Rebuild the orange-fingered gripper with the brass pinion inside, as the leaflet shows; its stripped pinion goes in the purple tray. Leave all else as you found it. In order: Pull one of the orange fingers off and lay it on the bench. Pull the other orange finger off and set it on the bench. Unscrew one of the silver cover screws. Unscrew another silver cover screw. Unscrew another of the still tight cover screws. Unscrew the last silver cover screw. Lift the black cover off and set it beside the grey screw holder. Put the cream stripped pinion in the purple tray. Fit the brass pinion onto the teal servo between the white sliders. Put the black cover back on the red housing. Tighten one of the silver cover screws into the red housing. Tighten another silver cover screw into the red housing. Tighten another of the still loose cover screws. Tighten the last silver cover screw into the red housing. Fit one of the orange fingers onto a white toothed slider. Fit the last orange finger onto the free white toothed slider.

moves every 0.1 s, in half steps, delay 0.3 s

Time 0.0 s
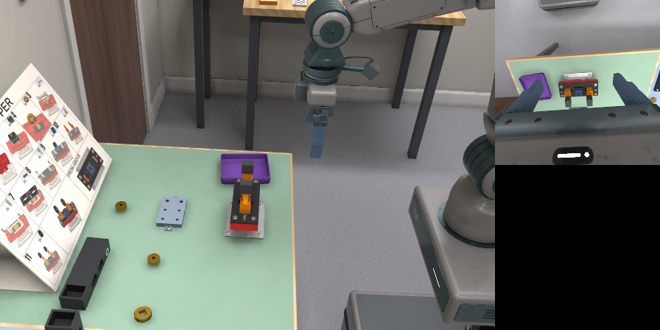C537 R537644463500600500499500400110e623569469

hold
B505500500
B518500500
B534500500
B547500500
B553500499
B551500499
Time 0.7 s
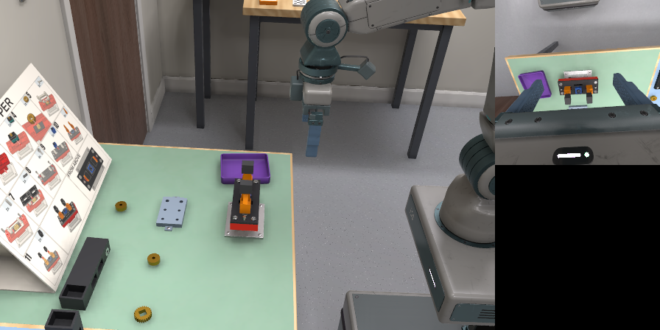C537 R533644463500600500499500400110e620569469

B542500500
B526500500
hold
hold
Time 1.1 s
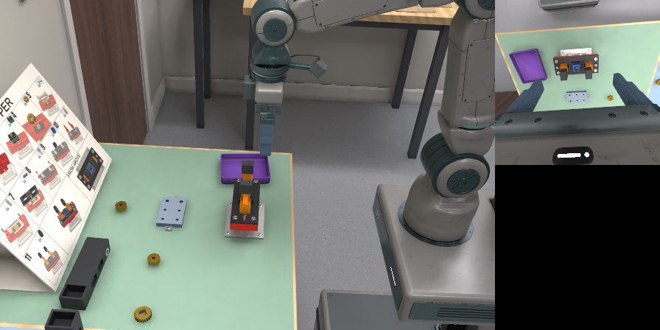C537 R512644464500600500499500400110e600569470

hold
hold
hold
hold
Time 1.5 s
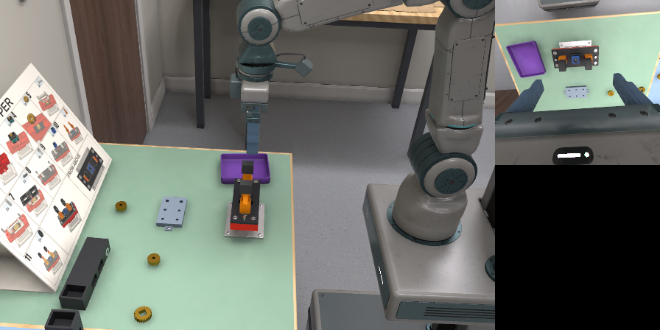C537 R508644464500600500499500400110e593569470

R499504499500482497493
R496510496500460494478
R493520493501436490500
R493524493504416487482
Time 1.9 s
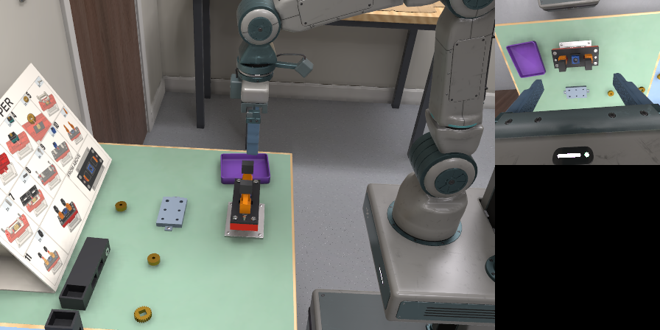C537 R508644464500600500499500400109e593569470

R490528493508400486500
R489530492510392487484
R490530490511392489500
R490528490514398491491
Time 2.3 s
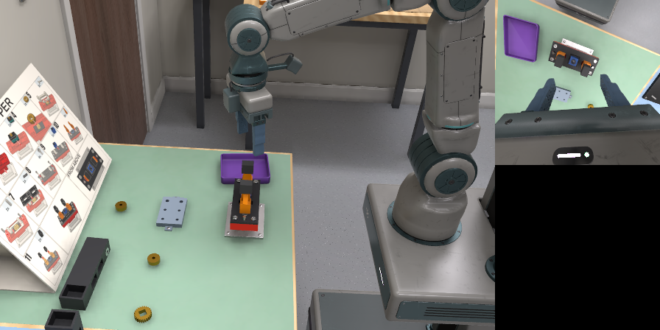C537 R506648463507600504548500412070e588570469

R493522493513414496500
R494518494510434499497
R497510497507458499500
R497506497504476499500
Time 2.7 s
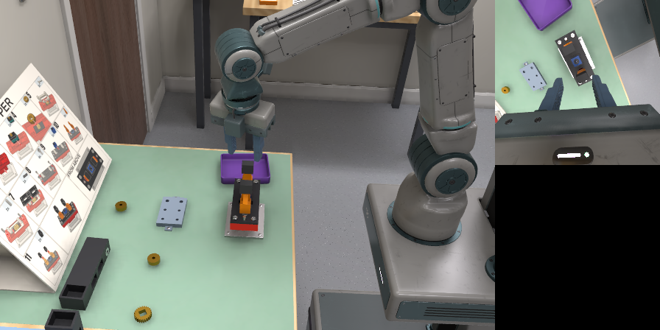C537 R504654461506598519595500468045e582571468

R499504499501488501500
hold
R500498500500500500500
hold
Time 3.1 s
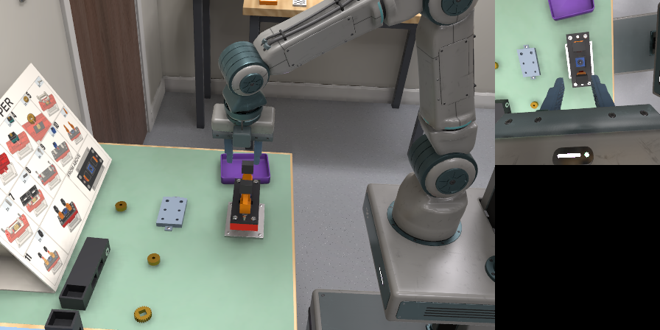C537 R503656460502597524600500495042e582571467

R500500500
R503504497
R506522486
R510546473
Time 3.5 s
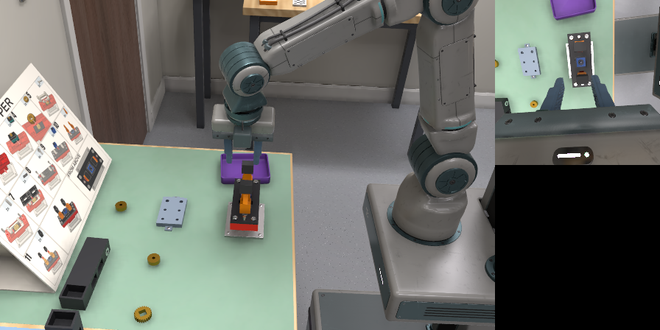C537 R503656460501597524600500496042e582571467

R510574473
R507588482
R503590491
R503582497
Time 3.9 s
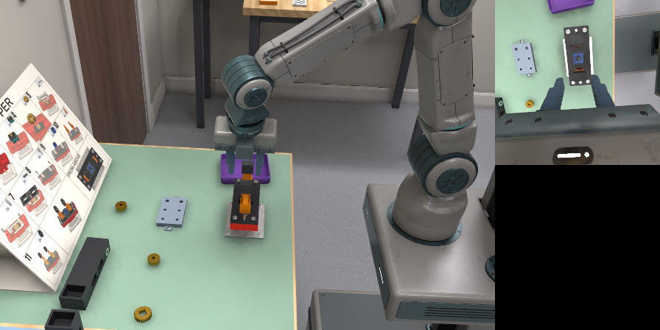C537 R504663456501597524600500496042e581572467

R500564500
R500544500
R500522500
hold
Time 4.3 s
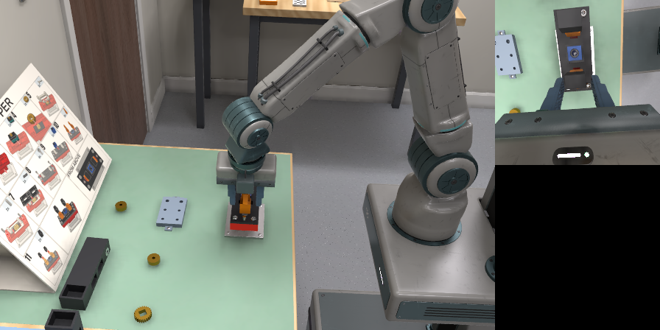C537 R505681455501597524600500496042e573574465

hold
R500500500500502500460
R500500500500500500460
R500500500500500500467
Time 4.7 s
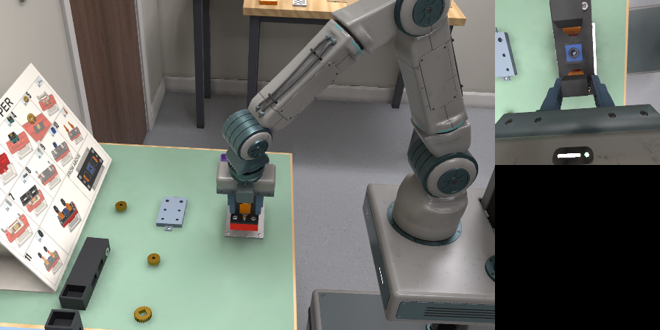C537 R505685455501597524600500496042e570576464

hold
hold
hold
R500494500
R500490500
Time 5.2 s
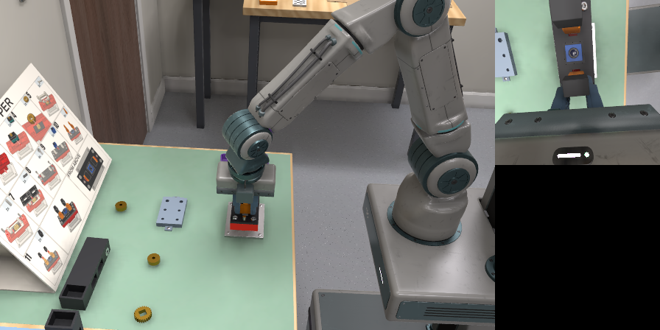C537 R505685455501597524600500496021e570576464

R500486500
R500486500
R499490501
hold
hold
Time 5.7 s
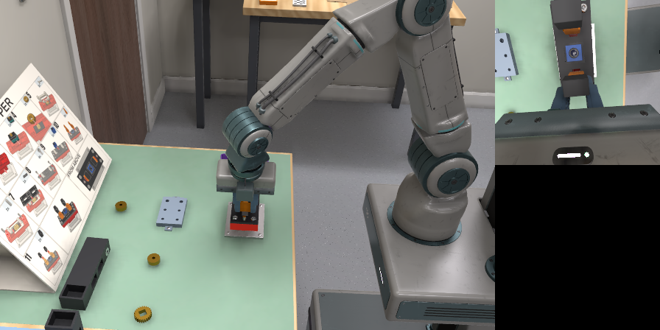C537 R505683455501597524600500496021e571575465

hold
hold
R500474500
R499448496500502500500
R483430478500514500500
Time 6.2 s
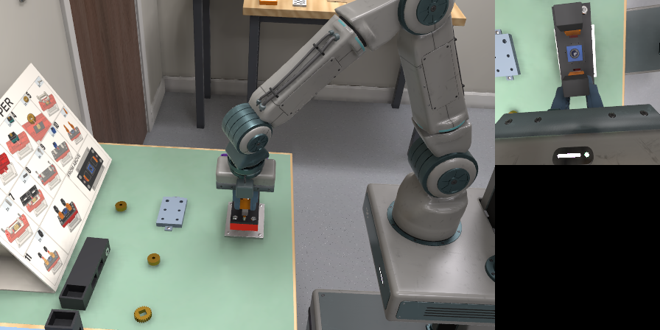C537 R505682455501597524600500496021e572575465

R463436458500530500500
R440462433500546500500
R427496417500556500500
R430540417501556499500
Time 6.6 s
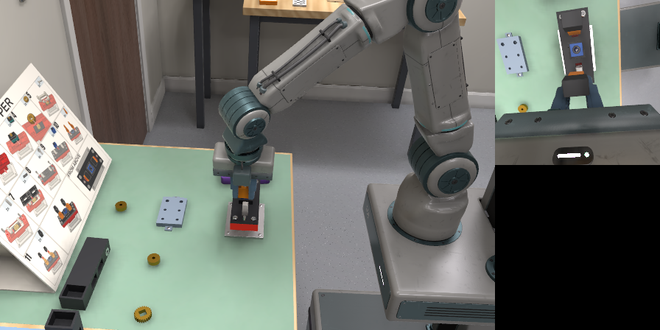C537 R503671452502597524599500489021e575574465

R443574433500546500500
R466600461500528500500
R486614483499512501500
R497608497
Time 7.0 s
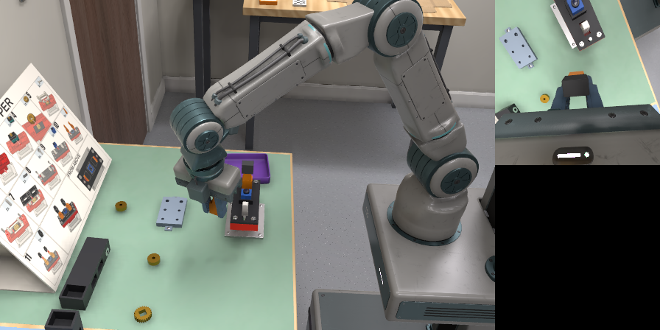C537 R489673436512597522589500454021e559582458

R500586500
R500558500
R503536500500500500500
R501518501
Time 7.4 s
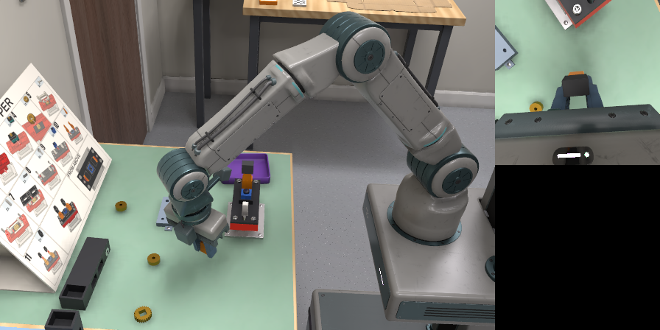C537 R486694433513597521584500446021e547592453

R500508500
hold
R500502500
hold
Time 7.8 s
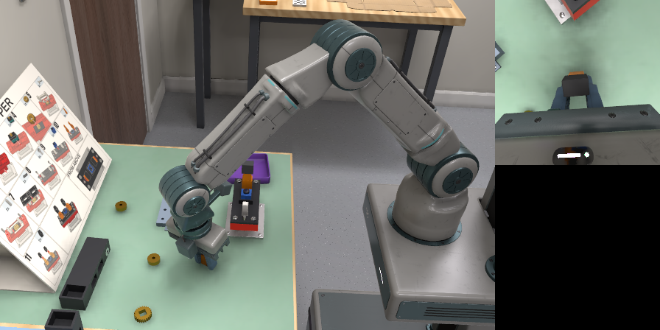C537 R486701433513597521584500446021e543595452

hold
R500502500500500500521
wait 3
R500486500
R500462500
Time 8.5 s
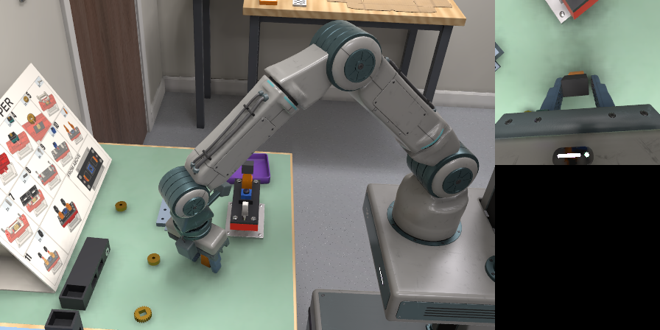C537 R486702433513597521584500446042e543595452

R499428501
R499398501
R500380503500504500500
R503372506500512500500
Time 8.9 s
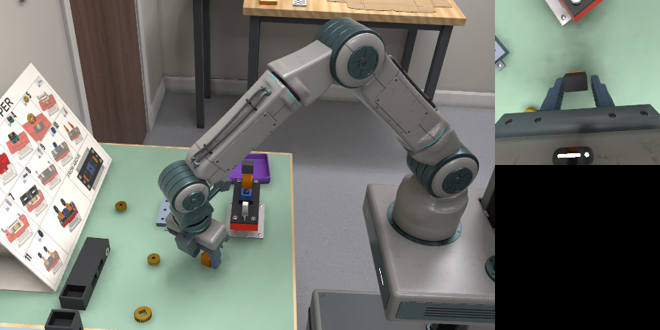C537 R486696433513597521584500446042e545594452

R509380523500538500500
R519396544501574499500
R526422562500602497500
R530450569500614497500
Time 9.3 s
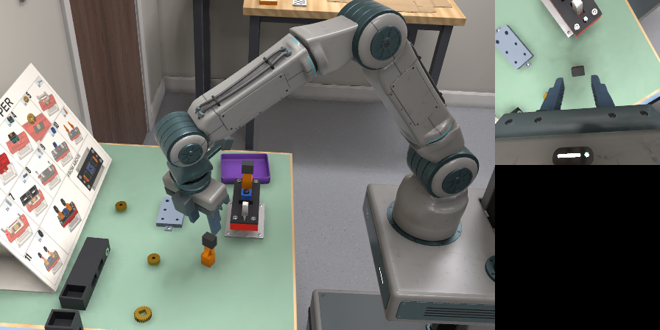C537 R486672433514597519581500441042e553587455

R533474572500620500500
R532488570501620499500
R532494570500620500500
R530498572500620500500
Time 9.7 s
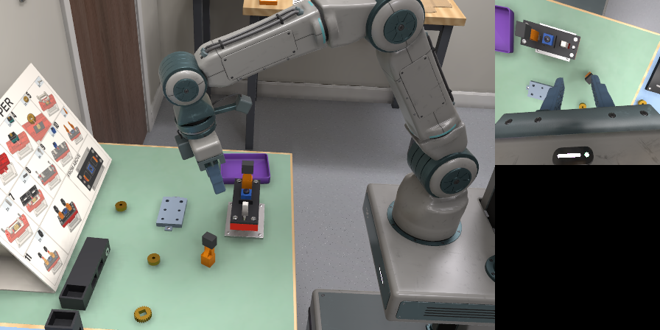C537 R492657446523597505521500402042e560581461

R530500572500620500500
R530500572499620499500
R530510569500618500500
R532526568501614499500
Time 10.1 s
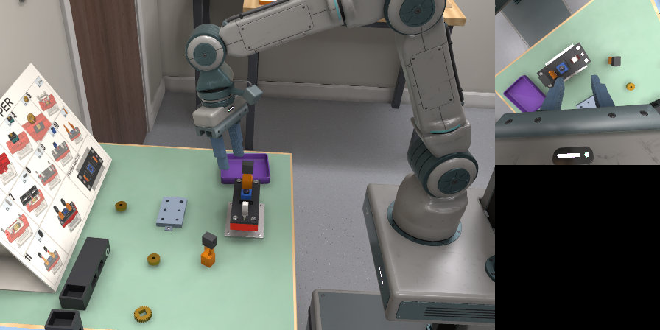C537 R498656461519597486439500421042e570576467

R524552552501588499500
R513578530500548500500
R504592510500516500500
R500592503
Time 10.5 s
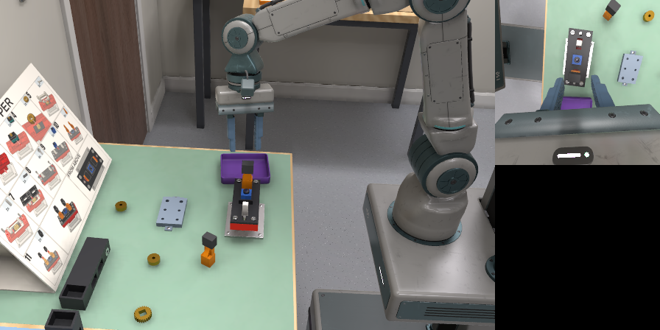C537 R505660474502597476400500491042e582572471

R500576500
R500556500501500501500
R500534500
R500514500
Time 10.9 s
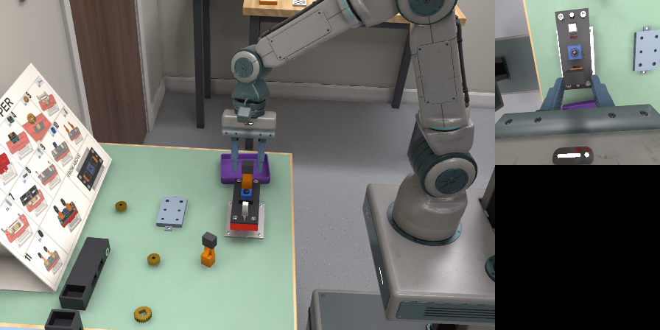C537 R506679477500597476400501504042e577573472

R500504500500500500460
R500500500500500500460
R500500500500500500476
hold
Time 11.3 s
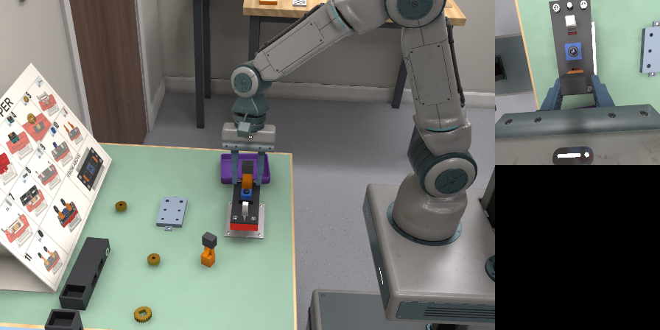C537 R506685477499597476400500504039e573574472

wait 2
R500496500
R500492500
R500486500
R500484500
R500490500
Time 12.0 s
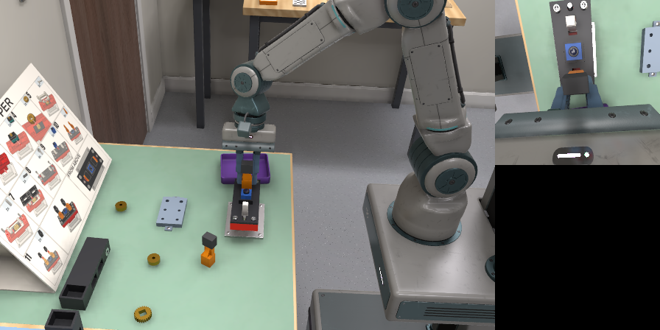C537 R506684477499597476400500504021e573574472

hold
hold
R500472500
R500446497500494500500
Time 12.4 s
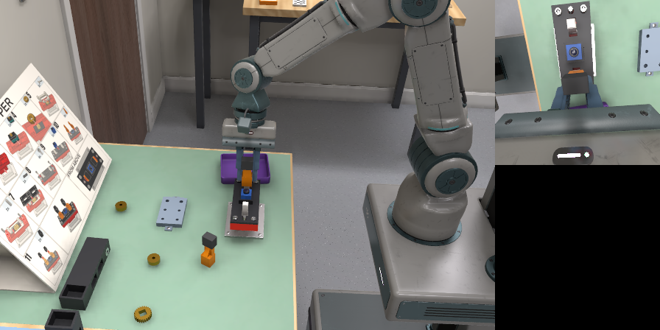C537 R506682477499597476400500504021e574574472

R503432483500470500500
R504438467500438500500
R504458450500412500500
R507482442499396499500
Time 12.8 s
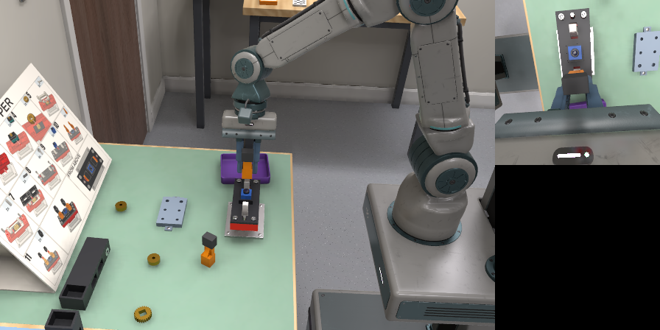C537 R506675476500597476400500500021e577573472

R508500438500388497500
R509502439501386499500
R509500439500388500500
R508500441499388499500
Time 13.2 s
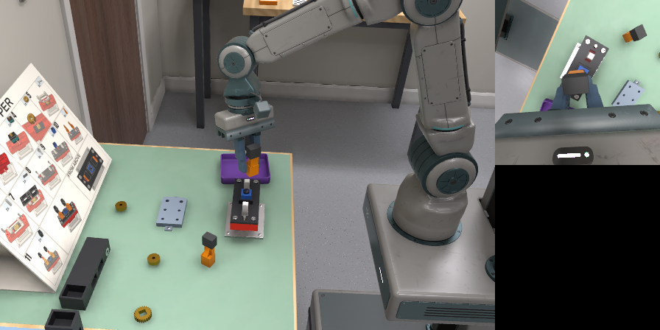C537 R507668466514597481420500440021e578573470

R507500439499388499500
R509500439500388500500
R509500439499388501500
R508502441499386501500
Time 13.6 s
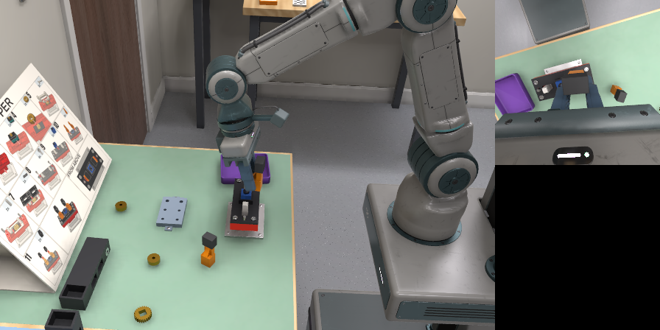C537 R508668454524597498489500401021e573574466

R508508441500386500500
R509516439500388500500
R508538441499392501500
R507564448499400501500
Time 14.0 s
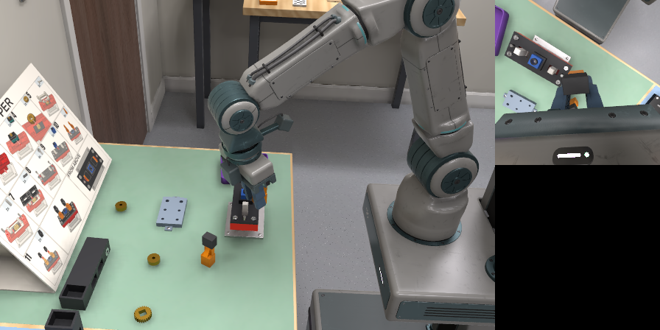C537 R510668441518597516565500424021e573575462

R504592465500432500500
R503608483500468500500
R501604496
R503584500
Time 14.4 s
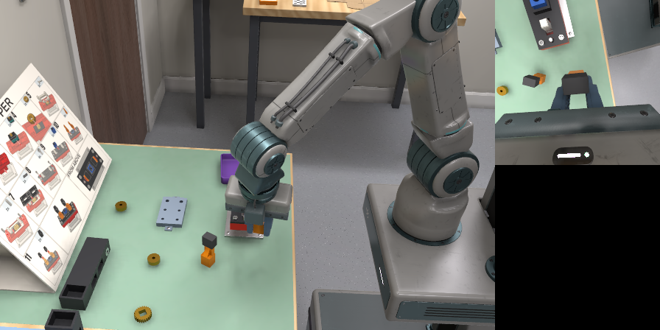C537 R511678430503597524599500487021e573576458

R501556499499500501500
R500534500
R500518503
R501508501
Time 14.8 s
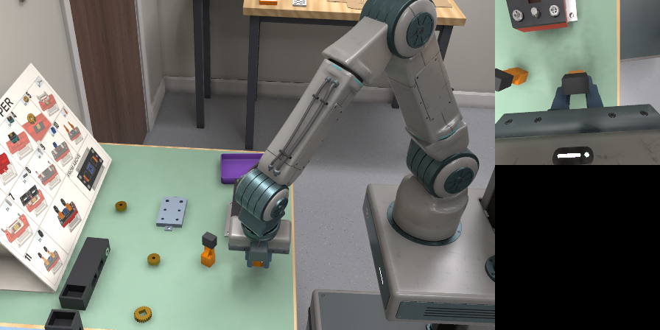C537 R512698428501597524600500495021e563581453

R500502500
hold
hold
R500502500500500500521
hold
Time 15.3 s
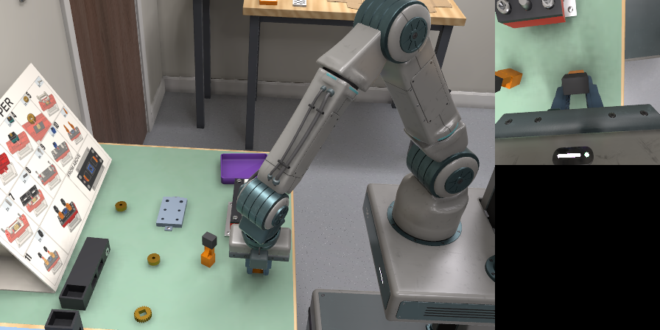C537 R512701428501597524600500495021e560582452

hold
hold
R500486500
R500462500
R499430501
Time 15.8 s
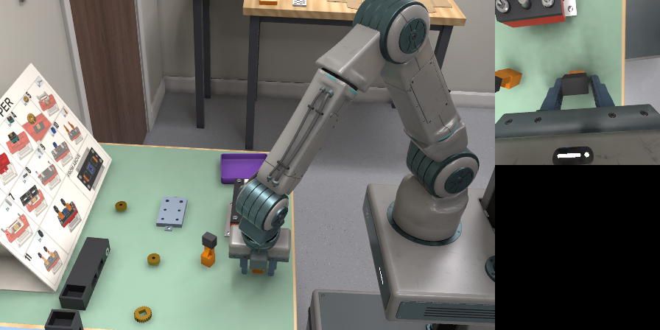C537 R512701428501597524600500495042e560583452

R499402501
R499392504499514499500
R499396513497540500500
R497424523494570500500
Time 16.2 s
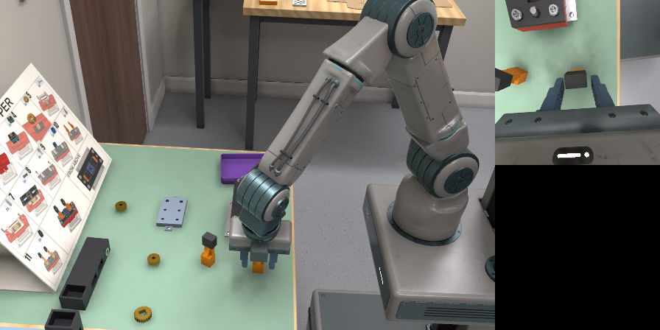C537 R512694429501597524600501495042e564580454

R499460530492596503500
R497488534492612506474
R499500535493618507500
R500506531493616507500
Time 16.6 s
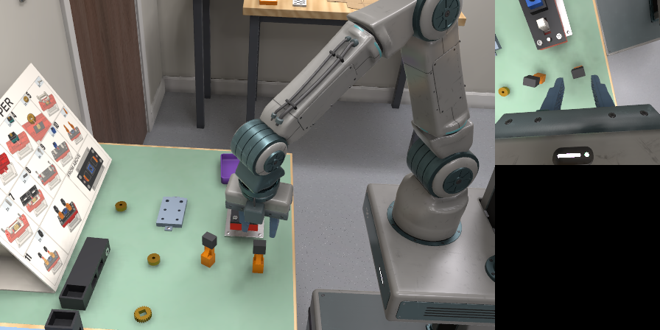C537 R512674431506598521595501469042e574575459

R500508531494616509500
R500508531499616510500
R500506531501618510500
R497508528503618511500
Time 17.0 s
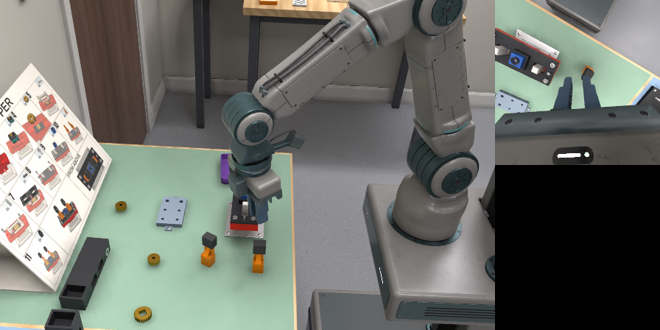C537 R511673438513599506543500410016e576574462

R497510528504616510500
R496520524506608508500
R495534523506598506500
R496546516506570503500
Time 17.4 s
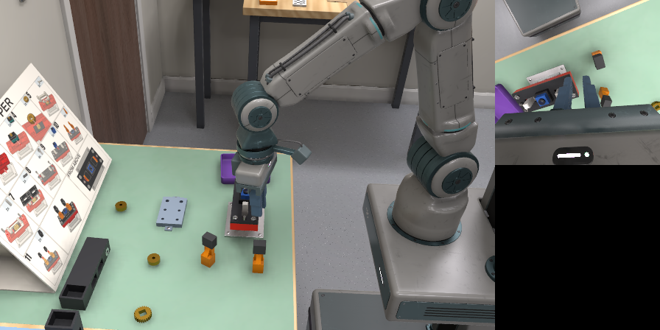C537 R511674444506600498461500408016e581572464

R499546510504534501500
R500534503
R500520500
hold
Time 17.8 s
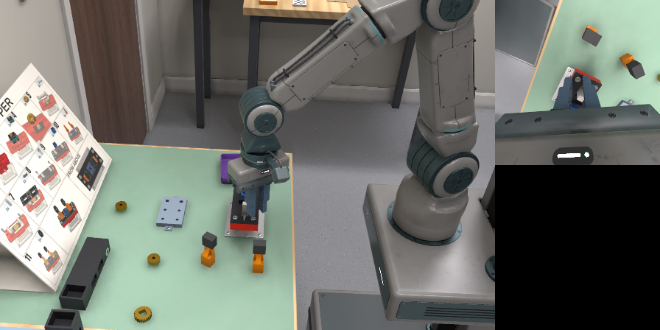C537 R510681448501600500412500453016e580572463

hold
hold
R500502500
R500504500
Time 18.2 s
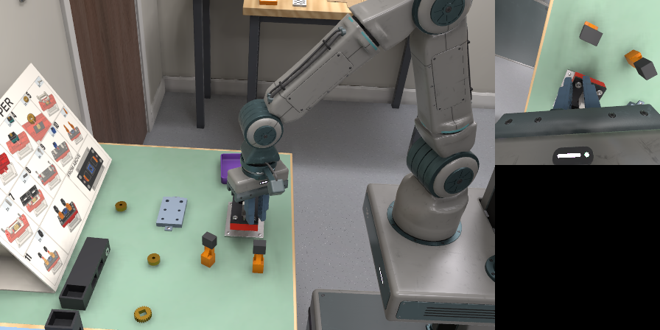C537 R510686449500600500410501456016e578573462

R500506500
R500506500
R500508500
R501508501
R500500500
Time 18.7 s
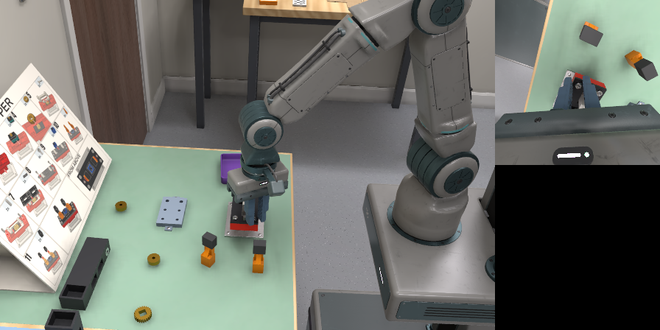C537 R510687448500600500410500456016e577573462

hold
hold
hold
hold
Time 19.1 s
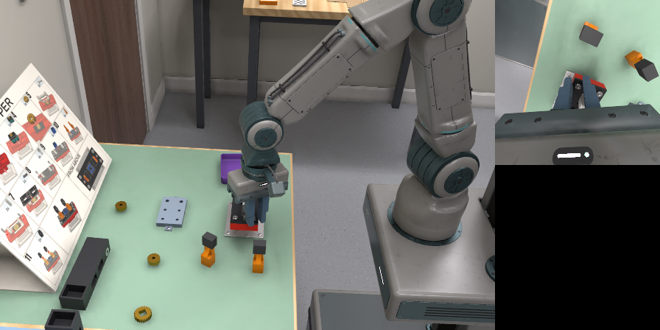C537 R510687448500600500410500456016e577573462

hold
R503498503500450500484
R503498506500400500500
R504498507499378501500
R503498508500376500500
R501498510500374500500
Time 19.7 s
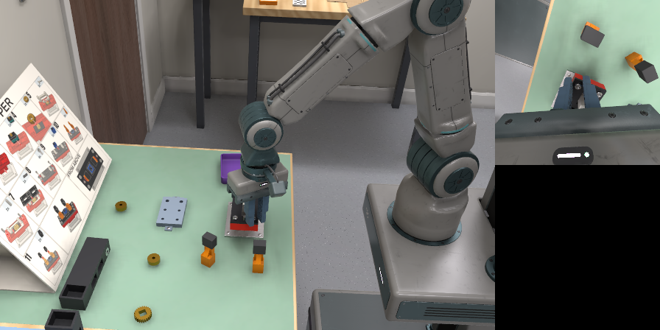C537 R510687449500600501416500446014e577573462

R500498508500374500500
R497498509500374500500
R496498507501390501510
R499498501501474501507
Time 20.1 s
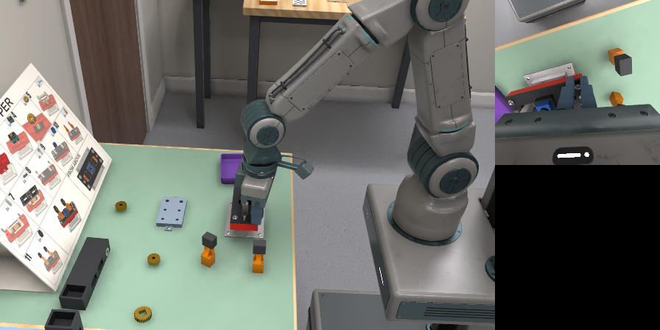C537 R511687450500600500489500401009e577573465

R503500497500566500500
R503502494500616500500
R501500493500626500500
R499500493500626500500
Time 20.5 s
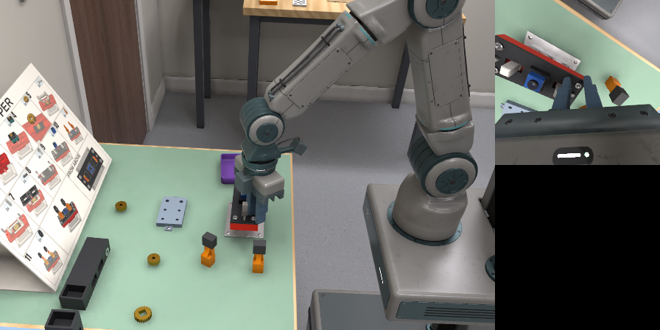C537 R511686451500600500550500413016e577573467

R496500493500626500500
R496500496500626500500
R496500496499608499484
R499500499500526500500
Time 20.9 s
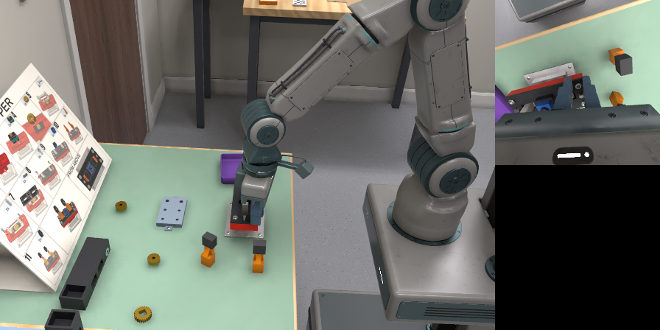C537 R511687450500600500467500405016e578573465

R504500504500436500500
R506500506500384500500
R504500507500374500500
R503500508500374500500
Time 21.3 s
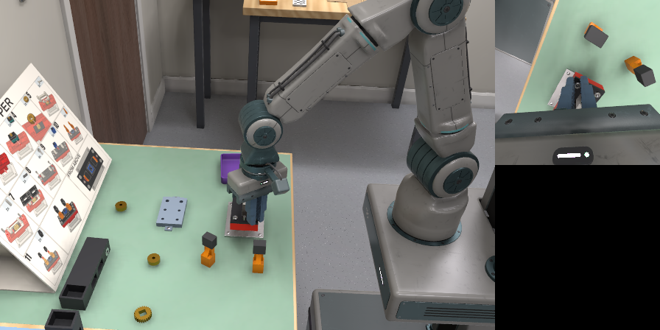C537 R510687449500600500418500443009e577573463

R503500508500374500500
R500500508500374500500
R500500508500390500510
R501500504500474500507
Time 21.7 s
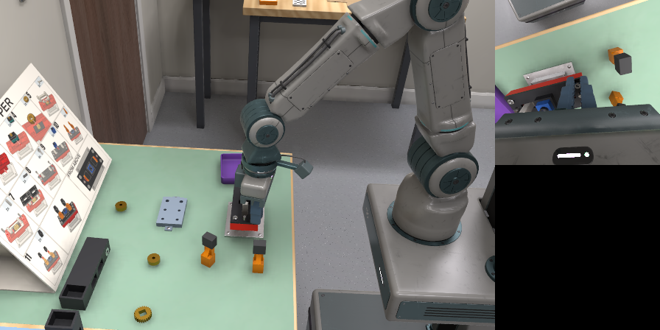C537 R511687450500600500489500401009e577573465

R503500497500566500500
R501500493501616499500
R500500492501626499500
R499500493500626500500
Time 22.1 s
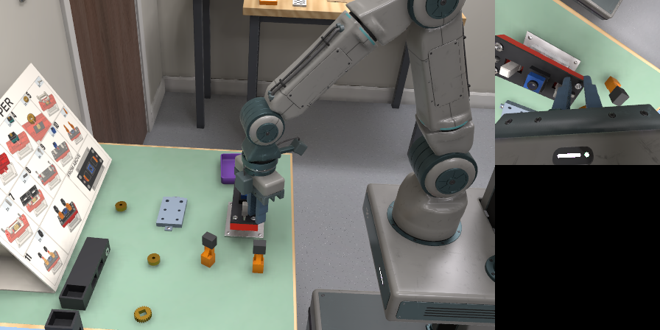C537 R511687451500600500550500413016e577573467

R499500493500626500500
R496500496500626500500
R496500496500610500484
R499500499500526500500
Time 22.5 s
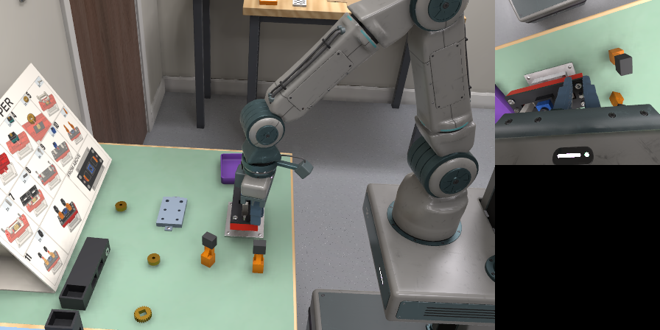C537 R511687450500600500468500405016e577573465

R504500504500434500500
R506500506500384500500
R504500507500374500500
R504500507500372500500
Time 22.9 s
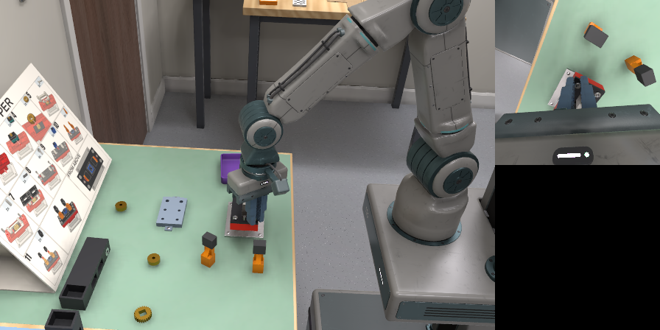C537 R510687449500600500418500443009e577573463

R503500508500374500500
R500500508500374500500
R500500508500382500500
R500500506500424500500
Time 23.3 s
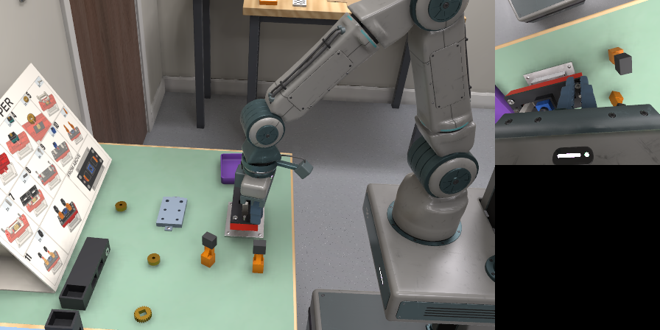C537 R511687450500600500489500401009e577573465

hold
R501500501501496499500
hold
hold
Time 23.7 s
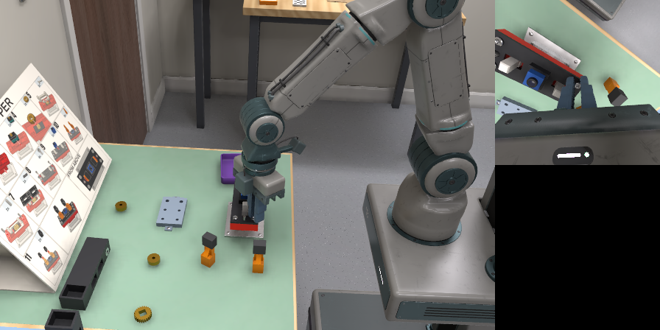C537 R511687451500600500561500421009e577573468

R503500500500550500510
R503500497500600500507
R503500494501626499500
R500500492501626499500
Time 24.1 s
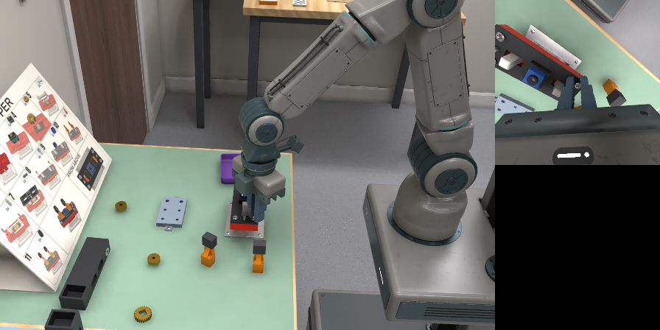C537 R511687451500600500563500422009e577573468

R499498493500626500500
R497498494500626500500
R497500494500626500500
R496502496500610500484
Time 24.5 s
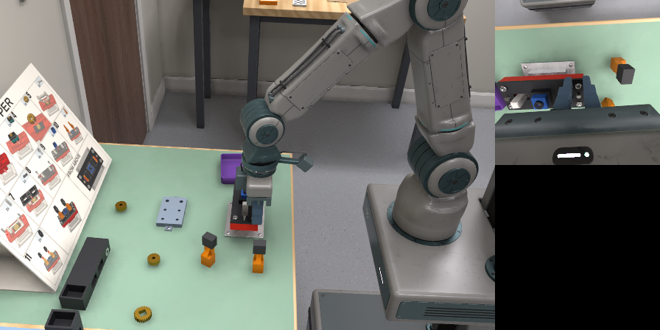C537 R511687450500600500490500401016e577573465

R499500499500526500500
R504498504500434500500
R506498506500384500500
R504500507500374500500
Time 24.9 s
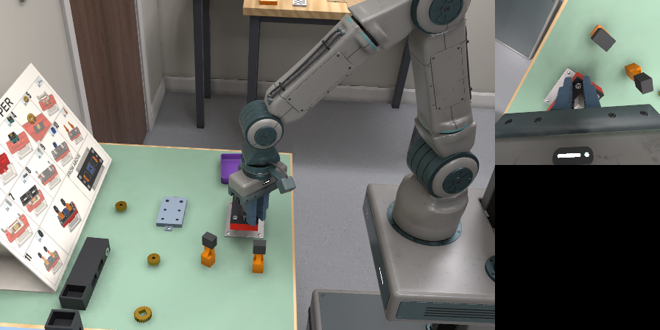C537 R510687449500600500418500443010e577573463

R503498508500374500500
R500498508500374500500
R499500507500374500500
R499500507500392500510
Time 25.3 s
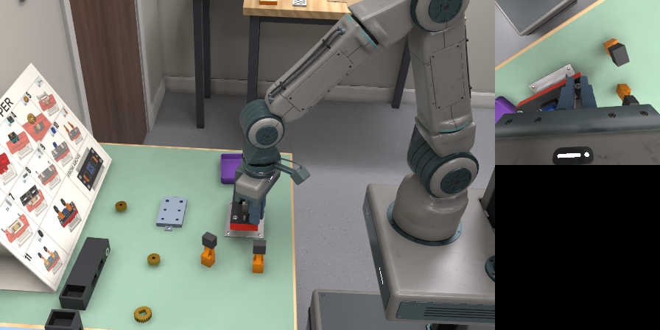C537 R511687450500600500468500405009e577573465

R500500503500474500507
R501500499500564500500
R501500493500616500500
R501500493500626500500
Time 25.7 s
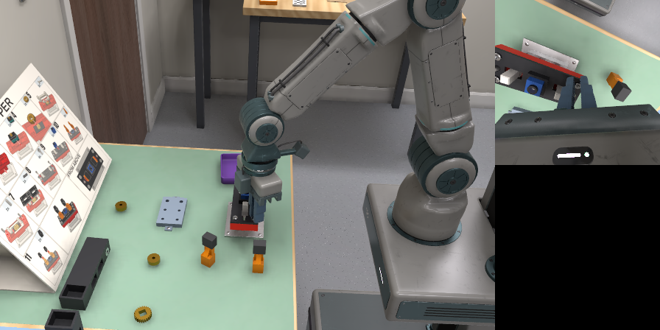C537 R511686451500600500550500414011e577573467

R499500493501626499500
R499498493501626499500
R496500493500626500500
R496500496500610500484
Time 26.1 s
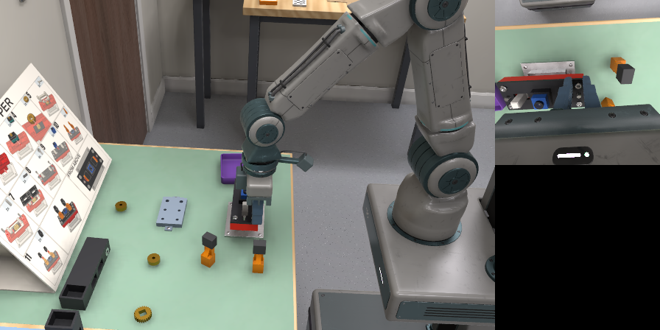C537 R511687450500600500490500401016e577573465

R497500500500526500500
R503500503500434500500
R506500506499384501500
R504500507500374500500
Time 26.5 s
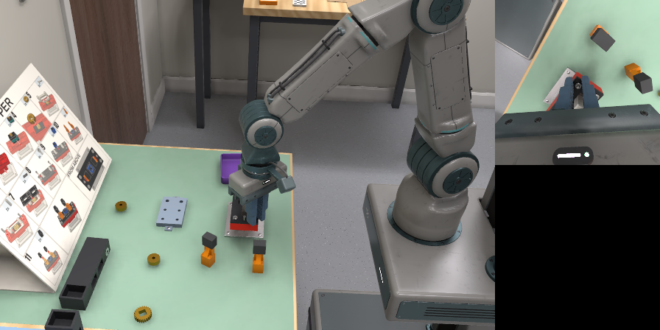C537 R510686449500600500418500443009e577573463

R503500508500374500500
R500500508500376500500
R499500507500374500500
R499500507500390500510
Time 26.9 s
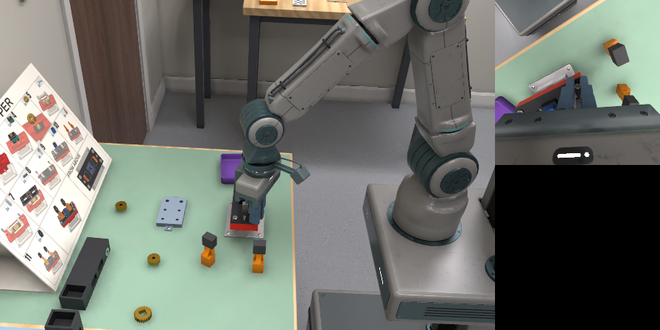C537 R511686450500600500468500405009e577573465

R500500503500474500507
R501500496500566500500
R501498493500616500500
R501500493500626500500
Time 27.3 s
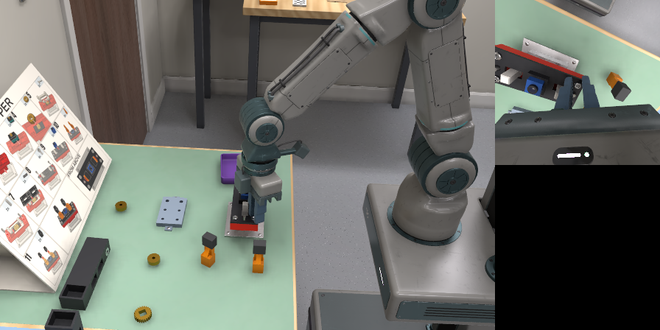C537 R511686451500600500551500414019e577573467

R500500494500626500500
R499500493501626499500
R496500493500626500500
R494500494500618500500
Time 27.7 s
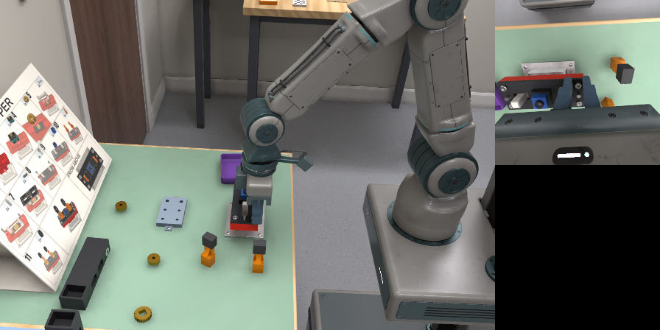C537 R511686450500600500489500401016e577573465

R496500499500576500500
R497500500500530500500
hold
hold
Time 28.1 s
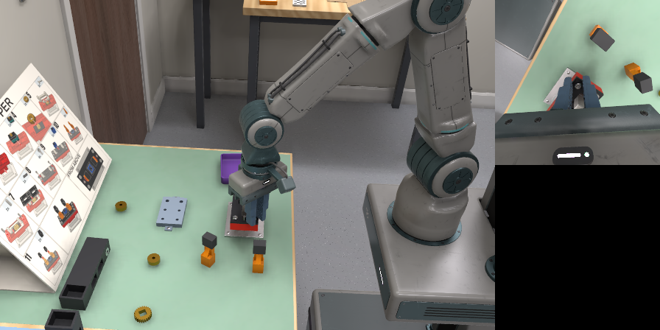C537 R510686449500600500417500445016e577573463

R503500503500450500484
R504500504500400500500
R506498506500376500500
R504500507500374500500
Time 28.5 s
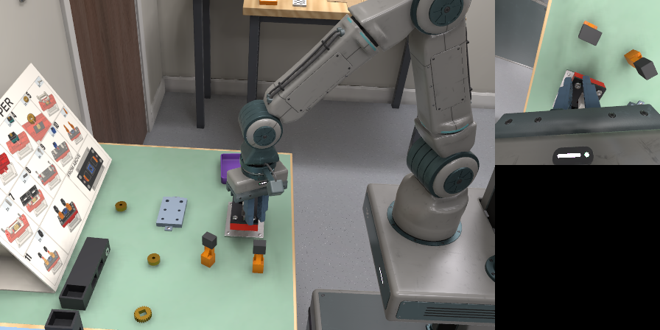C537 R510686449500600500410500456016e577573462

R503500508500374500500
R501498507500374500500
R499498507500374500500
R499498507500390500510
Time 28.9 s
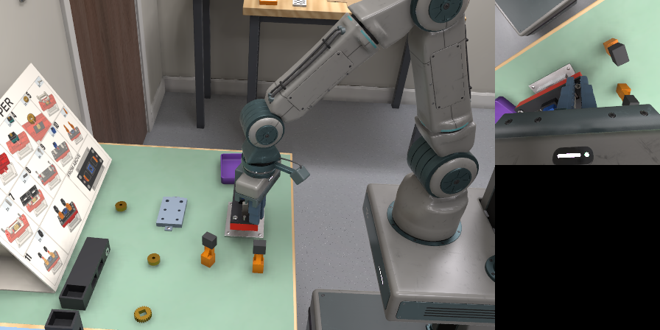C537 R511686450500600500467500406009e577573465

R500500503500474500507
R503500497500566500500
R501500493500614500500
R501500493500624500500
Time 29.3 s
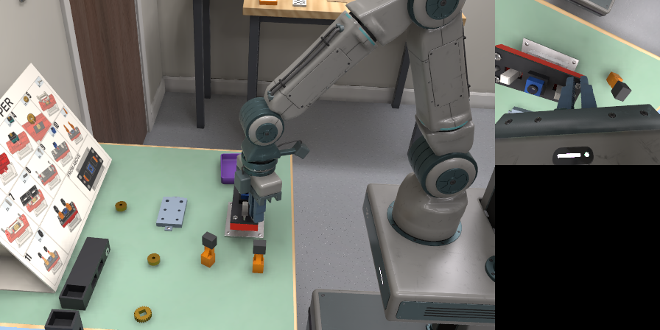C537 R511686451500600500550500414015e577573467

R500500494501626499500
R499500493501626499500
R496500493500626500500
R496500496500610500484
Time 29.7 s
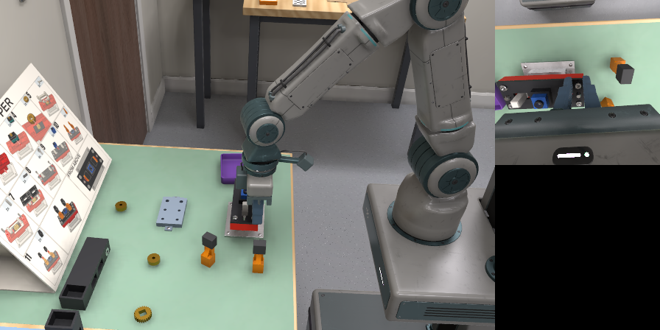C537 R511686450500600500490500400016e578573465

R497500500500526500500
R504500504500436500500
R504500507500386500500
R504500507500374500500
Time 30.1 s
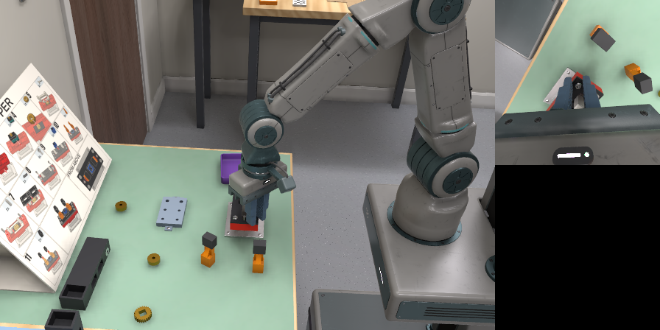C537 R510686449500600500418500443010e577573463

R503500508500372500500
R500500508500374500500
R499500507500374500500
R497500506499392501510
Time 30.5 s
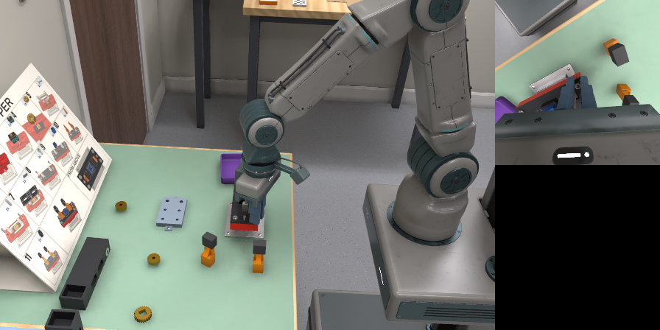C537 R511686450500600500467500405009e577573465

R499500501499474501507
R501500499500566500500
R503500494501616499500
R501500493501626499500
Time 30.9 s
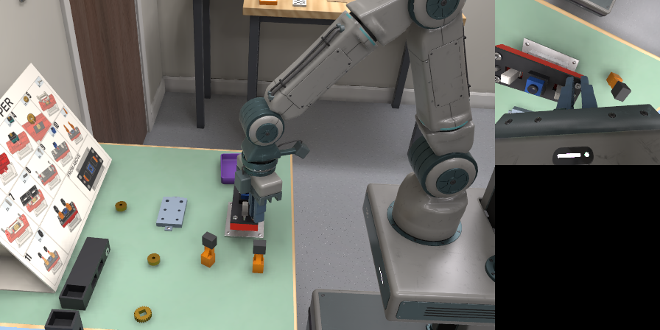C537 R511686451500600500550500414019e577573467

R499500493500626500500
R499500493500626500500
R497498494500626500500
R496500496500608500484
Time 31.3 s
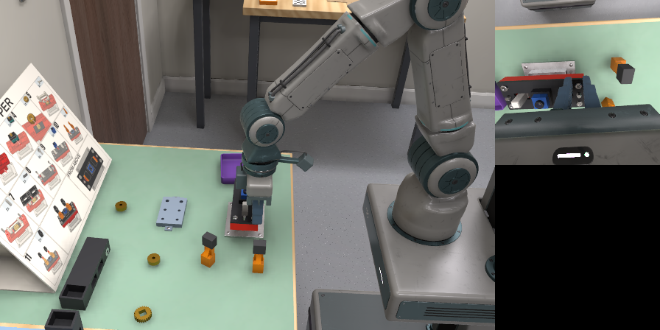C537 R511686450500600500489500401016e577573465

R499500499500526500500
R504500504500434500500
R506500506500384500500
R504500507500374500500
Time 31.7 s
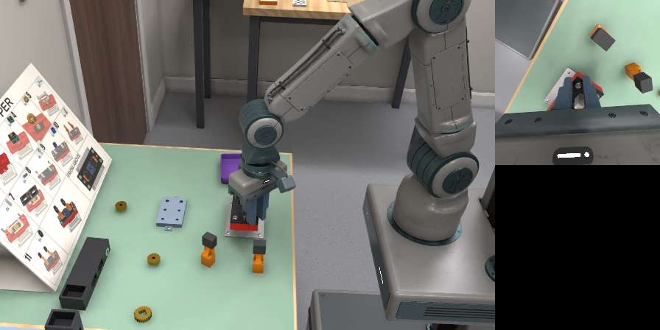C537 R510686449500600500418500443010e577573463

R503500508500374500500
R500500508500374500500
R499500507500374500500
R499500507500390500510
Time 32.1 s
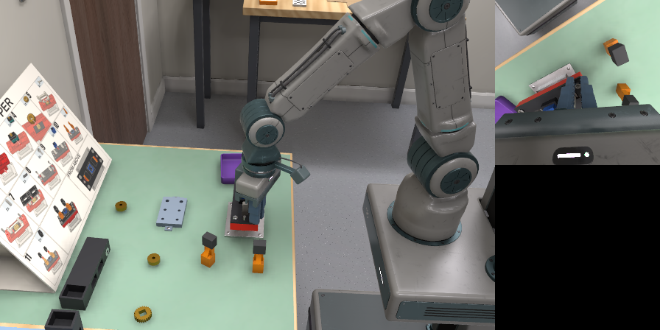C537 R511686450500600500468500405009e578573465

R500500503500474500507
R503500497500566500500
R501500493500616500500
R500500492500626500500
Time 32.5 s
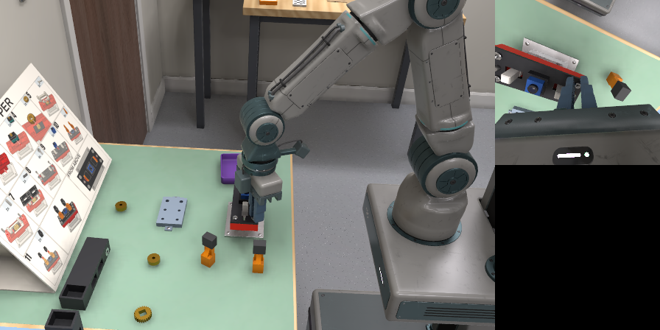C537 R511686451500600500551500414015e577573467

R499500493500626500500
R499500493500626500500
R497500494500626500500
R496500496500618500500
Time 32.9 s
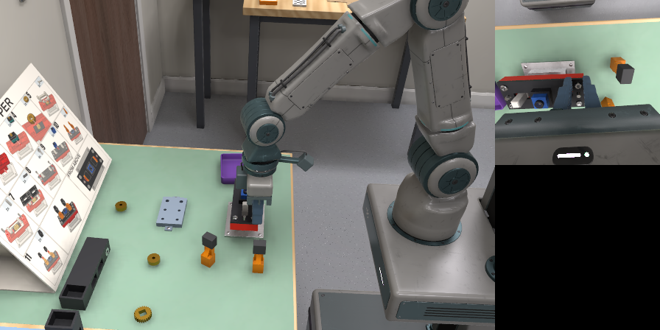C537 R511686450500600500490500401016e578573465

R496500499500576500500
R497500500500530500500
hold
hold
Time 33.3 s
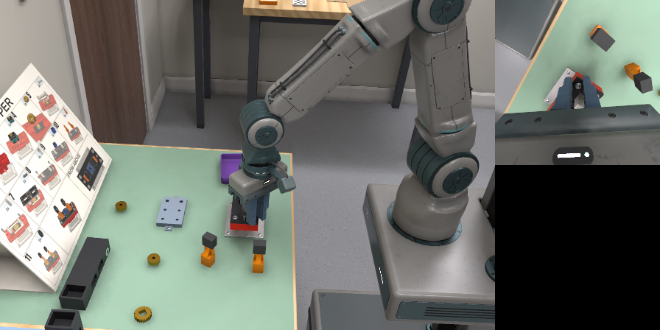C537 R510686449500600500417500445016e578573463

R504500501500450500484
R506498503500400500500
R506498506500376500500
R504498507500374500500
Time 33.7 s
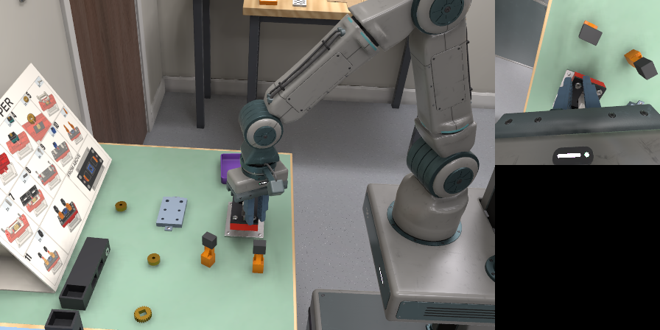C537 R510686449500600500410500456016e577573462

R503498508500374500500
R500498508500374500500
R499498507500374500500
R499498507500390500510
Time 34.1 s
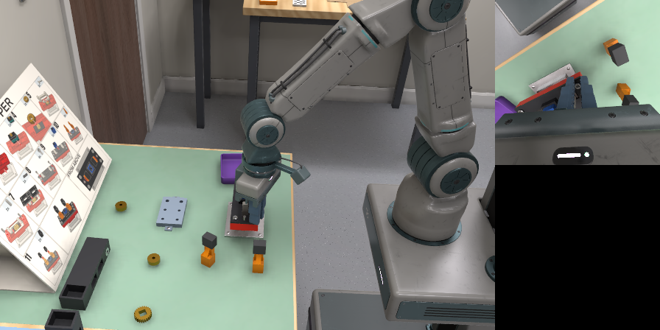C537 R511686450500600500467500406009e578573465

R500498503500474500507
R503500497501566499500
R501500493501616499500
R500500492500624500500
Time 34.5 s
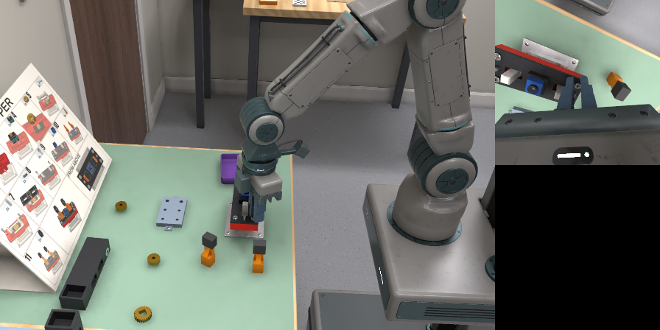C537 R511686451500600500551500414011e577573467

R499500493501626501500
R499500493500626500500
R497500494500626500500
R496500496500610500484
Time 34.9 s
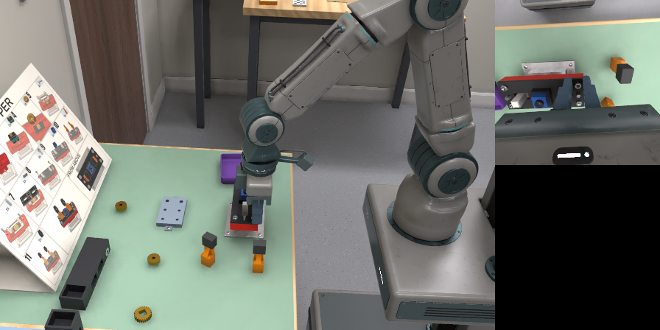C537 R511686450500600500490500401016e578573465

R499500499500526500500
R504500504500434500500
R504500507500384500500
R503500508500374500500
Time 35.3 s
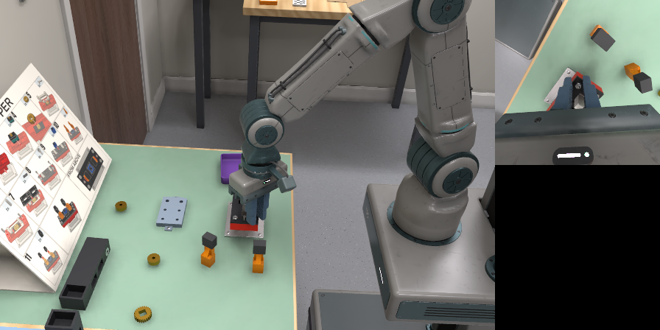C537 R510686449500600500418500443010e578573463

R503500508500374500500
R500500508500374500500
R499500507500374500500
R497500506500390500510
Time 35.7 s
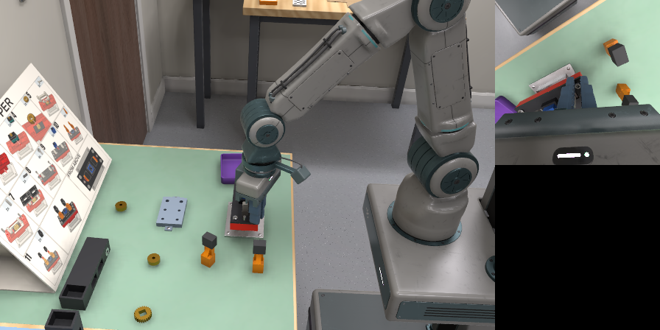C537 R511686450500600500468500405009e578573465

R499500501500474500507
R500500497500566500500
R503500494500616500500
R501500493500626500500
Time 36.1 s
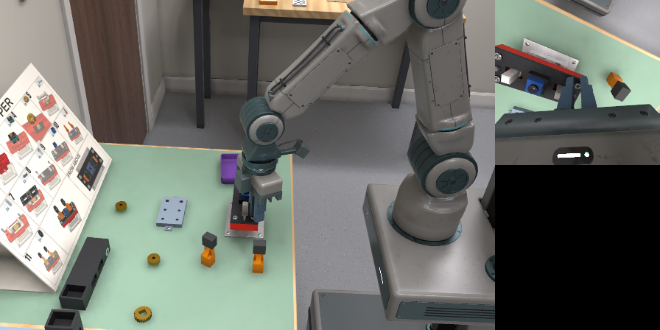C537 R511686451500600500551500414011e577573467

R500500494501626499500
R499500493501626499500
R496500493500626500500
R496500496500610500484
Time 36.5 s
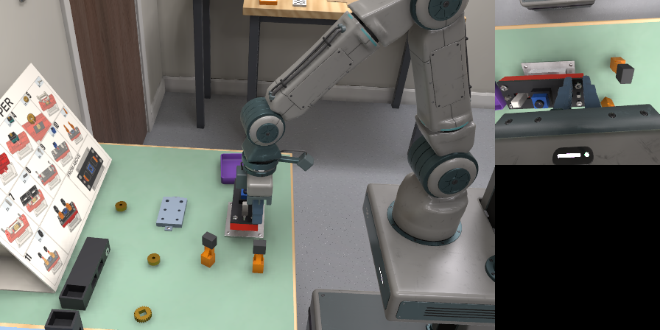C537 R511686450500600500490500401016e578573465

R497500500500526500500
R504500504500434500500
R506500506499384501500
R504500507500374500500
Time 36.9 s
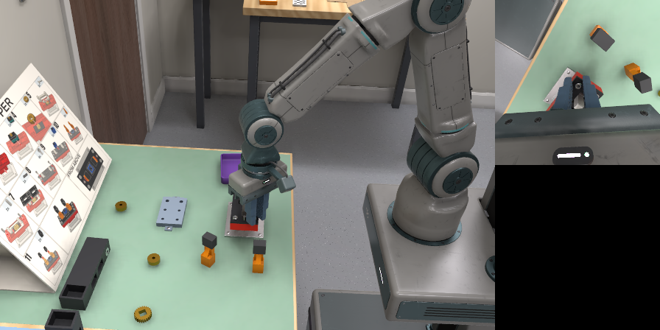C537 R510686449500600500418500443010e577573463

R503500508500374500500
R500500508500374500500
R499500507500374500500
R497500506500390500510
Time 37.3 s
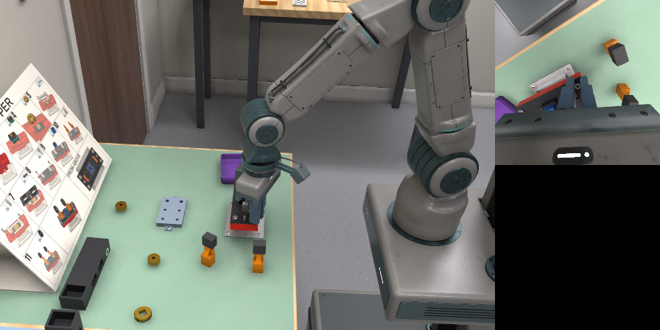C537 R511686450500600500468500405009e578573465

R500500503500474500507
R501500499500566500500
R501498493501616501500
R500500492500626500500
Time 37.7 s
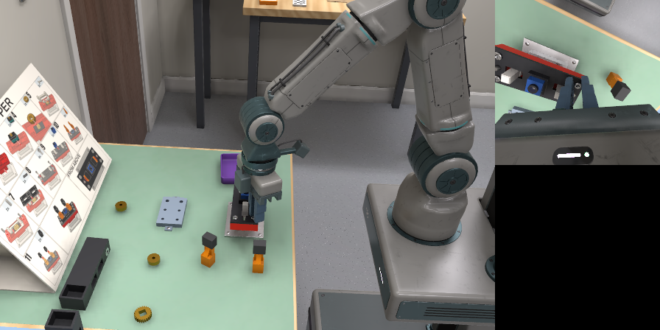C537 R511686451500600500551500414019e577573467

R500500492500626500500
R497500494500626500500
R497500494500626500500
R496500496500618500500
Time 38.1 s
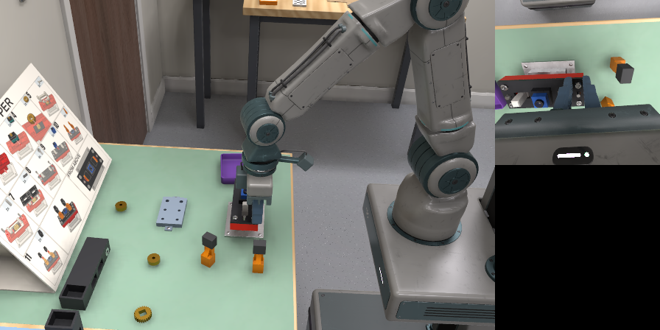C537 R511686450500600500490500401016e578573465

R497500497500576500500
R499500499500530500500
hold
hold
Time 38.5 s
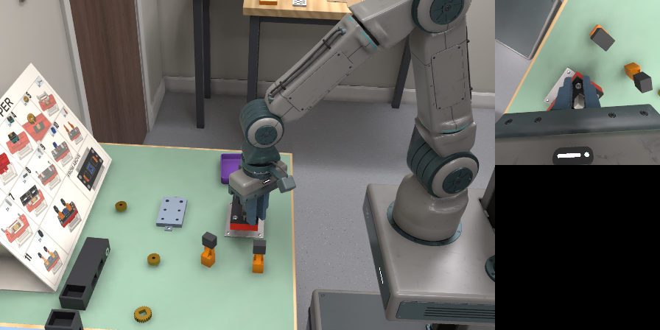C537 R510686449500600500417500445016e578573463

R503498503500450500484
R504498504500400500500
R504500507500376500500
R504500507500374500500
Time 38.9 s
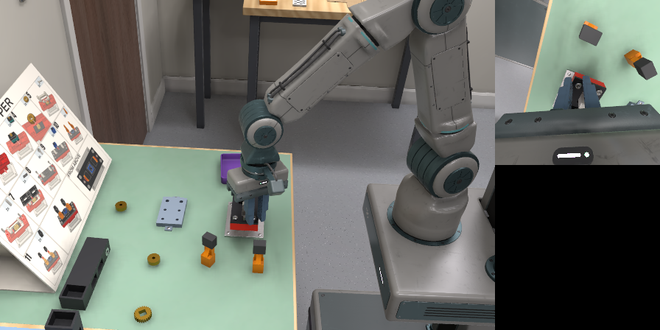C537 R510686449500600500410500456016e577573462

R501500507500374500500
R500500508500374500500
R499500507500374500500
R497500506500390500510
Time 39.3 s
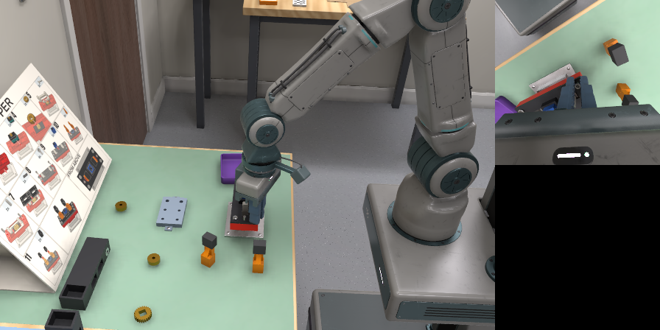C537 R511686450500600500467500405009e578573465

R499500501500474500507
R501500499500566500500
R503500494500616500500
R501500493500626500500
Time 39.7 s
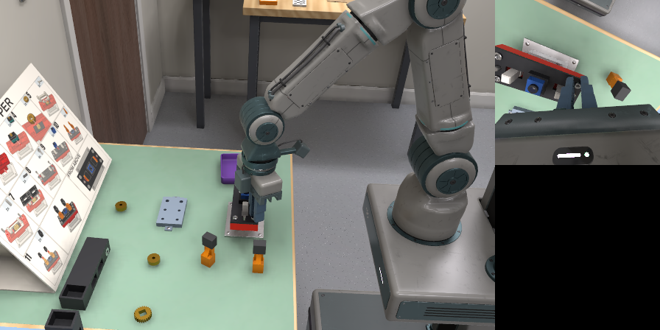C537 R511686451500600500551500414019e577573467

R500500492500626500500
R499498493500626500500
R497500494500626500500
R496500496500608500484
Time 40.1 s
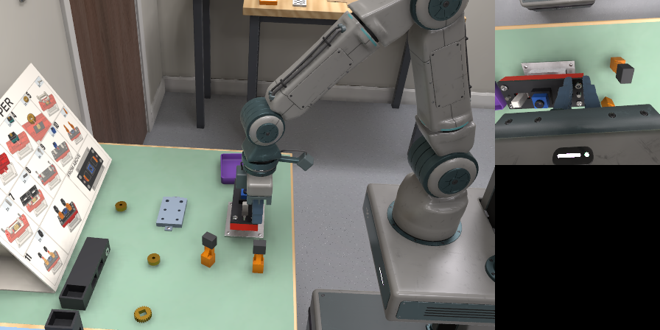C537 R511686450500600500490500401016e578573465

R497500500500526500500
R503498503500434500500
R504500507500384500500
R504500507500374500500
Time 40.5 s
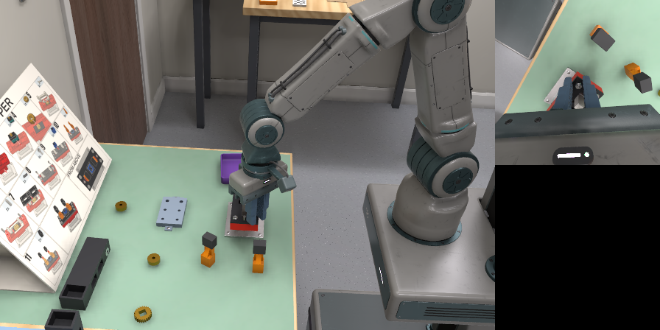C537 R510686449500600500418500443016e578573463

R501500507500374500500
R500500508500374500500
R499498507500374500500
R497498506500392500510
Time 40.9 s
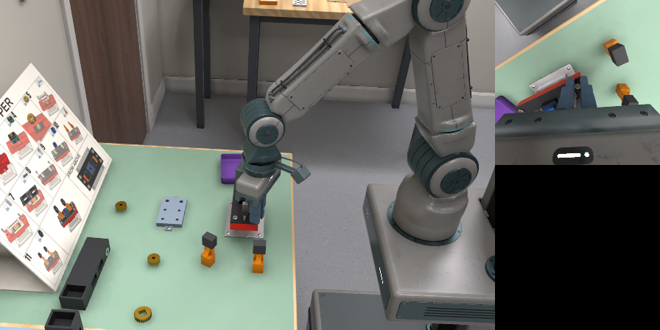C537 R511686450500600500468500405009e578573465

R499500501500474500507
R501500499500564500500
R503500494500616500500
R501498493500626500500
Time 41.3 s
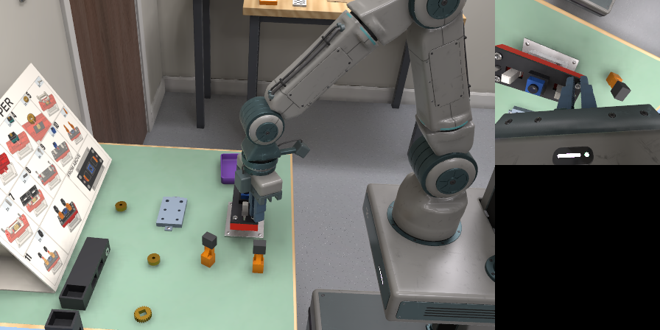C537 R511686451500600500550500414011e577573467

R500500492501626499500
R499500493501626499500
R496500493500626500500
R494500497500610500484
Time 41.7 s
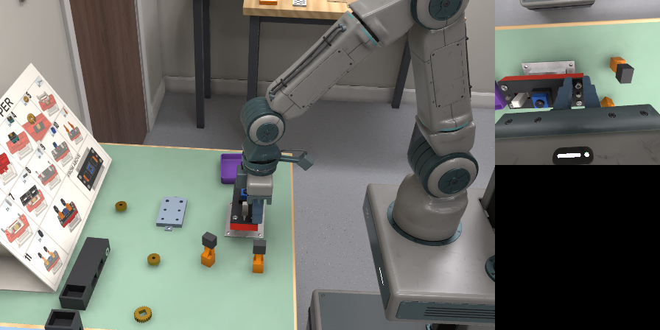C537 R511686450500600500490500401016e578573466

R497500500500526500500
R503500503500434500500
R506500506499384501500
R504500507500374500500
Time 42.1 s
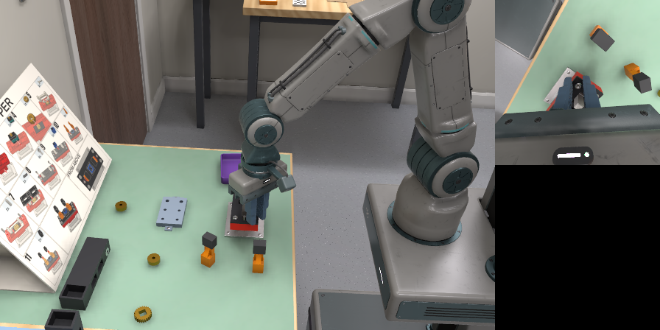C537 R510686449500600500418500443016e577573463

R503500508500374500500
R501500507500374500500
R499500507500374500500
R499500507500390500510
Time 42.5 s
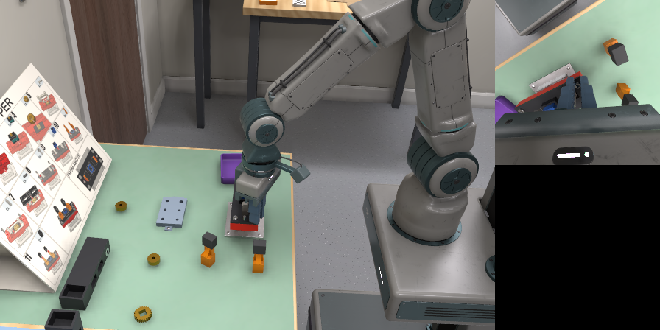C537 R511686450500600500468500405009e578573465

R500500503500474500507
R503500497500566500500
R501500493500616500500
R500500492501626499500
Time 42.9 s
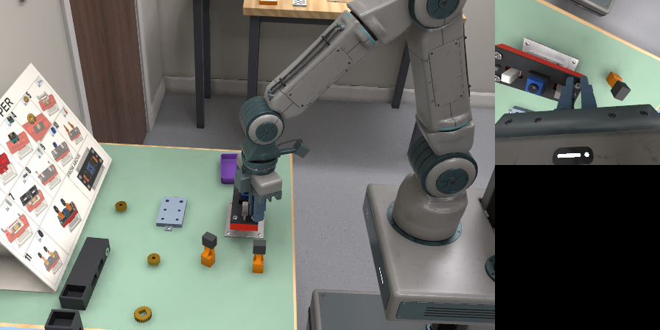C537 R511686451500600500551500414012e577573467

R499500493501626499500
R499500493500626500500
R496498496500626500500
R496498496500618500500
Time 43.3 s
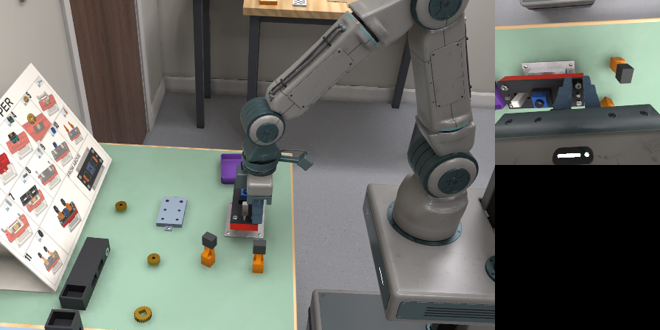C537 R511686450500600500490500401016e578573465

R497500497500576500500
R499500499500530500500
hold
hold
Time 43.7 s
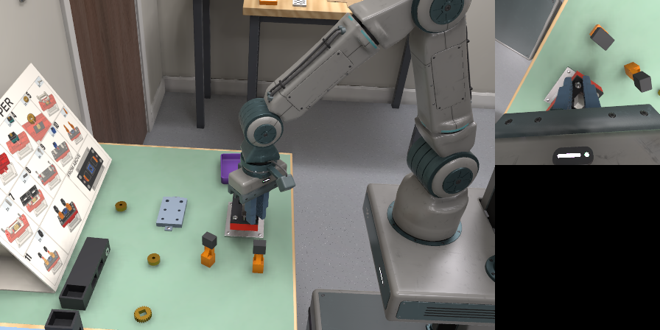C537 R510686449500600500417500445016e578573463

R503500503500450500484
R504500504500400500500
R506500506500376500500
R504500507500374500500
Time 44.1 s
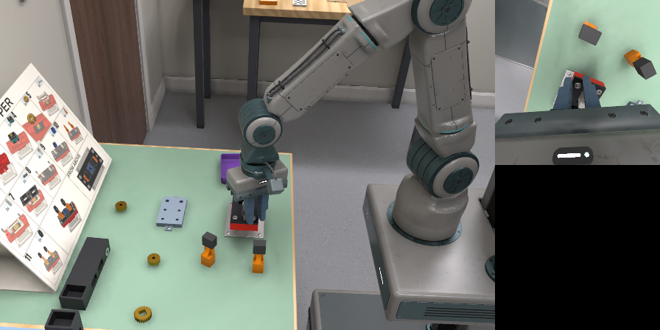C537 R510686449500600500410500456016e577573462

R501500507499374501500
R500500508499374501500
R499500507500374500500
R499500507500390500510
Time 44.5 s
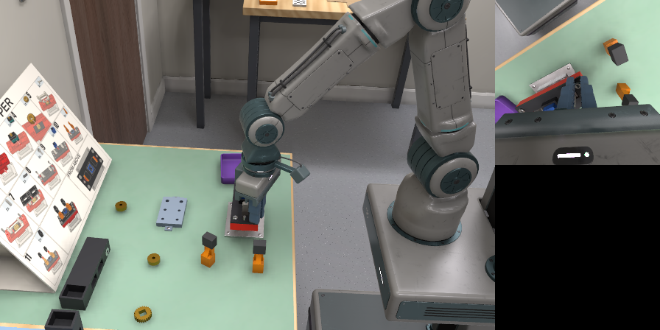C537 R511686450500600500467500405009e578573465

R500500503500474500507
R501500496501566501500
R501500493503616500500
R501500493500624500500
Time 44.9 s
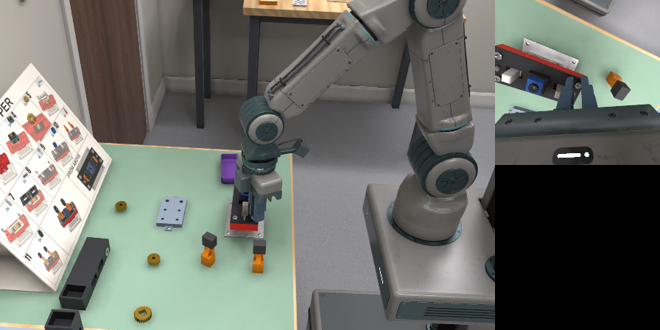C537 R511686451500600500551499414019e577573467

R500500494500626500500
R499500493500626500500
R496500493500626500500
R496500496500610500484
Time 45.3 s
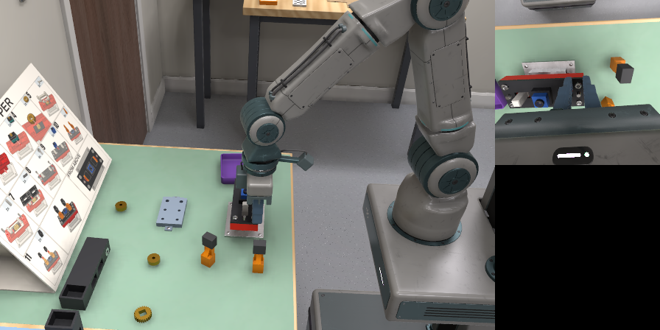C537 R511686450500600500490500401016e578573465

R499500499500526500500
R503500503500434500500
R504500507500384500500
R504500507500374500500
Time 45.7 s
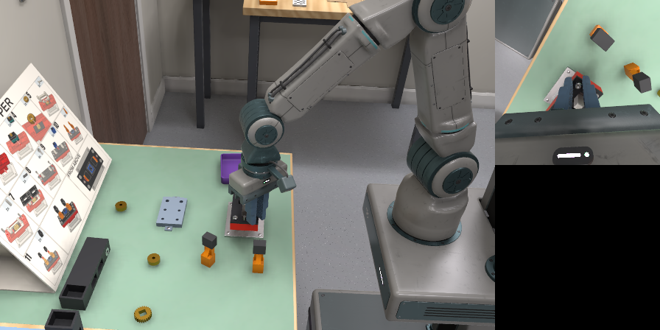C537 R510686449500600500418500443009e578573463

R501500507500374500500
R500500508500374500500
R499500507500376500500
R497500506500392500510
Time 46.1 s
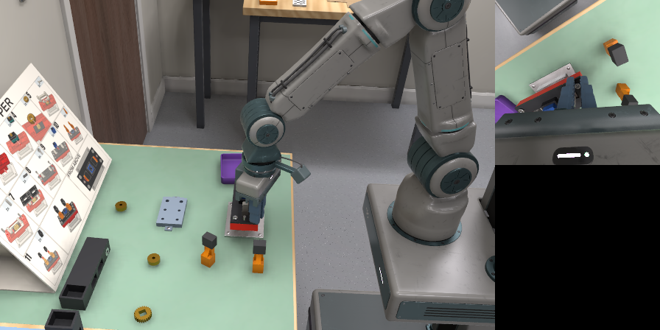C537 R511686449500600500468500405009e578573465

R499500501500474500507
R501500499500564500500
R503500494500614500500
R501500493500626500500
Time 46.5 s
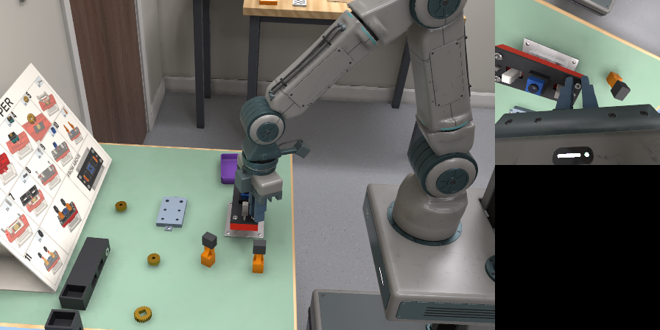C537 R511686451500600500550500414019e577573467

R499500493500626500500
R499500493500626500500
R497500494499626499500
R496500496500610500484
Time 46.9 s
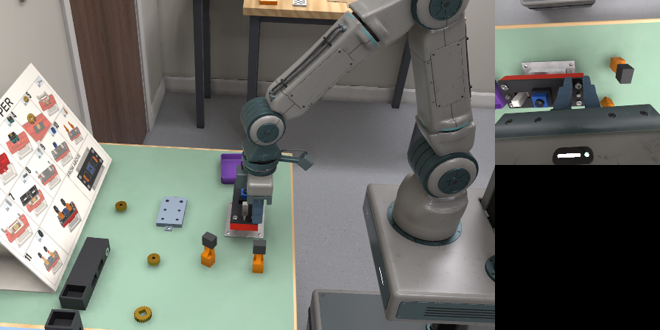C537 R511686450500600500490500400016e578573465

R497498500500526500500
R501498501500434500500
R506498506500384500500
R504498507500374500500
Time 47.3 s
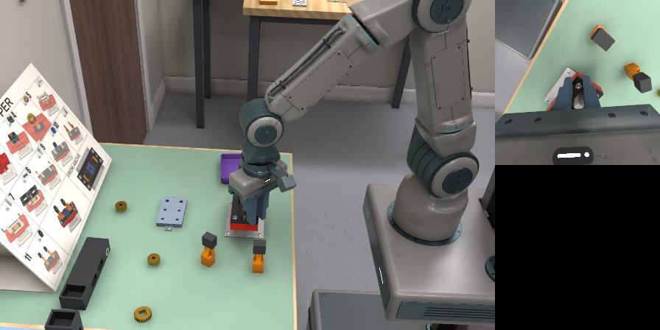C537 R510686449500600500418500443013e578573463

R501498507500374500500
R501498507500374500500
R499500507500374500500
R499498507500392500510
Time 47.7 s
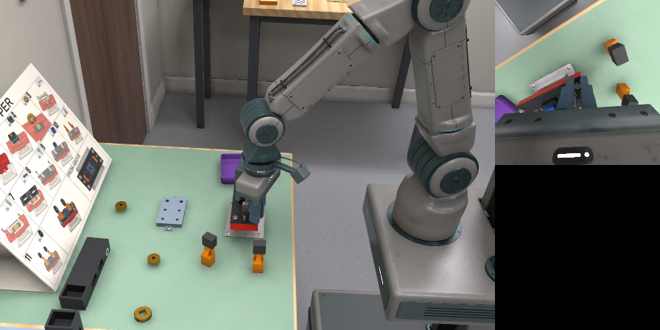C537 R511686450500600500468500405009e578573465

R500500503500474500507
R503500497500566500500
R501500493500616500500
R500500492500626500500
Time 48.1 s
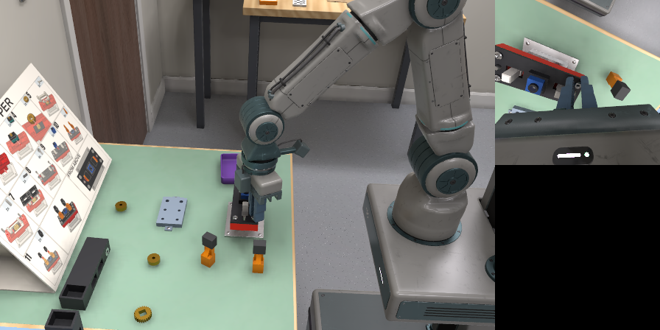C537 R511686451500600500551500414019e577573467

R499500493500626500500
R497500494500626500500
R497500494500626500500
R496500496500618500500
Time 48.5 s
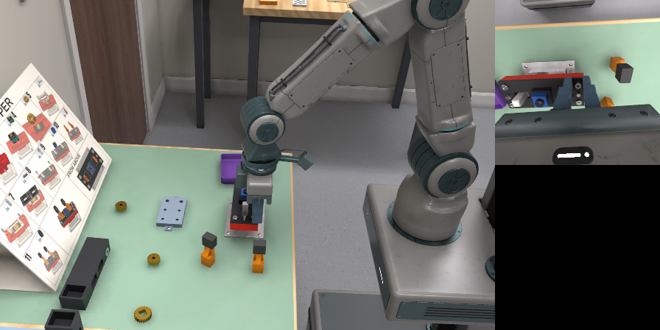C537 R511686450500600500490500401016e578573466

R497500497500576500500
hold
R500500500500504500500
hold
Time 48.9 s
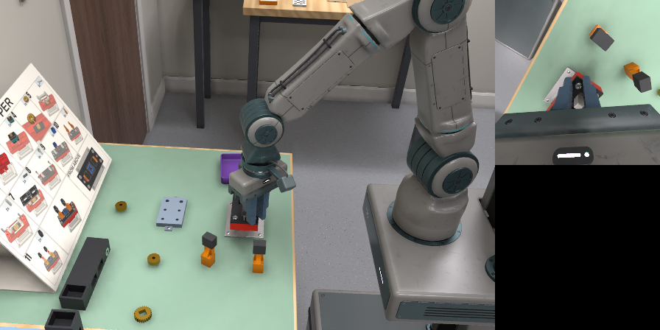C537 R510686449500600500417500445016e578573463

hold
R501500501500450500484
R504500504500400500500
R504500507500376500500
R503500508500374500500
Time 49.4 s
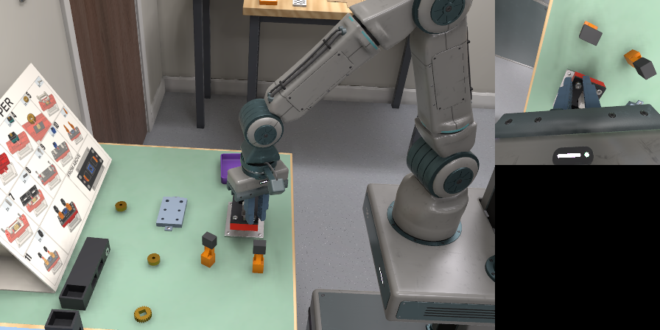C537 R510686449500600500410500456016e578573462

R501500507500374500500
R500500508500374500500
R499500507500374500500
R497500506500390500510
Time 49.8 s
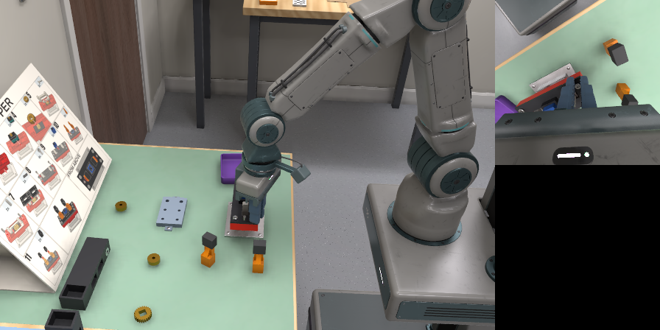C537 R511686450500600500468500405009e578573465

R499500501500474500507
R503500497500566500500
R503498494500616500500
R501498493501626499500
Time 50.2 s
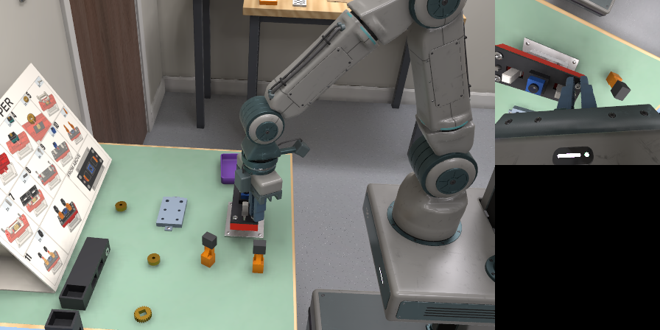C537 R511686451500600500551500414019e577573467

R499500493501626499500
R497502492500626500500
R496500493500626500500
R496500496500610500484
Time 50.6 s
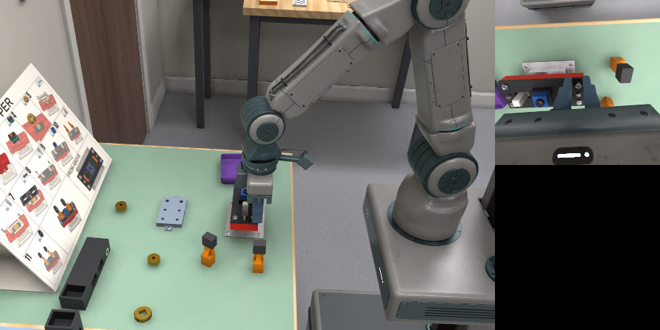C537 R511685450500600500490500401016e578573466

R499500501500526500500
R503500503500434500500
R504500507500384500500
R504500507500374500500
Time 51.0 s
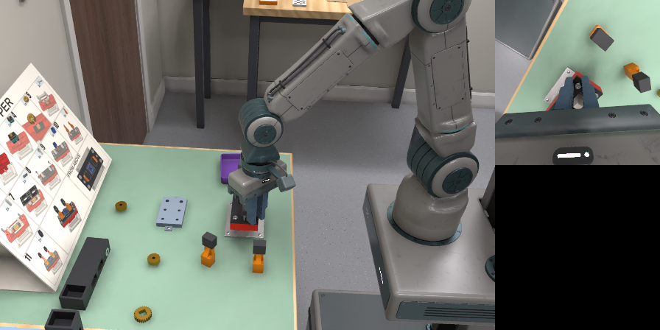C537 R510686449500600500418500443009e578573463

R501500507499374501500
R499500507500374500500
R499500507500374500500
R497500506500392500510
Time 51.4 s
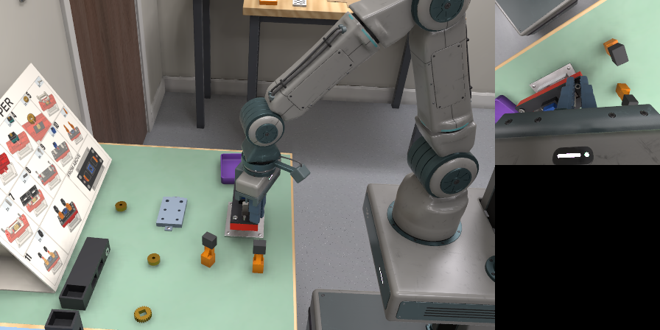C537 R511686450500600500468500405009e578573465

R499500501500474500507
R501500496500566500500
R503500494501616501500
R501500493500626500500
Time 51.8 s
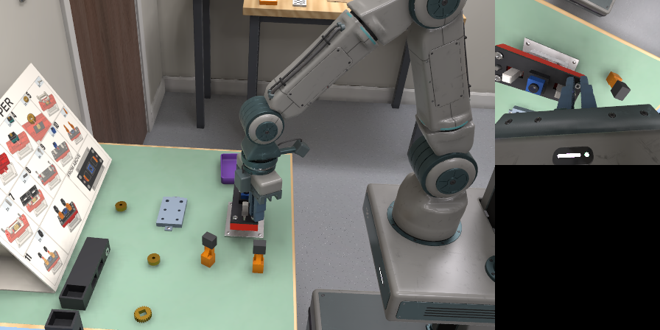C537 R511686451500600500551500414009e577573467

R499500493500626500500
R497500494500626500500
R497500494500626500500
R496500496500608500484
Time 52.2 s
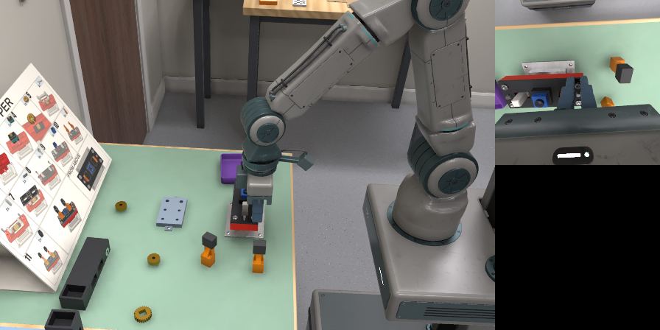C537 R511686450500600500490500401015e578573465

R499500499500526500500
R503500503500436500500
R504500507500384500500
R503500508500374500500
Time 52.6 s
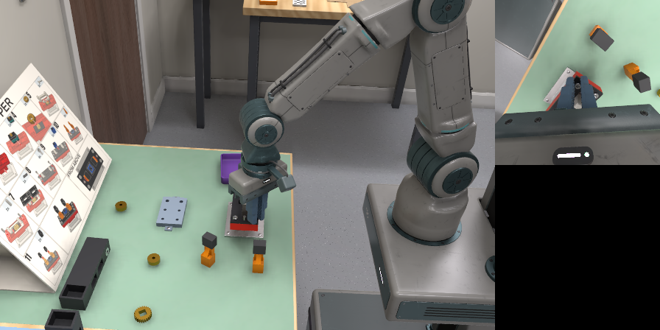C537 R510686449500600500418500443009e578573463

R501500507500374500500
R500500508500374500500
R499500507500374500500
R497500506500382500500
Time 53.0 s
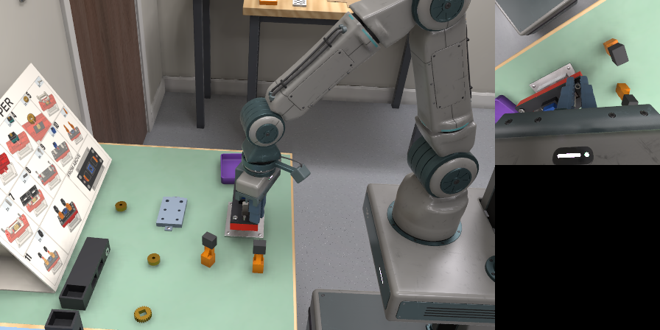C537 R511686450500600500468500405009e578573465

R497500503500424500500
R499500501500470500500
hold
hold
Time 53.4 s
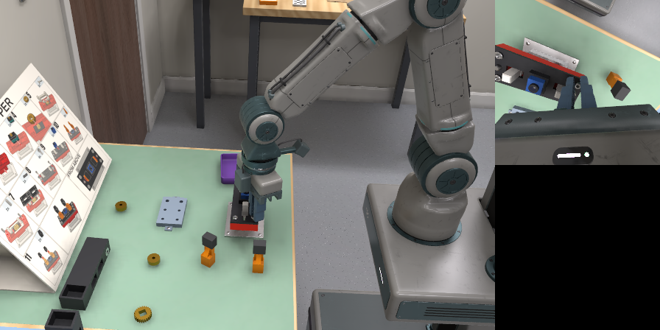C537 R511686451500600500552500415009e577573467

R500500500500500500510
R500500500500500500507
R500496500500504500500
R500474500500524500500
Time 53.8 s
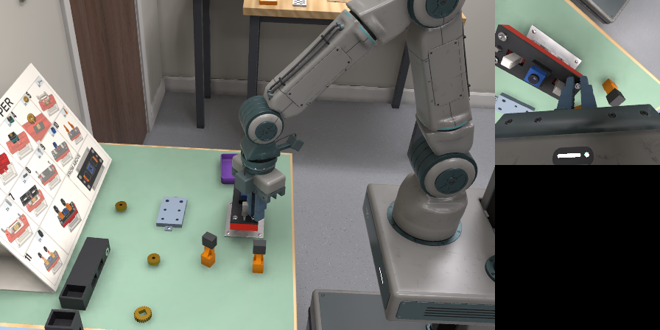C537 R511686451500600500563500423009e577573468

R497450497500546500500
R484448496500574500500
R467464496500596500500
R453486499500610500500
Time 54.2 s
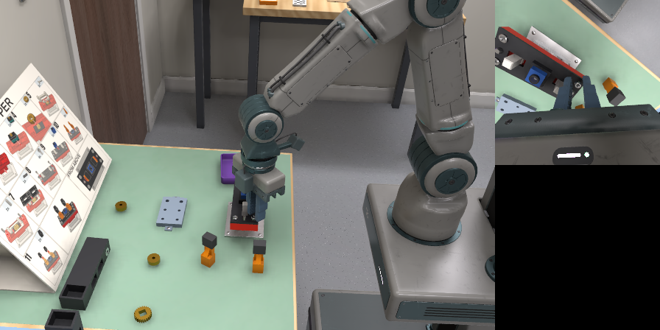C537 R510684451500600500558500419016e578573468

R451502502500614500500
R459526505500608500500
R472544506500594500500
R487548504500566500500
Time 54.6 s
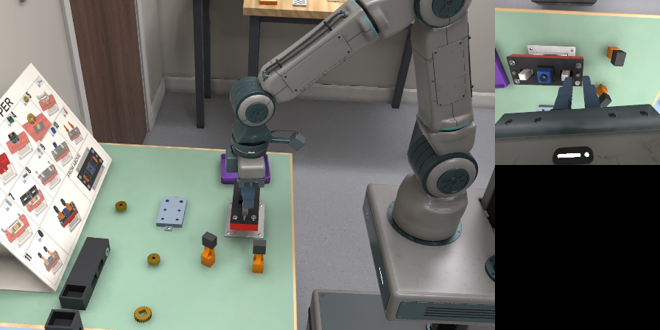C537 R505676451500600500499500400016e578573467

R497540503500538500500
R501526501500516500500
R501512501500506500500
hold
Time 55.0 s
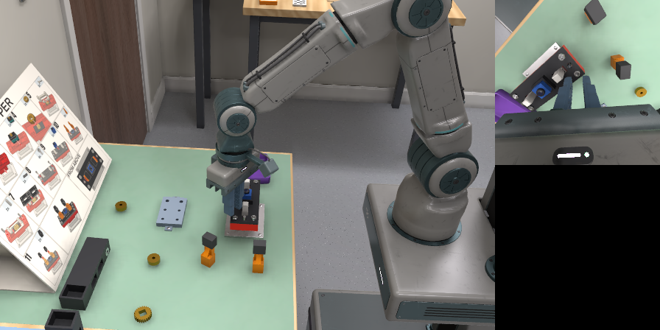C537 R498683451500600500438500422016e570576464

hold
R500500500
hold
R500500500500492500484
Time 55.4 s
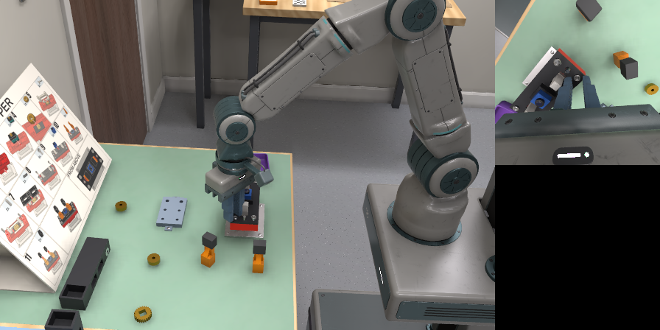C537 R499687452500600500432500427016e568577463

R499500499500450500500
R496500496499404501500
R497500494500380500500
R499500493500374500500
R500500494500374500500
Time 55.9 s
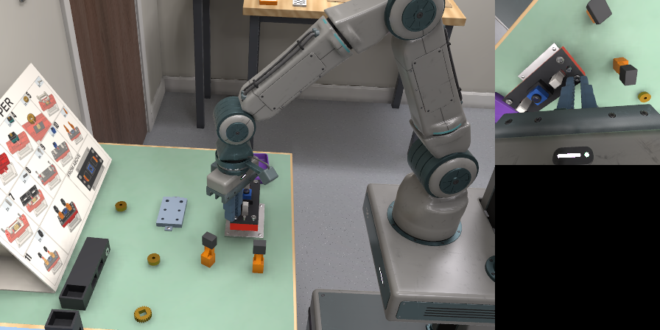C537 R498687451500600500450500413009e568577464

R501500493499374501500
R503500494499374501500
R504500496499390501510
R500500500500474500507
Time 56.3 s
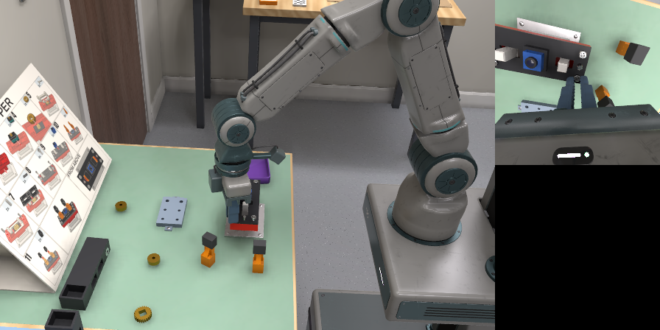C537 R498687450500600500537500407009e567577467

R497500503500566500500
R496500504500616500500
R497500506500626500500
R499500507499626499500
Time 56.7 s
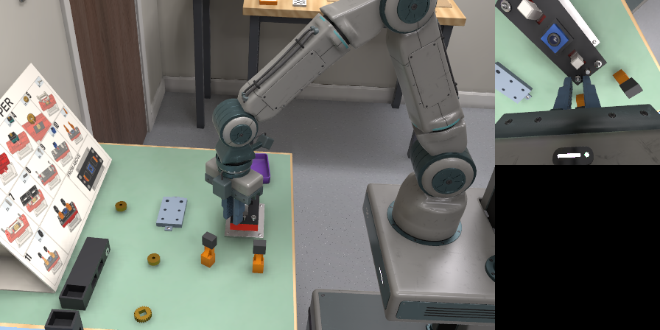C537 R498687450500600500573500432016e567577470

R500500508500626500500
R503500508500626500500
R503500506500610500484
R501500501500526500500
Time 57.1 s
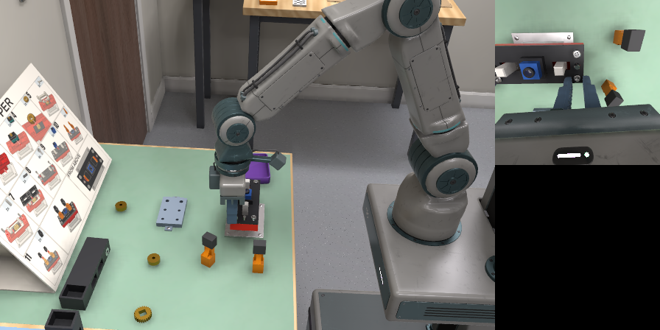C537 R498687451500600500493500400016e567577466

R499500499500434500500
R497500494500384500500
R499500493500374500500
R501500493500374500500
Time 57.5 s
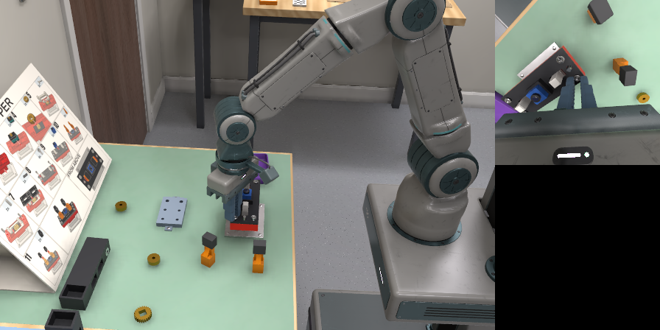C537 R498687451500600500451500413009e568577464

R503500494500374500500
R503500494500374500500
R504500496500390500510
R500500500500474500507
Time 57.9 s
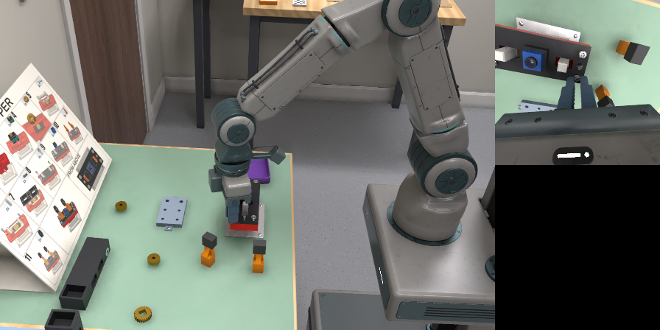C537 R498687450500600500536500407009e567577467

R497500503500566500500
R496500504500616500500
R499498507500626500500
R499500507500626500500
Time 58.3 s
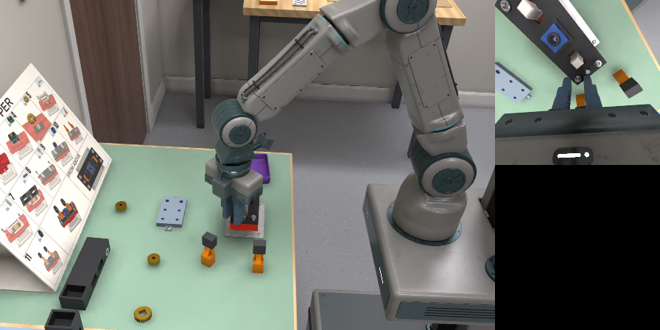C537 R498687450500600500573500432016e567577470

R500500508500626500500
R501500507500626500500
R503500506500608500484
R501500501500526500500
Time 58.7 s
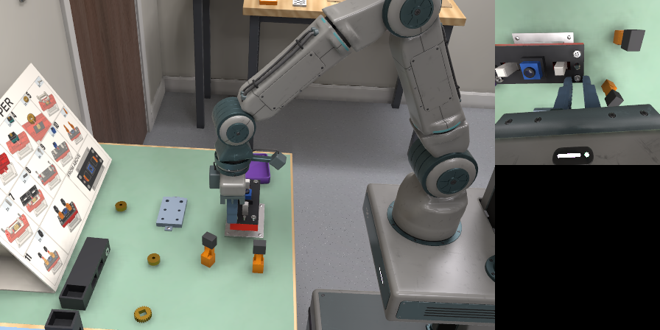C537 R498687451500600500493500400016e567577466

R499500499500434500500
R497500494500384500500
R499500493500374500500
R501500493500374500500
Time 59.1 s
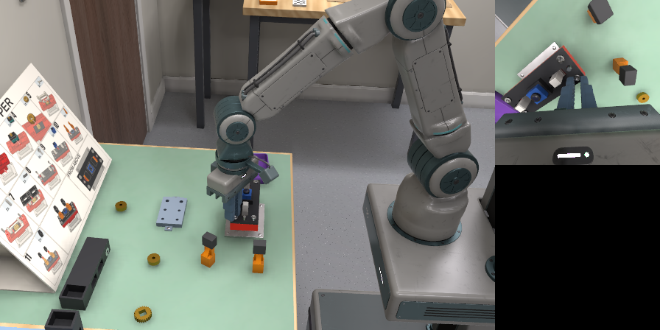C537 R498686451500600500451500413009e568577463

R503500494500374500500
R504500496500374500500
R504500496500382500500
R503500497500424500500
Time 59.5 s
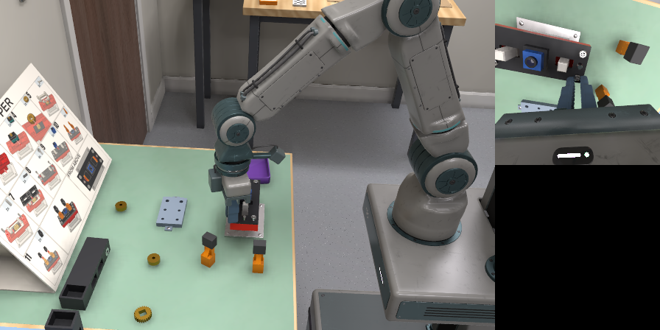C537 R498686450500600500537500407009e567577467

hold
hold
hold
R497500503500550500510
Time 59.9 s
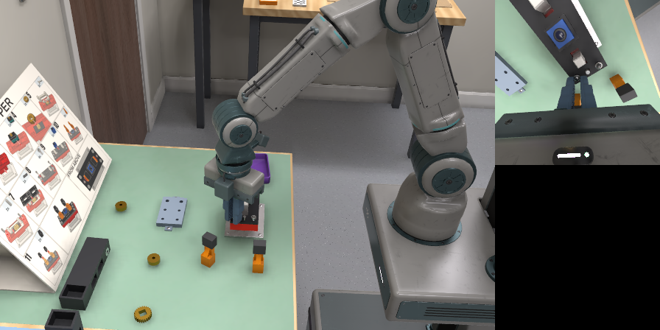C537 R499686449500600500587500450009e567577470

R496500504500600500507
R496500507500624500500
R497500509500626500500
R499500510500626500500
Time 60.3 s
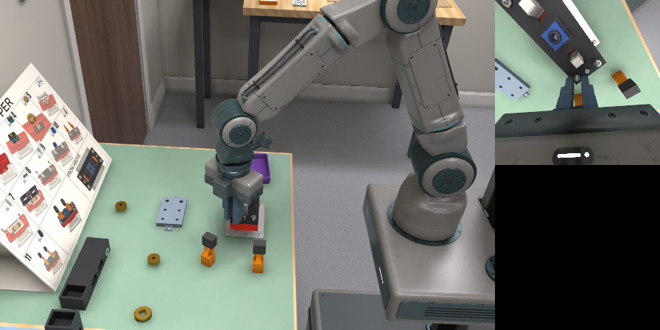C537 R498686449500600500573500432017e567577470

R500500508500626500500
R501500507500626500500
R503500506501608499484
R501500501500526500500
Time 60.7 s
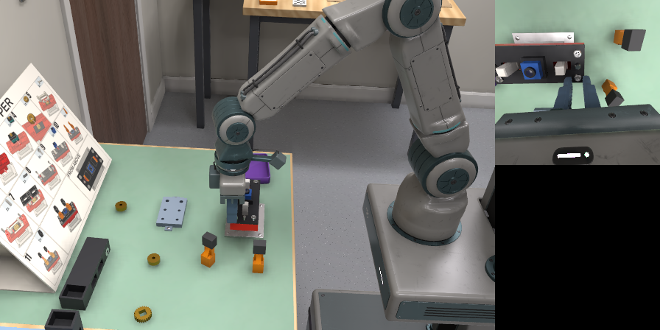C537 R498686451500600500493500400016e567577466

R500500497500434500500
R499500493500384500500
R500500492500374500500
R501500493500372500500
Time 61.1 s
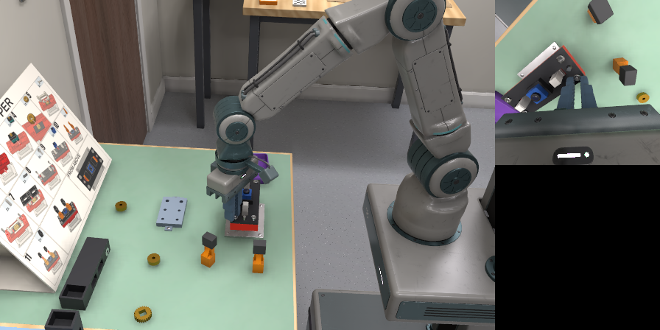C537 R498686451500600500451500413009e568577463

R504500493500374500500
R506500494500374500500
R504500496500392500510
R503500500500474500507
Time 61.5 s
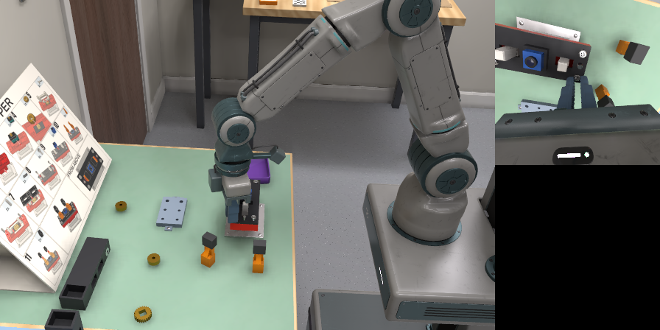C537 R498686450500600500537500407009e567577467

R497500503500564500500
R496500504500616500500
R496500507500626500500
R499500510500626500500
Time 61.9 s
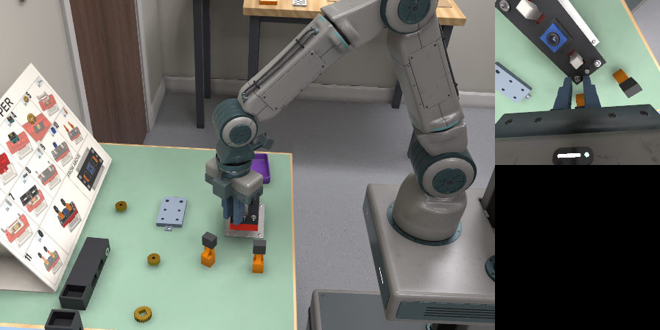C537 R499687449500600500573500432016e567577469

R500498508500626500500
R501500507500626500500
R503500506500610500484
R501500501500526500500
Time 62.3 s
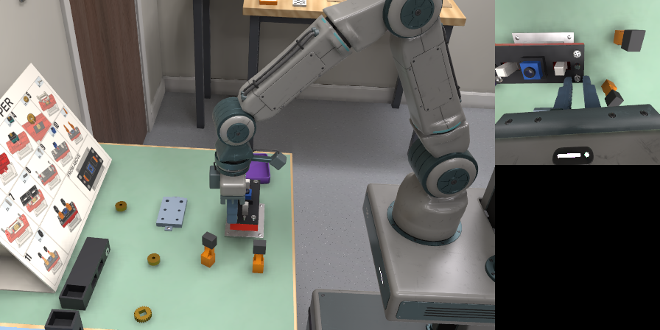C537 R498687451500600500493500400016e568577466

R497498497500434500500
R497500494500384500500
R499500493500374500500
R501500493500374500500
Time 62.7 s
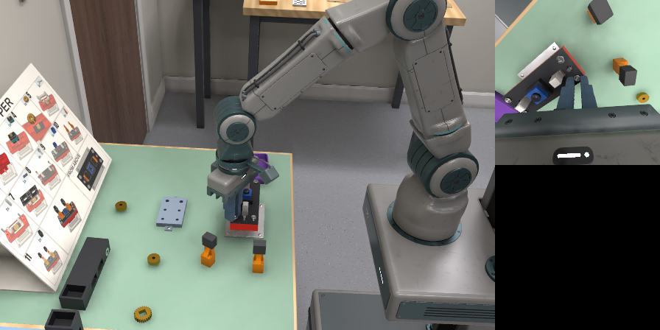C537 R498686451500600500451500413009e569577463

R501500493500374500500
R504500493500374500500
R504500496500390500510
R501500499500474500507
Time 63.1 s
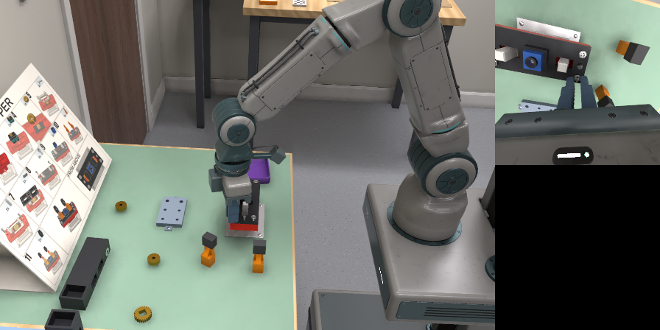C537 R498686450500600500537500407009e567577466

R497500503500566500500
R496498504500616500500
R497500509500626500500
R499500510500626500500
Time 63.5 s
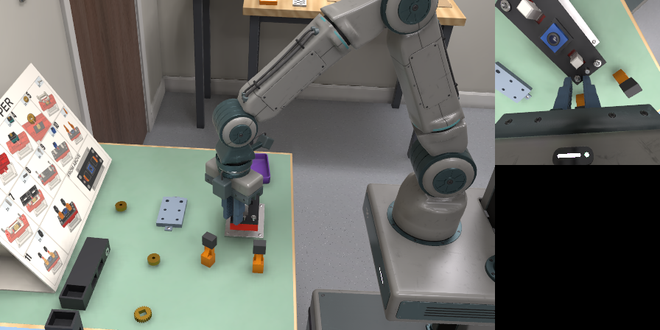C537 R499687449500600500573500432016e567577469

R500500508500626500500
R501500507500626500500
R503500506500618500500
R503500503500576500500
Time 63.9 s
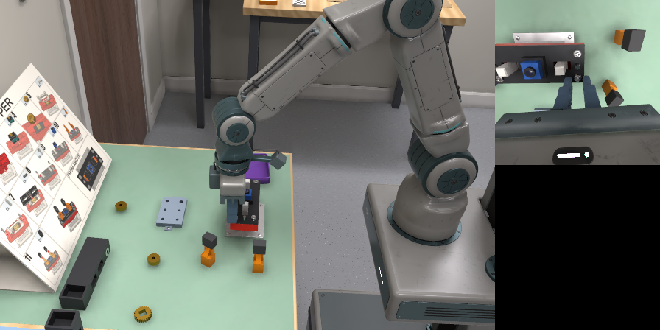C537 R498686451500600500493500400016e568577465

hold
hold
R500500500500500500500
hold
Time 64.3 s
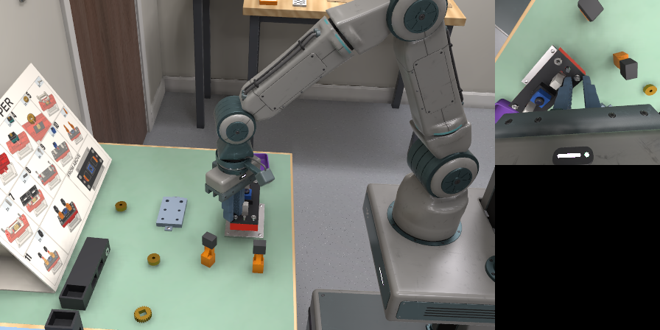C537 R498686452500600500432500426016e569577462

hold
R499500499500450500484
R497500494500400500500
R497500494500376500500
R499500493500374500500
R501500493500374500500
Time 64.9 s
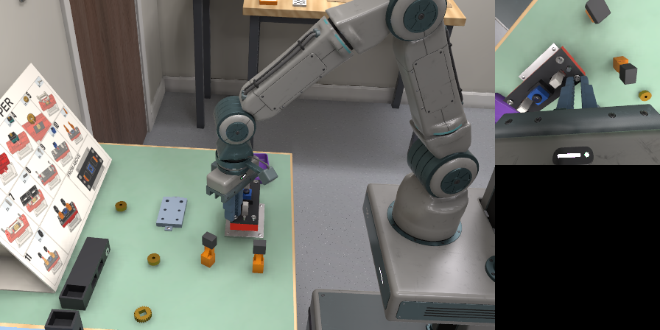C537 R498686451500600500450500413010e568577463

R501500493499374499500
R504500493499374499500
R504500496499390501510
R501500499499474501507
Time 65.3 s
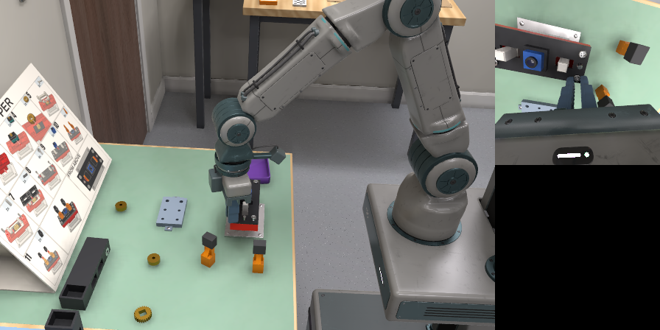C537 R498686450500600500537501407009e567577466

R497500503500566500500
R496500504501616499500
R496500507500626500500
R499500510500626500500
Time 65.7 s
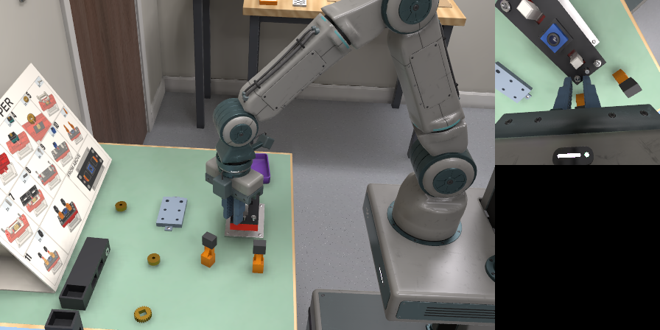C537 R499686449500600500573500432016e567577469

R500500508500626500500
R501500507500626500500
R503500506500608500484
R501498501500526500500
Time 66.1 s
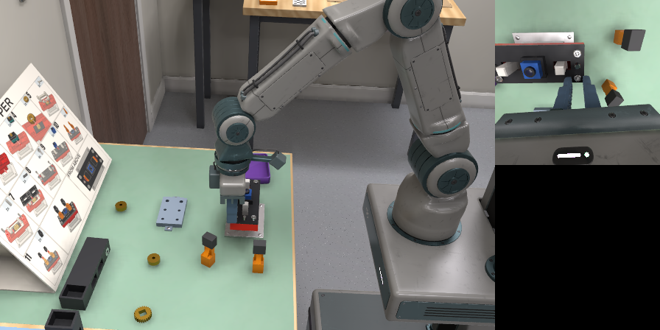C537 R498686451500600500493500400016e568577465

R500500497500436500500
R499500493500384500500
R500500492500374500500
R501500493499372499500
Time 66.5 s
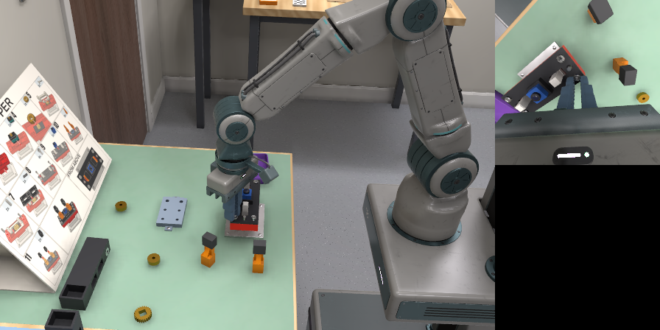C537 R498686451500600500451500413009e568577463

R504500493499374499500
R506500494500374500500
R504500496500390500510
R503500500500474500507
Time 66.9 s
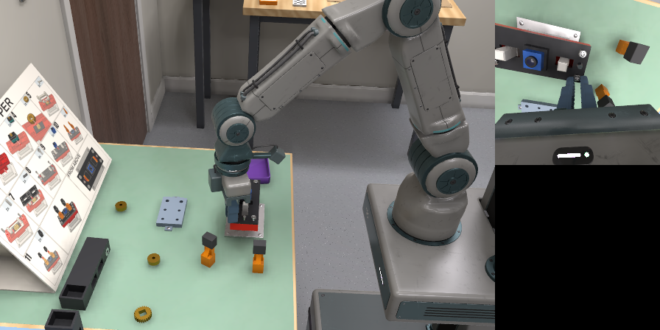C537 R498686450500600500537500407009e567577466

R499500504500566500500
R496498504500616500500
R496500507500626500500
R497500509500626500500
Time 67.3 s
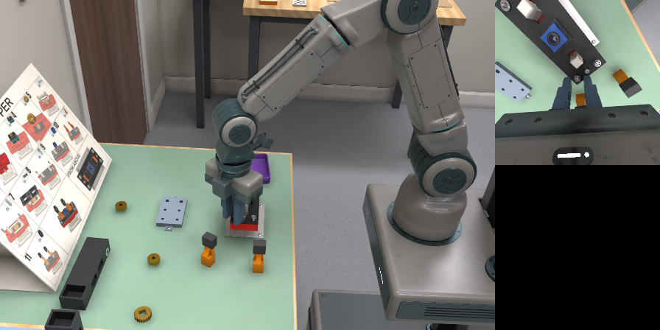C537 R499686449500600500573500432016e567577469

R500500508500626500500
R501500507500626500500
R503500506500608500484
R501500501500526500500
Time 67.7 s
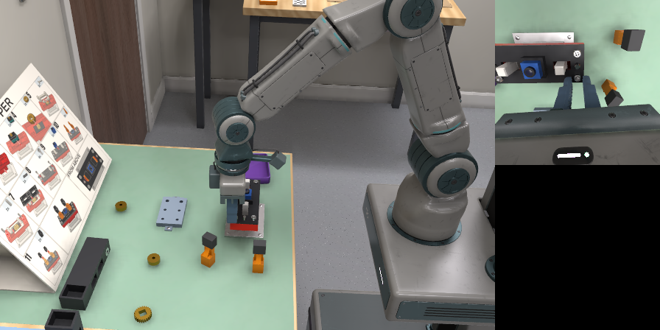C537 R498686451500600500493500400016e568577465

R499500499500436500500
R497500494500384500500
R499500493500374500500
R501500493500374500500
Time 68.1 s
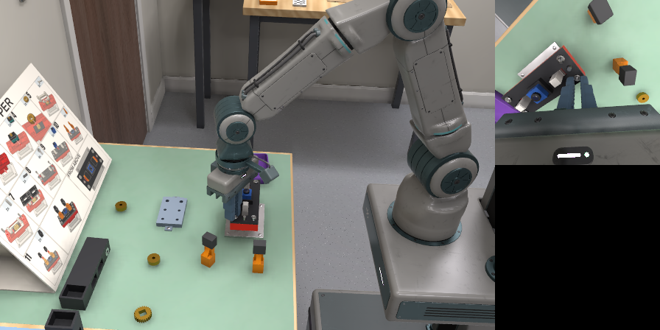C537 R498686451500600500451500413009e569577463

R503500491500374500500
R504500493500374500500
R504500496500390500510
R501500499500474500507
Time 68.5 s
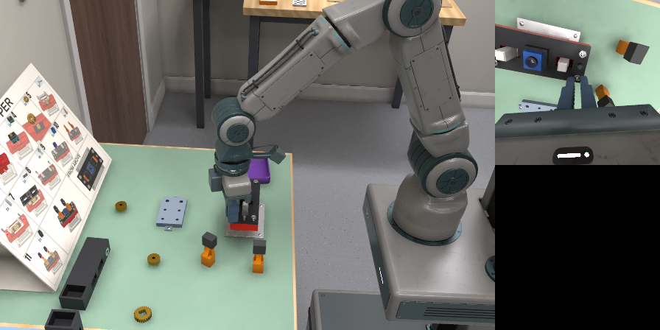C537 R498686450500600500536500407009e567577466

R499500504500566500500
R494500506500616500500
R496498507500626500500
R499500507500626500500
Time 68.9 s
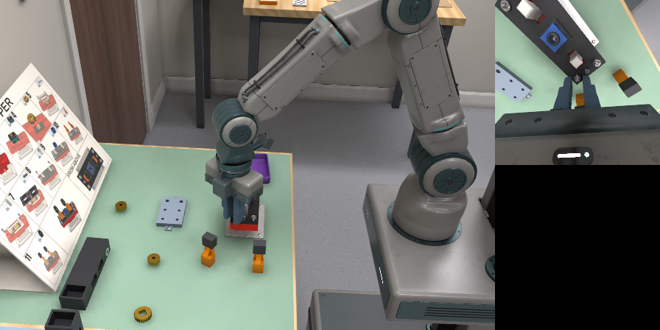C537 R499686449500600500573500432016e567577469

R501500507500626500500
R503500508500626500500
R503500508500616500500
R501500504500576500500
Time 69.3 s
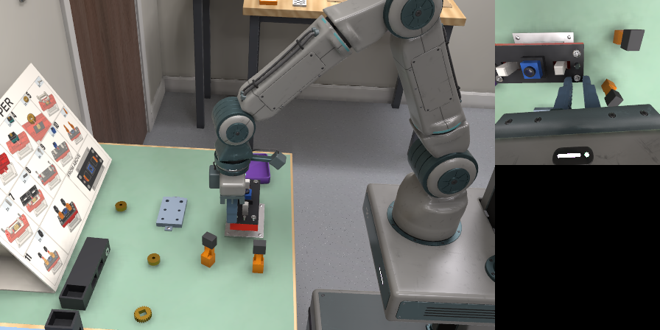C537 R498686451500600500493500400016e568577465

hold
hold
hold
R499500499500450500484
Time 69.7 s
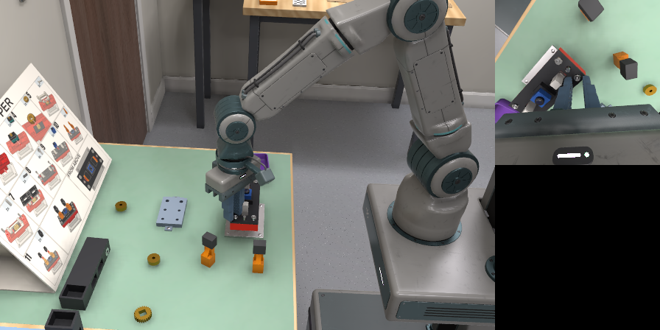C537 R498686452500600500432500427016e569577462

R497500494500400500500
R499500493500376500500
R499500493500374500500
R501500493500374500500
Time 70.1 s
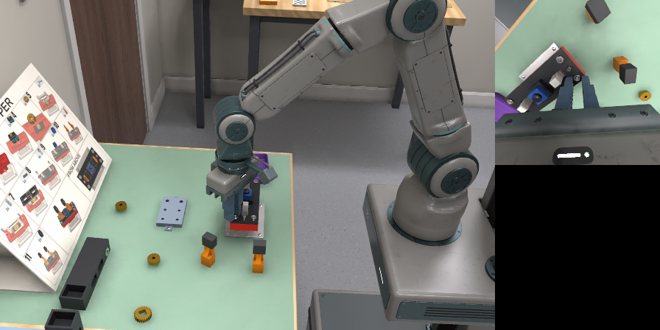C537 R498686451500600500450500413010e568577462

R503500494497374500500
R504500493499374499500
R504500496500392500510
R501500499500474500507
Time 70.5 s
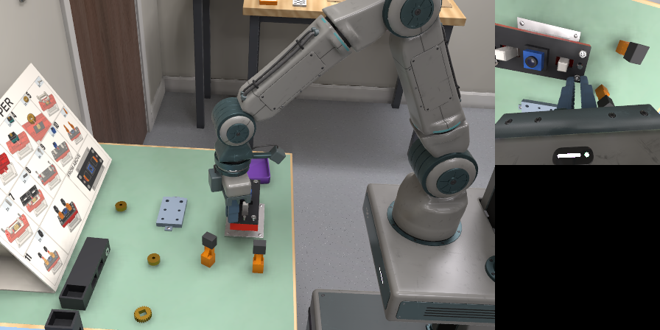C537 R498686450500600500537500407009e567577466

R499500504500566500500
R496500507500616500500
R496500507500626500500
R499500507500626500500
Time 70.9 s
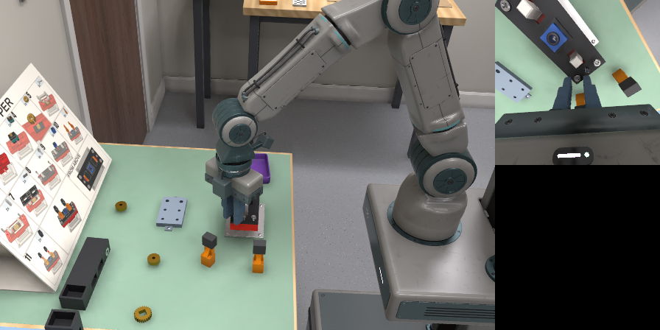C537 R499686449500600500573500432016e567577469

R500500508500626500500
R501500507500626500500
R501500507500608500484
R501500501500526500500
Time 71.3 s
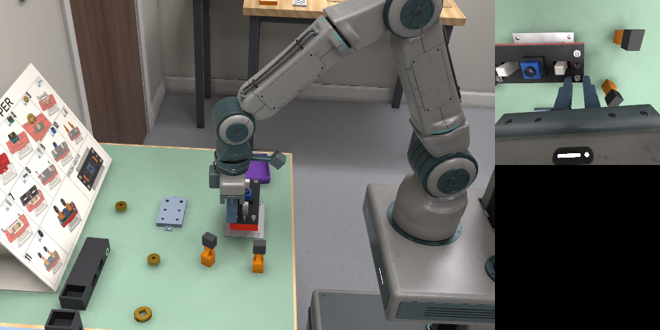C537 R498686451500600500493500400016e568577465

R500498497500434500500
R499500493500384500500
R499500493500374500500
R500500492500374500500
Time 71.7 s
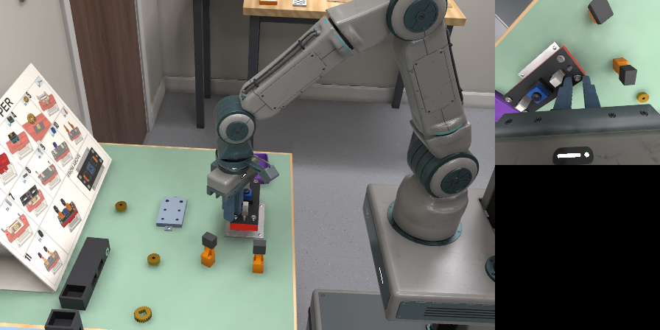C537 R498686452500600500451500413016e569577463

R501498493500376500500
R503500494500376500500
R503498494500390500507
R501500499500474500500
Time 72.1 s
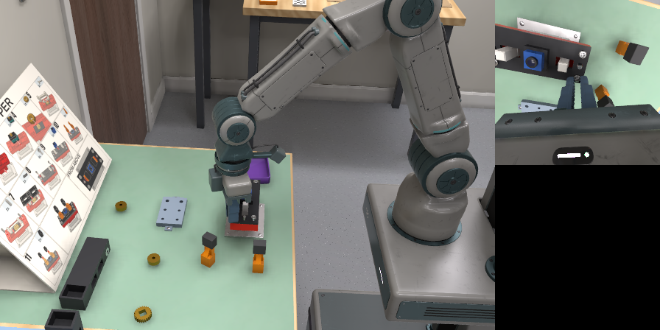C537 R498686450500600500537500407009e568577466

R497500503500566500500
R496500507500616500500
R496500507500624500500
R499500507500626500500
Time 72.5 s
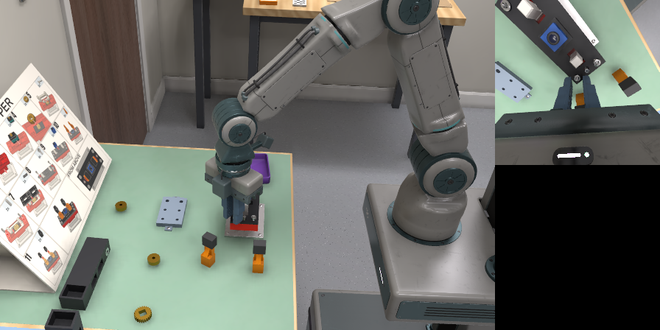C537 R499686449500600500573500431016e567577469

R500500508500626500500
R503500508500626500500
R504500507500610500484
R501500501500526500500
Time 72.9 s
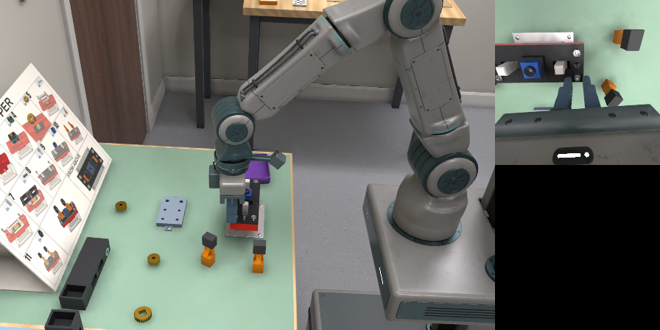C537 R498686451500600500493500400016e568577465

R499500496500434500500
R499500493500384500500
R499500493500374500500
R501500493500374500500
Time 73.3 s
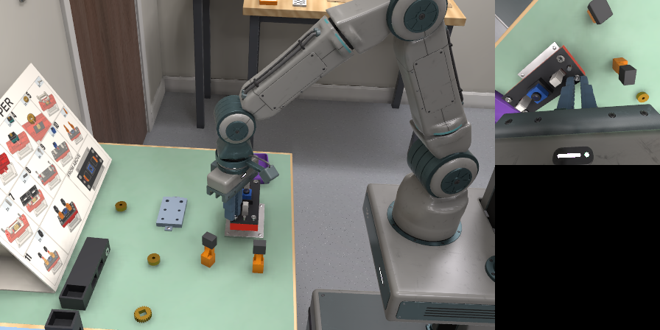C537 R498686451500600500451500413009e569577463

R503500494500374500500
R504500493500374500500
R504500496500390500510
R501500499500474500507
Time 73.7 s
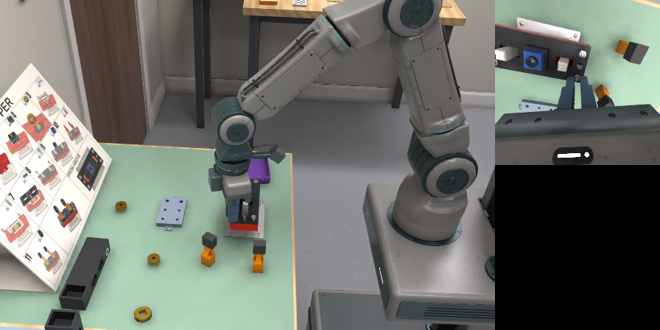C537 R498686450500600500537500407009e568577466

R497500503500566500500
R494500506500616500500
R497500509500626500500
R500500508500626500500
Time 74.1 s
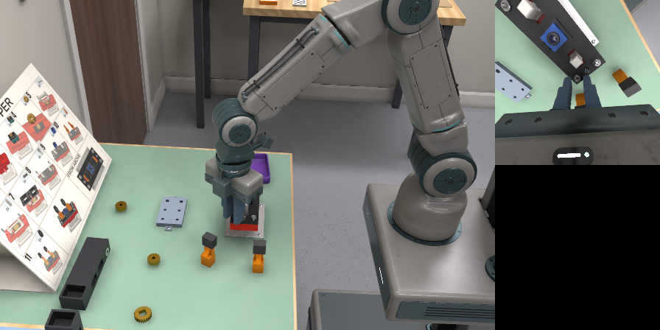C537 R499686449500600500573500432016e567577469

R500498508500626500500e504498490
R501498507500626500500
R503500508500618500500
R503500503500576500500
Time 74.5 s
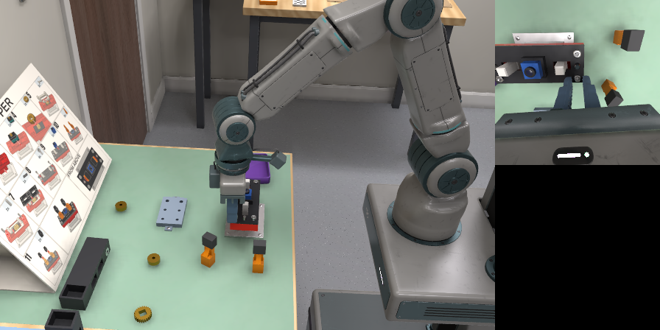C537 R498686451500600500493500400016e568577465

R501500501
R499500501500504500500
hold
R500500500500492500484
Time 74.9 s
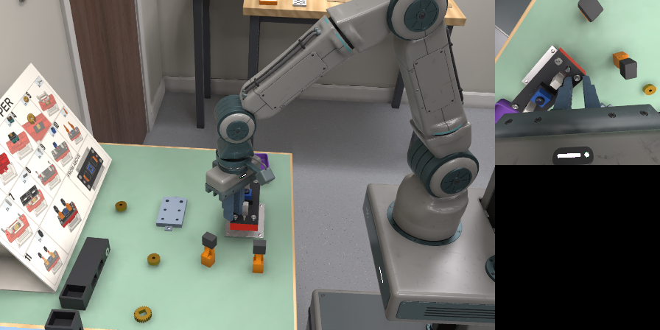C537 R498686452500600500432500427016e569576463

R500500497500450500500
R497500494500404500500
R499500493500378500500
R500500492500374500500
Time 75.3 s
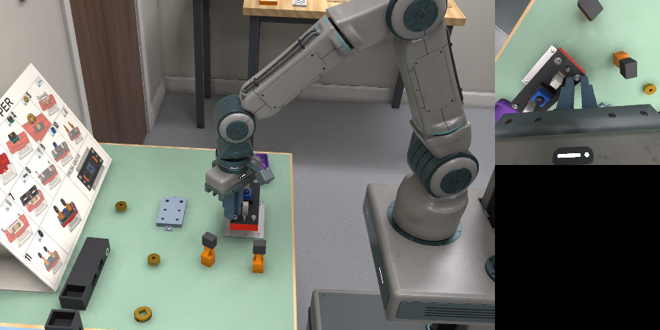C537 R498686452500600500436500423009e569576463

R501500493500374500500
R504500493500374500500
R506500494500374500500
R506500497500392500510
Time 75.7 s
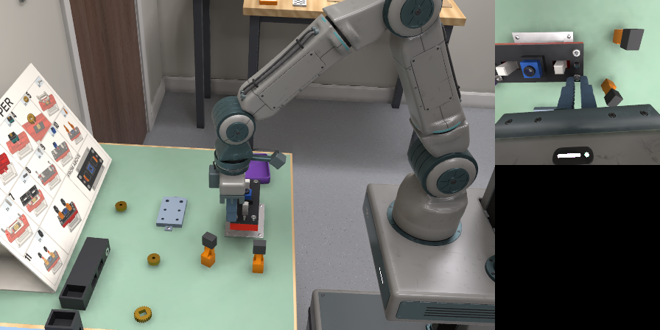C537 R498686450500600500515500401009e568577466

R503500500500474500507
R499500504500566500500
R496500504500616500500
R496500507500626500500
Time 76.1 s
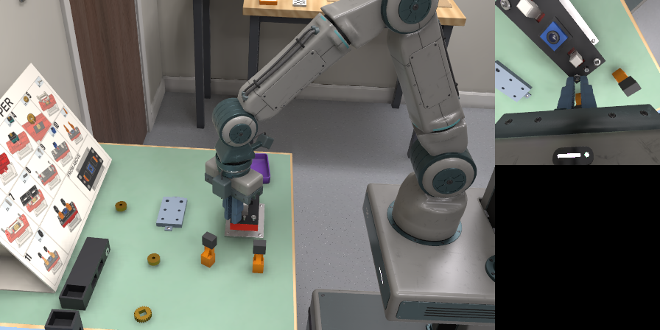C537 R499686449500600500581500441018e567577469

R497500509500626500500
R500500508500626500500
R503500508500626500500
R501500507500608500484
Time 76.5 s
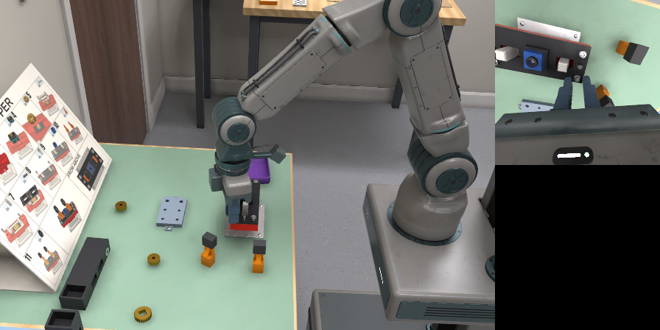C537 R498686450500600500515500401016e568577467

R501498501499526499500
R499500496500434500500
R499500493500384500500
R499500493500374500500
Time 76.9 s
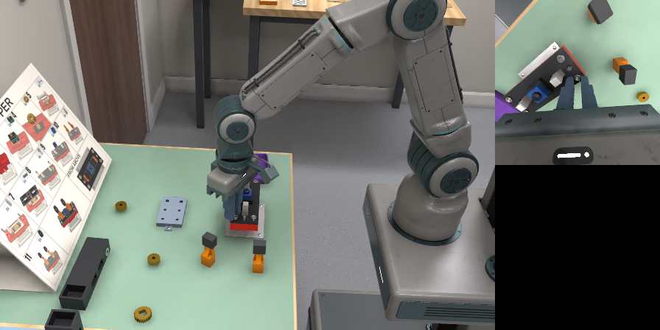C537 R498686452500600500440500420009e569576463

R501500493500374500500
R504500493500374500500
R506500494500374500500
R504500496500390500510
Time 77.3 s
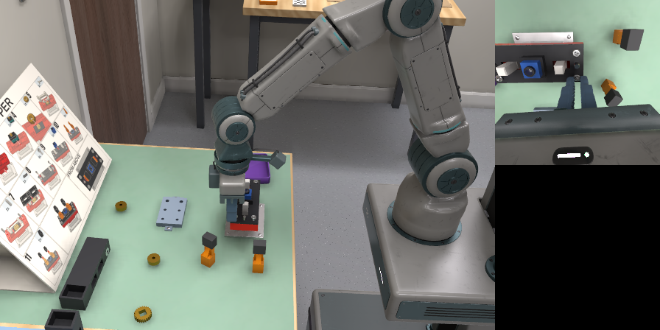C537 R498686450500600500515500401009e568577466

R503500500500474500507
R497500503500566500500
R496498504500616500500
R496500507500626500500
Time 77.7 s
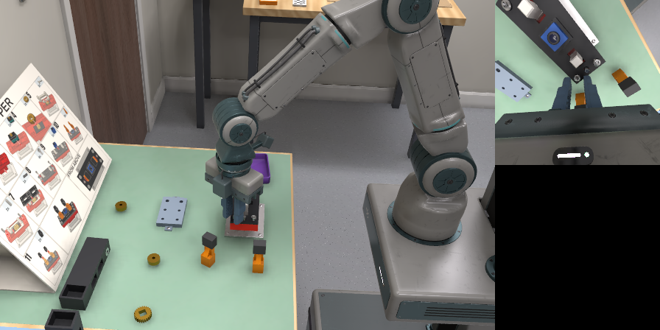C537 R499686449500600500581500442018e567577469

R497500509500626500500
R500500508500626500500
R503500508500626500500
R504500507500610500484
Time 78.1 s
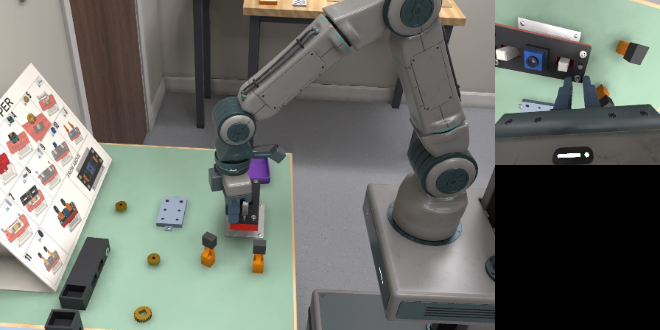C537 R498686450500600500515500401016e568577466

R500500500500526500500
R499500499500434500500
R497500494499384499500
R499500493500374500500
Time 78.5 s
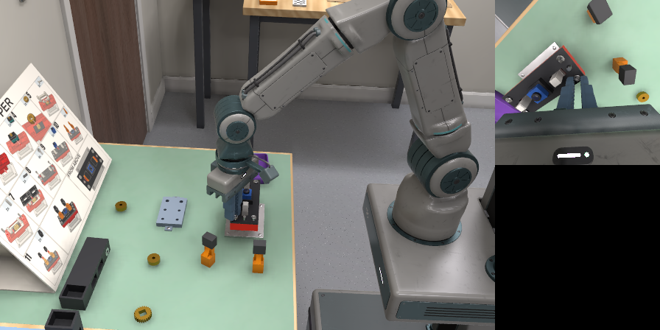C537 R498686452500600500440500420009e569576463

R501500493500374500500
R501500493500374500500
R504500493500374500500
R504498496499390501510
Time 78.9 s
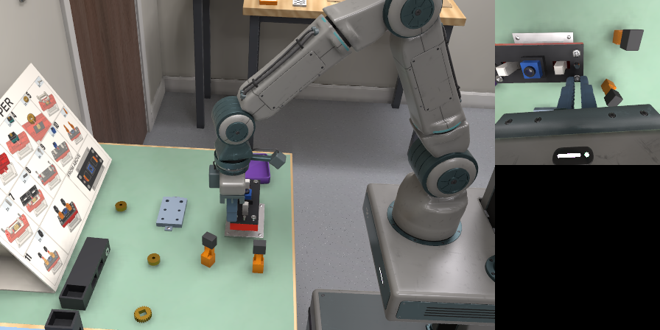C537 R498686450500600500515500401009e568577466

R501500499499474501507
R497502503500566500500
R496500504501616499500
R497498509501626499500
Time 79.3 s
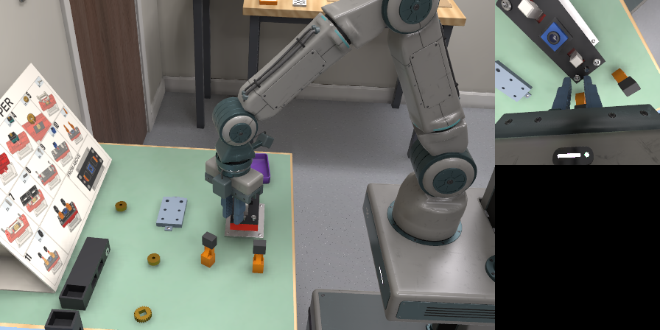C537 R499686449500600500581500441018e567577469

R499500510500626500500
R500500508500626500500
R501500507500626500500
R503500506500616500500
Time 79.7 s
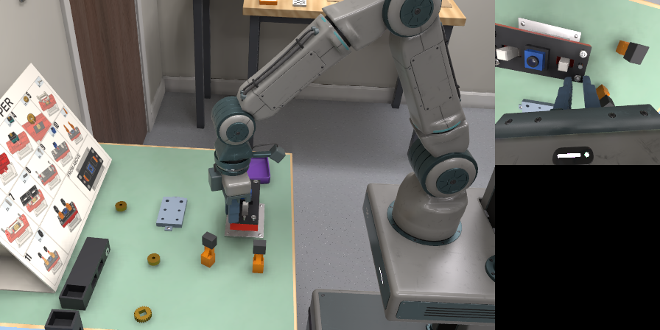C537 R498686450500600500515500401016e567577466

R503500503500576500500
hold
hold
R501500501500500500500
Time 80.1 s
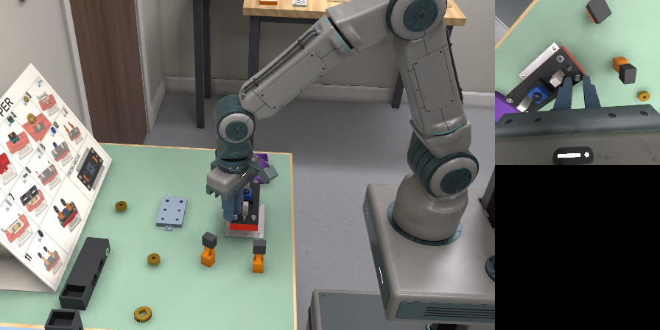C537 R498686452500600500436500423016e569576463

hold
R500500500500492500484
R497500497500450500500
R499500496500404500500
R499500493500378500500
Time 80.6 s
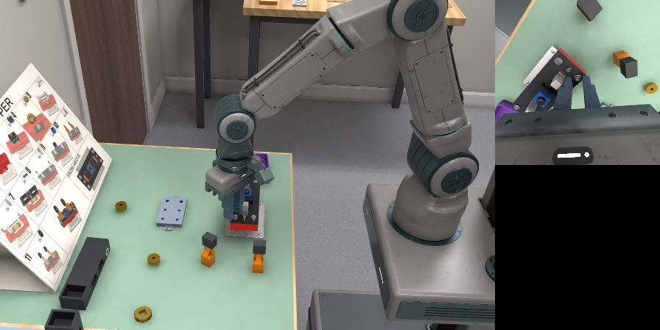C537 R499686452500600500432500427015e569576462

R499500493500374500500
R501500493500374500500
R504500493500374500500
R506500494500374500500
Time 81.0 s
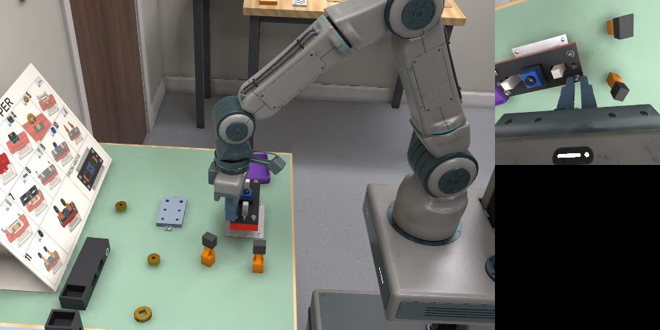C537 R498686451500600500493500400009e568577464

R504500496500392500510
R501500499500474500507
R499500504500566500500
R497500506500616500500
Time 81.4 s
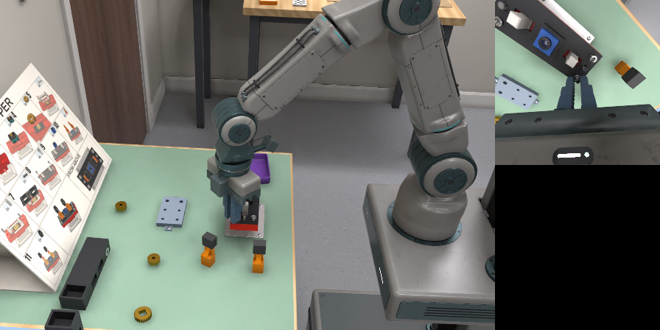C537 R498686449500600500573500432009e567577468

R496498507500626500500
R497500509500626500500
R499500507500626500500
R501500507500626500500
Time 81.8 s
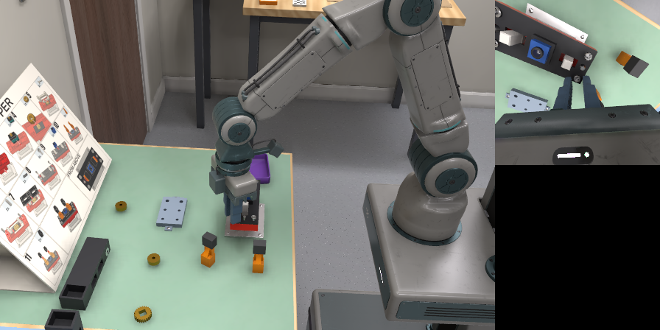C537 R498686450500600500537500407016e568577467

R503500506500608500484
R501500501500526500500
R500500497500434500500
R499500493500384500500
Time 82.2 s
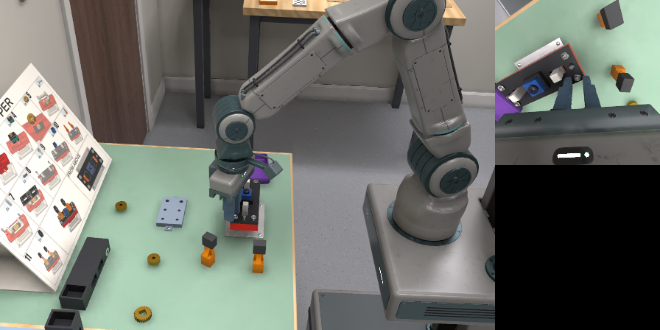C537 R498686452500600500451500413015e568577464

R499500493500374500500
R501500493500374500500
R504500493500374500500
R506500494500374500500
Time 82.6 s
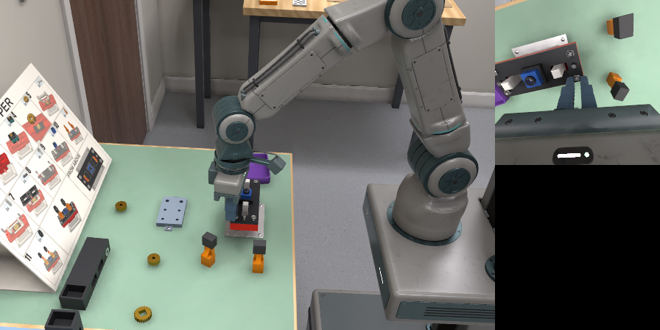C537 R498686451500600500493500400009e568577464

R504500496500392500510
R503500500499474499507
R499500504499566499500
R494500506500616500500
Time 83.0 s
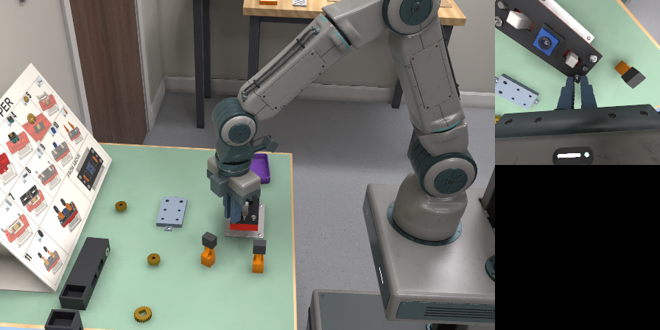C537 R498686449500600500573500432009e567577468

R496498507500626500500
R499500507500626500500
R500500508501626499500
R501500507501624499500
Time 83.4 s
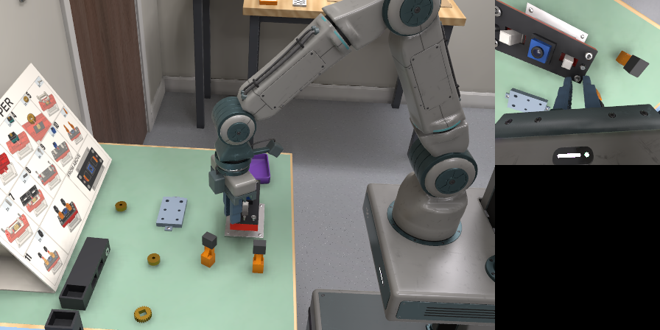C537 R498686450500600500537500407016e567577467

R501500507500608500484
R501500501500526500500
R500500497500436500500
R499500493500384500500
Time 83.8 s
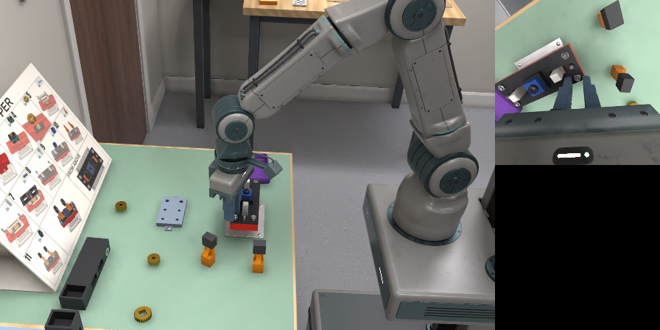C537 R498686452500600500451500413016e568577463

R500500492500374500500
R501500493500374500500
R504500493500374500500
R506500494500374500500
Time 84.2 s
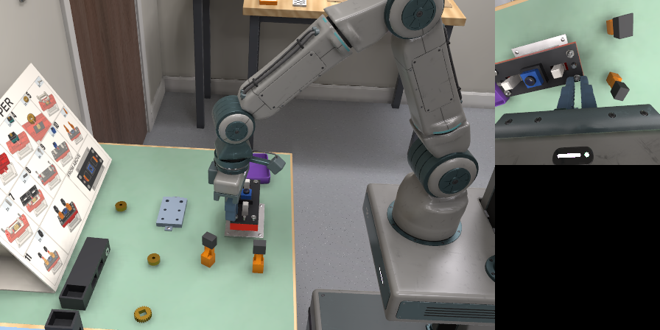C537 R498686451500600500492500400009e568577464

R504498496500390500510
R503500500500474500507
R499500504500566500500
R496500507500616500500
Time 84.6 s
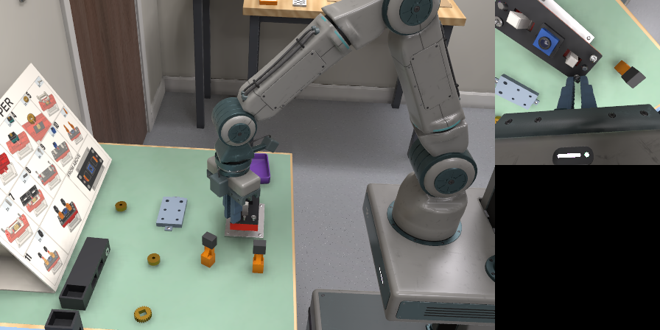C537 R498686449500600500573500432009e567577468

R496498507500626500500
R497500509500626500500
R499500507500626500500
R501500507500626500500
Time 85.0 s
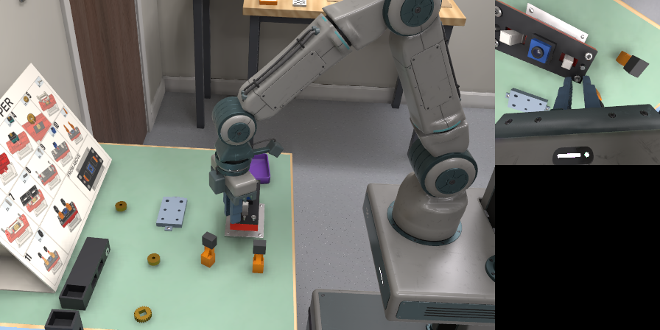C537 R498686450500600500537500407016e568577467

R504500507500616500500
R503500506500576500500
hold
hold
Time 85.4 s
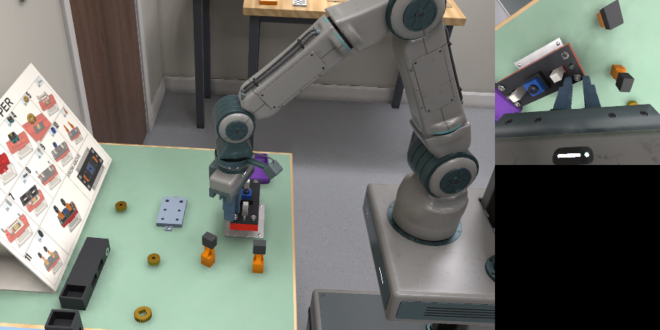C537 R498686452500600500450500413016e568576463

hold
R499500496500450500484
R499500493500400500500
R499500493500376500500
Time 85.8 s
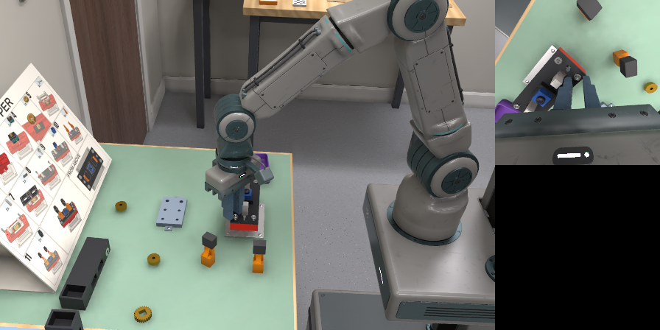C537 R498686452500600500432500427016e569576462

R500500492500374500500
R501500493500374500500
R504500493500374500500
R506500494500374500500
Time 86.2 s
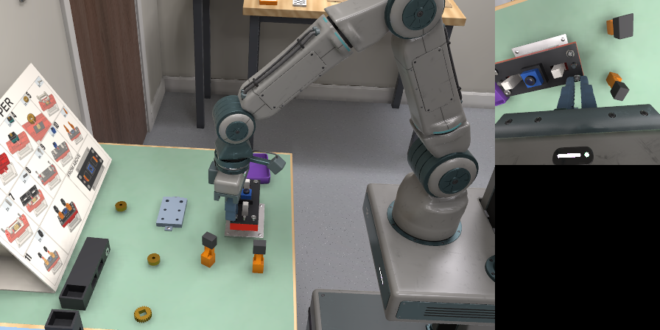C537 R498686451500600500492500400009e568576464

R504500496500392500510
R501500499500474500507
R499500504500566500500
R496500507500616500500
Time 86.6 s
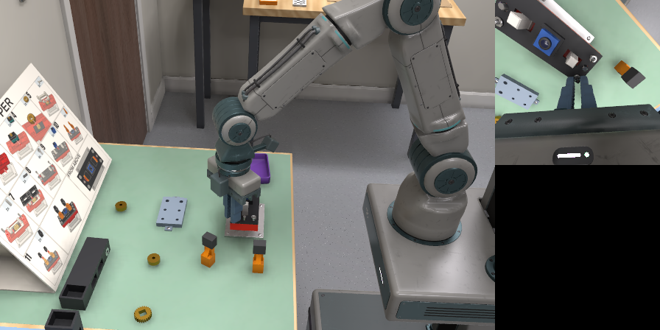C537 R499686449500600500573500432009e568577468

R496498507500626500500
R499500507499626499500
R500500508500626500500
R501500507500626500500
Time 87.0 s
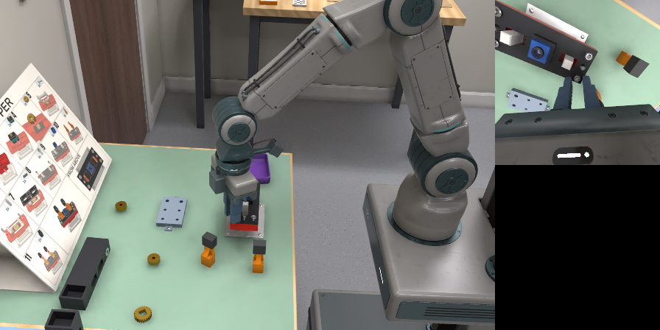C537 R498686450500600500537500407016e568577467

R503500506500608500484
R500500503500526500500
R497500497500434500500
R497500494500384500500
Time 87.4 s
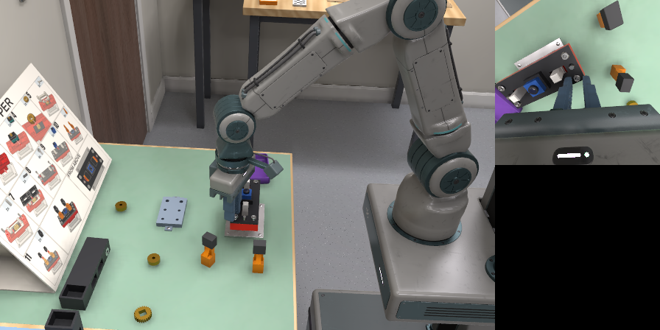C537 R498686451500600500451500413012e569576463

R499500493500374500500
R501500493500374500500
R503500491500374500500
R504500493500374500500
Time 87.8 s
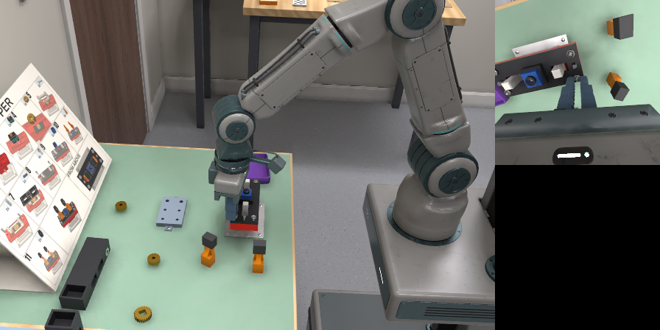C537 R498686451500600500493500400009e568576464

R504500496500392500510
R501500499500474500507
R497500503500566500500
R494500506500616500500
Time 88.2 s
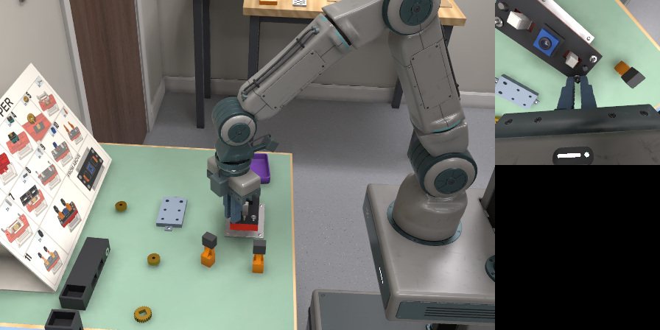C537 R499686449500600500573500432012e567577468

R496500507500626500500
R499500507500626500500
R500498508500626500500
R503498508500626500500
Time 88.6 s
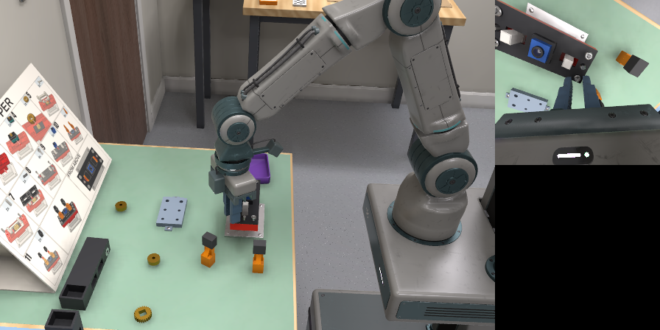C537 R498686450500600500537500407016e567577467

R503500508500608500484
R501500501500526500500
R499500496500434500500
R499500493500384500500
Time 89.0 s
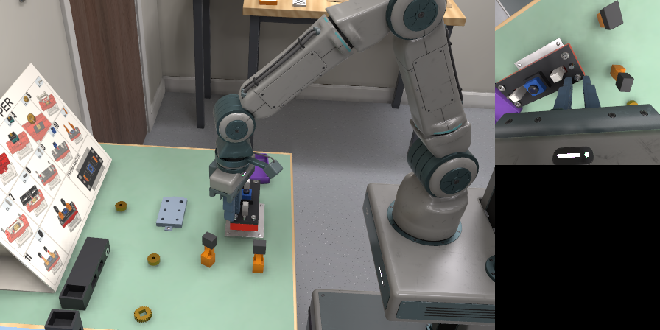C537 R498686452500600500451500413016e569576463

R499500493500374500500
R501500493500374500500
R503500494500374500500
R504500493500374500500
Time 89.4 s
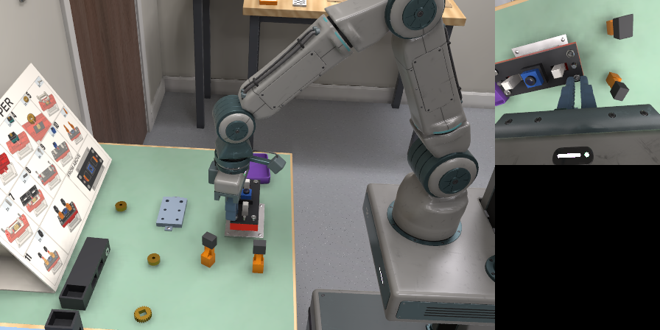C537 R498686451500600500493500400009e568576464

R506500494500384500500
R503500497500426500500
R501500499500470500500
R500500500
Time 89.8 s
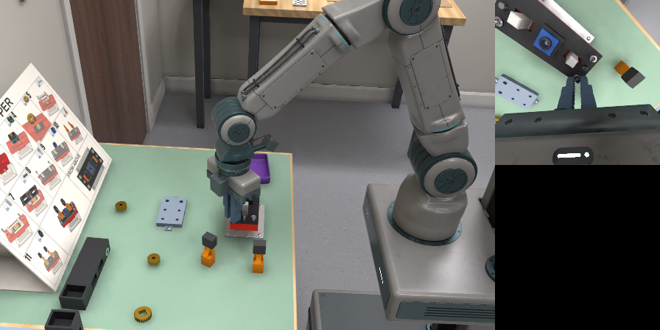C537 R499686449500600500573500432009e567577468

hold
R500500500499500501510
R500500500499500501507
hold
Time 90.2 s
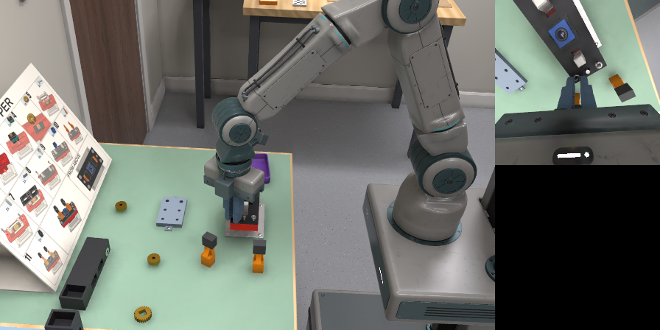C537 R499686449500600500587500450009e567577469

hold
R500496500500504500500
R499482501501524499500
R499464504501546499500
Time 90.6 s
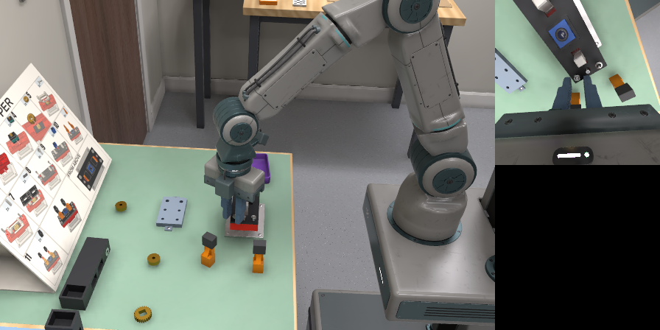C537 R499686449500600500587500450019e568577469

R496454516500572500500
R496454535500592500500
R499470561500604500500
R501488582500610500500
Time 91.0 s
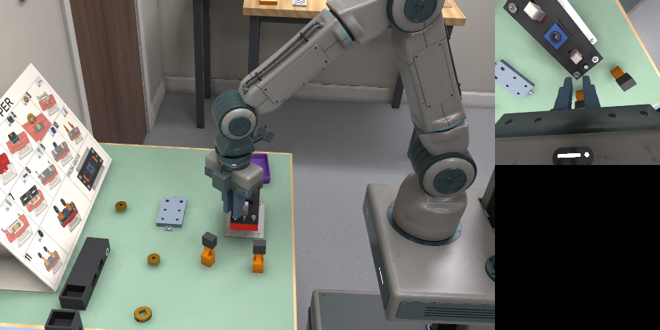C537 R499681450500600500574500432016e569576469

R504498596500610500500
R502500598500610500500
R504504590501610499500
R505514581501610499500
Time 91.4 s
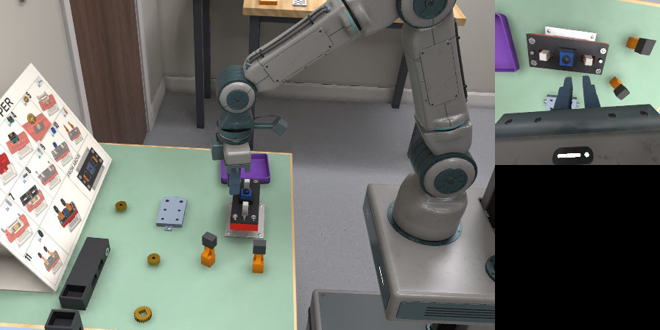C537 R499676463500600500508500400016e574574469

R506530554500602500500
R506542528500588500500
R503542508500562500500
R501534501500536500500
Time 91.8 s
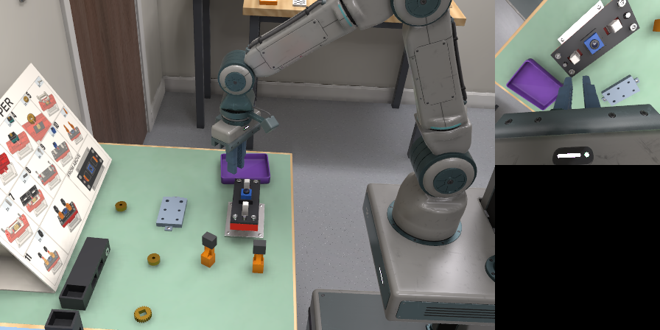C537 R500678481500600500435500424016e574574472

R500520500500516500500
R501510501500506500500
R500504500
hold
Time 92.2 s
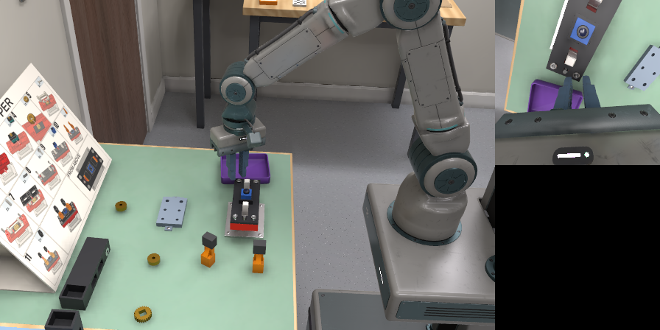C537 R500685483500600500411500455016e570575471

R500500500
hold
hold
R500502500
R500506500
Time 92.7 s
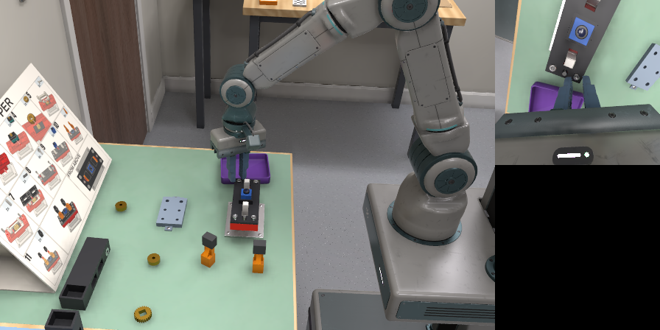C537 R500686483500600500410500456016e570576471

R500508500
R500508500
R500500500
hold
hold
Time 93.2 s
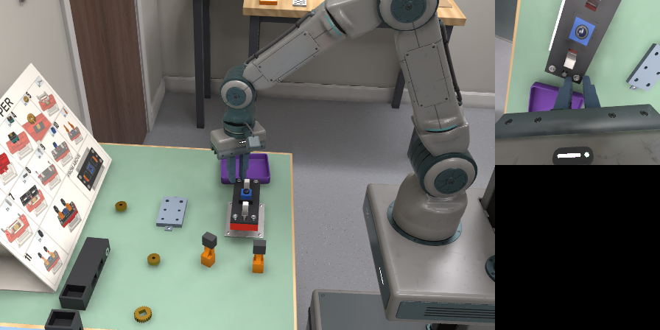C537 R500687483500600500410500456016e569576471

hold
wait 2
R499498499500450500484
R499498496500400500500
R497498494500376500500
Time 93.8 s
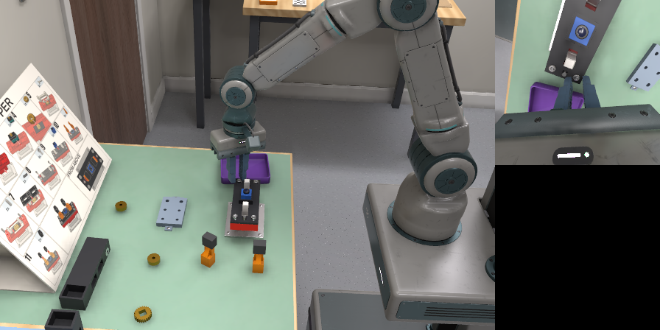C537 R500687483500600500410500456016e569576471

R499498493500374500500
R500498492500374500500
R501498493500374500500
R503498491500374500500
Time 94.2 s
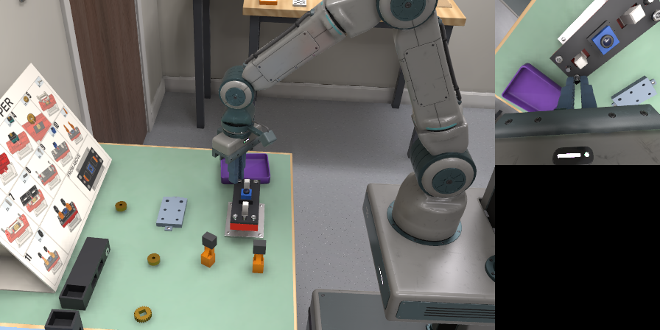C537 R500687482500600500447500415009e569576473

R504498493500392500510
R501500499500474500507
R501500504499566499500
R499500507499616499500
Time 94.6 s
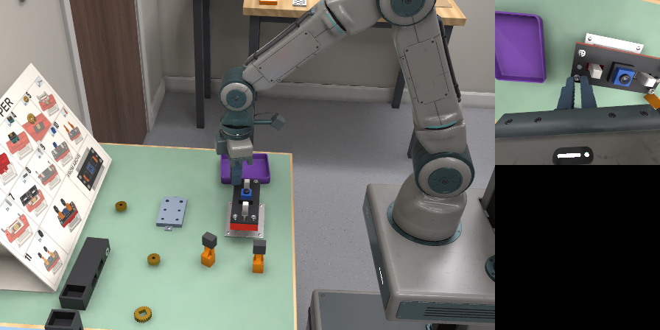C537 R499687480500600500534500406009e570576476

R500500508500626500500
R500500508500626500500
R501500507500626500500
R504500507500626500500
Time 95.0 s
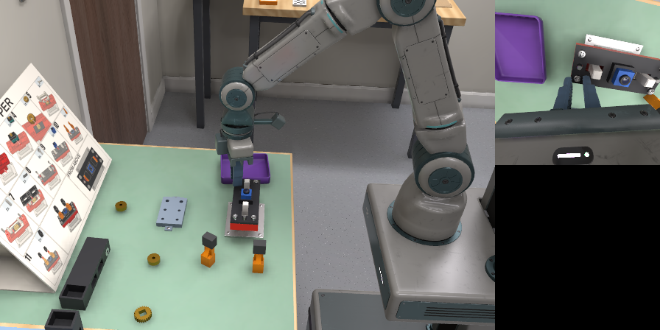C537 R500687481500600500512500401016e570576476

R504500504500608500484
R501500501500526500500
R497500497500434500500
R497500494500384500500
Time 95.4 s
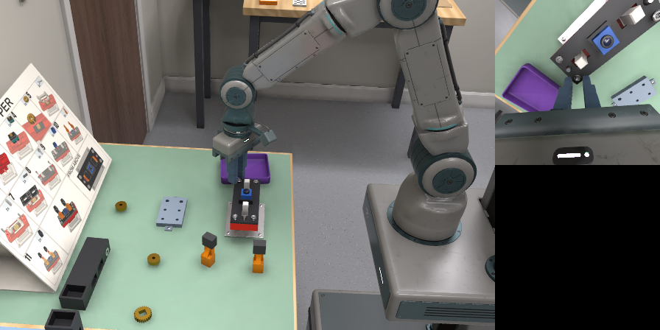C537 R500687482500600500430500429016e570576472

R497500494500374500500
R499500493500374500500
R500500492500374500500
R503500491500374500500
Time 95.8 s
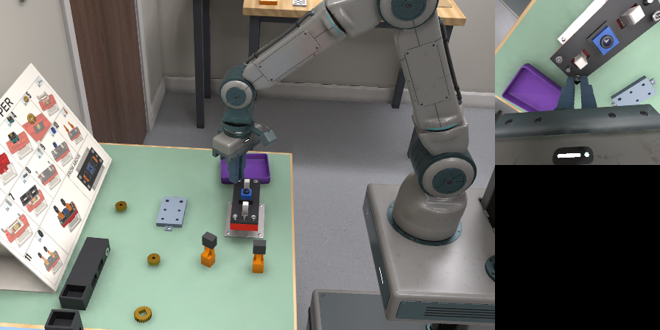C537 R500687482500600500447500415009e569576473

R503500494500392500510
R501500499500474500507
R499500504500566500500
R497500506500616500500
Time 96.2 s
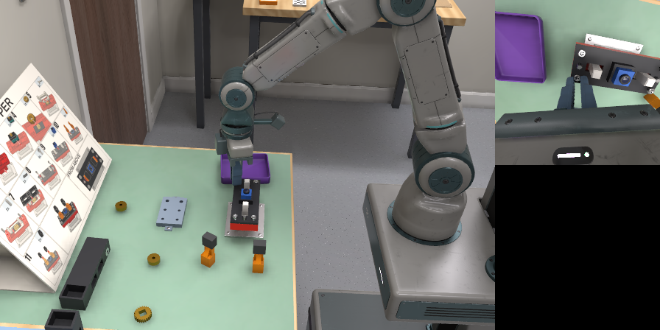C537 R499687480500600500534500406009e570576476

R500500508500626500500
R501500507500626500500
R503498508500626500500
R504500507500626500500
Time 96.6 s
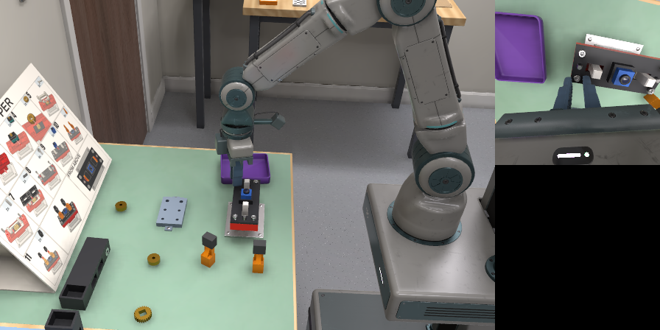C537 R499687481500600500512500401016e569576476

R506500506500608500484
R501500501500526500500
R497498497500434500500
R497498494500384500500
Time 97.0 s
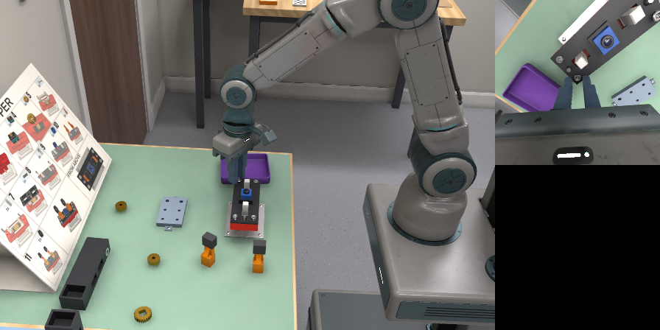C537 R500687482500600500430500429016e570576472

R499498493500374500500
R499500493500374500500
R500500492500374500500
R503500491500374500500
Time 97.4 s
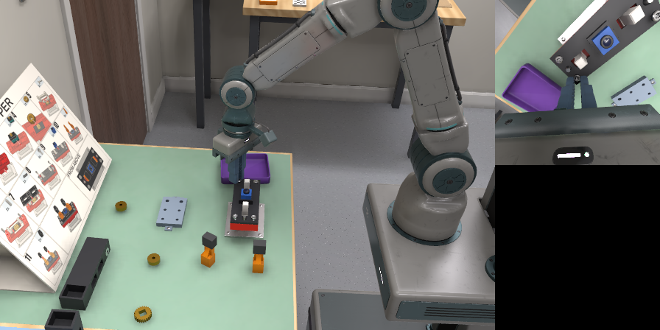C537 R500687482500600500447500415009e570576473

R504498493500382500500
R503498497500424500500
R501500499500470500500
hold
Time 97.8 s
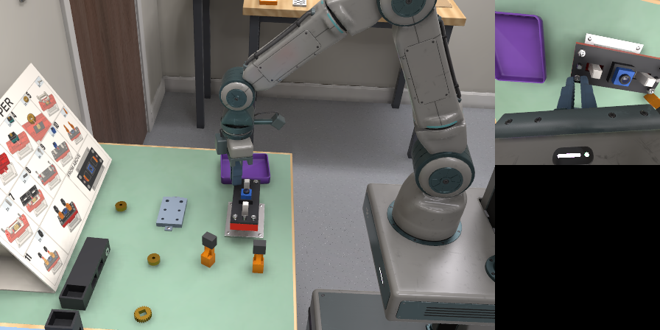C537 R499687480500600500534500406009e570576476

hold
R500500503500550500510
R497500506500600500507
R499500507500624500500
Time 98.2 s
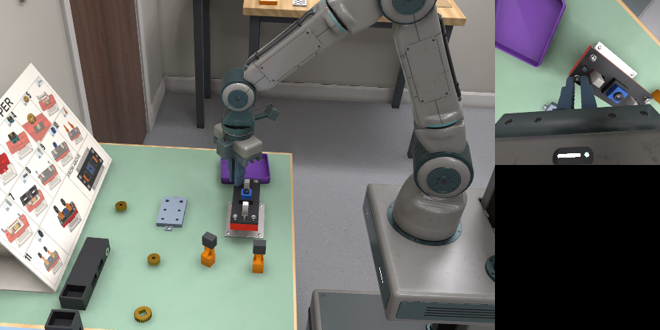C537 R500687480500600500563500423009e570576477

R499500507499626499500
R503498508499626499500
R503500508500626500500
R504500507501626499500
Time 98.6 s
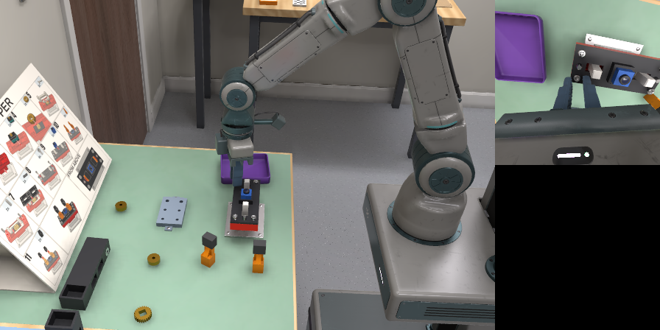C537 R499687481500600500512500401016e570576475

R504500504500610500484
R501500501500526500500
R497500497500434500500
R496500496500384500500
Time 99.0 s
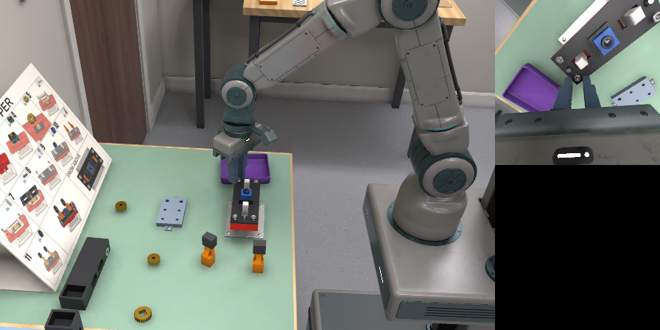C537 R500686482500600500430500429016e570576472

R496500493500374500500
R499500493500374500500
R500500492500374500500
R501500493500374500500
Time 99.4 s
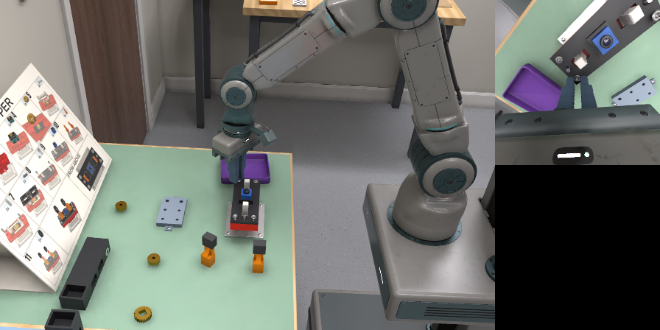C537 R500686482500600500447500415009e569576473

R503500494500390500510
R501500499500474500507
R499500504500566500500
R497500506500616500500
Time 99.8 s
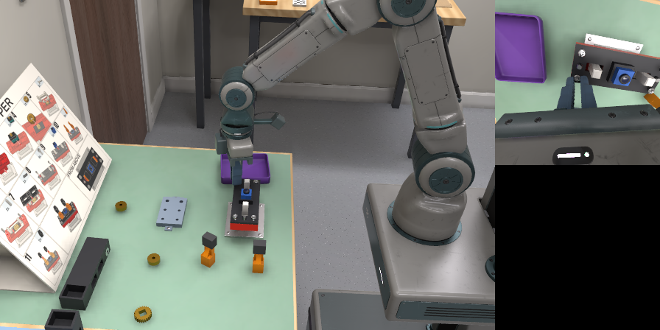C537 R499686480500600500533500406009e570576476

R499500507500624500500
R503500508500626500500
R503498508500626500500
R504498507500626500500
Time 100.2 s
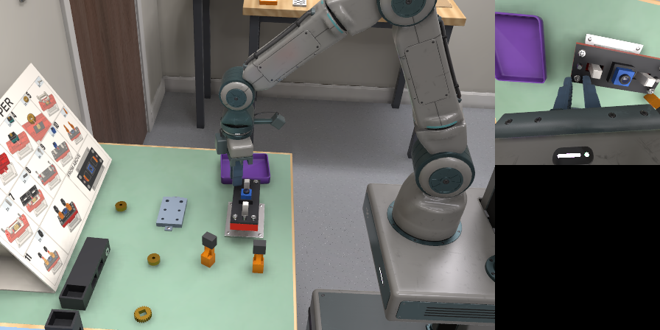C537 R499686481500600500512500401016e569576475

R504500504500610500484
R501500501500526500500
R497500497500434500500
R496500496500384500500
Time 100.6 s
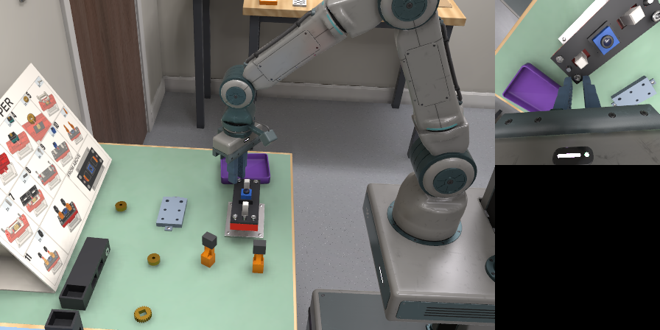C537 R500686482500600500430500429016e570576472

R497500494500374500500
R499500493500374500500
R500500492500374500500
R501500493500374500500
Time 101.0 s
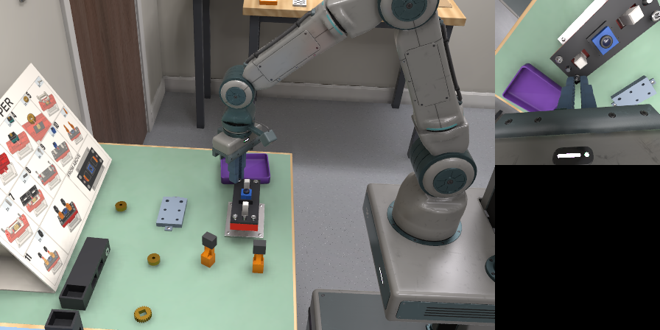C537 R500686482500600500447500415009e569576473

R503500494500390500510
R501500499500474500507
R499500504500566500500
R497500506500616500500
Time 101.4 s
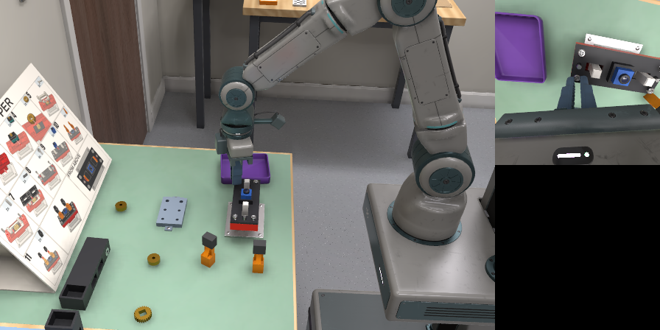C537 R500686480500600500534500406009e570576476

R499500507500626500500
R500500508500626500500
R503500508500626500500
R506500508500626500500
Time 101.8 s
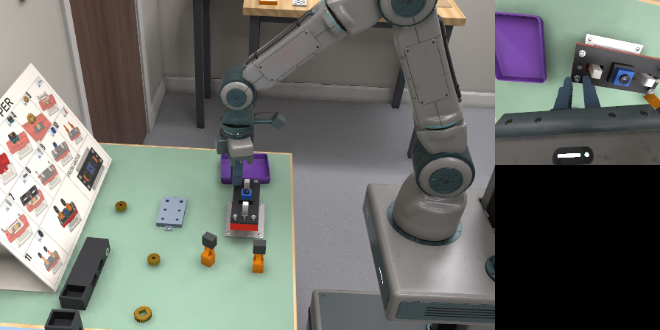C537 R499686481500600500512500401016e570576475

R506500506500618500500
R504500501500576500500
hold
R501500501500504500500
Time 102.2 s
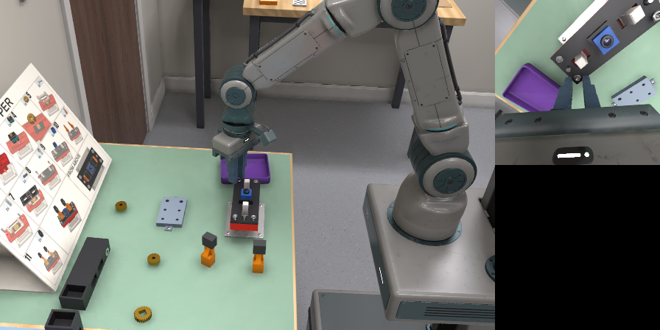C537 R500686482500600500430500429016e569576472

hold
R500498500500492500484
R496498499500450500500
R496500496500404500500
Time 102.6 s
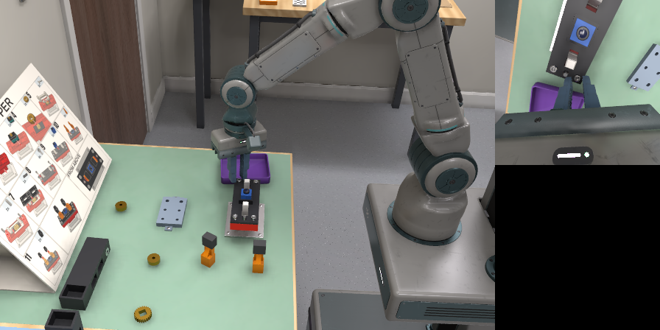C537 R501686483500600500410500456016e570576470

R496500496500380500500
R496500493500374500500
R499500493500374500500
R500500492500374500500
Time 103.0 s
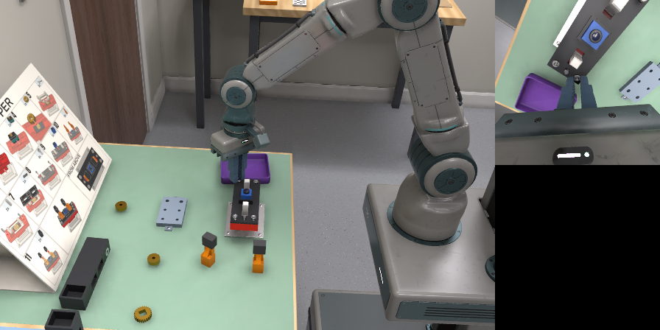C537 R500686482500600500430500429009e570576472

R501500493500374500500
R501500493499390501510
R501500499500474500507
R499500504500566500500
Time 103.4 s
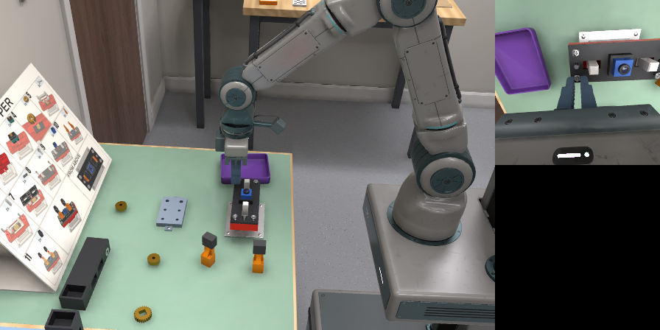C537 R499686481500600500512500401009e570576475

R499500507500616500500
R500500508500626500500
R501500507500626500500
R501500507500626500500
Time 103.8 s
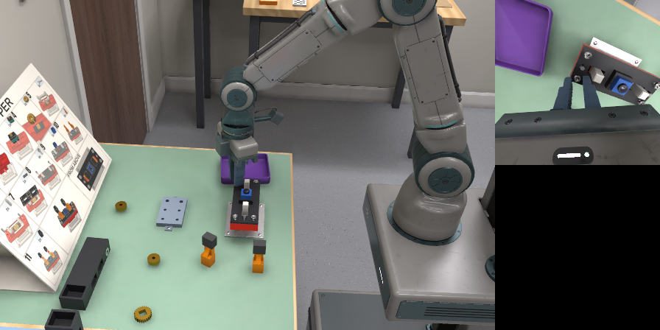C537 R500686480500600500534500406016e570576476

R504500507500626500500
R506500506500610500484
R501498501500526500500
R497498497500434500500
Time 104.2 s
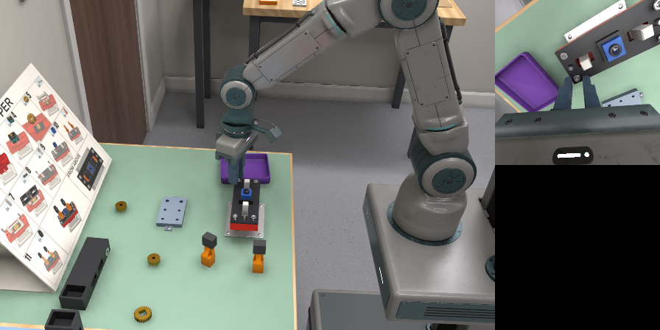C537 R500686482500600500447500415016e570576472

R497500494500384500500
R497500494500374500500
R499500493500374500500
R500500492500374500500
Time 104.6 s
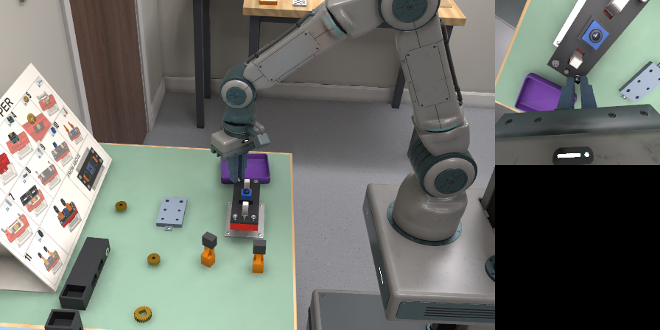C537 R500686482500600500430500429009e570576472

R501500493500374500500
R503498494500390500510
R501500499500474500507
R499500504500566500500
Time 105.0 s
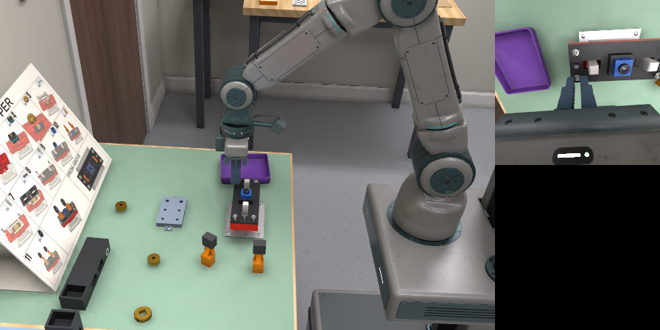C537 R499686481500600500512500401009e570576475

R497500506500616500500
R500500508500626500500
R503500508500626500500
R503500508499626499500
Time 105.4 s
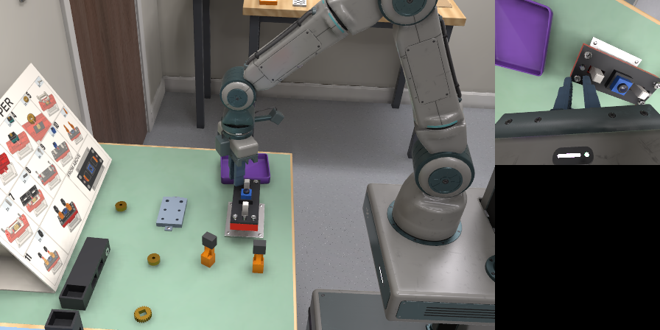C537 R500686480500600500534500406016e570576476

R504500507500626500500
R504500504500610500484
R501500499500526500500
R497498497500434500500
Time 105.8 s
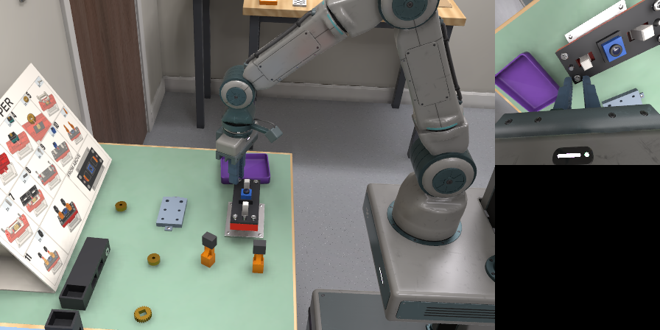C537 R500686482500600500447500415016e570576472

R496498496500384500500
R497500494500374500500
R499498493500374500500
R500498492500374500500
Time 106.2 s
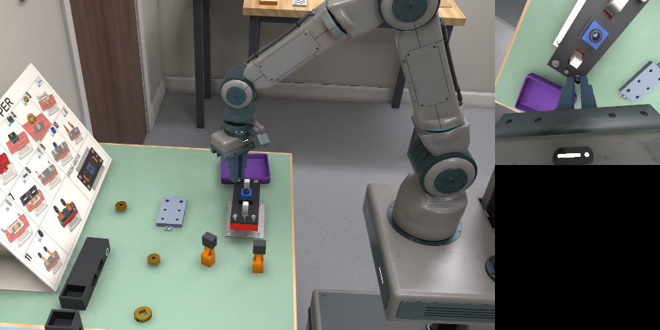C537 R500686482500600500429500429009e570576471

R501498493500374500500
R503498494500390500510
R501500499500474500507
R499500504500566500500
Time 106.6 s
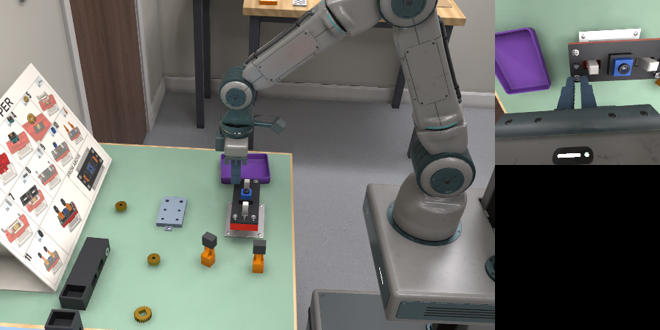C537 R499686481500600500512500401009e570576475

R497500506500616500500
R500500508500626500500
R503500508500626500500
R504500507500626500500
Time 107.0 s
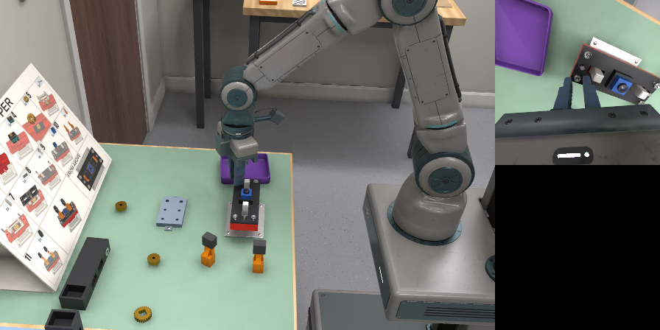C537 R500686480500600500534500406016e570576476

R504500507500626500500
R504500504500616500500
R503500503500576500500
hold
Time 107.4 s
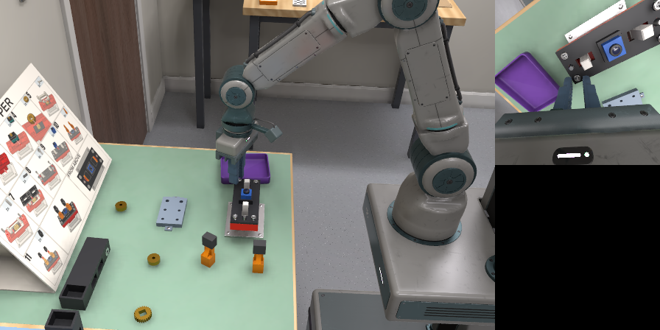C537 R500686482500600500447500415016e570576472

hold
hold
R497500497500450500484
R496500496500400500500
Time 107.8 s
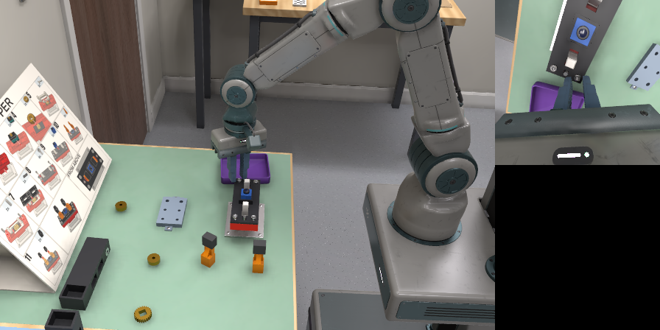C537 R500686483500600500410500456016e570576470

R494500494500376500500
R497500494500374500500
R499500493500374500500
R500500492500374500500
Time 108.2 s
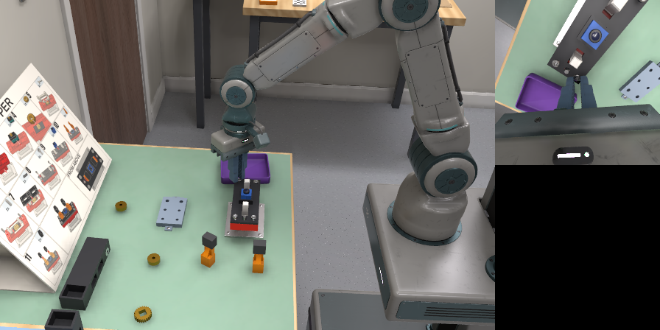C537 R500686482500600500430500429009e570576471

R501500493500374500500
R503500494500392500510
R501500499500474500507
R499500504500566500500
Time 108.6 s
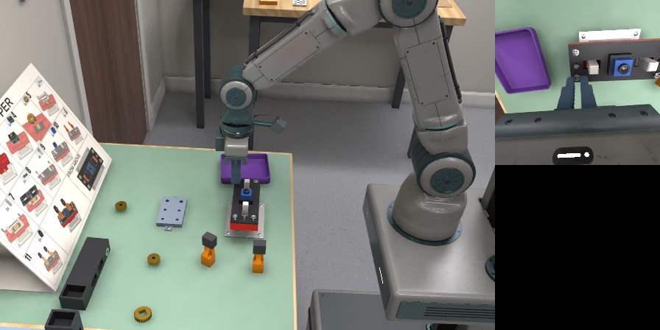C537 R499686481500600500512500401009e570576475

R497500506500616500500
R499500507500626500500
R503500508500626500500
R503500508500626500500
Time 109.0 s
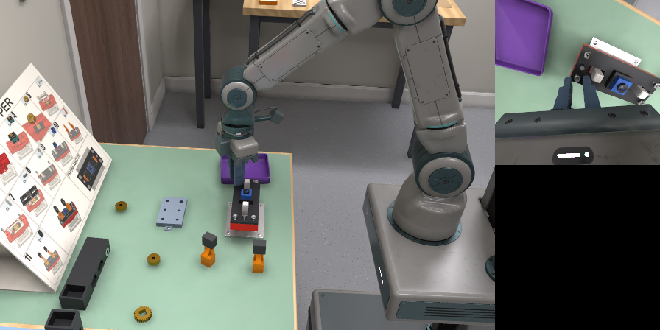C537 R500686480500600500534500406016e570576476

R504500507500626500500e501500493
R504500504500608500484
R501500501500526500500
R497500497500434500500
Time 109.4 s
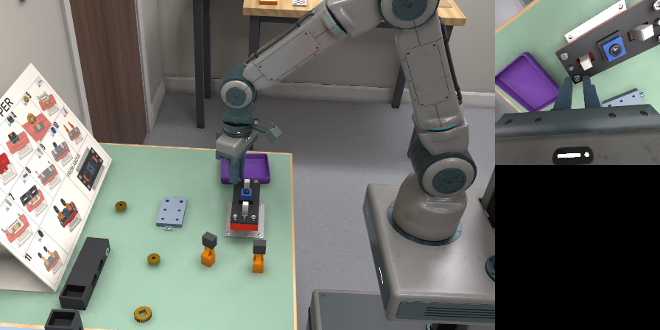C537 R500686482500600500447500415016e570576472

R497500494500384500500
R497500494500374500500
R499500493500374500500
R500500492500374500500
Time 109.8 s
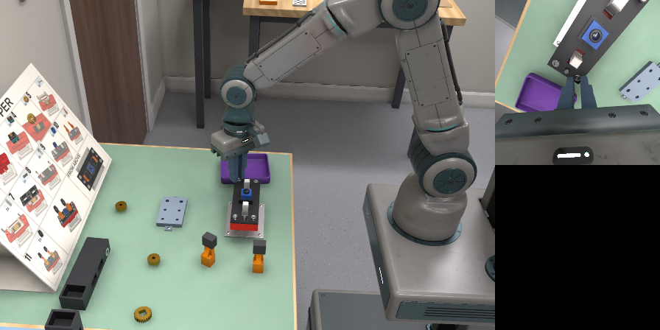C537 R500686482500600500430500429009e570576472

R501500493500374500500
R503500494500392500510
R501500499500474500507
R499500504500566500500
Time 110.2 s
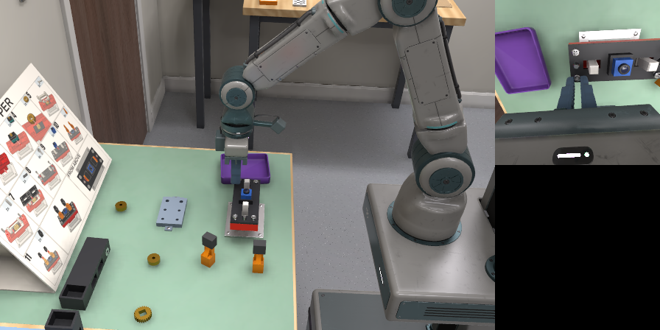C537 R499686481500600500512500401009e570576476

R497500506500616500500
R500500508500626500500
R501500507500626500500
R503498508500626500500
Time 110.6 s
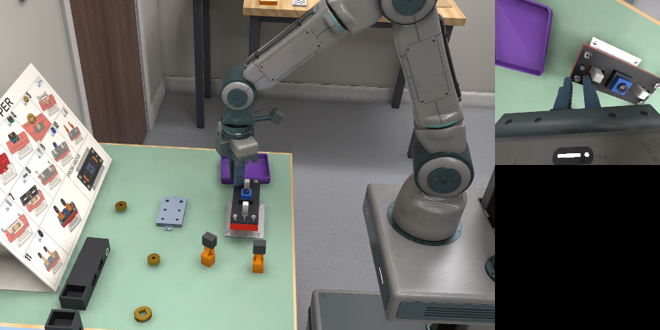C537 R500686480500600500534500406016e570576477

R504498507500626500500
R506500506500608500484
R501500501500526500500
R497500497500434500500
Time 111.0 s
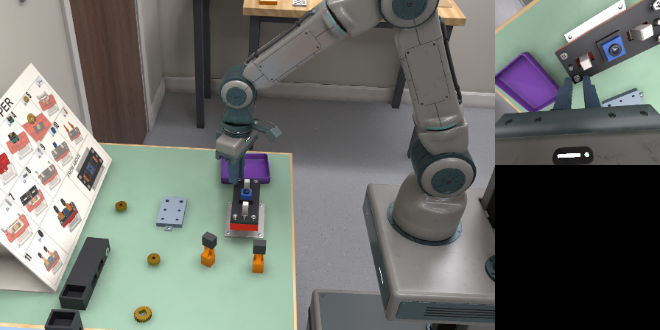C537 R500686482500600500447500415016e570576473

R497500494500384500500
R496500493500374500500
R499500493500374500500
R500500492500374500500
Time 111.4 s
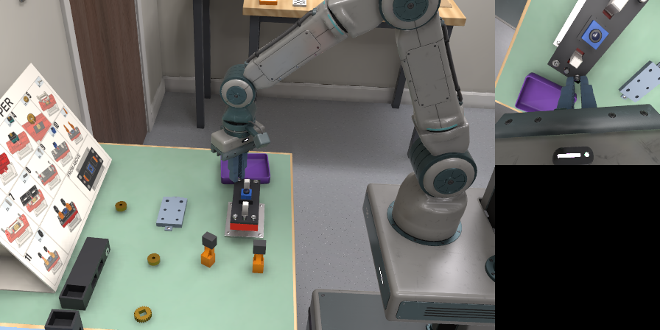C537 R500686482500600500430500429009e570576472

R501500493500374500500
R503500494500390500510
R501500499500474500507
R499500504500566500500
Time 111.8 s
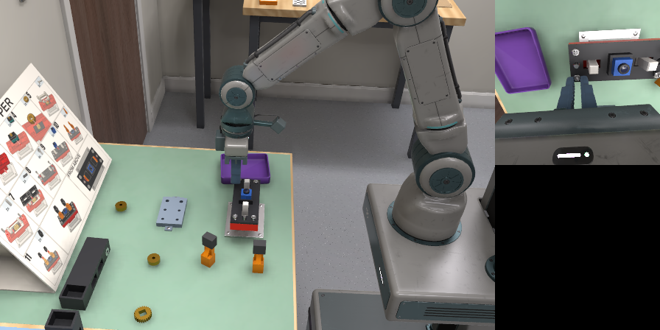C537 R499686481500600500512500401009e570576476

R497500506500616500500
R499500507500626500500
R501500507500626500500
R503500508500626500500
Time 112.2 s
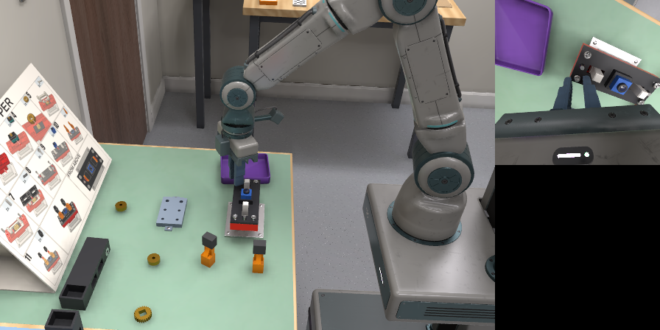C537 R500686480500600500534500406016e570576476

R504500507500626500500
R506500506500618500500
R504500504500576500500
hold
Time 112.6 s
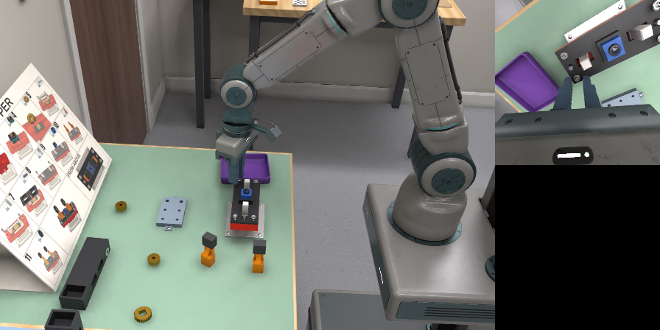C537 R500686482500600500447500415016e570576473

R500500500
hold
R499500499500492500484
R497500497500450500500
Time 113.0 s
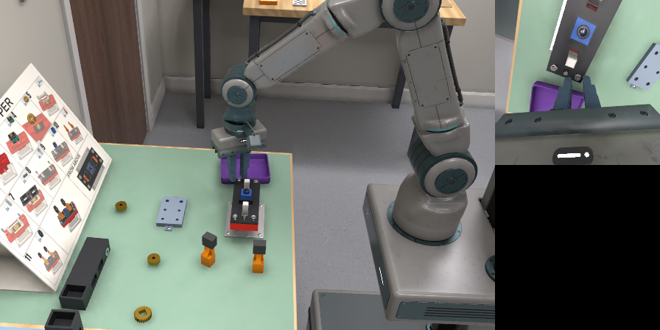C537 R500686483500600500410500456016e570576471

R496500496500404500500
R496500493500380500500
R497500492500376500500
R499500493500374500500
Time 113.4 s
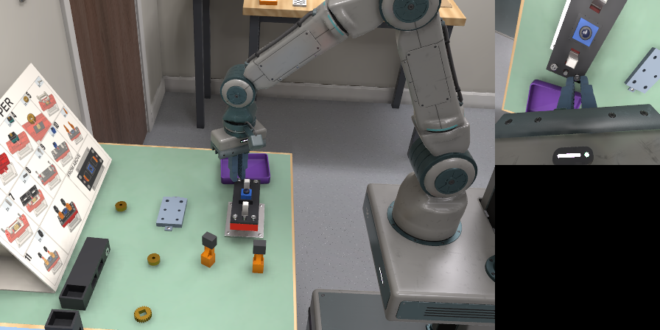C537 R500686482500600500417500444009e570576471

R500500492500374500500
R503500491500374500500
R503500494500390500510
R501500499500474500507
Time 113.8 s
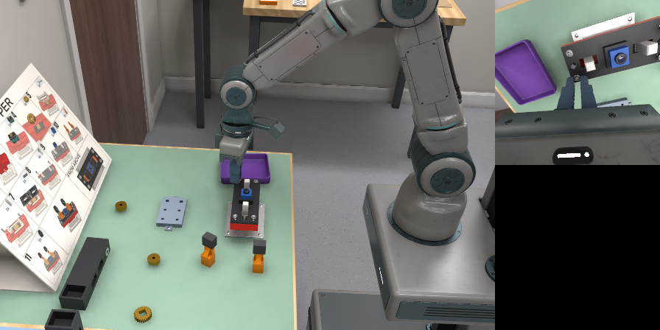C537 R499686481500600500489500401009e570576475

R499500504500566500500
R499500507500616500500
R500500508499626499500
R501500507499626499500
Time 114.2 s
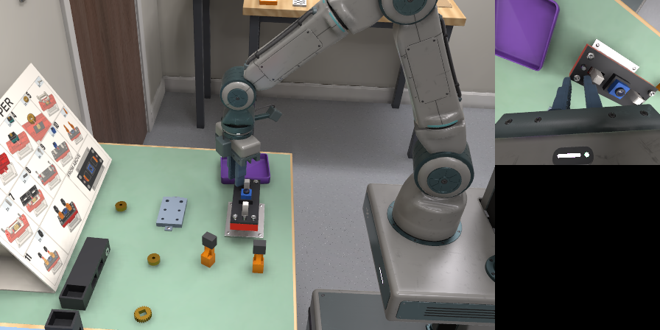C537 R500686480500600500550500414019e570576477

R501500507500626500500
R504500507500626500500
R506500506500610500484
R501500501500526500500
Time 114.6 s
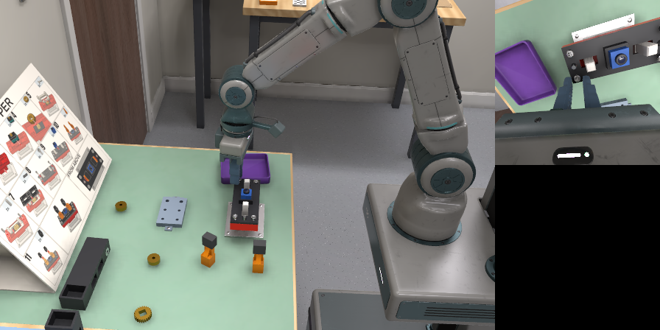C537 R500686482500600500468500405016e570576474

R496498496500434500500
R496498496500384500500
R497500494500374500500
R499500493500374500500
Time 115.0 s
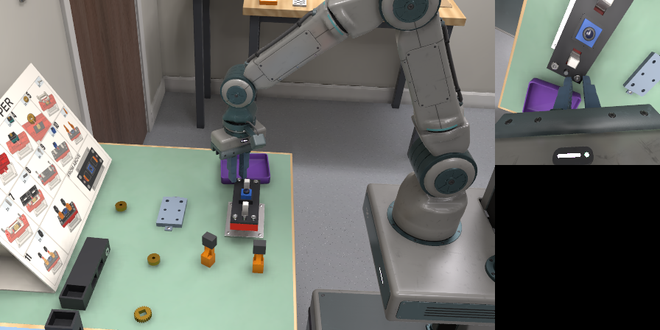C537 R500686482500600500418500443016e570576471

R500500492500374500500
R501500493500374500500
R503500494500392500510
R501500499500474500507
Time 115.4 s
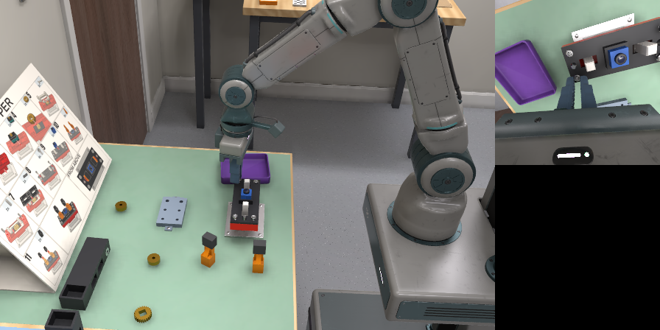C537 R499686481500600500490500401009e570576474

R499500504500566500500
R497500506500616500500
R499500507500626500500
R501500507500626500500
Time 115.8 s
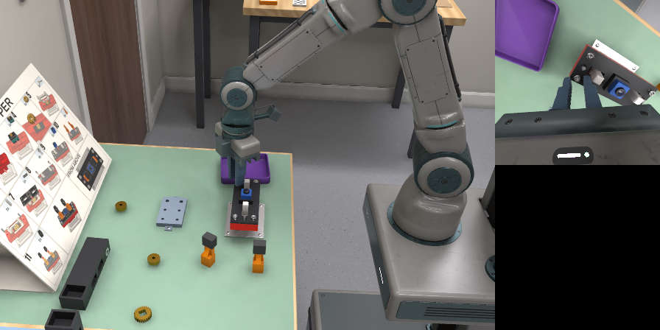C537 R500686480500600500550500413016e570576477

R503500508500626500500
R504500507500626500500
R506500506500608500484
R501500501500526500500
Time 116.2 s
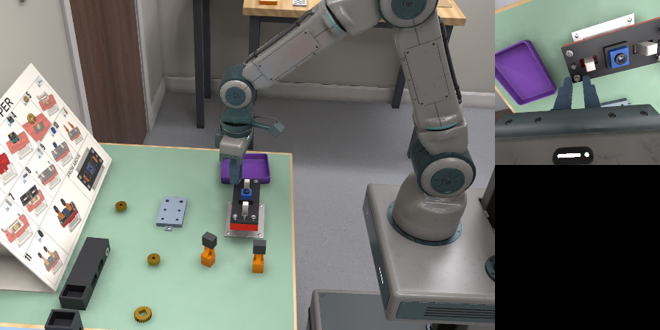C537 R500686481500600500468500405016e570576474

R497500497500434500500
R496500496500384500500
R496500493500374500500
R499500493500374500500
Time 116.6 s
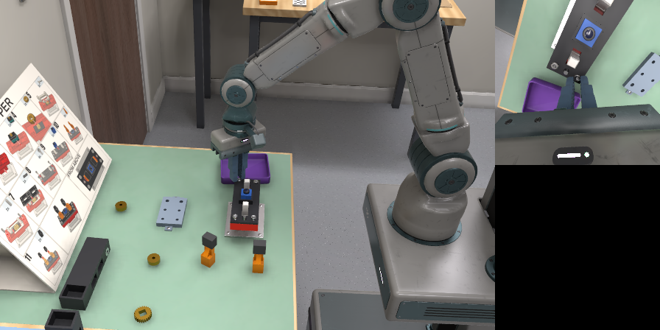C537 R500686482500600500418500443009e570576471

R500500492500374500500
R501500493500374500500
R503500494499390501510
R501500499499474501507
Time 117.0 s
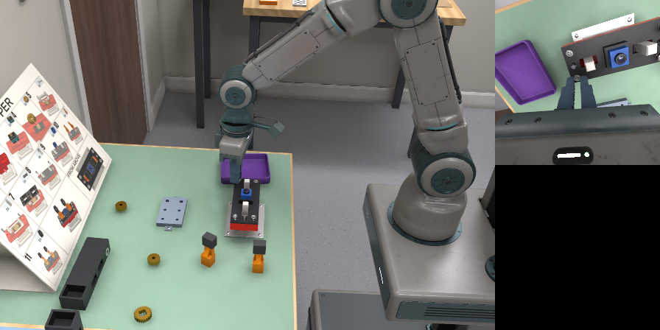C537 R499686481500600500489500401009e570576474

R499500504500566500500
R497500506501616499500
R499500507500626500500
R501500507500626500500
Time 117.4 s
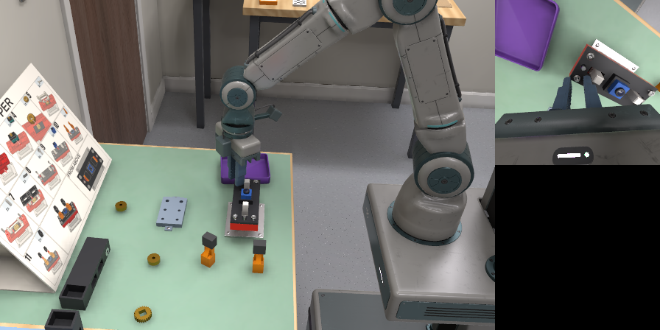C537 R500686480500600500550500414016e570576477

R504498507500626500500
R504500507500626500500
R504500507500618500500
R504500504500576500500
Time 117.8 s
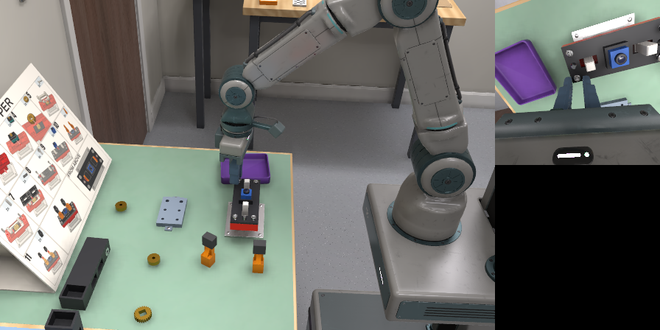C537 R500686481500600500468500405016e570576473

hold
R500500500500504500500
hold
R500500500500492500484
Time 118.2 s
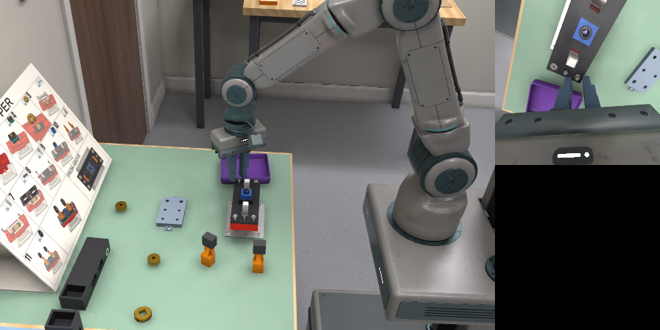C537 R500686483500600500411500454016e570576471

R499500499500450500500
R496500496500404500500
R494500494500380500500
R496500493500374500500
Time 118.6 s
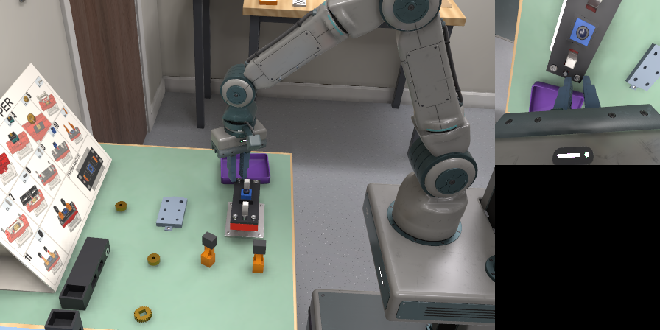C537 R500686483500600500411500455016e570576471

R499500493500374500500
R500500492500374500500
R501500493500374500500
R503500494500390500510
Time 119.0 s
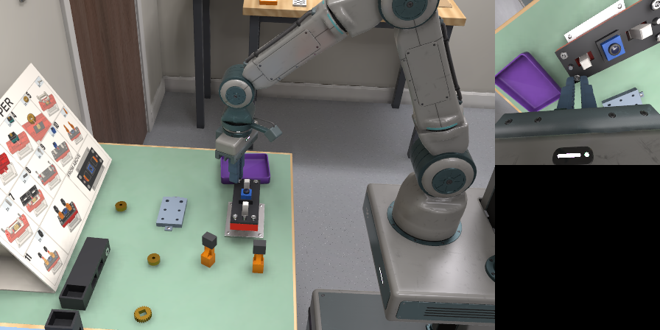C537 R499686482500600500467500405009e570576473

R501500499500474500507
R499500504500566500500
R497500506500616500500
R499500507500626500500
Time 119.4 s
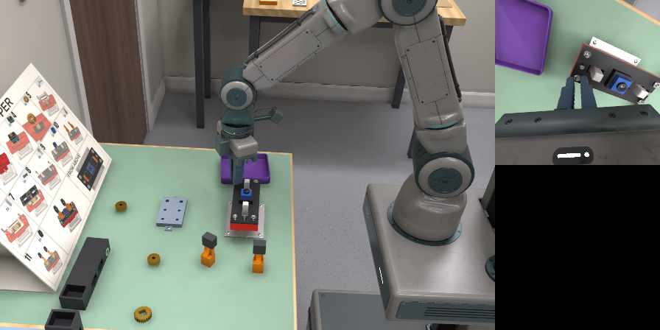C537 R500686480500600500551500414015e570576477

R501500510500626500500
R503500508500626500500
R504500507500626500500
R504500504500610500484
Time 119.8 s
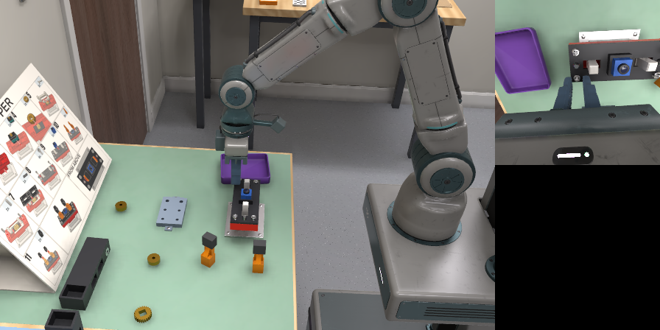C537 R499686481500600500490500401016e570576474

R501500501500526500500
R497498497500434500500
R497500494500384500500
R496500493500374500500
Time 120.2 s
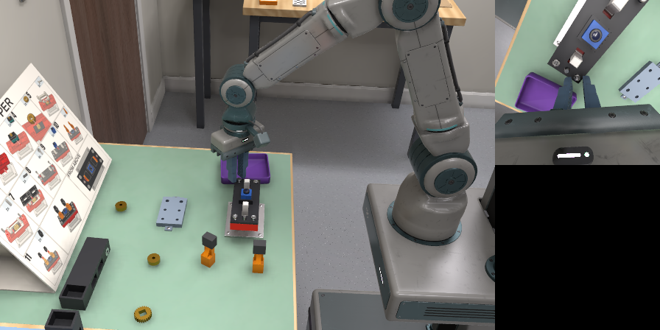C537 R500686482500600500418500443010e570576471

R499500493500374500500
R500500492500374500500
R503500491500374500500
R503500494500390500510
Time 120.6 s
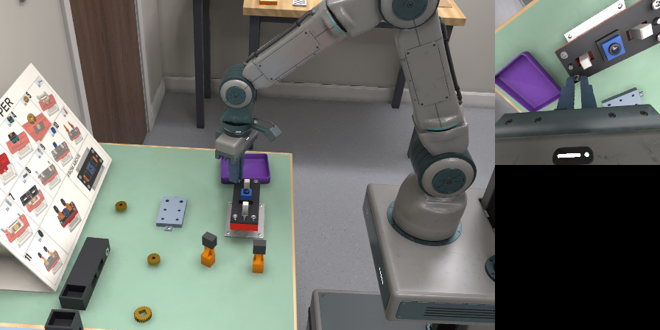C537 R499686482500600500468500405009e570576473

R501500499500474500507
R499500504500566500500
R499500507500616500500
R500500508500626500500
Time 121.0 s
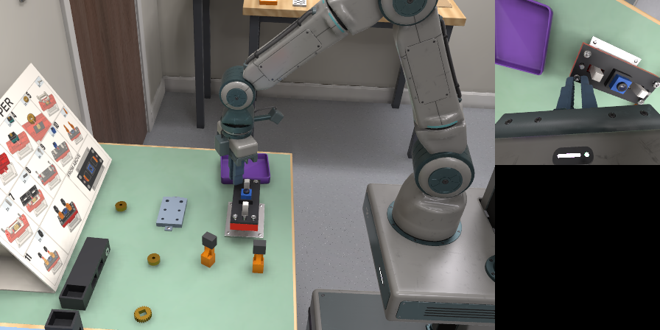C537 R500686480500600500551500414019e570576476

R501500507500626500500
R501500507500626500500
R504500507500626500500
R506500506500610500484
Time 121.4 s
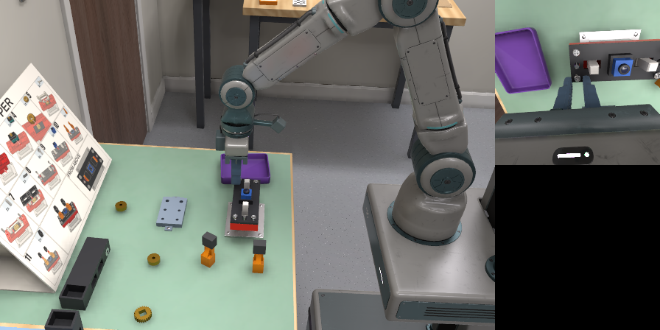C537 R500686481500600500490500401016e570576474

R501498501500526500500
R497498497500434500500
R496498496500384500500
R496498493500374500500
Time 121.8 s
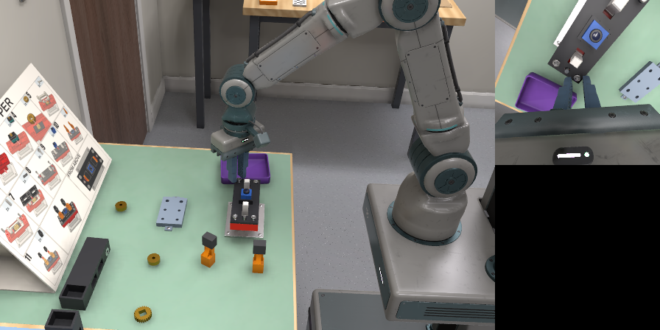C537 R500686482500600500418500443011e570576471

R499498493500374500500
R500498492500374500500
R501498493500374500500
R503498494500392500510
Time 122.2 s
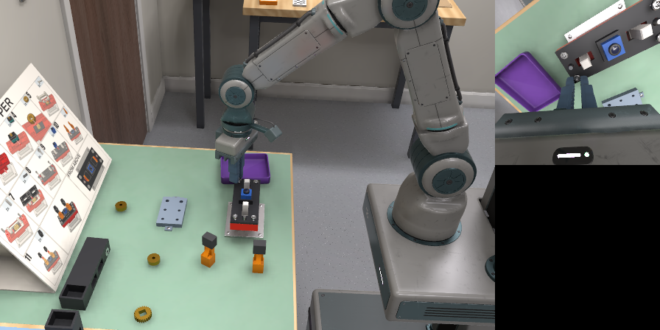C537 R499686482500600500468500405010e570576473

R501498499500474500506
R499500504500566500500
R497502506500616500500
R500500508500626500500
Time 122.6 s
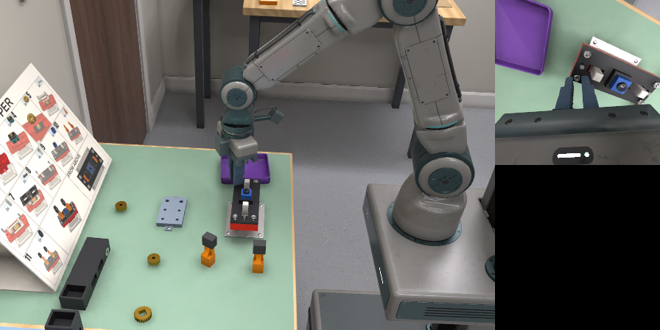C537 R500686480500600500550500414020e570576476

R503500508500626500500
R504500507500626500500
R504500507500626500500
R504500504500616500500
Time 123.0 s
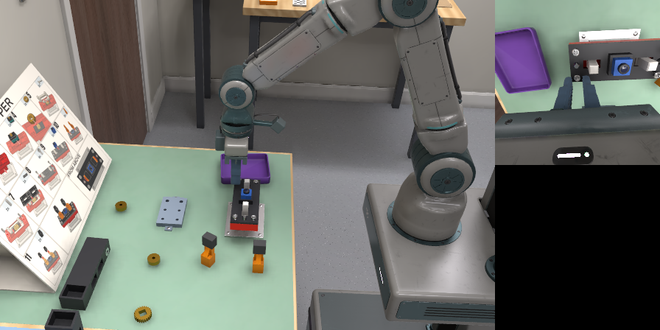C537 R499686481500600500490500401016e570576474

R503500503500574500500
R501500501500530500500
hold
hold
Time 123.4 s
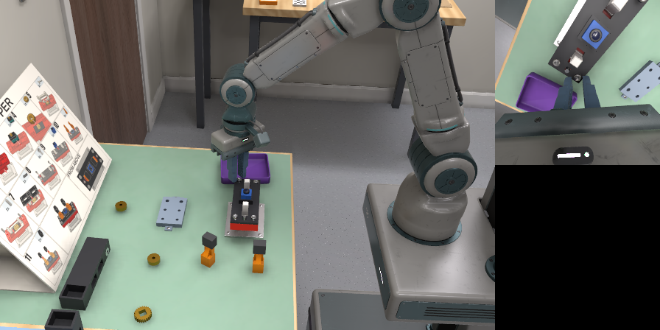C537 R500686483500600500417500445016e570576471

R497500497500450500484
R496500496500400500500
R494500494500376500500
R496500493500374500500
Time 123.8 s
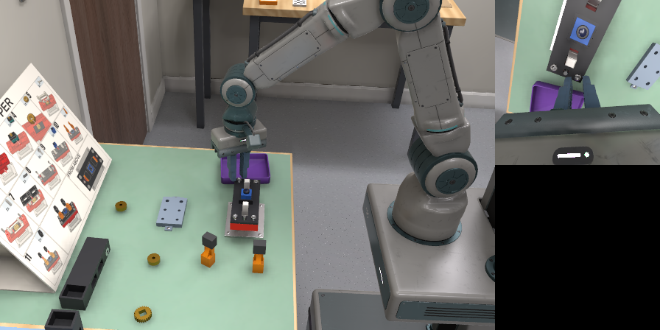C537 R500686483500600500410500456016e570576470

R499500493499374499500
R500500492499374499500
R501500493499374501500
R501500493499390501510
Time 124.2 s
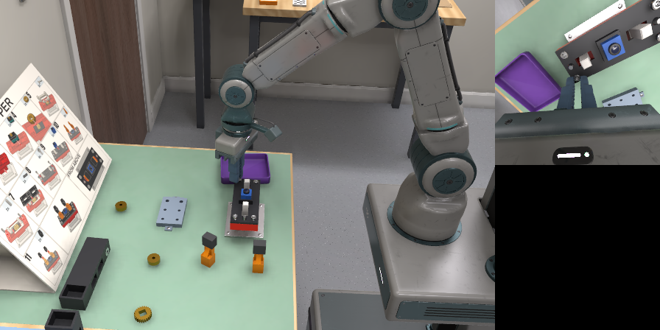C537 R499686482500600500467500405009e570576473

R501500499500474500507
R499500504500566500500
R499500507500616500500
R500500508500626500500
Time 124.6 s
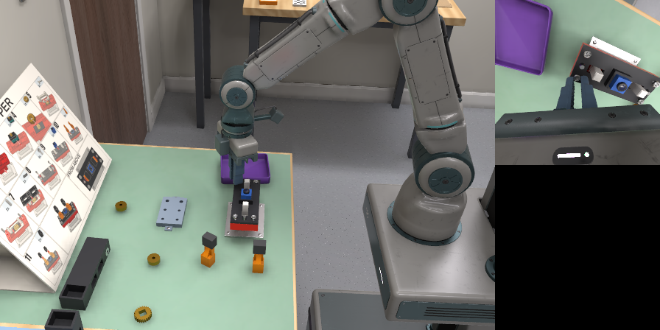C537 R500686480500600500551500414019e570576476

R501500507501626499500
R503500508501626499500
R504500507500626500500
R504500504500610500484
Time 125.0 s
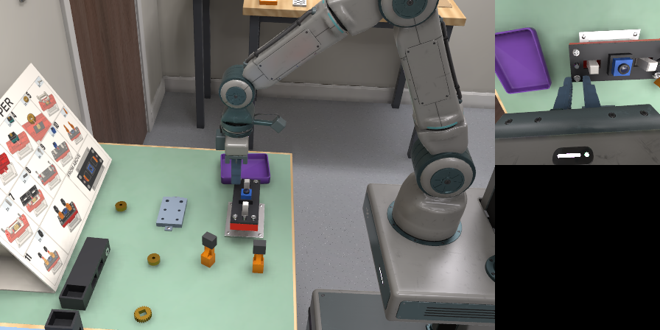C537 R499686481500600500490500401016e570576474

R501498501500526500500
R497500497500434500500
R496500496500384500500
R496500493500374500500
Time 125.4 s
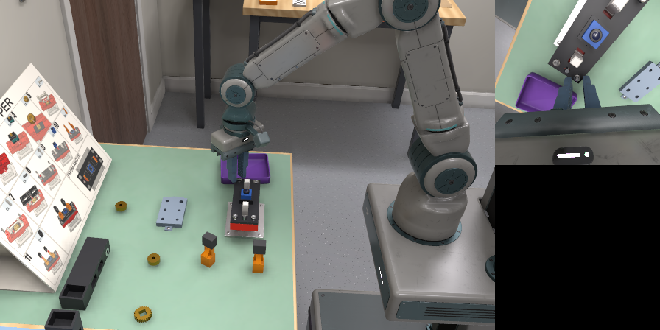C537 R500686482500600500418500443010e570576471

R497500492500374500500
R500500492499374501500
R501500493499374501500
R503500494500390500510
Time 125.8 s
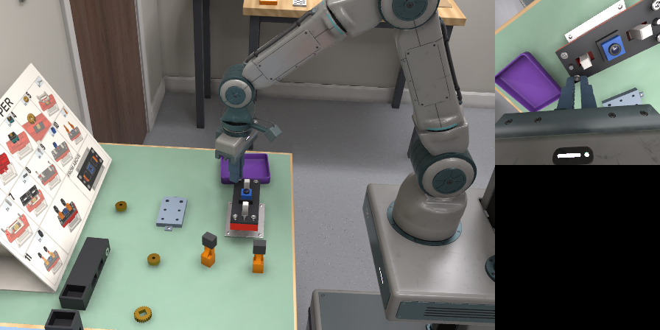C537 R500686482500600500468500405009e570576473

R500500500500474500507
R499500504500566500500
R497500506500616500500
R499500507500626500500
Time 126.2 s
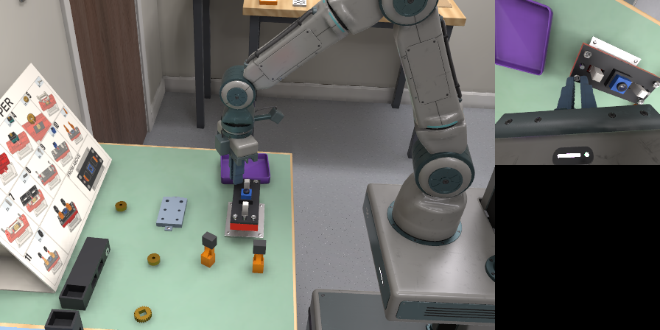C537 R500686480500600500551500414011e570576476

R503500508500626500500
R504500507500626500500
R504500507500626500500e500498492
R504500504499610499484e500500494
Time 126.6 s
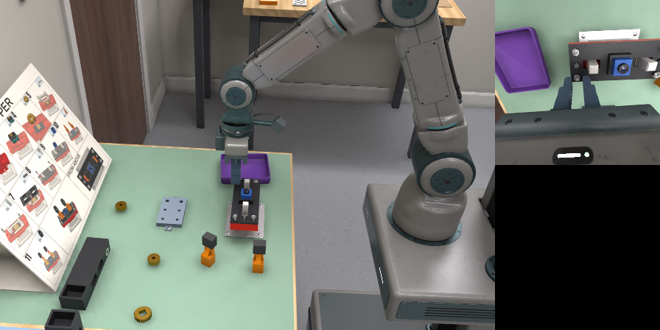C537 R499686481500600500490500401016e570576474

R501500501499526499500
R497500497500434500500
R496500496500384500500
R497500494500376500500
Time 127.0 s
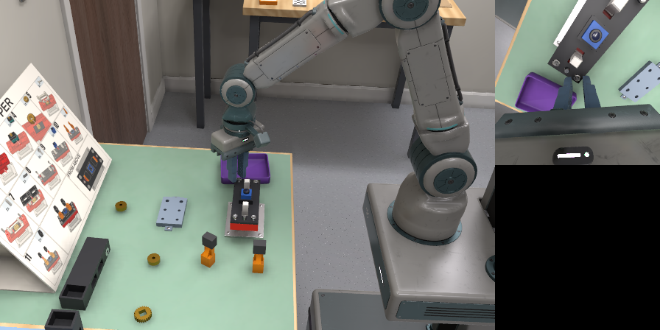C537 R500686483500600500418500443016e570575472

R497500492500374500500
R499500493500374500500
R500500492499374501500
R501500493499382501500
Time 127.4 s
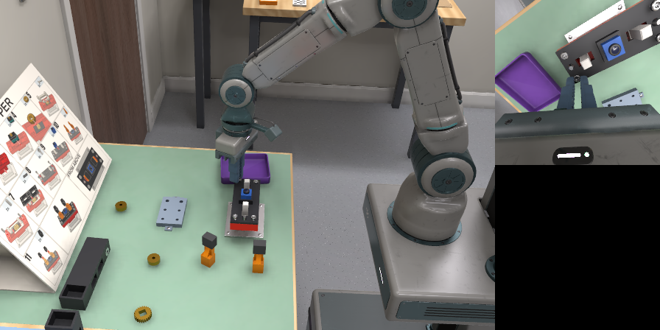C537 R500686482500600500467500405009e570576474

R501500496501424501500
R501500499500470500500
hold
hold
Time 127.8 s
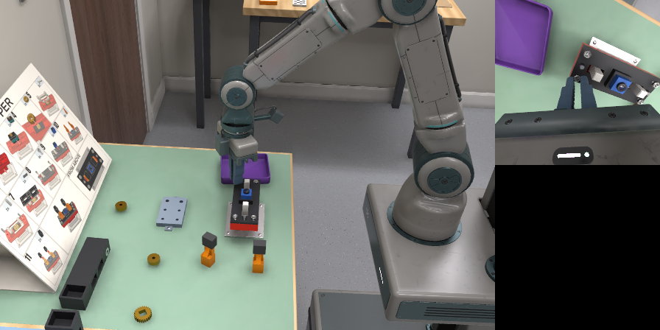C537 R500686480500600500552500415009e570576477

R500500500500502500510
R500500500500500500507
R500496500500504500500
R499474501500522500500
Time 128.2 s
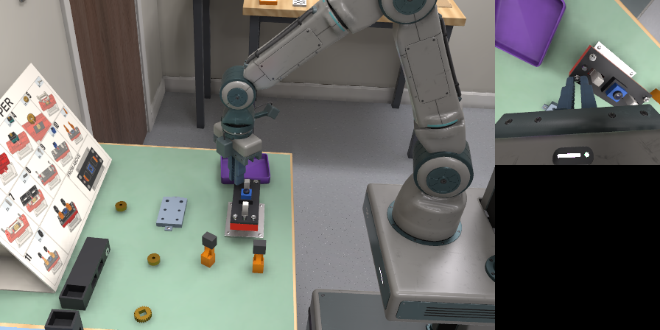C537 R500686480500600500563500423009e570576478

R503450503500546500500
R516448504500576500500
R533462507500598500500
R547484504501610499500
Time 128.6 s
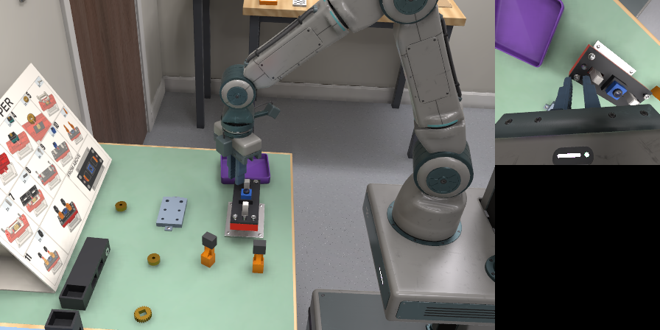C537 R500684480500600500558500419016e571575477

R551500500501612499500
R540524494500606500500
R527544493500594500500
R513548496499566499500
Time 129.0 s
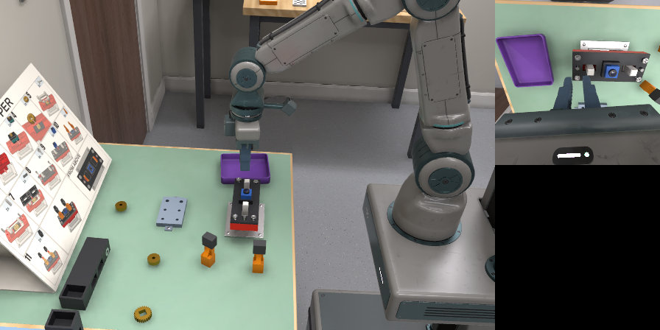C537 R506676481500600500498500400016e580572474

R504540499499538499500
R500526500500518500500
R500512500
R500504500
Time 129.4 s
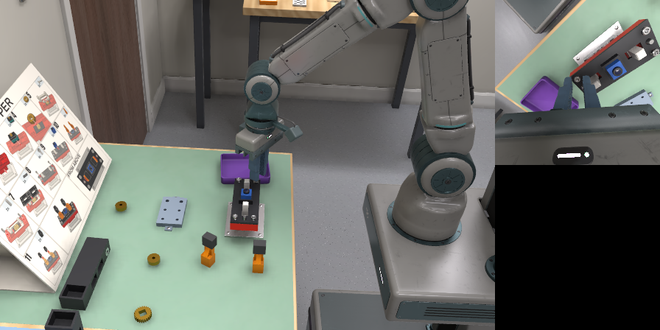C537 R512683480500600500438500422016e581572473

R500500500500500500500
R500500500
hold
R501500501500492500484
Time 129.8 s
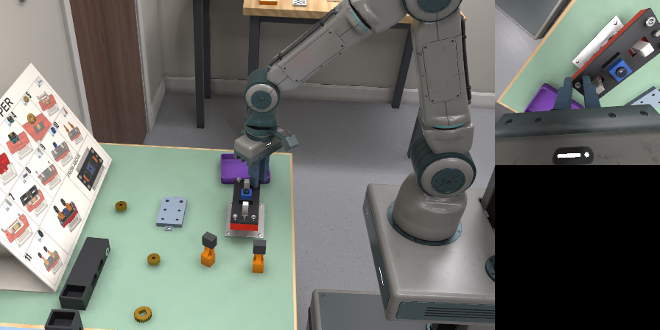C537 R512687480500600500432500427016e579572473

R501500501500450500500
R504500504500404500500
R503500506500380500500
R503500506500374500500
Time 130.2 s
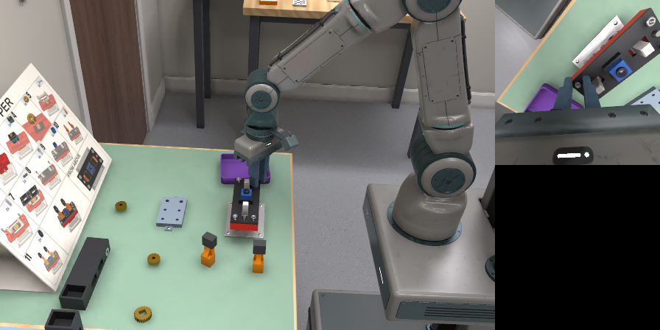C537 R512687480500600500433500426011e579572473

R501500507500374500500
R499500507500374500500
R499500507500374500500
R497500506500390500510
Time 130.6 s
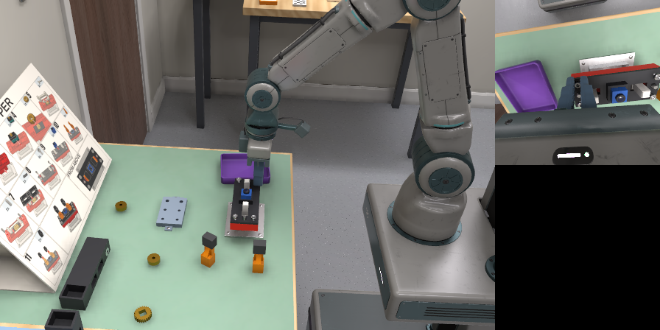C537 R512687480500600500503500400009e579572475

R500500503500474500507
R501500499500566500500
R503500494500616500500
R504500493500626500500
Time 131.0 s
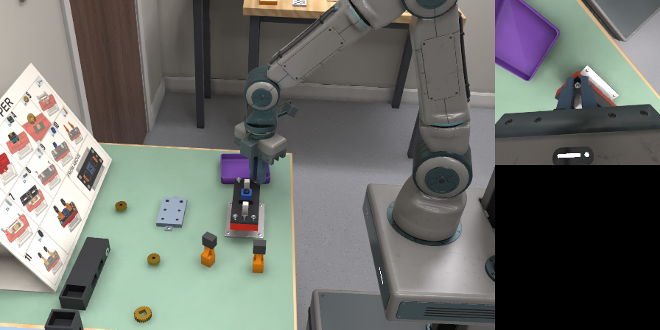C537 R512687482500600500578500438019e579572477

R501500493500626500500
R501500493500626500500
R497500494500626500500
R497498494499610499484
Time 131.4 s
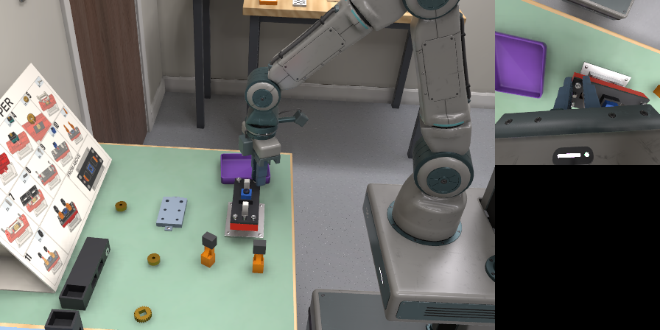C537 R512687481500600500526500403016e580572475

R499498499499526499500
R501500504500434500500
R503500506501384501500
R501500507500374500500
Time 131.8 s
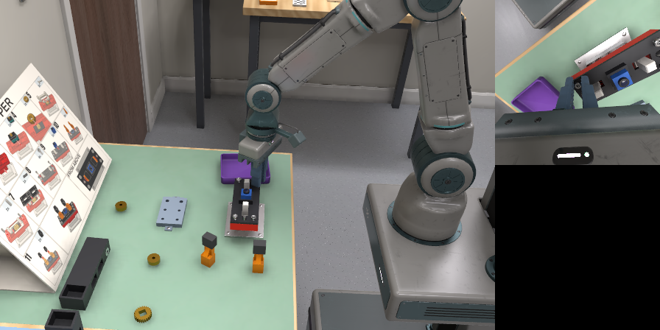C537 R512687480500600500443500418009e579572473

R499500507500374500500
R499500507500374500500
R496500507500374500500
R496500504500392500510
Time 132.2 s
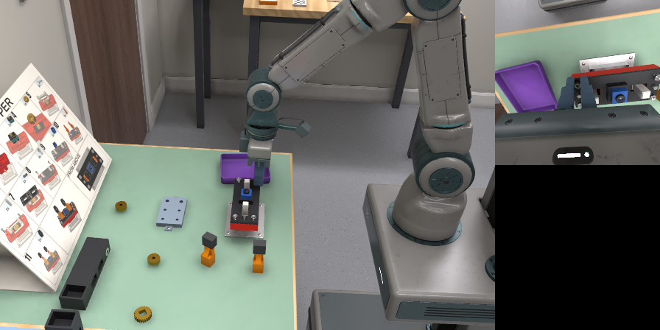C537 R512687481500600500503500400009e579572475

R499500501500474500507
R503500497500564500500
R504498496500616500500
R503500494500626500500
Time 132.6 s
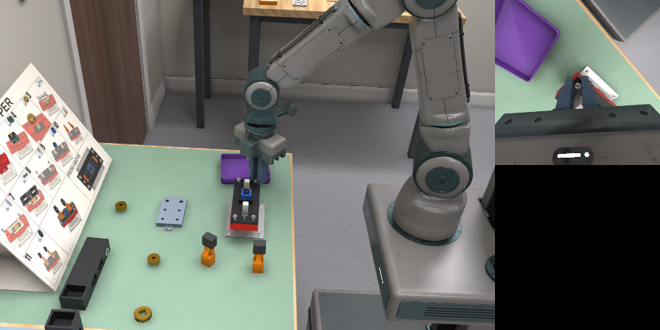C537 R512687482501600500578500437019e579573477

R501500493500626500500
R501500493500626500500
R499500493500626500500
R497500494500610500484
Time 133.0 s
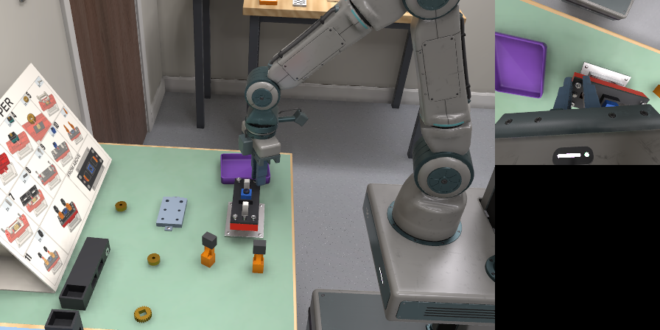C537 R512687481500600500526500403016e579572475

R499500499500526500500
R501500504500434500500
R503500508500384500500
R501500507500376500500
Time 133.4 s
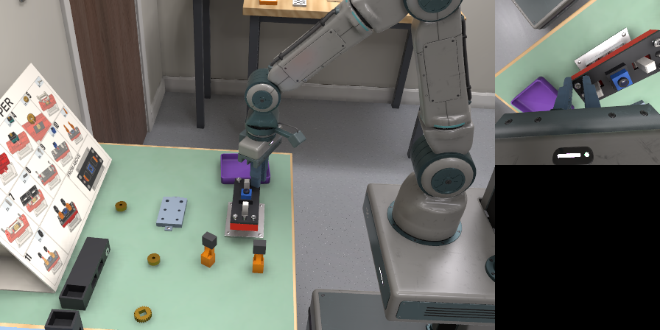C537 R512687480500600500444500417016e579572473

R500498506500376500500
R499498507500374500500
R496498507501374501500
R494498506501382501500
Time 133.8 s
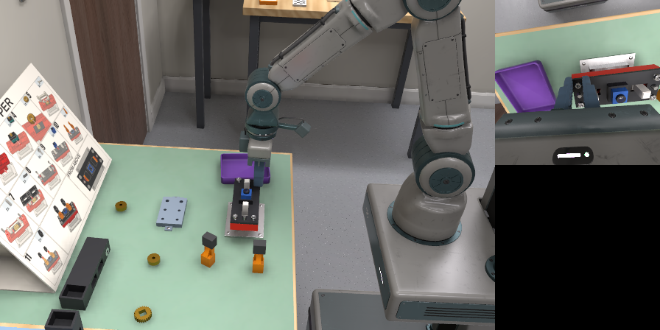C537 R512687481500600500504500400009e579572474

R496498504500424500500
R499498501500470500500
hold
hold
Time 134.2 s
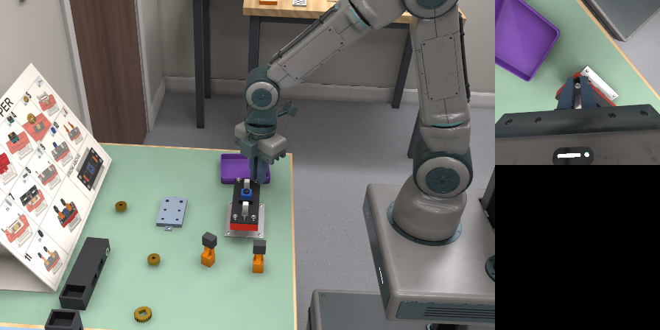C537 R512687482500600500579500439009e579573477

hold
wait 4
R503498500500550500510
R504498499500600500507
R504498496500624500500
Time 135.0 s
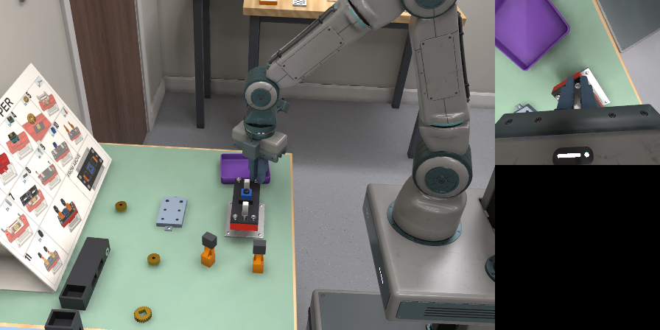C537 R512687482500600500587500450009e579573477

R504500493500626500500
R503500491500626500500
R501500493500626500500
R497500494500626500500
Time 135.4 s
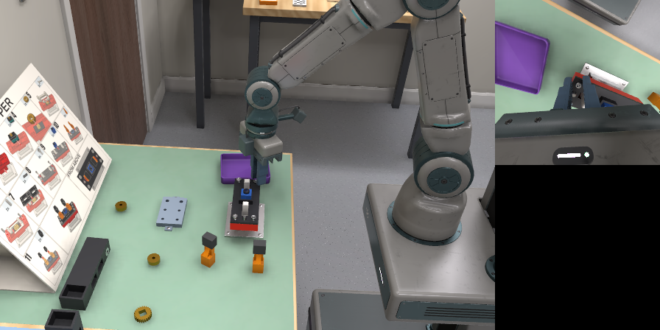C537 R512686481500600500537500407016e580572476

R497500494500608500484
R499500499500526500500
R501500504500436500500
R504500507500384500500
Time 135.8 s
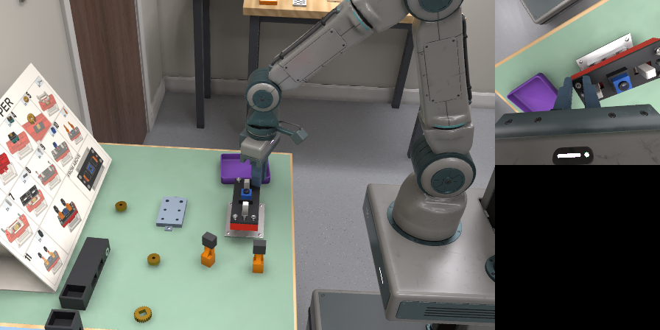C537 R512686480500600500450500413009e580572473

R503500508500374500500
R500500508500374500500
R499500507500374500500
R497500509500374500500
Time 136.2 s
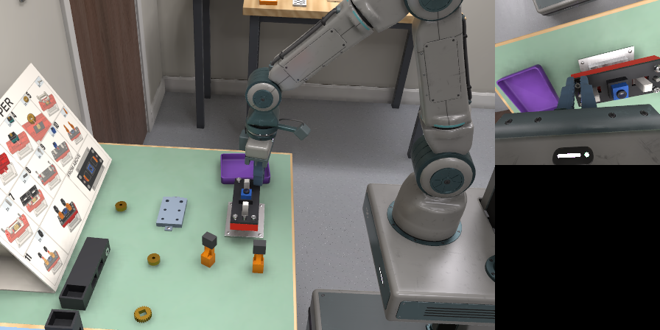C537 R512686480499600500492500400009e580572474

R497500506500390500510
R500500503501474499507
R503500497501566499500
R504498493500616500500
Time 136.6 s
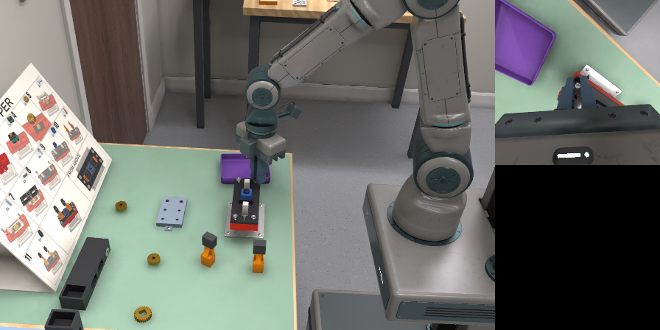C537 R512686482500600499573500431014e580572476

R504498493500626500500
R501500493500626500500
R499500493500626500500
R497500494500626500500
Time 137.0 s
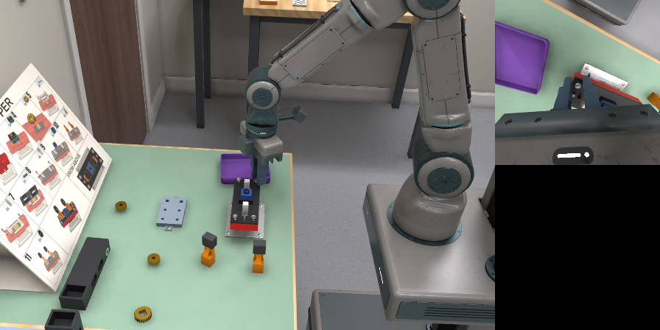C537 R512686481500600500537500407016e580572475

R497500494500610500484
R499500499500526500500
R503500506500434500500
R503500508500384500500
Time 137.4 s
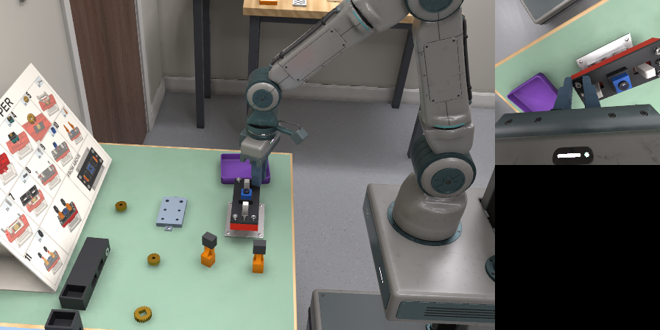C537 R512686480500600500450500413016e580572473

R501500507500374500500
R500500508500374500500
R499500507500374500500
R497500509501374501500
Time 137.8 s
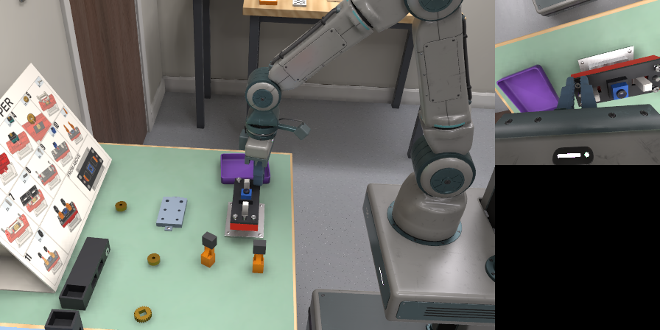C537 R512686480500600500492500400009e580572474

R497500506501390501510
R500500503500474500507
R503500497501566499500
R503500494501616499500
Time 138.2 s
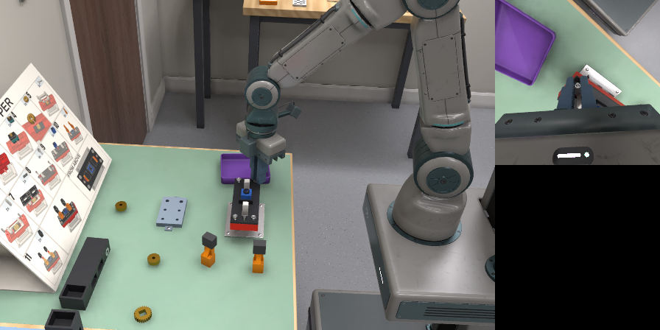C537 R512686482500600500573500431009e580572476

R503500494500624500500
R503500494500626500500
R501500493500626500500e500500497
R497500492500626500500
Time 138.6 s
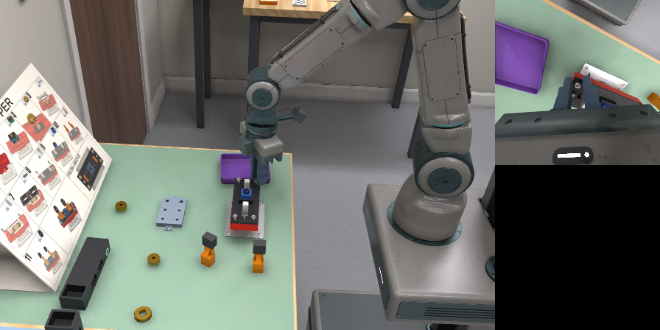C537 R512686481500600500537500407016e580572475

R496500496500618500500
R497498494500576500500
R500500497500530500500
hold
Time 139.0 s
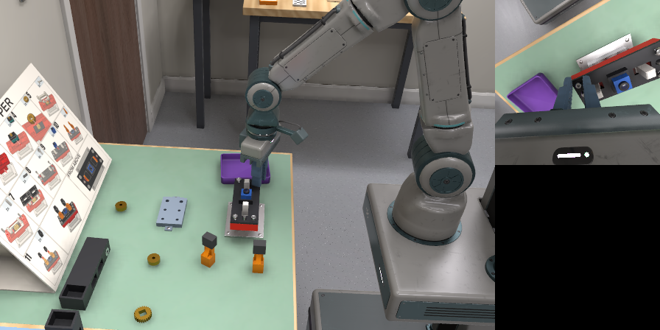C537 R512686480500600500450500413016e580572474

hold
hold
hold
hold
hold
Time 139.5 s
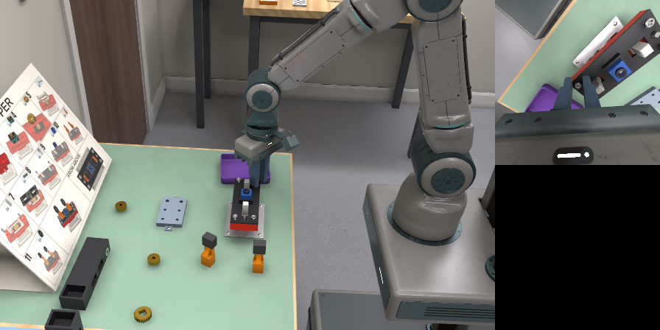C537 R512686479500600500432500427016e579572473

hold
R500500503500450500484
R503500506500400500500
R503500508500378500500
R501500507500376500500
R500500508500374500500
R499500507500374500500
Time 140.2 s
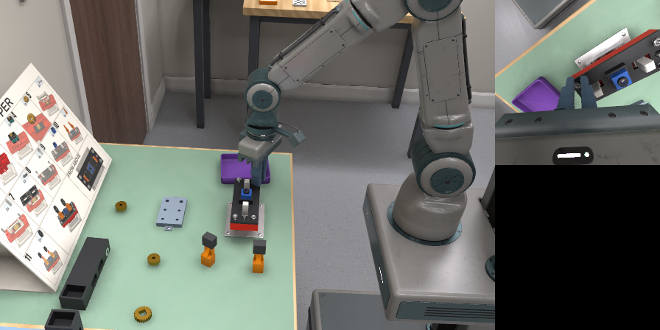C537 R512686480500600500460500408009e580572474

R496500507500374500500
R497500506500390500510
R499500501500474500507
R501500499500566500500
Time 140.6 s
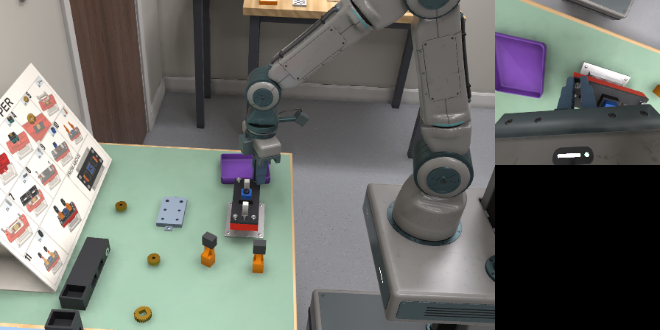C537 R512686481500600500546500411009e580572476

R503500494500616500500
R504500493500624500500
R503500494501626499500
R500500494501626499500
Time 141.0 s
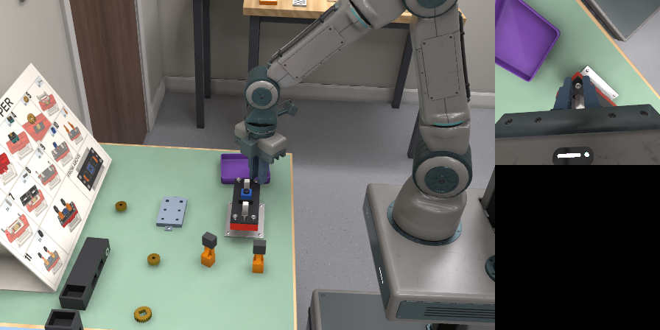C537 R512686482500600500565500424016e579572477

R497500494500626500500
R497500494500610500484
R500500497500526500500
R504500504500434500500
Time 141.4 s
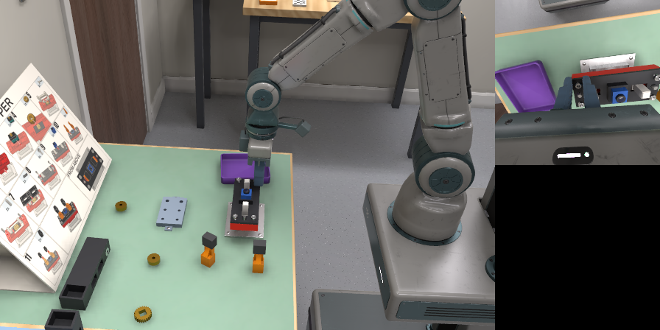C537 R512686480500600500481500402016e580572474

R503500506500384500500
R501500507500374500500
R500500508500374500500
R500500508500374500500
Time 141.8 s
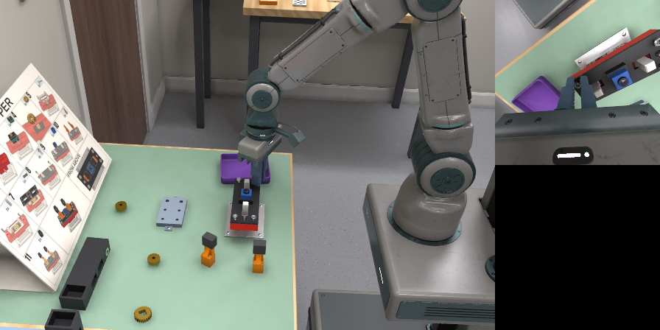C537 R512686480500600500460500408009e579572474

R499500507500374500500
R497500506500392500510
R500500503500474500507
R503500500500564500500
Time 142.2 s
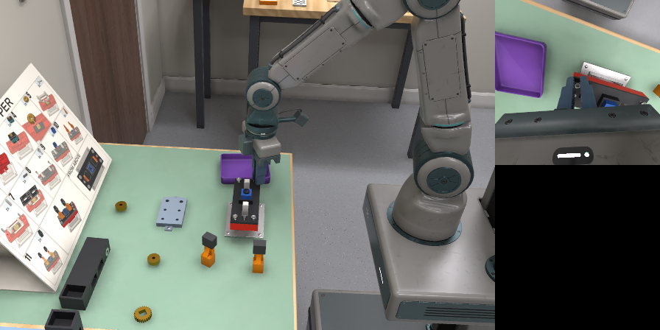C537 R512686481500600500547500412009e580572476

R504500496501616499500
R504500496501628499500
R503500494500628500500
R501500493500626500500
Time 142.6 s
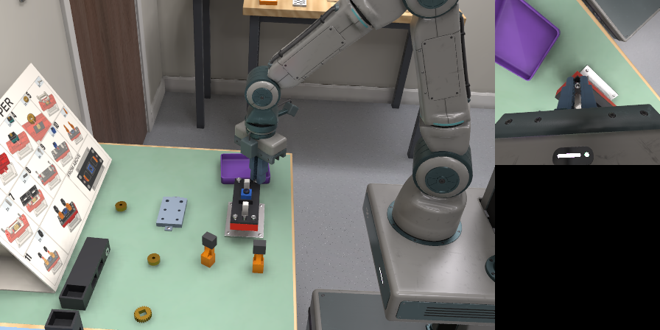C537 R512686481500600500566500425009e580572476

R499500493499626499500
R497500494500610500484
R499498499500526500500
R501498504500436500500
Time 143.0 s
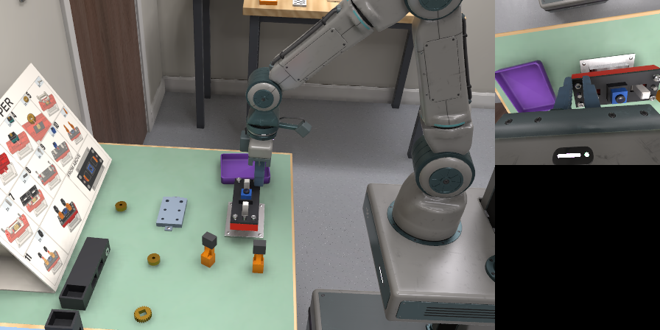C537 R513686480500600500482500402016e580572474

R501498507500386500500
R500498508500374500500
R500498508499374501500
R497498509499374501500
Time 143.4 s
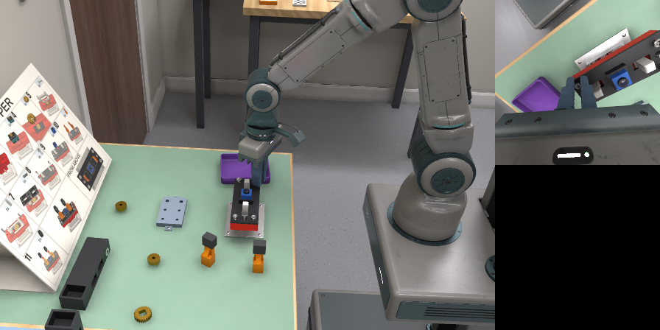C537 R512686480500600500460500408009e579572473

R496498507500374500500
R496498504501390501510
R499498501500474500507
R503500497500566500500
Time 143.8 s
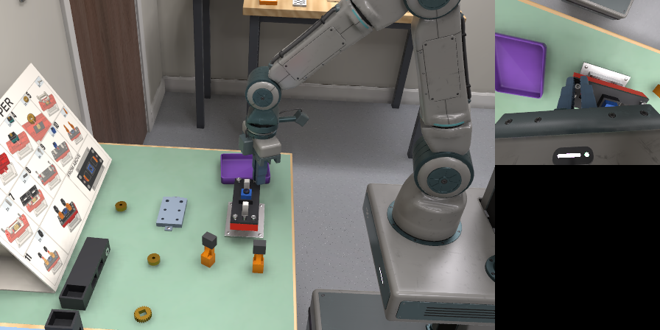C537 R512686481500600500546500411009e580572476

R503502494500616500500
R504500493500626500500
R503500494500626500500
R500500494501626499500
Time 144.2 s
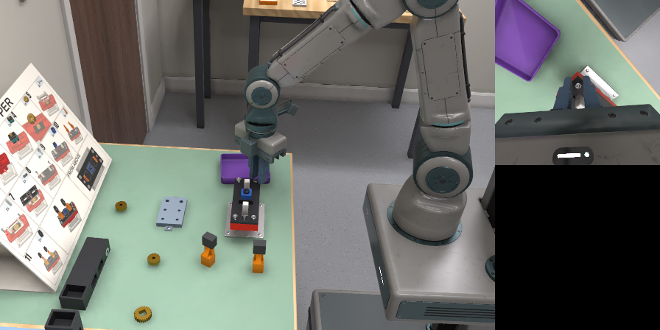C537 R512686482500600500565500424016e579572476

R497500494500626500500
R497500494500618500500
R499500496500576500500
R499500499500530500500
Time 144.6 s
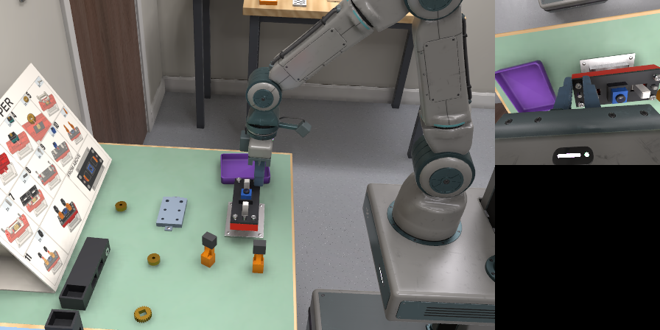C537 R512686480500600500481500402016e580572474

R500500500
hold
R500500500500490500484
R503500503500450500500
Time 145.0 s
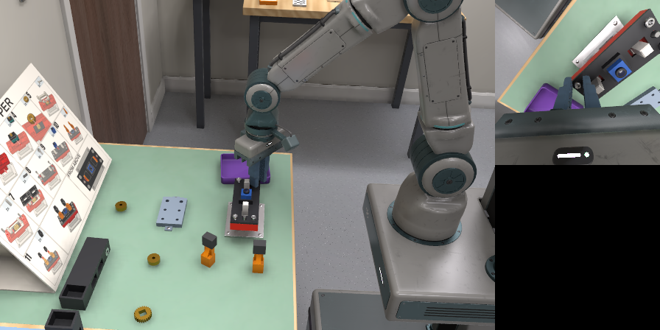C537 R512686479500600500432500427016e579572472

R503500506500404500500
R503498508500380500500
R503498508500374500500
R500498508500374500500
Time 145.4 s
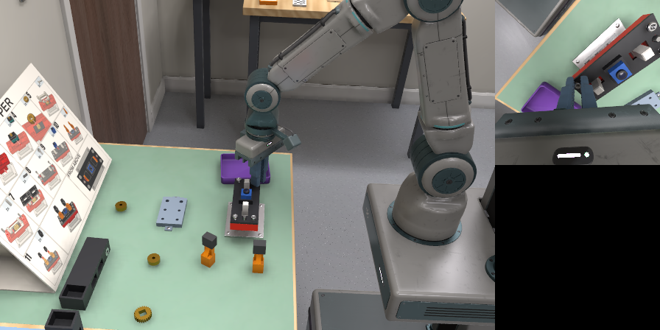C537 R512686480500600500442500419009e579572473

R499498507500374500500
R497498506500374500500
R497498506500390500510
R500498503500474500507
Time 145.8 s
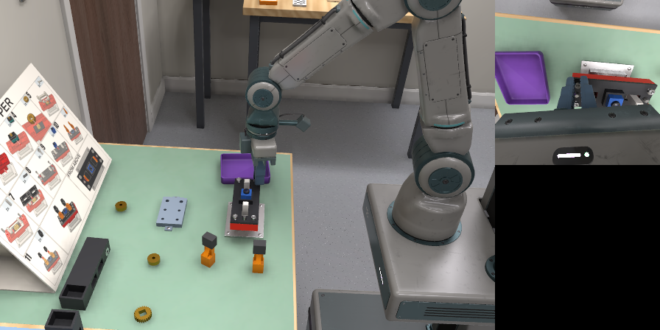C537 R512686481500600500526500403009e580572475

R503500497500566500500
R503500494500616500500
R503500494500626500500
R501500493501626499500
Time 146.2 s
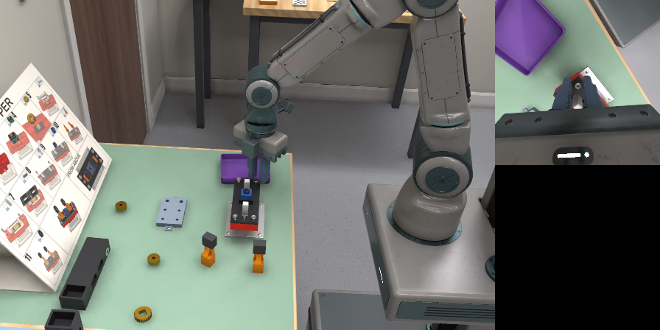C537 R512686482500600500578500437018e580572477

R500500492501626499500
R499500493500626500500
R499500496499610501484
R500500500500526500500
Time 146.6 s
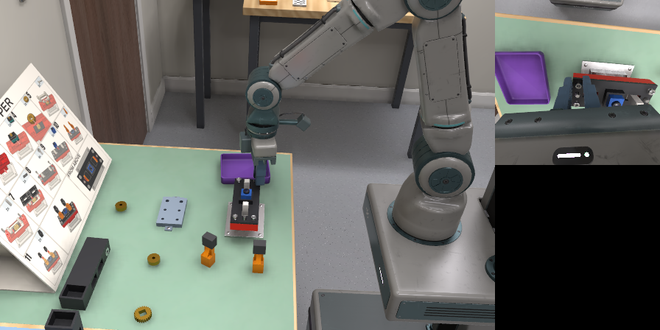C537 R512686481500600500504500400016e580572474

R501500504500434500500
R501500507500384500500
R501500507500374500500
R500500508500374500500
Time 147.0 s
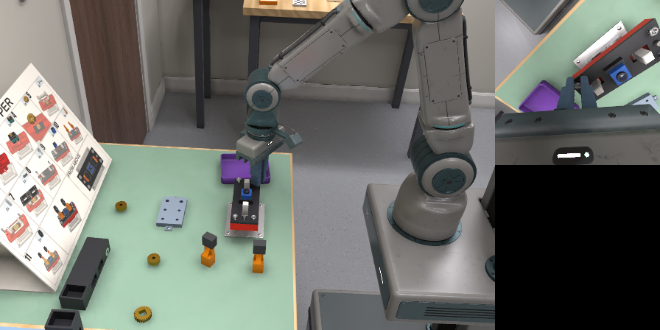C537 R512686480500600500444500417009e580572473

R499500507500374500500
R496500507500374500500
R497500506500390500510
R499500501500474500507
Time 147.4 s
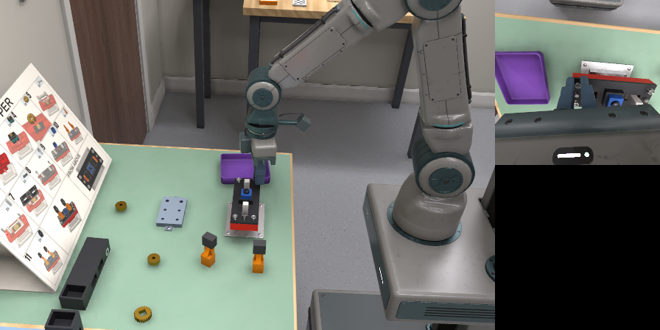C537 R512686481500600500526500403009e580572475

R503500497500566500500
R503500494500616500500
R503500494500626500500
R503500494500626500500
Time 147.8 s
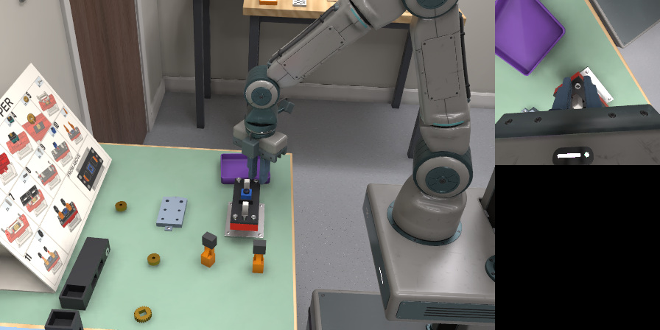C537 R512686482500600500578500437016e579572476

R501500493500626500500
R499500493500626500500
R496500493500610500484
R499500499500526500500
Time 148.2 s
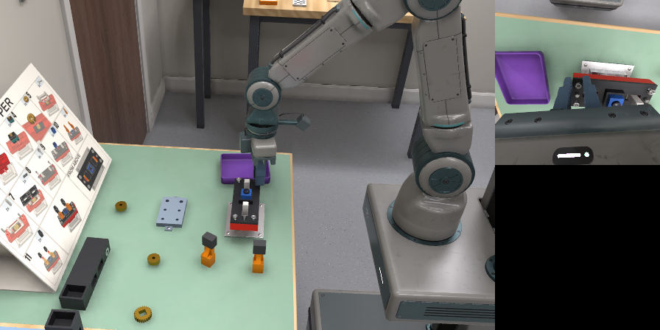C537 R512686481500600500504500400016e580572474

R501498504500434500500
R503498508500384500500
R503498508500374500500
R500498508500374500500
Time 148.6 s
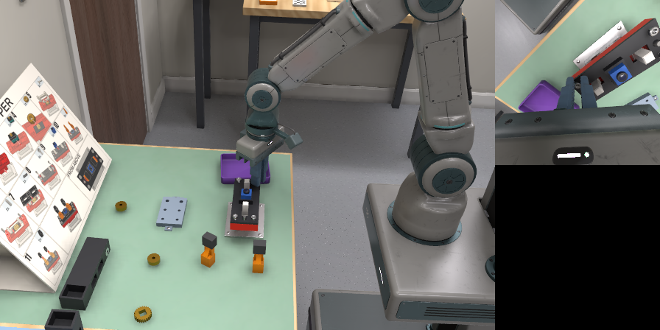C537 R512686480500600500444500417009e580572472

R499498507500374500500
R496498507500374500500
R497498506501390501510
R500498503501474501507
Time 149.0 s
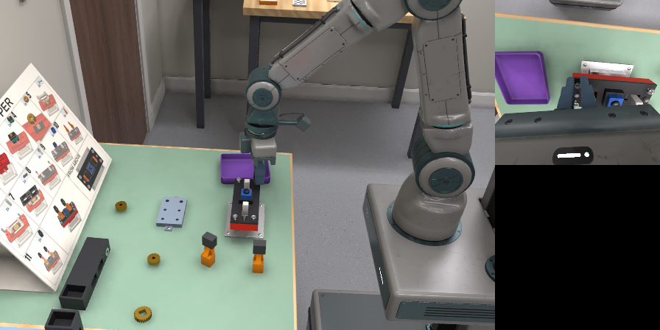C537 R512686481500600500525500403009e580572475

R504500499500566500500
R504500493500616500500
R503500494500626500500e501500496
R501500493500626500500
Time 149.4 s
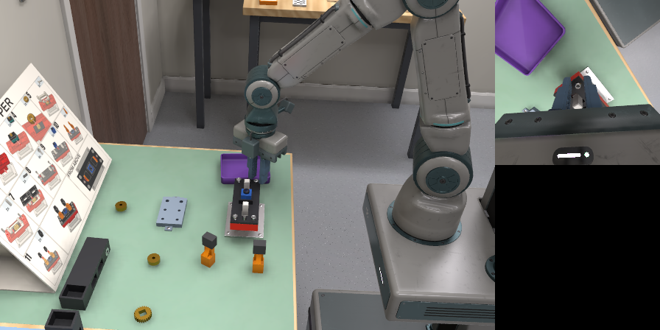C537 R512686482500600500578500437016e580572476

R500500494499626499500
R497500492499626499500
R497500494500618500500
R497500497500576500500
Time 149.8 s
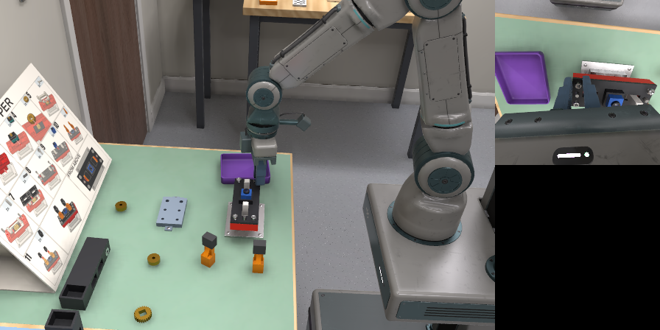C537 R512686481500600500504500400016e580572475

R499500499500530500500
R500500500
hold
R501500501500490500484
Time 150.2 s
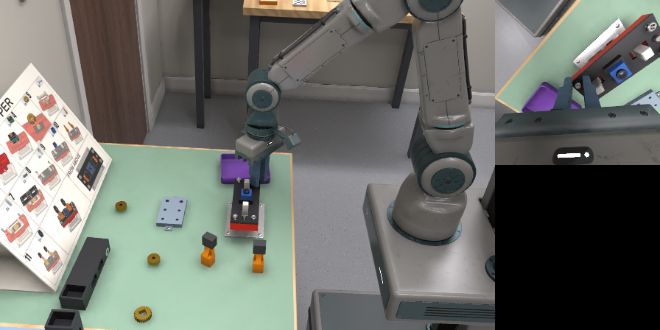C537 R512686479500600500433500426016e580572473

R501500504500450500500
R503500506500404500500
R503500508500380500500
R501500507500374500500
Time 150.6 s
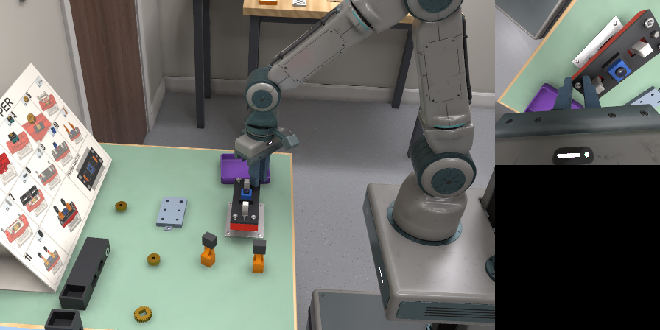C537 R512686479500600500433500426011e579572473

R500500508500374500500
R499500507500374500500
R496500507500374500500
R497500506500390500510
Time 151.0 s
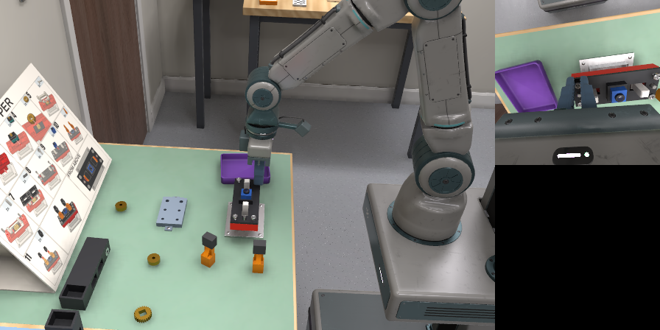C537 R512686481500600500503500400009e580572475

R500500503500474500507
R503500497500566500500
R503500494501616501500
R503500491500626500500
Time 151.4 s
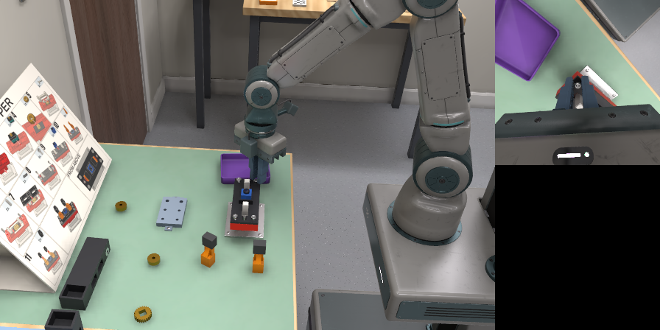C537 R512686482501600500578500438019e579572477

R501500493500626500500
R500500494500626500500
R499498493500626500500
R497498494500610500484
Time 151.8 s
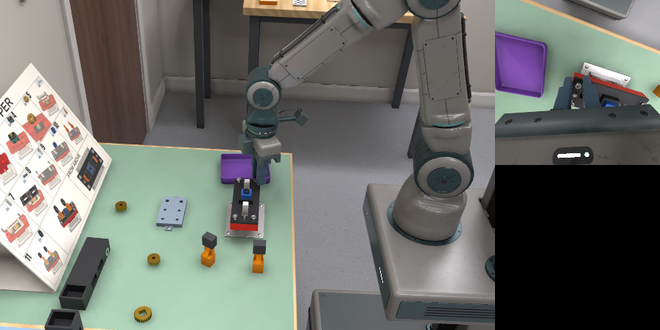C537 R512686481500600500526500403016e580572475

R499500499500526500500
R501500504500434500500
R503500508500384500500
R501500507500374500500
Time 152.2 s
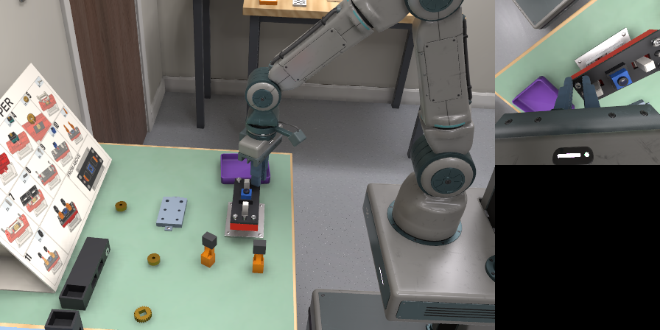C537 R512686480500600500444500417009e580572473

R500500508500374500500
R499500507500374500500
R496500507500374500500
R497500506500392500510
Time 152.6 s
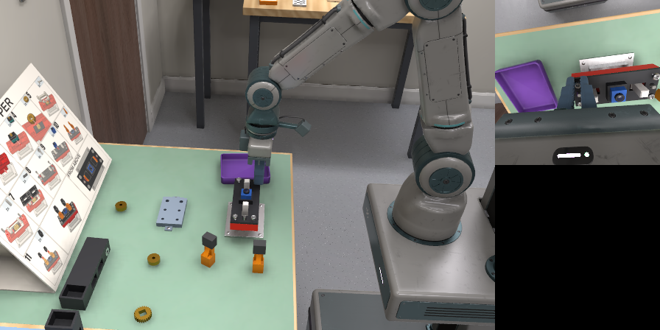C537 R512686481500600500504500400009e580572474

R499500501500474500507
R503500497500566500500
R503500494500616500500
R503500494500626500500
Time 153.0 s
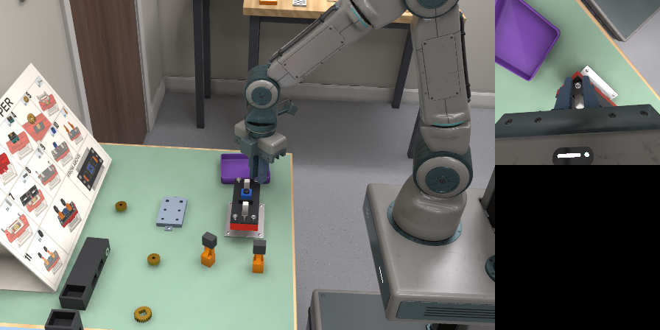C537 R512686482500600500578500437019e580572477

R501500493501626499500
R501500493501626499500
R499500493500626500500
R499500496500610500484
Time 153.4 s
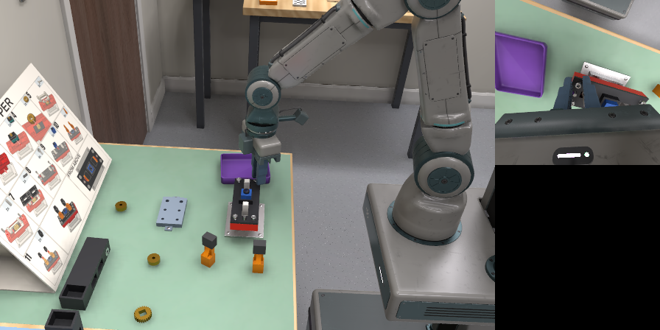C537 R512686481500600500526500403016e580572475

R500500500500526500500
R501500504500434500500
R501500507500384500500
R501500507500374500500
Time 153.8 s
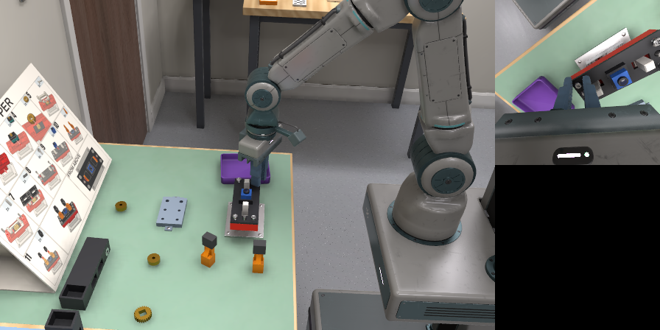C537 R512686480500600500443500417010e580572473

R500500508500374500500
R499500507500374500500
R496500507500374500500
R497500506500390500510
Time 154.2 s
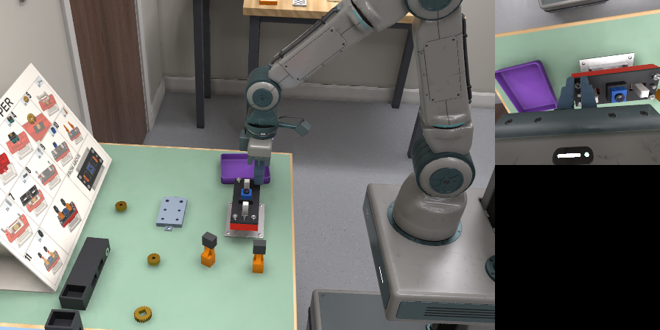C537 R512686481500600500504500400009e580572474

R499500501500474500507
R503500497500566500500
R503500494500616500500
R503500494500626500500
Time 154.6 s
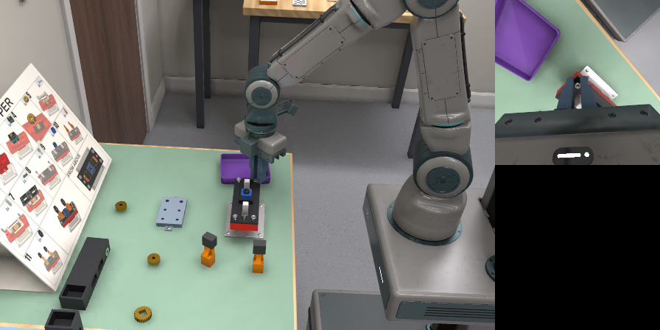C537 R512686482500600500578500438018e579572477

R501500493500626500500
R501500493500626500500
R499500493500626500500
R497500494500618500500
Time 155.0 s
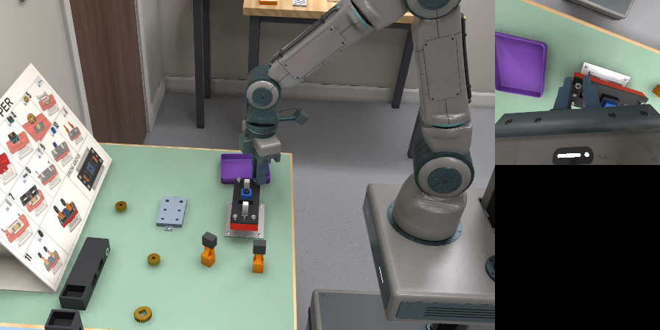C537 R512686481500600500526500403016e580572475

R497500497500576500500
R500500500500530500500
hold
hold
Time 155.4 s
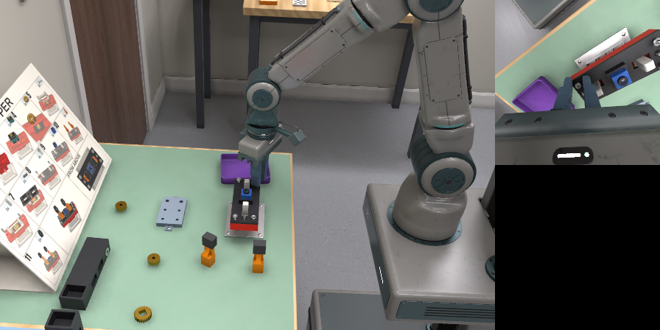C537 R512686480500600500442500419016e580572473

R501498501500450500484
R501498504500400500500
R503498508500376500500
R501498507500374500500
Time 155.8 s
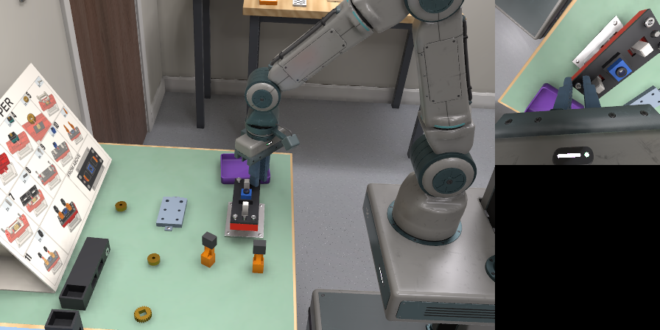C537 R512686480500600500432500427016e580572472

R500498508500374500500
R499498507500374500500
R496498507500374500500
R497498506500390500510
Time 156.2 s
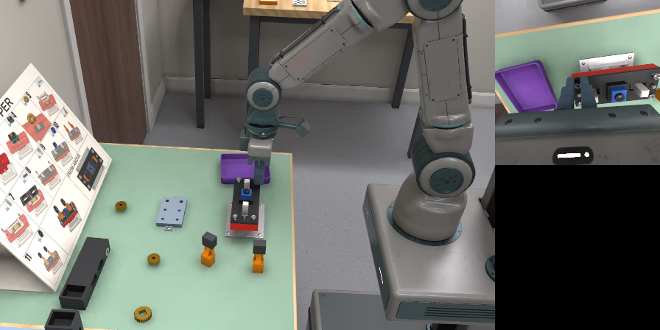C537 R512686481500600500503500400009e580572474

R499498501501474501507
R503500497500566500500
R506500494500616500500
R503500494500626500500
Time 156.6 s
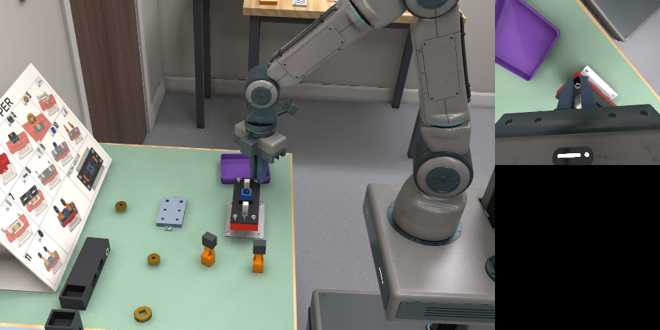C537 R512686482500600500578500438015e579572476

R501500493500626500500
R500500492500626500500
R499500493499626499500
R497500494499610499484
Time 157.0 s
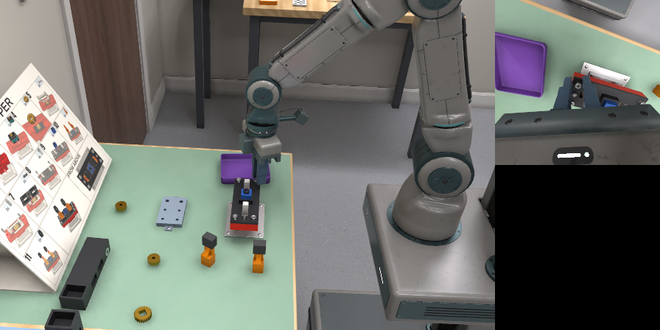C537 R512686481500600500526500403016e580572475

R500500500500526500500
R501500504500434500500
R504500507500384500500
R503500508500374500500
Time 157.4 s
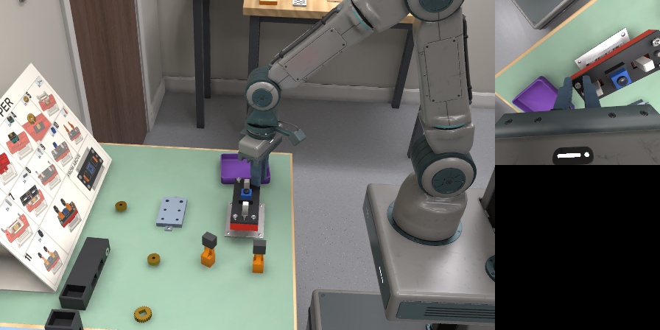C537 R512686480500600500443500418014e580572473

R500500508500374500500
R499500507500374500500
R497500509501374501500
R497500506501390501510
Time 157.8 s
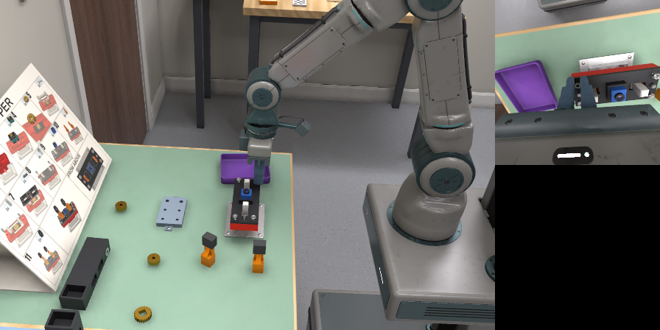C537 R512686480500600500503500400009e580572474

R500500503500474500507
R501500499500564500500
R503500494500614500500
R504500493501626499500
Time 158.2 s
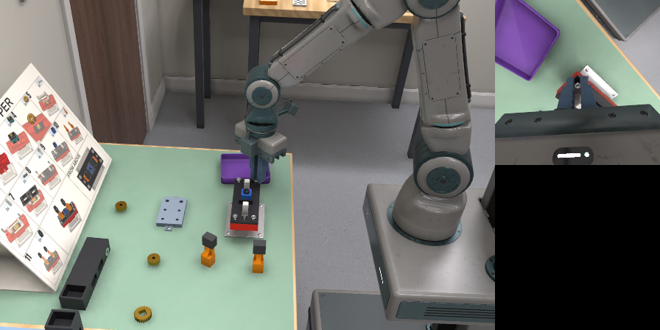C537 R512686482500600500578500437014e580572476

R503500494501626499500
R500500494500626500500
R499498493500626500500e500500497
R497498494500610500484
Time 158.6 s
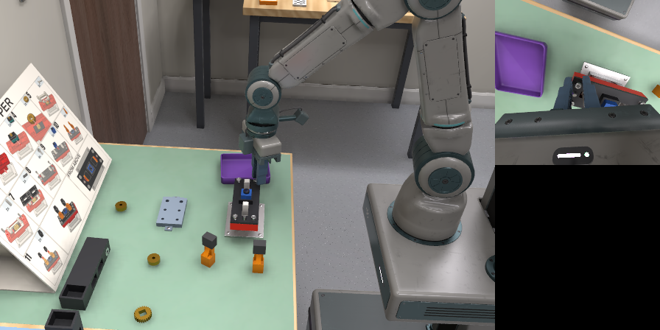C537 R512686481500600500526500403016e580572474

R499500499500526500500
R501500501500436500500
R503500506500386500500
R501500507500374500500
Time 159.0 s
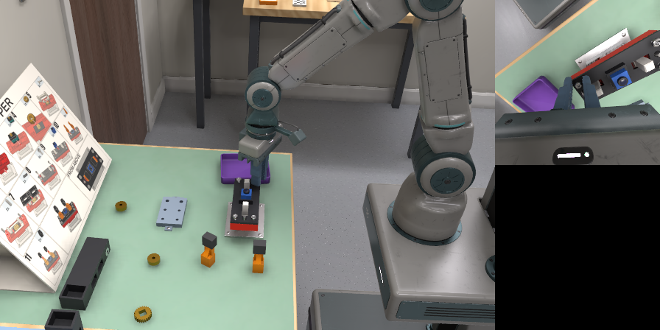C537 R512686480500600500444500417013e580572473

R500500508500374500500
R497500509500374500500
R496500507500374500500
R497500506500390500510
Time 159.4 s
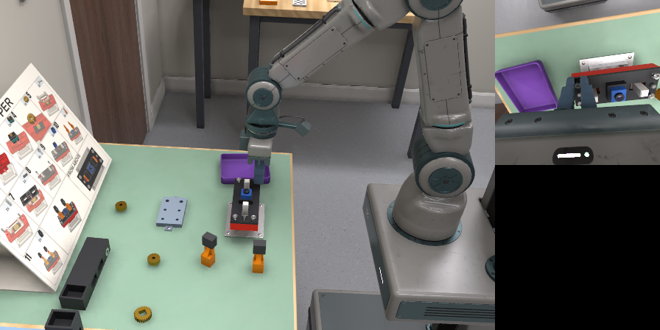C537 R512686481500600500503500400009e580572475

R499500501500474500507
R503500497500566500500
R503500494500614500500
R503500494500624500500
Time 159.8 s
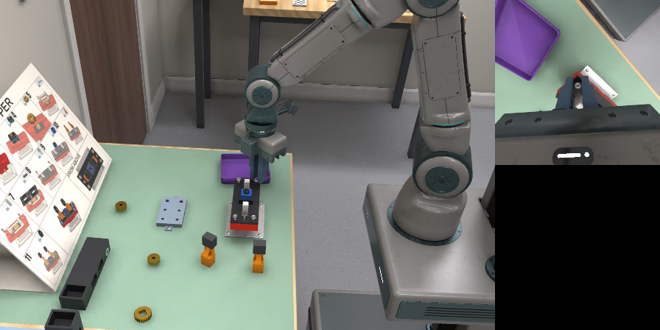C537 R512686482500600500578500437019e580572477

R501500493500626500500
R501500493500626500500
R499500493500626500500
R497500494499618499500
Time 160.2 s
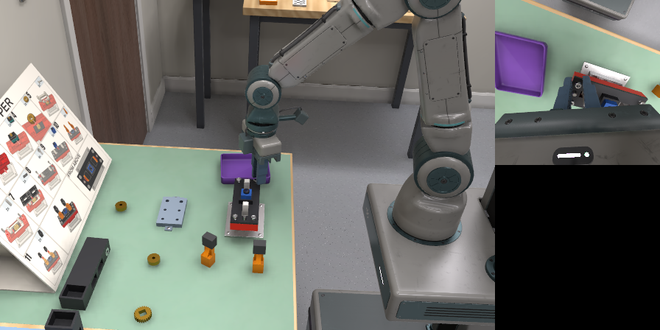C537 R512686481500600500527500404016e580572475

R497500497499576499500
R500500500500530500500
R500500500
R500500500500500500500
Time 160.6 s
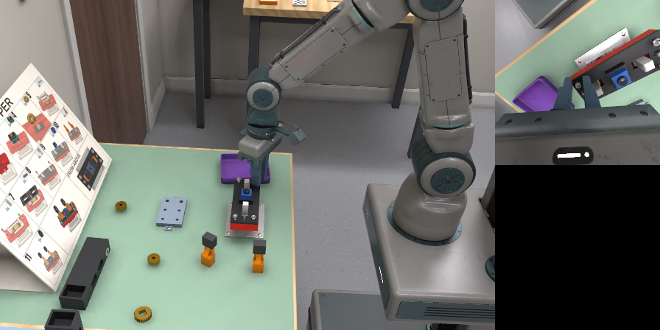C537 R512686480500600500442500418016e580572473

R500500500500492500484
R501500501500450500500
R503500506500404500500
R504500507500380500500
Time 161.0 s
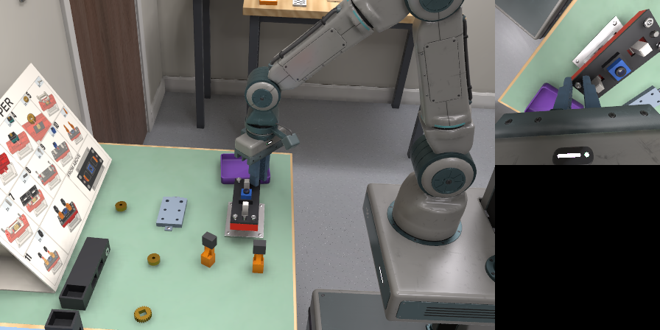C537 R512686480500600500432500427016e580572473

R503500508500376500500
R500500508500374500500
R500500508500374500500
R499500507501374501500
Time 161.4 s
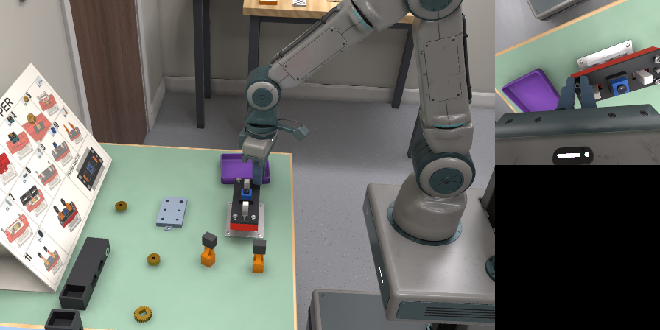C537 R512686480500600500481500402009e580572474

R497500506501390501510
R499500501500474500507
R501500499500566500500
R504500496501616499500
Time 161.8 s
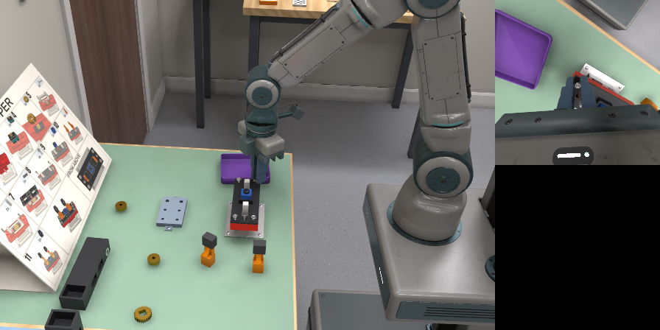C537 R512686482500600500565500424009e580572476

R504500493501626499500
R501500493500626500500
R499498493500626500500
R499498493500626500500
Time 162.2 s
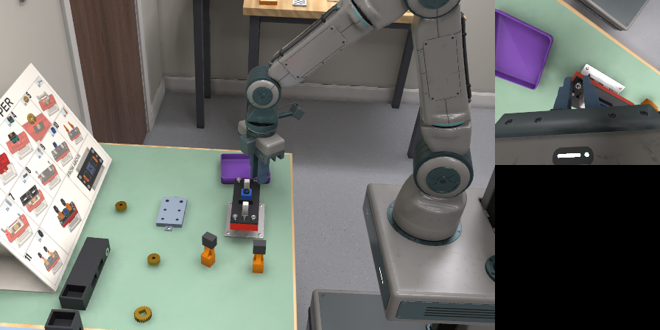C537 R512686482500600500547500412016e580572476

R497500494500610500484
R500500500500526500500
R501500504500434500500
R503500506500384500500
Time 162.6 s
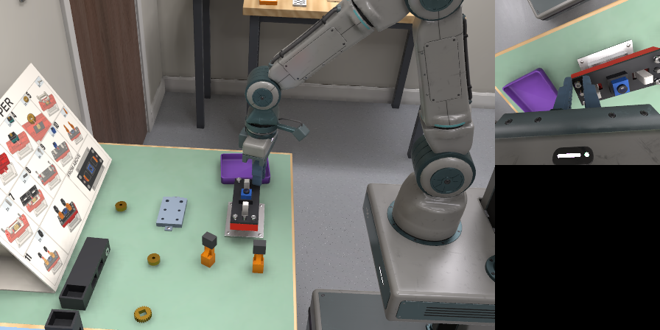C537 R512685480500600500460500408016e580572473

R501500507500374500500
R499500507500374500500
R499500507500374500500
R497500506500374500500
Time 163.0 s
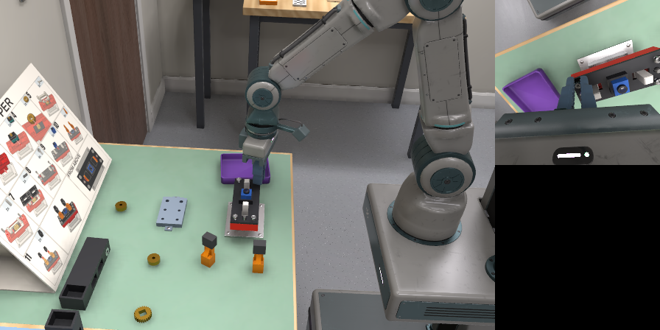C537 R512686480500600500481500402009e580572474

R496500504500392500510
R499500501500474500507
R503500497500564500500
R504500496500614500500
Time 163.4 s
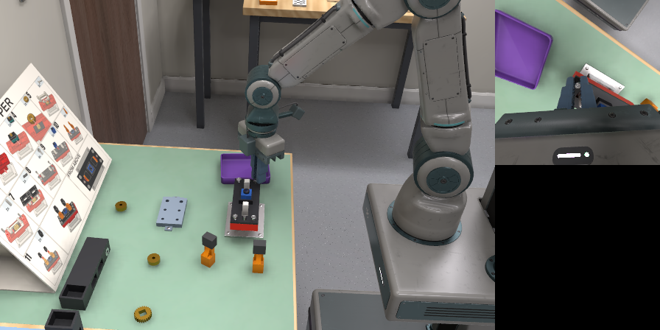C537 R512686482500600500565500424009e580572476

R503500494500626500500
R501500493500628500500
R501500493500626500500
R499500493500626500500
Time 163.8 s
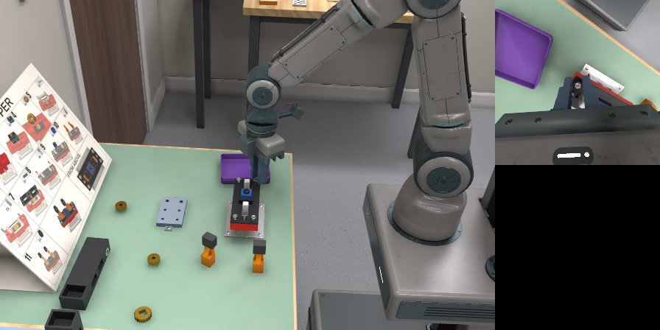C537 R512686481500600500547500412016e580572475

R497500494499610499484
R499500499499526499500
R501500504500434500500
R503500508501384501500
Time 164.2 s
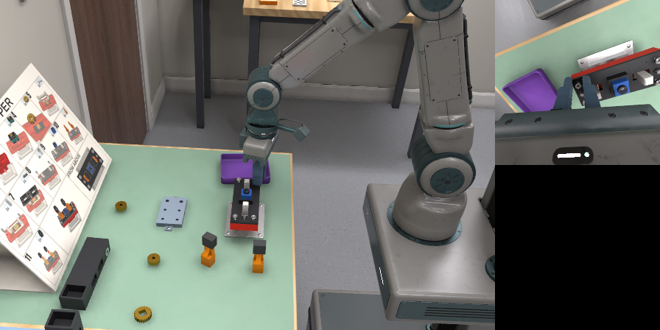C537 R512686480500600500460500408016e580572473

R501500507500374500500
R500500508500374500500
R499500507500376500500
R496500507501376501500
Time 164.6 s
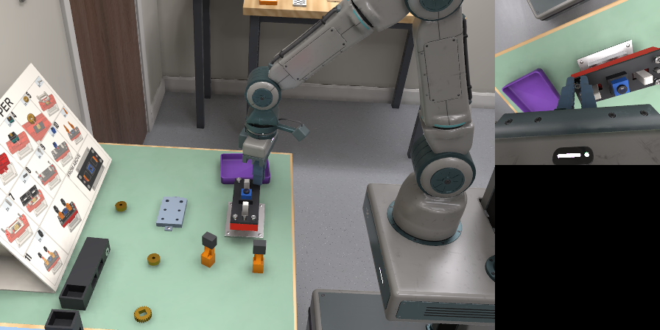C537 R512686480500600500481500402009e580572474

R494500506500382500500
R497500503500424500500
R499500501500470500500
hold
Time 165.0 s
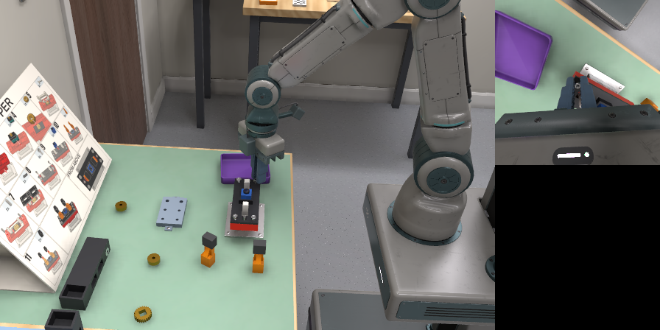C537 R512686482500600500565500424009e580572476

hold
R500500500500500500510
R500500500500500500507
hold
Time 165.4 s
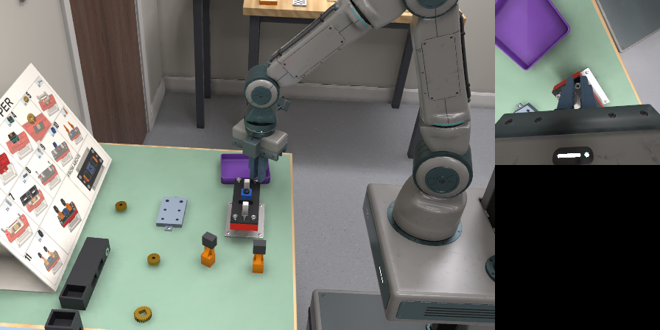C537 R512686482500600500587500450009e579572477

hold
R500494500
R500474500500492500500
R496452493500480500500
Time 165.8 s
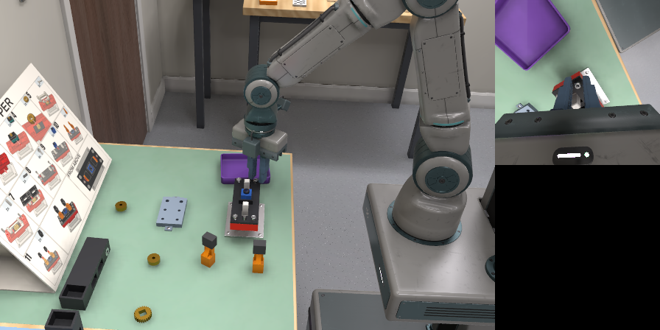C537 R512686482500600500587500450016e579572477

R483450458500458500500
R471466421500440500530
R470504414500440500500
R477538432500454500500
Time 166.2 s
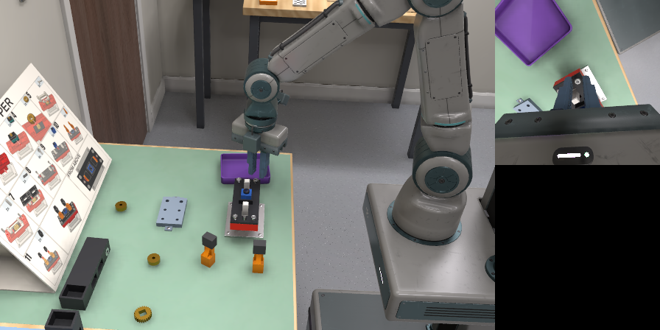C537 R511681482500600500590500456016e582571476

R487552462499474501500
R496546484
R501526499
R501510501500502500460
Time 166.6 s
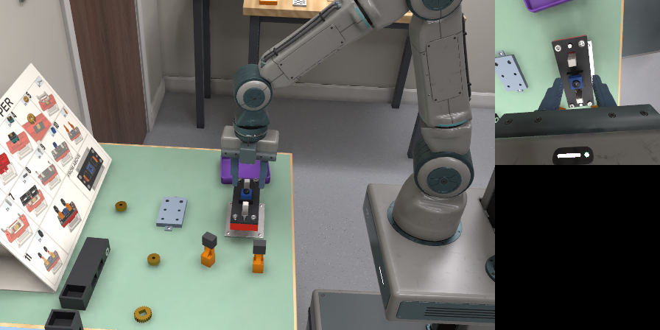C537 R506680467500600500600500493046e578573474

R500500500500500500460
R500500500500500500471
hold
hold
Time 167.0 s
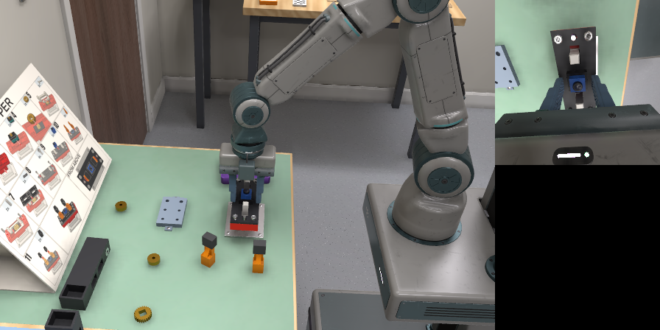C537 R505686465500600500600500497029e574574474

hold
R500496500
R500494500
R500492500
R500490500
R500492500
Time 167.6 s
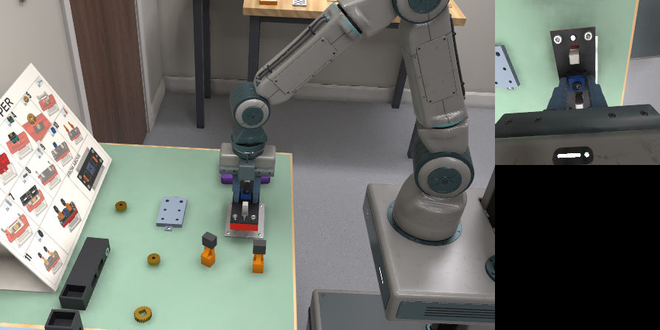C537 R505686465500600500600500497029e574574474

hold
hold
R499474501
R497446503
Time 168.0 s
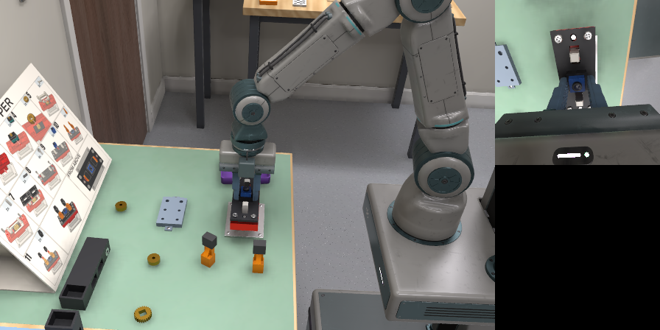C537 R505685465500600500600500497029e575574474

R486424503
R466422503
R429450506
R397486511
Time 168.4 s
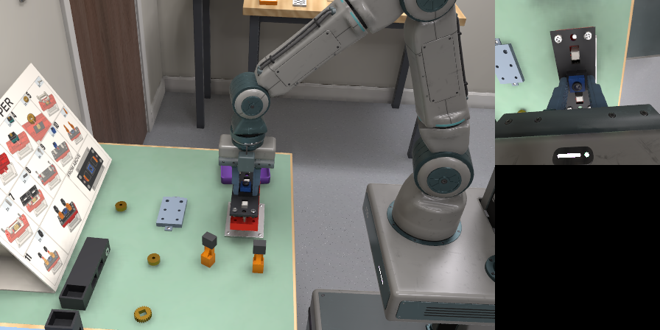C537 R505679465500600500600500497029e578573474

R377508514e394546525
R378514512
R390532512
R401558509
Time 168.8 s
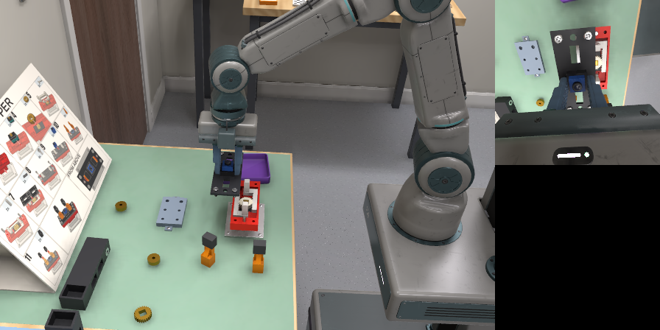C537 R492669466500600500600500497029e571575475

R432586506
R465602505
R489594500
R499574499
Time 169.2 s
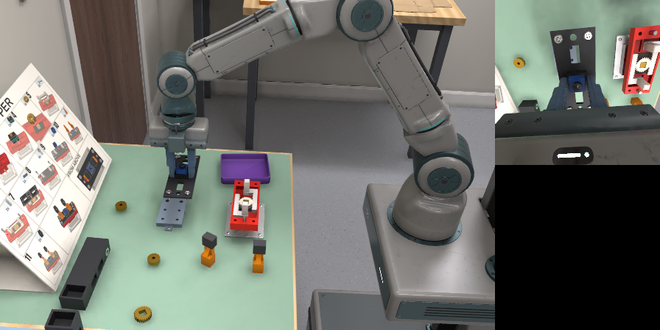C537 R469675469501600500600499497029e550587479

R501548501
R501530501
R501516501
R500506500
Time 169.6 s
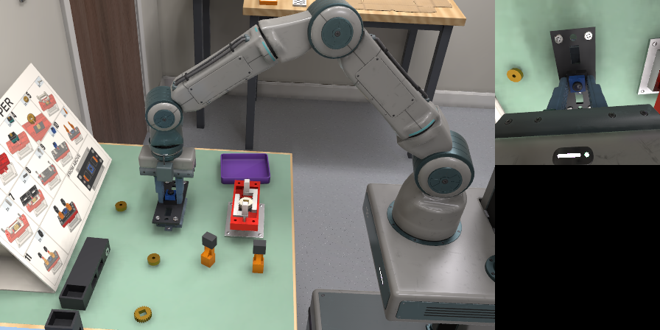C537 R464694469500600500600500497029e541595480

R500502500
hold
hold
R500502500500500500517
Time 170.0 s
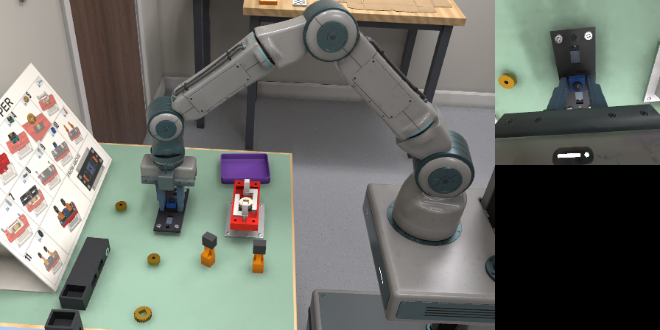C537 R464698469500600500600500497029e540596480

hold
hold
hold
R500484500
R500456500
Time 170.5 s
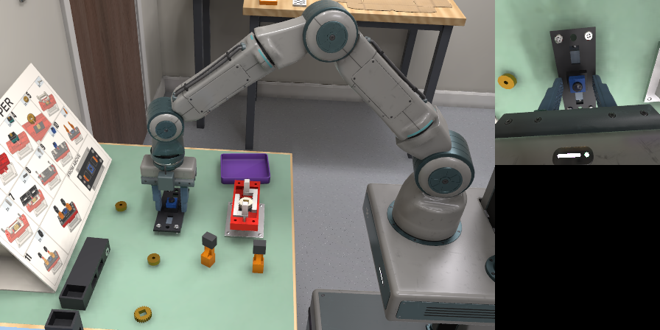C537 R464698469500600500600500497046e540597480

R506422500500506500500
R514396500500514500500
R540400497500542500500
R573426494500580500500
R599460491500610497487
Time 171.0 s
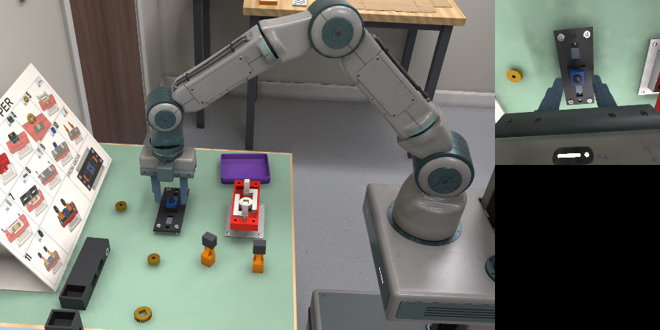C537 R464690469500600500600500495046e543593480

R609484492500620497500
R612498492499622499500
R613500491500622500500
R598514492501608499500
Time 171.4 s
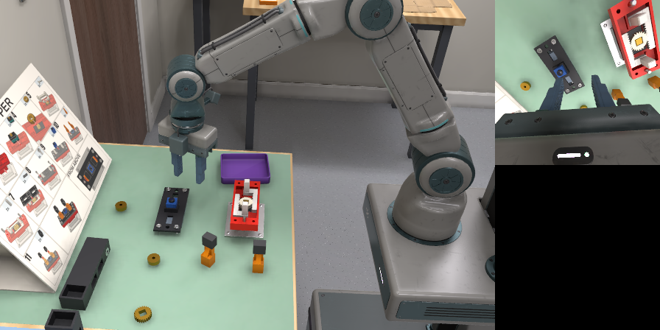C537 R478674468500600500585501448033e558582475

R571540494500580497500
R541558498500548497500
R518554498
R506538500500504500500
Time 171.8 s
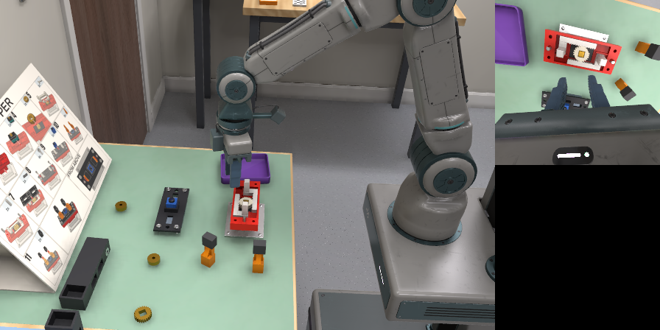C537 R500675466499600500518501402033e576573470

R500520500
R500508500
hold
hold
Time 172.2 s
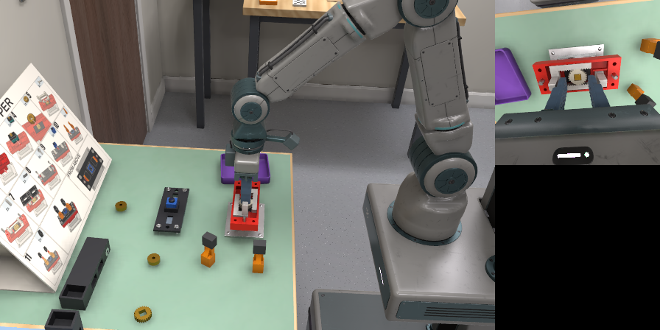C537 R505685466500600500496500400033e575574470

hold
R500504500
R500508500
R500512500
R500510500
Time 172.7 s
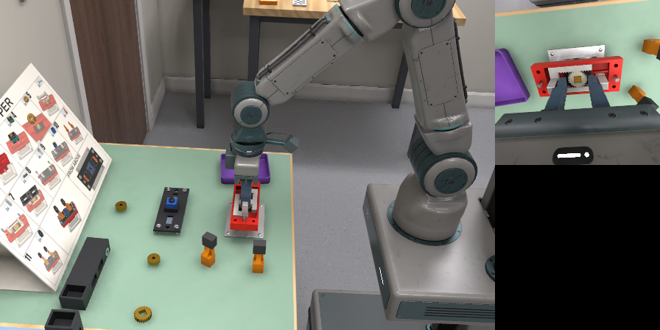C537 R505686466500600500497500400033e574574470

R500508500
R500506500
hold
hold
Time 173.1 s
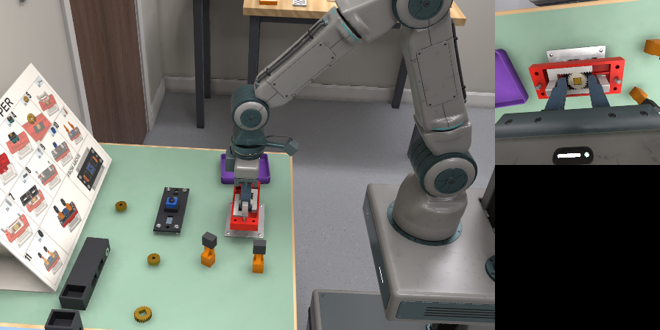C537 R505688466500600500497500400033e573574470

hold
R500500500500500500467
hold
hold
hold
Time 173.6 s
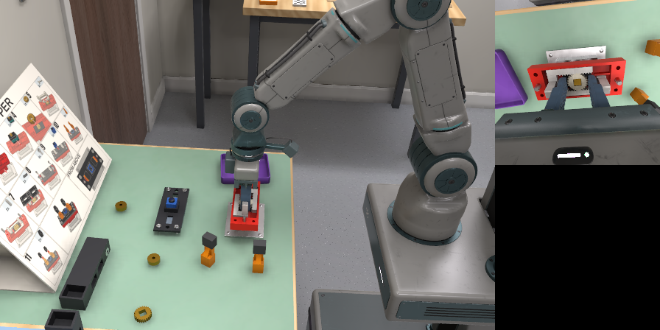C537 R505689465500600500497500400033e572574469

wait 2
R500476500
R500450503
R500422508500502500500
R499416524499504499500
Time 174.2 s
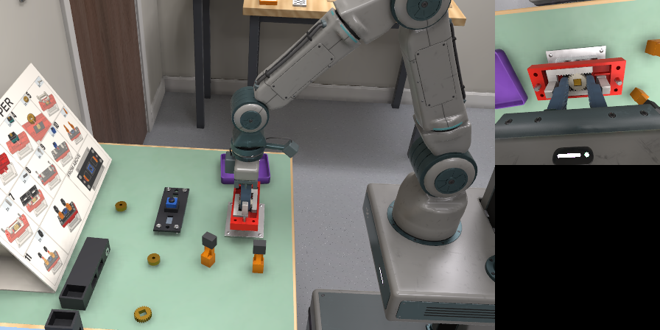C537 R505689465500600500497500400028e572574469

R498444559499512499500
R498482596500520500500
R497506615500524500500
R498514616500524500500
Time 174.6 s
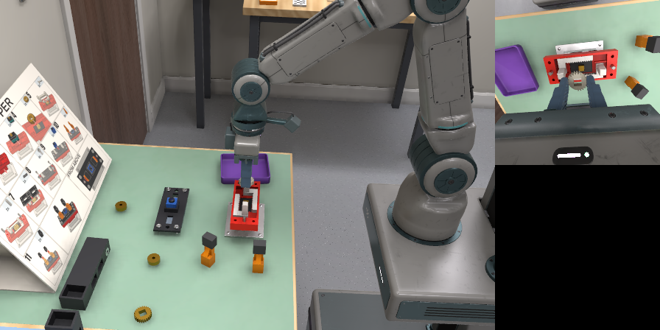C537 R505674469500600500495500400028e580572470

R498520613501524499500
R498528607503524500500
R498548588501518501500
R501566565500514500500
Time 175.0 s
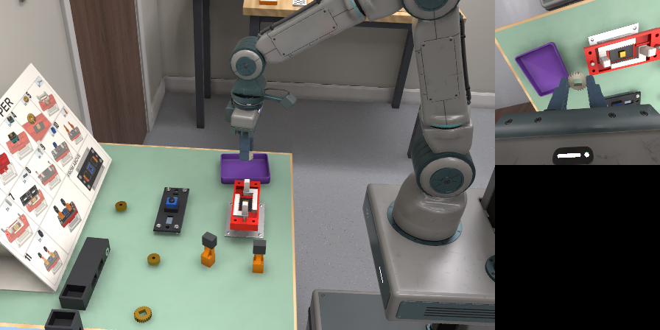C537 R505675492500600499478499402028e579572475

R500568537
R502554516
R501532504501502501500
R500514500
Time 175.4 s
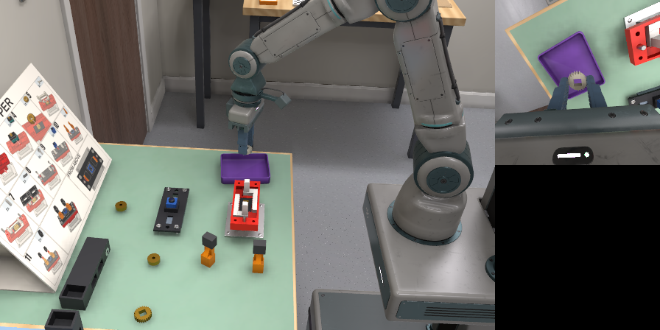C537 R505685508501600499466500406028e571575480

hold
hold
hold
R500518500
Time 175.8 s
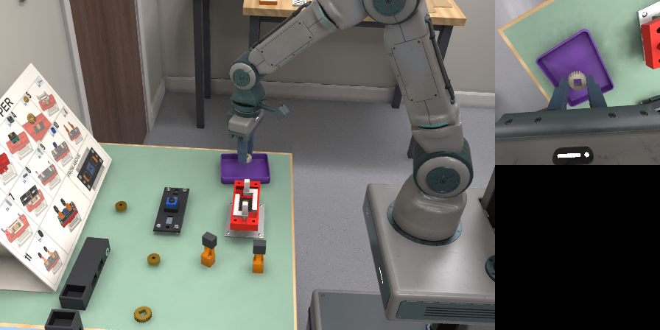C537 R505691509500600500465500406028e567578482

R500538500
R500546500
R501536501
R501520501
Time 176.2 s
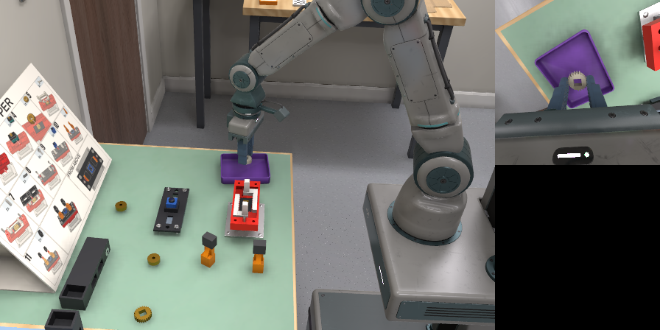C537 R505694509500600500465500406028e566578482

R500508500500500500510
R500500500500500500509
R500500500
hold
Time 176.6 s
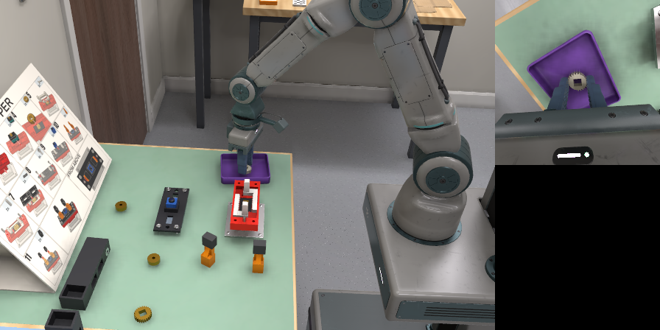C537 R505700510500600500465500406028e562580484

hold
hold
R500474500
R500446500
R499414499
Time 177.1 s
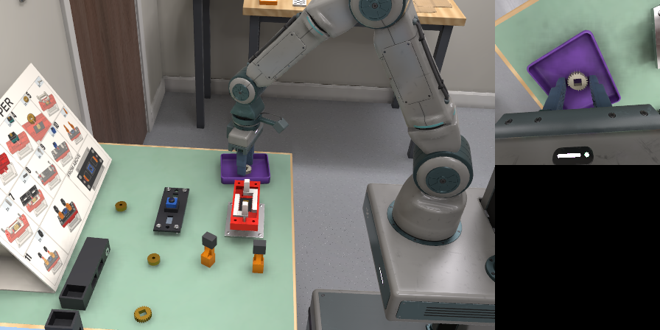C537 R505700509500600500465500406037e562580484

R496400490500496500500
R484404462500490500500
R471422432500484500500
R460456404500480500500
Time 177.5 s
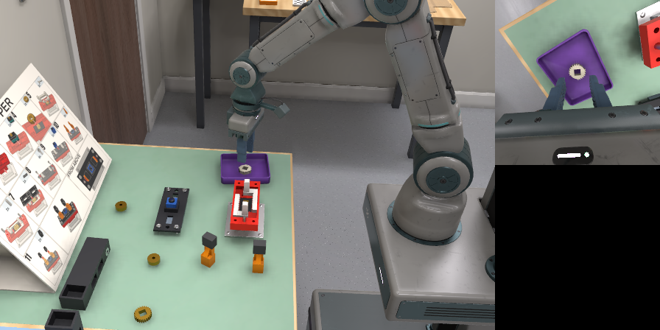C537 R505687509500600500465500406037e567577482

R455484391499476499500
R454500384499474499500
R452502383500474500500
R452500383500474500500
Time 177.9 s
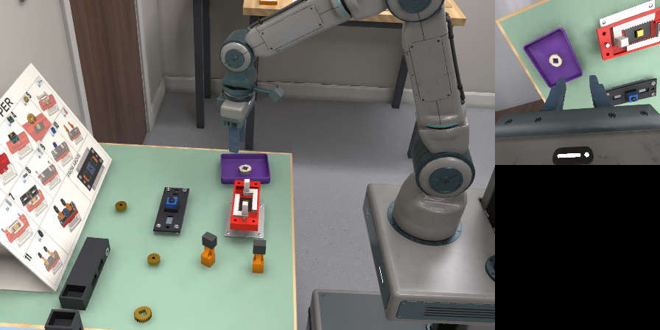C537 R498674494500600500476500403037e574574477

R454500384500474500500
R454502384499474501500
R454500384499474501503
R452500386500474500500
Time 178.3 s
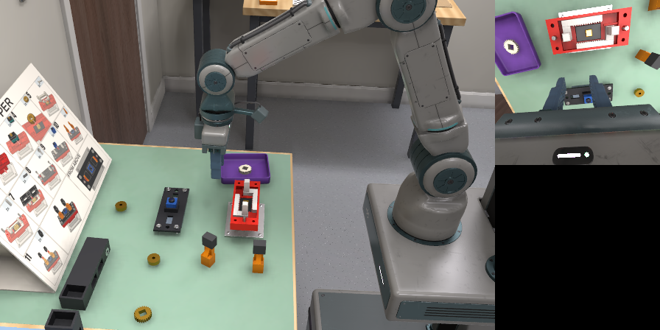C537 R488674470500600500495500400037e568576471

R454500384500474500500
R454502384499474501500
R454502384499474501500
R452502386500474500500
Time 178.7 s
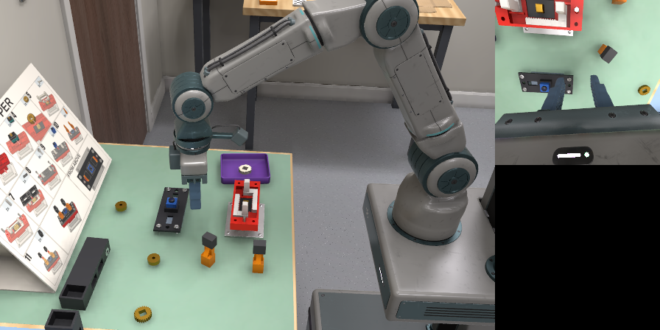C537 R479674447500600501514501401040e559581464

R454502384499474499500
R454506387499474501500
R457516393499476501500
R465542415499482501500
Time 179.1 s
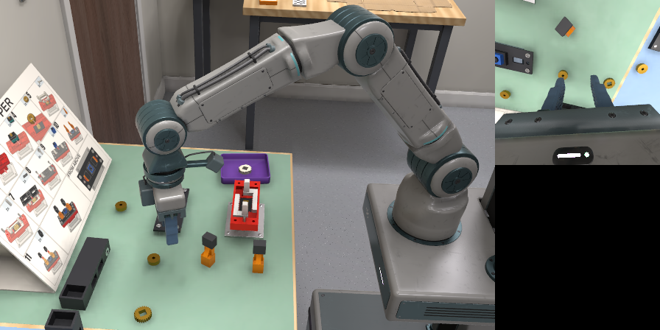C537 R469674423500600501532500405040e548590455

R477566444500488500500
R488566472500492500500
R497550489
R500528500499500501500
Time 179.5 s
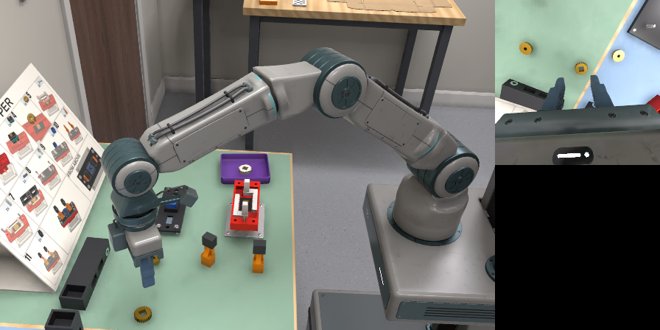C537 R461680403500600500546500411040e537604444

R500512503
hold
hold
hold
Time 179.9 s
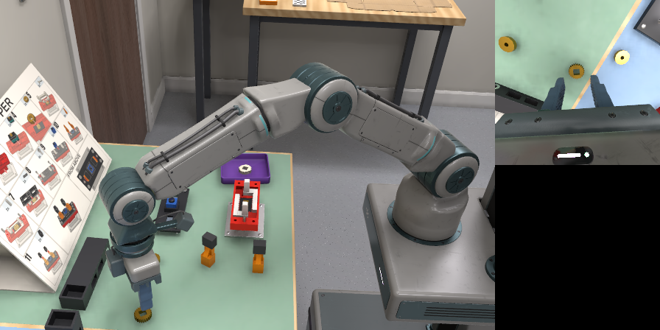C537 R460689400500600500548500412040e534609441

R497528500
R493556501500498500500
R494566503
R499550501
R501528501
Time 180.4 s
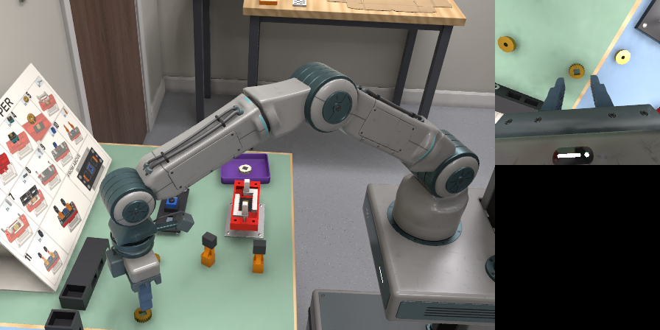C537 R459690400500600500548500412040e534610441

hold
hold
R500498500
hold
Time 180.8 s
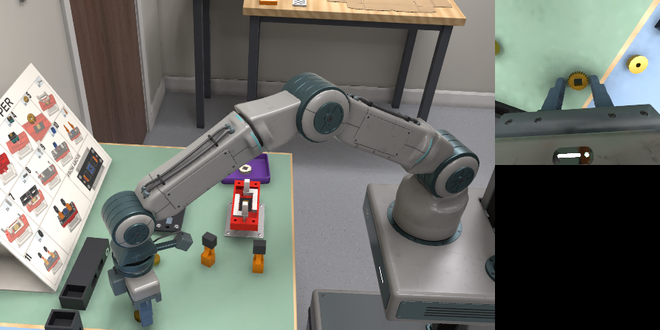C537 R459701401500600500549500413040e531614441

R500504500
R500508500
R500510500
R500508500
R500500500
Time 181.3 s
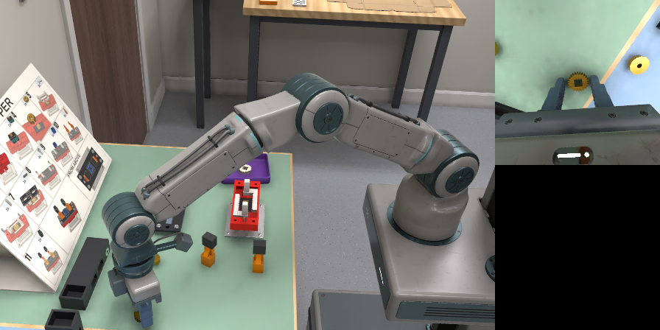C537 R459702401500600500549500413040e531614441

hold
hold
hold
hold
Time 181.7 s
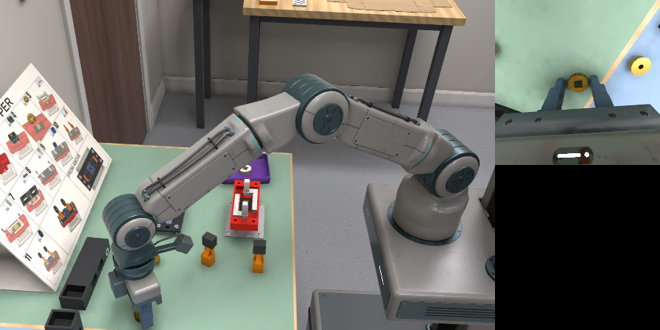C537 R459702401500600500549500413040e531614440

hold
R500500500500500500460
hold
hold
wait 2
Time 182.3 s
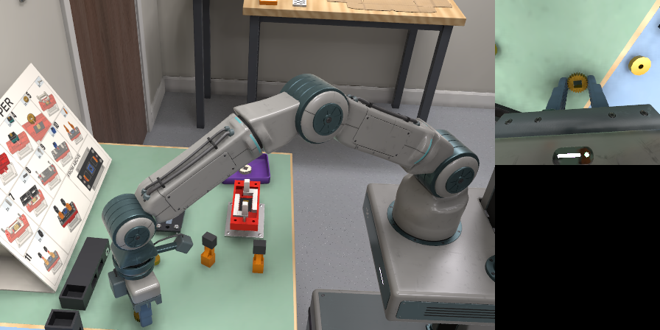C537 R459702401500600500549500413028e531614440

hold
R500476500
R500446500
R500412500
R501394501
R510388513500502500500
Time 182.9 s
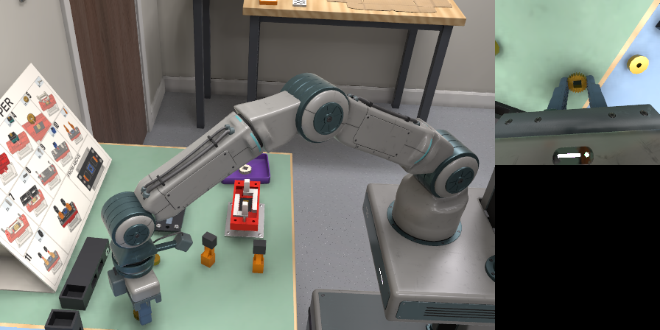C537 R459699401500600500549500413028e531614440

R521394532500508500500
R544430563500514500500
R562466589500520500500
R572490601501524499500
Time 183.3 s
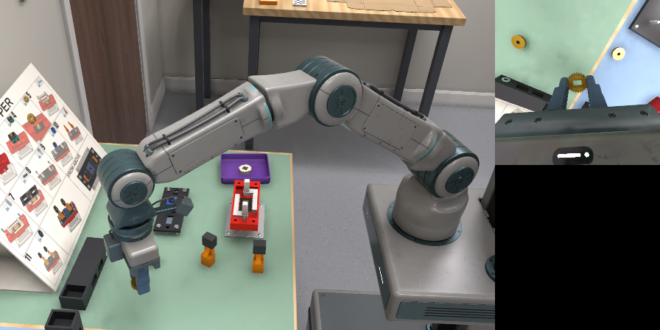C537 R460678402500600500548500412028e536607442

R573496603500524497500
R573500603500524497500
R573498605501524499500
R573498603501526499500
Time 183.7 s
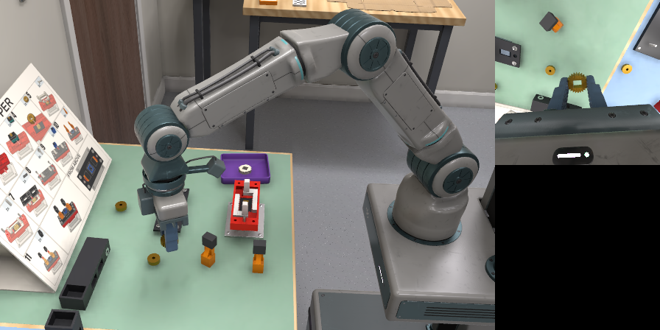C537 R473671420500600500534500406028e548590452

R573498603501524499500
R573498603500524500500
R572500601500524500500
R566512593501522499500
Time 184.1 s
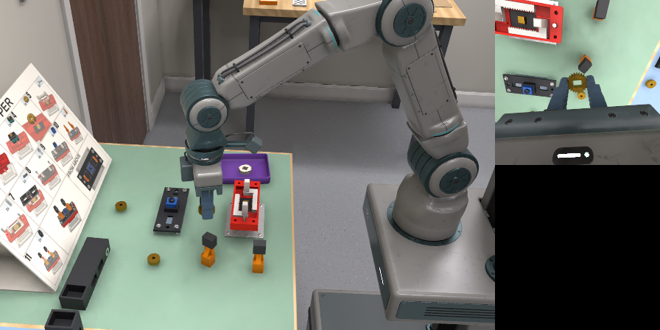C537 R488672441500600500517500402028e563579462

R554530579501518499500
R533550549501512499500
R514560520
R503556503
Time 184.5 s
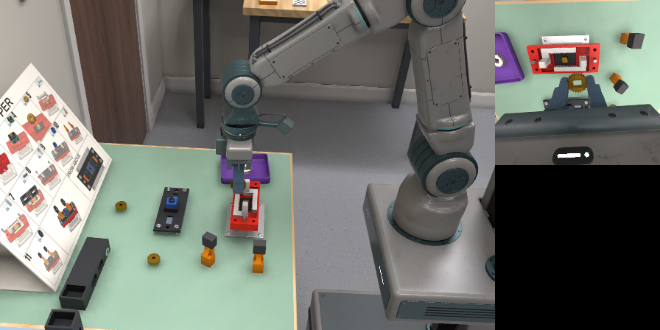C537 R502673461500600500501500400028e578573468

R500542500
R500524500
R500512500
hold
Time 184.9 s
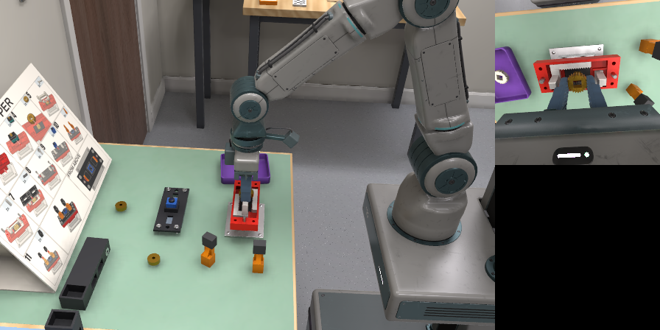C537 R505684466501600500498500400028e576573469

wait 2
R499500499
R499502499
R499504499
R500506500
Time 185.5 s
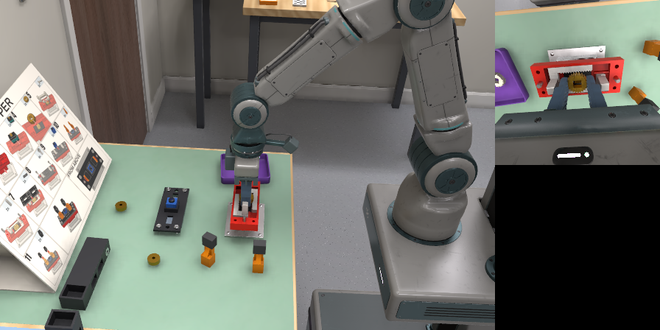C537 R505687466500600500498500400028e574574469

R500506500
R500506500
R500506500
R501506501
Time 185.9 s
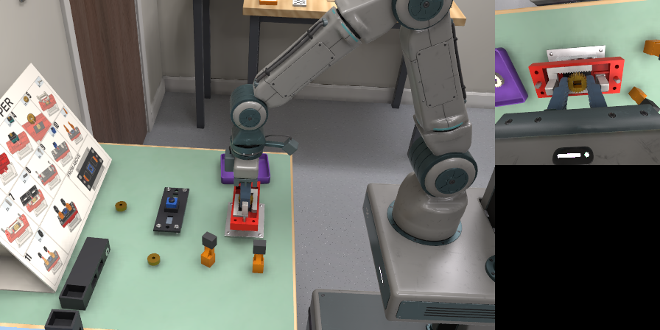C537 R505688465500600500498500400028e573574469

R501508501
R500508500
R500508500
R500506500
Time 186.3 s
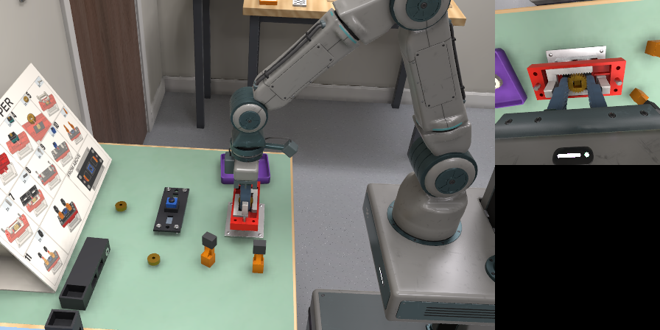C537 R505689465500600500498500400028e572575469

R500506500
hold
hold
R500500500
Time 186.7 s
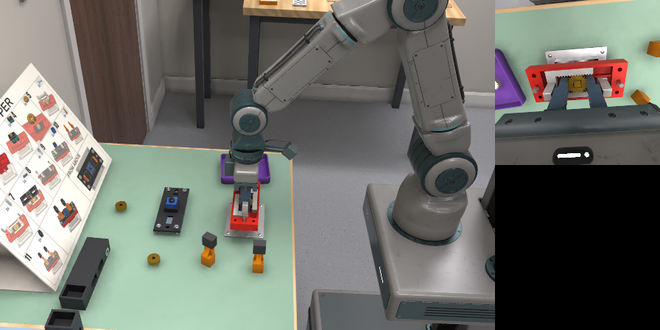C537 R505691465500600500498500400028e571575469

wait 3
R500500500500500500510
R500500500500500500504
R500492500
R501470501
R496442501500494500500
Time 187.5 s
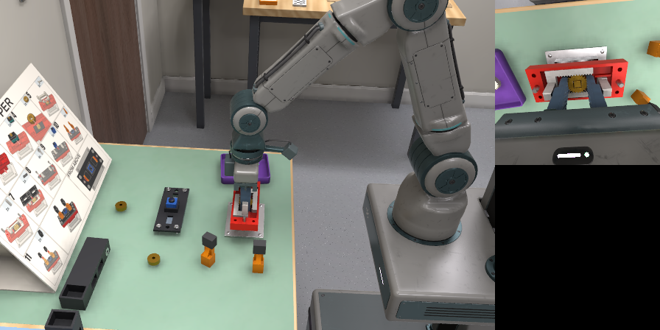C537 R505691465500600500498500400036e571575469

R482418502499478501500
R458422503500456500500
R429452506500422500500
R405486508500398500514
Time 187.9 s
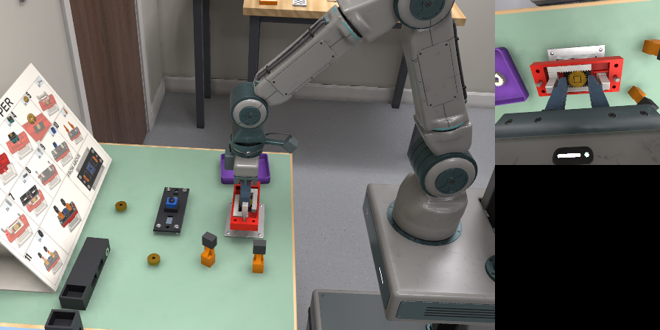C537 R505685465500600500499500400032e575574469

R395502509500388500500
R395504509500386500500
R395510509500386500500
R404526509499396501500
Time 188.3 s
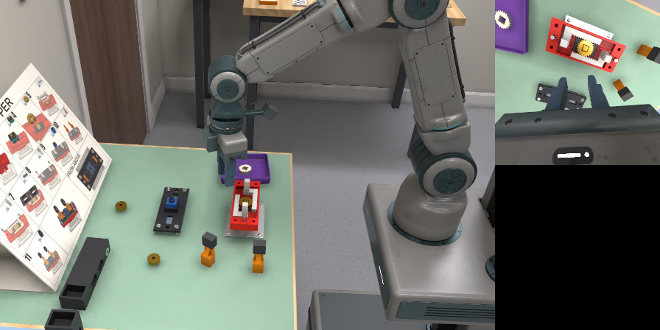C537 R492674467500600500547500412034e570576471

R425552508499418501500
R452568503500444503500
R477562500500472503500
R494544500
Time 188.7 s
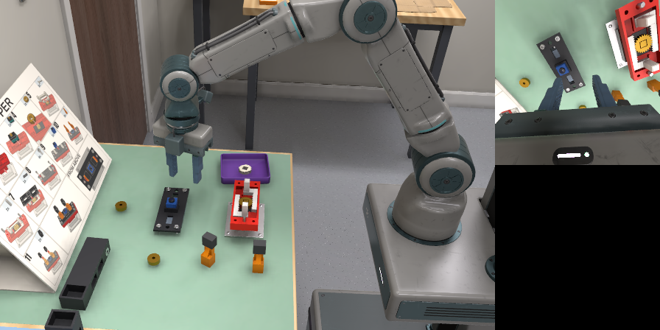C537 R471676469501600500596499471046e551586476

R501522501
R500510500500500500500
hold
hold
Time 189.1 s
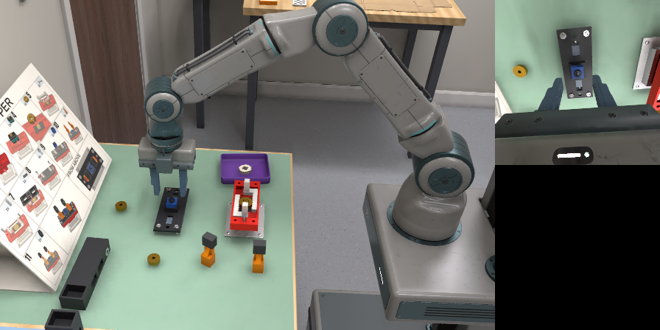C537 R464688469500600500600500497046e543593479

hold
R501520501
R501540501
R500546500
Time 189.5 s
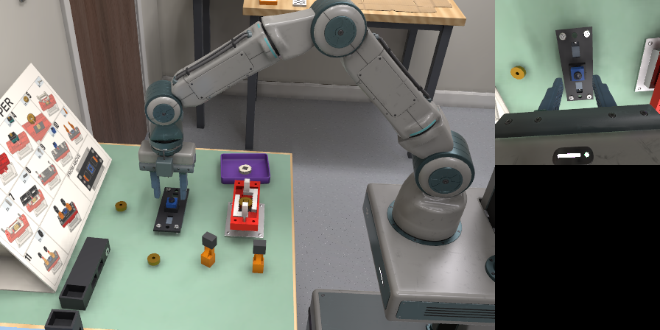C537 R464689469500600500600500497046e543593479

R501536499
R501520499
hold
hold
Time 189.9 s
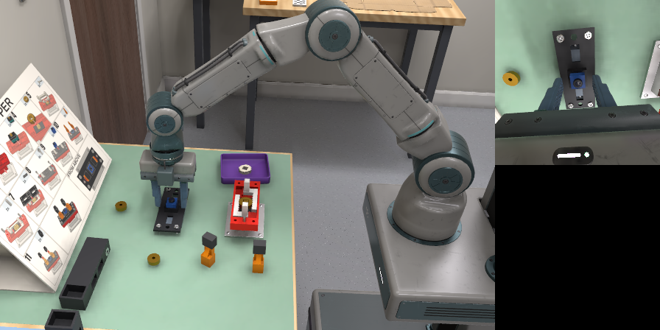C537 R464696469500600500600500497046e541595479

R500500500500500500460
R500500500500500500460
R500500500500500500460
R500500500500500500490
R500500500500500500490
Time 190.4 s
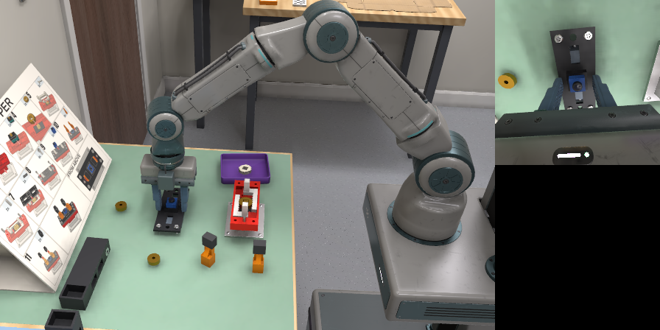C537 R464698469500600500600500497046e540596479

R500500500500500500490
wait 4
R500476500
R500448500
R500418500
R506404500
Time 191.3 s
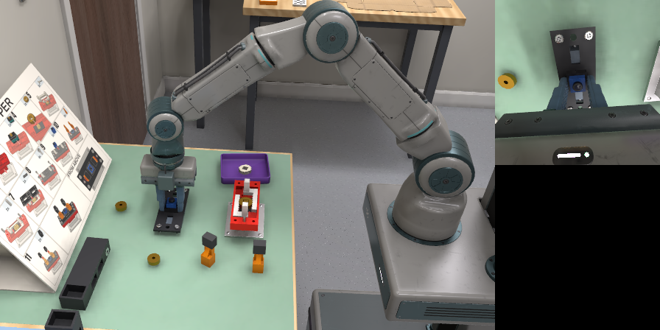C537 R464698469500600500600500497029e540596479

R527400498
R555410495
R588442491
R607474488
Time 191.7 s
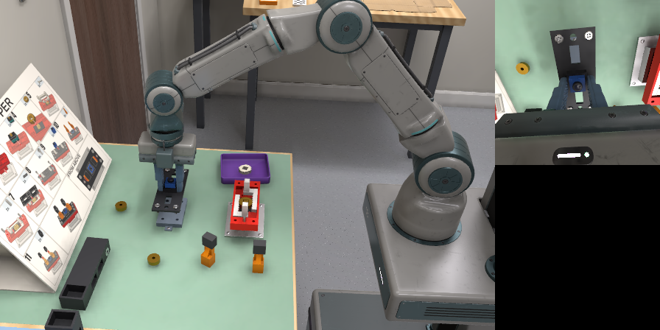C537 R465681469500600500600500497030e545591479

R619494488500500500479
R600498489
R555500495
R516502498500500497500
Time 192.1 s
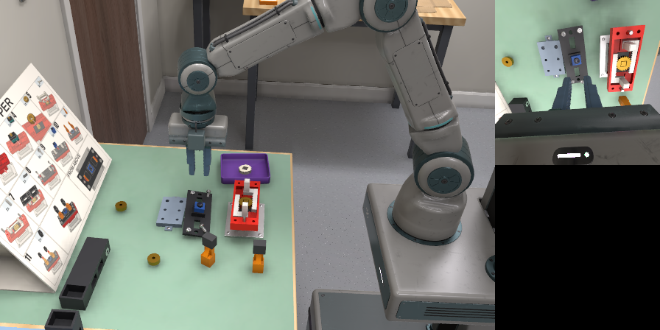C537 R484671467499600500600501497019e561580477

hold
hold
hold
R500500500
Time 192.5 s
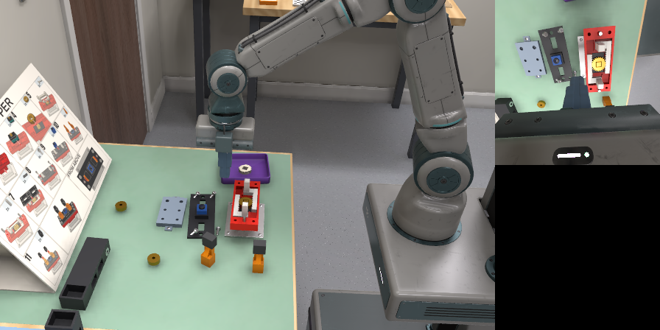C537 R494671466500600500600500497000e573575475

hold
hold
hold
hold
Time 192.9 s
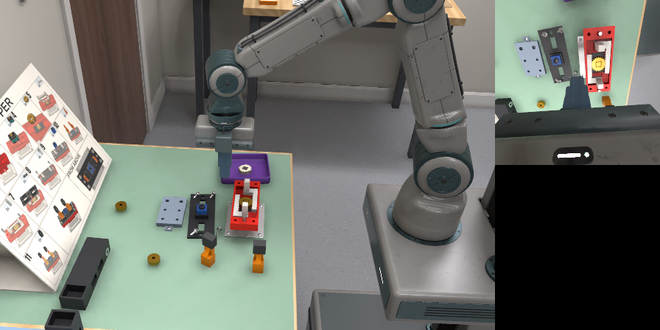C537 R494671466500600500600500497000e572575475

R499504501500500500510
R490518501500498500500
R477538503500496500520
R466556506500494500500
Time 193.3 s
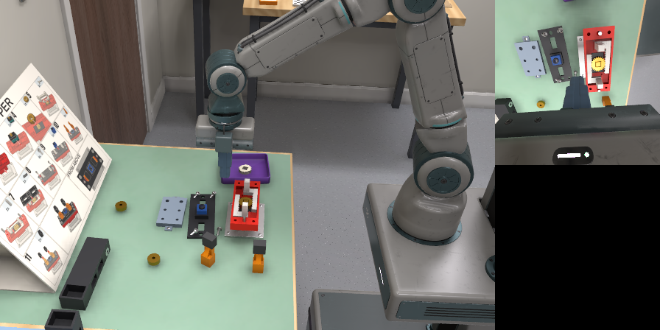C537 R494671466500600500600500497000e572575475

R460566506500492500514
R460568506500492500500
R462564505500492503504
R472546503
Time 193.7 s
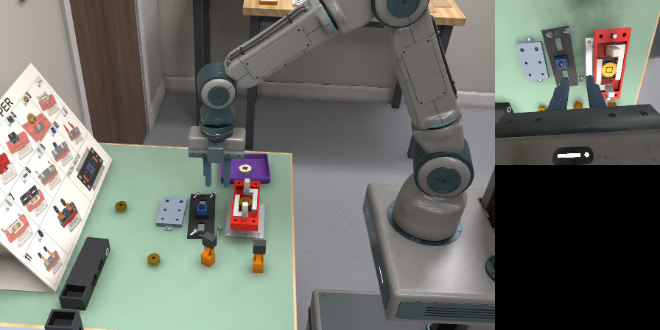C537 R489679467500600500600500500040e566577477

R483526503
R493512501500498500500
R496508501
hold
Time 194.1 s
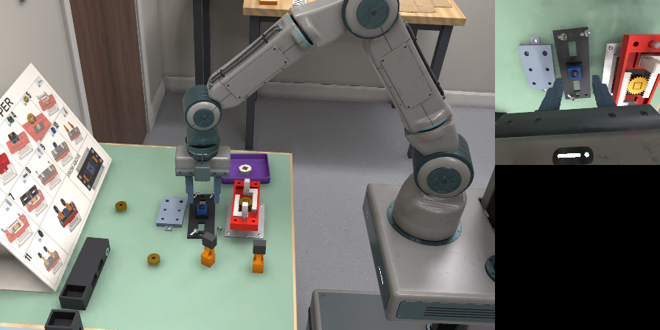C537 R482691468499600500600501504045e555584478

hold
hold
R500518500
R501538499
R501546499
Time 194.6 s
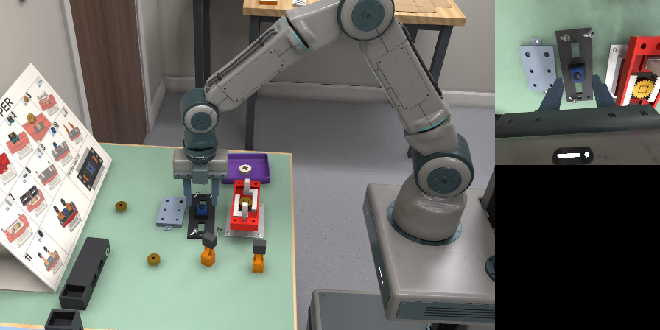C537 R481692468500600500600500505045e553585479

R500536500
R500520500500502500500
hold
hold
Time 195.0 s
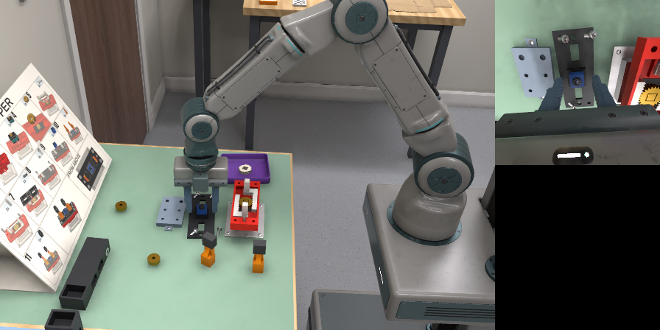C537 R481698468500600500600500505045e550587479

hold
R500498500500500500460
R500498500500500500460
R500500500500500500471
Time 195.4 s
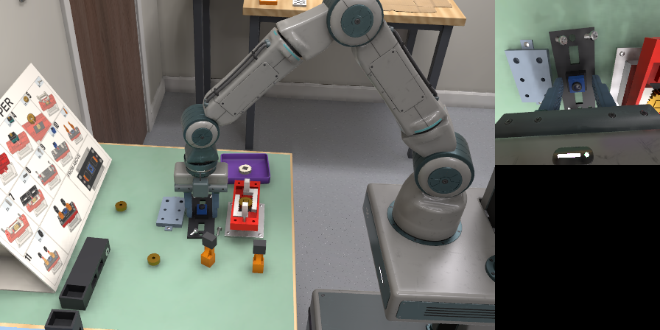C537 R481701468500600500600500504045e549588479

hold
hold
hold
R500492500
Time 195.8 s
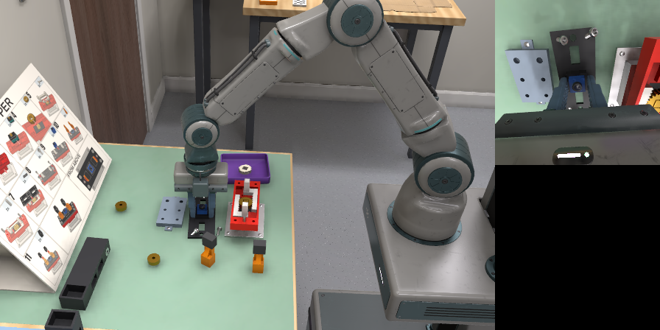C537 R481701468500600500600500504029e549588479

R500484500
R499480501
R499482501
R500482500
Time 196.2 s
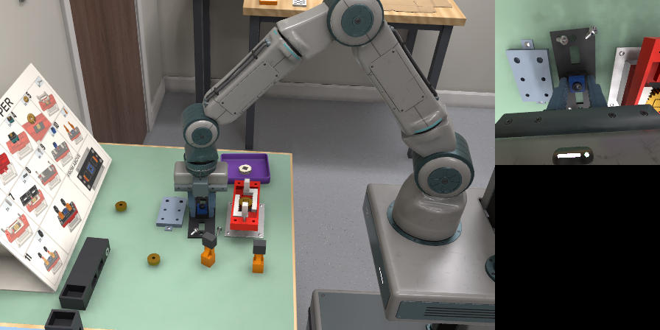C537 R481700468500600500600500504029e549588479

R501482499500498500500
R500482500
R500486500500500500500
R500490500
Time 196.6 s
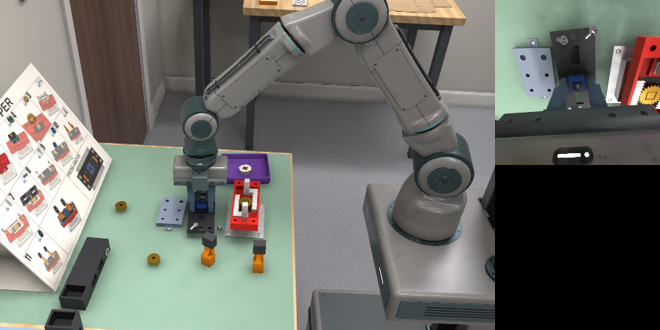C537 R481696468500600500600500504029e551587479

R500494500
hold
hold
hold
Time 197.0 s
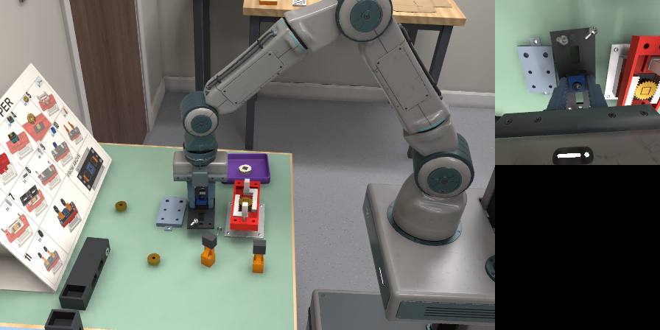C537 R481693468500600500600500505029e552586479

R500498500504500490500
R500496500508500477500
R499496499511500472500
R499496499511500472500
R500494500510500473500
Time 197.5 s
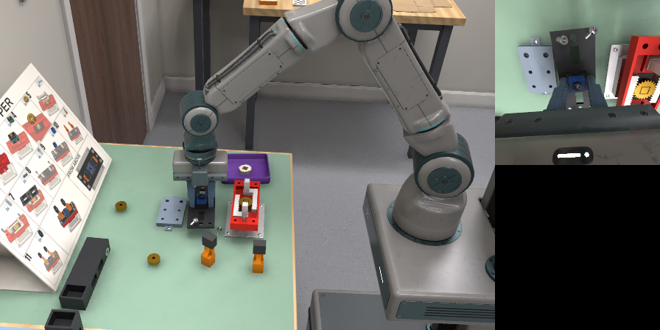C537 R481693468502600501600498505029e552586479

R500494500510500473500
R500494500510500473500
R499494499511500474500
R497496500507500484500
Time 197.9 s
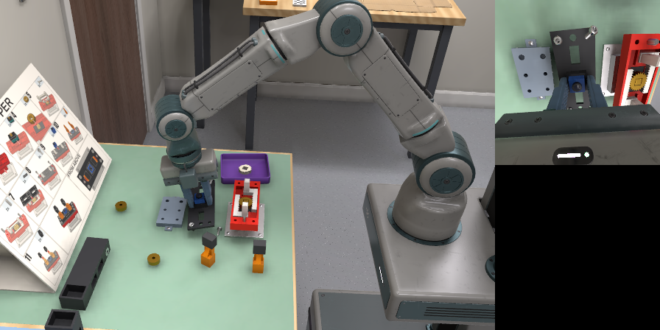C537 R481692468522597508597478504029e543593476

hold
R501500501
R501500501500500500500
R500500500
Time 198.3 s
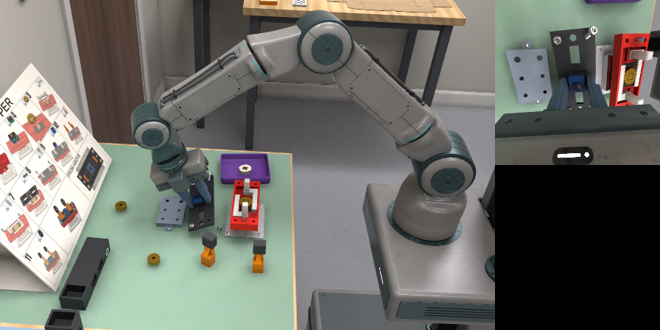C537 R480691467538592514592462502029e536599473

R500496500499500501500
R500476500494500511500
R501452501492500523500
R504434501489500531500
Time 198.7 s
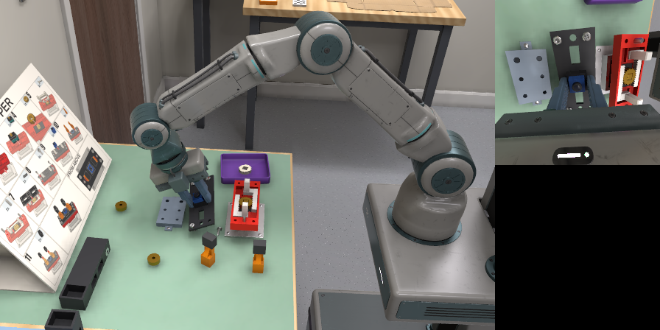C537 R481691467538591514592462502029e536600474

R506430500489500531500
R521432498489502531500
R544440495489504531500
R569460492490506524500
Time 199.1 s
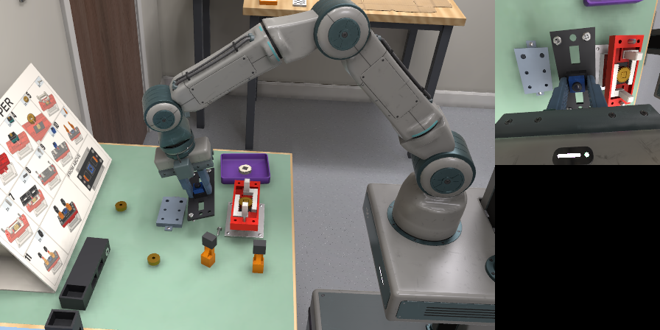C537 R481683468525596509597475503029e545591475

R585482491494508517500
R586504489497508509500
R579516491497508503500
R549530495
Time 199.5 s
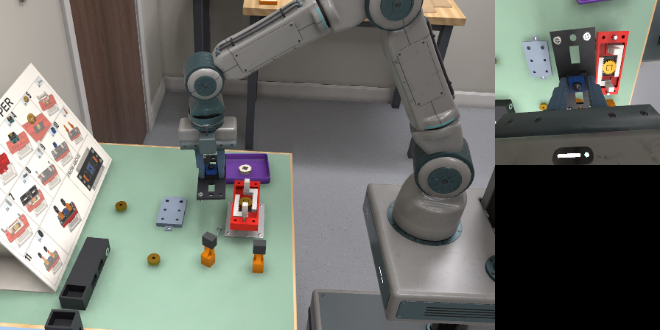C537 R489671467504600502600496502029e566577476

R523536500
R506528500501500499500
R501514499
hold
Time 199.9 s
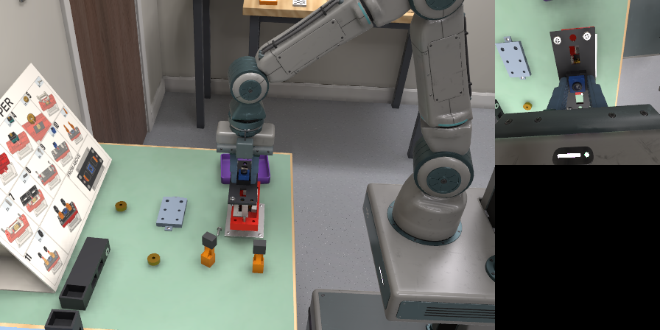C537 R504674465499600500600501497029e580572474

hold
hold
R501502501
R501506501500502500500
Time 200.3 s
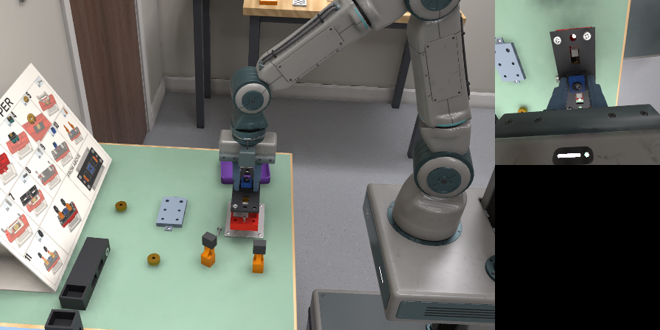C537 R505678465500600500600500497029e578572474

R501510501
R500512500
R500512500
R500510500
R500510500
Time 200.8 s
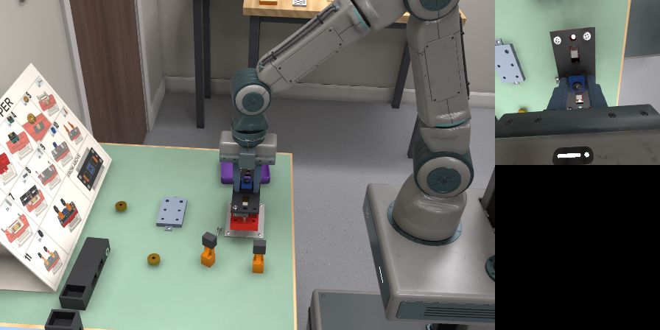C537 R505680465500600500600500496029e578573474

R500510500
R500508500
R500506500
R500506500
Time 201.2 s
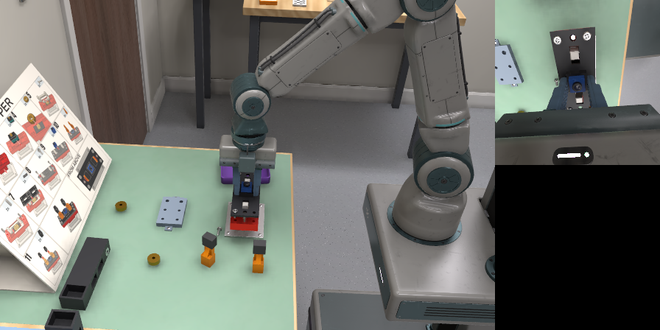C537 R505682465500600500600500496029e576573474

R500506500
R500504500
R500502500
R500502500
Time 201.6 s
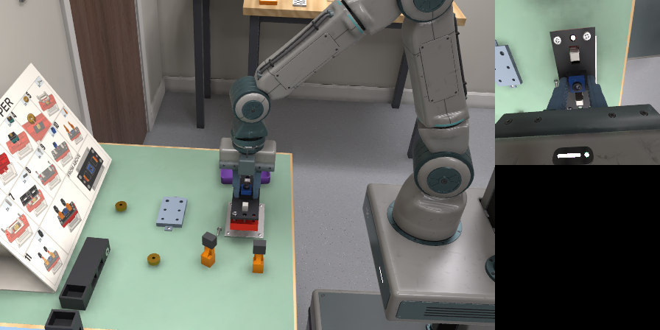C537 R505684465500600500600500496029e575573475

hold
R501502499
R503502500
R501502501
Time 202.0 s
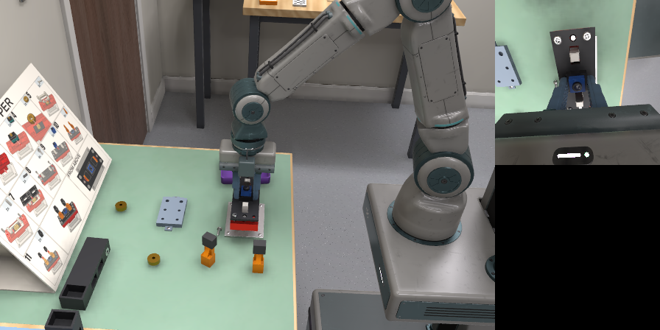C537 R505684465500600500600500496029e575574475

R500500503
R497500503
R497502500
R499504499
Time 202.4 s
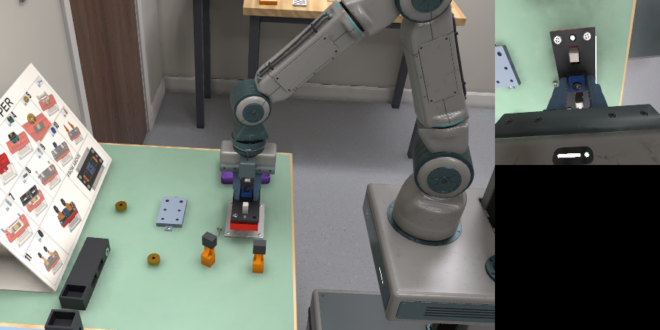C537 R505685465500600500600500496029e575574475

R501504499
R503504500
R501506501
R500506500
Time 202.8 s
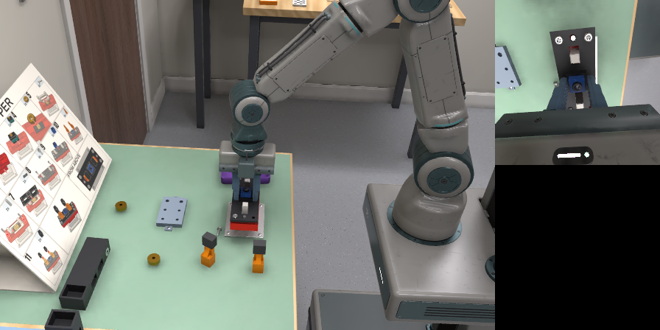C537 R505686465500600500600500496029e574574475

R500504500
hold
hold
R500500500
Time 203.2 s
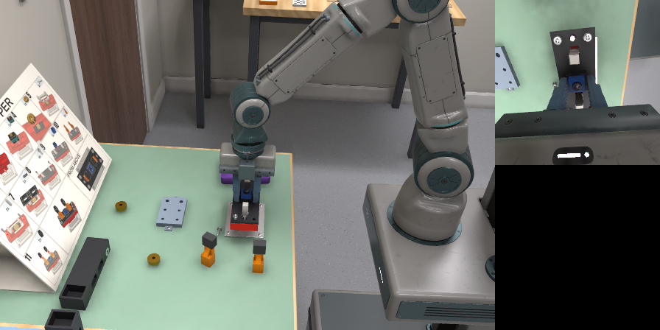C537 R505686465500600500600500496029e574574475

hold
hold
hold
R500500500500500500517
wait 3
R500490500
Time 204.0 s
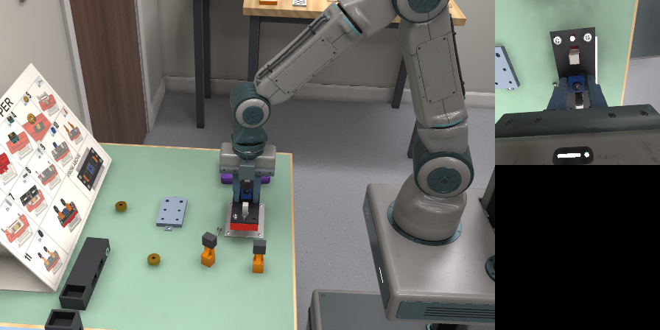C537 R505686465500600500600500496031e574574475

R500466500
R494446497500514500500
R484444490500550500500
R472458483500586500486
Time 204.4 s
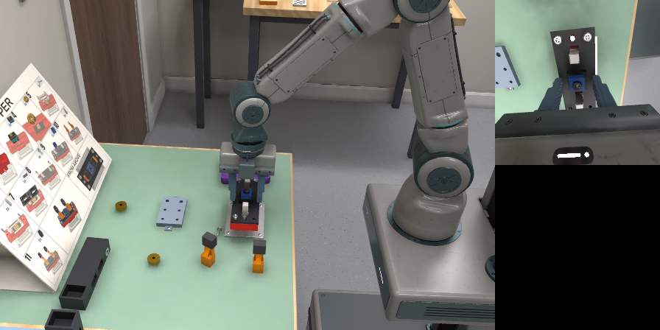C537 R505685465500600500600500496046e574574475

R466478478500606500500
R464494476499616499500
R464500476500618497500
R463504478501618499500
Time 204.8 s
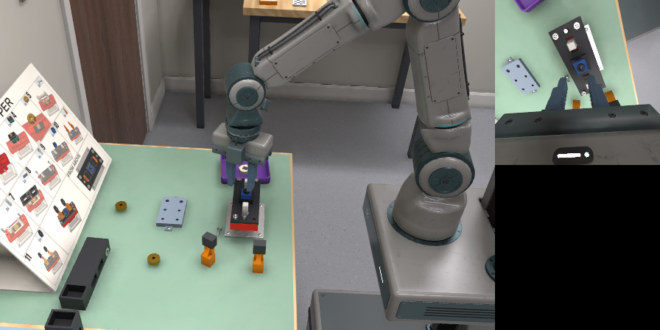C537 R501675463499600500590501456032e577573473

R466510478500614500500
R472524480500598500500
R482546487500564500500
R490560493500532500500
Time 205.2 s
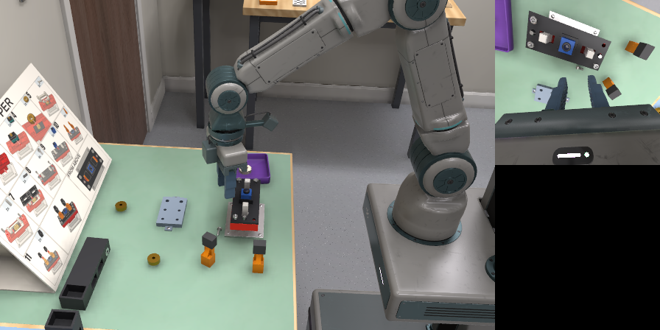C537 R494675458500600500527500404032e571575470

R496556499
R500540500
R500520500
R500508500
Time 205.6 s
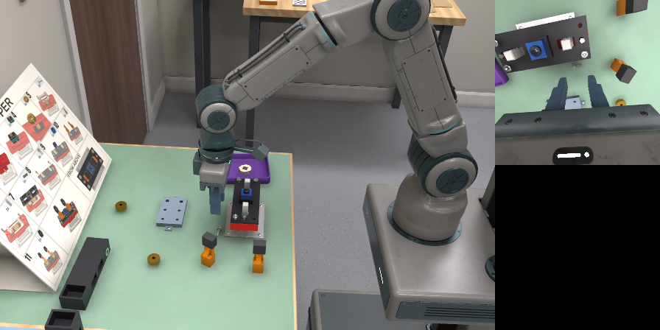C537 R490685455501600500487500401032e564578467

hold
hold
hold
R501520501500502500500
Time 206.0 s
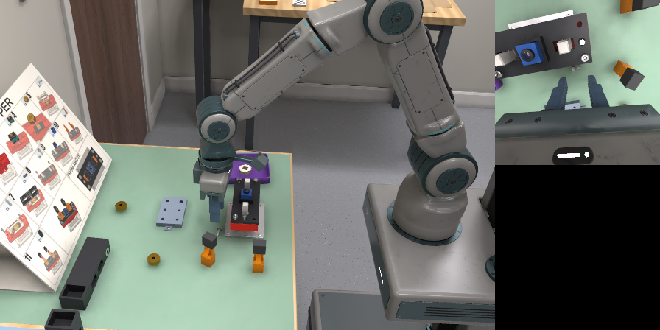C537 R490689455500600500487500401032e561580466

R501540501
R500548500
R500544500
R500538500
R501530501
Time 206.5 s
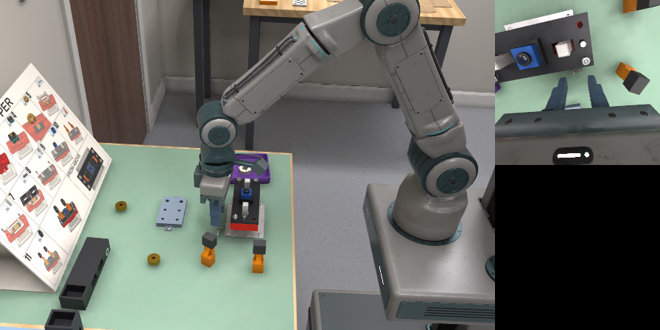C537 R490693455500600500486500401032e559581466

R500516500
hold
R500500500
hold
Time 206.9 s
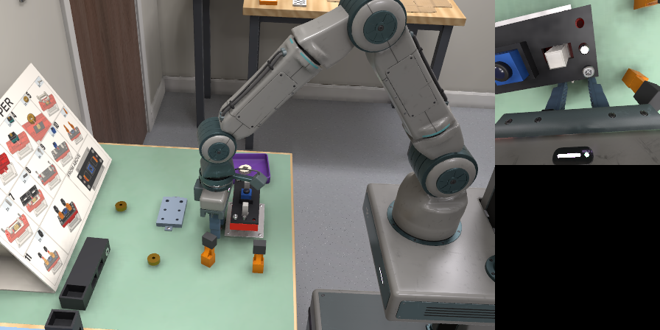C537 R490701455500600500486500401032e555584466

hold
R500504500
R500508500
R500510500
R500510500
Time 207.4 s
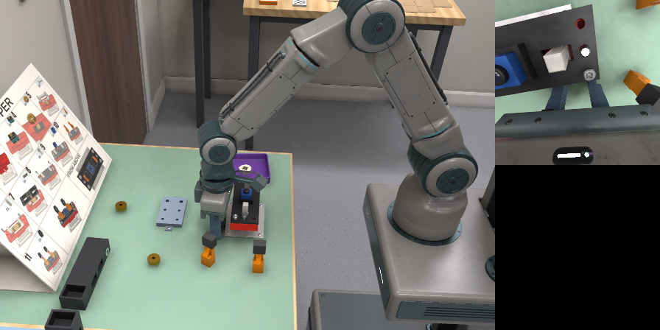C537 R490701455500600500486500401032e554584466

R500500500
hold
hold
hold
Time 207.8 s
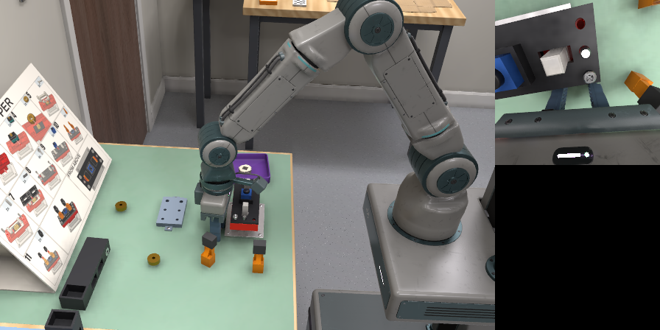C537 R490703455500600500486500401032e553585465

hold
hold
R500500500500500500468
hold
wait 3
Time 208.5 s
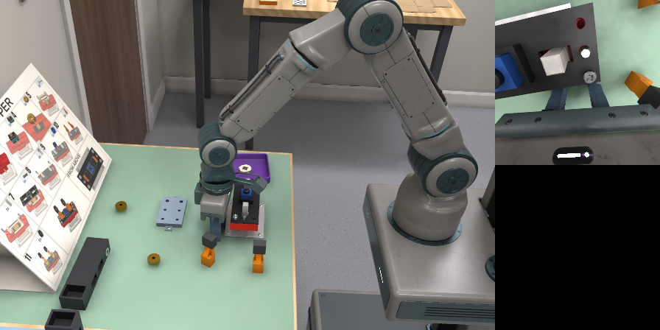C537 R490703455500600500486500401030e554585465

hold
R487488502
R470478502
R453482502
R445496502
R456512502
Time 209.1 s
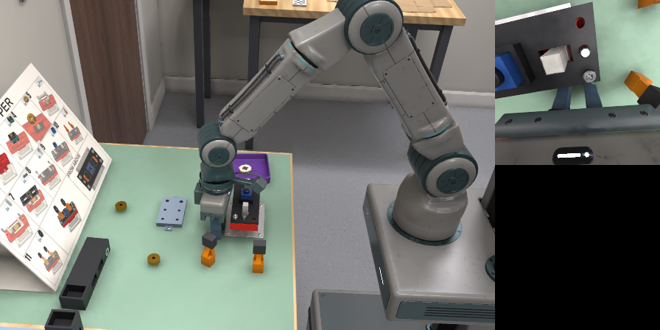C537 R490702455500600500486500401019e553585465

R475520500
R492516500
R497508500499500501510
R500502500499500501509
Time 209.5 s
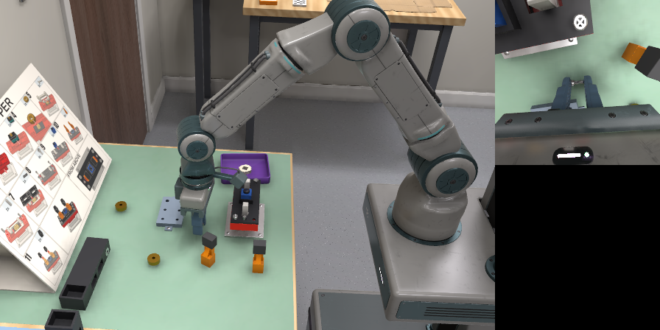C537 R480700456501600500486500401020e548588465

hold
R500500500
hold
hold
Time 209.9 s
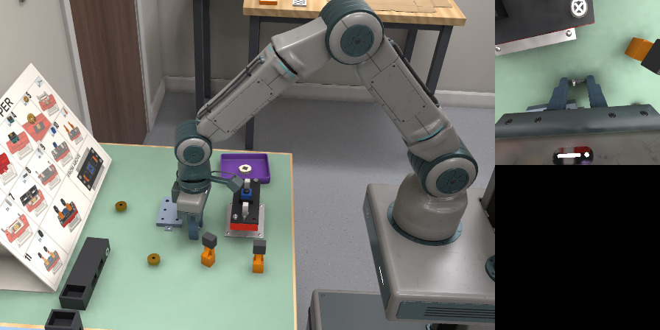C537 R479702456500600500486500401028e547590466

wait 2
R500478500501494501500
R500458500501482504497
R501462501499450513497
R501482504496416518500
R501494504493396524500
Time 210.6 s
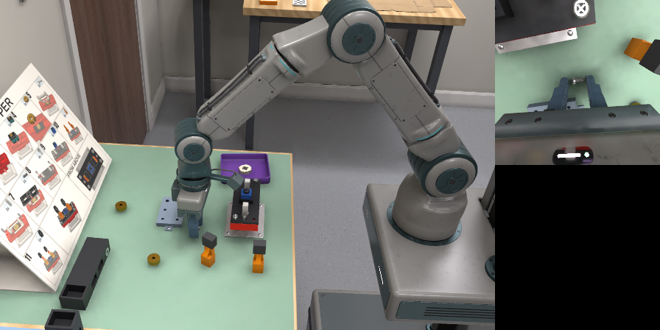C537 R478700456499600500489500401027e547589466

R501498504489388526500
R503500506483386523500
R501502507479388519497
R501500504480404514500
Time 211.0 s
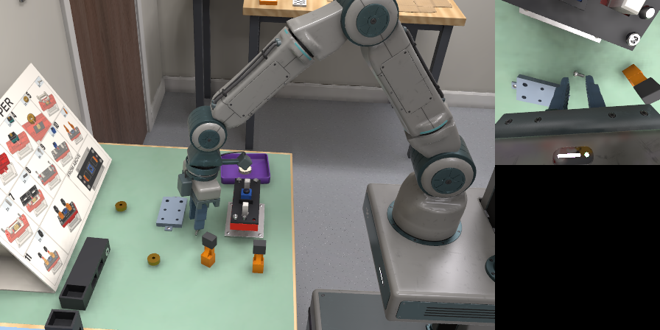C537 R479696456487599493548500412025e553585473

R500500503483424509500
R500500500490454504500
hold
hold
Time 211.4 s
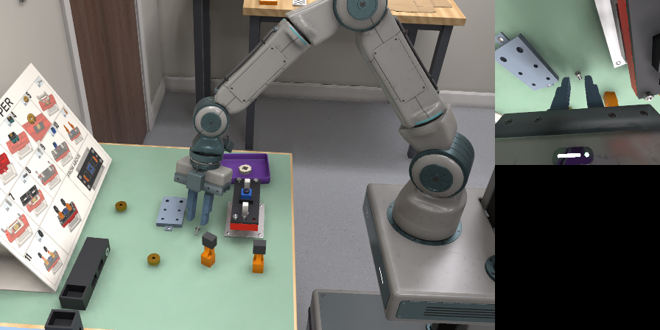C537 R479696457489595471594500467022e553587492

hold
R500516500500496500500
R503528500500492500500
R501522501499492499500
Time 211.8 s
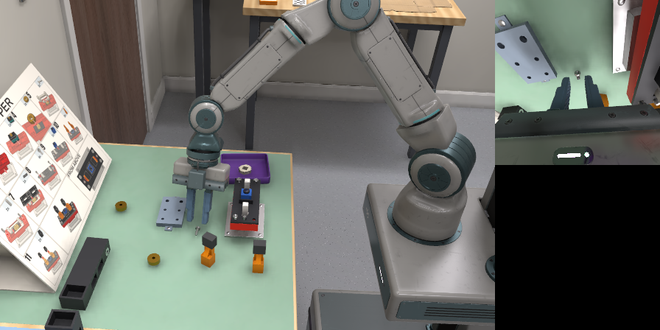C537 R479697457493594467598500480022e552591498

R501508501
R500500500
hold
hold
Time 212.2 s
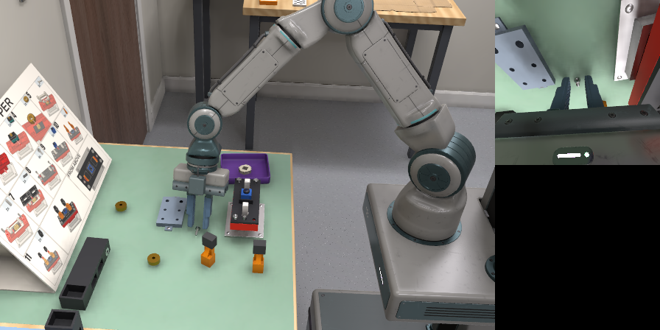C537 R480700458495594466599500485022e550593500

R500502500
R500506500
R500510500
R500510500
R500510500
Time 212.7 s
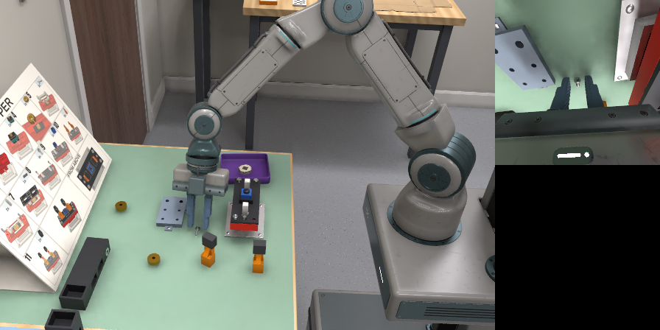C537 R480701457495594466599500485022e549593500

R500500500
hold
hold
hold
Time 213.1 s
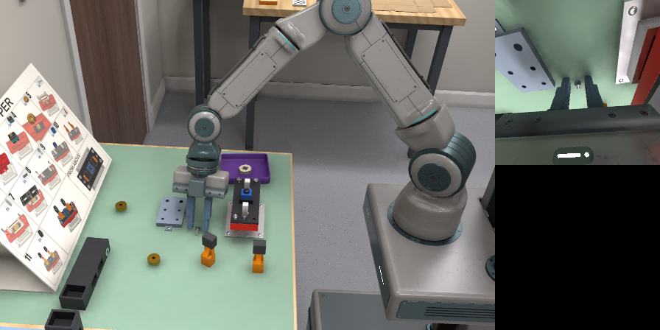C537 R480702458495594466599500485022e549594500

hold
hold
R500500500500500500478
hold
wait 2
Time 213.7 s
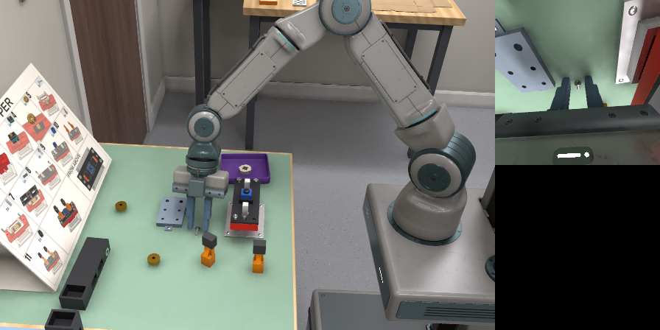C537 R480702458495594466599500484017e549594500

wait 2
R501476499
R501448499
R500416500501500501500
R501402501504498501500
R516404498520486497500
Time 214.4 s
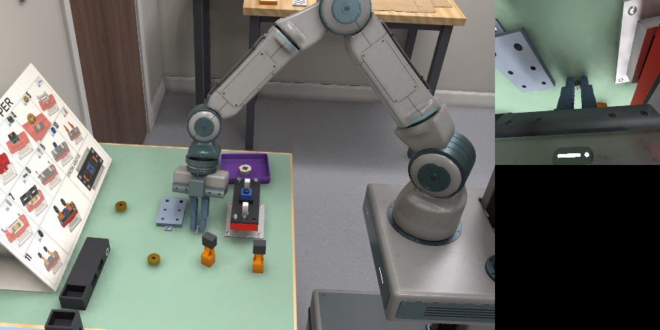C537 R480701457495594466599500485010e549593500

R530422493540474497500
R541454487557464497500
R549480487566458501500
R551498488569454507500
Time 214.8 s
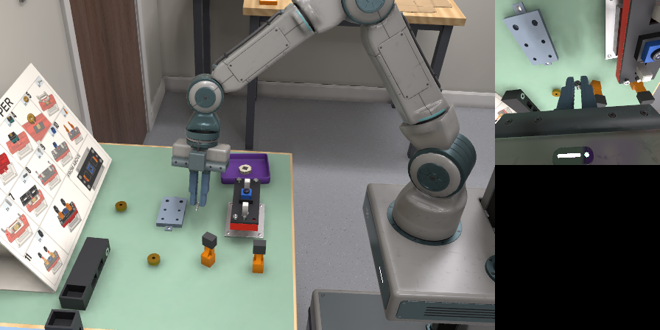C537 R481682458496596471599501488010e558585495

R551500488569454512500
R552500490569454518500
R552502490567454524500
R552502490564454529500
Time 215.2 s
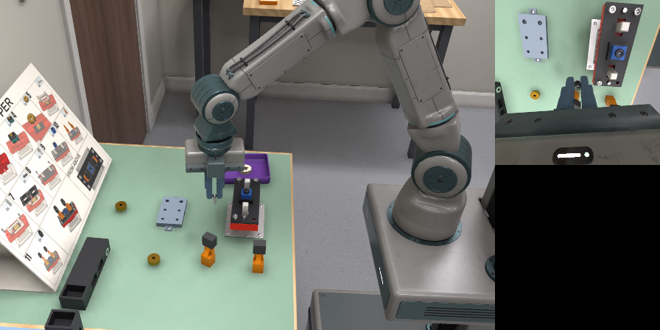C537 R490676455497599513599501516010e564579478

R551502488561456532500
R547506490553460535500e504502462
R540512491543466531500
R524522496527478521500
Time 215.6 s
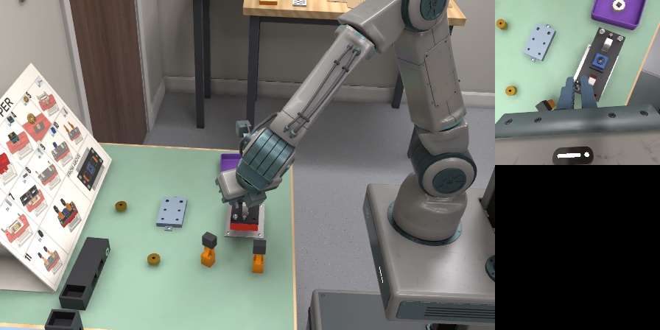C537 R501676453472581552588500547010e571575465

R511528497513488510500
R503522500
R501510501501500501500
hold
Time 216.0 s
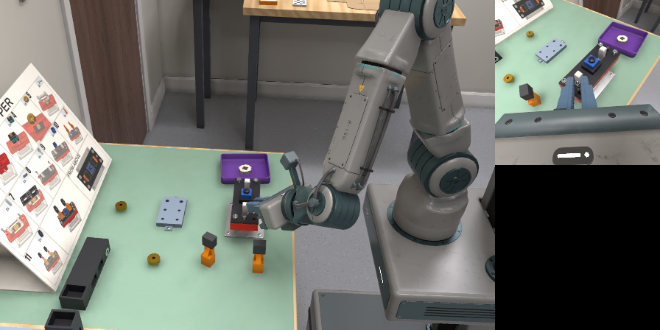C537 R508678451443553563574500567010e570576458

R500502500500500500500
hold
hold
hold
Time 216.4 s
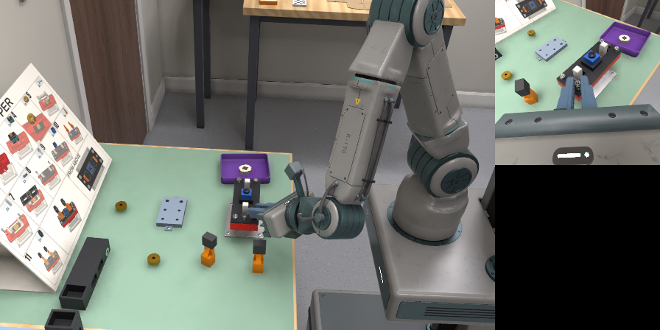C537 R509681451441551563573500568010e567578456

R499500501500498500500
hold
R499500501
hold
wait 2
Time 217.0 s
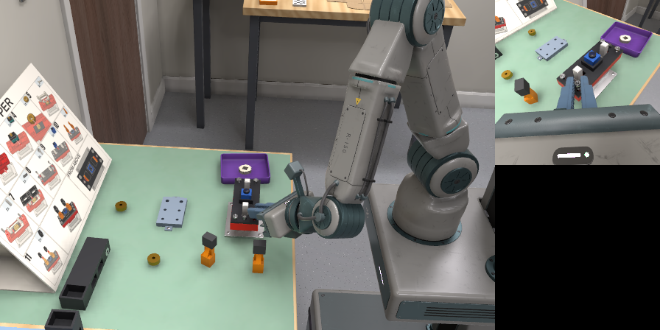C537 R509681451441551562573500569010e567578457

R500502500
R500504500
R500506500
R500506500
R500506500
R500508500
R500508500
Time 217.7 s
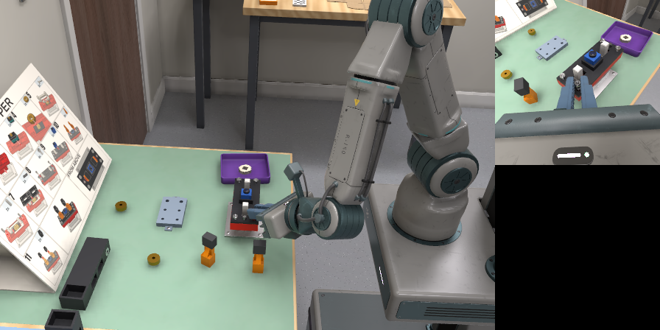C537 R508682451441551562573500569010e566578456

R500508500
R500506500
R500506500
R500506500
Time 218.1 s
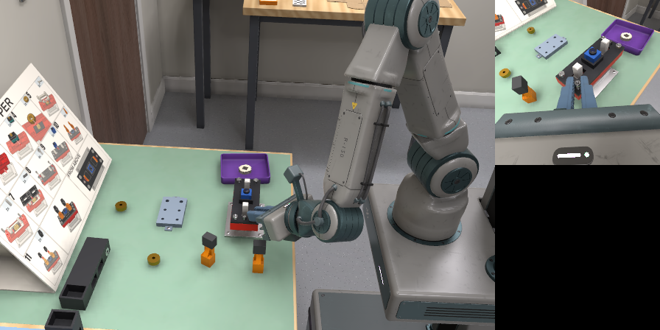C537 R508683451441551562573500569010e565579456

R500508500
R500500500
hold
hold
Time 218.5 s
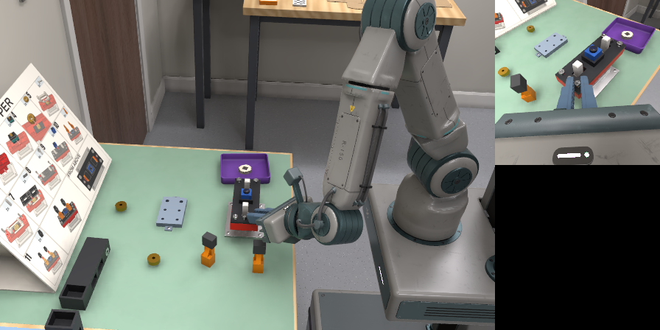C537 R508684451441551562572500569010e563580455

hold
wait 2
R501500501500500500510
R500500503500500500507
hold
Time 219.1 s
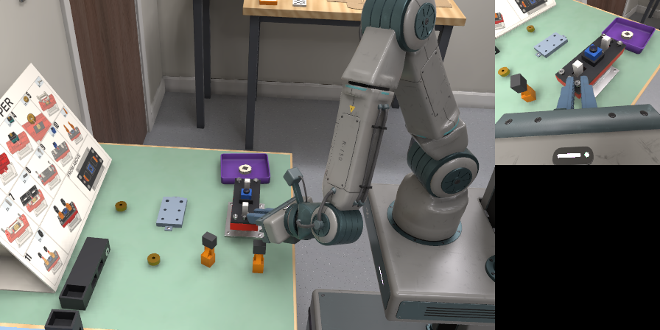C537 R508684451441551562573500569010e563580455

hold
R501498499
R510484490497500497500
R520466480493502493500
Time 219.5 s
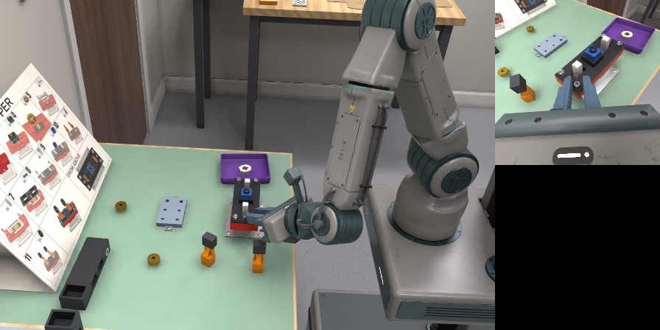C537 R508684451441551562573500569017e563580455

R517454483479508479500
R507456493462516465503
R497464500454536466500
R494478500459556476500
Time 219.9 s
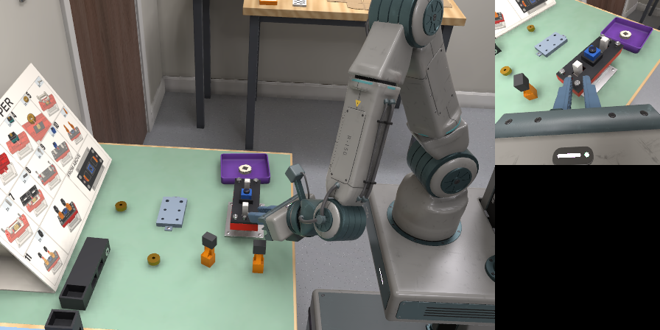C537 R510681449442554562573500568017e568578457

R494492500466572483500
R497498506470578488500
R499500507472578492500
R499500507472580497503
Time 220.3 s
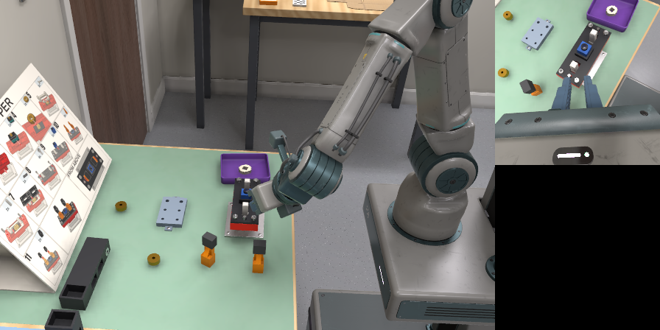C537 R511674448470579553587501549020e578573464

R500500506475580503500
R500500506477580506500
R500502503479580507500
R500502503479580510503
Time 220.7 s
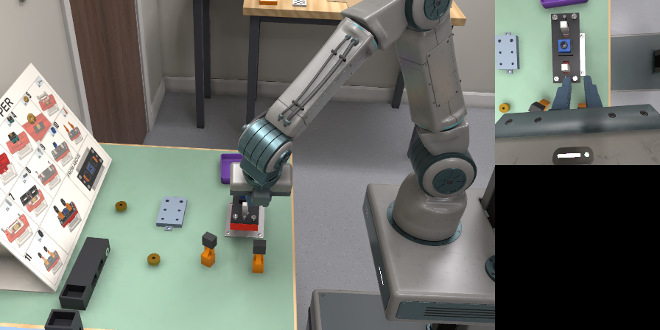C537 R511674449502591542600500495022e571575467

R500504503482580513500
R501504504485580516500
R503502503489580517500
R501502501490580518500
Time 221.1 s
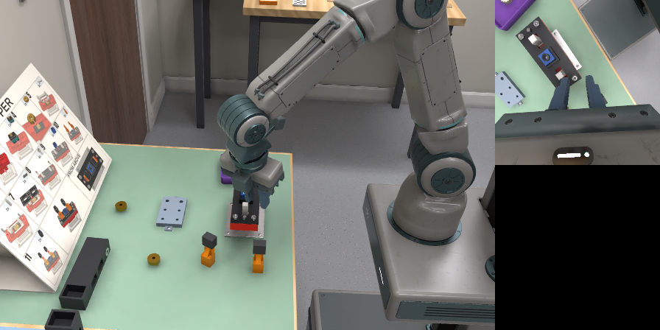C537 R511674450515597521581500441026e571575470

R501504499493572518500
R500504500494564517503
R501502499497550511500
R500502500500534508500
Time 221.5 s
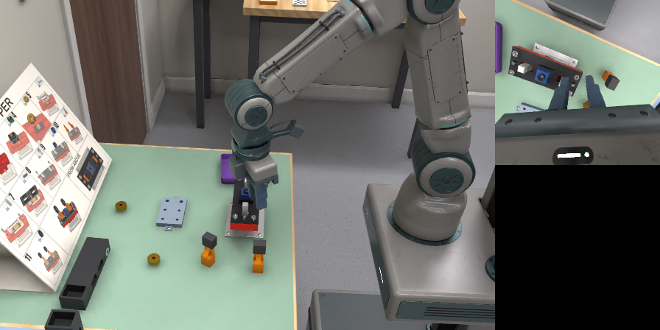C537 R511675450510599504535501406026e577573471

R500502500500516506500
R500500500500506503500
hold
hold
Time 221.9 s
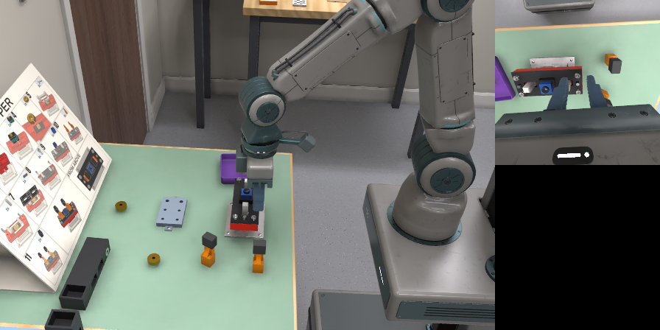C537 R511676450501600500499500400029e582571470

R500524503
R500546503
R499550501
R500538500500498500500
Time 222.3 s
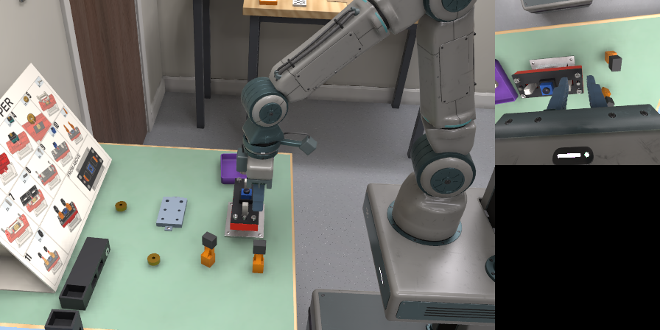C537 R511676450500600500496500400029e583571470

R500522500
R500510500
R500502500
hold
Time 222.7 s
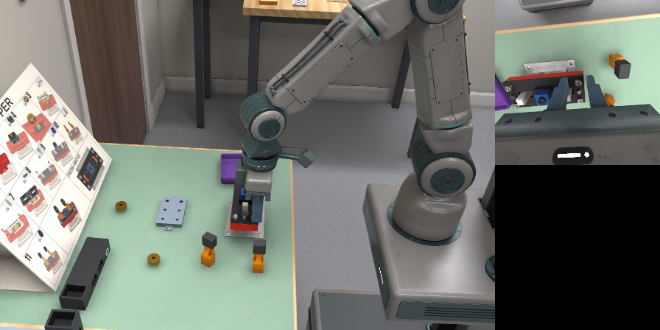C537 R511684450500600500496500400029e578573470

hold
R500500500500500500471
hold
hold
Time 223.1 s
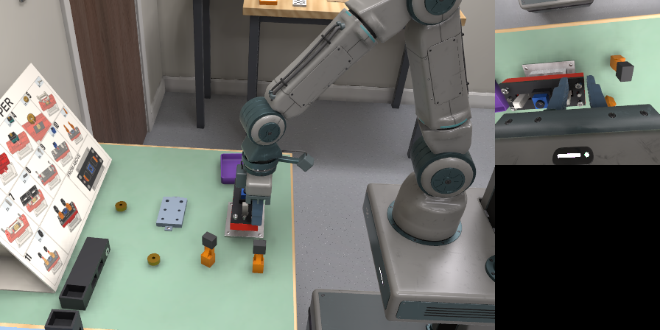C537 R511686450500600500497500400029e577573470

hold
R500500500500522500500
R500500497500560500500
R500500497500590500500
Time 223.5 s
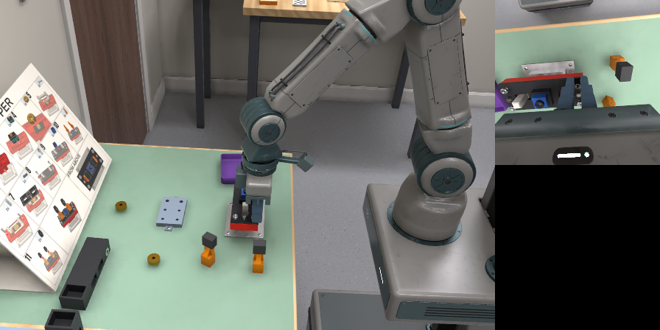C537 R511686450500600500497500400009e577573470

R499500496499600499500
R497500497499600499500
R497500497501600499500
R497500500501554499510
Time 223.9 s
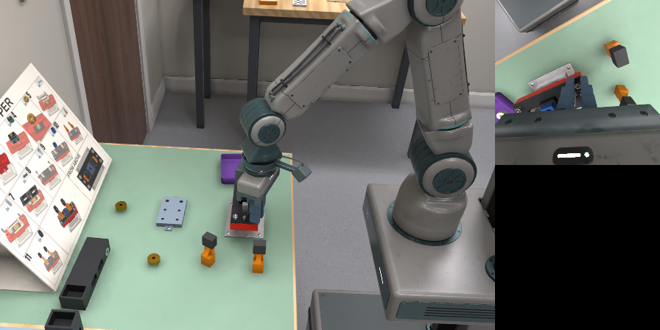C537 R511686449500600500453500412009e577573469

R503500503500468500507
R504500504499400501500
R503500506499376501500
R501500507500374500500e497500520
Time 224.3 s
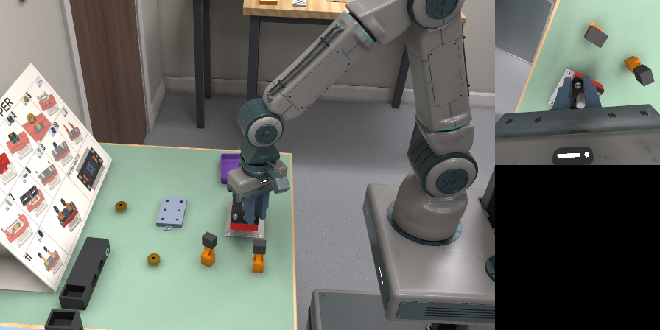C537 R510686449500600500417500444018e576573467

R501500507500374500500
R500500508500374500500
R499500507500374500500
R499500504500428500484
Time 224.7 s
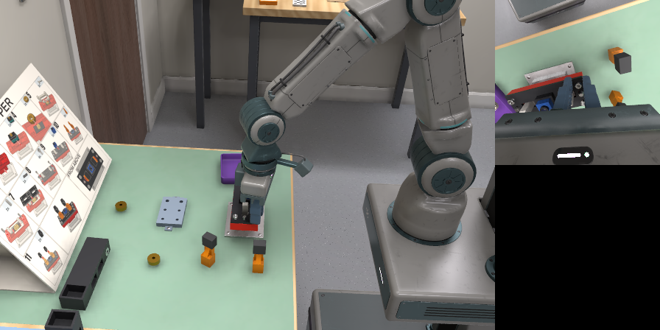C537 R511686450500600500489500401016e577573470

R501500499500524500500
R501500496501596501500
R500500494500624500500
R499500493500626500500
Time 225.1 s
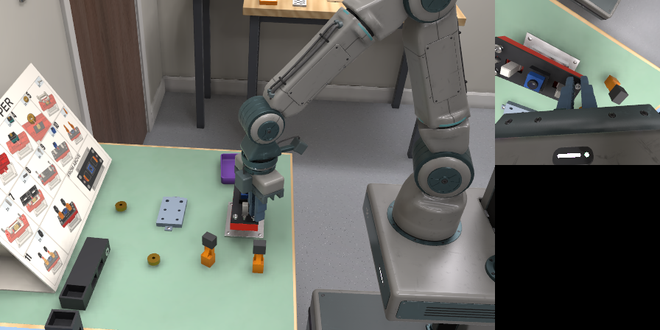C537 R511686451500600500551500414010e576573473

R497500494500626500500
R496500496500626500500
R494500497500626500500
R496500499500572500510
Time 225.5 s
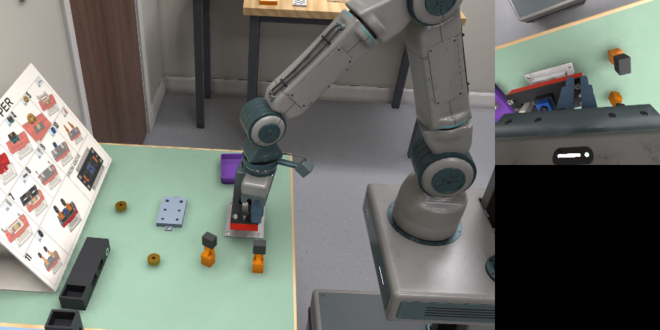C537 R511686450500600500468500405009e577573470

R500500503500478500507
R503500506500404500500
R504500507500376500500
R504500507500374500500
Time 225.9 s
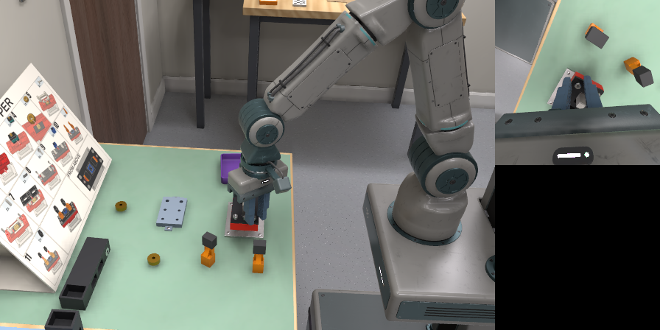C537 R510686449500600500418500443019e577573467

R501500507500374500500
R499500507500374500500
R499500507500374500500e495502523
R499500504500428500484
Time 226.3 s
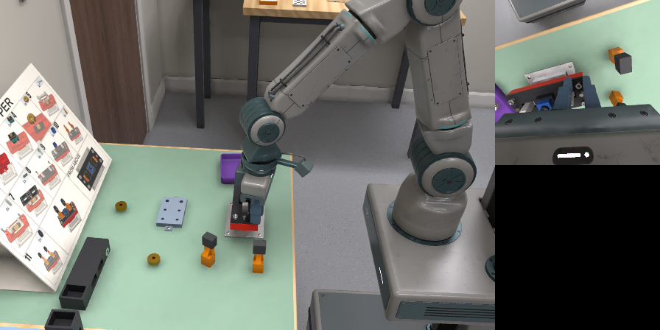C537 R511686450500600500489500401016e577573469

R501500499500524500500
R501500496500596500500
R500500494500624500500
R500500494500626500500
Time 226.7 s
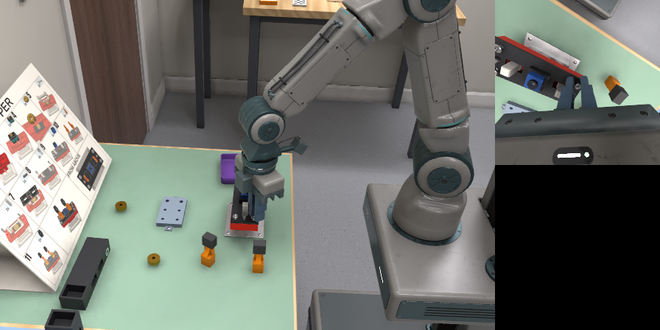C537 R511686451500600500551500414009e576573473

R497500494500626500500
R496500496501626499500
R494500497501626499500
R496500499500600500500
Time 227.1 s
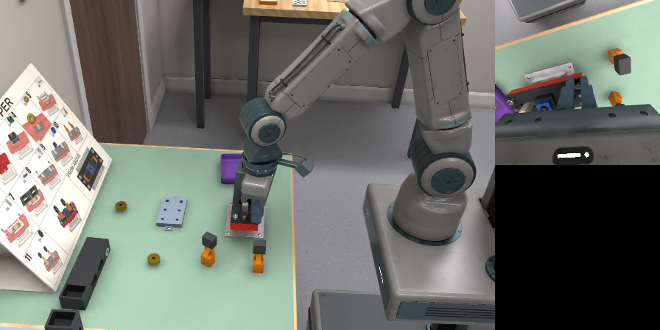C537 R511686450500600500468500405009e577573470

R497500500500552500500
hold
hold
R503500503500450500510
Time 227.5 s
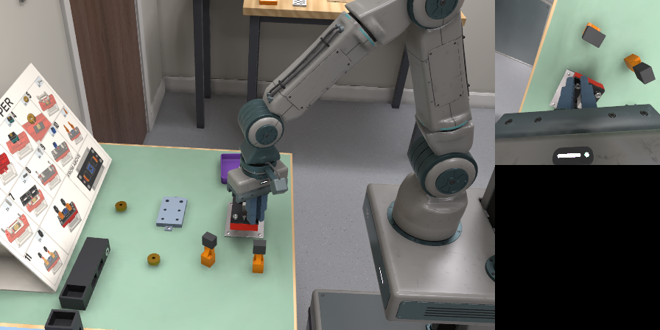C537 R510686448500600500411500454009e576573467

R506500506500400500507
R504500507500376500500
R503500506499374501500
R503500506499374501500
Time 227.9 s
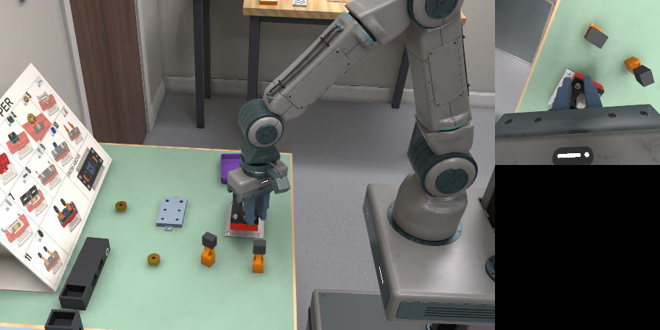C537 R511686449500600500422500437019e576573467

R501500507500374500500
R499500507501374501500
R497500506500390500484
R499500501500474500500
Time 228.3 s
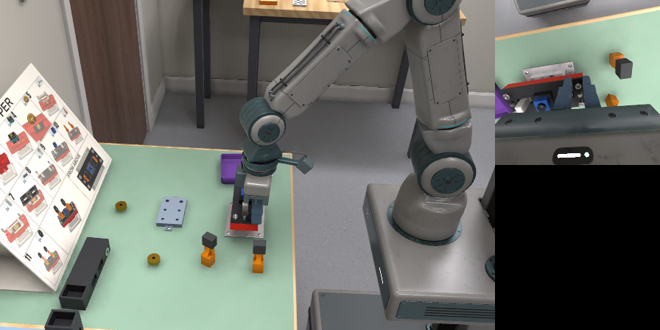C537 R511686450500600500500500400016e577573470

R501500496500566500500
R501500493500616500500
R501500493500626500500
R499500493500626500500
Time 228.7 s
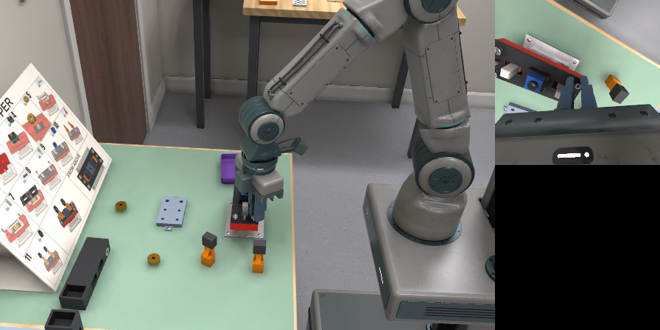C537 R511686451500600500543500410009e576573472

R497500494500626500500e497502494
R496500496501626499500
R496500496499610499510
R500500500500526500507
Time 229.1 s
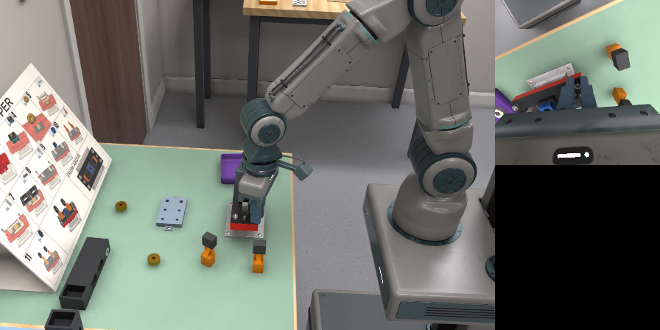C537 R511686449500600500457500410009e577573469

R503502503500434500500
R503500506500384500500
R503500506500374500500
R501500507500374500500
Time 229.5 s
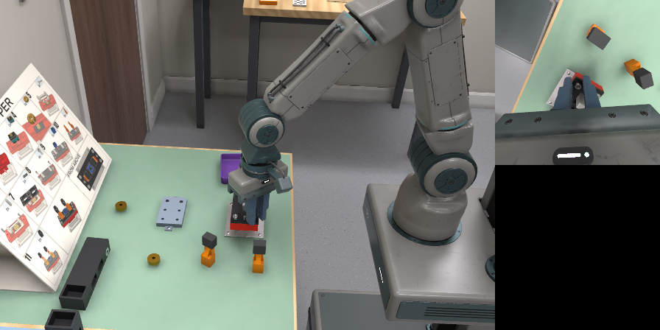C537 R511686449500600500423500437016e576573468

R501500507500374500500
R499500507499374501500
R499500507499390501484
R500500503500474500500
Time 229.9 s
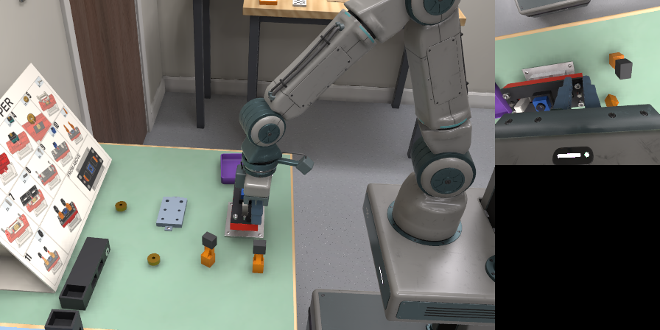C537 R511686450500600500501500400016e576573470

R501500496501566499500
R503500494501616499500
R501500493500626500500
R499500493500626500500
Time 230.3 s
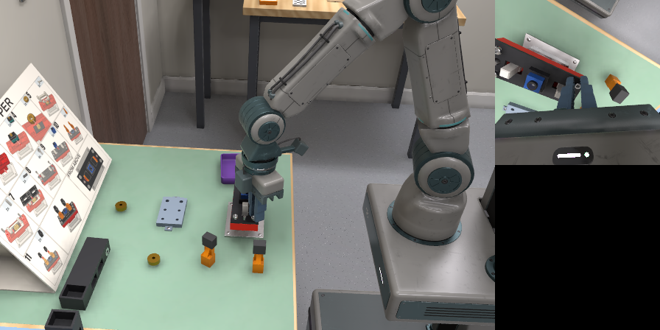C537 R511686451500600500544500410009e576573473

R499500493500626500500
R497500494500626500500
R496500496499610499510
R500500500499526499507
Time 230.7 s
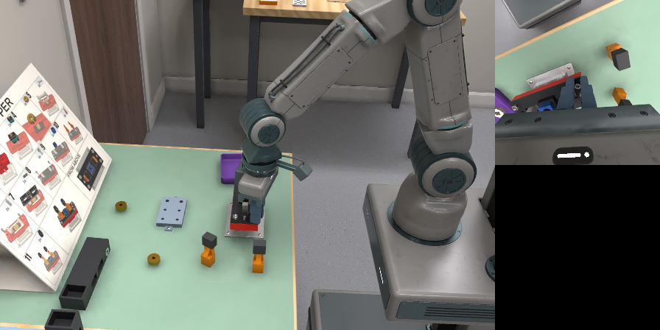C537 R511686449500600500457500410009e577573469

R503502503500434500500
R504500504499384501500
R503500506499374501500
R501500507500374500500
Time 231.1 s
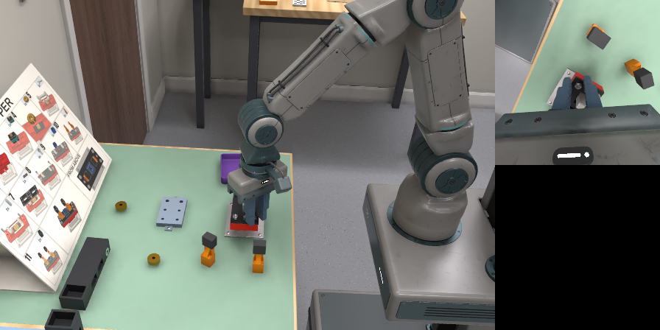C537 R511686449500600500423500436016e576573467

R501500507501374501500
R499500507500374500500
R499498507500382500500e496502521
R499500504500424500500
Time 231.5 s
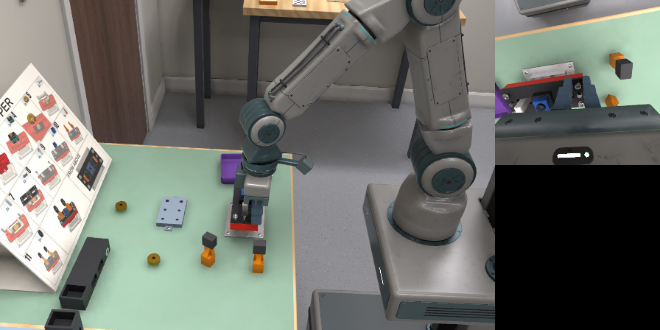C537 R511686450500600500501500400016e576573470

R499500501
R499500499500496500500
hold
R500500500500508500484
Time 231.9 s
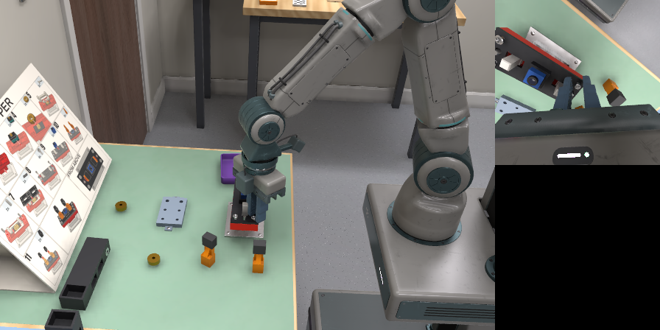C537 R511686451500600500563500422016e576573473

R501500499500550500500
R503500497500596500500
R503500494500620500500
R501500493500626500500
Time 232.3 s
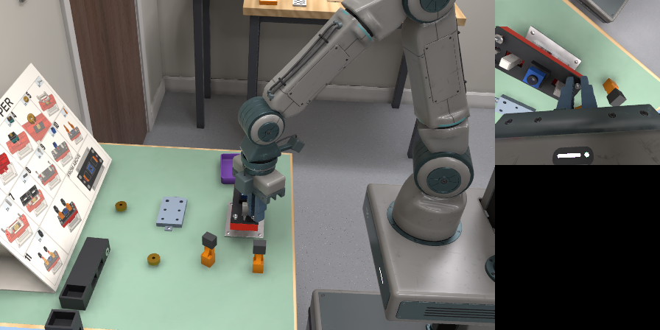C537 R511686451500600500559500419010e576573473

R500500494500626500500
R499500493500626500500
R497500494499626499500
R496500496499608499510
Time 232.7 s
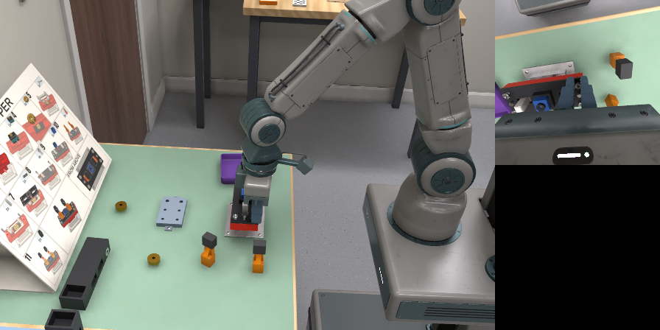C537 R511686450500600500478500402009e577573470

R500500500500526500507
R503502503500434500500
R503500506500384500500
R503500506500374500500
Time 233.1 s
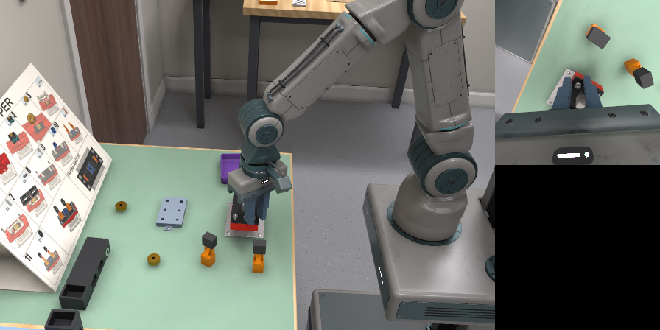C537 R510686449500600500416500446019e576573467

R501500507499374501500
R501500507499374501500
R499500507500374500500
R497500506500392500484
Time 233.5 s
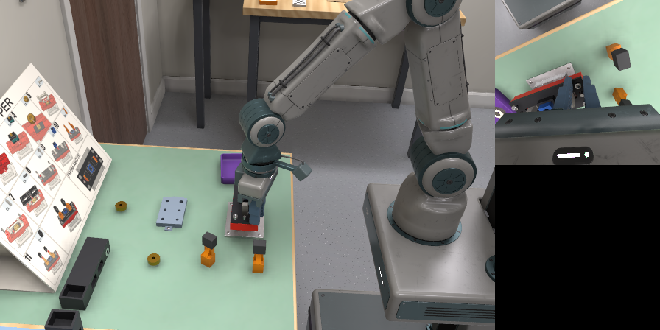C537 R511686450500600500479500402016e576573469

R499500501500474500500
R503500497500566500500
R503500494501616499500
R501500493501626499500e501498490
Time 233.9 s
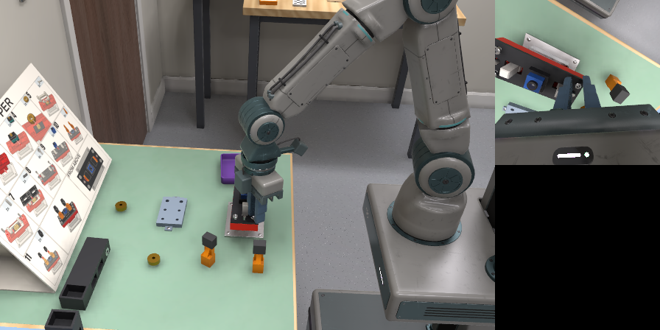C537 R511686451500600500554499416010e576573472

R500500494500626500500
R499500493500626500500
R497500494501626499500
R497500497500610500510
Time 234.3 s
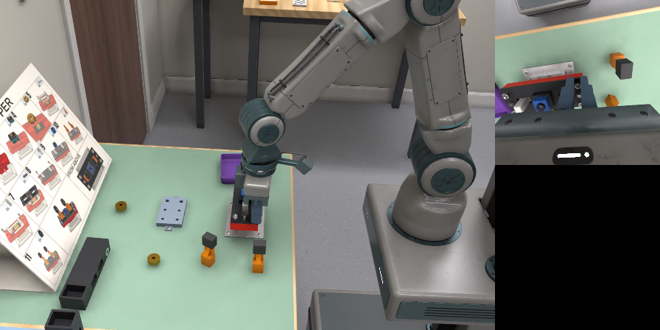C537 R511686450500600500479500402009e576573470

R500500500500526500506
R503500503500434500500
R503500506500384500500
R503498506500374500500
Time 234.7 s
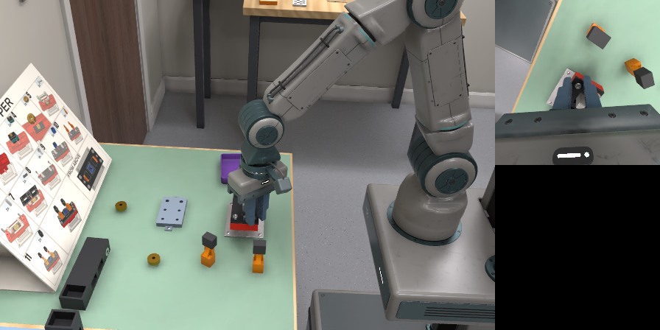C537 R510686449500600500415500447019e576573467

R503498506500374500500
R501500507500374500500
R499500507500374500500
R497500506500390500485
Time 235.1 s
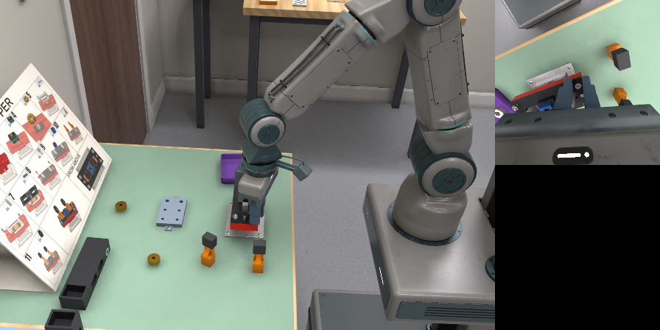C537 R511686450500600500478500402015e576573469

R499500501500474500500
R503500497500566500500
R503502494500616500500
R501502493500626500500
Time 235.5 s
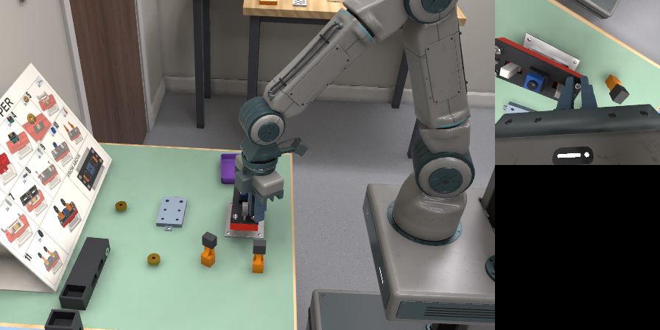C537 R511686451500600500555500416009e576573472

R500502494499626499500
R497502494499626499500e497502494
R497502494500626500500
R496502496500610500510
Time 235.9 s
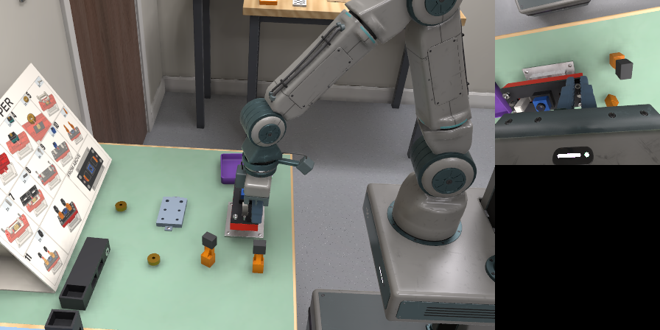C537 R511686450500600500479500402009e577573469

R500502500500526500507
R503502503499436499500
R504498507500386500500
R503498506500374500500
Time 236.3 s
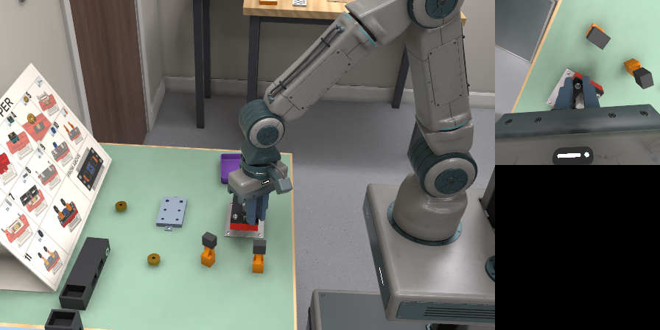C537 R510686449500600500415500447019e576573468

R501500507500372500500
R500500508500374500500
R499500507499374501500
R497500506499382501500
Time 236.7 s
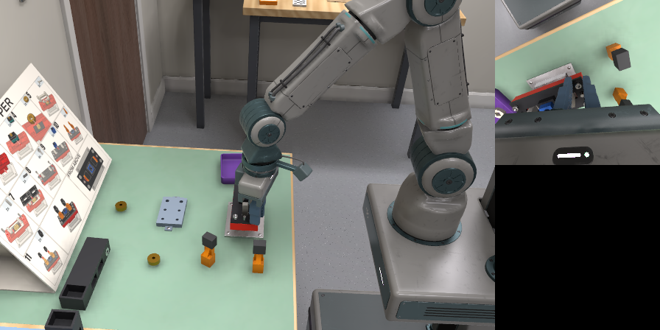C537 R511686450500600500478500402016e577573469

R499500504500424500500
R499500501500470500500
hold
hold
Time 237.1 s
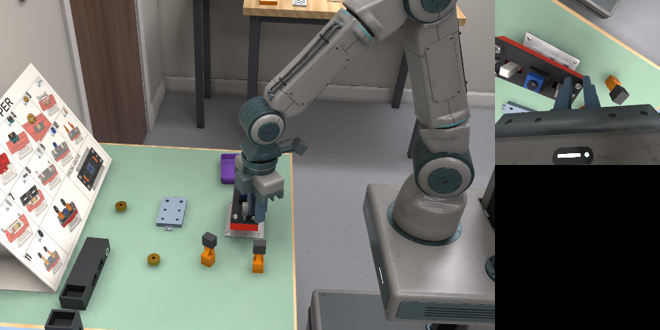C537 R511686451500600500559500419016e576573472

R501500499500550500484
R503500494501600499500
R503500494501624499500
R501500493501626499500
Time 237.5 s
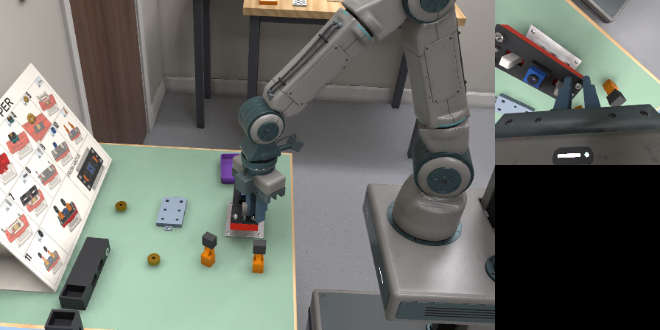C537 R511686451500600500561500421016e576573473

R500500494500626500500
R499500493500626500500
R497500494500626500500
R496500496500610500510
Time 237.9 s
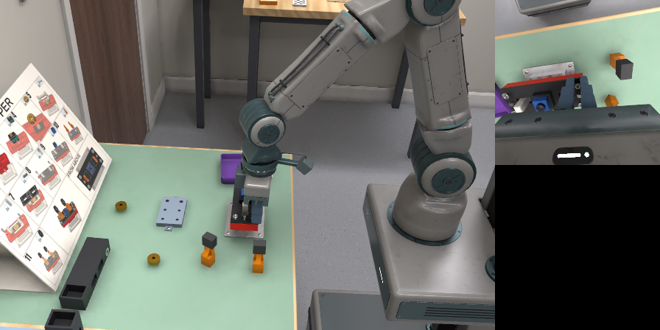C537 R511686450500600500479500402009e576573470

R500500500500528500507
R503500503500436500500
R503500506500384500500
R503500506499374501500e499500521
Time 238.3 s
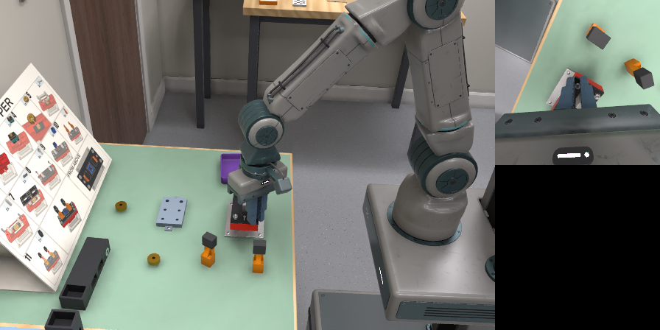C537 R510686449500600500415500447017e576573467

R501500507499374501500
R500500508500374500500
R499500507500374500500
R497500506500390500484
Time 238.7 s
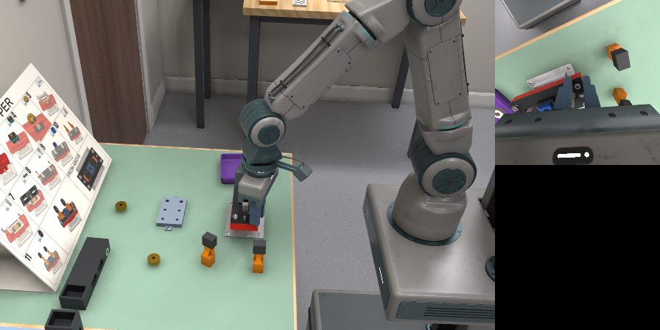C537 R511686450500600500478500402016e576573469

R500500503500474500500
R501500496500566500500
R503500494500616500500
R501500493501626499500
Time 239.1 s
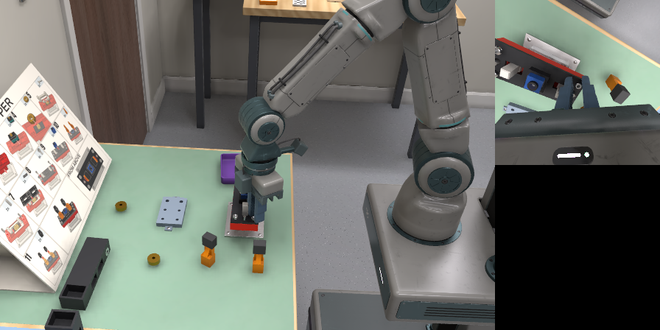C537 R511686451500600500554500416010e576573473

R500500494501626499500
R499500493500626500500
R497500494500626500500
R497500497500610500510
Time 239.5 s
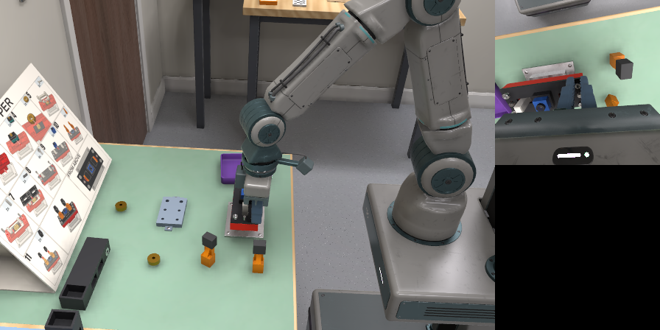C537 R511686450500600500479500402009e576573470

R500500500500526500507
R504502504500434500500
R503500506499384501500
R503500506500374500500
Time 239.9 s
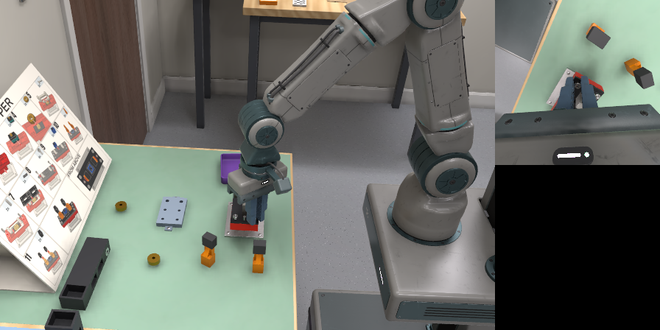C537 R510686449500600500415500447019e576573467

R501500507500374500500
R500500506500374500500
R499498507500374500500
R497500506500390500484e493502521
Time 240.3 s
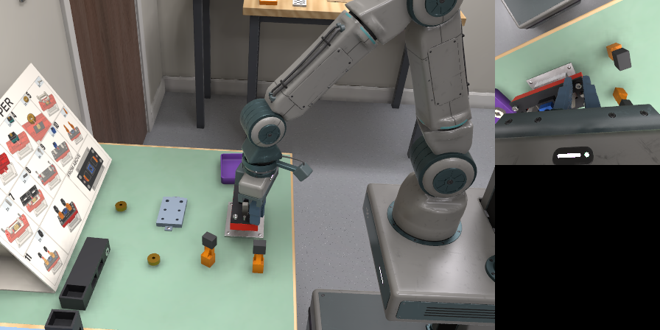C537 R511686450500600500478500402016e577573469

R499500501500474500500
R501500499500566500500
R503500494500616500500
R501500493500626500500
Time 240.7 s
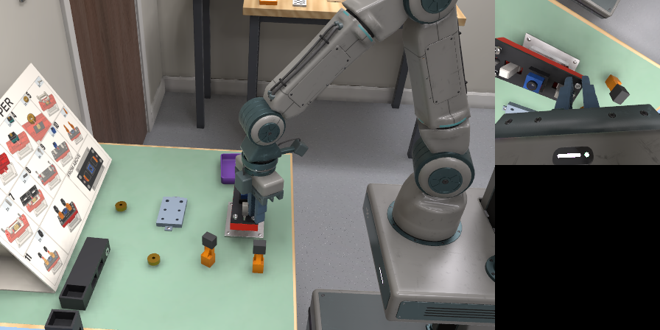C537 R511686451500600500554500416010e576573472

R500500494501626499500
R499500493500626497500
R497500494499626499500
R497502497500610500510
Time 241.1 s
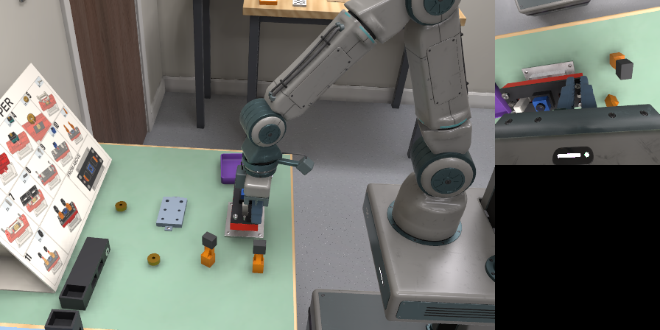C537 R511686450500600500479500402009e576573470

R500502500500528500507
R503500503500436500500
R503498506499384501500
R503498506499374501500
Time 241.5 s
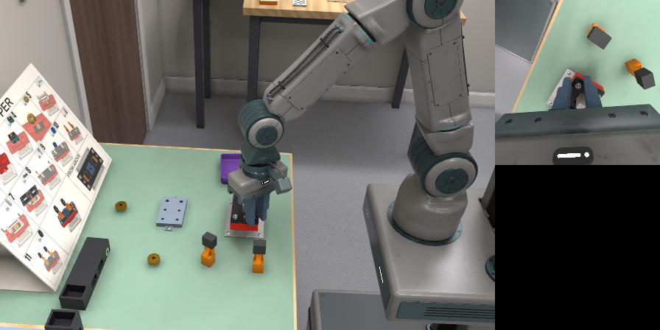C537 R510687449500600500415500447019e576573467

R501500507500374500500
R500500506500374500500
R499500507500374500500
R497500506499382501500
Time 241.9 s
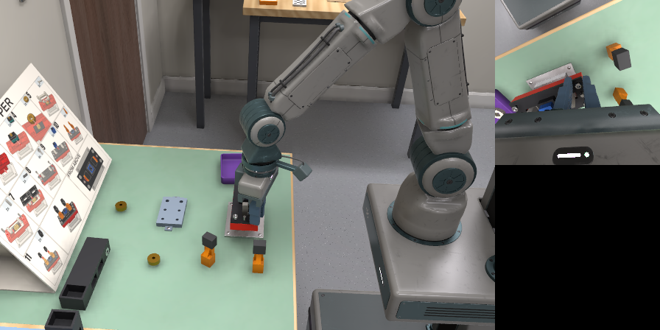C537 R511686450500600500478500402016e576573469

R499500504499424501500
R499500501500470500500
hold
hold
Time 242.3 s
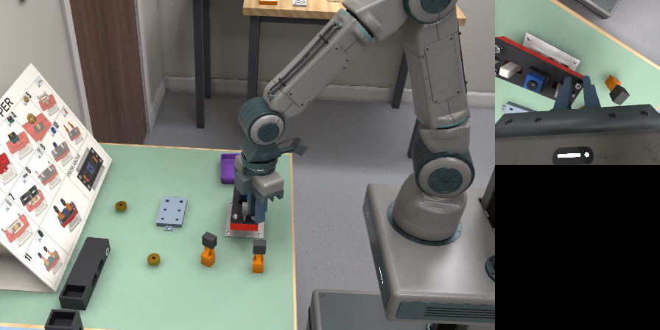C537 R511687451500600500559500419016e576573472

R501500499500550500484
R503500494500600500500
R503500494500624500500
R501500493500626500500
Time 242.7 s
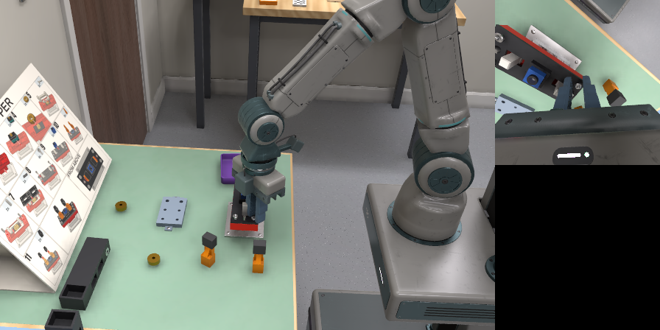C537 R511687451500600500561500421016e576573473

R500500494501626499500e499500493
R497500494501626499500
R497500494499626499500
R496500496500610500510
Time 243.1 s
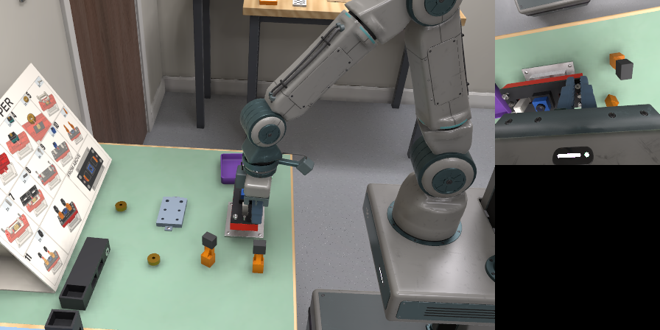C537 R511686450500600500479500402009e577573469

R500500500500526500507
R503502503500436500500
R503500506499386501500
R503500506499374501500
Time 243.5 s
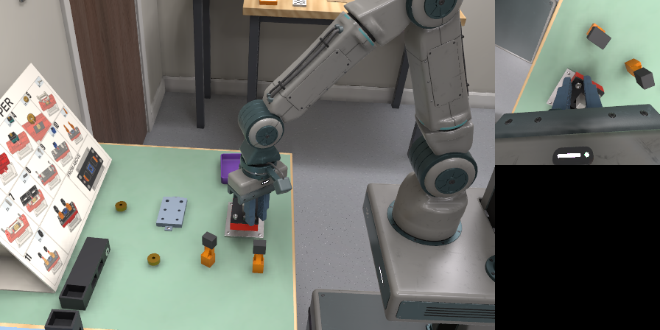C537 R510686449500600500415500447019e576573468

R501500507500372500500
R500500508500374500500
R499500507500374500500
R499500507500390500484
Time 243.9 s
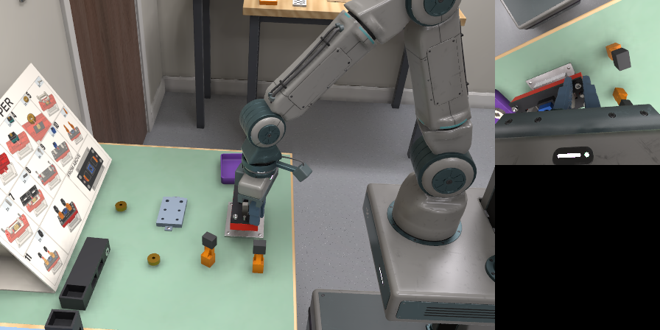C537 R511687450500600500478500402016e576573469

R499500501500474500500
R501500496500566500500
R500500494500616500500
R500500494500626500500
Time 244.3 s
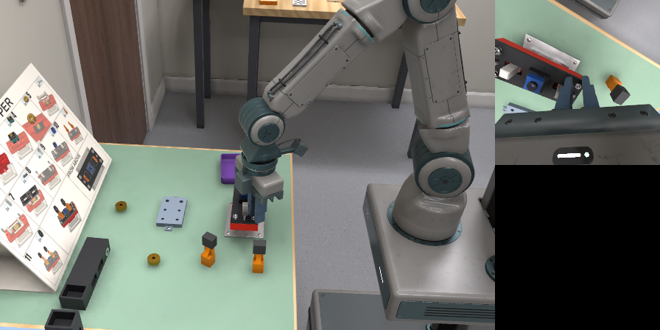C537 R511687451500600500554500416010e576573472

R499500493500626500500
R497500494501628499500
R496500496501626499500
R497500497500610500510
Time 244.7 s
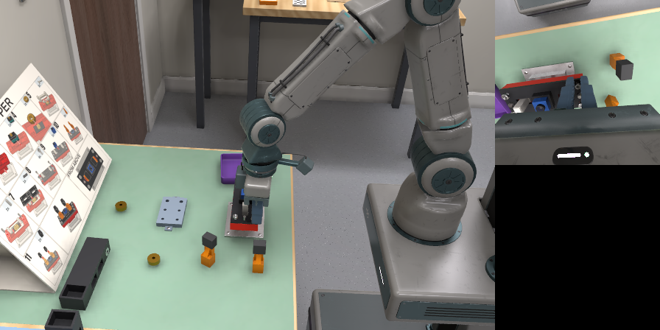C537 R511687450500600500479500402010e576573470

R500500500500526500506
R503500503500434500500
R503500506500384500500
R503500506500374500500
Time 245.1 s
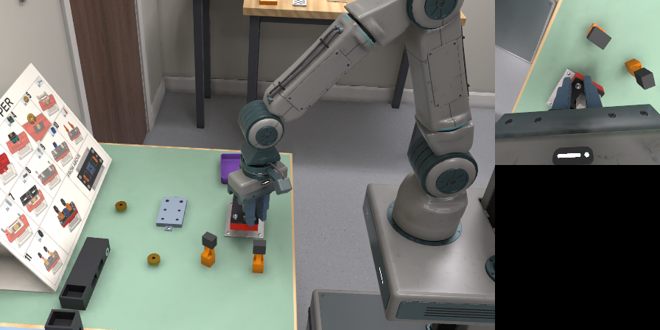C537 R510687449500600500415500447020e576573467

R501500507500374500500
R500500508499374501500e497500523
R499500507499374501500
R497500506500392500484
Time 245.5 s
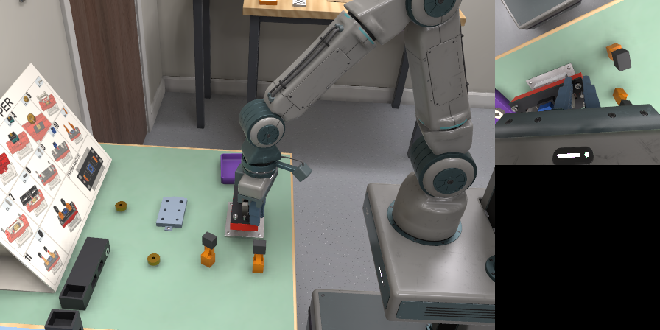C537 R511687450500600500478500402016e576573469

R500500500500474500500
R501500499500566500500
R501500496500616500500
R501500493501626499500
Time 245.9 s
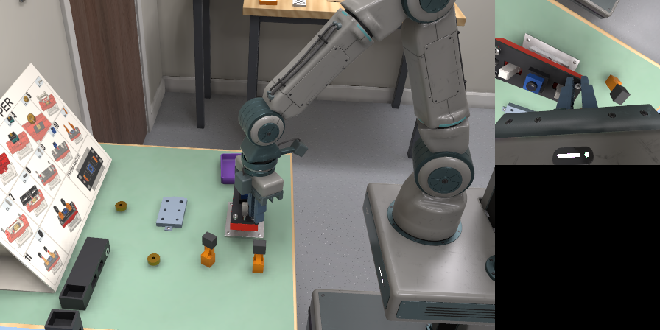C537 R511687451501600500554500416010e575573473

R500500494501626499500
R499500493501626499500
R497500494500626500500
R497500497500610500510
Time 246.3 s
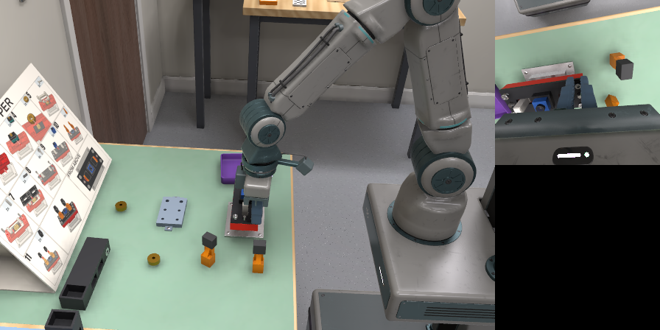C537 R511687450500600500479500402010e576573470

R500500500500526500506
R503500503500434500500
R503500506500384500500
R503498506500374500500
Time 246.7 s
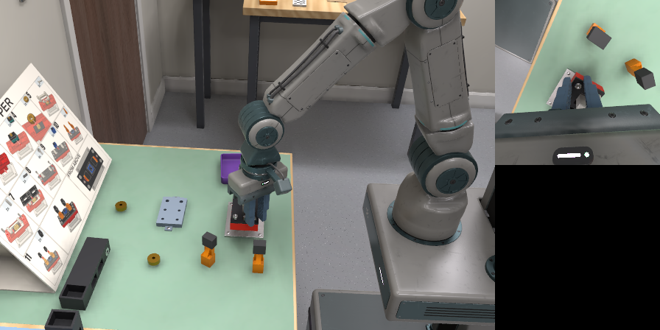C537 R510687449500600500415500447020e576573467

R501498507500374500500
R500500508499374501500
R499500507499374501500
R497500506500382500500
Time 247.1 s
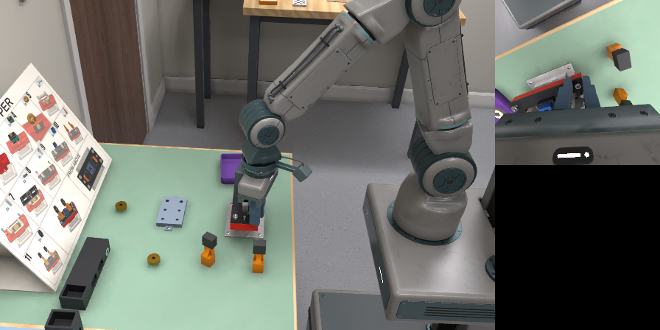C537 R511687450500600500478500402016e576573469

R497500503500424500500
R499500501500470500500
hold
hold
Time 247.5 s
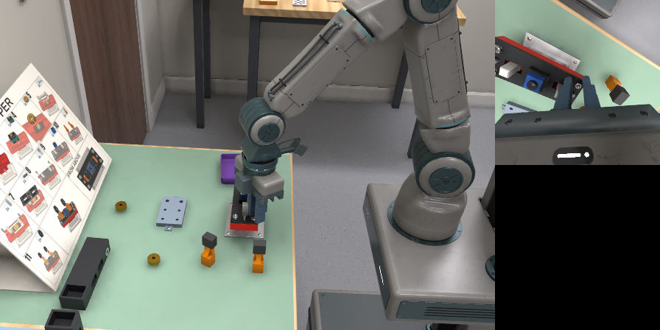C537 R511687451500600500559500419016e576573472

R501500499500552500484e500500500
R504500496500600500500
R503500494501624499500
R501500493501626499500
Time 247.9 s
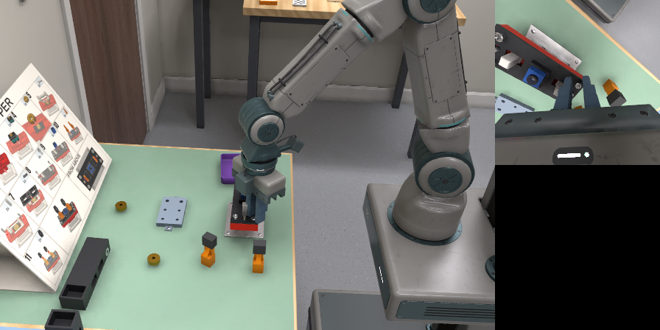C537 R510687451500600500561500421016e576573472

R500500494500626500500
R499500493500626500500
R497500494499626499500
R496500496499616499510
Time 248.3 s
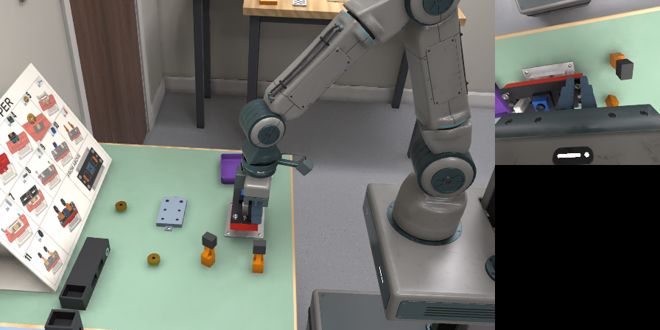C537 R511687450500600501479501402009e576573470

R499500499500560500507
R501502501500498500500
R501500501500464500500
R501500501500458500500
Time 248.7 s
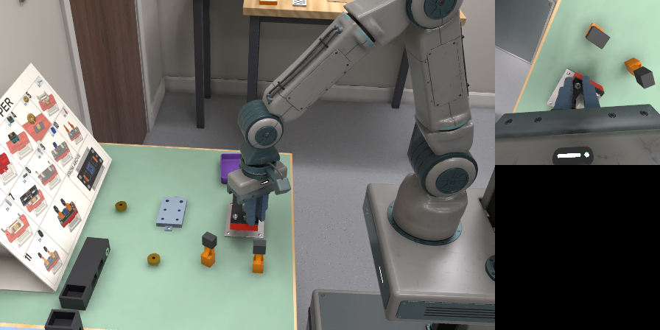C537 R510687449500600500413500450018e576573467

R501500501500458500500
R501500501500452500500
R501500504499424501500
R503500506499394501500
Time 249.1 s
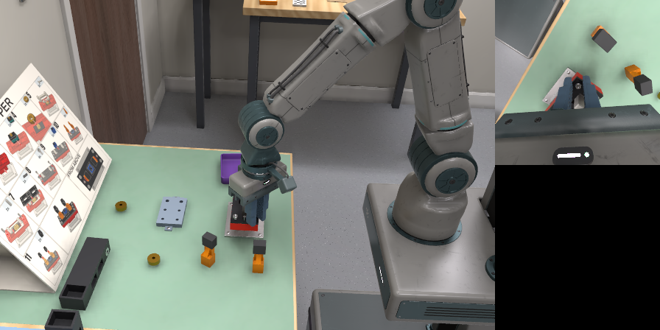C537 R511687449500600500427500432016e576573467

R503498508500378500500
R501498507500376500500
R497500506500376500500
R497500506500390500484
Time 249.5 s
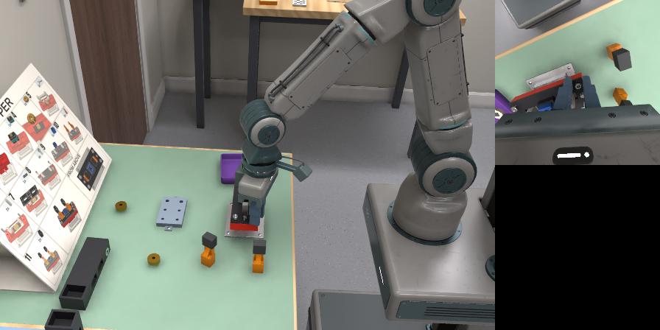C537 R511687450500600500478500402016e576573469

R499500501500472500500
R503500497500566500500
R503500494500616500500
R501500493500626500500
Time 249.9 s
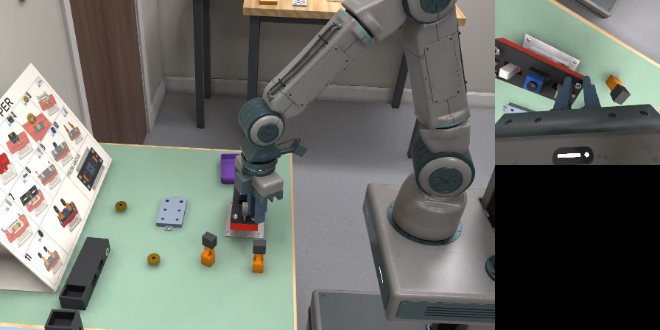C537 R511687451500600500554500416010e576573472

R500500494501626499500e500502492
R497500494501626499500
R497500494500626500500
R497500497500610500510
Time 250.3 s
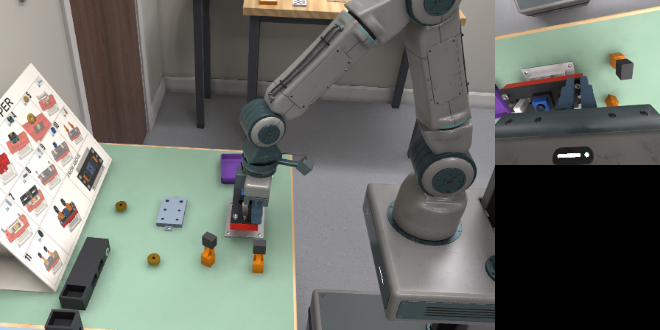C537 R511687450500600500478500402009e576573469

R500500500500526500507
R504500504500434500500
R503500506499384501500
R503500506500374500500
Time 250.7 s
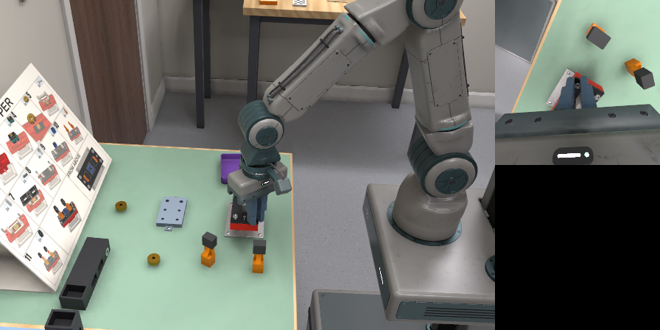C537 R510687449500600500415500447019e576573467

R501500507500374500500
R500500506500374500500
R499500507500374500500
R497500506500392500484
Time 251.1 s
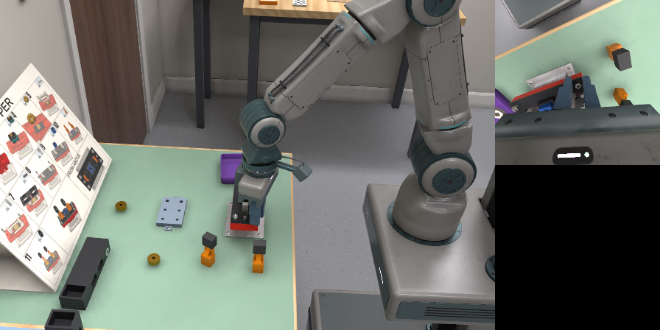C537 R511687450500600500478500402016e576573469

R499500501500474500500
R501500496500566500500
R501500496500616500500
R500500494500620500500
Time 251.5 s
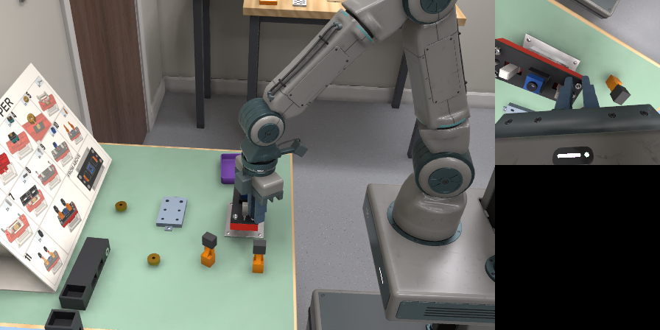C537 R511687451500600500554500416009e576573472

R500500494500592500500
R500500497500562500500
R499500499500546500500
R499500499500542500500
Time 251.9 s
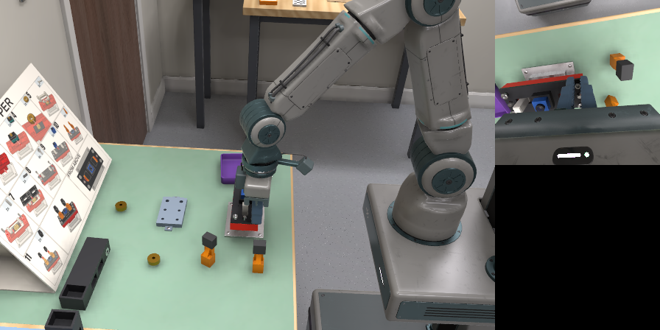C537 R511687450500600500482500402009e576573470

R499500499500542500500
R499500499500546500500
R499500499500574500500
R497500497500588500510
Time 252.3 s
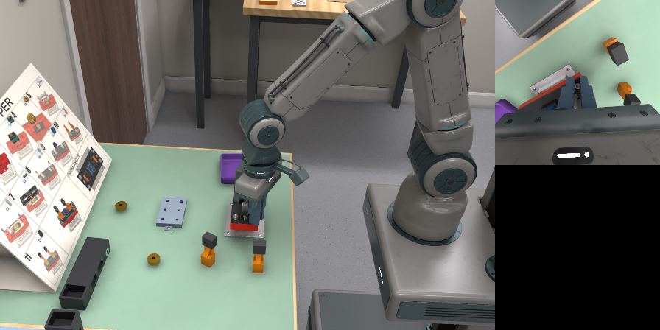C537 R511687449500600500450500413009e576573468

R500500500500522500507
R504500504500440500500
R503500506500418500500
R501500501500438500500e497500514
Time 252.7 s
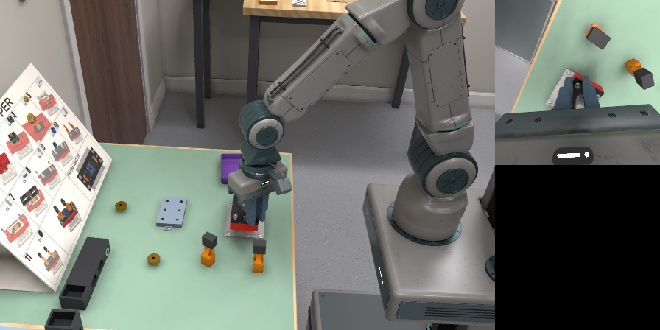C537 R510687449500600500416500446019e576573467

R501500501500454500500
R500500503500458500500
R501500501500460500500
R501500501500454500500
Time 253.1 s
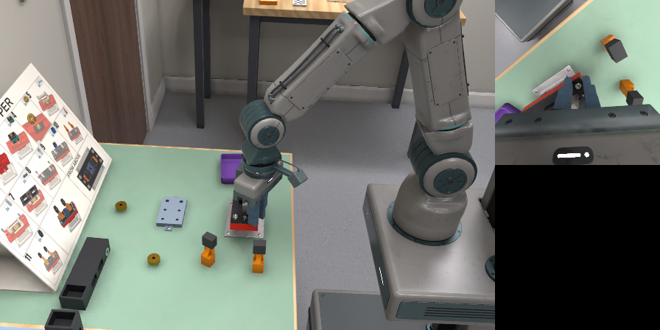C537 R511687449500600500451500413016e576573468

R501500504500426500500
R499498507500394500500
R497500509500378500500
R497500506500384500500
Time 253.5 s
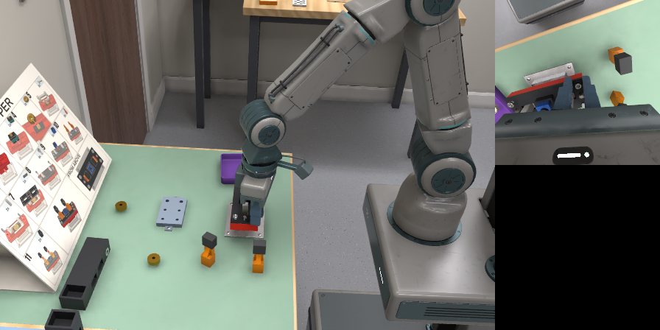C537 R511687450500600500482500402016e576573470

R499500504500424500500
hold
hold
R500500500500500500500
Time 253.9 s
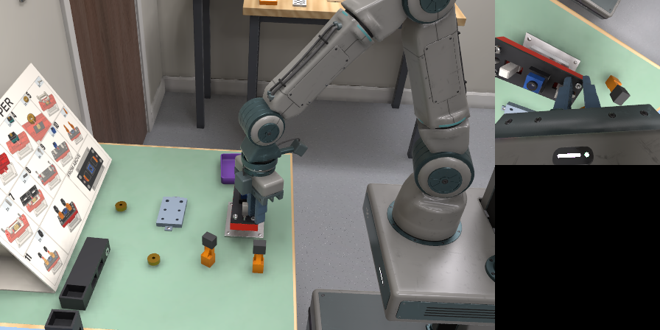C537 R511687451500600500558500419016e575573473

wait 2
R501500496500550500484
R503500494500600500500
R501500493500624500500
R501500493500620500500
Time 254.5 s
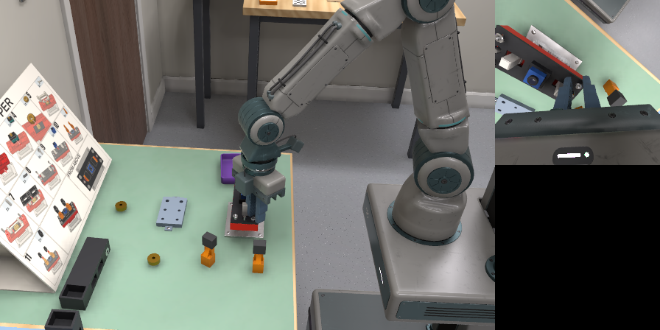C537 R511687452500600500563500422016e575574473

R499500501500484500500
hold
hold
hold
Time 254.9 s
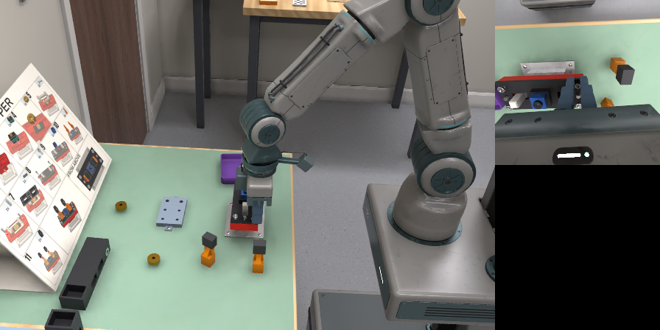C537 R511687450500600500492500400009e576573470

hold
R500500500500500500510
R499500501501496501507
R500500503501474501500
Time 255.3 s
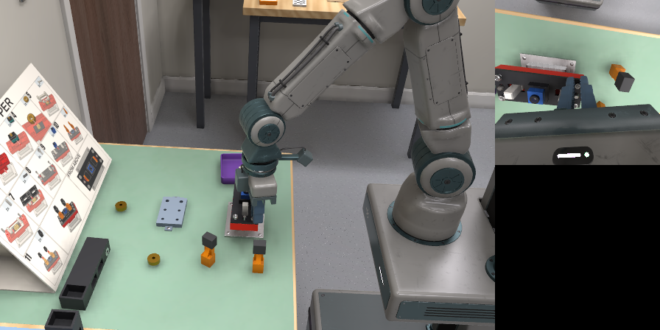C537 R511687450500600500519500402009e576573471

R500498503500448500500
R499500504500434500500
R497500503499444501484
R500500500500508500500
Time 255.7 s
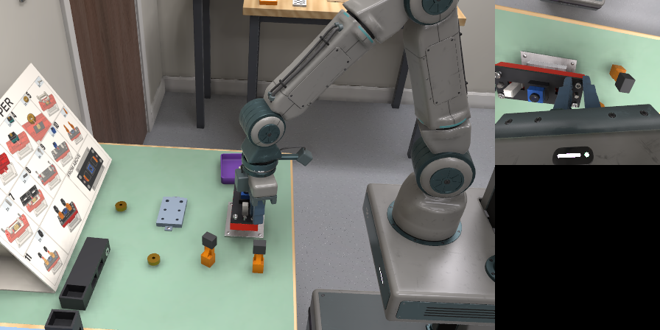C537 R511687451500600500526500403016e576573471

R501500499500580500500
R501500496500620500500
R499500501500464500500
hold
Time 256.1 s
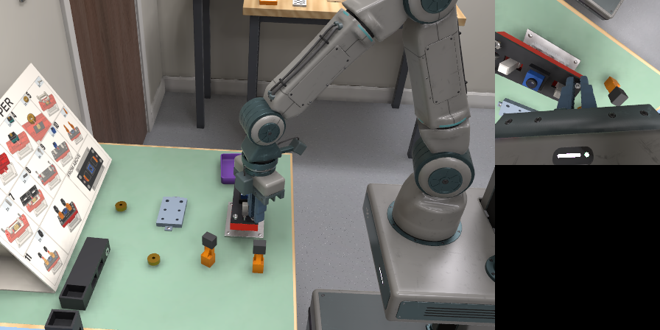C537 R511687451500600500552500414009e576573472

hold
hold
hold
R500500497500544500500
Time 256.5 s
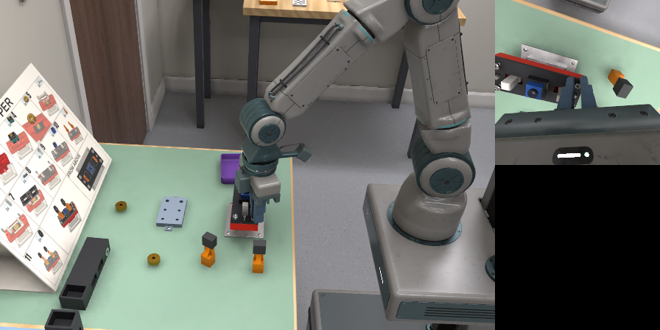C537 R511687451500600500543500410009e576573471

R501500496500588500500
R500500494500608500500
R500500494500602500500
R500500497500568500500
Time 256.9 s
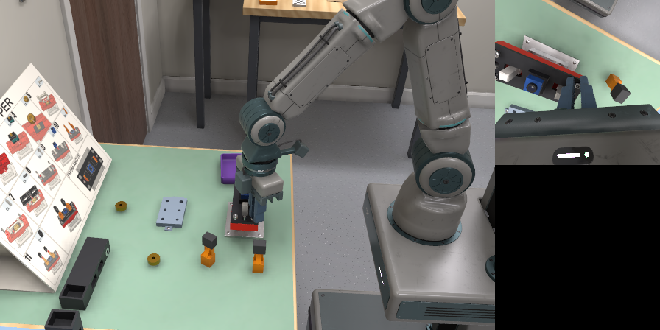C537 R511687451500600500540500408009e576573471

hold
R500500500499506499500
hold
hold
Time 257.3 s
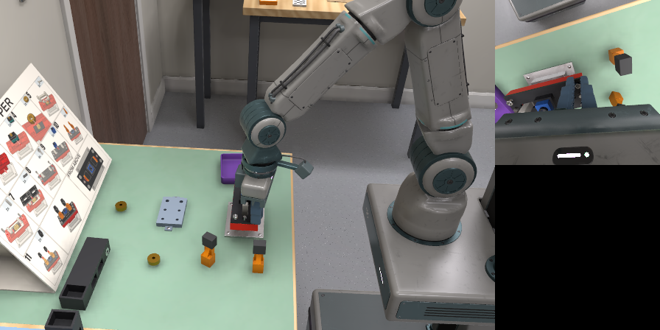C537 R511687450500600501476500403009e576573469

R501500501500500500510
R501496501500498500507
R499472501499496501500
R499450507499492501500
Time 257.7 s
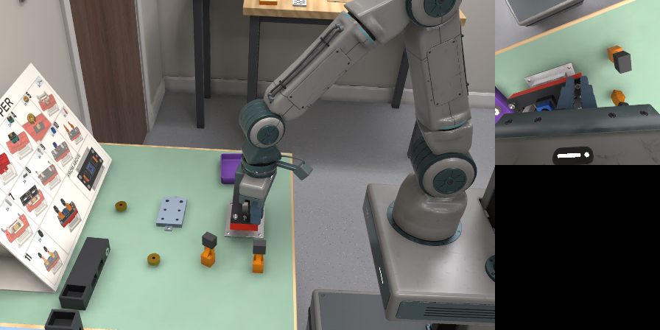C537 R511687450500600500473500404009e576573469

R500444540500488500500
R502458578500484500512
R502476609500484500500
R504494619500484500500
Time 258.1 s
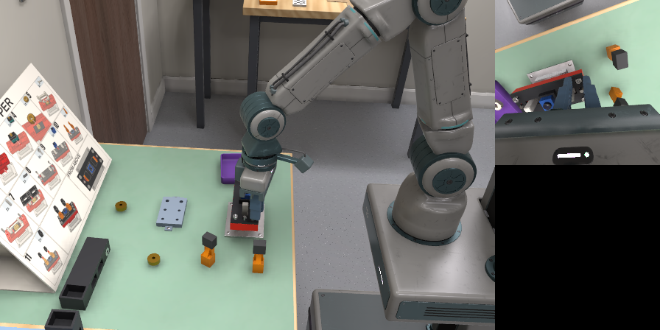C537 R511682450500600500476500403016e580572469

R504520605500482500500
R502540581501484501500
R500548545503488500500
R500542517
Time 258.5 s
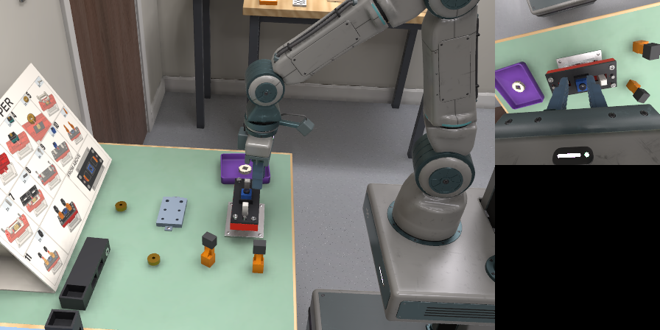C537 R512676470500600499487499401028e586571473

R499526501500496500500
R501512499
hold
hold
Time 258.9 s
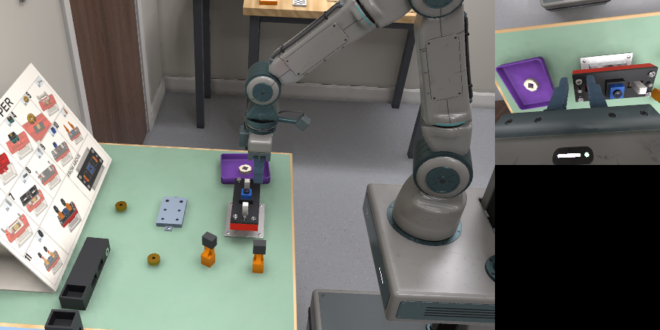C537 R512684481500600500496500400028e581572476

hold
R500500500500500500472
R499500499500508500500
R499500499500540500500
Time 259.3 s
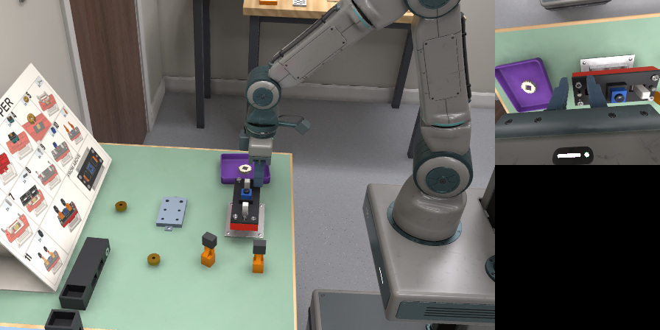C537 R512686481500600500497500400028e580572476

R499500499501576499500
R497500497501596499500
R497500497500586500507
R497500500500512500500
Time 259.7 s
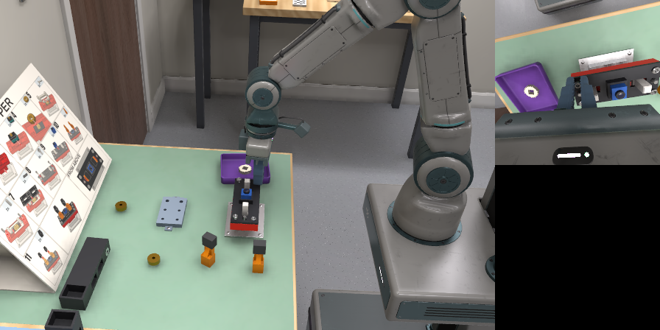C537 R512686480500600500479500402009e580572476

R501500504500428500500
R501500507501384501500
R501500507500374503500
R500500506500374500500
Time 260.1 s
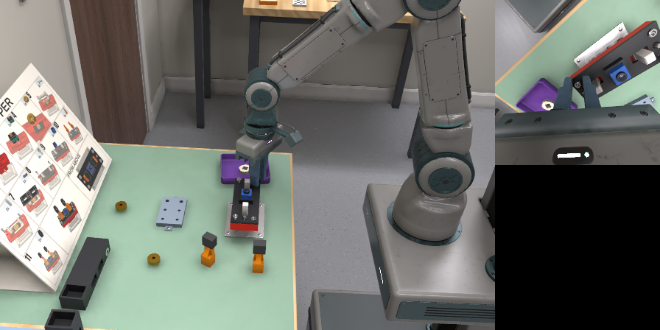C537 R512686480500600500450500413016e579572475

R499500507500374500500
R496500507500374500500
R496500504500390500484
R499500501500474500500
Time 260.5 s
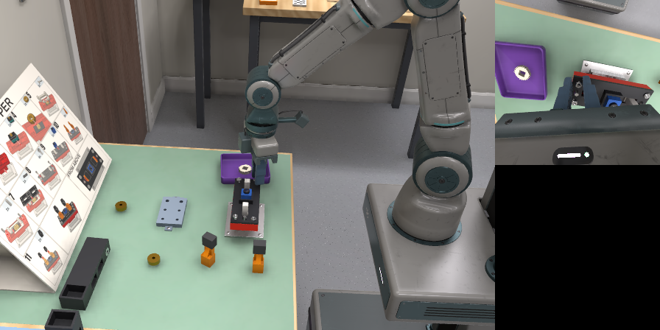C537 R512686481500600500536500407016e580572477

R500498500501566501500
R503500497500616500500
R503500494500628500500
R500500494500628500500
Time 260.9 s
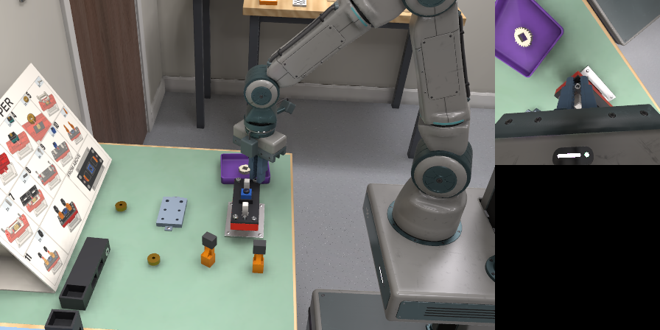C537 R512686482500600500573500432009e579572478

R499500493500626500500
R497500494500626500500
R497500494500610500510
R499500499500526500507
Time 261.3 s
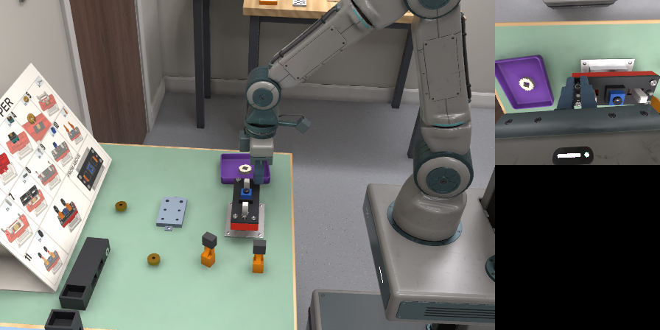C537 R512686481500600500493500400009e580572476

R501500504500434500500
R503500508500384500500
R501500507499374501500
R500500506499374501500e502500518
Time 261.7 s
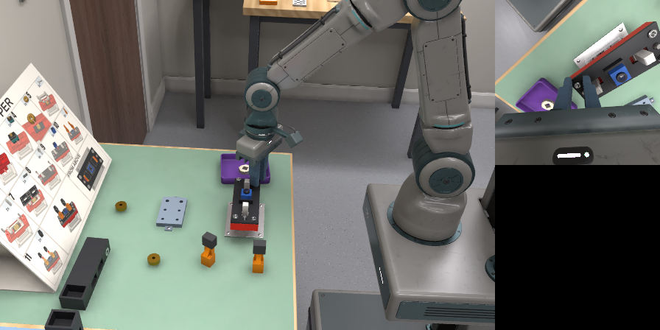C537 R512686480500600500451500413016e579572474

R497500506500374500500
R496500507500374500500
R496500504500392500484
R499500501500474500500
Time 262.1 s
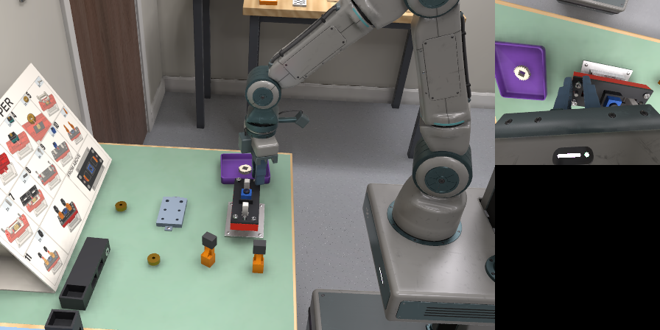C537 R512686481500600500536500407016e580572477

R503500497500564500500
R501500496501616501500
R501500496501628501500
R500500494500630500500
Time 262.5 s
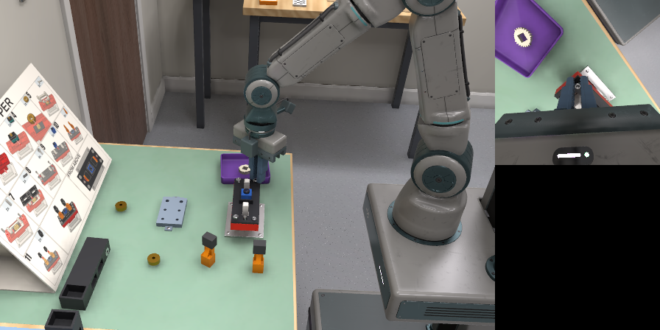C537 R512686482501600499573499432009e579572479

R497500494500630500500
R497500494500628500500
R494500494500620500500
R497500497500578500500
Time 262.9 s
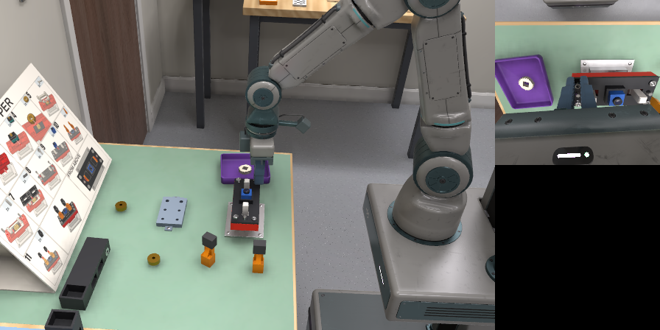C537 R512686481500600500494500400009e580572476

R497500500500532500500
R499500501500508500500
hold
hold
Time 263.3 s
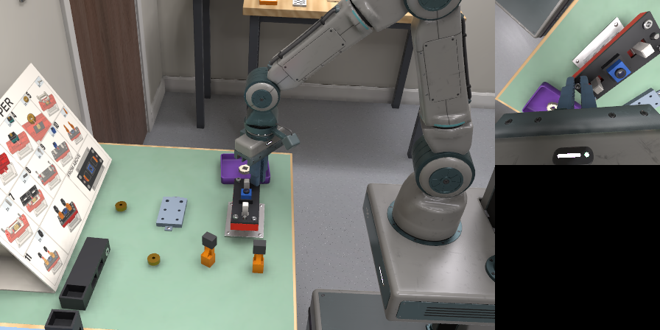C537 R512686479500600500433500426009e579572474

R501500504500450500510
R501500507500400500507
R503500508501376501500
R501500507501376501500
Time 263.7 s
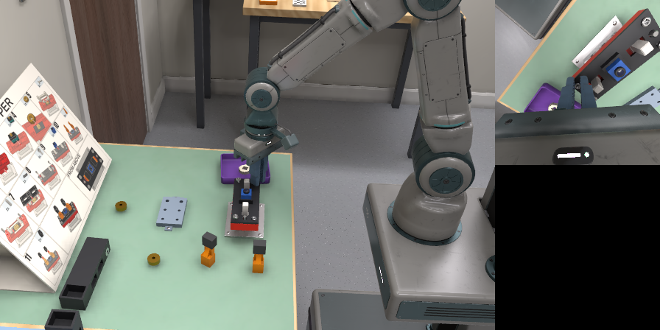C537 R512686480500600500434500425009e579572474

R500500506500374500500
R499500507500374500500
R496500507500374500500
R496500504500392500484
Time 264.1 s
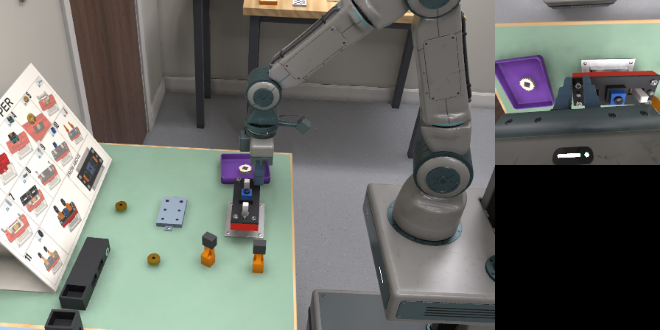C537 R512686481500600500514500401016e580572476

R499500501500474500500
R501500499500566500500
R503500497500616500500
R501500496500628500500
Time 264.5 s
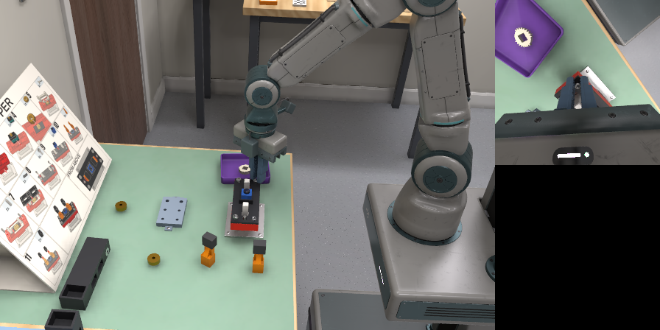C537 R512686482500600500581500441009e580572478

R500500494500628500500
R499500496500628500500
R497500494500628500500
R497500497500612500510
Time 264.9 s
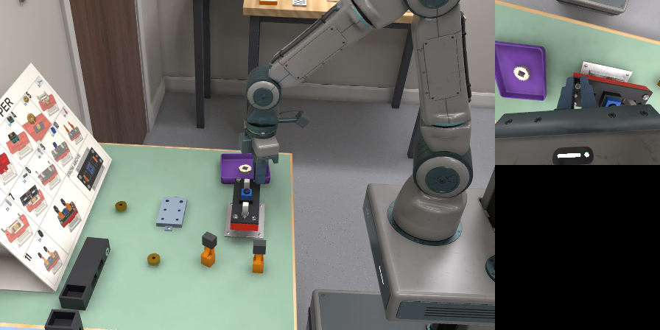C537 R512686481500600500516500401009e580572476

R499500501500528500507
R501500504500436500500
R501500507500384500500
R501500507500374500500
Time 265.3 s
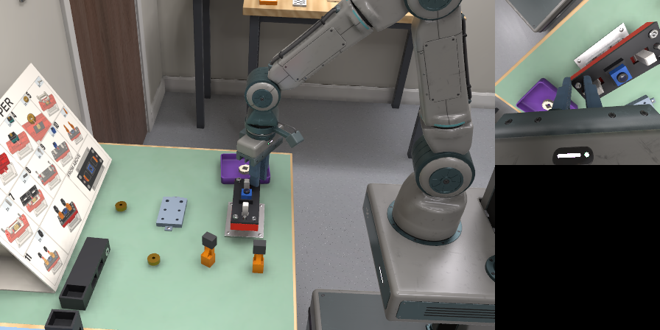C537 R512686480500600500440500420018e580572474

R500500506500374500500
R497500506499374501500e502502518
R494500506499374501500
R494500506500392500484
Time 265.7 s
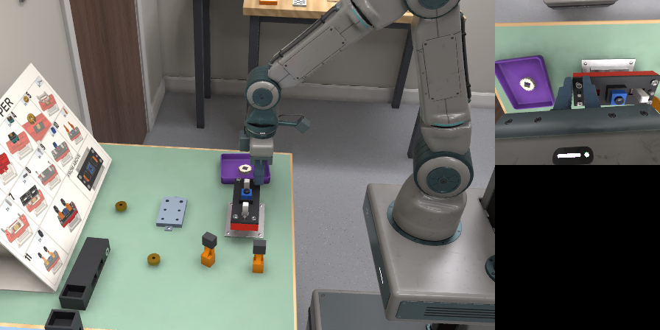C537 R512686481500600500515500401016e580572476

R500500500500474500500
R501500499501566501500
R501500496501616501500
R501500496500628500500
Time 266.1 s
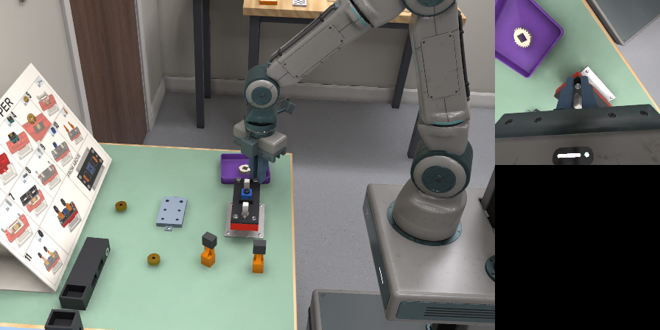C537 R512686482501600500581499441009e579573479

R500500494500628500500
R499500496500628500500
R497500494500628500500
R496500496500610500510
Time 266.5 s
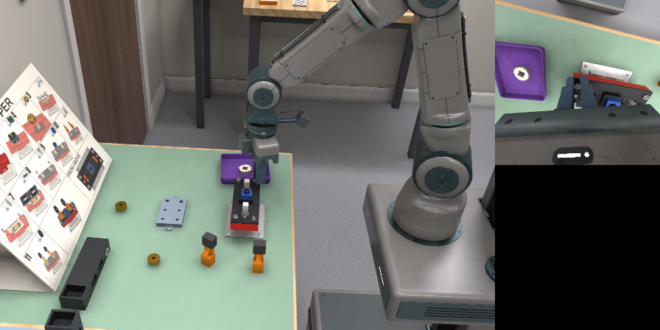C537 R512686481500600500515500401009e580572477

R499500501500528500507
R500500506500436500500
R501500507500386500500
R501500507500376500500
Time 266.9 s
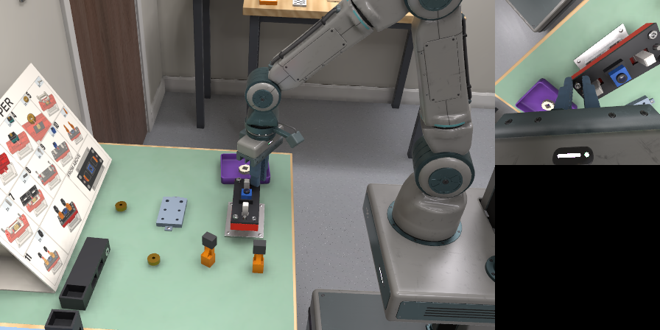C537 R512686480500600500441500419019e580572475

R500500506500374500500
R499500507500374500500
R496500507499374501500
R494500506499382501500
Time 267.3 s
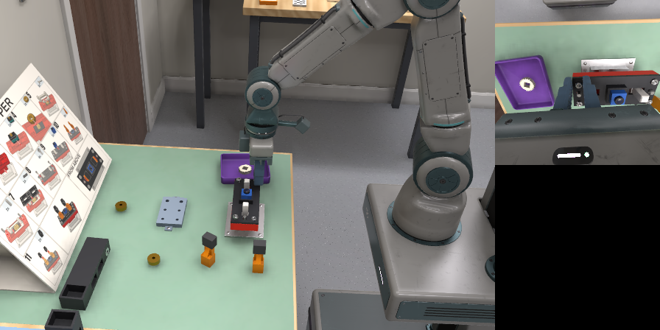C537 R512686481500600500514500401016e580572476

R496500501501424501500
R499500499501470501500
R500500500500494500500
hold
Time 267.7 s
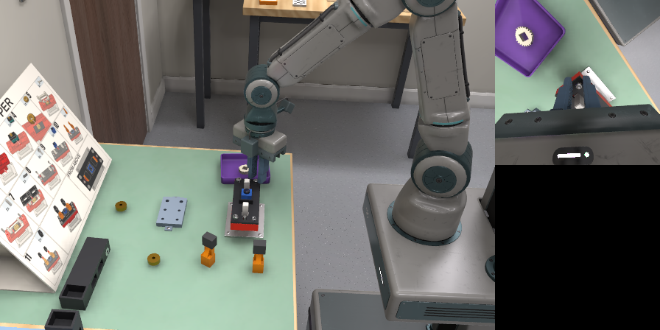C537 R511686482500600499584500445016e579573479

hold
R503500497500550500484
R506500494500600500500
R503498494500626500500
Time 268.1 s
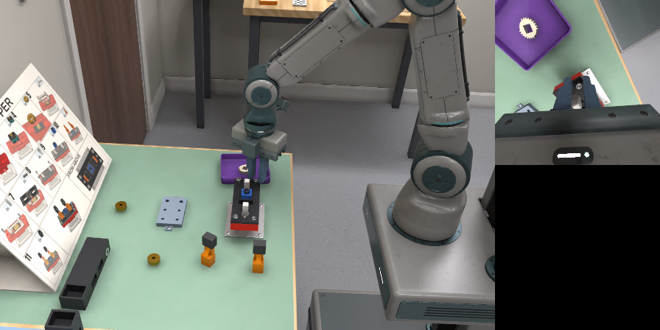C537 R511686482500600500587500450016e579573479

R503500494500628500500
R500500494500628500500
R497500494500626500500
R497500494500626500500
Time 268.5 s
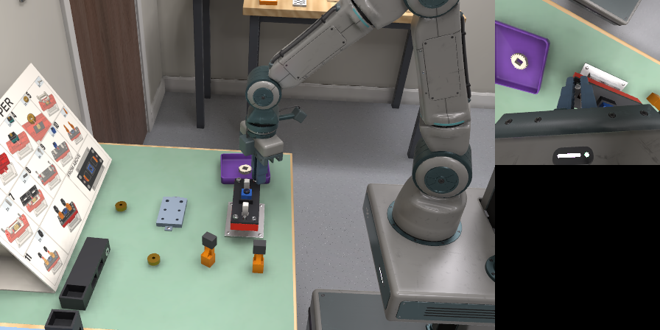C537 R512686481500600500537500407009e580572477

R496500496500610500510
R499500501500526500507
R501500504500434500500
R503500506500384500500
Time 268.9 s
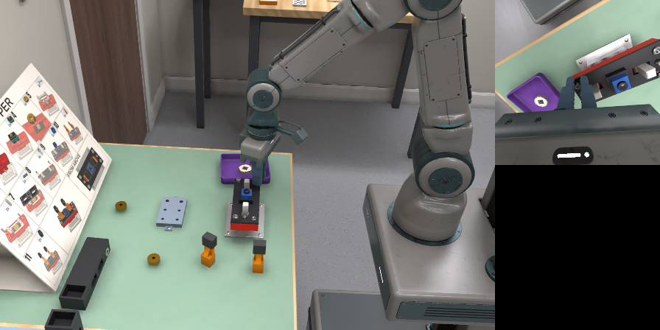C537 R512686480500600500451500413009e580572475

R501500507500374500500
R499500507500374500500e500500520
R499500507499374501500
R497500506499376501500
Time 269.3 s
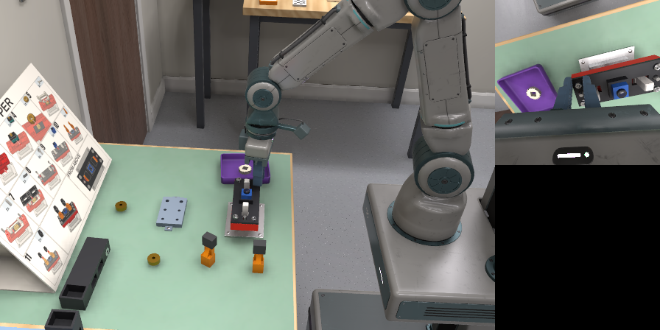C537 R512686481500600500492500400016e580572475

R497500503500392500484
R497500500500474500500
R501500499500564500500
R504500496500614500500
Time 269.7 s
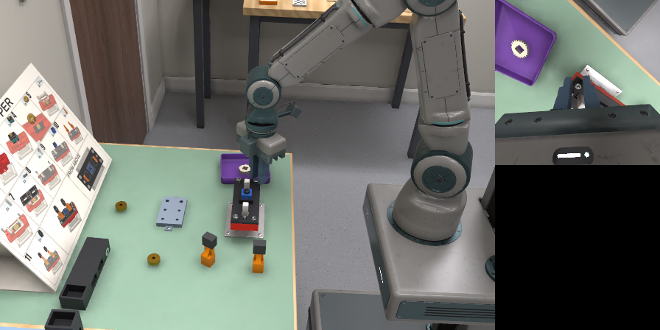C537 R512686482500600500572500431016e580572479

R503500494501626499500
R501500496501628499500
R500500494500626500500
R499500496500626500500
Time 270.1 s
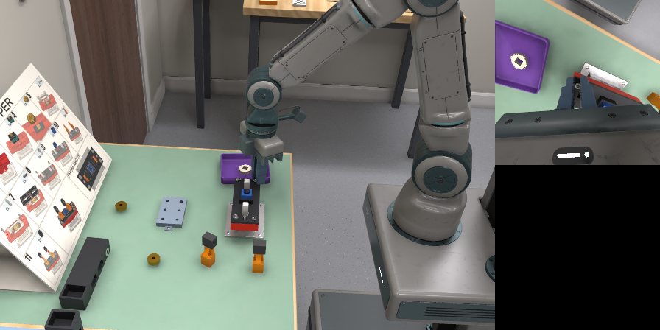C537 R512686481500600500537500407009e580572478

R497500497500610500510
R499500501500526500507
R501500504500434500500
R503500506500386500500
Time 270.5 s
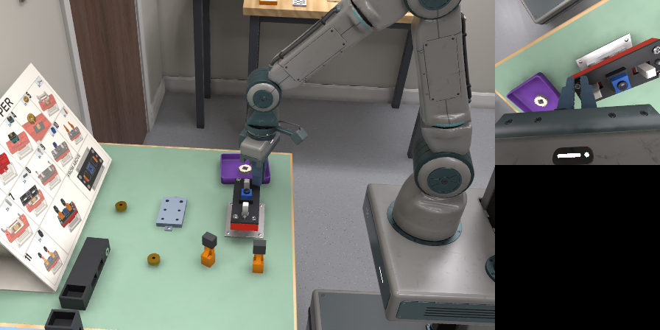C537 R512686480500600500451500413012e580572475

R501500504499376501500
R500500506500374500500
R499500507500374500500
R496500507500374500500
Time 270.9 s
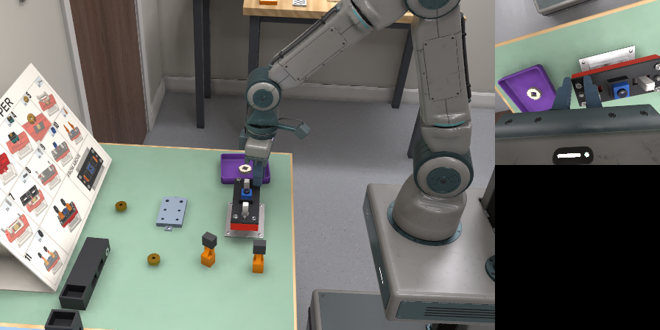C537 R512686481500600500492500400019e580572476

R496500504500390500484
R500500500500474500500
R501500499500564500500
R503500494500614500500
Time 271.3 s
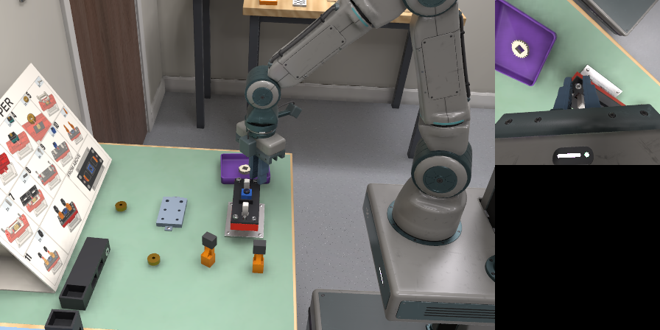C537 R512686482500600500572500431009e580572478

R503500494500626500500
R500500494500628500500
R499500496500626500500
R497500494500626500500
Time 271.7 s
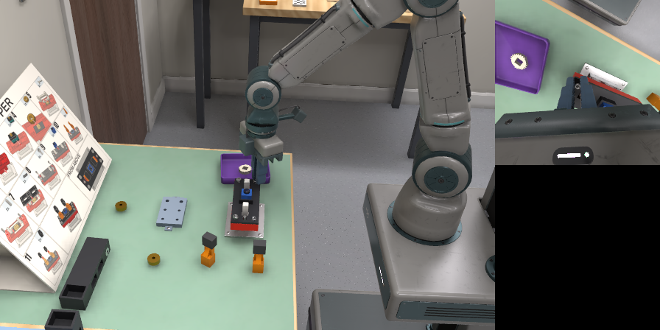C537 R512686481500600500537500407009e580572477

R496500496500610500510
R499500501500526500507
R501500504500434500500
R503500506500386500500
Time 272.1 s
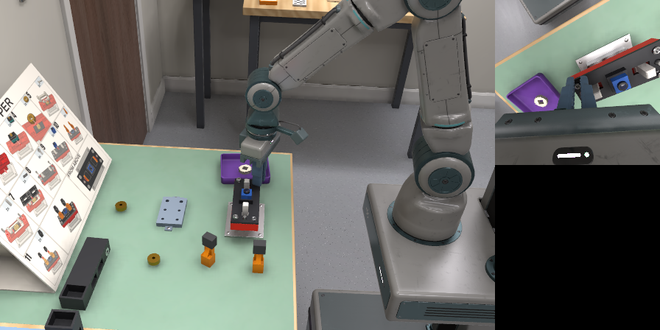C537 R512686480500600500451500413010e580572475

R501500507500376500500
R499500507500374500500
R497500506500374500500
R497500506500374500500
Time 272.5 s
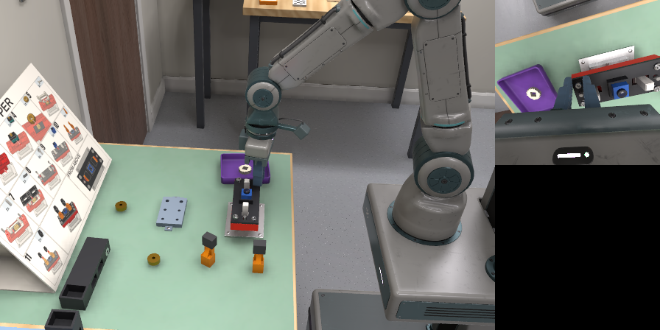C537 R512686481500600500492500400016e580572475

R496500504500382500500
R497500503499424501500
R499500501499470501500
R500500500
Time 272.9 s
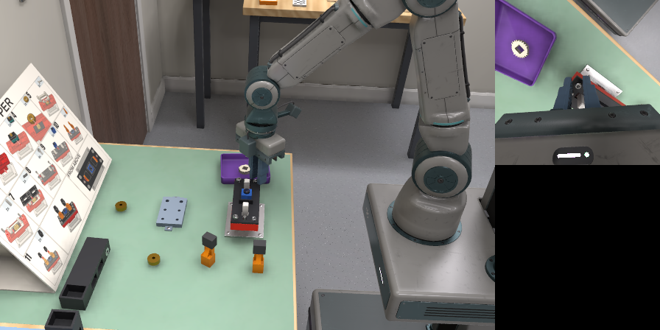C537 R512686482500600500573500431016e579572478

hold
hold
hold
R504500499501550499484
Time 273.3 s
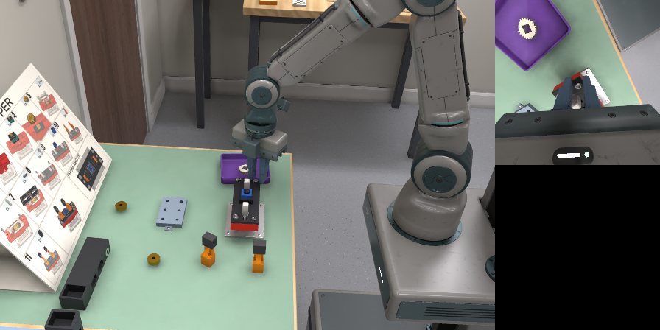C537 R511686482500600499586500450016e579572479

R506500497501598499500
R504500493500624500500
R503500494500626500500
R500500494500626500500
R499500496500626500500e500500497
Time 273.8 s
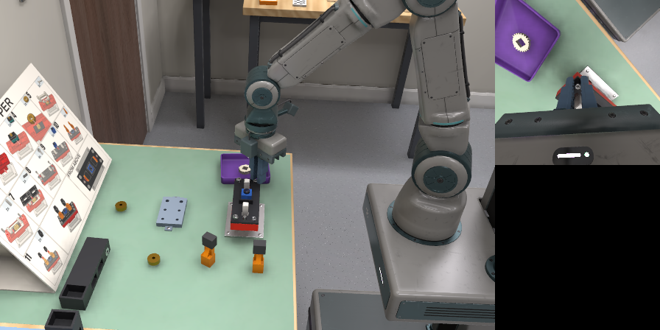C537 R512686482500600500565500424010e580572478

R497500494500626500500
R496500496500610500510
R499500501500526500507
R501502504500434500500
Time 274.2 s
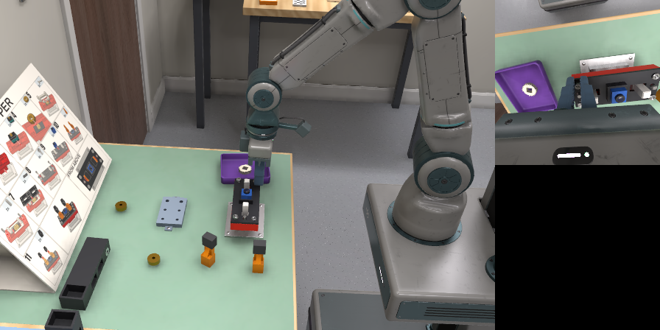C537 R512686480500600500481500402009e580572475

R503500506500384500500
R501500507500374500500
R499500507500374500500
R499500507500374500500
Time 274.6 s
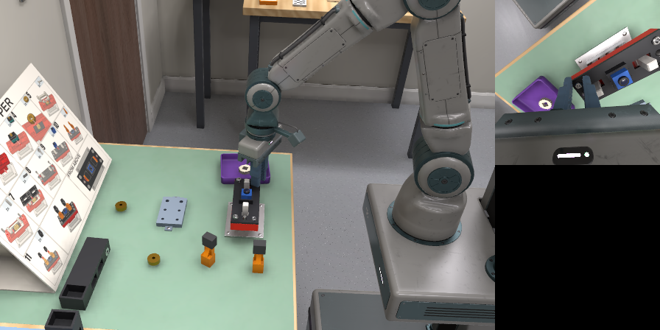C537 R512686480500600500460500408016e580572475

R497500506500374500500
R496500504500392500484
R499500501500474500500
R503500497500564500500
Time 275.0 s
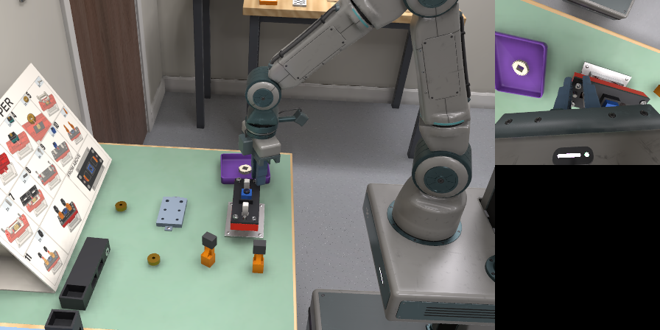C537 R512686482500600500547500412016e580572478

R503500494500616500500
R503500494500626500500
R500500494500626500500
R500500494500626500500
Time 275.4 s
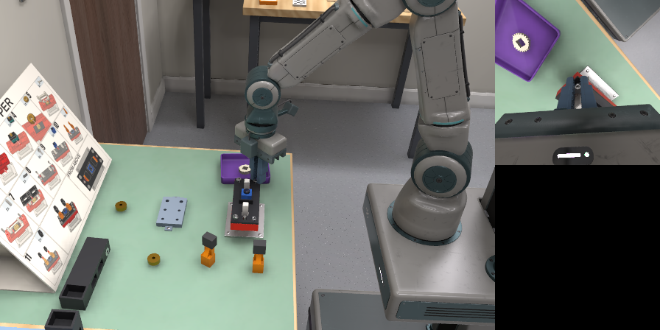C537 R512686482500600500566500424009e580572478

R497500494500626500500
R497500497500610500510
R499500501500526500507
R501502504500434500500
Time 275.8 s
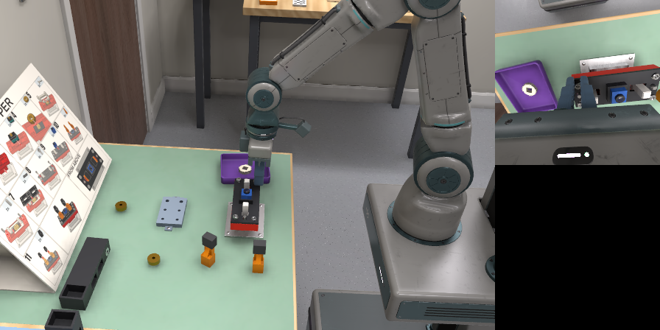C537 R512686480500600500482500402009e580572475

R503500506500384500500
R501500507500376500500
R499500507500374500500
R497500506500374500500
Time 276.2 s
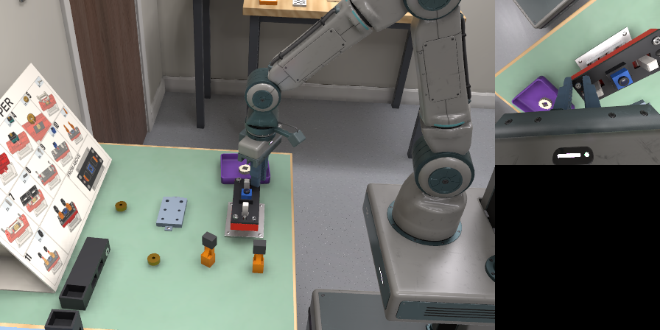C537 R512686480500600500460500408016e580572475

R496498504500374500500
R496500504500390500484
R499500501500474500500
R503500497500566500500
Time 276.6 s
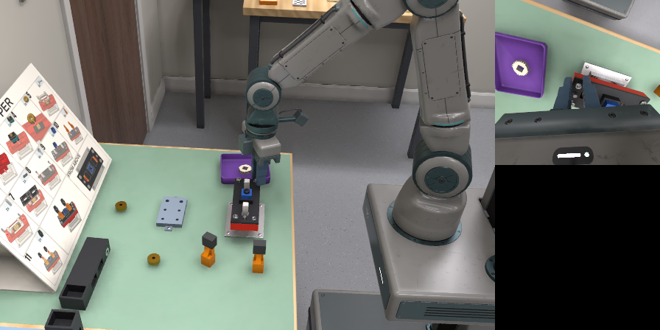C537 R512686482500600500547500412016e580572477

R506500494500616500500
R504500493500624500500
R501500496500626500500
R500500494500626500500
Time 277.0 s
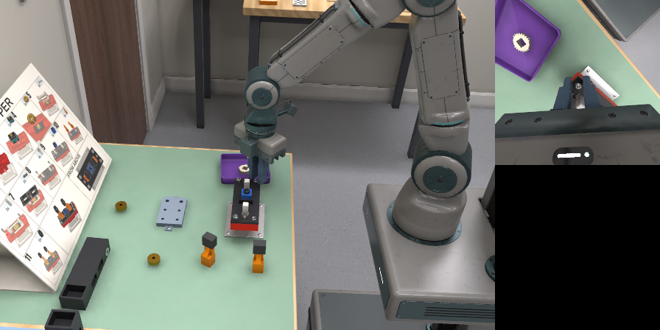C537 R512686482500600500565500424016e579572478

R499500496499626499500
R497500497499610499510
R499500501500526500507
R501502504500434500500
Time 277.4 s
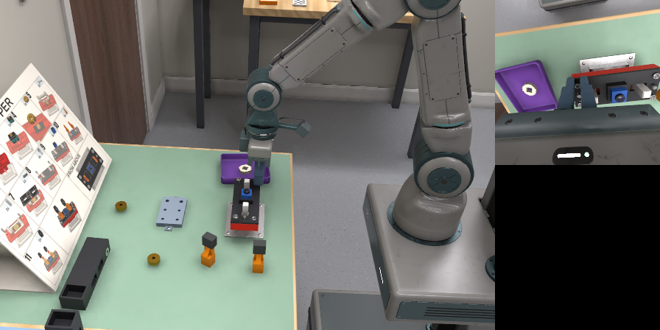C537 R512686480500600500481500402009e580572475

R503500506500384500500
R503500506500376500500
R500500506500374500500
R497500506499374501500
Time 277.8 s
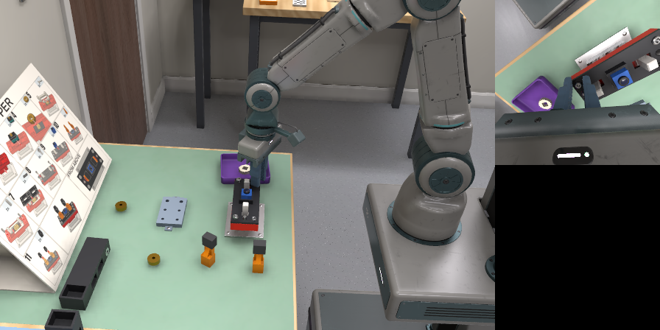C537 R512686480500600500460500408016e579572475

R496500507499374501500e500502520
R496500504500382500500
R497500503501424501500
R499500499500470500500
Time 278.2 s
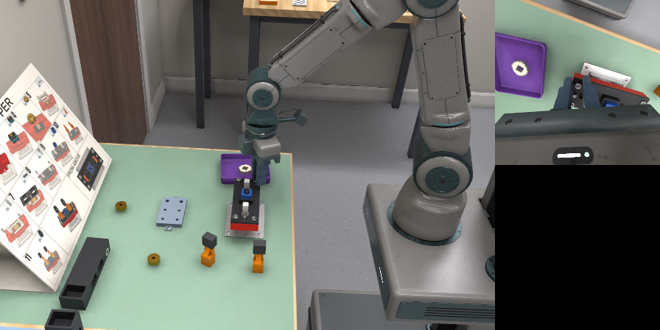C537 R512686481500600500546500411016e580572477

hold
R500500500500500500500
R500500500500508500484
R501500499500550500500
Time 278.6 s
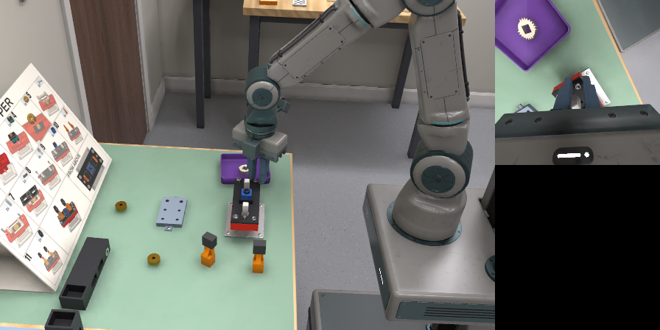C537 R512686482500600500587500450016e579573479

R504500496500596500500
R504500496500622500500
R503500494500626500500
R501500496500626500500
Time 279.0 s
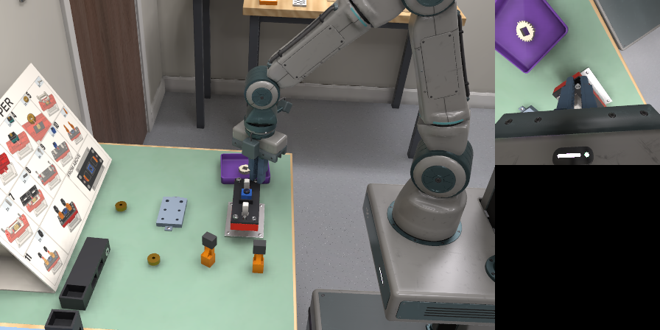C537 R512686482500600500579500439009e579573479

R500500494499626499500
R497500494499626499500
R497500497500610500510
R499500501500526500507
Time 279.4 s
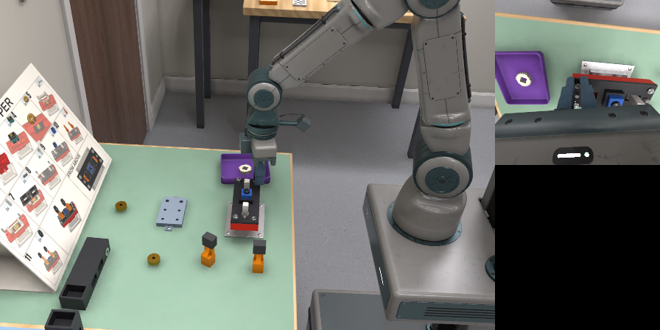C537 R512686481500600500504500400009e580572476

R500500506500434500500
R503502506500384500500
R503500506500376500500
R500500506500374500500
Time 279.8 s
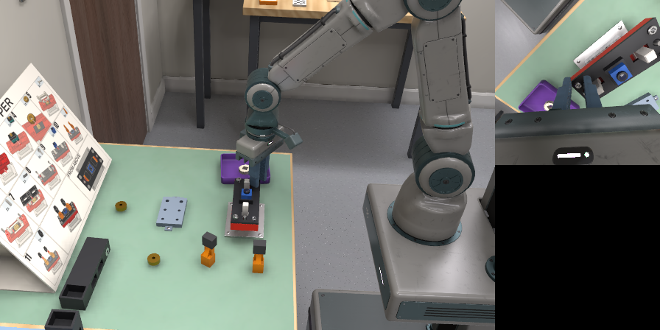C537 R512686480500600500444500417017e579572474

R497500506500374500500
R497500506500374500500
R496500504499390501484
R499500501500474500500
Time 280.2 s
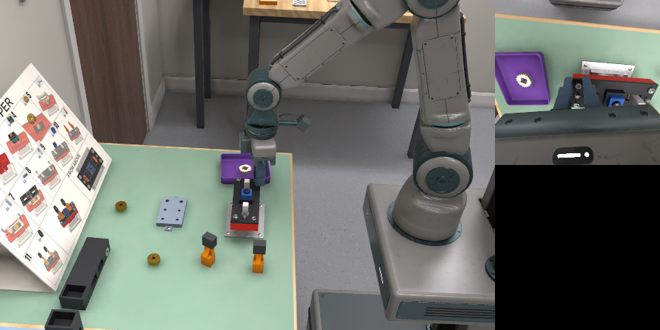C537 R512687481500600500525500403016e580572477

R503500497500566500500
R504500496500616500500
R503500494500626500500
R500500494501626499500
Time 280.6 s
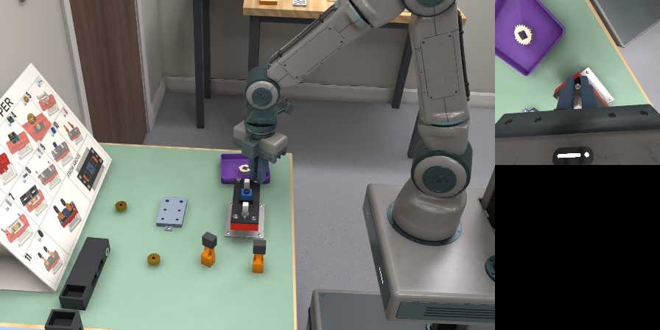C537 R512687482500600500578500437009e579573478

R500500494500626500500
R497500494500626500500
R497500497500610500510
R499500501500526500507
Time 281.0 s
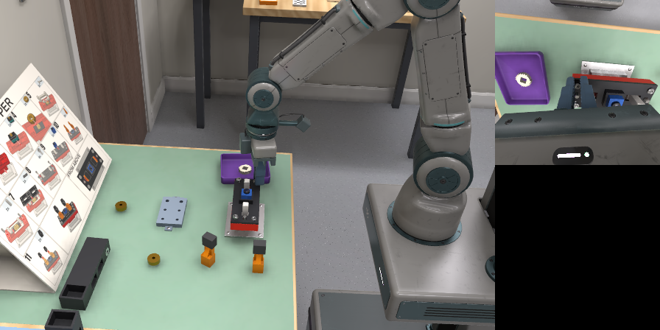C537 R512687481500600500504500400009e580572476

R501500504500434500500
R503502506500384500500
R501500507500374500500
R499500507499374501500
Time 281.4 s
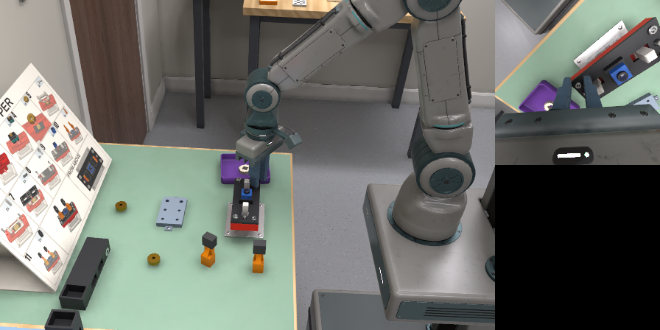C537 R512686480500600500444500417016e579572474

R497500506499374501500
R497500506500374500500e499502518
R496500504500390500484
R499500501500474500500
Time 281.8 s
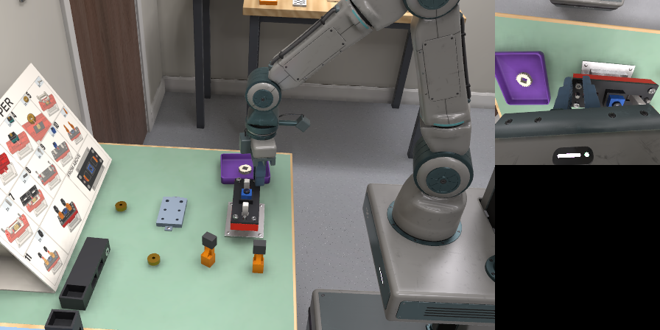C537 R512687481500600500526500403016e580572476

R503500497500566500500
R504500496501616499500
R503500494500626500500
R500500494500626500500
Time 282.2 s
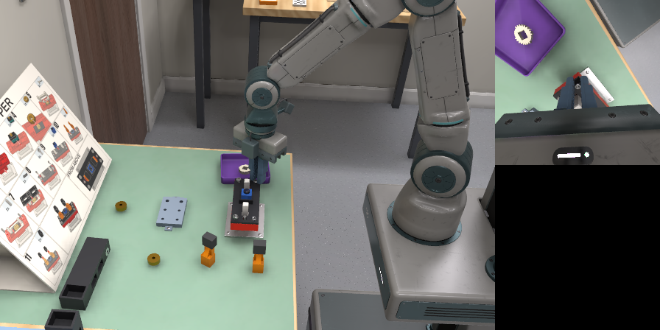C537 R512687482500600500578500437009e579573479

R500500494500626500500
R497500494500626500500
R497500497500610500510
R499500501500526500507
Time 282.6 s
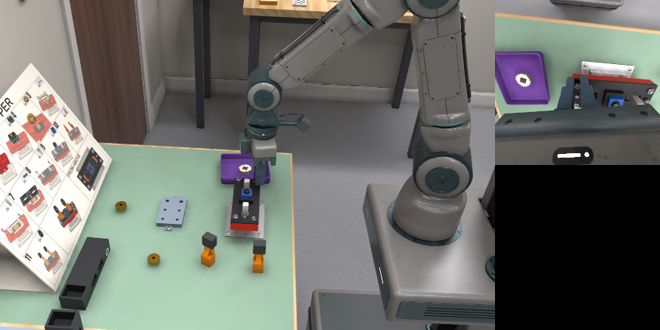C537 R512687481500600500504500400009e580572476

R501502504500436500500
R503500506500386500500
R501500507500374500500
R500500506500374500500
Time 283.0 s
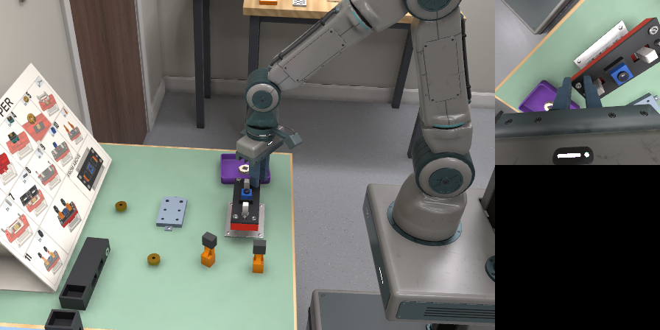C537 R512687480500600500444500417016e579572474

R497500506500374500500
R496500504500374500500
R496500504499382501500
R497500503499424501500
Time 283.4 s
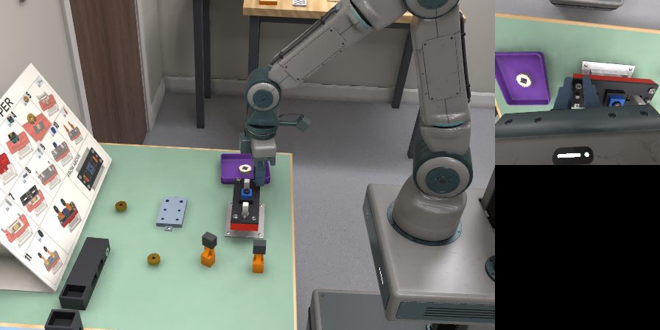C537 R512687481500600500525500403016e580572477

R499498501500470500500
hold
R500500500
R500500500500508500484
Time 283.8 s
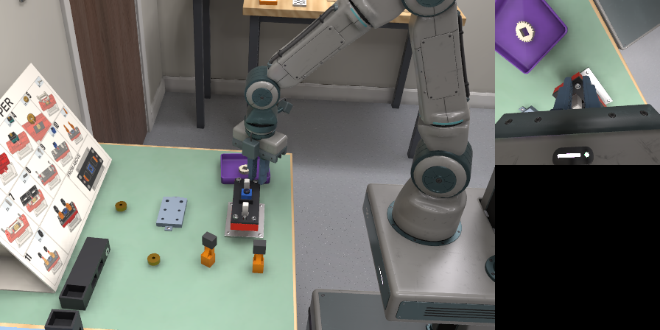C537 R512687482500600500585500448016e579573479

R501500499500550500500
R504500496500596500500
R504500496500620500500
R503500494500626500500
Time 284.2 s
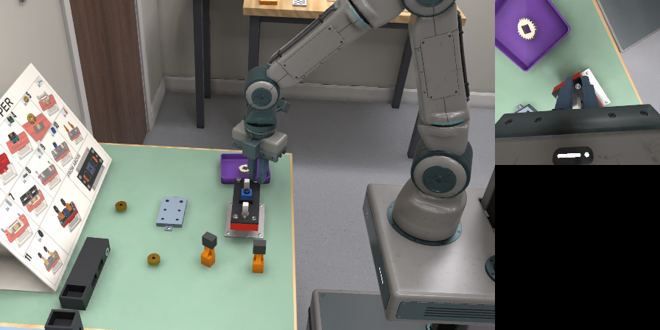C537 R512687482500600500586500448009e579573479

R500500494500626500500
R500500494501620499500
R499500496500592500500
R499500499500562500500
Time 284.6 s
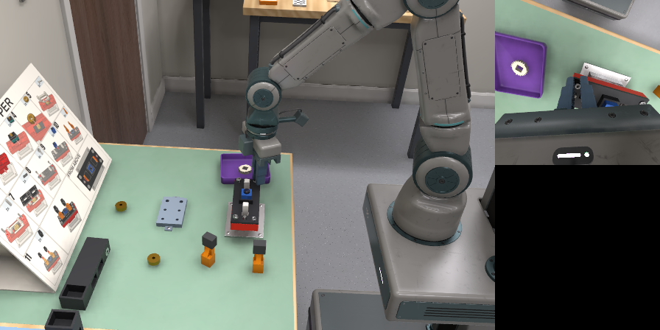C537 R512687481500600500526500403009e580572476

R497500500500546500500
R497500500500542500500
R499500501500542500500
R499500501500530500510
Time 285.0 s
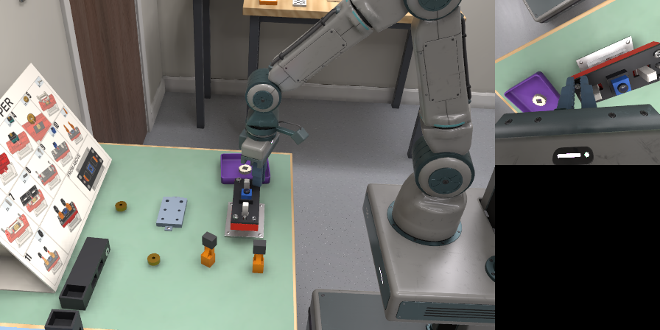C537 R512687480500600500460500408009e579572474

R500500503500474500507
R501500507500414500500
R503500506500382500500
R501500507500374500500
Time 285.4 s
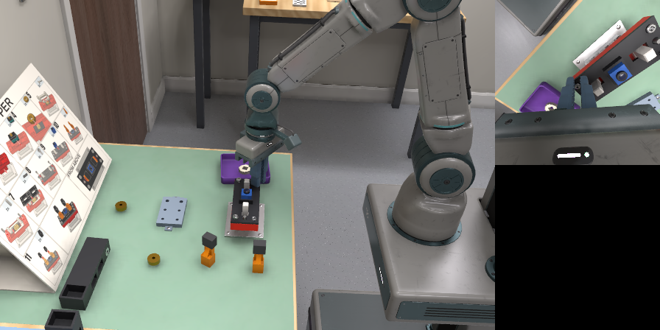C537 R512687479500600500436500423011e579572474

R500500506500374500500
R497500506499374501500e500500520
R497500506499374501500
R497500506501390501484
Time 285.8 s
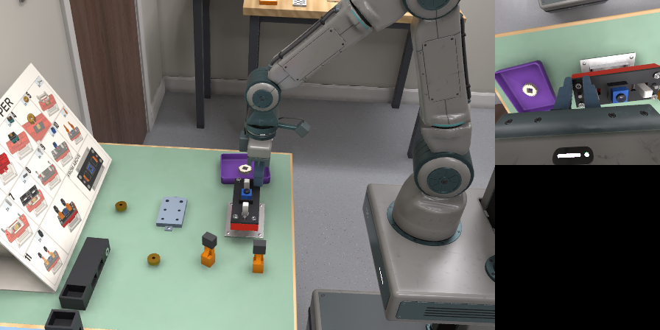C537 R512687481500600500503500400016e579572476

R500500500501474501500
R500500497500566500500
R503500494500616500500
R503500494500626500500
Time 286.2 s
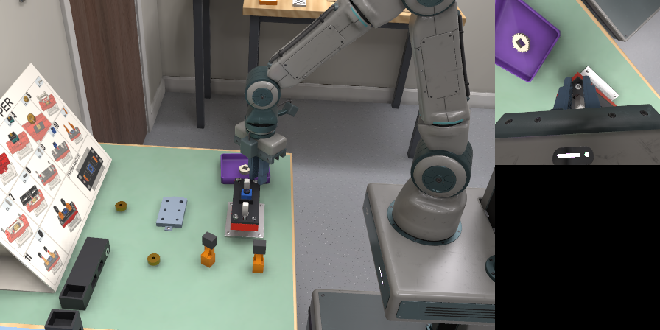C537 R512687482500600500578500438010e579572479

R500500494500628500500
R497500494500626500500
R496500496500626500500
R494500497500614500510
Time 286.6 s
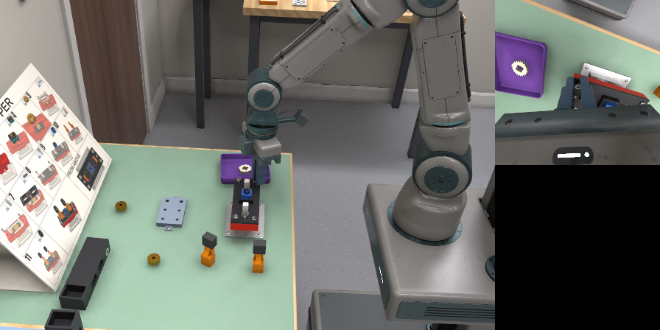C537 R512687481500600500526500403009e580572477

R497500500500560500507
R500500503500500500500
R501500501500466500500
R501500501500458500500
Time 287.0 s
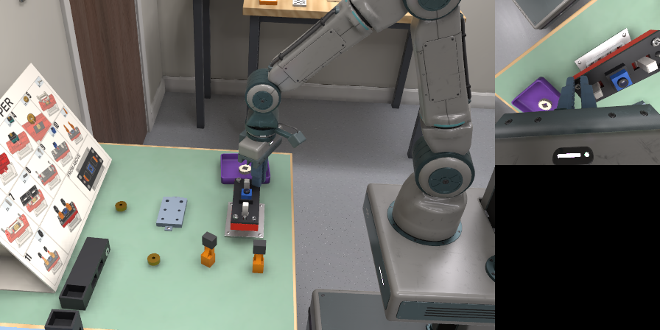C537 R512687480500600500443500418015e579572474

R501500501500456500500
R503500503500452500500
R501500504500424500500
R500500506500394500500
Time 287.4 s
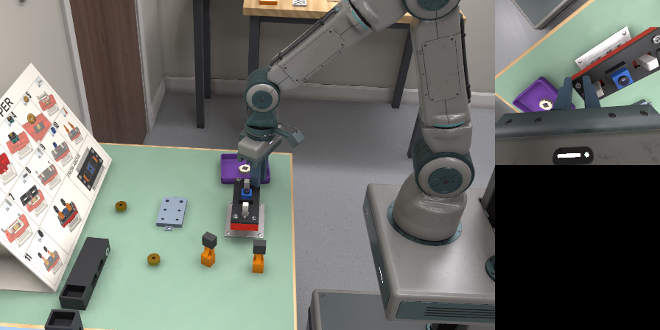C537 R512687480500600500453500412016e579572475

R499500507499378501500
R497500506499376501500
R497500506500374500500
R496500504501390501484
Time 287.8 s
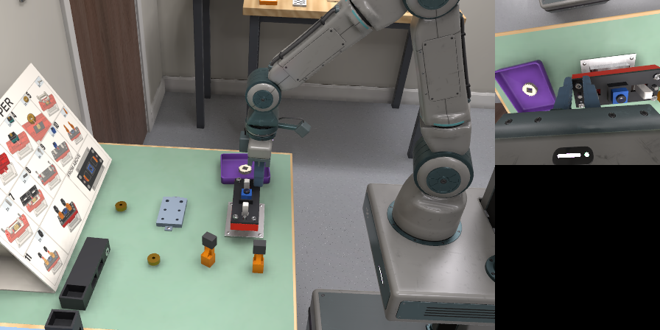C537 R512687481500600500504500400016e579572476

R499500501500474500500
R503500497500566500500
R504500496500616500500
R503500494500626500500
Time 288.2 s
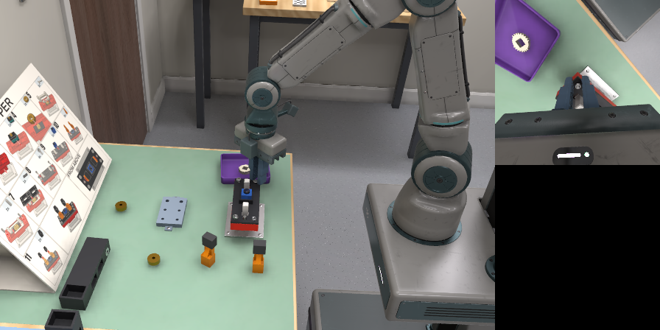C537 R512687482500600500578500438010e579572478

R500500494501626499500
R500500494500626500500
R497500494500626500500
R497500497500610500510
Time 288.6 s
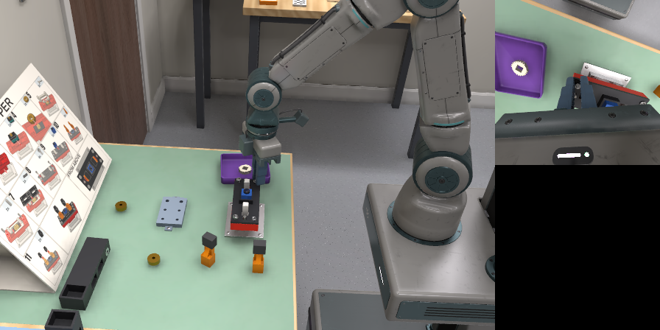C537 R512687481500600500526500403009e580572476

R499500501500526500507
R501500504500434500500
R503500506500384500500
R501500507500374500500
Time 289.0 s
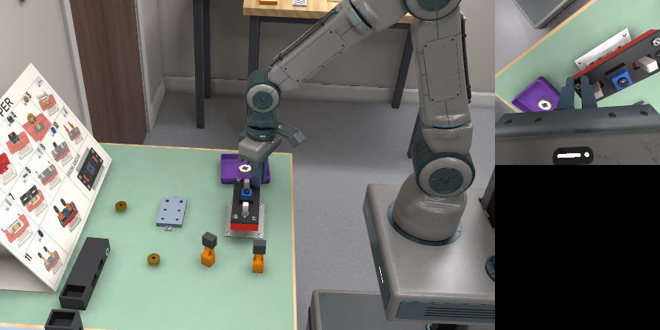C537 R512687480500600500444500417019e579572474

R500500506500374500500
R497500506500374500500
R496500504500374500500
R496500504500384500500
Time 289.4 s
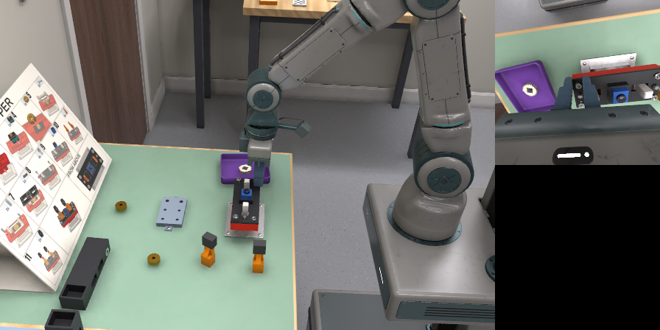C537 R512687481500600500504500400016e580572476

R497498503500424500500
hold
R500500500
hold
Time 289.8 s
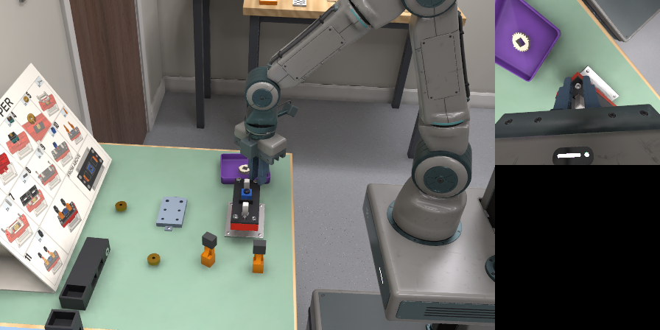C537 R512687482500600500579500439016e579572478

R500500500500508500484
R501500499500550500500
R503500497500596500500
R504500496500620500500
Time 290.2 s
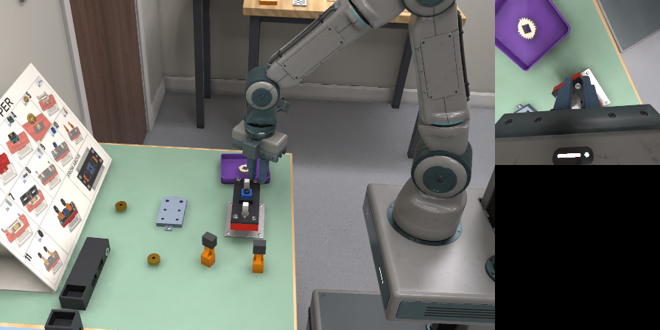C537 R511687482500600500587500450016e579573478

R503500494500626500500e504500496
R501500496500626500500
R500500494500626500500
R499500496500626500500
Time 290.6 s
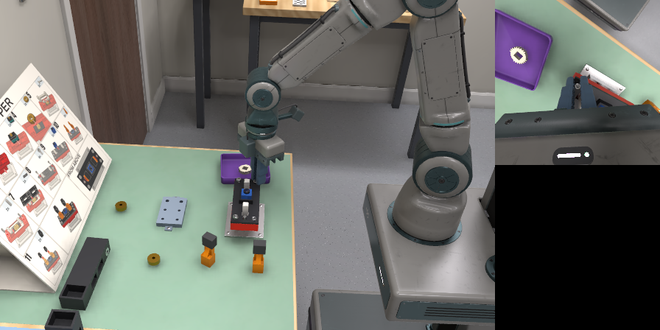C537 R512687481500600500547500412009e579572477

R497500497500610500510
R499500501500526500507
R500500500500484500500
R501500499500486500500
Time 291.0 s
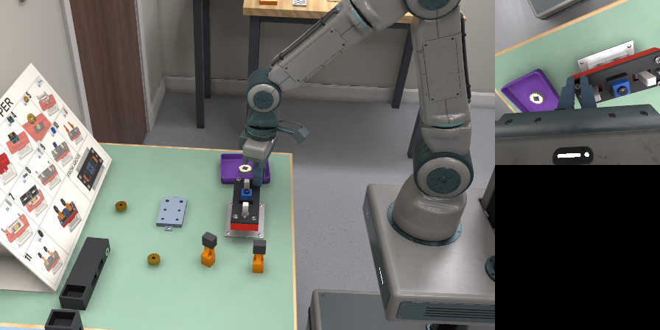C537 R512687480500600500460500408009e580572475

hold
hold
hold
hold
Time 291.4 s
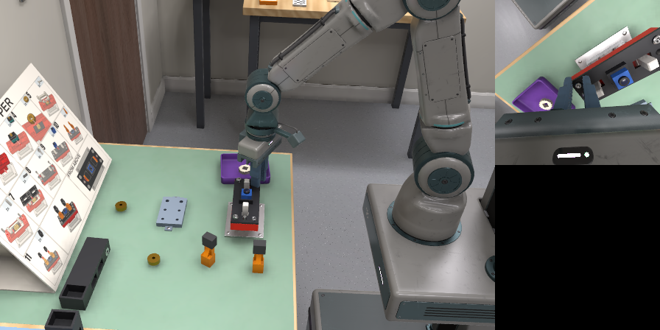C537 R512687480500600500449500414016e579572475

R501500501499492501500
R501500504499456501500
R501498504500416500500
R500498506500396500500
R500500506500390500500
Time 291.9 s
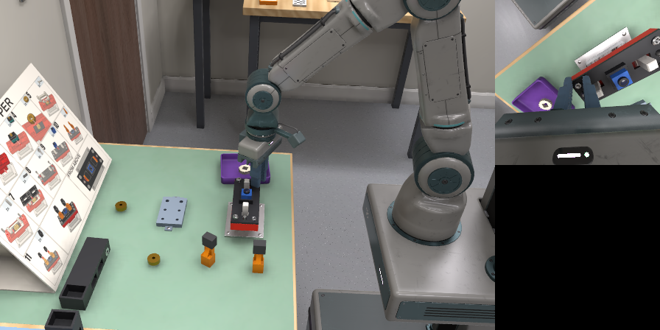C537 R512687480500600500451500413016e580572475

R499500507500390500500
R497500506500390500500
R497500506500390500500
R499500504500404500484
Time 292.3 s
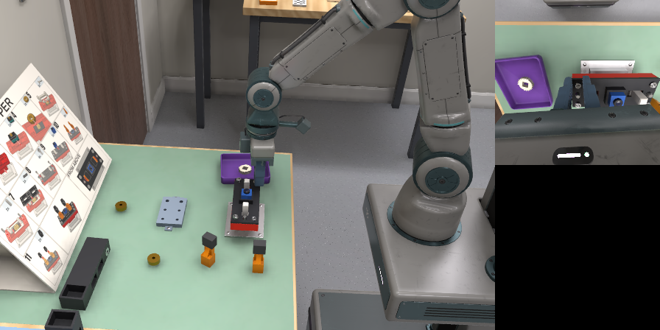C537 R512687481500600500516500401016e580572477

R500500500500482500500
R503500497500570500500
R503500494500616500500
R503500494500626500500
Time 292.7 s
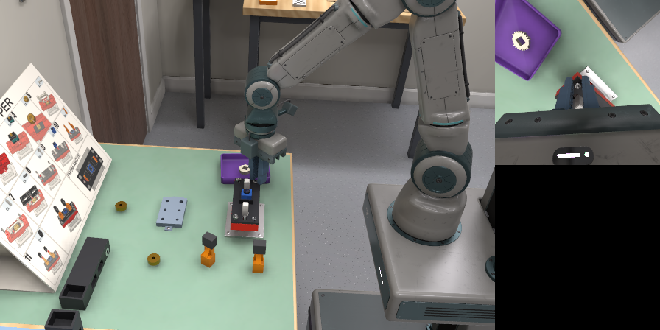C537 R512687482500600500579499439009e579573479

R501500493501626499500
R499500501500458500500
hold
R499500504
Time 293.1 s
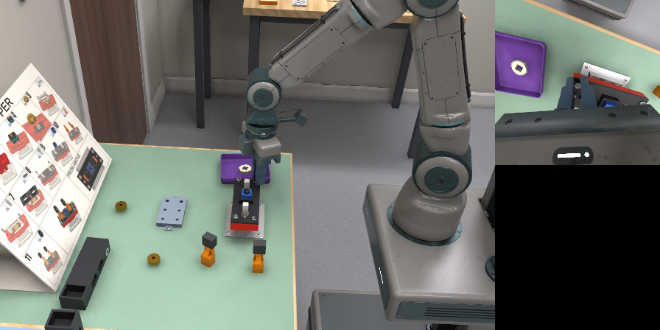C537 R512687481500600500527500404009e580572477

hold
hold
R500500497500544500500
R501500496500588500500
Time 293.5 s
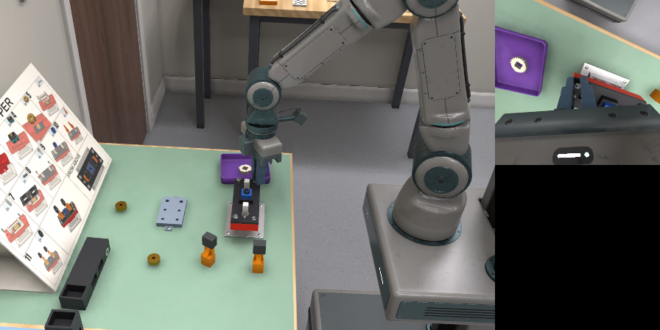C537 R512687481500600500544500410009e580572477

R500500494501610499500
R500500494500604500500
R500500497500568500500
hold
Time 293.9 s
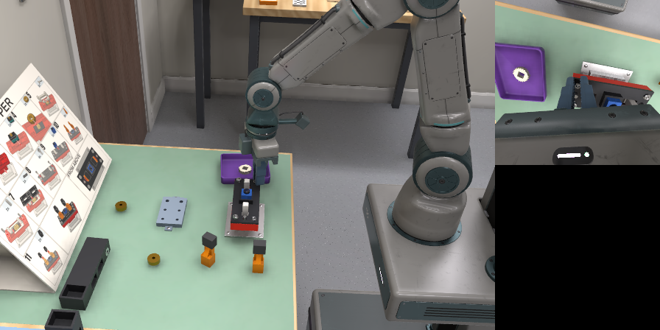C537 R512687481500600500516500401009e580572476

R500500500
hold
R500500500500502500510
R500500500500502500507
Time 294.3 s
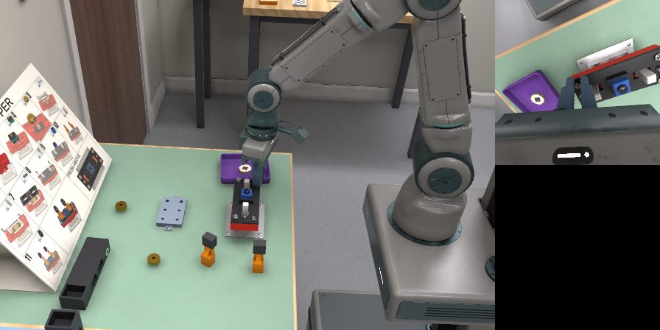C537 R512687480500600500468500405009e580572475

R500496500500500500500
R499478501500496500500
R494458503500490500500
R469448503500478500500
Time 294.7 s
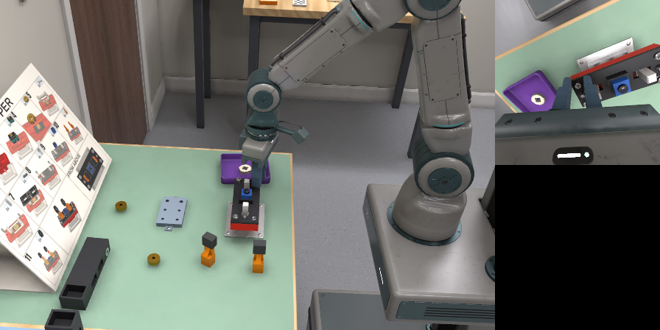C537 R512687480500600500467500406016e580572475

R439456505500468500500
R434496505499464499500
R449536503499468499512
R473548502500480500500
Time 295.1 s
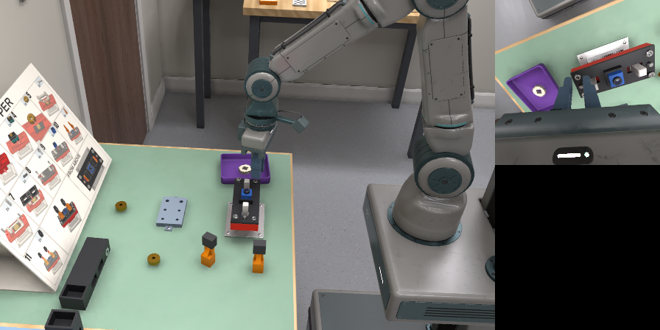C537 R510679480499600500474500403016e582572475

R490536499
R501520499501498501500
R500510500
hold
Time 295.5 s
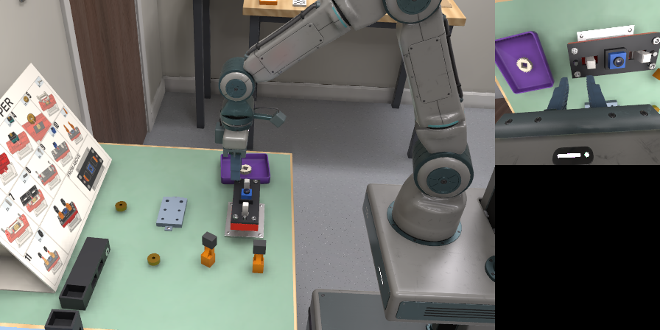C537 R499683481501600500495500400028e571575477

hold
hold
R501500501500498500472
R501500501500506500500
R500500503500540500500
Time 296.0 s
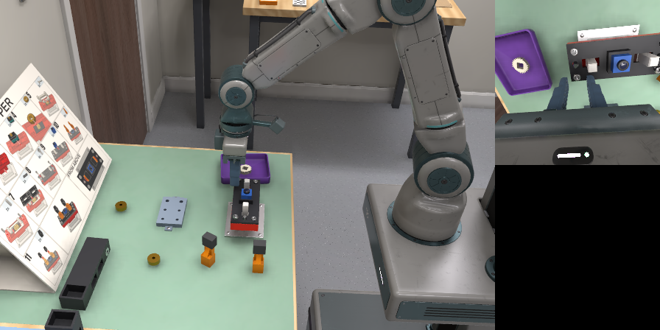C537 R499686481500600500496500400028e570576477

R500500506500576500500
R501500507500596500500
R503500506500600500500
R504500504500600500500
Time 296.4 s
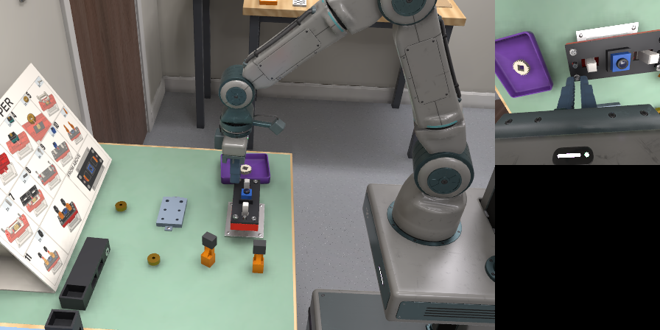C537 R499686481500600500486500401009e570576477

R504500504500586500510
R500500500500512500507
R497500497500428500500
R496500496500384500500
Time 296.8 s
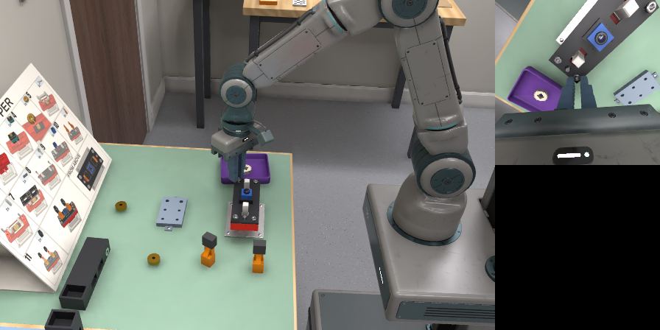C537 R500686482500600500425500433009e570576474

R497500494500374500500
R497500492500374500500
R500500492500374500500
R501500493499374501500
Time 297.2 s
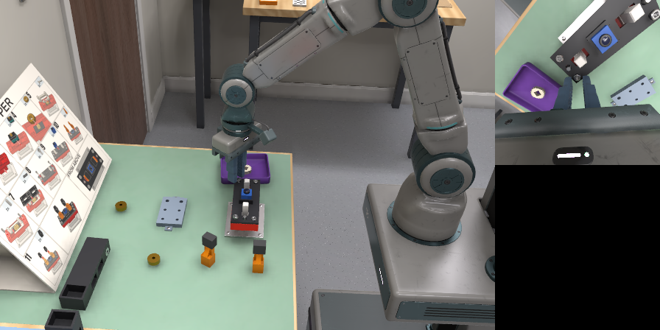C537 R499686482500600500447500415016e570576475

R503500494499390501484
R501500499500474500500
R497500506501566499500
R497500509501616499500
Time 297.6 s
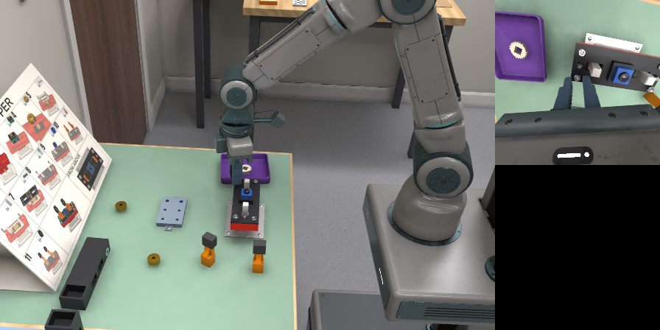C537 R499686480500600500534500406016e570576478

R499500510500626500500
R500500508500626500500e500500492
R503500508500626500500
R504500507500626500500
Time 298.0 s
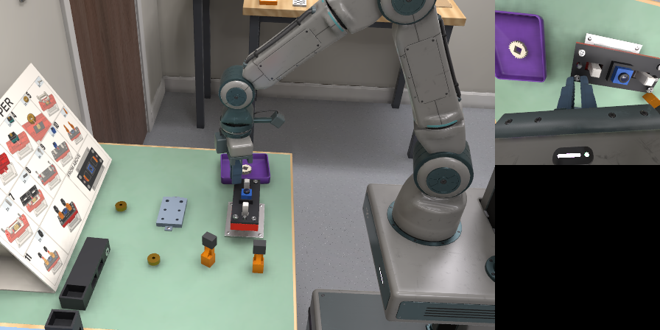C537 R499686481500600500513500401009e570576477

R503500506501610499510
R500500503500526500507
R497500497500434500500
R497500494500384500500
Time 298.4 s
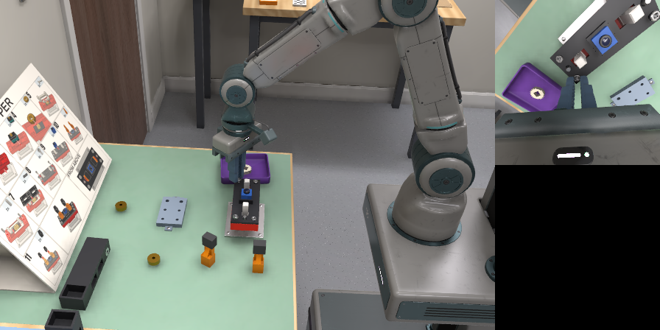C537 R500686482500600500430500428009e570576475

R496500493500374500500
R499500493500374500500
R500500494499374501500
R501500493499376501500
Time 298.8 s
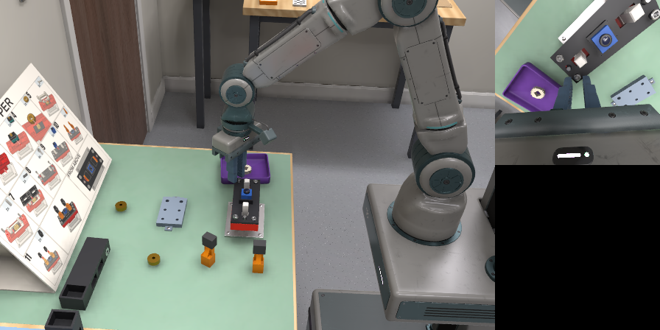C537 R500686482500600500448500415016e570576476

R501500493501392501484
R500500497501474501500
R497500506500564500500
R497500509499616499500
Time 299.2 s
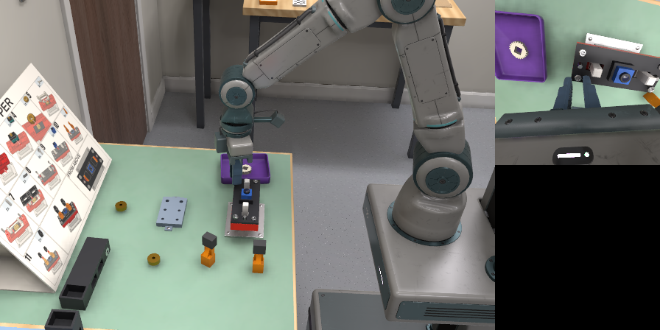C537 R499686481500600499534499406016e570576479

R499500510500626500500
R500500508501628499500
R503500508501626499500
R504500507500626500500
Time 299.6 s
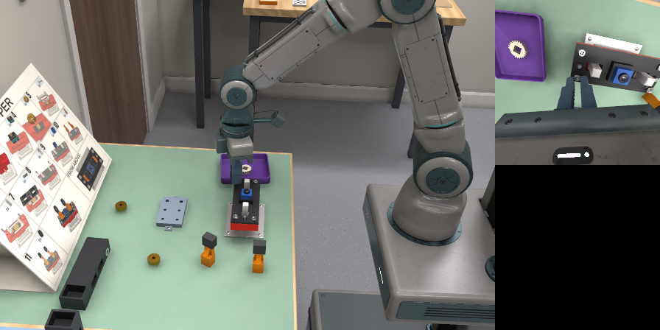C537 R499686481500600500513500401009e570576478

R504500507500618500500
R503500503500576500500
R500500503500530500500
R499500501
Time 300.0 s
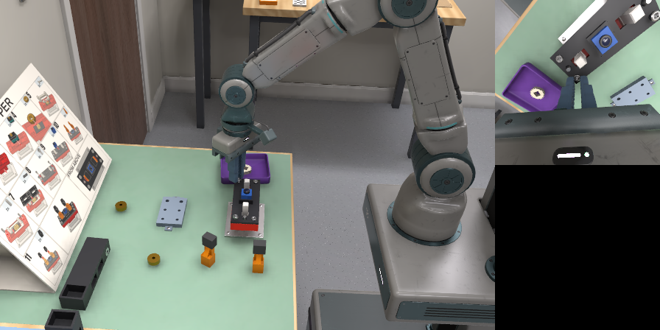C537 R500686482500600500430500428009e570576474

hold
R499500501501492501510
R497500500501450501507
R497502494500404500500
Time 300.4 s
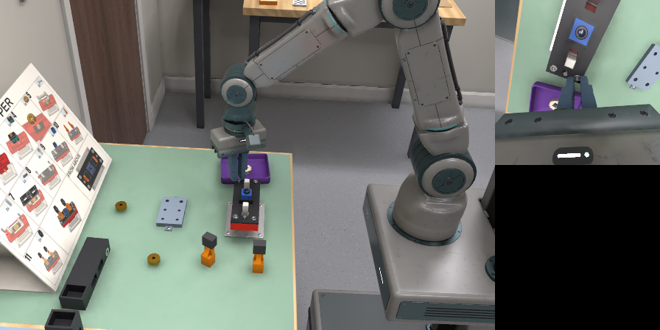C537 R500686483500600499410500456009e570576473

R497500494500378500500
R497500494500374500500
R499500493500374500500
R500500492500374500500
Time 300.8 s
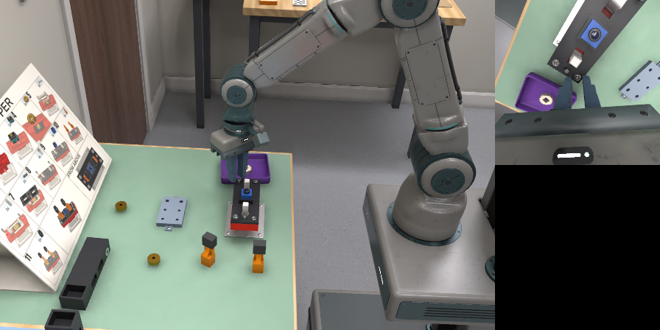C537 R500686482500600500430500429016e570576474

R501500490499374501500
R501500493499392501484
R500500500500474500500
R499500504501566499500
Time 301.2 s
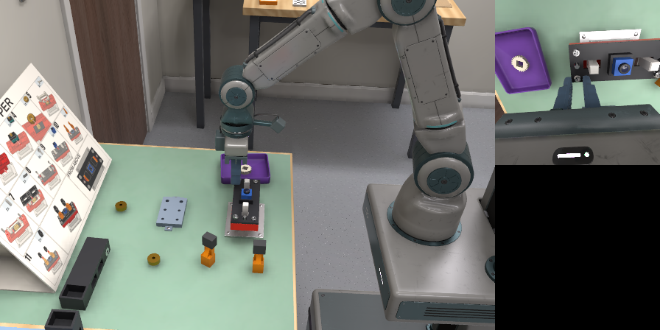C537 R499686481500600500512500401016e570576477

R499500507501616499500
R500500508500626500500
R503500508500626500500e500498492
R503500508500626500500e501498493
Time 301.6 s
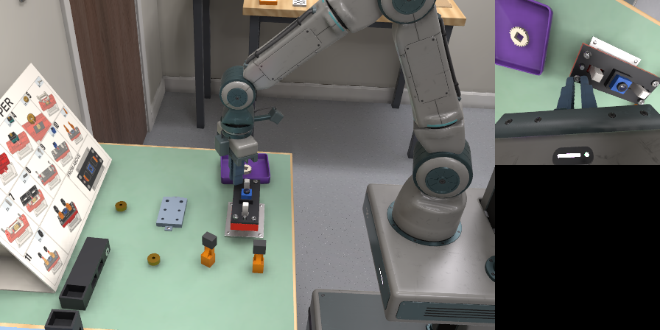C537 R499686480500600500534500406009e570576478

R506500508501626499500
R506500506501610499510
R503500503500526500507
R499500499500434500500
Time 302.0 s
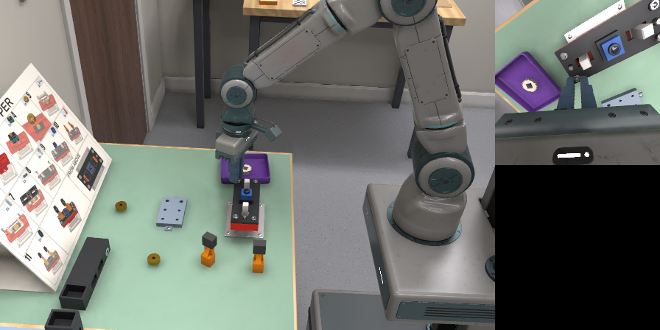C537 R500686482500600500448500415009e570576476

R496500496500384500500
R497500494500374500500
R499502493500372500500
R499500490500374500500
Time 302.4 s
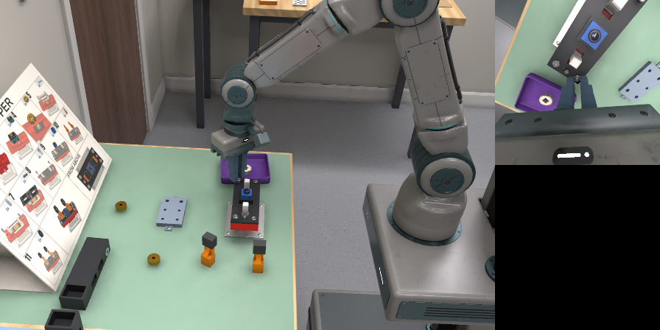C537 R500686482500600500429500429009e570576475

R500498492500374500500
R501498493499390501484
R500500500500474500500
R499500504500566500500
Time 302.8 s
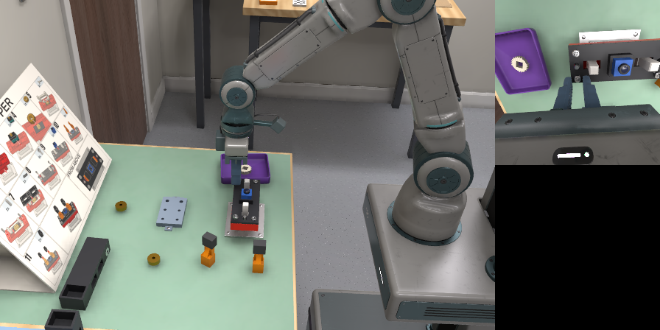C537 R500686481500600500512500401016e570576478

R499500507500616500500
R500500508500626500500
R503500508500626500500
R503500508501626499500
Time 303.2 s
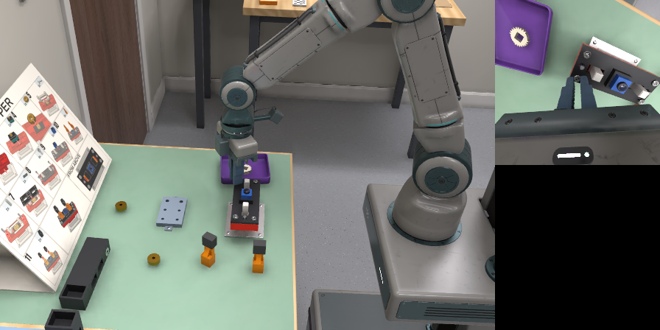C537 R499686480500600500534500406009e570576479

R506500508501626499500
R506500506500608500510
R503500503500526500507
R499502499500434500500
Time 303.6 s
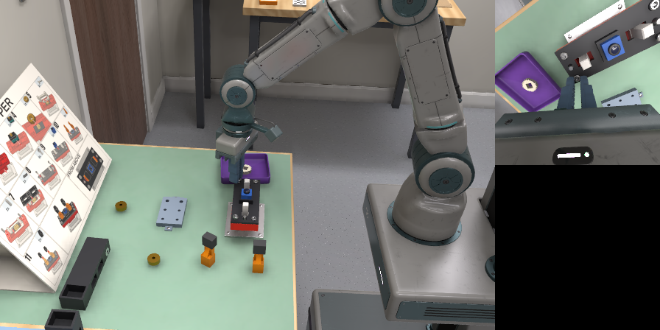C537 R500686482500600500448500415009e570576475

R494500494500384500500
R496500493500374500500
R497500492500374500500
R499500493500374500500
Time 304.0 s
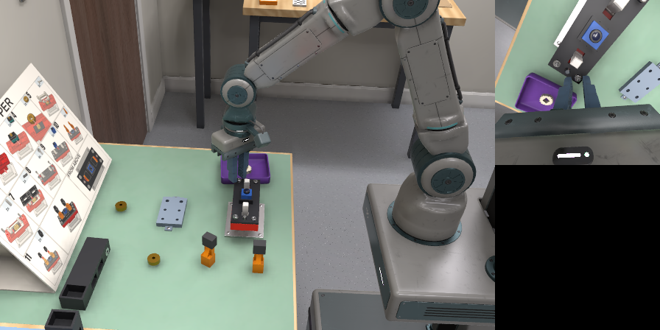C537 R500686482500600500430500429016e570576474

R500500492500374500500
R501500493500382500500
R503500494499424501500
hold
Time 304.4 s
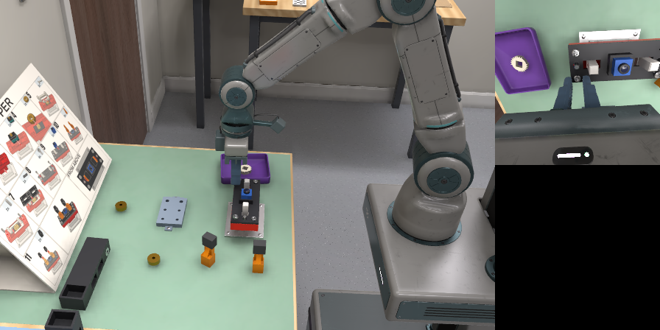C537 R499686481500600500512500401016e570576478

R500498500500496500500
R500500500
R500500500500508500484
R500500503500550500500
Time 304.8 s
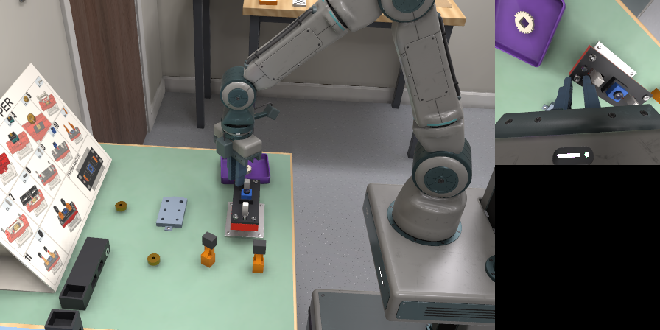C537 R500686480500600499563500423016e570576480

R497500506500596500500
R499500507501622499500
R500500508501626499500
R503500508501626499500
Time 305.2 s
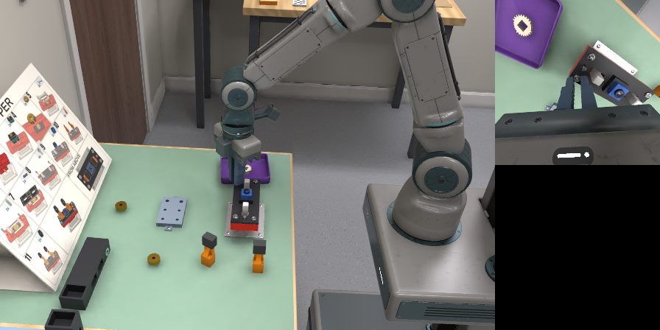C537 R500686480500600500553500415010e570576479

R503500508500626500500
R504500507501626499500
R506500506501608499510e501500493
R501500501500526500507
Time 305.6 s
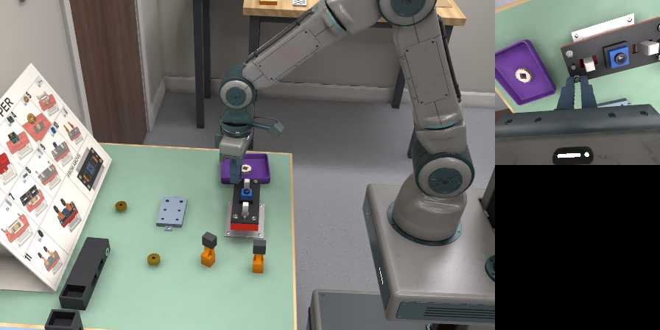C537 R499686481500600500468500405009e570576476

R499500499500434500500
R494500494500384500500
R496500493500374500500
R499500493500374500500
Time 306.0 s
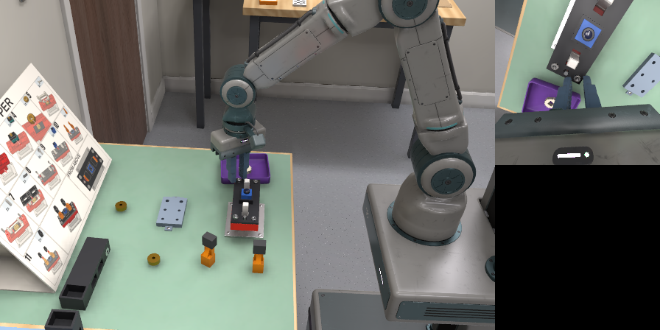C537 R500686482500600500418500443016e570576474

R500500492499374501500
R500500492499374501500
R501498493501392501484
R500498500501474501500
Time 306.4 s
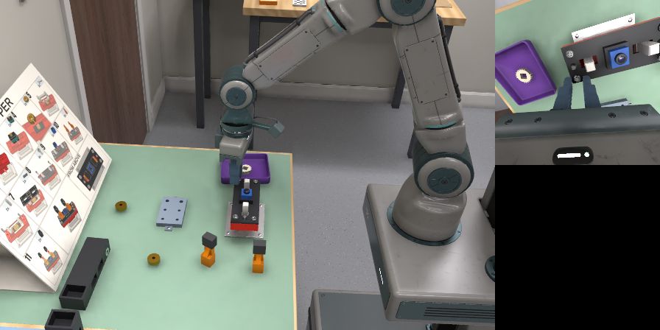C537 R499686481500600500490500401016e570576477

R499500504500566500500
R499500507500616500500
R500500508500626500500
R503500508500626500500
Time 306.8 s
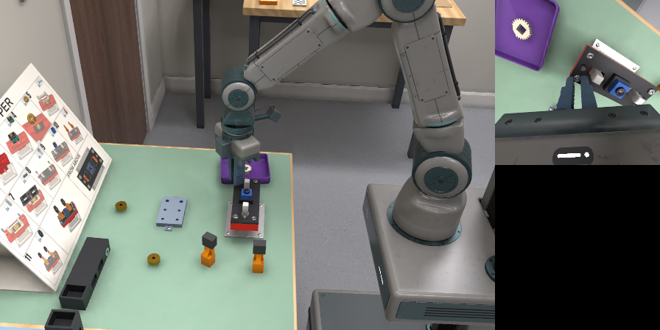C537 R500686480500600500550500414010e570576479

R503500508499624499500
R506500508499626499500
R506500506501610499510
R503500503501526499507
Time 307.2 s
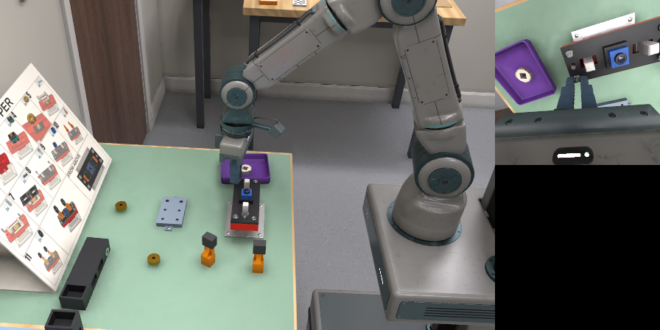C537 R499686482500600500468500405009e570576476

R497500497500434500500
R494500494499384501500
R496500493500374500500
R499500493500374500500
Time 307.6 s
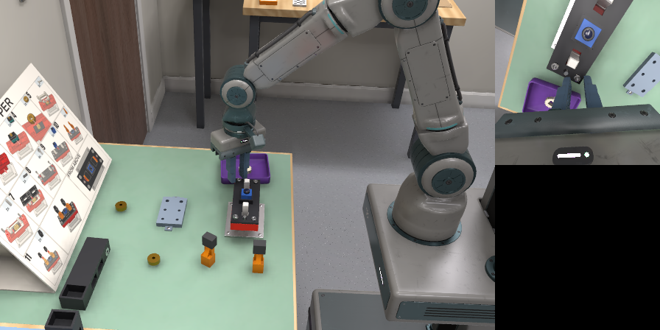C537 R500686482500600500418500443016e570576474

R500500492500374500500
R500498492499374501500
R501498493500390500484
R501500499500474500500
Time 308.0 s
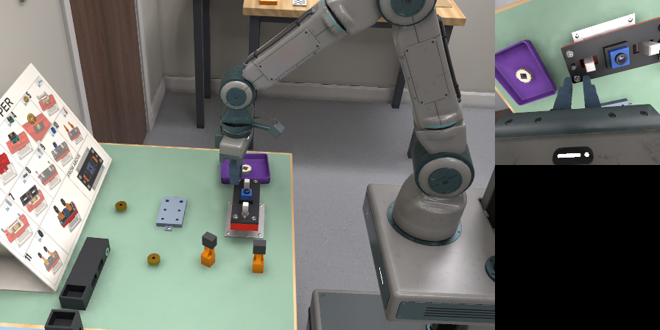C537 R499686481500600500490500401016e570576477

R499500504500566500500
R499502507500616500500
R500502508500626500500
R503502508500626500500
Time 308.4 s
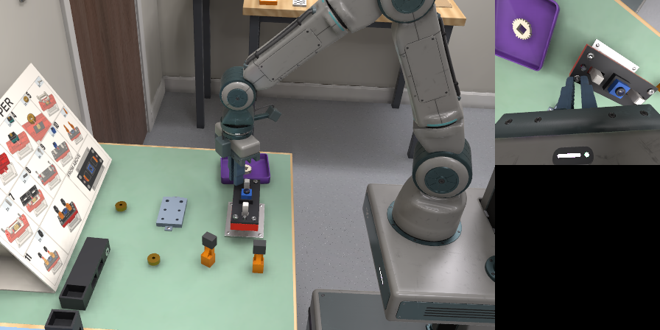C537 R500686480500600500551500414009e570576479

R503502508501626499500
R504502507501626499500
R506502506500610500510
R501502501500526500507
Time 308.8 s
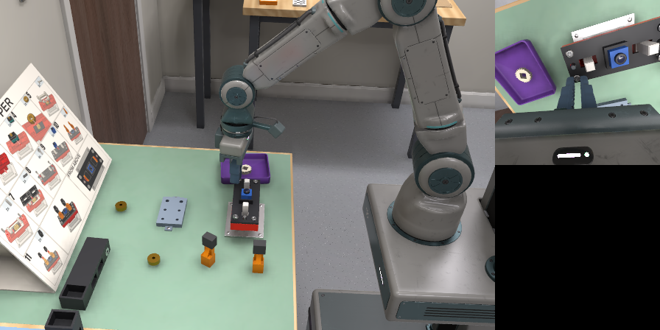C537 R499686481500600500468500405009e570576476

R497502497500434500500
R496498496500384500500
R497498494500374500500
R497500492500374500500
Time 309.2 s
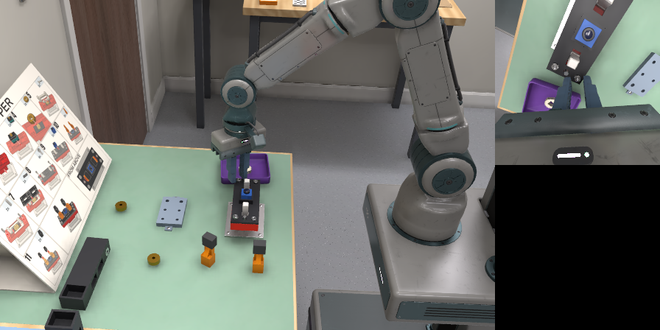C537 R500686482500600500418500443016e570576473

R497500492500374500500e500502523
R501500493500374500500
R503498494500382503500
R503500494499424501500
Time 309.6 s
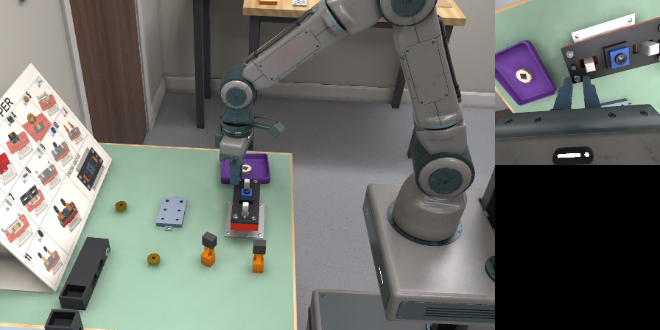C537 R499686481500600500490500401016e570576476

R501500499500470500500
hold
hold
R499500504500552500484
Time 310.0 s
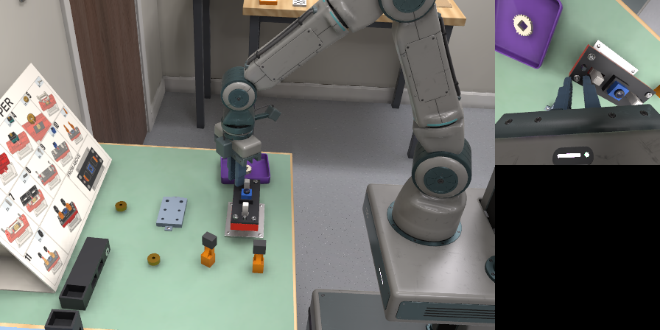C537 R500686480500600500562500421016e571576480

R497500506500600500500
R496500507500624500500
R499500507500626500500
R500500508500626500500
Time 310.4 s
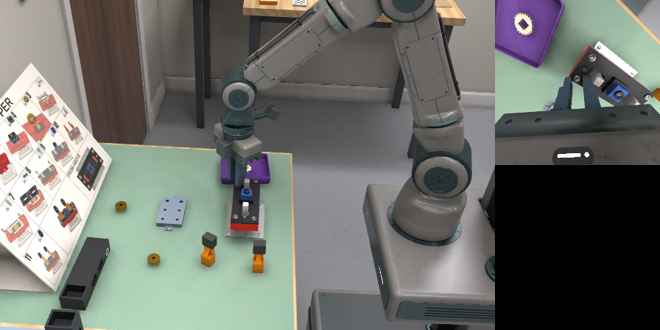C537 R500686480500600500554500416010e570576480

R503500508501626499500
R503500508501626499500
R504500507500610500510
R500500503500526500506
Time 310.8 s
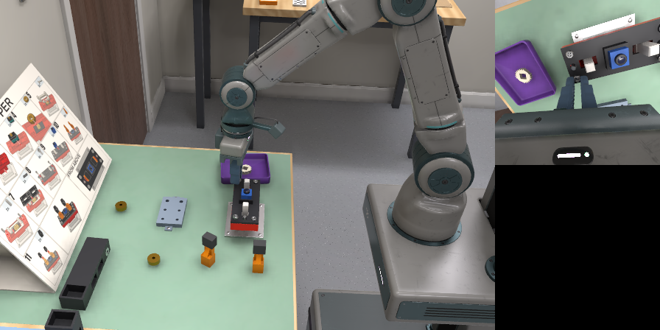C537 R500686481500600500468500405010e570576476

R499500499500434500500
R494500494500384500500
R496500493501374501500
R497500492500374500500
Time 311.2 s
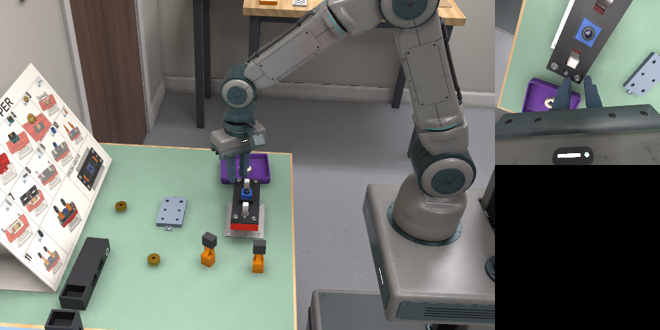C537 R500686483500600500418500443018e570576474

R500500492500374500500
R501500493500374500500
R503500494500390500485
R501498499500474500500
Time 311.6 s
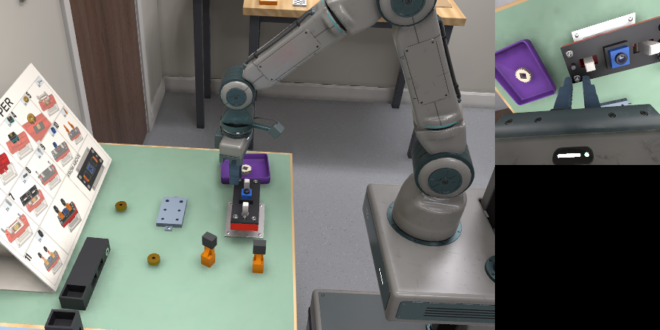C537 R499686481500600500490500401016e570576477

R499500504500566500500
R499500507500616500500
R500500508500626500500
R501500510500626500500
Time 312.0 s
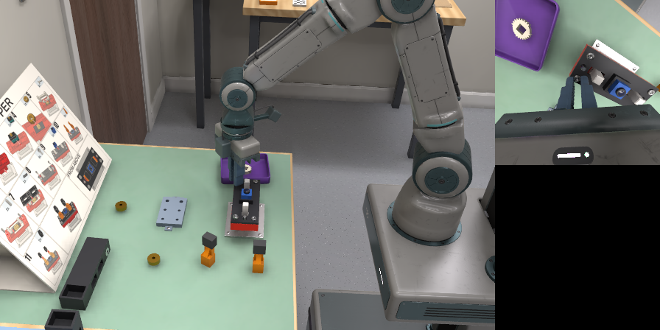C537 R500686480500600500551500414010e570576479

R503500508500626500500
R504500507501626499500
R506500506501610499510
R501500501500526500506
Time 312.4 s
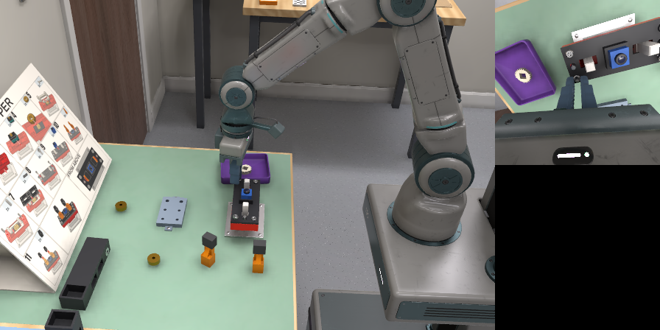C537 R499686481500600500468500405010e570576476

R497500497500434500500
R496500496500384500500e499500524
R496500493500374500500
R499500493500374500500
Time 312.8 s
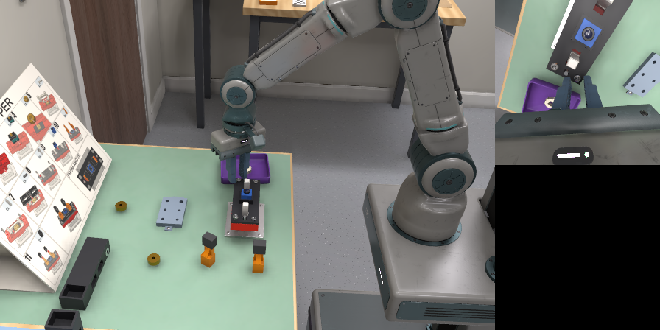C537 R500686482500600500418500443016e570576473

R500500492500374500500
R501500493500374500500
R503498494499392501484
R500500497500474500500
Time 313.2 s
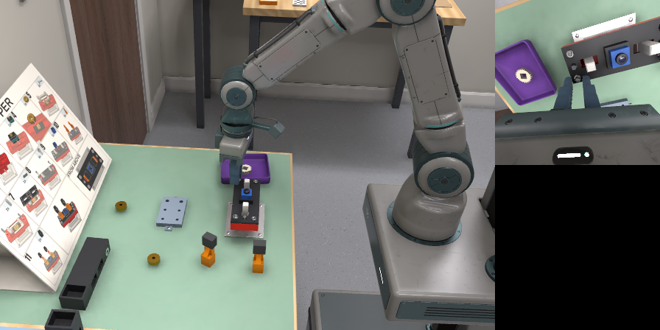C537 R499686481500600500490500401016e570576477

R499500504500566500500
R499500507500616500500
R500500508500626500500
R500500508500626500500
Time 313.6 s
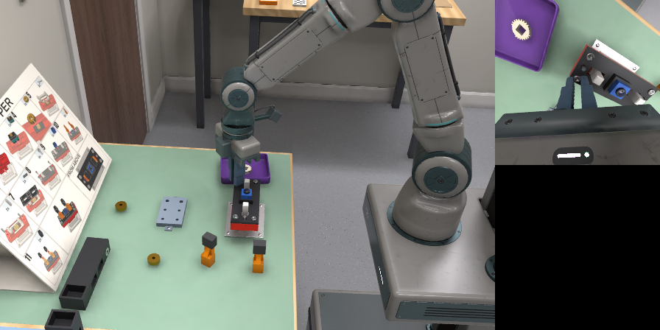C537 R500686480500600500550500414010e570576480

R503500508501626499500
R504500507501626499500
R504500507500608500510
R501500504500526500507
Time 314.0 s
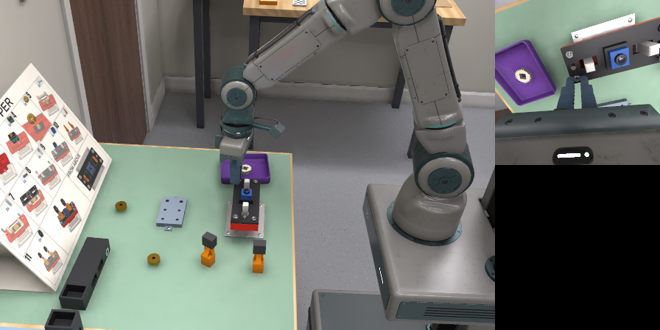C537 R500686481500600500468500405009e570576476

R497500500500434500500
R496500493500384500500
R497500492500374500500
R497500492500374500500
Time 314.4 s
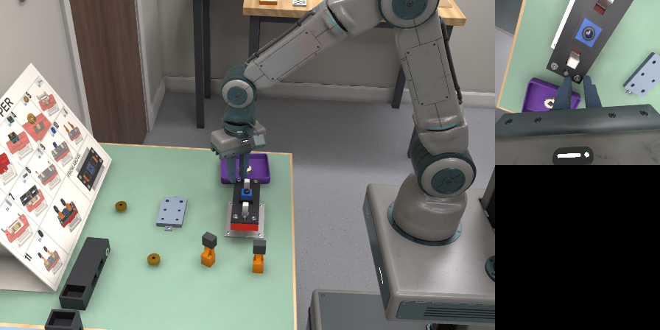C537 R500686483500600500418500443016e570576474

R499500493501374501500
R500498492501374501500
R503498491500382500500
R501500496500424500500
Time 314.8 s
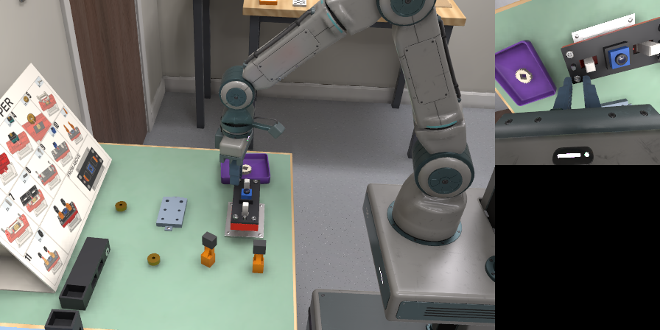C537 R499687481500600500490500401016e570576477

hold
R500500500500496500500
hold
R500500500500508500484
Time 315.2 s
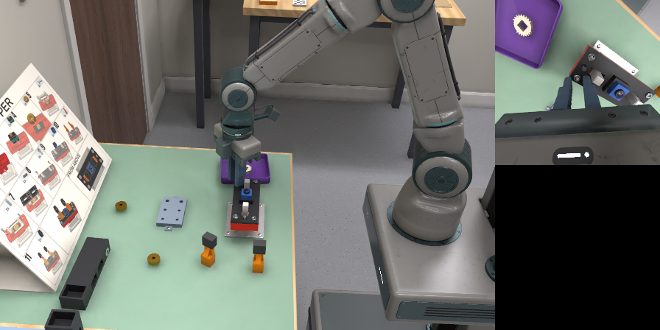C537 R500686480500600500562500421016e570576480

R500500503500550500500
R499500507500596500500
R500500508500622500500
R500500508500626500500
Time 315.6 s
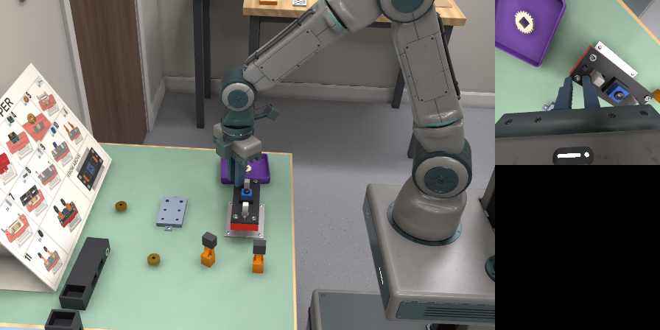C537 R500687480500600500562500421010e570576480

R503500508500626500500
R504500507499626499500
R506500508499626499500
R506500506500608500510
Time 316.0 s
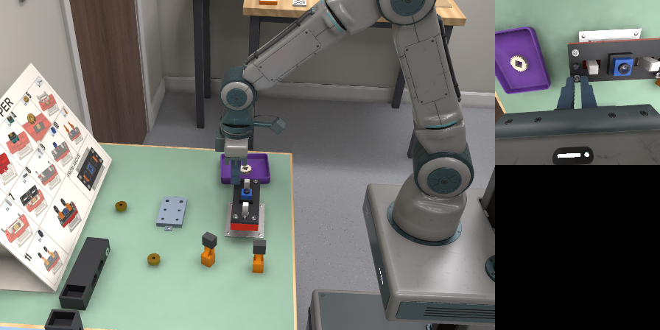C537 R499686481500600500490500401009e570576477

R503500503501526499507
R497500497500434500500
R494500494500384500500
R496500493500374500500
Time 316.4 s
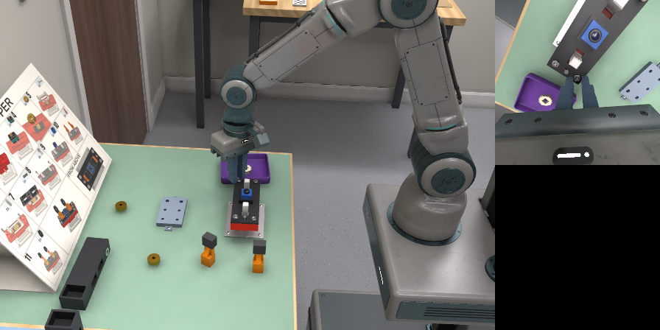C537 R500687483500600500418500443019e570576473

R497500492500374500500
R499500493500374500500
R501498493499374501500
R503500494499390501484
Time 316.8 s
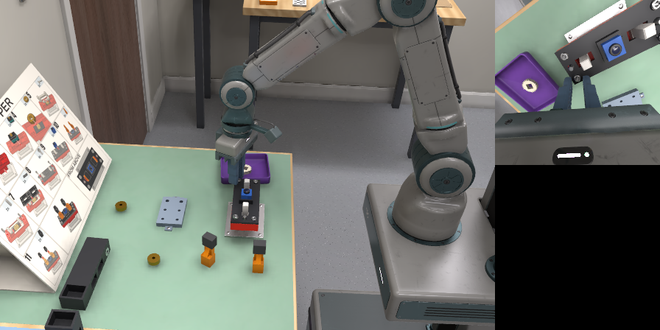C537 R500687482500600500468500405016e570576476

R501500499500474500500
R500500503501566499500e500500497
R497500506500616500500
R499500510500626500500
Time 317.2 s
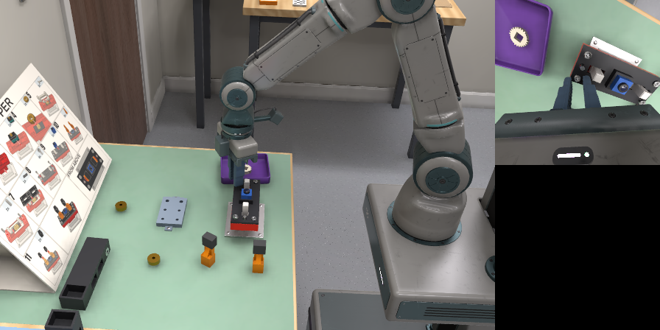C537 R500687480500600500551500414016e570576479

R501500507500626500500
R503500508500626500500
R504500507500626500500
R504500507501608499506
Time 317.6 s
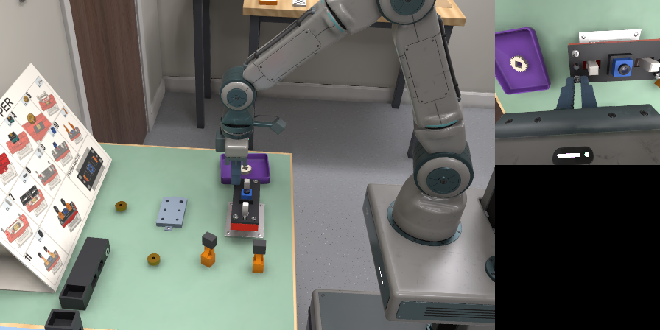C537 R499687481500600500490500401010e570576477

R500500503500526500500
R497500500500434500500
R497500494500384500500
R497500492500374500500
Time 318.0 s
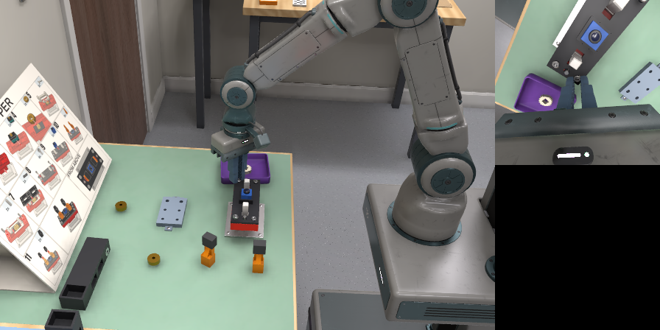C537 R500687482500600500418500443014e570576474

R497500492500374500500
R499500493500374500500
R500500492500374500500
R501498493499390501484
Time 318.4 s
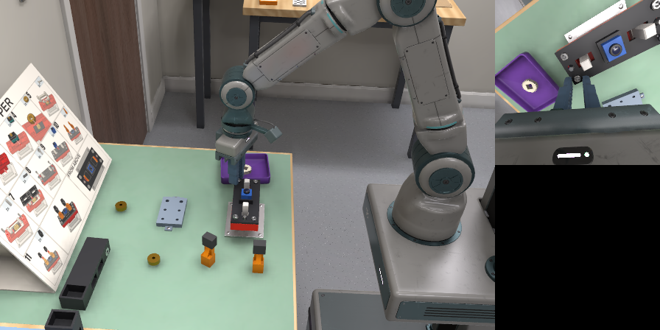C537 R500687482500600500468500405016e570576476

R501500499500474500500
R500500506500566500500
R500500508500616500500
R500500508500626500500
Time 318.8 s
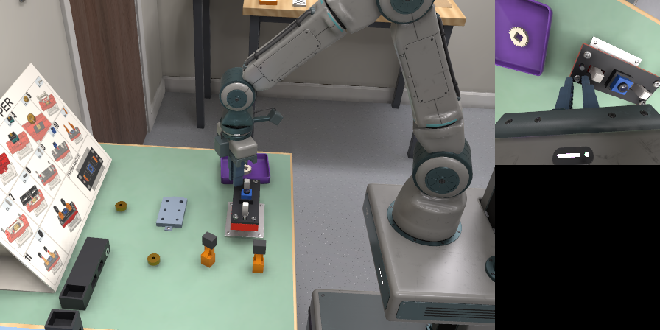C537 R499687480500600500551500414010e570576479

R503500508501628499500
R503500508501628499500
R506500508500626500500
R506500506500610500510
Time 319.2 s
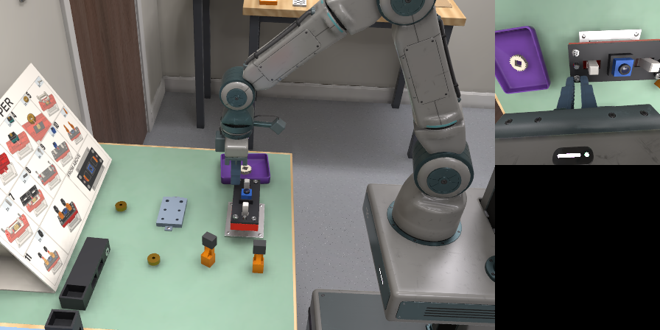C537 R499687481500600500491500400010e570576477

R503500503500526500506
R499500499500434500500
R496500496500384500500
R496500493500374500500
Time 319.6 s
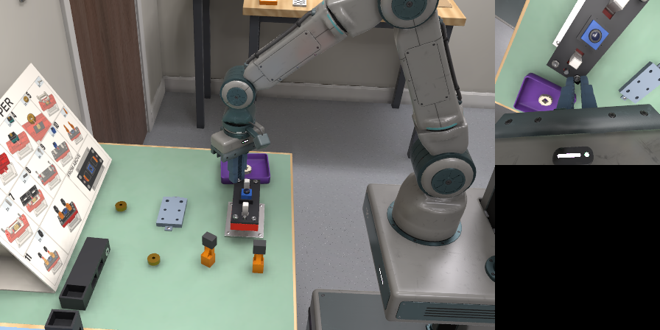C537 R500687482500600500418500443010e570576473

R497500492500374500500
R500498492500374500500
R500498492500374500500
R501500493500382500500
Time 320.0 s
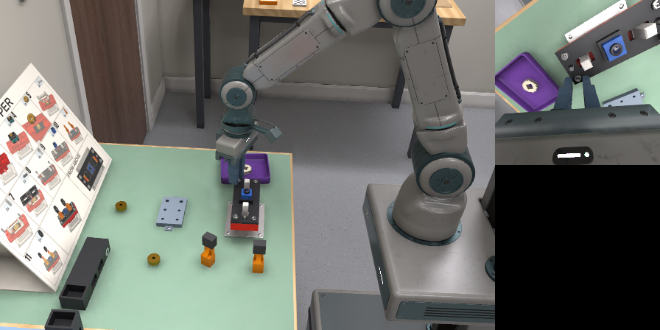C537 R500687482500600500468500405016e570576476

R501500496500424500500
hold
hold
hold
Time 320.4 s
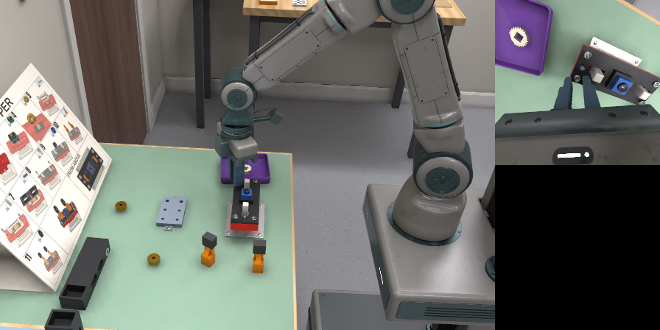C537 R500687480500600500553500415016e570576479

R500500503500550500484
R497500506500600500500
R499500507500624500500e499500490
R500500508500626500500
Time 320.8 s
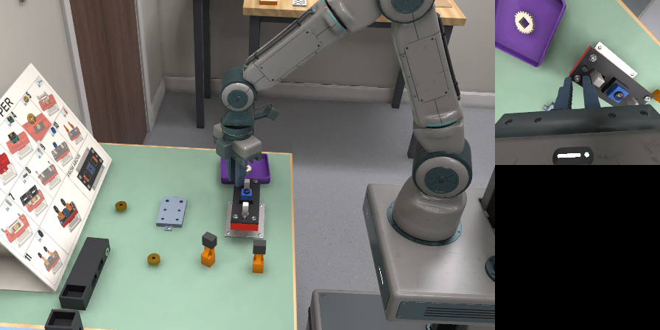C537 R500687480500600500563500422016e570576479

R500500508500626500500
R503500508500626500500
R504500507501626499500
R504500507501608499510
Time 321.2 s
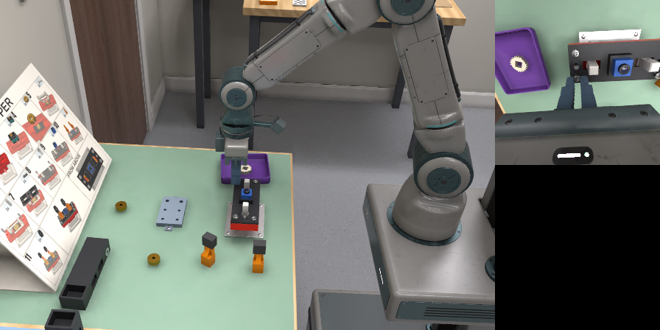C537 R499687481500600500490500401009e570576477

R503500503500526500507
R499502499500434500500
R496500493500384500500
R496500493500380500500
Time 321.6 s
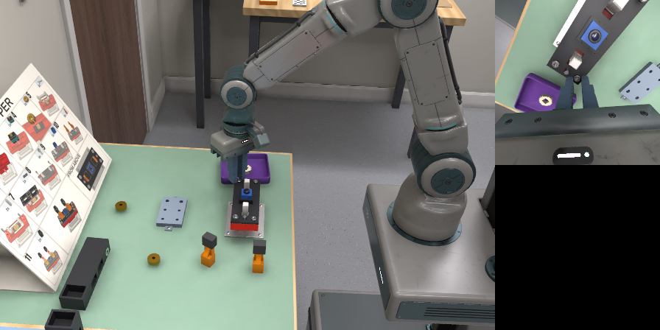C537 R500686482500600500418500443019e570576474

R497500494500408500500
R499500496500438500500
R500500497500454500500
R500500497499458501500
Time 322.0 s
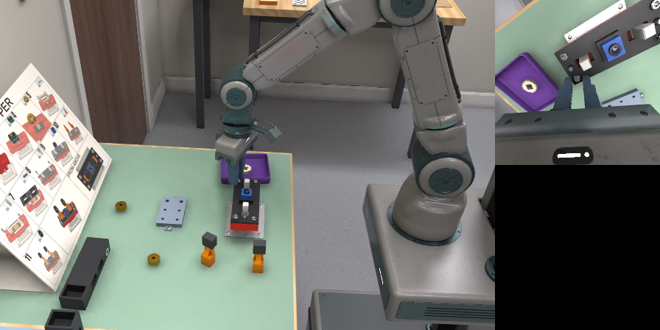C537 R500687482500600500466500406016e570576476

R500500500499460501500
R500500497500454500500
R501500496500426500500
R501500493500412500484
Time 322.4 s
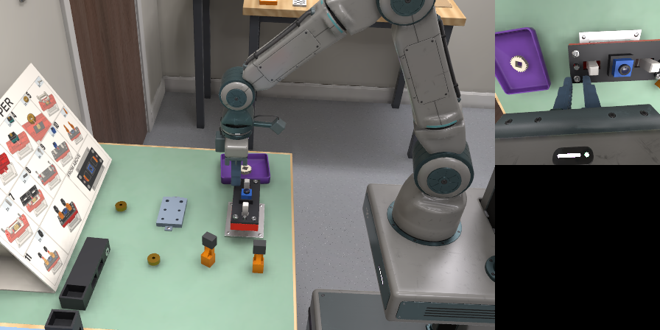C537 R499687481500600500505500400016e570576477

R501500499500478500500
R499500504500564500500
R499500507500614500500
R500500508501626499500
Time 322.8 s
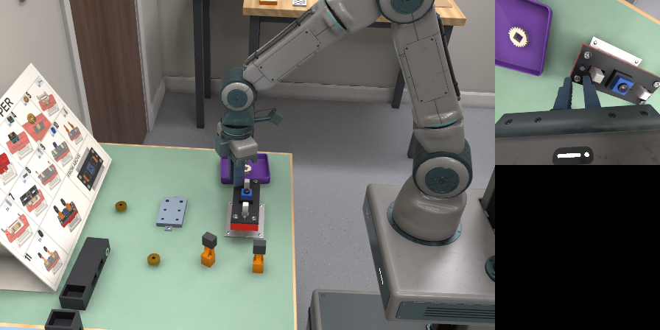C537 R500687480500600500551500414014e570576479

R503500508501626499500
R503500508501626499500
R504500507500626500500
R506500506500616500510
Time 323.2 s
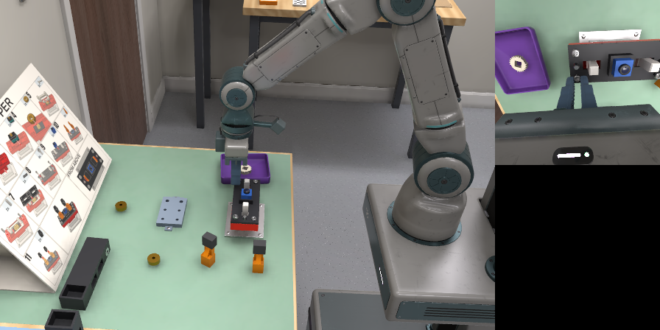C537 R499687481500600500490500400009e570576477

R504498504501560499506
R500498500500498500500
R497500500500464500500
R499500499500458500500
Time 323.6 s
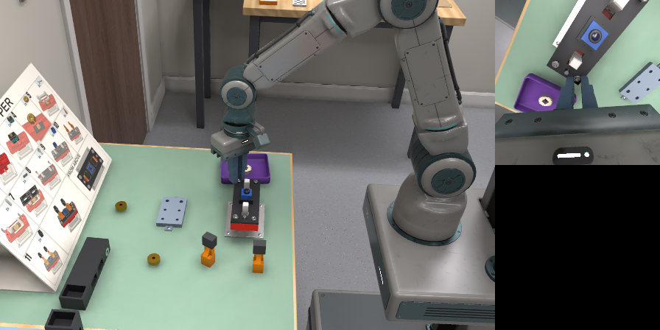C537 R500687482500600500417500444019e570576473

R497500497500458500500
R497500497500452500500
R497500497500424500500
R497500494500394500500
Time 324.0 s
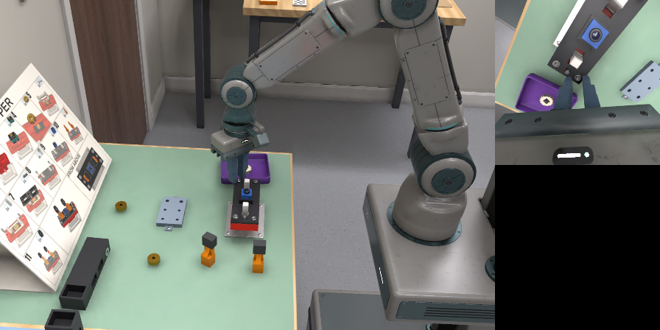C537 R500687483500600500424500434015e570576474

R499500493499378501500
R500500492499374501500
R501500493500374500500
R501500493501392501485
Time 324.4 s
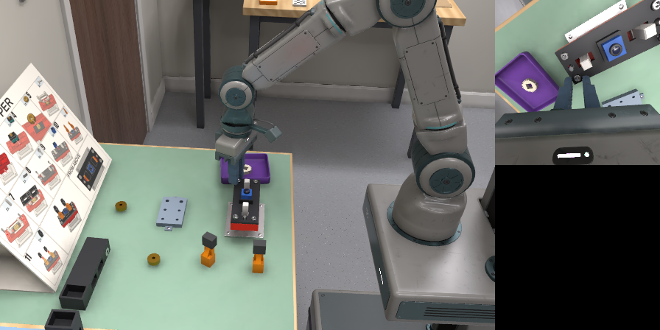C537 R499687482500600500468500405015e569576476

R500500497500474500500
R499500504500566500500e500500500
R499500507500616500500
R500500508500626500500
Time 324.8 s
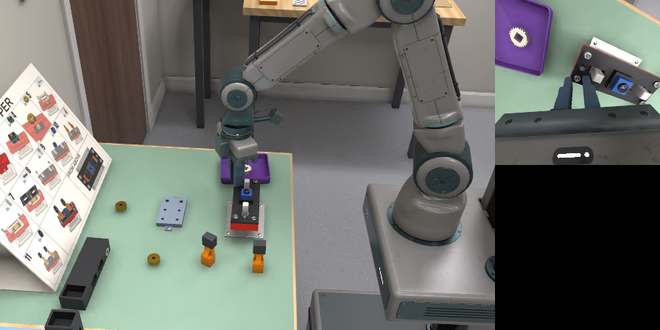C537 R500687480500600500551500414010e570576479

R503500508500626500500
R503500508500626500500
R506500508500626500500
R506500506501608499510
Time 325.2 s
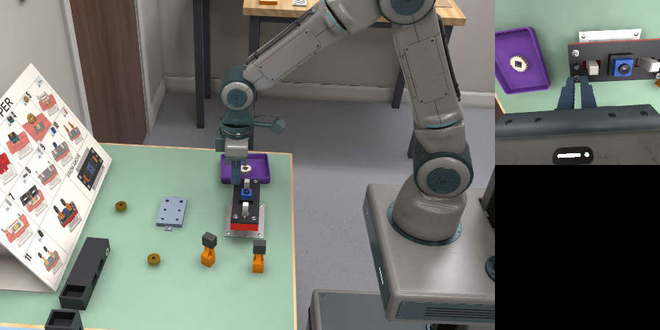C537 R499687481500600500490500401009e570576477

R503500503501526499507
R497500497500434500500
R494500494500384500500
R496500493500374500500
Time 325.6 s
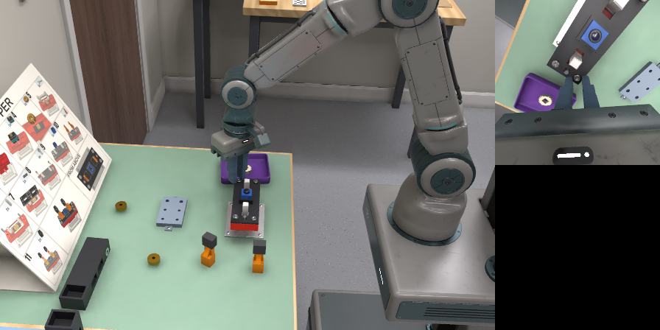C537 R500687482500600500418500443019e570576474

R497500492500374500500
R500500492499374501500
R501500493500374500500
R501500493500384500500
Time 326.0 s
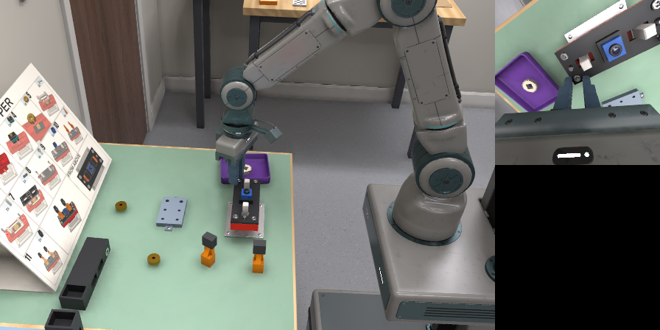C537 R500687482500600500468500405016e570576476

R501498496500424500500
hold
hold
R499500499500500500500
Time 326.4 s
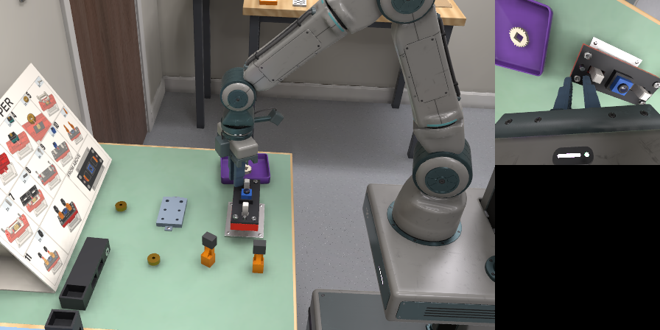C537 R500687480500600500552500415016e570576479

hold
R500500500500508500484
R500500503500550500500
R499500507500596500500
R500500508500620500500
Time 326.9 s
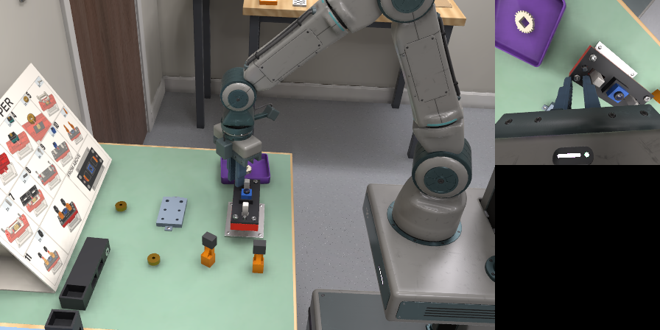C537 R500687480500600500563500423016e570576480

R500500508500626500500
R503500508500626500500
R504500507499626499500
R506500508499626499500
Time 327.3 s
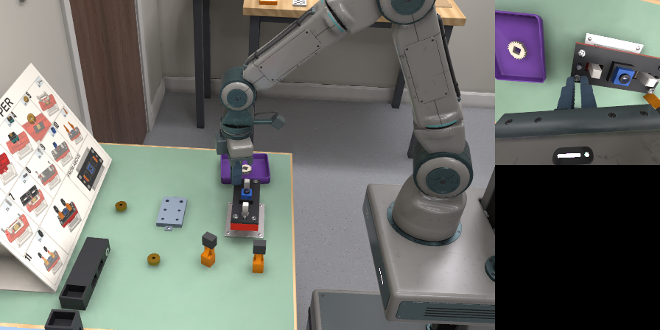C537 R499687481500600500513500401009e570576478

R506500506500610497510
R503500503501526499507
R497500497500434500500
R496500496499384501500
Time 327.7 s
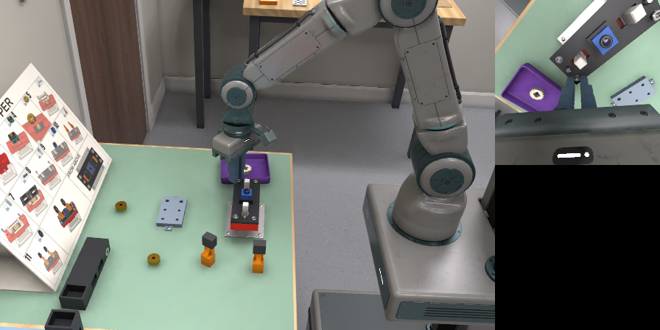C537 R500687482500600500430499429009e570576474

R496500493500374500500
R497500492500374500500
R499500490500374500500
R501500493499374501500
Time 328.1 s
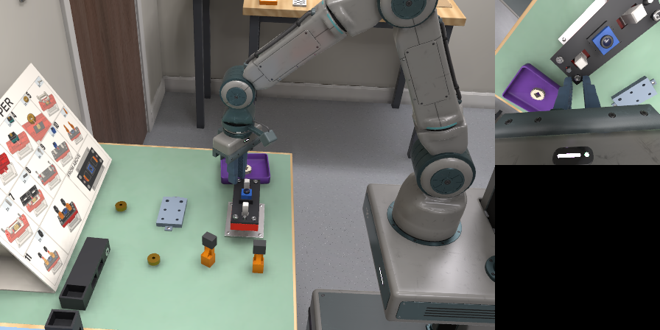C537 R500687482500600500447500415016e570576475

R503500494499390501484
R500498500500474500500
R499500504500566500500
R499500507500616500500
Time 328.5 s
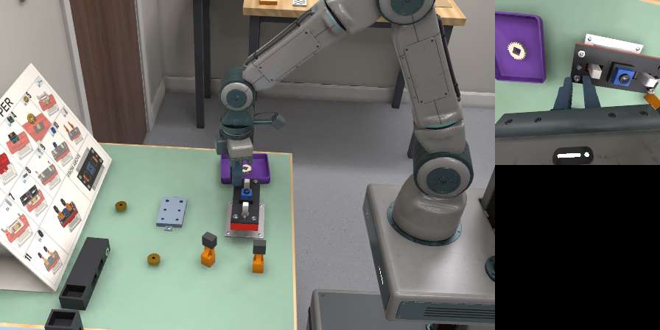C537 R499687480500600500534500406016e570576478

R499500507500620500500
R501500499500458500500
hold
hold
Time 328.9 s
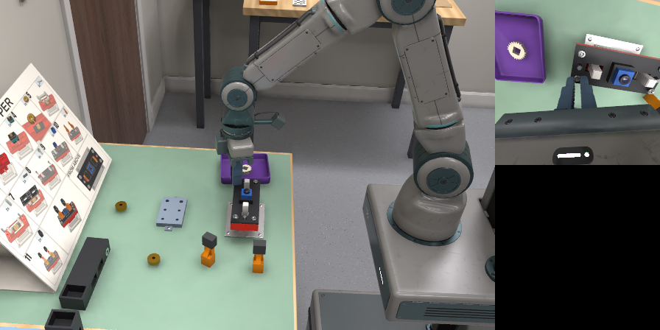C537 R499687481500600499513500401009e570576477

R500500500500486500500
hold
R500500500500500500510
R500500500500500500507
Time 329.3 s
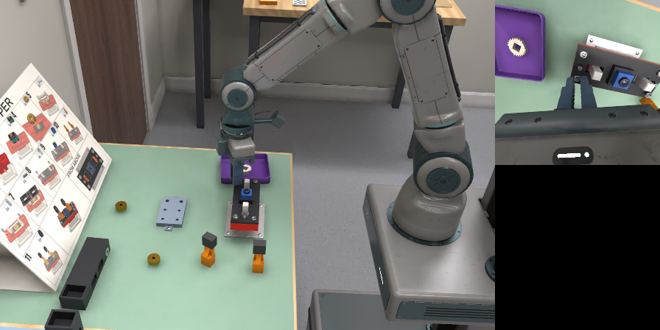C537 R500687480500600499531499405009e570576478

R500500500501494501500
R499500499501482501500
R500500497500470500500
R501500499501466499500
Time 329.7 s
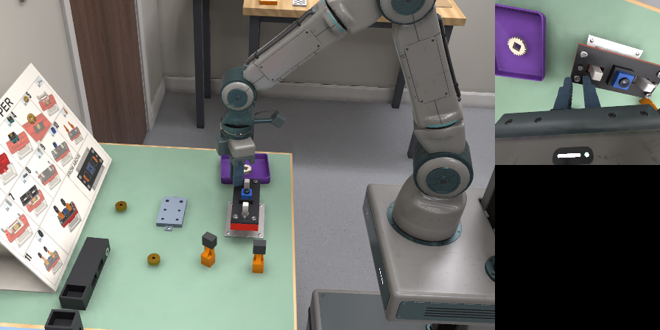C537 R500687481500600500531500405016e570576478

R501500499501466499500
R500500497500466500500
R500500500500494500484
R499500504500554500500
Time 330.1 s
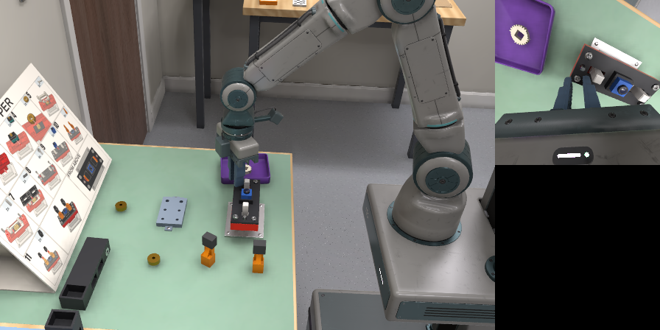C537 R500687480500600501550500413016e570576478

R499500507500604500500
R500500500500490500500
R501500496500442500500
hold
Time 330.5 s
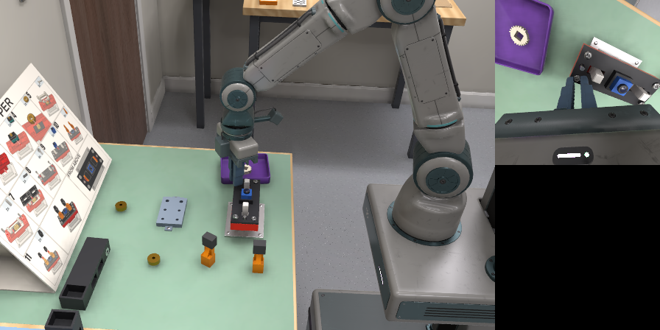C537 R499687480500600500536500407009e570576478

R500500500
hold
R500500500500502500500
R499500501500536500500
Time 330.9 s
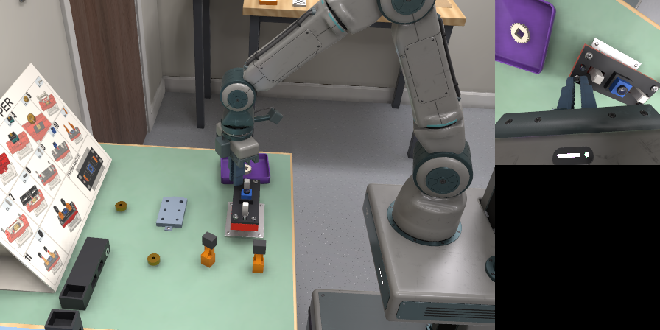C537 R500687480500600500549500413009e570576478

R499500504500578500500
R499500507500604500500
R499500507500606500500
R500500506500576500500
R500500503500534500500
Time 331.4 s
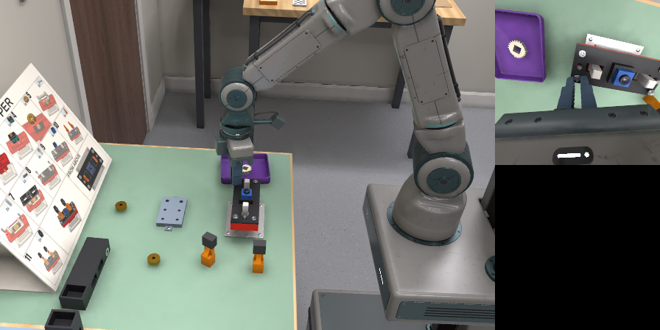C537 R499687481500600500516500401009e570576477

hold
hold
R501500501500500500510
R501496501500500500507
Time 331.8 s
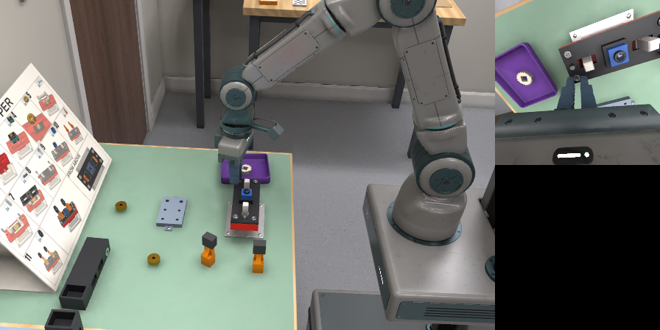C537 R499687481500600500473500404009e569576475

R500472500499496501500
R499450493499492501500
R500446460500488500500
R497458421501484499512
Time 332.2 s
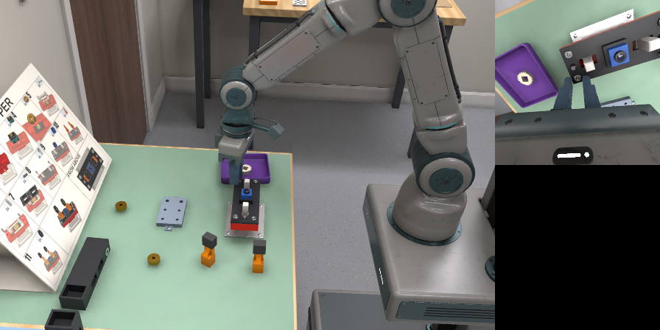C537 R500686482500600500473500404016e570576475

R496476390501482499500
R496494381500482500500
R499520395499482499500
R498540419499482499500
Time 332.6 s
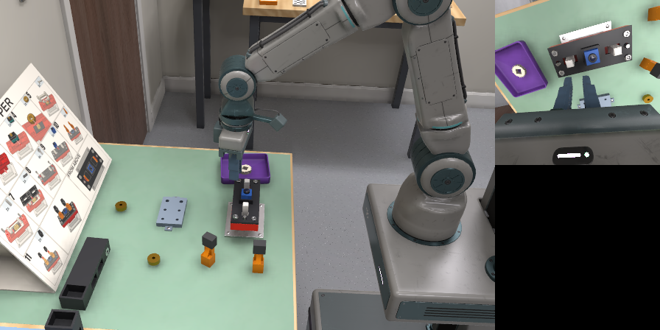C537 R499676471500600500483500402016e575574473

R498548456499488501500
R500542483499492501500
R501526499
R499512501
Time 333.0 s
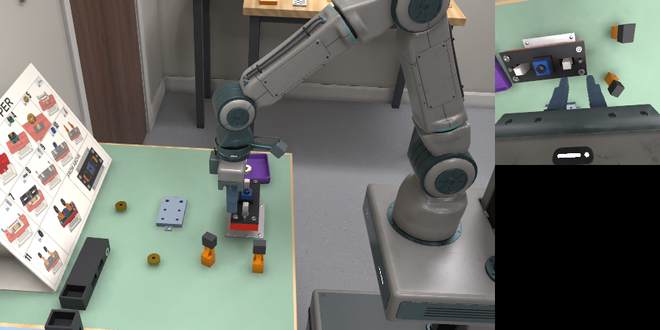C537 R498681451500600500495500400028e571575468

hold
hold
hold
R501500501500500500472
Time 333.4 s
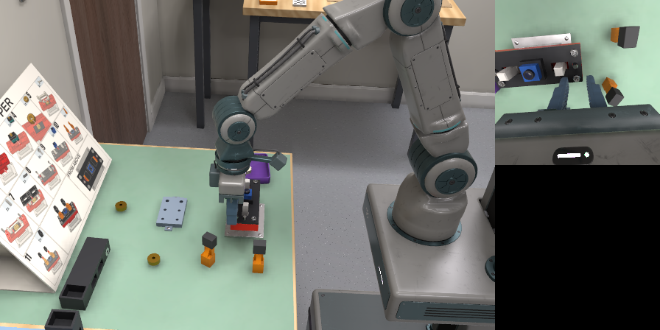C537 R498686450500600500497500400028e568577467

hold
hold
hold
R501500501500522500500
R501500504500560500500
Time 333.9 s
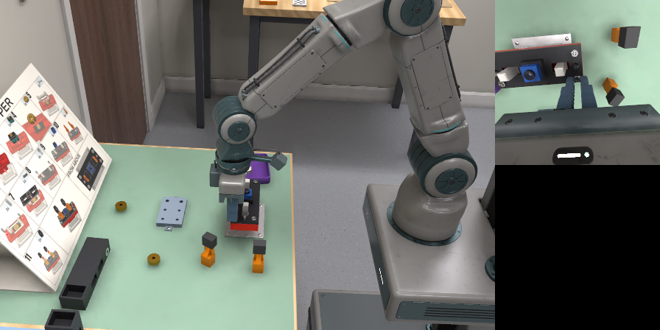C537 R498686451500600500497500400009e568577467

R503500506501588499500
R503500506501598499500
R503500503500552500510
R499500499500466500507
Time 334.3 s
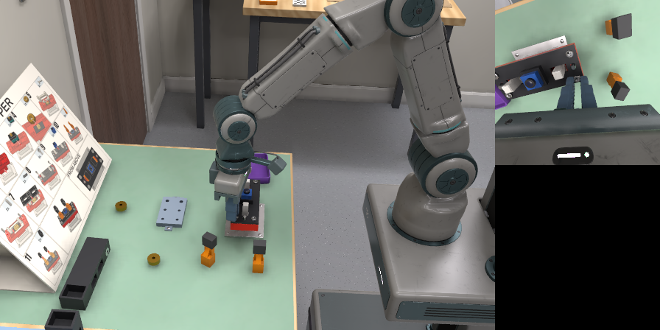C537 R498686451500600500470500404009e568577467

R497498494500400500500
R497498494500376500500
R501500493500374500500
R501500493500374500500
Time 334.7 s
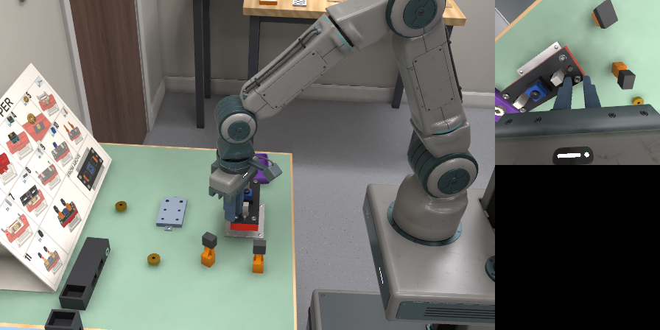C537 R498686451500600500460500408016e569576465

R503500491500374500500
R504500493499374501500
R503500497499428501484
R499500501500524500500
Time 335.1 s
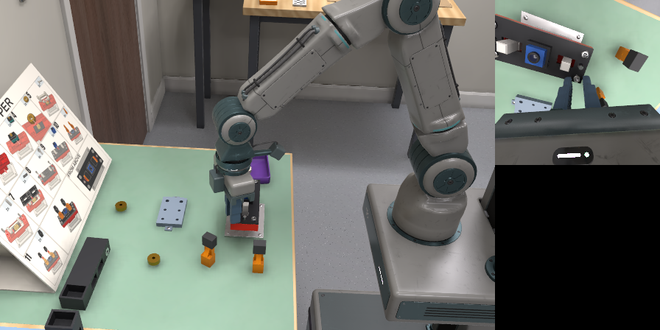C537 R499686450500600500547500412016e567577469

R497500506501596499500
R497500506501622499500
R499500507500626500500
R500500508500626500500
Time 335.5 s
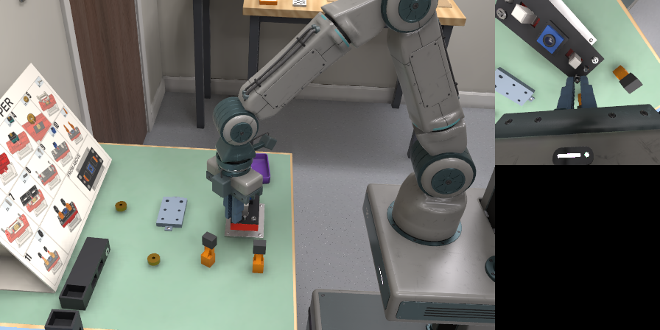C537 R499686449500600500566500425009e567577470

R501500507500626500500
R504500507501626499500
R504500504500572500510
R500500500500476500507
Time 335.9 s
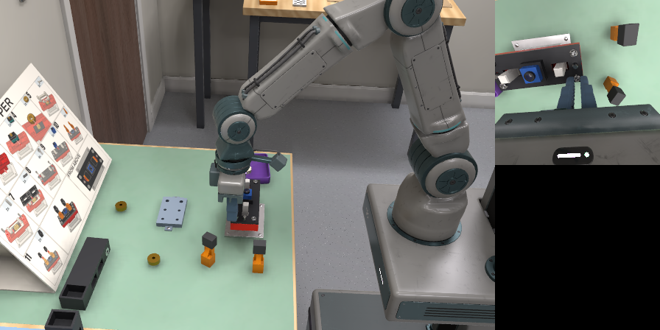C537 R498686451500600500482500402009e568577467

R497500494500404500500
R496500493500378500500
R500500492500374500500
R503500494500374500500
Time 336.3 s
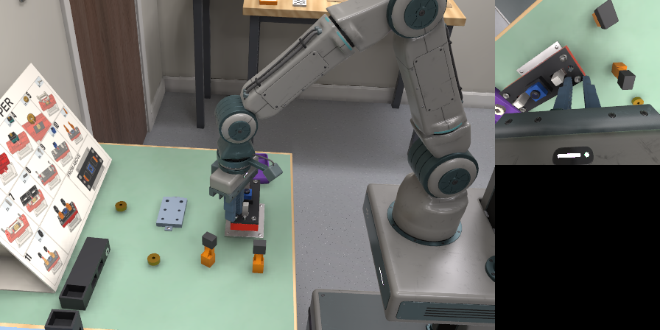C537 R499686451500600500460500408016e569576465

R503500494500374500500
R506500494500374500500e496502527
R503500497500428500484
R499500501500524500500
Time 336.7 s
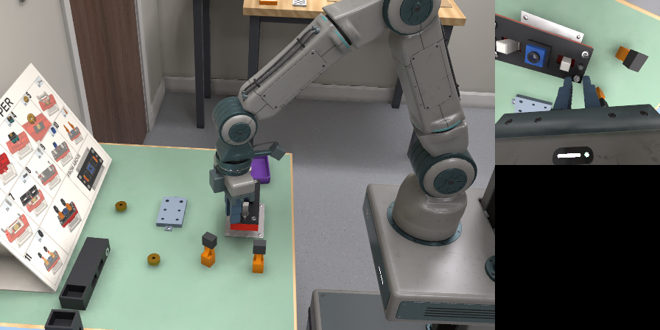C537 R499686450500600500547500412016e568577468

R496500504500596500500
R496500504500624500500
R497500506500628500500
R499500507500626500500
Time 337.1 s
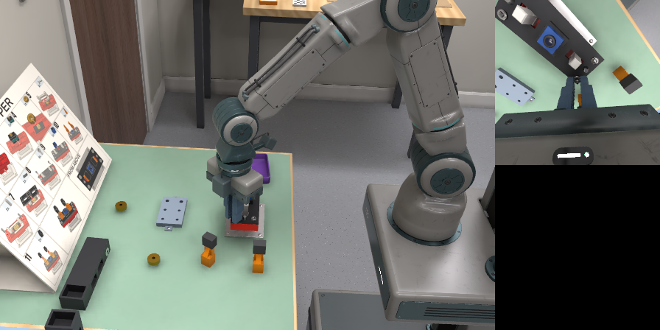C537 R499686450500600500566500425009e567577471

R501500507500626500500
R501500507500626500500
R503500506500598500500
R501500504500550500500
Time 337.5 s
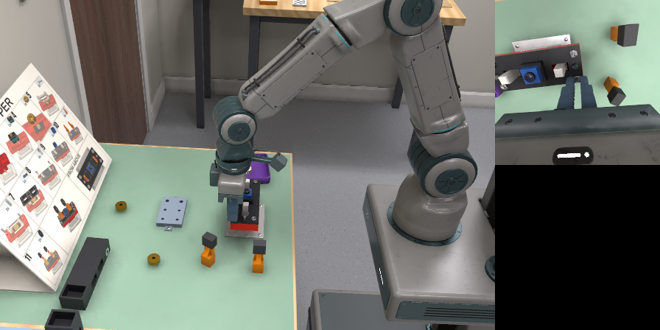C537 R499686451500600500482500402009e568577467

hold
hold
R497500500500450500510
R494500497500400500507
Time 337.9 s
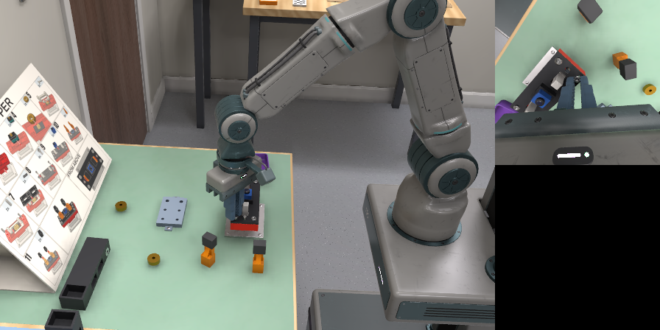C537 R499686451500600500432500426009e569576465

R496500496500376500500
R499500493500374500500
R501500493500374500500
R503500491499374501500
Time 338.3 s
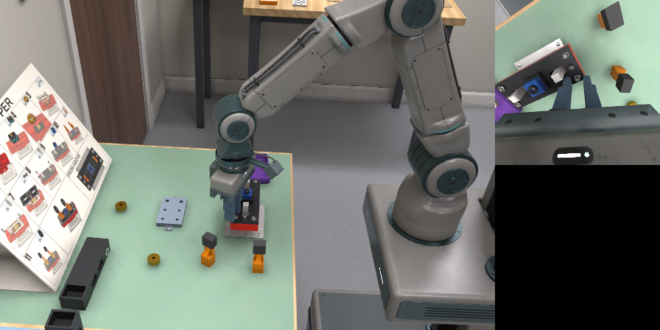C537 R498686451500600500471500404016e568577466

R503500491499374501500
R504500493500392500484
R501500499500474500500
R497500503500566500500
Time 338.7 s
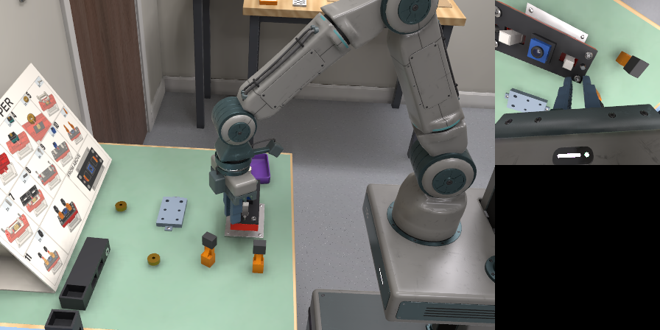C537 R498686450500600499557500418016e567577470

R496500507501616501500
R497500509501626499500
R499500510501626499500
R500500508500626500500
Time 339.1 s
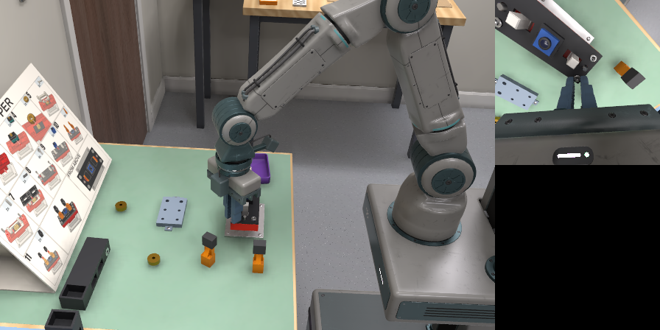C537 R498686450500600500557500418009e567577470

R501500510500626500500
R503500508500608500510
R500500503501526499507
R499500496500434500500
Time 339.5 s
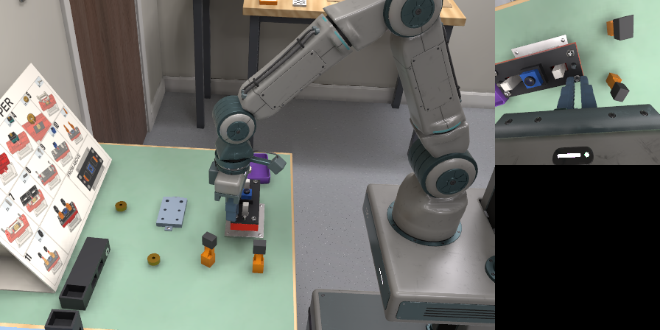C537 R498686451500600500471500404009e568577466

R499500493500384500500
R499500493499374501500
R500500492500374500500
R501500493500374500500
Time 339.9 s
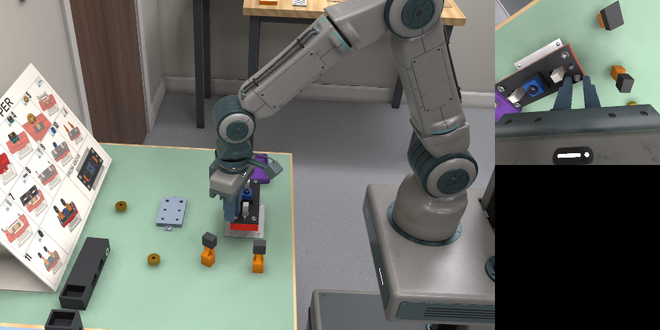C537 R498686451500600500471500404016e568577465

R504500493499374501500
R506500494499392501484
R501500499500474500500
R497500503500566500500
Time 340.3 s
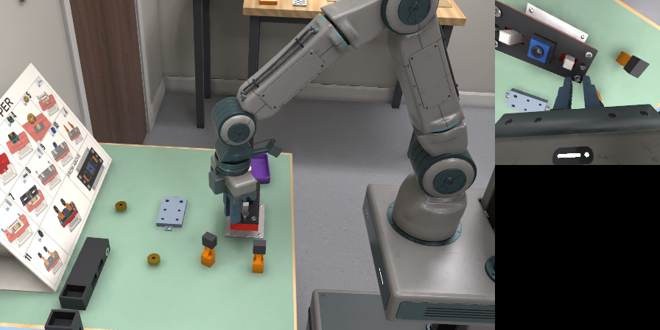C537 R498686450500600500557500418016e567577469

R496500507500616500500
R496500507501626499500
R497500509501626499500
R500500508501626499500
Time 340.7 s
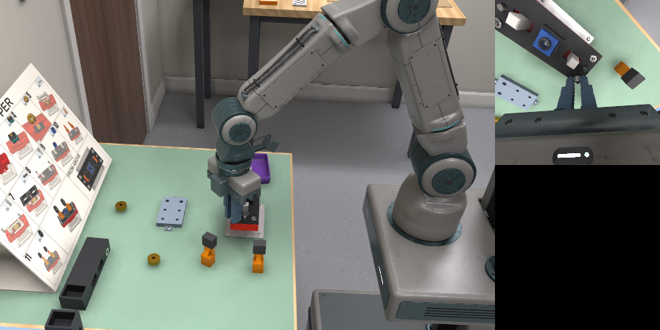C537 R499686450500600499557500418009e567577470

R501500510501626501500
R503500508501608501510
R500500503500526500507
R499502499500434500500
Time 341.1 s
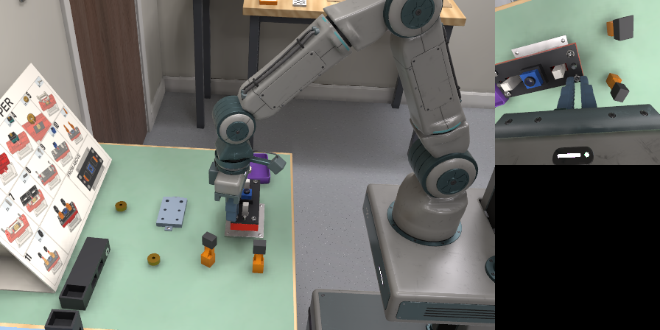C537 R498686451500600500471500404009e568577466

R496502493500384500500e492502523
R500500492500374500500
R501498493500374500500
R503500491500374500500
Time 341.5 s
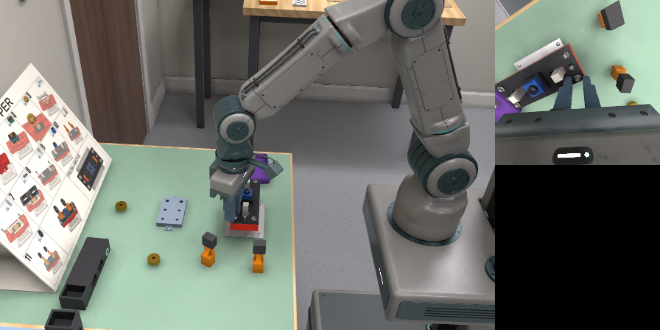C537 R498686451500600500471500404016e568577465

R504500493499374501500
R503500494499382501500
R503498497500424500500
hold
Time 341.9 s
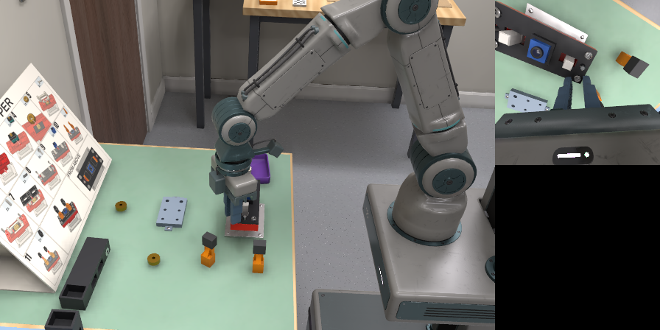C537 R499686450500600500557500418016e567577470

R500500500500496500500
hold
hold
R499500501500550500484
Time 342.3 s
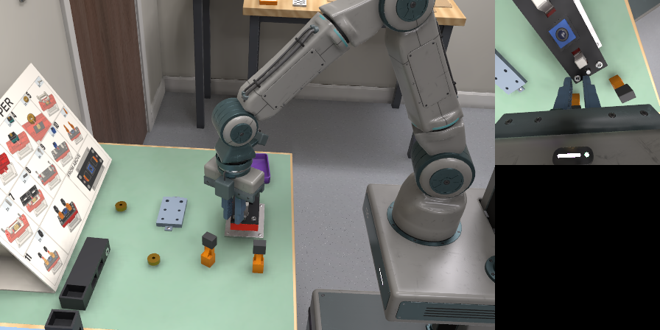C537 R499686449500600500587500451016e567577472

R499500504500600500500
R497500506500624500500
R497500509501626499500
R497500509501626499500
R500500508501626499500
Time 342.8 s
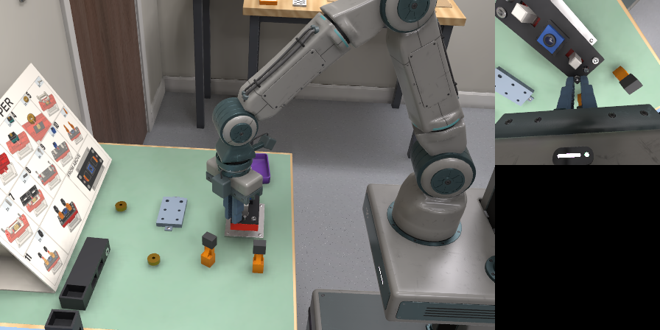C537 R499686449500600500566500425009e567577470

R501500510500626500500
R501500507500610500510
R500500503500526500507
R499502496500434500500
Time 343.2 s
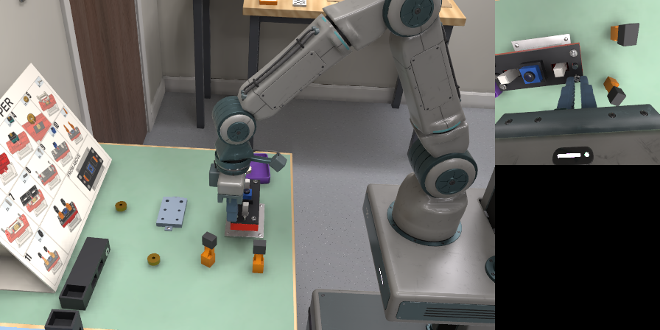C537 R498686451500600500482500402009e568577466

R497500494500384500500
R499500493501374501500
R501500493499374501500
R504500493500374500500
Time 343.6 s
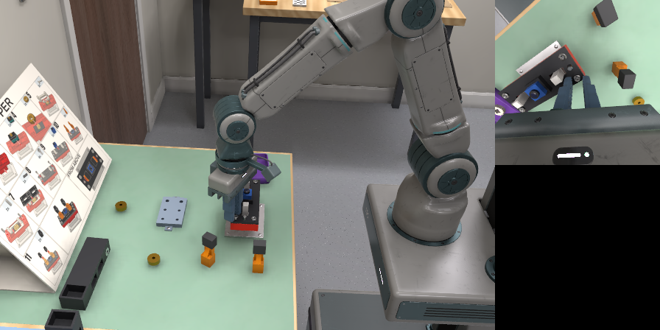C537 R498686451500600500460500408016e568577466

R506500494500374500500
R504500493500390500484
R501500499500474500500
R497500503500566500500
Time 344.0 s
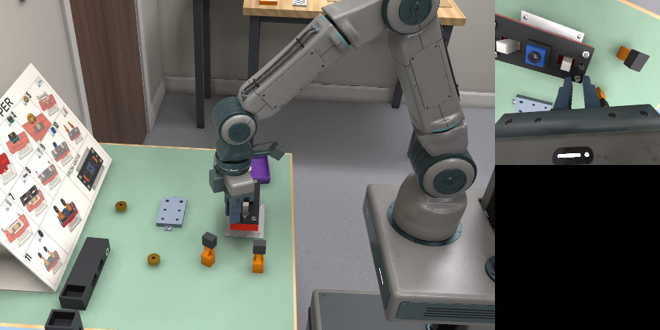C537 R498686450500600500547500412016e567577469

R496500507500616500500
R496500507500626500500
R497500509500626500500
R500500508500626500500
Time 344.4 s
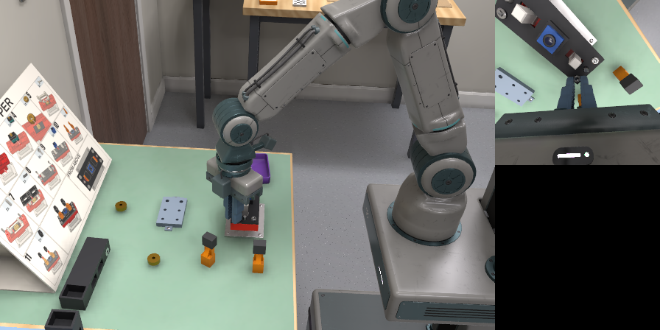C537 R499686450500600500566500425009e567577470

R500500508500626500500
R501500507501610499510
R500500503500526500507
R499502499500434500500
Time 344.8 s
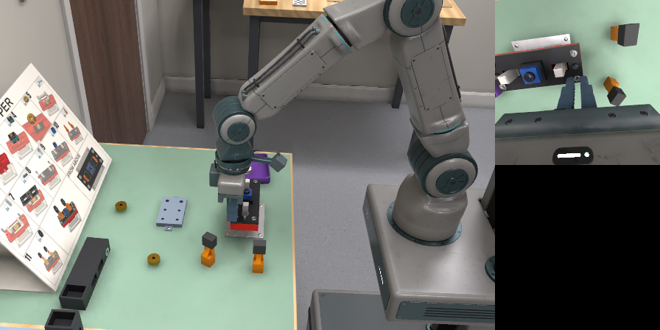C537 R498686451500600500482500402009e568577466

R499500493500384500500
R500500492500374500500
R500500492500374500500
R503500494499374501500
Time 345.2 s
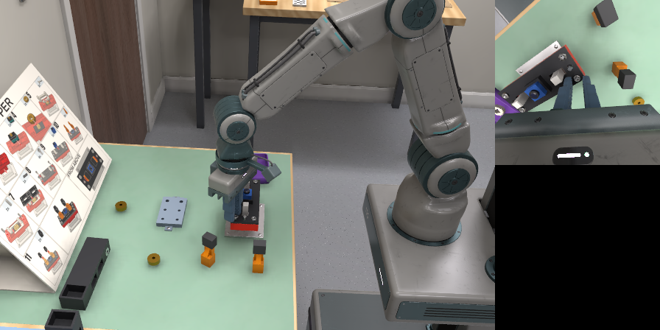C537 R498686451500600500460500408016e568577465

R504500493499374501500
R506500494500392500484
R501500499500474500500
R497500503500566500500
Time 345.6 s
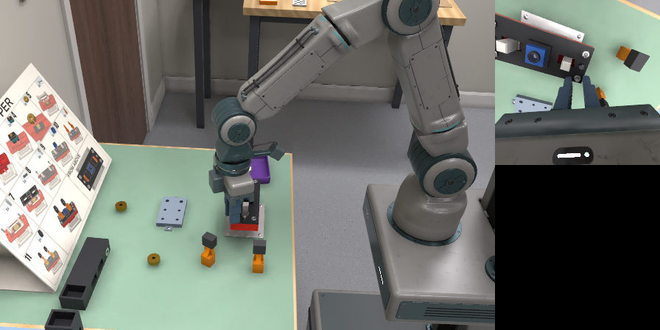C537 R498686450500600500547500412016e567577469

R496500507500616500500e500500489
R496500507500626500500e500500489
R497500509500626500500
R500502508501626499500
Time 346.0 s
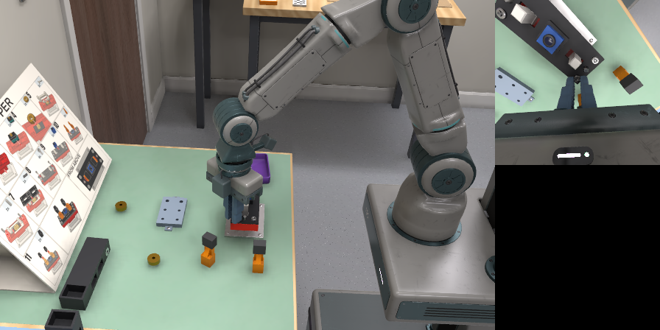C537 R499686449500600500566500425009e567577470

R501502510501626499500
R501502507500608500510
R500500503500526500507
R499502499500434500500
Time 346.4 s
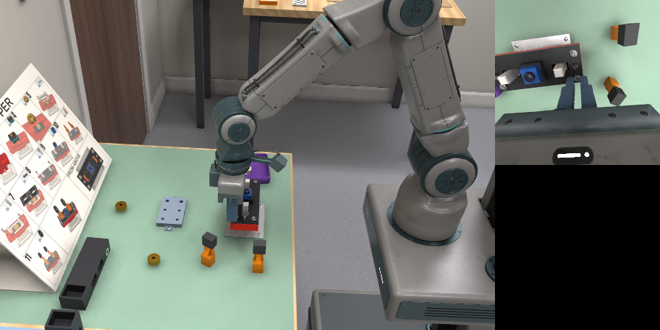C537 R498686451500600500482500402009e568577467

R497500494500384500500
R500500492500374500500
R501500493500374500500
R503500491499374501500
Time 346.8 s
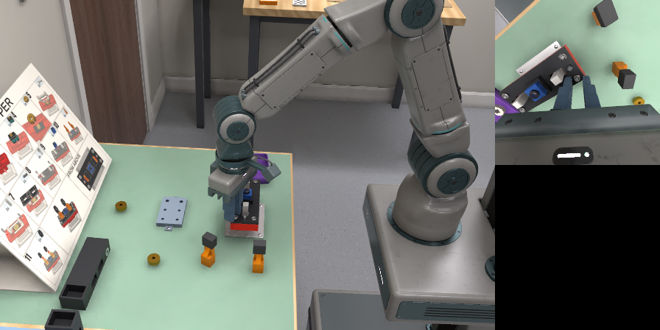C537 R498686451500600500460500408016e568577466

R504500493499374501500
R506500494500384500500
R503500497500424500500
hold
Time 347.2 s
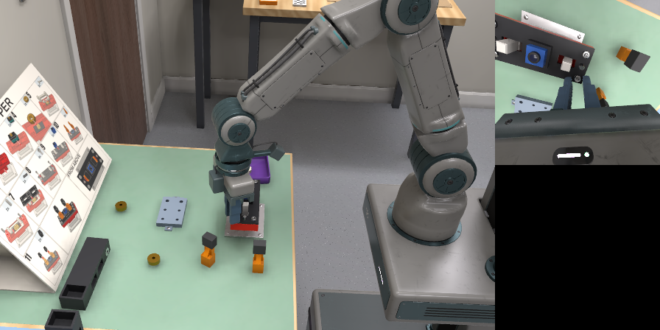C537 R498686450500600500547500412016e567577469

hold
hold
R499500501500550500484
R497500506500600500500
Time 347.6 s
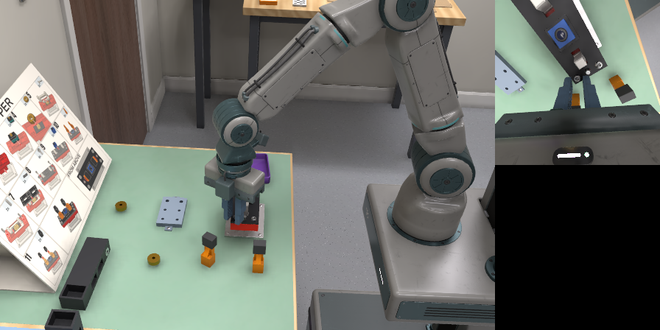C537 R499686449500600500587500451016e567577472

R496498507500624500500
R497498509501626499500
R497498509501626499500
R500500508501626499500
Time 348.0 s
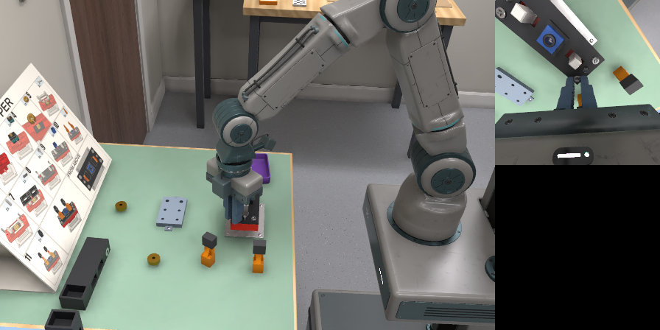C537 R499686449500600500566500425010e567577470

R501500510500626500500
R501498507500608500510
R500498503501526499507
R497500497500434500500
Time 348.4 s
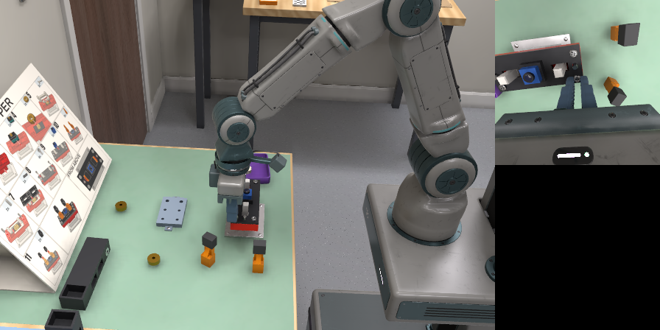C537 R498686451500600500482500402009e568577466

R499502493501384501500
R501500493501374501500
R503498491500374500500
R501500493500374500500
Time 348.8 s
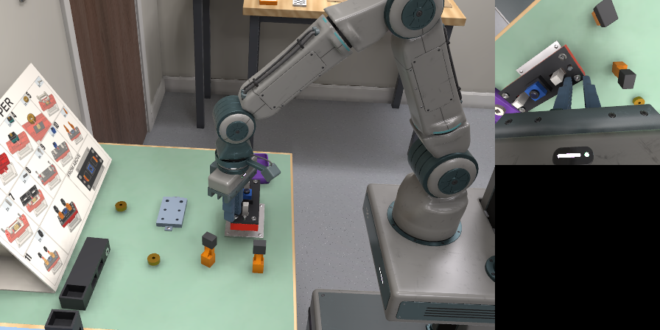C537 R498686451500600500460500408016e568577465

R503500494500374500500
R506500494500392500484
R501500499500474500500
R497500503500566500500
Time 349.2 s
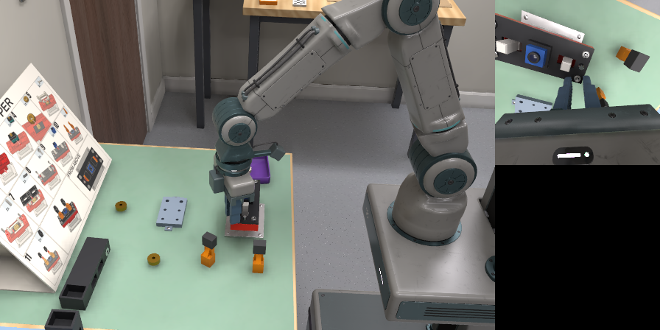C537 R498686450500600500547500412016e567577469

R496500507500616500500
R496500507500626500500
R497502509500626500500
R500502508500626500500
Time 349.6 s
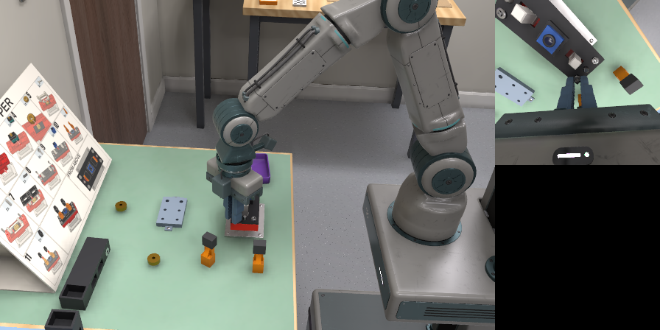C537 R499686449500600500566500425009e567577470

R501502510500626500500
R501502507500608500510
R500500503500526500507
R499502499500434500500
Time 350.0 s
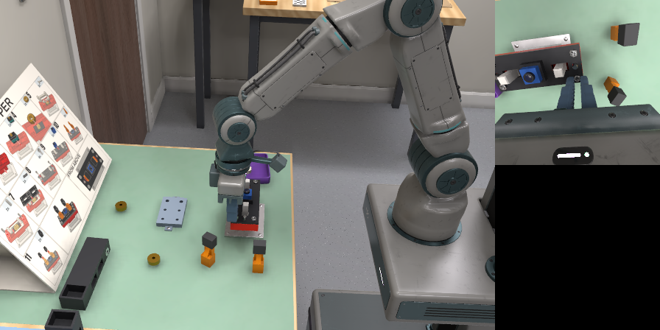C537 R498686451500600500482500402009e568577466

R499500493500384500500
R499500493500374500500
R500500492500374500500
R503500494500374500500
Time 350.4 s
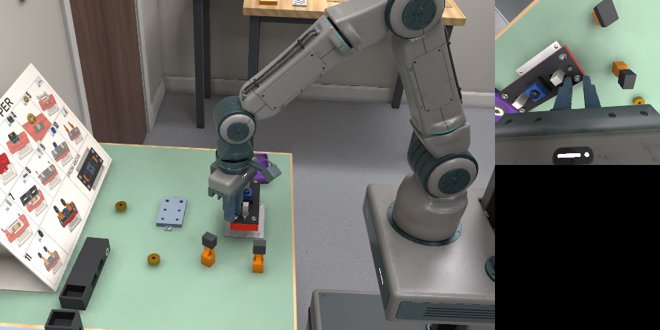C537 R498686451500600500460500408016e568577465

R504498493499374501500
R506498494499392501484e499500524
R501500499500474500500
R497502503501566499500
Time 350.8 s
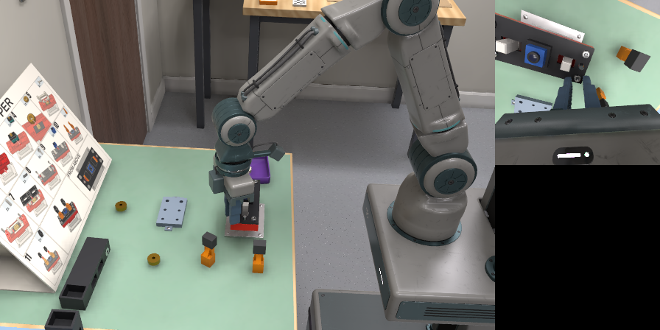C537 R498686450500600500547500412016e567577469

R496502507501616499500
R497502509500628500500
R497502509500628500500
R500502508500628500500
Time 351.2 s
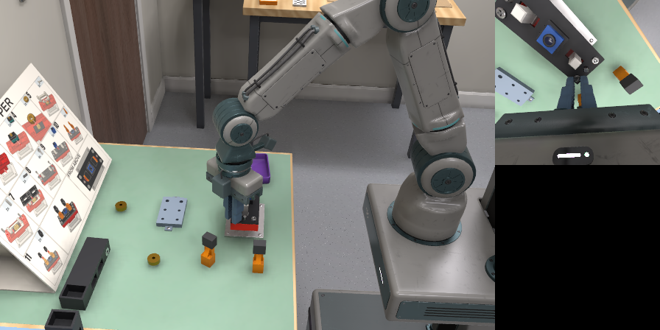C537 R499686449500600500566500425009e567577470

R501502510501626499500
R503502508501610499510
R500502503500528500507
R499502499500436500500
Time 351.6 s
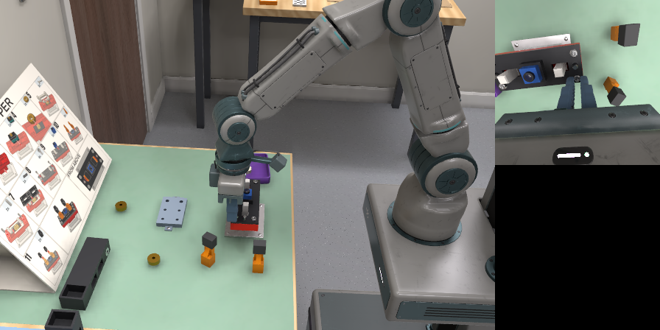C537 R498686451500600500482500402009e568577467

R497500494500384500500
R499498493501374501500
R501498490499374501500
R503500491499374501500
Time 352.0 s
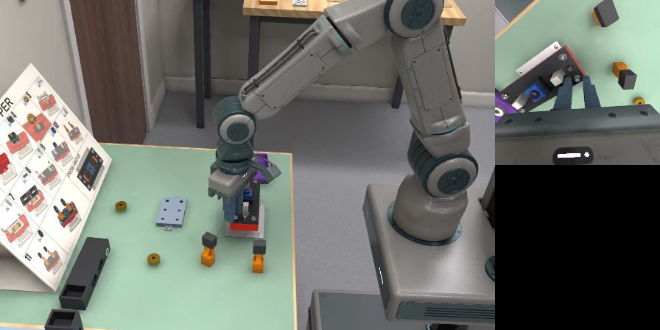C537 R498687451500600500460500408016e568577466

R503500494500374500500
R506500494500384500500
R504500496500426500500
R503500500500470500500
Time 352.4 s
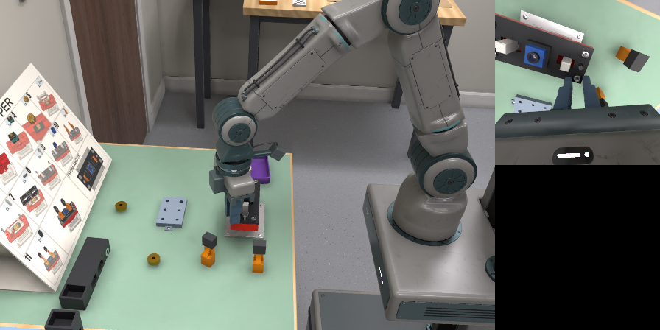C537 R498686450500600500547500412016e567577469

hold
hold
R497500503500550500484
R496500504500600500500
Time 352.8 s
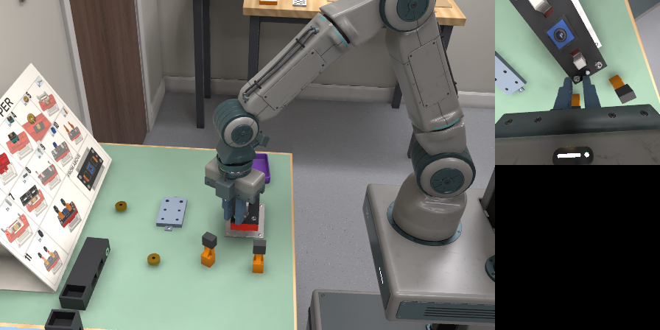C537 R499687449500600500587500450016e567577471

R494500506500624500500
R496500507500626500500
R497500509501626499500
R497500509501626499500
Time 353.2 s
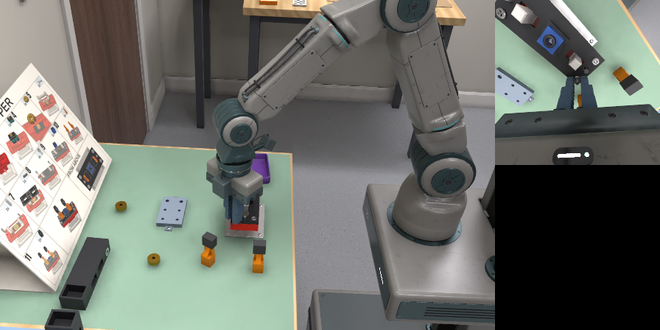C537 R499687450500600500566500425010e567577470

R500500508500626500500
R501500507501610501510
R499500504501526501506
R496500499500434500500
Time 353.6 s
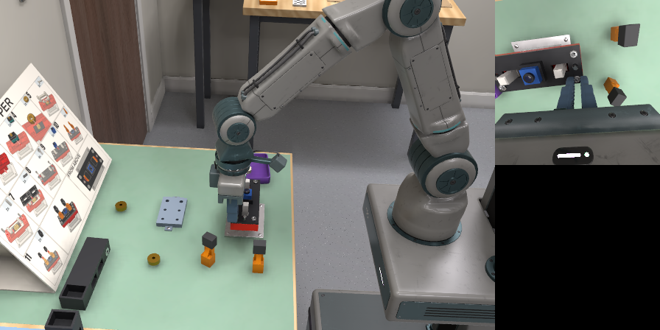C537 R498687451501600500482500402009e568577466

R497500494500384500500
R500500492500374500500
R503500491500374500500
R503500491500374500500
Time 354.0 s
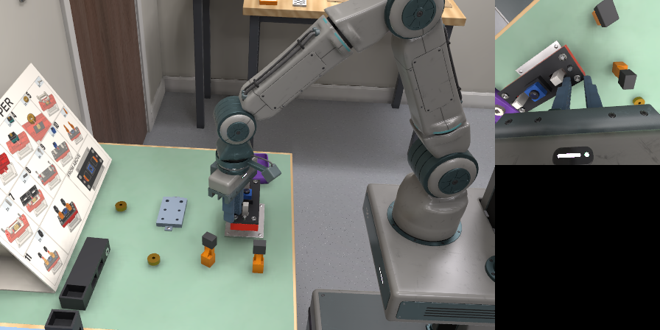C537 R498686451500600500460500408019e568577465

R504500493499374501500
R504500496499392501485
R501500501500474500500
R499500504500566500500
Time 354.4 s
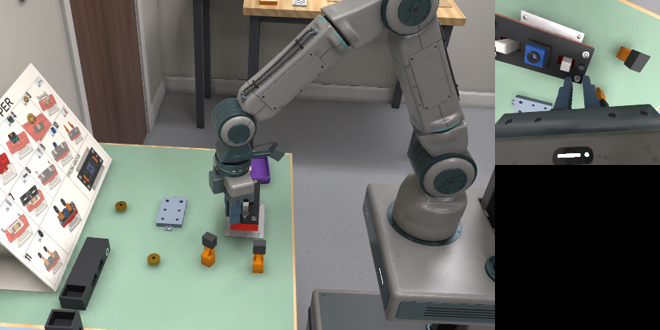C537 R498687450500600500547500412015e567577469

R496500507501616499500
R497500509501626499500
R500500508501628499500
R500500508500626500500e504498490
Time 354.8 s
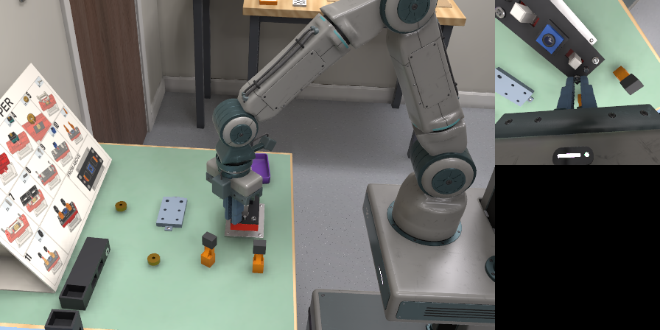C537 R499687449500600500566500425009e567577470

R503500508500626500500
R503500508501610499510
R500500503501526499506
R497500497500434500500
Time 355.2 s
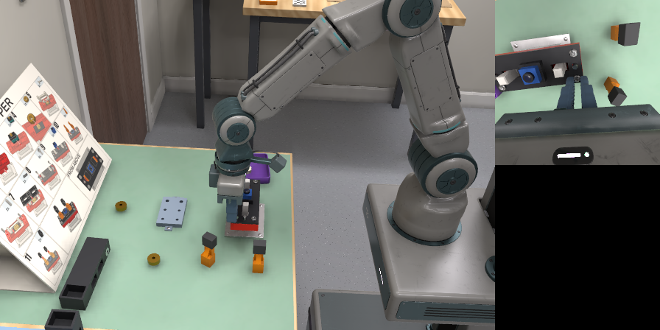C537 R498687451500600500482500402009e568577466

R499500493499384501500
R500500492499374501500
R501500493501374501500
R501500493500374500500
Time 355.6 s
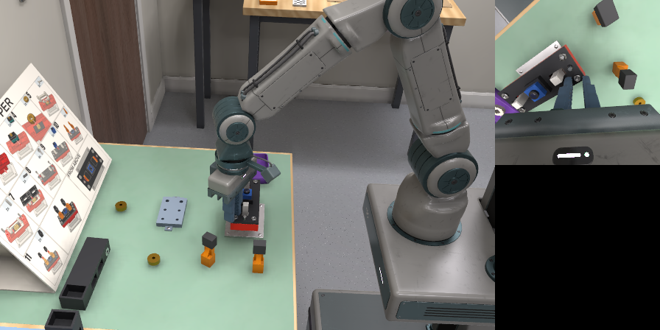C537 R498687451500600500460500408015e568577466

R504498493500374500500
R504498496499390501485
R501500499500474500500
R497500503500566500500
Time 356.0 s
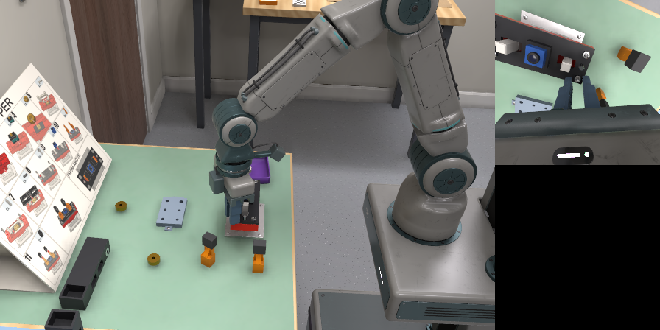C537 R498687450500600500547500412015e567577469

R496500507500616500500
R497500509500626500500
R497502509501626499500
R500502508501626499500
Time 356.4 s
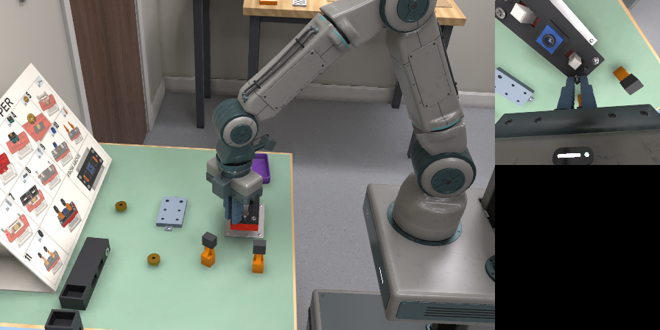C537 R499687449500600500566500425009e567577470

R501502510500626500500
R503502508500610500510
R500502503500526500507
R499500499500436500500
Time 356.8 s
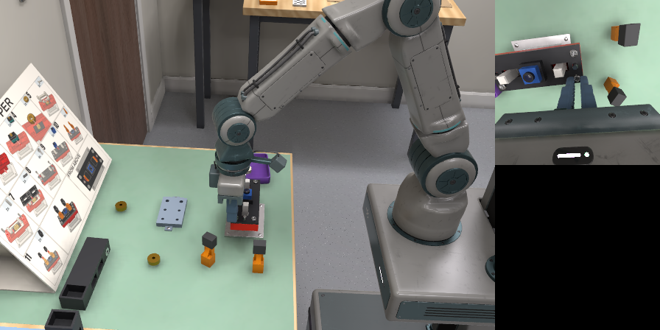C537 R498686451500600500482500402009e567577466

R497500494500384500500
R499500493500374500500
R501500493499372501500
R503502491499374501500
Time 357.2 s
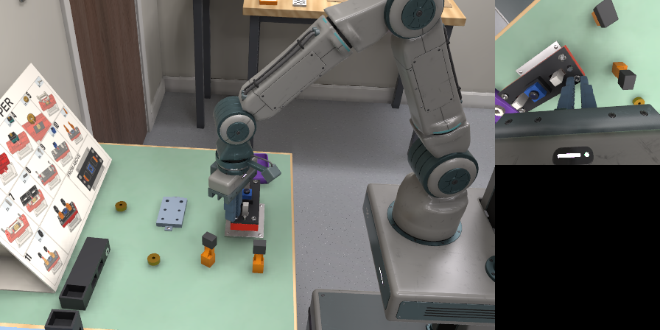C537 R498686451500600500460500408009e568577465

R504500493500374503500
R506500494500382500500
R503498497500424500500
R501500499500470500500
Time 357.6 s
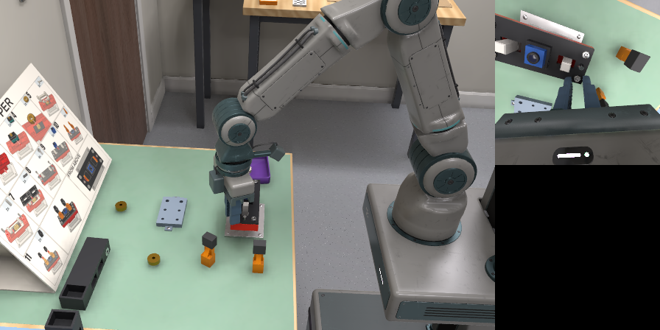C537 R498687450500600500547500412016e567577469

R500500500
hold
R499500501500510500484
R499500501500550500500
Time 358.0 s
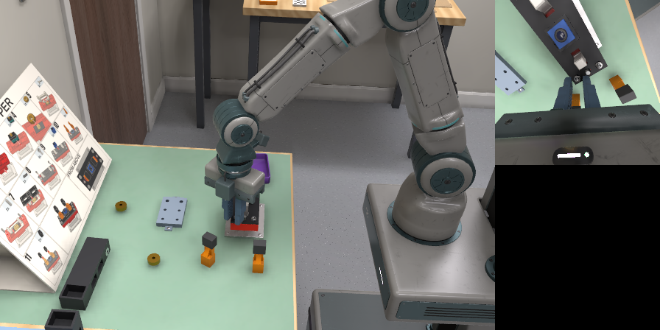C537 R499687449500600500587500451016e567577471

R496500504500596500500
R494500506500620500500
R496500507500626500500
R497500509501626499500
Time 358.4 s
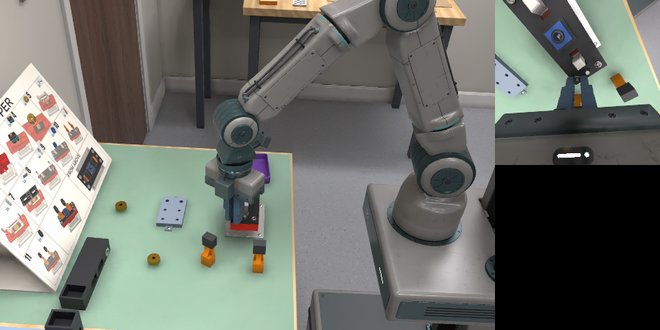C537 R499687449500600500579500439009e567577471

R500500508501626499500
R500500508500626500500
R501500507500608500510
R500500503500526500507
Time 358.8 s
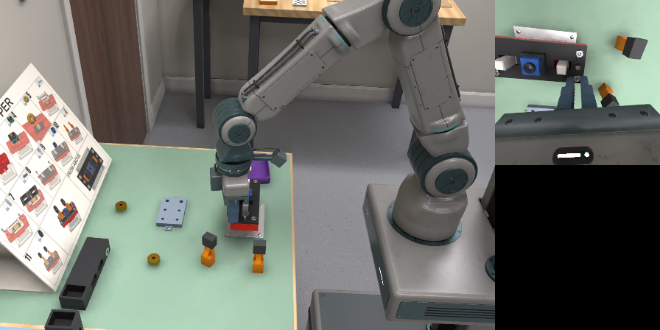C537 R498687450500600500504500400009e567577467

R499500499500436500500
R499500493501384501500
R499500493501374501500
R500500492500374500500
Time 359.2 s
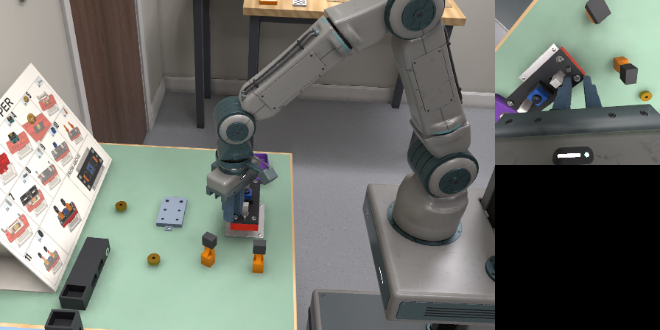C537 R498687452500600500444500417016e568577464

R501500493500374500500
R504500493499374501500
R506498494499390501484
R503498500500474500500
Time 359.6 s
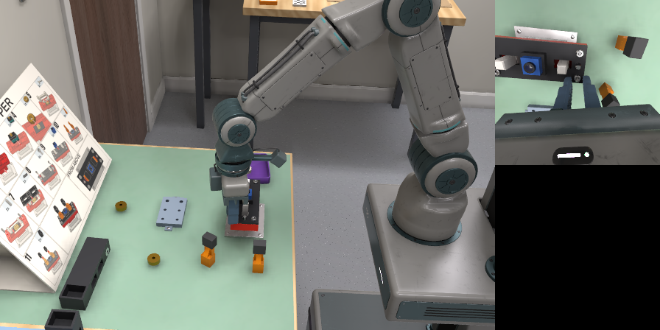C537 R498687450500600500526500403016e567577467

R497500503501566499500
R496500507501616499500
R497500509500626500500
R497500509500626500500e504500490
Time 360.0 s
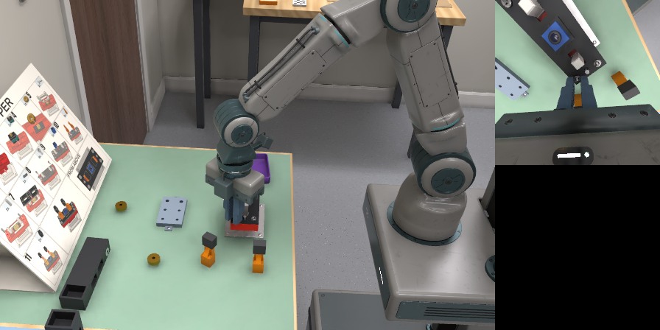C537 R499687449500600500578500438009e567577470

R500500508500626500500
R501500510500626500500
R501500507500608500510
R500500503500526500507
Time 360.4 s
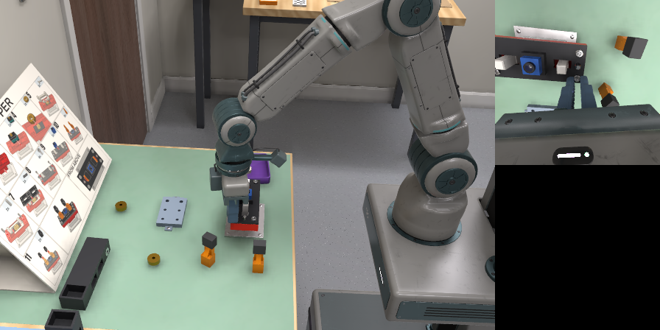C537 R498687450500600500504500400009e567577467

R500502497500434500500
R499500493500384500500
R499500493500374500500
R500500492500374500500
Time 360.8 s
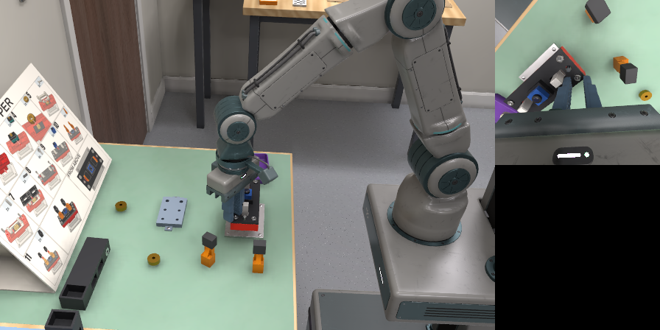C537 R498687452500600500444500417016e568577465

R503500491500374500500
R504498493499374501500
R504500496499392501484
R501500501500474500500
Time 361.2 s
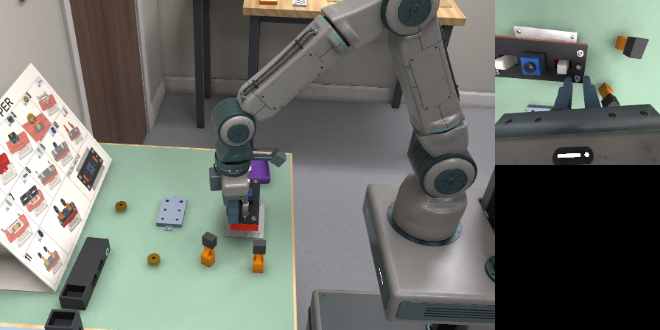C537 R498687450500600500526500403016e567577468

R497500503501566499500
R496500507501616499500
R497500509500626500500
R497500509501626501500
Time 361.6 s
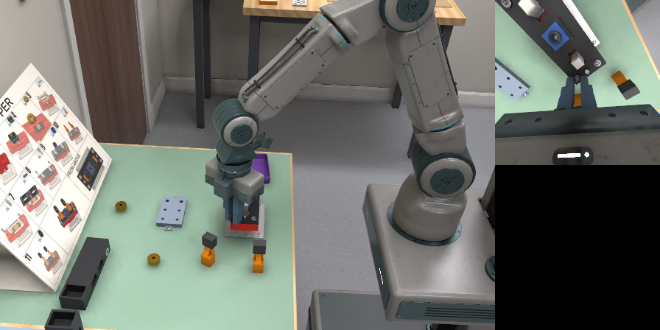C537 R499687449500600500578500438009e567577471

R500500508501626499500
R503500508501626499500
R501500507501608499510
R500500503501526501507
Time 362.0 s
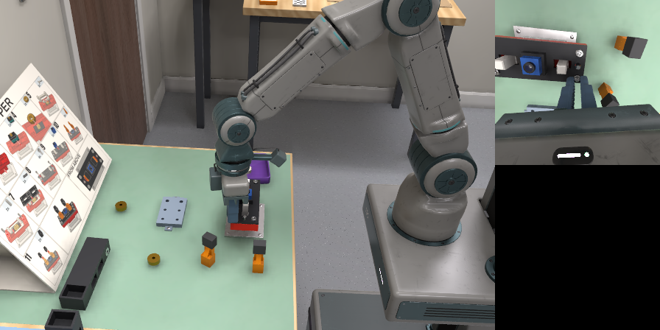C537 R498687450500600500504500400009e567577467

R499500499500434500500
R499500493500384500500
R500500492500374500500
R501500490500374500500
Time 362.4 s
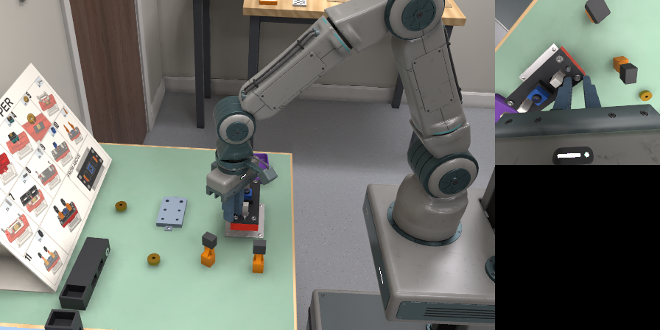C537 R498687452500600500444500417016e568577464

R501500493499374501500
R503500494499374501500
R506500494500382500500
R504500496500424500500
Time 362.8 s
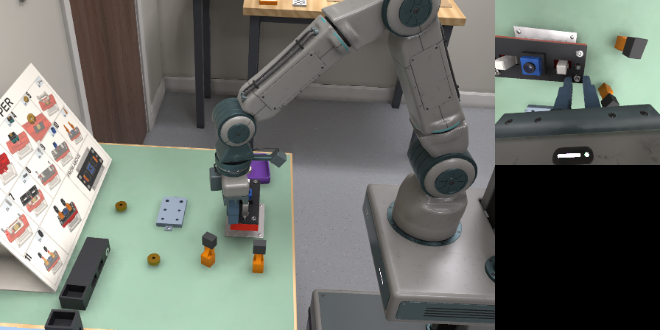C537 R498687450500600500526500403016e567577468

R501500499500470500500
hold
hold
R497500503500552500484
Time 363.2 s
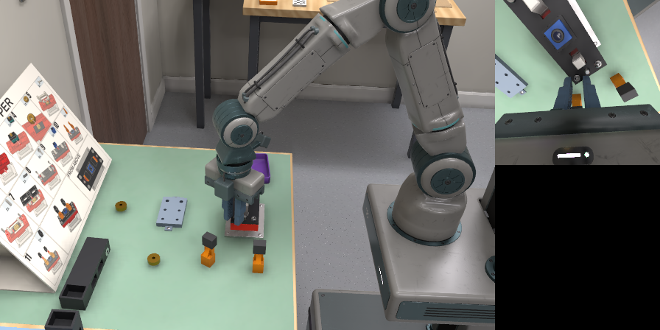C537 R499687449500600500586500449016e567577471

R496500504500600500500
R496500507500624500500
R496500507500626500500
R497500509501626499500
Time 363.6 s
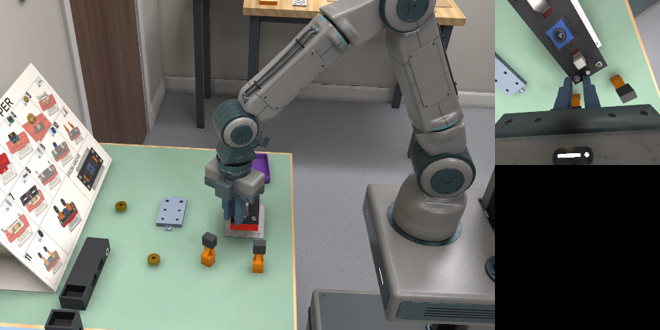C537 R499687449500600500580500441014e567577471

R500500508501626499500
R500500508500626500500
R501500507501610501510
R500500503501526501507
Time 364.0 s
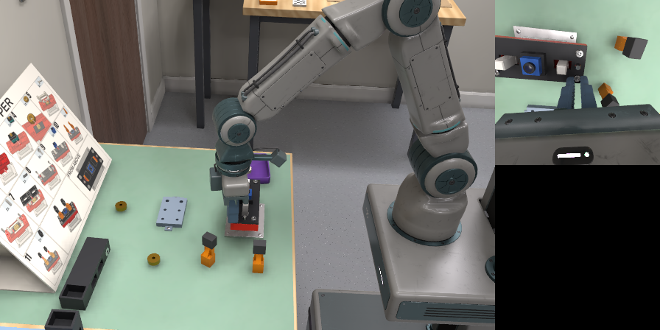C537 R498687450500600500504500400009e567577467

R499500496500434500500
R497500494500384500500
R499500493500374500500
R501500493500374500500
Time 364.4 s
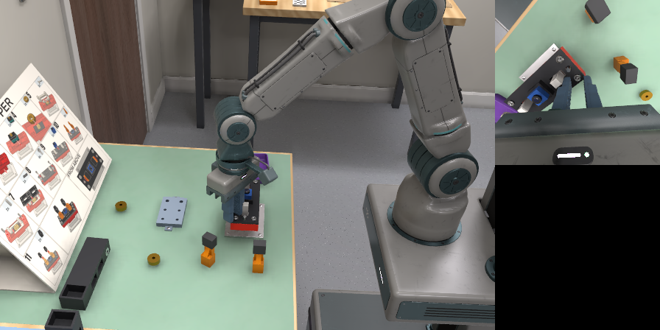C537 R498687451500600500444500417017e568577464

R504500493500374500500
R504500493500374500500
R506500494499390501484
R500500500500474500500
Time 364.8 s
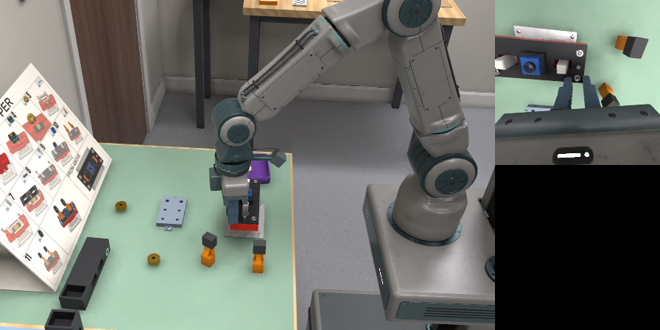C537 R498687450500600500526500403016e567577467

R497498503500566500500
R496500507501616499500e500500489
R497500509500626500500
R499500510500628500500
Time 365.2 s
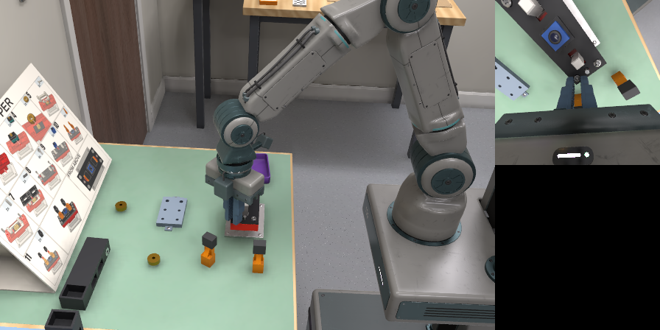C537 R499687449500600500578500438010e567577470

R501500499500464500500
hold
hold
hold
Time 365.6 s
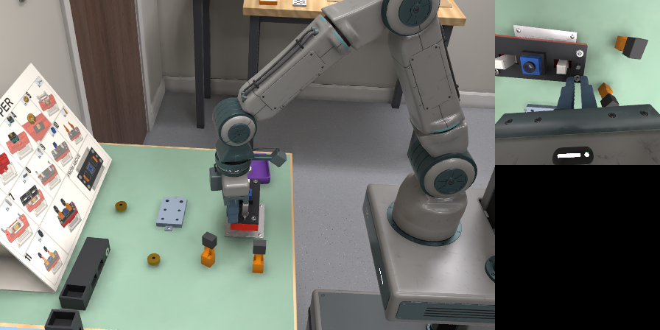C537 R498687450500600500505500400009e567577467

hold
R500500500500500500510
R500500500500500500507
hold
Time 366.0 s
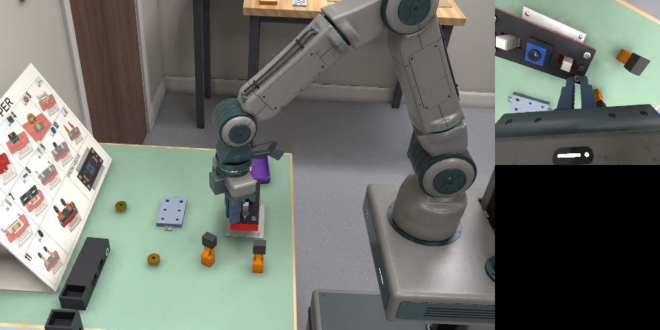C537 R498687450500600500542500409009e567577469

hold
R500500500500488500500
R500500497500456500500
R501500496500428500500
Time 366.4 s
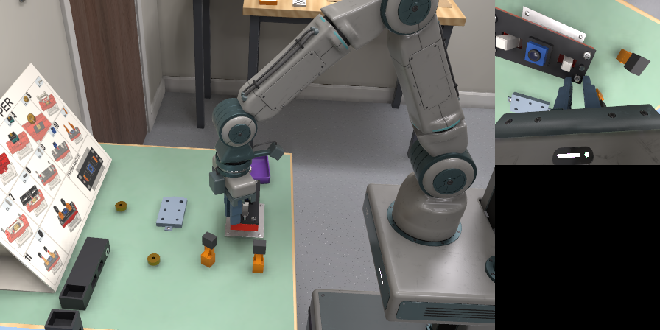C537 R498687450500600500542500409016e567577469

R504500496500416500500
R503500500500446500484
R499500501500522500500
R496500504500590500500
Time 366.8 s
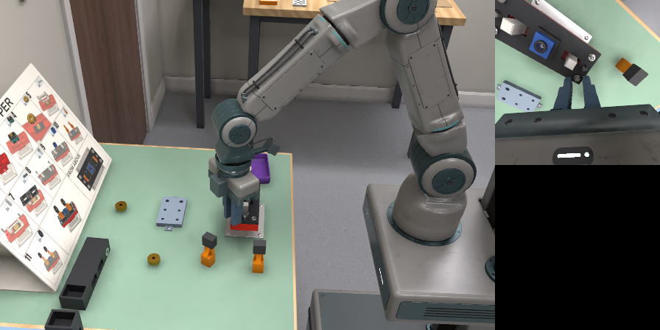C537 R498687449500600500565500424016e567577470

R496500507501622501500
R500500500500500500500
hold
hold
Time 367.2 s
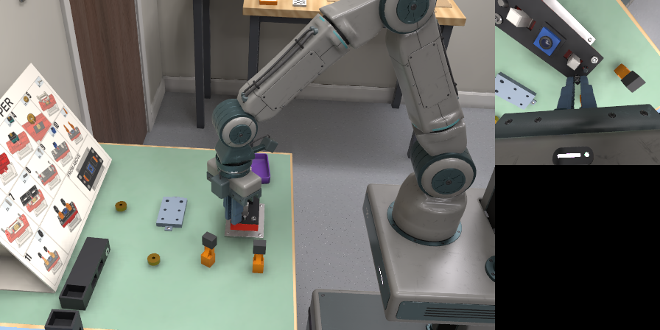C537 R499687450500600500561500421009e567577470

hold
hold
R500500500500506500500
R497500503500544500500
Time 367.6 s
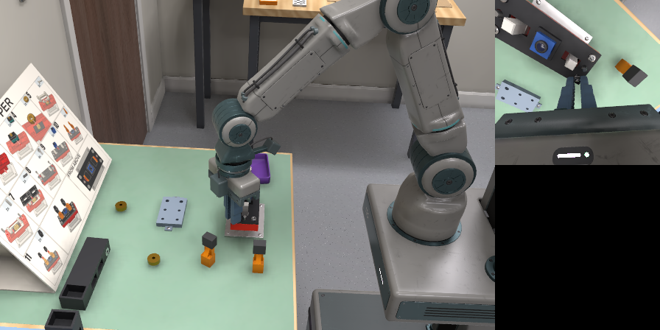C537 R499687450500600500561500420009e567577470

R497500506500584500500
R497500509500606500500
R499500507500604500500
R497500506501568501500
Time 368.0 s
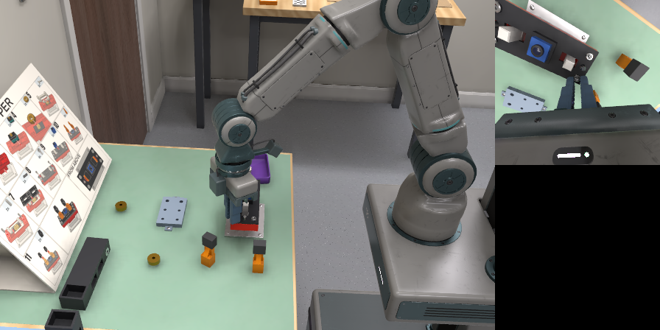C537 R498687450500600500544500410009e567577469

hold
R500500503500504500500
hold
hold
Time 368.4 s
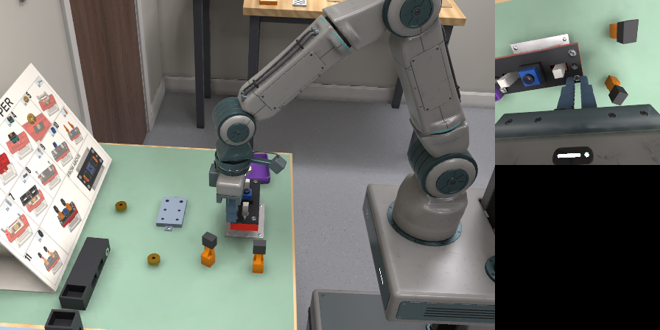C537 R498687451500600500487500401009e568577466

R499500501500500500510
R499500501500500500507
hold
hold
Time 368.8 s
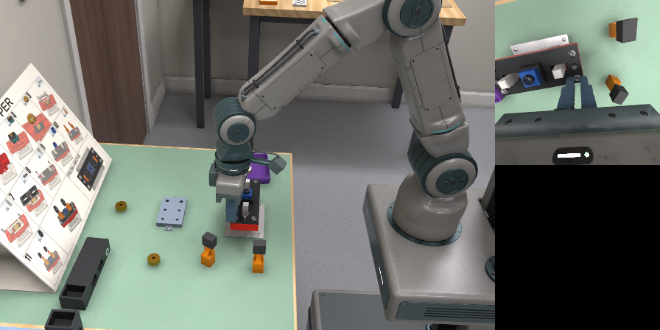C537 R498687451500600500487500401009e568577466

hold
hold
R503474500
R503448497501494499500
R511436486501464496500
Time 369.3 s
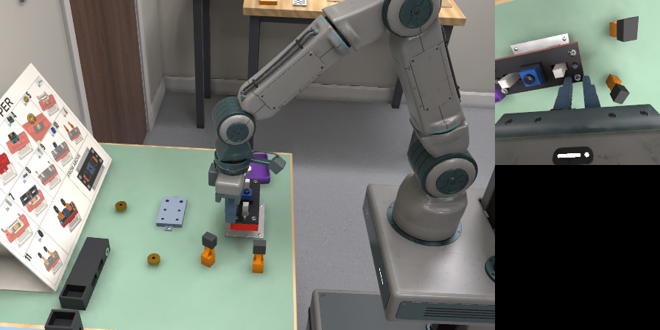C537 R498687451500600500487500401016e567577466

R520446472501430490526
R529468464503404486500
R534488460506392483500
R534500460508386486500
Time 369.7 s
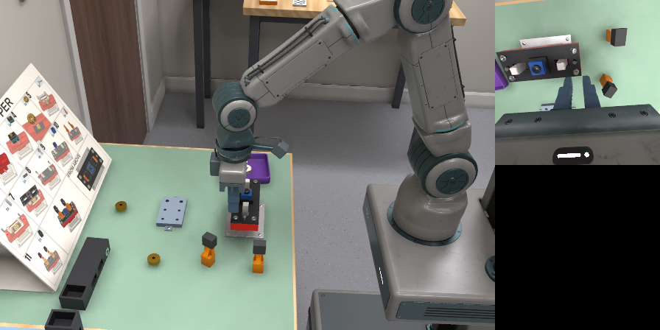C537 R500677449502600500503500400019e572575467

R534502463511386489500
R534508466513390490500
R529514467513398493500
R521524476510422496500
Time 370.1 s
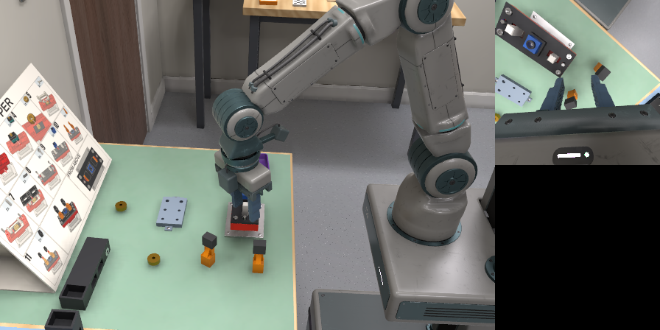C537 R506674441509599510572501431042e572575466

R515526484507450499500
R507522493504474499500
R503510497503488500500
hold
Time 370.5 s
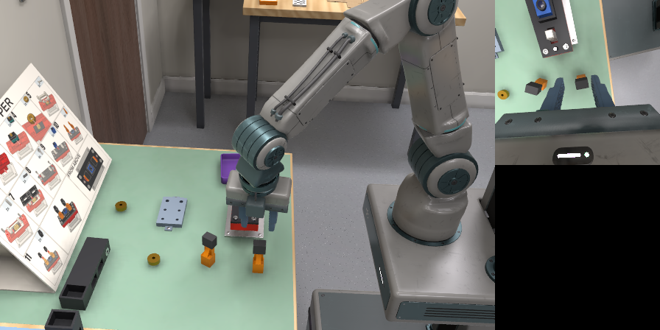C537 R511678436503597523599500488042e573575463

hold
R500500500
hold
R500504500
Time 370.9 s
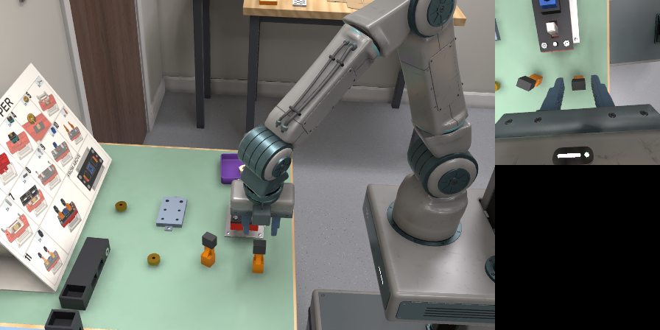C537 R512680435501597524600500497042e572575462

R500518494
R500538486
R501556479
R501566476
R501566479
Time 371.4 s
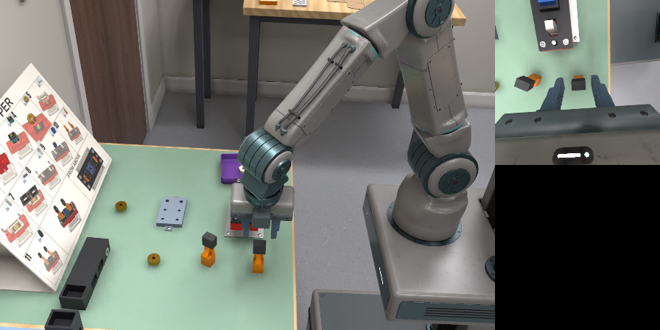C537 R512682434501597524600500496042e571576462

R501558484
R500544492
R500532497
R500518500
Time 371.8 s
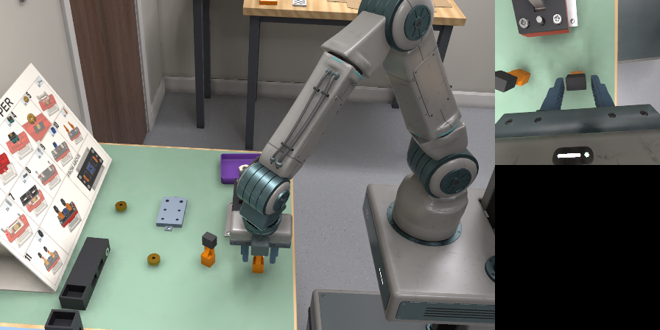C537 R512695429501597525600500496042e563580458

hold
hold
R500498500500500500460
R500500500500500500460
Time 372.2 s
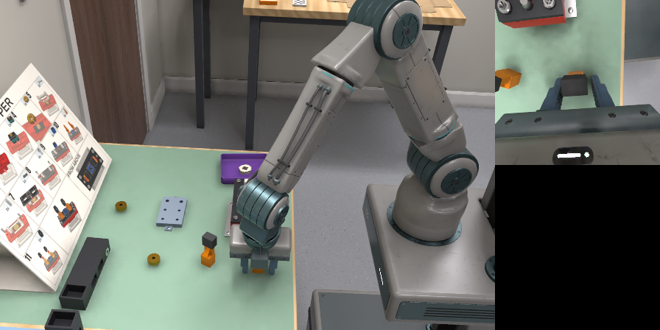C537 R512701429501597525600500496042e558583456

R500500500500500500479
hold
hold
hold
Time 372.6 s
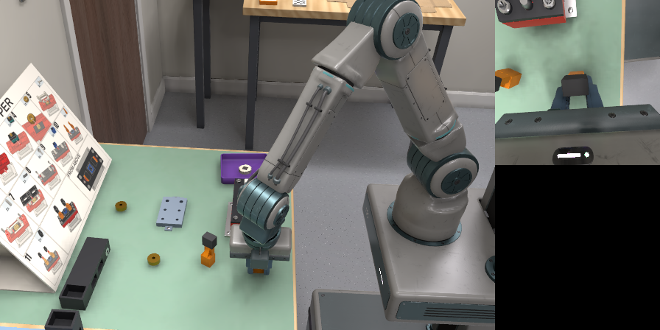C537 R512701429501597525600500496021e558583456

R499474501
R499442501
R500408500499502501500
R500392503500506500500
R496384516500526500500
R495392531500552497500
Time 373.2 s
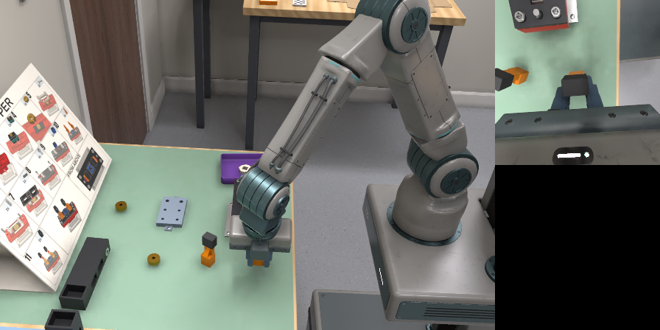C537 R512694429501597524600500496021e561581457

R492424551500584497500
R491460564501606499500
R491486569501618499500
R492496571501620499500
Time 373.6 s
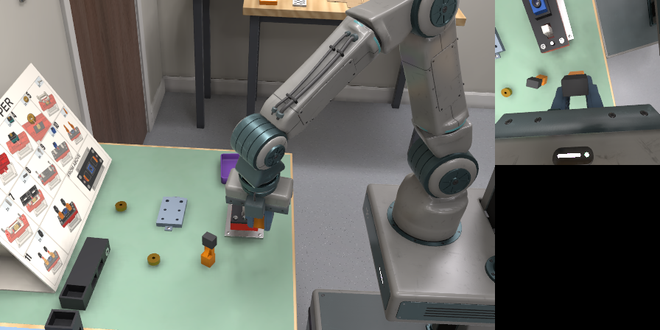C537 R511671433507597523596500471021e573575461

R492500571500620500500
R491500569500618500500
R491500569500618500500
R491500569501618499500
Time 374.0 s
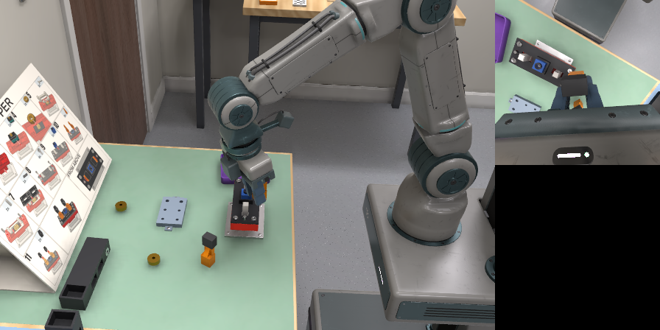C537 R510668447522597510542500409021e573575465

R491500569501618499500
R491500569500618500500
R491500569500618500500
R492502568500618500500
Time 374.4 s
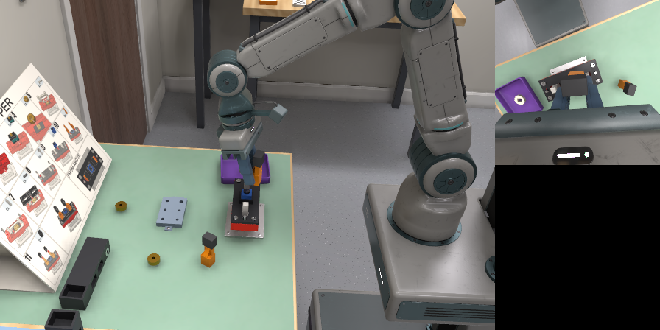C537 R508668461522597491460500408021e574574470

R493516564500608500500
R495534554500590500500
R496544533500556500500
R499542513
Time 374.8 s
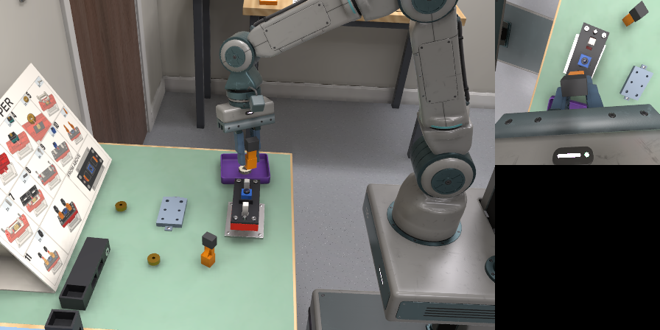C537 R506668475508597477405500469021e578573474

R501528501
R501514499
hold
hold
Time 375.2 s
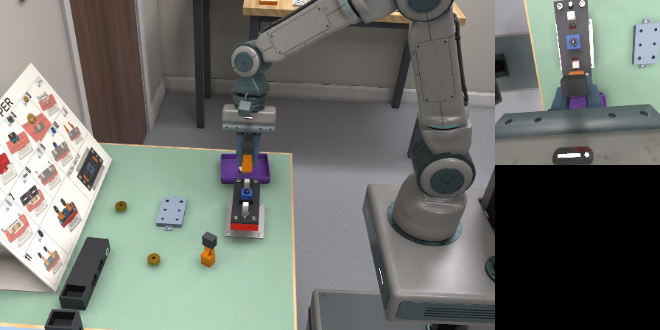C537 R506677481500597475400500503021e577573475

hold
R500500500500502500500
R499500496
R500500492
R501500487
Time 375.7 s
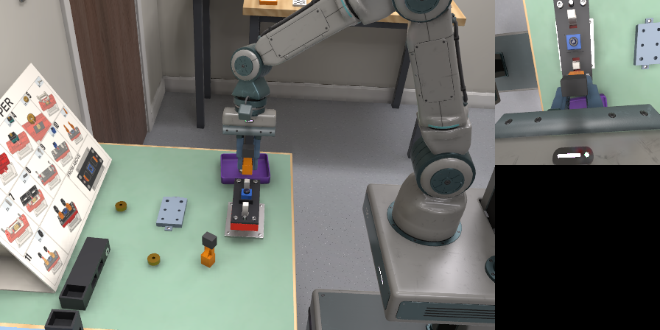C537 R506678481499597475400500502021e577573475

R501500487
R501498487
R500498489
R500500489
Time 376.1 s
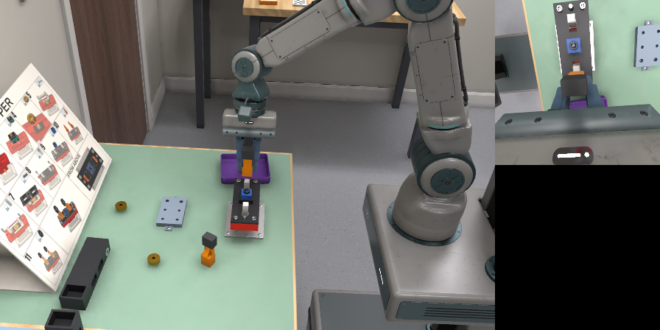C537 R506678479499597475400500503021e577573475

R500504492
R500508497
R500510500
R500512500
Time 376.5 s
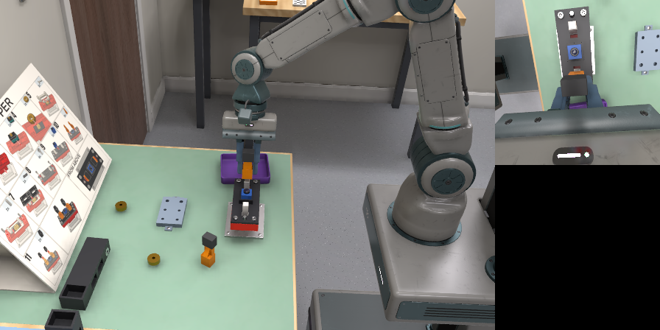C537 R506678477499597475400500503021e577573474

R500510500
R500510500
R500510500
R500510500
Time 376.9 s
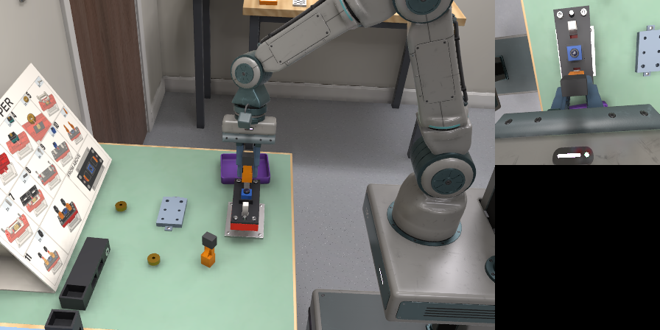C537 R506680476499597475400500503021e576573474

R501508501
R501508501
R500510500
R500510500
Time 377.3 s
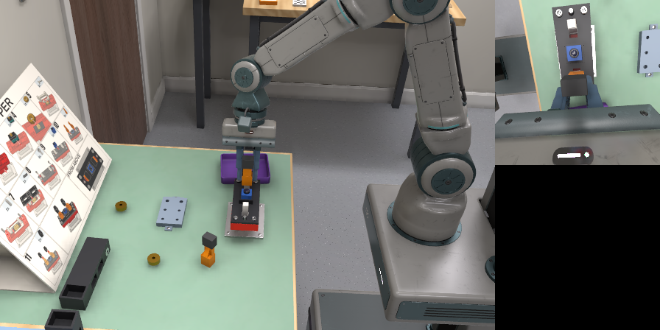C537 R506682476499597475400500503021e575574474

R500510500
R500508500
R500508500
R500508500
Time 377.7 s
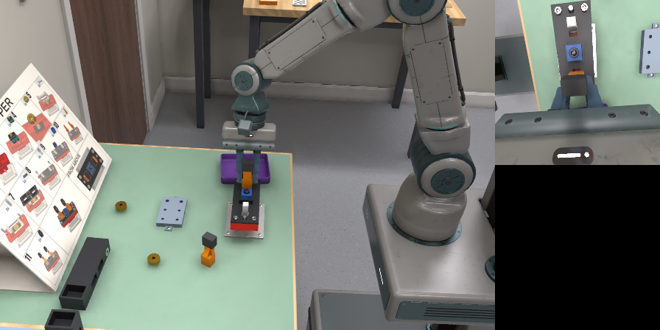C537 R506684477499597475400500503021e574574474

R500510500
hold
R500512500
R500514500
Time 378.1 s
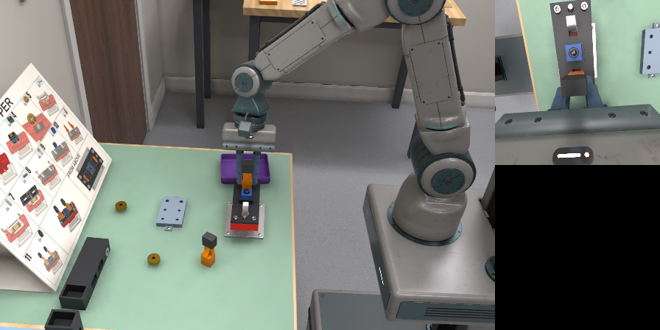C537 R506685477499597475400500503021e573574475

R501516501
R500500500500500500500
hold
hold
hold
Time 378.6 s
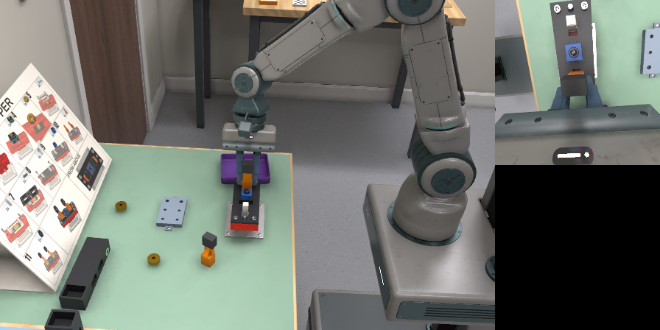C537 R506685477499597475400500503021e573575475

hold
hold
R500498500503500500500
R500496500
hold
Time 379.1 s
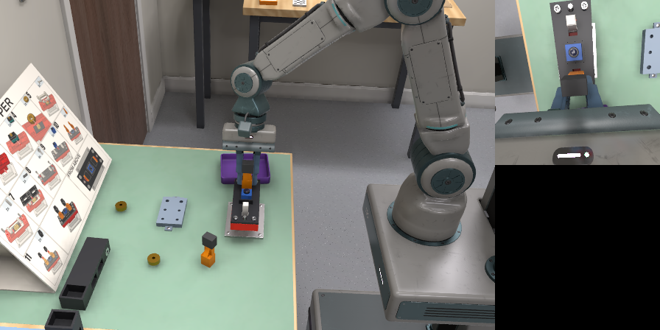C537 R506685477499597475400500503021e573575475

hold
hold
R500498500500500500521
hold
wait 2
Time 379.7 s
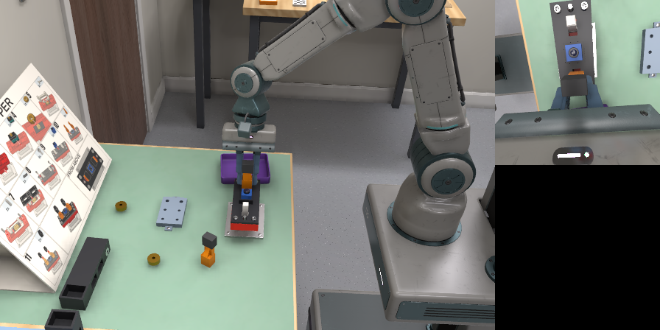C537 R506685477499597476400500503021e574574474

R501486501
R500460500
R500428500
R499400499499498499500
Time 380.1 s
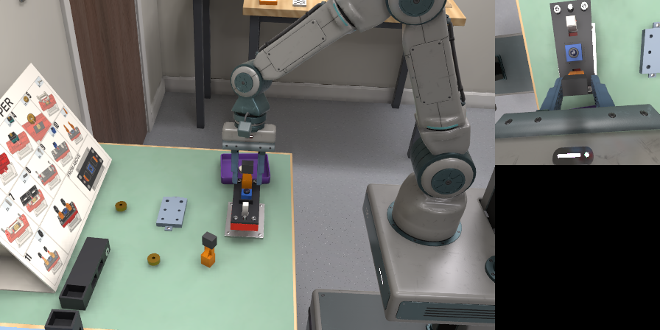C537 R506684476499597476400500503042e574574474

R494404486499472499500
R484434462500430500500
R476468445500398500500
R474490438500384500500
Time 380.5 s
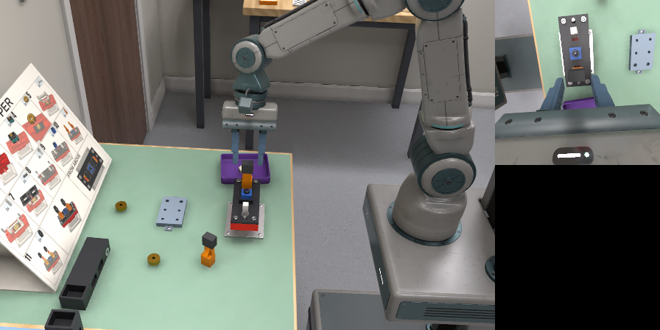C537 R506668476500597476400500501042e581572474

R474498438500382500500
R475502437500382500500
R474502438500382500500
R474502438500382500500
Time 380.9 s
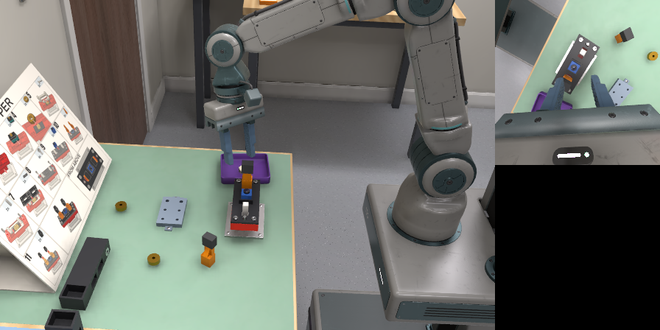C537 R501661466515597482424500435042e575574472

R474500438500382500500
R477500438500382500500
R475510439499384501500
R475524439499384501500
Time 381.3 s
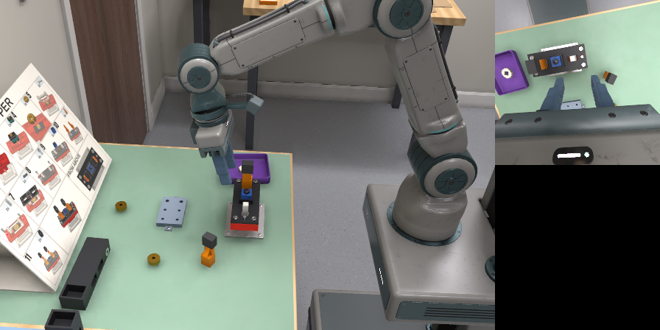C537 R496662453524597500499501400042e565578468

R480546449500404500500
R488570469500440500500
R496578487500472500500
R499562496
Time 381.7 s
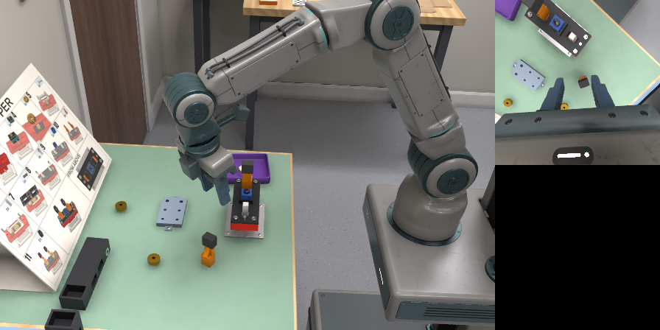C537 R490665440516597517573500432042e559582463

R500538497
R500518500
hold
hold
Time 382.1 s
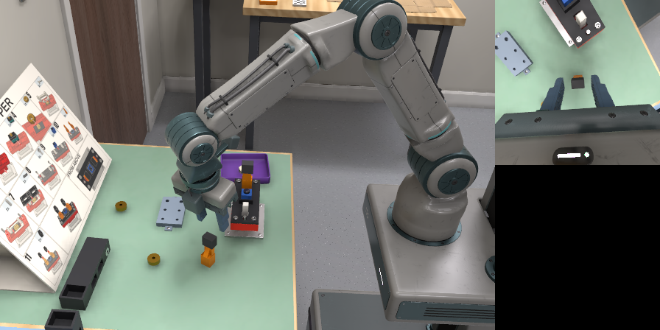C537 R489678437513597521585500447042e554585460

hold
R496520496
R493540490
R489560483
R489566480
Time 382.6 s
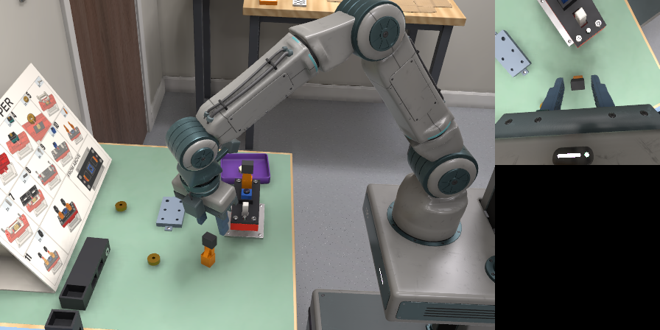C537 R489680437513597521585500447042e553586460

R489564483500502500500
R491558486
R496544493
R500532497
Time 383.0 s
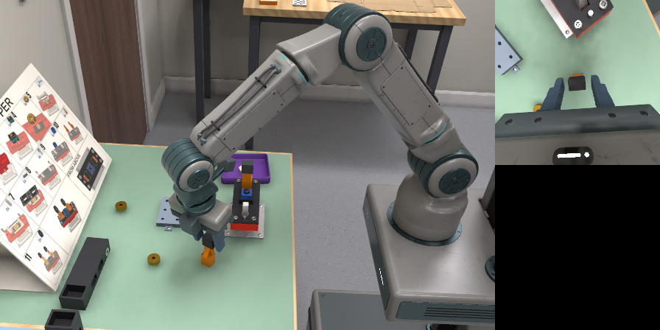C537 R487691435513597521585500447042e547591458

R500516500
hold
hold
R500500500500500500460
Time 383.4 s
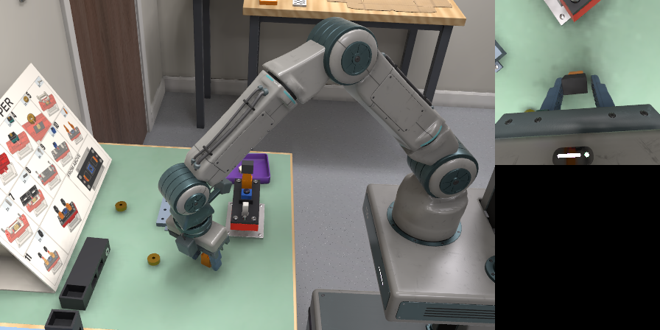C537 R486700433513597521584500446042e542595456

R500500500500500500460
R500500500500500500460
hold
hold
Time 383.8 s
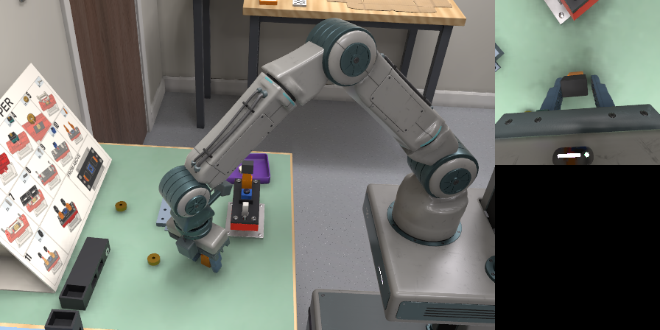C537 R486701433513597521584500446040e542596456

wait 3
R500474500
R500444500
R500410500
R500392503499498499500
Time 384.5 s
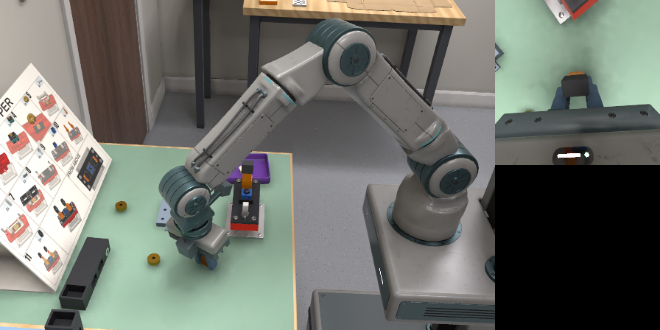C537 R486701433513597521584500446021e542596456

R510382513500490500500
R527388527500478500500
R554420550500456500500
R576460572501438499500
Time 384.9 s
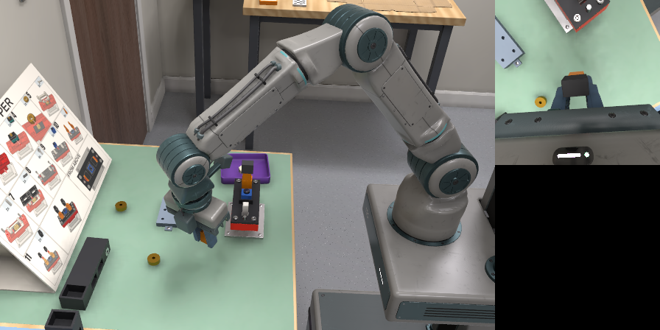C537 R486682433513597520585500447021e548590458

R577502573501436499500
R564530557500448500500
R537546534500470500500
R514542514500488500500
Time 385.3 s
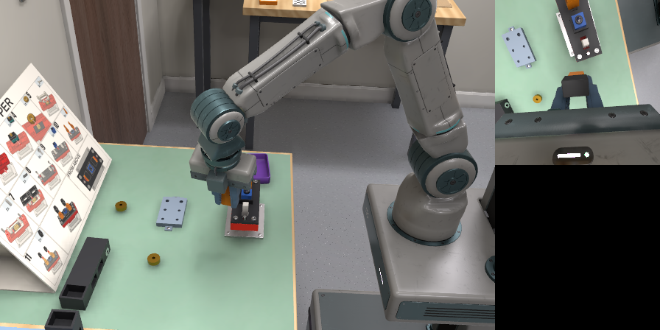C537 R498668444505597523598500478021e565578464

R501528501
R499514499
R500502500
hold
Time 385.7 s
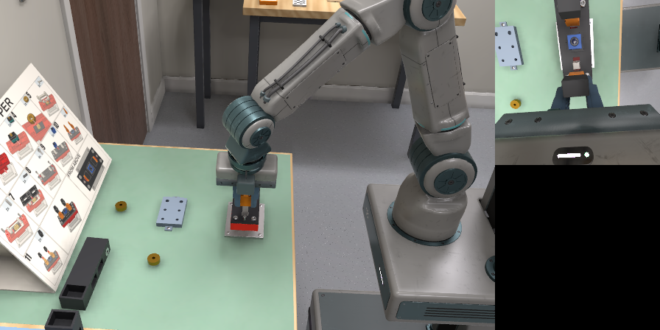C537 R505677450501597524600500498021e573575467

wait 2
R500500503
R501500507
R500500511
R500500511
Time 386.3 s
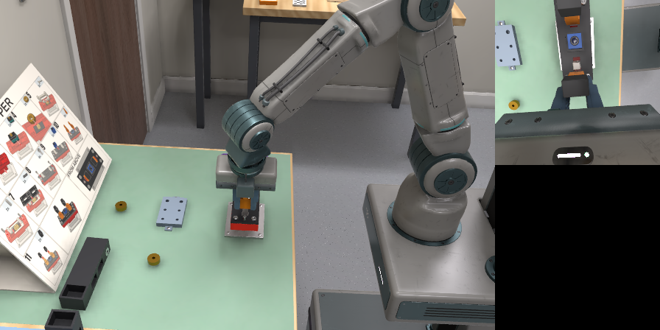C537 R505678450500597524600500497021e572575467

R500500511
R502500513
R502500513
R500502511
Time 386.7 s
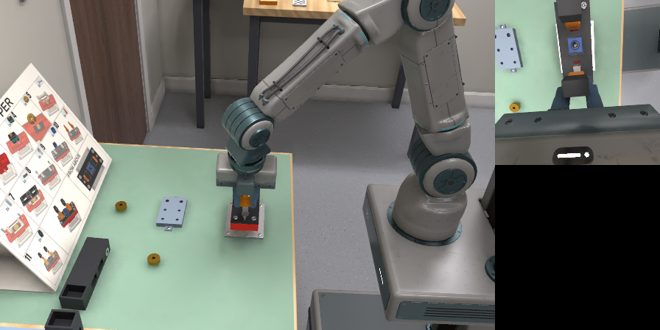C537 R505678452500597524600500497021e573575467

R500506506
R499510501
R500510500
R500510500
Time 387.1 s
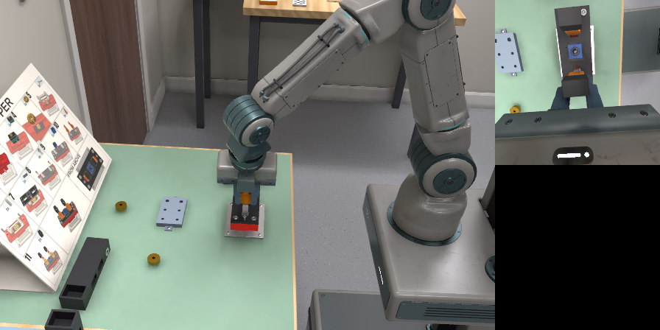C537 R505678454501597524600500497021e574574468

R500508500
R500508500
R500510500
R500510500
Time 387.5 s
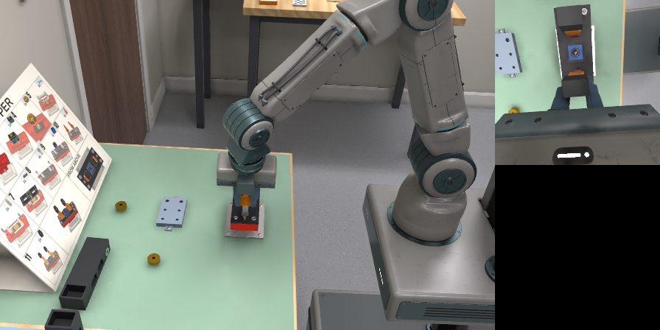C537 R505680455501597524600500497021e572575468

R500510500
R501508501
R501510501
R500510500
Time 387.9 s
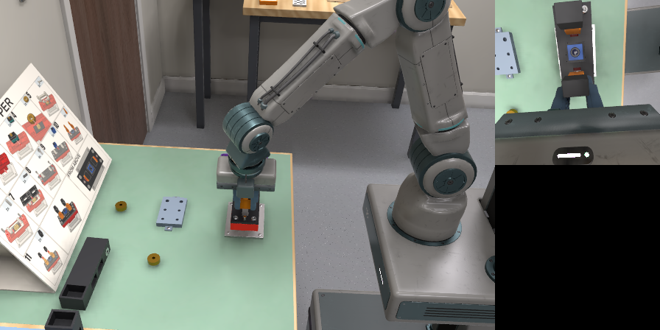C537 R505682455500597524600500497021e571575468

R500510500
R500508500
R500508500
R500506500
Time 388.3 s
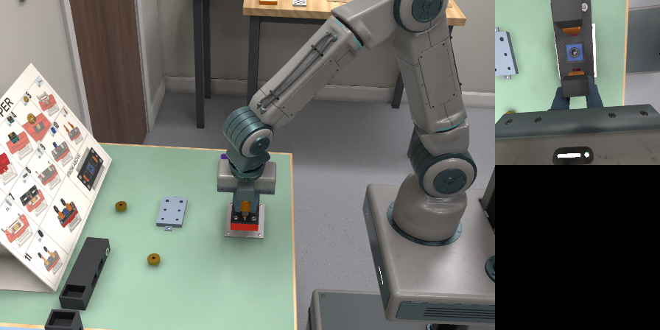C537 R505684455501597524600500497021e570576468

R500508500
R500510500
R500512500
R500514500
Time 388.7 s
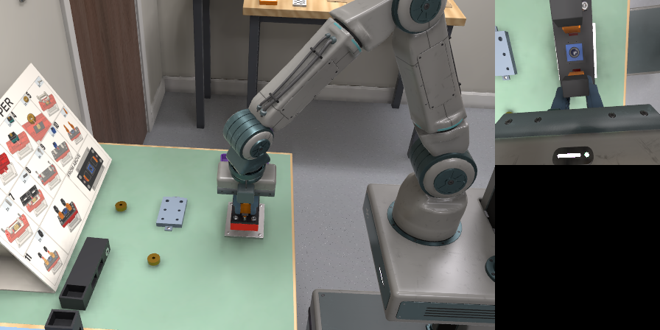C537 R505685455500597524600500497021e570576468

R500516500
R500498500
hold
R500500500
hold
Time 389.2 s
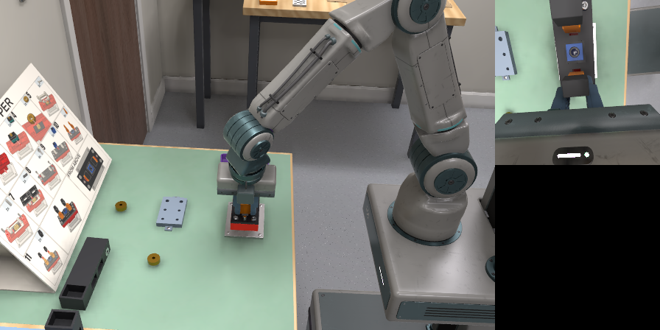C537 R505685455500597525600500497021e569576467

hold
R500500500500500500500
hold
R499498501
R500498503
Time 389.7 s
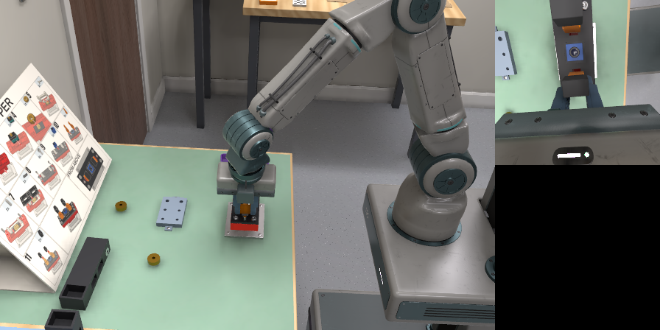C537 R505685455500597524600500497021e570576468

R500498503
hold
hold
R500496500
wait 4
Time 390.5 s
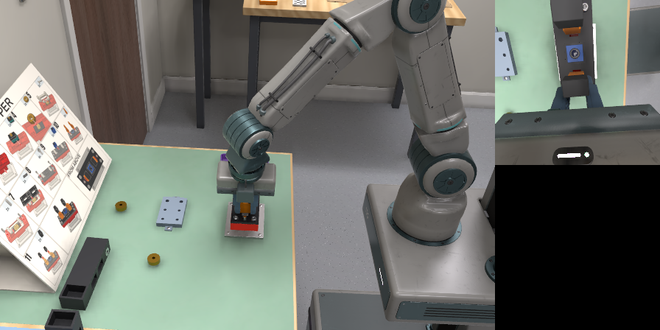C537 R505685455501597524600500497021e570576468

R500500500
hold
hold
hold
R500500500500500500521
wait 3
R501488501
R501462501
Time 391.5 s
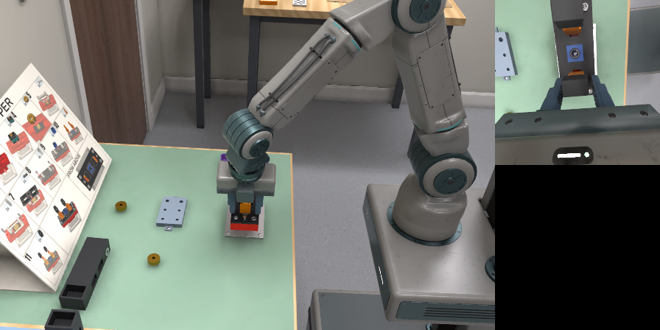C537 R505685455501597524600500497042e570576468

R499428501
R499398501
R507382501500500500518
R530380504
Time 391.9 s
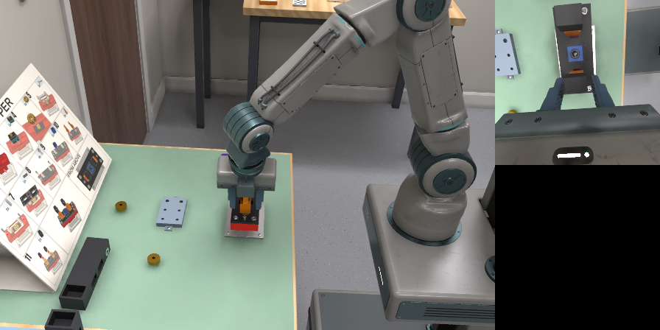C537 R505680455500597524600500497042e572575468

R555394509
R579420514
R584448515
R565468511
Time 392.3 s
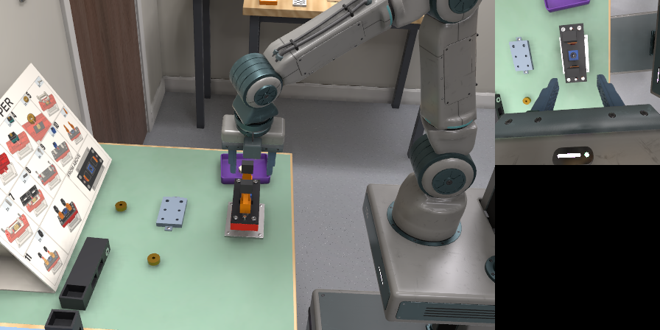C537 R509656456500597524600501497060e584571468

R541482507
R520492503
hold
R501500501
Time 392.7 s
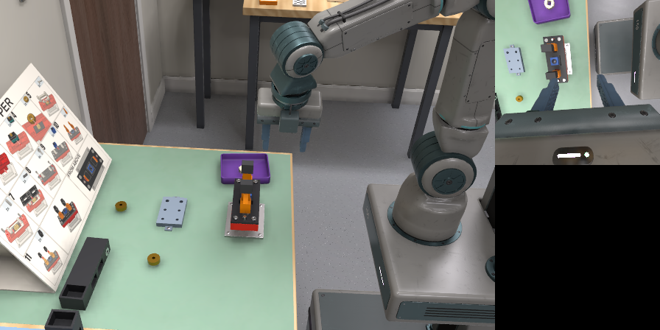C537 R524646458500597524600501497060e604568468

hold
hold
hold
hold
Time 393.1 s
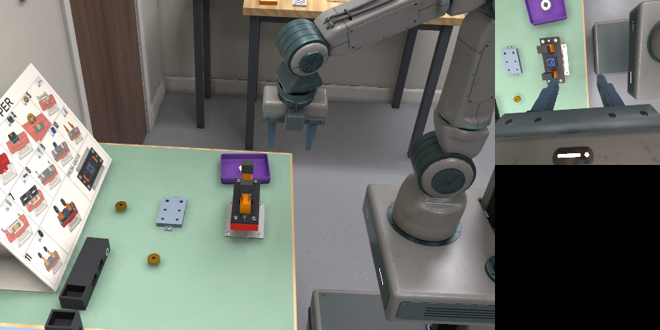C537 R525645458500597524600500497060e607568468

hold
hold
hold
hold
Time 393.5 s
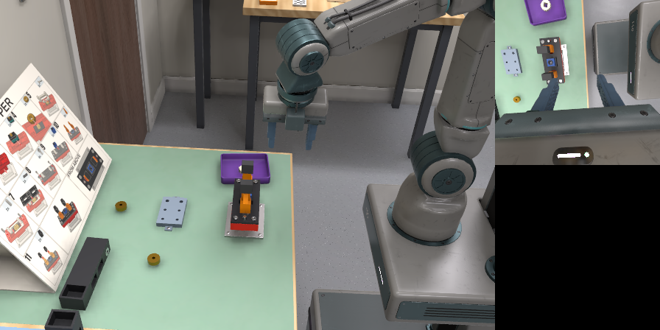C537 R525645458501597524600500497060e607568468

hold
hold
hold
hold
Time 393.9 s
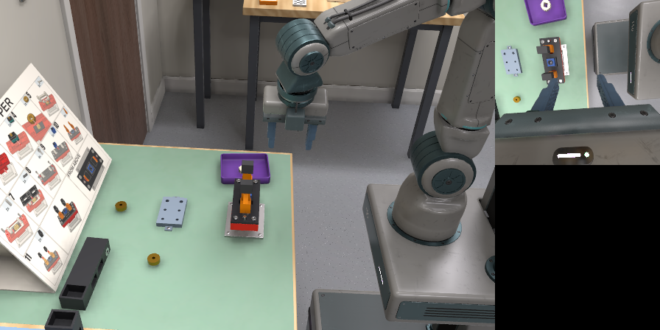C537 R525645458501597524600500497060e607568468

done
